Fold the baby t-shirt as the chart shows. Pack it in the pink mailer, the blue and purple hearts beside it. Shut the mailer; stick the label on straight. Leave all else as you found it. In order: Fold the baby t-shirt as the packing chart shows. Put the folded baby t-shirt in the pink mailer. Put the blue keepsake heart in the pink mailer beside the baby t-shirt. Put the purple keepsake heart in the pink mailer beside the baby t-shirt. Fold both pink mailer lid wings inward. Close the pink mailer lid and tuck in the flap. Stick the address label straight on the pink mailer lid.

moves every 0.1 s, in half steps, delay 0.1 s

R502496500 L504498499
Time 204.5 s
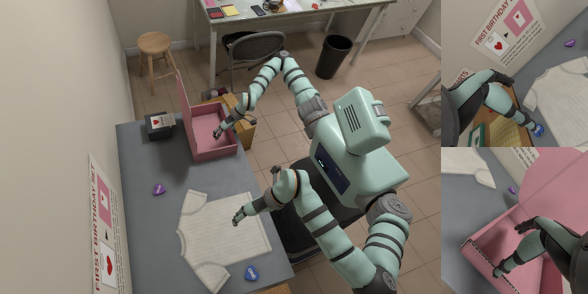C556 R515753435500600500407500463081t513490603i518589604m503590605e581698503 L529700320500600500593500537081t513510603i518411604m503410605e593667267

Re498512500
Re500538502
Re500556502
Re502566498 L502496500
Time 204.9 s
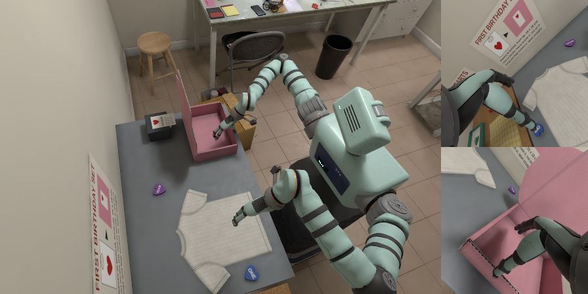C556 R515753435500600500407500463081t513490603i518589604m503590605e582705504 L529700320500600500593500537081t513510603i518411604m503410605e593667267

Re501572494
R503490495500498500500t500505501i500495501m500495500e497556492 L503500493500502500500t500495501i500505501m500505500
R504478487500492500500t500510501i500490501m500489500e489518495 L502506486500508500500t500490501i500510501m500511500
R502464475500484502500t500511501i500488501m500488500 L501514478500516502500t500489501i500512501m500512500
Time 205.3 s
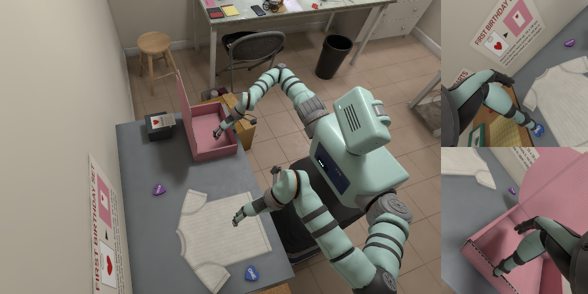C556 R515751434500600500408500460078t513494604i518584605m503585605e581716503 L529701319500600500594500535077t513506604i518416605m503415605e594669266

R503450465500476502500t500513500i500488500m500488500 L500520470500524502500t500487500i500512500m500512500
R506450459500472500500t500512500i500489500m500488500 L499526466500528500500t500489500i500511500m500512500
R508462454500468500500t500511500i500489500m500488500 L497528466500528500500t500489500i500511500m500512500
R509476450500468500500t500513500i500489500m500488500 L495528468500528500500t500497500i500501500m500501500
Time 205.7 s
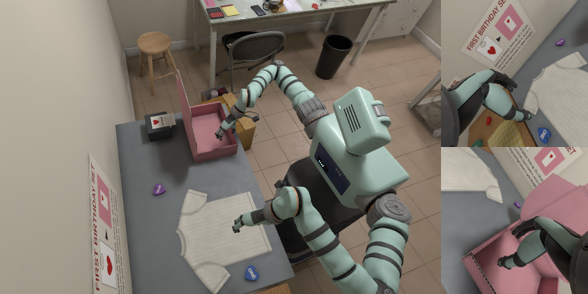C556 R516742426500600500419500442049t513509605i518569606m503570605e574709501 L528707312500600500599500516049t513492605i518431606m504430605e598679259

R510488446500468500500t500504500i500499500m500499500 L494528471500524500500t500488499i500506499m500503499
R510496442500466500500t501513498i500493499m500497499 L494528471502520500500t500497500i500504500m500504500
R511500440498466498500t500501500i500496500m500496500e452462477 L494528471502520500500t500496500m500505500
R513500437498466498500i500498500m500499500e452462475 L494528471500520500500i500501500m500500501
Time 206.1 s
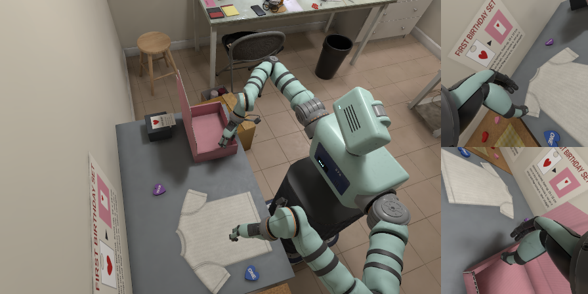C556 R518741413500600501436501423031t513519604i518562605m503564605e565700497 L526714306500600500600500498038t513486604i518436605m504435605e601687254

R515500437498468500500t500510498i500492498m500495499e447478467 L494526473500520500500t501487498i500508499m500503499
R515500437498468500500t499500500i500499500m500498500e443522466 L494524473500520502500t500499500i500501500m500502500e507518495
R517502433498466500500t500506499i500495499 L492524473500520502500i500499500m500502500e511536490
R516502431498466500500t500495501i500503501 L492526475500520500500
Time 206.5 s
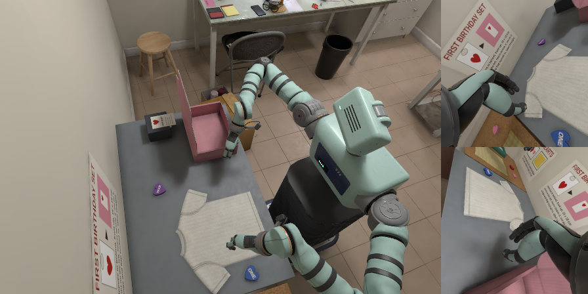C556 R521742399500600501457501410026t513521604i518558605m503561605e552703490 L524720300500600500598500483032t513482604i518438605m504436605e604694252

R518502429498466500500 L493526477500520500500
R520502428498466500500 L493524477500520500500t500502500
R520502428500466500500 L493524477500520500500
R520502430500468500500 L491524479500520502500
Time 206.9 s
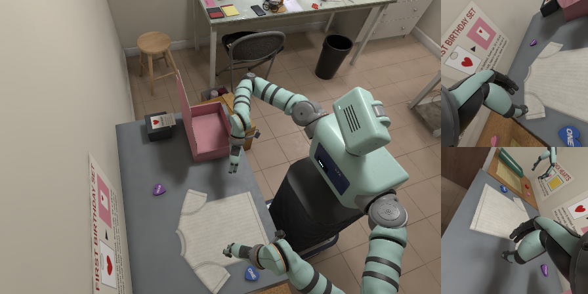C556 R524743383500600501482501402030t513518604i518560605m503561605e539714476 L521726294500600500594500467036t513485604i518436605m504436605e605700251

R522504430498468500500 L491526481500520502500
R522504430498468500500 L490528483500520500500
R523504432498468500500 L488526486500520500500
R525504434500466500500 L490528485500520500500
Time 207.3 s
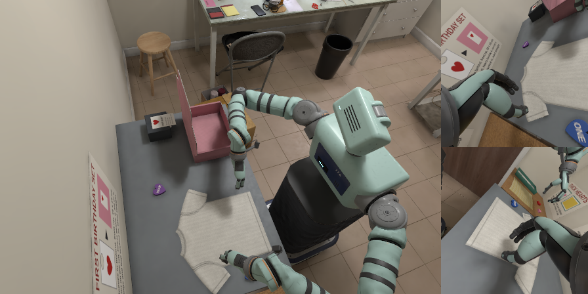C556 R528745367500600500507500400030t513518604i518560605m503561605e530721460 L518733290500600500588500453036t513485604i518436605m504436605e604706251

R525504434500466500500e476528421 L488528488500520500500
R527506435498468500500 L488530490500520500500
R527508437498468500500 L487530492498520500500
R528510439498468500500 L487532492498520502500
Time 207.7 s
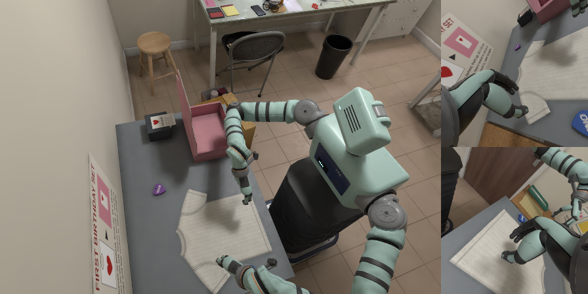C556 R534747352500600501532501405030t513518604i518560605m503561605e526725443 L515740288500600500580500439036t513485604i518436605m504436605e601711254

R528514441498468500500 L487534494500520502500
R530518441498468500500 L487534494500520500500
R532520441500468500500 L487534494498520500500
R532524441500468500500 L487536494498522500500
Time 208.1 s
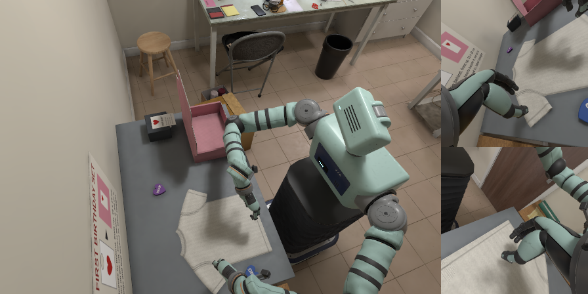C556 R540752339501600501555500416030t513518604i518560605m503561605e525728426 L511749286500600500569500428036t513485604i518436605m504436605e597716257

R532528441498466500500 L485536494500522500500
R532530441498468500500e521524422 L485536494500520500500
R534530443498468502500 L487538494498520500500
R534530444498468502500 L487538496498520502500
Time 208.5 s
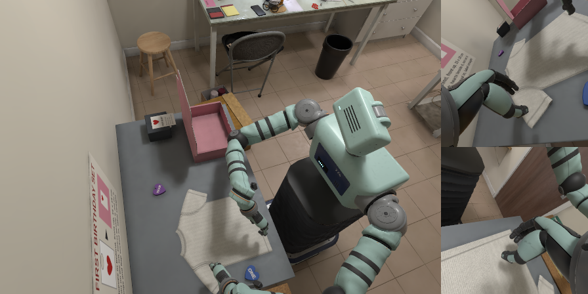C556 R547759325500600501575500433030t513518604i518560605m503561605e529732409 L508758284501600500556500417036t513485604i518436605m504436605e591720263

R533530449498470500500 L488534498498518502500
R530526457498476500500 L492530497498516500500
R524520468498482500500 L494522499498512500500
R515512480498488502500e514494470 L496512501500508500500
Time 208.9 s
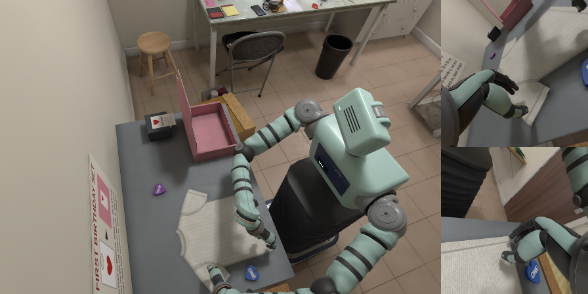C556 R553765315501600500586500449030t513518604i518560605m503561605e535733396 L505766283500600500545500411036t513485604i518436605m504436605e586722269

R507502493498494502500e504492485
L503496504
hold
L502496502
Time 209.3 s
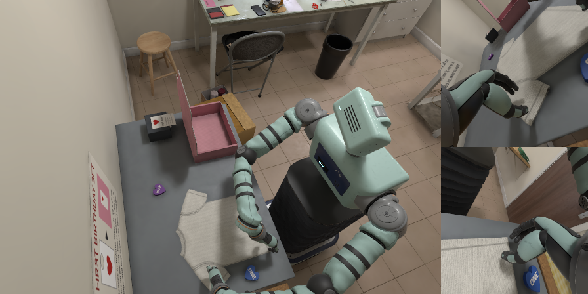C556 R554766314500600500588500452030t513518604i518560605m503561605e535732394 L505766283500600501544500410036t513485604i518436605m504436605e585722271

R502498502
hold
R502500502 L503500504
R500504502 L502504502
R502508502 L502508502
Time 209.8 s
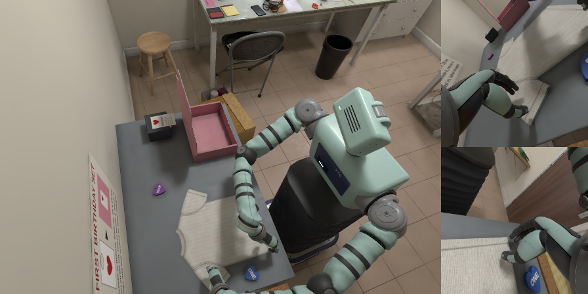C556 R554767314500600500587500452030t513518604i518560605m503561605e535733394 L505767282500600501544500410036t513485604i518436605m504436605e584722271

R502512502 L504510501
R502514502 L504512501
R503514504 L502514502
R503516504 L503516504
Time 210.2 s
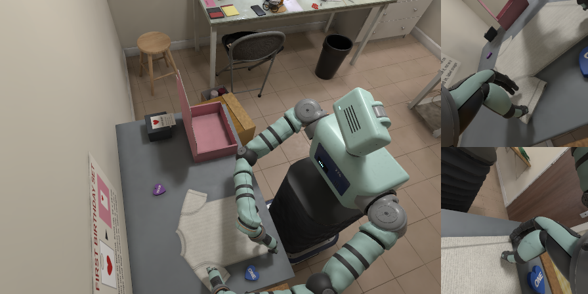C556 R554771313500600500587500451030t513518604i518560605m503561605e536734394 L505771282500600501544501410036t513485604i518436605m504436605e584723272

R501516504 L505514503
R500510502 L504510501
R502504502 L502504502
R502502502 L503500504
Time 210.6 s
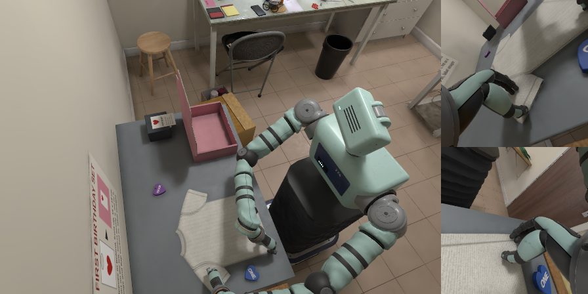C556 R554774314500600500587500452030t513518604i518560605m503561605e537736395 L505774282500600501544501410036t513485604i518436605m504436605e584724273

hold
Ri500501500
hold
Rt500503500i500498500m500498500 Lt500498500i500502500m500502500
R499500504t500506500i500496500m500495500 L501500504t500495500i500505500m500505500
R495500505 L501500508
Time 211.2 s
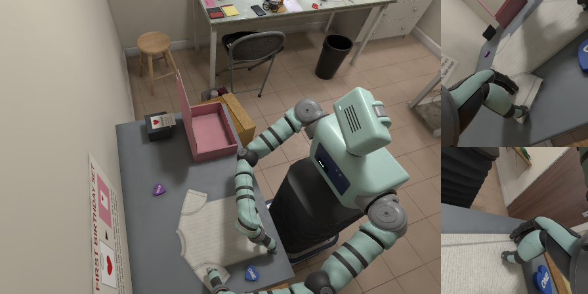C556 R554774314500600500587500452027t513519605i518559605m504559605e537736395 L505774282500600501544500410034t513484604i518438605m504438605e584724273

R495500505t500505500i500495500m500495500 L499500510t500495500i500505500m500505500
R495500505t500505500i500495500m500495500 L499500508t500496500i500505500m500505500
R493500505m500495500 L499500508t500496500i500504500m500505500
R493500507t500505500i500495500m500495500 L499500508t500496500i500504500m500505500
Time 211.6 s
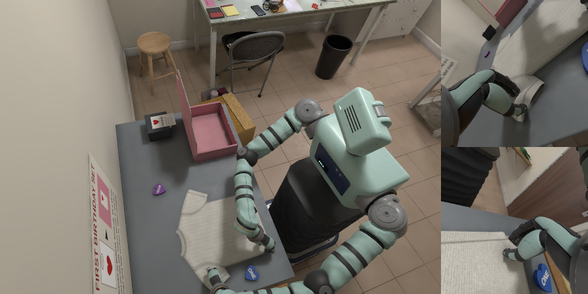C556 R553774314500600500587500452016t513525605i518553605m504553605e537736395 L504774284500600500544500410024t512481605i518444605m504444605e583724274

R493500507t500505500i500495500m500495500 L499500508t500495500i500504500m500505500
R495500505t500504500i500495500m500495500 L499502508t500495500i500504500m500505500
R497500505t500505500i500495500m500495500 L499502510t500495500i500504500m500505500
Rt500505500i500495500m500495500 L501502510t500495500i500504500m500505500
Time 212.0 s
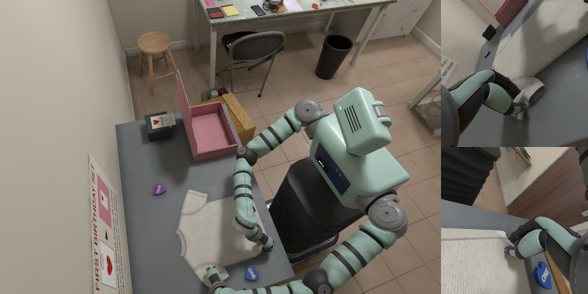C556 R552774315500600500587500451005t513530605i518548605m504547605e537736396 L503774285500600500544500410015t512477605i518449605m504450605e582724275

Rt500505500i500495500m500495500 L501502506t500494500i500504500m500505500
Rt500506500i500494500m500494500 Lt501494500i500504500m500505500
Rt500507500i500494499m500494500 L503502504t501493500i500504500m500505500
Rt500508499i500494498m500494499 Lt500493499i500505500m500505500
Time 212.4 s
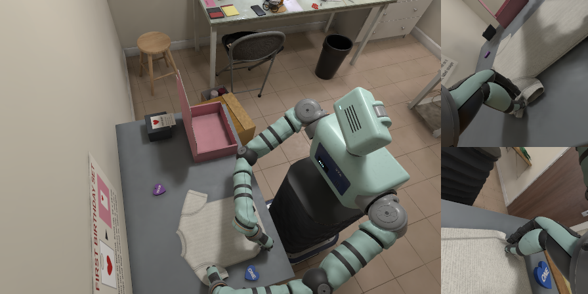C556 R552774315500600500587500451000t513532606i518544606m503543607e537736396 L503774285500600500544500410005t512473605i518454605m504455606e582724275

R498502502t500510497m500496498 Lt500492499i500505500m500505500
Rt502523492i498486494m501491495 Lt500492499i500505499m500506499
Rt503534485i497479490m502487493 Lt500497499i500506498
Rt504537482i496477488m502486492 Lt501492498m500503499
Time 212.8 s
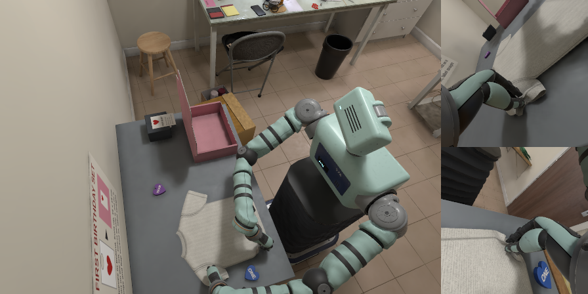C556 R552774315500600500587500452000t513533606i519543606m503542606e537736396 L503773286500600500544500410000t512470606i518457606m503459606e582724275

Lt502480492i498512495m501506496
Lt503470486i497518491m501510494
Lt504467483i498520489m501511493
hold
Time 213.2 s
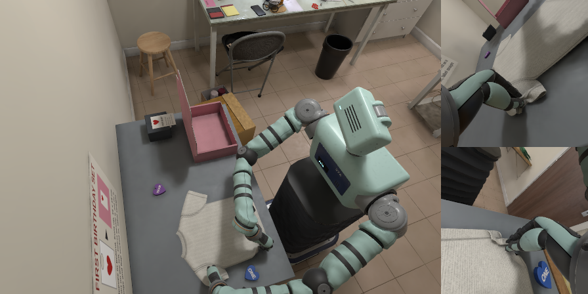C556 R552774315500600500587500452000t513534606i519543606m502540606e537736396 L503774286500600500544500410000t512470605i517458605m504459606e582724275

Li498520490
hold
hold
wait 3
R500498502500506500500 L503494504
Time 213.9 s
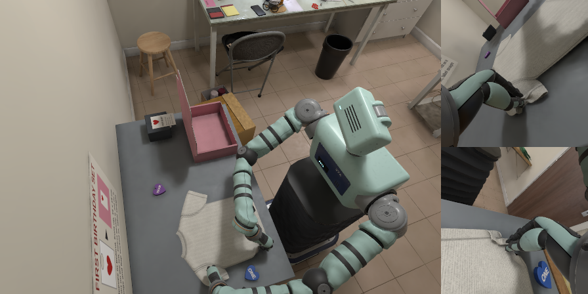C556 R552774315500600500587500452000t513534606i519543606m502540606e536736396 L503774286500600500544500410000t512470605i518459605m503459605e582724275

R500494502500512500500 L501486508500502500500
R501490504500518500500 L500472514
R501484508500524500500 L499462520500502500500
R501482510500526500500 L499460524500504500500
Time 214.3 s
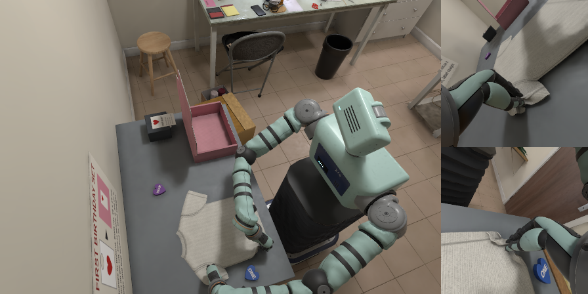C556 R551773315500600500582500442000t513534606i519543606m502540606e535736399 L503770287500600500543500410000t512470605i518459605m503459605e582723274

R501482510500528500500 L498462525500504500500
R499484508500528500500 L496468525
R499488510500528500500 L496472527500502500500
R500488512500530498500 L496472529500504500500
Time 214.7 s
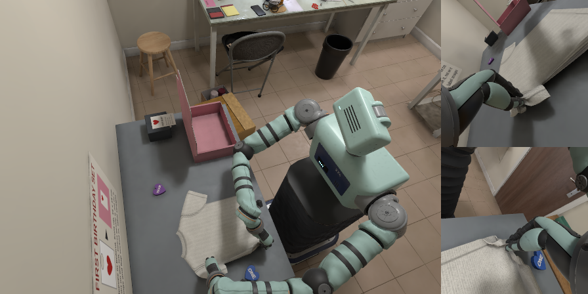C556 R551769317500600500568500426000t513534606i519543606m502540606e533737405 L501763292500600500541500409000t512470605i518459605m503459605e581720275

R500488512500532498500 L494472531
R500488512500532500500 L493474533500502500500
R498490514500530500500 L493476533500502500500
R498490516500530500500 L495478533500502500500
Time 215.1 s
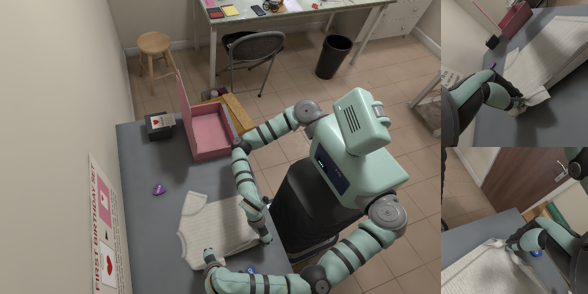C556 R551767319500600500548500412000t513534606i519543606m502540606e531737410 L499758299500600500539500408000t512470605i518459605m503459605e578718278

R498492516500530500500 L493480535500502502500
R498494514500524500500 L494486529
R499496510500516500500 L499490520500502500500
R501496506 L501492510
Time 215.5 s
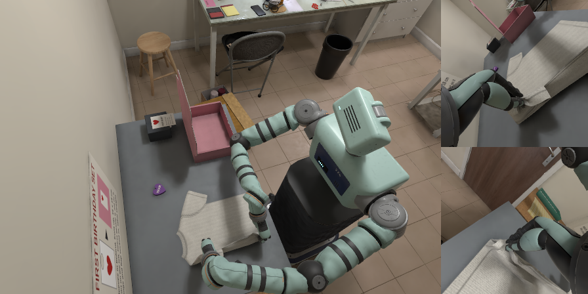C556 R550766322500600500529500404000t513534606i519543606m502540606e530737415 L497755305500600500538500407000t512470605i518459605m503459605e576717280

L503496504
hold
hold
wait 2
R502496502 L504494501
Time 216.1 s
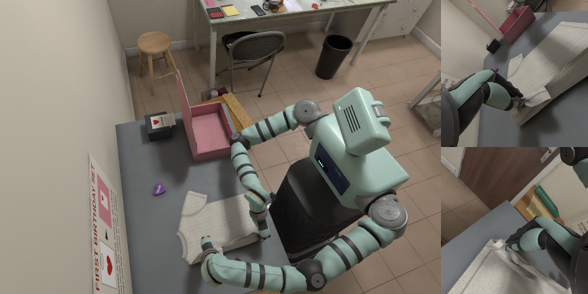C556 R550766323500600500528500404000t513534606i519543606m502540606e530737415 L497754306500600500537500407000t512470605i518459605m503459605e576716280

R504496501 L505494503
L505494503
R502496502 L504496501
hold
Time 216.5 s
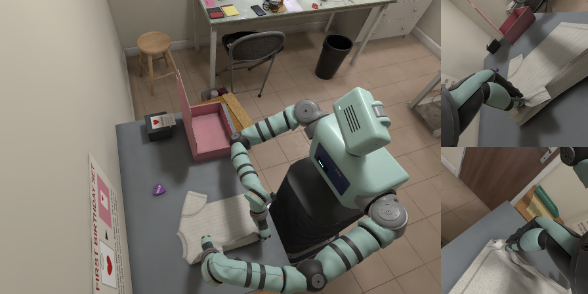C556 R550766323500600500528500404000t512534606i519543606m502540606e530737415 L498754306500600500537500407000t512470605i518459605m503459605e576716280

hold
R501498504500506500500 L501500508
R501498508500512500500 L500502516
R499500510500520502500 L498506525500502500500
R498500512500524500500 L494510531
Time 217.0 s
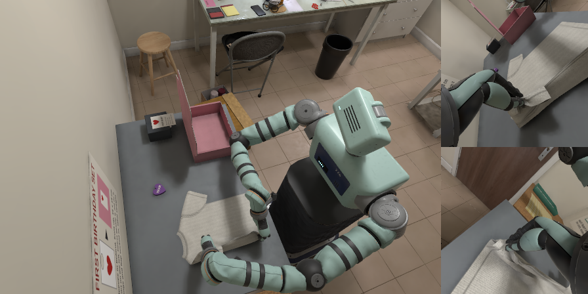C556 R550766324500600500522500402000t512534606i519543606m502540606e530737416 L497755308500600500537500407000t512470605i518459605m503459605e575717282

R498500514498526500500 L493512533498502500500
R498502512500528500500e506516511 L495514533
R499502510500528500500 L494514529500502500500
R499502510500528500500 L496516529500504500500
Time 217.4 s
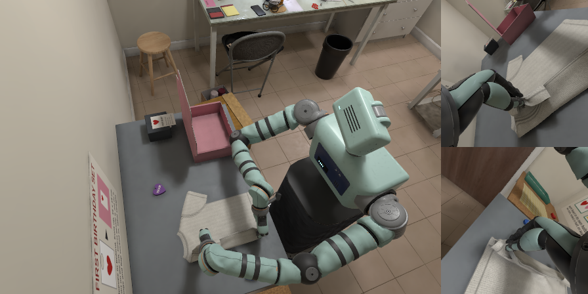C556 R549767326500600500501500400000t512535606i519543606m502540606e531740419 L495759315500600500536500407000t512470605i518459605m503459605e573718287

R499504510500528500500 L496516529500504502500
R499504510500526502500 L496520527
R499504510500526502500 L496522525500502500500
R501506508500528500500 L497522523
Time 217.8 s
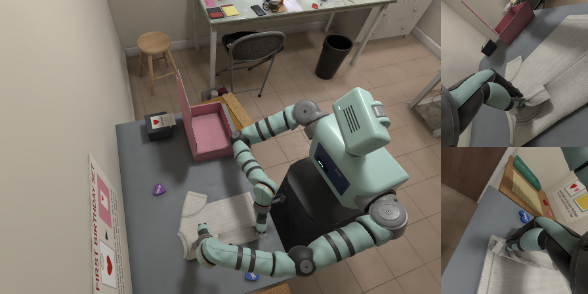C556 R548768328500600500480500402000t512535606i519543606m502540606e532741420 L493763321500600500533500406000t512470605i518459605m503459605e571719293

R501508508500528500500 L497522523500502502500
R503510508500526500500 L497524523500504502500
R501510508500522498500 L497520519
R497500505500500500500 L499500504
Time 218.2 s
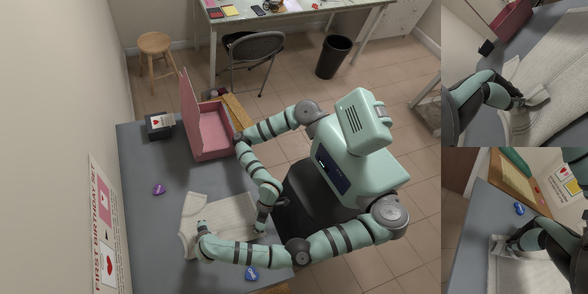C556 R549770329499600500461500408000t512535606i519543606m502540606e533743420 L493769325499600501531501405000t512470605i518459605m503460605e569720300

hold
R494498503500496500500
hold
hold
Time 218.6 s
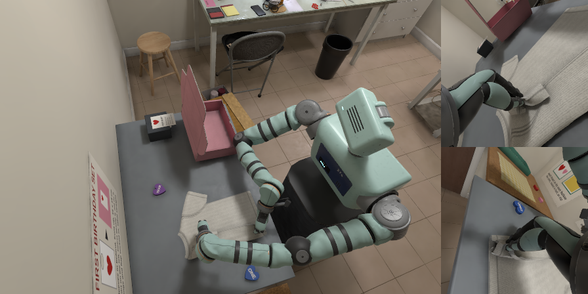C556 R548770329499600500463500407000t512535606i519543606m502540606e533743420 L493769325499600501531501405000t512470605i518459605m503460605e569720299

R499498504
hold
hold
R499498504
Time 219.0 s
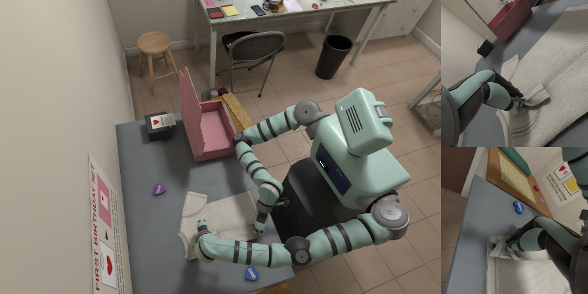C556 R548770329499600500463500407000t512535606i519543606m502540606e533743420 L493769325499600501531501405000t512470605i518459605m503460605e569720298

Re494490499
Re490482499
Re488478500
hold
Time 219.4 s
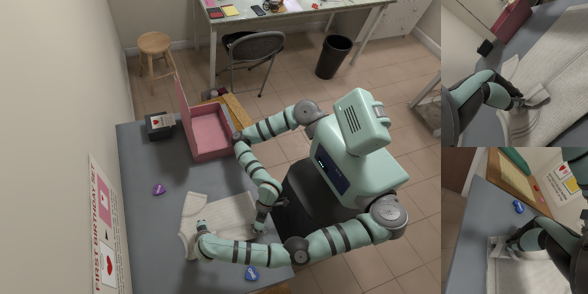C556 R547770330499600500463500407000t512535606i519543606m502540606e531740420 L492769325500600500531500405000t512470605i518459605m503460605e569720298

hold
hold
hold
hold
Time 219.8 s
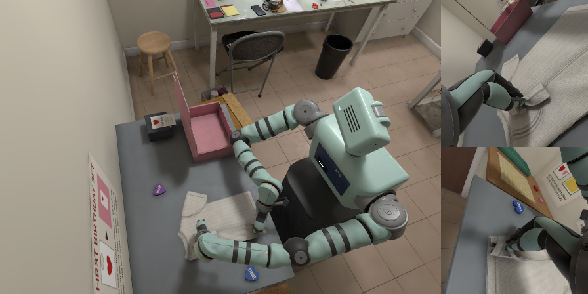C556 R548770330499600500463499407000t512535606i519543606m502540606e531740420 L492768325499600500531501405000t512470605i518459605m503460605e569720297

R502496500e490480499
Re473450498
Re467432497
Re471426494
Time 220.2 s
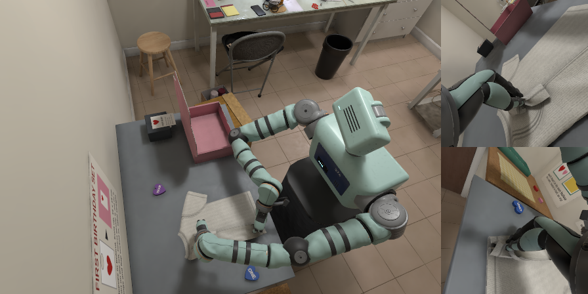C556 R548770329499600500463499407000t512535606i519543606m502540606e526730419 L492769325500600500531500405000t512470605i518459605m503460605e569720297

Re479438493
R502498502
hold
hold
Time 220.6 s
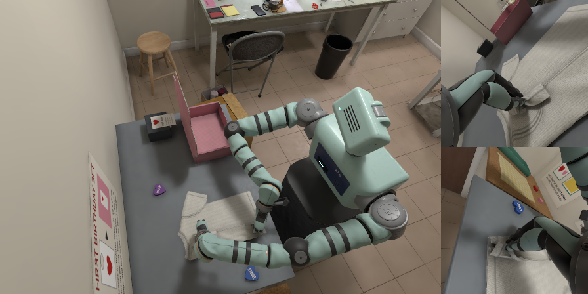C556 R548770330499600500463499407000t512535606i519543606m502540606e524723418 L492769325500600500531501405000t512470605i518459605m503460605e569720297

R502498500 L506500499
R502500498 L506502497
R504504497 L507504495
R505506495 L507506493
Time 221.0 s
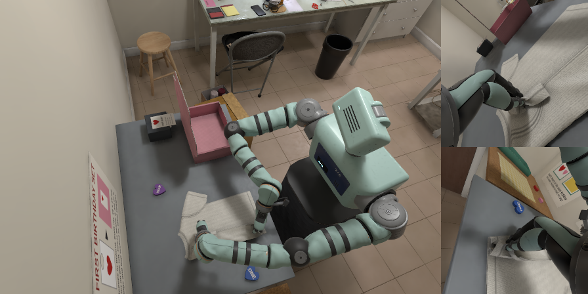C556 R548770329499600500463500407000t512535606i519543606m502540606e524723418 L492770325500600500531501405000t512470605i518459605m503460605e570721297

R505506495500500498500 L507508491500500498500
R505506495 L507506491
R504504497 L507504495
R504502497500502500500 L508504497
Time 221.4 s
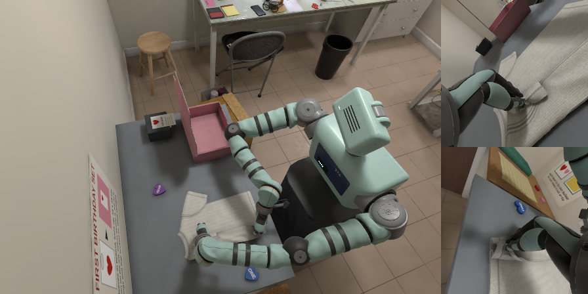C556 R548772328500600500463500407000t512535606i519543606m502540606e524724417 L493772323500600500531500405000t512470605i518459605m503460605e569721298

hold
hold
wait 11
R503498504t504534483m502489493 L505496503t504468484m501510494
R503496506t503522491i498488495m501497497 L503496506t503480491i499507496m500502497
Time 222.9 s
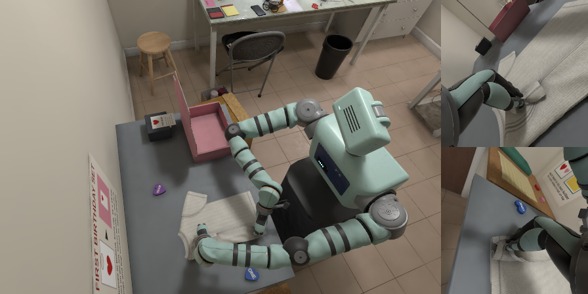C556 R548772328500600500462500407000t512535606i519543606m503540606e524725417 L493772323501600500531500405000t512470605i518459605m503460605e570721298

R505494505t501498498i499505499m500511499 L503494508t501501498i500490500m500486500
R505494507t500487499i500515500m500521501 L503494510t500514499i500479500m500477501
R505496507t501486498i499518499m501518499 L503494510t500519500i499479500m501481500
R505496507t500482499i499516499m501513500 L501494510i500483500m501487500
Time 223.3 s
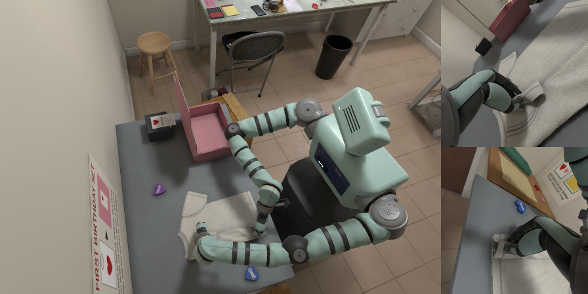C556 R549772329500600500462500407016t513527605i518554606m503557606e524724418 L492772324501600500531500405024t513478604i518442605m503441606e569720299

R505496507t500490500i499507500m501504499 L501494510t500507500i500494499m500495499
R505494509t500495500m500501500 L502492512i500499500m500498500
R505494509i500499500 L504492512
R505494509t500501500i500499500 L504494514
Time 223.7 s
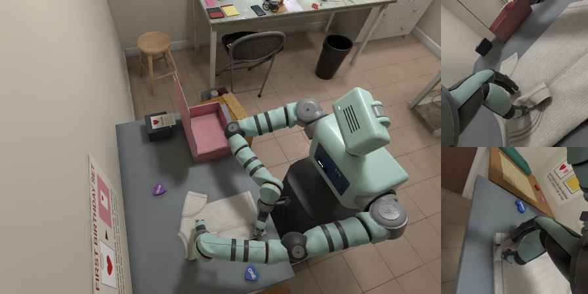C556 R550771331500600500462500407032t513517604i517561605m503561605e524724419 L491771327501600500531500405037t513485604i518436605m504436605e568719302

R506494511 L502494516
R508494513 L501492518
R508490515 L501488518
R508486515 L501484518
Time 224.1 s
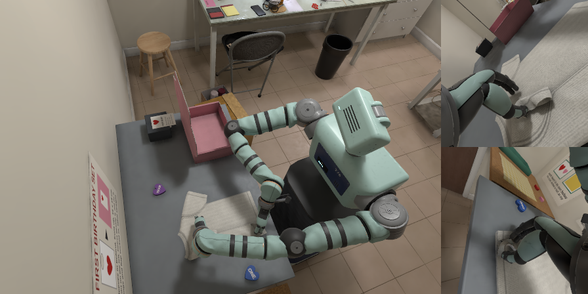C556 R551770334500600500462500407030t513518604i518561605m503561605e524724421 L490770330501600500531500405036t513485604i518436605m504436605e567717305

R506480513 L503478518
R506472513 L503470518
R508464511 L502462514
R507460509 L504458514
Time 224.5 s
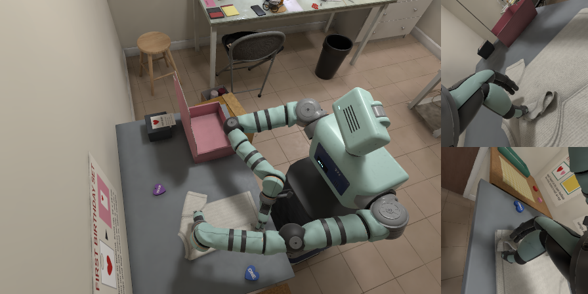C556 R552765337500600500462500407030t513518604i517561605m503561605e522720423 L489765334501600500531500405036t513485604i518436605m504436605e566715307

R505462507 L504460512
R505468505 L505468507
R503480504 L507480503
hold
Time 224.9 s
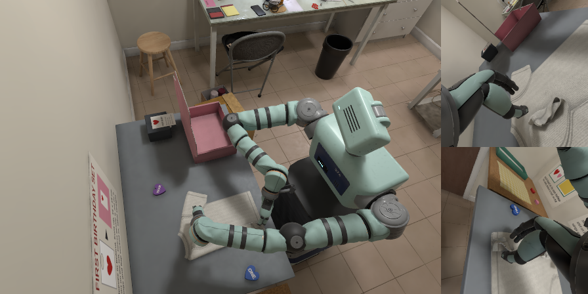C556 R552758338500600500462500407030t513518604i517561605m503561605e521715423 L489758336501600500531500405036t513485604i518436605m504436605e566712307

hold
hold
L506496501
hold
R504498497
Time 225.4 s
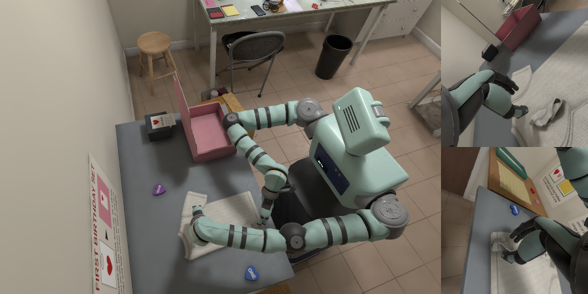C556 R552758338500600500462500407030t513518604i518561605m503561605e521715423 L488758336501600500531500405036t513485604i518436605m504436605e566712307

hold
hold
hold
L509496491500496500500
L514496482500492500500
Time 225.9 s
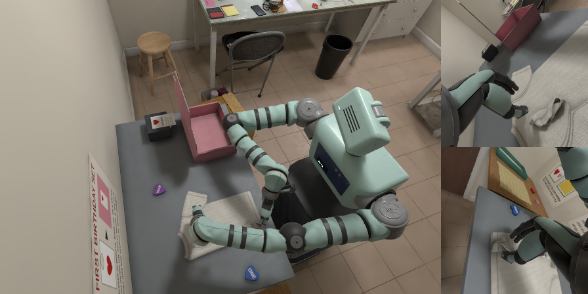C556 R552759338500600500462500407030t513518604i518561605m503561605e521715423 L489758335501600500532500405036t513485604i518436605m504436605e566713305

L518500471500486500500
L521500465500482502500
L521502461500480500500
L521504461502480500500e525514448
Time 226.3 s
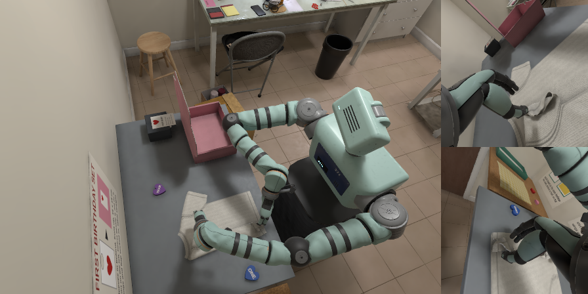C556 R552759338500600500462500407030t513518604i517561605m503561605e521715423 L492759329500600500542500409036t513485604i518436605m504436605e571720292

R502496502 L521506463502480500500
L519508463500478500500
L519514463500476500500
L519518463500474500500
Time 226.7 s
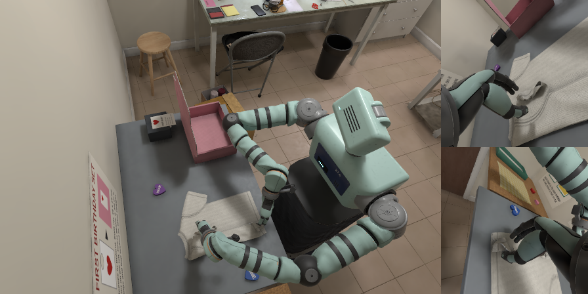C556 R552758338500600500462500407030t513518604i517561605m503561605e521715423 L495761320500600500557500418036t513485604i518436605m504436605e578723280

L517524467500474500500
L513530478500476500500
L506532499500482500500
L499528520500488500500
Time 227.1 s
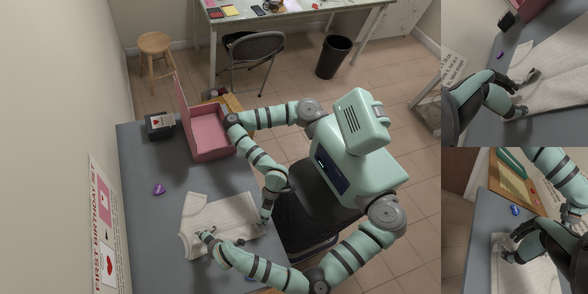C556 R553758338500600500462500407030t513518604i517561605m503561605e521715423 L498768314500600500571500430036t513485604i518436605m504436605e583727276

L493516533500492500500
L490506540
L490500544
L490498544
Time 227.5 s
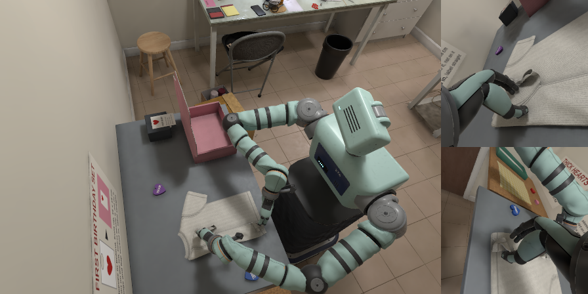C556 R552758338500600500462500407030t513518604i517561605m503561605e521715423 L496772321500600500575500433036t513485604i518436605m504436605e580728281

L488496546
L489496548
L488496546
L490496544
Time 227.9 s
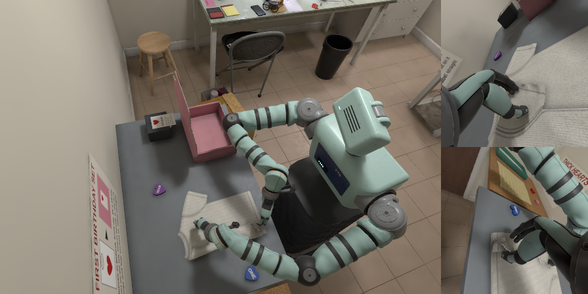C556 R552758338500600500462500407030t513518604i517561605m503561605e521715423 L493772331500600500575500433036t513485604i518436605m504436605e576728288

L491492536
L494486529
L497474523
L498464516
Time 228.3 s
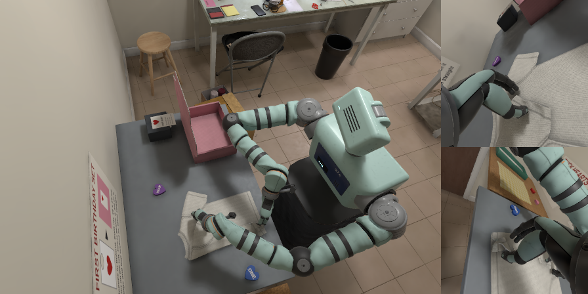C556 R552758338500600500462500407030t513518604i517561605m503561605e521715423 L491770339500600500574500433036t513485604i518436605m504436605e573726292

L500462512
L501470508
L500482502
L502492500
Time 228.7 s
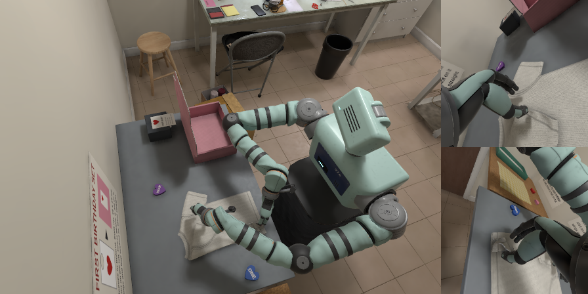C556 R552758338500600500462500407030t513518604i518561605m503561605e521715423 L490764341500600500574500433036t513485604i518436605m504436605e572723293

hold
hold
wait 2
B501496500
B505484500
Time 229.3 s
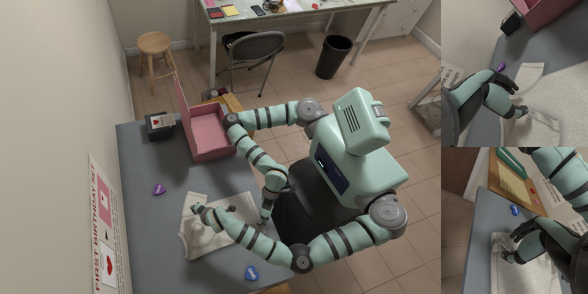C556 R552758338500600500462500407030t513518604i517561605m503561605e521715423 L490763341500600500574500433036t513485604i518436605m504436605e571723293

B510470500
B514460500
B515457499
B512463499
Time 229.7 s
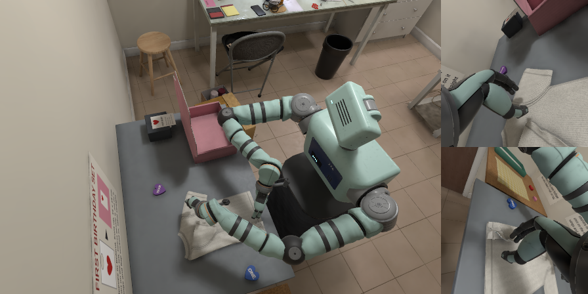C556 R543759349500600500462500407030t513518604i517561605m503561605e510715437 L480764353500600500574500433036t513485604i518436605m504436605e560723307

B507477500
hold
hold
hold
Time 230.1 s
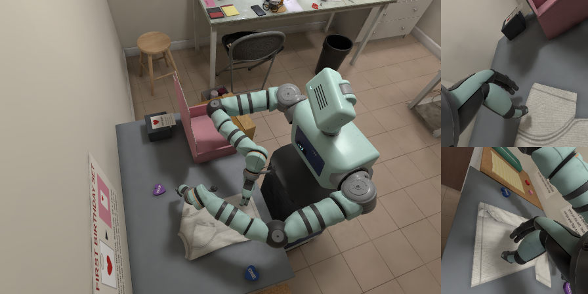C556 R537758356500600500462500407030t513518604i517561605m503561605e506715440 L475763360500600500574500433036t513485604i518436605m504436605e557723310

hold
hold
hold
hold
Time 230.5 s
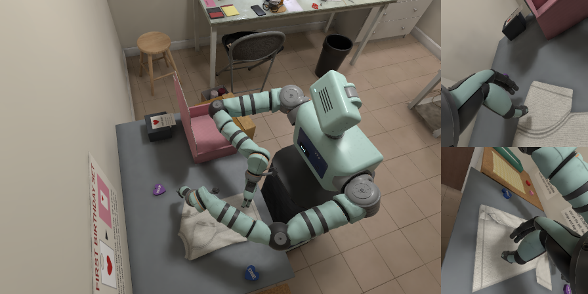C556 R537759356500600500462500407030t513518604i517561605m503561605e506715441 L475764360500600500574500433036t513485604i518436605m504436605e557723311

hold
hold
hold
R501498506 L505498503500504500500
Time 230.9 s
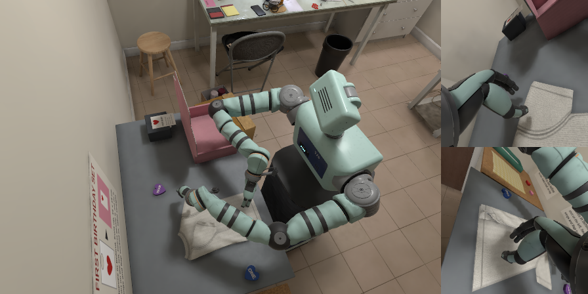C556 R537758356500600500462500407030t513518604i517561605m503561605e506715441 L475763359500600500574500433036t513485604i518436605m504436605e557723311

R504500512500502500500 L507498507500510500500
R505502518500504500500 L510498511500518500500
R505506520500504500500 L514498512500524500500
R507508521500504500500 L514502512500526500500
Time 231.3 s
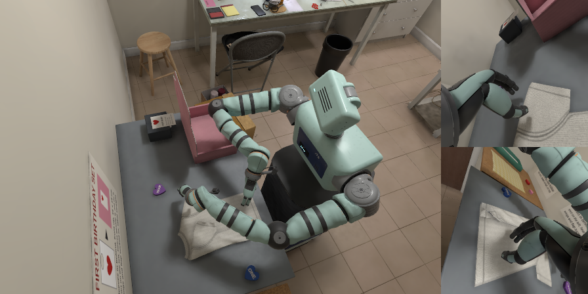C556 R538759359500600500461500408030t513518604i517561605m503561605e506716444 L476764361500600500567500426036t513485604i518436605m504436605e556723312

R505510520500504500500 L512504510500526500500
R505514518500504500500 L511504508500526500500
R506518515500504500500 L511506508500526500500
R506518513500504500500 L511506506500524500500
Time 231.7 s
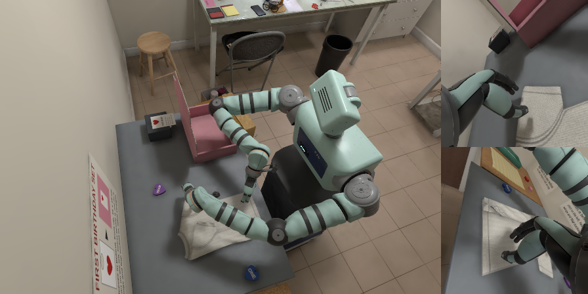C556 R538763363500600499458499409030t513518604i517561605m503561605e507719447 L478765363500600500551500414036t513485604i518436605m504436605e556724315

R506518513502504500500 L511508506500524500500
R506518511502504502500 L511510506500524500500
R505520509500504502500 L511512505500522500500
R505526507 L508520503500518500500
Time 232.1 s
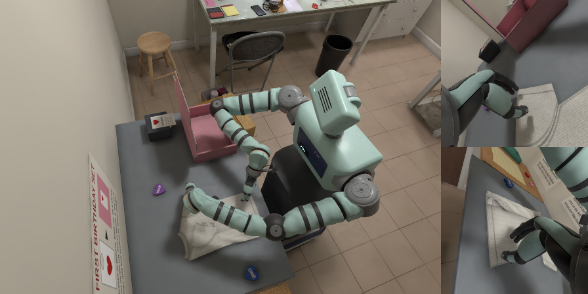C556 R539767365500600500455500411030t513518604i517561605m503561605e508723449 L480768364500600500534500406036t513485604i518436605m504436605e554724320

R505528505 L508524503500512500500
R505524503 L508522503500508500500
R504516501 L506516501500506500500
hold
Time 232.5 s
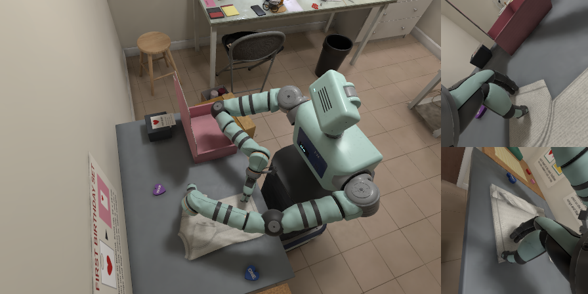C556 R540773367500600500454500411030t513518604i517561605m503561605e510727450 L481774365500600500525500403036t513485604i518436605m504436605e554725323

R502500500 L504502499
L504502499498500500500
hold
L504502497t500500501
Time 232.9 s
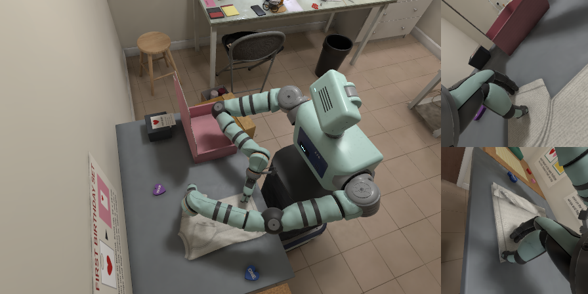C556 R540774367500600500454500411030t513518604i517561605m503561605e510727450 L481774365500600500524500403036t513485604i517437605m504437605e554725324

Rt500499500 Li501499500
Rt500502500i500497500m500497500 Lt500497500i501502500m500502500
R499500494t500504500i500495500m500495500 L505502493t500494500i500505500m500505500
R497500490i500495500 L506502489
R496500488t500504500i500495500m500495500 L506502487t500495500m500505500
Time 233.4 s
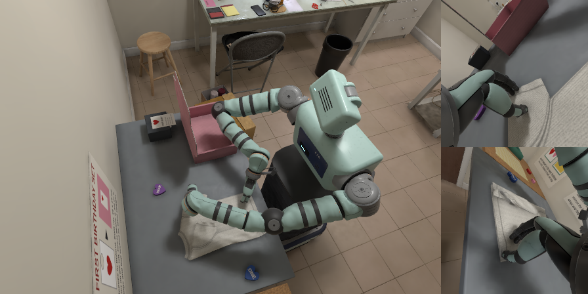C556 R539774366500600500454500411024t513520604i517557605m503557605e510727449 L481774364500600500524500403029t512481605i518439605m504440605e554726323

R496500488t500504500i500495500m500495500 L505502489t500495500i500505500m500505500
R497500490t500504500i500495500m500495500 L505502489t500496500
R497500490t500504500i500495500m500495500 L506502489t500496500i500505500m500505500
R497500492t500504500i500495500m500496500 L506502489t500496500i500505500m500505500
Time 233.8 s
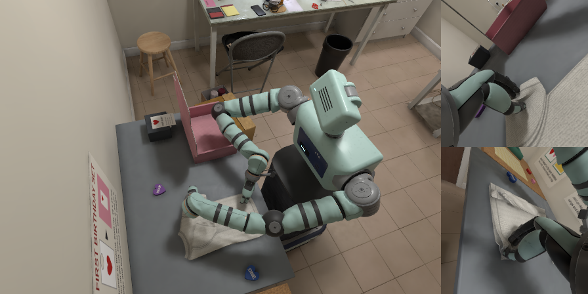C556 R538774364500600500454500411014t513524604i517550605m503550605e510727448 L482774363500600500524500403018t512475604i517444605m504445605e555726321

R499500494t500505500i500496500m500496500 L505502489t500496500i500505500
Rt500505500i500496500m500496500 Lt500496500i500505500m500505500
Rt500505500i500495500m500496500 L503504493t500496500i500505500m500505500
Rt500505500i500495500m500496500 Lt500496500i500505500
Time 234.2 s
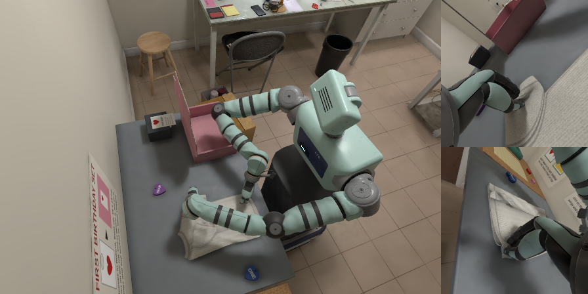C556 R538774363500600500454500411005t512528605i517545605m503546605e510727447 L482774362500600500524500403008t513471604i517449605m504451605e555726320

Rt500506500i500495499m500495500 Lt500496500i500505500m500505500
Rt500506500i500494499m500495500 Lt500496500i500505500m500505500
Rt500507499m500495500 Lt500495500i500506500m500505500
R500502500t501508498m500498499 L504504497t500494500i500506500m500505500
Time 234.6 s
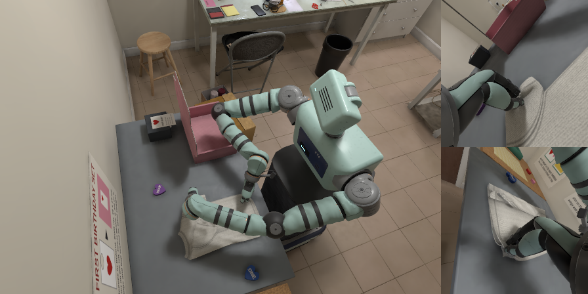C556 R538774363500600500454500411000t512530606i518542605m503541605e510727447 L482774362500600500524500403001t512469605i517454606m504456606e555726320

Rt502520492i499488495m501495497 Lt500493500i500507499m500506500
Rt504530486i498481491m501492495 Lt500497499i500507498m500506499
Rt504532483i496480489m501492495 Lt501484494i499511496m500506497
Rt505528485i494482490 Lt503470488i498519491m501510494
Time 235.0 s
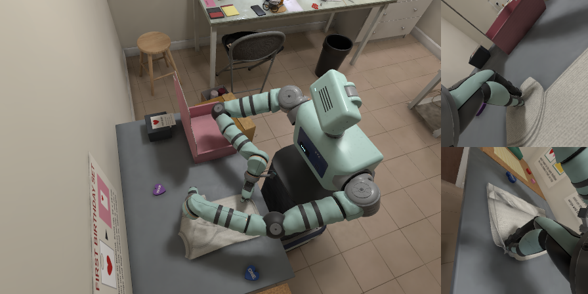C556 R538774363500600500454500411000t511537603i519539605m504538603e510727448 L482773362500600500524500403000t512469606i518457606m503458606e555726320

Ri496482490m501493496 L503504495t504461482i497523488m501513493
R502496498500494500500 L505498491
R502492498500488500500 L506492489
R504486497500482500500t505522488m502492496 L508480485500498500500t504463482
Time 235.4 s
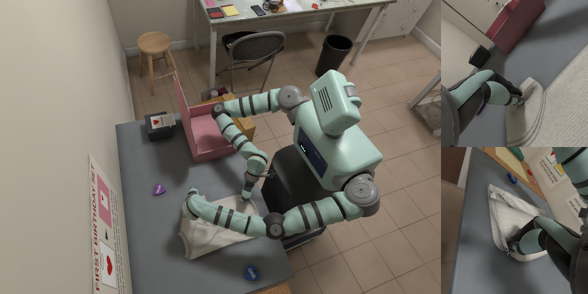C556 R538774363500600500459500409000t511542602i518536603m503538604e509726448 L482773360500600500524500403000t513467606i518456606m504459606e555727319

R505484495500476500500 L511468480
R505484493500472500500 L513466476500498500500
R505484493500472500500i497485491m502491495 L512468474
R505486493500472500500 L511472476500498500500
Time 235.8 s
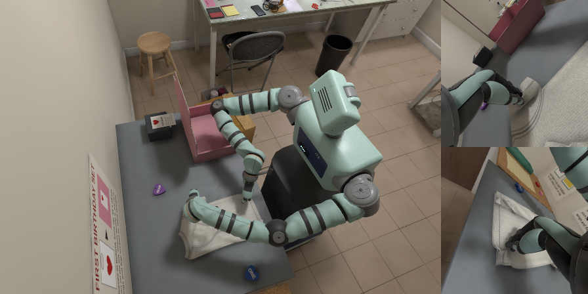C556 R538771361500600500477500403000t511543602i518536603m503538604e508722449 L484767355500600500526500403000t513467606i518456606m503459606e557726312

R505488493500470500500 L511476476
R505488493500470498500t502494502i500505502m501503501 L510476474
R505490493500470498500 L510476472
R505490491500470500500t501495502 L512480472500498500500
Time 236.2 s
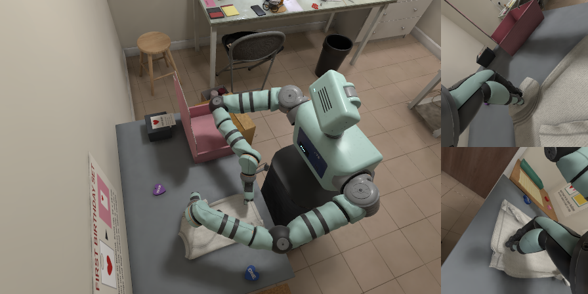C556 R539769360500600500501500400000t511541603i518539605m503540605e507718450 L485762350500600500526500404000t513467606i518456606m503459606e559725307

R505490491500470500500t501503499i500497499m500499500 L512482472
R507492491500470500500t500500499i501499500m499500500 L512482470
R507494491500472500500t500495501i501502501m499502501 L512484470
R505494493500476500500t499495501i501503501 L509488477
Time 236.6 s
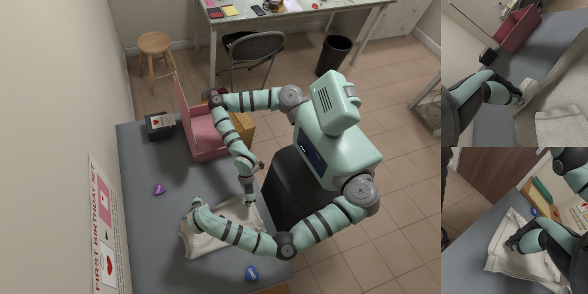C556 R540767358500600500523500403000t512541602i519539605m503540605e506714447 L487759343499600499527500404000t513467606i518456606m503459606e561724302

R505496495500484500500t499496500i501502501m500502501e499488490 L508492485502498498500
R504496497500492500500 L505496491
L504496497500500500500
Rt498497500
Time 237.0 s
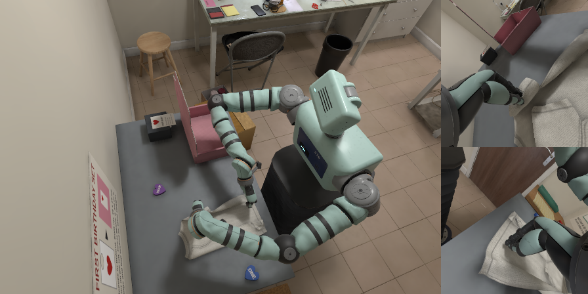C556 R540767357500600500531500405000t512540601i520540605m503540604e506712446 L488758341500600500528500404000t513467606i518456606m503459606e562724300

Ri501502501
Rm499502501
hold
Ri502503501
R502500502t497497500
hold
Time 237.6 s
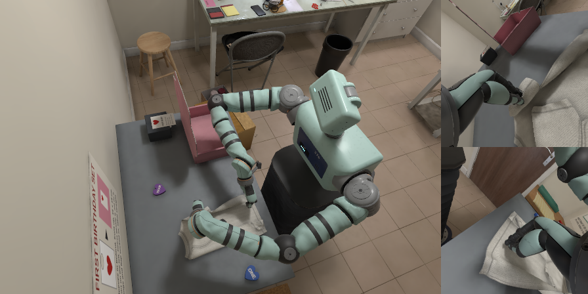C556 R540767357500600500531500405000t512540601i521541605m502540604e506712446 L488758341500600500528500404000t513467606i518456606m503459606e562724300

hold
hold
R499496504t497496501i500501501m499503502
R495494507500498500500t497488502i500509502m499510502
R492494511t497477502i501517502m499520502
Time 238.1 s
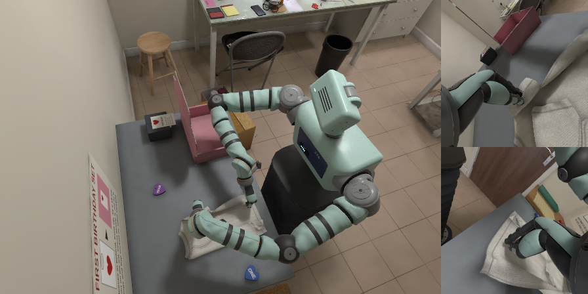C556 R540767358500600500531500405000t511538601i522543606m502541605e506712447 L488758341500600500528500404000t513467606i518456606m503459606e562724300

R488494514500498500500t499476502i500522502m500518501
R486494514t501484501i499518500m500512499
R486494516500498500500i499510499m501508499
R486496516500496500500t502498500i499507498m501505499
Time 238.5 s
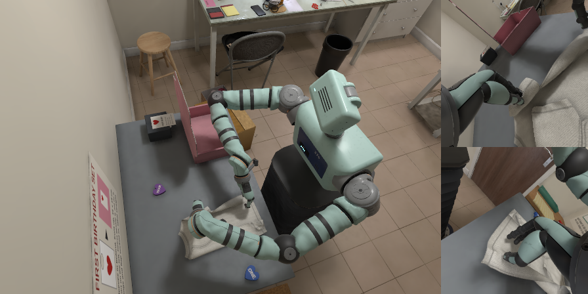C556 R537766361500600500532500405033t510515603i521562609m501560606e506710451 L488758341500600500528500404000t513467606i518456606m503459606e562724300

R486498514t502500501i498502498
R484500512500498500500m501501500
R482500513500496502500
R482504513500496502500
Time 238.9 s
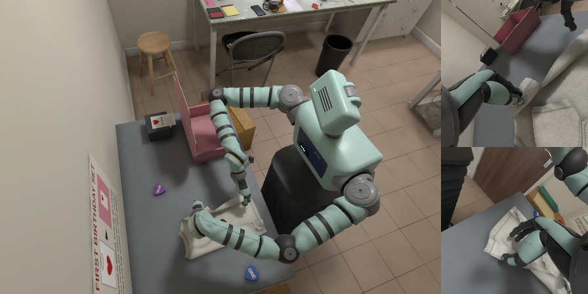C556 R533767364500600500535500406038t511514604i519564606m503564605e506710455 L488758341500600500528500404000t513467606i518456606m503459606e562724300

R486508512500496500500
R493512507t501501500i499499499
R498514502500498500500
R502516500
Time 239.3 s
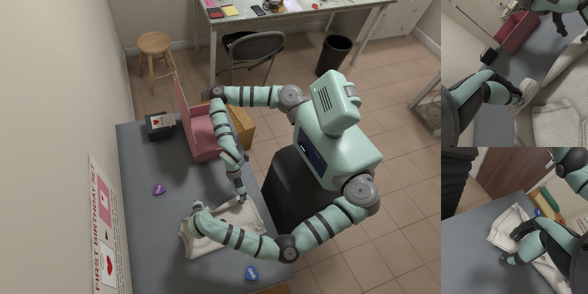C556 R530769366500600500537500407037t512515604i518564605m503564605e507712457 L488758341500600500528500404000t513467606i518456606m503459606e562724300

R504516499
R504514499
R502512500
hold
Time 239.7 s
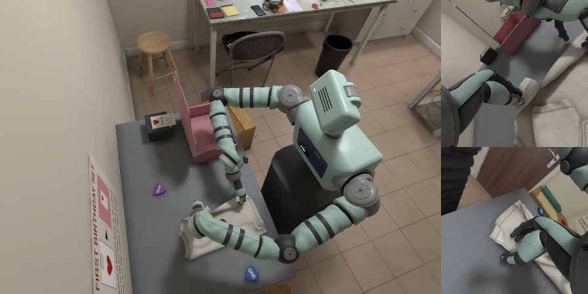C556 R530773365500600500537500407036t512515604i518563605m503564605e507714457 L488758341500600500528500404000t513467606i518456606m503459606e562724300

hold
hold
hold
R503500495t500504500i500496500m501494499
R505500491m500494499 Li496524487
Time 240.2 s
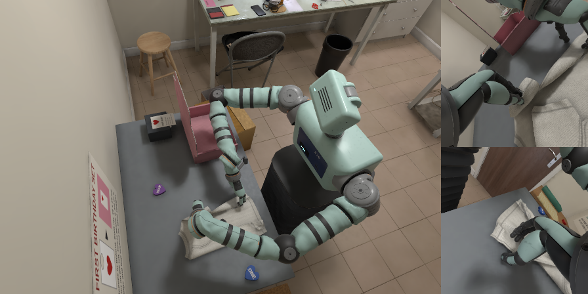C556 R530774365500600500537499407035t512516604i518562605m503563605e507714456 L488758341500600500528500404000t513467606i518456606m503459606e562724300

R506500489t500504500i500496500m500495500
R505498489t500504500i500496500m500496500
R505498491i500497501m500496501
R505498493t500503500i500497500m500496500
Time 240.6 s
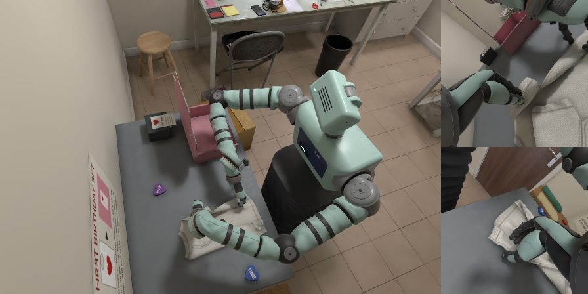C556 R531774363500600500537500407023t512520604i518556605m503556605e507715454 L488758341500600500528500404000t513467606i519456606m503460606e562724300

R503498495t500504500i500496500m500496500
Ri500496500m500496500
R504498497t500504500m500496500
Rt500504500i500496500m500496500
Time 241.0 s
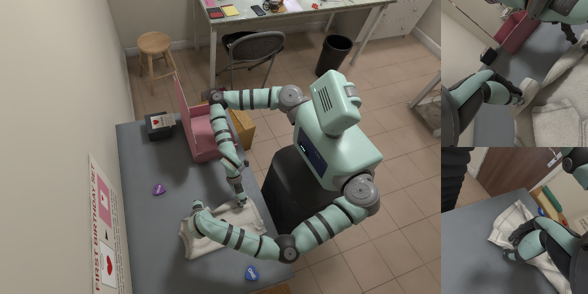C556 R531774362500600500537500407015t513524604i518552605m503551605e507715453 L488758341500600500528500404000t513467606i519456606m503460606e562724300

Rt500504500i500496500m500496500
Rt500504500i500496500m500496500
Rt500504500i500496500m500496500
Rt500504500i500496500m500496500
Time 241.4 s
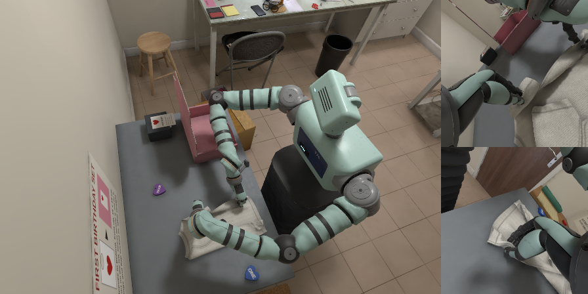C556 R531774362500600500537500407006t513528604i518547605m503546605e507715453 L488758341500600500528500404000t513467606i519456606m503460606e562724300

Rt500504500i500495500m500496500
Rt500504500i500495500m500496500
Rt500505500i500495499m500495500
Rt500506500i500494498m500495500
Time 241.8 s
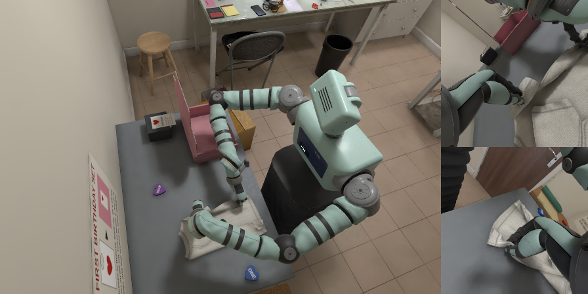C556 R531774362500600500537500407000t513530605i518543606m503542605e507715453 L488758341500600500528500404000t513467606i519456606m503460606e562724300

Rt500507499
Rt501508497
Rt501516494i499491496m501495497
Rt502522492i498487495m501493496
hold
R502500502t502521492
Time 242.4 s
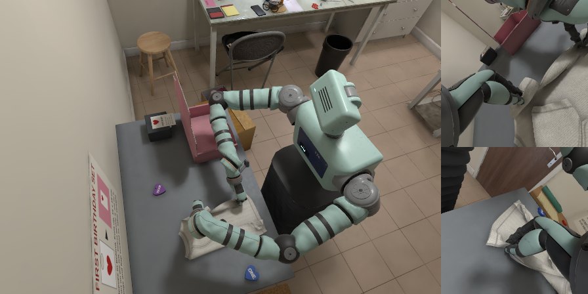C556 R531774362500600500537500407000t512531605i518541605m503540606e507715453 L488758341500600500528500404000t513467606i519456606m503460606e562724300

hold
Ri499488495
hold
hold
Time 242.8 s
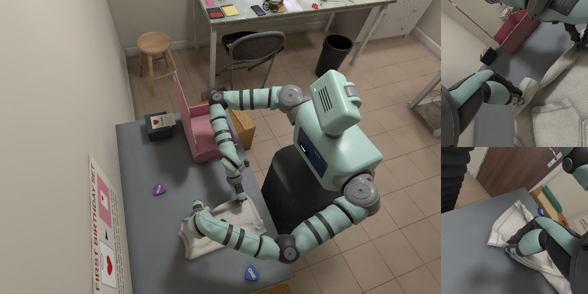C556 R531774362500600500537500407000t513531606i520540605m503540605e507715453 L488758341500600500528500404000t513467606i519456606m503460606e562724300

Rt502522492m501493497
hold
R504496499
R504490499500502500500 L502498498
R508484497500504500500 L503498495
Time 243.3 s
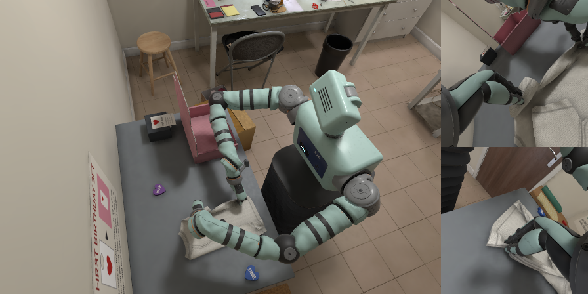C556 R531773362500600500537500407000t513531606i522539604m503540606e507714453 L488758341500600500528500404000t513467606i519456606m503460606e562724300

R513478492500506500500m501493496 L505496495
R515478490500506500500 L505496493
R516478488500504500500 L507498491500498500500
R518480483500504500500 L506502489
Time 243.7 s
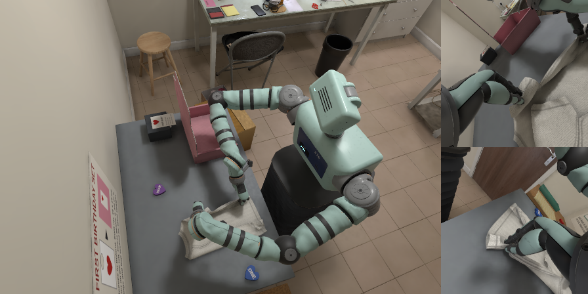C556 R534769360500600500533500406000t512531606i522539604m502539606e506712451 L489758339500600500528500404000t513467606i519456606m503460606e563724299

R516484482500504500500 L506504489
R514488482500504500500 L506504487500498500500
R514492482 L508504485
R512496484500502500500 L508508485498498500500
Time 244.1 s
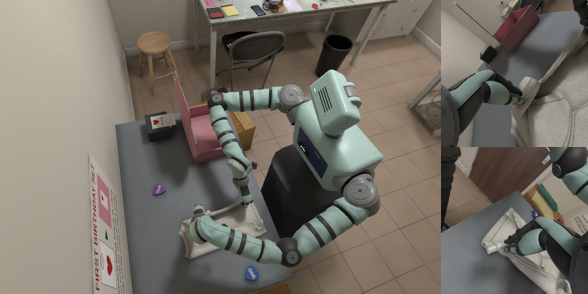C556 R536767355500600500531500405000t512531606i522539604m502539606e506711446 L489760336500600500530500404000t513467606i519456606m503460606e564725297

R512500484500504500500 L508510485
R510502486 L508514483500498500500
R510504486498502500500 L507516481e507504491
R508506489 L508512483
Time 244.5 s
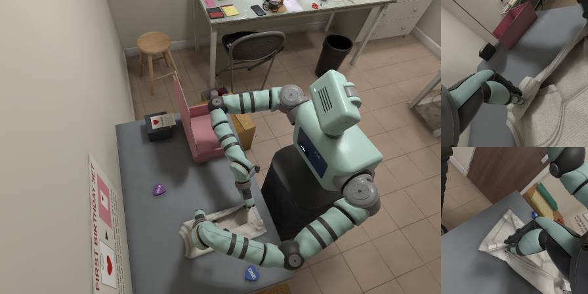C556 R538768352500600500529500404000t512531606i522539604m502539606e506713442 L491764332500600500531500405000t513467606i519456606m503460606e566726295

R505504493500502500500 L506508489
R504500497 L505504495
hold
hold
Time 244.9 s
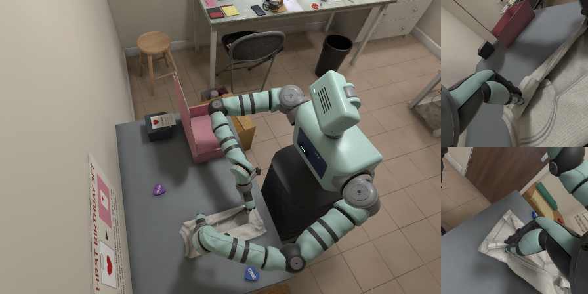C556 R539769351500600500528500404000t512531606i522539604m502539606e506714441 L491765330500600500531500405000t513467606i519456606m503460606e567727294

R504500499 L502498500
R506502497 L504502497
R505504495 L503508493
R507506493 L505510491
R509506491 L505512491
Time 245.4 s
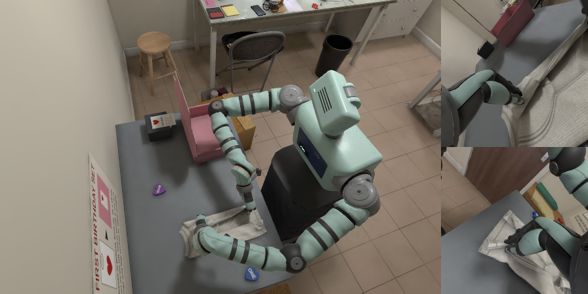C556 R539770350500600500528500404000t512531606i522539604m502539606e506715439 L491767329500600500531500405000t513467606i519456606m503460606e568728294

R509506491 L505512491
R507504495 L505508491
R506502497 L503504493
hold
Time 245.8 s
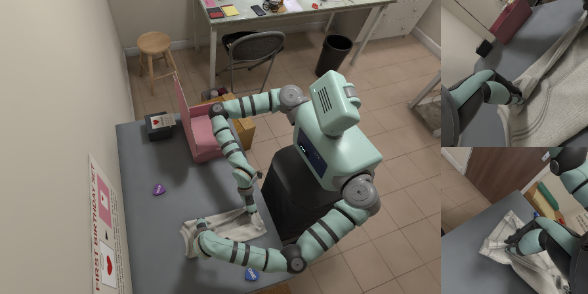C556 R541771348500600500528500404000t512531606i522539604m502539606e507716437 L492770327500600500531500405000t513467606i519456606m503460606e568729294

L502498502
hold
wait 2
R504498499 L504498497i496524487m501511493
R508496497t502515494i496496498m501499498 L505496495t502474489i497516493m501504496
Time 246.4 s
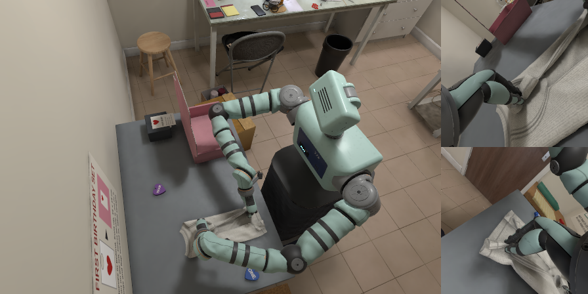C556 R541772348500600500528500404000t512531606i522539604m502539606e507717437 L492770327500600500531500405000t513467606i519456606m503460606e568729294

R510496497t501501498i496508501m501509500 L507496493t500495496i499500498m500491500
R510496497t501492499i498514501m500514500 L507498491t500508498i499489500m500482501
R510498497t502490499i499517501m501512500 L507498491t499512498i499488499m499486500
R509498495t501490500i499515500m501512500 L507496491t499514499i499487499m500489499
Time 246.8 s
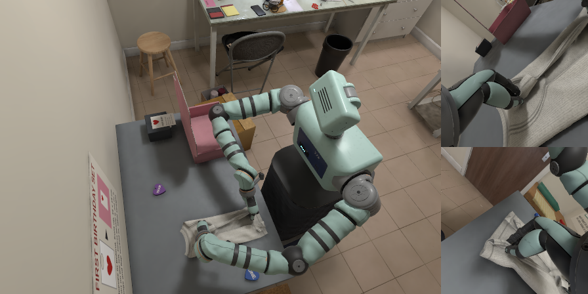C556 R543772347500600500528500404011t513527604i519549606m503551606e507717436 L493770324500600500531500405011t513471604i518448606m504446606e570729292

R509498495t500495500i499508499m501506500 L507496491t499508500i500494499m500497499
R512496496 L507496491i500499500
R512496496 L509496491t500500501m500501500
R511496494m500499500 L508496489
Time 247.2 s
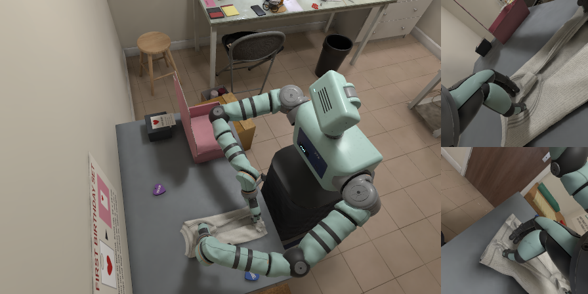C556 R544771345500600500528500404023t513521604i518557605m504557606e507717434 L494770322500600500531500405024t512479604i518443605m504443605e571730291

R513498492 L508496485
R515498492 L510498484
R515496490 L512498482
R512496488 L513496480
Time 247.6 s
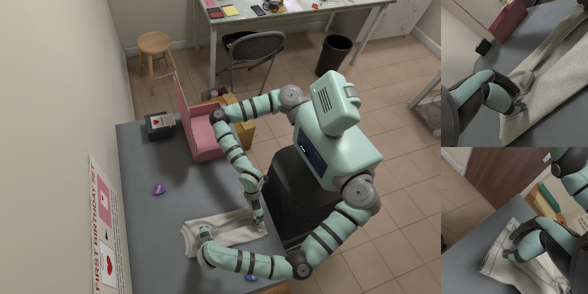C556 R547771343500600500528500404023t513521604i518557605m504556606e508718431 L496770318500600500531500405023t512478605i518443605m504443605e573730289

R510498486 L513496480
R508498487 L511496480
R506496487 L511496480
R506494487 L511494480
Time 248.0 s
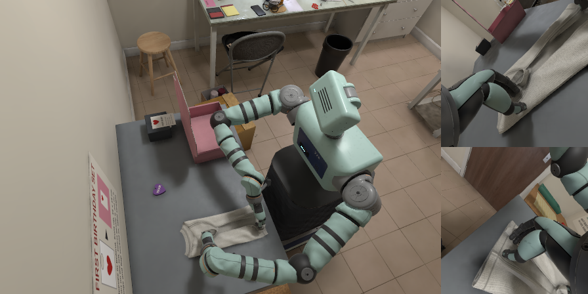C556 R549771340500600500528500404023t513521604i518557605m504556606e509718427 L498770313500600500531500405022t512478605i518443605m504443605e575730286

R505488489 L510488484
R505482491 L508482487
R505474493 L506472489500498500500
R503464495 L505464493
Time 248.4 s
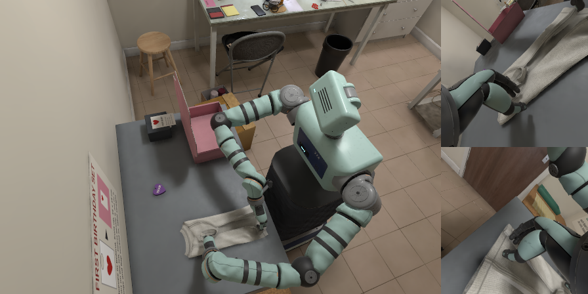C556 R549768337500600500528500404023t513521604i518557605m504556606e509716424 L500767310500600500531500405022t512478605i518443605m504443605e577728284

R502462500 L504460499
R502464502 L502462502
R502476502 L502476502
hold
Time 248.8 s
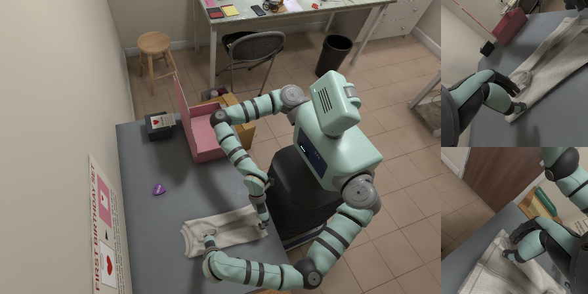C556 R550762337500600500528500404023t513521604i518557605m504556606e508711424 L500760309500600500532500405022t512478605i518443605m504443605e576725282

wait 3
L503496504
R501496504 L501496504
hold
hold
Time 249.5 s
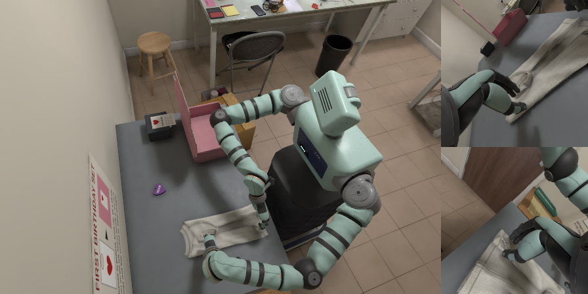C556 R549761337500600500528500404023t513521604i518557605m504556606e508711424 L500760309500600500531500405022t512478605i518443605m504443605e576725283

hold
R500492502500500502500 L503490504
R503476504e507472503 L503472504498500502500e498478512
R503458504e515450506 L502454502e499458522
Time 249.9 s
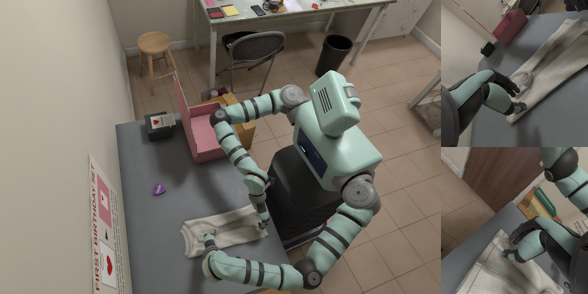C556 R549759337500600500528500404023t513521604i518557605m504556606e509708424 L499758309500600500531500405022t512478605i518443605m504443605e576723283

R505446503498500502500e517442508 L505444503e496446529
R505448503e515448508 L505448505e494452529
R500454502e515452506 L502454502e492456529
R498466500500500498500e515462506 L500470500e492460531
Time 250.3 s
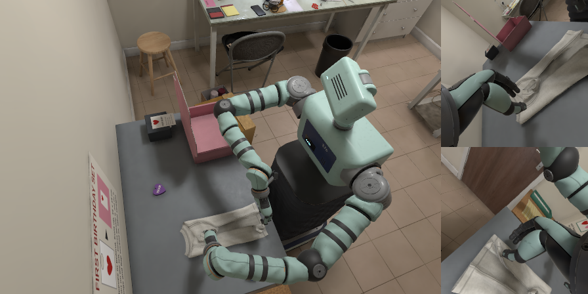C556 R550748337499600499528500404023t513521604i518557605m504556606e512695426 L500746310499600500531500405022t512478605i518443605m504443605e577712288

R500482500e515478506 L500486502500500498500e492470531
R500496502 L501498504e493488521
L502500502500500500500
R500498502
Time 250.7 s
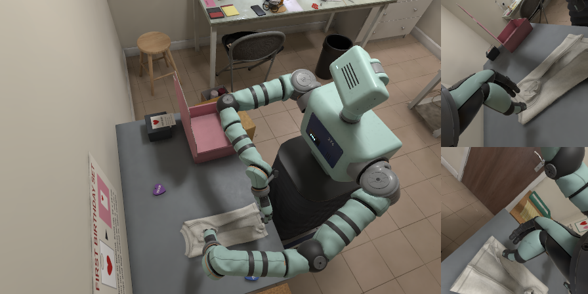C556 R549747337500600500528500404023t513521604i518557605m504556606e514692426 L500745310500600500531500405022t512478605i518443605m504443605e576709292

R500494502500500500500
R502496502
R503496506500504500500t500495500i500506500m500506500 L501496508500496500500t500505500i500495500m500495500
R501498510500510500500t500494500m500507500 L497500519500490502500t500507500i500493500m500493500
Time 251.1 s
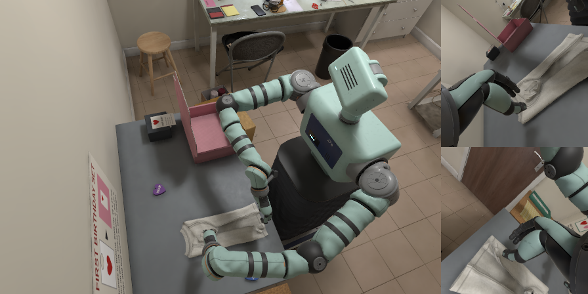C556 R549747337500600500527500404024t513521604i518558605m504557606e514692427 L499745310501600500533500405024t512479605i518443605m504443605e576709292

R498502516500516500500t500494500 L492504529500484502500
R495506521500522500500 L489508538500476500500
R494508525500528500500i500501500 L488512544500470500500
R494508527500530500500 L489516548498468500500
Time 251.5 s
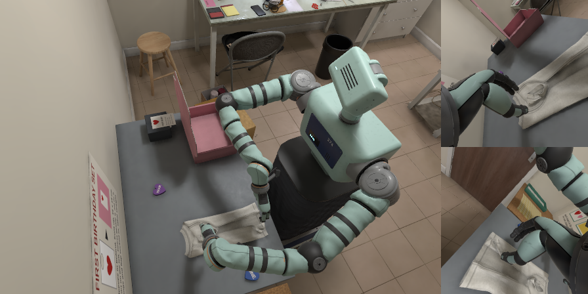C556 R548748341500600500510500401035t512515604i518563605m504563606e513693430 L497748317500600500548500413036t512485605i518436605m504437605e578713292

R496508527500532500500 L489518548498468502500
R496510527502532500500 L488520544500466502500
R496510525502532502500 L490522542500466502500
R497510523500532502500 L490524540500466502500
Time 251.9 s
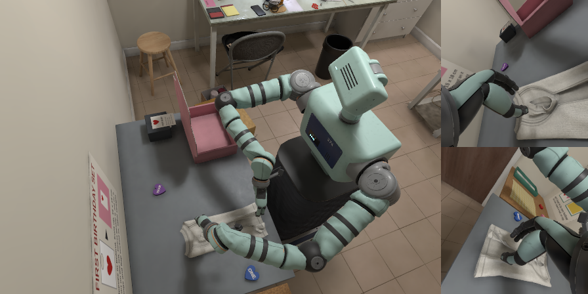C556 R547751347500600500486500401036t513515604i518563605m504563606e513696434 L494753327500600499569499428036t512485605i518436605m504436605e579717294

R497510523498530502500 L492526540500466500500
R498512525498530502500 L494526539500466500500
R497510523499532504500 L495530535500466502500
R499510520499532504500 L496532531500466502500
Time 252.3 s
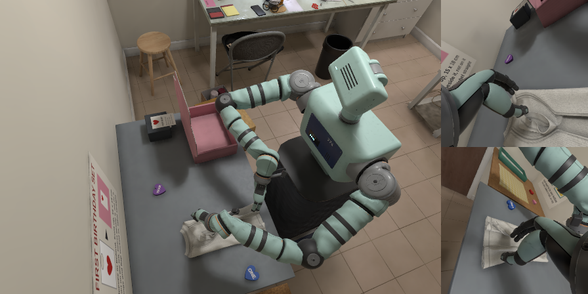C556 R545754352498600499462499407036t513515604i518563605m504563606e514701435 L492760335500600500586500449036t512485605i518436605m504436605e580722297

R500512516501530504500 L498534516500470502500
R502512512501528504500 L504540499500474502500
R503510508499526504500 L509534478500480500500
R503508506497522505500 L513518464500488500500
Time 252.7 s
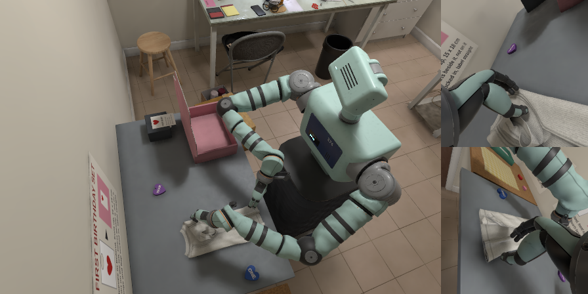C556 R545757354496600499443497418036t513515604i518563605m504563606e515705433 L492769335500600500594500467036t512485605i518436605m504436605e582727299

R503508504499518504500 L515506453500492500500
R503508504499516504500 L519500447
R502508502499516504500e506510485 L520496445498498500500
R502508502499516504500 L522496444498498500500
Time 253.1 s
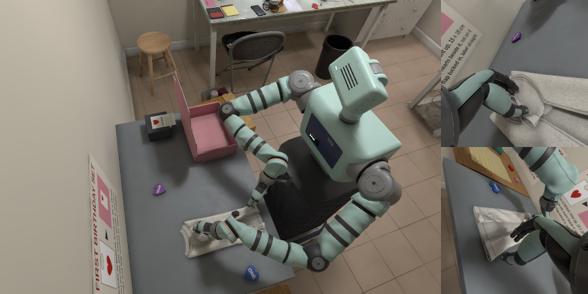C556 R545759355493600498433494426036t513515604i518563605m504563606e517709431 L496770324500600500596500471036t512485605i518436605m504436605e587727293

R502508502497516505500 L519496449500496500500
R502510502497518505500 L516494459500494500500
R503514504497516505500 L518484473500494500500
R503516504497514505500 L522466483500492500500
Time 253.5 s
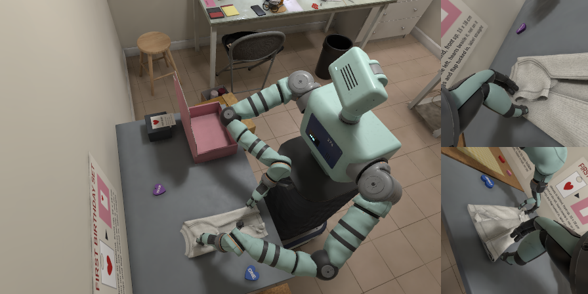C556 R545762355489599497424490435036t513515604i518563605m504563606e519713428 L499769314500600500597500474036t512485605i518436605m504436605e593727288

R503514504499512504500 L521460491500492500500
R503510504499508504500 L518464497500494500500
R502506502498506502500 L510474501500496500500
L504486501
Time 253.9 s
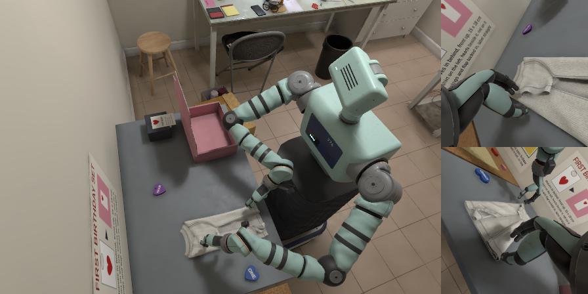C556 R545765355487599497420487441036t513515604i518563605m504563606e521717427 L503762312499600500598501479036t512485605i518436605m504436605e595724284

hold
hold
R502498502 L515494506
L532490510498498502500
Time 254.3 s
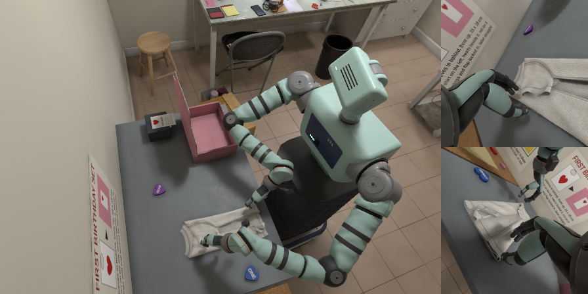C556 R545766355487599497420487441036t513515604i518563605m504563606e522717427 L504761313499600500598501479036t512485605i518436605m504436605e596724284

R504496501 L550488513499494504500
R506496499 L563486517499494504500
R506498499500502500500 L570490520501494504500
L570494520501494504500
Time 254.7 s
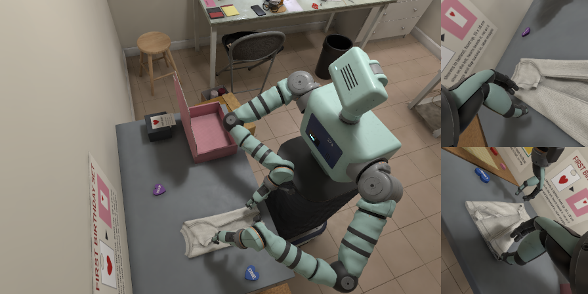C556 R546766355487599497420488442036t513515604i518563605m504563606e522718426 L517759316495600499599504484036t512485605i518436605m504436605e607726279

R502498500 L570496520499494504500
R502498500498502500500 L570498522498494502500
R502498502 L568500523498494502500
L568502523499494504500
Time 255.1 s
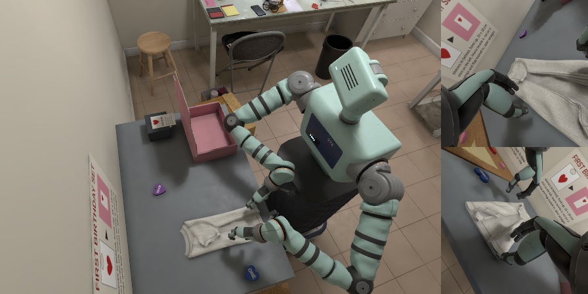C556 R546766354487599496419487443036t513515604i518563605m504563606e523719426 L532759320492600497599508488036t512485605i518436605m504436605e619729277

R500500502 L568508524501494504500
R500502502 L566514525501496504500
L564520523499496504500
R503500504 L562522523499494504500
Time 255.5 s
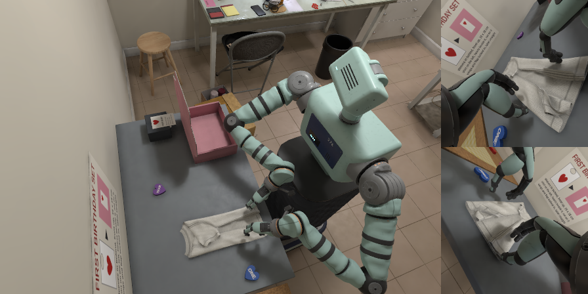C556 R546767354487599496419487443036t513515604i518563605m504563606e523719426 L546763324488599497599512492036t512485605i518436605m504436605e632732278

R502500502 L551520519499496504500
R500502502 L535516515498498502500
R500506502e498494498 L520518509500498500500
R500510502 L509522507
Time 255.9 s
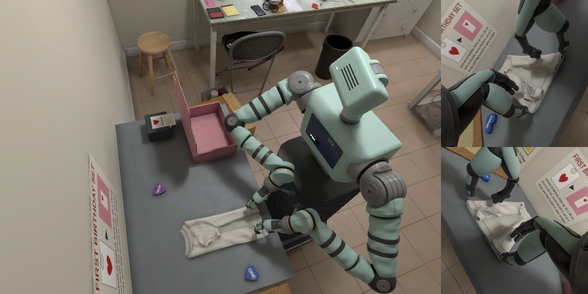C556 R546768354487599497419487443036t513515604i518563605m504563606e523719426 L554767327486599496599514495036t512485605i518436605m504436605e641736281

R500514502 L503522504
R501516504 L502518502
R503514504 L502514502
R502510502 L500510502
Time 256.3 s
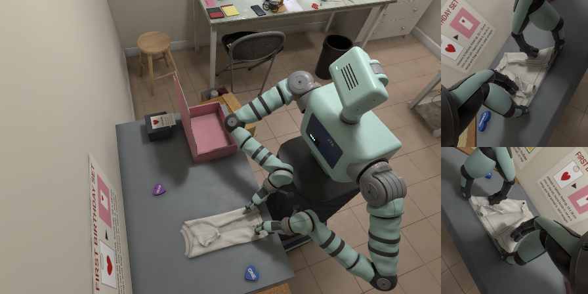C556 R546772354487599497419487443036t513515604i518563605m504563606e523720426 L554772327486599496599514495036t512485605i518436605m504436605e642737282

R500508502 L500508502
R500504502 L500504502
L500502502
hold
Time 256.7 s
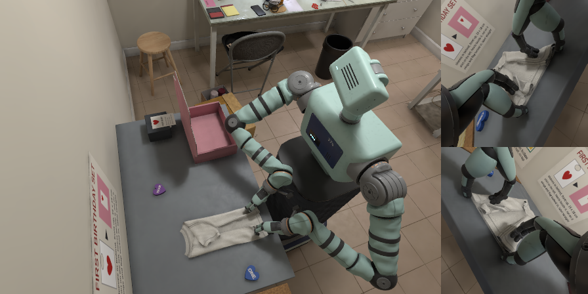C556 R546773354487599496419487443036t513515604i518563605m504563606e524720426 L554773327487599496599513495036t512485605i518436605m504436605e642737283

R500498502
Lt501500499
Rt500503500i500498500m500497500 Lt501495500i500503500m500503500
R498500498t500505500i500496500m500494500 L496502501t501494500i500505500m500505500
R493500495t500505500i500496500 L490502501t501495500i500505500m500505500
R491500495t500505500i500496500m500494500 L488504502t501494500i500505500m500505500
R489500495t500504500i500496500m500494500 L488504502t501495500i500505500m500505500
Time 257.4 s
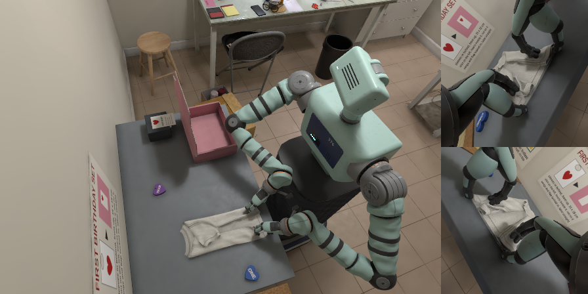C556 R545773353487599497419487443028t512519604i518560605m504558606e523720426 L553773327487599496599513495029t512483605i518441605m504441605e641738283

R492500497t500504500i500496500m500494500 L490504501i500505500m500505500
R492500497t500505500i500496500m500494499 L490504501t501494500i500505500m500505500
R492502497t500505500i500496501m500494500 L490504501t501493500i500505500m500505500
R493502497t500505500i500496500m500494500 L490506501t501493500i500505500m500505500
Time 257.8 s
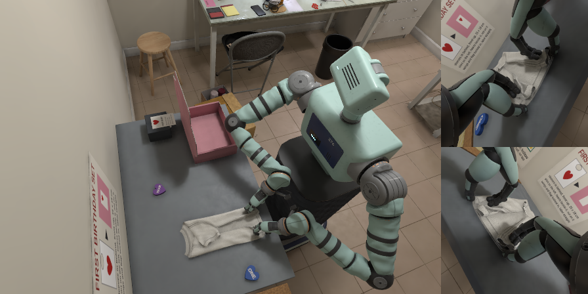C556 R544773353487599497419487443019t512522605i518555605m504551605e523719426 L552773328487599496599513495022t512482605i518447605m504447605e639738283

Rt500505500i500495500m500495500 Lt501492499i500505500m500505500
R496502499t501506500i500494500m500494500 L496506499t501492499i500505500m500505500
Rt501507500m500494500 Lt501491499i500505500m500505500
Rt501507500i500494500m500494500 L498504500i500506500m500506500
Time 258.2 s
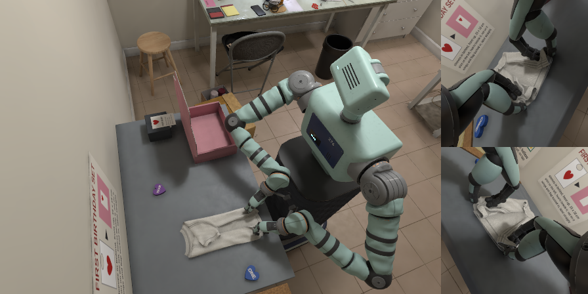C556 R543773352487599497419487443009t512526605i518549606m504545606e523719426 L550773328487599496599513495011t512476605i518452606m504453606e638738283

Rt500507499i500493499m500494499 Lt500494500i500506500m500506500
Rt500508499i500494499m500496499 Lt500495500i500507499m500506500
Rt500508499i500494499m500499499 Lt500494500i500505499m500506500
Rt500503499i500495499 Lt500493499i500502499m500504499
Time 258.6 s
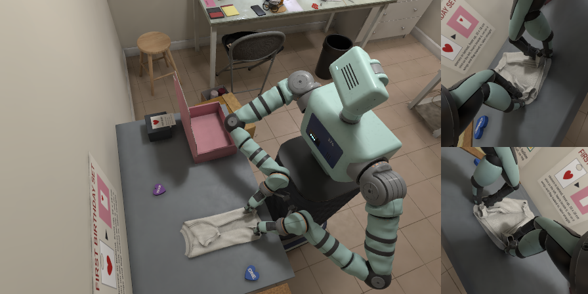C556 R543773352487599496419487443001t513529606i518544606m504542606e523719426 L550773328486599496599514495001t513472605i518457606m504459606e639738283

Ri500494498 Lt500492499m500503499
Rt501511497i499494498m500495498 Lt500493498i499505498m500503498
Rt501519494i499491496m500493497 Lt501486495i499510496m500505497
Rt502525490i498488494m500491496 Lt502479492i498514494m501507496
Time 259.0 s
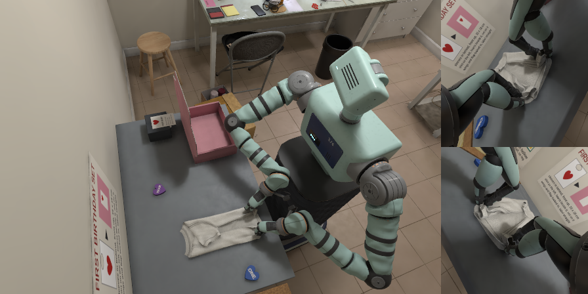C556 R543773352487599496419487443000t513530606i518542606m503542606e523719426 L550773328486599496599514495000t513470605i518459605m503463605e639738283

Ri498487494 Lt502477491i498515493
hold
Ri496489495
Rt503524491i496489495m503491496
hold
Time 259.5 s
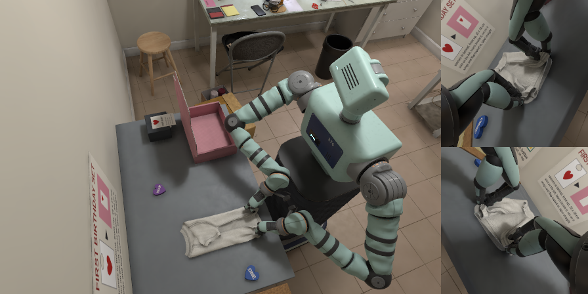C556 R543774352487599496419487443000t512531605i521540605m501542606e523719426 L550773328486599496599514495000t512468605i517458605m504467603e639738283

hold
Ri500487494
Ri501486494
hold
Rt503524490
hold
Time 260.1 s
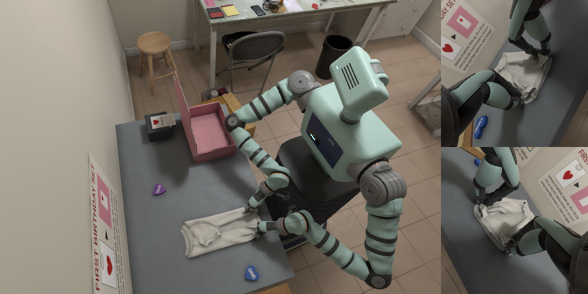C556 R543773352487599496419487443000t512531606i517541605m505542607e523719426 L550773328486599496599514495000t512468605i517458605m504467603e639738283

hold
R498494500 L498496498
R496486499 L495486497
R492474497e490480499 L491474495
R488462500e486472500 L488464498
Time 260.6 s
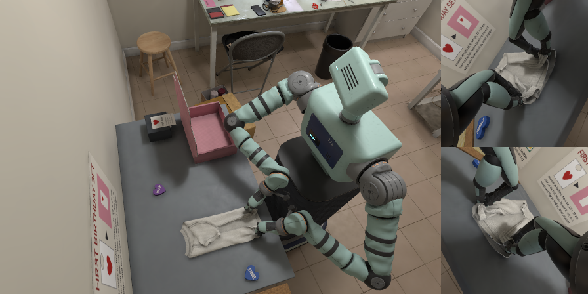C556 R541771351487599497419487443000t512531606i517541605m505542607e522717426 L549771327486599496599513495000t511467605i517459605m504466603e637738283

R484460500 L484460498
R482462499500500498500 L481462497500500498500
R479464497 L479462495
R475466496502500498500 L477464493500500498500
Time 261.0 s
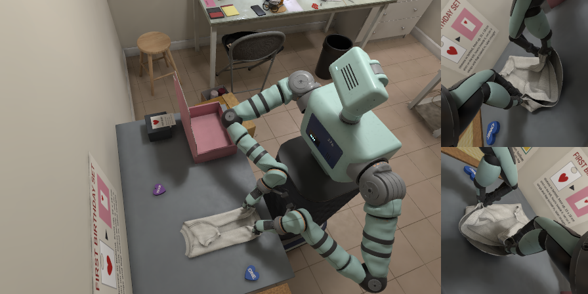C556 R537763351488599496419488443000t512531606i517541605m505542607e519711427 L545763326487599496599512495000t512465604i517458605m504465603e631735280

R475468496502500498500 L473466492500500498500
R475468496500500498500 L473470494502500498500t503482492
R477474497500500498500 L479476497502500498500
R486484498 L486482498
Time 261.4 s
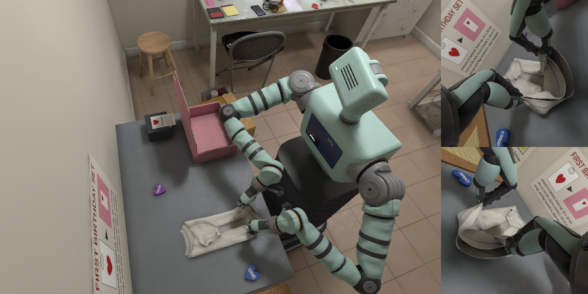C556 R532757349490599497419490443000t512531606i517541605m505542607e517707428 L539757324489599497599510495000t512465604i517458605m504465603e624732279

R492490499 L492488499
hold
hold
hold
hold
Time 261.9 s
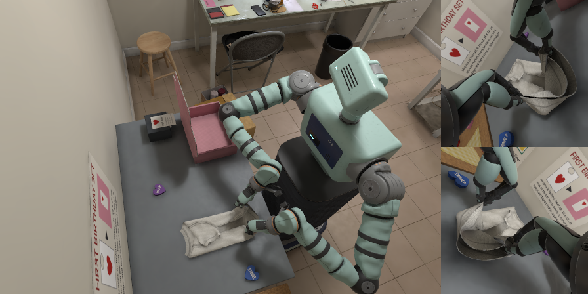C556 R530756349490599497419490443000t512531606i517541605m505542607e517706428 L538756323489599497599511495000t513465604i517458605m504466603e623732278

hold
L500498502
hold
hold
L502498502
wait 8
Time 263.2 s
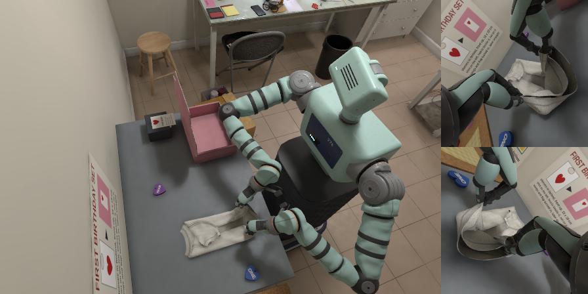C556 R530756349490599497419490443000t512531606i517541605m505542607e517706428 L538756323489599497599511495000t513465604i517458606m504467603e623732278

hold
hold
hold
hold
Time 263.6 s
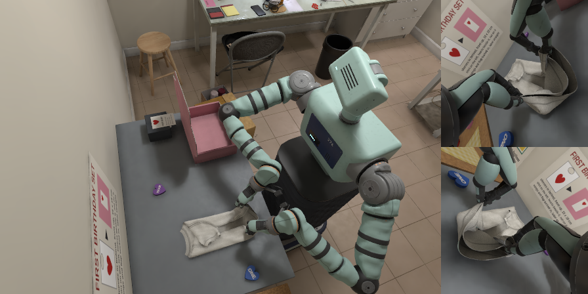C556 R530756349490599497419490443000t512531606i517541605m505542607e517706428 L538756323489599497599511495000t513465604i517458606m504467602e623732278

hold
hold
hold
hold
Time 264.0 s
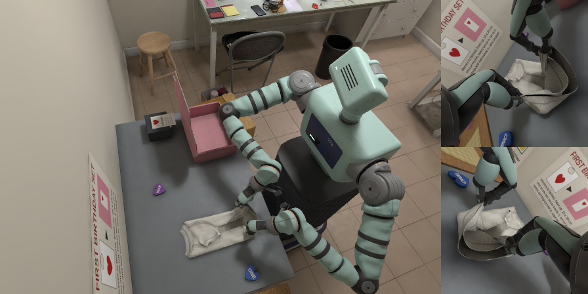C556 R530756349490599497419490443000t512531606i517541605m505542607e517706428 L538756323489599497599511495000t513465604i517458606m504467602e623732278

hold
hold
hold
hold
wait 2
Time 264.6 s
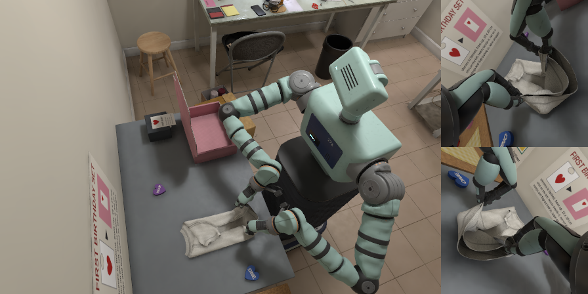C556 R530756349490599497419490443000t512531606i517541605m505542607e517706428 L538756323489599497599511495000t513465604i517458606m504467602e623732278

hold
hold
hold
hold
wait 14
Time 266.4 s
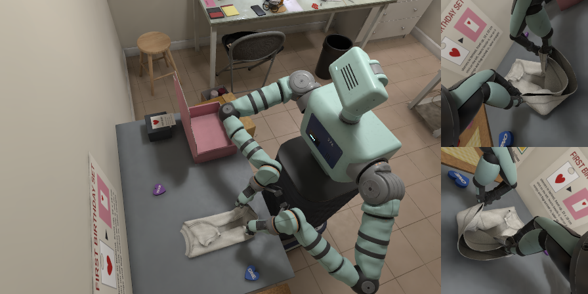C556 R530756349490599497419490443000t512531606i517541605m505542607e517706428 L538756323489599497599511495000t513464604i517457606m504468602e623732278

hold
hold
hold
hold
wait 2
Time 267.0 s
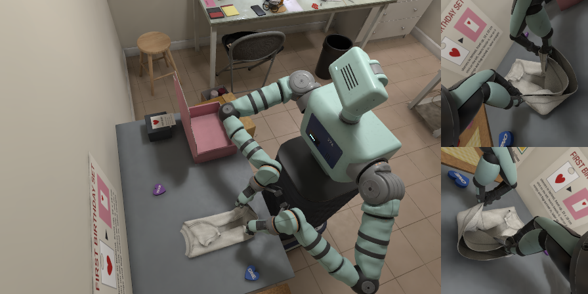C556 R530756349490599497419490443000t512531606i517541605m505542607e517706428 L538756323489599497599511495000t513464604i517457606m504468602e623732278

hold
hold
hold
hold
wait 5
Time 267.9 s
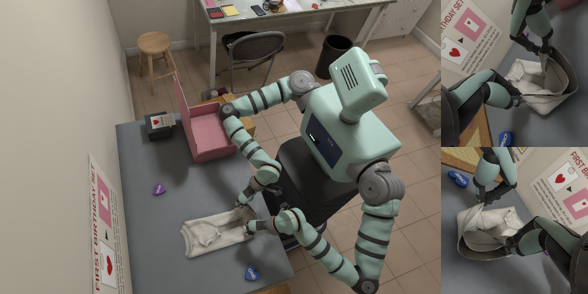C556 R530756349490599497419490443000t512531606i517541605m505542607e517706428 L538756323489599497599511495000t513464604i517457606m504468602e623732278

hold
hold
hold
hold
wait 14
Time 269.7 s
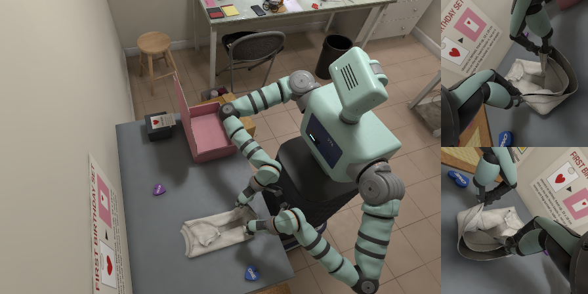C556 R530756349490599497419490443000t512531606i517541605m505542607e517706428 L538756323489599497599511495000t513464604i518457606m504468602e623732278

hold
hold
hold
hold
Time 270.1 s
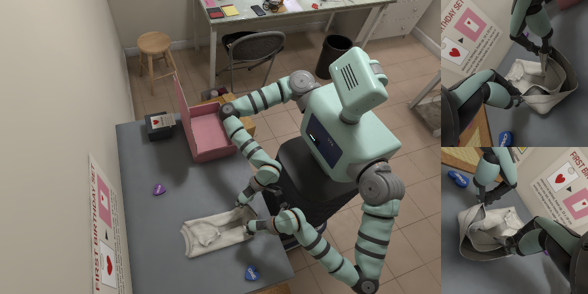C556 R530756349490599497419490443000t512531606i517541605m505542607e517706428 L538756323489599497599511495000t513464604i518456606m504468602e623732278

hold
hold
hold
hold
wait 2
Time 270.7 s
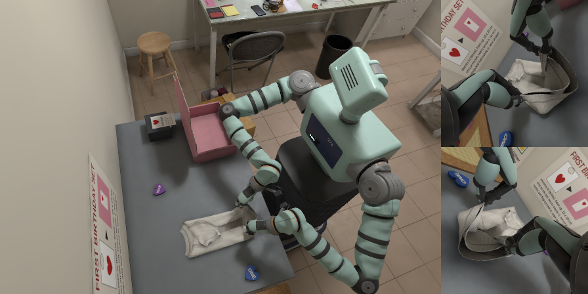C556 R530756349490599497419490443000t512531606i517541605m505542607e517706428 L538756323489599497599511495000t514464604i517457606m504468602e623732278

hold
hold
hold
hold
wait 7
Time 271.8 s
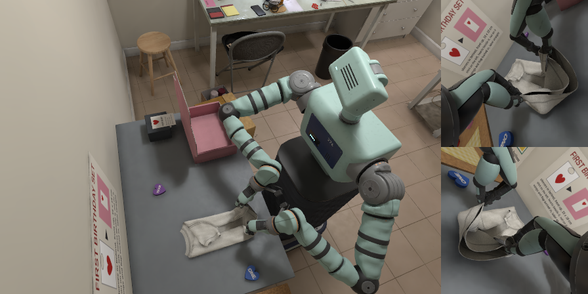C556 R530756349490599497419490443000t512531606i517541605m505542607e517706428 L538756323489599497599511495000t514464604i517456606m504468602e623732278

R494490501 L492488503500502500500
R488480500 L484478504500506500500
R480474499 L476470503498510498500
R471470498e491472507 L468464505498514498500
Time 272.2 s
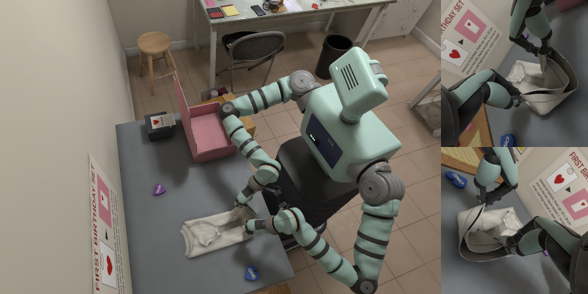C556 R528753349490599497419490443000t512531606i517541605m505542607e516704429 L536754324489599497599510492000t513464604i518457606m504468602e618729278

R465466497 L460462504498516500500
R461468496 L458462502498516500500
R459474494 L456468500498516500500
R457476494 L453472499498516502500
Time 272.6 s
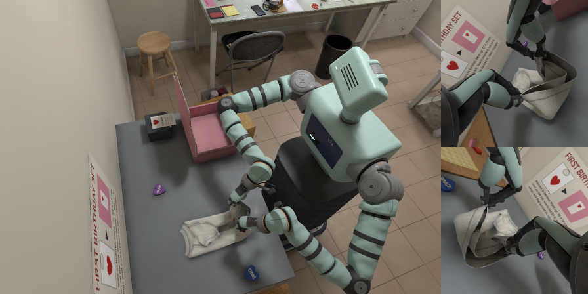C556 R520747347490599498419490443000t512531606i517541605m505542607e514698431 L527746324490599497598509480000t513464604i518457606m504468602e609724277

R455480494500498500500 L449476499498516502500
R452484493 L447478500496514503500
R450486491 L447482498497512505500
R448488491 L447486496499512504500
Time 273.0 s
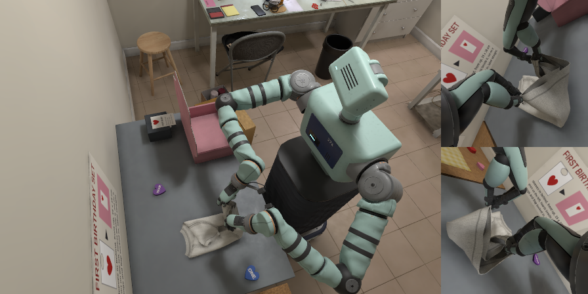C556 R509744345490600498419491442000t512531606i517541605m505542607e513696433 L515742323488599496594510469000t513464604i518457606m504468602e600720279

R450494491498498502500 L449492493499510504500
R454500490 L450498491497508505500
R456506490498500502500 L452506491497504507500
R456514490499500504500 L454514490497502507500
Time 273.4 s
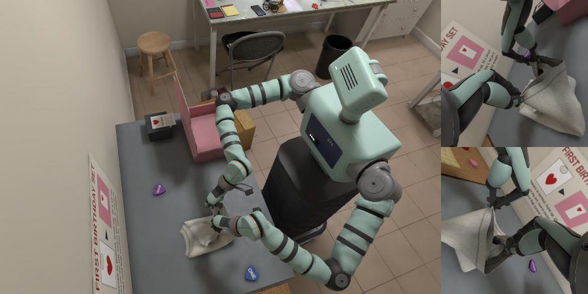C556 R498744343490599497420490441000t512531606i517541605m505542607e513697432 L503741321486599496592512462000t514464604i517457606m504468602e593719283

R458520490499500504500 L458522490497502505500
R462522491499500504500 L462524489499502504500
R471520494 L470522490499502504500
R481514497498500502500 L479516493
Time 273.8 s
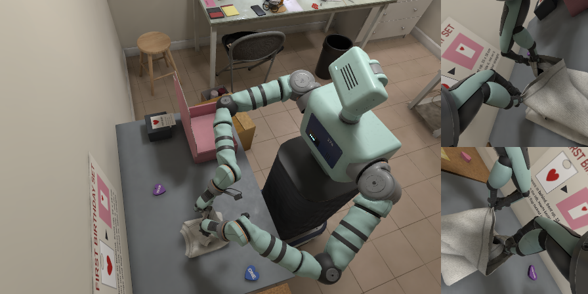C556 R489749340488599497420488441000t512531606i517541605m505542607e514699430 L493747319483598495591514460000t514464604i517457606m504468602e589721287

R492506499 L490506499498500502500
hold
hold
hold
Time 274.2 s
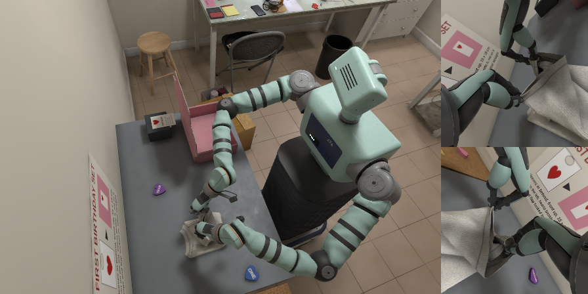C556 R487751340487599497420487441000t512531606i517541605m505542607e515700430 L491748318482598494590514459000t514464604i517457606m504468602e588721287

L502498500
hold
hold
hold
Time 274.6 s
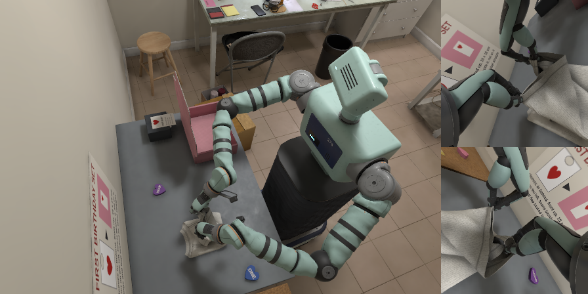C556 R487751340487599496420487441000t512531606i517541605m505542607e515700430 L491749318482598494590515460000t514464604i517457606m504468602e588721287

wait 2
R510488503 L512486502
R519478505e496484503 L523476505
R530470510502500498500 L533470505502498498500
R536466513 L541466504503498495500
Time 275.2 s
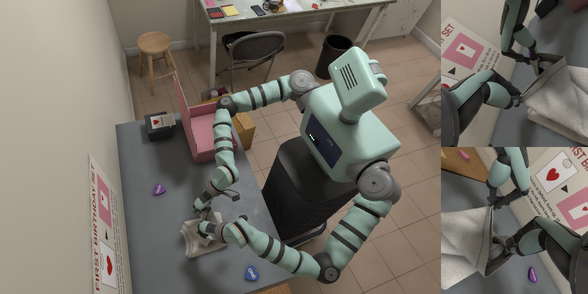C556 R491747341487599497420488441000t512531606i517541605m505542607e514697431 L495745318482598494591514460000t514464604i517457606m504468602e591720285

R542468512502500498500 L549466505503498495500
R546472513501500496500 L553472506501496496500e523496480
R549482515 L555482506501496494500e526500482
R549492515 L555490506501496494500
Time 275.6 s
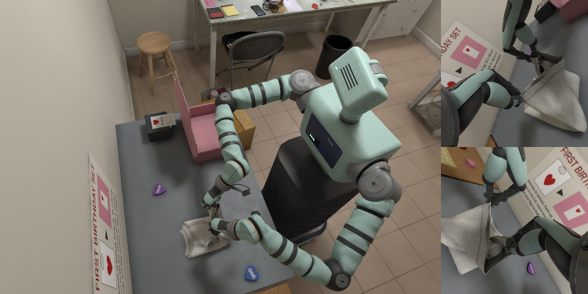C556 R500742343489599497420490441000t512531606i517541605m505542607e513695433 L506740319485599495592512463000t513464604i517457606m504468602e597719280

R551498515500502498500 L558498508501496496500
R553504517 L560506508503494495500
R553510517 L562512507503494495500
R553512517 L560514510501494496500
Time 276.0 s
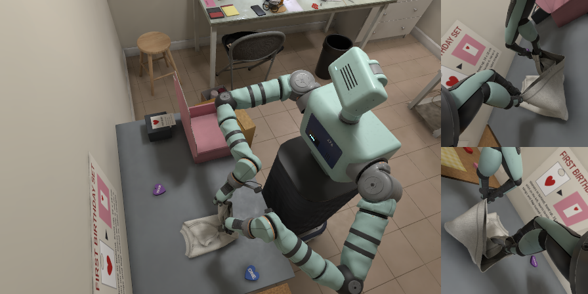C556 R512743346490599497419490442000t512531606i517541605m505542607e513697433 L519741320488599496594510467000t514464604i517457606m504468602e606720275

R551516517 L556516512
R547520515502502500500e503510492 L553518515
R545524516e505512491 L549524517
R544526514e507520493 L547530517502502498500
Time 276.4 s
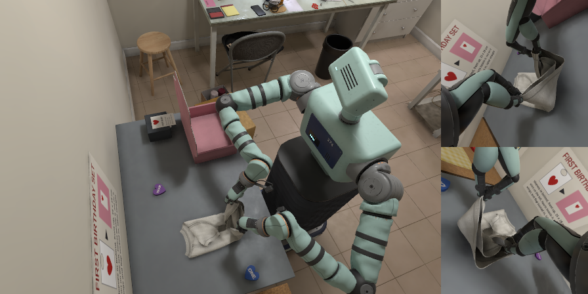C556 R522748350490599498419490443000t512531606i517541605m505542607e514699432 L531746323489599496594510469000t514464604i517457606m504468602e615722274

R542528512e507524495 L545532516500504498500
R536530513500500498500e507526495 L538532515
R528526512e506522497 L530526514500502500500
R522520509 L522520511
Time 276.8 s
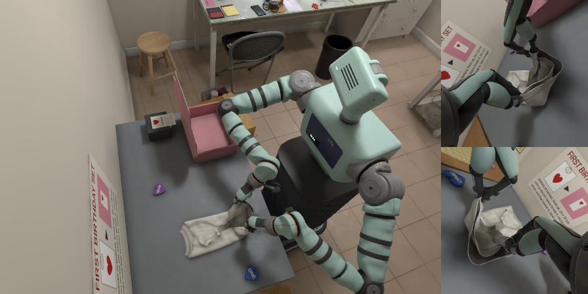C556 R530755352490599497419490443000t512531606i517541605m505542607e515705431 L539753325489599497594509467000t513464604i517457606m504468602e623726275

L511510506
hold
R500498502
hold
hold
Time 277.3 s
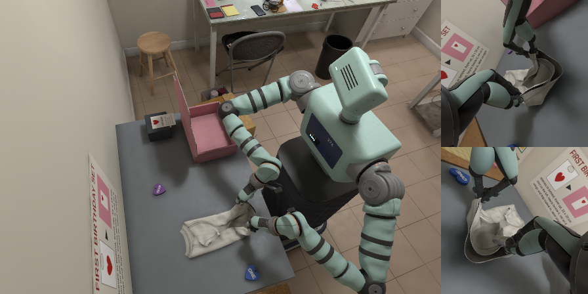C556 R531756352490600498419491443000t512531606i517541605m505542607e516706431 L541755326489599497594509466000t514464604i517457606m504468602e624727275

hold
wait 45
R505500505 L508498499500502498500
R509504507 L515498494500504498500
R515508508 L521500491500506498500
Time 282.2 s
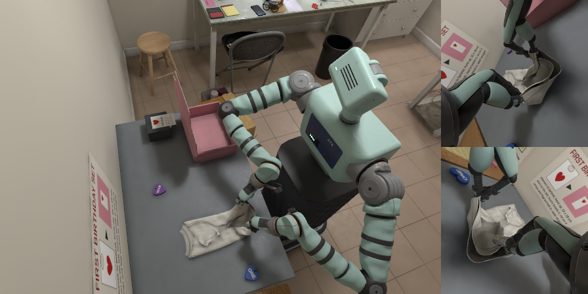C556 R532757353490600497419491443000t512531606i517541605m505542607e516706431 L542755325490599497593508465000t514464604i517457606m504468602e626726274

R518510510500498500500 L527502490500508498500
R520514511 L531504489500508498500
R522516511500498500500 L531506491499510496500
R522518511 L530508496499512496500
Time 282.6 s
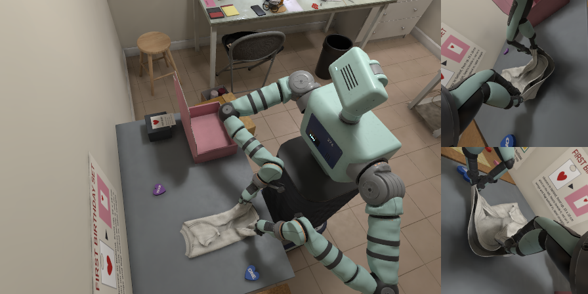C556 R536761354490600497419491442000t512531606i517541605m505542607e517710431 L548757323492600497591506459000t513464604i517457606m504468602e632722272

R524520511 L528508498499512496500
R526522510 L531510502501514496500e524492499
R526524510 L531512502501516496500
R522522509 L525514504499516496500
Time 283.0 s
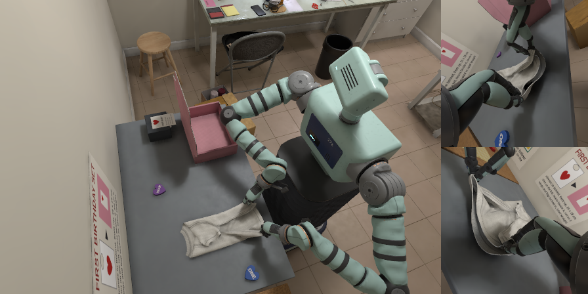C556 R541766356490599497420491441000t512531606i517541605m505542607e519714430 L555759322494600499586504449000t514464604i517457606m504468602e638720271

R517516506 L518516510499516496500
R511510505 L507514517501516494500
R507506503 L498512529501518494500
R504504501 L493512535499518496500
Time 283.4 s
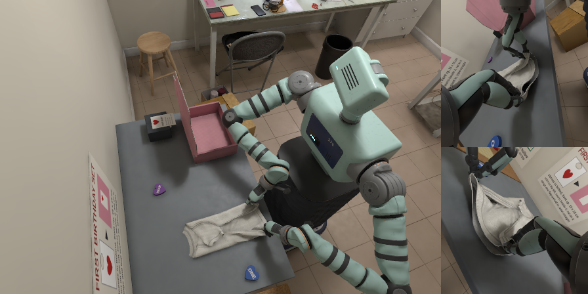C556 R544770357490600498420491441000t512531606i517541605m505542607e521717430 L557763326498600500579501439000t513464604i517457606m504469601e636721271

R504502501 L491510536499516496500
L493512533502512498500
R502500502 L494516529500508500500
L494516527500506500500
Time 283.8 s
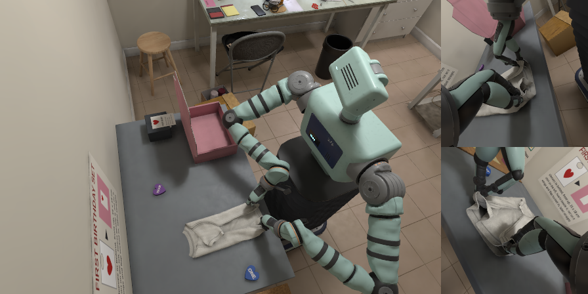C556 R544770357490599497420491441000t512531606i517541605m505542607e521718430 L555767332499600500573500431000t514464604i517457606m504469601e630725273

R503500504 L496516525500506500500
L497512519500506500500
L498508512
L497502508
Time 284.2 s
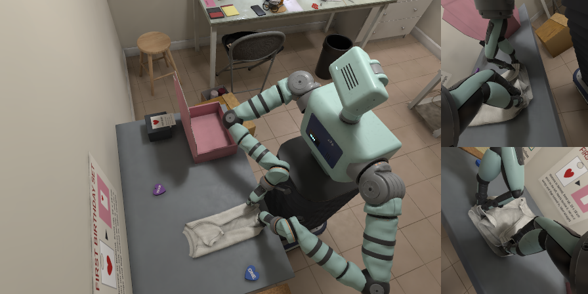C556 R544771357490599497420491441000t512531606i517541605m505542607e521718430 L554770336500600500570500429000t514464604i517457606m504468602e628728275

hold
hold
L502498502
hold
hold
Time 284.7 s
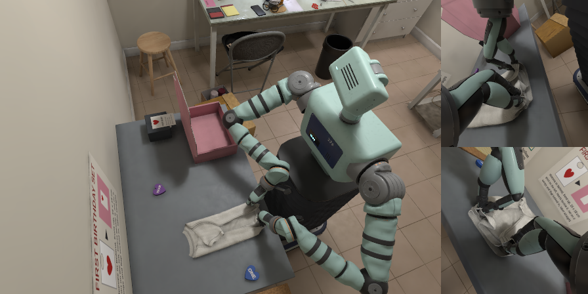C556 R544771357490600497420491441000t512531606i517541605m505542607e521718430 L554771336500600500570500429000t513464604i517457606m504468602e627729276

hold
hold
hold
hold
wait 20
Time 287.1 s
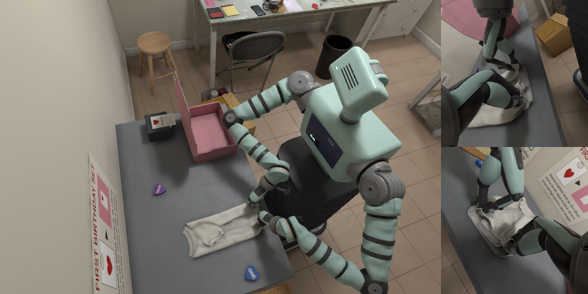C556 R544771357490600497420491441000t512531606i517541605m505542607e521718430 L554771336500600500570500429000t514464604i517457606m504468602e627729276

hold
hold
hold
hold
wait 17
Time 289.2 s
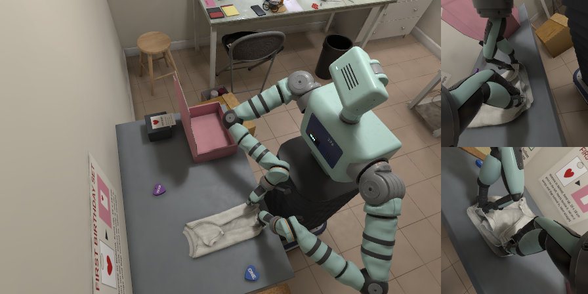C556 R544771357490600497420491441000t512531606i517541605m505542607e521718430 L554771336500600500570500429000t514464604i518457606m504469601e627729276

hold
hold
hold
hold
hold
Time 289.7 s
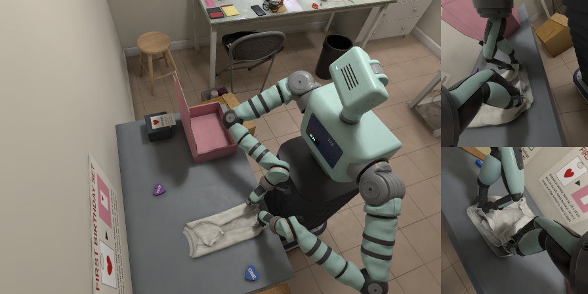C556 R544771357490600497420491441000t512531606i517541605m505542607e521718430 L554771336500600500570500429000t514464604i517457606m504469601e627729276

hold
hold
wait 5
L503494495500502500500
L505492489
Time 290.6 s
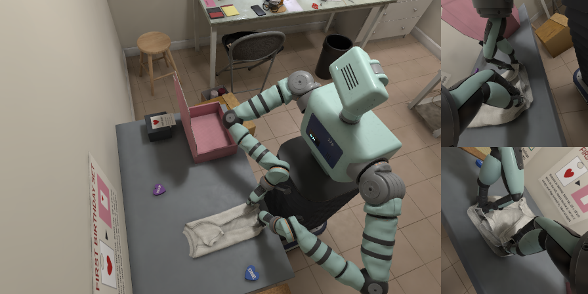C556 R544771357490600497420491441000t512531606i517541605m505542607e521718430 L554771336500600500570500428000t514464604i517457606m504469601e628728275

L507490481500504502500
L510488474500506500500
L510492470498506500500
L508496469498506500500
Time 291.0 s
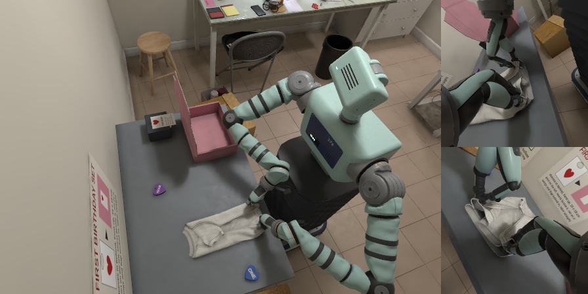C556 R544771357490600497420491441000t512531606i517541605m505542607e521718430 L555769331500600500567500426000t514464604i518457606m504469601e631723272

L508496469500506500500
L508498469500506500500e517486491
Re497492496 L507500467500506500500e515490494
L508500469500506500500
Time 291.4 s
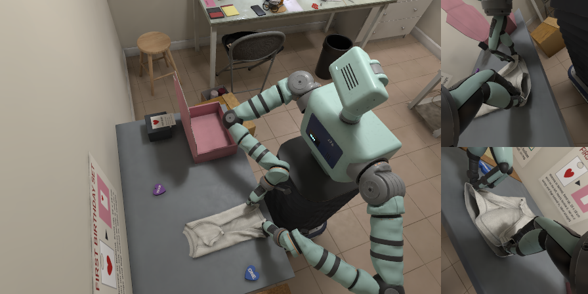C556 R544771357490600497420491441000t512531606i517541605m505542607e521718430 L557769324499600500564500423000t513464604i518457606m504469601e635720270

L506500469500506500500
L506502469500508500500
L504504469498508498500
L502506471498506500500
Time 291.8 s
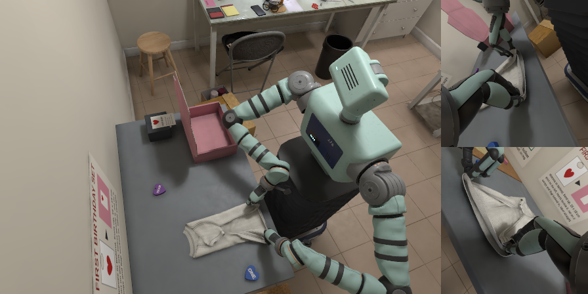C556 R544771357490600497420491441000t512531606i517541605m505542607e521717429 L558770316499600500559501420000t513464604i517457606m504469601e637717269

L503504477500506500500
L502502484
L501500492
hold
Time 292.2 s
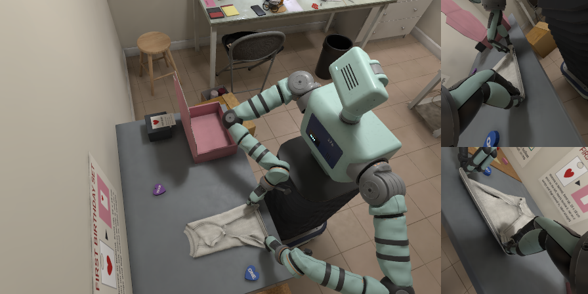C556 R544771357490600497420491441000t512531606i517541605m505542607e521717429 L558771311500600500557501418000t513464604i518457606m504469601e637716269

hold
hold
hold
hold
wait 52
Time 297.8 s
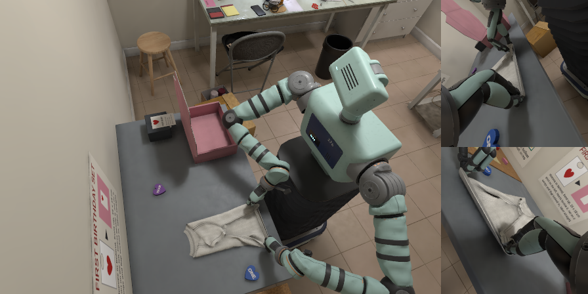C556 R544771357490600497420491441000t512531606i517541605m505542607e521717429 L558772311500600500557500418000t514463604i517456606m504469601e637716269

hold
hold
L503490504
R503498504 L505484507
L508480511
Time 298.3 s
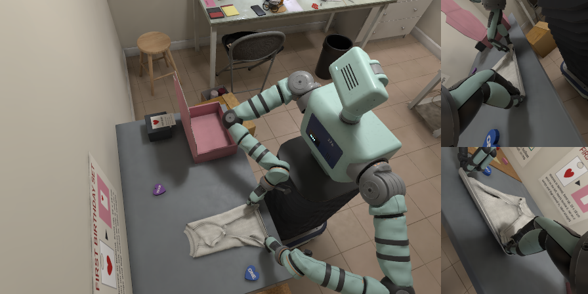C556 R544771357490600497420491441000t512531606i517541605m505542607e521717429 L558771312500600500557500418000t514463604i517456606m504469601e638715268

R505500505 L508476515
L507474517
R503498504 L505472521
R503500504 L502472526
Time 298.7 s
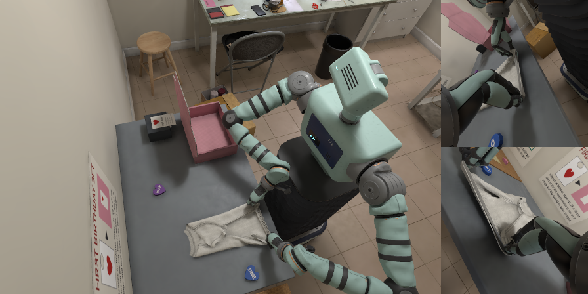C556 R545771357490599497420491441000t512531606i517541605m505542607e521718430 L559766314499600500557500418000t514463604i517456606m504469601e638713267

R503500504 L500476528
R503498504 L500478528
R503498504 L500482530
L499492533
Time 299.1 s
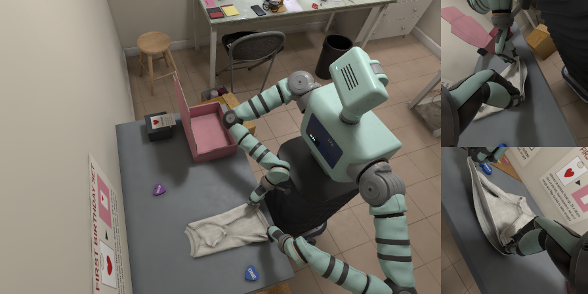C556 R545771357490600497420491441000t512531606i517541605m505542607e521718430 L559761320500600500557500418000t514463604i517456606m504469601e635712267

R503500504 L497500533
L497504533
R502498502 L497508533
L496510531
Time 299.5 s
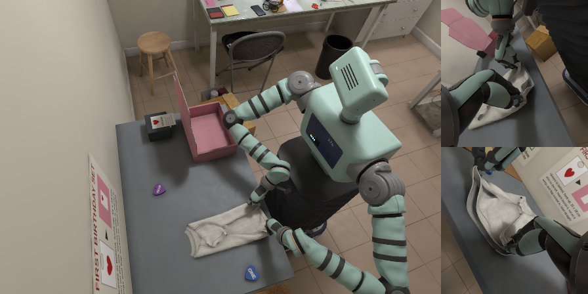C556 R545772358490600498420491441000t512531606i517541605m505542607e521718430 L559762327500600500557500418000t514463604i518456606m504469601e631716269

L496510529t501484493
L498514529
L498516527
L497518523
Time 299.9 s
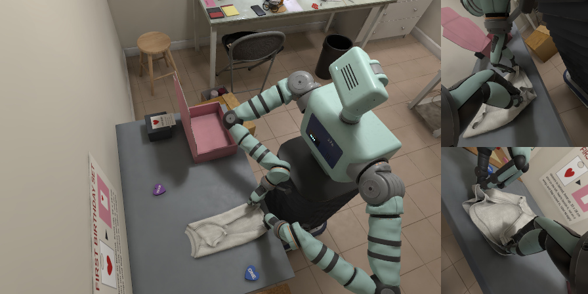C556 R545772357490600498420491441000t512531606i517541605m505542607e521718430 L558766333500600500557500418000t514463604i518456606m504469601e628721271

L497518521
L498514516
L500510512
hold
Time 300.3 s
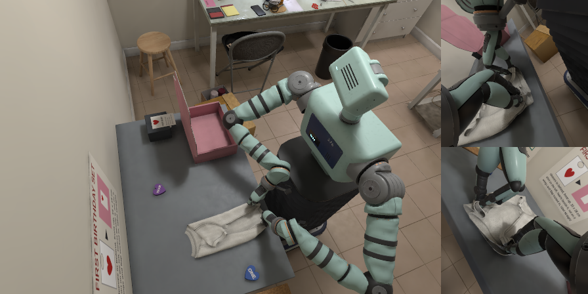C556 R545772357490600498420491441000t512531606i517541605m505542607e521718430 L557770337500600500557500418000t514463604i517456606m504469601e627725273

hold
hold
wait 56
L501498504
L501496506t500493496i499509496m500492503
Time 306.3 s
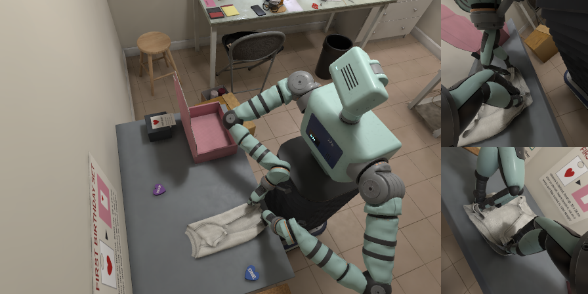C556 R545772357490600498420491441000t512531606i517541605m505542607e521718430 L557770337500600500557500418000t514463604i518456606m504469601e627725273

L499494508t499512501i501491501m499480505
L499492510t499526501i500478500m499468505
L499492508t500527502i500478500m499469504
L499490508t500521500i500484498m500482500
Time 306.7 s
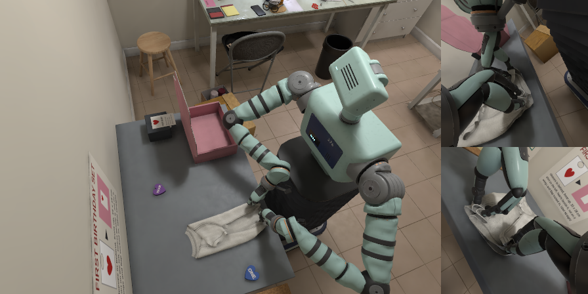C556 R545772358490600497420491441000t512531606i517541605m505542607e521718430 L556769338500600500557500418029t513482605i518439607m503442606e626725274

L499488506t500509500i500491499m500489499e494504503
L501486504
L500486502t500501500
L498486498
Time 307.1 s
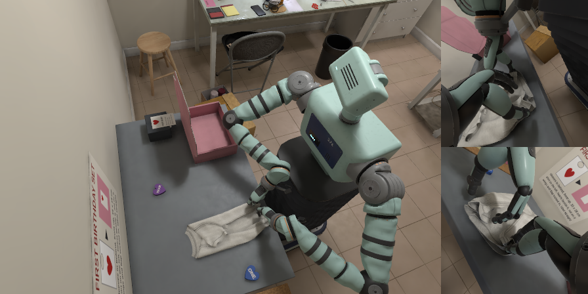C556 R545772358490600497420491441000t512531606i517541605m505542607e521718430 L556767339500600500557500418048t513491605i518431606m503431605e625725274

L495486495
L495484491
L494486489
L494488489
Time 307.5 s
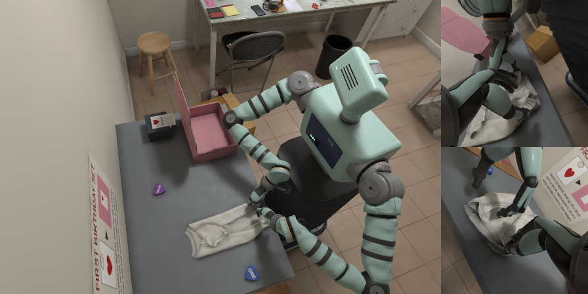C556 R545772358490600497420491441000t512531606i517541605m505542607e521718430 L555764337500600500557500418048t513491605i518431606m503431605e624723272

L494492487
L494496487
L492498487
L492498487
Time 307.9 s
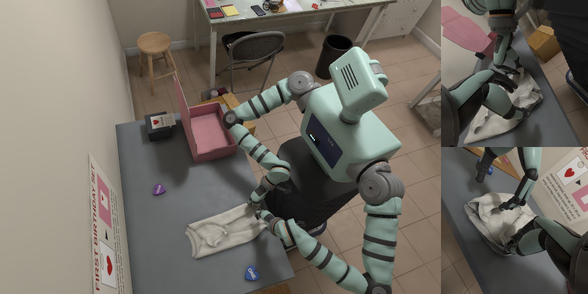C556 R545772357490600497420491441000t512531606i517541605m505542607e521718430 L553764333500600500557500418048t513491605i518431606m503431605e624721272

L495498491
L497500494
hold
hold
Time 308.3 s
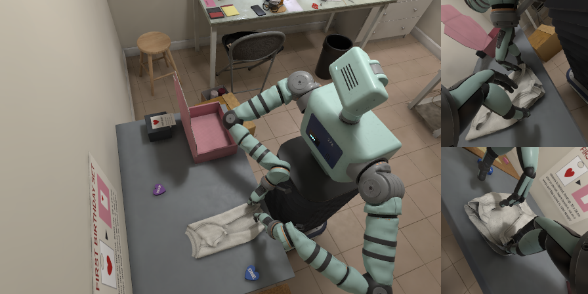C556 R545772357490600497420491441000t512531606i517541605m505542607e521718430 L552764331500600500557500418048t513491605i518431606m503431605e624721271

L500496502
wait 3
L503500504500504500500
L505504507502506502500
L507508509505508503500
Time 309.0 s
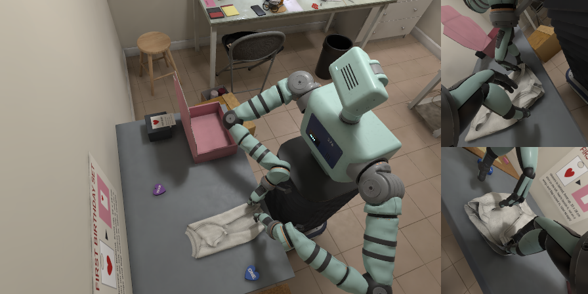C556 R545772358490600497420491441000t512531606i517541605m505542607e521718430 L552765332499600501555501416048t513491605i518431606m503431605e625721272

L507512509505510503500
L507512509505510505500
L507512507505510505500
L505514503504506501500
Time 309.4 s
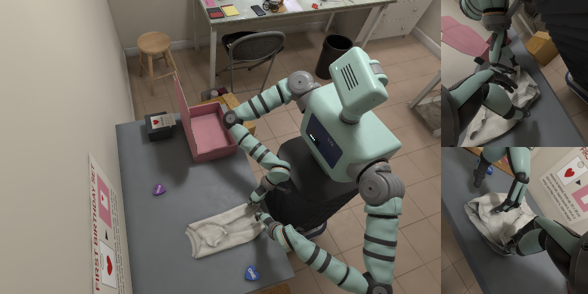C556 R545772357490600497420491441000t512531606i517541605m505542607e521718430 L554768333496600505548506413048t513491605i518431606m503431605e627724273

L500516502502502500500
L500516502
L500516502
L502510502
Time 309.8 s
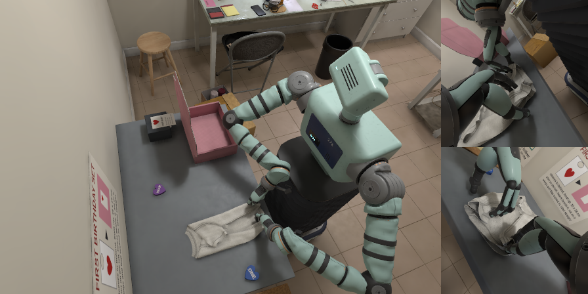C556 R545772357490600498420491441000t512531606i517541605m505542607e521718430 L554773333496600506547507412048t513491605i518431606m503431605e627726274

L502506502
hold
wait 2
Lt500497500i500502500m500503500
Lt500494500i500504500m500505500
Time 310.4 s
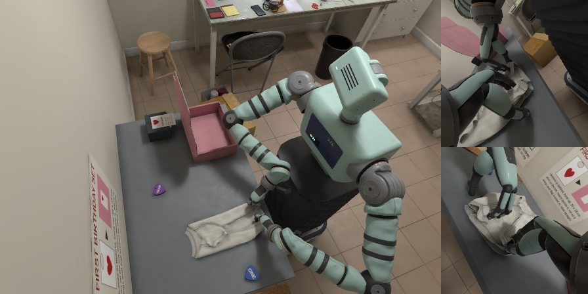C556 R545772358490600497420491441000t512531606i517541605m505542607e521718430 L554774333496600506547507412048t513491605i518430606m503431605e628726274

Lm500505500
Li500505500m500505500
Lt500495500i500505500m500505500
Li500506500m500505500
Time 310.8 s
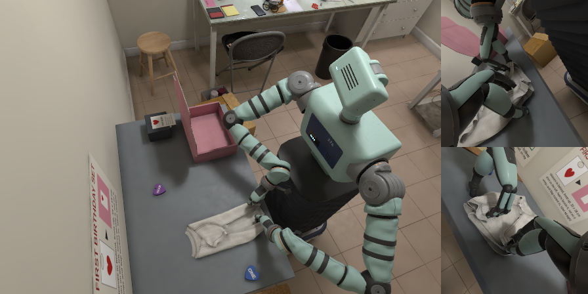C556 R545772357490600498420491441000t512531606i517541605m505542607e521718430 L554774333496600506547507412038t513487605i518435606m503437605e628726274

Lt500495500i500506500m500505500
Lt500495500i500507500m500505500
Lt500495500i500507500m500505500
Lt500495500i500507500m500505500
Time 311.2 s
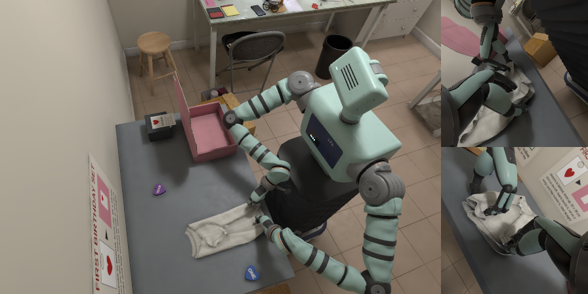C556 R545772358490600497420491441000t512531606i517541605m505542607e521718430 L554774333496600506547507412027t513482605i518442606m503443605e628726274

Lt500494500i500507500m500505500
Lt500494500i500507500m500505500
Lt500494500i500508500m500505500
Lt500494500i500509499m500506500
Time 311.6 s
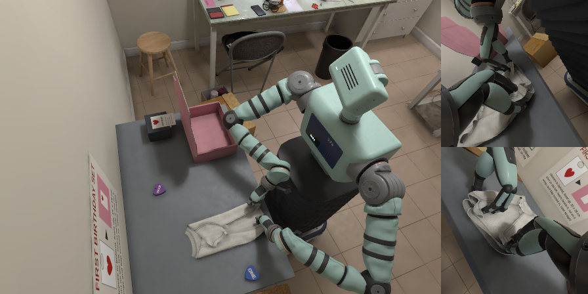C556 R545772358490600497420491441000t512531606i517541605m505542607e521718430 L554773333496600506547507412015t513476605i518449606m503448606e628726274

Lt500494500i500510499m500506500
L502500500t500494500i500510498m500506500
Lt500493499m500506499
Lt500492499i499503499m500507499
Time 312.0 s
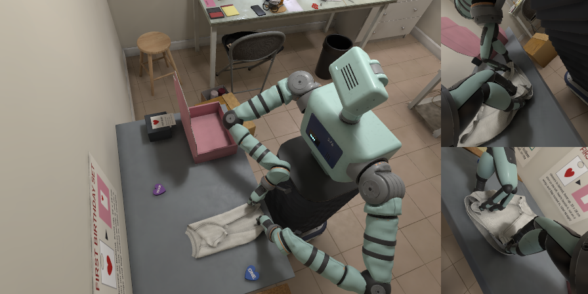C556 R545772358490600497420491441000t512531606i517541605m505542607e521718430 L554773333496600506547507412004t513471605i519456606m503454606e628726274

Lt500495499m500507499
Li499504499m500503499
Lt501487496i499509497m501505497
Lt502479493i498513495m501507496
Lt503475490i498516492m501509495
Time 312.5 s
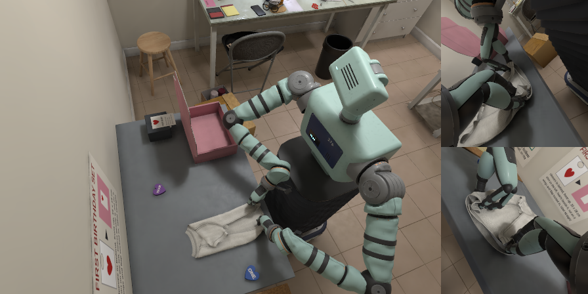C556 R545772358490600497420491441000t512531606i517541605m505542607e521718430 L554773333496600506547507412001t512471606i518458606m503456607e628726274

Li496515493
Li495512494
L502500500i496514493
hold
L502500500
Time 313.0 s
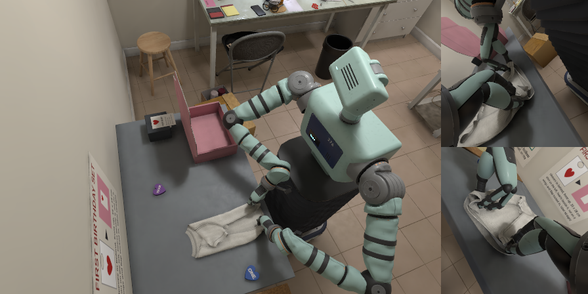C556 R545772358490600497420491441000t512531606i517541605m505542607e521718430 L554773333496600506547507412000t512470605i519459605m503456606e628726274

L502502500
L502502498
hold
hold
L502502500
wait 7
R498490500 L500492498
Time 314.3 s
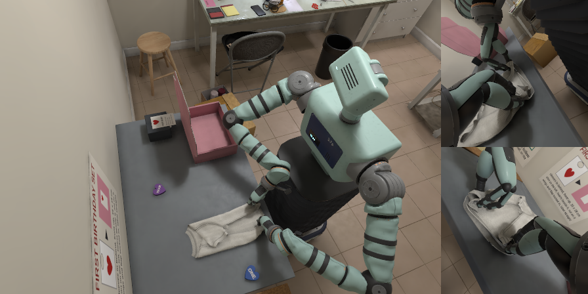C556 R545772358490600497420491441000t512531606i517541605m505542607e521718430 L554773333496600506547507412000t512470605i519459605m504456606e628726274

R496480499 L495480495
R490472497 L487468494
R485464496 L481458495
R481458493 L477454493500498500500
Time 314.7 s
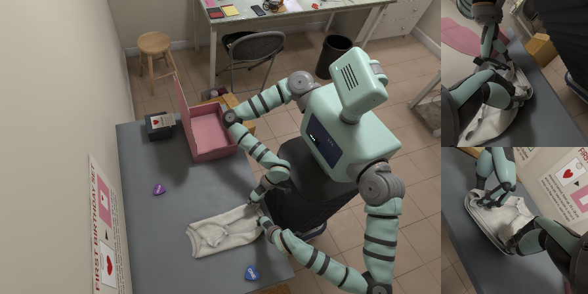C556 R544768357490600498420491441000t512531606i517541605m505542607e520715430 L552769331496600506547507412000t512470605i519459605m504456606e625723272

R475458492 L472454490500496500500
R470456490e484462500 L468454488500494500500
R468456488 L464456489
R466458489 L462458489500496500500
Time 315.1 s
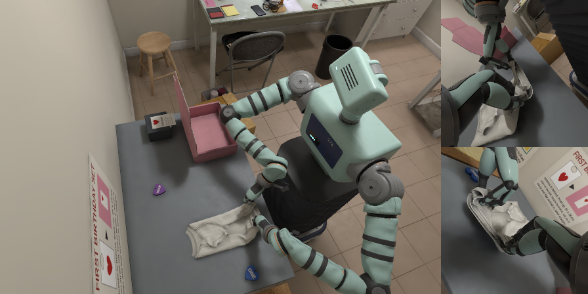C556 R538759354490600498420491441000t512531606i517541605m505542607e517708430 L545759329496600506550507414000t512470605i519459605m504456606e619718271

R464460489 L462460487498494500500
R464462489 L462462487498494502500
R462464487 L462464487500494502500
R460464488 L462464487500494500500e469492507
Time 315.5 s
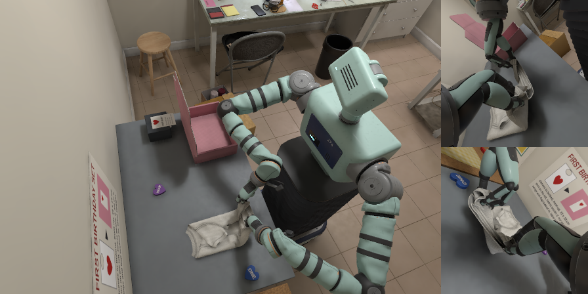C556 R529751351491600498420491441000t512531606i517541605m505542607e515702431 L536751325496600506553507416000t512470605i519459605m504456606e613714270

R460466488 L460466488500494500500
R460470488 L460472490500494500500
R462472489 L464474491500494500500
R471476492 L471478492498494502500
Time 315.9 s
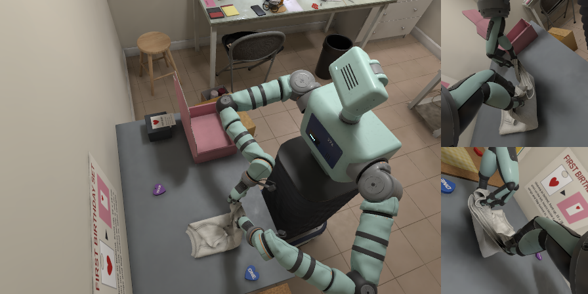C556 R520744348491600498420491441000t512531606i517541605m505542607e514697432 L527745322496600506557507418000t512470605i519459605m504456606e606712272

R479484495 L479484495
R488490498 L492492497
hold
hold
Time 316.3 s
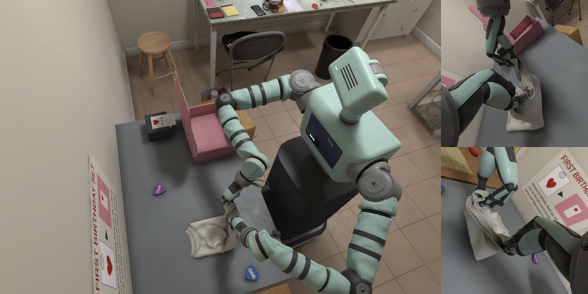C556 R516741346491600498420491441000t512531606i517541605m505542607e513696432 L523743321495600505559507419000t512470605i519459605m504456606e604711272

L500496502
hold
hold
R492498499 L492498499500498500500
R479500495 L481498495
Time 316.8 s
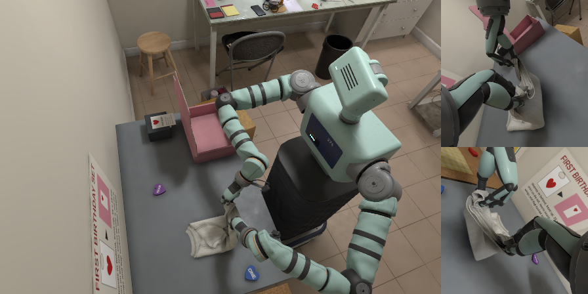C556 R515742346490600498420491441000t512531606i517541605m505542607e513696432 L523743321495600505559507419000t512470605i519459605m504456606e603711273

R469502492 L471502492500496500500
R460504490500500498500 L462504489
R454508487 L458506486498496500500
R454512487500500498500 L456510486498494500500
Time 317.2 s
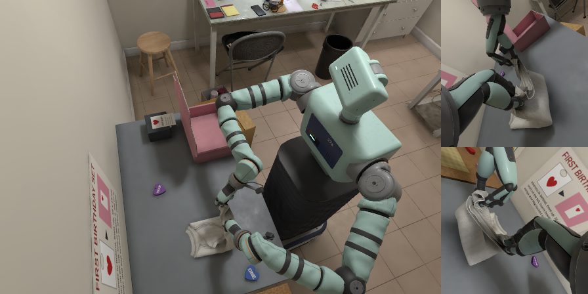C556 R507743344492600498419492441000t512531606i517541605m505542607e514697432 L515744318496600506561507421000t512470605i519459605m504456606e598711276

R456514486500500498500 L458510488500494502500
R456514486500500498500 L460512488500494502500
R458516488500500498500e504502485 L462514487498494500500
R460520490500500498500 L462518489498494500500
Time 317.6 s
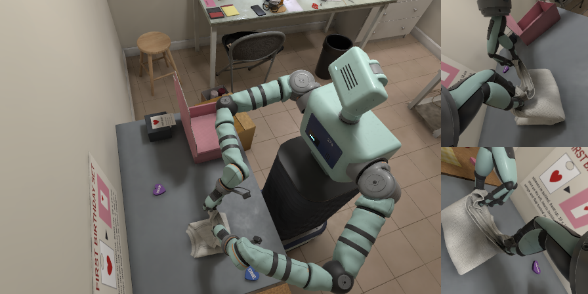C556 R497747340494600499419494441000t512531606i517541605m505542607e514698430 L505747315495600506564507424000t512470605i519459605m504456606e591712280

R460524490502500498500 L464522489
R462528489501500496500 L464526489498496502500
R464532489499500496500 L466530491498494502500
R466534491499500496500 L468532490498494502500
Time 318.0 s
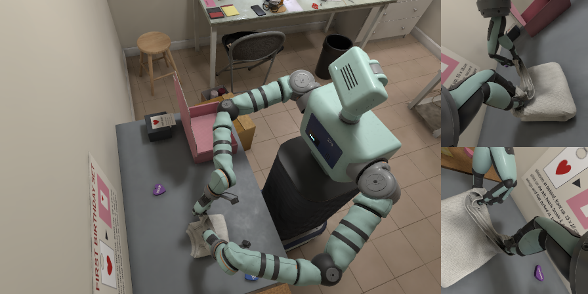C556 R488753338497600500419498441000t512531606i517541605m505542607e516701425 L497754312495600505567507426000t512470605i519459605m504456606e585714286

R471536492 L471532492
R473534494500500498500 L475530494498496500500
R479528495 L481524495
R488520498 L488518498500496502500
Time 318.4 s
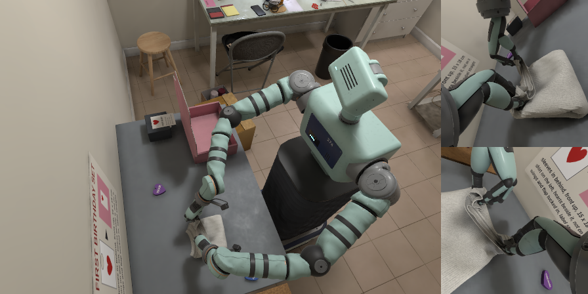C556 R481762335500600501419500441000t512531606i517541605m505542607e519705420 L490761310495600505569507428000t512470605i519459605m504456606e579715292

R494510501500500500500 L496508501
hold
L502496502498500500500
hold
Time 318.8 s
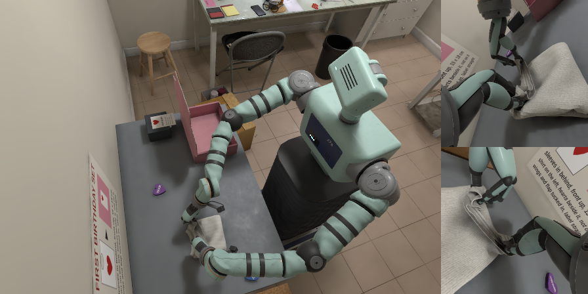C556 R480764335500600501419500441000t512531606i517541605m505542607e520705419 L489764310495600505570507429000t512470605i519459605m504456606e578716293

hold
R500498502 L498496500
R496500501500500498500 L496498499498498498500
R492504499499500496500 L492502499495496497500
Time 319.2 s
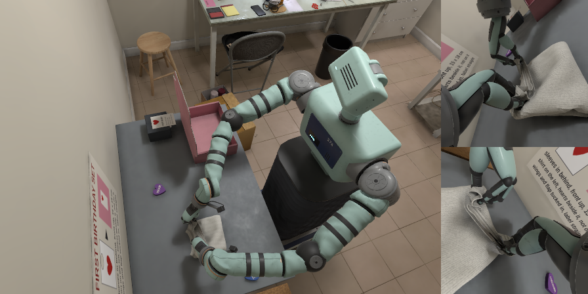C556 R479764335500600501419501441000t512531606i517541605m505542607e520706419 L488764309495600504570507429000t512470605i519459605m504456606e577715294

R488506500501500496500 L488506498495494497500
R488508500501500496500 L485504496495492497500
R488506500501500496500 L487504496495494497500
R492504501 L492502497495496497500
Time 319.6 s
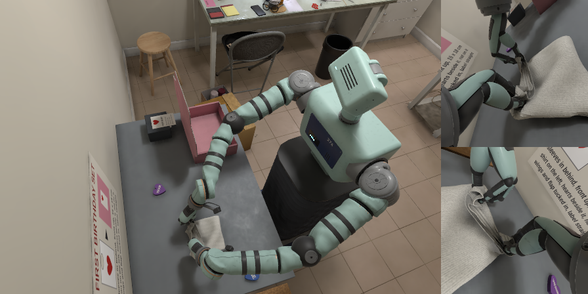C556 R476767334504600502419504441000t512531606i517541605m505542607e522706415 L485766308498600501573503432000t512470605i519459605m504456606e573713299

R494502503 L496500499497496496500
R498500502500500500500 L500498500498498498500
hold
hold
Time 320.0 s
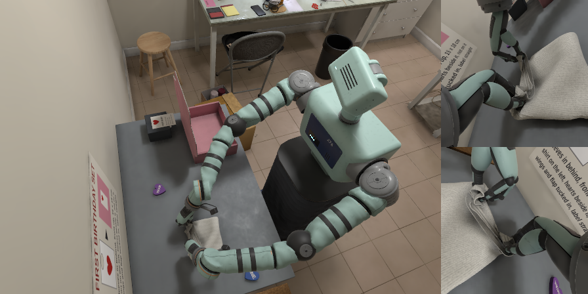C556 R475768334505600502419505441000t512531606i517541605m505542607e523706413 L484766307500600500575500433000t512470605i519459605m504456606e571712301

hold
hold
L505494503
R505494503 L507494503
hold
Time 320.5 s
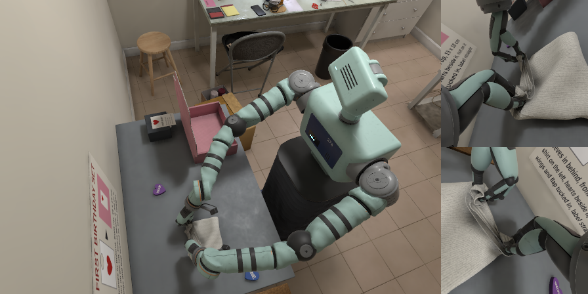C556 R475768334505600502419505441000t512531606i517541605m505542607e523706414 L484766307500600500574500433000t512470605i519459605m504456606e571712300

R503496504
hold
hold
R501496504t502521492i500490496m499493496 L502494502t503480492i497511495m500507496
R498496502t501506497i501503500m499505499 L500494502t502493497i499497500m500496499
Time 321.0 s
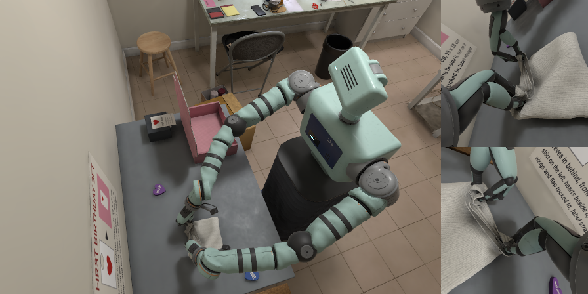C556 R475768334505600502419505441000t512531606i517541605m504542607e523706414 L484766307500600500575500433000t512470605i520459605m503456606e571712300

R498496500t500490499i501517500m499515499 L498496502t501509499i499482501m500483500
R498496500t500483499i500521500m500518499 L498496500t501515499i498479500m500482499
R496496503t500481499i499521498 L496496501t500519500i498481499m500484499
R494496501t500489500i499512499m500510500 L494494501t500511500m500493499
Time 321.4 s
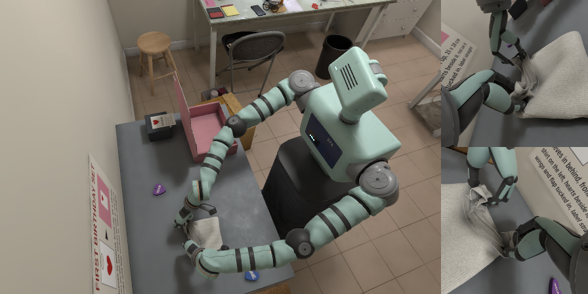C556 R474768334505600502419505441028t512519605i518560605m503558605e523706412 L482766307500600500574500433029t513481604i519441605m503439605e569710303

R494496501i500504500 L496494501t500504500i499495500
R496494501 L496494501i500499500
R494492501500500500500 L496494501
R492492501 L501492504e470466545
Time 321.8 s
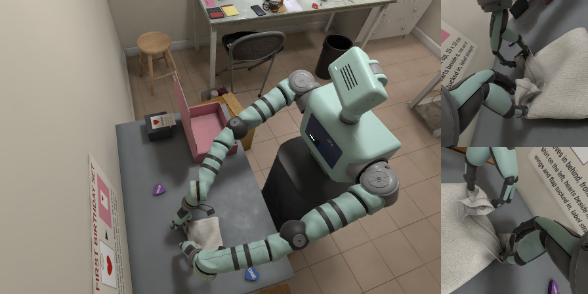C556 R471767333505600502419505441037t512514605i518564605m503563606e525705409 L480766306500600500574500433036t513485604i518436605m503436605e563705310

R494490501 Le484480527
R496488501
hold
hold
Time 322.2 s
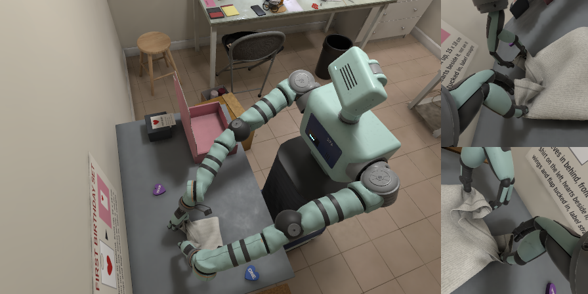C556 R470766332505600502419506441037t512514605i518564605m503564606e526705406 L480766306500600500574500433036t513485604i518437605m503436605e561702314

hold
hold
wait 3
R505494505
hold
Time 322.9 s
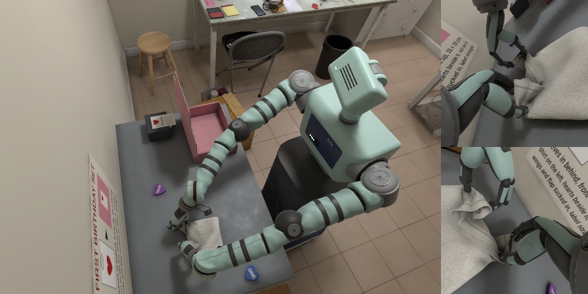C556 R470766332505600502419505441037t512514605i518564605m503564606e526705407 L480766306500600500575500433036t513485604i518437605m503436605e561702314

hold
hold
R505486503498500502500 L504484497499496504500e526526456
R507476503497500507500 L510476499499492506500e556548413
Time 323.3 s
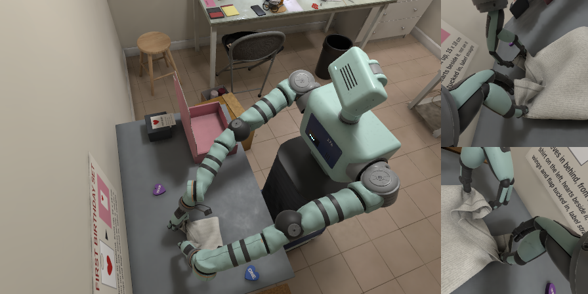C556 R470765333505600501419505441037t512514605i518564605m503564606e525704408 L479765306499600499575500434036t513485604i518437605m503436605e563704310

R508466503495500511500 L524470501499488508500e566546410
R509460505496500513500 L526460500499482510500
R516456510496498513500 L523452505500476512500
R524460515495498511500e475484540 L524454511500474512500
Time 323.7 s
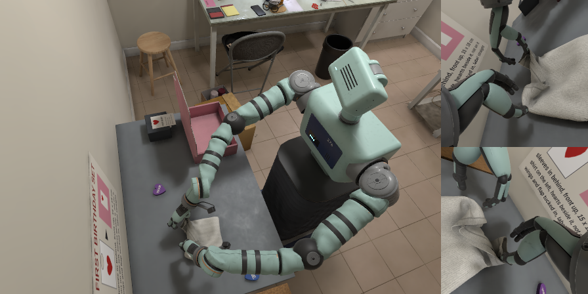C556 R471758333495600499420495441037t512514605i518564605m503564606e520702416 L483757305492600497583505445036t513485604i518437605m503436605e578711291

R531472520497500508500 L526466514501476510500
R535482519497500508500 L526480514501478510500
R537490517497500507500 L524490513501480508500
R538496515499500504500 L526496514503482506500
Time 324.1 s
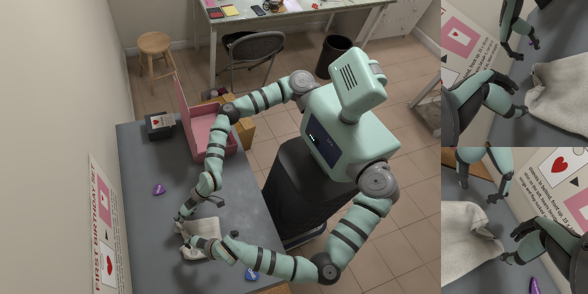C556 R478753336488599496420488441037t512514605i518564605m503564606e516701425 L488753308485599495591512461036t513485604i518437605m503436605e586711283

R541498516501500504500 L526498514503484506500
R543498516501500504500 L527498516503484506500
R547500515498500502500 L527496518503484506500
R547500515498500502500 L525496517501486504500
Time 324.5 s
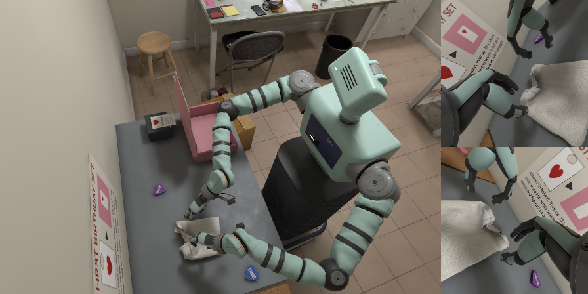C556 R487754339485599495421485441037t512514605i518564605m503564606e515703430 L493752311481598495595517473036t513485604i518437605m503436605e592714280

R536498513e499502508 L522498513501488504500
R525500508500500502500e500500502 L516496510500492502500
R515498506 L509498505500496500500
R507498503 L503498504
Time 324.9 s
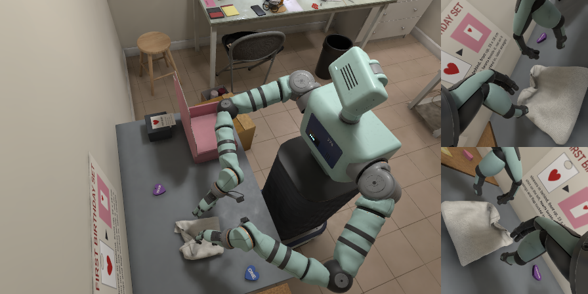C556 R493754341483598495421483441037t512514605i518564605m503564606e515703432 L497753313480598494596519480036t513485604i518437605m503436605e595716279

hold
hold
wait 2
R500498500
L500498502
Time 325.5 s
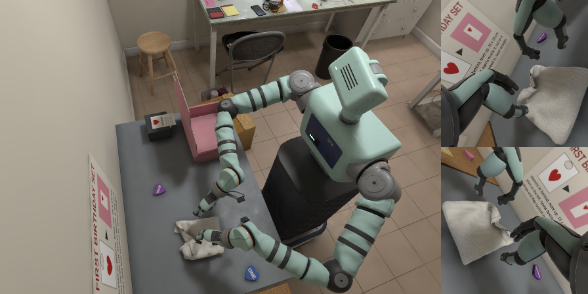C556 R493754341483598495421484441037t512514605i518564605m503564606e515703431 L496752313480598494596518479036t513485604i518437605m503436605e595716279

hold
R502498502
hold
hold
R507496503 L501500508t500494500i500505500m500505500
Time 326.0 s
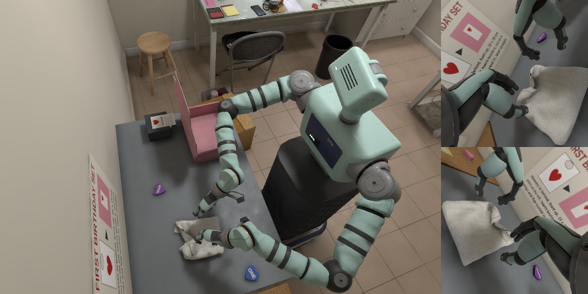C556 R493754341483598495421484441037t512514605i518564605m503564606e515703431 L496753313480598494596518479036t513485604i518437605m503436605e595716280

R513498506502500498500 L502506516500500502500t500489500i500510500m500511500
R518498510501500494500 L501514522499500504500t500488500i500511500m500512500
R520498509501500494500 L499518524t500489500i500511500m500511500
R522498509501500494500 L498522527498500502500t500498500i500501500m500501500
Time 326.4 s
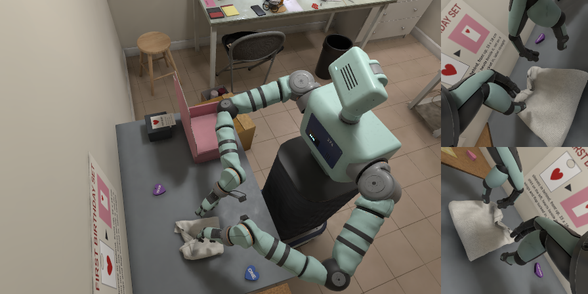C556 R496755342487599496420487441037t512514605i518564605m503564606e515704432 L496756317478597494596520479013t513474605i518447605m503448605e594719282

R522498511501500494500 L497524523499500504500t501492498i499505499m500502499
R520498511501500496500 L495528521t500497500i500503500m500502500
R518498510 L492532517t500495498i500504499m500503499
R515500508 L492532513t499502501i500500501m500501501
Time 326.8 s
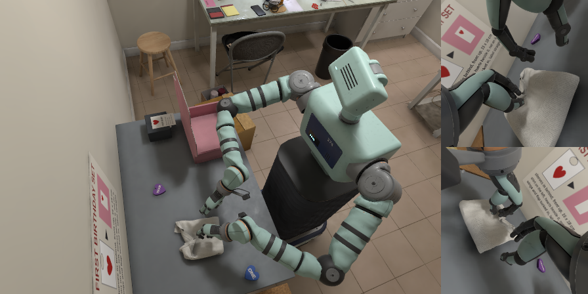C556 R500755344490599497420490441037t512514605i518564605m503564606e515704434 L494763321477597493595522479005t513469604i518452605m503451605e593724286

R511500506 L489528510t500498500i500501500m500501500
R508500503 L480520503t501492497i499505498m500503499
L471512496t500499500i500501500m500501500
R502498502 L467504493t500502501
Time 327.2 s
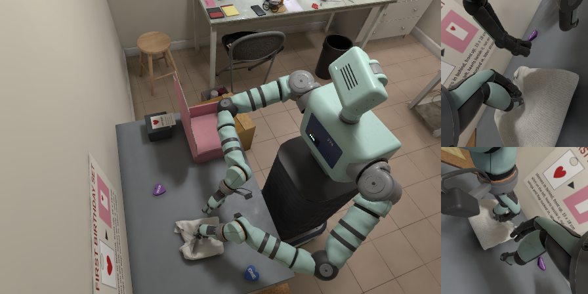C556 R502756344490599497420490441037t512514605i518564605m503564606e515705434 L490768321477597493595522479000t513465603i517454604m503453604e590726289

L466500491t499505502
L466496489
L466496489
L466498489
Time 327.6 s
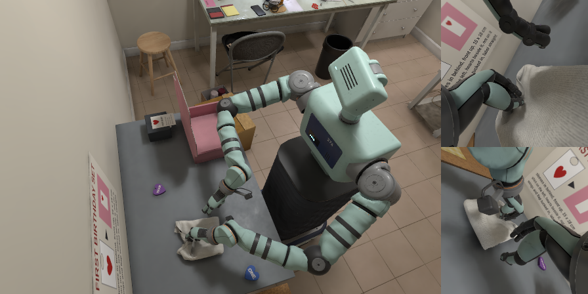C556 R502756344490599497420490441037t512514605i518564605m503564606e515705434 L482769319477597493595521479005t513469604i518452605m503452605e583723293

L466500491
L466500491
L466500491
L464502489
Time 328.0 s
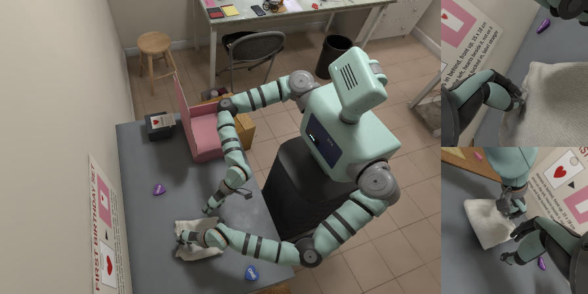C556 R502756344490599497420490441037t512514605i518564605m503564606e515705434 L473770316477597494595521479005t513469604i518452605m503452605e577720299

L462500487
L470496490
L483492492
L493476495
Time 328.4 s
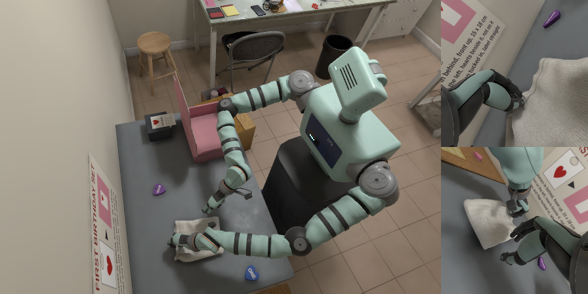C556 R502756344490599497420490441037t512514605i518564605m503564606e515705434 L466770314477597494595521479005t513469604i518452605m503452605e570716306

L499462496
L505454495
L507456493
L511462494e505484477
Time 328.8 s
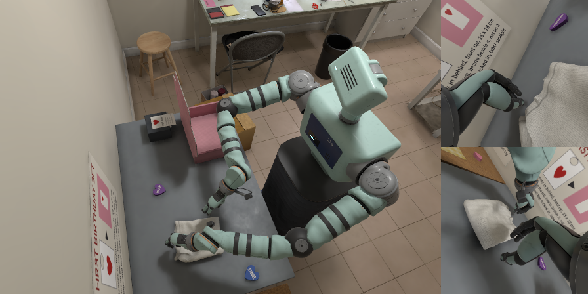C556 R502756344490599497420490441037t512514605i518564605m503564606e515705434 L466762312476597493595522479005t513469604i518452605m503452605e571713302

L518470497
L528474498
L536476497
L540480498
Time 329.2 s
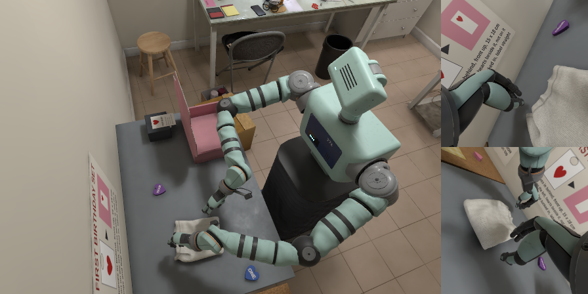C556 R502756344490599497420490441037t512514605i518564605m503564606e515705434 L471757311476597493595522479005t513469604i518452605m503452605e575712294

L540484500
L534488499
L526492500
L514496502
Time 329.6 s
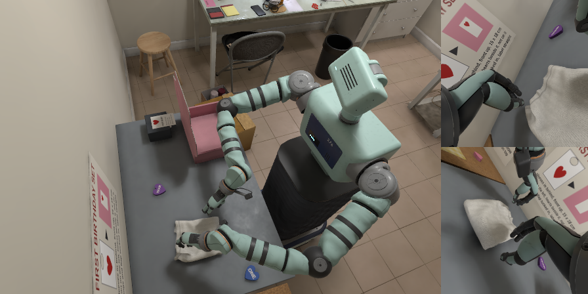C556 R502756344490599497420490441037t512514605i518564605m503564606e515705434 L478755311476597493595522479005t513469604i518452605m503452605e581713288

hold
L502496502
hold
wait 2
R502496500i500501500m500501500 L510496501500498498500t500506500i500494500m500495500
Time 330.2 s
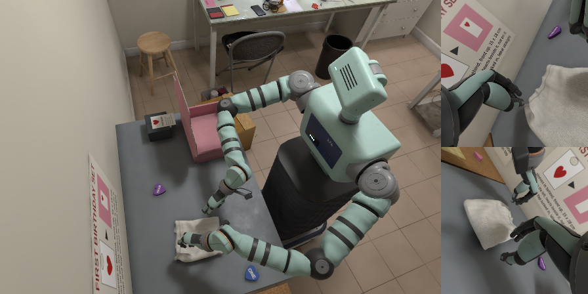C556 R502756344490599497420490441037t512514605i518564605m503564606e515705434 L479755311477597493595522479005t513469604i518452605m503452605e582713288

R501496496500500498500 L520498499502496498500t500511500i500489500m500489500
R503498493502498498500 L528498498503496495500t500516500i500484500m500488500
R503498490502498498500 L534496499503494493500m500488500
R501496490502498498500 L538496499503492493500
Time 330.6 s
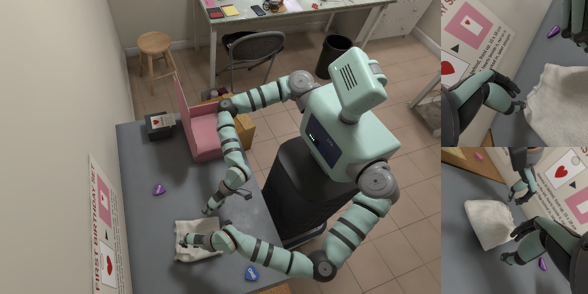C556 R502756343491600498420491440038t512514605i518564605m503564606e515705432 L483755310479598494596519482028t513481605i518440605m503441605e585713285

R501496490500498498500 L538498499503492492500
R502498488499496496500 L538498500505492491500
R501498490 L539496502505492491500
R501498490502498498500 L537498503503492492500
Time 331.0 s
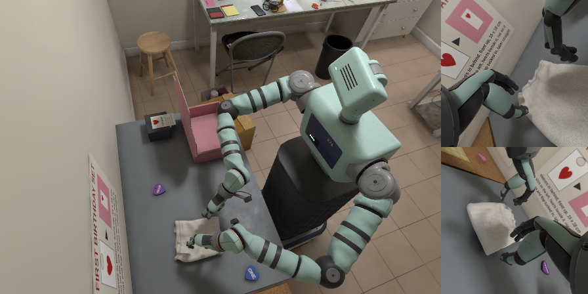C556 R502756340494600498421494439038t512514605i518564605m503564606e516704430 L492755310485599496598514489038t512486605i518435605m503436605e590713281

R503500490502498498500 L535498505503492492500
R503500492499496496500 L535498505503492492500
R501502492499496496500 L535500505505492491500
R501504490501498496500 L536504509505492491500
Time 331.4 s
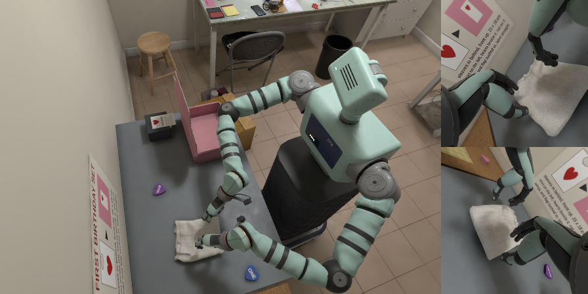C556 R502757338496600499423496437038t512514605i518564605m503564606e516704427 L499755310491600497600509496038t512486605i518435605m503436605e594713278

R503506490 L538508511503492492500
R505510491500498498500e504500485 L534516509503492492500
R501516494499498496500 L529522508501492492500
R500518498 L517526506501494494500
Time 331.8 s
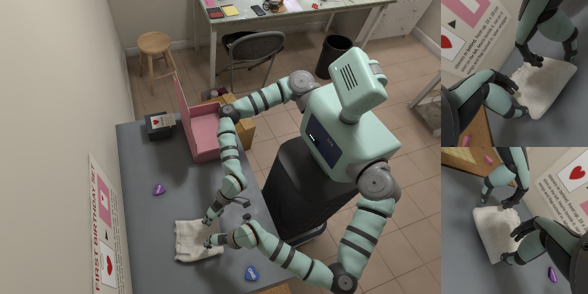C556 R502759335499600499423499436038t512514605i518564605m503564606e517705425 L507759312498600500600502502038t512486605i518435605m503436605e597714277

R502522500 L507528505
R502528502 L503530504
R500530502500500500500 L502528502
R502524502 L502522502
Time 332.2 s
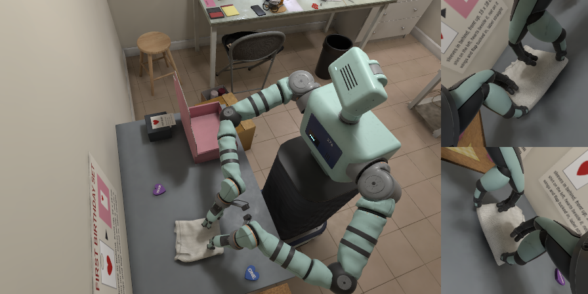C556 R502766335500600500424500436038t512514605i518564605m503564606e519708424 L509766312500600500600500504038t512486605i518435605m503436605e598718278

R503518504 L502518502
R503510504
L500500502
hold
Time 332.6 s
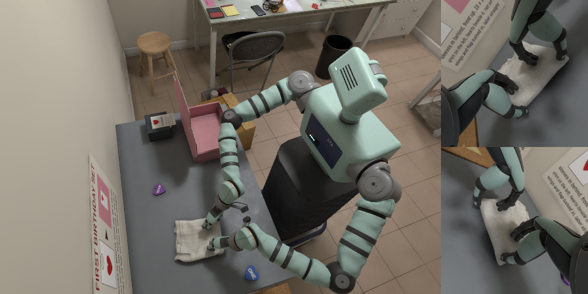C556 R502769335500600500424500436038t512514605i518564605m503564606e519710424 L509769312500600500600500504038t512486605i518435605m503436605e598719279

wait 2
R500496502
R500494502
R502488502 L500488502
R502480502 L500480502
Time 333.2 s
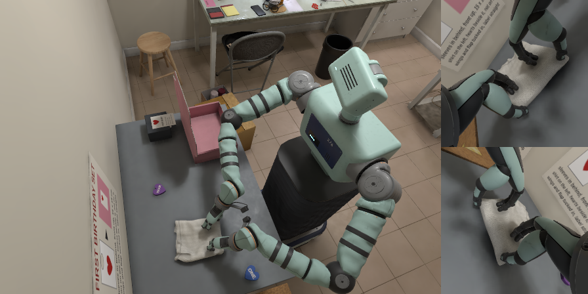C556 R502769335500600499424500436038t512514605i518564605m503564606e519710424 L508769312500600500600500504038t512486605i518435605m503436605e598719279

R503476504 L500474502
R505476503 L498474500e492482497
R511484505 L494484499
R515496506 L490496499
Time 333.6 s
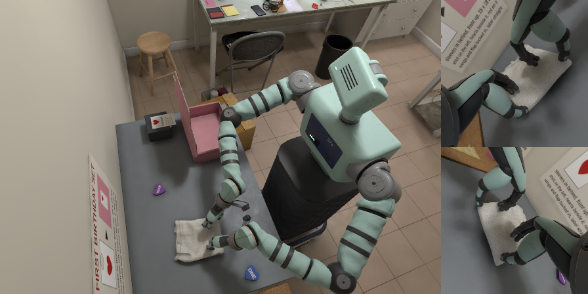C556 R503764335500600499424499435038t512514605i518564605m503564606e518708424 L508764312499600500600501504038t512486605i518435605m503436605e597716278

R511508506 L494508501
R505514503 L498512500
R502518502 L500518502
R502520502 L502522502
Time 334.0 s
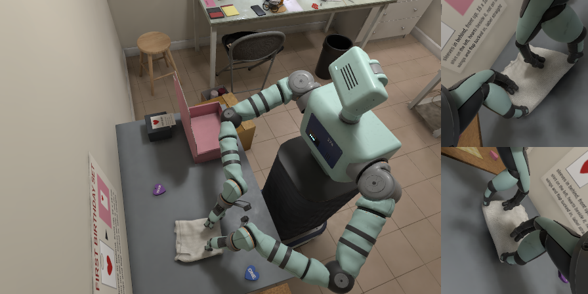C556 R505768335500600500424500436038t512514605i518564605m503564606e519710425 L506768312500600500600500504038t512486605i518435605m503436605e596718279

R502518502 L502518502
R502514502 L500512502
L500506502
R501500504
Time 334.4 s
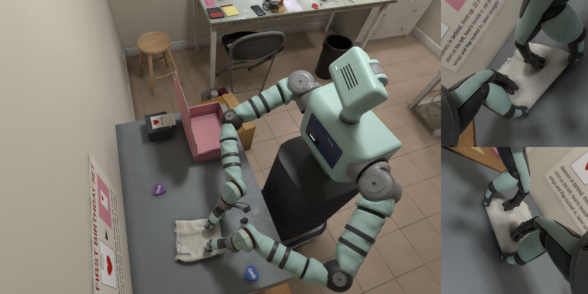C556 R505771335500600499424500436038t512514605i518565605m503564605e520712424 L506771312500600500600500504038t512486605i518435605m503436605e597719280

hold
hold
R500500502t500504500i500497500m500497500 L502500502t500496500i500503500m500502500
R500502502t500506500i500495500m500495500 L502502502t500494500i500505500m500505500
R502502502i500495500m500495500 L500502502
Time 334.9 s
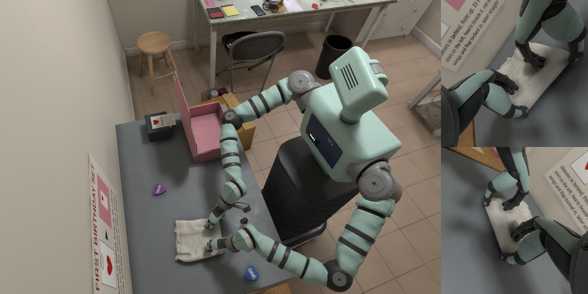C556 R505772335500600499424499436035t513516605i518564605m503563605e520712424 L506772312499600500600501504036t512485605i518436605m503436605e597720280

R502502502t500505500i500495500m500495500 Lt500495500i500505500m500505500
Rt500505500i500494500m500495500 L502500502t500495500i500505500m500505500
Rt500505500i500494500m500495500 Li500505500m500505500
Rt500505500i500494500m500494500 Lt500496500i500505500m500505500
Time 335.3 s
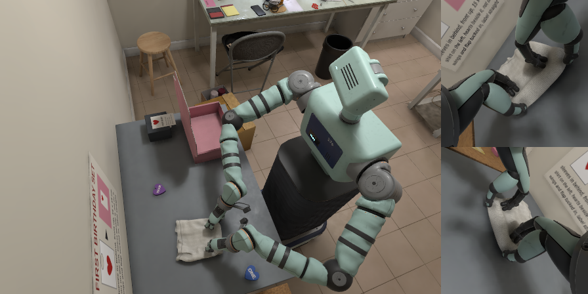C556 R505772335500600499424499436025t513522605i518559606m503558605e520712424 L506772312499600500600501504025t513479605i518441605m503442605e597720280

Rt500505500i500493500m500494500 Lt500496500i500506500m500505500
Rt500505500i500493500m500494500 Lt500496500i500506500m500505500
Rt500506499i500492499m500494499 Lt500495500i500506500m500505500
Rt500506499i500491499m500494499 Lt500495500i500507500m500505500
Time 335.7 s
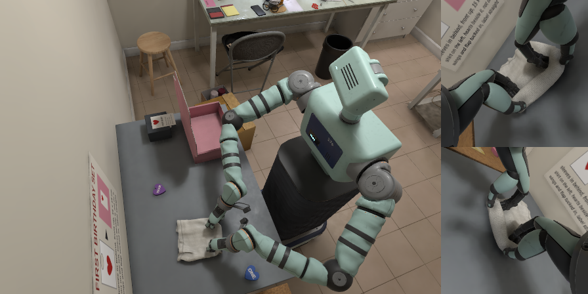C556 R505772335500600499424499436016t513526605i518554606m503553606e520712424 L506772312499600500600501504016t513475605i518446606m503447605e597720280

Rt500506499i499491499m500494499 Lt500494500i500508500m500506500
Ri499495500m500494500 Lt500494500i500508499m500506500
Rt499506500i499498499m500494500 Lt500493499i500510498m500506499
Rt499501499m500495499 Lt500492499i499505498m500507499
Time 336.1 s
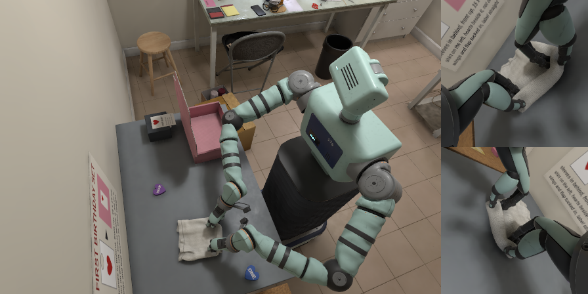C556 R505772335500600499424499436010t513528605i518550607m503550606e520712424 L506772312499600500600501504008t513473606i518451607m503452606e597720280

Rt500510497i499489497m501495498 Lt500496499i499503499m500507499
Rt501519493i499483495m501492496 Lm501507499
Rt502525490i499479492m501490495 Lt500493498i500504499m501503499
Lt501484495i499509497m501504497
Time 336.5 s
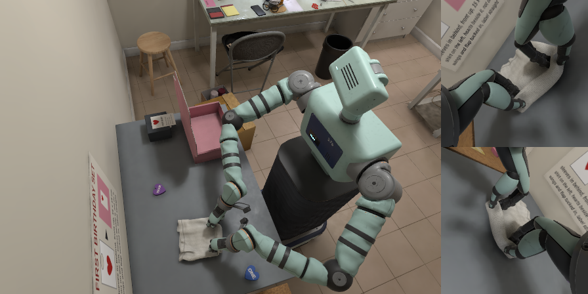C556 R505772335500600499424499436005t513530605i517547606m503548606e520712424 L506772312499600500600501504006t513473606i518452606m503456607e597720280

Lt502476492i499514495m501507496
Lt502472489i498517493m501509495
hold
hold
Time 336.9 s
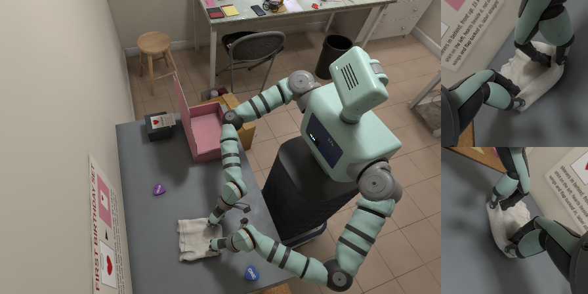C556 R505772335500600499424499436004t513530605i516546606m503547606e520712424 L506772312499600500600501504003t514471606i523457605m505456606e597720280

Li493512494
hold
Lm499509495
Li501514493
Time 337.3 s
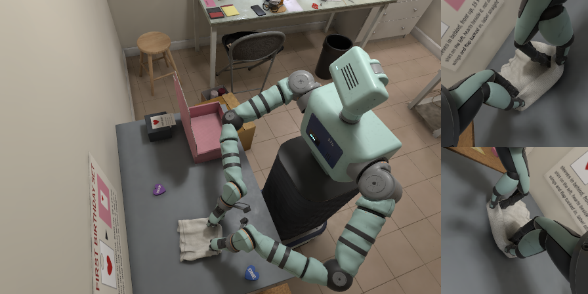C556 R505772335500600499424499436004t513530605i516546606m503547606e520712424 L507772312500600500600500504002t512471606i514456605m505456606e597720280

hold
hold
Li502514494
L500500500
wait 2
R501498504 L500496500
R499492504 L500490498
R496482503 L500480498
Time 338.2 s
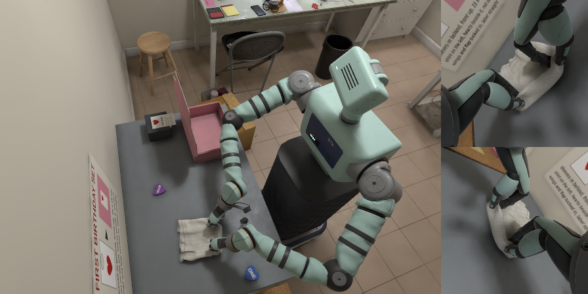C556 R505771335500600499424499436004t513531605i516546606m503547606e520712424 L506771312500600500600500504002t512471606i514456605m504456605e597719280

R494474503 L500470498
R492468503 L500466498
R492466501e492476497 L498466500
R490468499 L496466499
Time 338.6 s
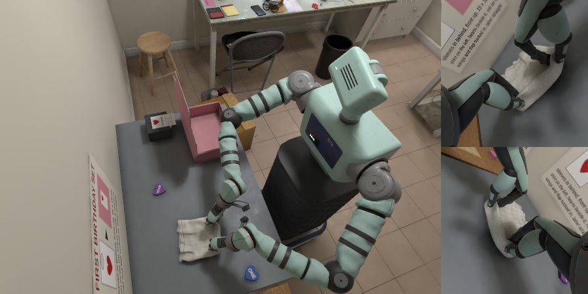C556 R503765335500600499424500436003t513531605i516546606m503547605e518708425 L506765311500600500600500504002t512471606i514456605m504457605e596716279

R488470500 L494468499
R488468500 L494468499
R488470500 L492468499
R490474499 L494474499
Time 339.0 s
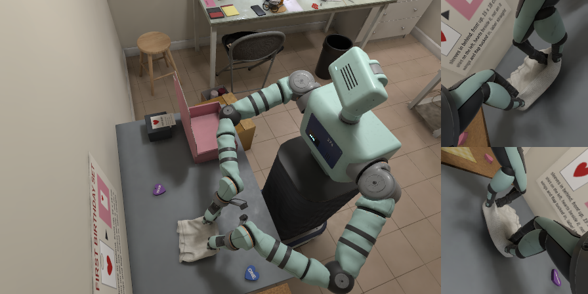C556 R500759334500600499424500436003t513531605i516546606m503547605e517704424 L504759311500600500600500504002t512471606i514455605m504457605e594713278

R492480501 L496480499
R496488501 L498488500
R498494502
hold
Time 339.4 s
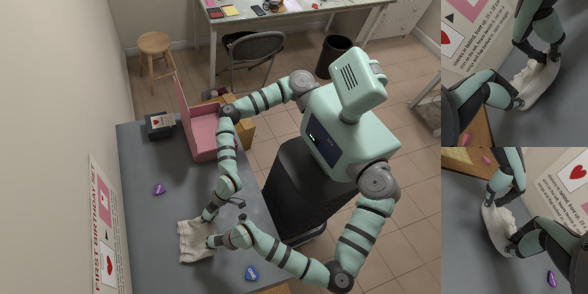C556 R498757334500600499424500436003t513531605i516546606m503547605e517703424 L503757310500600500600500504002t512471606i514455605m504457605e594712278

hold
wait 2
R496486501 L496484499
R488474500 L490472497
R484462498 L485460496
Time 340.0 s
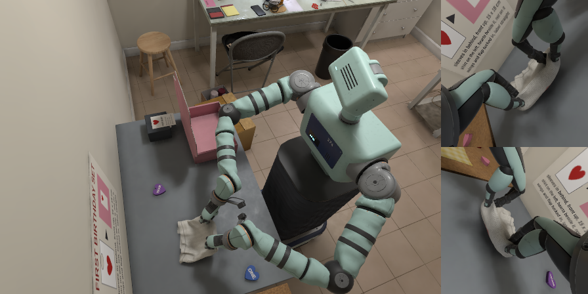C556 R497754333500600500424500435003t513531605i516546606m503547605e517701424 L502754310500600500600500504002t512471606i514455605m504457605e593711278

R479450497 L483450496
R479442497 L485442496
R484436498 L488438498
R488434500 L492432499
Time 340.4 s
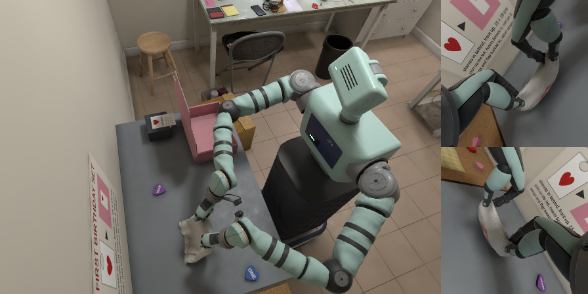C556 R492743332500600499424500435003t513531605i516546606m503547605e516695423 L498743309500600500600500504002t512471606i514455605m504457605e589705278

R492432499 L498430500
R496430501 L500430500
R498432502 L500430500
R503436504e498462498 L505436503
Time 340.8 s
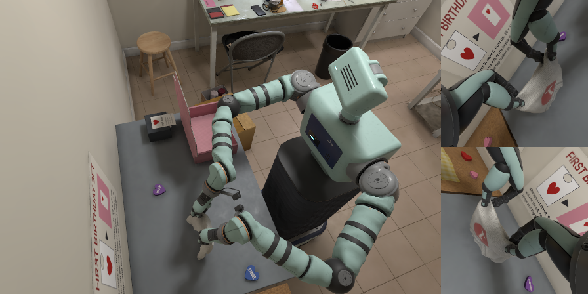C556 R491728332500600499424500435003t513531605i516546606m503547605e515687422 L497728309500600500600500504002t512471606i514455605m504457605e587697277

R509442507500498502500 L511442506500498500500
R526448510 L525446508500496502500
R541450516500498502500 L540450514
R553452521500498502500 L555454518498498502500
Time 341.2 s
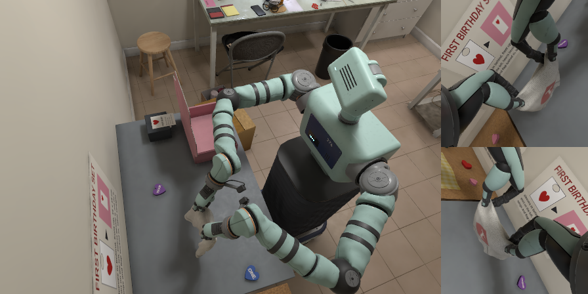C556 R496717333499600499425498434003t513531605i516546606m503547605e514680424 L502717310498600500600502506002t512471606i514455605m504457605e589690275

R562458523500496502500 L564458523498498502500
R564466525500496502500 L564466523500498502500
R562474525500498502500 L562472523500498500500
R560482522 L560478522500498500500
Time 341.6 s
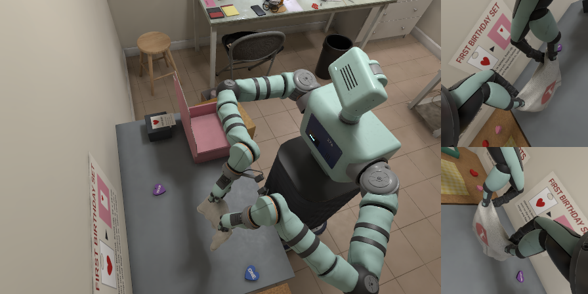C556 R509709338496600499426496433003t513531605i516546606m503547605e513674428 L516709315496600499600504507002t512471606i514455605m504457605e596685270

R558484522 L557484520
R560486522 L559488520
R562488521 L562488521
R562490523 L562488523
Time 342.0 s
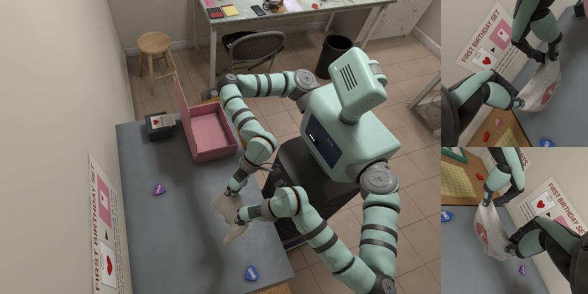C556 R522707342496600499426496433003t513531605i516546606m503547605e514668429 L529707319495600499600505508002t512471606i514455605m504457605e604680267

R562490523 L562490523
R562492523 L562492523
R556494522 L557494520
R545496518 L547496517
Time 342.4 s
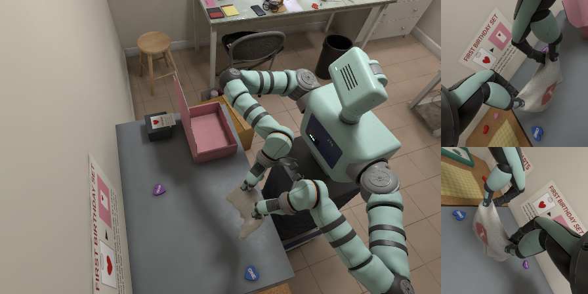C556 R535706346496600499426496433003t513531605i516546606m503547605e516662428 L542705323495600499600505508002t512471606i514455605m504457605e610675266

R534496513 L534498513
R517496508 L517498508
R505498505
R501498504
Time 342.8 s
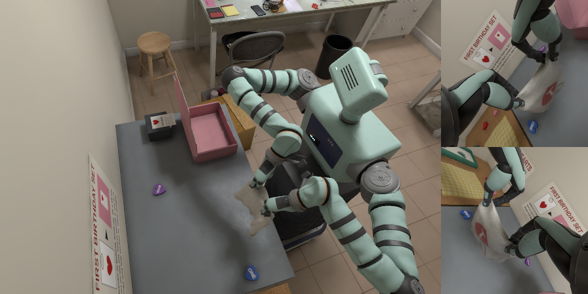C556 R540705348496600499426497433003t513531605i516546606m503547605e517659427 L546705325496600499600504508002t512471606i514455605m504457605e612674265

hold
L503496504
hold
hold
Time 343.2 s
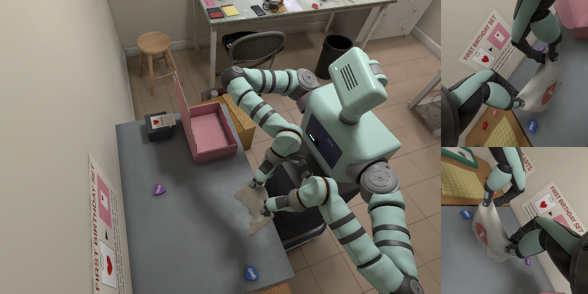C556 R539705348497600499426497433003t513531605i516546606m503547605e517659427 L546705325496600499600504508002t512471606i514455605m504457605e612673265

hold
hold
hold
hold
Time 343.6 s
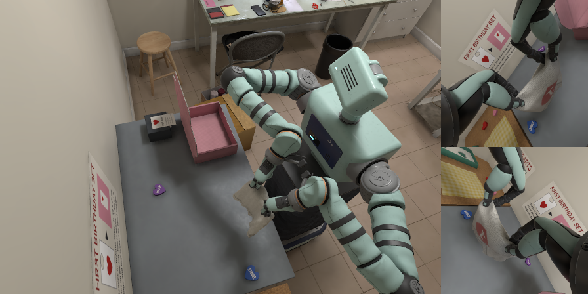C556 R539706348497600499426497433003t513531605i516546606m503547605e517659427 L546705325496600499600504508002t512471606i514455605m504457605e612673265

hold
hold
hold
hold
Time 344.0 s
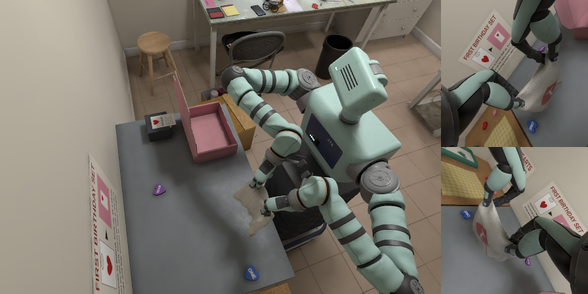C556 R539705348497600499426497433003t513531605i516546606m503547605e517659427 L546705325496600499600504508002t512471606i514455605m504457605e612673265

hold
hold
hold
hold
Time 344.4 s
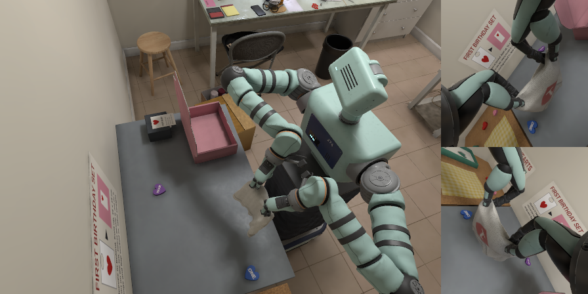C556 R539706348497600499426497433003t513531605i516546606m503547605e517659427 L546705325496600499600504508002t512471606i514455605m504457605e612673265

hold
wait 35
B499496499
B498487498
L501496508 B497476498
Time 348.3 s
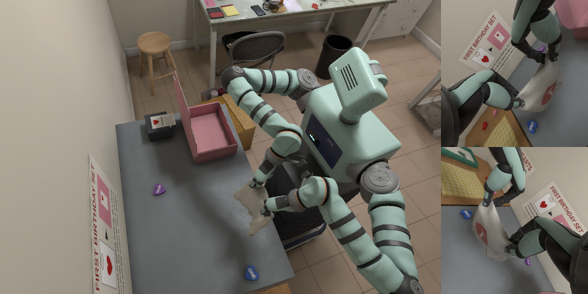C556 R539706348496600500426497433003t513531605i516546606m503547605e516659430 L546706325496600500600504507002t512471606i514455605m504457605e611673268

B496466497
B494457495
B493449494
B492443493
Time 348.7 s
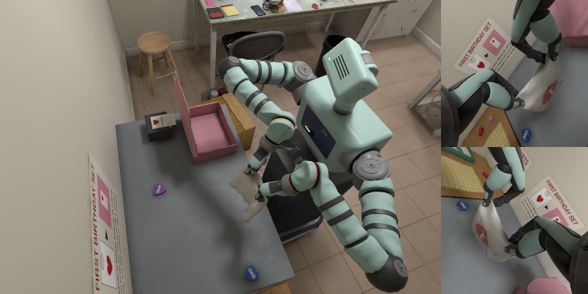C556 R534706366497600499425497434003t513531605i516546606m503547605e512659450 L541706343496600499600504506002t512471606i514455605m504457605e604673286

B492439492
B491436492
B491434493
B491435493
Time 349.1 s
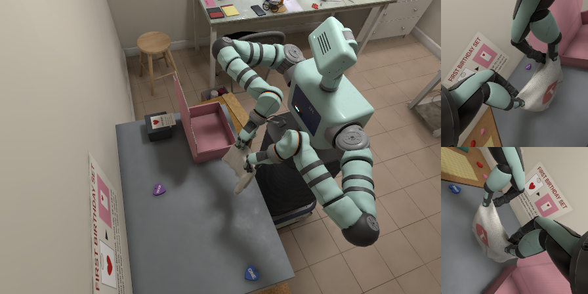C556 R527706395497600499424497436003t513531605i516546606m503547605e507659479 L533706372496600499600504504002t512471606i514455605m504457605e595673314

B492439493
B493444493
B493450494
R503498495500500500500 B494458495
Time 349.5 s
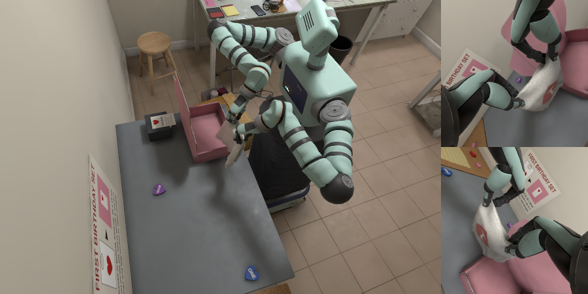C556 R520705424497600499422497437003t512531605i516546606m503547605e502659506 L526705400496600499600504502002t512471606i514455605m504457605e588673339

B496467496
B497477497
B498488498
hold
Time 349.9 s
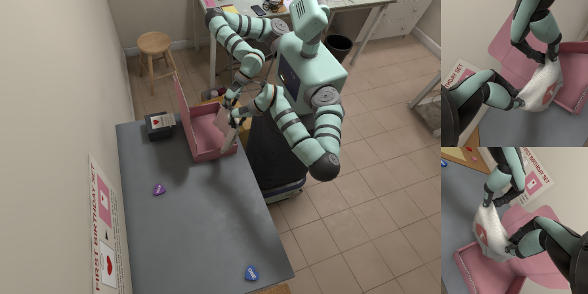C556 R517705438497600499422497438003t512531605i516546606m503547605e500659517 L522705415496600499600504501002t512471606i514455605m504457605e585674350

hold
hold
hold
hold
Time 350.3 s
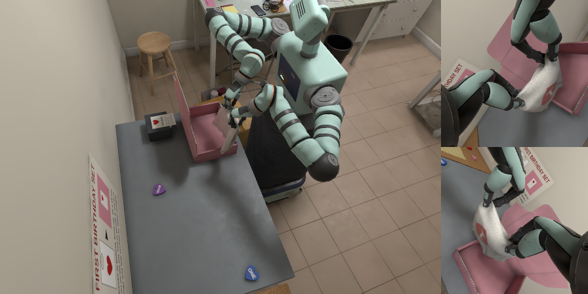C556 R518706436497600499422497438003t512531605i516546606m503547605e500659517 L523706413496600500600504501002t512471606i514455605m504457605e584673350

hold
hold
hold
hold
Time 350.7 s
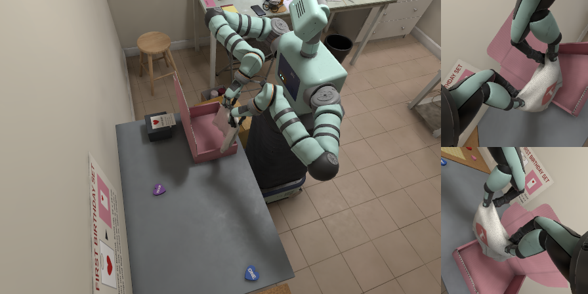C556 R518705437497600499422497438003t512531605i516546606m503547605e500659517 L523705414496600499600504501002t512471606i514455605m504457605e584673350

hold
hold
hold
hold
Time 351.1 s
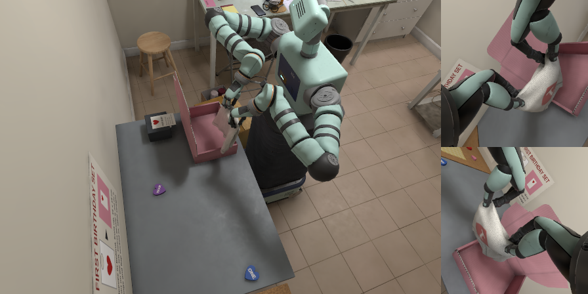C556 R518705437497600499422497438003t512531605i516546606m503547605e501659517 L523706414496600499600504501002t512471606i514455605m504457605e584673350

hold
hold
hold
R508498513501498496500 L508496513501498496500
R514498524503496490500 L518498526503496490500
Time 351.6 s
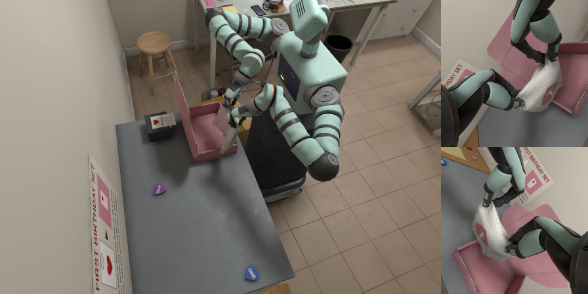C556 R518706438498600500422498438003t512531605i516546606m503547605e500659518 L523706414497600500600503501002t512471606i514455605m504457605e584673350

R520498538504494483500 L526498539504494483500
R525500549505494479500 L533500550505494479500
R528502553507492477500 L536502553507492477500
R528504551507492477500 L534502552506492475500
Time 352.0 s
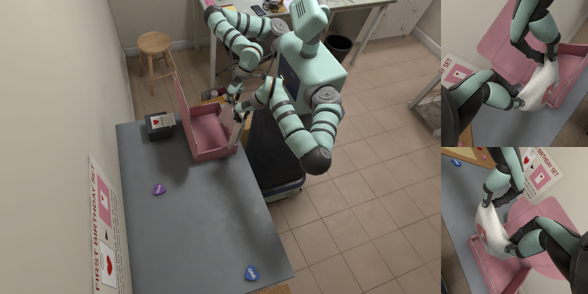C556 R524706447512599503426511434003t513530605i516545606m503546605e499660527 L530706424512599504599488506002t512471606i514455605m504457605e575668354

R527508549507494477500 L531506550507494477500
R527512549507494479500 L531510548507496479500
R527522549507496481500 L529520548507498479500
R527528545507500481500 L527528547505500481500
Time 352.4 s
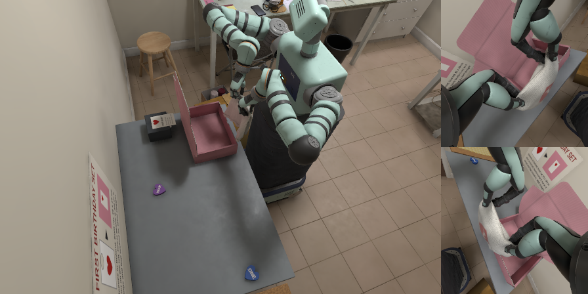C556 R530710458528596508432526432003t513530605i516545606m503546605e498664536 L537710435528596509595471508002t512471606i514456605m504457605e566665360

R521526535506500485500e494530527 L521526535504500485500
R516518524505500489500e495526519 L514518524505500489500
R508508513 L508508513
hold
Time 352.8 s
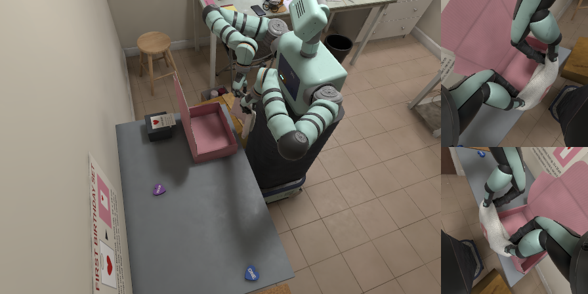C556 R533714463536593511434533433003t513530605i516545606m503546605e497668540 L540714440536593511593463508002t512471606i514456605m504457605e561666364

hold
hold
R502498502
hold
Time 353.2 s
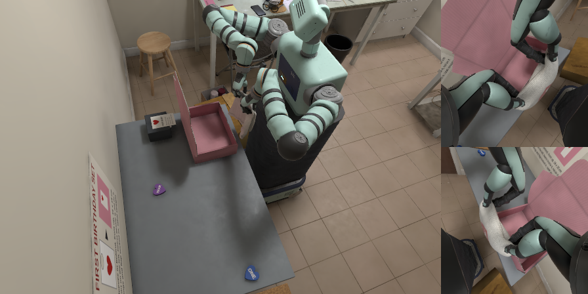C556 R533714463536593511434534433003t513530605i516545606m503546605e497668540 L541714440536593511593463507002t512471606i514456605m504457605e561667364

hold
hold
hold
hold
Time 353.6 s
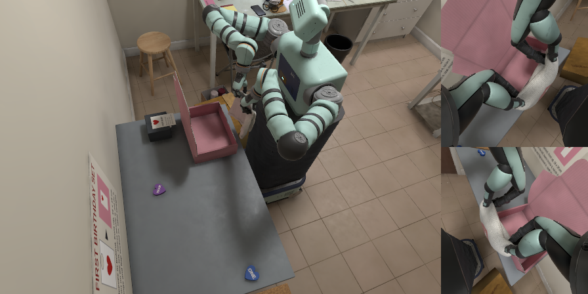C556 R533714463536593511434534433003t513530605i516545606m503546605e497668540 L541714440536593512593463507002t512471606i514456605m504457605e561667364

hold
hold
hold
hold
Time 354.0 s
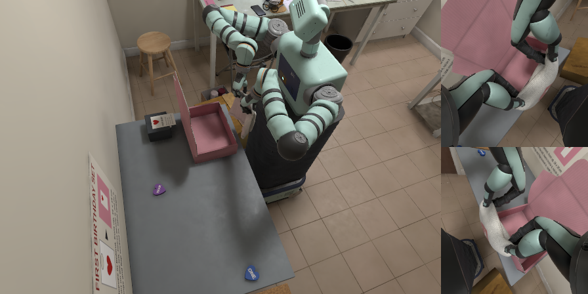C556 R533714463536593511434534433003t513530605i516545606m503546605e497668540 L541714440536593512593463507002t512471606i514456605m504457605e561667364

hold
hold
hold
hold
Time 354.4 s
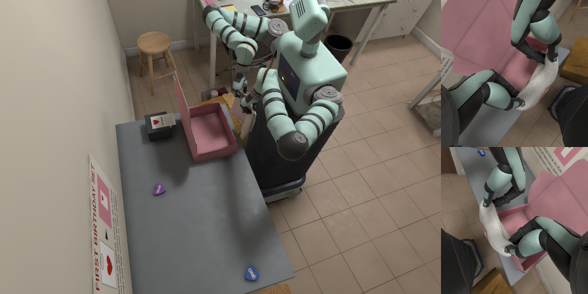C556 R533714463536593511434534433003t513530605i516545606m503546605e497668540 L541714440536593512593463507002t512471606i514456605m504457605e561667364

hold
hold
hold
hold
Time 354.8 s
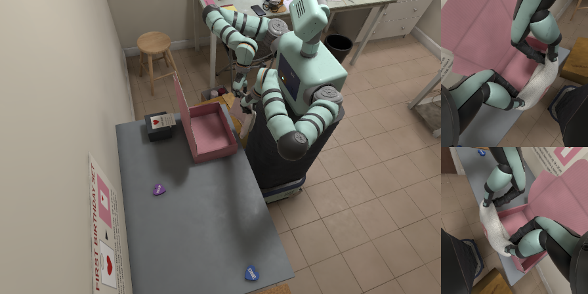C556 R533714463536593511434534433003t513530605i516545606m503546605e497668540 L541714440536593512593463507002t512471606i514456605m504457605e561667364

hold
hold
R502510502 L502510500
R502524502 L502524500
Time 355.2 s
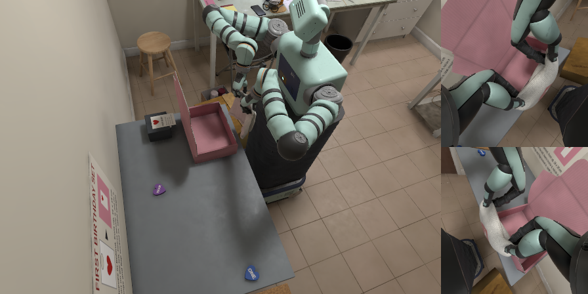C556 R533715463536593511434534433003t513530605i516545606m503546605e497669540 L541715440536593512593463508002t512471606i514456605m504457605e561667363

R500534502 L502536502e492536499
R500540500 L500542502e492544497
R500542500 L500540500e494540501
R498536500 L500534498e498536498
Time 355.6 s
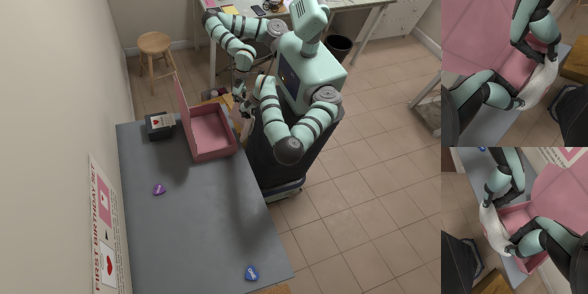C556 R533724463536593512434534433003t513530605i516545606m503546605e496676539 L540724440536593511593463508002t512471606i514456605m504457605e559675363

R492526499 L492524497
R481516495498500502500 L481516495498500502500
R466510491499500504500 L466512489499500504500
R454508487499500504500 L455508484
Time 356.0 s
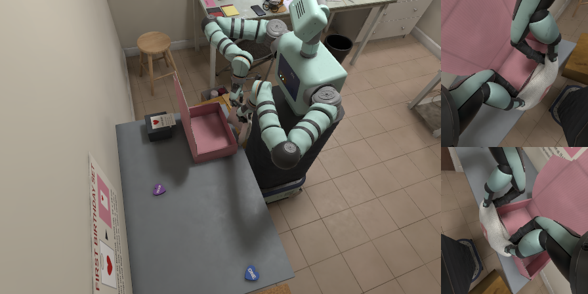C556 R528729462535593511434533433003t513530605i516545606m503546605e496681540 L536729439535593511593464508002t512471606i514456605m504457605e559681363

R449508483499500504500 L449508483499498504500
R447508483499500504500 L447508481
R452508487499500506500 L451508483497500507500
R456510488497500508500e502526500 L456510486497500510500
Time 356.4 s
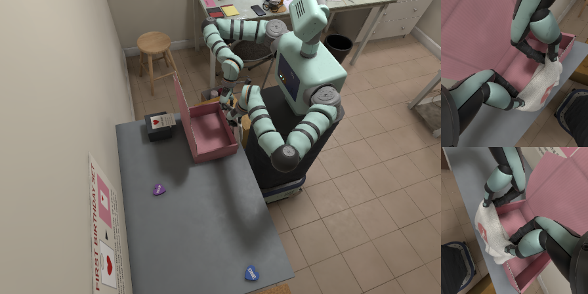C556 R517732458532594511433531432003t513530605i516545606m503546605e496684541 L524732435532594510594467508002t512471606i514456605m504457605e559684363

R458512488495500511500 L460512488498500512500e500532502
R458514488496500513500 L460512486496500513500
R460514488496500513500 L460514486495500511500
R460514488495500511500 L460516488495500511500
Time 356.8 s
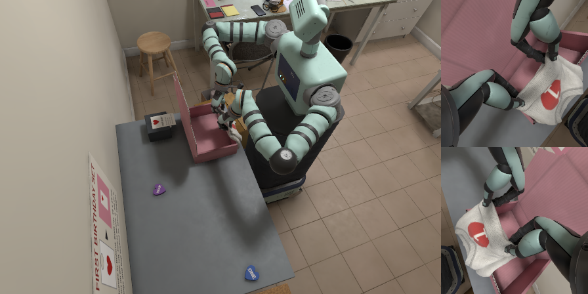C556 R507735455525597508431523432003t513530605i516545606m503546605e496689541 L514735432525597508596474509002t512471606i514456605m504457605e559690363

R462518487496500513500 L462518487496500513500
R464520489494500515500 L464518487496498515500
R466522491494498517500 L466522489495498519500
R468526490495496519500 L468526490493498521500
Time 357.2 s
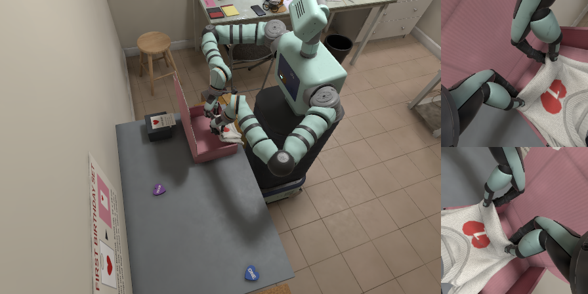C556 R498741452515599505429514431003t513530605i516545606m503546605e496694540 L505741429515599505598485510002t512471606i514456605m504457605e559695364

R473526492493496519500 L472528490493496519500
R475526494492498517500 L477526491494496517500
R481522495494498515500 L481520495496498515500
R487516496495498511500 L487514496497498510500
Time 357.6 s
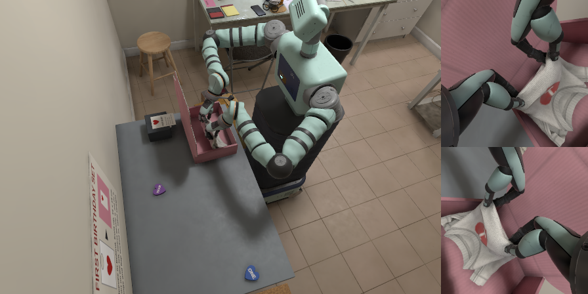C556 R492747450503600501430503429003t513530605i516545606m503546605e498701541 L499747427503600501599497513002t512471606i514455605m504457605e560702365

R496508499 L496506499497500507500
L500500500
R502496502500500502500
hold
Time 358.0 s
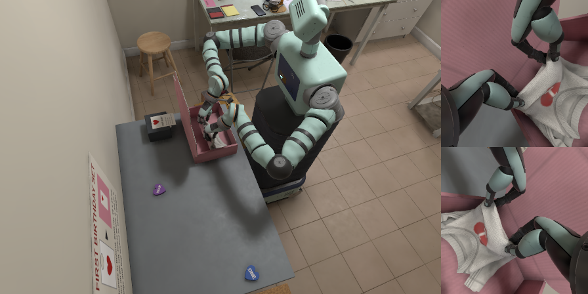C556 R491748450500600500430500428003t513531605i516545606m503546605e498702541 L498748427500600500599500513002t512471606i514455605m504457605e560703365

hold
R496502499498500502500 L498502498500498502500
R490506497499500506500 L491506495499498506500
R483512496497498508500 L483512494497498508500
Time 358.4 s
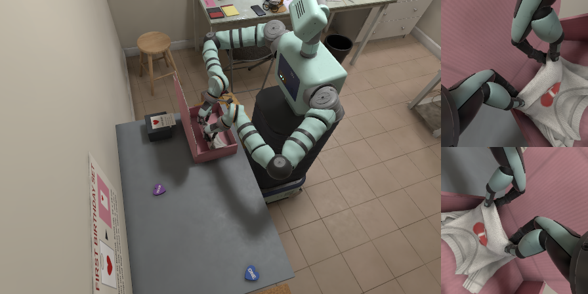C556 R489749449498600500430498428003t513531605i516545606m503546605e498703541 L497749426498600499599502514002t513471606i514455605m504457605e560704365

R479518493495498511500 L479518493497498510500
R477522493496498513500 L479522493496498513500
R479524495496498513500 L479522493496498515500
R481524495496498513500 L481522495496498515500
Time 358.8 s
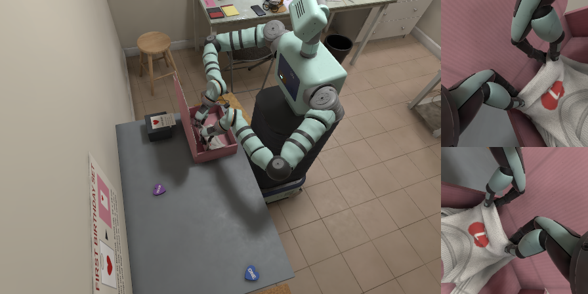C556 R484754447490599497432491427003t513531605i516545606m503546605e500707541 L491754425490599497598511515002t513470606i514455605m504457605e560709367

R483524494496498515500 L483526494496498513500
R485526496496498513500 L483526494496498513500
R485528496496498513500 L485526494496498513500
R488530498497496510500 L487528496498498512500
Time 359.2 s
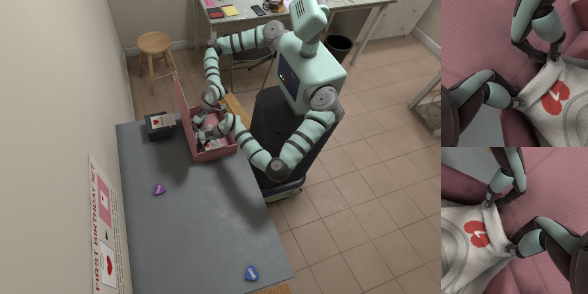C556 R480760446481598494434483427003t513531605i516545606m503546605e501713540 L487761423481598494597520516002t513470606i514455605m504457605e561714369

R490528497497496510500 L489528495497498510500
R492522499497498508500 L493522497497498508500
R496516499 L498516498
R500508500 L498506498500498502500
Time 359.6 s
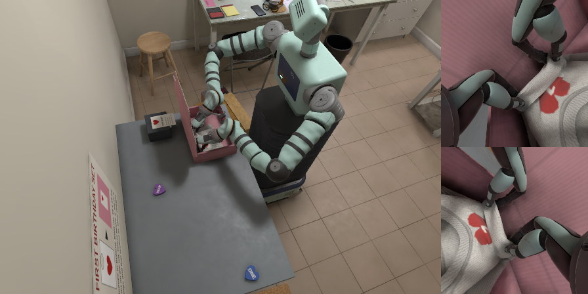C556 R477766445476597492437478426003t513531605i516545606m503546605e503716540 L485766423476597492595525517002t513470606i514455605m504457605e562718370

R500502502500500502500 L500498500
hold
R502498502
hold
Ri500483493 L502498500m500508496
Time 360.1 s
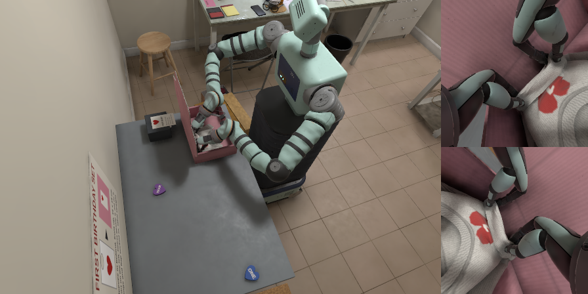C556 R477766445475597493437478426003t513531605i516545606m503546605e503717540 L485766423476597492595525518002t513470606i514455605m504457605e562718371

R502500502t502515494i501490496m500497498 L502500500t502482493i503509496m500503498
R502502502t500500498i501503499m500506499 L502502500t501498497i502497499m499492500
R502504502t499490500i500511499m500512500 L502502502t500509499i502488500m499484501
R502502502t499488500i500515500m500509500 L504502501t499511499i501487500m499486499
R504500501t499488501i500512499m500510500 L504502501t499512500i502488500m500489499
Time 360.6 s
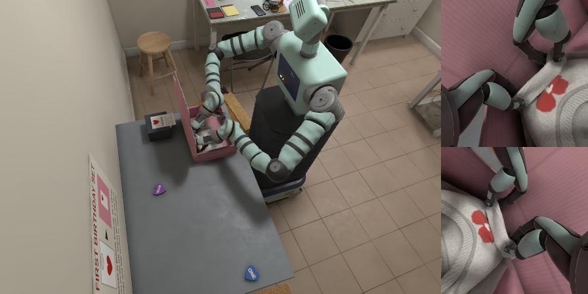C556 R478767445475597493437478426013t513527604i518552606m503554605e503718540 L485767423476597492595525518013t513473604i516448605m503446606e563719371

R504500501t500491500 L504500501t500506500i501494500m500494499
R504498501t500496500i500500499m500502500 L504498501t500501500i500499500
R506496501t500501500i500498500 L506496501i500501500
R507496503t500504500i500500501m500501500 L507496503t500497500m500498500
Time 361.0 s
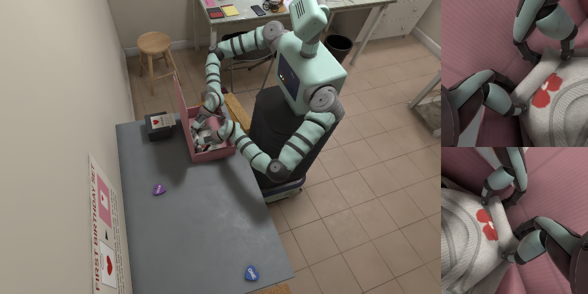C556 R478768446475597493437478426031t512517604i518561605m503560605e504718540 L485768423476597492595525518029t513481604i518440605m503438605e563720371

R507498503t501512498i500496499m500498499 L507498503t501492499i500503500m500502500
Rt502519495i499491497m500495498 Lt501487497i500507498m500505499
Rt502518495i499489497m500494499 Lt501484496i500510498m500507499
Rt501509498i500494499 Lt501490497i500507498
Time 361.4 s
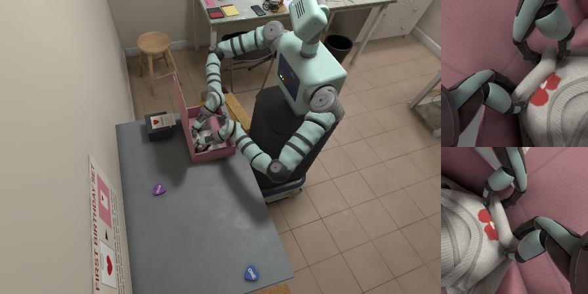C556 R479768446475597493437478426013t514531602i517555604m503557604e504718541 L486768423476597492595525518016t513472603i518445604m503441605e563720371

Rt500500501i500499501 Lt500498500i500502500m500502500
Rt499497502i500500501m500500501 Lt500503501
R502496500t499496502i500501501 L502494502t499505502i500498501
R502488500500500498500 L502486502
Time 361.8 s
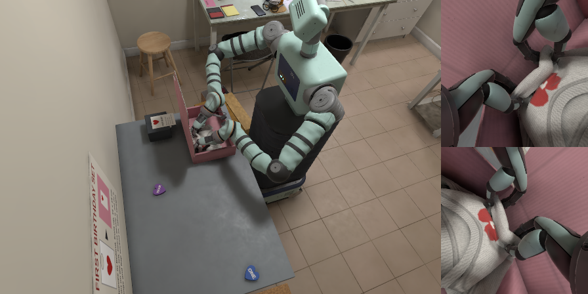C556 R479768446475597493437478426012t513531603i517555605m503555605e504718540 L486768423476597492595525518011t514469603i518447604m503444604e563720371

R502476502t500498501m500499500 L502478500500502498500t499503502m500500501
R504464501501502496500t500498500 L504466501501502494500t500502501
R506454501503502492500t500498500e485466496 L506454501503502492500e489466492
R508452503503502490500e485462496 L508452503503502490500m500501500
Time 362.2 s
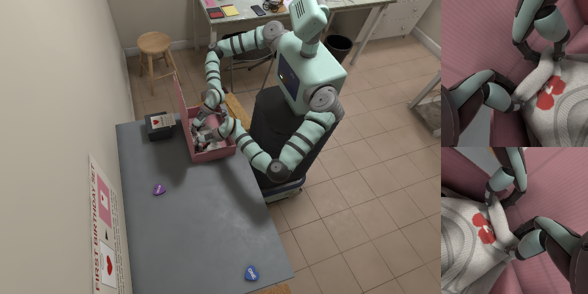C556 R479761446479598494435481426014t513528604i517555605m503555605e502714541 L487761423479598494596522517015t513473604i518445605m503444605e562715369

R511452505503504490500 L511454505502504488500
R517456506504504487500 L517456506504504487500
R523458507504502485500 L523456509504502487500t500505500i500498500m500499500
R530458510504502487500 L530458510504502487500t500507500i500496500m500497500
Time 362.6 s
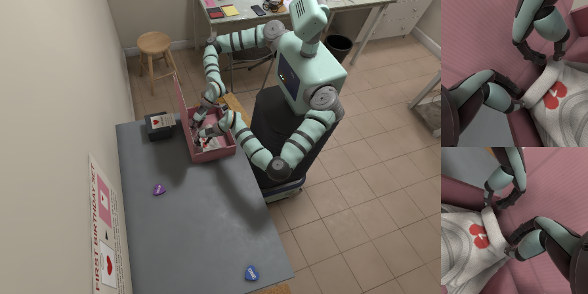C556 R483752447488599496432489427015t513528604i517555605m503555605e500707541 L491752424488599497598512515016t513473604i518445605m503444605e561709367

R534462511504502487500t500492501i500504501m500504501 L532462510504502487500
R528470510505502489500 L528470510503502490500
R519480507503502493500i500503500 L521480507501502492500
R511488505t500497500 L511490505
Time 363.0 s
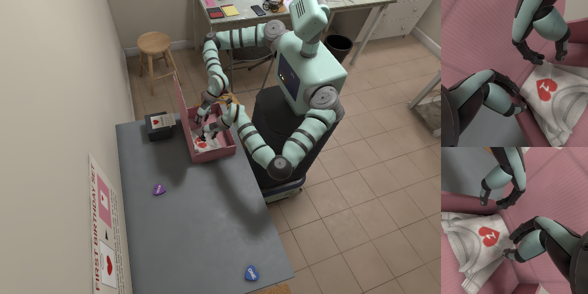C556 R489746449496600499430496428025t513521605i517558606m503558606e498702541 L497746426496600499599504513025t513479604i518442605m503442605e560704365

R506494501500500498500
L502496502
hold
R502498500 L504496499
R509502495 L507496493
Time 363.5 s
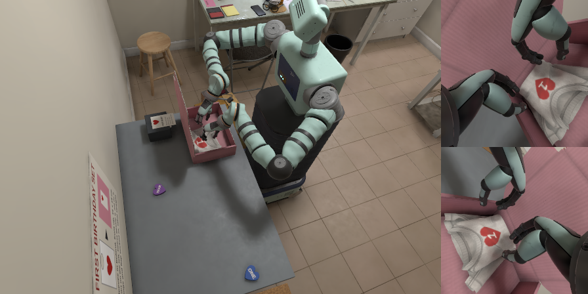C556 R490746449497600499430497428026t513520604i517559605m503558606e498702541 L497746426496600499599504513025t513479604i518442605m503442605e560704365

R518504485502498500500 L512496484500502498500
R527510476502494498500 L518494471497504496500
R532516469500494498500 L525492464495506497500
R534522469500494498500 L527494464495506497500
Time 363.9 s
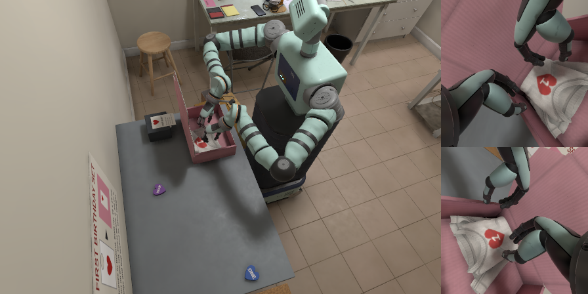C556 R494748445498600499432498426026t513520604i517559605m503558606e498705536 L500745421498600497599502511025t513479604i518442605m503442605e565702361

R532524471502492498500 L527494466497506496500
R529526474500492498500 L526492470497506494500
R525528474500494498500 L524492472495506495500
R523530475500496498500 L521494477495504497500
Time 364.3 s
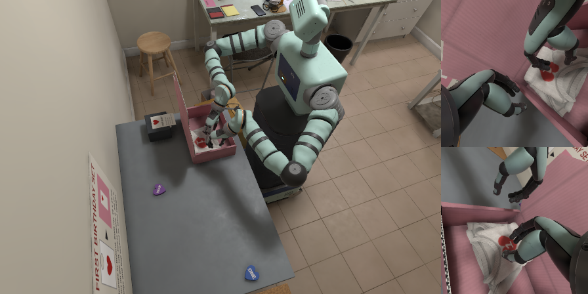C556 R500754438499600500436500423026t513520604i517559605m503558606e500709529 L505744414501600495600499506025t513479604i518442605m503441605e572698356

R523532475 L521494479498504498500
R521536477500498500500 L521492481498504498500
R517540479 L522494485
R510542488 L519496489498502498500
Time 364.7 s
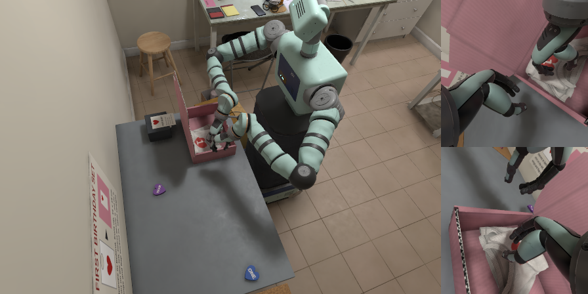C556 R504763433500600501438501422026t513520604i517559605m503558606e503715523 L510743409502600493600498503025t513479604i518442605m503441605e578696352

R506542497e509520495 L515496492
R502534502 L509496495
R500522502 L504496497
L502496500
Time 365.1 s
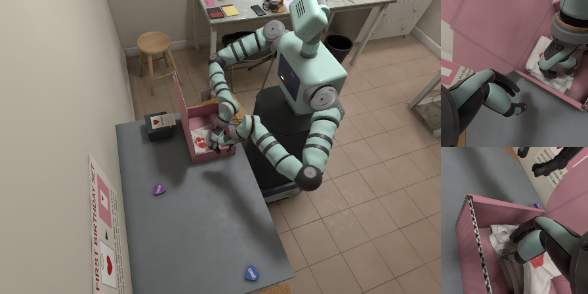C556 R505771431500600500438501422026t513520604i517559605m503558606e505719522 L512743407502600492600498502025t513479604i518442605m503441605e580695351

hold
hold
R502500502
Rt500503500i500498500m500497499
Rt500505500i500496500m500494500
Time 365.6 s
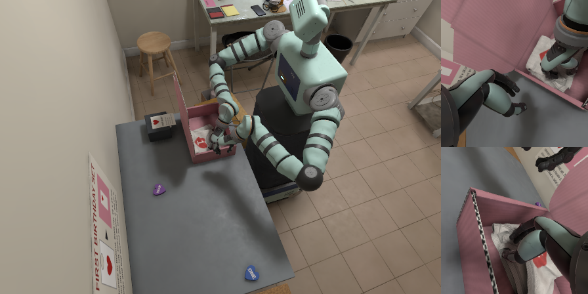C556 R505772431500600500438500422025t513520604i517558605m503558605e505719522 L513743406503600492600498502025t513479604i518442605m503441605e580695351

Rt500505500
Rt500505500i500496500m500495500
Rt500504500i500496500m500494500
Rt500504500i500496500m500494500
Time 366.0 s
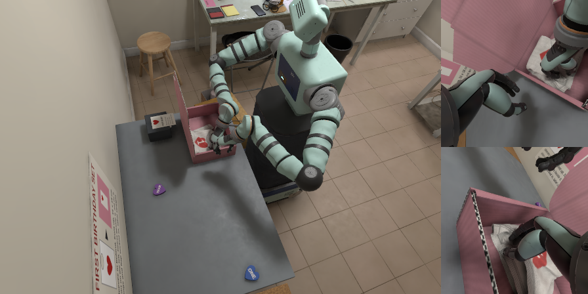C556 R505772431500600500438500422014t513526604i517553605m503552605e505719522 L513743406503600492600498502025t513479604i518442605m503441605e580695351

Rt500504500i500496500m500494500
Rt500504500i500496500m500494499
Rt500504500i500496500m500494499
Rt500505500i500496500m500494500
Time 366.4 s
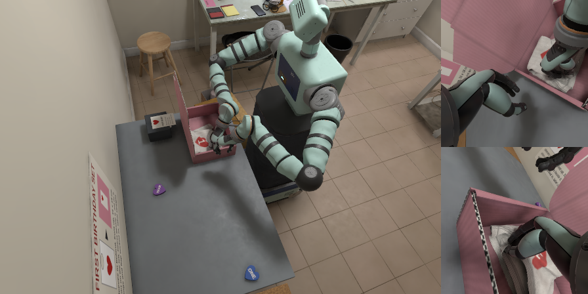C556 R505772431500600500438500422004t513530605i517549605m503546605e505719522 L513743406503600492600498502025t513479604i518442605m503441605e580695351

Rt500505500i500495500m500495500
Rt500505500i500495500m500494500
Rt500506500i500495500m500494499
Rt500507499i500494499m500498499
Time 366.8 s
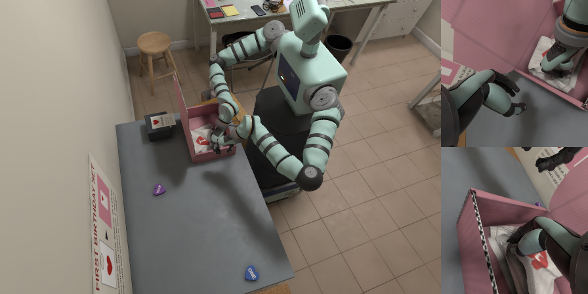C556 R505772431500600500438500422000t513532606i517545606m503542607e505719522 L513743406503600492600498502025t513479604i518442605m503441605e580695351

Rt500504498i500494498
Rt500509497i500495498m501495498
Rt501516495i499492497m501492497
Rt502522492i499489495m501490496
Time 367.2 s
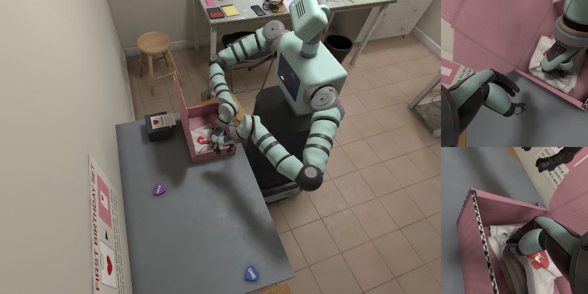C556 R505772431500600500438500422000t513533606i518543606m503542607e505719522 L513743406503600492600498502025t513479604i518442605m503441605e580695351

Rt502522492i499488495
hold
hold
Rt501520492
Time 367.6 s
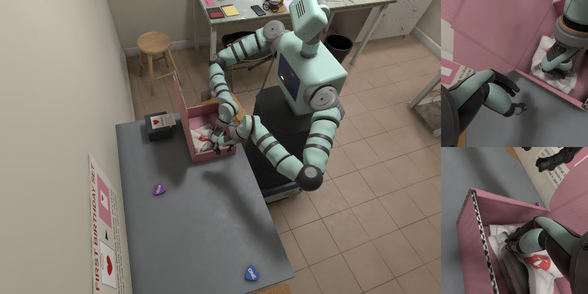C556 R505772431500600500438500422000t514537605i522540605m502539606e505719522 L513743406503600492600498502025t513479604i518442605m503441605e580695351

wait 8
R500500502
hold
hold
hold
R500494502
R496486503500498500500
R492480501500494500500
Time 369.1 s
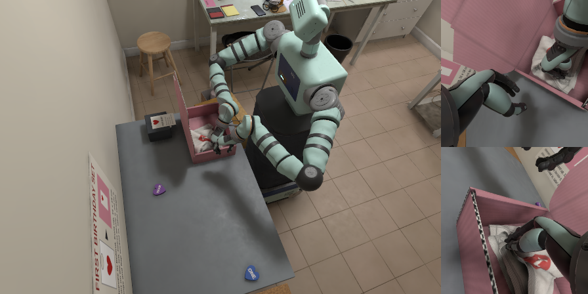C556 R505771431500600500438501422000t514537605i522541605m502539606e504718523 L513743406503600492600498502025t513479604i518442605m503441605e580695351

R488474502498492500500
R486474502498490502500
R484478504500486502500
R482482505500484502500
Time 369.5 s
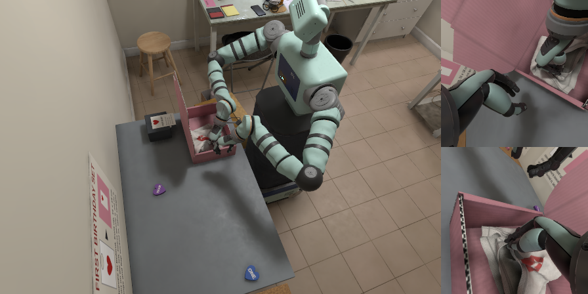C556 R502767431499600500444500417000t514538605i522541605m502539606e502714524 L513743406503600492600498502025t513479604i518442605m503441605e580695351

R480482505498482502500t501518493
R479482507499482504500
R479484509499482504500
R475488510498482502500
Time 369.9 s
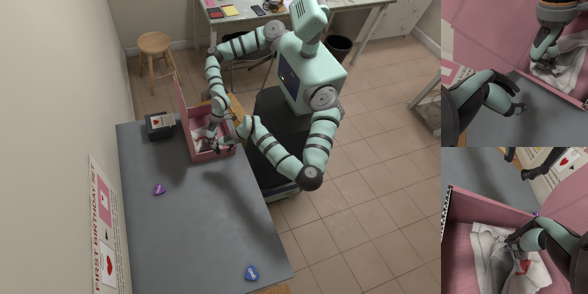C556 R497764432497600500456498410000t514538605i522541605m502539606e500710528 L513743406503600492600498502025t513479604i518442605m503441605e580695351

R473490510500482502500
R477492509500486502500
R487494508498490502500t501519492i494489495
R495496505
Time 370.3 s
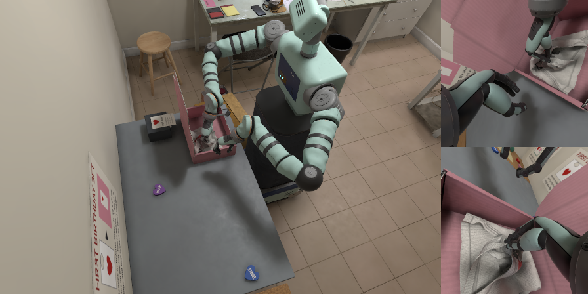C556 R492762434495600499467497406000t514538605i522541605m502539606e499708530 L512743406503600492600498502025t513479604i518442605m503441605e580695351

R498498502500498500500
hold
R502496502
hold
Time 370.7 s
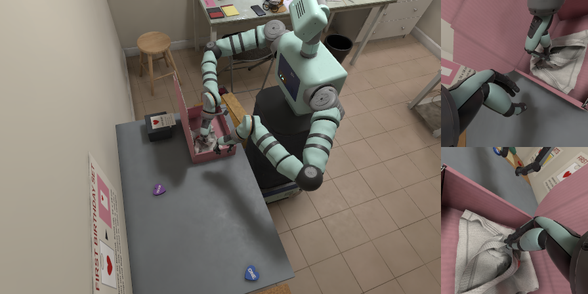C556 R491762434495600499468497405000t514538605i522540605m502538606e499708530 L513743406503600492600498502025t513479604i518442605m503441605e580695351

hold
L500498516496500501500t500498500i500502500m500503500
L500498530494500499500i500501500m500501500
L498502541490500499500t500491498i500505499m500503499
L497506547488500500500t500501500i500500501m501500500
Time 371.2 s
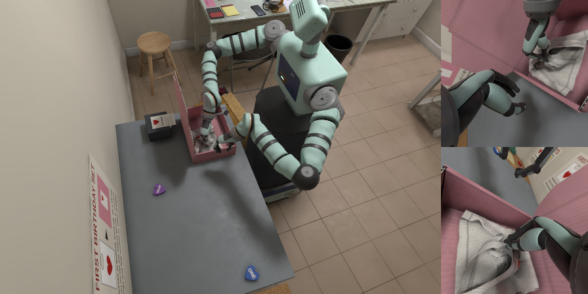C556 R491762434495600499468497405000t514538605i522540605m502538606e499708530 L512744410503599489600497503022t513478604i518443605m503443605e574697354

L497512549486500498500t500494498i500504499m500503499
L499516547486502498500t500503501i500500501m500500501
L500520538486502500500t500496500i500503499m500501500
L502524530488500500500t501490498i499507498m500503499
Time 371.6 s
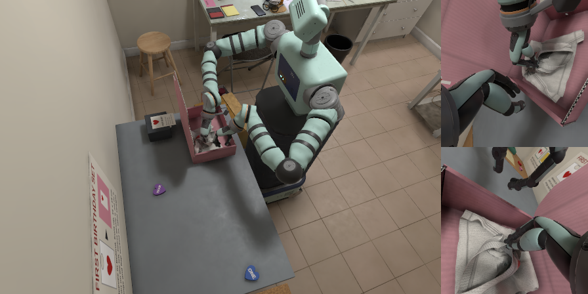C556 R491762434495600499468497405000t514538605i522540605m502538606e499707530 L511747420504598478600497502017t513475603i518445605m503445605e563701362

L503532522t500502501i500499500m500500501
L502540516m500499500
L504546512m500498501
L503548506e503528508
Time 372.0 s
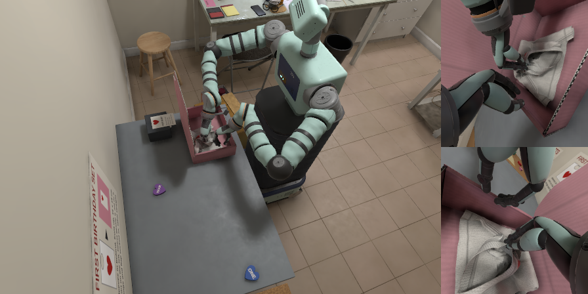C556 R491762434495600499468497405000t514538605i522540605m502538606e499708530 L512756424504597474600496503017t513475604i518446605m503445605e560707366

L504548501e507524505
L504544499
L504542499
L502538500
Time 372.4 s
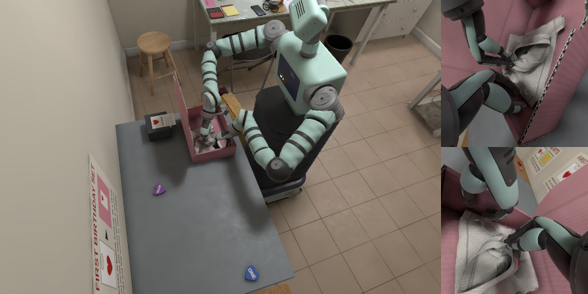C556 R491762434495600499468497405000t514538605i522540605m502538606e499707530 L512767424504597474600496503020t513477605i518445605m503444606e562713367

L502530500
L502520500
L502510502
hold
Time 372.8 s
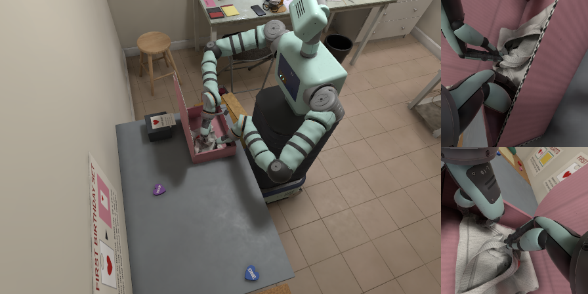C556 R491762434495600499468497405000t514538605i522540605m502538606e499707530 L512773424504597475600497503019t513477605i518445605m503444606e563716368

Li500499501
hold
Lt500496500i500500501m500503500
Lt500494500i501504501m500506500
Li501504500
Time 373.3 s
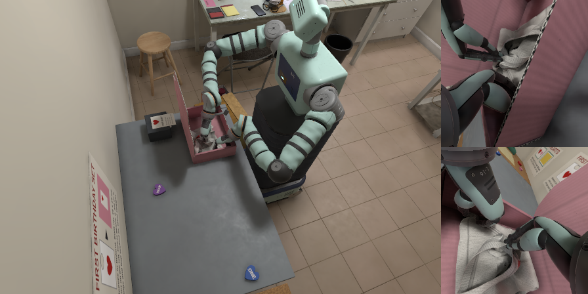C556 R491762434495600498468497405000t514538605i522540605m502538606e499708530 L512772424503597475600497503015t513474605i517446605m503447606e563716368

Lt500495500i501505500m500506500
L504504499t500495500i500501500m500506500
Lt500495500m500506500
Lt500495500m500506500
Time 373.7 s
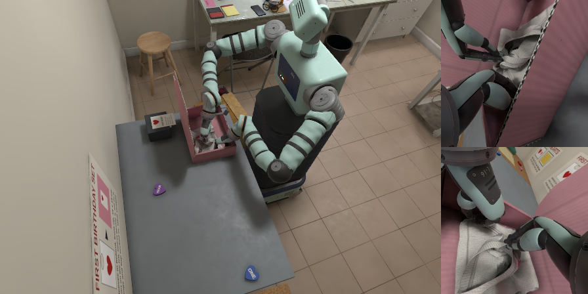C556 R491762434495600498468497405000t514538605i522540605m502538606e499708530 L511772424503597475600498503005t513469605i517448606m503454606e563716368

Lt500494500m500506500
Lt500494500m500507500
Lt500494500m500506499
Lt500494498i500504499m500503498
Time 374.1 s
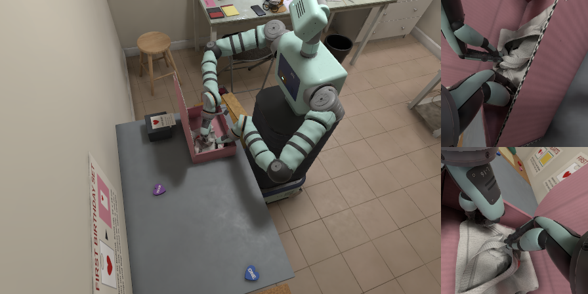C556 R491762434495600498468497405000t514538605i522540605m502538606e499708530 L512772424503597475600497502000t513464605i517448606m503459607e563716368

Lt501489496i500510498m501506497
Lt501483493i500514496m501508496
Lt501482493i500514496m501508496
hold
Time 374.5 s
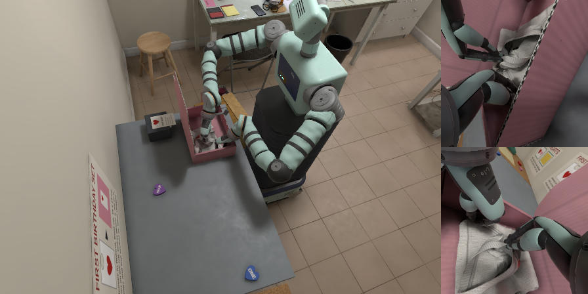C556 R491762434495600498468497405000t514538605i522540605m502538606e499708530 L511772424503597475600498503000t514462605i518450606m504462605e563716368

hold
Li499513495
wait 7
L504502499
hold
hold
L504498501
L505494503
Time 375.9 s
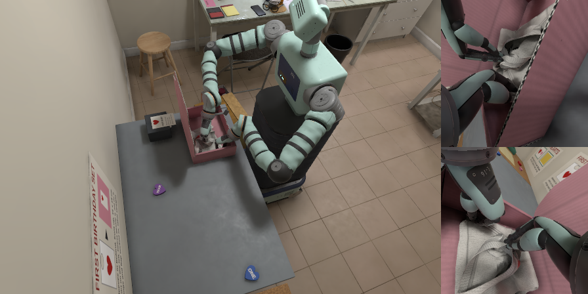C556 R491762434495600498468497405000t514538605i522540605m502538606e499708530 L512772424503597475600497503000t514461605i518450606m505463605e563715368

L503486506
L501478508t500485494i499512496m499504498
L502476512504504499500
L502480514508506499500t500484494
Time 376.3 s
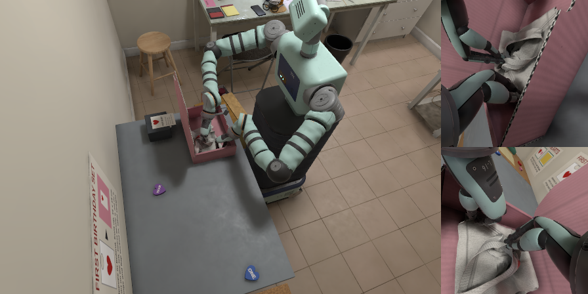C556 R491762434495600499468497405000t514538605i522540605m502538606e499707530 L512769425504597475600497502000t514461605i518450606m505463605e562714368

L502482514510508497500
L500484516512508496500t501483493i500513495
L500488516512506498500
L500492512508504499500t501482493
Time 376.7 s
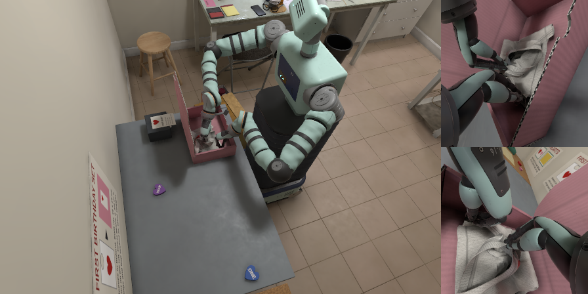C556 R491762434495600499468497405000t514538605i522540605m502538606e499707530 L512766429505598483600495496000t514461605i518450606m504464605e563712367

L501494506504502499500i498513495
Lt501483493m500504497
hold
hold
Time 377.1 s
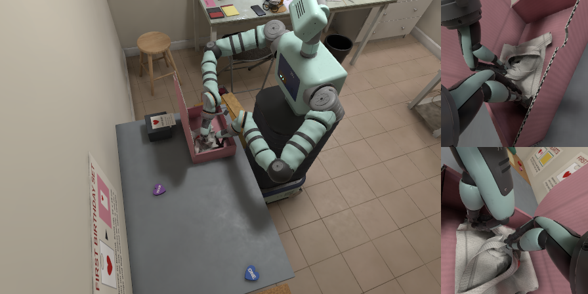C556 R491762434495600499468497405000t514538605i522540605m502538606e499707530 L512766430505599485600494495000t513460604i518451606m504463604e563712367

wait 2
L501498506502502500500
L502498512506504499500
L500500516510506499500
L499502518512508498500
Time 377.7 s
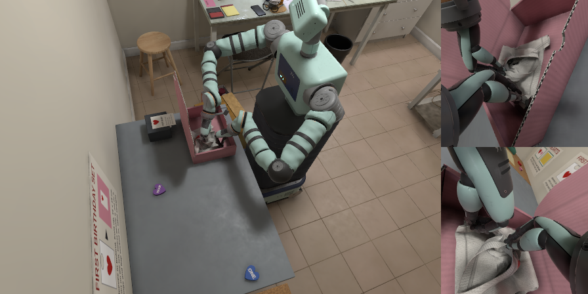C556 R491762434495600499468497405000t514538605i522540605m502538606e499707530 L512766432505599489599494491000t513460604i518451606m504463604e563713367

L499504520512508498500
L501506520512508496500
L501506520
L501506520502502500500
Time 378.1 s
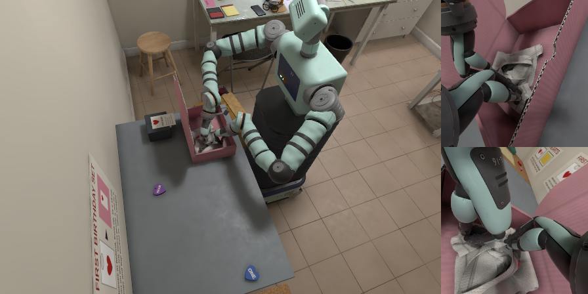C556 R491762434495600499468497405000t514538605i522540605m502538606e499707530 L511768436507600496599493486000t513460604i518450606m504463604e563714367

L501510520
L501512518
L500508514e491504509
L501504510
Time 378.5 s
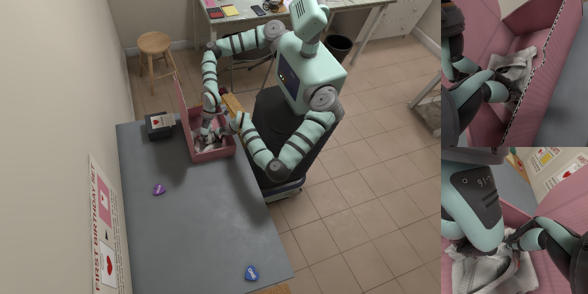C556 R491762434495600499468497405000t514538605i522540605m502538606e499708530 L511771440507600496599493485000t513460604i518450606m504463604e561716370

L501502506
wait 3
Lt501486494i499511495m500503498
L502498500t500499499i499504498m499495501
L502500500t500509500i499497499m500486501
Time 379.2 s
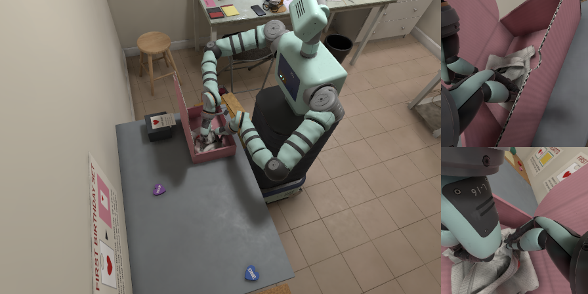C556 R491762434495600499468497405000t514538605i522540605m502538606e499708530 L511771441507600496599493485000t513460604i519450606m505463604e561717371

Lt499518501i499494500m499485502
Lt500518500i499494500m499488501
L502500502i500496500m499490500
Lt500505500m500495500
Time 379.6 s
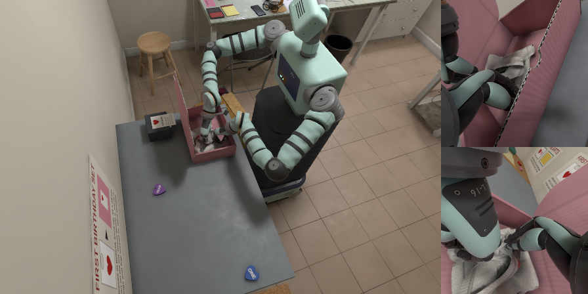C556 R491762434495600499468497405000t514538605i522540605m502538606e499708530 L511772440507600496599493485015t513475605i517445605m504449605e561717371

L500500502m500496500
hold
Lm500498500
hold
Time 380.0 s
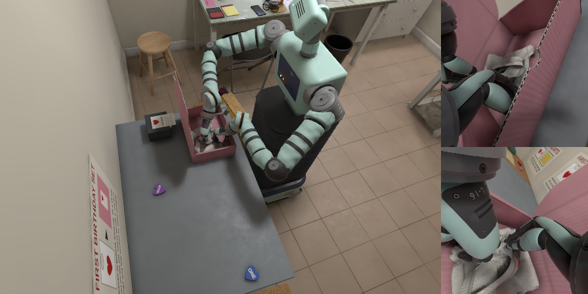C556 R491762434495600499468497405000t514538605i522540605m502538606e499708530 L511772441507600496599493486021t513478605i518444605m503444605e561717371

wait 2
L502486500
L504476497
L503466493
L503456490
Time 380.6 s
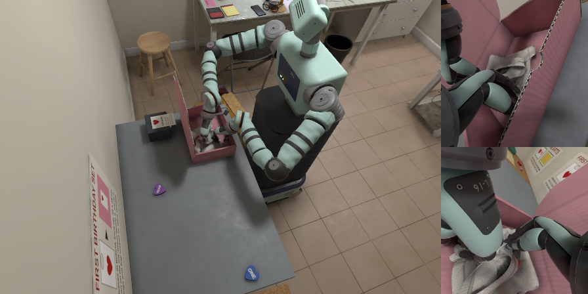C556 R491762434495600499468497405000t514538605i522540605m502538606e499708530 L511769440507600496599493485021t513478605i518444605m503444605e561715369

L502454486500500502500m500501500
L501454480500498502500
L501452476500496502500
L500454472501496504500
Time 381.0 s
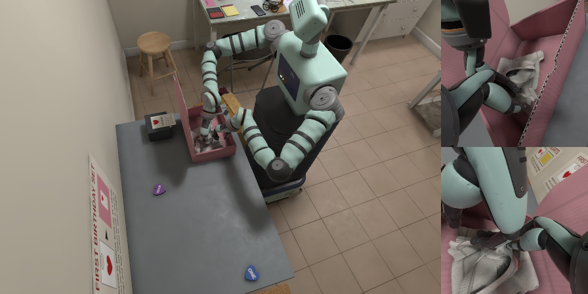C556 R491762434495600498468497405000t514538605i522540605m502538606e499708530 L511759436505600497599494487021t513478605i518444605m503444605e562708365

L501456465499498504500
L500460462499498504500
L500464462501496504500
L500466460
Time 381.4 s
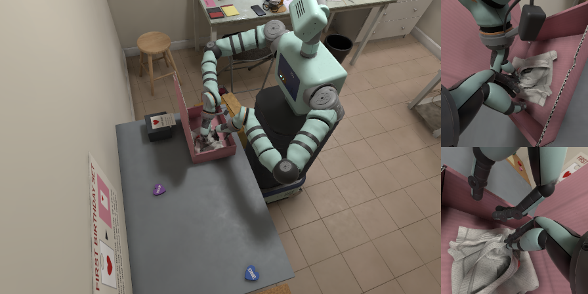C556 R491762434495600498468497405000t514538605i522540605m502538606e499708530 L510751428502600497599498489021t513478605i518444605m503445605e568701359

L502470457498498502500
L502476457
L504480459
L504484461
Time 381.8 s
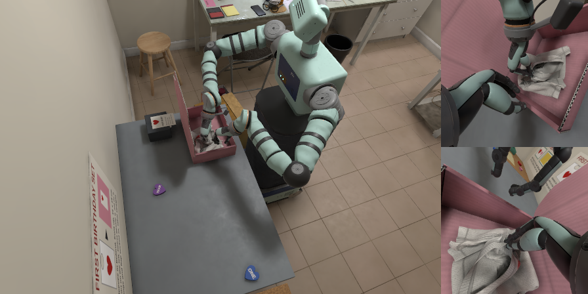C556 R491762434495600498468497405000t514538605i522540605m502538606e499708530 L510745418501600497599499490021t513478605i518444605m503445605e575696354

L505488467
L504492475
L502494488
hold
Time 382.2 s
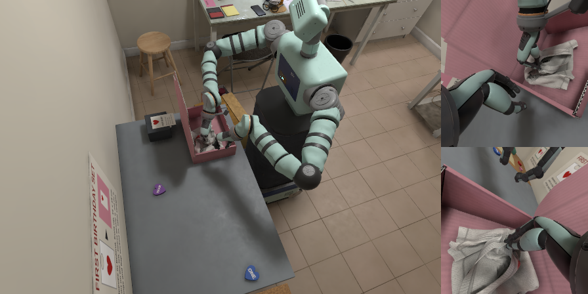C556 R491762434495600499468497405000t514538605i522540605m502538606e499708530 L511743411501600497599499490021t513478605i518444605m503445605e580693351

hold
hold
R508498501500504500500 L502496500
R518498499500508498500 L499494496
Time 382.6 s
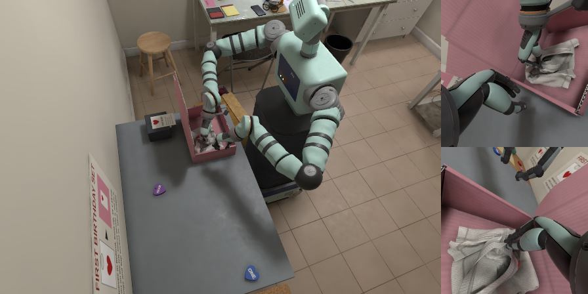C556 R492762434495600499467497406000t514538605i522540605m502538606e499708530 L511743411501600496599499490021t513478605i518444605m503445605e580693351

R528500496502514498500 L499490490
R534502495501520496500 L498488488
R536504497501520496500 L498488486
R536504497499520496500 L496490488
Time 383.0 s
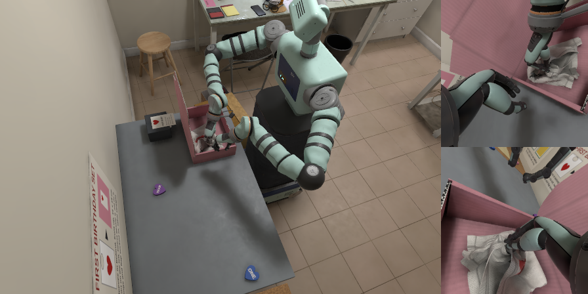C556 R498763433498600500455499411000t514538605i522540605m502538606e501711527 L510741408501600497599499490021t513478605i518444605m503445605e581691350

R536506499499520496500 L497490490
R535508501502518498500 L497490492
R535510501500516500500e508514483 L497490494
R536512501500514500500 L499492494
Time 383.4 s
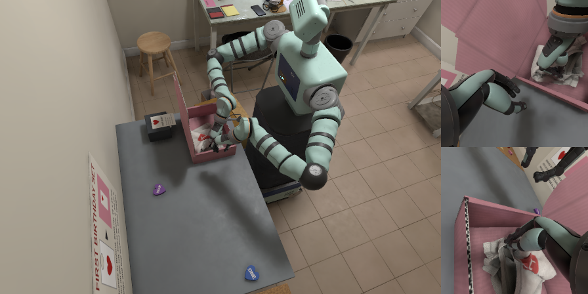C556 R506766432500600500443500418000t514538605i523541605m502538606e502715524 L509740406501600497599499490021t513478605i518444605m503445605e582690350

R533514503500512500500 L501494496
R529516504500508500500 L502496498
R523516505 L502496500
R517510504 L502496500
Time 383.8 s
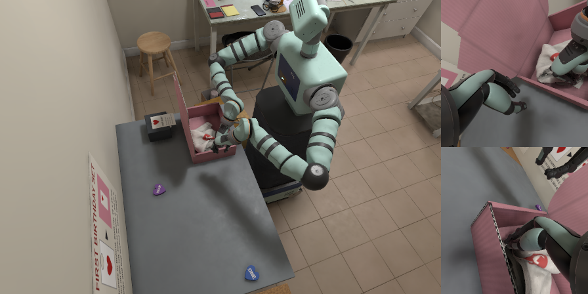C556 R512770432500600500438500422000t514538605i523541605m502538606e505719523 L509739405501600497599499490021t513478605i518444605m503445605e583690350

R508504503
hold
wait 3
R500498502t500516494i494491496m502496497
Rt499503498i495499499m501504499
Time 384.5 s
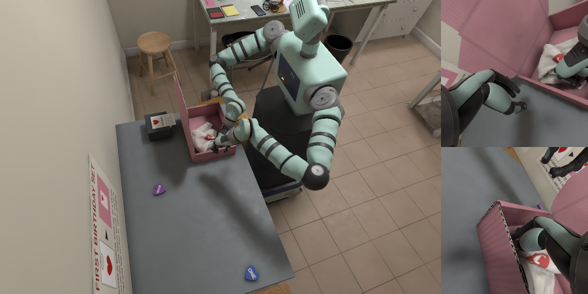C556 R513771433500600500438500421000t514538605i522541605m502538606e505720522 L509739405501600497599499490021t513478605i518444605m503445605e583689349

Rt499492500i497510500m501515500
Rt500484500i499511500m500519502
R500498502t501483500i499515500m501515500
Rt500487499i499511499m501511499
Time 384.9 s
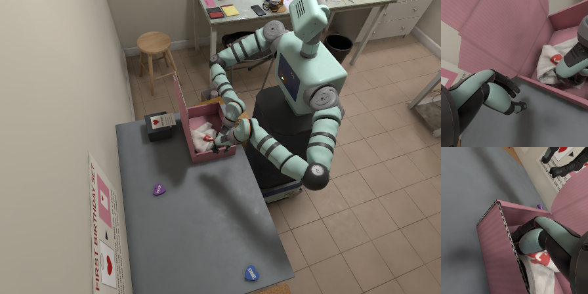C556 R513771432500600500438500422009t513530605i519550605m503553606e505720522 L509739405501600497599499490021t513478605i518444605m503445605e583689350

Rt500494500i499505500
Rt500498500m500504499
Ri500499500
R502498502t500506499
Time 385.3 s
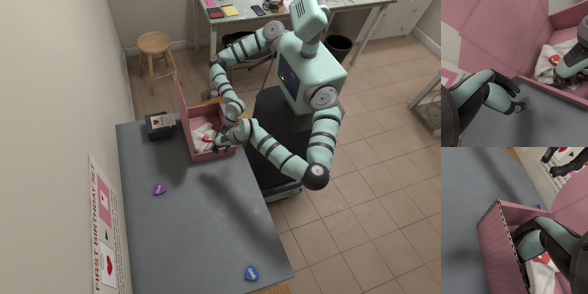C556 R513771432500600500438500422025t513521605i518557605m504560604e505720522 L509739405501600497599499490021t513478605i518444605m503445605e583689350

Rt500510498i500496499m500498500
R500500502t499500500i500499500m500497501
hold
Rt500500501i500499500m500501500
Rt501508498i500496499m500500499
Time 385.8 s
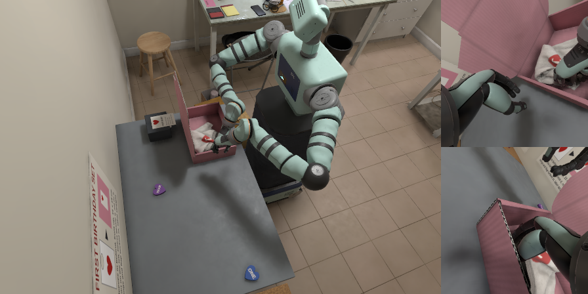C556 R513771432500600500438500422021t512524604i518556605m504558605e505720522 L509739405501600497599499490021t513478605i518444605m503445605e583689350

Rt501510498i500495499
Rt501505498m500499500
R500498502t499492501i500504501m500498501
Rt499490502
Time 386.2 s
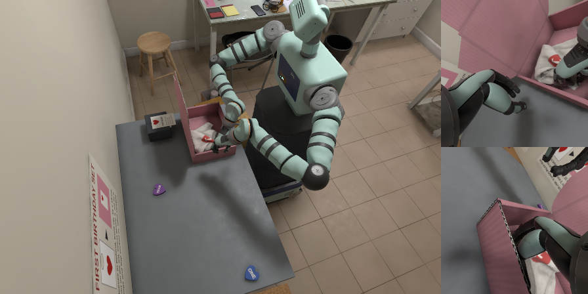C556 R513771432500600500438500422010t513532602i518551604m504558604e505720522 L509739405501600497599499490021t513478605i518444605m503445605e583689350

R503490504m499499501
R501478504m499499501
R497462505
R493448505m501500500
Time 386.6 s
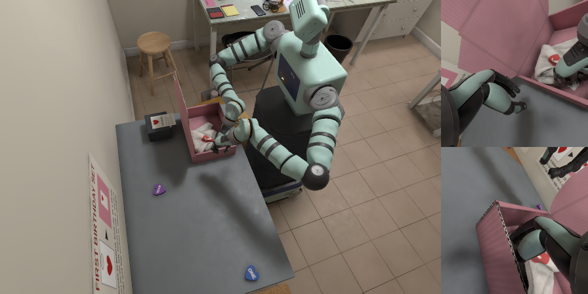C556 R512768433500600500438500422022t512523604i518556605m503556606e504718523 L509739405501600497599499490021t513478605i518444605m503445605e583689350

R487442510m500500499
R484444514
R475448520
R466452527
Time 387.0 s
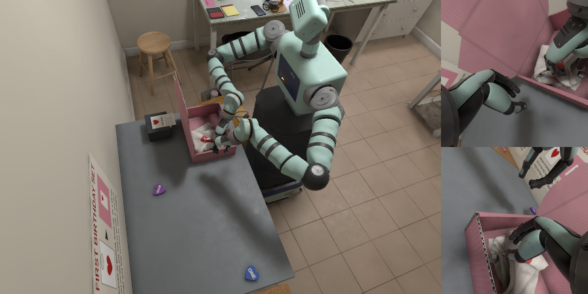C556 R509757435500600500438500421022t512522605i518556605m503556605e501711526 L509739404501600497599499490021t513478605i518444605m503445605e583689349

R460458534
R459464538
R459472540
R460480542
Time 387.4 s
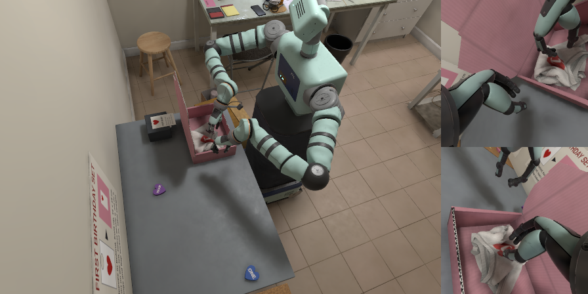C556 R500749442500600500438500422022t512522605i518556605m503556605e498705535 L509739405501600497599499490021t513478605i518444605m503445605e583689349

R460486544
R460488546
R464490542e502482542
R472494532
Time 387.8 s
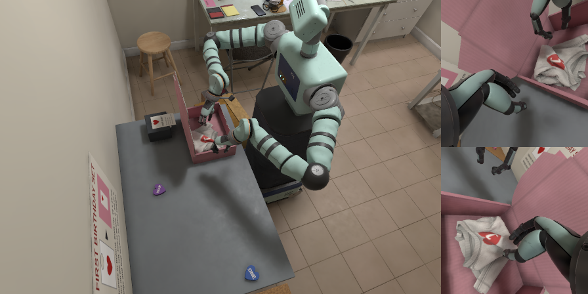C556 R491746452500600500438500421022t512522605i518556605m503556605e499701546 L509739405501600497599499490021t513478605i518444605m503445605e583689349

R485496520
hold
R500496502
hold
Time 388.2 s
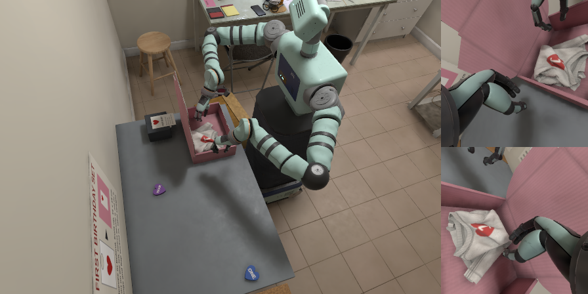C556 R488746455500600500438500421022t512522605i518556605m503556605e499700548 L509739405501600496599499490021t513478605i518444605m503445605e583689350

hold
R501498510500504500500 L498498514t500502499i500498500m500497500
R501498518500506500500 L496500527502502500500
R500498526500506500500 L494502541502506500500
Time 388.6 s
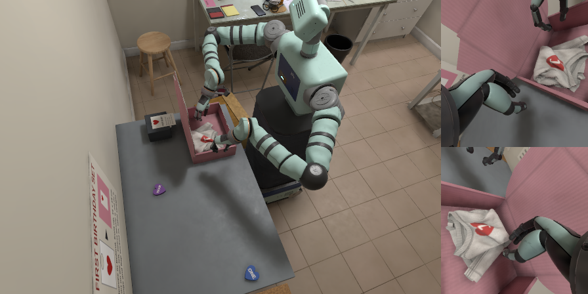C556 R488746457500600500436500423022t512522605i518556605m503556605e499700550 L509740407501600497599499489023t513479604i518443605m503443605e581690350

R500498530500508500500 L493504550502508500500
R499498533500512500500 L490506556502508502500
R499498533500512500500 L490510560502508502500
R500498530500512500500 L490514560500510500500
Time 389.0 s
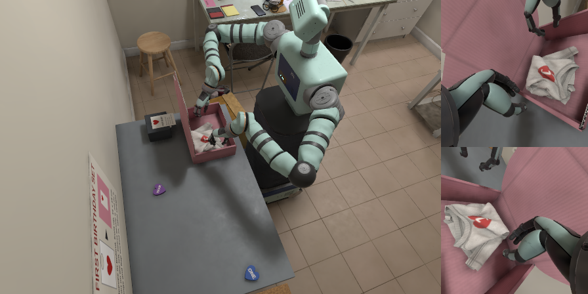C556 R487746464500600500430500428022t512522605i518556605m503556605e501700555 L506742419501600498599499483025t513479604i518442605m503442605e572695355

R502498528500512500500 L490516558502510500500
R501500524500512500500 L492516554502508502500e464520528
R503498520500512500500 L492518554502508502500
R502498516500510500500 L492520554502510502500
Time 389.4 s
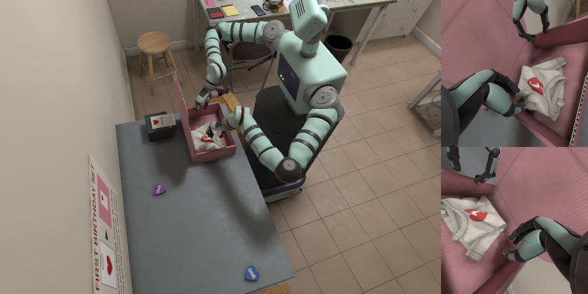C556 R487746469500600500424500435022t512522605i518556605m503556605e502699559 L504746431500600499597499477025t513479604i518442605m503442605e564700361

R504500514500508500500 L492522554502508502500
R506500511 L492524554500506500500
R505498509 L492528556500506500500
R503498508 L492534554
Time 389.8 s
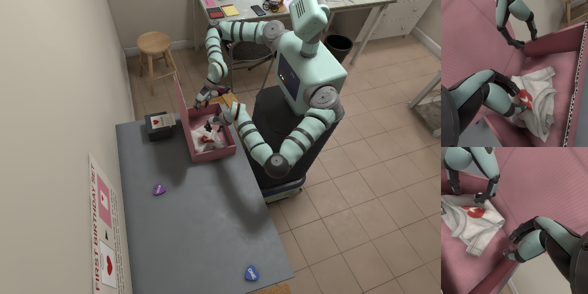C556 R488747471500600500422500438022t512522605i518556605m503556605e503699561 L501753444501600500596499471025t513479604i518442605m503442605e557706370

R503498506 L493538548500504502500
R505498503 L495542533500506502500
L499544518
L501548508
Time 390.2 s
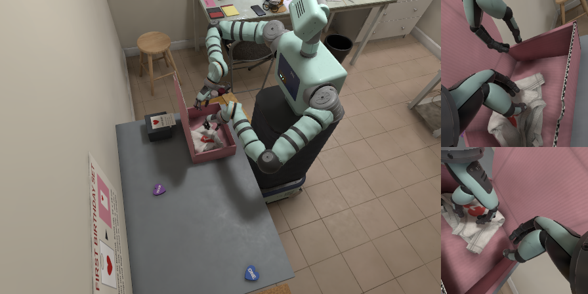C556 R488747472500600500422500438022t512522605i518556605m503556605e503699562 L500762451500600500595500468025t513479604i518442605m503442605e554714376

L502548502
L502538500
L502526500
L502512500
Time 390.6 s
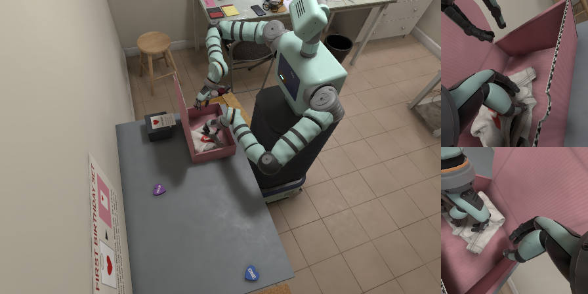C556 R488747472500600500422500438022t512522605i518556605m503556605e503699562 L500772452500600500595500468025t513479604i518442605m503442605e556719378

hold
L504500499
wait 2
Lt500496500i500503500m500501500
Lt500492499i500506499m500503500
Lt501490498i500507498m500504499
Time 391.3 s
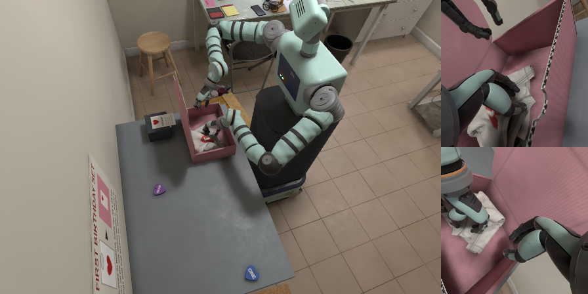C556 R488747472500600500422500438022t512522605i518556605m503556605e503699562 L500772452500600500595500468023t513478604i518443605m503442605e556720378

R502498498 Lt500493499i500505499
Lt500498500i500502500m500502500
Lt500502501i500499501
hold
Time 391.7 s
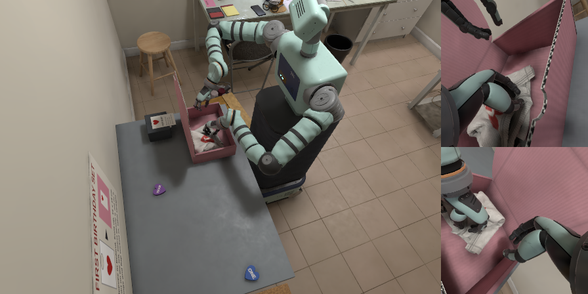C556 R488747472500600500422500438022t512522605i518556605m503556605e503699562 L500772452500600500595500468014t513473604i518447605m503445605e556720378

Lt500503501
L502498500t500498500i500502500m500502500
Lt500492497i500506498m500504499
Lt501487495i500509497m500506498
Lt501488496
Lt501493498
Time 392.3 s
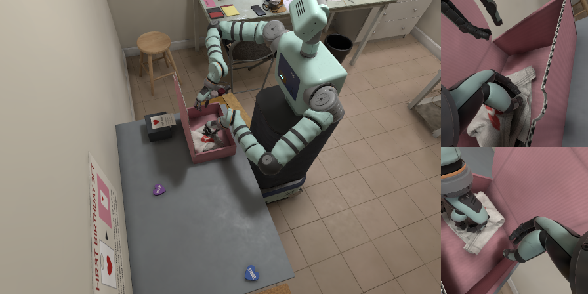C556 R488747472500600500422500438022t512522605i518556605m503556605e503699562 L500772452500600500595500468001t514465602i518453603m503450603e556720378

Li499504499m500502500
Lt500494498i499505499m500503500
Lt500493498
Li500506498
Lt501492497i500507498m500503499
Lt501491497
hold
Lm500503499
Li499508497
Lt501490496
Lm501503499
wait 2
Lm500503499
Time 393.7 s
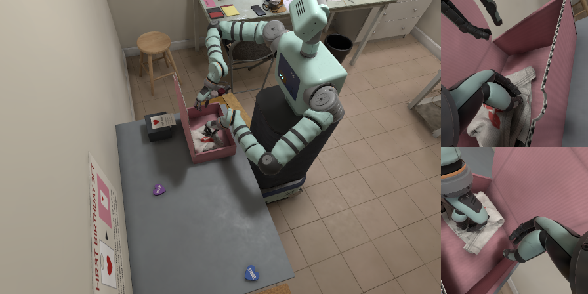C556 R488747472500600500422500438022t512522605i518556605m503556605e503699562 L500772451500600500595500468000t513465603i517453604m504453604e556720378

hold
L502498498
hold
Lm500503499
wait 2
L500492498500502500500
L499484496
L497476494500504500500m500503499
L495470495500506500500
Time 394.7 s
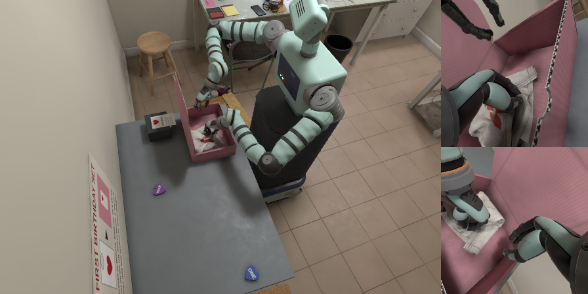C556 R488747472500600500422500438022t512522605i518556605m503556605e503699562 L499770451500600500594500467000t513465603i517453604m504453604e556718377

L493468493500508500500i500509497
L491470491500510500500
L488470490500510502500
L488472490501510504500t501489496m500503499
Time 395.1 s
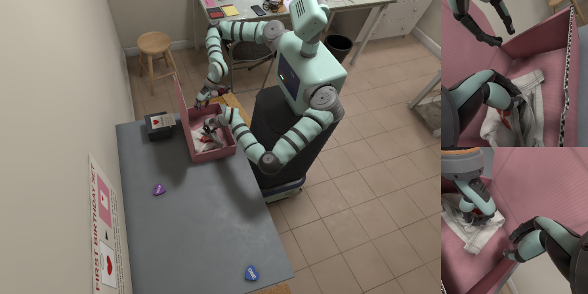C556 R488747472500600500422500438022t512522605i518556605m503556605e503699562 L497764449500600500592500461000t514465603i518453605m503453604e555713375

L488472488499512504500
L488474488499512504500
L486474486498512502500m500504499
L486476484498510502500t501488495e495472491
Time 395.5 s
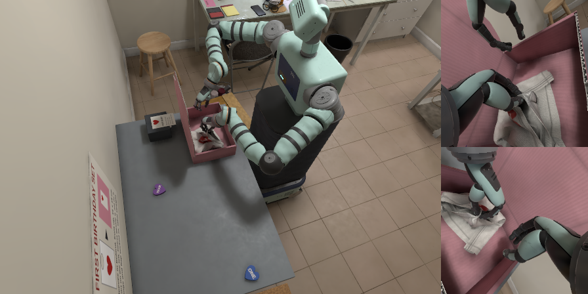C556 R488747472500600500422500438022t512522605i518556605m503556605e503699562 L494759446497600499588503453000t514465603i518453605m503453604e555708372

L488480488498508502500i499510496
L491486491500506502500
hold
hold
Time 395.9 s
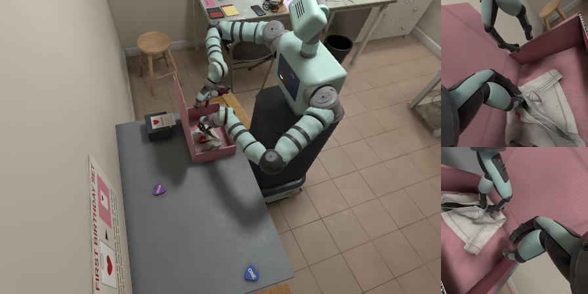C556 R488747472500600500422500438022t512522605i518556605m503556605e503699562 L491756444495600499585503448000t514465603i517453605m503454605e554704371

hold
hold
R507502495502498500500t500501500 L500494500
R514508488500496500500i500499500 L500492498498502500500
R521518479500494500500 L499490496
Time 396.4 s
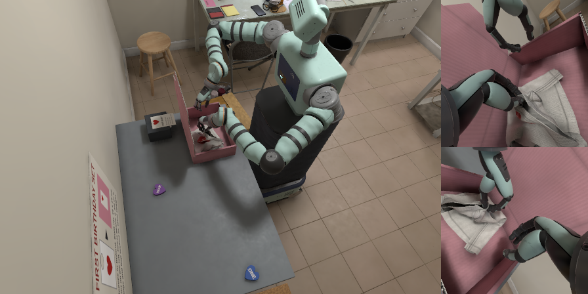C556 R489748471500600500422500437022t512522605i518556605m503556605e502700560 L491755444495600499585503448000t513465603i517453605m503454605e554704371

R527526476500492500500 L497488494500502500500
R527532476500492500500 L497488494500504500500
R521534479500492500500 L499488496
R516534484500492500500 L500492498500502500500
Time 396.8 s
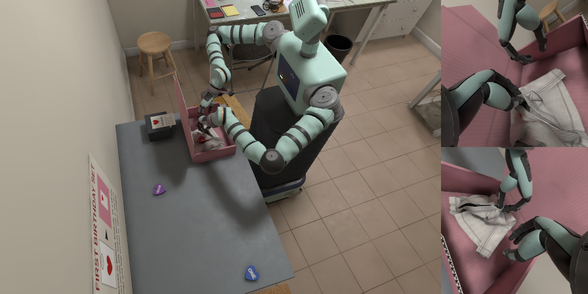C556 R493754466500600500426500433020t512523605i518556605m503556605e502707556 L490754443495600498584503446000t514465603i517453605m503454605e554702371

R514536488500494500500
R513540490 L502496500
R507540493 L502496500
R505542495
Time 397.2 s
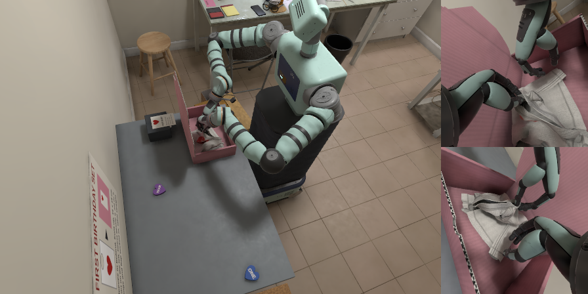C556 R496763463501600501428501430020t512523605i518556605m503556605e504713553 L490753443495600498584503445000t514465603i517453605m503454605e554702370

R504542497
R504532499
R502520502 L502496500500502502500
R502508502
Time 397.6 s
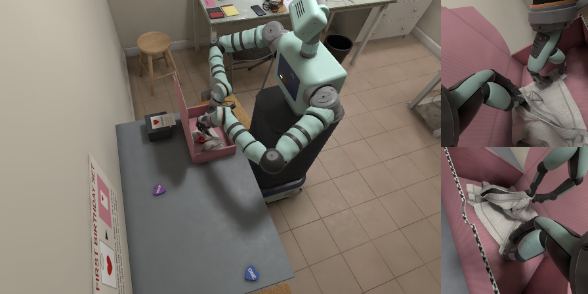C556 R496772463501600500429501430020t512523605i518556605m503556605e506718553 L489753443495600498583503445000t514465603i517453605m503454605e554702370

R502500500 L502498502500500500500
hold
Rm501499501 L502498500
Rt500503500i500498500m501498501
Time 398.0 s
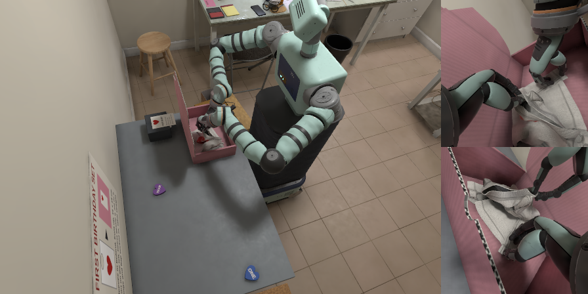C556 R496773463500600500428500430020t512523605i518555605m503556605e506718553 L490753443495600499583503445000t514465603i517453605m503454605e554702370

Rt500505500i500495500m500496500
Rm500495500
Rt500505500i500495500m500495500
Rt500505500i500495500m500495500
Rt500505500i500495500m500495500
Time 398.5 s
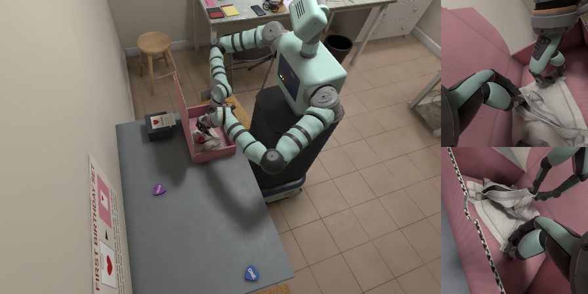C556 R496773463500600500428500430011t512528605i518551606m504551605e506718553 L490753442495600499583503445000t514465603i517453605m503454605e554702370

Rt500506500i500494500m500495500
Rt500506500i500493500m500495500
Rt500507499i500493499m500494499
Rt500508499i500492498m500494499
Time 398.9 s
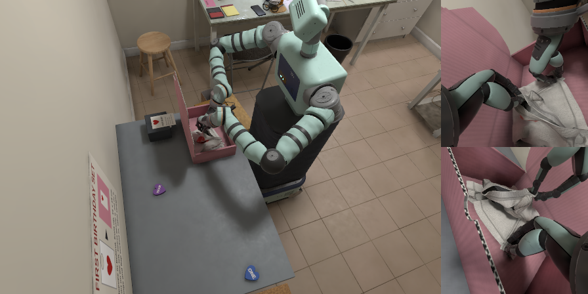C556 R496772463500600500428500430003t513531606i518546607m503547606e506718553 L490753442495600499583503445000t514465603i517453605m503454605e554702370

Rt500505499i500493498m500493499
Rt500508498i499496499m500497499
Rt501515495i499491497m500495497
Rt501522492i498487495m501493496
Rt502524491i498486494m501492496
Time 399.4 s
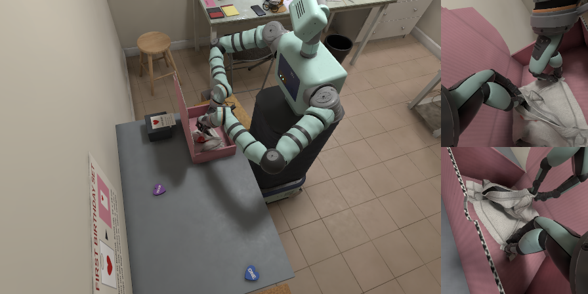C556 R496772463500600500428500430000t513532606i518543606m503544606e506718553 L490753442495600499583503445000t514465603i517453605m503454605e554702370

hold
hold
hold
hold
Ri495489495
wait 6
R502496500
R502492500
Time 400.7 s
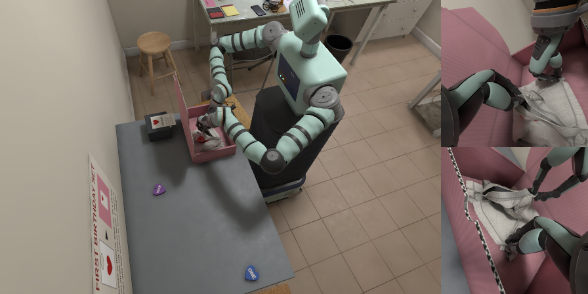C556 R496772463500600500428501430000t513532606i520542605m504544606e506718553 L490753442495600499583503445000t514465603i517453605m503454605e554702370

R504486497
R507482495e493488493
R509482493
R509484491
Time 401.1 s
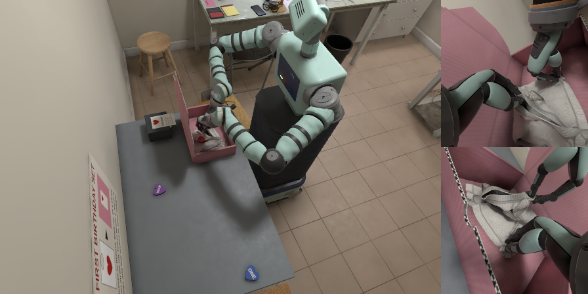C556 R497770462500600500428501430000t513533606i520542606m504543606e505716552 L489753442495600499583503445000t514465603i517453605m503454605e554702370

R510488488500502502500
R510490486500504502500
R512492484500506500500
R512494484500506500500
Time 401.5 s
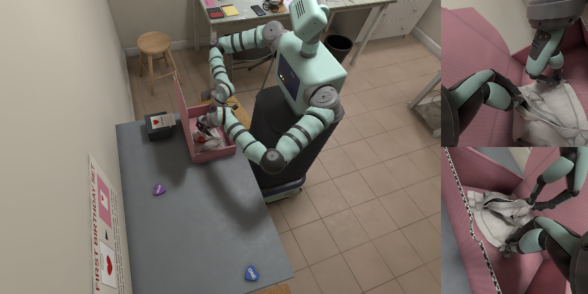C556 R499768459500600500427500432000t513533606i520542606m504543606e504717548 L490753442495600499583503445000t514465603i517453605m503454605e554702370

R510494486
R509496491498502500500
hold
hold
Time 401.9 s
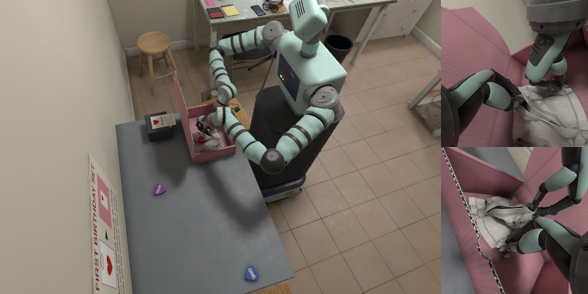C556 R500767456500600500425500434000t513533606i520542606m504543606e505718546 L490753442495600499583503445000t514465603i517453605m503454605e554702370

hold
hold
R503496495
R507498493500502500500
R510498488500504500500
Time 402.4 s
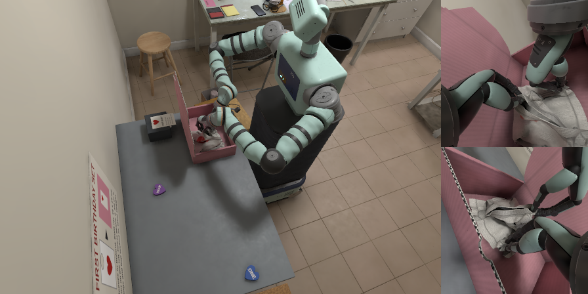C556 R501767455500600500425500434000t513533606i520542606m504543606e505719545 L490753442495600499583503445000t514465603i517453605m503454605e554702370

R512498484500506500500
R512500484500506500500
R512502486500506500500
R512504488
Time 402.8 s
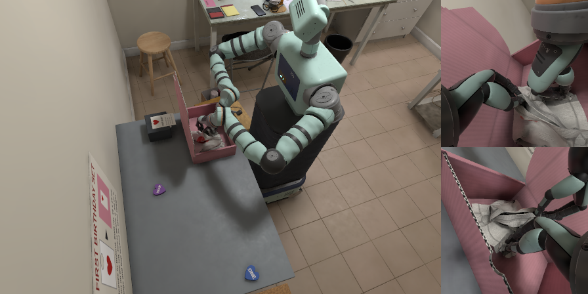C556 R503768452500600500422500438000t513533606i520542606m504543606e505721540 L490753442495600499583503445000t514465603i517453605m503454605e554702370

R512506488500504500500t502522492
R510510488500506500500
R509512491
R505510495m500493497
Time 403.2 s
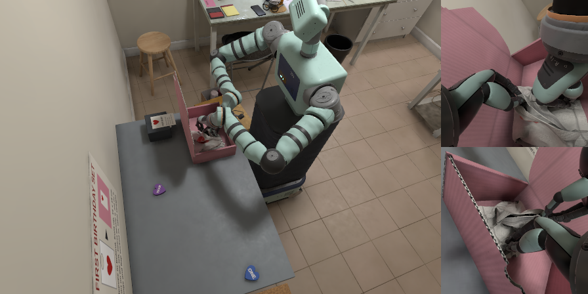C556 R505771449500600500420500440000t513534606i520542606m504543606e507724537 L490753442495600499583503445000t514465603i517453605m503454605e554702370

R504506497
hold
R502502500t502522492i496487494
hold
Ri497486494
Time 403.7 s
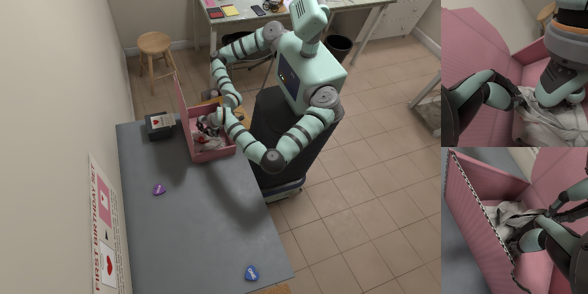C556 R505772449500600500420500440000t512535606i518543606m502543606e507724536 L490753442495600499583503445000t514465603i517453605m503454605e554702370

hold
hold
Rt504514495i501491497m501498498
Rt503500498i502505500m501506499
Rt502490499i502510500m501511500
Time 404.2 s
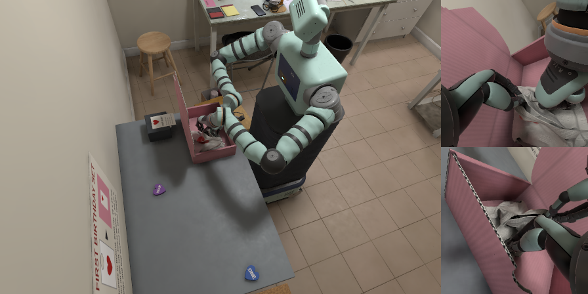C556 R505772449500600500420500440000t510534606i516543605m502543606e507724536 L490753442495600499583503445000t514465603i517453605m503454605e554702370

Rt502490499i502513500m501511500
Rt502489498i501512498m501509500
Rt501492499i501513499m501506500
Rt501496499i501509499m500504500
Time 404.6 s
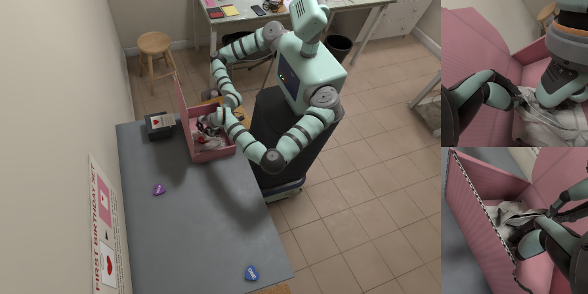C556 R505772449500600500420500440017t513524604i518553604m504554605e507724536 L490753442495600499583503445000t514465603i517453605m503454605e554702370

Rt500501500
Rt500508499i500496500m500498500
Rt501514497i499491499m500495499
Rt501516496i499488499m500494499
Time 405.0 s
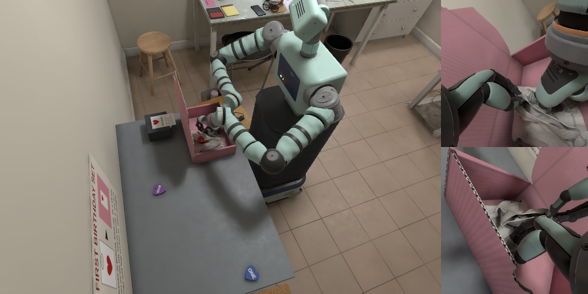C556 R505772449500600500420500440018t513526603i518557604m504556605e507724536 L490753442495600499583503445000t514465603i517453605m503454605e554702370

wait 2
R502498502t500502500i500497499
Rt500499501i500499500
Rt500498501
Rt500497502i500500501m500500501
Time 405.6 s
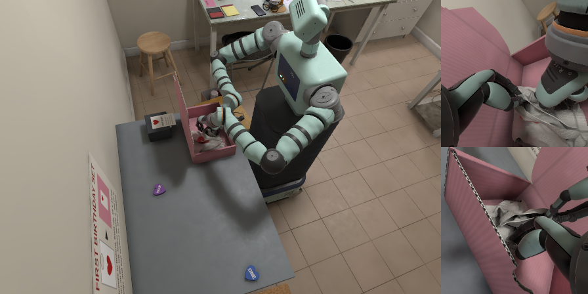C556 R505772449500600500420500440006t513533603i518551605m504551604e507724536 L490753442495600499583503445000t514465603i517453605m503454605e554702370

Rt500496502i500501501
hold
R502488502
R501474504t499499500m500499500
R499460510e488476504
R496454517e485470510
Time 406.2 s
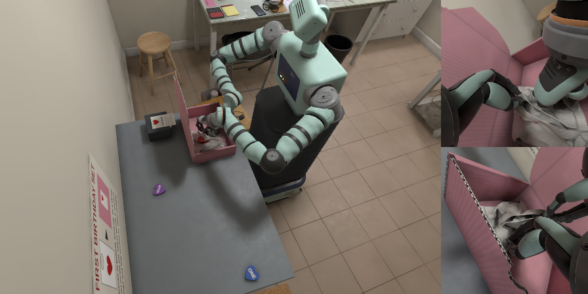C556 R505768450500600500420500440009t513530604i518551605m504551605e506722537 L490753442495600499583503445000t514465603i517453605m503454605e554702370

R491454523500502500500t500499500
R488456528
R483460535
R477462540t500495500i500503500m500504500
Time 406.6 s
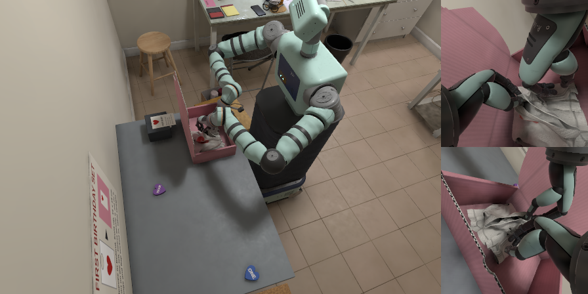C556 R502759455500600500419500441009t513529604i518551605m504550605e503716543 L490753442495600499583503445000t514465603i517453605m503454605e554702370

R476466542
R476466542
R473468538
R470472533
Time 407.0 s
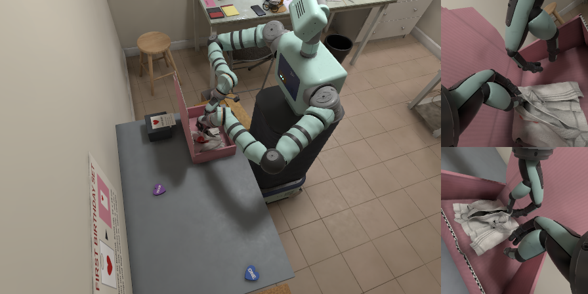C556 R497752464500600500420500441017t513525604i518554605m504554605e503709553 L490753442495600499583503445000t514465603i517453605m503454605e554702370

R475478526
R482484517
R491490507
R498496502
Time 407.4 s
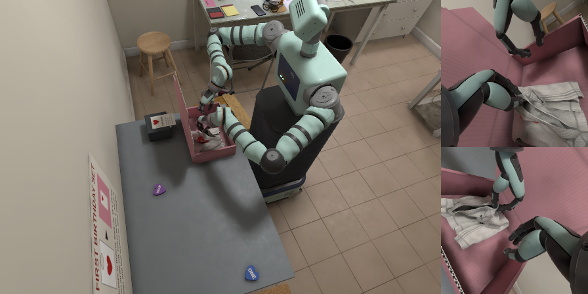C556 R492748469500600500420500441017t513525604i518554605m504554605e503706558 L490753443495600499583503445000t514465603i517453605m503454605e554702370

hold
hold
R499496504 L507496505500496500500
R495494507 L512498512502492498500
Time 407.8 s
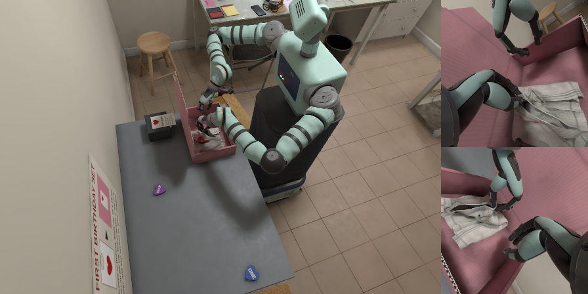C556 R491748469500600500420500441017t513525604i518554605m504554605e503706558 L490753443495600499584503445000t514465603i517453605m503454605e554702370

R494494511 L519500518502490498500
R492494513 L523502521502488498500
R490494512 L524506523501484496500
R490494512 L524508523501484496500
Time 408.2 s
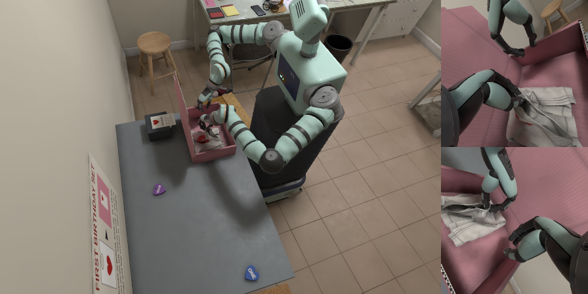C556 R489747472500600500419500441017t513525604i518554605m504554605e504705561 L494754447497600500588502453000t513465603i517453605m503454605e553704372

R495494509 L525510523501484496500
R499494504 L525512521502484498500
L523514519500486498500
L523516519500490498500
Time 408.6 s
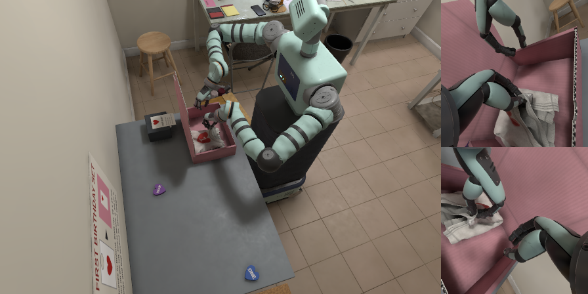C556 R488747473500600500419500441017t513525604i518554605m504554605e504704562 L499757451500600500593500464000t513465603i517453605m503454605e552708375

L523520519500492500500
L523524517500490502500
L520526511500492500500
L515526508500494500500
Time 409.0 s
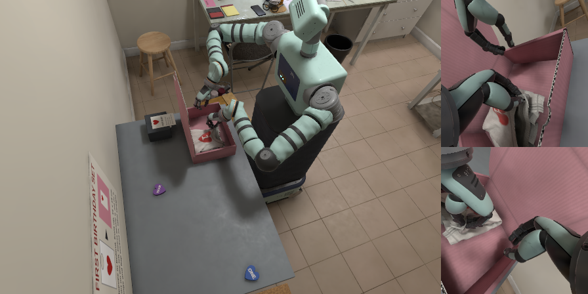C556 R487747473500600500419500441017t513525604i518554605m504554605e504704562 L503762455500600501596500471000t513465603i517453605m503454605e552714378

L511526505
L508526503
L508522503
L504514501
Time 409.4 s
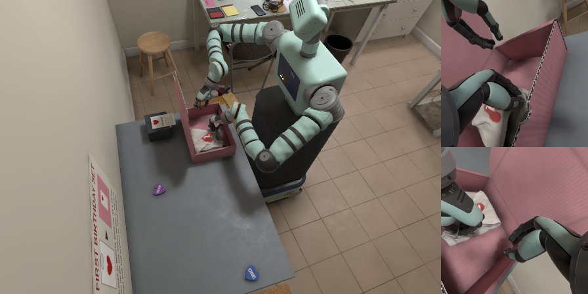C556 R488747473500600500419500441017t513525604i518554605m504554605e504704562 L505769456500600500596500473000t513465603i517453605m503454605e554718380

L502506500
hold
hold
L504500501
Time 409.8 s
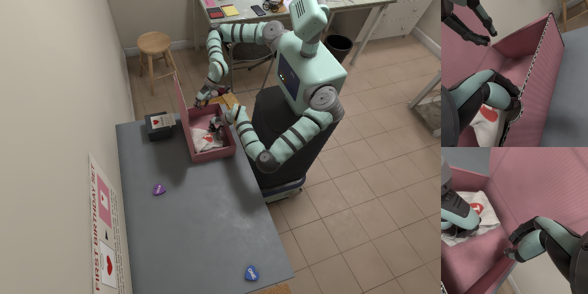C556 R488747473500600500419500441017t513525604i518554605m504554605e504704562 L505770456500600500596500473000t513465603i517453605m503454605e554719380

L507500503
L508500503
L508502503
hold
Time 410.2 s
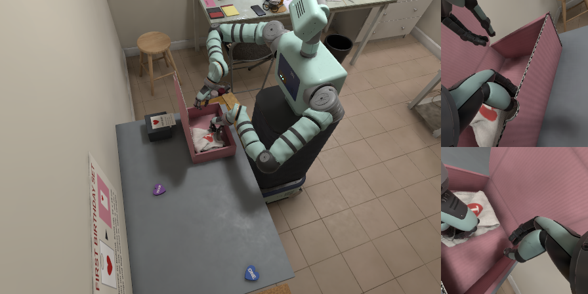C556 R488747473500600500419500441017t513525604i518554605m504554605e504704562 L506771457500600500596500473000t513465603i517453605m503454605e555720380

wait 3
Lt501490496i500508497m501502498
Lt500499499i500501499m501497500
Lt499509501i500493500m500491500
Lt499512502i500490501m500490501
Lt499513502i500490501m500491501
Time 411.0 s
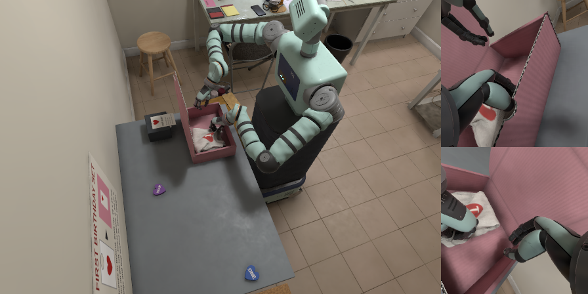C556 R488747473500600500419500441017t513525604i518554605m504554605e504704562 L506771457500600500596500473006t513469603i517450604m504449604e555720380

Lt500507501i500495501m500493501
hold
hold
hold
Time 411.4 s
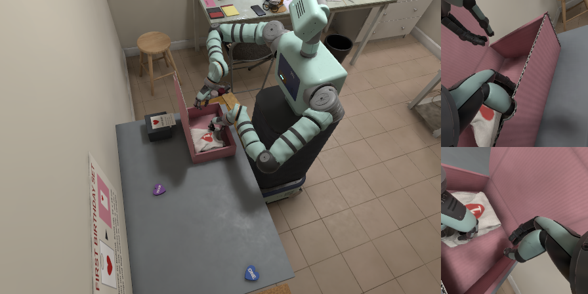C556 R488747473500600500419500441017t513525604i518554605m504554605e504704562 L506771457500600500596500473023t513478605i517443606m504442605e555720380

hold
L500498500
hold
Lm499500501
hold
L500498498
Lm500501500
L502498500
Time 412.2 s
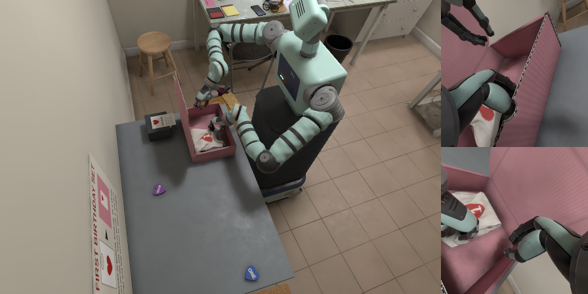C556 R488747473500600500419500441017t513525604i518554605m504554605e504704562 L506771457500600500596500473023t513478605i517443606m503442606e555720380

hold
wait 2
L502486500
L502472498m501500500
L499456494e489470492
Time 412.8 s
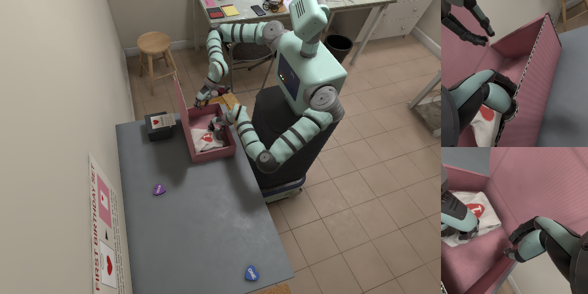C556 R488747473500600500419500441017t513525604i518554605m504554605e504704562 L506770457500600500596500473022t513478605i517443606m503443606e554718380

L499446490500498500500e488462488
L498448484500496500500
L497454478500494500500
L495458466500490500500
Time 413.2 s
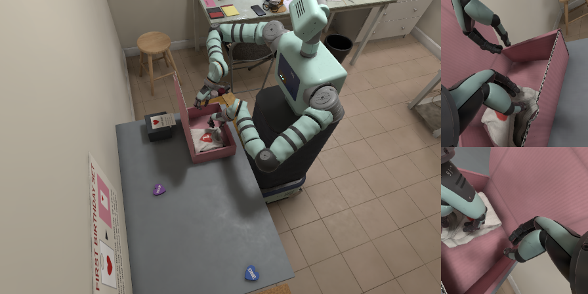C556 R487747473500600500419500441017t513525604i518554605m504554605e504704562 L505759454500600500597500475022t513478605i517443606m504443606e553711377

L496460456500488500500
L497464448500488500500
L496470444500488498500
L496474446500488500500
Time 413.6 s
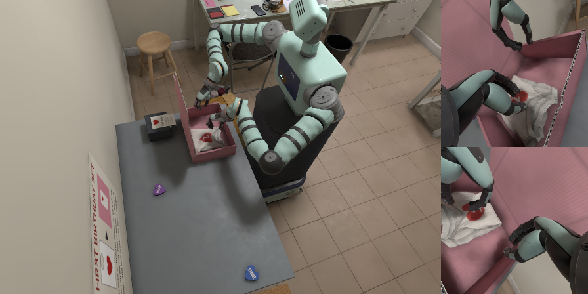C556 R488747473500600500419500441017t513525604i518554605m504554605e504704562 L504752444500600501599500483022t513478605i517443606m504443606e556705369

L495480448498488500500
L494484446498488500500
L494486446500486500500
L498490458500488500500
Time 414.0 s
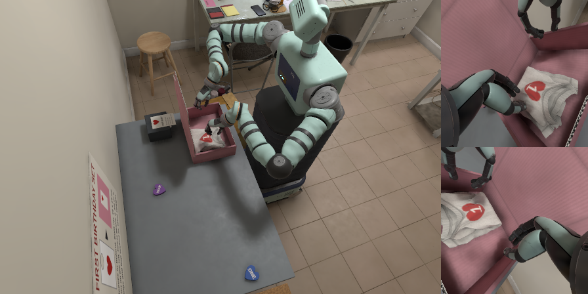C556 R488747473500600500419500441017t513525604i518554605m504554605e504704562 L502748432500600500600500493022t513478605i517443606m504443606e562701363

L500492470
L500496486500498500500
L501498496500498500500
hold
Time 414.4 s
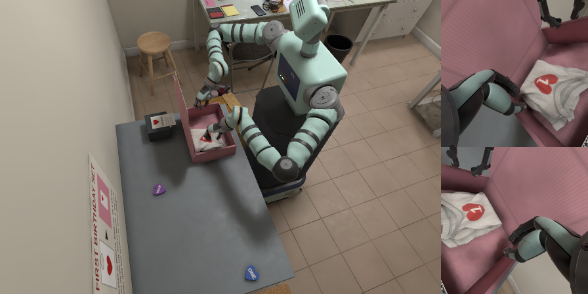C556 R488747473500600500419500441017t513525604i518554605m504554605e504704562 L501747426500600501600500497022t513478605i517443606m504443606e564700361

hold
R509498491500498500500t500496500i500504500m500504500 L505500503t500501500i500499500m499499500
R516502482500496500500 L507506507500498500500
R524506470500494500500 L512514510
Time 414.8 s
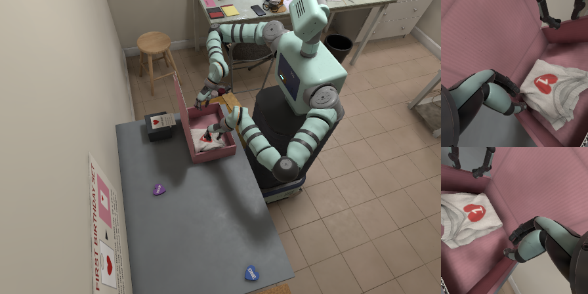C556 R489747471500600500420500440022t512522604i518557605m504557605e504705560 L502748427500600501600500498024t513479605i517443606m503442606e564701362

R531510461500492500500 L516520512500498500500
R532516459500490500500 L516524512500496500500
R529520461500490500500 L514526510500496500500
R525522466500492500500 L511526508
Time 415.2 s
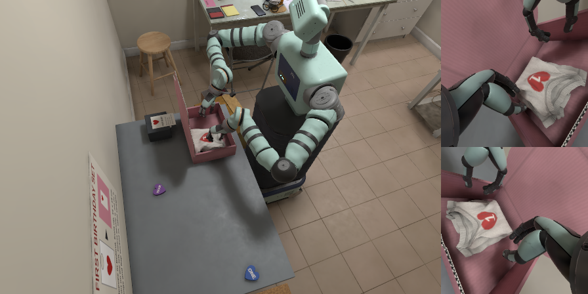C556 R495751462500600500425501434025t512521604i518558605m504558605e502709552 L505754429500600500600500500024t512479605i517442606m503442606e564705363

R522524471500492500500 L509526509500496500500
R521528475498492500500 L507526509
R519530479498494500500 L507528507
R518534481 L505530505e501516506
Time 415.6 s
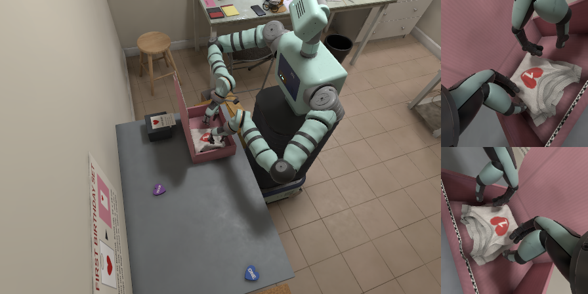C556 R499758456500600500428500430025t512521604i518558605m504558605e503715547 L506760431500600500600500502024t512479605i517442606m503442606e564710365

R514542484 L503530504
R509544491 L502532502
R505544495e509520495 L504534501
R504534499 L502530502
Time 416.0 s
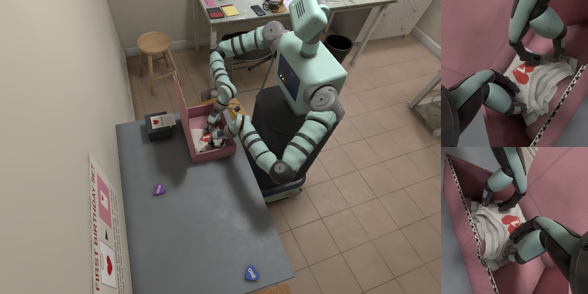C556 R501768454500600500428500430025t512521604i518558605m504558605e506721544 L506768431500600500600500502024t512479605i517442606m503442606e565714366

R502522502 L502522502
R502510502t501504500i500497500m500499500 L502510502
Rt501508499i500494499m500498500
Rt501510498i500493498m500497499 L502500500m501499500
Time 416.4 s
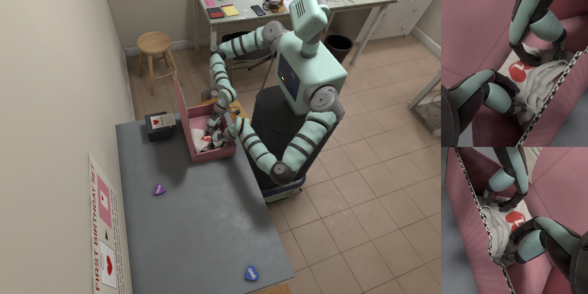C556 R501771454500600500428500430021t513524604i518556605m504557605e506722544 L506771431500600500600500502024t513479605i517442606m503442605e566716367

Rt500507499i500495499 Lt500501500
Rt500501500i500499500m500498500 Li500499500
Lt500497500i500503500m500502500
Rt500504499i500497499m500497500 Lt500494500i500506500m500505500
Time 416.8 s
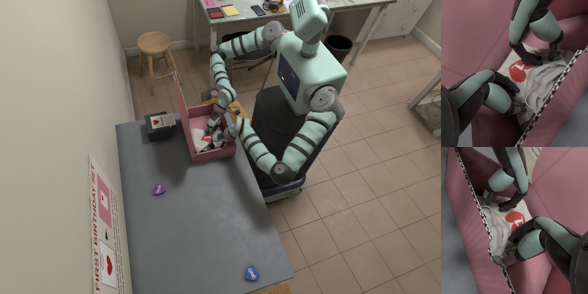C556 R501771454500600500428500430013t513529603i518552604m504555604e507722544 L506771431500600500600500502024t513479605i517443606m504442605e566716366

Rt501510497i500493498m500495499
Rt501510497m500495499 Lt500494500i500507500m500505500
Rt501508497i499494499m500496499 Lt500494500i500507500m500505500
Rm500497499 Lt500494499i500507499m500505500
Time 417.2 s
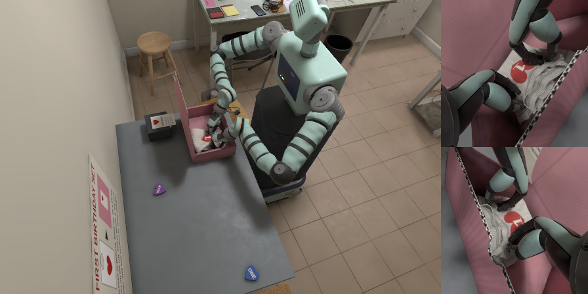C556 R501771454500600500428500430002t514536601i518548603m504551604e507722544 L506771431500600500600500502012t512473605i518449606m504448605e566716366

Rt500505498i500495499m500497500 Lt500493499i500508499m500505500
Rt501506498 Lt500493499i500508499m500505500
Rt501507498i500495498m500497500 Lm500505500
Ri499494498 Lt500494500i500508498m500506500
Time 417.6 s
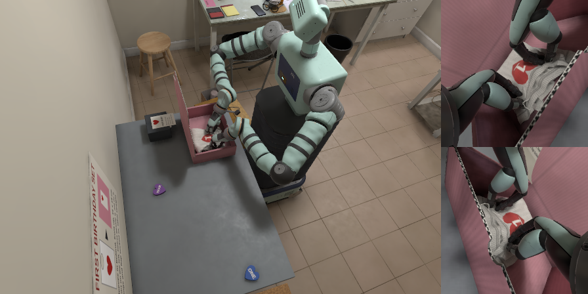C556 R501771454500600500428500430000t514536601i518547604m504549604e506722544 L506771431500600500600500502004t512470605i518455606m504452606e566716366

Rt501507498m500497499 Lt500498499m500507499
Rt501507497 Lm500507499
Rt501508497i500493498m500497499 Li499503499m500508499
Lt501492498i499504498m500503498
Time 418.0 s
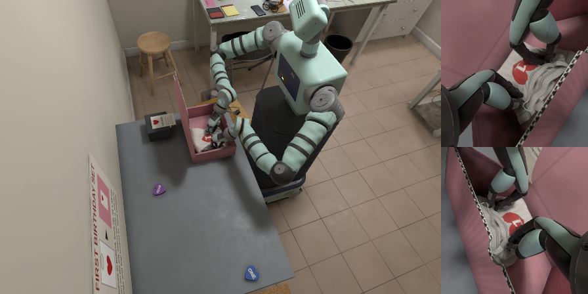C556 R501771454500600500428500430000t513536602i517548604m504548604e506722544 L506771431500600500600500502002t512472605i518458606m504457607e566716366

Lt501485496i499508497m500504497
Ri500492497 Lt502479493i499512495m500505496
Rt501509497m500497499 Lt502478492i498512495m500506496
Ri499492497
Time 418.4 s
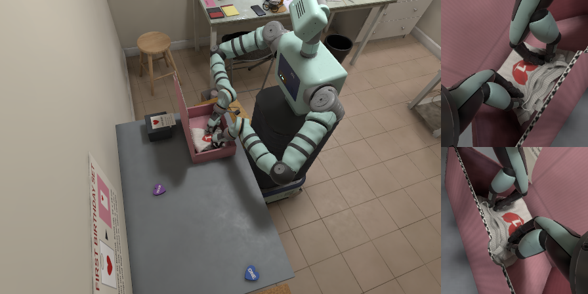C556 R501771454500600500428500430000t513536602i518547604m503547603e506722544 L506771431500600500600500502000t512469605i522461605m503457606e566716366

Li494509496m501506497
hold
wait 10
R502494500 L502494500
R502488500502500498500 L502488500500498498500
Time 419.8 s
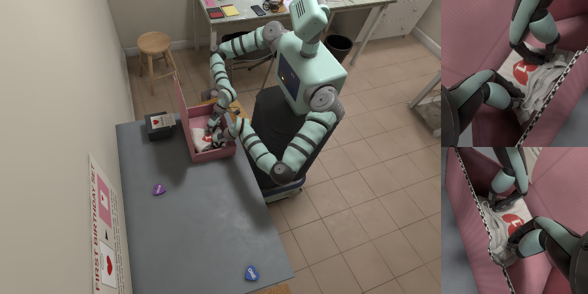C556 R501771454500600500428500430000t513536602i517547604m503546603e506722544 L507771431500600501600500502000t512469605i522461605m504457606e566716366

R504482501501500496500 L504484499501498496500
R505480503501500494500i500491497 L506480499501500494500
R505482505503500493500 L508480497501500494500
R507486505503500493500 L510484497503500492500
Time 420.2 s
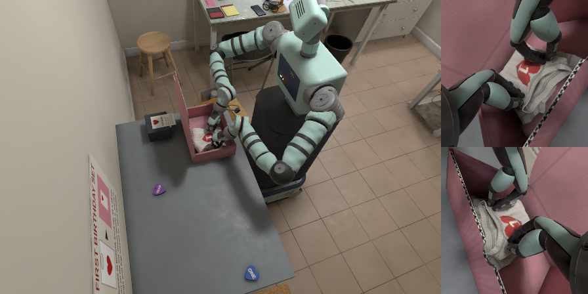C556 R502768454505600502429504430000t513536602i518547605m503545603e505720544 L507768431504600501600496503000t512468605i521461604m504457606e565713365

R509488507503500492500m500498500 L513490494503500492500
R511492508503500492500t502509496 L515492492503500492500
R511494508501500494500 L513494492503500492500
R507496507501500496500t502510496 L511496494
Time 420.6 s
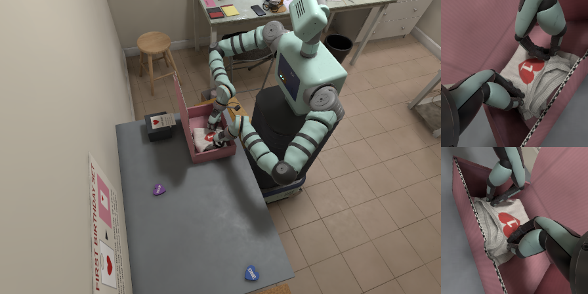C556 R504766456510599503429509430000t513536602i518547605m503545604e504718545 L510766429511599504599489503000t512468605i521461604m504457606e566711364

R505498503501500496500 L508496497500500498500
R502498502
Ri499491496m500498499
L502498502
hold
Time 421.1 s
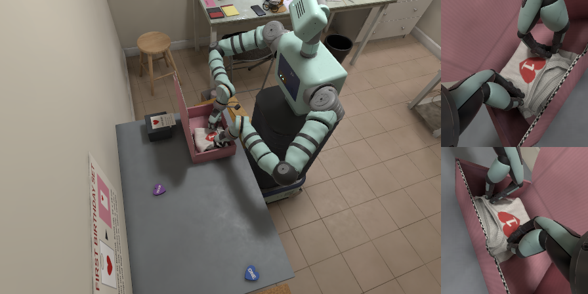C556 R504766456512599504429511430000t513537602i519547604m503544603e504718545 L511766429512599504599488503000t512468605i521461604m504457606e566711363

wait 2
R501496504
hold
R502498502
hold
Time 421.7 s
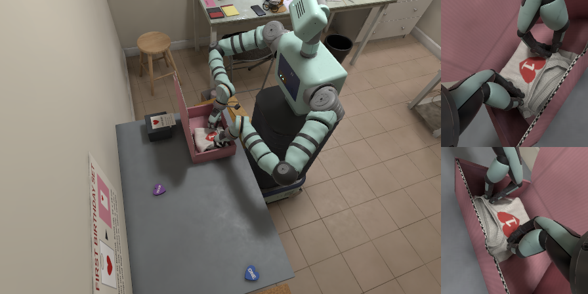C556 R504766456512599504429511430000t513537602i519547604m503544603e504718545 L511766429512599504599488503000t512468605i521461604m504457606e566711363

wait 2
R502500502 L504500501500500498500
R505502503502500498500 L506502501501500496500
R507506505501500494500 L508506499501500496500
R507510505501500494500 L510510499501500494500
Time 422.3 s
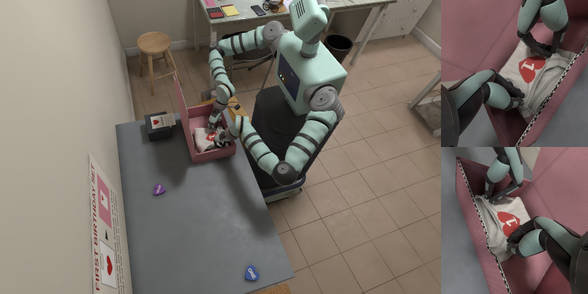C556 R505767457513599504429513430000t513537602i519547604m503544603e505718546 L512767429514599504599486503000t512468605i521461604m504457606e567711363

R507512503501500496500 L508512501501500494500
R504512501 L504512501
R502508502 L504510499
R502504502 L504506499
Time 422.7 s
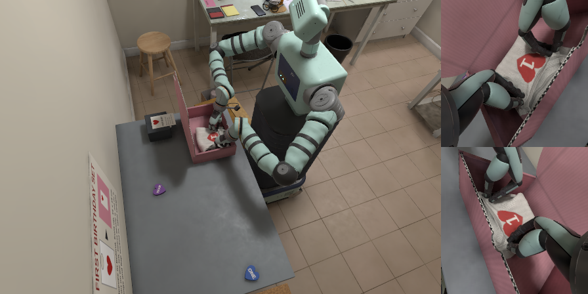C556 R506770457516599505430515430000t513537602i519547604m503544603e505720546 L513770429517598505599483503000t512468605i521461604m504457606e567712363

R502502502
Ri498491497
hold
hold
hold
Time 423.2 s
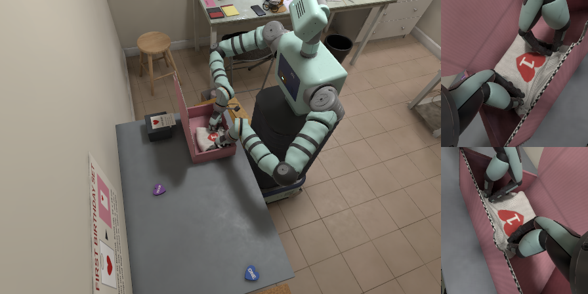C556 R506771457516599505430515430000t512536602i517547605m503544603e506720546 L513771429517598505599483503000t511468605i521461604m504457606e567712363

Rt502508497i500492497m501500500 Lt503483494i495507497m500505497
Rt501500500i500499499m500504501 Lt502493497i496499499m500498498
Rt501490502i500506500m500510502 Lt502505499i498488501m500490499
Rt500487502i500509501m500511502 L500500500t502509500i500486501m500489500
Rt500487502i500509501 Lt502510500i499484500m500488501
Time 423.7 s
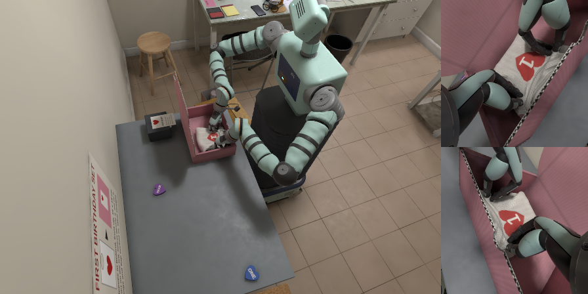C556 R506771457516599505430515430009t513530604i518550605m503551605e506720546 L513771429517598505599483503007t512471604i518453606m504450604e567713364

R500498500t500493501i500508501m500506501 Lt501509500i499487498
Ri500506500m500504500 Lt500503500i499490498m500494501
hold
Ri500504500m500503500 Lt500497500i500494500m500498500
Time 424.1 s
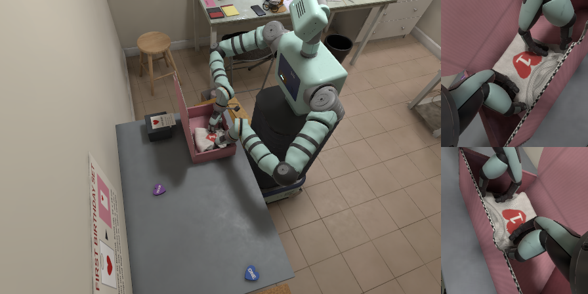C556 R506771457516599505430515430021t513523605i518556605m504556605e506720546 L513771429517598505599483503024t513478604i517441603m504443605e567713364

Lt501491499i500503501m500502500
R500500500 Lt501485496i500508500m500505499
Ri499502501m500501501 Lt501484495i500510499m500506498
Rt500503500i500503501m500502501 Li500508499
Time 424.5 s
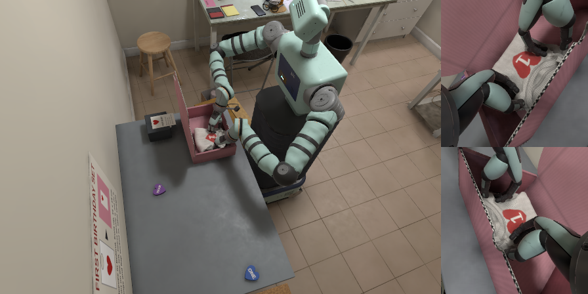C556 R505771457516599505430515430022t513523605i518557605m504557605e506720546 L513771429517598505599483503007t514466602i517446604m504447604e567713364

R500500500t500507498i500499500m500499500 L500500500t500497499i500504499m500502499
Rt501511497i500495499m500497499 Lt500503502i500500501m500501501
Ri500496499 Lt499505502i500498501m500500501
Rt500504499i500498500m500499500 Lt499505502
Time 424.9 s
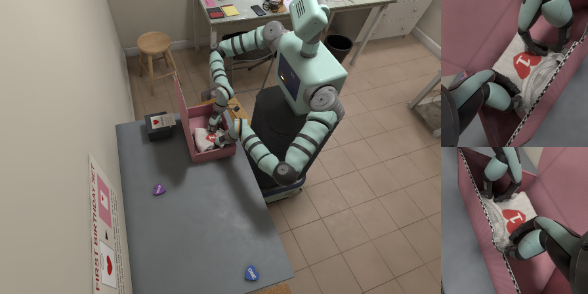C556 R505771457516599505430515430010t513532603i518554604m504555604e505720546 L513771429517598505599483503005t514466602i517448604m504448604e567713364

Rt500499500i500501500
Rt499497501 Lt500503502i500498501m500500501
Rt500496501m500501500 Lt500503501
R502494502i500502501m500501501 L500492502i500498501
R500486502t500497501 L500484502
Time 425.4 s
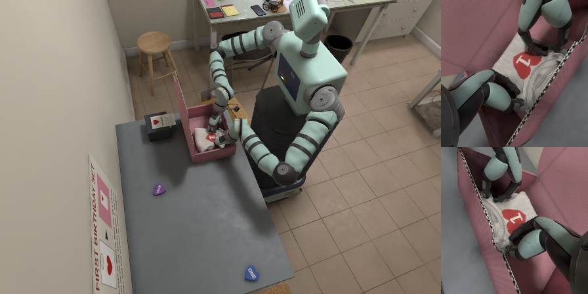C556 R505771457516599505430515430014t513529603i518555605m504555604e505720546 L513771429517598505599483503010t513470604i517447605m504448605e567712364

R498474500m500501501 L498474502
R495462497t499494501i500499500 L496464501e489472495
R493458495i500499500 L492458501500500502500
R489462495499500504500 L490460501499500504500t500505501m500497500
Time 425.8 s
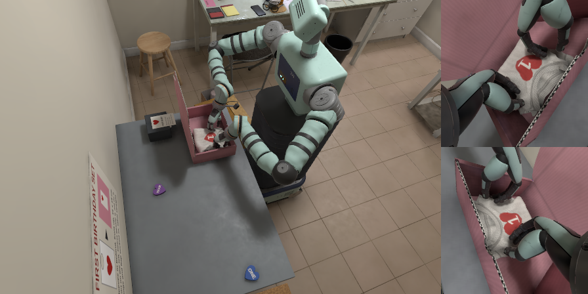C556 R504764456516599505430515430019t512525604i518556605m503556605e503716545 L511764429516599505599484503012t513471604i517446605m504448605e565707363

R485464496497500508500 L488464500497498507500t500506501i500499500m500496500
R483466492497500508500 L482468499497498508500
R478468489497500510500 L477470497497496510500
R472472488497500510500 L471470496495496511500
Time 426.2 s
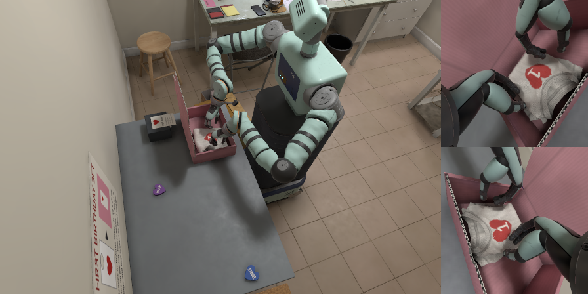C556 R499757454510600503429509430020t512523604i518555605m503556605e502712544 L507757428510599503599490505019t513476605i517445605m504444605e563704363

R468474486497500510500 L467472495495498511500
R466476487495500511500 L465476493497498510500
R468480486495500511500 L467480493497496510500
R474486490497500508500 L473486496497498508500
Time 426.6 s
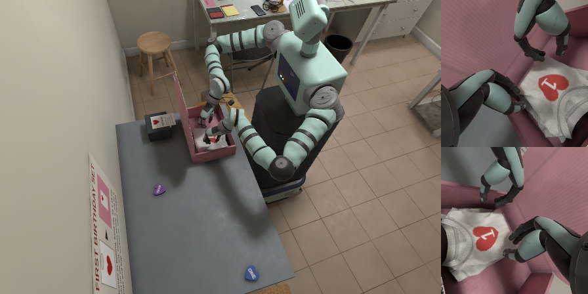C556 R491753451502600500429502430020t512523604i518555605m503556605e501710542 L499753427502600501600498507020t513477605i517445605m504444605e561703364

R483490494 L484492498
hold
L500496500500498502500
hold
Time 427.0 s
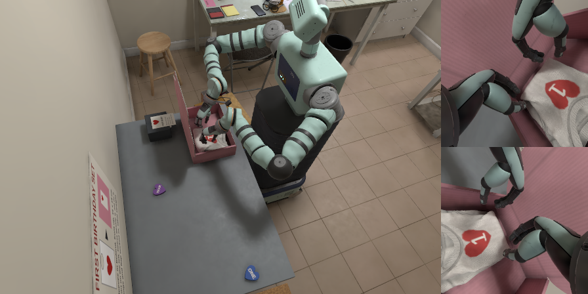C556 R489752450500600500429500430020t512523604i518555605m503556605e500710542 L496752426500600500600500508020t513477605i517445605m504444605e560703365

hold
R500504502t500495500i500506500m500505500 L502504502t500505500i500495500m500496500
R498510502t500491500i500509500m500509500 L500510502t500509500i500491500m500491500
R496516503500502500500 L498516502500498500500
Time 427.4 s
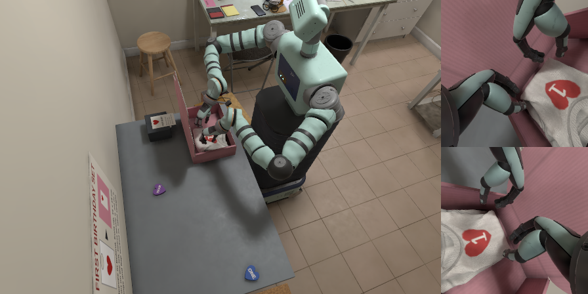C556 R489753451500600500429500430028t512519604i518560605m503560605e501710542 L496753426500600500600500508027t513480605i517441605m504441605e560704365

R497522505 L498522502
R497526505500502502500 L500526502500498500500
R499526504 L500526500
R498526502500504500500 L500526500498498500500
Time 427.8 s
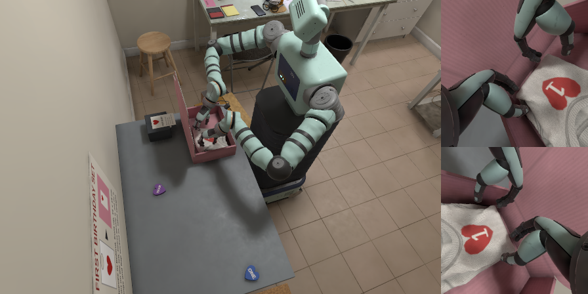C556 R487759451500600500427500431038t512514604i518564605m503565605e502714542 L495759426500600500600500510037t513485605i517436605m503435605e561707366

R500526502 L500526502500496500500
R502526502 L502526502
R500526502 L502526502
R502526502 L502526500
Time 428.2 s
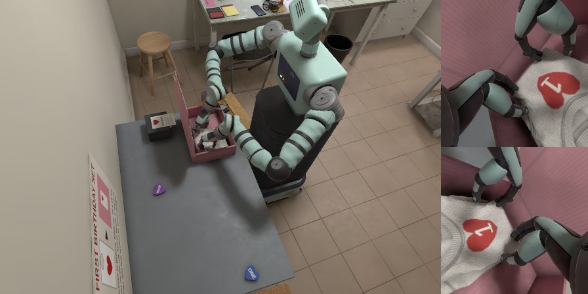C556 R487766451500600500426500432038t512514604i518564605m503565605e504717542 L495766426500600501599499511037t513485605i517436605m503435605e561711368

R502526500 L502526500
R502520500 L502520502
R502512502 L502512502
R502504502 L502504500
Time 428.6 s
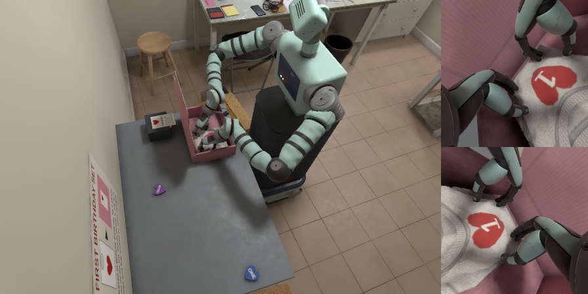C556 R487771451500600500426500432038t512514604i518564605m503565605e505720542 L495771426500600500599500511037t513485605i517436605m503435605e562714369

hold
hold
R498498500 L500500502
R496498501 L496500503t500501499i501500500
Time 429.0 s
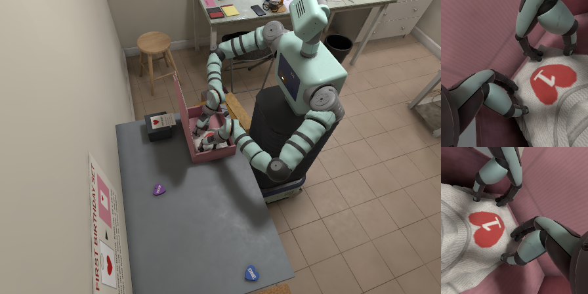C556 R487771451500600500426500432038t512514604i518564605m503565605e505720542 L495771426500600501599500511037t513485605i517436605m503435605e562715369

R492498501 L492498501
R488498502 L490498501
R488498502 L488498502
R490498501i500501500 L488498502i500499500
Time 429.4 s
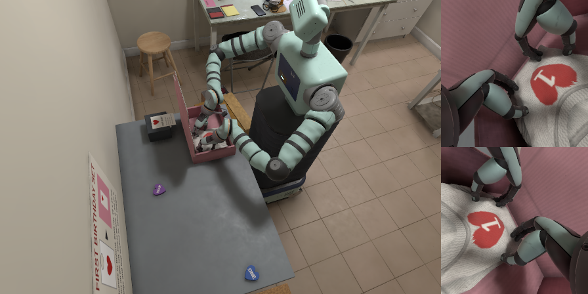C556 R485771452500600500426500432038t512514604i518564605m504565605e505720542 L493771427500600501599500511038t513487604i518436605m504436605e561714370

R490498501 L490498501
R488498502 L490498501i500498500
R488498502e495490497 L488498502t500499501e489494506
R490498501 L488498502i500498501
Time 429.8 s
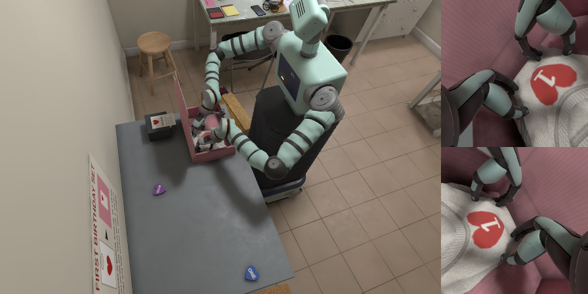C556 R482771452500600500426500432038t512514604i518565605m504565605e504718542 L490771427500600501599500511038t513487604i518436605m504436605e559714371

R492498501 L492498499
R494498501 L496498501
Li499498500
Lm500500501
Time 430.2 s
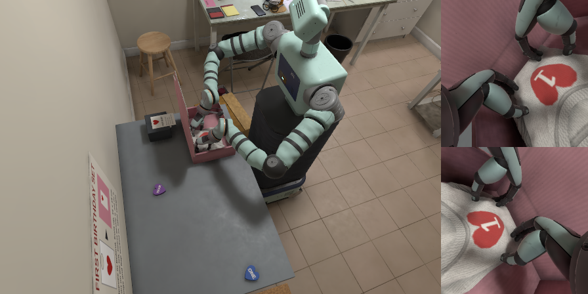C556 R481771452500600500426500432038t512514604i518565605m504565605e504718542 L489771427500600500599500511038t513486605i517435606m504435605e558713371

hold
Li500499500
hold
R502496500 L500498500m500499500
R502488502 L500490500
R502478502 L502478502
R505466503 L506466501
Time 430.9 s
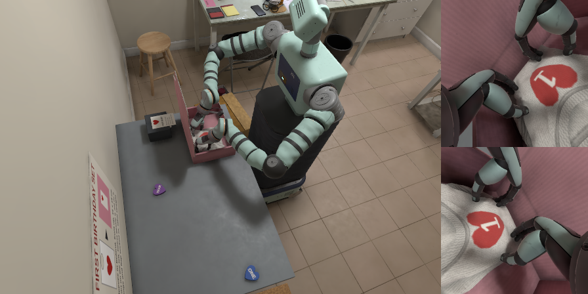C556 R481770452500600500426500432039t512514604i518565605m504565605e503717542 L489770427500600501599500511038t513486605i517435606m504435606e558712371

R507458505 L508456501i500501500
R509454507500502500500 L510454501
R509456509500506500500 L512456500
R510458515500506500500 L514456498
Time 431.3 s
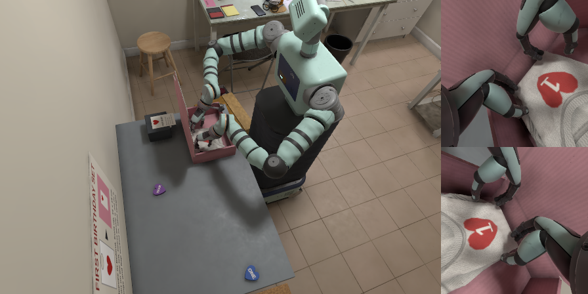C556 R482761453500600500426500433039t512514604i518565605m504565605e502713544 L490761427500600501599500511038t513486605i517435606m504435606e558708369

R511458519500506500500 L516458496
R510460525500506500500 L519460493
R510462529502506500500 L521462491
R511462533502506500500 L523462491
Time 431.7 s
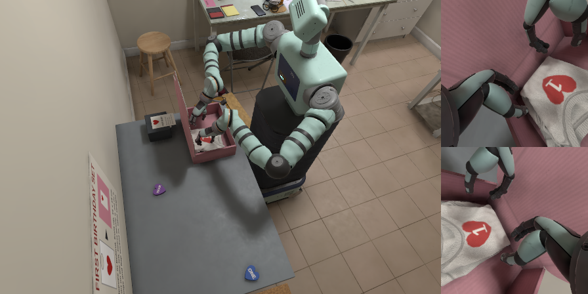C556 R484753458500600500423499437039t512514604i518565605m504565605e501708548 L494752425500600501599500511038t513486605i517435606m504435606e560703365

R513464534500506500500 L525466490
R511472531500506500500 L521474491
R507482521 L515480494
R504490512
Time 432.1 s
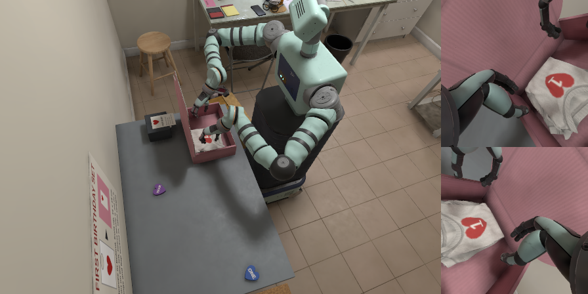C556 R486746464499600500420499440039t512514604i518565605m504565605e501704554 L498746423500600500599500511038t513486605i517435606m504435606e562699362

hold
hold
hold
L510500503496502499500t500497500i500503500m500504500
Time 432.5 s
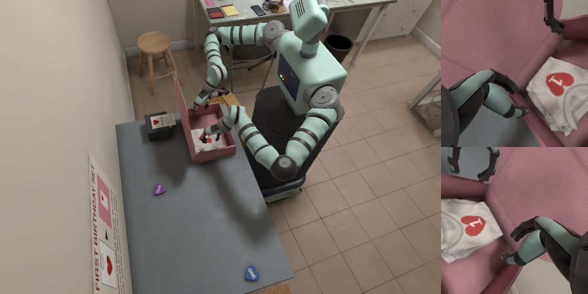C556 R486746465500600500420500440039t512514604i518565605m504565605e501704554 L498746423500600500599500511038t513486605i517435606m504435606e562699362

L519506503492504497500t500491500i500509500m500509500
L527514504485504496500t500487500i500513500m500513500
L533522505481506495500t500487500i500513500m500513500
L533526505481508493500t500497499i500503499m500502499
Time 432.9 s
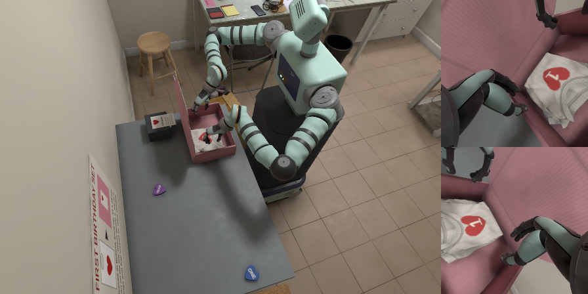C556 R486746465500600500420500440039t512514604i518565605m504565605e501704554 L503749423502600492600498509019t513477605i517445606m504445606e561700363

L529528506481508493500t501491497i500507498m500504498
L521530505483506494500t500498499i500502499m500501499e486508514
L514532502487504496500t500494498i500506499m500504499
L510534501493502497500t501491497i500507498m500505499
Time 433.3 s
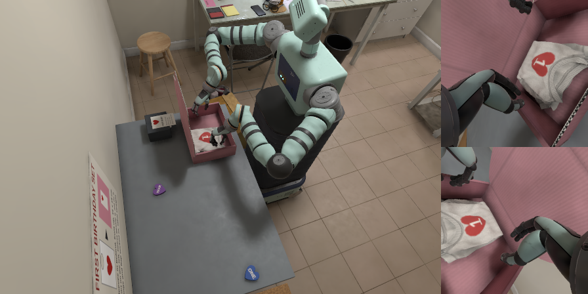C556 R486746465500600500420500440039t512514604i518565605m504565605e501704554 L508756424506597479600495504007t513470603i517451604m504450605e559702366

L510536501t501487495i500509497m500505498
L508538499m500504499
L506538499t499507503i500496502m500498502
L504538499t500507503i500496501m500497502
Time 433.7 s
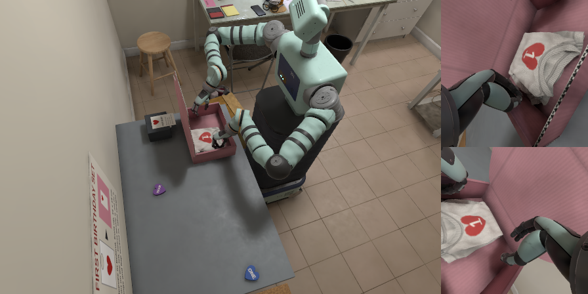C556 R486746465500600500420500440039t512514604i518565605m504565605e501704554 L509764423507597477600493504000t513463601i518456604m504455603e560707367

L504536499t500504502i500499501m500498501
L502528498t500503501i500498500m500499500
L502518500i500499501
L502508500
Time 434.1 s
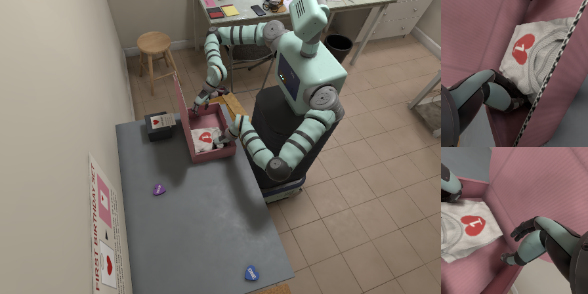C556 R486746465500600500420500440039t512514604i518565605m504565605e501704554 L510772423507597477600493503004t513469604i518453605m504452605e561712368

Lm500499501
Li500498500
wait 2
L504498501i500497501
L508498503
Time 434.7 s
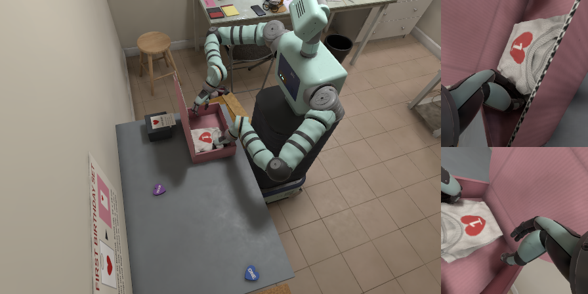C556 R486746465500600500420500440039t512514604i518565605m504565605e501704554 L510773423507597477600494503006t513470604i517453605m504451606e562712368

L511498505
L513498504i501499501
L515500506
L515500506
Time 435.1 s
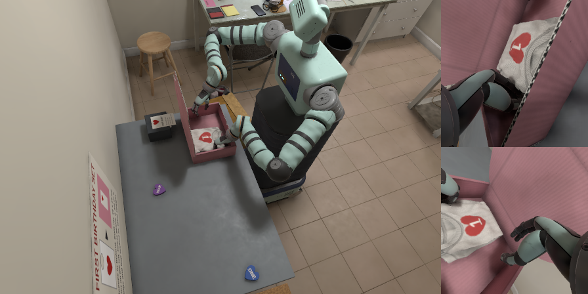C556 R486746465500600500420500440039t512514604i518565605m504565605e501704554 L512772424507597477600494503007t513470604i518450606m504451606e562712368

L515500508
L513500508i500501499
L512502510
L510500513i500501499
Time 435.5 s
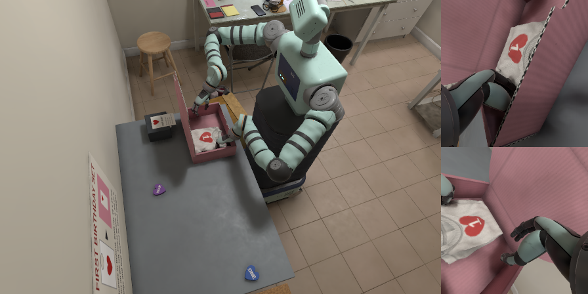C556 R486746465500600500420500440039t512514604i518565605m504565605e501704554 L514772425507597477600494504007t513470604i518450606m504451606e562713368

L508500511i500501500
L505500509
hold
hold
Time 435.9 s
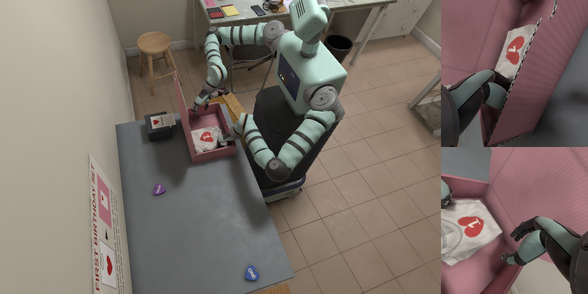C556 R486746465500600500420500440039t512514604i518565605m504565605e501704554 L515773427507597477600494504006t513470604i518452605m504451606e561714369

hold
L502490502e492490501
L501480504
L498468502i500499500
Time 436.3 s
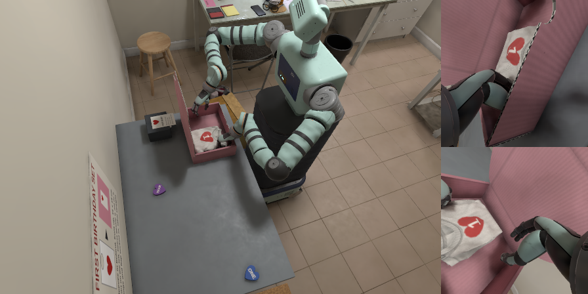C556 R486746465500600500420500440039t512514604i518565605m504565605e501704554 L515771428507597477600494503006t513470604i518452605m504451606e560713369

L496458503
L496456501504498501500
L495456497508496503500
L493458493511496505500
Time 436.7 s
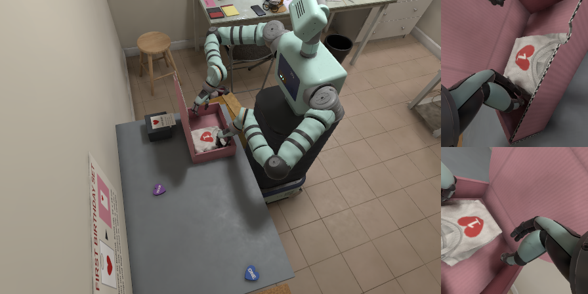C556 R486746465500600500420500440039t512514604i518565605m504565605e501704554 L514762428506598480600495505006t513470604i518451605m504451606e560708367

L488460490513496504500
L486460486515496506500
L484460484515494506500
L481462481515494506500
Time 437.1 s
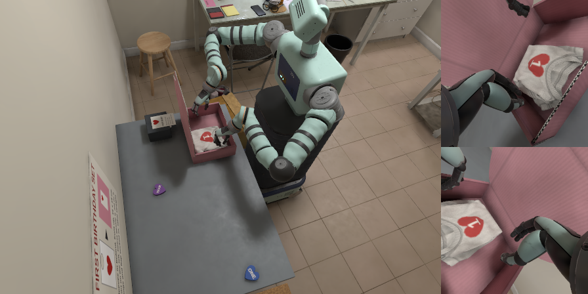C556 R486746465500600500420500440039t512514604i518565605m504565605e501704554 L510754425503600491600498508006t513470604i518451605m504451606e563703363

L479466479513494504500
L483474482511496505500
L488480488508498503500
L495488493504498501500
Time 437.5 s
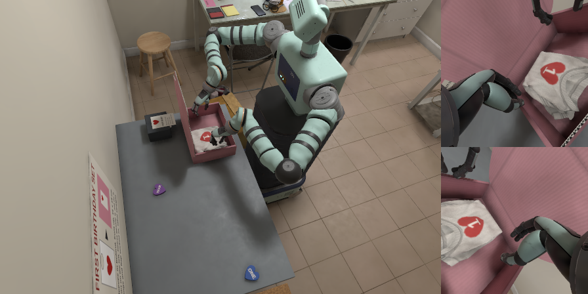C556 R486746465500600500420500440039t512514604i518565605m504565605e501704554 L506748421501600500599499511006t513470604i518451605m504451606e567700359

hold
hold
R501494508496504499500 L508496485498496500500t500503500i500497500m500497499
R500490516491508495500 L515494465498490502500t500509500i500491500m500491499
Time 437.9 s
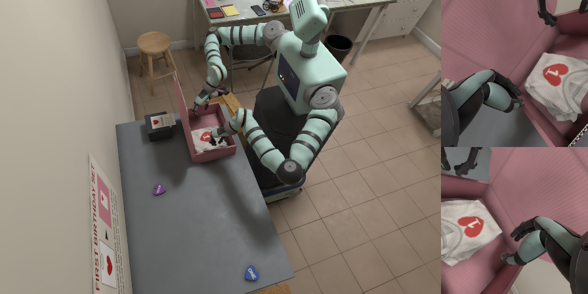C556 R486745466500600499419499441039t512514604i518565605m504565605e501704555 L506748420500600500599500513007t513471604i518451605m503451605e568700358

R499486524489512494500 L523492446500484502500t500514500i500486500m500488499
R498484531487516492500 L527492433500480502500t500518500i500483500m500486500
R497484537485518492500 L529492423500476502500t500519500i500482500m500484501
R496484539483520492500 L530490417498476500500t500518500i500483500m500483501e560466471
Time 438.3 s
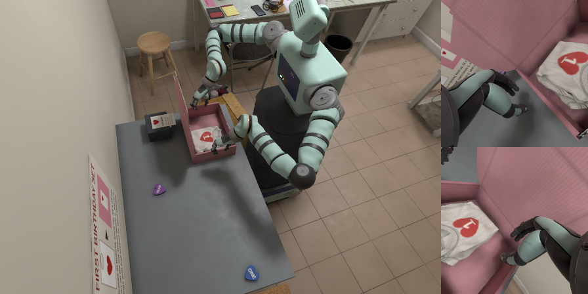C556 R485743472505599488413499451039t512514604i518565605m504565605e504703564 L511747405498600500596502527042t513488604i518433605m503435605e579696352

R496484539482520490500 L530492415498474500500m500486500e559462475
R496484539480520491500 L530494415500474502500
R495484537480520491500 L530496415500474502500
R495484537482520490500 L528494415498474502500m500499500
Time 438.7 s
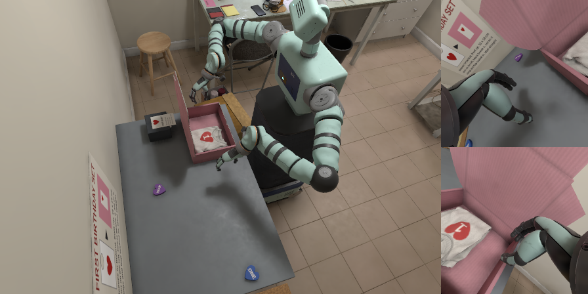C556 R484739480509596473406499465039t512514604i518565605m504565605e510701575 L517746386497600500589503545066t512500604i518422605m503421605e594688347

R497484537483514492500 L528496413498476500500
R495484537483506494500 L528498413500476500500
R495486535481502495500 L528500413500476500500
R495486535481500493500 L528500413498478500500
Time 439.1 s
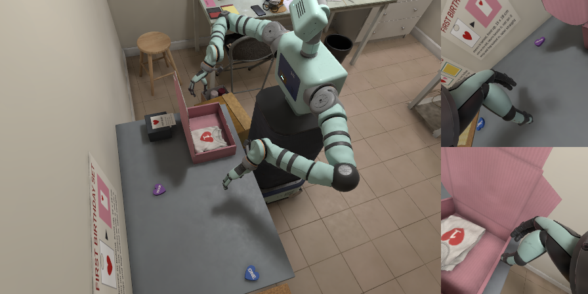C556 R483736487511591459404500472039t512514604i518565605m504565605e517698585 L523746367497600500579503561066t512500604i518421605m503421605e606681345

R495486535481500493500 L526500413498478502500
R495486535481500495500 L526502413500476502500
R495486533481500495500 L526504411500476500500
R495486533481500495500 L526506411500476500500
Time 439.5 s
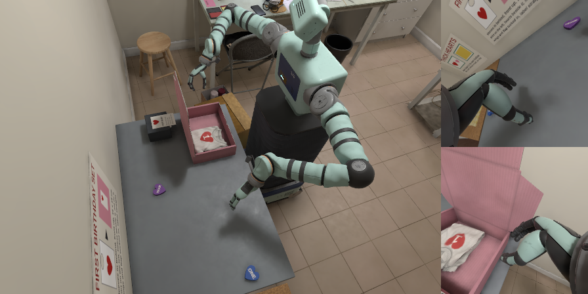C556 R481733494516583447404500472039t512514604i518565605m504565605e525692593 L528747347496600499567503574066t512500604i518421605m503421605e613676346

R495488533481500495500 L524506414500476502500
R497486533481500495500 L522506414500476502500
R497486533481500495500 L524506414498478500500
R497484533481500493500 L522506414498478500500
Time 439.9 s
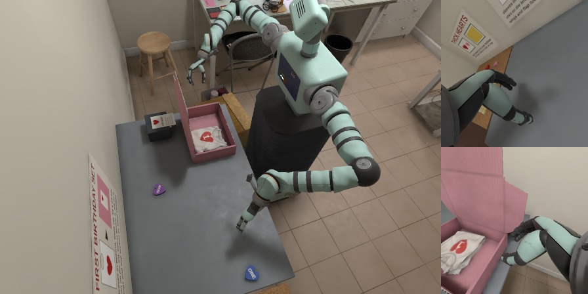C556 R480731501519574435404500472039t512514604i518565605m504565605e532685598 L533749327495600499553503585066t512500604i518421605m503421605e616675346

R497484533481498493500 L520508414500476500500
R495484533479500493500 L520512414500478500500
R494484531475500494500 L518516417498480502500
R496482531473500494500 L517520419498480502500e479520495
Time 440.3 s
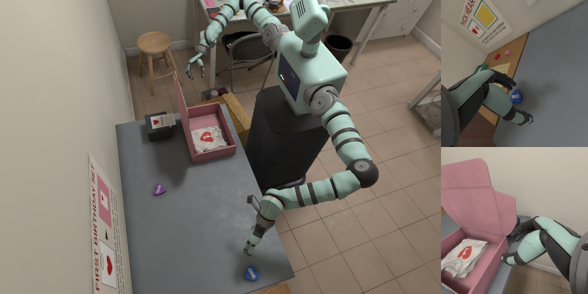C556 R479727507523561424404500472039t512514604i518565605m504565605e538682601 L537753308495600499538503592066t512500604i518421605m503421605e615678346

R498480531475500494500e531554516 L515524423500480500500
R498482529477500493500e528560512 L512524430500482500500
R499486522479498493500e523558509 L508520444498486500500
R500488516485498496500e517546504 L506514461498490500500
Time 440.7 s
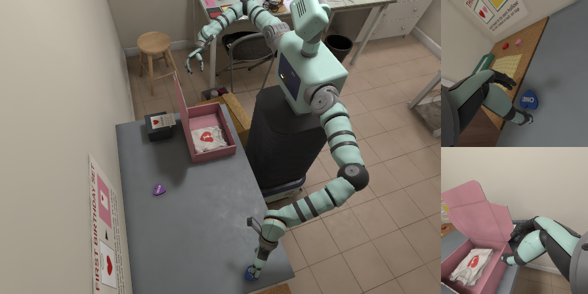C556 R478723513525546415404500472039t512514604i518565605m504565605e544693605 L539758292495600500525502597066t512500604i518421605m503421605e609684345

R501490508492500499500 L503506479
R505496503
R504498501
L502496502
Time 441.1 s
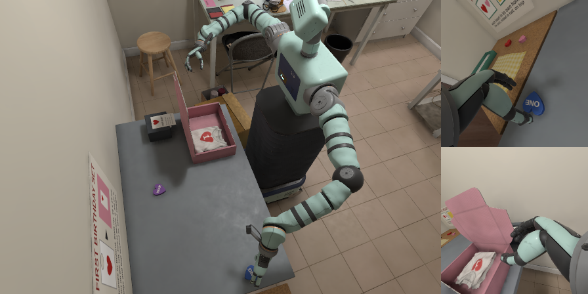C556 R478722514525542413404500472039t512514604i518565605m504565605e546696605 L540759290495600499523502597066t512500604i518421605m503421605e608685345

hold
hold
L500496502
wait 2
L500502502
L497508505500500498500
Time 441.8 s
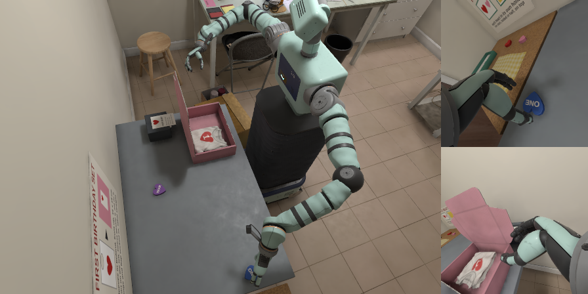C556 R478722514525542413404500472039t512514604i518565605m504565605e546696605 L539760290495600499524502597066t512500604i518421605m503421605e608686345

L495514507
L495520507501498496500
L497524505
L497524505502500498500
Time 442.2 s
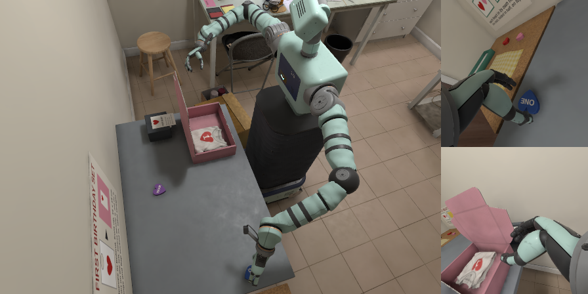C556 R478722514525542413404500472039t512514604i518565605m504565605e546696605 L538765291498600499523501597066t512500604i518421605m503421605e605689345

L499522504502500498500
L501524504500500498500
L502524502
L500522502
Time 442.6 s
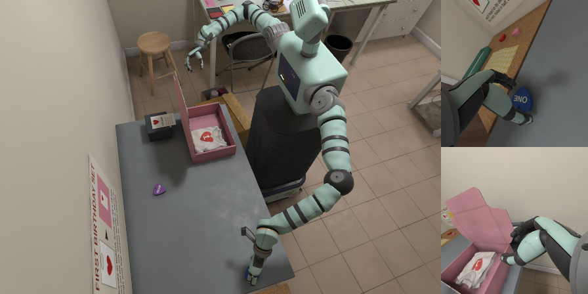C556 R478722514525542413404500472039t512514604i518565605m504565605e546696605 L538771291499600500523500597066t512500604i518421605m503421605e603693346

L500516500
L502510500
L502504502
hold
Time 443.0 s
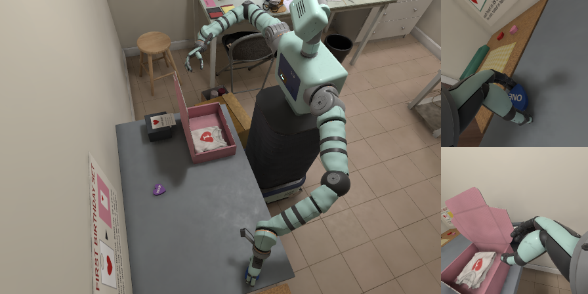C556 R478722514525542413404500472039t512514604i518565605m504565605e546696605 L538774291499600500523500597066t512500604i518421605m503421605e602695346

hold
Lt500496500i500503500m500503500
Lt500490500i500508500m500508500
Lt500487500i500512500m500512500
Lt500487500i500512500m500512500
Lt500493500
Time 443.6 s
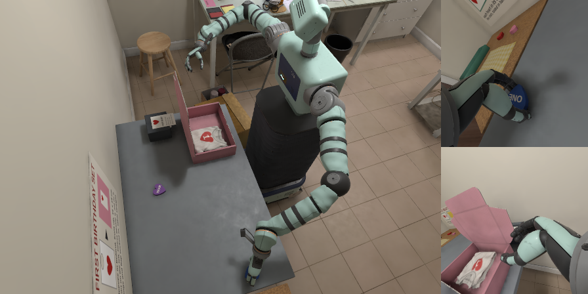C556 R478722514525542413404500472039t512514604i518565605m504565605e546696605 L538774291499600500523500597049t513492604i518430605m503430605e602695346

Lt500495500i500501500m500499500
Lt501489499i500503500m500500499
Lt501485499i499505500m500501499
Li499507499m500504499
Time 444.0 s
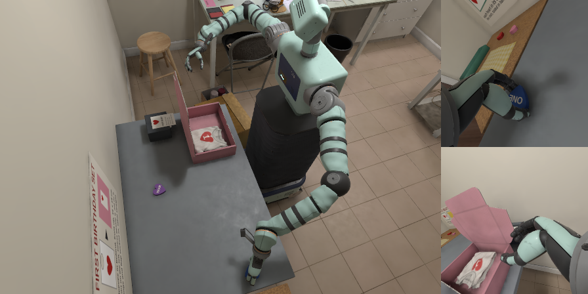C556 R478722514525542413404500472039t512514604i518565605m504565605e546696605 L538774291499600500523500597048t513490604i518430606m503429605e602695346

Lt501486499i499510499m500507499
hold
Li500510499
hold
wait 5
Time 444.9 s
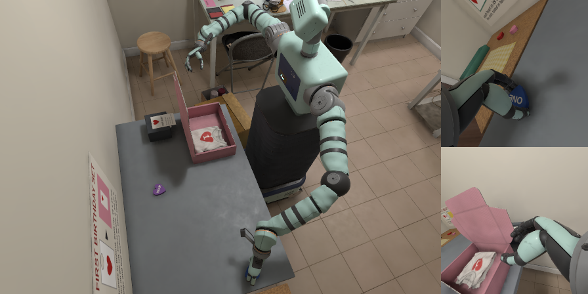C556 R478722514525542413404500472039t512514604i518565605m504565605e546696605 L538774291499600500523500597047t513490605i518431605m503430605e602695346

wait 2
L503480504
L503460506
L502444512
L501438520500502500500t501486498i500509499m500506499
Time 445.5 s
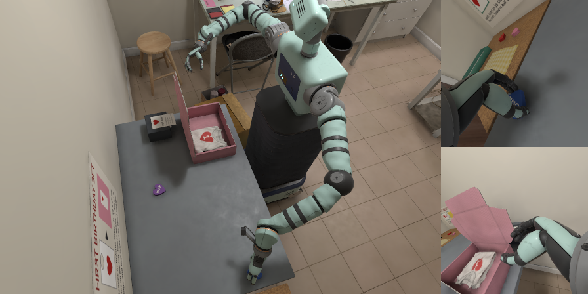C556 R478722514525542413404500472039t512514604i518565605m504565605e546696605 L538767292499600500523501597031t514480604i517438605m503435605e605690345

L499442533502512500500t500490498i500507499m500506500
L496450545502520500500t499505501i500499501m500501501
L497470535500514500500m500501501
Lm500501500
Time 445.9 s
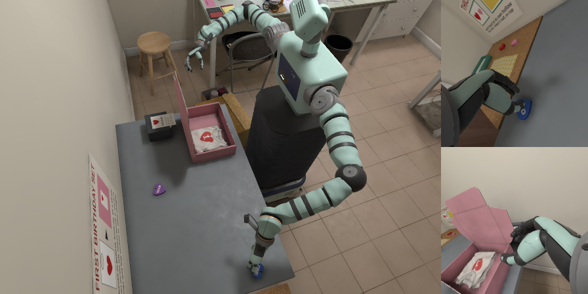C556 R478722514525542413404500472039t512514604i518565605m504565605e546696605 L537757300499600499532501595026t513478604i517441605m503438605e610683345

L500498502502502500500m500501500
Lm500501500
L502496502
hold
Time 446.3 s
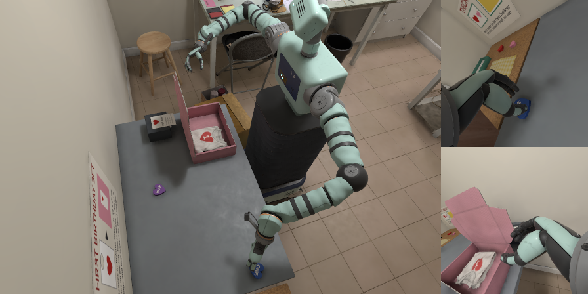C556 R478722514525542413404500472039t512514604i518565605m504565605e546696605 L537757300499600500533500594030t513482605i517439605m503439605e610682345

hold
L502496500500506500500t500501500i500499500m500499500
L504496499498516500500t500507500i500494500m500494500
L506498497498524498500t500512500i500488500m500488500
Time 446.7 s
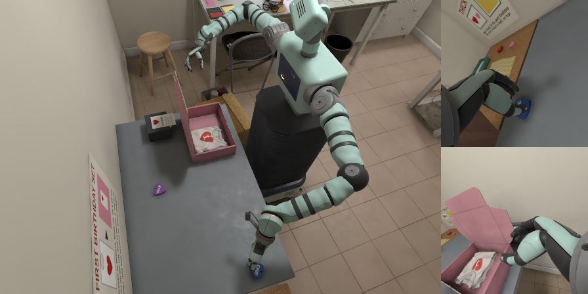C556 R478722514525542413404500472039t512514604i518565605m504565605e546696605 L537757300499600500538501592033t513483605i517438605m503438605e611682345

L508498497498528498500t500514500i500487500m500487500
L509498495498532498500
L507498495500534498500m500495500
L508498497498536498500
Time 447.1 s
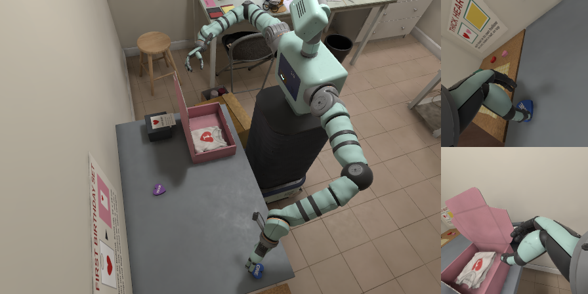C556 R478722514525542413404500472039t512514604i518565605m504565605e546696605 L539757299501600498559501581058t512496605i517425605m503425605e613681346

L510498497498536498500
L507498495498536498500
L507500495498536498500
L508500497498536498500
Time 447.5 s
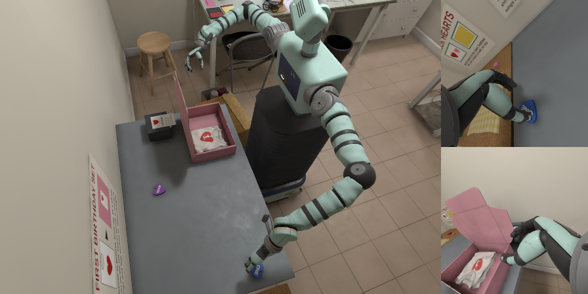C556 R478722514525542413404500472039t512514604i518565605m504565605e546696605 L540758297502600496579501561060t512497605i517425605m503424605e615680346

L508500497498536498500
L506500497498538498500
L506500497497538496500
L506500497497536496500
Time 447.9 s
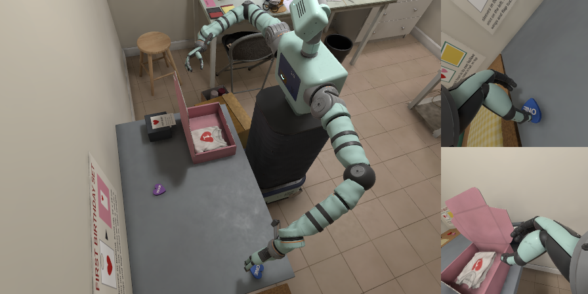C556 R478722514525542413404500472039t512514604i518565605m504565605e546696605 L541758296502600494593500537060t512497605i517425605m503424605e616683346

L506502497497536496500
L505504495497536496500
L506506497497536496500
L506506497497536496500
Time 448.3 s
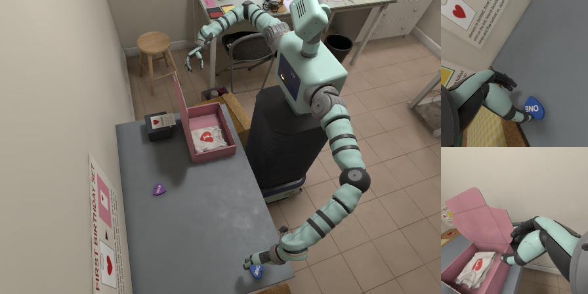C556 R478722514525542413404500472039t512514604i518565605m504565605e546696605 L542760295503600492599498510060t512497605i517425605m503424605e614690346

L506506497497536494500
L504508497497536494500
L504508497497536494500
L504508497497534496500
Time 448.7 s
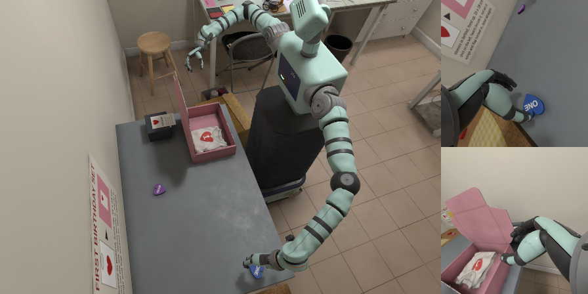C556 R478722514525542413404500472039t512514604i518565605m504565605e546696605 L543762294504599489598494482060t512497605i517425605m503424605e608697346

L504508497497530496500
L504504499497524496500
L504502501499516496500
L502500502500508498500
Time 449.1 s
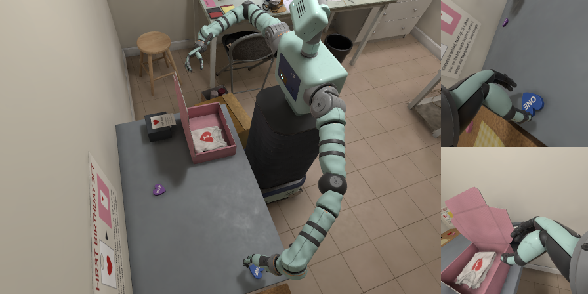C556 R478722514525542413404500472039t512514604i518565605m504565605e546696605 L543764293503599487593492464060t512497605i517425605m503424605e600701347

hold
hold
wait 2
L502502502
L502506500
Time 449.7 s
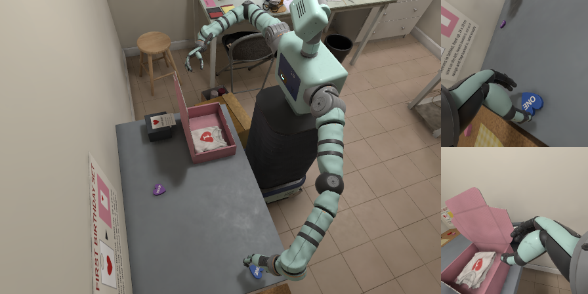C556 R478722514525542413404500472039t512514604i518565605m504565605e546696605 L543764293504599487593492463060t512497605i517425605m503424605e599702348

L500512500
L500516500
L500518500
L500518500
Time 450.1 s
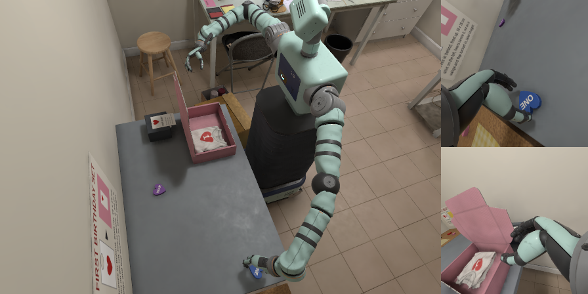C556 R478722514525542413404500472039t512514604i518565605m504565605e546696605 L543768293503599487593492463060t512497605i517425605m503424605e595704349

L502518502
L502516502
L502514502
L501508504e460504514
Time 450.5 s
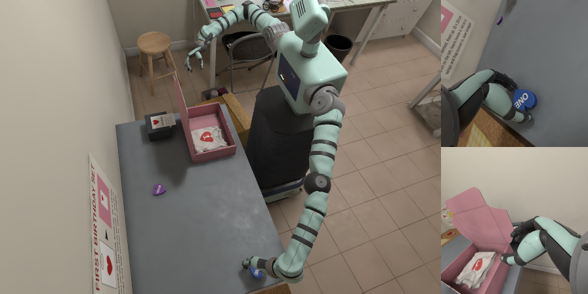C556 R478722514525542413404500472039t512514604i518565605m504565605e546696605 L543773293503599487593492463060t512497605i517425605m503424605e588707351

L501502504e473502510
hold
hold
Li501498500
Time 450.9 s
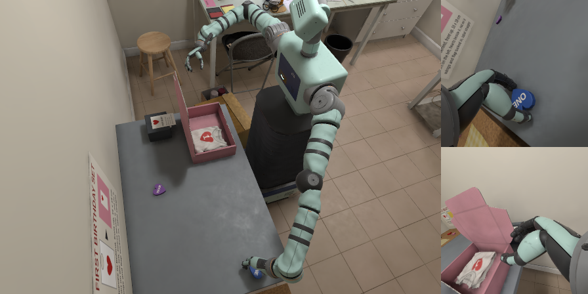C556 R478722514525542413404500472039t512514604i518565605m504565605e546696605 L543773293503599487593492463060t512497605i517426605m503424605e585707352

Lt500497500i501502500m500503500
Lt500492500i501508500m500508500
Lt500488500i501512500m500512500
Lt500489500i500512500m500512500
Lt500489500i500512500m500511500
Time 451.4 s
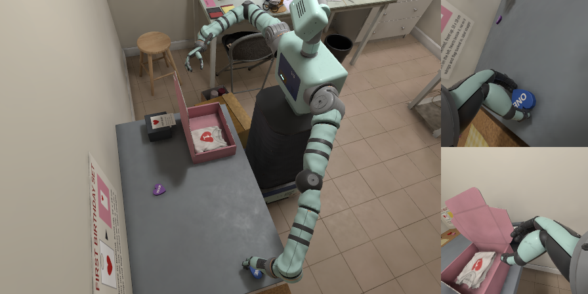C556 R478722514525542413404500472039t512514604i518565605m504565605e546696605 L543773293503599487593492463044t512489605i518432605m503433605e585707352

Lt500499500i500501500m500500499
Lt500495499i500502499m500500499
Lt501492499i500503499m501500499
Lm501502500
Lt500491499i500506499m500504499
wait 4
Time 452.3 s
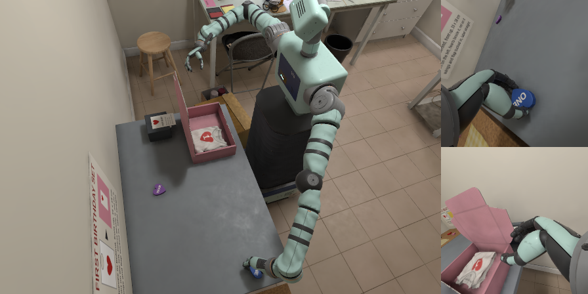C556 R478722514525542413404500472039t512514604i518565605m504565605e546696605 L543774293504599487593492463041t512488604i518434605m503435605e585707352

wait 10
L502492500e521498493
L502484502e542496486
L505480503e539494488
L504478501e525492492
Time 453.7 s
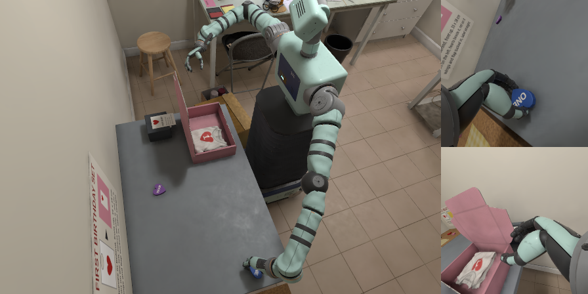C556 R478722514525542413404500472039t512514604i518565605m504565605e546696605 L543771293504599487593492463041t512488604i518434605m503435605e591706350

L503480504
L501480504
L501480504
L502482502
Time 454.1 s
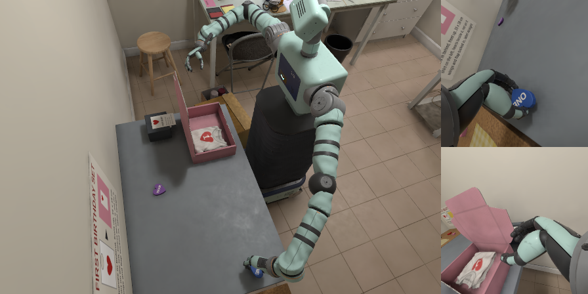C556 R478722514525542413404500472039t512514604i518565605m504565605e546696605 L543768293504599487593491463041t512488604i518434605m503435605e596704349

L502488502
hold
hold
hold
L501482510
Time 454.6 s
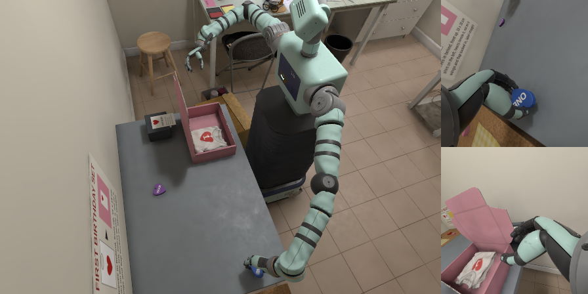C556 R478722514525542413404500472039t512514604i518565605m504565605e546696605 L543767293504599487593492463041t512488604i518434605m503435605e596704348

L501466518500498500500
L502456528500494500500
L500450538500492502500
L493456550500492502500
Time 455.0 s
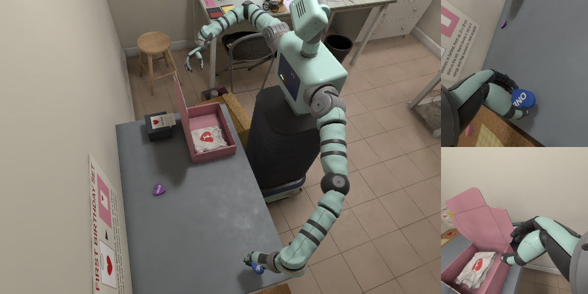C556 R478722514525542413404500472039t512514604i518565605m504565605e546696605 L543760297504599486594491466041t512488604i518434605m503435605e610696346

L486464559500490502500
L481470565501488504500
L478474570501488504500
L476478574500488502500
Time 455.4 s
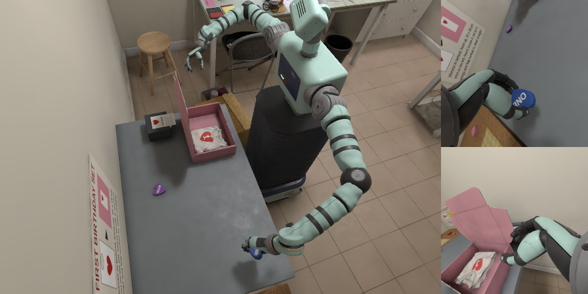C556 R478722514525542413404500472039t512514604i518565605m504565605e546696605 L539753310504599486596492474041t512488604i518434605m503435605e618685346

L477480576502488502500
L477482576503488504500
L475486576501490504500
L474488574500492502500
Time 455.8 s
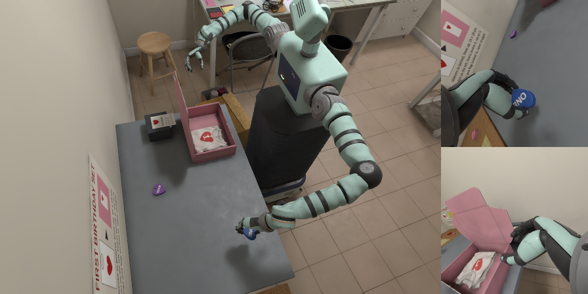C556 R478722514525542413404500472039t512514604i518565605m504565605e546696605 L534750326504599486598494484041t512488604i518434605m503435605e620678346

L478490572500494500500
L478490572502494502500
L478490572502494502500
L478492572500496502500
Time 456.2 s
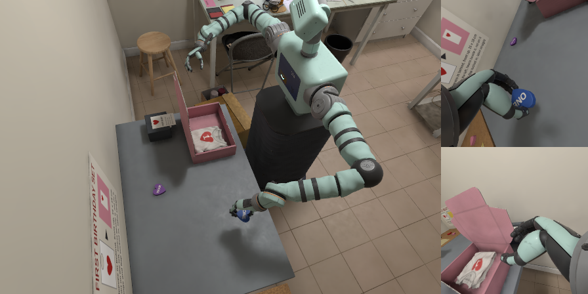C556 R478722514525542413404500472039t512514604i518565605m504565605e546696605 L529748342504599486599494489041t512488604i518434605m503435605e618678346

L480492572500496502500
L478492574502494502500e475514496
L478492574e471520496
L478492572500496500500
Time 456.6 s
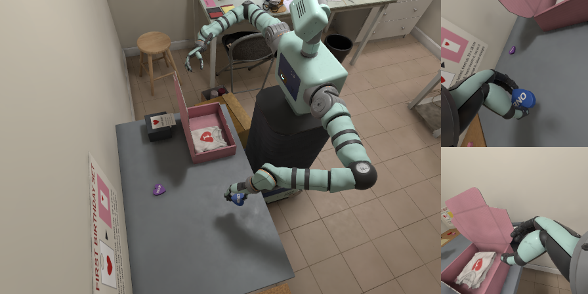C556 R478722514525542413404500472039t512514604i518565605m504565605e546696605 L524747358503599487600495492041t512488604i518434605m503435605e613681345

L478494572500494500500
L478494572t501492499i499505500m501504500
L478494572500496502500
L478494572500494502500
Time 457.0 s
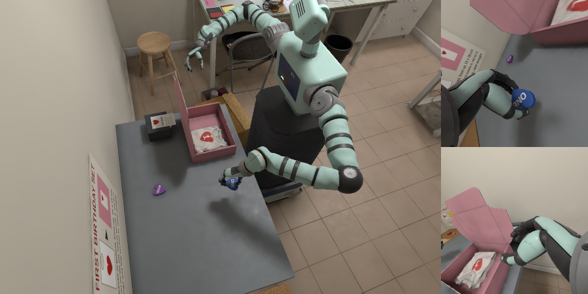C556 R478722514525542413404500472039t512514604i518565605m504565605e546696605 L518746374504599487600495496041t513488604i518434605m503435605e604689345

L478494572500494500500
L478496572500496500500
L476496572500496500500
L476496572500496502500
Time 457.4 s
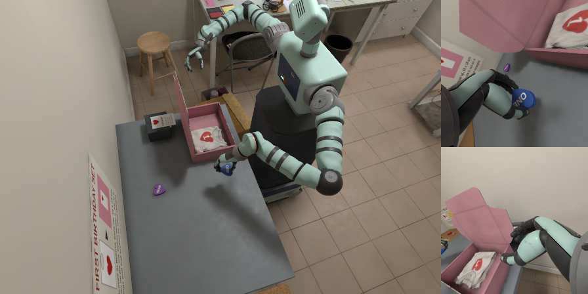C556 R478722514525542413404500472039t512514604i518565605m504565605e546696605 L513746390504599487600496500041t513488604i518434605m503435606e590697348

L476496572500496502500
L476496570500496500500
L476496570
L476498570500498502500
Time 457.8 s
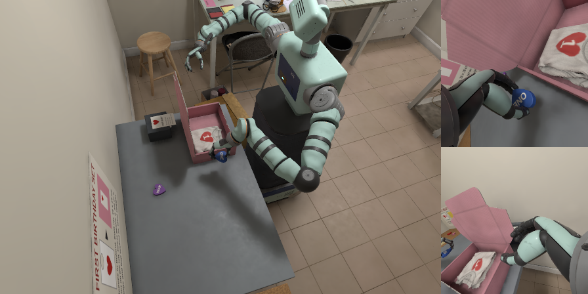C556 R478722514525542413404500472039t512514604i518565605m504565605e546696605 L507745406504599487600496503041t513488604i518434605m503435606e575703355

L474498572
L474496572
L474496572500498500500
L474498572
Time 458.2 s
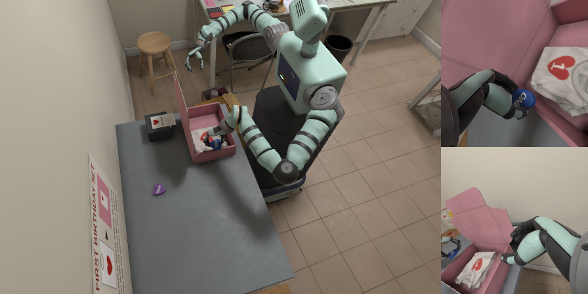C556 R478722514525542413404500472039t512514604i518565605m504565605e546696605 L501746422504599486600497504041t513488604i518434605m503435606e560706366

L474498570500498502500t499493499m501503499
L476498568t499492499
L476500568
L476498568500498502500t500491499
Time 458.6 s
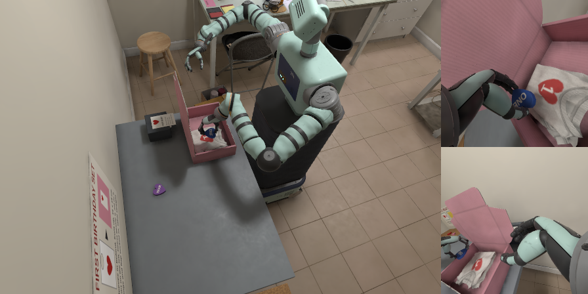C556 R478722514525542413404500472039t512514604i518565605m504565605e546696605 L495746438504599486600497506041t512488604i518435605m504435605e549707380

L476498568
L477500566
L477500564502498502500
L473504563502496502500
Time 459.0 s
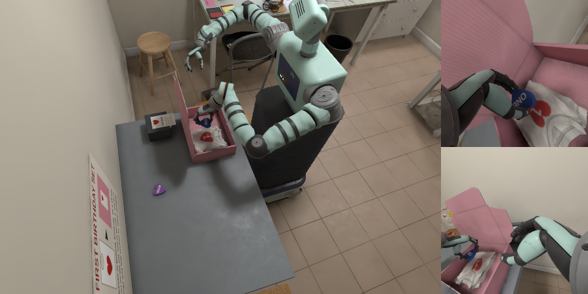C556 R478722514525542413404500472039t512514604i518565605m504565605e546696605 L489747453504599486600497507041t512488604i518435605m504435605e541708394

L468512561500494502500
L465526554500492502500
L464540546501492504500
L475548526501494504500
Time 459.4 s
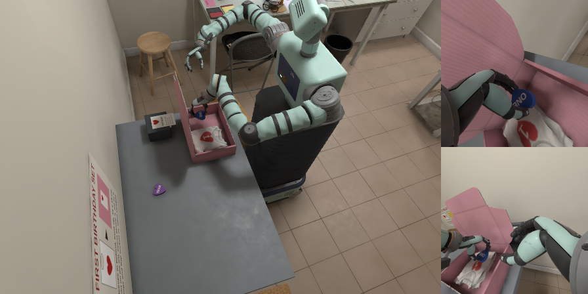C556 R478722514525542413404500472039t512514604i518565605m504565605e546696605 L481752466505599486599497513041t512488604i518435605m504435605e537709410

L489550508
L496544501
L500536498
L502520498t502492499m500504499
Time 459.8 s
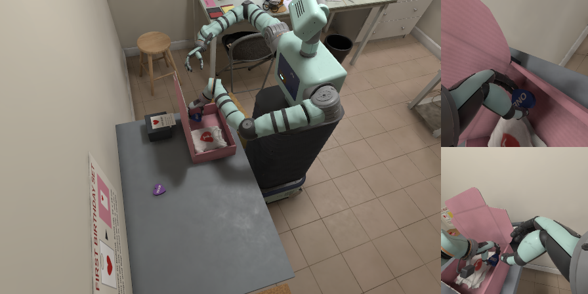C556 R478722514525542413404500472039t512514604i518565605m504565605e546696605 L478762469504599486599498515041t512488604i518435605m504435605e538714414

hold
hold
hold
hold
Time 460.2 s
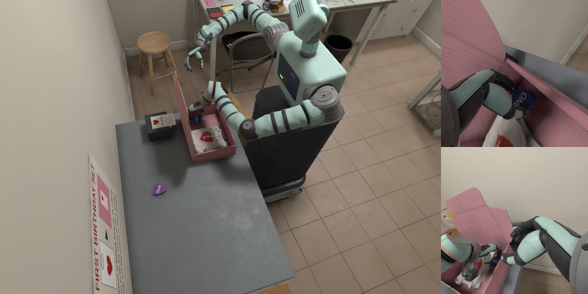C556 R478722514525542413404500472039t512514604i518565605m504565605e546696605 L478764469504599487599498514041t514488604i518435605m503435605e538714413

hold
L504496497
L505496495
Lt499492499
hold
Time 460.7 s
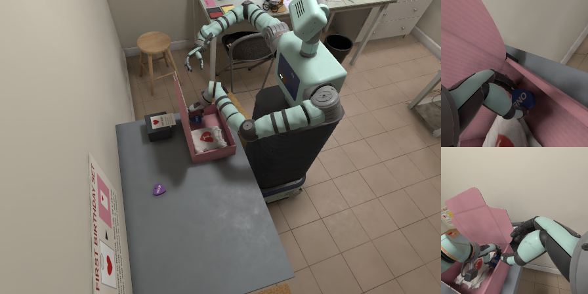C556 R478722514525542413404500472039t512514604i518565605m504565605e546696605 L478764468504599487599498514041t513488604i518435605m503435605e539714413

hold
L502500498
L502506498
L504510497
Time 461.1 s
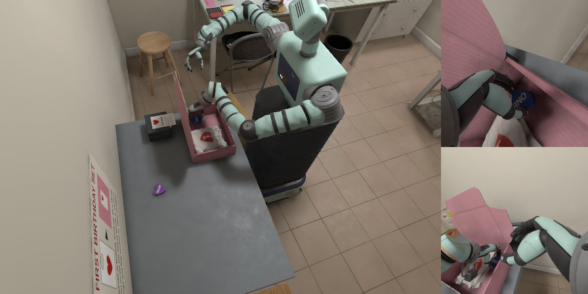C556 R478722514525542413404500472039t512514604i518565605m504565605e546696605 L478765468504599487599498514041t513488604i518435605m503435605e539715413

L504514497
L504516497
L504516497
L502516500e501500508
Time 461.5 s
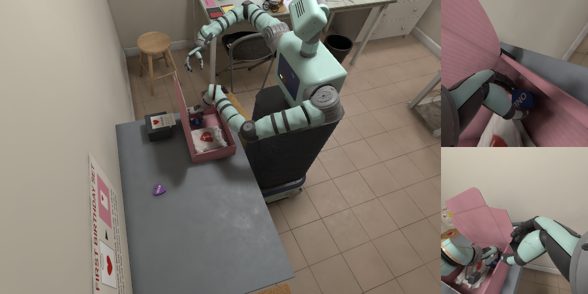C556 R478722514525542413404500472039t512514604i518565605m504565605e546696605 L478769468504599486599498515041t513488604i518435605m503435605e540717413

L502514500
L504510497
L504506499
L502502498
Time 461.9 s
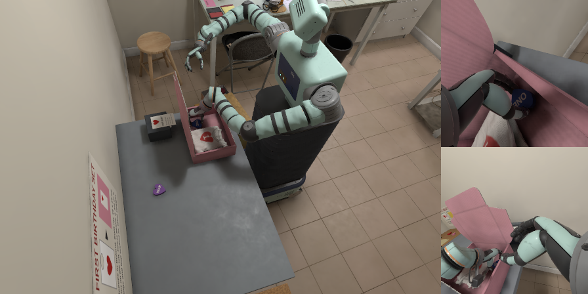C556 R478722514525542413404500472039t512514604i518565605m504565605e546696605 L478772468504599487599498514041t512488604i518435605m503435605e540717414

hold
hold
Lt501494500i499503500m500503500
Lt500498500i500501500m500501500
Lt500501500i500499500m500499500
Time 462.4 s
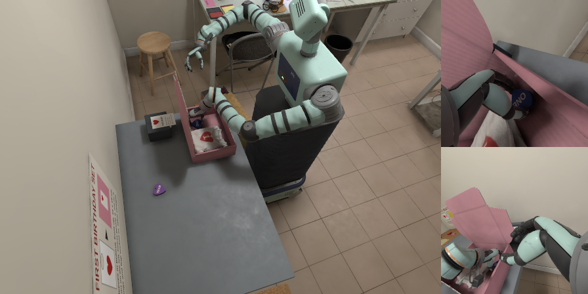C556 R478722514525542413404500472039t512514604i518565605m504565605e546696605 L478773468504599487599498514042t512489604i518434605m503435606e540717414

Lt500501500i500499500
Lt500502500i500498500m500498500
Lt500502500i500497500m500497500
Lt500505500i500495500m500494500
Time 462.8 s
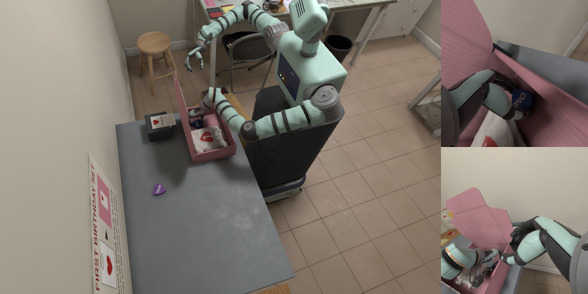C556 R478722514525542413404500472039t512514604i518565605m504565605e546696605 L478773468504599487599498515046t512491604i518432605m503433605e540717414

Lt500504500m500495500
Lt500502500
hold
Lt501500500
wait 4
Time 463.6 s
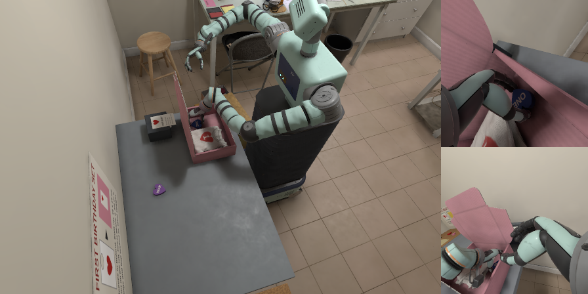C556 R478722514525542413404500472039t512514604i518565605m504565605e546696605 L478773468504599487599498515053t513494604i518428605m503428605e540717414

hold
L504486499
L504472499
L504458499
L504450499
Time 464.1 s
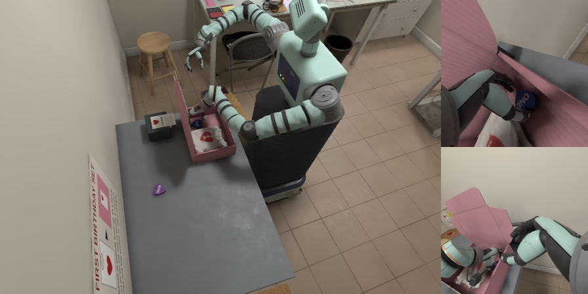C556 R478722514525542413404500472039t512514604i518565605m504565605e546696605 L479768468504599487599498514053t513494604i518428605m503428605e539715413

L506448497500502500500
L509450493502504500500
L516450488502508500500
L521452481502510500500e499478464
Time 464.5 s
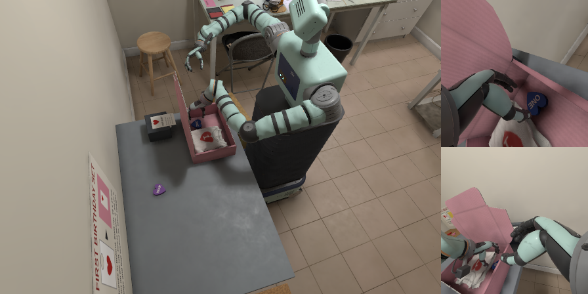C556 R478722514525542413404500472039t512514604i518565605m504565605e546696605 L480757467503599487599498511053t513494604i518428605m503428605e539712408

L525454476504510499500
L528458472504510497500
L525468474502508498500
L519478481
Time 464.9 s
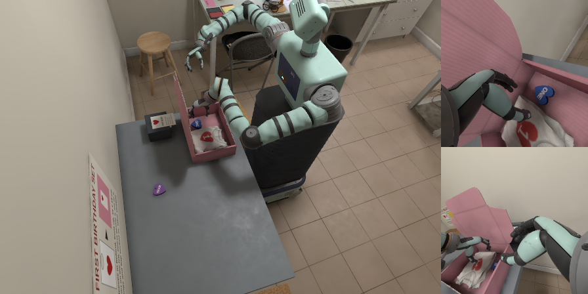C556 R478722514525542413404500472039t512514604i518565605m504565605e546696605 L485749461502599490600498504053t513494604i518428605m503428605e540708399

L511488490
hold
L504496497500502500500
hold
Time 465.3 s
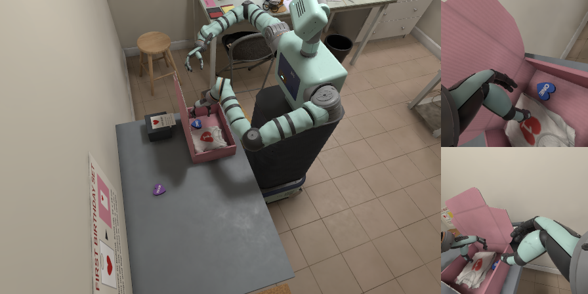C556 R478722514525542413404500472039t512514604i518565605m504565605e546696605 L486747460503599489600498503053t513494604i518428605m503428605e540708397

hold
L508496485t500502500i500497500m500498500
L514494468502502500500t500505500i500494500m500495500
L521494450502506498500
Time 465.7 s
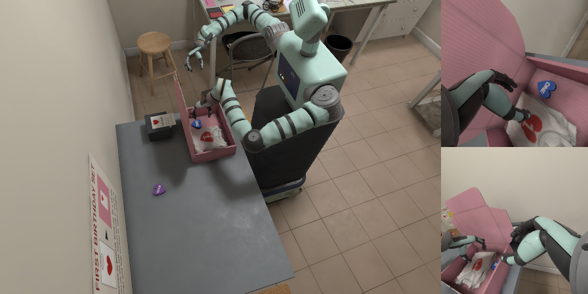C556 R478722514525542413404500472039t512514604i518565605m504565605e546696605 L488747457503599490600498502057t513495604i518425605m503426606e542708393

L527492437500506498500
L530492429500506500500
L532494425500508500500
L532494425500508498500
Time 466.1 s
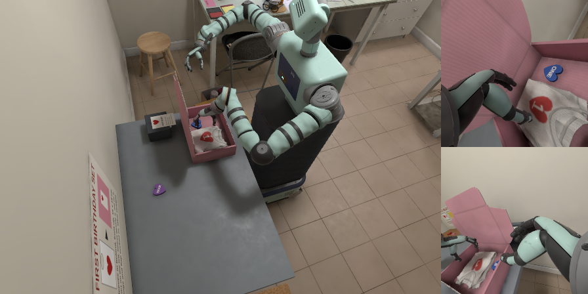C556 R478722514525542413404500472039t512514604i518565605m504565605e546696605 L494746442502599490600497496063t513499604i518422605m503423605e550708378

L531494423500508498500
L531494423500508498500
L532494425500508498500
L530496425500508498500
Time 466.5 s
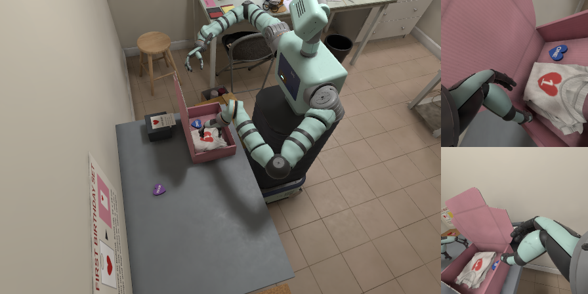C556 R478722514525542413404500472039t512514604i518565605m504565605e546696605 L500745425502599490599497490063t513499604i518422605m503423605e563706364

L529498423500508498500
L529498421502510498500
L528500417502514498500
L525500409500518498500
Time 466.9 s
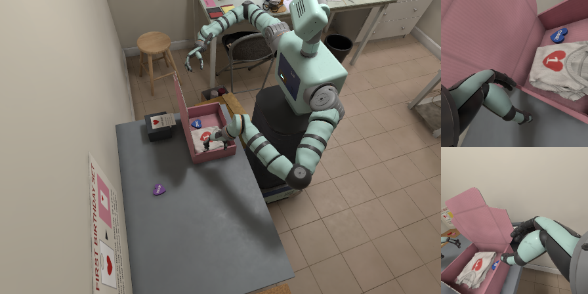C556 R478722514525542413404500472039t512514604i518565605m504565605e546696605 L506746408503599490598495481063t513499604i518422605m503423605e579702353

L524502402500518498500
L520504400500518498500
L512504401500518498500
L505504408500520498500
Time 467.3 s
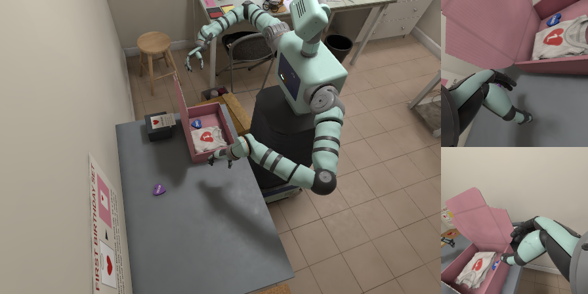C556 R478722514525542413404500472039t512514604i518565605m504565605e546696605 L510747386503599490594494467063t513499604i518422605m503423605e595695347

L498504419500520498500
L489506437500518498500
L479506455500518498500
L467506468500518498500
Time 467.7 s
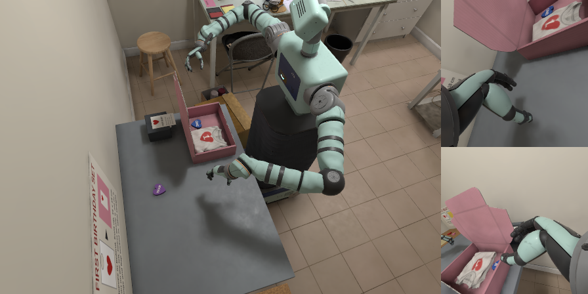C556 R478722514525542413404500472039t512514604i518565605m504565605e546696605 L507748372503599490588493454063t513499604i518422605m503423605e596695347

L456508478500516498500
L445510484500516500500
L437510483498516500500
L427510486498516500500
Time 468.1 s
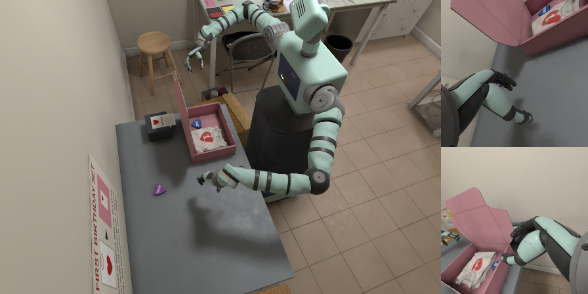C556 R478722514525542413404500472039t512514604i518565605m504565605e546696605 L495751367503600491582492443063t513499604i518422605m503423605e584701351

L418510492500514498500
L415512496498514498500
L415510502498512500500
L428506508498510502500
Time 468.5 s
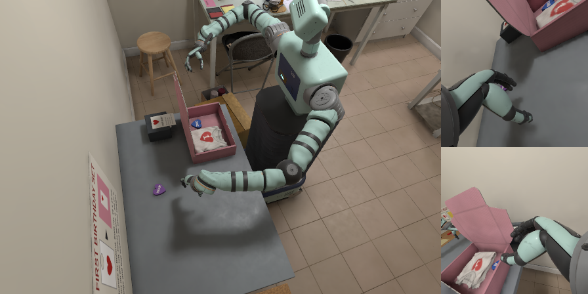C556 R478722514525542413404500472039t512514604i518565605m504565605e546696605 L476754366504600491575491434063t513499604i518422605m503423605e562704364

L447504512496508501500
L473502508
hold
hold
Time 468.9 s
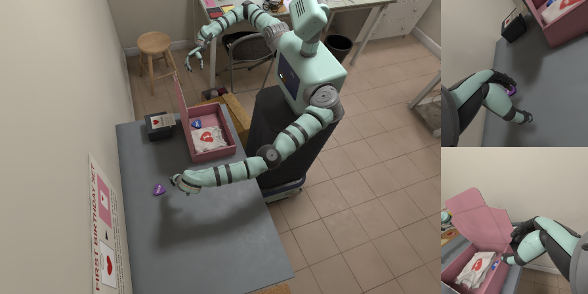C556 R478722514525542413404500472039t512514604i518565605m504565605e546696605 L468756367504599490572491431063t513499604i518422605m503423605e551702374

hold
L504496499
R502496500 L502494502
Re496502501 Le501506494
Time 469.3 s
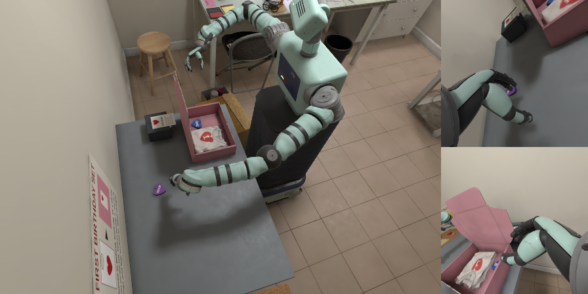C556 R478722514525542413404500472039t512514604i518565605m504565605e546696605 L468755367503599490572490432063t513499604i518422605m503423605e551702374

hold
R504494499e496504501 L504496499e504516483
Re496504501 Le505518479
Re496508501 Le505524477
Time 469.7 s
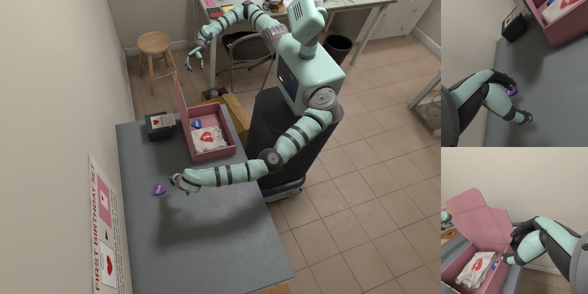C556 R478722514525542413404500472039t512514604i518565605m504565605e546697605 L468755367503599489572490432063t513499604i518422605m503423605e553705370

Re496508501 L502492500e503520479
Re496512501 L504494499502500502500e503524477
Re498516500 Le501526478
R504494499e498520500 Le499526478
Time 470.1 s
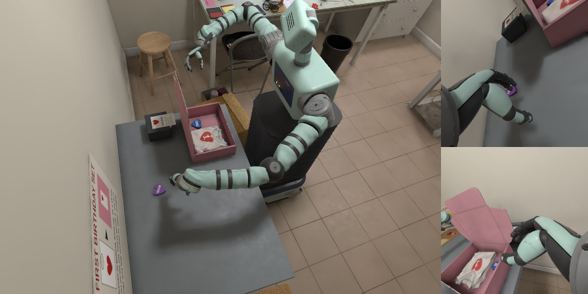C556 R478722514525543413404500472039t512514604i518565605m504565605e546699606 L468755367503599490572491432063t513499604i518422605m503423605e554710364

Re498524498 L502494500e497526478
Re498530498 Le495528480
Re498534498 Le493528481
R504494499e498538498 Le493528481
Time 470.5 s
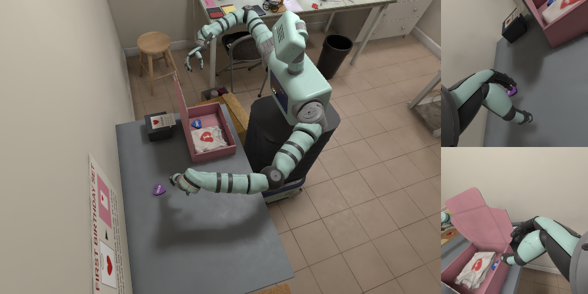C556 R478722514525543413404500472039t512514604i518565605m504565605e547705606 L468755367503599490572491432063t513499604i518422605m503423605e555716359

Re495544497 Le491530483
Re493544497 Le492528485
Re492542497 Le490528485
Re489546495 Le488530486
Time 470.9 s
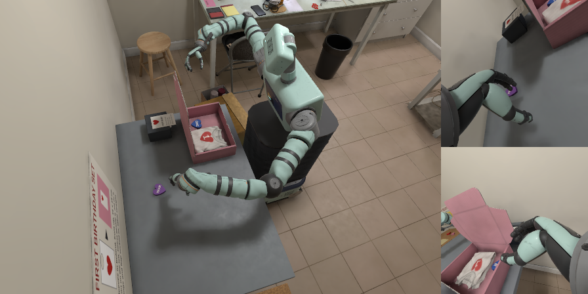C556 R478722514525543413404500472039t512514604i518565605m504565605e546714605 L468755367502599490573491432063t513499604i518422605m503423605e554723354

R504498499e487550496 L502498500e488530486
Re485548494 L502498500e486530488
Re485540494 Le487526492
R504496499e485530496 L504498501e489520494
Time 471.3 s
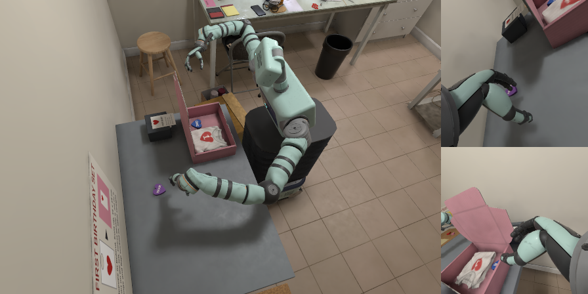C556 R478722514525543413404500472039t512514604i518565605m504565605e544725605 L468755367503599490573491432063t513499604i518422605m503423605e552729351

R504498499e487522496 L504498501e489516495
Re487516496 L502500500e488516498
Le488514502
L502500500
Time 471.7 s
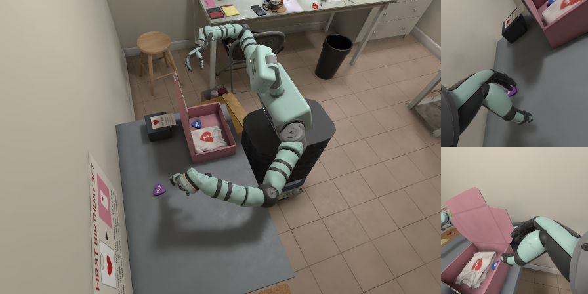C556 R478722514525543413404500472039t512514604i518565605m504565605e543729604 L468755367503599490572491432063t513499604i518422605m503423605e551732349

hold
R502500500
hold
hold
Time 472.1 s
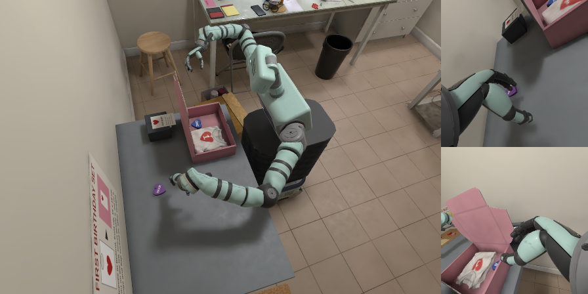C556 R478722514525542413404500472039t512514604i518565605m504565605e543729604 L468755367502599490572491432063t513499604i518422605m503423605e552732350

hold
L490500503500502500500
L475500508500506498500
L459502510500510498500
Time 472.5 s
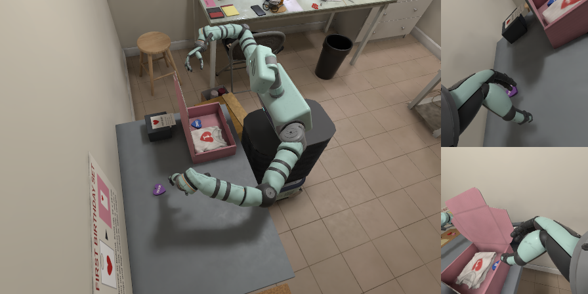C556 R478722514525542413404500472039t512514604i518565605m504565605e543729604 L465755368503599490571491430063t513499604i518422605m503423605e548732352

L449506513500512500500
L448510516500514500500
L452512515500514500500
L456514515500514500500
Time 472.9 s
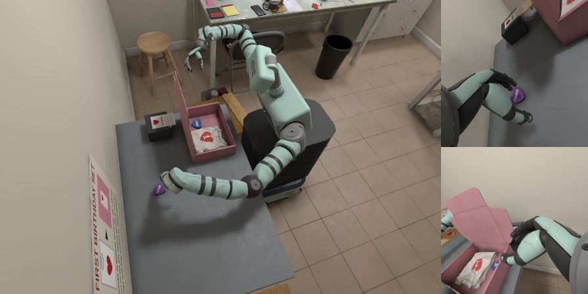C556 R478722514525542413404500472039t512514604i518565605m504565605e543729604 L454758371503600491563491423063t513499604i518422605m503423605e535731362

L460518514498514500500
L462522514498512500500
L468524515498510500500e442478587
L482524513e458482573
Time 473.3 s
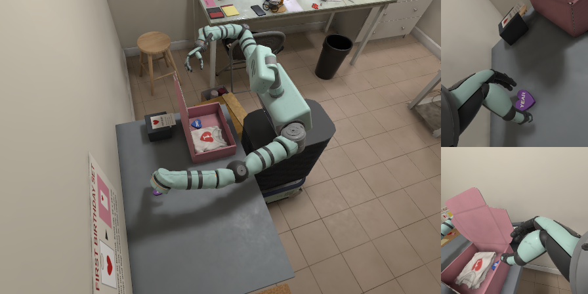C556 R478722514525542413404500472039t512514604i518565605m504565605e543729604 L445763374503600491555490417063t513499604i518422605m503423605e522728379

L493520509e473488552
L503508506
hold
hold
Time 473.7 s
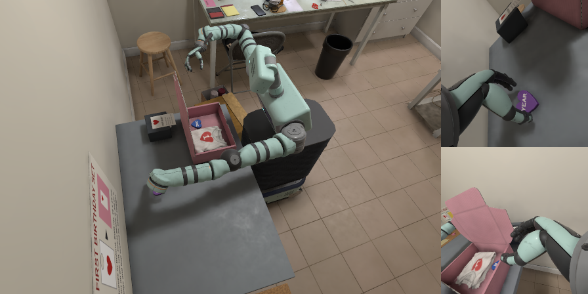C556 R478722514525542413404500472039t512514604i518565605m504565605e543729604 L443766375503599490555490417063t513499604i518422605m503423605e520726385

hold
hold
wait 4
L507502503
L507506503
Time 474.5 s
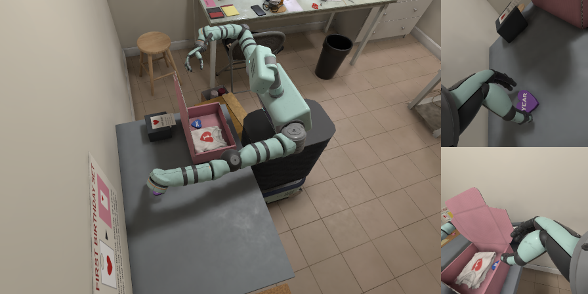C556 R478722514525542413404500472039t512514604i518565605m504565605e543729604 L442766375503599490555490417063t513499604i518422605m503423605e519726385

L507510503
L507514503
L507516503
L506516501
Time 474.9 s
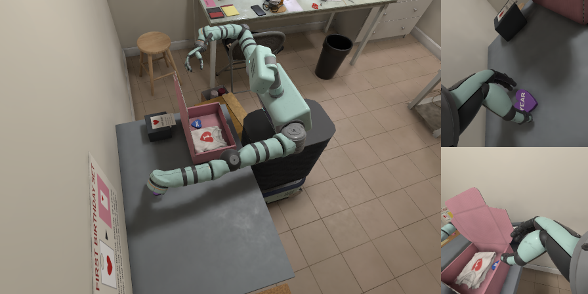C556 R478722514525542413404500472039t512514604i518565605m504565605e543729604 L442770376503599490555490417063t513499604i518422605m503423605e519728386

L508516501
L508514501e501516492
L508510501e504518487
L508508503e505514489
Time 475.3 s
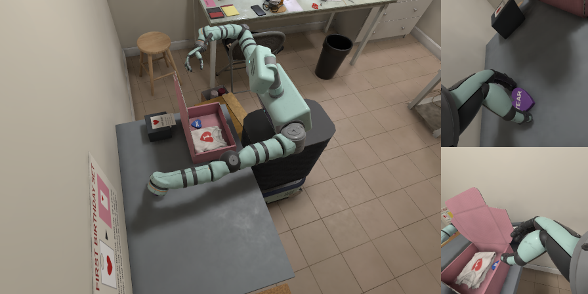C556 R478722514525542413404500472039t512514604i518565605m504565605e543730604 L442773375503599490555490417063t513499604i518422605m503423605e519730384

Le501506496
L510502501m500499500
hold
L508502501m501499500
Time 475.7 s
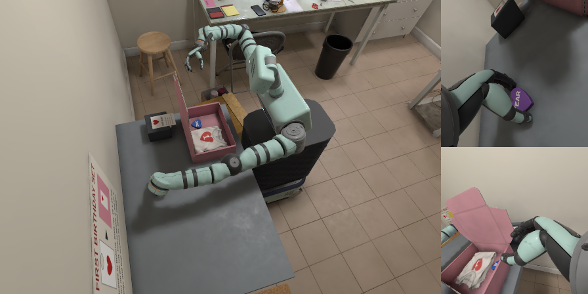C556 R478722514525542413404500472039t512514604i518565605m504565605e543730604 L442773376503599490555490417064t513499604i518422605m503423605e520731382

Lt500496500i500503500m501502500
Lt500490500i500508500m500508500
Lt500487500i500512500m500512500
Lt500487500i500513500m500512500
Lt500499500i500512500m500502500
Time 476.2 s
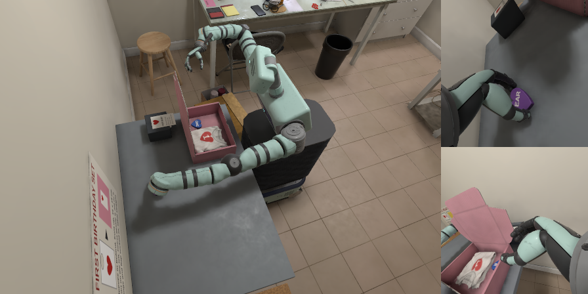C556 R478722514525542413404500472039t512514604i518565605m504565605e543730604 L442773376503599490555490417049t513491604i518429605m503430605e520731382

Lt500497500i500499500
Lt500492499i500499500m500502499
Li500499500
Lt500491500i500501500m500504500
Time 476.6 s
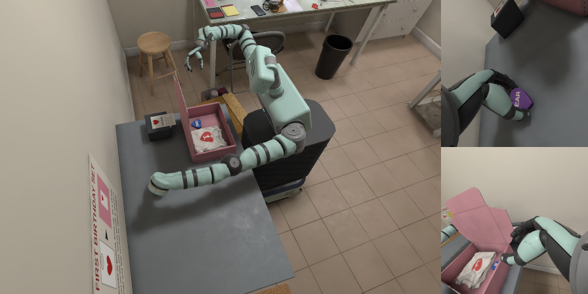C556 R478722514525542413404500472039t512514604i518565605m504565605e543730604 L442773376503599490555490417048t513491604i518431605m503429605e520731382

Li500503500
hold
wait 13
L506496501
L506490501
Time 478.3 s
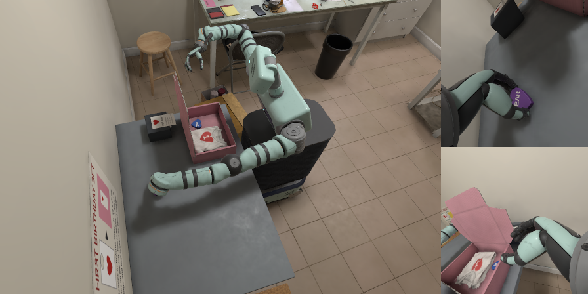C556 R478722514525542413404500472039t512514604i518565605m504565605e543730604 L442773376503599490555490417048t513490605i518431605m503430606e520731383

L508486503
L510484503t501492499m501505499
L510486501t500494499i500505500m500505499
L508484501t500495499i500505499m500504499
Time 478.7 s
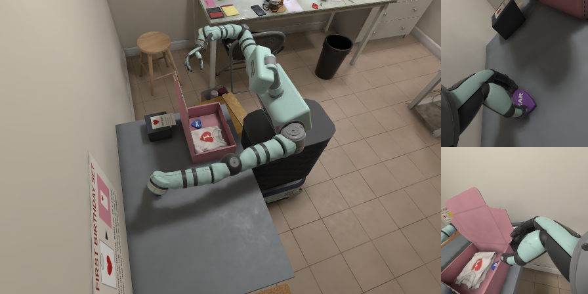C556 R478722514525542413404500472039t512514604i518565605m504565605e543730604 L442771376503599490555490417037t513483604i518433605m504434605e520730382

L508484503t500501500i500502500m500502500
L508490503m500499500
Lt500498500i500502500m500501500
Lt500500501i500503500m500503500
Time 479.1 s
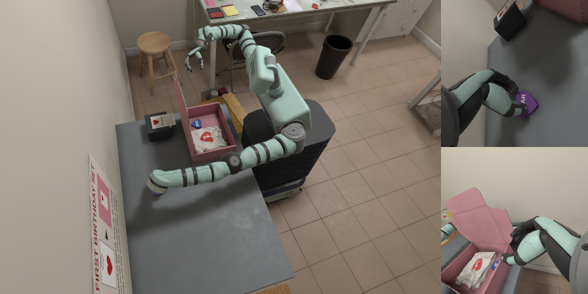C556 R478722514525542413404500472039t512514604i518565605m504565605e543730604 L442769376503599490555490417033t513482604i518436605m503436605e520728383

Lt500499500i500502500m500501500
Lt500499500
L508498501502500502500t500504500i500496500m500495500
L510498499505500503500t500512501i500490501m500490501
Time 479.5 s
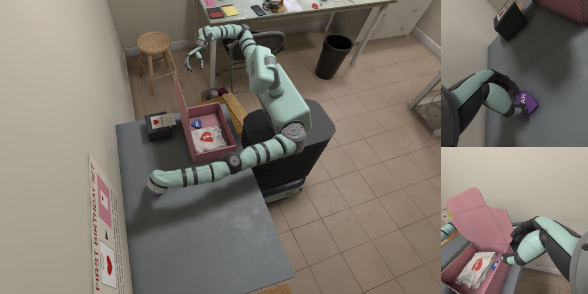C556 R478722514525542413404500472039t512514604i518565605m504565605e543730604 L442769376503599490555490417030t513481604i518438605m503437605e520728383

L510498499505500505500t500516500i500487500m500488500
L510498499503500506500m500491500
L510498499503500504500
L508498499505500503500i500498500
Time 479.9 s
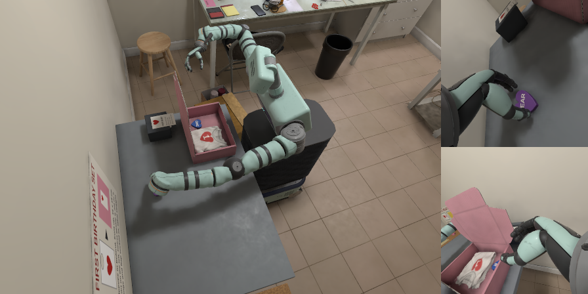C556 R478722514525542413404500472039t512514604i518565605m504565605e543730604 L443769375500600492555494417057t513495604i518426605m503425605e523731376

L508498499505500505500
L508498499505502505500
hold
L506498501
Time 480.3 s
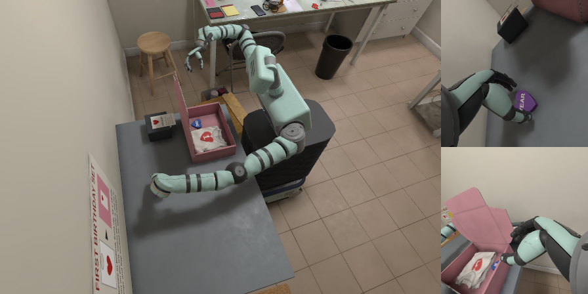C556 R478722514525542413404500472039t512514604i518565605m504565605e543730604 L443769375497600496555498416059t513497604i518424605m503425605e525733374

hold
hold
L506500501
L506504501
L506508501
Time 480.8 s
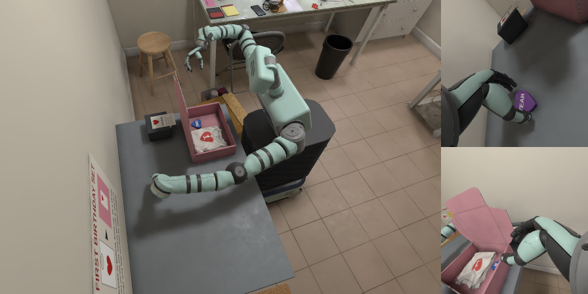C556 R478722514525542413404500472039t512514604i518565605m504565605e543730604 L443770375497600496555498416059t513497604i518424605m503425605e525733374

L504510501
L504512499
L506512499
L506508501
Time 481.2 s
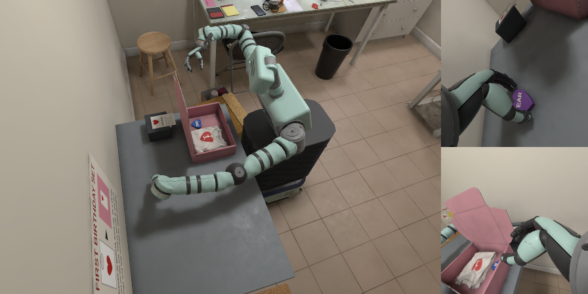C556 R478722514525542413404500472039t512514604i518565605m504565605e543730604 L443773375497600496555498416059t513497604i518424605m503425605e525735374

L506504501
hold
hold
Lt500496500i500502500m500503500
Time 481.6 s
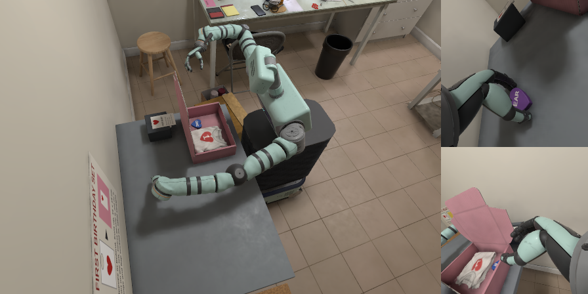C556 R478722514525542413404500472039t512514604i518565605m504565605e543730604 L443774375497600496555498416059t513497604i518424605m503425605e525736374

Lt500490500i500508500m500508500
Lt500494500i500511500m500511500
Lt500495500i500510500m500505500
Lt499500500i500501500m500499500
Lt500494500m500500499
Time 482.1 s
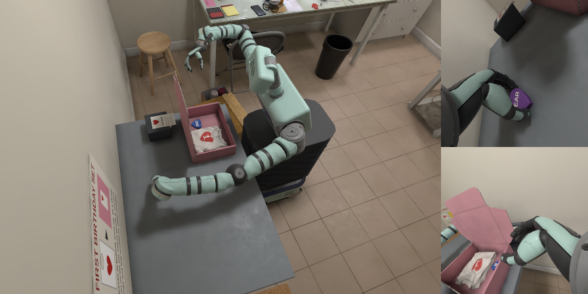C556 R478722514525542413404500472039t512514604i518565605m504565605e543730604 L443774375497600496555498416048t513493604i518433606m503431605e525736374

Lt500489500i500502500m500502500
Lt501486499i500505499m500504499
Lt501488499i500506499
Li500507499m500506499
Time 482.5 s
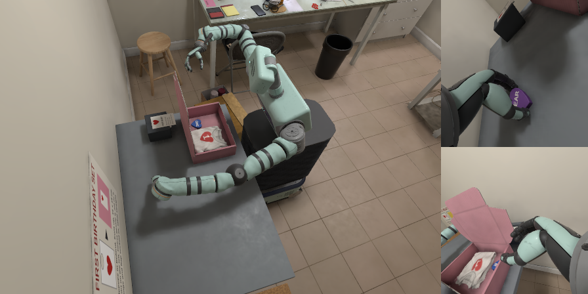C556 R478722514525542413404500472039t512514604i518565605m504565605e543730604 L443774375497600496555498416047t513490605i518431605m503429605e525736374

hold
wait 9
L506494501
L506490501
L506488501
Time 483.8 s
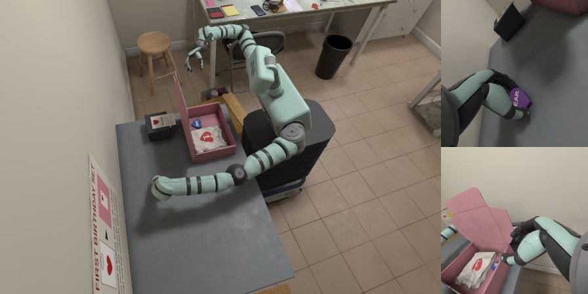C556 R478722514525542413404500472039t512514604i518565605m504565605e543730604 L443773375497600496555498416047t513490605i518432605m503430605e525735373

L506486501
L506488501
L506488501
L504488501
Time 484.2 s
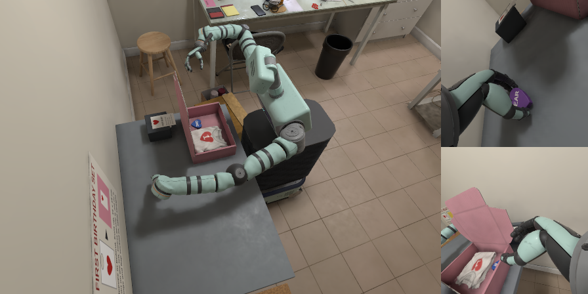C556 R478722514525542413404500472039t512514604i518565605m504565605e543730604 L443771375497600496555498416047t514490605i518432605m503430605e525734373

L504488501
L506492501
hold
hold
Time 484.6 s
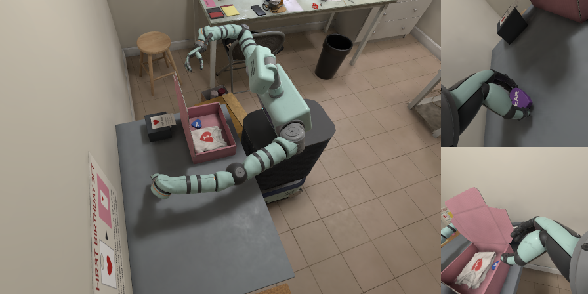C556 R478722514525542413404500472039t512514604i518565605m504565605e543730604 L443770375497600496555498416047t514490605i518432605m503430605e525734373

hold
L514490496500496500500
L523484491500494500500
L532480483500492500500
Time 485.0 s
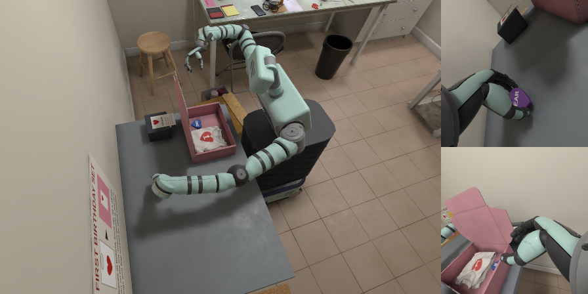C556 R478722514525542413404500472039t512514604i518565605m504565605e543730604 L445769374497600495557498418047t514490605i518432605m503430605e528734369

L540476480502490502500
L546478481502488502500
L550480483502486500500
L554484484502486500500
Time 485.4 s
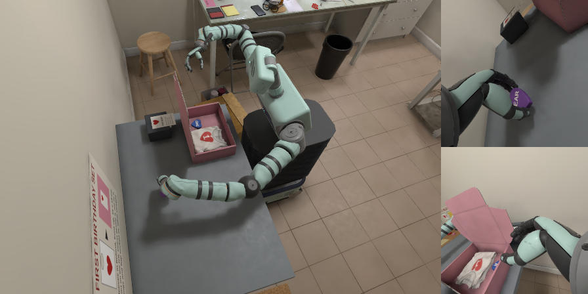C556 R478722514525542413404500472039t512514604i518565605m504565605e543730604 L454764370496600495564499423047t514490605i518432605m503430605e540735357

L556488484502484500500t499489499i499507500m501505500
L557490486502484500500e561490461
L559490487502484500500
L561490489502484500500
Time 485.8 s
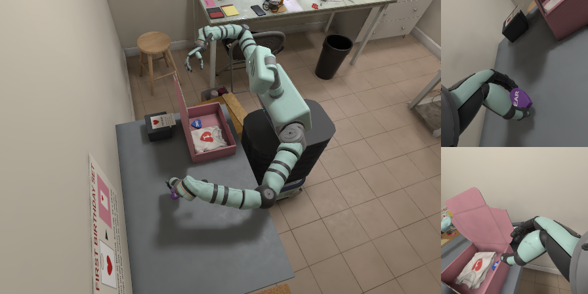C556 R478722514525542413404500472039t512514604i518565605m504565605e543730604 L466763367497600495573499432047t513490605i518432606m503430606e555733348

L560490493502484500500
L558490496502484500500
L557490500502484500500
L555488504502484500500
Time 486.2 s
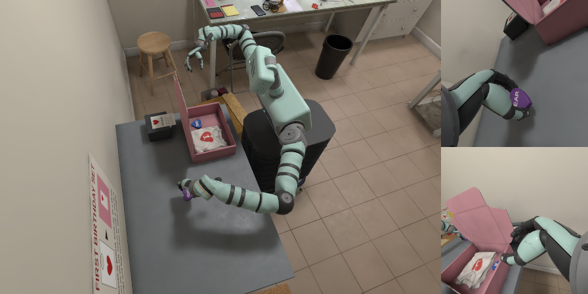C556 R478722514525542413404500472039t512514604i518565605m504565605e543730604 L479761366497600495581500442047t513490605i518432606m503430606e569730342

L554486508502484500500
L554486512502484500500
L553486515502484500500
L551486515502486500500
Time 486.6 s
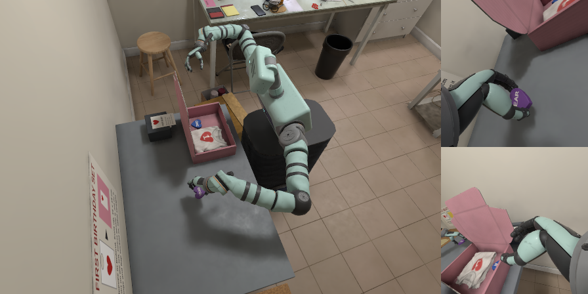C556 R478722514525542413404500472039t512514604i518565605m504565605e543730604 L490759368497600495588501452047t513490605i518432606m503430606e582723341

L546486513500488500500
L538488513500490500500
L528490510502492500500
L515494504t501489499
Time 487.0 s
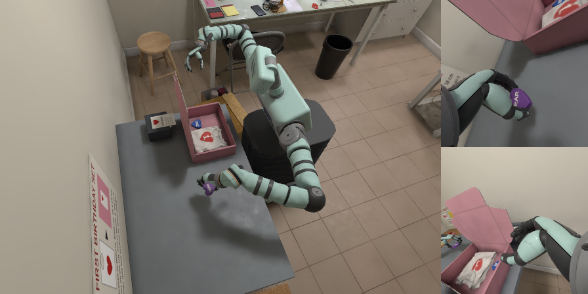C556 R478722514525542413404500472039t512514604i518565605m504565605e543730604 L499757371497600495591501460047t513490605i518432606m503430606e591717342

hold
hold
hold
hold
hold
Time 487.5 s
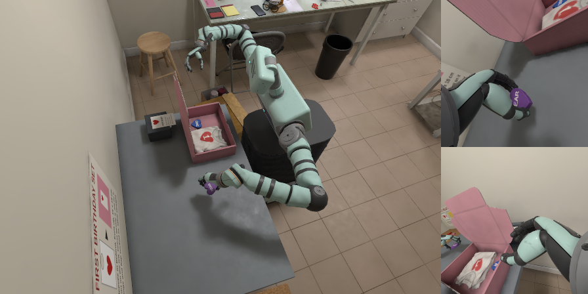C556 R478722514525542413404500472039t512514604i518565605m504565605e543730604 L499757371497600496592501460047t513490605i518432606m503430606e591717342

L500496500
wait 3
L502498500
R502498500
Re500486500 L502500500e496496499
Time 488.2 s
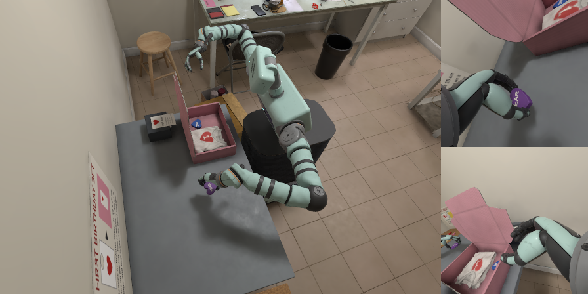C556 R478722514525542413404500472039t512514604i518565605m504565605e543730604 L499757371497600496592501460047t513490605i518432606m503430606e591717342

R502498500e502478502 Le496492499
Re502476502
Re504472501 L502500502e494490499
R500502500e504466501 Le494486501
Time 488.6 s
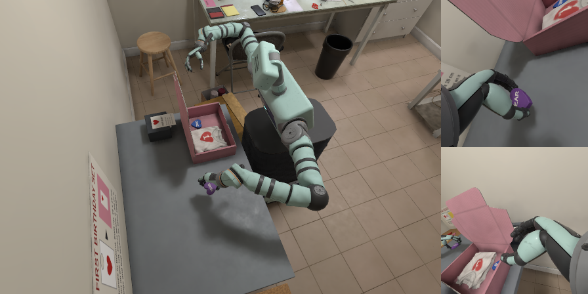C556 R478722514525542413404500472039t512514604i518565605m504565605e544725605 L499757371497600496592501460047t513490605i518432606m503430606e591714342

Re504460501 Le496484501
Re502460502 Le496484501
Re502456502 L504498499e496482503
Re500456502 Le496484503
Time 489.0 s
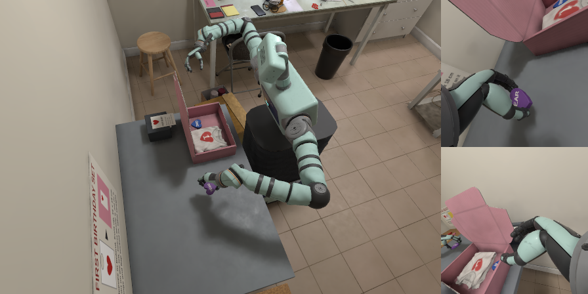C556 R478722514526542413404499472039t512514604i518565605m504565605e546716605 L499757371497600496592501460047t513490605i518432606m503430606e591710342

Re500452500 Le495486505
Re500450500 Le495482505
R502500502e498460500 Le495486505
Re496460501 Le497484507
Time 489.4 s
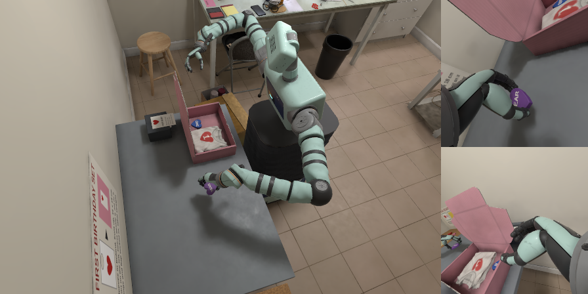C556 R478723514526542413404500472039t512514604i518565605m504565605e546708606 L499757371497600496592501460047t513490605i518432606m503430606e591706343

Re496454499 Le495482509
Re494454499 Le495482509
R502498502e493460497 Le495482509
Re494472499 Le495484509
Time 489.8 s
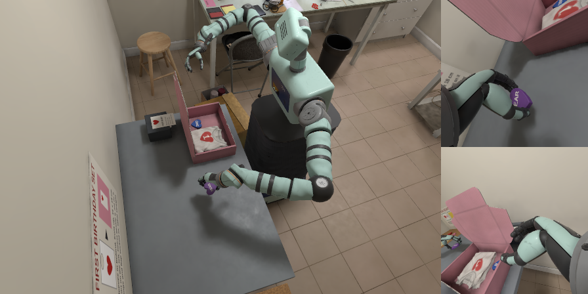C556 R478723514526542413404499471039t512514604i518565605m504565605e546699605 L499757371497600496592501460047t513490605i518432606m503430606e591701345

R500496502e496478499 Le495486509
Re498482498 Le497486510
Re498486498 Le497484510
R504496501e497488496 L504494499e497484510
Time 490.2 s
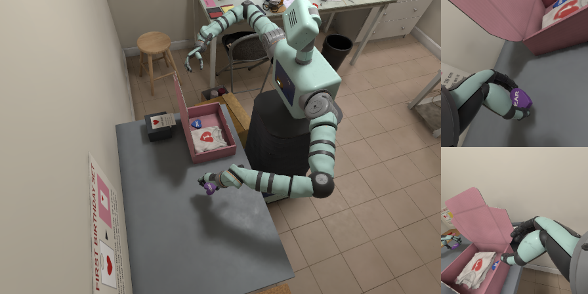C556 R478723514526542413404500472039t512514604i518565605m504565605e545695605 L499757371497600496592501460047t513490605i518432606m503430606e590697347

Re499492496 Le497488510
Re499492496 Le496488513
Re501492494 Le496486513
R502496502e501494496 Le495488511
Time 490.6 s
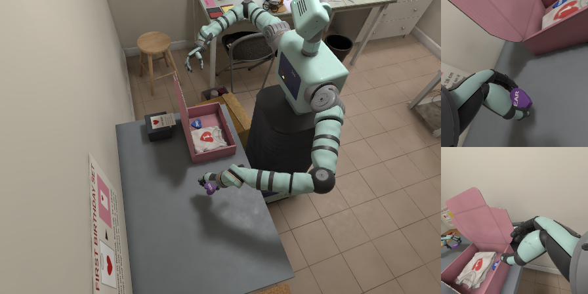C556 R478722514526542413404500472039t512514604i518565605m504565605e546694604 L499757371497600496592501460047t513490605i518432606m503430606e590694349

Re499496496 L502496502e497492508
R502496500 Le497496507
R502494500
L502494500
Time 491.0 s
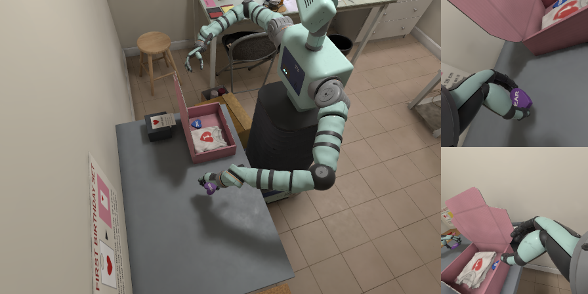C556 R478723514526542413404500472039t512514604i518565605m504565605e546693604 L499757371497600496592501460047t513490605i518432606m503430606e590693351

Lt502489499
hold
hold
L508488511500496502500
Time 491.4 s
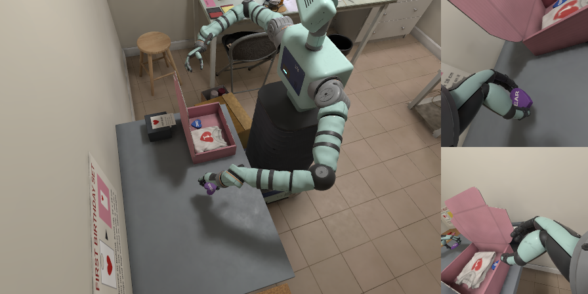C556 R478722514525542413404500472039t512514604i518565605m504565605e546693604 L499757371497600496592501460047t515490605i518432606m503430606e590693350

L515482522500494502500
L523478533500492500500
L525474545500488500500t499488499
L526470551500486500500
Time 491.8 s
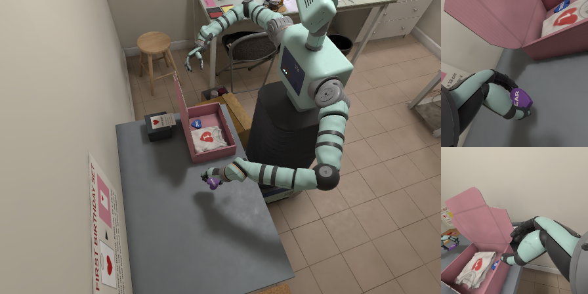C556 R478722514525542413404500472039t512514604i518565605m504565605e546693604 L503753378497600495594502466047t515490605i518432606m503430606e593689349

L526472557500486500500
L522476557502484500500
L517480558502484502500
L510488557500488502500
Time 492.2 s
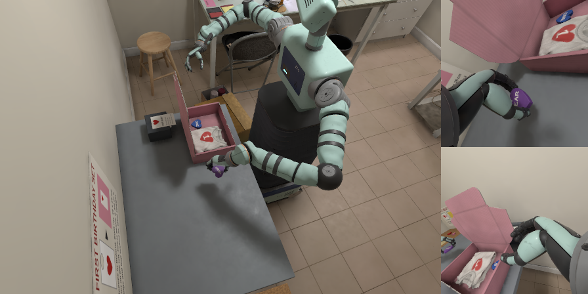C556 R478722514525542413404500472039t512514604i518565605m504565605e546693604 L507748391496600495597502478047t514490605i518432606m503430606e593689349

L506492558500492500500
L505494560502492500500
L501496561502492500500
L499496563500494500500
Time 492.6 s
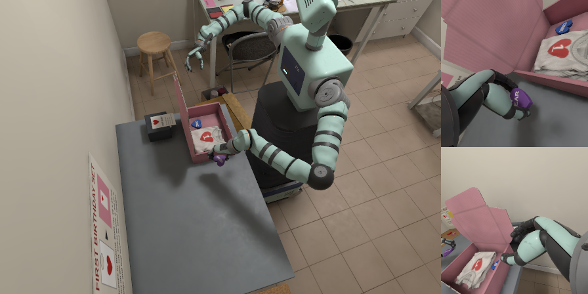C556 R478722514525542413404500472039t512514604i518565605m504565605e546693604 L508748404497600496599503484047t514490605i518432606m503430606e587694352

L497496563500494500500
L495496565500494500500
L493496566500494500500
L493496566500494502500
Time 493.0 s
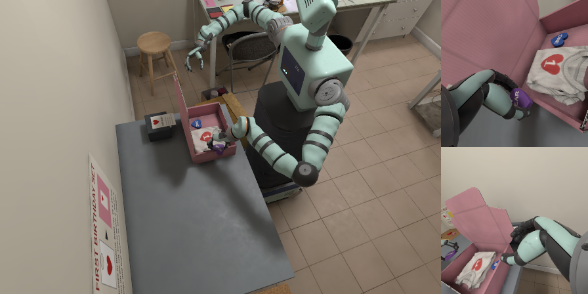C556 R478722514525542413404500472039t512514604i518565605m504565605e546693604 L506748418497600495599502489047t514490605i518432606m503430606e576700358

L493496566500494502500
L491496566500494500500
L491496564500494500500
L491496564502494500500
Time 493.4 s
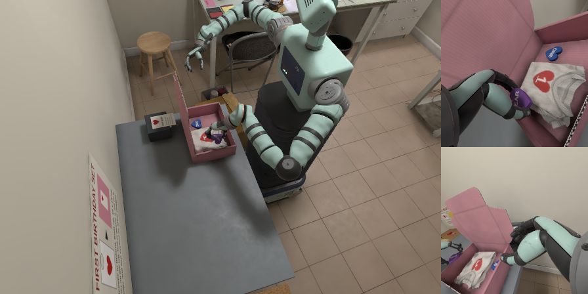C556 R478722514525542413404500472039t512514604i518565605m504565605e546693604 L504748433497600495600503494047t514490605i518432606m503430606e565706368

L491496564502494502500
L491498566500492502500e456510557
L490498568500492502500
L490498570500492500500
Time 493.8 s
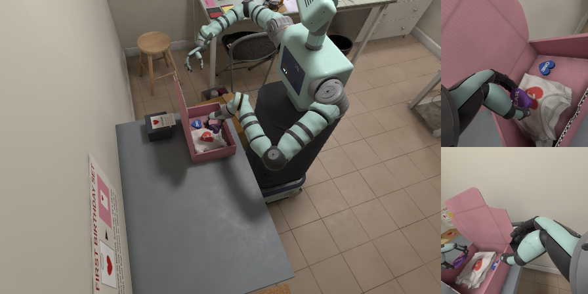C556 R478722514525542413404500472039t512514604i518565605m504565605e546693604 L501748448497600496600503500047t514490605i518432606m503430606e556708380

L488500572500492500500
L488504572500492502500
L490506568500492502500
L490506560500492502500t499488499
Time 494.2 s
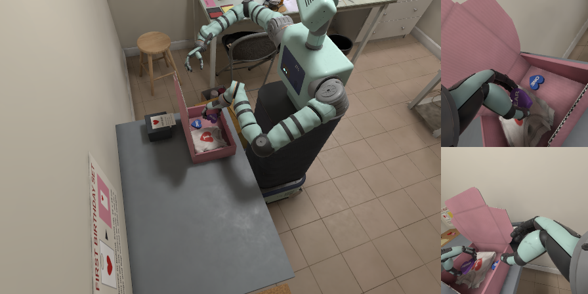C556 R478722514525542413404500472039t512514604i518565605m504565605e546693604 L498749464497600495600503506047t514490605i518432606m503430606e548711396

L493508551502494502500
L495514537502494502500
L496522527
L499538518500498502500e499508522
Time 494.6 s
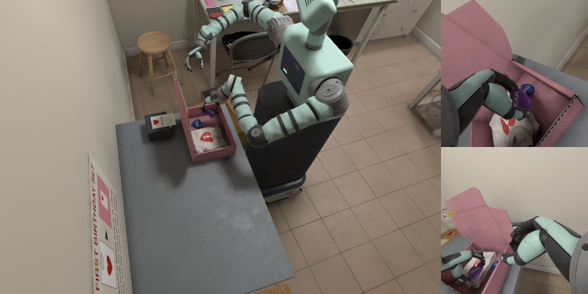C556 R478722514525542413404500472039t512514604i518565605m504565605e546693604 L496753473497600495599503511047t513490605i518432606m503430606e546714407

L500548512
L501544506
L502534502
L502516500
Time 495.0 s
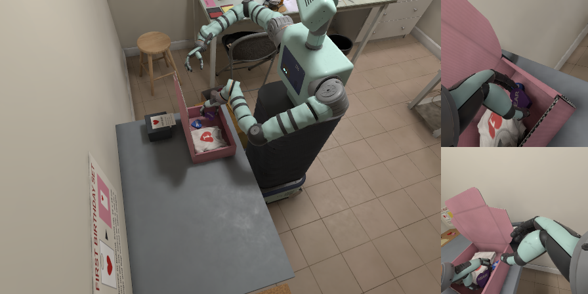C556 R478722514525542413404500472039t512514604i518565605m504565605e546693604 L496763475497600495599504511047t513490605i518432606m503430606e547717409

hold
hold
L504500499
L504506499
L504512499
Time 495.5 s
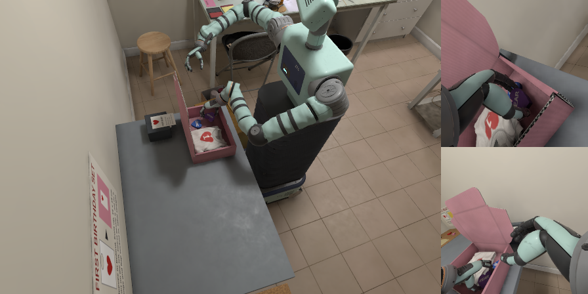C556 R478722514525542413404500472039t512514604i518565605m504565605e546693604 L496765475496600496599504511047t513490605i518432606m503430606e548717409

L502514500
L502514500
L502516500
L502518500
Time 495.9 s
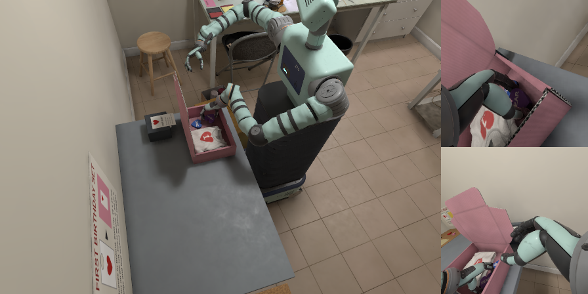C556 R478722514525542413404500472039t512514604i518565605m504565605e546693604 L496769475496600495599504511047t513490605i518432606m503430606e549719410

L504516499
L504512497
L502506498t501488499
L502502498
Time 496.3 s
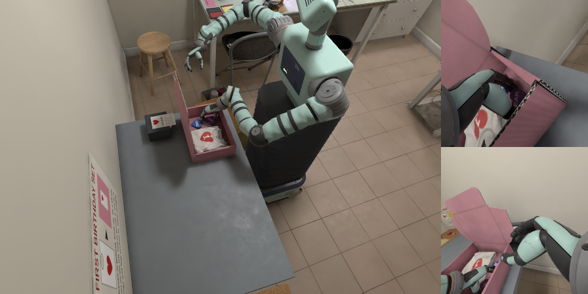C556 R478722514525542413404500472039t512514604i518565605m504565605e546693604 L496773475497600496599504511047t513490605i518432606m503430606e549720411

L502498500
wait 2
Lt501491499i500505499m500504499
Lt500497500i500502500m500501500
Lt500501500i500499500m500499500
Lt500501500i500498500m500499500
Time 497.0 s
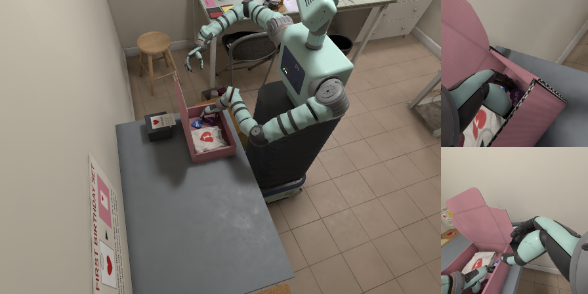C556 R478722514525542413404500472039t512514604i518565605m504565605e546693604 L496773476497600496599504511048t513491605i518432605m503429606e549720411

Lt500502500i500498500m500498500
Lt500502500i500497500m500497500
Lt500503500i500497500m500497500
Li500497500m500498500
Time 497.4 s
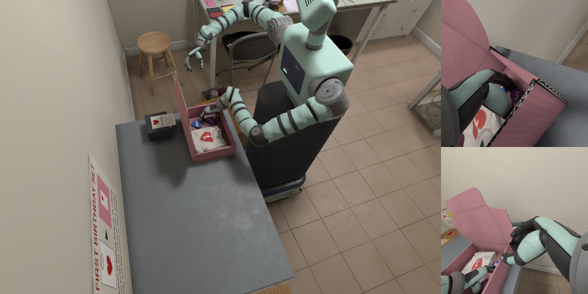C556 R478722514525542413404500472039t512514604i518565605m504565605e546693604 L496773476497600496599504511054t513494605i518428606m503426606e549720411

Lm501500500
Lm500501500
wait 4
L502482498e494490499
L502466498e491484495
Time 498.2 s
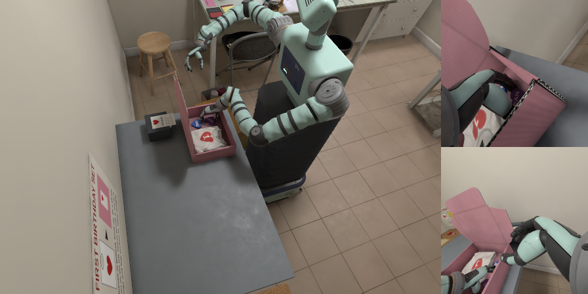C556 R478722514525542413404500472039t512514604i518565605m504565605e546693604 L496772476496600496599504511056t513495605i518427606m503426606e549719410

L504454497e491484493
L503442495
L502436486502502500500
L502434473502506500500
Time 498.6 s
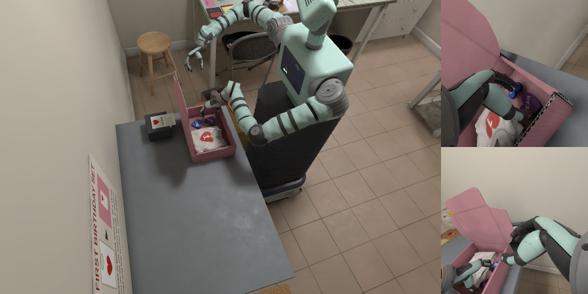C556 R478722514525542413404500472039t512514604i518565605m504565605e546693604 L496760474496600496599504511056t513495605i518427606m503426606e547716407

L504436461502508500500
L507442449504508499500
L508456442506506499500e511476438
L508470440506502499500e517480439
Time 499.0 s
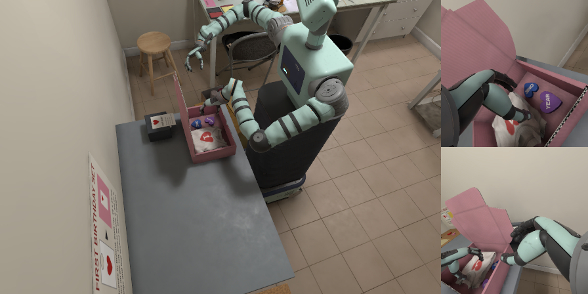C556 R478722514525542413404500472039t512514604i518565605m504565605e546693604 L497748464496600500600504505056t513495605i518427606m503426606e549711395

L509478438508500499500e524486440
L511482436510498501500
L510484432510496501500
L512486430508498499500
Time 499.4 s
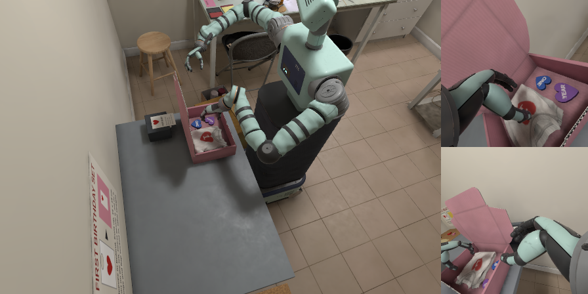C556 R478722514525542413404500472039t512514604i518565605m504565605e546693604 L499744450496600507600504506056t513495605i518427606m503426606e556708380

L512488430508498499500
L512492432508498501500
L512494444506498501500
L508496458504498499500
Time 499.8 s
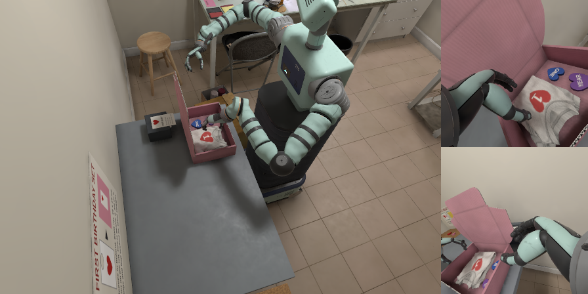C556 R478722514525542413404500472039t512514604i518565605m504565605e546693604 L501743436496599512600504508056t513495605i518427606m503426606e566706369

L505498479
L503498493
L502498500500500500500
hold
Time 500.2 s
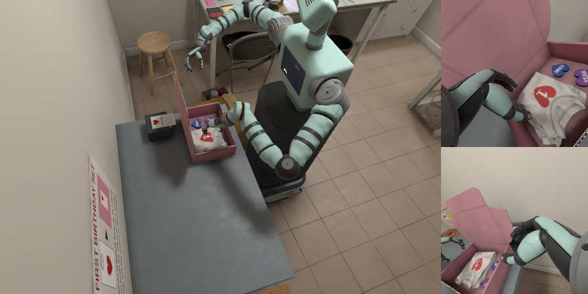C556 R478722514525542413404500472039t512514604i518565605m504565605e546693604 L501743433496599513600503508056t513495605i518427606m503426606e568706367

hold
L504496497
Rt501504500i500496500m500496500 L507494491502500500500t500495500i500505500m500506500
R502494500502500502500t501505500i500497500m500498500 L511490478506496501500t500489500i500510500m500511500
R502494498t500502500i500498500m500498500e498502498 L515486462508494501500t500489500i500511500m500512500
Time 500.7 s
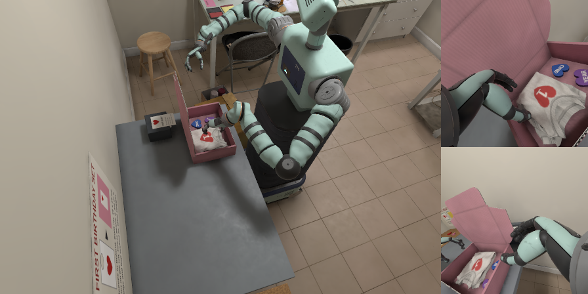C556 R478722514525542413404500472036t512515604i518563605m504563605e546692604 L502742432496599514600503509052t513493605i518429606m503429606e570705365

R501494496504500501500t500502500i500498500m500499500e495504497 L521480448512492502500t500498500i500501500m500501500
R497492496506500501500t501508498i500494499m500496499e492496497 L524474440516490502500t500494499i500503499m500502499
R495490495506500501500t500502500i500499500m500499500 L523472436516490502500t500497500i500503500m500502500
R493490495504500501500t500507499i500496499m500497499 L519472435516490502500
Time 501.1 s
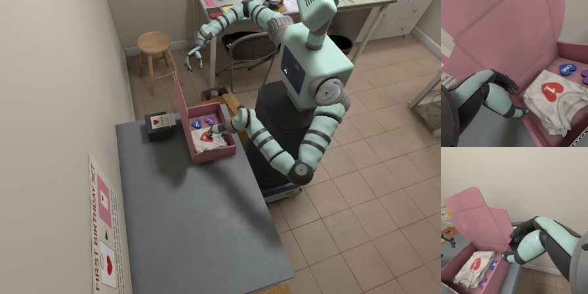C556 R477722514525546415404500472027t513521604i518559605m504560605e545691603 L506738421494597524599503516037t513485604i518436605m503436605e582701356

R489490495504500501500t499496501i500502501m500501501 L517470437518488501500i500502500m500501500
R489490494506500501500 L515468439518488501500t501493499i500505499m500503499
R489488494507500503500 L512468442516490502500t500499500i500501500m500501500
R487488492507500503500t500498500 L508466444519490503500
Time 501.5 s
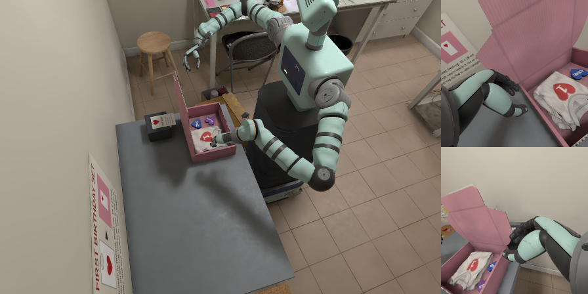C556 R474720513525549417404500471029t512519604i518560606m504561606e541689602 L509732408490593536597501524028t513480604i518441605m503439605e595693349

R485488492508500503500 L504464445521492503500
R482484490510502503500 L498462444521496505500
R478482489513502504500 L487456439521500507500
R472480486513500504500 L479456438523500507500
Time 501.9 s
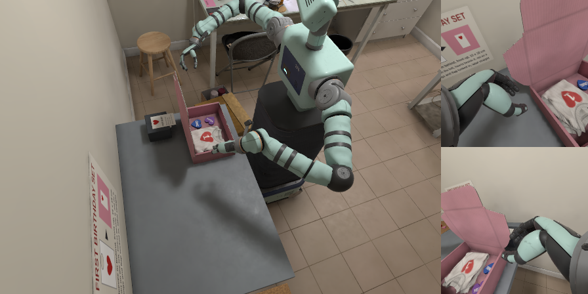C556 R470718511523555420404500472030t512518604i518561606m504561606e536684600 L508724396485586550596500528029t513482605i518440605m503439606e605686347

R467482485513500504500 L470460444523500507500
R467486481513500504500 L461468455519500507500
R464488477513500504500 L455480470517498506500
R461490471513500504500 L450490487513498504500
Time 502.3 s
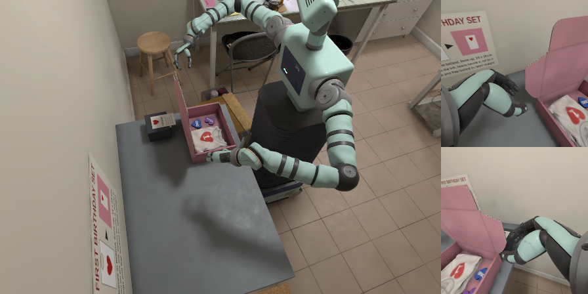C556 R462715507522564426404500471030t512518604i518561606m504561606e528682595 L500716385482576563596500528029t513482605i518440605m503439606e602687347

R463492465511502505500 L446494502508500503500
R467494466509502505500 L449496509505500503500
R474494471507500503500 L458496514
R485494482504500501500 L473496512502498502500
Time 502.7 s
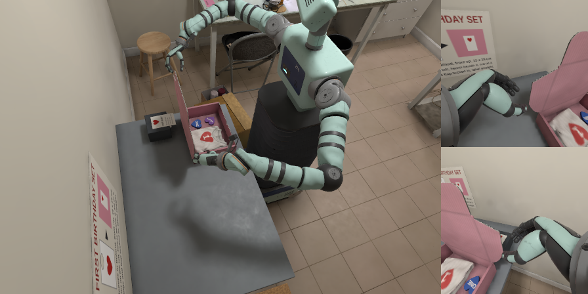C556 R454715500521570431404500471030t512518604i518561606m504561606e520684587 L488715385480571568596500528029t513482605i518440605m503439606e591692350

R497496492 L491496505
hold
L504496501498500500500
hold
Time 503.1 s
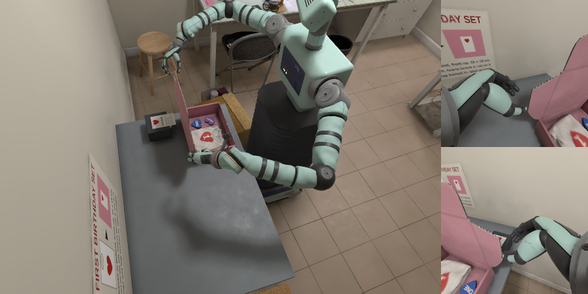C556 R452714498520571432404500471030t512518604i518561606m504561606e519684586 L486715386480570568596500529029t513482605i518440605m503439606e590692351

hold
hold
R502498498t500503500i500496499m500496499 L501500504t500497500i500503500m500503500
R505500493t500505500i500493499m500494499 L499500510t500495500i500506500m500506500
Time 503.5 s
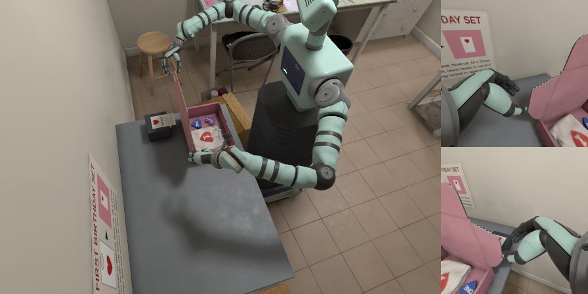C556 R452715498520571432404500472030t512518604i518561606m504561606e519684586 L485715386480571568596500529029t513482605i518440605m503439606e590692351

R506502487i500494500 L498502516
R508502483t500504500i500496500m500496500 L497504521t500495500i500504500m500504500
R507504481t500501500i499500500m500500501 L495504521t500496499i500503499m500502499
R507504481t501506499i500497499m500498500 L493502521t500499500i500501500m500501500
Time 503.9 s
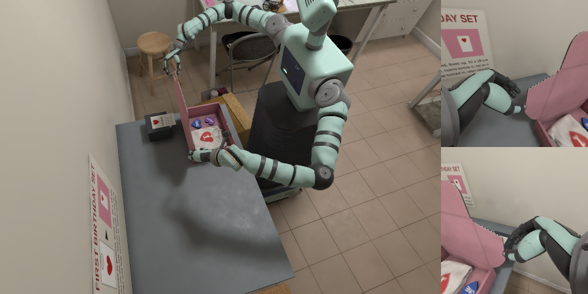C556 R453716495520571432404500472019t513523604i518554605m504555605e518685585 L485716390480571568596500528018t513476605i518446606m503445606e588693351

R505504481t501500500i501500500m500499500 L495504521t500499500
R505504481t500505499i500496499m500497499 L495504523
R507504481t500499501i500501501m500499500 L495504523
R508504483t500503500i500498500m500498500 L495504521
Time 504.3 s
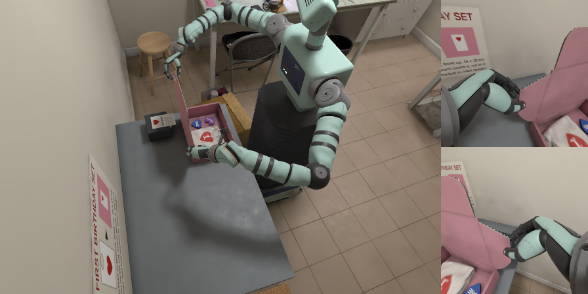C556 R454717490520571432404500472014t513526604i518552605m504553605e516686583 L483718395480571568596500528016t513475604i518446606m503446606e585695353

R506502487t500499501i500502501m500501501 L496502517
R507500491t500499500i500501500m500501500 L500500512
R505498495
L502498502
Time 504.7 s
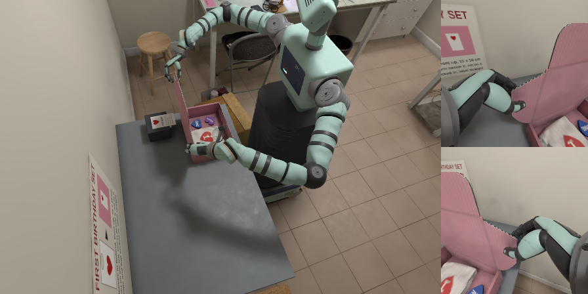C556 R455718488520571432404500472015t513526604i518553605m504553605e516687582 L482719398480571568596500529016t513475604i518446606m503446606e584695353

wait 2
Rt500503500i500497500m500497500 Lt500498500i500503500m500503500
Rt500505500i500495500m500495500 Lt500495500i500506500m500506500
hold
Rt500504500i500495500m500495500 Lt500496500i500506500m500506500
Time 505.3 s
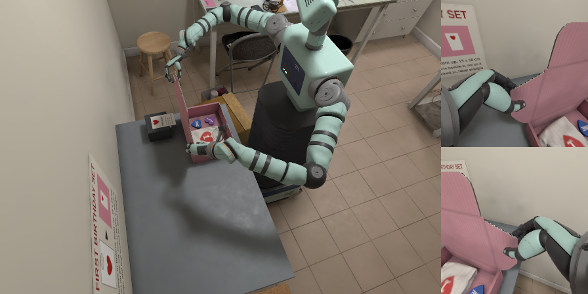C556 R455718487520571432404500472010t513528604i518551605m504551605e516687582 L482719398480571568596500529010t513472604i518450606m503450606e584695353

Rt500504500i500495500m500495500 Lt500496500i500506500m500506500
Rt500504500i500495500m500495500 Lt500496500i500506500m500506500
Rt500504500i500494500m500495500 Lt500496500i500505499m500505499
Rt500501500i500497500m500499500 Lt500498499m500502499
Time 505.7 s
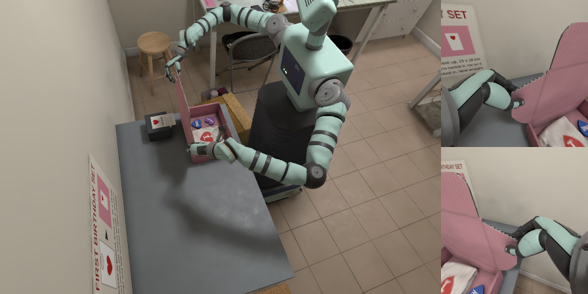C556 R455718487520571432404500472001t513532605i518545606m504545606e516687582 L482719398480571568596500529001t513469605i518455606m503455606e584695353

Rt500505498i500497498m500499499 Lt500494498i499505498m500502498
R502498500t501510496i499495497m500498498 Lt501489496i499506497m501503498
Rt501512496i499495497m500497498 Lt501488496i499507497
Rt501510496 Lm500504498
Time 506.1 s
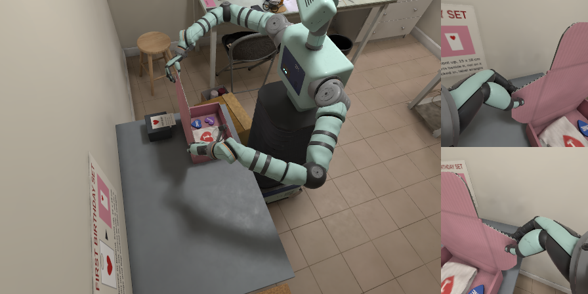C556 R455718487520571432404500472000t513533604i518544605m503545605e516687582 L482719398480571568596500529000t513468604i518457605m504456605e584695353

Rt501510496i500493497m500496498 Li499508497m500504498
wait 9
R504496499
hold
hold
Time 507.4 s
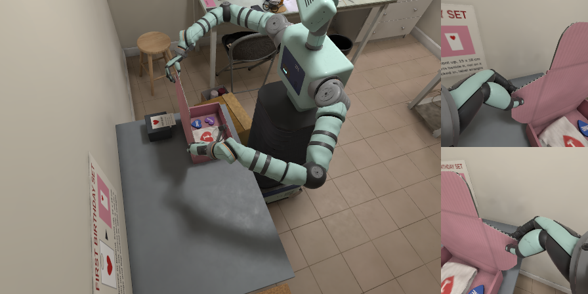C556 R455718487520571432404500472000t513533604i519544605m503545605e516687582 L482719398480571568596500529000t513468604i518457605m504456605e584695353

R504496501500506500500 L504496501500496500500
R508496501500510500500 L507496503500490500500
R510496503500514500500e503486506 L511496505502486500500
R512496502500518500500 L513496504502482500500
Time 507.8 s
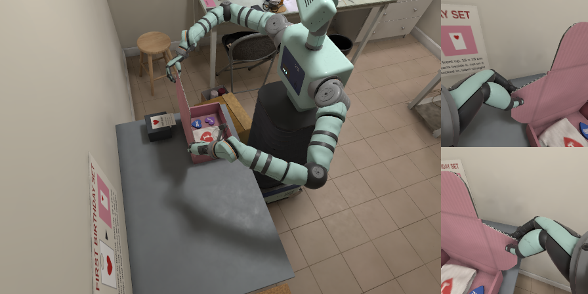C556 R456718488515571431402500478000t513533604i519544605m503545605e516685583 L482719398476570567594500535000t513468604i518457605m504456605e586695353

R516496502500522500500 L515498506500478500500
R516496502500524500500 L513498506500476500500
R514496500500524500500 L513496508500476498500t502489496i500506498
R514496498500522498500 L512498510500478498500
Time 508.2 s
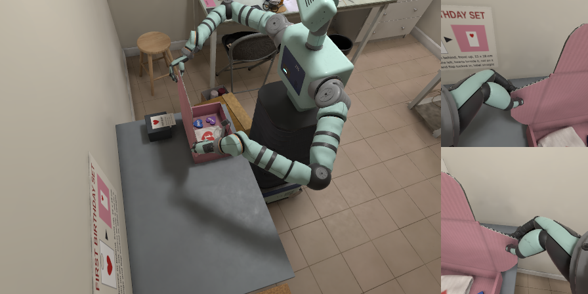C556 R458718488503571430400500496000t512533604i518543605m503546605e518685584 L485719399465571561586499551000t512467604i518457605m503455606e588695352

R516496498500524498500 L512498510500478500500
R516498498500524500500i499495498m501494497 L512498512500476500500
R518496495500524500500 L512498514500476498500
R517496493502524498500 L510496515500476498500t504490497m500508497
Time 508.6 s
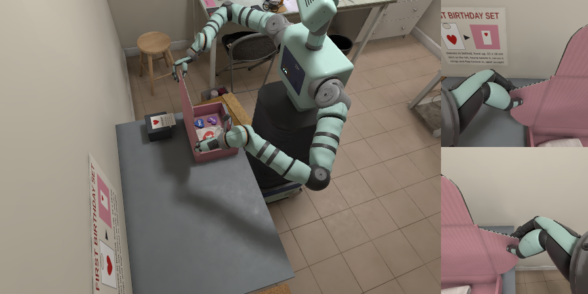C556 R460718488491571430401501514000t510534603i518543605m503547606e518688584 L487719400455571554576499565000t511466604i519457606m503453606e588698353

R517498491502522498500t505508497m500492496 L510498515500476500500
R517498490500522500500 L510498517500476500500e479510511
R519498489500524500500t507507498i499494498m500491496 L511498519502478500500
R521498489500524500500 L509498521502478500500t507492497i498507497m501510495
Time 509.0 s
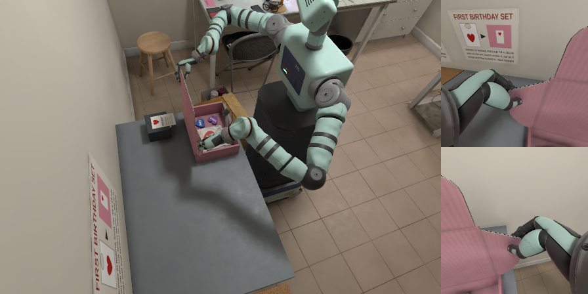C556 R463718488479571433405501532000t510535603i518544605m502548606e516691581 L488718402446571545563499578000t510465604i519457606m502452607e585700355

R518498487500522500500 L509498521500478498500
R518498487500520500500 L507498521500480498500
R517498490500516500500 L507498519500484500500
R512498488500510498500 L505498518500490500500
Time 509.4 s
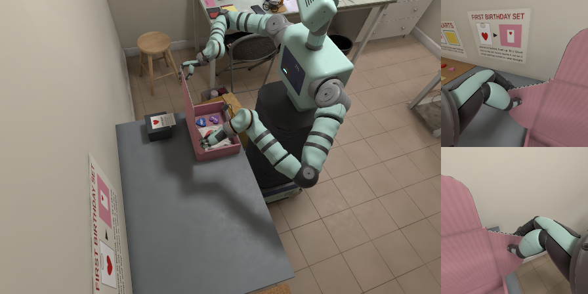C556 R465718487468571437411500546000t510535603i518544605m502549606e514695576 L490718404440571536550499587000t510465603i517456606m502453607e580703358

R509498491t508506498m502489495 L502498512500494500500
hold
hold
R503498495
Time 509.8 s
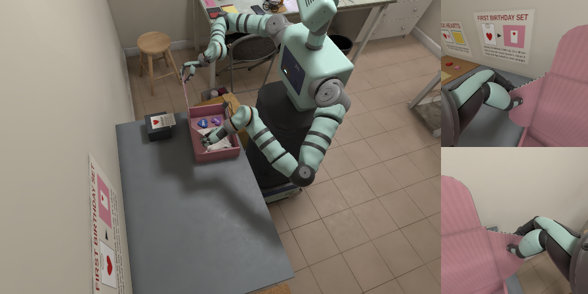C556 R466718486467571438412501547000t512535603i518544605m504548606e513695575 L490718405438571534547499588000t512466604i517455606m502455606e579704359

hold
hold
hold
Rt507514495i499489495m500487493 Lt505484493i500514494m502509495
Rt508523489i498483491m500484491 Lt506475487i499520490m502512493
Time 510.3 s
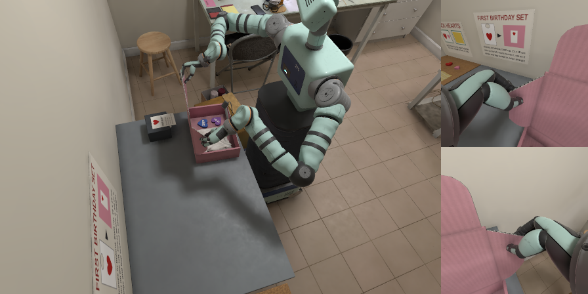C556 R466718486467571438412501547000t512535603i518544605m504548606e513695575 L490718405438571534547499588000t513466604i517456606m502455606e579704359

Rt509524488i498482490m500483490 Li497521489
L503498506t505474487
hold
Ri498483491
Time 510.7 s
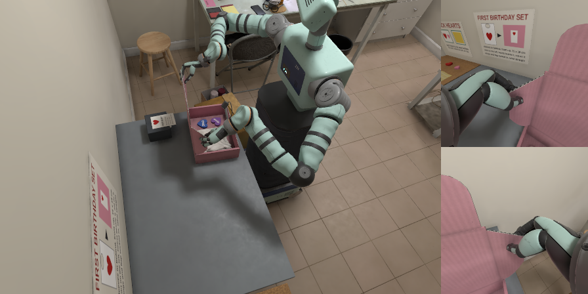C556 R466718486467571438412501547000t511535603i518543605m505547606e513695575 L490718405438571534547499588000t513466604i518456606m502456605e579704359

hold
hold
R504498497502506500500
R504498497502510500500e493518481
R505498495500514500500e496534472
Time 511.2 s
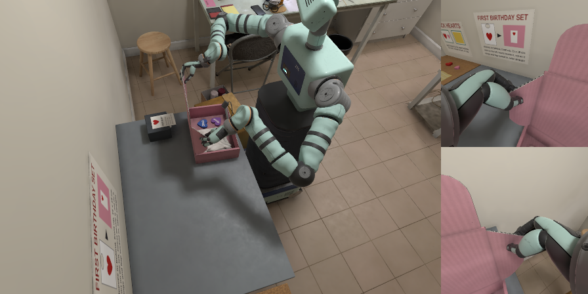C556 R466718486465571439414501551000t511535603i518543605m505547606e512697573 L490718405438571534547499588000t513466604i518456606m502456605e579705359

R505500495500520500500t511524488m499483489e495544464
R506498497500522500500e498556456
R505498495502522500500e510584442
R503498495502522500500e522600428
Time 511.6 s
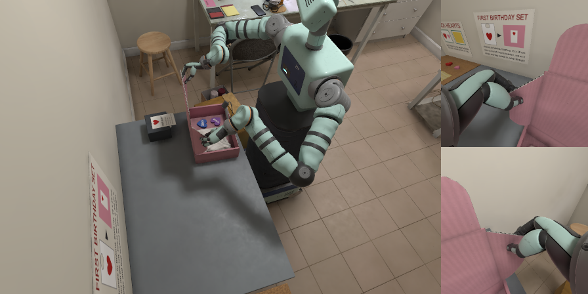C556 R466718485456571445422501563000t511535603i518543605m504548606e513710564 L490718405438571534547499588000t513466604i518456606m502456605e579705359

R503500495500522500500e529596423
R506502497500522500500e533584420
R504500497502522500500e531566423
R504500497502518500500e525544438
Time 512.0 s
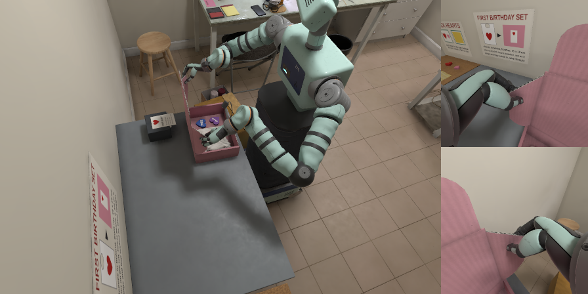C556 R466718485449572453433501574000t511535603i518543605m504548606e519727549 L490718405438571534547499588000t513466604i518457606m502456605e579705359

R504500497502514500500
hold
Rt513524488m501482489
hold
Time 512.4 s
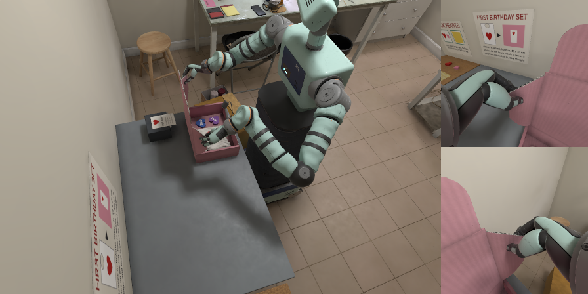C556 R467718485446572456438500578000t511535603i518543605m504548606e522731543 L490718405439571534548499588000t513466604i518457606m502456605e579705359

hold
hold
hold
R504500499e506508489 L501498504500498500500
R506500497e510514484 L503498508500494498500e492518513
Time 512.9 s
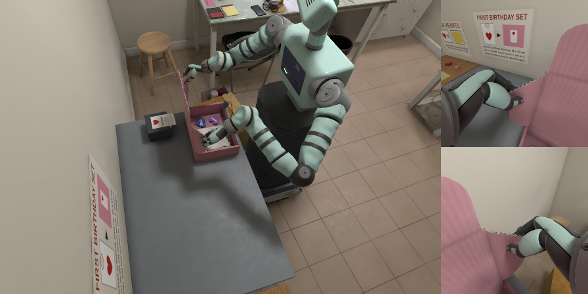C556 R467718485446572456438500578000t511535604i518542605m502547606e522731543 L490718405438571534547499588000t513466604i518457606m502456605e578705359

R507498495e512514482 L506498511500490498500e485530522
R509500493e511514478 L504498516500488500500e481532525
R511500492e511512478 L505500518500488500500t505474487e482532527
R511498490e511512478 L505500518500488500500e482532531
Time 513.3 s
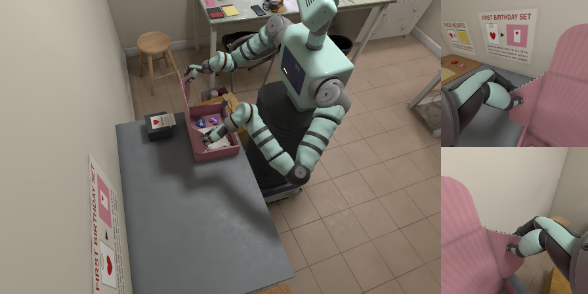C556 R468718484446572457438500578000t513535604i518543605m502546605e525734539 L491718407436571529541499591000t513466604i518456606m502456605e575711364

R510498488e511510478 L503498518500490500500e483532533
R510500488e511510480 L503498520500490500500e481532535
R508498489e511508480 L503500520500490500500e481532537
R508498489t509526486m502488492e509508480 L501500518500490500500e483532539
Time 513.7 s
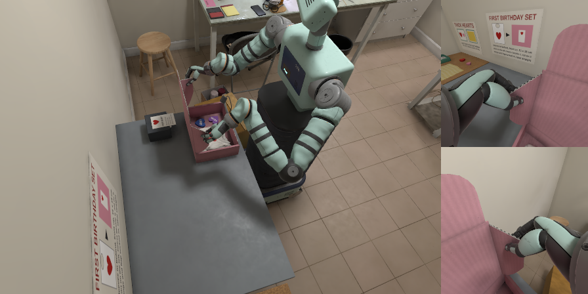C556 R470718482446572457438500578000t515533604i518543605m502543604e527736534 L491718409434571524533499594000t514466604i518456606m502457605e572718371

R508498489e509506480 L501500518500490498500e484530541
R508498489e509506480 L501498518500490498500e484528543
R508498487e509506480 L499498518500490500500t503474486i498522489m502509495e485530547
R508498487t505526486e507506481 L499500518500490500500e487534550
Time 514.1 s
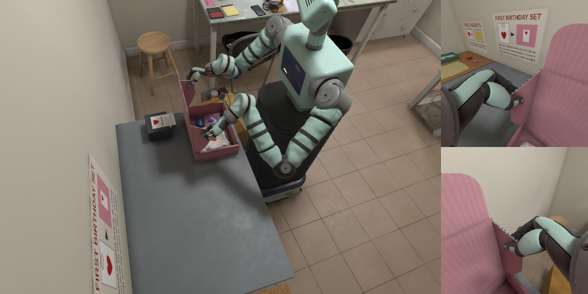C556 R471718480445572457438500579000t518533604i518544605m504541603e530738530 L491718412433572518525499597000t514466604i518456606m503458604e569725380

R506498489e508504485 L500500516500492500500e492528544
R506498489t502525487i498481490m501491494e506504487 L500500512500496500500e494518531
Re503502493 L499500508500498500500
Rt501525487 L501500506
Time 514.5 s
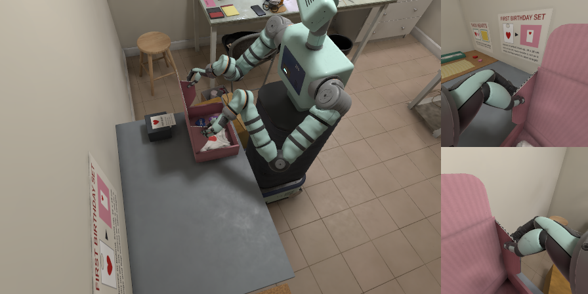C556 R472718479445572458439500579000t519534604i518545605m503541603e531739527 L491718414432572514520500598000t516467604i518456606m507457605e568729388

hold
Rt500525487
hold
R503498492498498498500 L499500508502500500500
R505500489498500500500e508504485 L499500510502498502500e497512523
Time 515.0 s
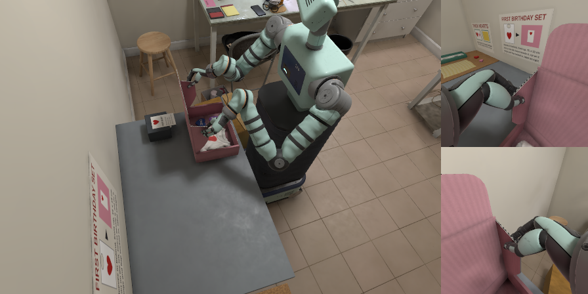C556 R472718479445572458439499579000t518534604i517545605m503541603e531739527 L491718414432572513519500598000t516467604i518456606m507457605e568730389

R506500487498502500500t499525488m502491495 L499500510503496504500e500516526
R510500488496502503500 L504500512501496504500e501512520
R515502492495500507500e513508504 L510502513499498506500t500473486e509510509
R520504495495496509500e516512512 L516506512499500510500e518512497
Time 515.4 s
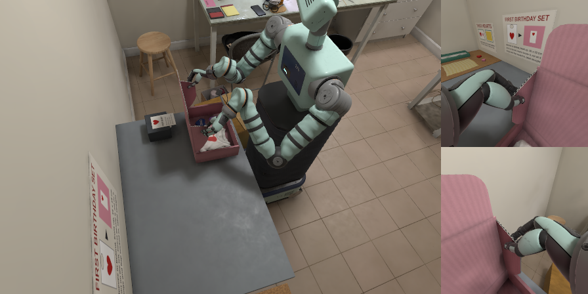C556 R472718478441570460442499582000t518535604i517545605m502541603e534740525 L491718415430571509514501599000t516467604i518455606m507457605e569733394

R526506498495496509500t498524487e517514520 L522508513500502512500e523512491
R528508500495496509500e517514522 L524508513499504510500e527514490
R526508498495496509500e517512522 L522508511499504510500e525512490
R524508499497496508500e517512520 L520510511499504510500e525510488
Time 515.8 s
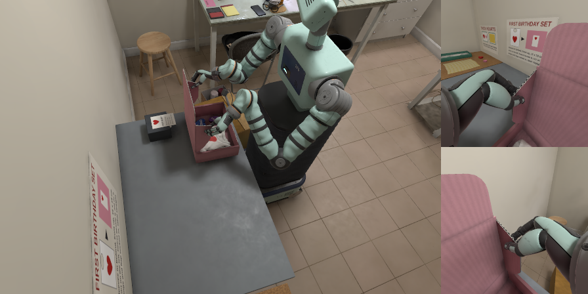C556 R477719479436564458442496582000t517535604i517546605m502541603e538744529 L496720416424565507513504599000t516467604i518455606m507457605e574737393

R522508499497496508500t497524488e517510522 L520510511499504510500e525510488
R520508497495496509500e515510522 L518510512499504510500e525508488
R520510497495496509500e515510522 L518512512499504510500e525508488
R520510497495496509500e517510522 L518512512499504510500e525508490
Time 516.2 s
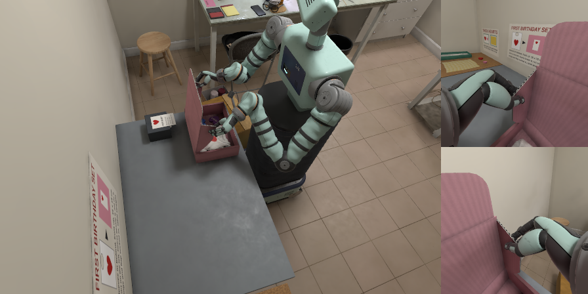C556 R481720480431558457443493582000t516534604i517546605m502541603e542746534 L500722417419558506513507599000t516467604i518455606m507456605e579739391

R516508496497496507500e514508516 L514510510501504508500e519508493
R512506496499496504500t496524488e512506510 L507506509501504504500e514506498
R507504495 L505504507t499474486i498522489
L501502506
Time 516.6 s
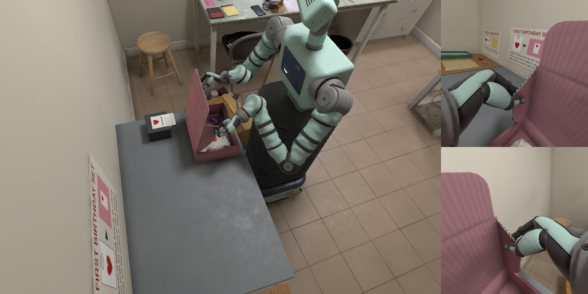C556 R484722481428553456443490582000t516534604i517546605m502541603e545747536 L502723418416554505512509599000t516467604i518455606m507456605e583741391

hold
Rt495524487
hold
R507504493498496500500 L503504508500504502500
R512508496499496504500e512506510 L509508509501504506500e516504496
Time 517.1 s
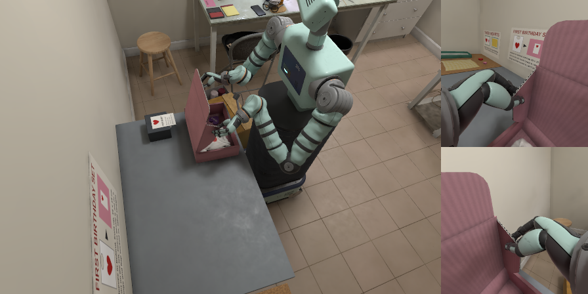C556 R484722481428553456443490582000t516534604i517546606m502541603e545747537 L502723418416554505512509599000t515467604i518455606m507456605e583741391

R518512497497496507500e519508519 L513512508499504508500e525508494
R522514497495496511500e520506525 L518516510497504510500e529506490
R522516499496496513500t494524487e520506529 L518518512498504512500e531506487
R522518499497496510500e520506529 L520520511498504512500e531506489
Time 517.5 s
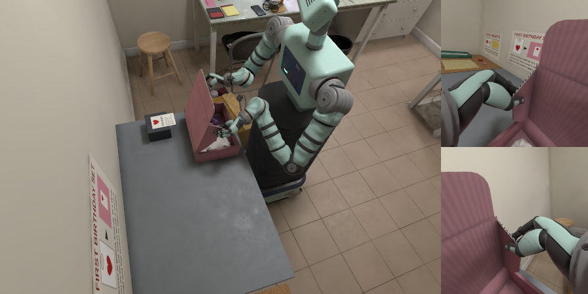C556 R487724481424546455444488582000t515534604i517546606m502541603e550749542 L506726419412547504511512599000t515467604i518455606m507456605e589743389

R522520499497496510500e520504527 L518522510498504512500e534508495
R520520497495496511500e520504529 L518522512500504512500e538512500
R520522497495496511500e520504527 L518522510497504510500m497512494e539514504
R518522497498496512500t493524487i499479489e520502525 L516524510497504510500e541514506
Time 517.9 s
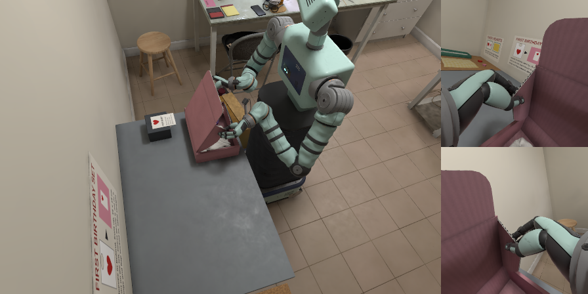C556 R492727483419537454446484582000t515534604i517546606m502542603e555750547 L510730420407537503510516598000t515467604i518455606m507456605e598745390

R518522497498496512500e520502523 L516524510498504512500e544514510
R518522497497496510500e522502523 L513524508498504512500m499508496e546514513
R516524498497496510500e529504518 L513524508498504512500m500506497e547514519
R516524498497496510500e536506513 L511524508497504510500e548514523
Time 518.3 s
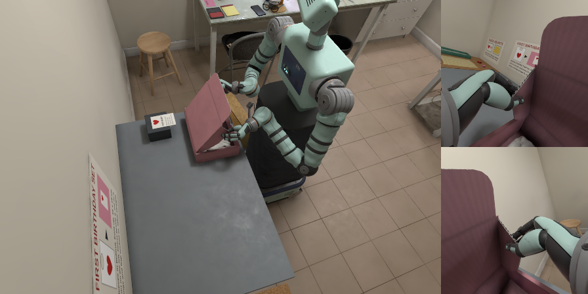C556 R495732483416528453447481583000t514534604i517546605m502542603e560751552 L513734421404528502508519598000t515467604i518455606m503458605e607748393

R514520496497496508500e535506507 L509520509497504508500m500505498e539510521
R509514495499496506500e529504504 L505514507499504506500e526506514
Re514502502 L503508506e515502508
Rt492524487i499478489
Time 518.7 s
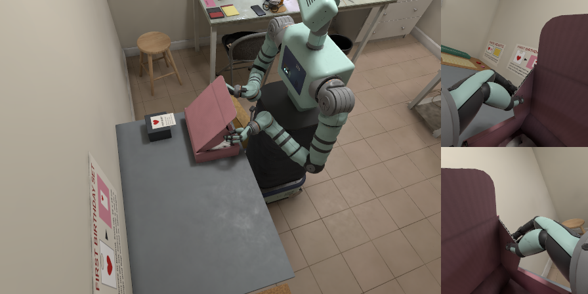C556 R498735484415521452449478583000t514534604i517546605m502542604e566752553 L515737422402521502507521597000t515466604i518454607m503458605e614750397

L499502504500504498500
Lt499475487m501504498
Rt497518492i499483492m503492495
Rt497506498i500494498m501497499
R501500494t500499500i499500500m499500500e510502497
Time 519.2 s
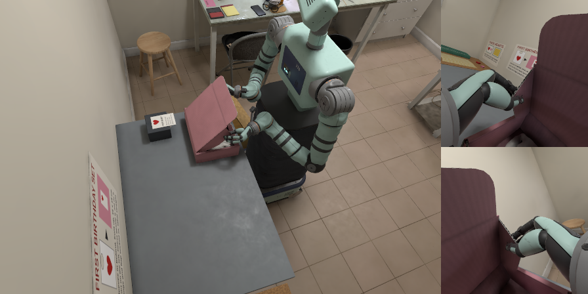C556 R497735484415521452449478583000t515534604i518546606m504543604e567752553 L515737422402521502507522597000t515466604i518453607m503457605e614750397

Ri499502500m496500500
Rt499498499i499501499m498501499
Ri500500499m499502499 Lt498475487i497524488m501505497
Rt499494500i500503499m499508500
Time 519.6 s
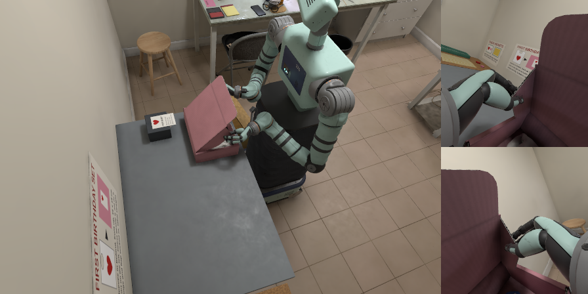C556 R498735483415521452448478582003t514532604i517551606m501544604e568752552 L515738422402521503507521597000t514466604i518454607m503457606e614750397

Rt499488501i501508499m500514501
Rt499490501i501508498m502513501
Rm502508501 Li496522489
Rt500497500i501502499m502503500
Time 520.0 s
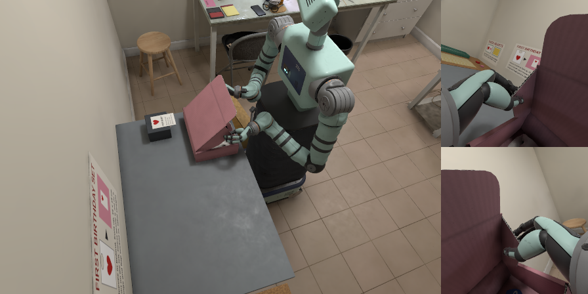C556 R497735483415522451447478582025t513522604i517561605m501557605e568752552 L515738422402521503508521597000t514466604i519455606m503457605e614750397

Ri501499500
Ri501498500m501500500
Rt500499500i500497500
Ri500496500m501499500e512502496
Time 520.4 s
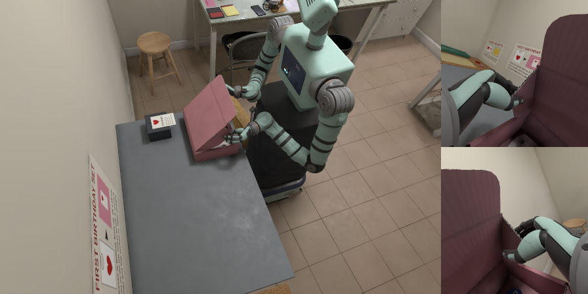C556 R497735483415522451447478582028t513521604i518563605m503559605e568752552 L515738422402521503508521597000t514466604i519455606m503457605e614750397

R504498499i500495500
R504498499i500495500m501499500e517504493
Ri500494500m501499501e519504493
R502496502i500494500m500500501
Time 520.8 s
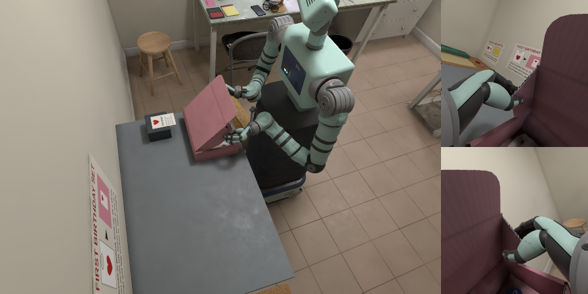C556 R498735483415522451447478582027t513520604i518562605m504559605e572753551 L515738422402521503508521597000t514466604i519455606m503457605e614750397

Ri500493500m499500500
R502498500
hold
Ri500494499
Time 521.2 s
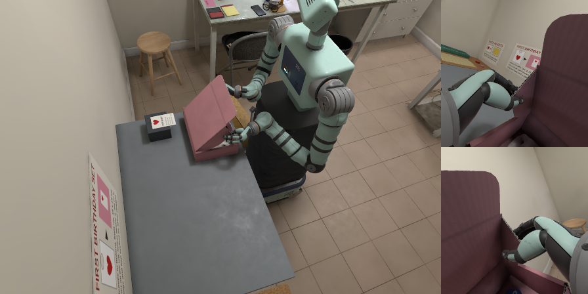C556 R498735483415522451447478582026t513520604i518560606m503558605e572753551 L515738422402521503508521597000t514466604i519455606m503457605e614750397

hold
L500498502
Ri500494498 L498498500 B499500500
L496498501 B498500500
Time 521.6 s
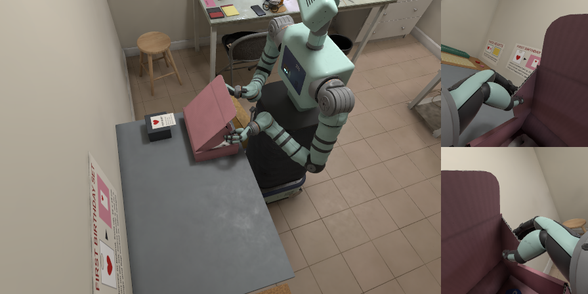C556 R498735483415522451447478582026t513520604i518559606m503558605e572753551 L515738422402521503508521597000t514466604i519455606m503458605e614750397

L494498499 B496500500
L492500499t497475487i496523488m501504498 B495500500
Ri499495499 L490500497 B493500500
L485498496 B492500500
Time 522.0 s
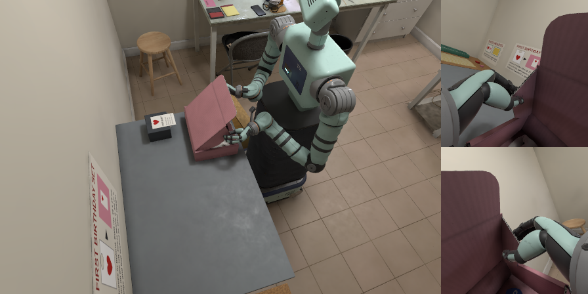C556 R500735484415522451447478582026t513520604i518558605m503558605e574753552 L515738422402521503508521597000t514467604i519455606m504457605e614750398

L483498496 B491500500
Ri500496499 L481498495 B489500500
L479500493 B488500500
L477498493 B487500500
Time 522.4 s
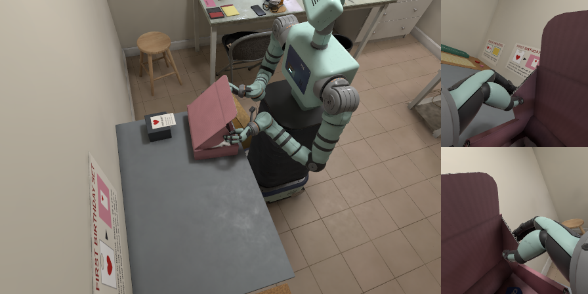C556 R504735486415522451447478582026t513520604i517557605m503558605e579753553 L515738422402521504508521597000t513466604i518455606m504457605e616750399

Ri500497499 L475498494 B486500500
L475498492e475496494 B486500500
Ri500498500 L473498492e473494492 B485500500
L470498490e475494496 B484500500
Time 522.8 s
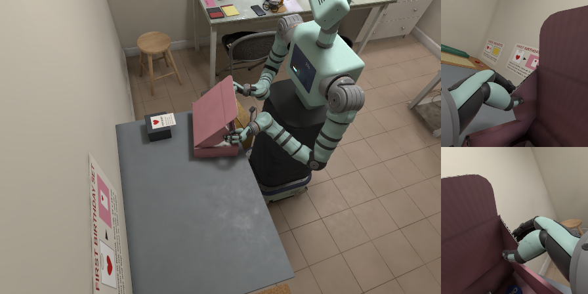C556 R510735487415522451447478582026t513520604i517558605m503558605e585753555 L514738422402522504508521597000t513466604i518456606m504457605e616749400

L472498490e475494498 B484500500
L472498490e475494496 B484500500
Ri501500500 L470498490e473494496 B484500500
Ri500502500 L470498490e475494498 B484500500
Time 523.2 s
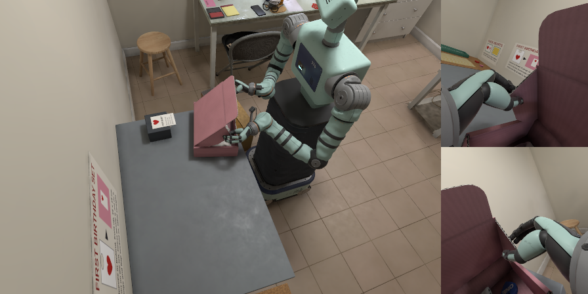C556 R517735490415522451447478582025t513520604i518556605m503558605e592753557 L514738422402521504508521597000t513466604i518456606m504457605e618748402

Ri500503500 L470498490e475492498 B484500500
L472498490e477492497 B484500500
L473498492e477492497 B485500500
L475498492e477492497 B485500500
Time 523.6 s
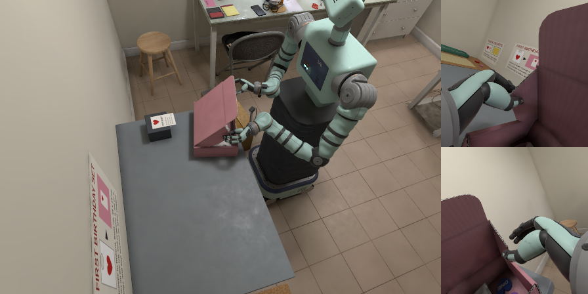C556 R524735492415522451447478582026t513520604i518558605m503558605e598753559 L514738422402522504508521597000t513466604i518456606m504457605e619746404

L475498492e479494497 B486500500
L479498493e482494499 B487500500
L479498493 B488500500
L481498493 B489500500
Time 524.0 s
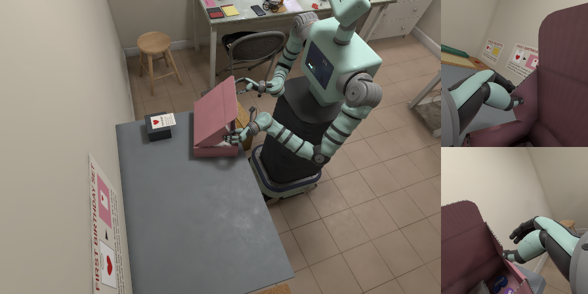C556 R530735494415522451447478582026t513520604i518559605m503558605e604753561 L514738422402522504508521597000t513466604i518456606m504457605e620745405

L485498494t499475487i497523488m500505498 B490500500
L487498496 B492500500
L489498495 B493500500
L492498497 B495500500
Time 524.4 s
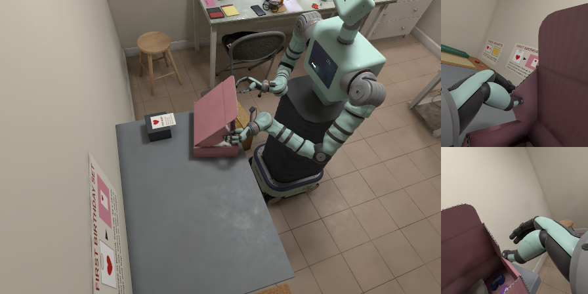C556 R533735495415522451447478582026t513520604i518559605m503558605e607753562 L514738422402522504508521597000t513466604i518456606m504458605e622744407

L494498499 B496500500
hold
L500498500
hold
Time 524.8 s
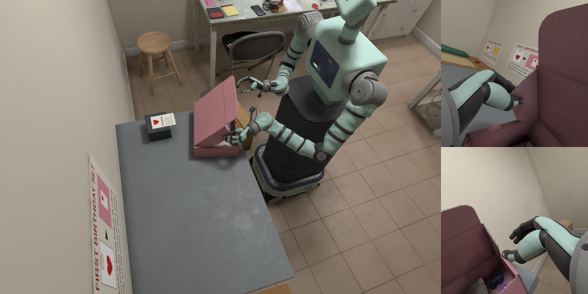C556 R534735495415522451447478582026t513520604i518559605m503558605e608753563 L514738422402522504509521597000t513466604i518456606m504458606e622744407

hold
hold
R506504489502498500500e512502488 L502496502500500500500
R511514476504496497500e523506478
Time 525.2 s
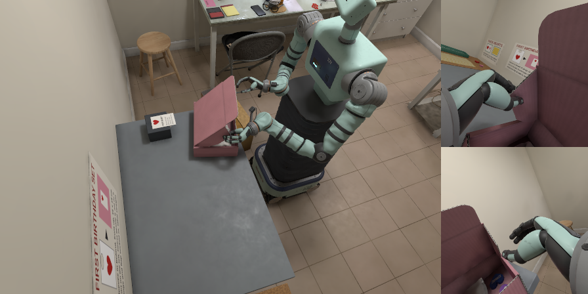C556 R534736494416522451447478582026t513520604i518559605m503558605e610753562 L514738422402522504508521597000t513466604i518456606m504457606e622744407

R517526465508496497500 L502498500
R520538457509494495500
R516544459509492495500
R514546468511490494500
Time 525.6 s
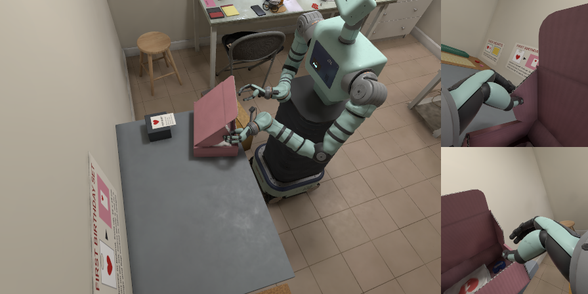C556 R538744485419528449442475578026t513520604i518559605m503558605e612754557 L514738422402521504508521597000t513466604i518456606m504458606e622744407

R509548478511492494500
R504550487509492495500e489498508
R499552494509492495500e484498512
R494552499509492495500e488498512
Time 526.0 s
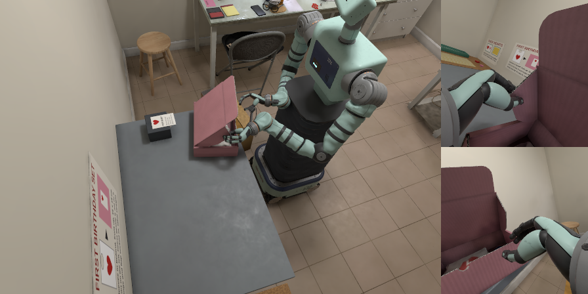C556 R539756482423535447437471572026t513520604i518559605m503558605e610754557 L514738422402521504508521597000t513467604i518456606m504458606e622744407

R494544503507494495500e493498509
R494530503505496495500e502500502
R494514501e507500495 Lt500475487i497523487m500504498
R492502499e505500493
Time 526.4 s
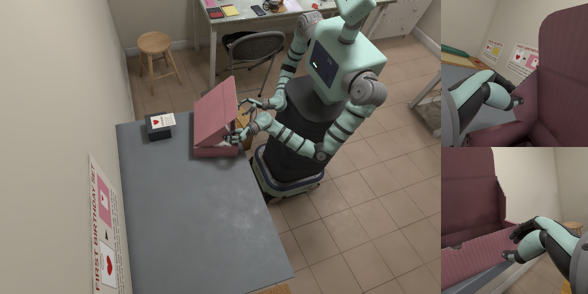C556 R537764482426540446434470569026t513520604i518559605m503558605e611754558 L514738422402522504508521597000t513467604i518456606m504458606e622744407

R486498500
R480496501
R476496503
R477498505
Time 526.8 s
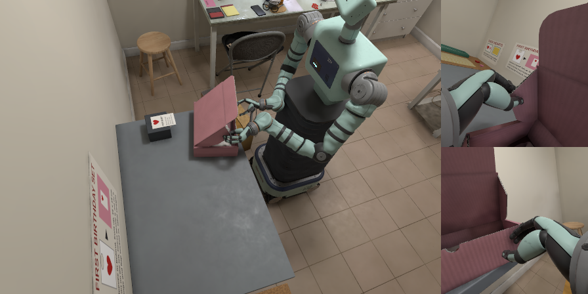C556 R533764482426540446434470569026t513520604i518558605m503558605e609754557 L514738422402522504508521597000t513467604i518456606m504458606e622744407

R477498505
R477496505i500501501
R477496505
R477498505i500502501e493500495
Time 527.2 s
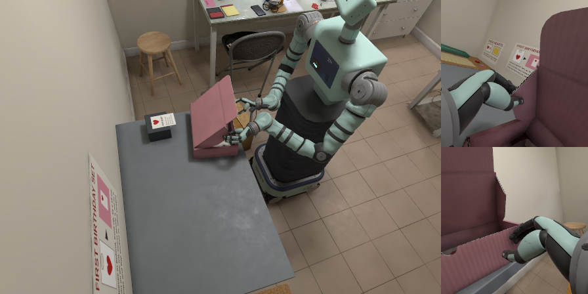C556 R527764483426540446434470569025t513520604i517557605m503558605e606753558 L514738422402522504508521597000t513467604i518456606m504458605e622744407

R477498505e497502492
R478496503i500503501e495502493
R476496501
R478498501
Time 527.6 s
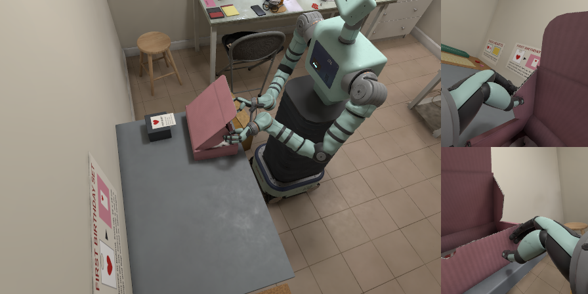C556 R522764484426540446434470569026t513520604i517558606m503558605e604754556 L514738422402522504508521597000t513468604i518456606m504458605e622744407

R482498503i501503500
R488498502
hold
Li497522488m500502499
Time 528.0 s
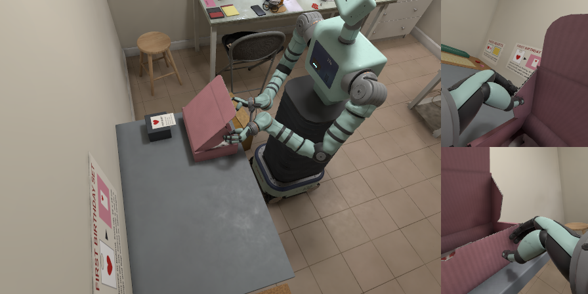C556 R519764484426540446434470569026t513520604i518558605m503558605e602753556 L514738422402521503508521597000t514468604i518456606m504458605e622744407

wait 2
R513488504502498500500t500494500i500510500m500506500
R525476508506496497500t500489500i500517499m500511500
R536464511507494495500t500484500i500517499m500516500
R538456511509492495500t500482500i500515500m500518500
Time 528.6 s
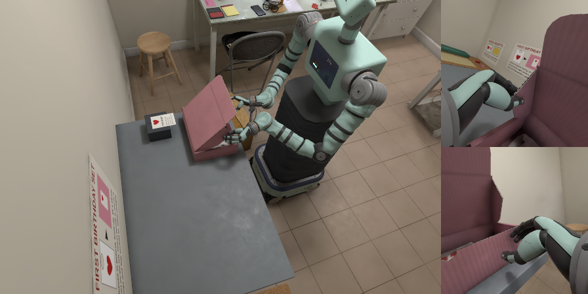C556 R523761485428543445432469566042t513513604i518570605m503566605e606753559 L514738422402521503508521597000t514468604i518456606m503458605e622744407

R529446508515490494500t500485500i500510501m500515500e499496522
R519436503519486491500e484494516
R510430503521484489500e479496507
R508426503521484489500e477498495
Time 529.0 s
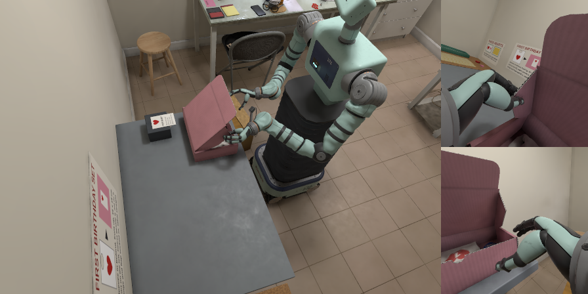C556 R528749486436554445424467556074t513497605i518583606m503582605e604752563 L514738422402521503508521597000t513468604i518456606m503458605e622744407

R508424501521484489500e473498482
R506422499523484489500e469500468
R506426499523486491500e465500455
R506428497521486491500e453494452
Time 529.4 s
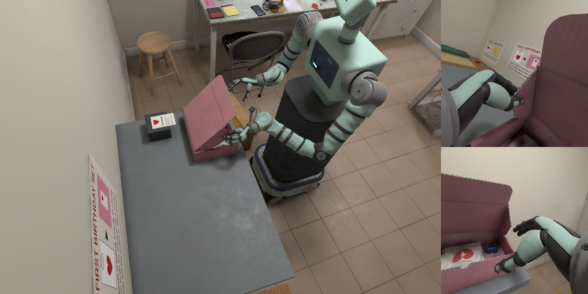C556 R530733487448568448415466540075t513496604i518583606m503583605e598752556 L514738422402521503508521597000t514468604i518456606m503458605e622744407

R503430493521484489500e438486448
R499432492521484489500e430480437
R496430486521486489500e432474421
R495426480523486489500e446466395
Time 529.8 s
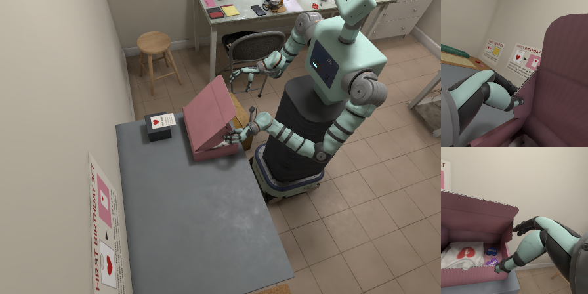C556 R530719485460579454408468525075t513496604i518583606m503583605e583748542 L514738422402521503508521597000t514468604i518456606m503458605e622744407

R494426473523484489500e460458380
R491432469523484489500e465448384
R489438467521486489500e467442398
R487446466521486489500e471440413
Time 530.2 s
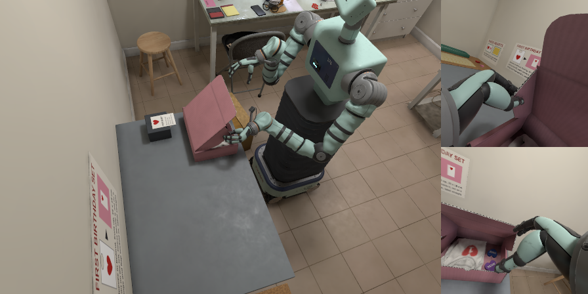C556 R529704479473589464404474508075t513496604i518583606m503583605e575737517 L514738422402521503508521597000t514468604i518456606m503458605e622744407

R483462466521486489500e478446432
R481476466521486491500e487454449
R472486462519486493500e474460473
R461492453517488493500e448460503
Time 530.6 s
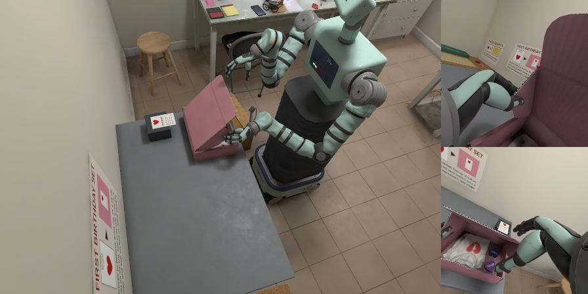C556 R525697471485596476402482493075t513496604i518583606m503583605e571726504 L514738422402521503508521597000t513468604i518456606m503458605e622744407

R446496447517488491500e418450532
R435498445517488491500e402434549
R434498451515488492500e403420554
R437500459513488492500e417414552
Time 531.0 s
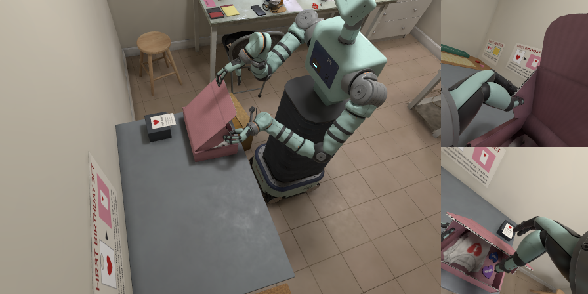C556 R512697459493599490402491481075t513496604i518583606m503583605e553712511 L514738422402521503508521597000t514468604i518456606m503458605e622744407

R446510474511490492500e440430545
R456522486507492495500e461454536
R469532496504494497500e476476532
R480532501502498500500e487492524
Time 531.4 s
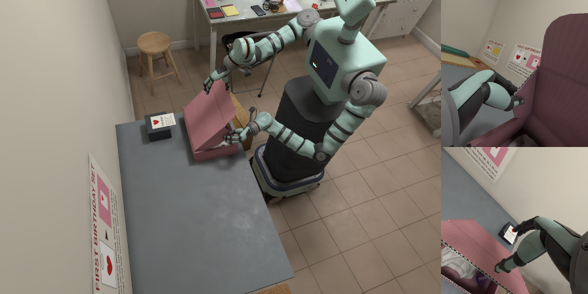C556 R502701453499600499404499473075t513496604i518583606m503583605e544700518 L514738422402521503508521597000t514468604i518456606m503458605e622744407

R490520503500500500500
hold
hold
R500498502
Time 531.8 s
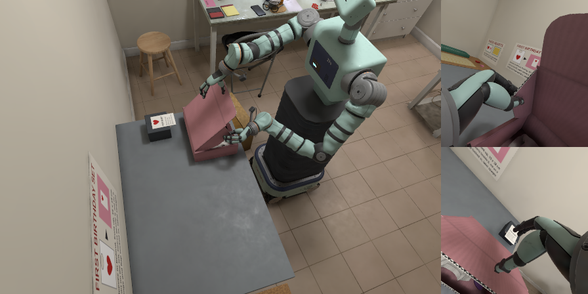C556 R500705453500600500404500473075t513496604i518583606m503583605e543700520 L514738422402521503508521597000t513468604i518456606m503458605e622744407

Lm500501500
R502498502
R507500503
R508502503
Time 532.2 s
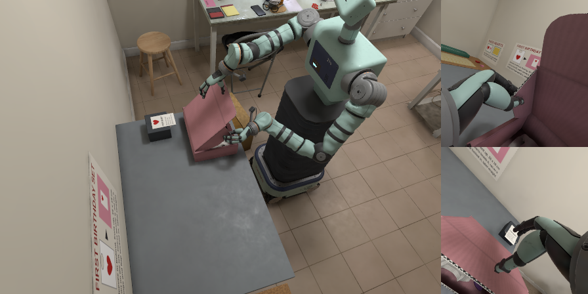C556 R500705453500600499404499473075t513496604i518583606m503583605e543701520 L514738422402521503508521597000t513468604i518456606m503458606e622744407

R511504505500502500500
R515506504
R515506504500502500500
R515508504
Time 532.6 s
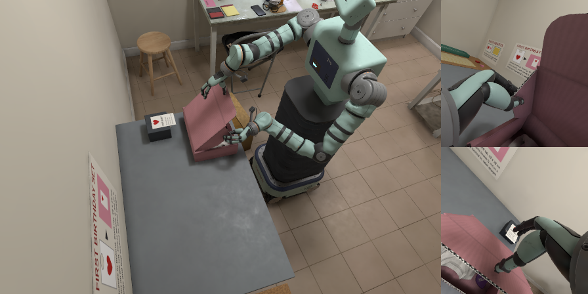C556 R502706454499600499403499474075t513496604i518583606m503583605e544703520 L514738422402521503508521597000t513468604i518456606m503458606e622744407

R513510504502500498500
R513510504501500496500e497500508
R513512504t500499500e494498515
R511514505502500498500t500499500e496500513
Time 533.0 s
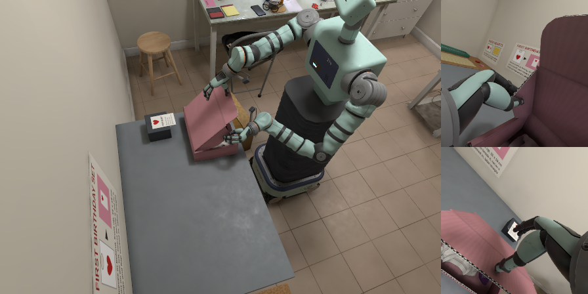C556 R504709454501600500403501475074t513496605i518583606m503583605e544704522 L514738422402522503508521597000t513468604i518456606m503458606e622744407

R511516505501500496500e499504508
R509516505
R508516503499500496500
R508516503501500496500
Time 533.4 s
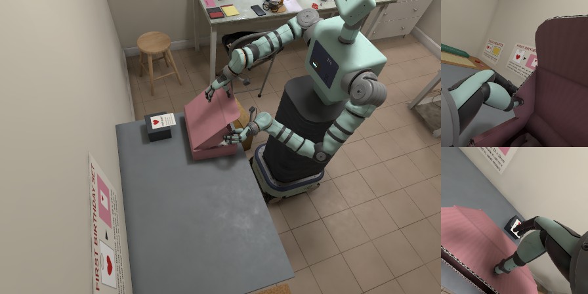C556 R506712455504600501403504475077t513494604i518583606m503583605e544705523 L514738422402521504508521597000t512468604i518457606m503458606e622744407

R507514503t500503501
R505512503500500500500t499504501
Rt499506501
Rt499507501
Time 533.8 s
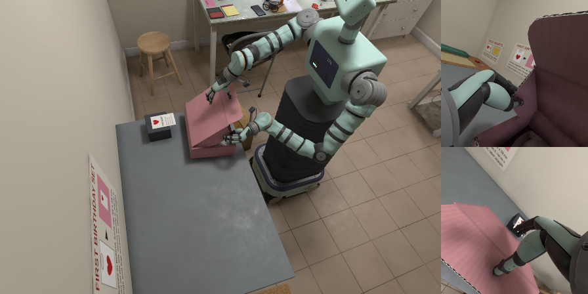C556 R507715455507600501404507475079t513492604i518583606m503583605e545706523 L514738422402521504508521597000t512468604i518457605m503458606e622744407

Rt499508501
hold
Rt499507501
R500498502t500506501
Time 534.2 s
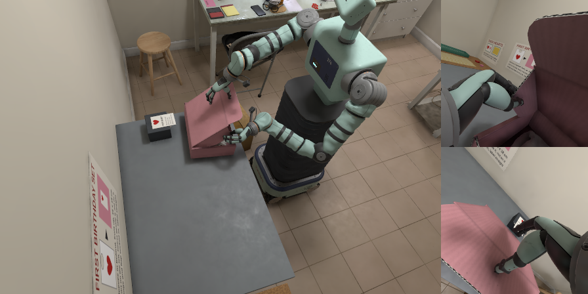C556 R507715455508600501404508475075t512496604i518583606m503583605e545706523 L514738422402521504508521597000t512468604i518457605m503458606e622744407

R500492500499500504500
R498488500499500506500 Lt501472486
R496484501499500508500
R496480501t501501500
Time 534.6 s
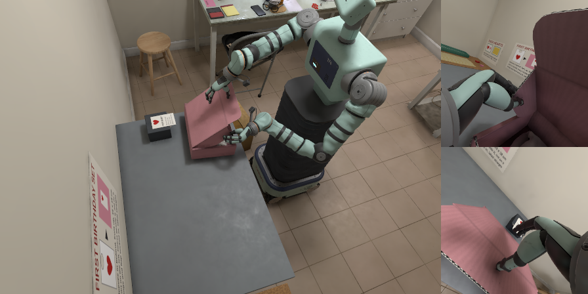C556 R506712455505600501403505475070t512500605i518583606m503583605e544705523 L514738422402521504508521597000t512468604i518457605m503458606e622744407

R494478499499500506500t501499500
R490478499497500507500t501497500
R490478499t500496500
R494478499499500504500t500496500
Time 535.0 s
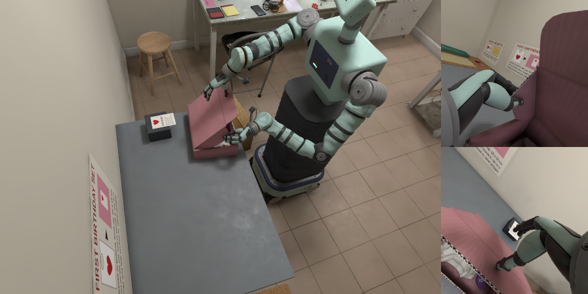C556 R503708454501600500403501475072t513498605i518583606m503583605e543702522 L514738422402521504508521597000t512468604i518457605m503458606e622744407

R500478498
R504476497
R507474495
R509474493
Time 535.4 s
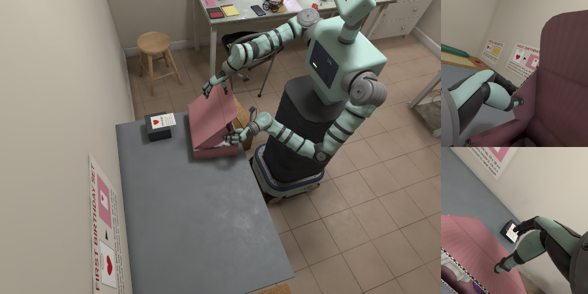C556 R503704453500600499403500475075t513496605i518583606m503583605e543699520 L514738422402522504508521597000t512468604i518457606m503458606e622744407

R511474492
R513478490
R513484490
R513490490e499490494
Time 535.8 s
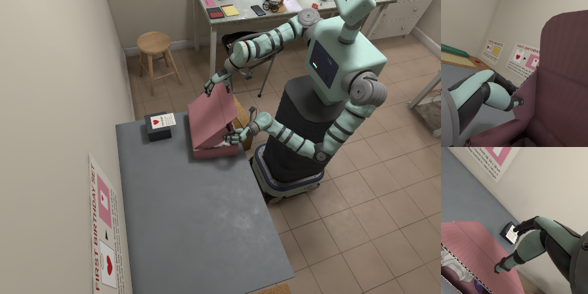C556 R505700450500600500403500475075t513496605i518583606m503583605e543697517 L514738422402522504508521597000t512468604i518457606m503458606e622744407

R515496490e496488499
R515500490e496490501
R515502490e498492498
R513502492e500496498
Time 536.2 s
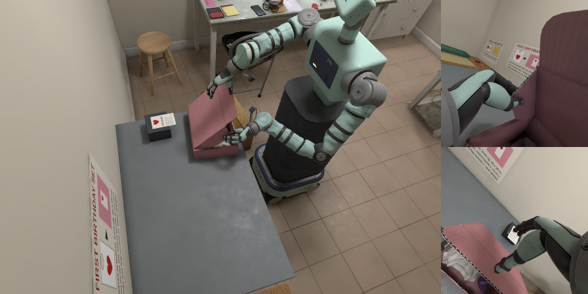C556 R508700448500600500403500475075t513496605i518583606m503583605e543695517 L514738422402522504508521597000t512468604i518457606m503458606e622744407

R511502494
hold
R504498501
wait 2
R506498501 Lt502473486m500502499
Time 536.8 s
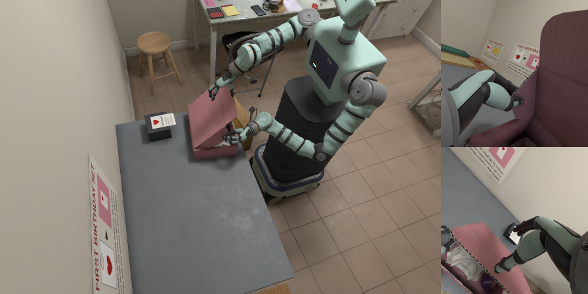C556 R509701447500600500403500475075t513496605i518583606m503583605e543695517 L514738422402522504508521597000t512468604i518457606m503458606e622744407

R510500501500502500500
R512500502500504500500
R512502502500504500500e497494505
R512504500500504500500e495490509
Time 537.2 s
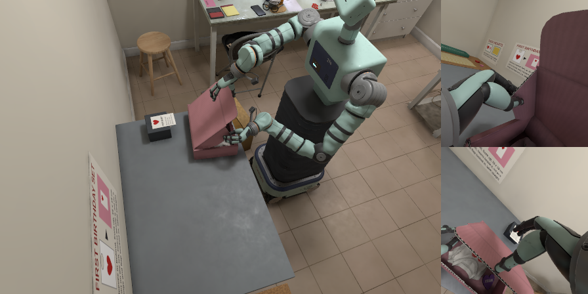C556 R511702446500600500403500477075t513496605i518583606m503583605e543695517 L514738422402522504508521597000t513468604i518457606m503458606e622744407

R510504501500504500500e495492507
R505506503
R500506502500502500500
R498508502
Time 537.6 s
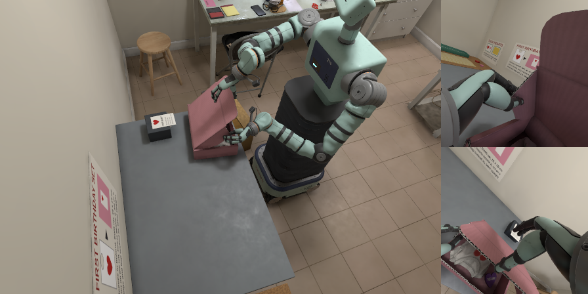C556 R512704446500600500402500479075t513496605i518583606m503583605e542694518 L514738422402522504508521597000t513468604i518457606m503458606e622744407

R500510502
R502510502
R502510502t500502500
R505510503498500502500
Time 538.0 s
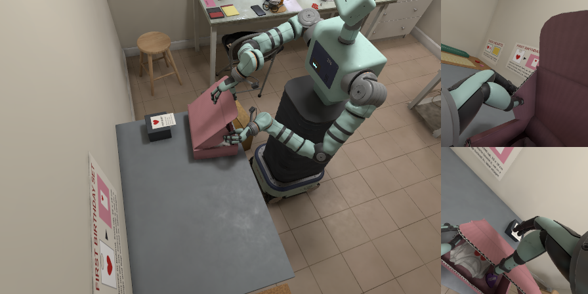C556 R512706446500600500402500479079t512492604i518583606m503583605e542696518 L514738422402522504508521597000t513468604i518457606m503458606e622744407

R508510503499500504500
R509512505t501506501
R509512505501500504500t501506501
R508508503499500504500t500502500
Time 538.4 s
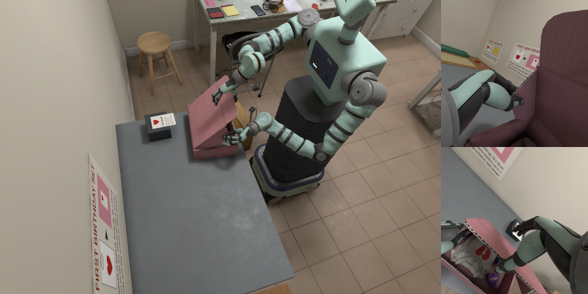C556 R513709446498600499402498479074t513497605i518583606m503583605e543698519 L514738422402522504508521597000t513468604i518457606m503458606e622744407

R508506503499500504500t500499500
R508508503501500504500
R508508503501500504500
R507508503499500504500
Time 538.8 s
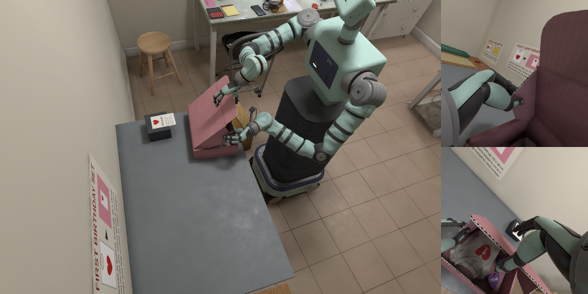C556 R514712447495600499402495479075t513496605i518583606m503583605e543700520 L514738422402522504508521597000t513468604i518457606m503458606e622744407

R507506503
R507506503
R504504501500500502500
hold
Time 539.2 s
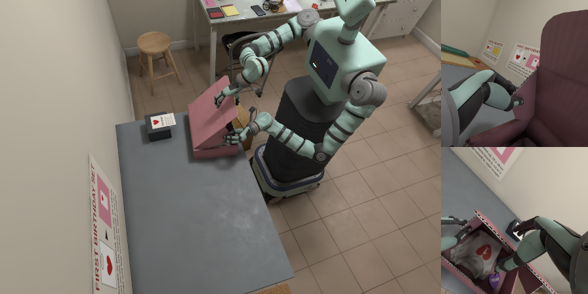C556 R515713447493600499402493479075t513496605i518583606m503583605e543702521 L514738422402522504508521597000t513468604i518457606m503458606e622744407

hold
hold
R504488501498500502500t500505500i500497500m500495500
R506476501499500506500
R510464503497500510500i500497499
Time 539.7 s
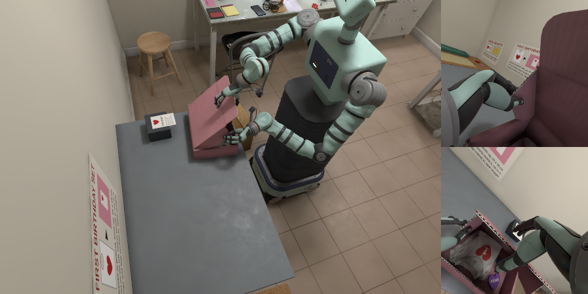C556 R515712447491600498403491479071t513498605i518581606m503581605e543701520 L514738422402522504508521597000t513468604i518457606m503458606e622744407

R515458504498500512500t500504500i500497499m500495500
R515460506498500514500t500504500i500497500m500495500
R517468506498500514500t500505500i500495500m500495500
R518476510498500514500t500504500i500494500m500495500
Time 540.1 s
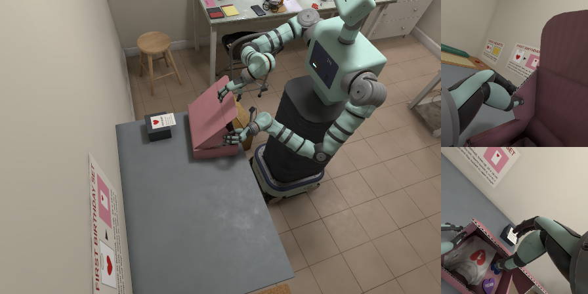C556 R518704447481598496404481479061t513503605i518577605m503575605e543700520 L514738422402522504508521597000t513468604i518457606m503458606e622744407

R518484516498500514500t500504500m500495500
R521488519498500514500t500504500i500495500m500495500
R521490521498500514500t500504500i500495500m500495500
R520492523498502514500t500504500i500495500m500495500
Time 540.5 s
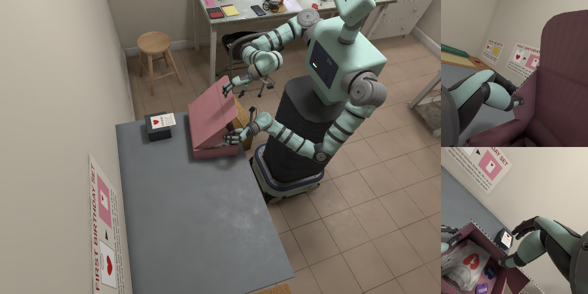C556 R521701450470595495407470479050t513507605i518571605m503569605e543703522 L514738422402522504508521597000t513468604i518457606m503458606e622744407

R515494522498502514500t500504500i500495500m500495500
R510498517498500512500t500504500i500495500m500495500
R504504512499500508500t500504500i500495500m500495500
R499512504501500504500t500504500i500495500m500495500
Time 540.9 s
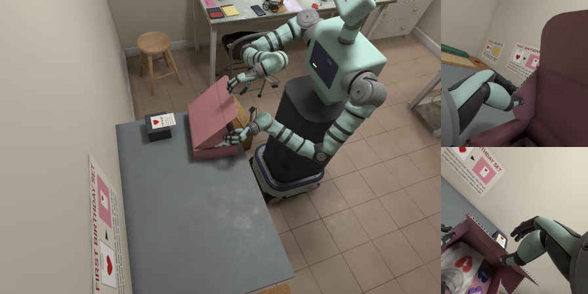C556 R523701454461592493410460481040t513512605i518564605m503563605e543705525 L514738422402522504508521597000t513468604i518457606m503458606e622744407

R494514501500500502500t500504500i500495500m500495500e490488518
R496508501t500504500i500495500m500495500
Rt500505500i500495500m500495500
Rt500505500i500495500m500495500
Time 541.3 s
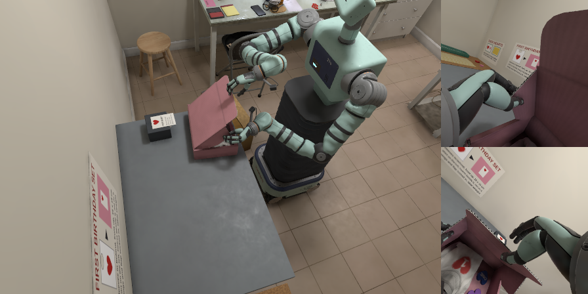C556 R522704454460591493411459481029t513516605i518558605m503557605e542704527 L514738422402522504508521597000t513468604i518457606m503458606e622744407

Rt500505500i500495500m500495500
Rt500505500i500495500m500495500
Rt500505500i500495500m500494500
Rt500505500i500495500m500494500
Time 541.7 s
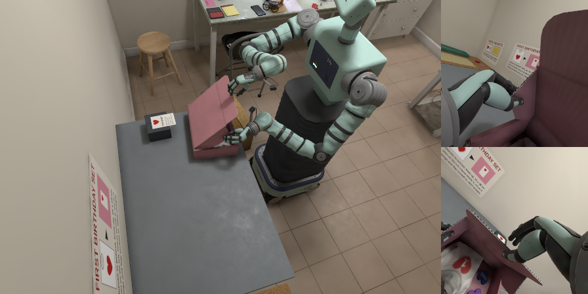C556 R522704454460591493411459480018t513522605i518553605m503551606e542704527 L514738422402522504508521597000t513468604i518457606m503458606e622744407

Rt500505500i500495500m500494500
Rt500505500i500495500m500494500
Rt500506500i500494500m500495500
Rt499506500i500494500
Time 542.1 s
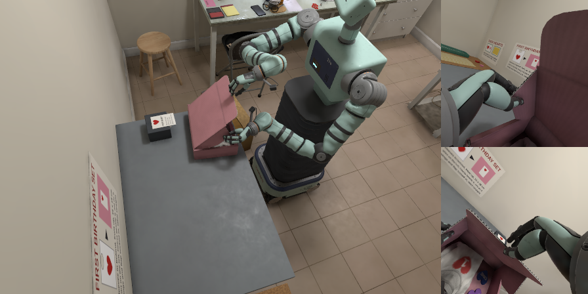C556 R522704454460591493411459480006t513528605i518547606m503544606e542704527 L514738422402522504508521597000t513468604i518457606m503458606e622744407

Rt499506500 Li497521489m500501499
Rt500506500
Rt500504499i499497499m500499499
Rt501511496i499492497m501496498
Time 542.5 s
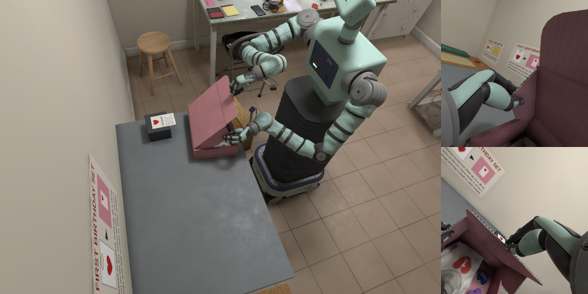C556 R522704454460591493411459480000t513534605i518543606m503542606e542704527 L514738422402522504508521597000t513467604i519456606m503458605e622744407

Rt502514494i499490496m501496497 Li497520489
Rm500496498
Rt501506498i499495498m500499499
Rt501502499i499498499m499500500
Rm500499500 Li497521489
Rt501502499m500499500
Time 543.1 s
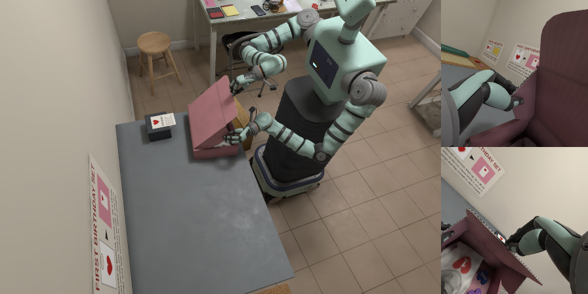C556 R522704454460591493411459480000t512535604i518542605m503541605e542704527 L514738422402522504508521597000t513467604i518456606m503458605e622744407

R502498502
R500500502
R498502500500500498500
R498504500
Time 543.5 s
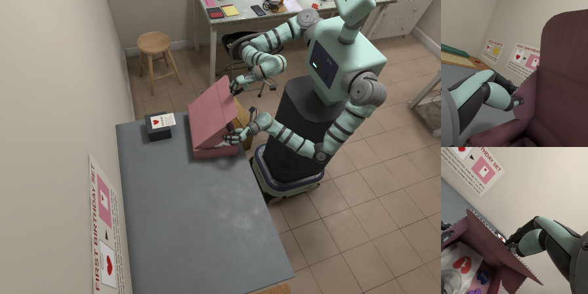C556 R522704454460592493411460480000t512535604i518542605m503540605e542704527 L514738422402522504508521597000t513467604i519456606m503458605e622744407

R500508502500500498500i500498499
R500510502
R502510502500500498500t501508497i499495498m500501500
R504512501t502519492i498488495m500498499
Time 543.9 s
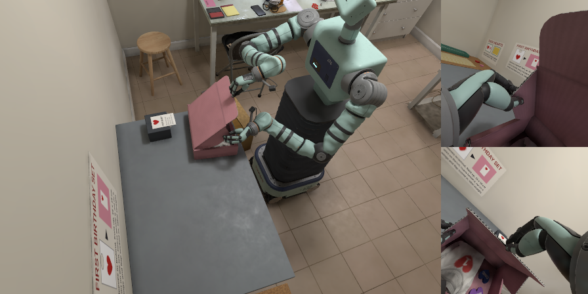C556 R522706454461592493410461480000t513534604i518542605m504538603e542705528 L514738422402522504508521597000t513467604i519456606m503458605e622744407

R504512501500500500500t504529485i497481490m501495497
R504512501500500502500i497480489m501492497
R505512503
R505514503500500502500
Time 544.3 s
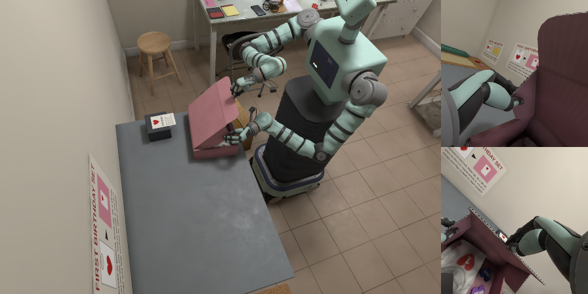C556 R523707454461592493410460480000t512537603i518540605m504536602e543706528 L514738422402522504508521597000t513467604i519456606m503458605e622744407

R504514501i497481490
R504514501500500502500
R504514501501500504500
R502514502
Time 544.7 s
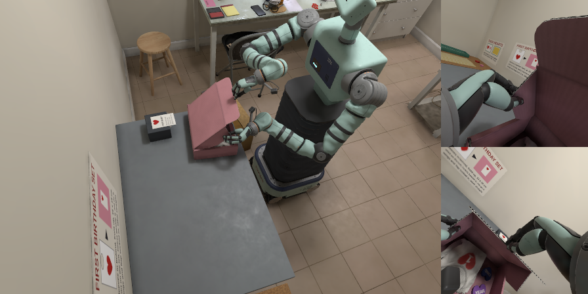C556 R524709454458591493411458480000t512537603i518540605m504535602e544708528 L514738422402522504508521597000t513467604i519456606m503458605e622744407

R500514502
R500512502
hold
hold
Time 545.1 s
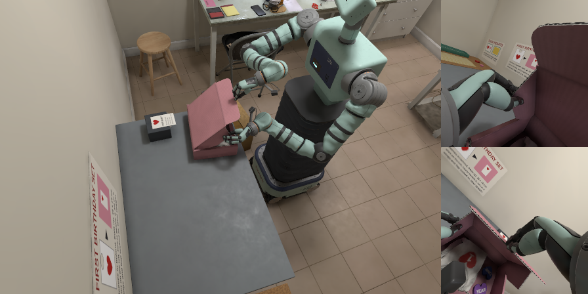C556 R525711454458591493412458480000t512537603i518540605m504535602e544708529 L514738422402522504508521597000t513467604i519456606m503458605e622744407

hold
R500506502498500502500
R500508502
R502512502501500504500
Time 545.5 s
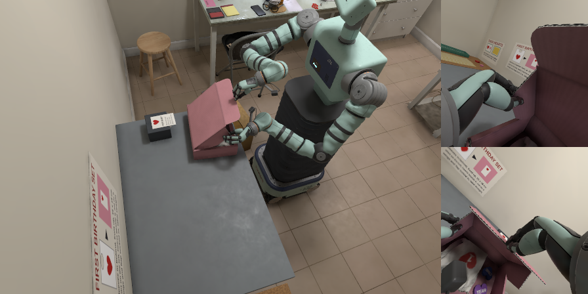C556 R525711454457590492412457481000t512537603i518540605m504535602e544709529 L514738422402522504508521597000t513467604i519456606m503458605e622744407

R502514502501500504500
R502516502501500504500e497496507
R502516502499500504500e497496507
R502516500499500506500e497498507
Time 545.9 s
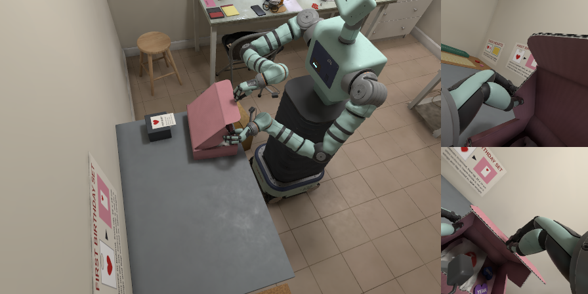C556 R526714454454589492413454481000t512538603i518540605m504535603e544709530 L514738422402522504508521597000t513467604i519456606m503458605e622744407

R502516500t504522489i497483491m501495498e499498506
R500514502499500504500t503517492i498486493m501497499e499498506
R500514502499500504500t503513495i498490495m500498500e497498507
R500514500501500504500t502508497i499493497m500500501e499500504
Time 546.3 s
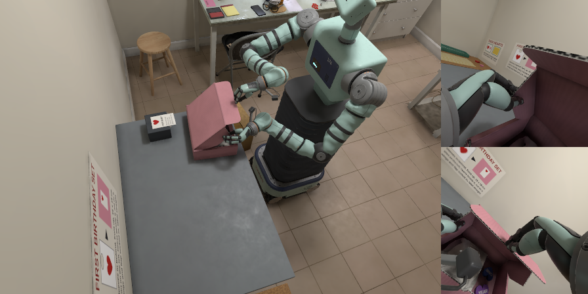C556 R526717455451587491415450481000t513537604i519540605m505535603e544710531 L514738422402522504508521597000t513467604i519456606m503457605e622744407

R500514500501500504500t500505499i498495498m499501501e499498504
R498514500e497496505
R498514500498500502500e497498505
R498508502t501508497i498492497m500500501e499498504
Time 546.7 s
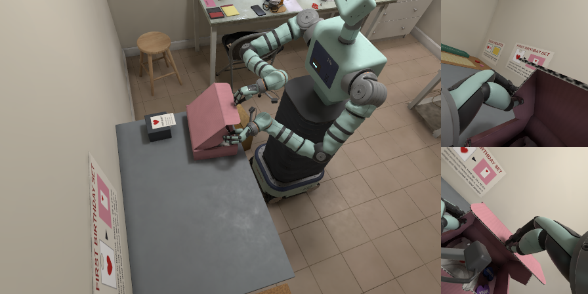C556 R526719454449586491416449481000t512536604i518541605m504535604e544710532 L514738422402522504508521597000t513467604i519456606m503457605e622744407

R498506502e498496502
Rt501507497i499493497m500502500e498496500
Rt501500500i499500500m500507501
Rt502510497i499492497m500500499
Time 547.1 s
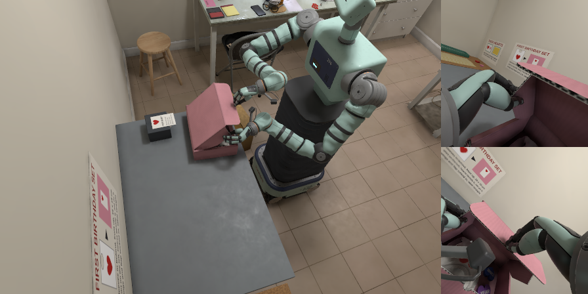C556 R525720454449586491416448481000t512536604i518541605m504536603e544710532 L514738422402522504508521597000t513467604i519456606m503457605e622744407

Rt502511496i498491496m500498500
Rt502512496i498489496
R500502500t502513494m500497499
R498506500500500498500t503515494i500488495
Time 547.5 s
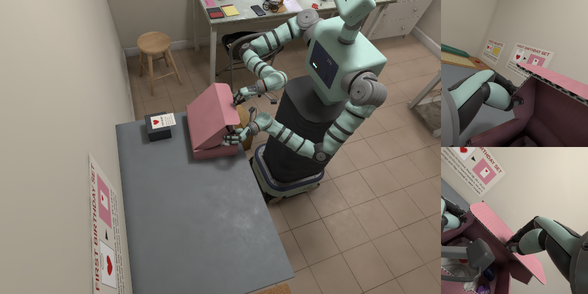C556 R525720454449586491416448481000t511535605i515541605m503535604e544710532 L514738422402522504508521597000t513467604i519456606m503457605e622744407

R496508501499500496500m501497499
R496510501499500494500t503517493i501487494
R494512501499500494500t503518492
R492512501499500494500t503519492i499487494m500497498
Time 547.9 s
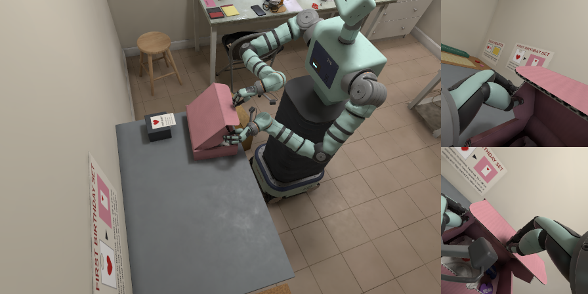C556 R524723454452587491415451482000t512535605i518539605m505535604e543710533 L514738422402522504508521597000t513467604i519456606m503457605e622744407

R492510499501500494500t503521491i498487494m500497498 Lt500474487i496523488
R492508499501500492500i497486493m500496497
R492508499501498492500t503523490
R490508499501500492500t503524489i497486493
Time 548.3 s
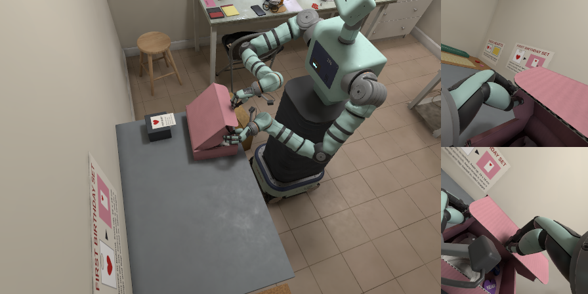C556 R523725454457590491412457481000t512535605i518538604m504534603e543709534 L514738422402521504508521597000t513467604i519456606m503457605e622744407

R490508497501500494500t504524488e494486503
R490508497501500494500t504520490i497487493m501496498e494484501
R492504499501500494500t503515494i498491496m501497499
R494502501t503509497i499494498m501499500
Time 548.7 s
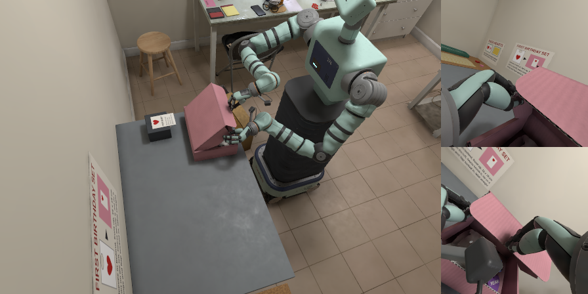C556 R521727453462592493410461480000t512538604i518537604m504536604e542707534 L514738422402521503508521597000t513467604i519456606m503457605e622744407

Rt501498501i499504502m500506502
R500500500m500506501
hold
Rt501504499i499499500m500503501
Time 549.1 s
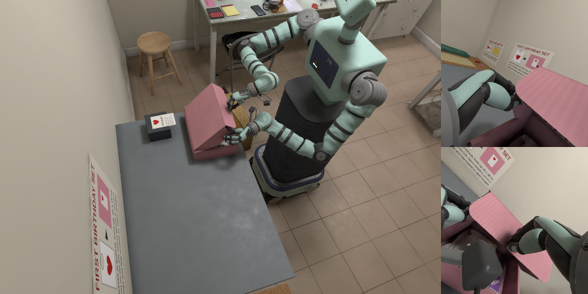C556 R520727453463592492410462480000t512536605i518541605m504539604e542706534 L514738422402521503508521597000t513468604i519456606m503458605e622744407

Rt502507498i499496499m500501501
Rt502508497m500501500
Rt502505498i500498499m500501500
Rt502502499i500499500m500502501
Rt502503499
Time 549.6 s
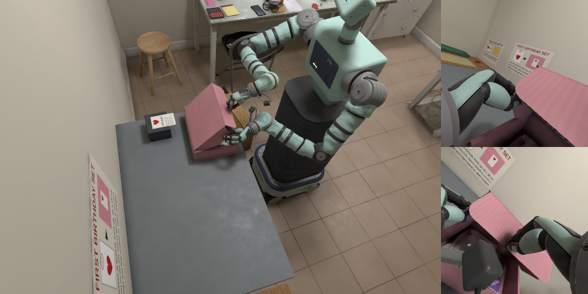C556 R520727453462592492410462480000t511536604i518540605m504539604e542706534 L514738422402521503508521597000t513468604i519456606m503458605e622744407

Rt501501499i500501500m499503501
Ri501501500m499503501
Ri501502500
hold
Rt500502499
hold
Ri501503501
Rt500502499
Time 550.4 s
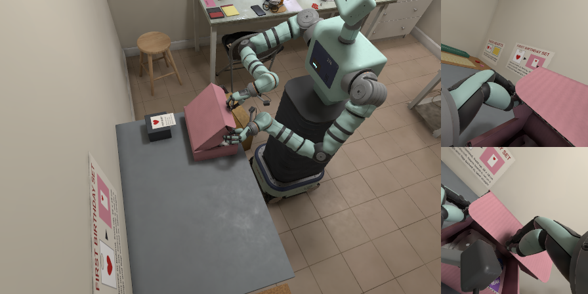C556 R520727453462592492410462480000t510536603i519539604m503541604e542706534 L514738422402521503508521597000t513467604i519456606m503458605e622744407

Rm499502501
Ri501503501
R502496502t500501499 L502496502
R506492501
R508488503498498502500i501503501
R511484505497496505500
R511478505
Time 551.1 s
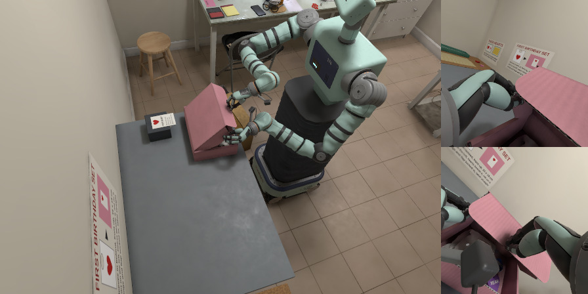C556 R521725454462592491410461480000t510535603i519540605m502542605e542707535 L514738422402521503508521597000t513468604i519456606m503458605e622744407

R511474506500498500500
R507480505500500498500
R505490503500500498500t501506498i500498499m501498500
Rt503517493i499491495m501494497
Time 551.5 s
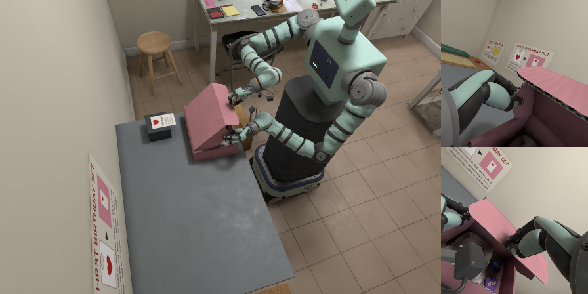C556 R523721454462592490410461479000t511536603i519541605m502542605e542707534 L514738422402521503508521597000t513468604i519456606m503458605e622744407

Rt504526486i497484491m502491495
Rt505525487i497487493m502491495
Ri497491494
R502496502t504518490i499491494
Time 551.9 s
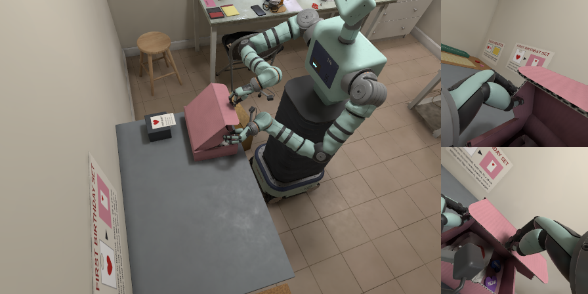C556 R523721455462592490410461479000t511544600i517535602m502542605e542707534 L514738422402522503508521597000t513468604i519456606m503458605e622744407

R501488504501500496500t503504498i501504501m500501499
R499478504503500492500t501475506i502529506m500522503
R491472505504500487500t499458505i503543505m500534502
R484472504504500483500i503543504m500535501e490476497
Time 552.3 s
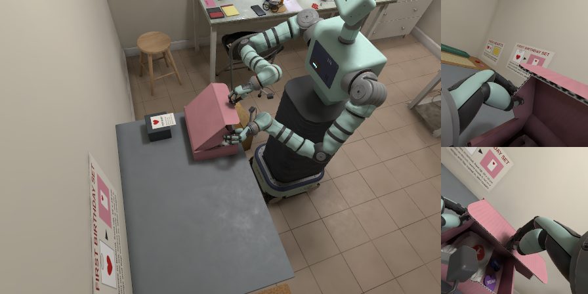C556 R522719455466594492409465478000t510540601i518544605m502551606e541705534 L514738422402521503508521597000t513468604i519456606m503458605e622744407

R480478503504500483500t501463499i500525499m501522498e490474497
R478482501504500483500t502481498i499511498m501510498e492478497
R478486501503500481500t502491499m501504499
R478492503505500481500 Li496523487m500501500
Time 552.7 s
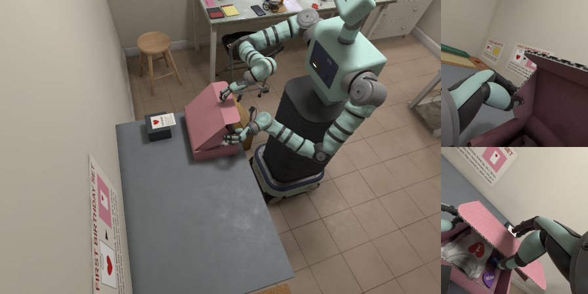C556 R518715455479598495405479478071t512497604i519580606m503581606e539700533 L514738422402522503508521597000t513468604i519456606m503458605e622744407

R478494501505500481500t501501500i499501499
R476496501503500479500
R476496501503500481500
R478496501504500483500
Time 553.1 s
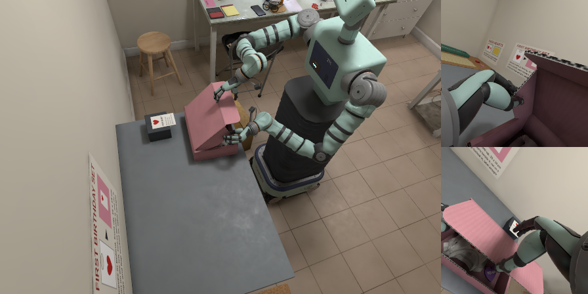C556 R513715456495600498403495477072t513497604i518581605m503582606e539697532 L514738422402522503508521598000t513468604i519456606m503458606e622744407

R482496501504500485500
R488496500503500490500
R494496501
R500496502
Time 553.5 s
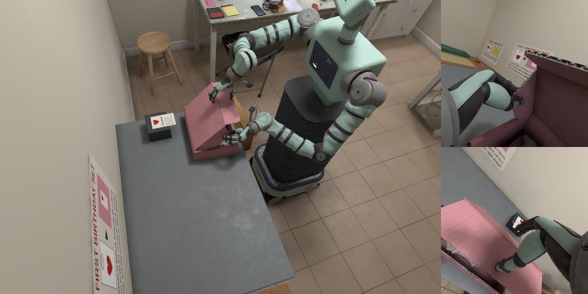C556 R509715455505600501403505477072t513497604i518582605m503582605e538695531 L514738422402522503508521598000t513468604i519456606m503458606e622744407

hold
hold
R500500502
R498504500
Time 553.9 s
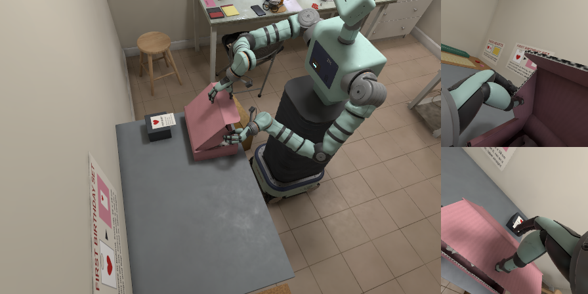C556 R509714455505600501403505477072t513497604i518582605m503582605e538695531 L514738422402522503508521598000t513468604i519456606m503458606e622744407

R498508500
R498512500
R498512500500500498500
R500512502
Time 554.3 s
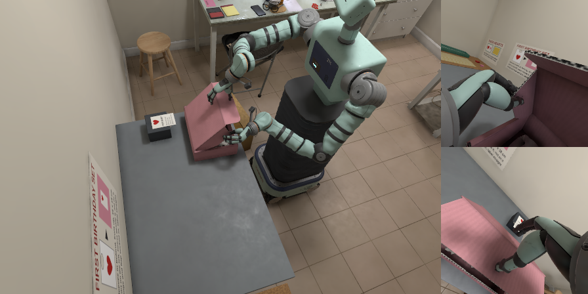C556 R508717455505600501403505477072t513497604i518582605m503582605e539697531 L514738422402522503508521598000t513468604i519456606m503458606e622744407

R502514502502500498500
R502514502
R500514500500500498500
R500514500500500498500
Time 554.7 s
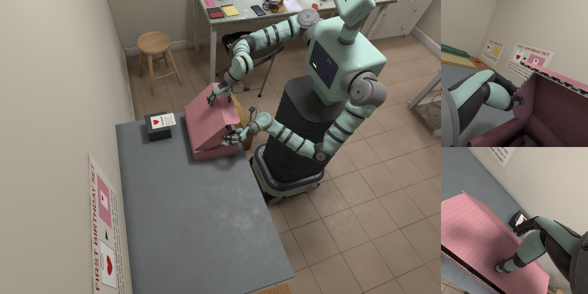C556 R508721455507600502403507477073t513497604i518582605m503582605e539698530 L514738422402522503508521598000t513468604i519456606m503458606e622744407

R500514500500500498500t500501501
R498514500500500498500
R498510502
R498506502500500500500
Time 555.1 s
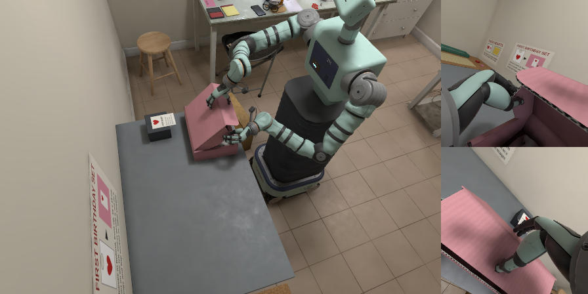C556 R507724455509600502403510477073t512496605i518582605m503582605e540699530 L514738422402522503508521597000t513468604i519457606m503458606e622744407

R500504502
Rt500502500
hold
hold
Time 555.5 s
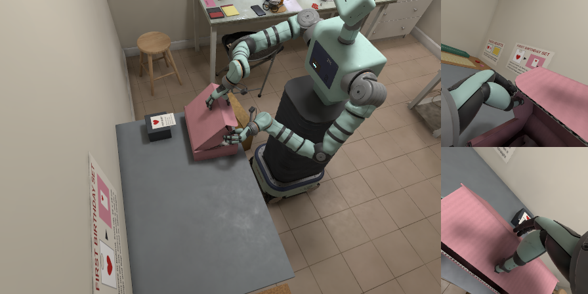C556 R507725455510599502403510477073t513496604i518582605m503582605e540700530 L514738422402522503508521597000t513468604i519457606m503458606e622744407

R502500502499500506500t500499500i500494500m500496500
R502502502497500510500
R502504502498500512500m500495500
R502504502498500512500t500509502i500497501m500499500
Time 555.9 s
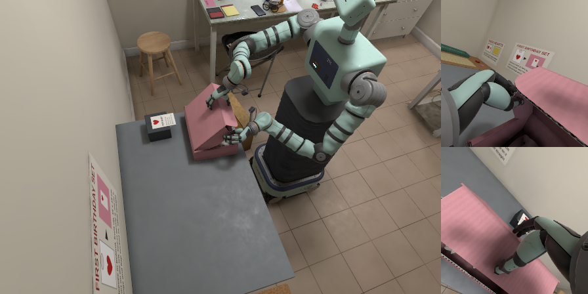C556 R507725455504600501403504477072t512493604i518577605m503578605e540701531 L514738422402522503508521597000t513468604i518457606m503458606e622744407

R502504502497500510500t501512502
R502504502497500510500
R500502502497500508500t501508501i500497500
Rm500499500
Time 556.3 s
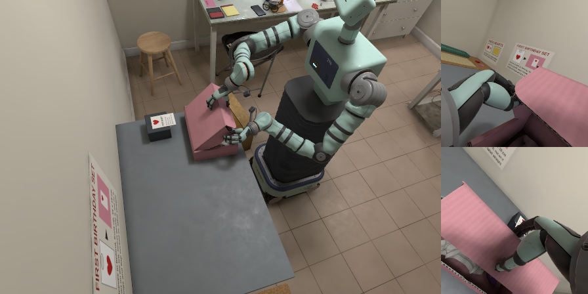C556 R506726455497600499403497477067t512498605i518577606m503578605e540702533 L514738422402521503508521597000t513468604i518457606m503458606e622744407

Ri500496500m501500500
Rt500506501
hold
hold
Ri500498501m499500500
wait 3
R502502502499500504500
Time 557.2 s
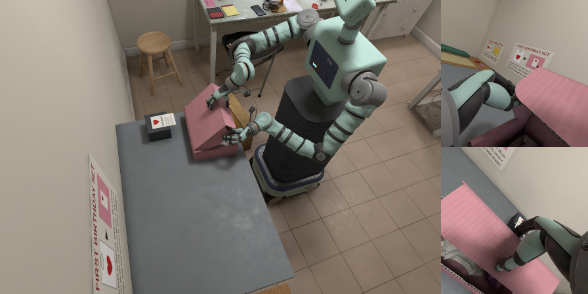C556 R506726455497600499403497477067t512498605i518576606m503578605e540702533 L514738422402522503508521597000t513468604i518457606m503458606e622744407

R505504503499500506500
R505506503499500508500
R505506503499500508500
R505504503499500504500
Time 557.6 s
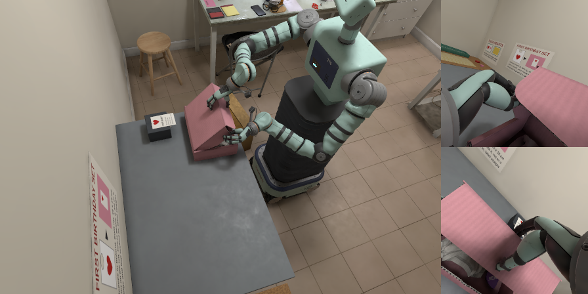C556 R507727455492600498403492477065t512500605i518576606m503578605e541704534 L514738422402522503508521597000t513468604i518457606m503458606e622744407

R502504502i500496500
hold
hold
Rt501502499
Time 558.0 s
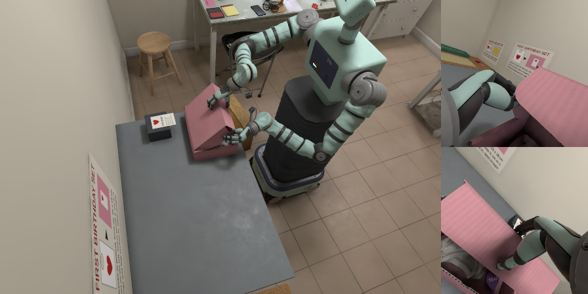C556 R507727455491600497403491477065t512500605i518576606m503578605e541704534 L514738422402522503508521597000t513468604i518457606m503458606e622744407

Rt502509499
hold
hold
Rt501507500
Rt501506500 Lt501472486i497523487
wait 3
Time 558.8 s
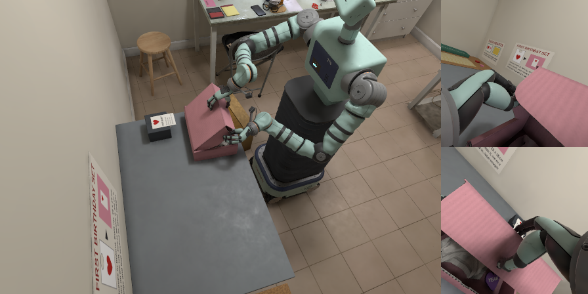C556 R507727455491600497403491477064t513502604i518577605m503579605e541704534 L514738422402521503508521597000t513468604i518457606m503458606e622744407

R500502502499500504500t500510501m500497500
R498504502497500508500i500496500
R498504500497500510500
R498504500497500510500m500499500
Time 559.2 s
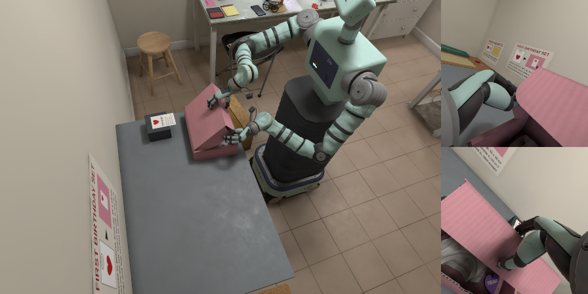C556 R506727455485599496404485477060t512504605i518576605m503577605e541705535 L514738422402521503508521597000t513468604i517457606m503458606e622744407

R498504502497502510500
R498504502497502510500
R498502500499500508500
Rt501506500
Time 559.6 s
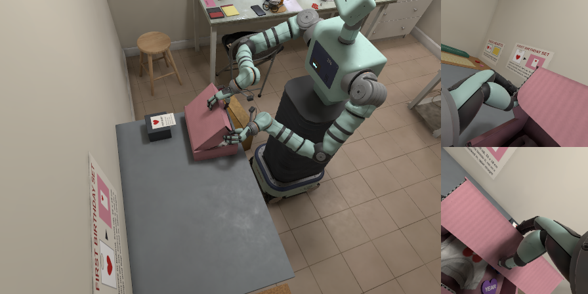C556 R506728455479598495405478478057t512506605i518575605m503577605e541706536 L514738422402521503508521597000t513468604i517457606m503458606e622744407

R500500502
hold
Lt500479491i498518491
Ri500498501 Lt500492498i500506498
Lt500501500i500499500m500499500
Lt500501500m500498500
Rt500504500 Lt500501500i500498500m500497500
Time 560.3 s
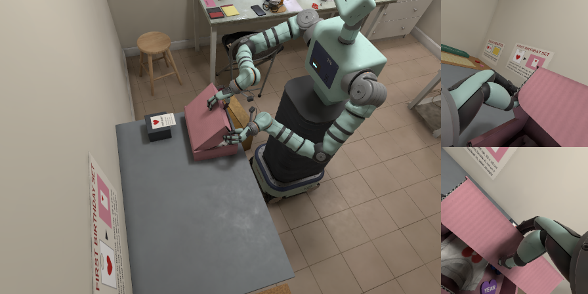C556 R506728455478597495405478478057t513507605i518575606m503577605e541706536 L514738422402522504508521597001t513470605i518455606m503457606e622744407

Lt500502499i499498499m500497500
Rt500505500i500496500m500499500 Lt500505499i500493499m500493500
Lt500511500i499487499m500489500
Lt500509500i500489500m500488500
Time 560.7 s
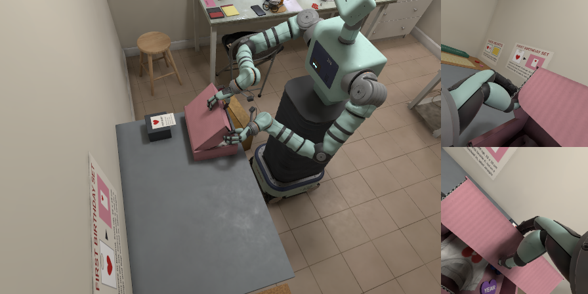C556 R506728455478597495405478478057t513507605i518575606m503576605e541706536 L514738422402522504509521597009t513473604i517451605m503452606e622744407

Lt500505500i500494500
Lt500501500
Lm501499500
hold
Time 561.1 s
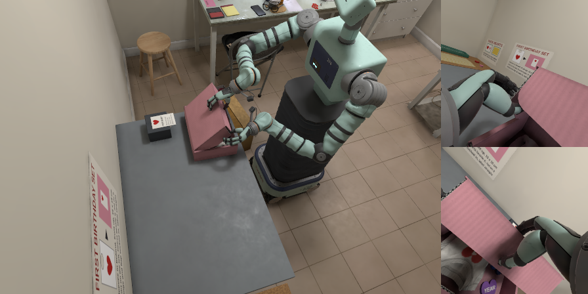C556 R506728455478597495405478478056t513507605i518574606m503576605e541706536 L514738422402522504509521597025t513480604i517442605m504442606e622744407

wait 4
L502498500
L502500498e505504507
L504502497e510506513
L508502499e511506508
Le507504505
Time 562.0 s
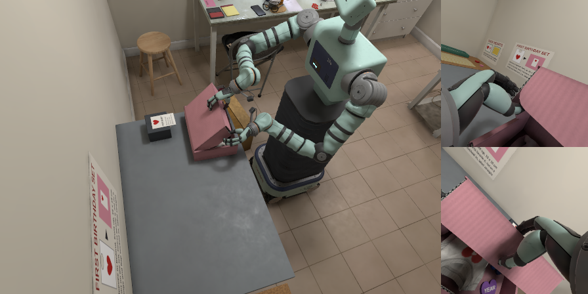C556 R506728455478597495405478478056t513506605i518574606m503576605e542706536 L515738421402522504509521597025t513480604i517442605m504442606e624745408

hold
L500498500
hold
hold
hold
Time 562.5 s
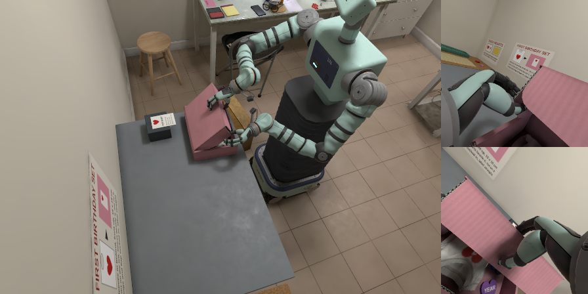C556 R506728455478597495405478478056t513506605i518574606m503576605e542706536 L515739421402522504509521597025t513480604i517442605m504442606e624745409

L508500503
L515504504e516510512
L523506505e527516520
L529508506e534518523
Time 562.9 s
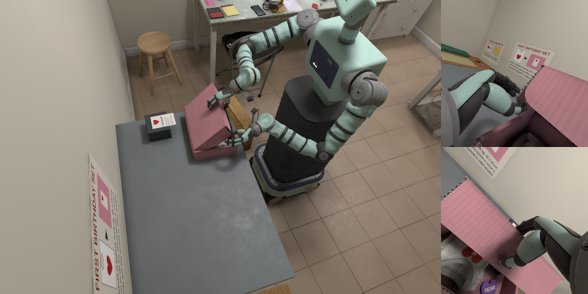C556 R506728455478597495405478478056t513506605i518574606m503576605e541706536 L518740421402522504509521597025t513480604i517442605m504442606e628747411

L535506507e540518523
L539502504e542518522
Rt501506500m500499500 L536500497e541514520
L529498490e537510519
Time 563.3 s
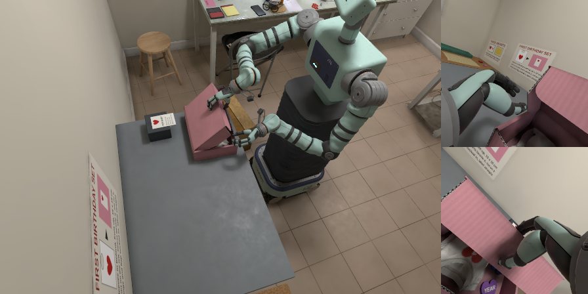C556 R506728455478597495405478478056t513507605i518574606m503576605e541706536 L526741422403522504509521597025t513480604i517442605m504442606e637751416

R502502502498500502500 L528494484e535508515
R507506503499500504500 L527492476e534508511
R510512503499500508500 L526492470e533506507
R513516504498500512500 L526492468e531504508
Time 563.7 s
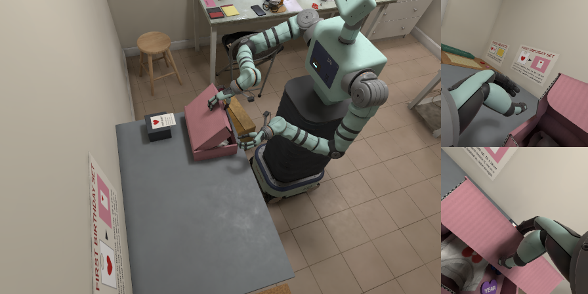C556 R507730455475597494406474478056t513507605i518574606m503576605e542708537 L532740417402522504509521597025t513480604i517442605m504442606e645753418

R515518504496500515500 L521492467e527502506
R515518504496500513500 L517490465
R513518504498500512500i499496500m500498500 L515488465
R513518504498500512500 L515490465
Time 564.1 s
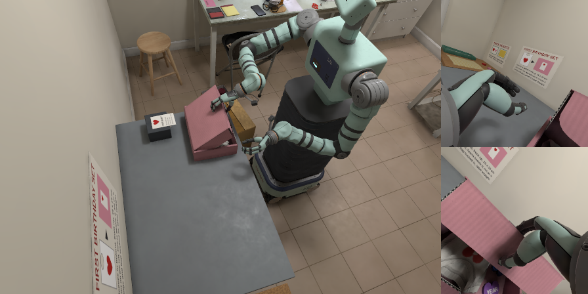C556 R509733456465593491409464478056t513507605i518575606m503575605e544711539 L536739409402522504509521597025t513480604i517442605m504442606e651753417

R513520504496500513500 L515490467
R513520504496500515500 L514486468
R511520505496502515500 L512486468
R510520503498500512500 L511486466e510490470
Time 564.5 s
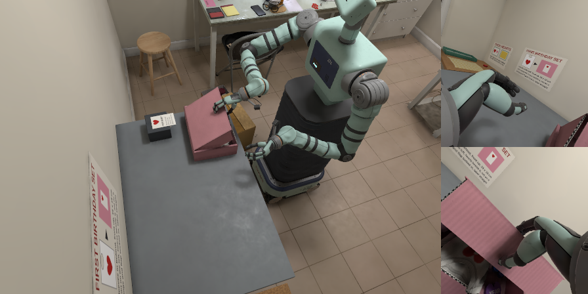C556 R511738456456589489413454480055t513507605i517574606m503575605e546715540 L539737401402522504509521597025t513480604i517442605m504442606e654751412

R510520503498500512500 L510488468
R508520503496500513500 L508488471
R508516503497500510500 L507490477
R505510503499500506500 L506490483
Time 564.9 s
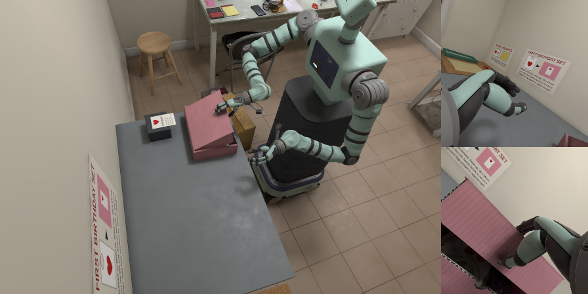C556 R513742456448584488418446481055t513507605i517574606m503575605e547718541 L540735395402522504509521597025t513480604i517442605m504442606e655749407

R502504502498500502500 L503492492
hold
hold
hold
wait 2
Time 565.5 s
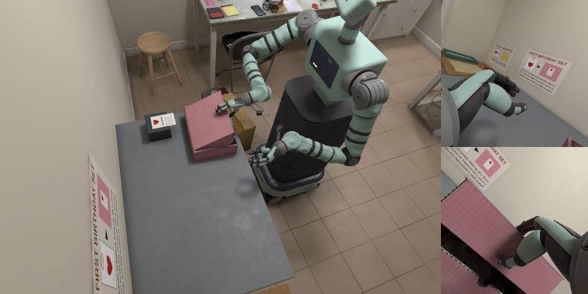C556 R513742456447584487418445481055t513507605i517574606m503575605e548719541 L540734393402522504509521597025t513480604i517442605m504442606e656749407

L500500502
hold
hold
hold
R502502502498500502500 L502496502
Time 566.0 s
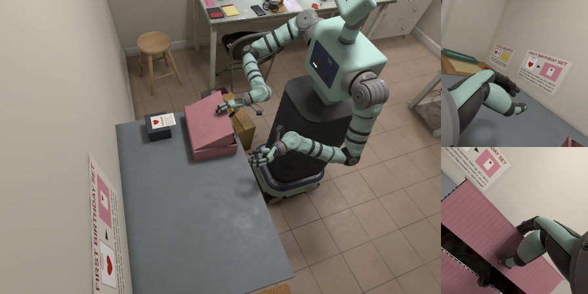C556 R513742456447584487418445481055t513507605i517574606m503575605e548719541 L540734393402522504509521597025t513480604i517442605m504442606e656749407

R502504502499500504500e498498500
R504508501499500506500t500506500i500495500e498498498
R504510501499500506500
R505512503497500508500
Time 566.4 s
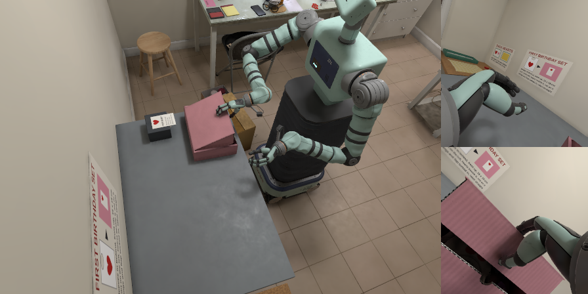C556 R514744456443581486421442481055t512507605i517574606m503575605e548719541 L540734393402522504509521597025t513480604i517442605m504442606e656749407

R505512503497500508500
R504512501497500508500
R504512501497500508500
R505512503499500508500
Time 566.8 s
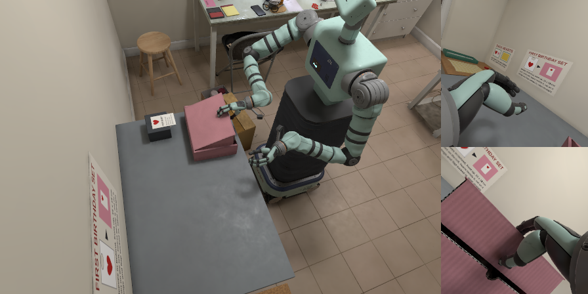C556 R515747457438577485425436482055t512507605i517574606m503575605e549721542 L540734393402522504509521597025t513480604i517442605m504442606e656749407

R504512501499500508500
R502510502
R502506502499500504500
hold
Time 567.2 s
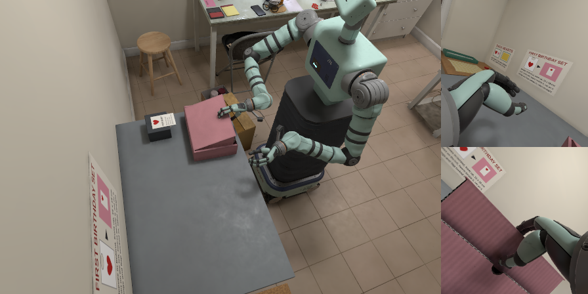C556 R515749457435574484428433483055t512507605i517574606m503575605e550722541 L540734393402522504509521597025t513480604i517442605m504442606e656749407

R500500502
hold
hold
R500498502499500496500
R500496502501500492500
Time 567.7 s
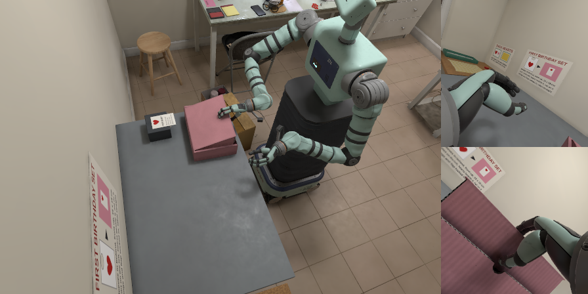C556 R515749457435575484427433483055t512507605i517574606m503575605e550722542 L540734393402522504509521597025t513480604i517442605m504442606e656749407

R500496502504500487500
R500496502506500483500
R502496502505500481500e492488499
R500494502503500479500
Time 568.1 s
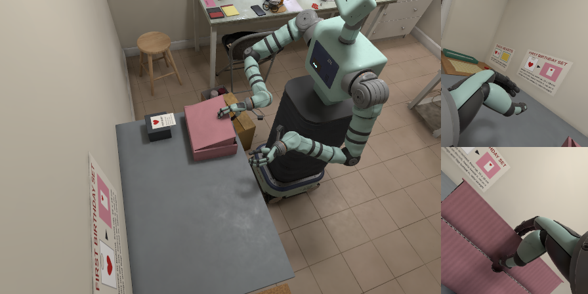C556 R516749457445582487420443481055t512507605i517574606m503575605e549721542 L540734393402522504509521597025t513480604i517442605m504442606e656749407

R500496502503500479500
R500496502505500481500
R500496500504500485500t500506499m500498500
R502496500503500490500i500495500m500498500
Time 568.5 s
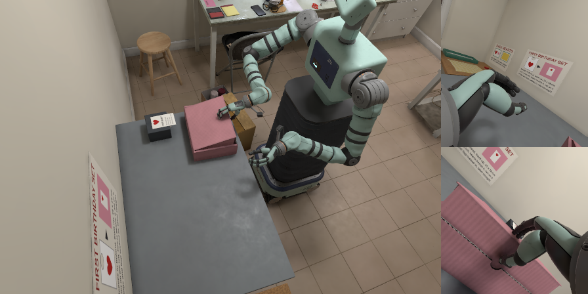C556 R516748457456589489413455479052t513510605i517573606m503574605e548720542 L540734393402522504509521597025t513480604i517442605m504442606e656749407

R502498502t500505499i501494500m500497500
hold
Ri500495500
Ri500496500m500498500
Rt499492500i501500500m500501500
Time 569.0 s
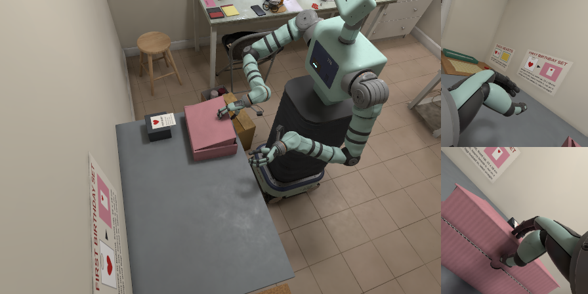C556 R516748457459590490412457479049t513511604i518572605m503574605e548720541 L540734393402522504509521597025t513480604i517442605m504442606e656749407

Rt498489501i501500500m500501500
Rt497490501m500499500
Rt498490500i500499500m500499500
Rt498488498
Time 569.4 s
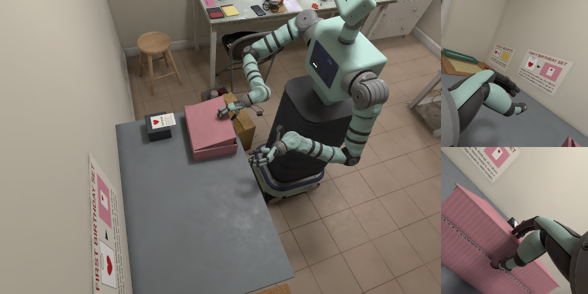C556 R516749457458590490412457479061t510500605i519574605m503574605e548720541 L540734393402522504509521597025t513480604i517442605m504442606e656749407

hold
hold
hold
hold
hold
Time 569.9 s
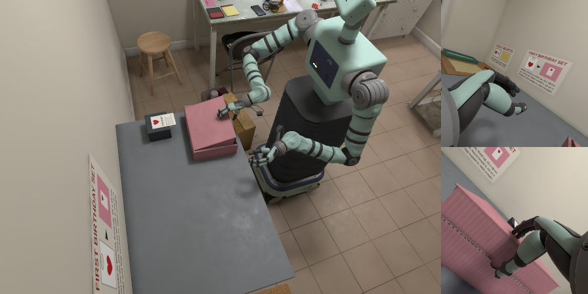C556 R516749457458590490412457479071t509491603i518574605m503574605e548720541 L540734393402522504509521597025t513480604i517442605m504442606e656749407

R502500502500500498500
R502504502501500494500
R502508502503500490500
R502510502503500490500
R502512502503500490500
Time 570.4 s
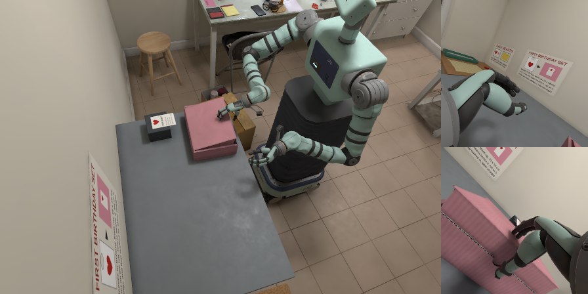C556 R517750457464593491410463479071t509490603i518573605m503574605e549720541 L540734393402522504509521597025t513480604i517442605m504442606e656749407

R502514502503500492500
R502514502501500492500
R502514502501500492500e498496498
R502512502501500494500e496494499
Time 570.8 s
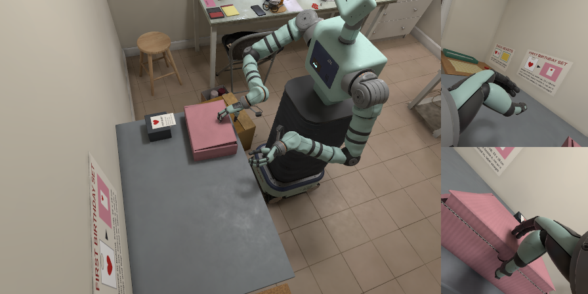C556 R517754457470595492407469478071t509490603i518573605m503574605e549720541 L540734393402522504509521597025t513480604i517442605m504442606e656749407

R500512502501500496500
R500510502501500496500
R502506502
hold
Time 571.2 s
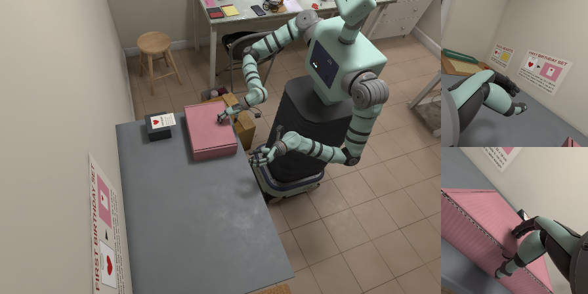C556 R517756457472596493407471478071t509490603i518573605m503574605e549720541 L540734393402522504509521597025t513480604i517442605m504442606e656749407

hold
hold
R500500502
hold
R500502502
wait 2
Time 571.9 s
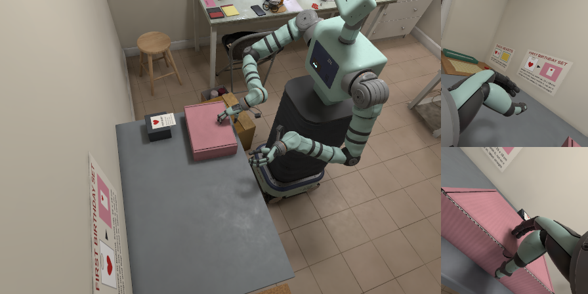C556 R517757457472596493407471478071t509490603i519573605m503574605e549720541 L540734393402522504509521597025t513480604i517442605m504442606e656749407

hold
L501494504495504497500t500505500i500494500m500494500
R500496502 L499490506491508491500t500511500i500489500m500489500
R500494500 L497484508488512488500t500516500i500484500m500485500
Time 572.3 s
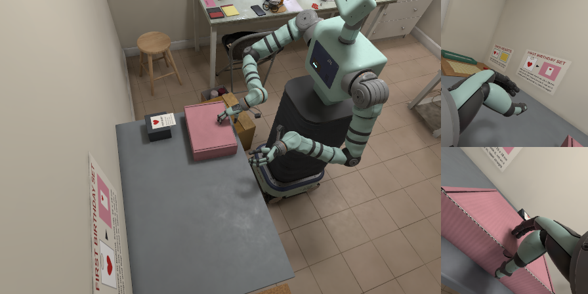C556 R517757457472596493407471478071t509490603i519573605m503574605e549720541 L540734394403525506512524596033t513483605i518438605m504437606e656748404

R500492500 L497482510486514486500t500518500i500482500m500483500e497474448
R502488502 L498480512481518482500t500514500m500487500e493468440
R502486502 L498480514479520481500e491466441
R502486502 L498482516479520481500e488464443
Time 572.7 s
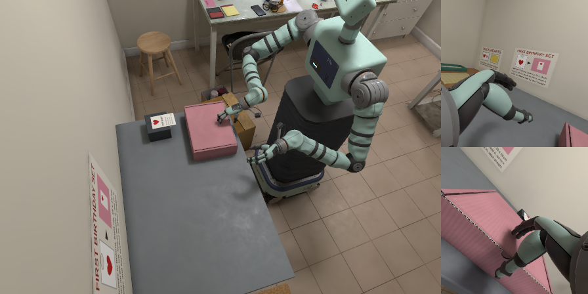C556 R517755457472596493407472478070t509490603i519573605m503574605e549720541 L539731397409538514528534590068t513501605i518420605m504420606e655742392

R500486502 L496482515481518481500e484460446
R500486502 L494484515481518479500
R502486502 L494486517479520479500
R503484504 L495488519481520481500
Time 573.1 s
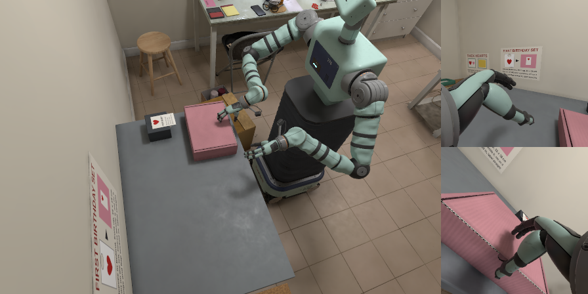C556 R517753457472596493407472478070t509490603i519573605m503574605e548719541 L538729400418554519546542579070t513502605i518420605m504420606e651733381

R503484504 L495490519481520481500
R500484502500498500500 L495490519481520481500
R500482502500494502500 L495492521481520479500
R501482504498492502500 L495494521479520479500
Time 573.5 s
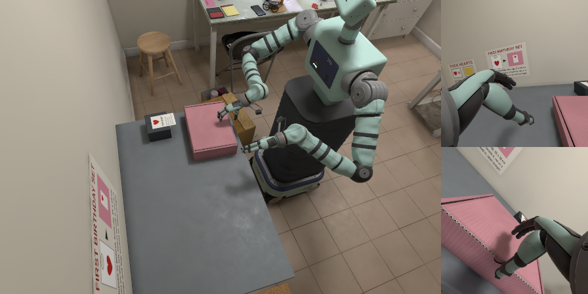C556 R517749457472596493407471476070t509490603i519573605m503574605e548718541 L537728404431569521563544564070t513502605i518420605m504419606e645724373

R501482506498490502500 L495496523479520481500e467452470
R501482508499490504500 L493496523481520481500
R499480510499490504500 L493496523481518481500
R499478510499490504500 L493498523481518479500
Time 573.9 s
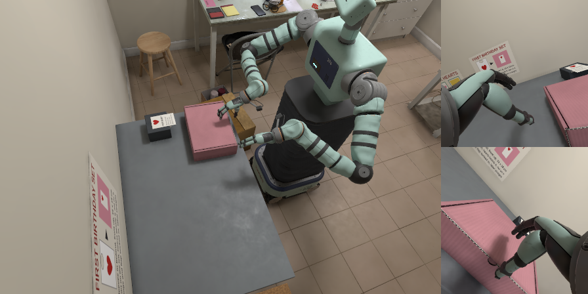C556 R517746458470595489410468470070t509490603i519573605m503574605e546716545 L536728409444581518577543547070t513502605i518420605m504419606e638715368

R497478510499490504500 L494500525481520479500
R497478510498490502500e489478520 L494502525479520481500
R498476512498490502500e489478520 L494502527479520481500
R498476512499492504500e491480522 L492504527481520479500
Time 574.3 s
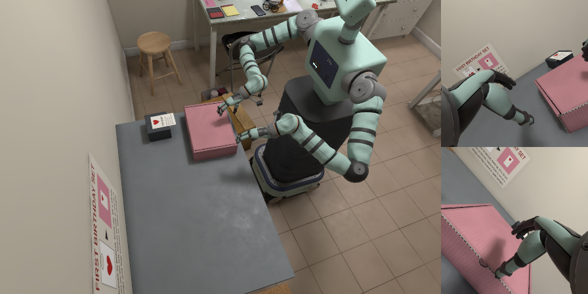C556 R516742460469594486414466463070t509490603i519573605m503574605e544712550 L535730414460591511589536528070t513502605i518420605m504419606e629708367

R498476512497492505500 L492504527481518479500
R498476512499490504500 L494506527481518482500
R496478513498492502500 L494506525484516484500
R497482510498494502500 L495504521488512486500
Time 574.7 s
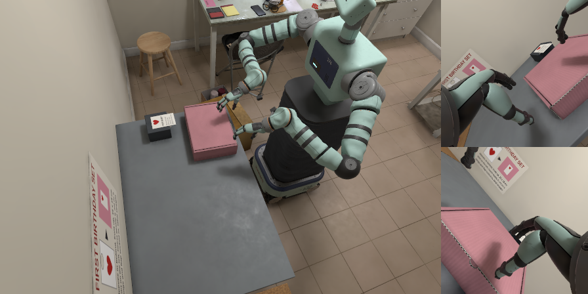C556 R515737462467593483417463458070t509490603i519573605m503574605e542708555 L533732419474597502596525511070t513502605i518420605m504419606e620705369

R499486506498494502500 L498502516490510489500
R501490504 L499500508
R502494502500500500500
L502496502500500500500
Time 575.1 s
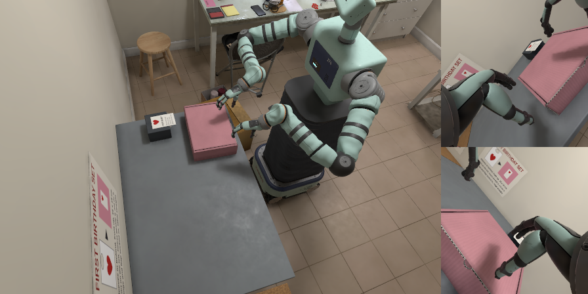C556 R515735463467592482419462456070t509490603i519573605m503574605e542707557 L533733421479598499598521506070t513502605i518420605m504419606e617704370

hold
hold
hold
R500496502e494504499 Le493500497
Re490510497 Le491504493
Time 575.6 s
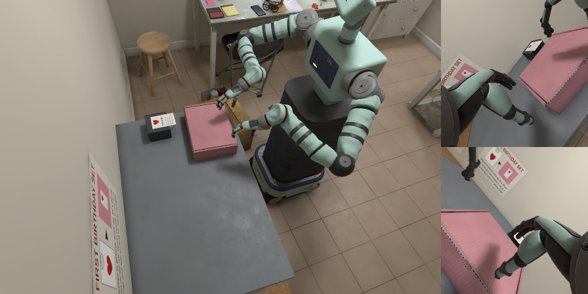C556 R515735463467592482419462456070t509490603i519573605m503574605e542707556 L533733421479598499598521506070t513502605i518420605m504419606e616703369

R502496502e488516498 L500494500e489512494
Re487518496 Le489514494
R502494502e485522494 L502494502e487514492
Re483526492 Le482516490
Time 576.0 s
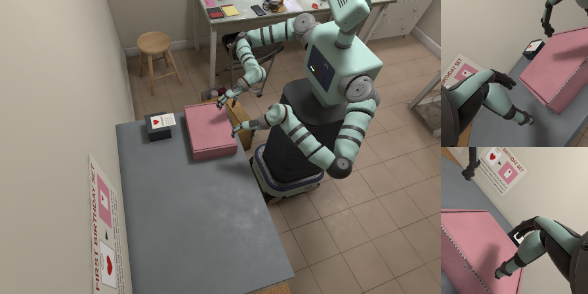C556 R515735463467593482418462456070t509490603i519573605m503574605e539712556 L533733421479598499598521506070t513502605i518420605m504419606e614706367

Re480528491 Le480518491
Re478528491 Le480518491
Re478530489 Le478518491
Re478532487 Le478518491
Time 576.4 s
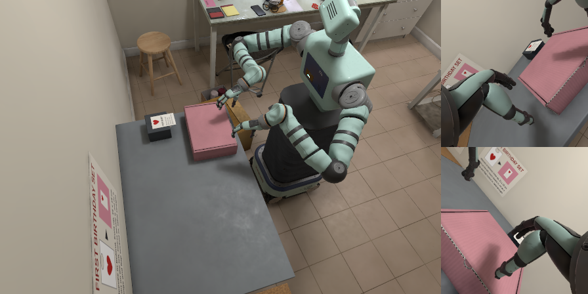C556 R515735463467592482418462456070t509490603i519573605m503574605e534718554 L533733421479598499598521506070t513502605i518420605m504419606e610710365

Re478530485 Le478518491
Re476528485 Le478516491
Re475528483 Le477516491
Re477528483 Le479516493
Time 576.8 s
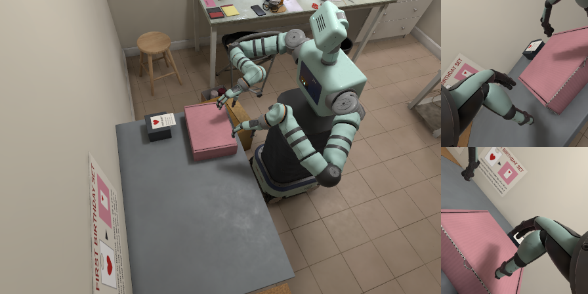C556 R515735463467592482419462456070t509490603i519573605m503574605e529725551 L533733421479598499598521506070t513502605i518420605m504419606e606714363

Re480522485 Le481514495
R502498502e484518488 L502496502e485512496
Re486514490 L502498502e488512498
R502498502 Le490510497
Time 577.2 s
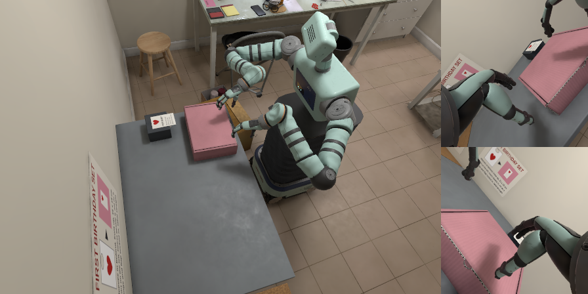C556 R514735463466592482419462456070t509490603i519573605m503574605e525729548 L533733421479598499598521506070t513502605i518420605m504419606e603716362

L500500502
hold
hold
hold
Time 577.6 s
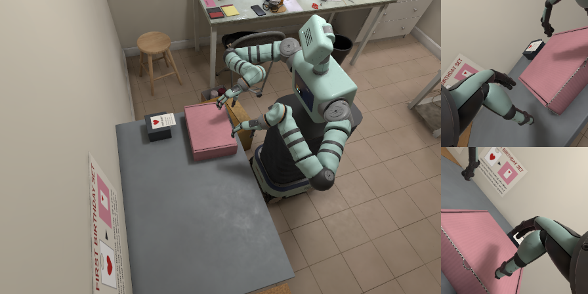C556 R514735463466592482419462456070t509490603i519573605m503574605e524729548 L533733421479598499598521506070t513502605i518420605m504419606e602716361

L502500502
hold
B501500500
B508500500
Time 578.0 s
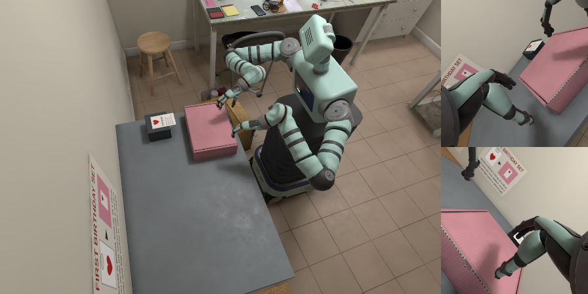C556 R514735463467592482419462456070t509490603i519573605m503574605e524729548 L533733421479598499598521506070t513502605i518420605m504419606e602716361

B521500500
B535500500
B544500500
B550500500
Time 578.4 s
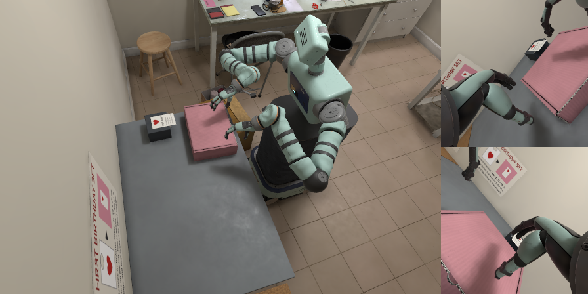C556 R501736459467593482419462456070t509490603i519573605m503574605e511730544 L519733416479598499598521506070t513502605i518420605m504419606e589717357

B551500500
B547500500
B538500500
B527500500
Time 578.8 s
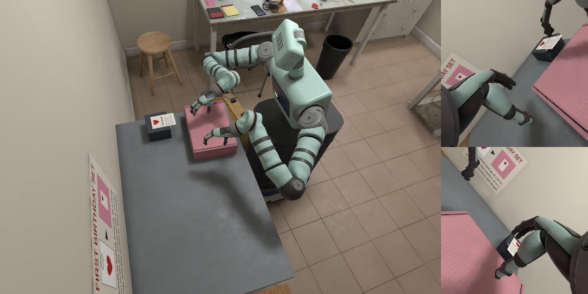C556 R481736452467593482418462456070t509490603i519573605m503574605e492729537 L499734410479598499598521506070t513502605i518420605m504419606e570716351

B514500500
R508494503
hold
hold
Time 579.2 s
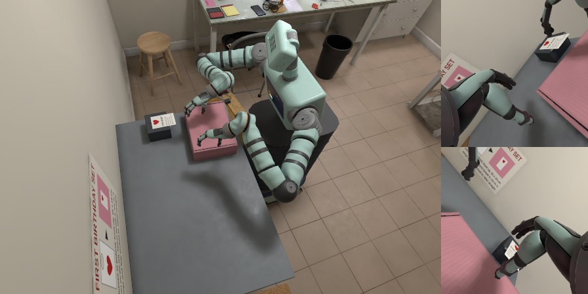C556 R479735452466592482419462456070t509490603i519573605m503574605e489729536 L497733409479598499598521506070t513502605i518420605m504419606e566716350

hold
hold
hold
hold
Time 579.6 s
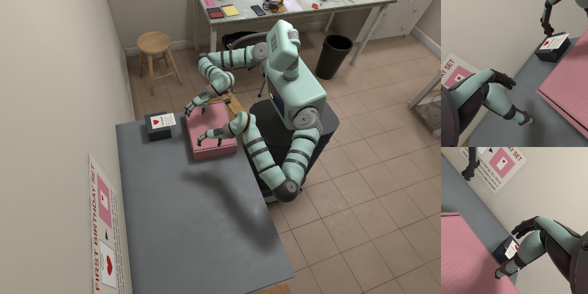C556 R478736451467593482418462456070t509490603i519573605m503574605e489729536 L497734409479598499598521506070t513502605i518420605m504419606e566716350

R499496506498496502500t502503501i499499500m500499500
R490498512497490505500t504511502i499493500m500493500
R480498517493486505500t504516501i499488500m500488500
R475498520491482507500i500489500m500488500
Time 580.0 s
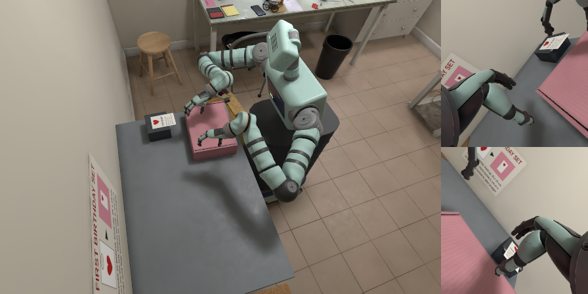C556 R476735453466591477422459452056t512499605i518567606m503568605e490731542 L497733409479598499598521506070t513502605i518420605m504419606e566716350

R473498522491480509500t501511500i500495500m500495500
R473498524489478510500t500511500i500497500m500496500
R473498524489478510500t500512500
R473498524489478510500t500502500i500496500
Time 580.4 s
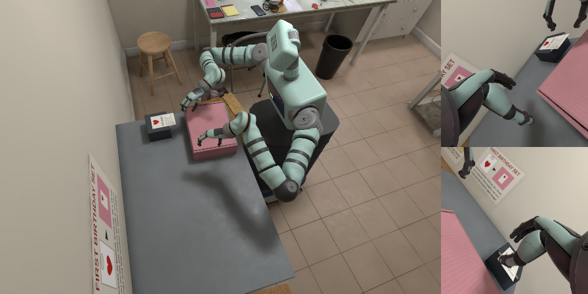C556 R470735458464587465434450444035t513513605i518560606m503560605e495733557 L497733409479598499598521506070t513502605i518420605m504419606e566716350

R473498524489476510500t501510498i500491498m500495498
R475498524489476510500t500503500i500500499m501500500
R477498522489478510500t500508499i500497499m500498499
R479498521489478510500t499500501i500505501m500502501
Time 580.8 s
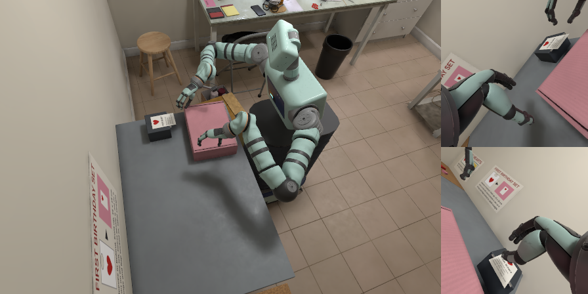C556 R464735462465581453449441437025t513519604i518556604m504558605e501732569 L497733409479598499598521506070t513502605i518420605m504419606e566716350

R479500523489476510500
R479500523489476510500
R481498523487478508500
R483500525485480506500
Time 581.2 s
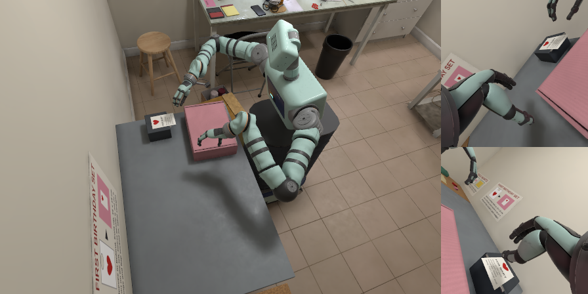C556 R459736467469574441465433435028t512519605i518559605m503559605e505727577 L497733409479598499598521506070t513502605i518420605m504419606e566716350

R481504525483480507500
R480508527480480505500
R479508533480482505500
R481510535482482505500
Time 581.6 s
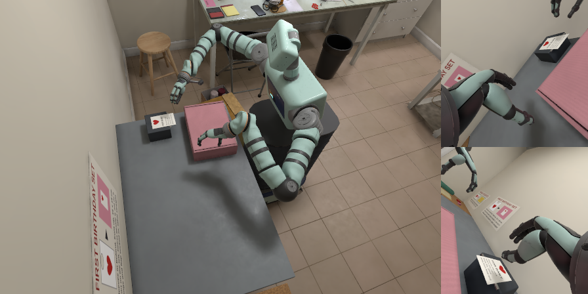C556 R454737473475564427477423441028t512519605i518559605m503559605e505710580 L497733409479598499598521506070t513502605i518420605m504419606e566716350

R484516529482480505500
R485520524482480505500
R487522520482480505500
R488522518482480505500
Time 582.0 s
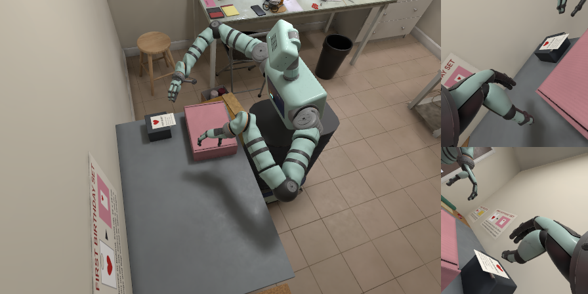C556 R450742479484552416489415449028t512519605i518559605m503559605e503711577 L497733409479598499598521506070t513502605i518420605m504419606e566716350

R492522511482480505500
R493524505482482503500
R494528499480484503500
R497530496480484501500
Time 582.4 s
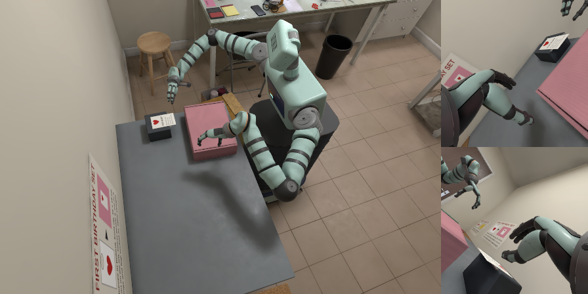C556 R448747480495540408498408460028t512519605i518559605m503559605e499720571 L497733409479598499598521506070t513502605i518420605m504419606e566716350

R499532494480486499500
R499532492480488501500
R501528492484492500500
R503518493490494499500
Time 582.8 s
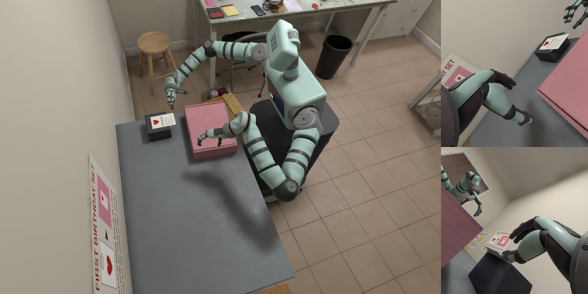C556 R448755479504526404501404474028t512519605i518559605m503559605e496731562 L497733409479598499598521506070t513502605i518420605m504419606e566716350

R503508495
hold
hold
hold
R501498496
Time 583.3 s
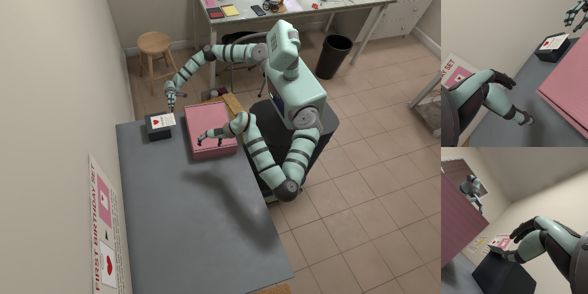C556 R448756478506524403501403476028t512519605i518559605m503559605e496733560 L497733409479598499598521506070t513502605i518420605m504419606e566716350

R503498492
R502500486
R503502481
R503502477
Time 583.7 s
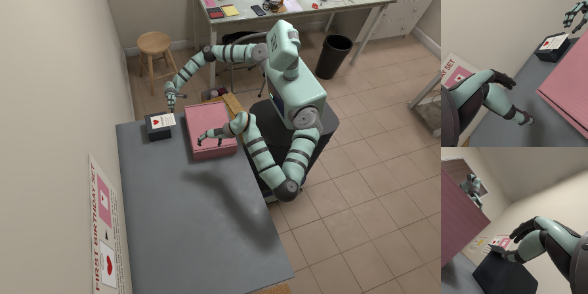C556 R448757476506524403501403476028t512519605i518559605m503559605e496734558 L497733409479598499598521506070t513502605i518420605m504419606e566716350

R503502477
R503502479
R505502479
R504500483
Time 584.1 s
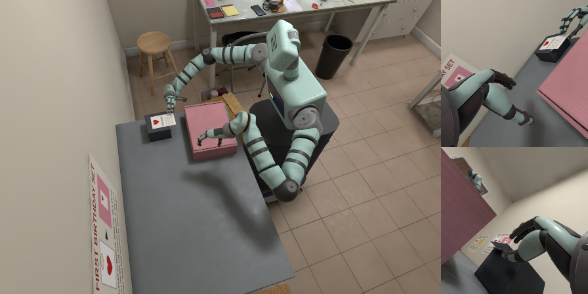C556 R448758471506524403501403476028t512519605i518559605m503559605e495736555 L497733409479598499598521506070t513502605i518420605m504419606e566716350

R503498490
hold
hold
R504496499
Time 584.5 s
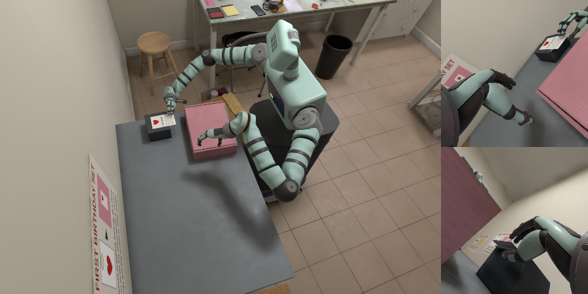C556 R448758469506525403501403475028t512519605i518559605m503559605e495736554 L497733409479598499598521506070t513502605i518420605m504419606e566716350

hold
Rt500505500i500497500m500497500
Rt500507500i500495500m500495500
Ri500495500m500495500
Rt500506500i500495500m500495500
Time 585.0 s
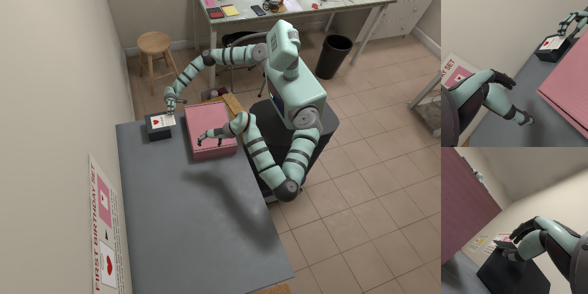C556 R448758469506525403501403475020t512523605i518556605m503556605e495736554 L497733409479598499598521506070t513502605i518420605m504419606e566716350

Rt500505500i500495500m500495500
Rt500505500i500495500m500495500
Rt500506500i500495500m500495500
Rt500506500i500495500m500495500
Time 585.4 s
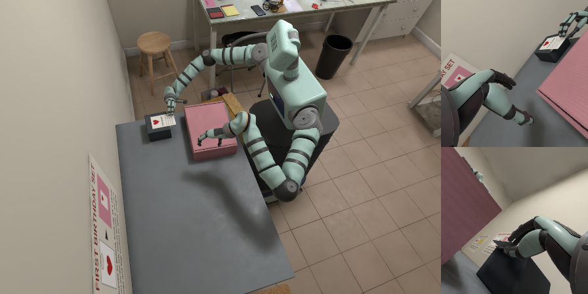C556 R448758469506525403501403475009t513529605i518550605m503550605e495736554 L497733409479598499598521506070t513502605i518420605m504419606e566716350

Rt500506500i500494500m500494500
Rt500505500i500494500m500494500
Rt500503499i500497499m500499499
Rt501508497i500496498m500498498
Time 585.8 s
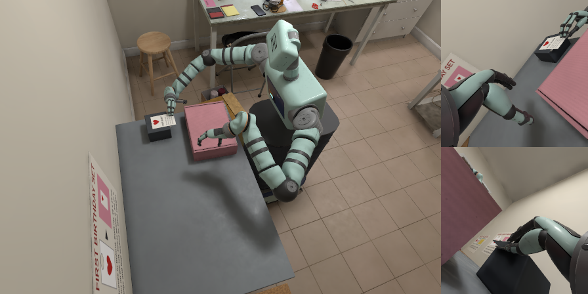C556 R448758469506525403501403476000t513534606i518545606m503545606e495736554 L497733409479598499598521506070t513502605i518420605m504419606e566716350

R502498500t501513494i499494496m501497497
Rt502514494i499492496m501495497
hold
Ri500491497m500494498
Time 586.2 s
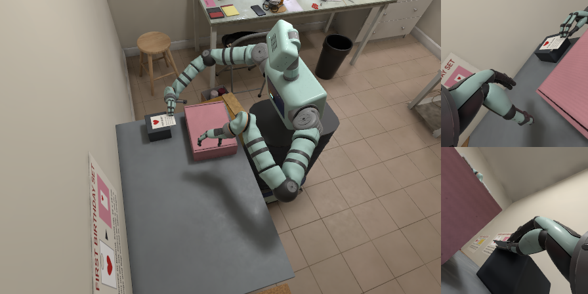C556 R448758468506525403501403476000t513536604i517545605m504546605e495736554 L497733409479598499598521506070t513502605i518420605m504419606e566716350

Rt501511496
hold
hold
hold
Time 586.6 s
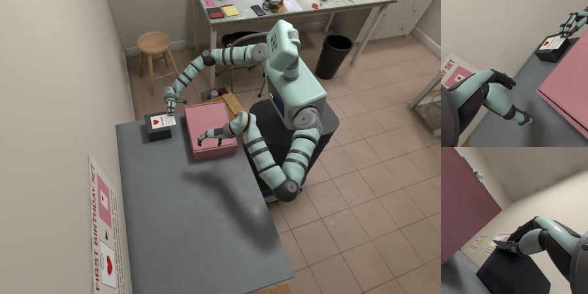C556 R448758468506524403501403476000t513536604i518545605m504546605e495736554 L497733409479598499598521506070t513502605i518420605m504419606e566716350

hold
hold
R504496501
R504494501
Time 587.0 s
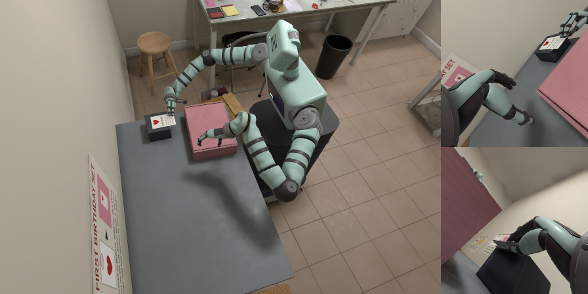C556 R448758468506524403501403476000t513536604i518545605m503546605e495736554 L497733409479598499598521506070t513502605i518420605m504419606e566716350

R504490501
R507486503
R507486503
R507486503
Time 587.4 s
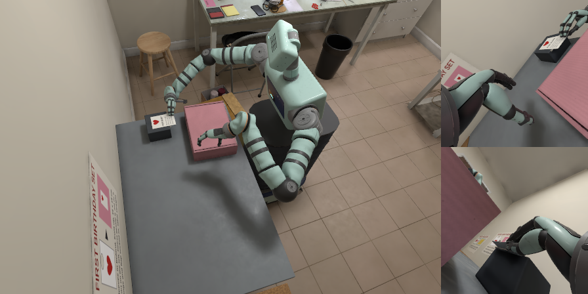C556 R448757468506525403501403475000t512536604i518544605m503545605e495735555 L497733409479598499598521506070t513502605i518420605m504419606e566716350

R507484503t503512495
R506486501
R504490501
R502492502
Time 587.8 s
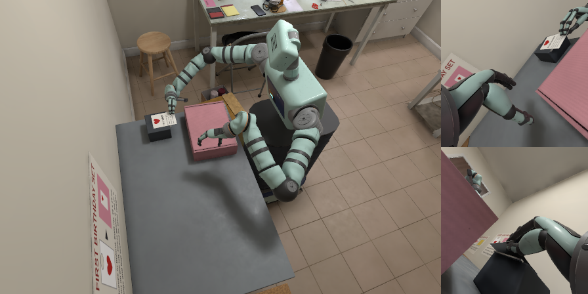C556 R449755469506525403501403475000t513536604i518544605m503545605e495734557 L497733409479598499598521506070t513502605i518420605m504419606e566716350

hold
R504494499
hold
hold
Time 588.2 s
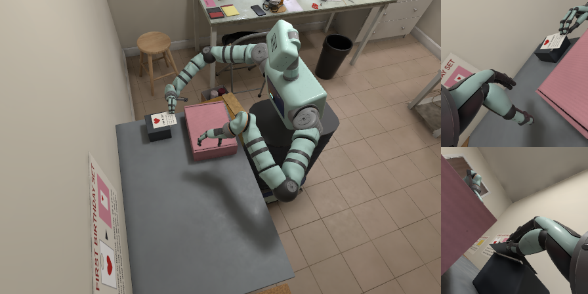C556 R449754469506525403501403475000t513536604i518544605m503545605e495734557 L497733409479598499598521506070t513502605i518420605m504419606e566716350

R502484502 L503498504
R504470501e494482501 L503500508500498498500
R506460501 L504500514499496496500
R508456501 L504500516501496496500
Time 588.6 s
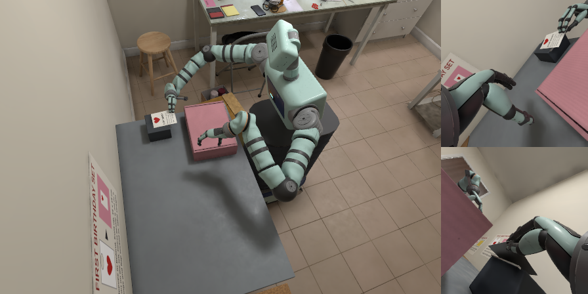C556 R450750469506525403501403475000t513536604i518544605m503545605e495730559 L497734410480598498598520507070t513502605i518420605m504419606e564716351

R512458500500500502500 L505502518501496496500
R518464501503500504500 L505502518501494496500
R528470498507500503500 L505502518501494496500
R539474492508500503500 L507500519499496496500
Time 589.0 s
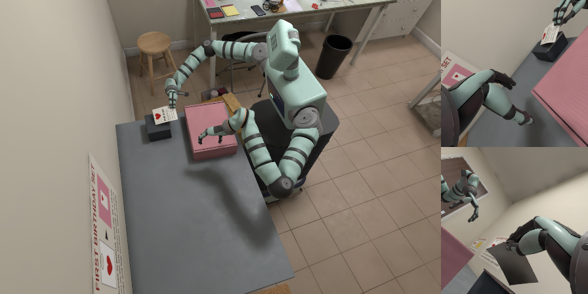C556 R453743469505526404503404474000t513536604i518544605m503545605e496724564 L498735414484599498598516511070t513502605i518420605m504419606e560714353

R549478489508502503500 L507502519499496496500
R557480486509502505500 L505502518501494496500
R561482485509500505500 L505502518501494496500
R564484485507500505500 L505502518501496496500
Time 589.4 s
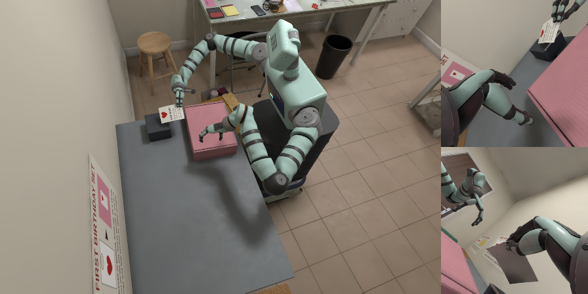C556 R463739466502533406505406467000t513536604i518544605m503545605e499720571 L499736418487599498598513515070t513502605i518420605m504419606e556712356

R565486487507500505500 L505502518501496496500
R563490487509500505500e508484515 L507502517501494496500
R559494489508500503500 L507500517501494496500
R555494492508502503500 L505502518499496496500
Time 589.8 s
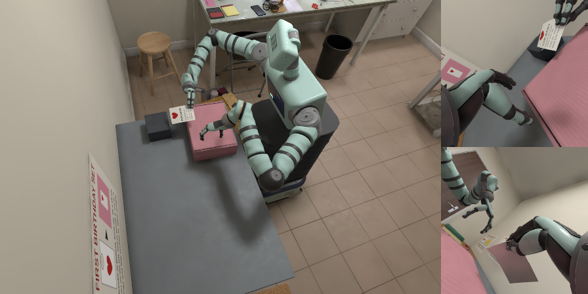C556 R477737463500539408507408461000t513536604i518544605m503545605e501717575 L499737422491600499598510519070t513502605i518420605m504419606e552710358

R553496492507502503500 L505502520501496496500
R553498492506500501500 L505502520501494496500
R555498492506500501500 L505502520501494496500
R556498494507500503500 L507502517501496496500
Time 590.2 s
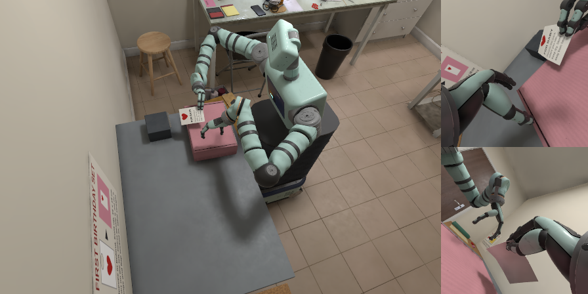C556 R488737461498544410508411456000t513536604i518544605m503545605e504718578 L500738426494600499597506523070t513502605i518420605m504419606e548708362

R556502494507500503500t503512495m500495497 L507502517501496496500
R554502494506500501500 L507502519501494496500
R552504495506500501500 L505502518499494496500
R548506495506502501500e507524503 L505502518499496496500
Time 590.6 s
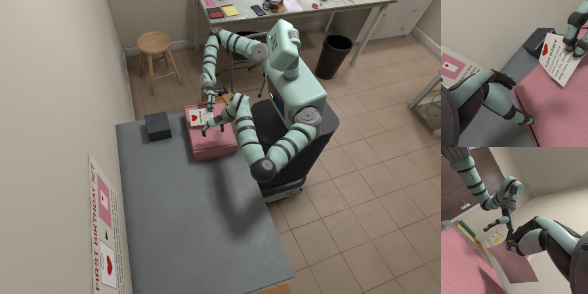C556 R500738460497548413509413451000t513536604i518544605m503544605e506722580 L501740430497600499596503527070t513502605i518420605m504419606e544705365

R540504496504502501500e506524501 L504502514501496496500
R530502498504500501500e506524501 L503500510
R518500497
hold
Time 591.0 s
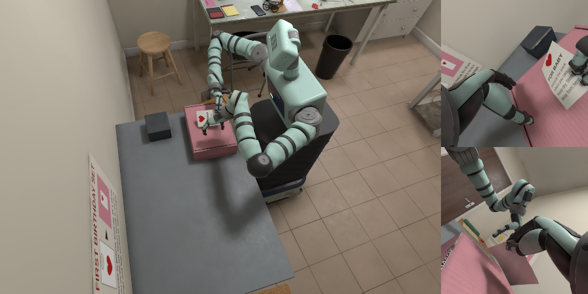C556 R507740460496552414509415448000t513536604i518544605m503544605e508727581 L501740433500600500596500529070t513502605i518420605m504419606e542704367

hold
hold
hold
hold
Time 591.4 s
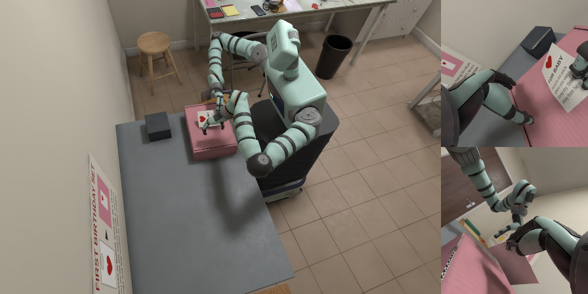C556 R507740460496552414509415448000t513536604i518544605m503544605e508727581 L501740433500600500596500529070t513502605i518420605m504419606e542704367

R504496497 L504496499
hold
R504498497 L504498497
hold
hold
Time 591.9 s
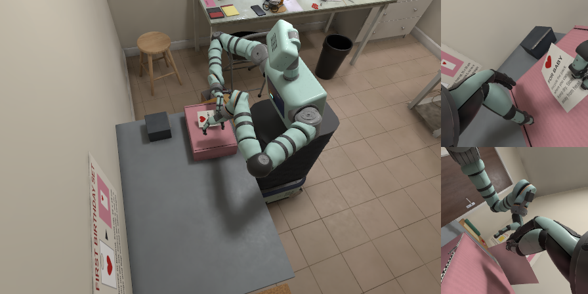C556 R507740460496552414509415448000t513536604i518544605m503544605e508727581 L502740432500600500596500529070t513502605i518420605m504419606e543704367

R505496493500498500500
R504496485
R503496479502498502500
R505498477504496501500
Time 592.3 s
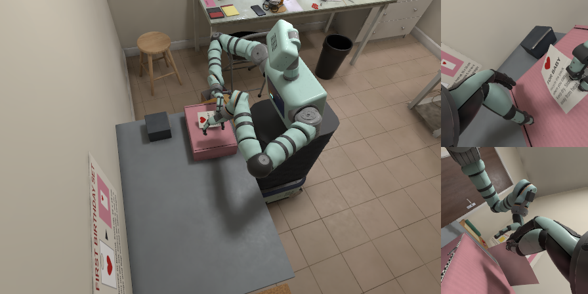C556 R507740458497552414510415448000t513536604i518544605m503544605e506729579 L502740432500600500596500529070t513502605i518420605m504419606e543704367

R505498481504496501500
R504498485504496499500
R503498492502496500500i498491496m501496498
R503500495502496502500
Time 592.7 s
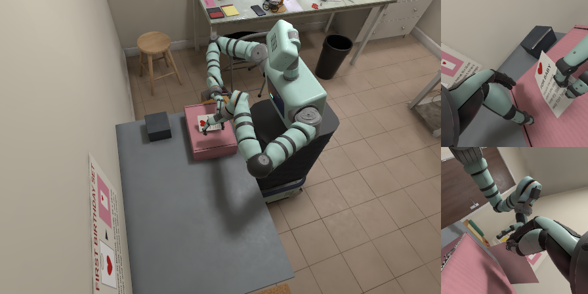C556 R507740454500554416512416446000t513536604i518544605m503544605e503728575 L502740432500600500596500529070t513502605i518420605m504419606e543704367

R504506501
R505510505
R503510508 L502496502
R503510510
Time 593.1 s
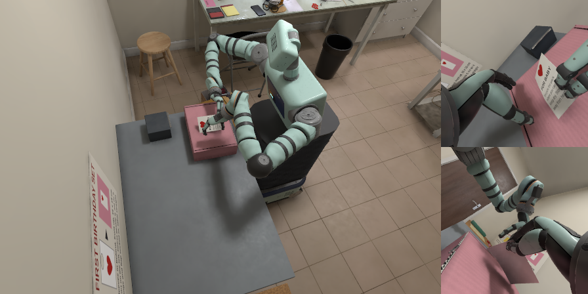C556 R507743455501555416513417446000t513536604i517544605m504544605e503726576 L502740432500600500596500529070t513502605i518420605m504419606e543704367

R504510512
R501510510
R501506506
R503502504
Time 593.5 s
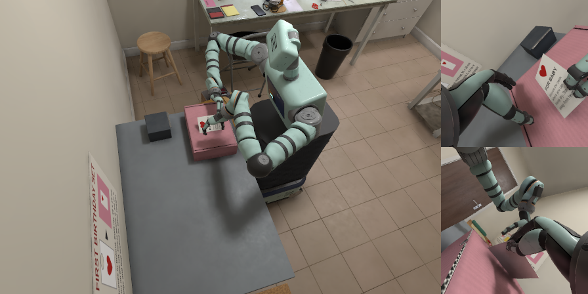C556 R507745457501555416513417446000t513536604i517544605m504544605e504724577 L501740433500600500596500529070t513502605i518420605m504419606e542704367

R504500501
hold
hold
hold
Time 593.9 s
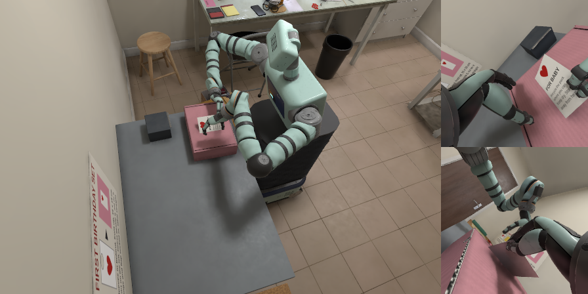C556 R507746457501555416513417446000t513536604i517544605m504544605e504724577 L501740433500600500596500529070t513502605i518420605m504419606e542704367

L503500504
R502498500 L501502508
L500504512498500498500
R502498502 L498506514
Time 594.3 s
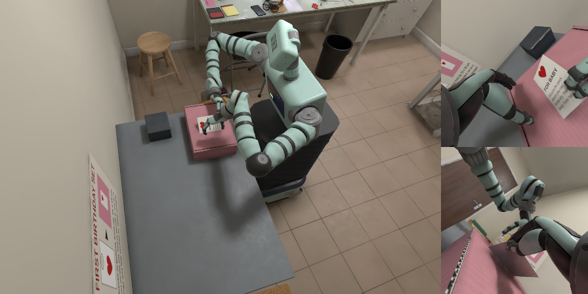C556 R507746457501555416513417446000t513536604i517544605m504544605e504724577 L501741434500600499596500529070t513502605i518420605m504419606e541704369

L498510516496500501500
L498510516e484512518
R502500500 L499512518498500500500e484516518
L498512516498500498500e484514518
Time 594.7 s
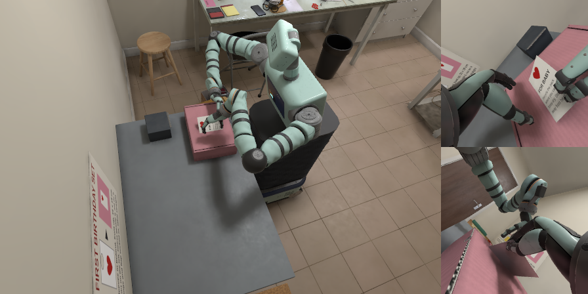C556 R507746458501555416513417446000t513536604i517544605m504544605e504724577 L500744438500600497596501529070t513502605i518420605m504419606e538705373

L498512516498500498500
R504498501 L498512514498500500500
R504498501 L500512514498500500500
L500514516
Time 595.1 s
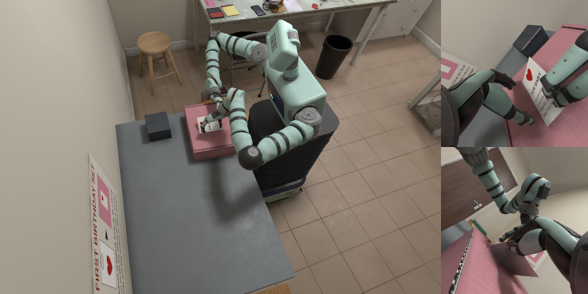C556 R507747458501555416513417446000t513536604i517544605m504544605e504724577 L499748441501600495596500529070t513502605i518420605m504419606e535706377

R502498500 L500516514
R502500500 L499516510
R502500500 L501514508
R504500499 L501514504
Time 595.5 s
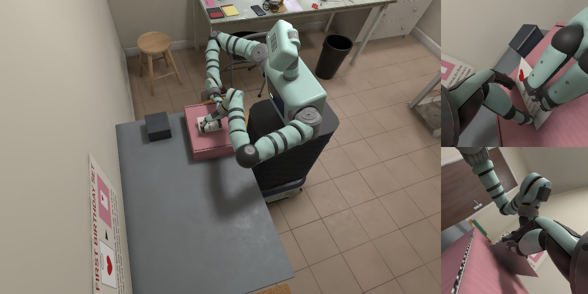C556 R507747458501555416513417446000t513536604i517544605m504544605e504724578 L499752444502600495596500529070t513502605i518420605m504419606e533709379

R504500499 L502512502
R502500500 L502508500
L502502500
Lt500499500
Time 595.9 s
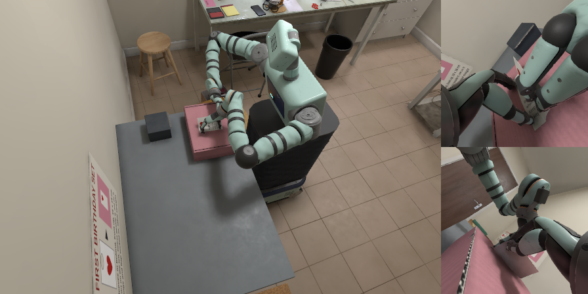C556 R507748458501555416513417446000t513536604i517544605m504545605e504724577 L499754444501600495596500529071t513503605i517420605m504419606e533710380

hold
hold
Rt501506498i500496498m500498499
Rt501500500i500499500m500499500
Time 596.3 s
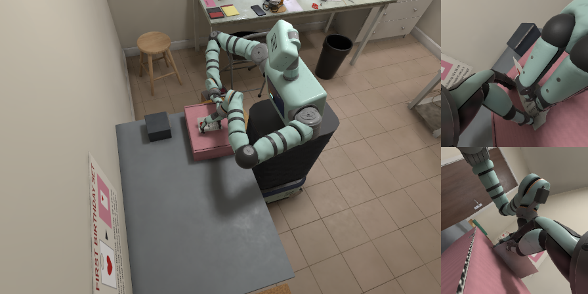C556 R507748458501555416513417446000t513536604i517544605m504545605e504724577 L499754444501600495596500529071t513503604i517419605m504419606e533710380

Rt500499500i500501500m500501500 Li501500500
Rt500498500i500502500m500502500 L504500499t500498500
Rt500498500i500503500m500503500
Rt500498500i500504500m500503500
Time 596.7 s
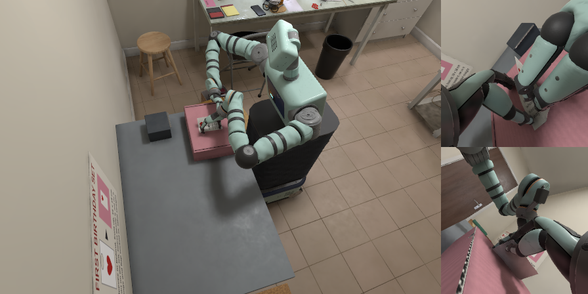C556 R507748459501555416513417446001t512533604i517546605m504547605e504724578 L499754444501600495596500529070t513502604i518419605m504419606e533710380

Rt500492500i500507500m500507500 Lm500500499
Rt500491499i501506500 Li499500500
Rt501491499i501505500
Rt500493499
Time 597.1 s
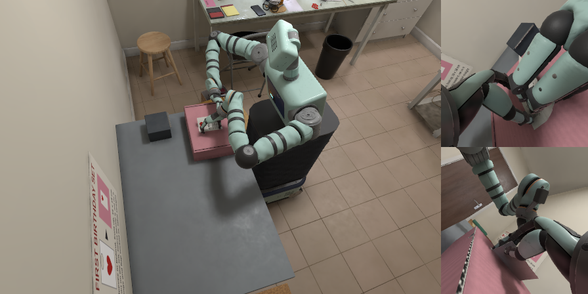C556 R507748459501555416513417446016t512525604i517552605m504553605e504724578 L499754444501600495596500529069t513501604i518419605m504419605e533711380

hold
Rt500498500 Lt499500500
Rt500500501
Rt500501501 Lt499501500
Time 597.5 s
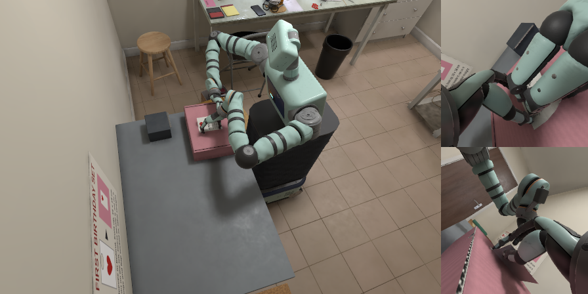C556 R507748459501555416513417446020t513521604i518553605m504553605e504724578 L499754444501600495596500529070t512501604i518419605m504419605e533711380

R504496501t501502501 Lt500501500
R503494504t501503500
R503492508t501503500 Li500501500
R504490514t501504500
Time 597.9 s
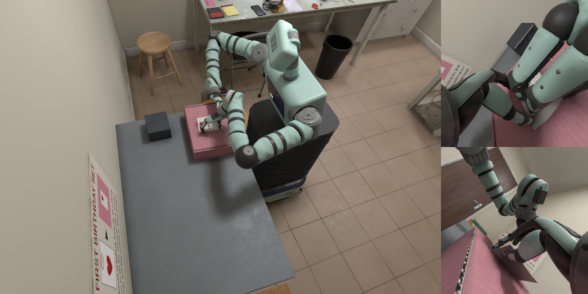C556 R507747460501555416513417446019t513522605i518553605m504553605e505722578 L499754444501600495596500529071t512502604i517419605m504419605e533710380

R503488518
R501488518t501503500 Li500501501m500500501
R501490518 Li500500501
R500490516t500501500
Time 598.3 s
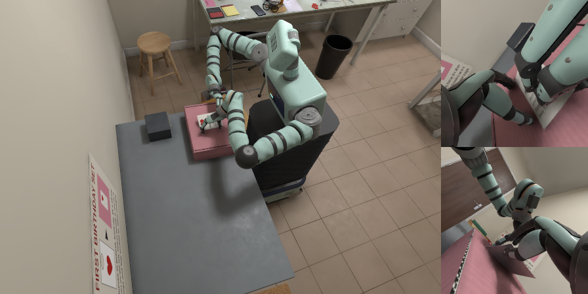C556 R507745464500555416513417446015t513526605i518553605m504553605e507718582 L499754444501600495596500529070t512502604i517420606m504419605e533711380

R500490516
R501490518
R500492516 Li500500499
R499494510
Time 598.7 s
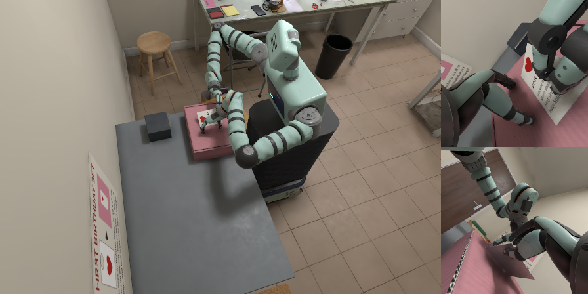C556 R506744468500555416513417446015t513526605i518553605m504553605e509713584 L499754444501600495596501529070t512502604i517420606m504419605e533710380

R501496504t499499500
R502496502 Lm499501500
hold
hold
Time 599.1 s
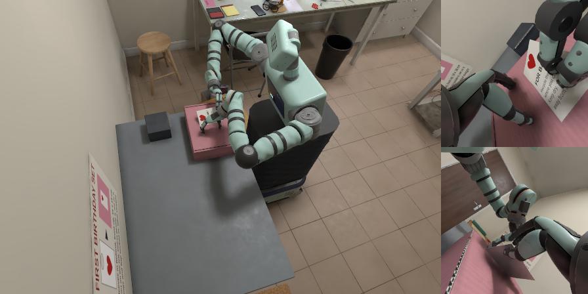C556 R506744469501555416513417446016t513525605i518553605m504553605e510713585 L499754444501600495596501529070t512502604i517420605m503419605e533711380

hold
hold
Ri500497500m500495500 L502492498502500500500
L503486495504500501500
Ri500497500 L505478493507500503500m501500500
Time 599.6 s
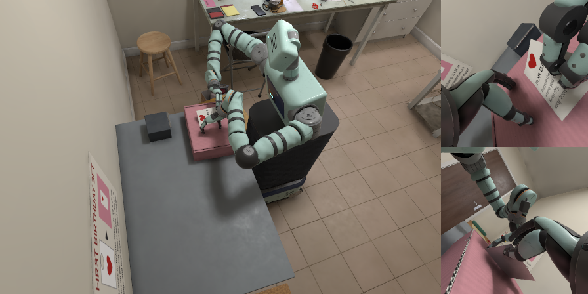C556 R506744469501555416513417446013t513525605i518551605m504550605e510713585 L499753444501600496596500529070t512502604i517420605m503420605e533710379

Ri500496500m500495500 L505472489508500503500
Rm500495500 L506472487510500503500e517510475
Ri500496500 L508476485512500502500
Ri500496500m500495500 L507476481512500502500
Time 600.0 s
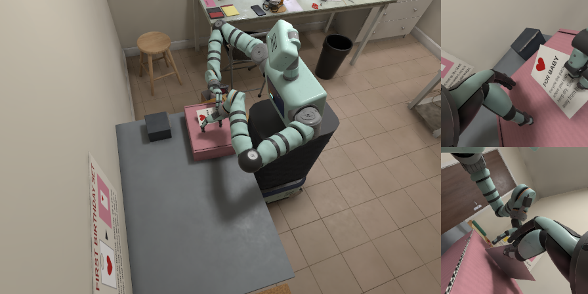C556 R506744469501555416513417446009t512525605i518548605m504545605e510713585 L500748442499600504596500529070t512502604i517420605m504420605e537711374

Ri500496500 L509476478513500504500
Ri500496500 L511478478513500504500
Rt500504499i500500499m500500499 L513482476512500502500
Rt501508498i500498499m500499499 L511486480508500501500
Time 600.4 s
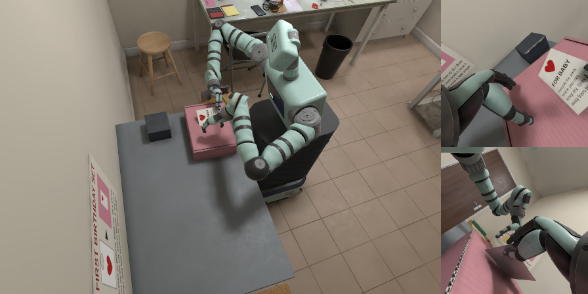C556 R506744469501555416513417446004t512526604i518543605m504542605e510713585 L501743437497599514596499529070t512502604i517420605m504420605e543712366

Rt501511497i500496498m500498498 L508490485506500501500
R502498500t501509497
Rt501507498i499496498m500497499 L502496498
hold
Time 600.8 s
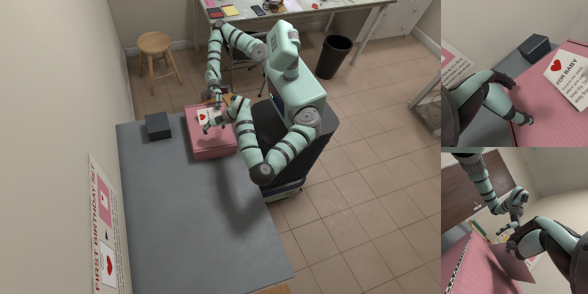C556 R506744469501555416513417446000t513532603i518542604m504541604e510713585 L502743435496599517596499529070t512502604i517420605m504420605e546712364

hold
R504492497i500496499
R503486495t500506498
R503482493
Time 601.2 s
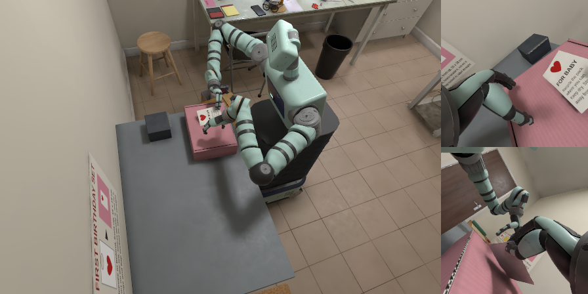C556 R506743468501555416513417446000t513532603i517542604m504541605e510712585 L502742435496599517596499529070t512502604i517420605m504420605e546712364

R505480491t500507498i500495498m500497499
R504482487502502502500
R504488483
R505492479
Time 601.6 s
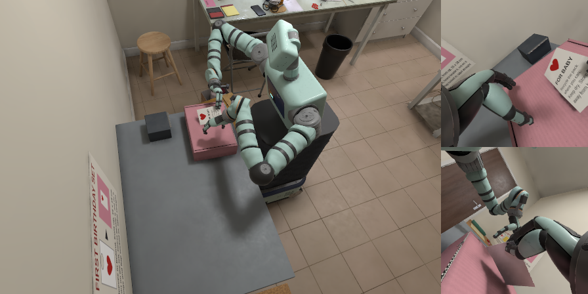C556 R506740466500556417513418445000t513532603i518542604m504540605e509712584 L502742435496599517596499529070t512502604i517420605m504420605e546712364

R505494477500502502500m500496498e485518482
R504494475e485522482
R506494473500502502500e485530480
R506496473
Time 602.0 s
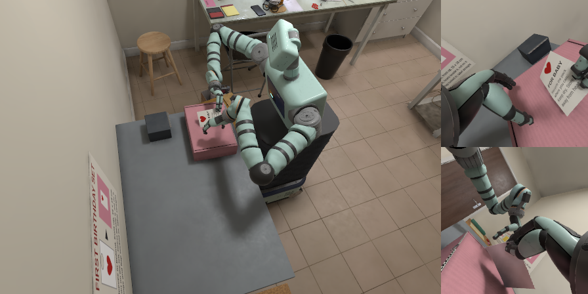C556 R507739460498556417514418444000t513532603i518542604m503540605e506717580 L502742435496599517596499529070t512502604i517420605m504420605e546712364

R506498475502502502500
R508500473
R510504472e517620477
R508508483500502502500e526616482
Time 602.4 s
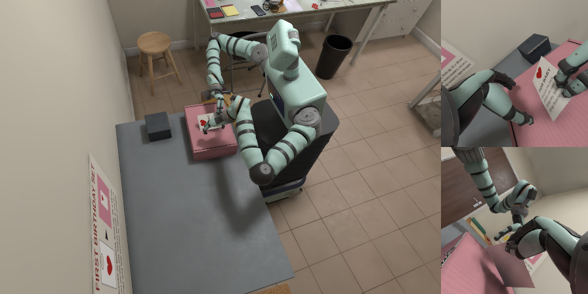C556 R508740454497557418514419443000t513532603i518542604m503540605e506734576 L502742435496599517596499529070t512502604i517420605m504420605e546712364

R503510495e521566491
R503514504e514528500
R503518510e515514508
R504518512
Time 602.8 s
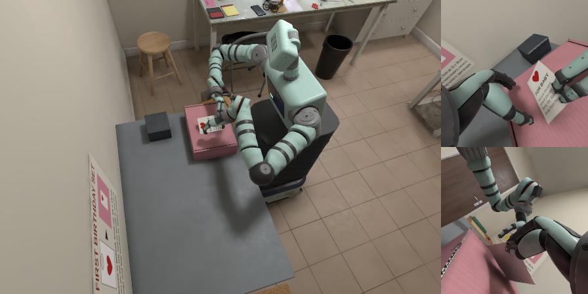C556 R508744455496557418514419443000t513532603i518542604m503540605e510743576 L502742435496599517596499529070t512502604i517420605m504420605e546712364

R502516512
R502516512
R501514510
R501510506
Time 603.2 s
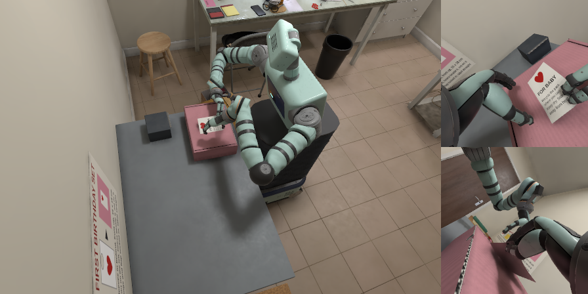C556 R507748458496557418514419443000t513532603i518542604m503540605e517751578 L502742435496599517596499529070t512502604i517420605m504420605e546712364

R503506504
R504504501
hold
hold
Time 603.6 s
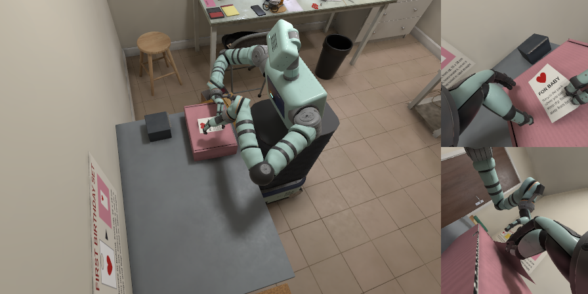C556 R508749458496557418514419443000t513532603i518542604m503540605e519753578 L502742435496599517596499529070t512502604i517420605m504420605e546712364

hold
R502496500 L500498502t500494500i500506500m500505500
L497502505498502500500
R500498502500498500500 L495504505496504501500i500506500m500505500
L491506507494504499500t500495500i500504500m500505500
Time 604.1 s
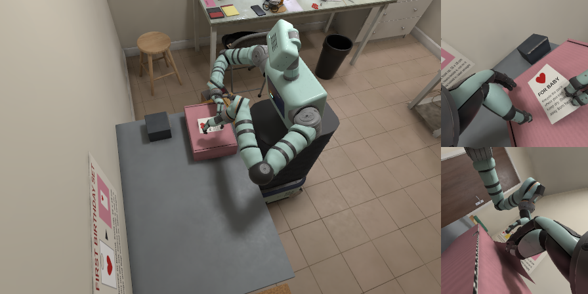C556 R507749459497557418514419443000t513532603i518542604m503540605e519754578 L501743436496599515596499527059t512497604i517425605m504424605e545713365

R502496502500498500500 L489506510494504499500i500503501m500501500
R500496502 L489506510494504501500t500498500i500502500m500502500
R500498502500498500500 L491508507494504501500t500497500i500503500
R500498502 L491506507496504499500t500493500i500505500m500503500
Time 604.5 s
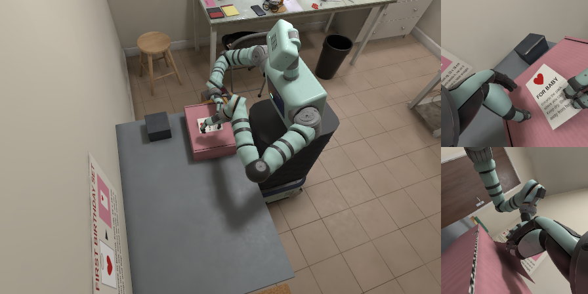C556 R507749459498557418515419443000t513532603i518542604m503540605e520755577 L498746438497599510597500525053t512494604i517429605m504427605e542714368

R502496502500498500500 L493504507496504499500t500499500i500499500m500501500
L497502505
L498500502
hold
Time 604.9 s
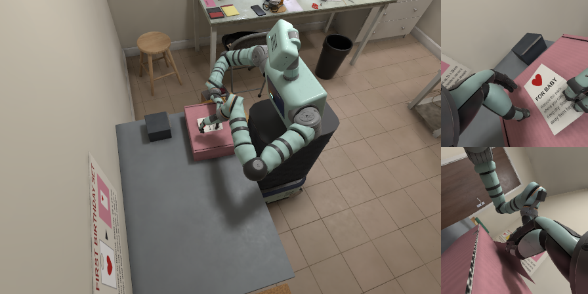C556 R507749459499557418515419443000t513532603i518542604m503540605e521756577 L496747439498600508597500523051t512492604i517429605m504428605e541715369

hold
L503498504
L501498508498502500500
L500498514
L500500516498502500500
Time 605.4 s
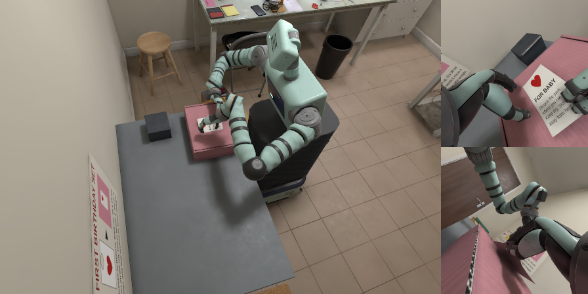C556 R507749459499557418515419443000t513532603i518542604m503540605e521756577 L496747440498600508598500522052t512493604i517428605m504428605e539715371

L498502516496502501500
L498504516e486512518
L500506514498500500500
L500506512498502498500
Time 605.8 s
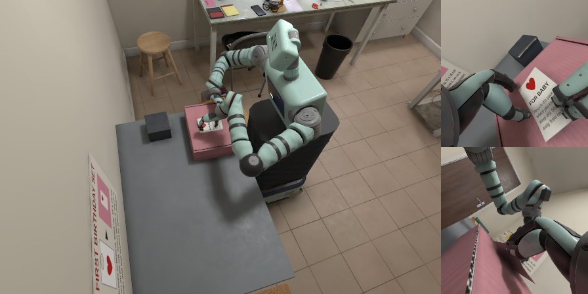C556 R507749459499557418515419444000t513532603i518542604m503540605e521756577 L495748444498600506598500521052t512493604i517428605m504428605e536716375

L499506510496502499500
L501508508
Rt499508498 L501510506
L503512506
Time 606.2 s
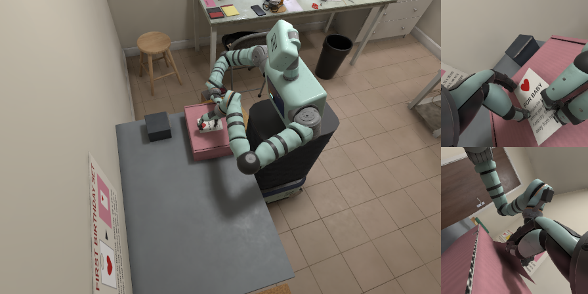C556 R507749460499557418515419444000t513532603i518542604m503540605e521756577 L495751446499600503598500520052t512493604i517428605m504428605e535717377

L503512504
L502510502
L502508500
L502506500
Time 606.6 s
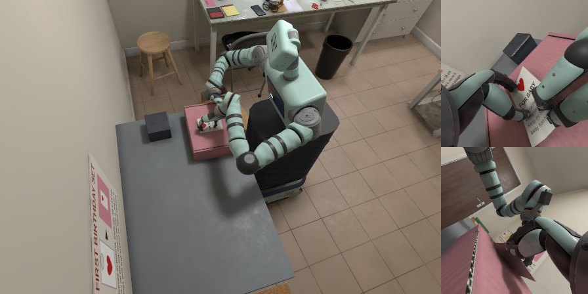C556 R507749459499557418515419444000t513532604i518542604m503540605e521756577 L495754447499600503598500520052t512493604i517428605m504428605e535719377

R502498500 Li501500500
hold
Lm499500500
hold
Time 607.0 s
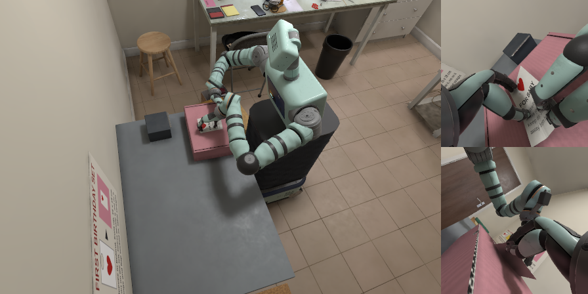C556 R507749460499557418515419444000t513532604i518542604m503540605e521756577 L495754447498600503598501520052t513493604i517428605m504428605e535719377

L504504499
hold
Lt500501500
hold
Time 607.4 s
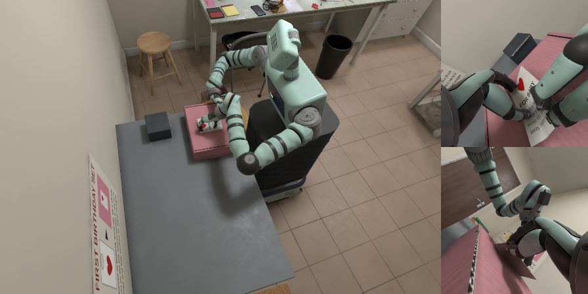C556 R507749460499557418515419443000t513532604i518542604m503540605e521756577 L495754447498600503598501521052t513493604i517428605m503428605e535719377

Rt500506498i499497499 L502504500500502498500i502500500
Rt500502499i500499499m500499499 Li502500501
Rt500499500i500501500m500501500 L504504499500502498500
R502496498t500499500m500502500 L502504502500504498500
Rt500498500i500502500m500502500 L503504504500506498500t499501500
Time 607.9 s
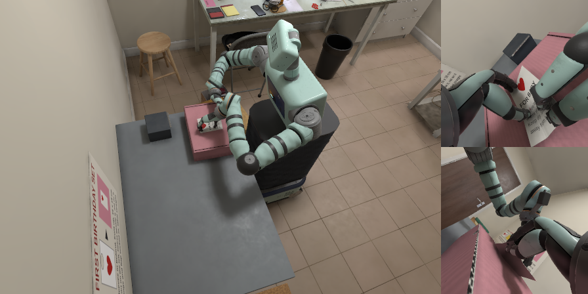C556 R507749459499557418515419443000t512531604i518543604m503541605e521756577 L495754446498600503598501519052t513493604i518428606m503428605e535719377

Rt500498500i500503500m500503500 L503504504500506498500i501500500
Rt500494500i500507500m500507500 L503504504502506498500
Rt501494500i500507501m500510501 L502504502502506498500m501500500
R502496498t501494500i500506501 L502502502500504498500
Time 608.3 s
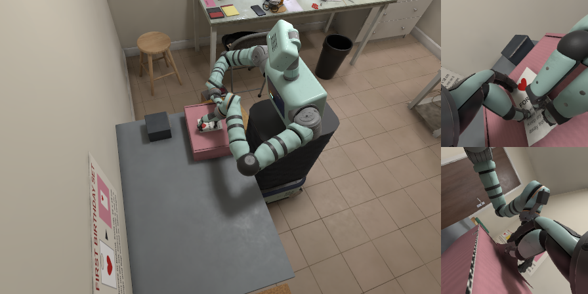C556 R507749459499557418515419443008t512526604i518547604m503545605e520756577 L495754447499600503599501515052t513493604i518429606m503429605e536721377

Rt501496500
Ri500502500m500502500 Li500499500
hold
Ri500501500 Lt500499500m500499501
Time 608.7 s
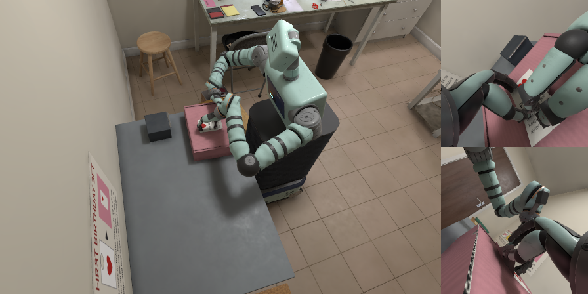C556 R507749459499557418515419443018t513521604i518552605m503552605e520756577 L494754447499600503599501514052t513494604i518429606m503429605e535721377

L504502499
Rt500501500 Li500499499
hold
R502498500t500502500
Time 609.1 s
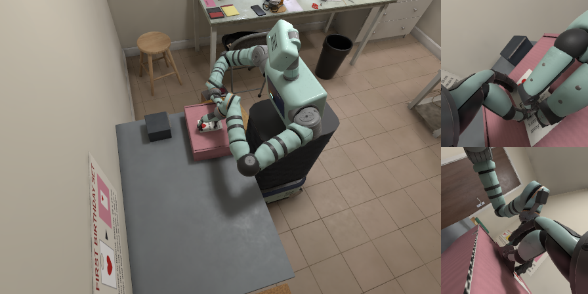C556 R507749459499557418515419444019t513521604i518552605m503552605e520756577 L495754447499600503599501514052t513493604i518428605m503428605e536721377

Rt500502500 Li499500500
Rt500503500
hold
hold
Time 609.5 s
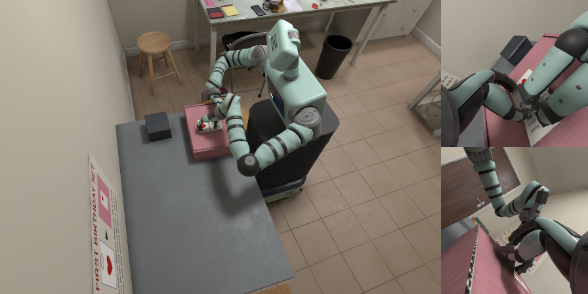C556 R507749459499557418515419444018t512522605i518552605m503552605e520756577 L495754447499600503599501514052t513493604i517428605m503428605e536721377

R504496501t501502500
R505496503 Lm500499501
R507494507 L502504500
R509494509
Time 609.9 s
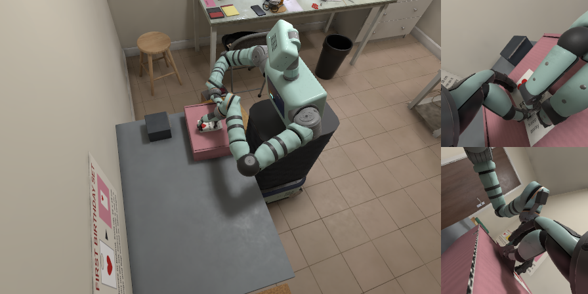C556 R507749460499557418515419444018t512522605i518552605m503552605e521756578 L495754447499600503599501514052t513493604i517428605m503429605e536721377

R509494509 Lm500498502
R510492511t503504499 L504504499
R512492510t503505499 Lm500496502
R510492511 Lm500494502
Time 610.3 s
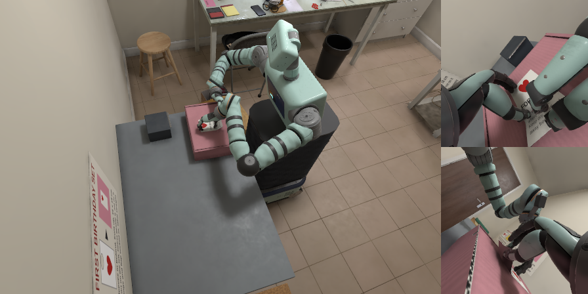C556 R509749462499557418515419444019t511521605i518552605m503552605e523755580 L495754447499600503599501514050t513493604i517428605m504432605e535721377

R508492511t504506498 Lm500492502
R510492513t504507498
R510492513 Lm499491501
R510492511 Lm499491501
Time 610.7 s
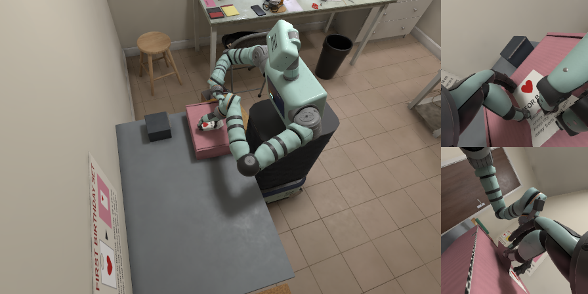C556 R510748464499557418515419444017t513523604i518552605m503552605e525755582 L495754447499600503599501514051t513493604i517428605m504431605e535721377

R505494507t502504499 Lm499491501
R503498504 Lm499492501
R502498502t500500501 Lm499492501
Rt499499501
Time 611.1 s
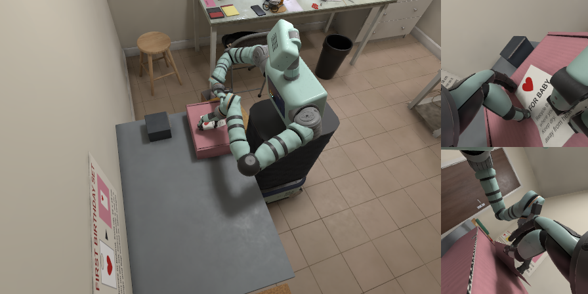C556 R511747466499557418515419444012t515528603i518552605m503552605e526754583 L495754447499600503599501514051t513493604i517428605m504429605e536721377

Rt499498501 Lm499491501
Rt498497500
hold
Rt498497500
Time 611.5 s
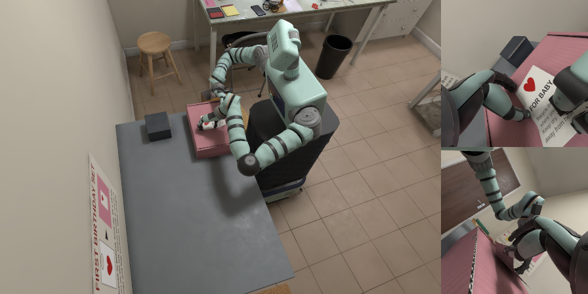C556 R511747466499557418515419444014t514526604i518552605m503552605e526754583 L495754447499600503599501514052t513493604i517428605m503429605e536721377

hold
R499498496
hold
Rt500499501
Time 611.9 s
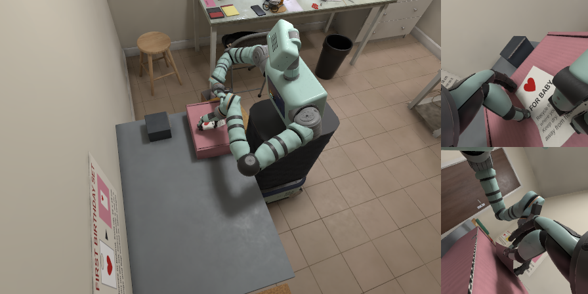C556 R511747466499557418515419444017t513523604i518552605m503552605e526754583 L495754447499600503599501514052t513493604i517428605m503428605e536721377

hold
hold
Lm499492502
hold
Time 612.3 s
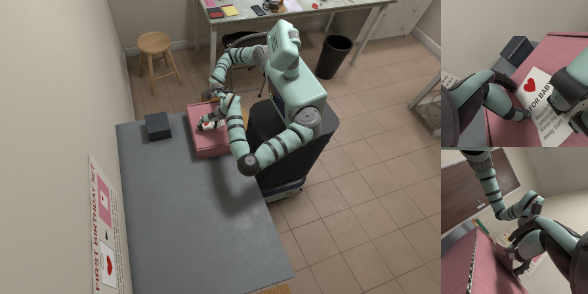C556 R511747466499557418515419444018t512522605i518552605m503552605e526754583 L495754447499600503599501514052t513493604i517428605m503428605e535721377

Rt500494499i500506500m500507500
Rt500486499i500512500m500512500
Rt500483499i500512500m500512500
Rt500485499
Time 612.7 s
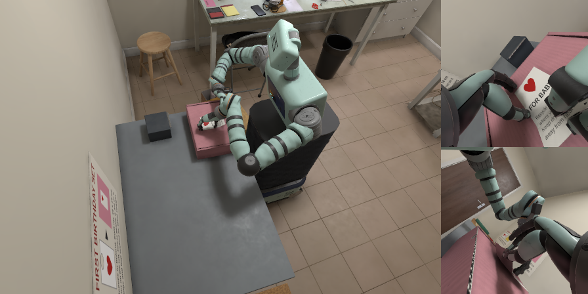C556 R511747466499557418515419444033t512515604i518560605m503560605e526754583 L495754447499600503599501514052t513493604i517428605m503428605e535721377

Rt500489499
Rt500493499
R500498498t499496499
R499498496t499499500 Lm500496500
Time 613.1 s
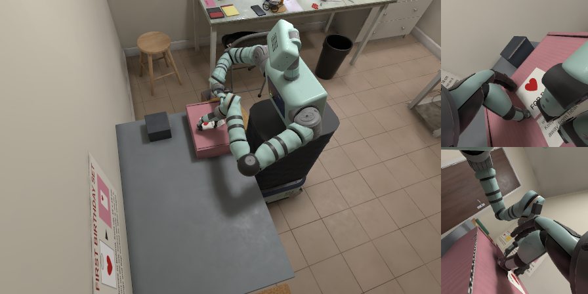C556 R511747465499557418515419444050t513503604i518565605m503565605e525755583 L495754447498600503599501514053t513493604i517428605m503425606e535721377

R501496496t500507501
R501496496t500510501 Lm500497500
R501496496 Lm500498501
R501498494
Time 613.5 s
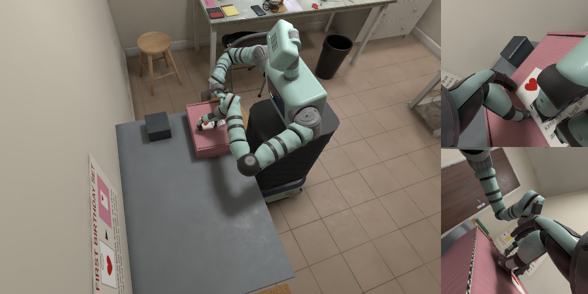C556 R511747465499557418515419444044t513509604i518565605m503565605e525754582 L495754447498600503599501514053t513493604i517428605m503425605e535721377

Lm500499501
R499496496
Rt500501500 Lm500500501
hold
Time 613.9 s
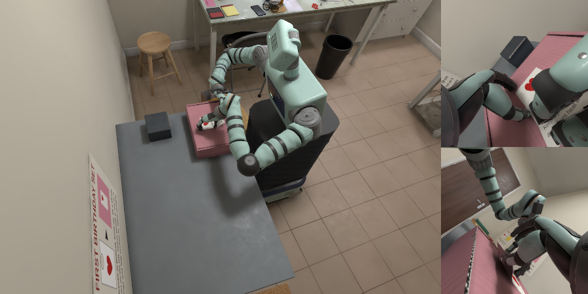C556 R510747464499557418515419444041t513512604i518565605m503565605e524754582 L495754447498600503599501514053t513493604i517428605m503426605e535721377

hold
Rt500505500i500495500m500495500 L503498495502504498500t500495500i500506500m500505500
L505492493502508498500
R502498498m500495500 L507482491500510498500t500495500m500505500
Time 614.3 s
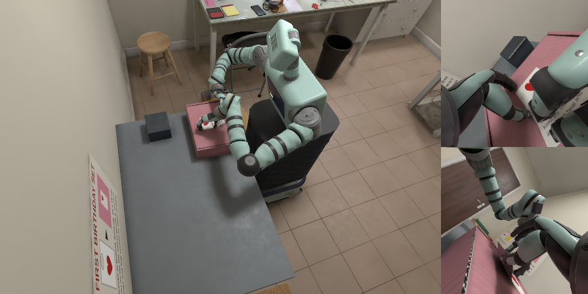C556 R510747464499557418515419444036t513515604i518563605m503563605e524754582 L495754447499600503599501512049t513491604i517431605m503428605e536721376

Rt500504500i500496500m500495500 L506474489500512500500m500505500
R504498499t500504500i500496500 L505478491500516500500t500498500i500502500m500501500
R504500499t500504500 L503484495500520500500t500493500i500505500m500502500
R502500498t500501500i500499500 L502488498498526500500t500499500i501500500e513524490
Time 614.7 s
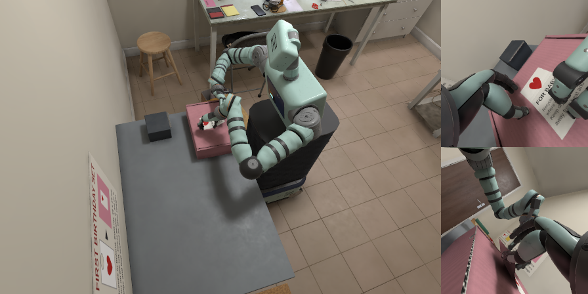C556 R510747464499557418515419444026t513519604i518558605m503558605e524754582 L495750445500600503600500501041t513487604i517435605m503432605e539721372

R500500498t500505499i500497499m500497499 L502492500498532500500t500501500m500502500
Rt499500500i500501500m500499500 L503494504500534500500i500498500
R502500498t500504500i500498500m500498500 L501496506500534500500
Rt500500501i500500501m500501501 L501496508498532500500
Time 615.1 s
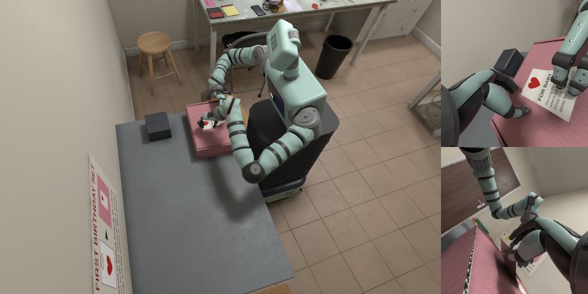C556 R510748464499557418515419444022t513522604i518557605m503556605e524755581 L495749445500600502597500477040t513487604i518435605m503434605e541726371

R502500498t500503500i500499500m500499500 L499496510498532502500
Rt500499500i500501500m500501500 L500496514500534502500
R502500498 L500496516500534500500
L498496516498530500500
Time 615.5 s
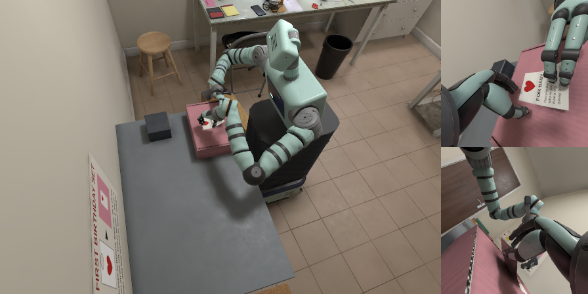C556 R510748463499557418515419444021t513523604i518556605m503556605e524755581 L495748448500600501588501453040t513487604i517435605m503434605e541729371

L499496518498528500500
R502498500 L500496516500522500500
L502498512500516500500
R502498498 L501498506500508500500
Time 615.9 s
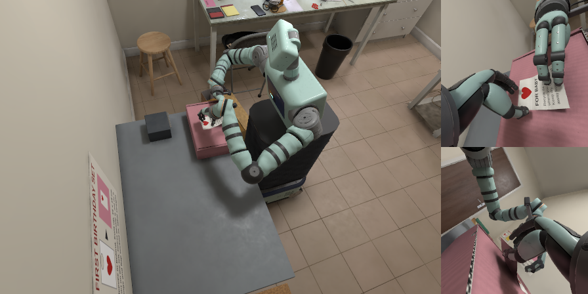C556 R510749463499557418515419444022t513522604i518557605m503557605e524755581 L494748452500600500578500437040t513487604i517435605m503434605e540730374

hold
hold
hold
R502498500
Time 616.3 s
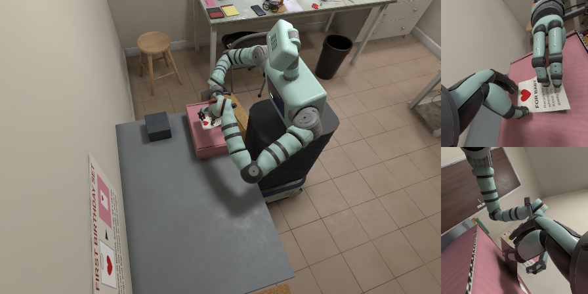C556 R510749463499557418515419444022t513522604i518557605m503557605e524756581 L494748452500600500576500435040t513487604i517435605m503434605e540730374

L502498500
L503500504
L503504508
L501506510
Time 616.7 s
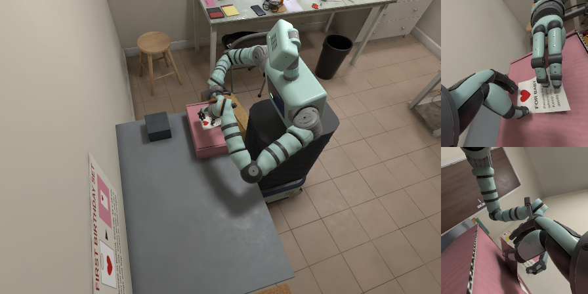C556 R509749463499557418515419444022t513522604i518557605m503557605e524756581 L494749453500600500576500435040t513487604i517435605m503434605e540731375

L502506512
L501506510e498516512
L501508508
L503508504
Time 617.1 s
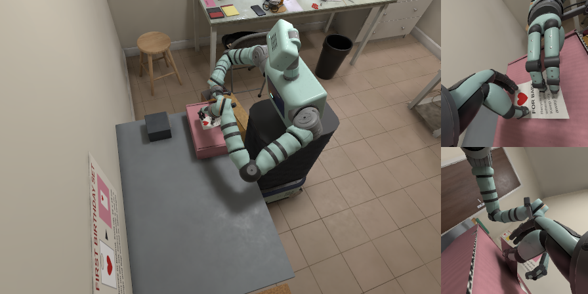C556 R509749463499557418515419444022t513522604i518557605m503557605e525756581 L494751455500600500576500435040t513487604i517435605m503434605e539733377

L502508502
L502510502
L502510500
L502506500
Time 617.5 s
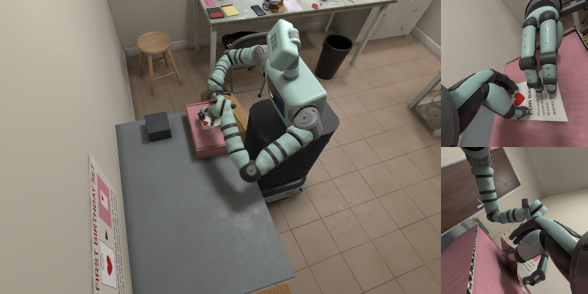C556 R509749463499557418515419444022t513522604i518557605m503557605e525756581 L494754456500600500576500435040t513487604i517435605m503434605e539735377

L504502499
hold
hold
L502500500
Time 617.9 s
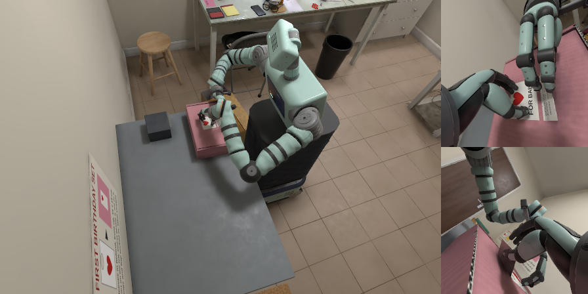C556 R510749463499557418515419444022t513522604i518557605m503557605e525756581 L494754456500600500576500435040t513487604i517435605m503434605e540735377

Rt500497500i500502500m500503500
R502496502t500492500i500508500m500509500
Rt500489500i500510500m500511500
R505494503 Lm501500501
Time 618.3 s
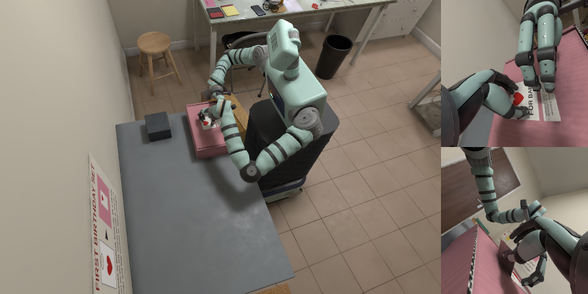C556 R510749464499557418515419444035t513516604i518563605m503564606e525756581 L494754456500600500576500435040t513487604i517435605m503434605e540735377

R505492507t500495500
R505492507
R505494507
R503494508
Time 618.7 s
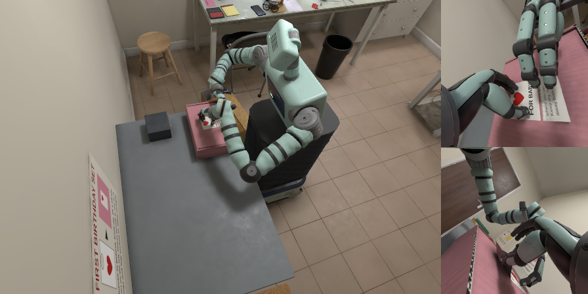C556 R510748465499557418515419443044t513511604i518567605m503568605e526755582 L494754456500600500576500435040t513487604i517435605m504435605e540735377

R503494508
R503494508
R505494507
R505494505
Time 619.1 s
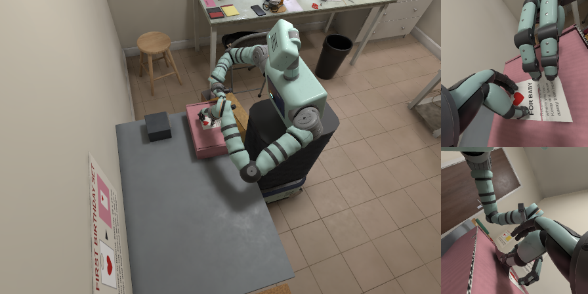C556 R510747467499557418515419443044t513511604i518567605m503568605e528755584 L494754456500600500576500435040t513487604i517435605m504435605e540735377

R503494504
hold
hold
hold
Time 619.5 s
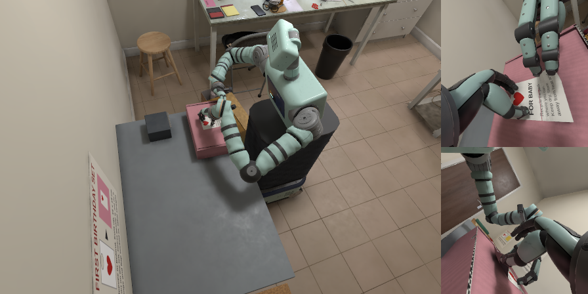C556 R511747468499557418515419443044t513511604i518567605m503568605e528754584 L494754456500600500576500435040t513487604i517435605m504435605e540735377

R502496502
R503496504
R503496506
R503496510
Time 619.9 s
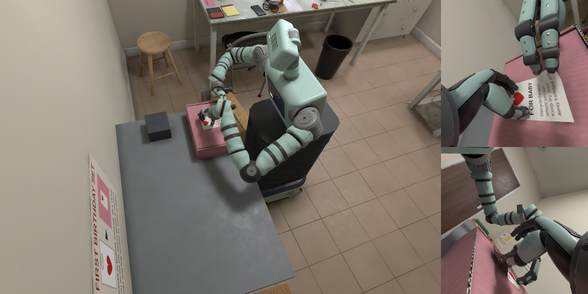C556 R511746469499557418515419444044t513511604i518567605m503568605e529754585 L494754456500600500576500435040t513487604i517435605m504435605e540735377

R503496510 Lm500499500
R503496510
R501496508
Lm500499501
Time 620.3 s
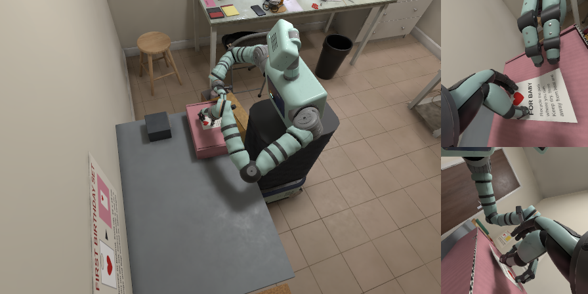C556 R511746471499557418515419444044t513511604i518567605m503568605e531755586 L494754456500600500576500435040t513487604i517435605m504434605e540735377

hold
R502498500
hold
hold
R501492506 L502500498500502500500
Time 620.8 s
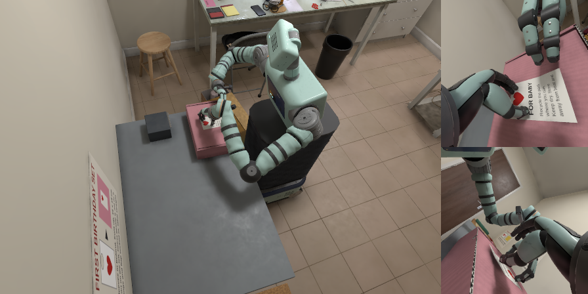C556 R511746471499557418515419444044t513511604i518567605m503568605e531755586 L494754456500600500576500435040t513487604i517435605m504434605e540735377

R496484513
R493480519e502488512 L503500495m499499501
R490478526e504484516 L501500496500502498500
R486476528502502500500e507478519 L501500496
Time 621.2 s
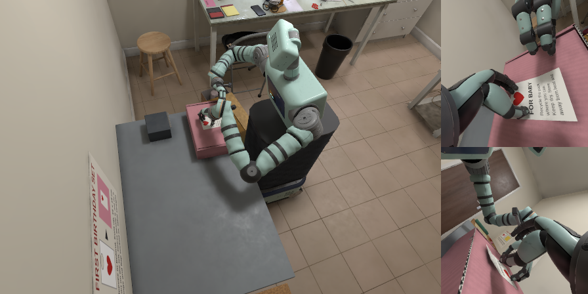C556 R509743475499557418515419443044t513511604i518567605m503568605e532752589 L494754456499600500576500435040t513487604i517435605m504434605e540736377

R484474529506506497500e507470521
R484474529506508497500e507468523 L501502494500500500500
R482474529506510497500e507468523 L501502494500502500500
R478474529505510495500e507468521 L499502494
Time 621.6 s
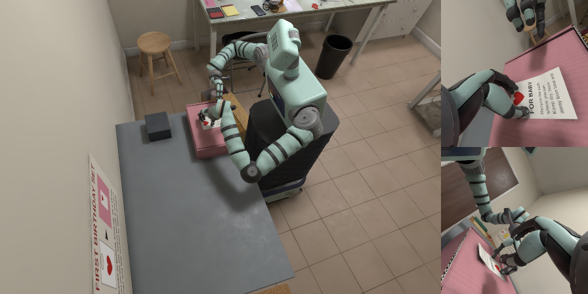C556 R505738482496560420511421440044t513511604i518567605m503568605e534744594 L494754455500600500575501434040t513487604i517435605m503434605e540736376

R478476527505510495500e507468517 L499502494
R476478528506510497500
R476476528506508497500 L501500494
R473476526507508495500 L501500494498502498500
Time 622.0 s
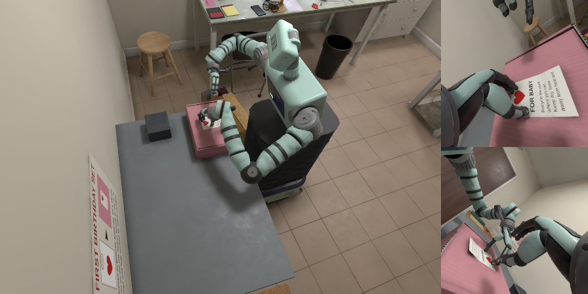C556 R499734489492564423504423436044t513511604i518567605m503568605e537737598 L493754455499600500574501433040t513487604i517435605m503434605e540736376

R471478524508510497500
R471480524506510497500e503492504 L501502496500500500500
R475482522504508497500 L501502496500500500500m501500500
R480486517504506497500
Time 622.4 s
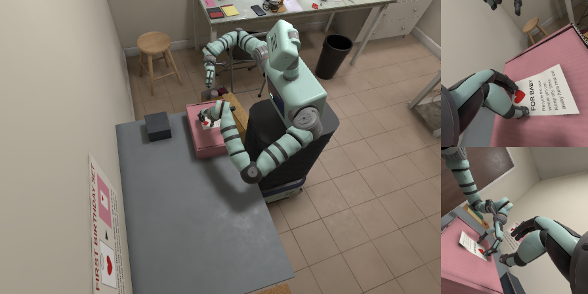C556 R493729495489568427497426432044t513511604i518567605m503568605e537734600 L493754454499600500574501432040t513487604i517435605m503434606e540736376

R486490512504504497500
R493494505
R500496500500502500500 Lm499500500
hold
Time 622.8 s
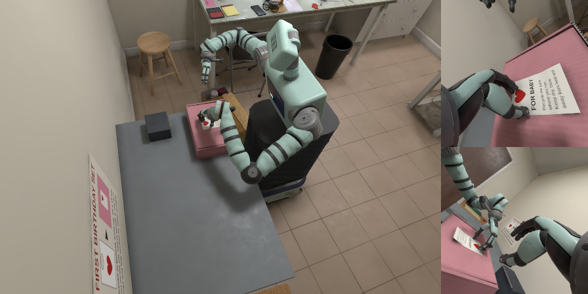C556 R490728497489569429494428431044t513511604i518567605m503568605e537732600 L493754454499600500574500432040t513487604i517435605m504434605e540736376

hold
L504500497m499501501
hold
L504498497500504500500t500495500i500505500m500505500
L502496498500508500500
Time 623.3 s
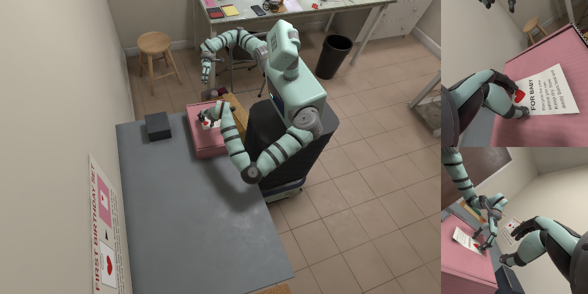C556 R490728497488569429494428431044t513511604i518567605m503568605e537732600 L493754454499600500573500432040t513487604i517435605m503434605e541736376

L502494498500514498500t500495500m500505500
L502494500500522500500t500498500i500501500m500501500
L502494500500526500500t500494499i500503500m500502500
L502496498500528500500t500499500i500500501m500501500
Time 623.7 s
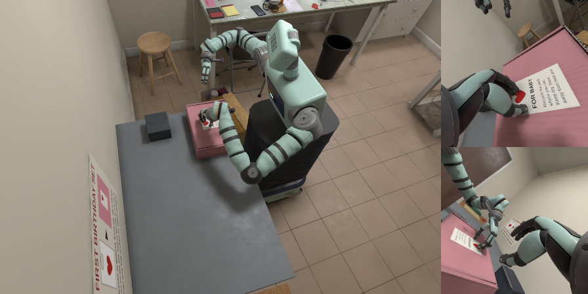C556 R490728497488569429494428431044t513511604i518567605m503568605e537732600 L493754454500600500563500423030t513482604i517439605m503439605e540736376

L497498496500528500500t500496500i500502500m500502500
L497498496500528500500t500501500i501500500
L495496497500530500500t500501500
L495496495500530500500
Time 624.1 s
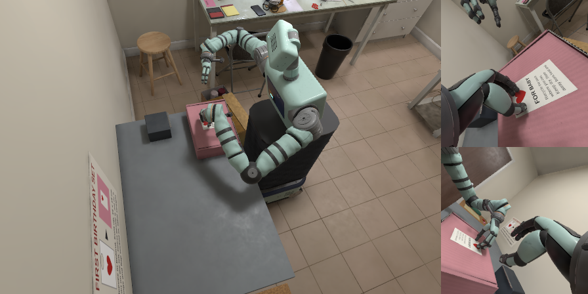C556 R490728497488569429494428431044t513511604i518567605m503568605e537732600 L492754453500600500545500411026t513479604i518441605m503441605e540736377

L495498495500524500500
L495498497500518500500i499500500
L498498498500510500500
L502502498
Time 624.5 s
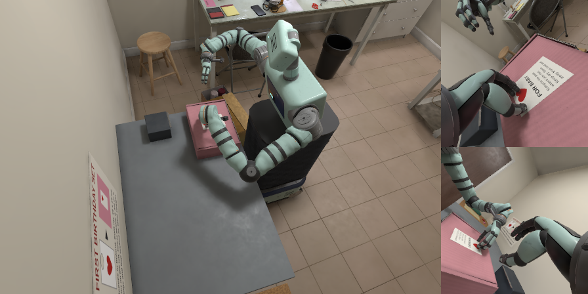C556 R490728497488569429494428431044t513511604i518567605m503568605e537732600 L491754453500600500529500404027t513481604i518441605m503441605e539736378

L504504497
L502502498
L504502499
L506502499500500500500
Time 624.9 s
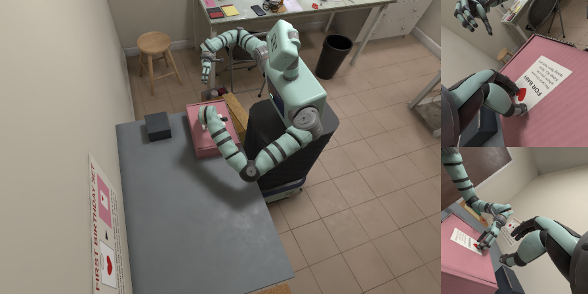C556 R490728497488569429494428431044t513511604i518567605m503568605e537732600 L491754453500600500529500404027t513481604i517441605m503441605e539737378

L510502501i501500500m501499500
L514502502
R502496500 L517502504m501499501
L519502503m500499501e504512501
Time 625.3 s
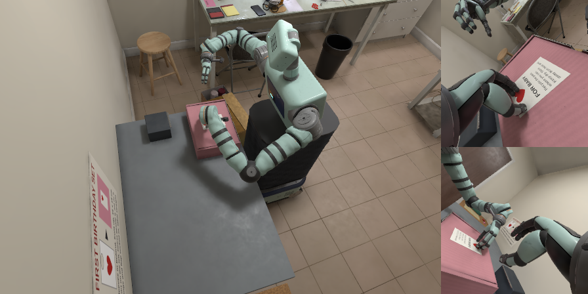C556 R490728497488569429494428431044t513511604i518567605m503568605e537732600 L492754453500600500528500404027t512481604i518441605m504441605e540737378

L521502505t501501501i500499501
L521502505
L521502503
L521504503t502501500i500499500
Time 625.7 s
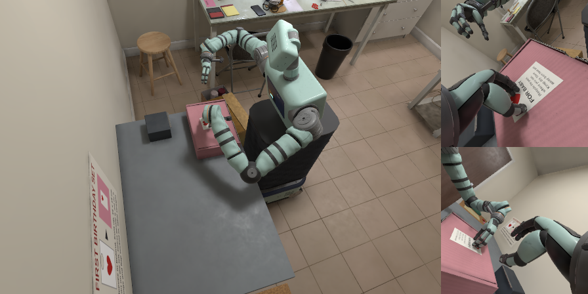C556 R490728497488569429494428431044t513511604i518567605m503568605e537732600 L496754454500600500529500404028t512481605i518441606m504441605e540738377

L521504505t502500500
L523504505
L523502505
L521502503
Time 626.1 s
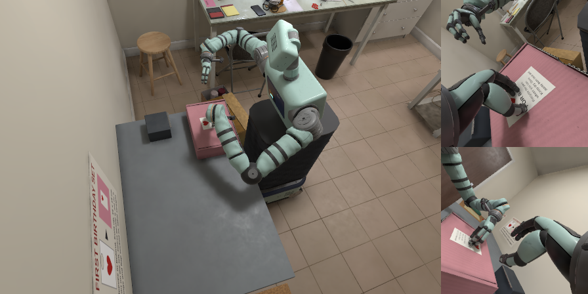C556 R490728497488569429494428431044t513511604i518567605m503568605e537732600 L500754455500600500529500404028t512481605i518440606m504441605e541738376

L521502503m500498501
L521502505
L521502505
L521502505
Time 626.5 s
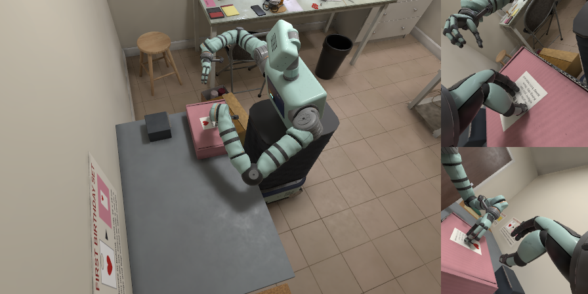C556 R490728497488569429494428431044t513511604i518567605m503568605e537732600 L504754457500600500529500404028t513481605i518440606m504440605e542738375

L521502505i500500499
L519502503t501500499
L519502503
L519502503m500499500
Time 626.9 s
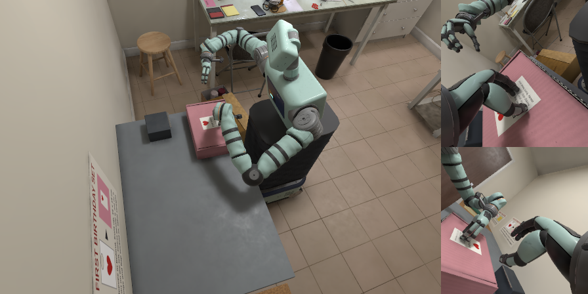C556 R490728497488569429494428431044t513511604i518567605m503568605e537732600 L507754458500600500529500404028t514481604i518440605m503440605e542738375

L519502503t499500500
L519502503i500500501
L514500502m500498501
L512500500t500498500m500500501
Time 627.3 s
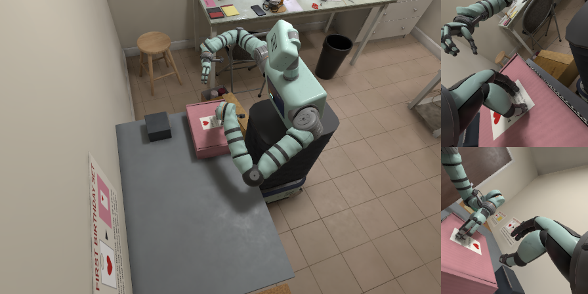C556 R490728497488569429494428431044t513511604i518567605m503568605e537732600 L511755459500600500529500404028t513481604i518440605m503441605e543738374

L510502501t500494499i500504499m500502500
Lt500500501i500501500m501500500
Lm500499500
Lt500503501i500498501
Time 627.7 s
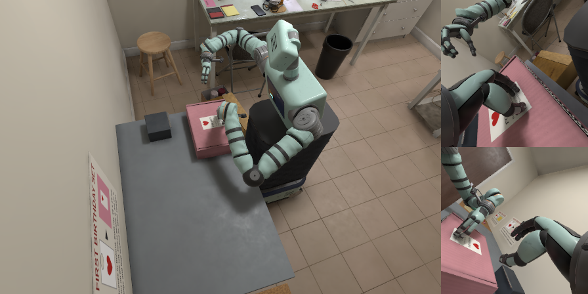C556 R490728497488569428494428431044t513511604i518567605m503568605e537732600 L512755459500600500529500404023t513478604i518442605m504441605e543739374

Lt500504500i500498500
L502500500t500505500
L501500504502500500500i500498500e501514508
L499500508504500501500t500504501m500499501
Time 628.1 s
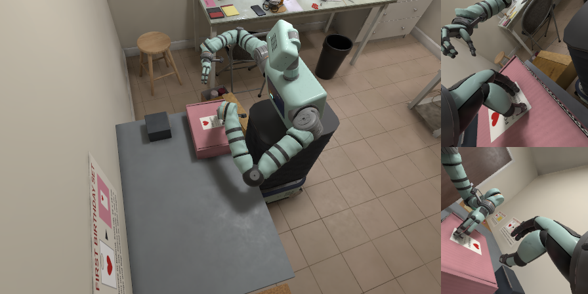C556 R490728497488569429494428431044t513511604i518567605m503568605e537732600 L512755459500600501528501404028t513481604i518441605m503440605e543739375

L497502510504500501500
L498502514504500501500
L496504515t500497500m500501500
L496504513504500501500t500493499
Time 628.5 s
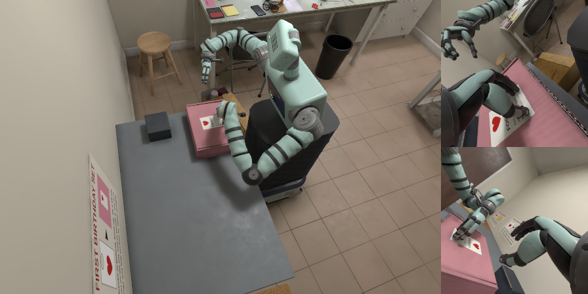C556 R490728497488569429494428431044t513511604i518567605m503568605e537732600 L511754462499600503528503404037t513489605i518440605m503440606e542740377

L496504513t500491499
L493504509t500489499
L490504503t500489499
L488504500t499489499
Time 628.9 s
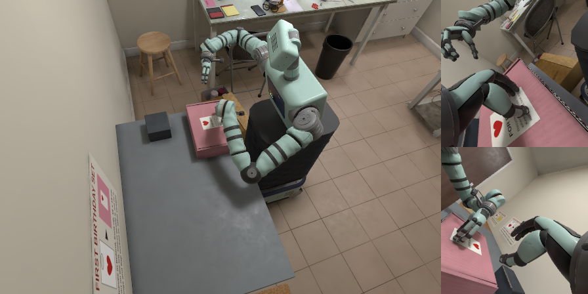C556 R490728497488569429494428431044t513511604i518567605m503568605e537732600 L509754464499600503528504404032t514484605i518440605m503440606e541741379

L485504496t498490498
L483504494
L483504494
L485502494t497499500
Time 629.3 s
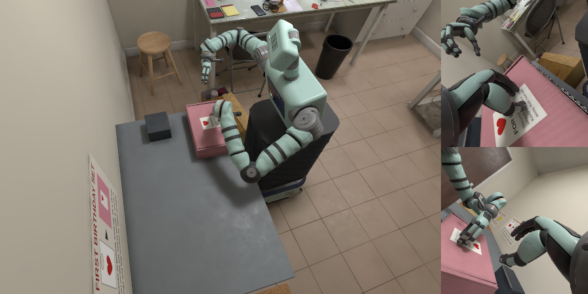C556 R490728497488569429494428431044t513511604i518567605m503568605e537732600 L505755463499600504528504404022t514475603i518440605m503441605e540741379

L485502492t497502501m500499500
L483502492t497503501
L483502492t497505501
L483502492t497507501m500499500
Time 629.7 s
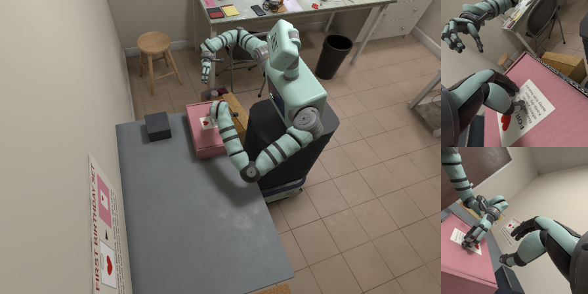C556 R490728497488569429494428431044t513511604i518567605m503568605e537732600 L502755462499600504528504404021t514474603i518440605m503440605e540740380

L483502492t496508502
L483502492t496509502
L483502492t496509502
L483504492t496509501
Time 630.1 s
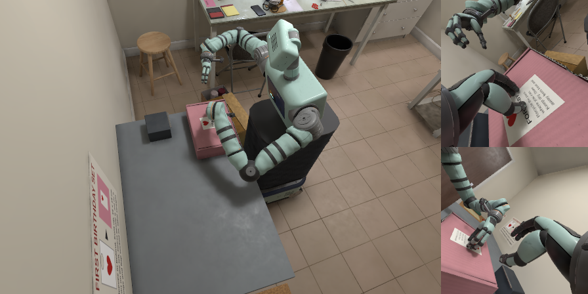C556 R490728497488569428494428431044t513511604i518567605m503568605e537732600 L498754461499600504528504404026t514478604i518440605m503440605e539740380

L482504490t495508501
L480504491
L480504491t494507500
L482506490
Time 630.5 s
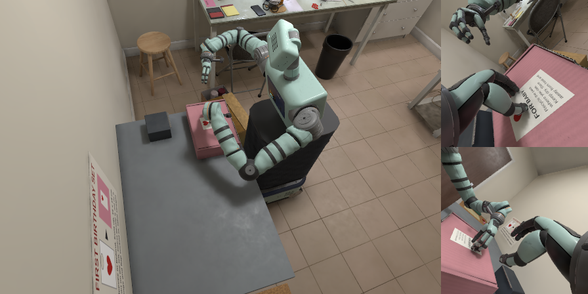C556 R490728497488569429494428431044t513511604i518567605m503568605e537732600 L494754460499600504528504404029t514482605i518440605m503440605e538739381

L485506492t494505500e501512508
L485506492
L485506494t494503500
L487506494t493502500
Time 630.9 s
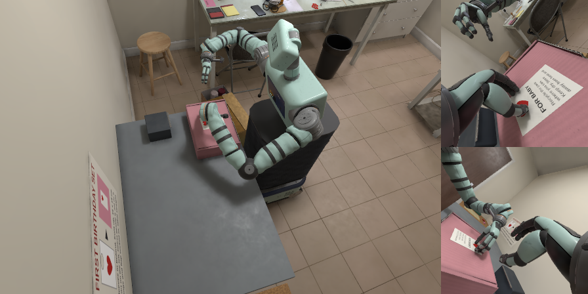C556 R490728497488569429494428431044t513511604i518567605m503568605e537732600 L491754459499600504528504404032t514484605i518440605m503440605e538739382

L489506494t493501500
L491506493500500502500t493500500
Lt493499499
L497506496
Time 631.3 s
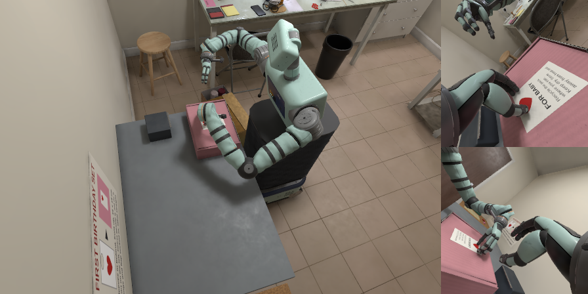C556 R490728497488569429494428431044t513511604i518567605m503568605e537732600 L489754459499600504528504404031t513484605i518440605m503440605e537738383

L497506496t493499499
Lt494498500
Lt495498500
hold
Rt500495500i500505500m500505500 L500500498t496506500i500493500m500493500
R500496502t500490500i500511500m500510500 L499490496t496513499i500488500m500488500
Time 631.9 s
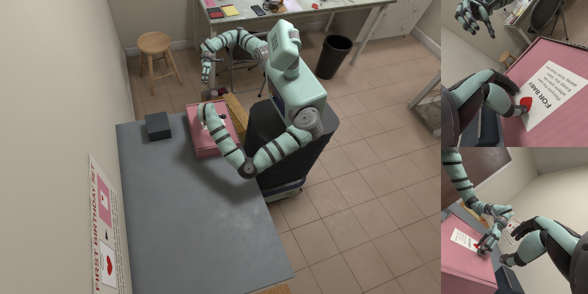C556 R490728497488569429494428431044t513511604i518567605m503568605e537732600 L489754458499600503528504404030t511483605i518440605m503440605e537738383

R501494504t500485500i500513500m500515500 L501478494502498502500t497522499i500483500m500483500
R503492504t500483499i500515500m500517500 L505466493502496502500t502521499i500482500m500482500
R503490506t500487499 L508460489502490502500t505517499i500485500m500482500
R501492508i500506499 L511462478505484503500t505510499i500490499m500487500
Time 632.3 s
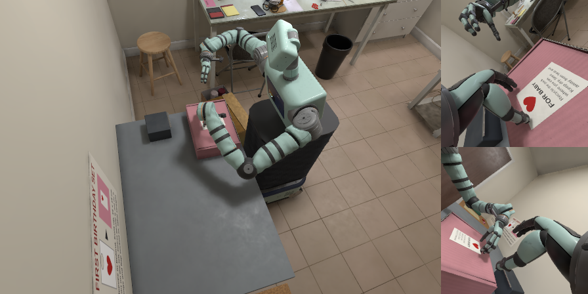C556 R489727498488569429494428431078t512494604i518584605m503585606e538732601 L489749457498600505531505405071t509504604i518420606m503420605e537735380

R499494506i500503499e497514494 L512466470507480503500i500494499
R499494506e497520492 L513468462507478503500i500497499
R499494506e497514494 L516472455507478503500
R499494506 L517472453507478503500
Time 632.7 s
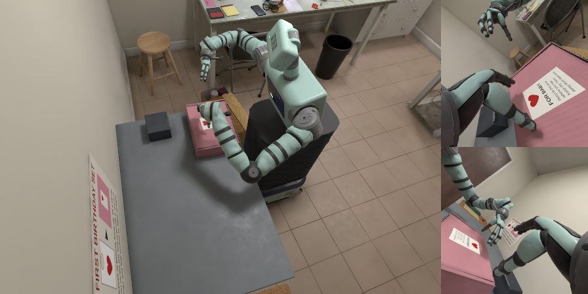C556 R489727500488569428494428431081t512490603i518587605m503589606e538735600 L491742450494599508545510411081t513511603i518412605m503410605e542733372

R499494506 L517474451507480503500
R499494506 L517474451507480503500e535500465
R499494506 L517476451507478503500
R497494507 L517478453507480503500
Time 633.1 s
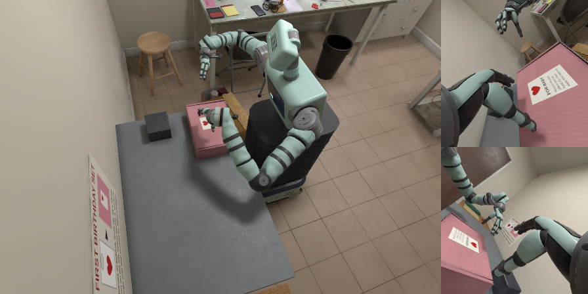C556 R488726502488569429494428431081t512490603i518588605m503589606e539735600 L494737440490599512558516420081t513511603i518411604m503410605e551732363

R497494508 L518478455505480503500
R499494508 L516480457503480504500
R499494506 L516480457503482504500
R499494506e495508495 L516480455505482503500
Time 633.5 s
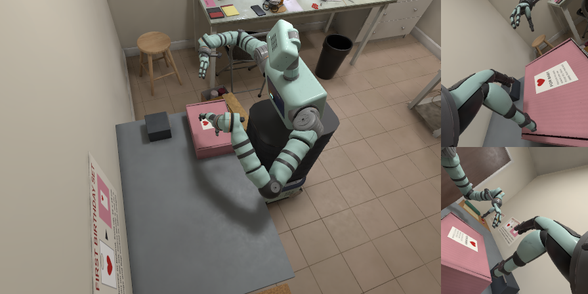C556 R487725504488569429494428431081t512490603i518588605m503589606e539735600 L497732430485598514569520431081t513511603i518411604m503410605e559730356

R499494508e497514494 L516480455505480505500
R497494508e495514493 L518482455503480506500
R497492507e493510495 L518482455503480504500
R497492507 L518484455503482504500
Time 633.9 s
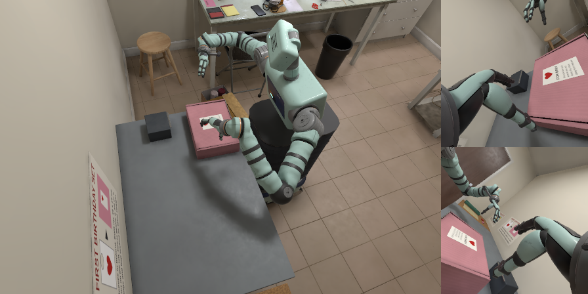C556 R486724505488569428494428431081t512490603i518588605m503589606e539738599 L500729420479597514578525443081t513511603i518411604m503410605e569727350

R499494508 L516486457503482506500e542500484
R499494508 L514486460505482505500e541502488
R499494506 L515488463503484504500e535500489
R499494504 L512492472500488502500e527498492
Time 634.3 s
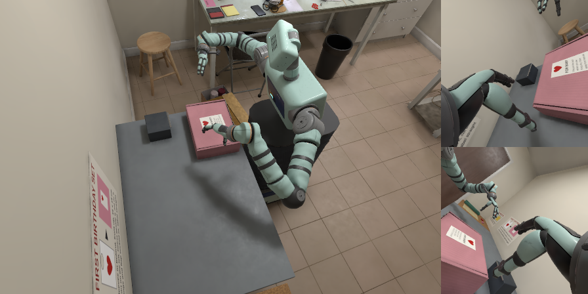C556 R485723507488569428494428431081t512490603i518588605m503589606e539738599 L503726411473595514584530455081t513511603i518411604m503410605e579727347

L508496483
L503496493500498500500
hold
L502496500
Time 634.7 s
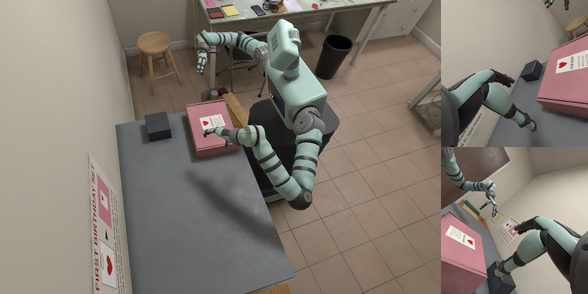C556 R484723507488569429494428431081t512490603i518588605m503589606e539738599 L504725408472595513586531459081t513511603i518411604m503410605e581726346

hold
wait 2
R504498501
hold
R502496502
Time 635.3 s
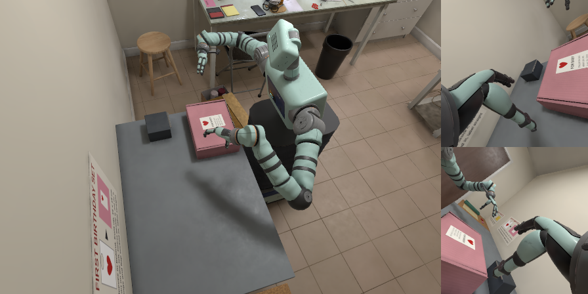C556 R485723508488569429494428431081t512490603i518588605m503589606e539738599 L504725408472595513586531459081t513511603i518411604m503410605e581726346

hold
L502498500
hold
hold
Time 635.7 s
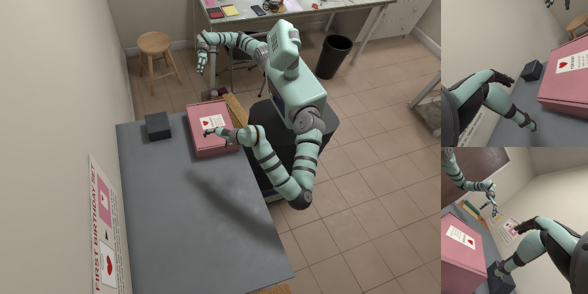C556 R485723508488569429494428431081t512490603i518588605m503589606e539738599 L504725408472595513586531459081t513511603i518411604m503410605e581726346

hold
hold
hold
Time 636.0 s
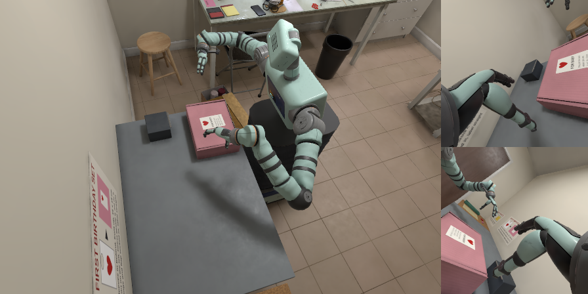C556 R485723508488569429494428431081t512490603i518588605m503589606e539738599 L504725408472595513586531459081t513511603i518411604m503410605e581726346

hold
hold
hold
hold
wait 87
done
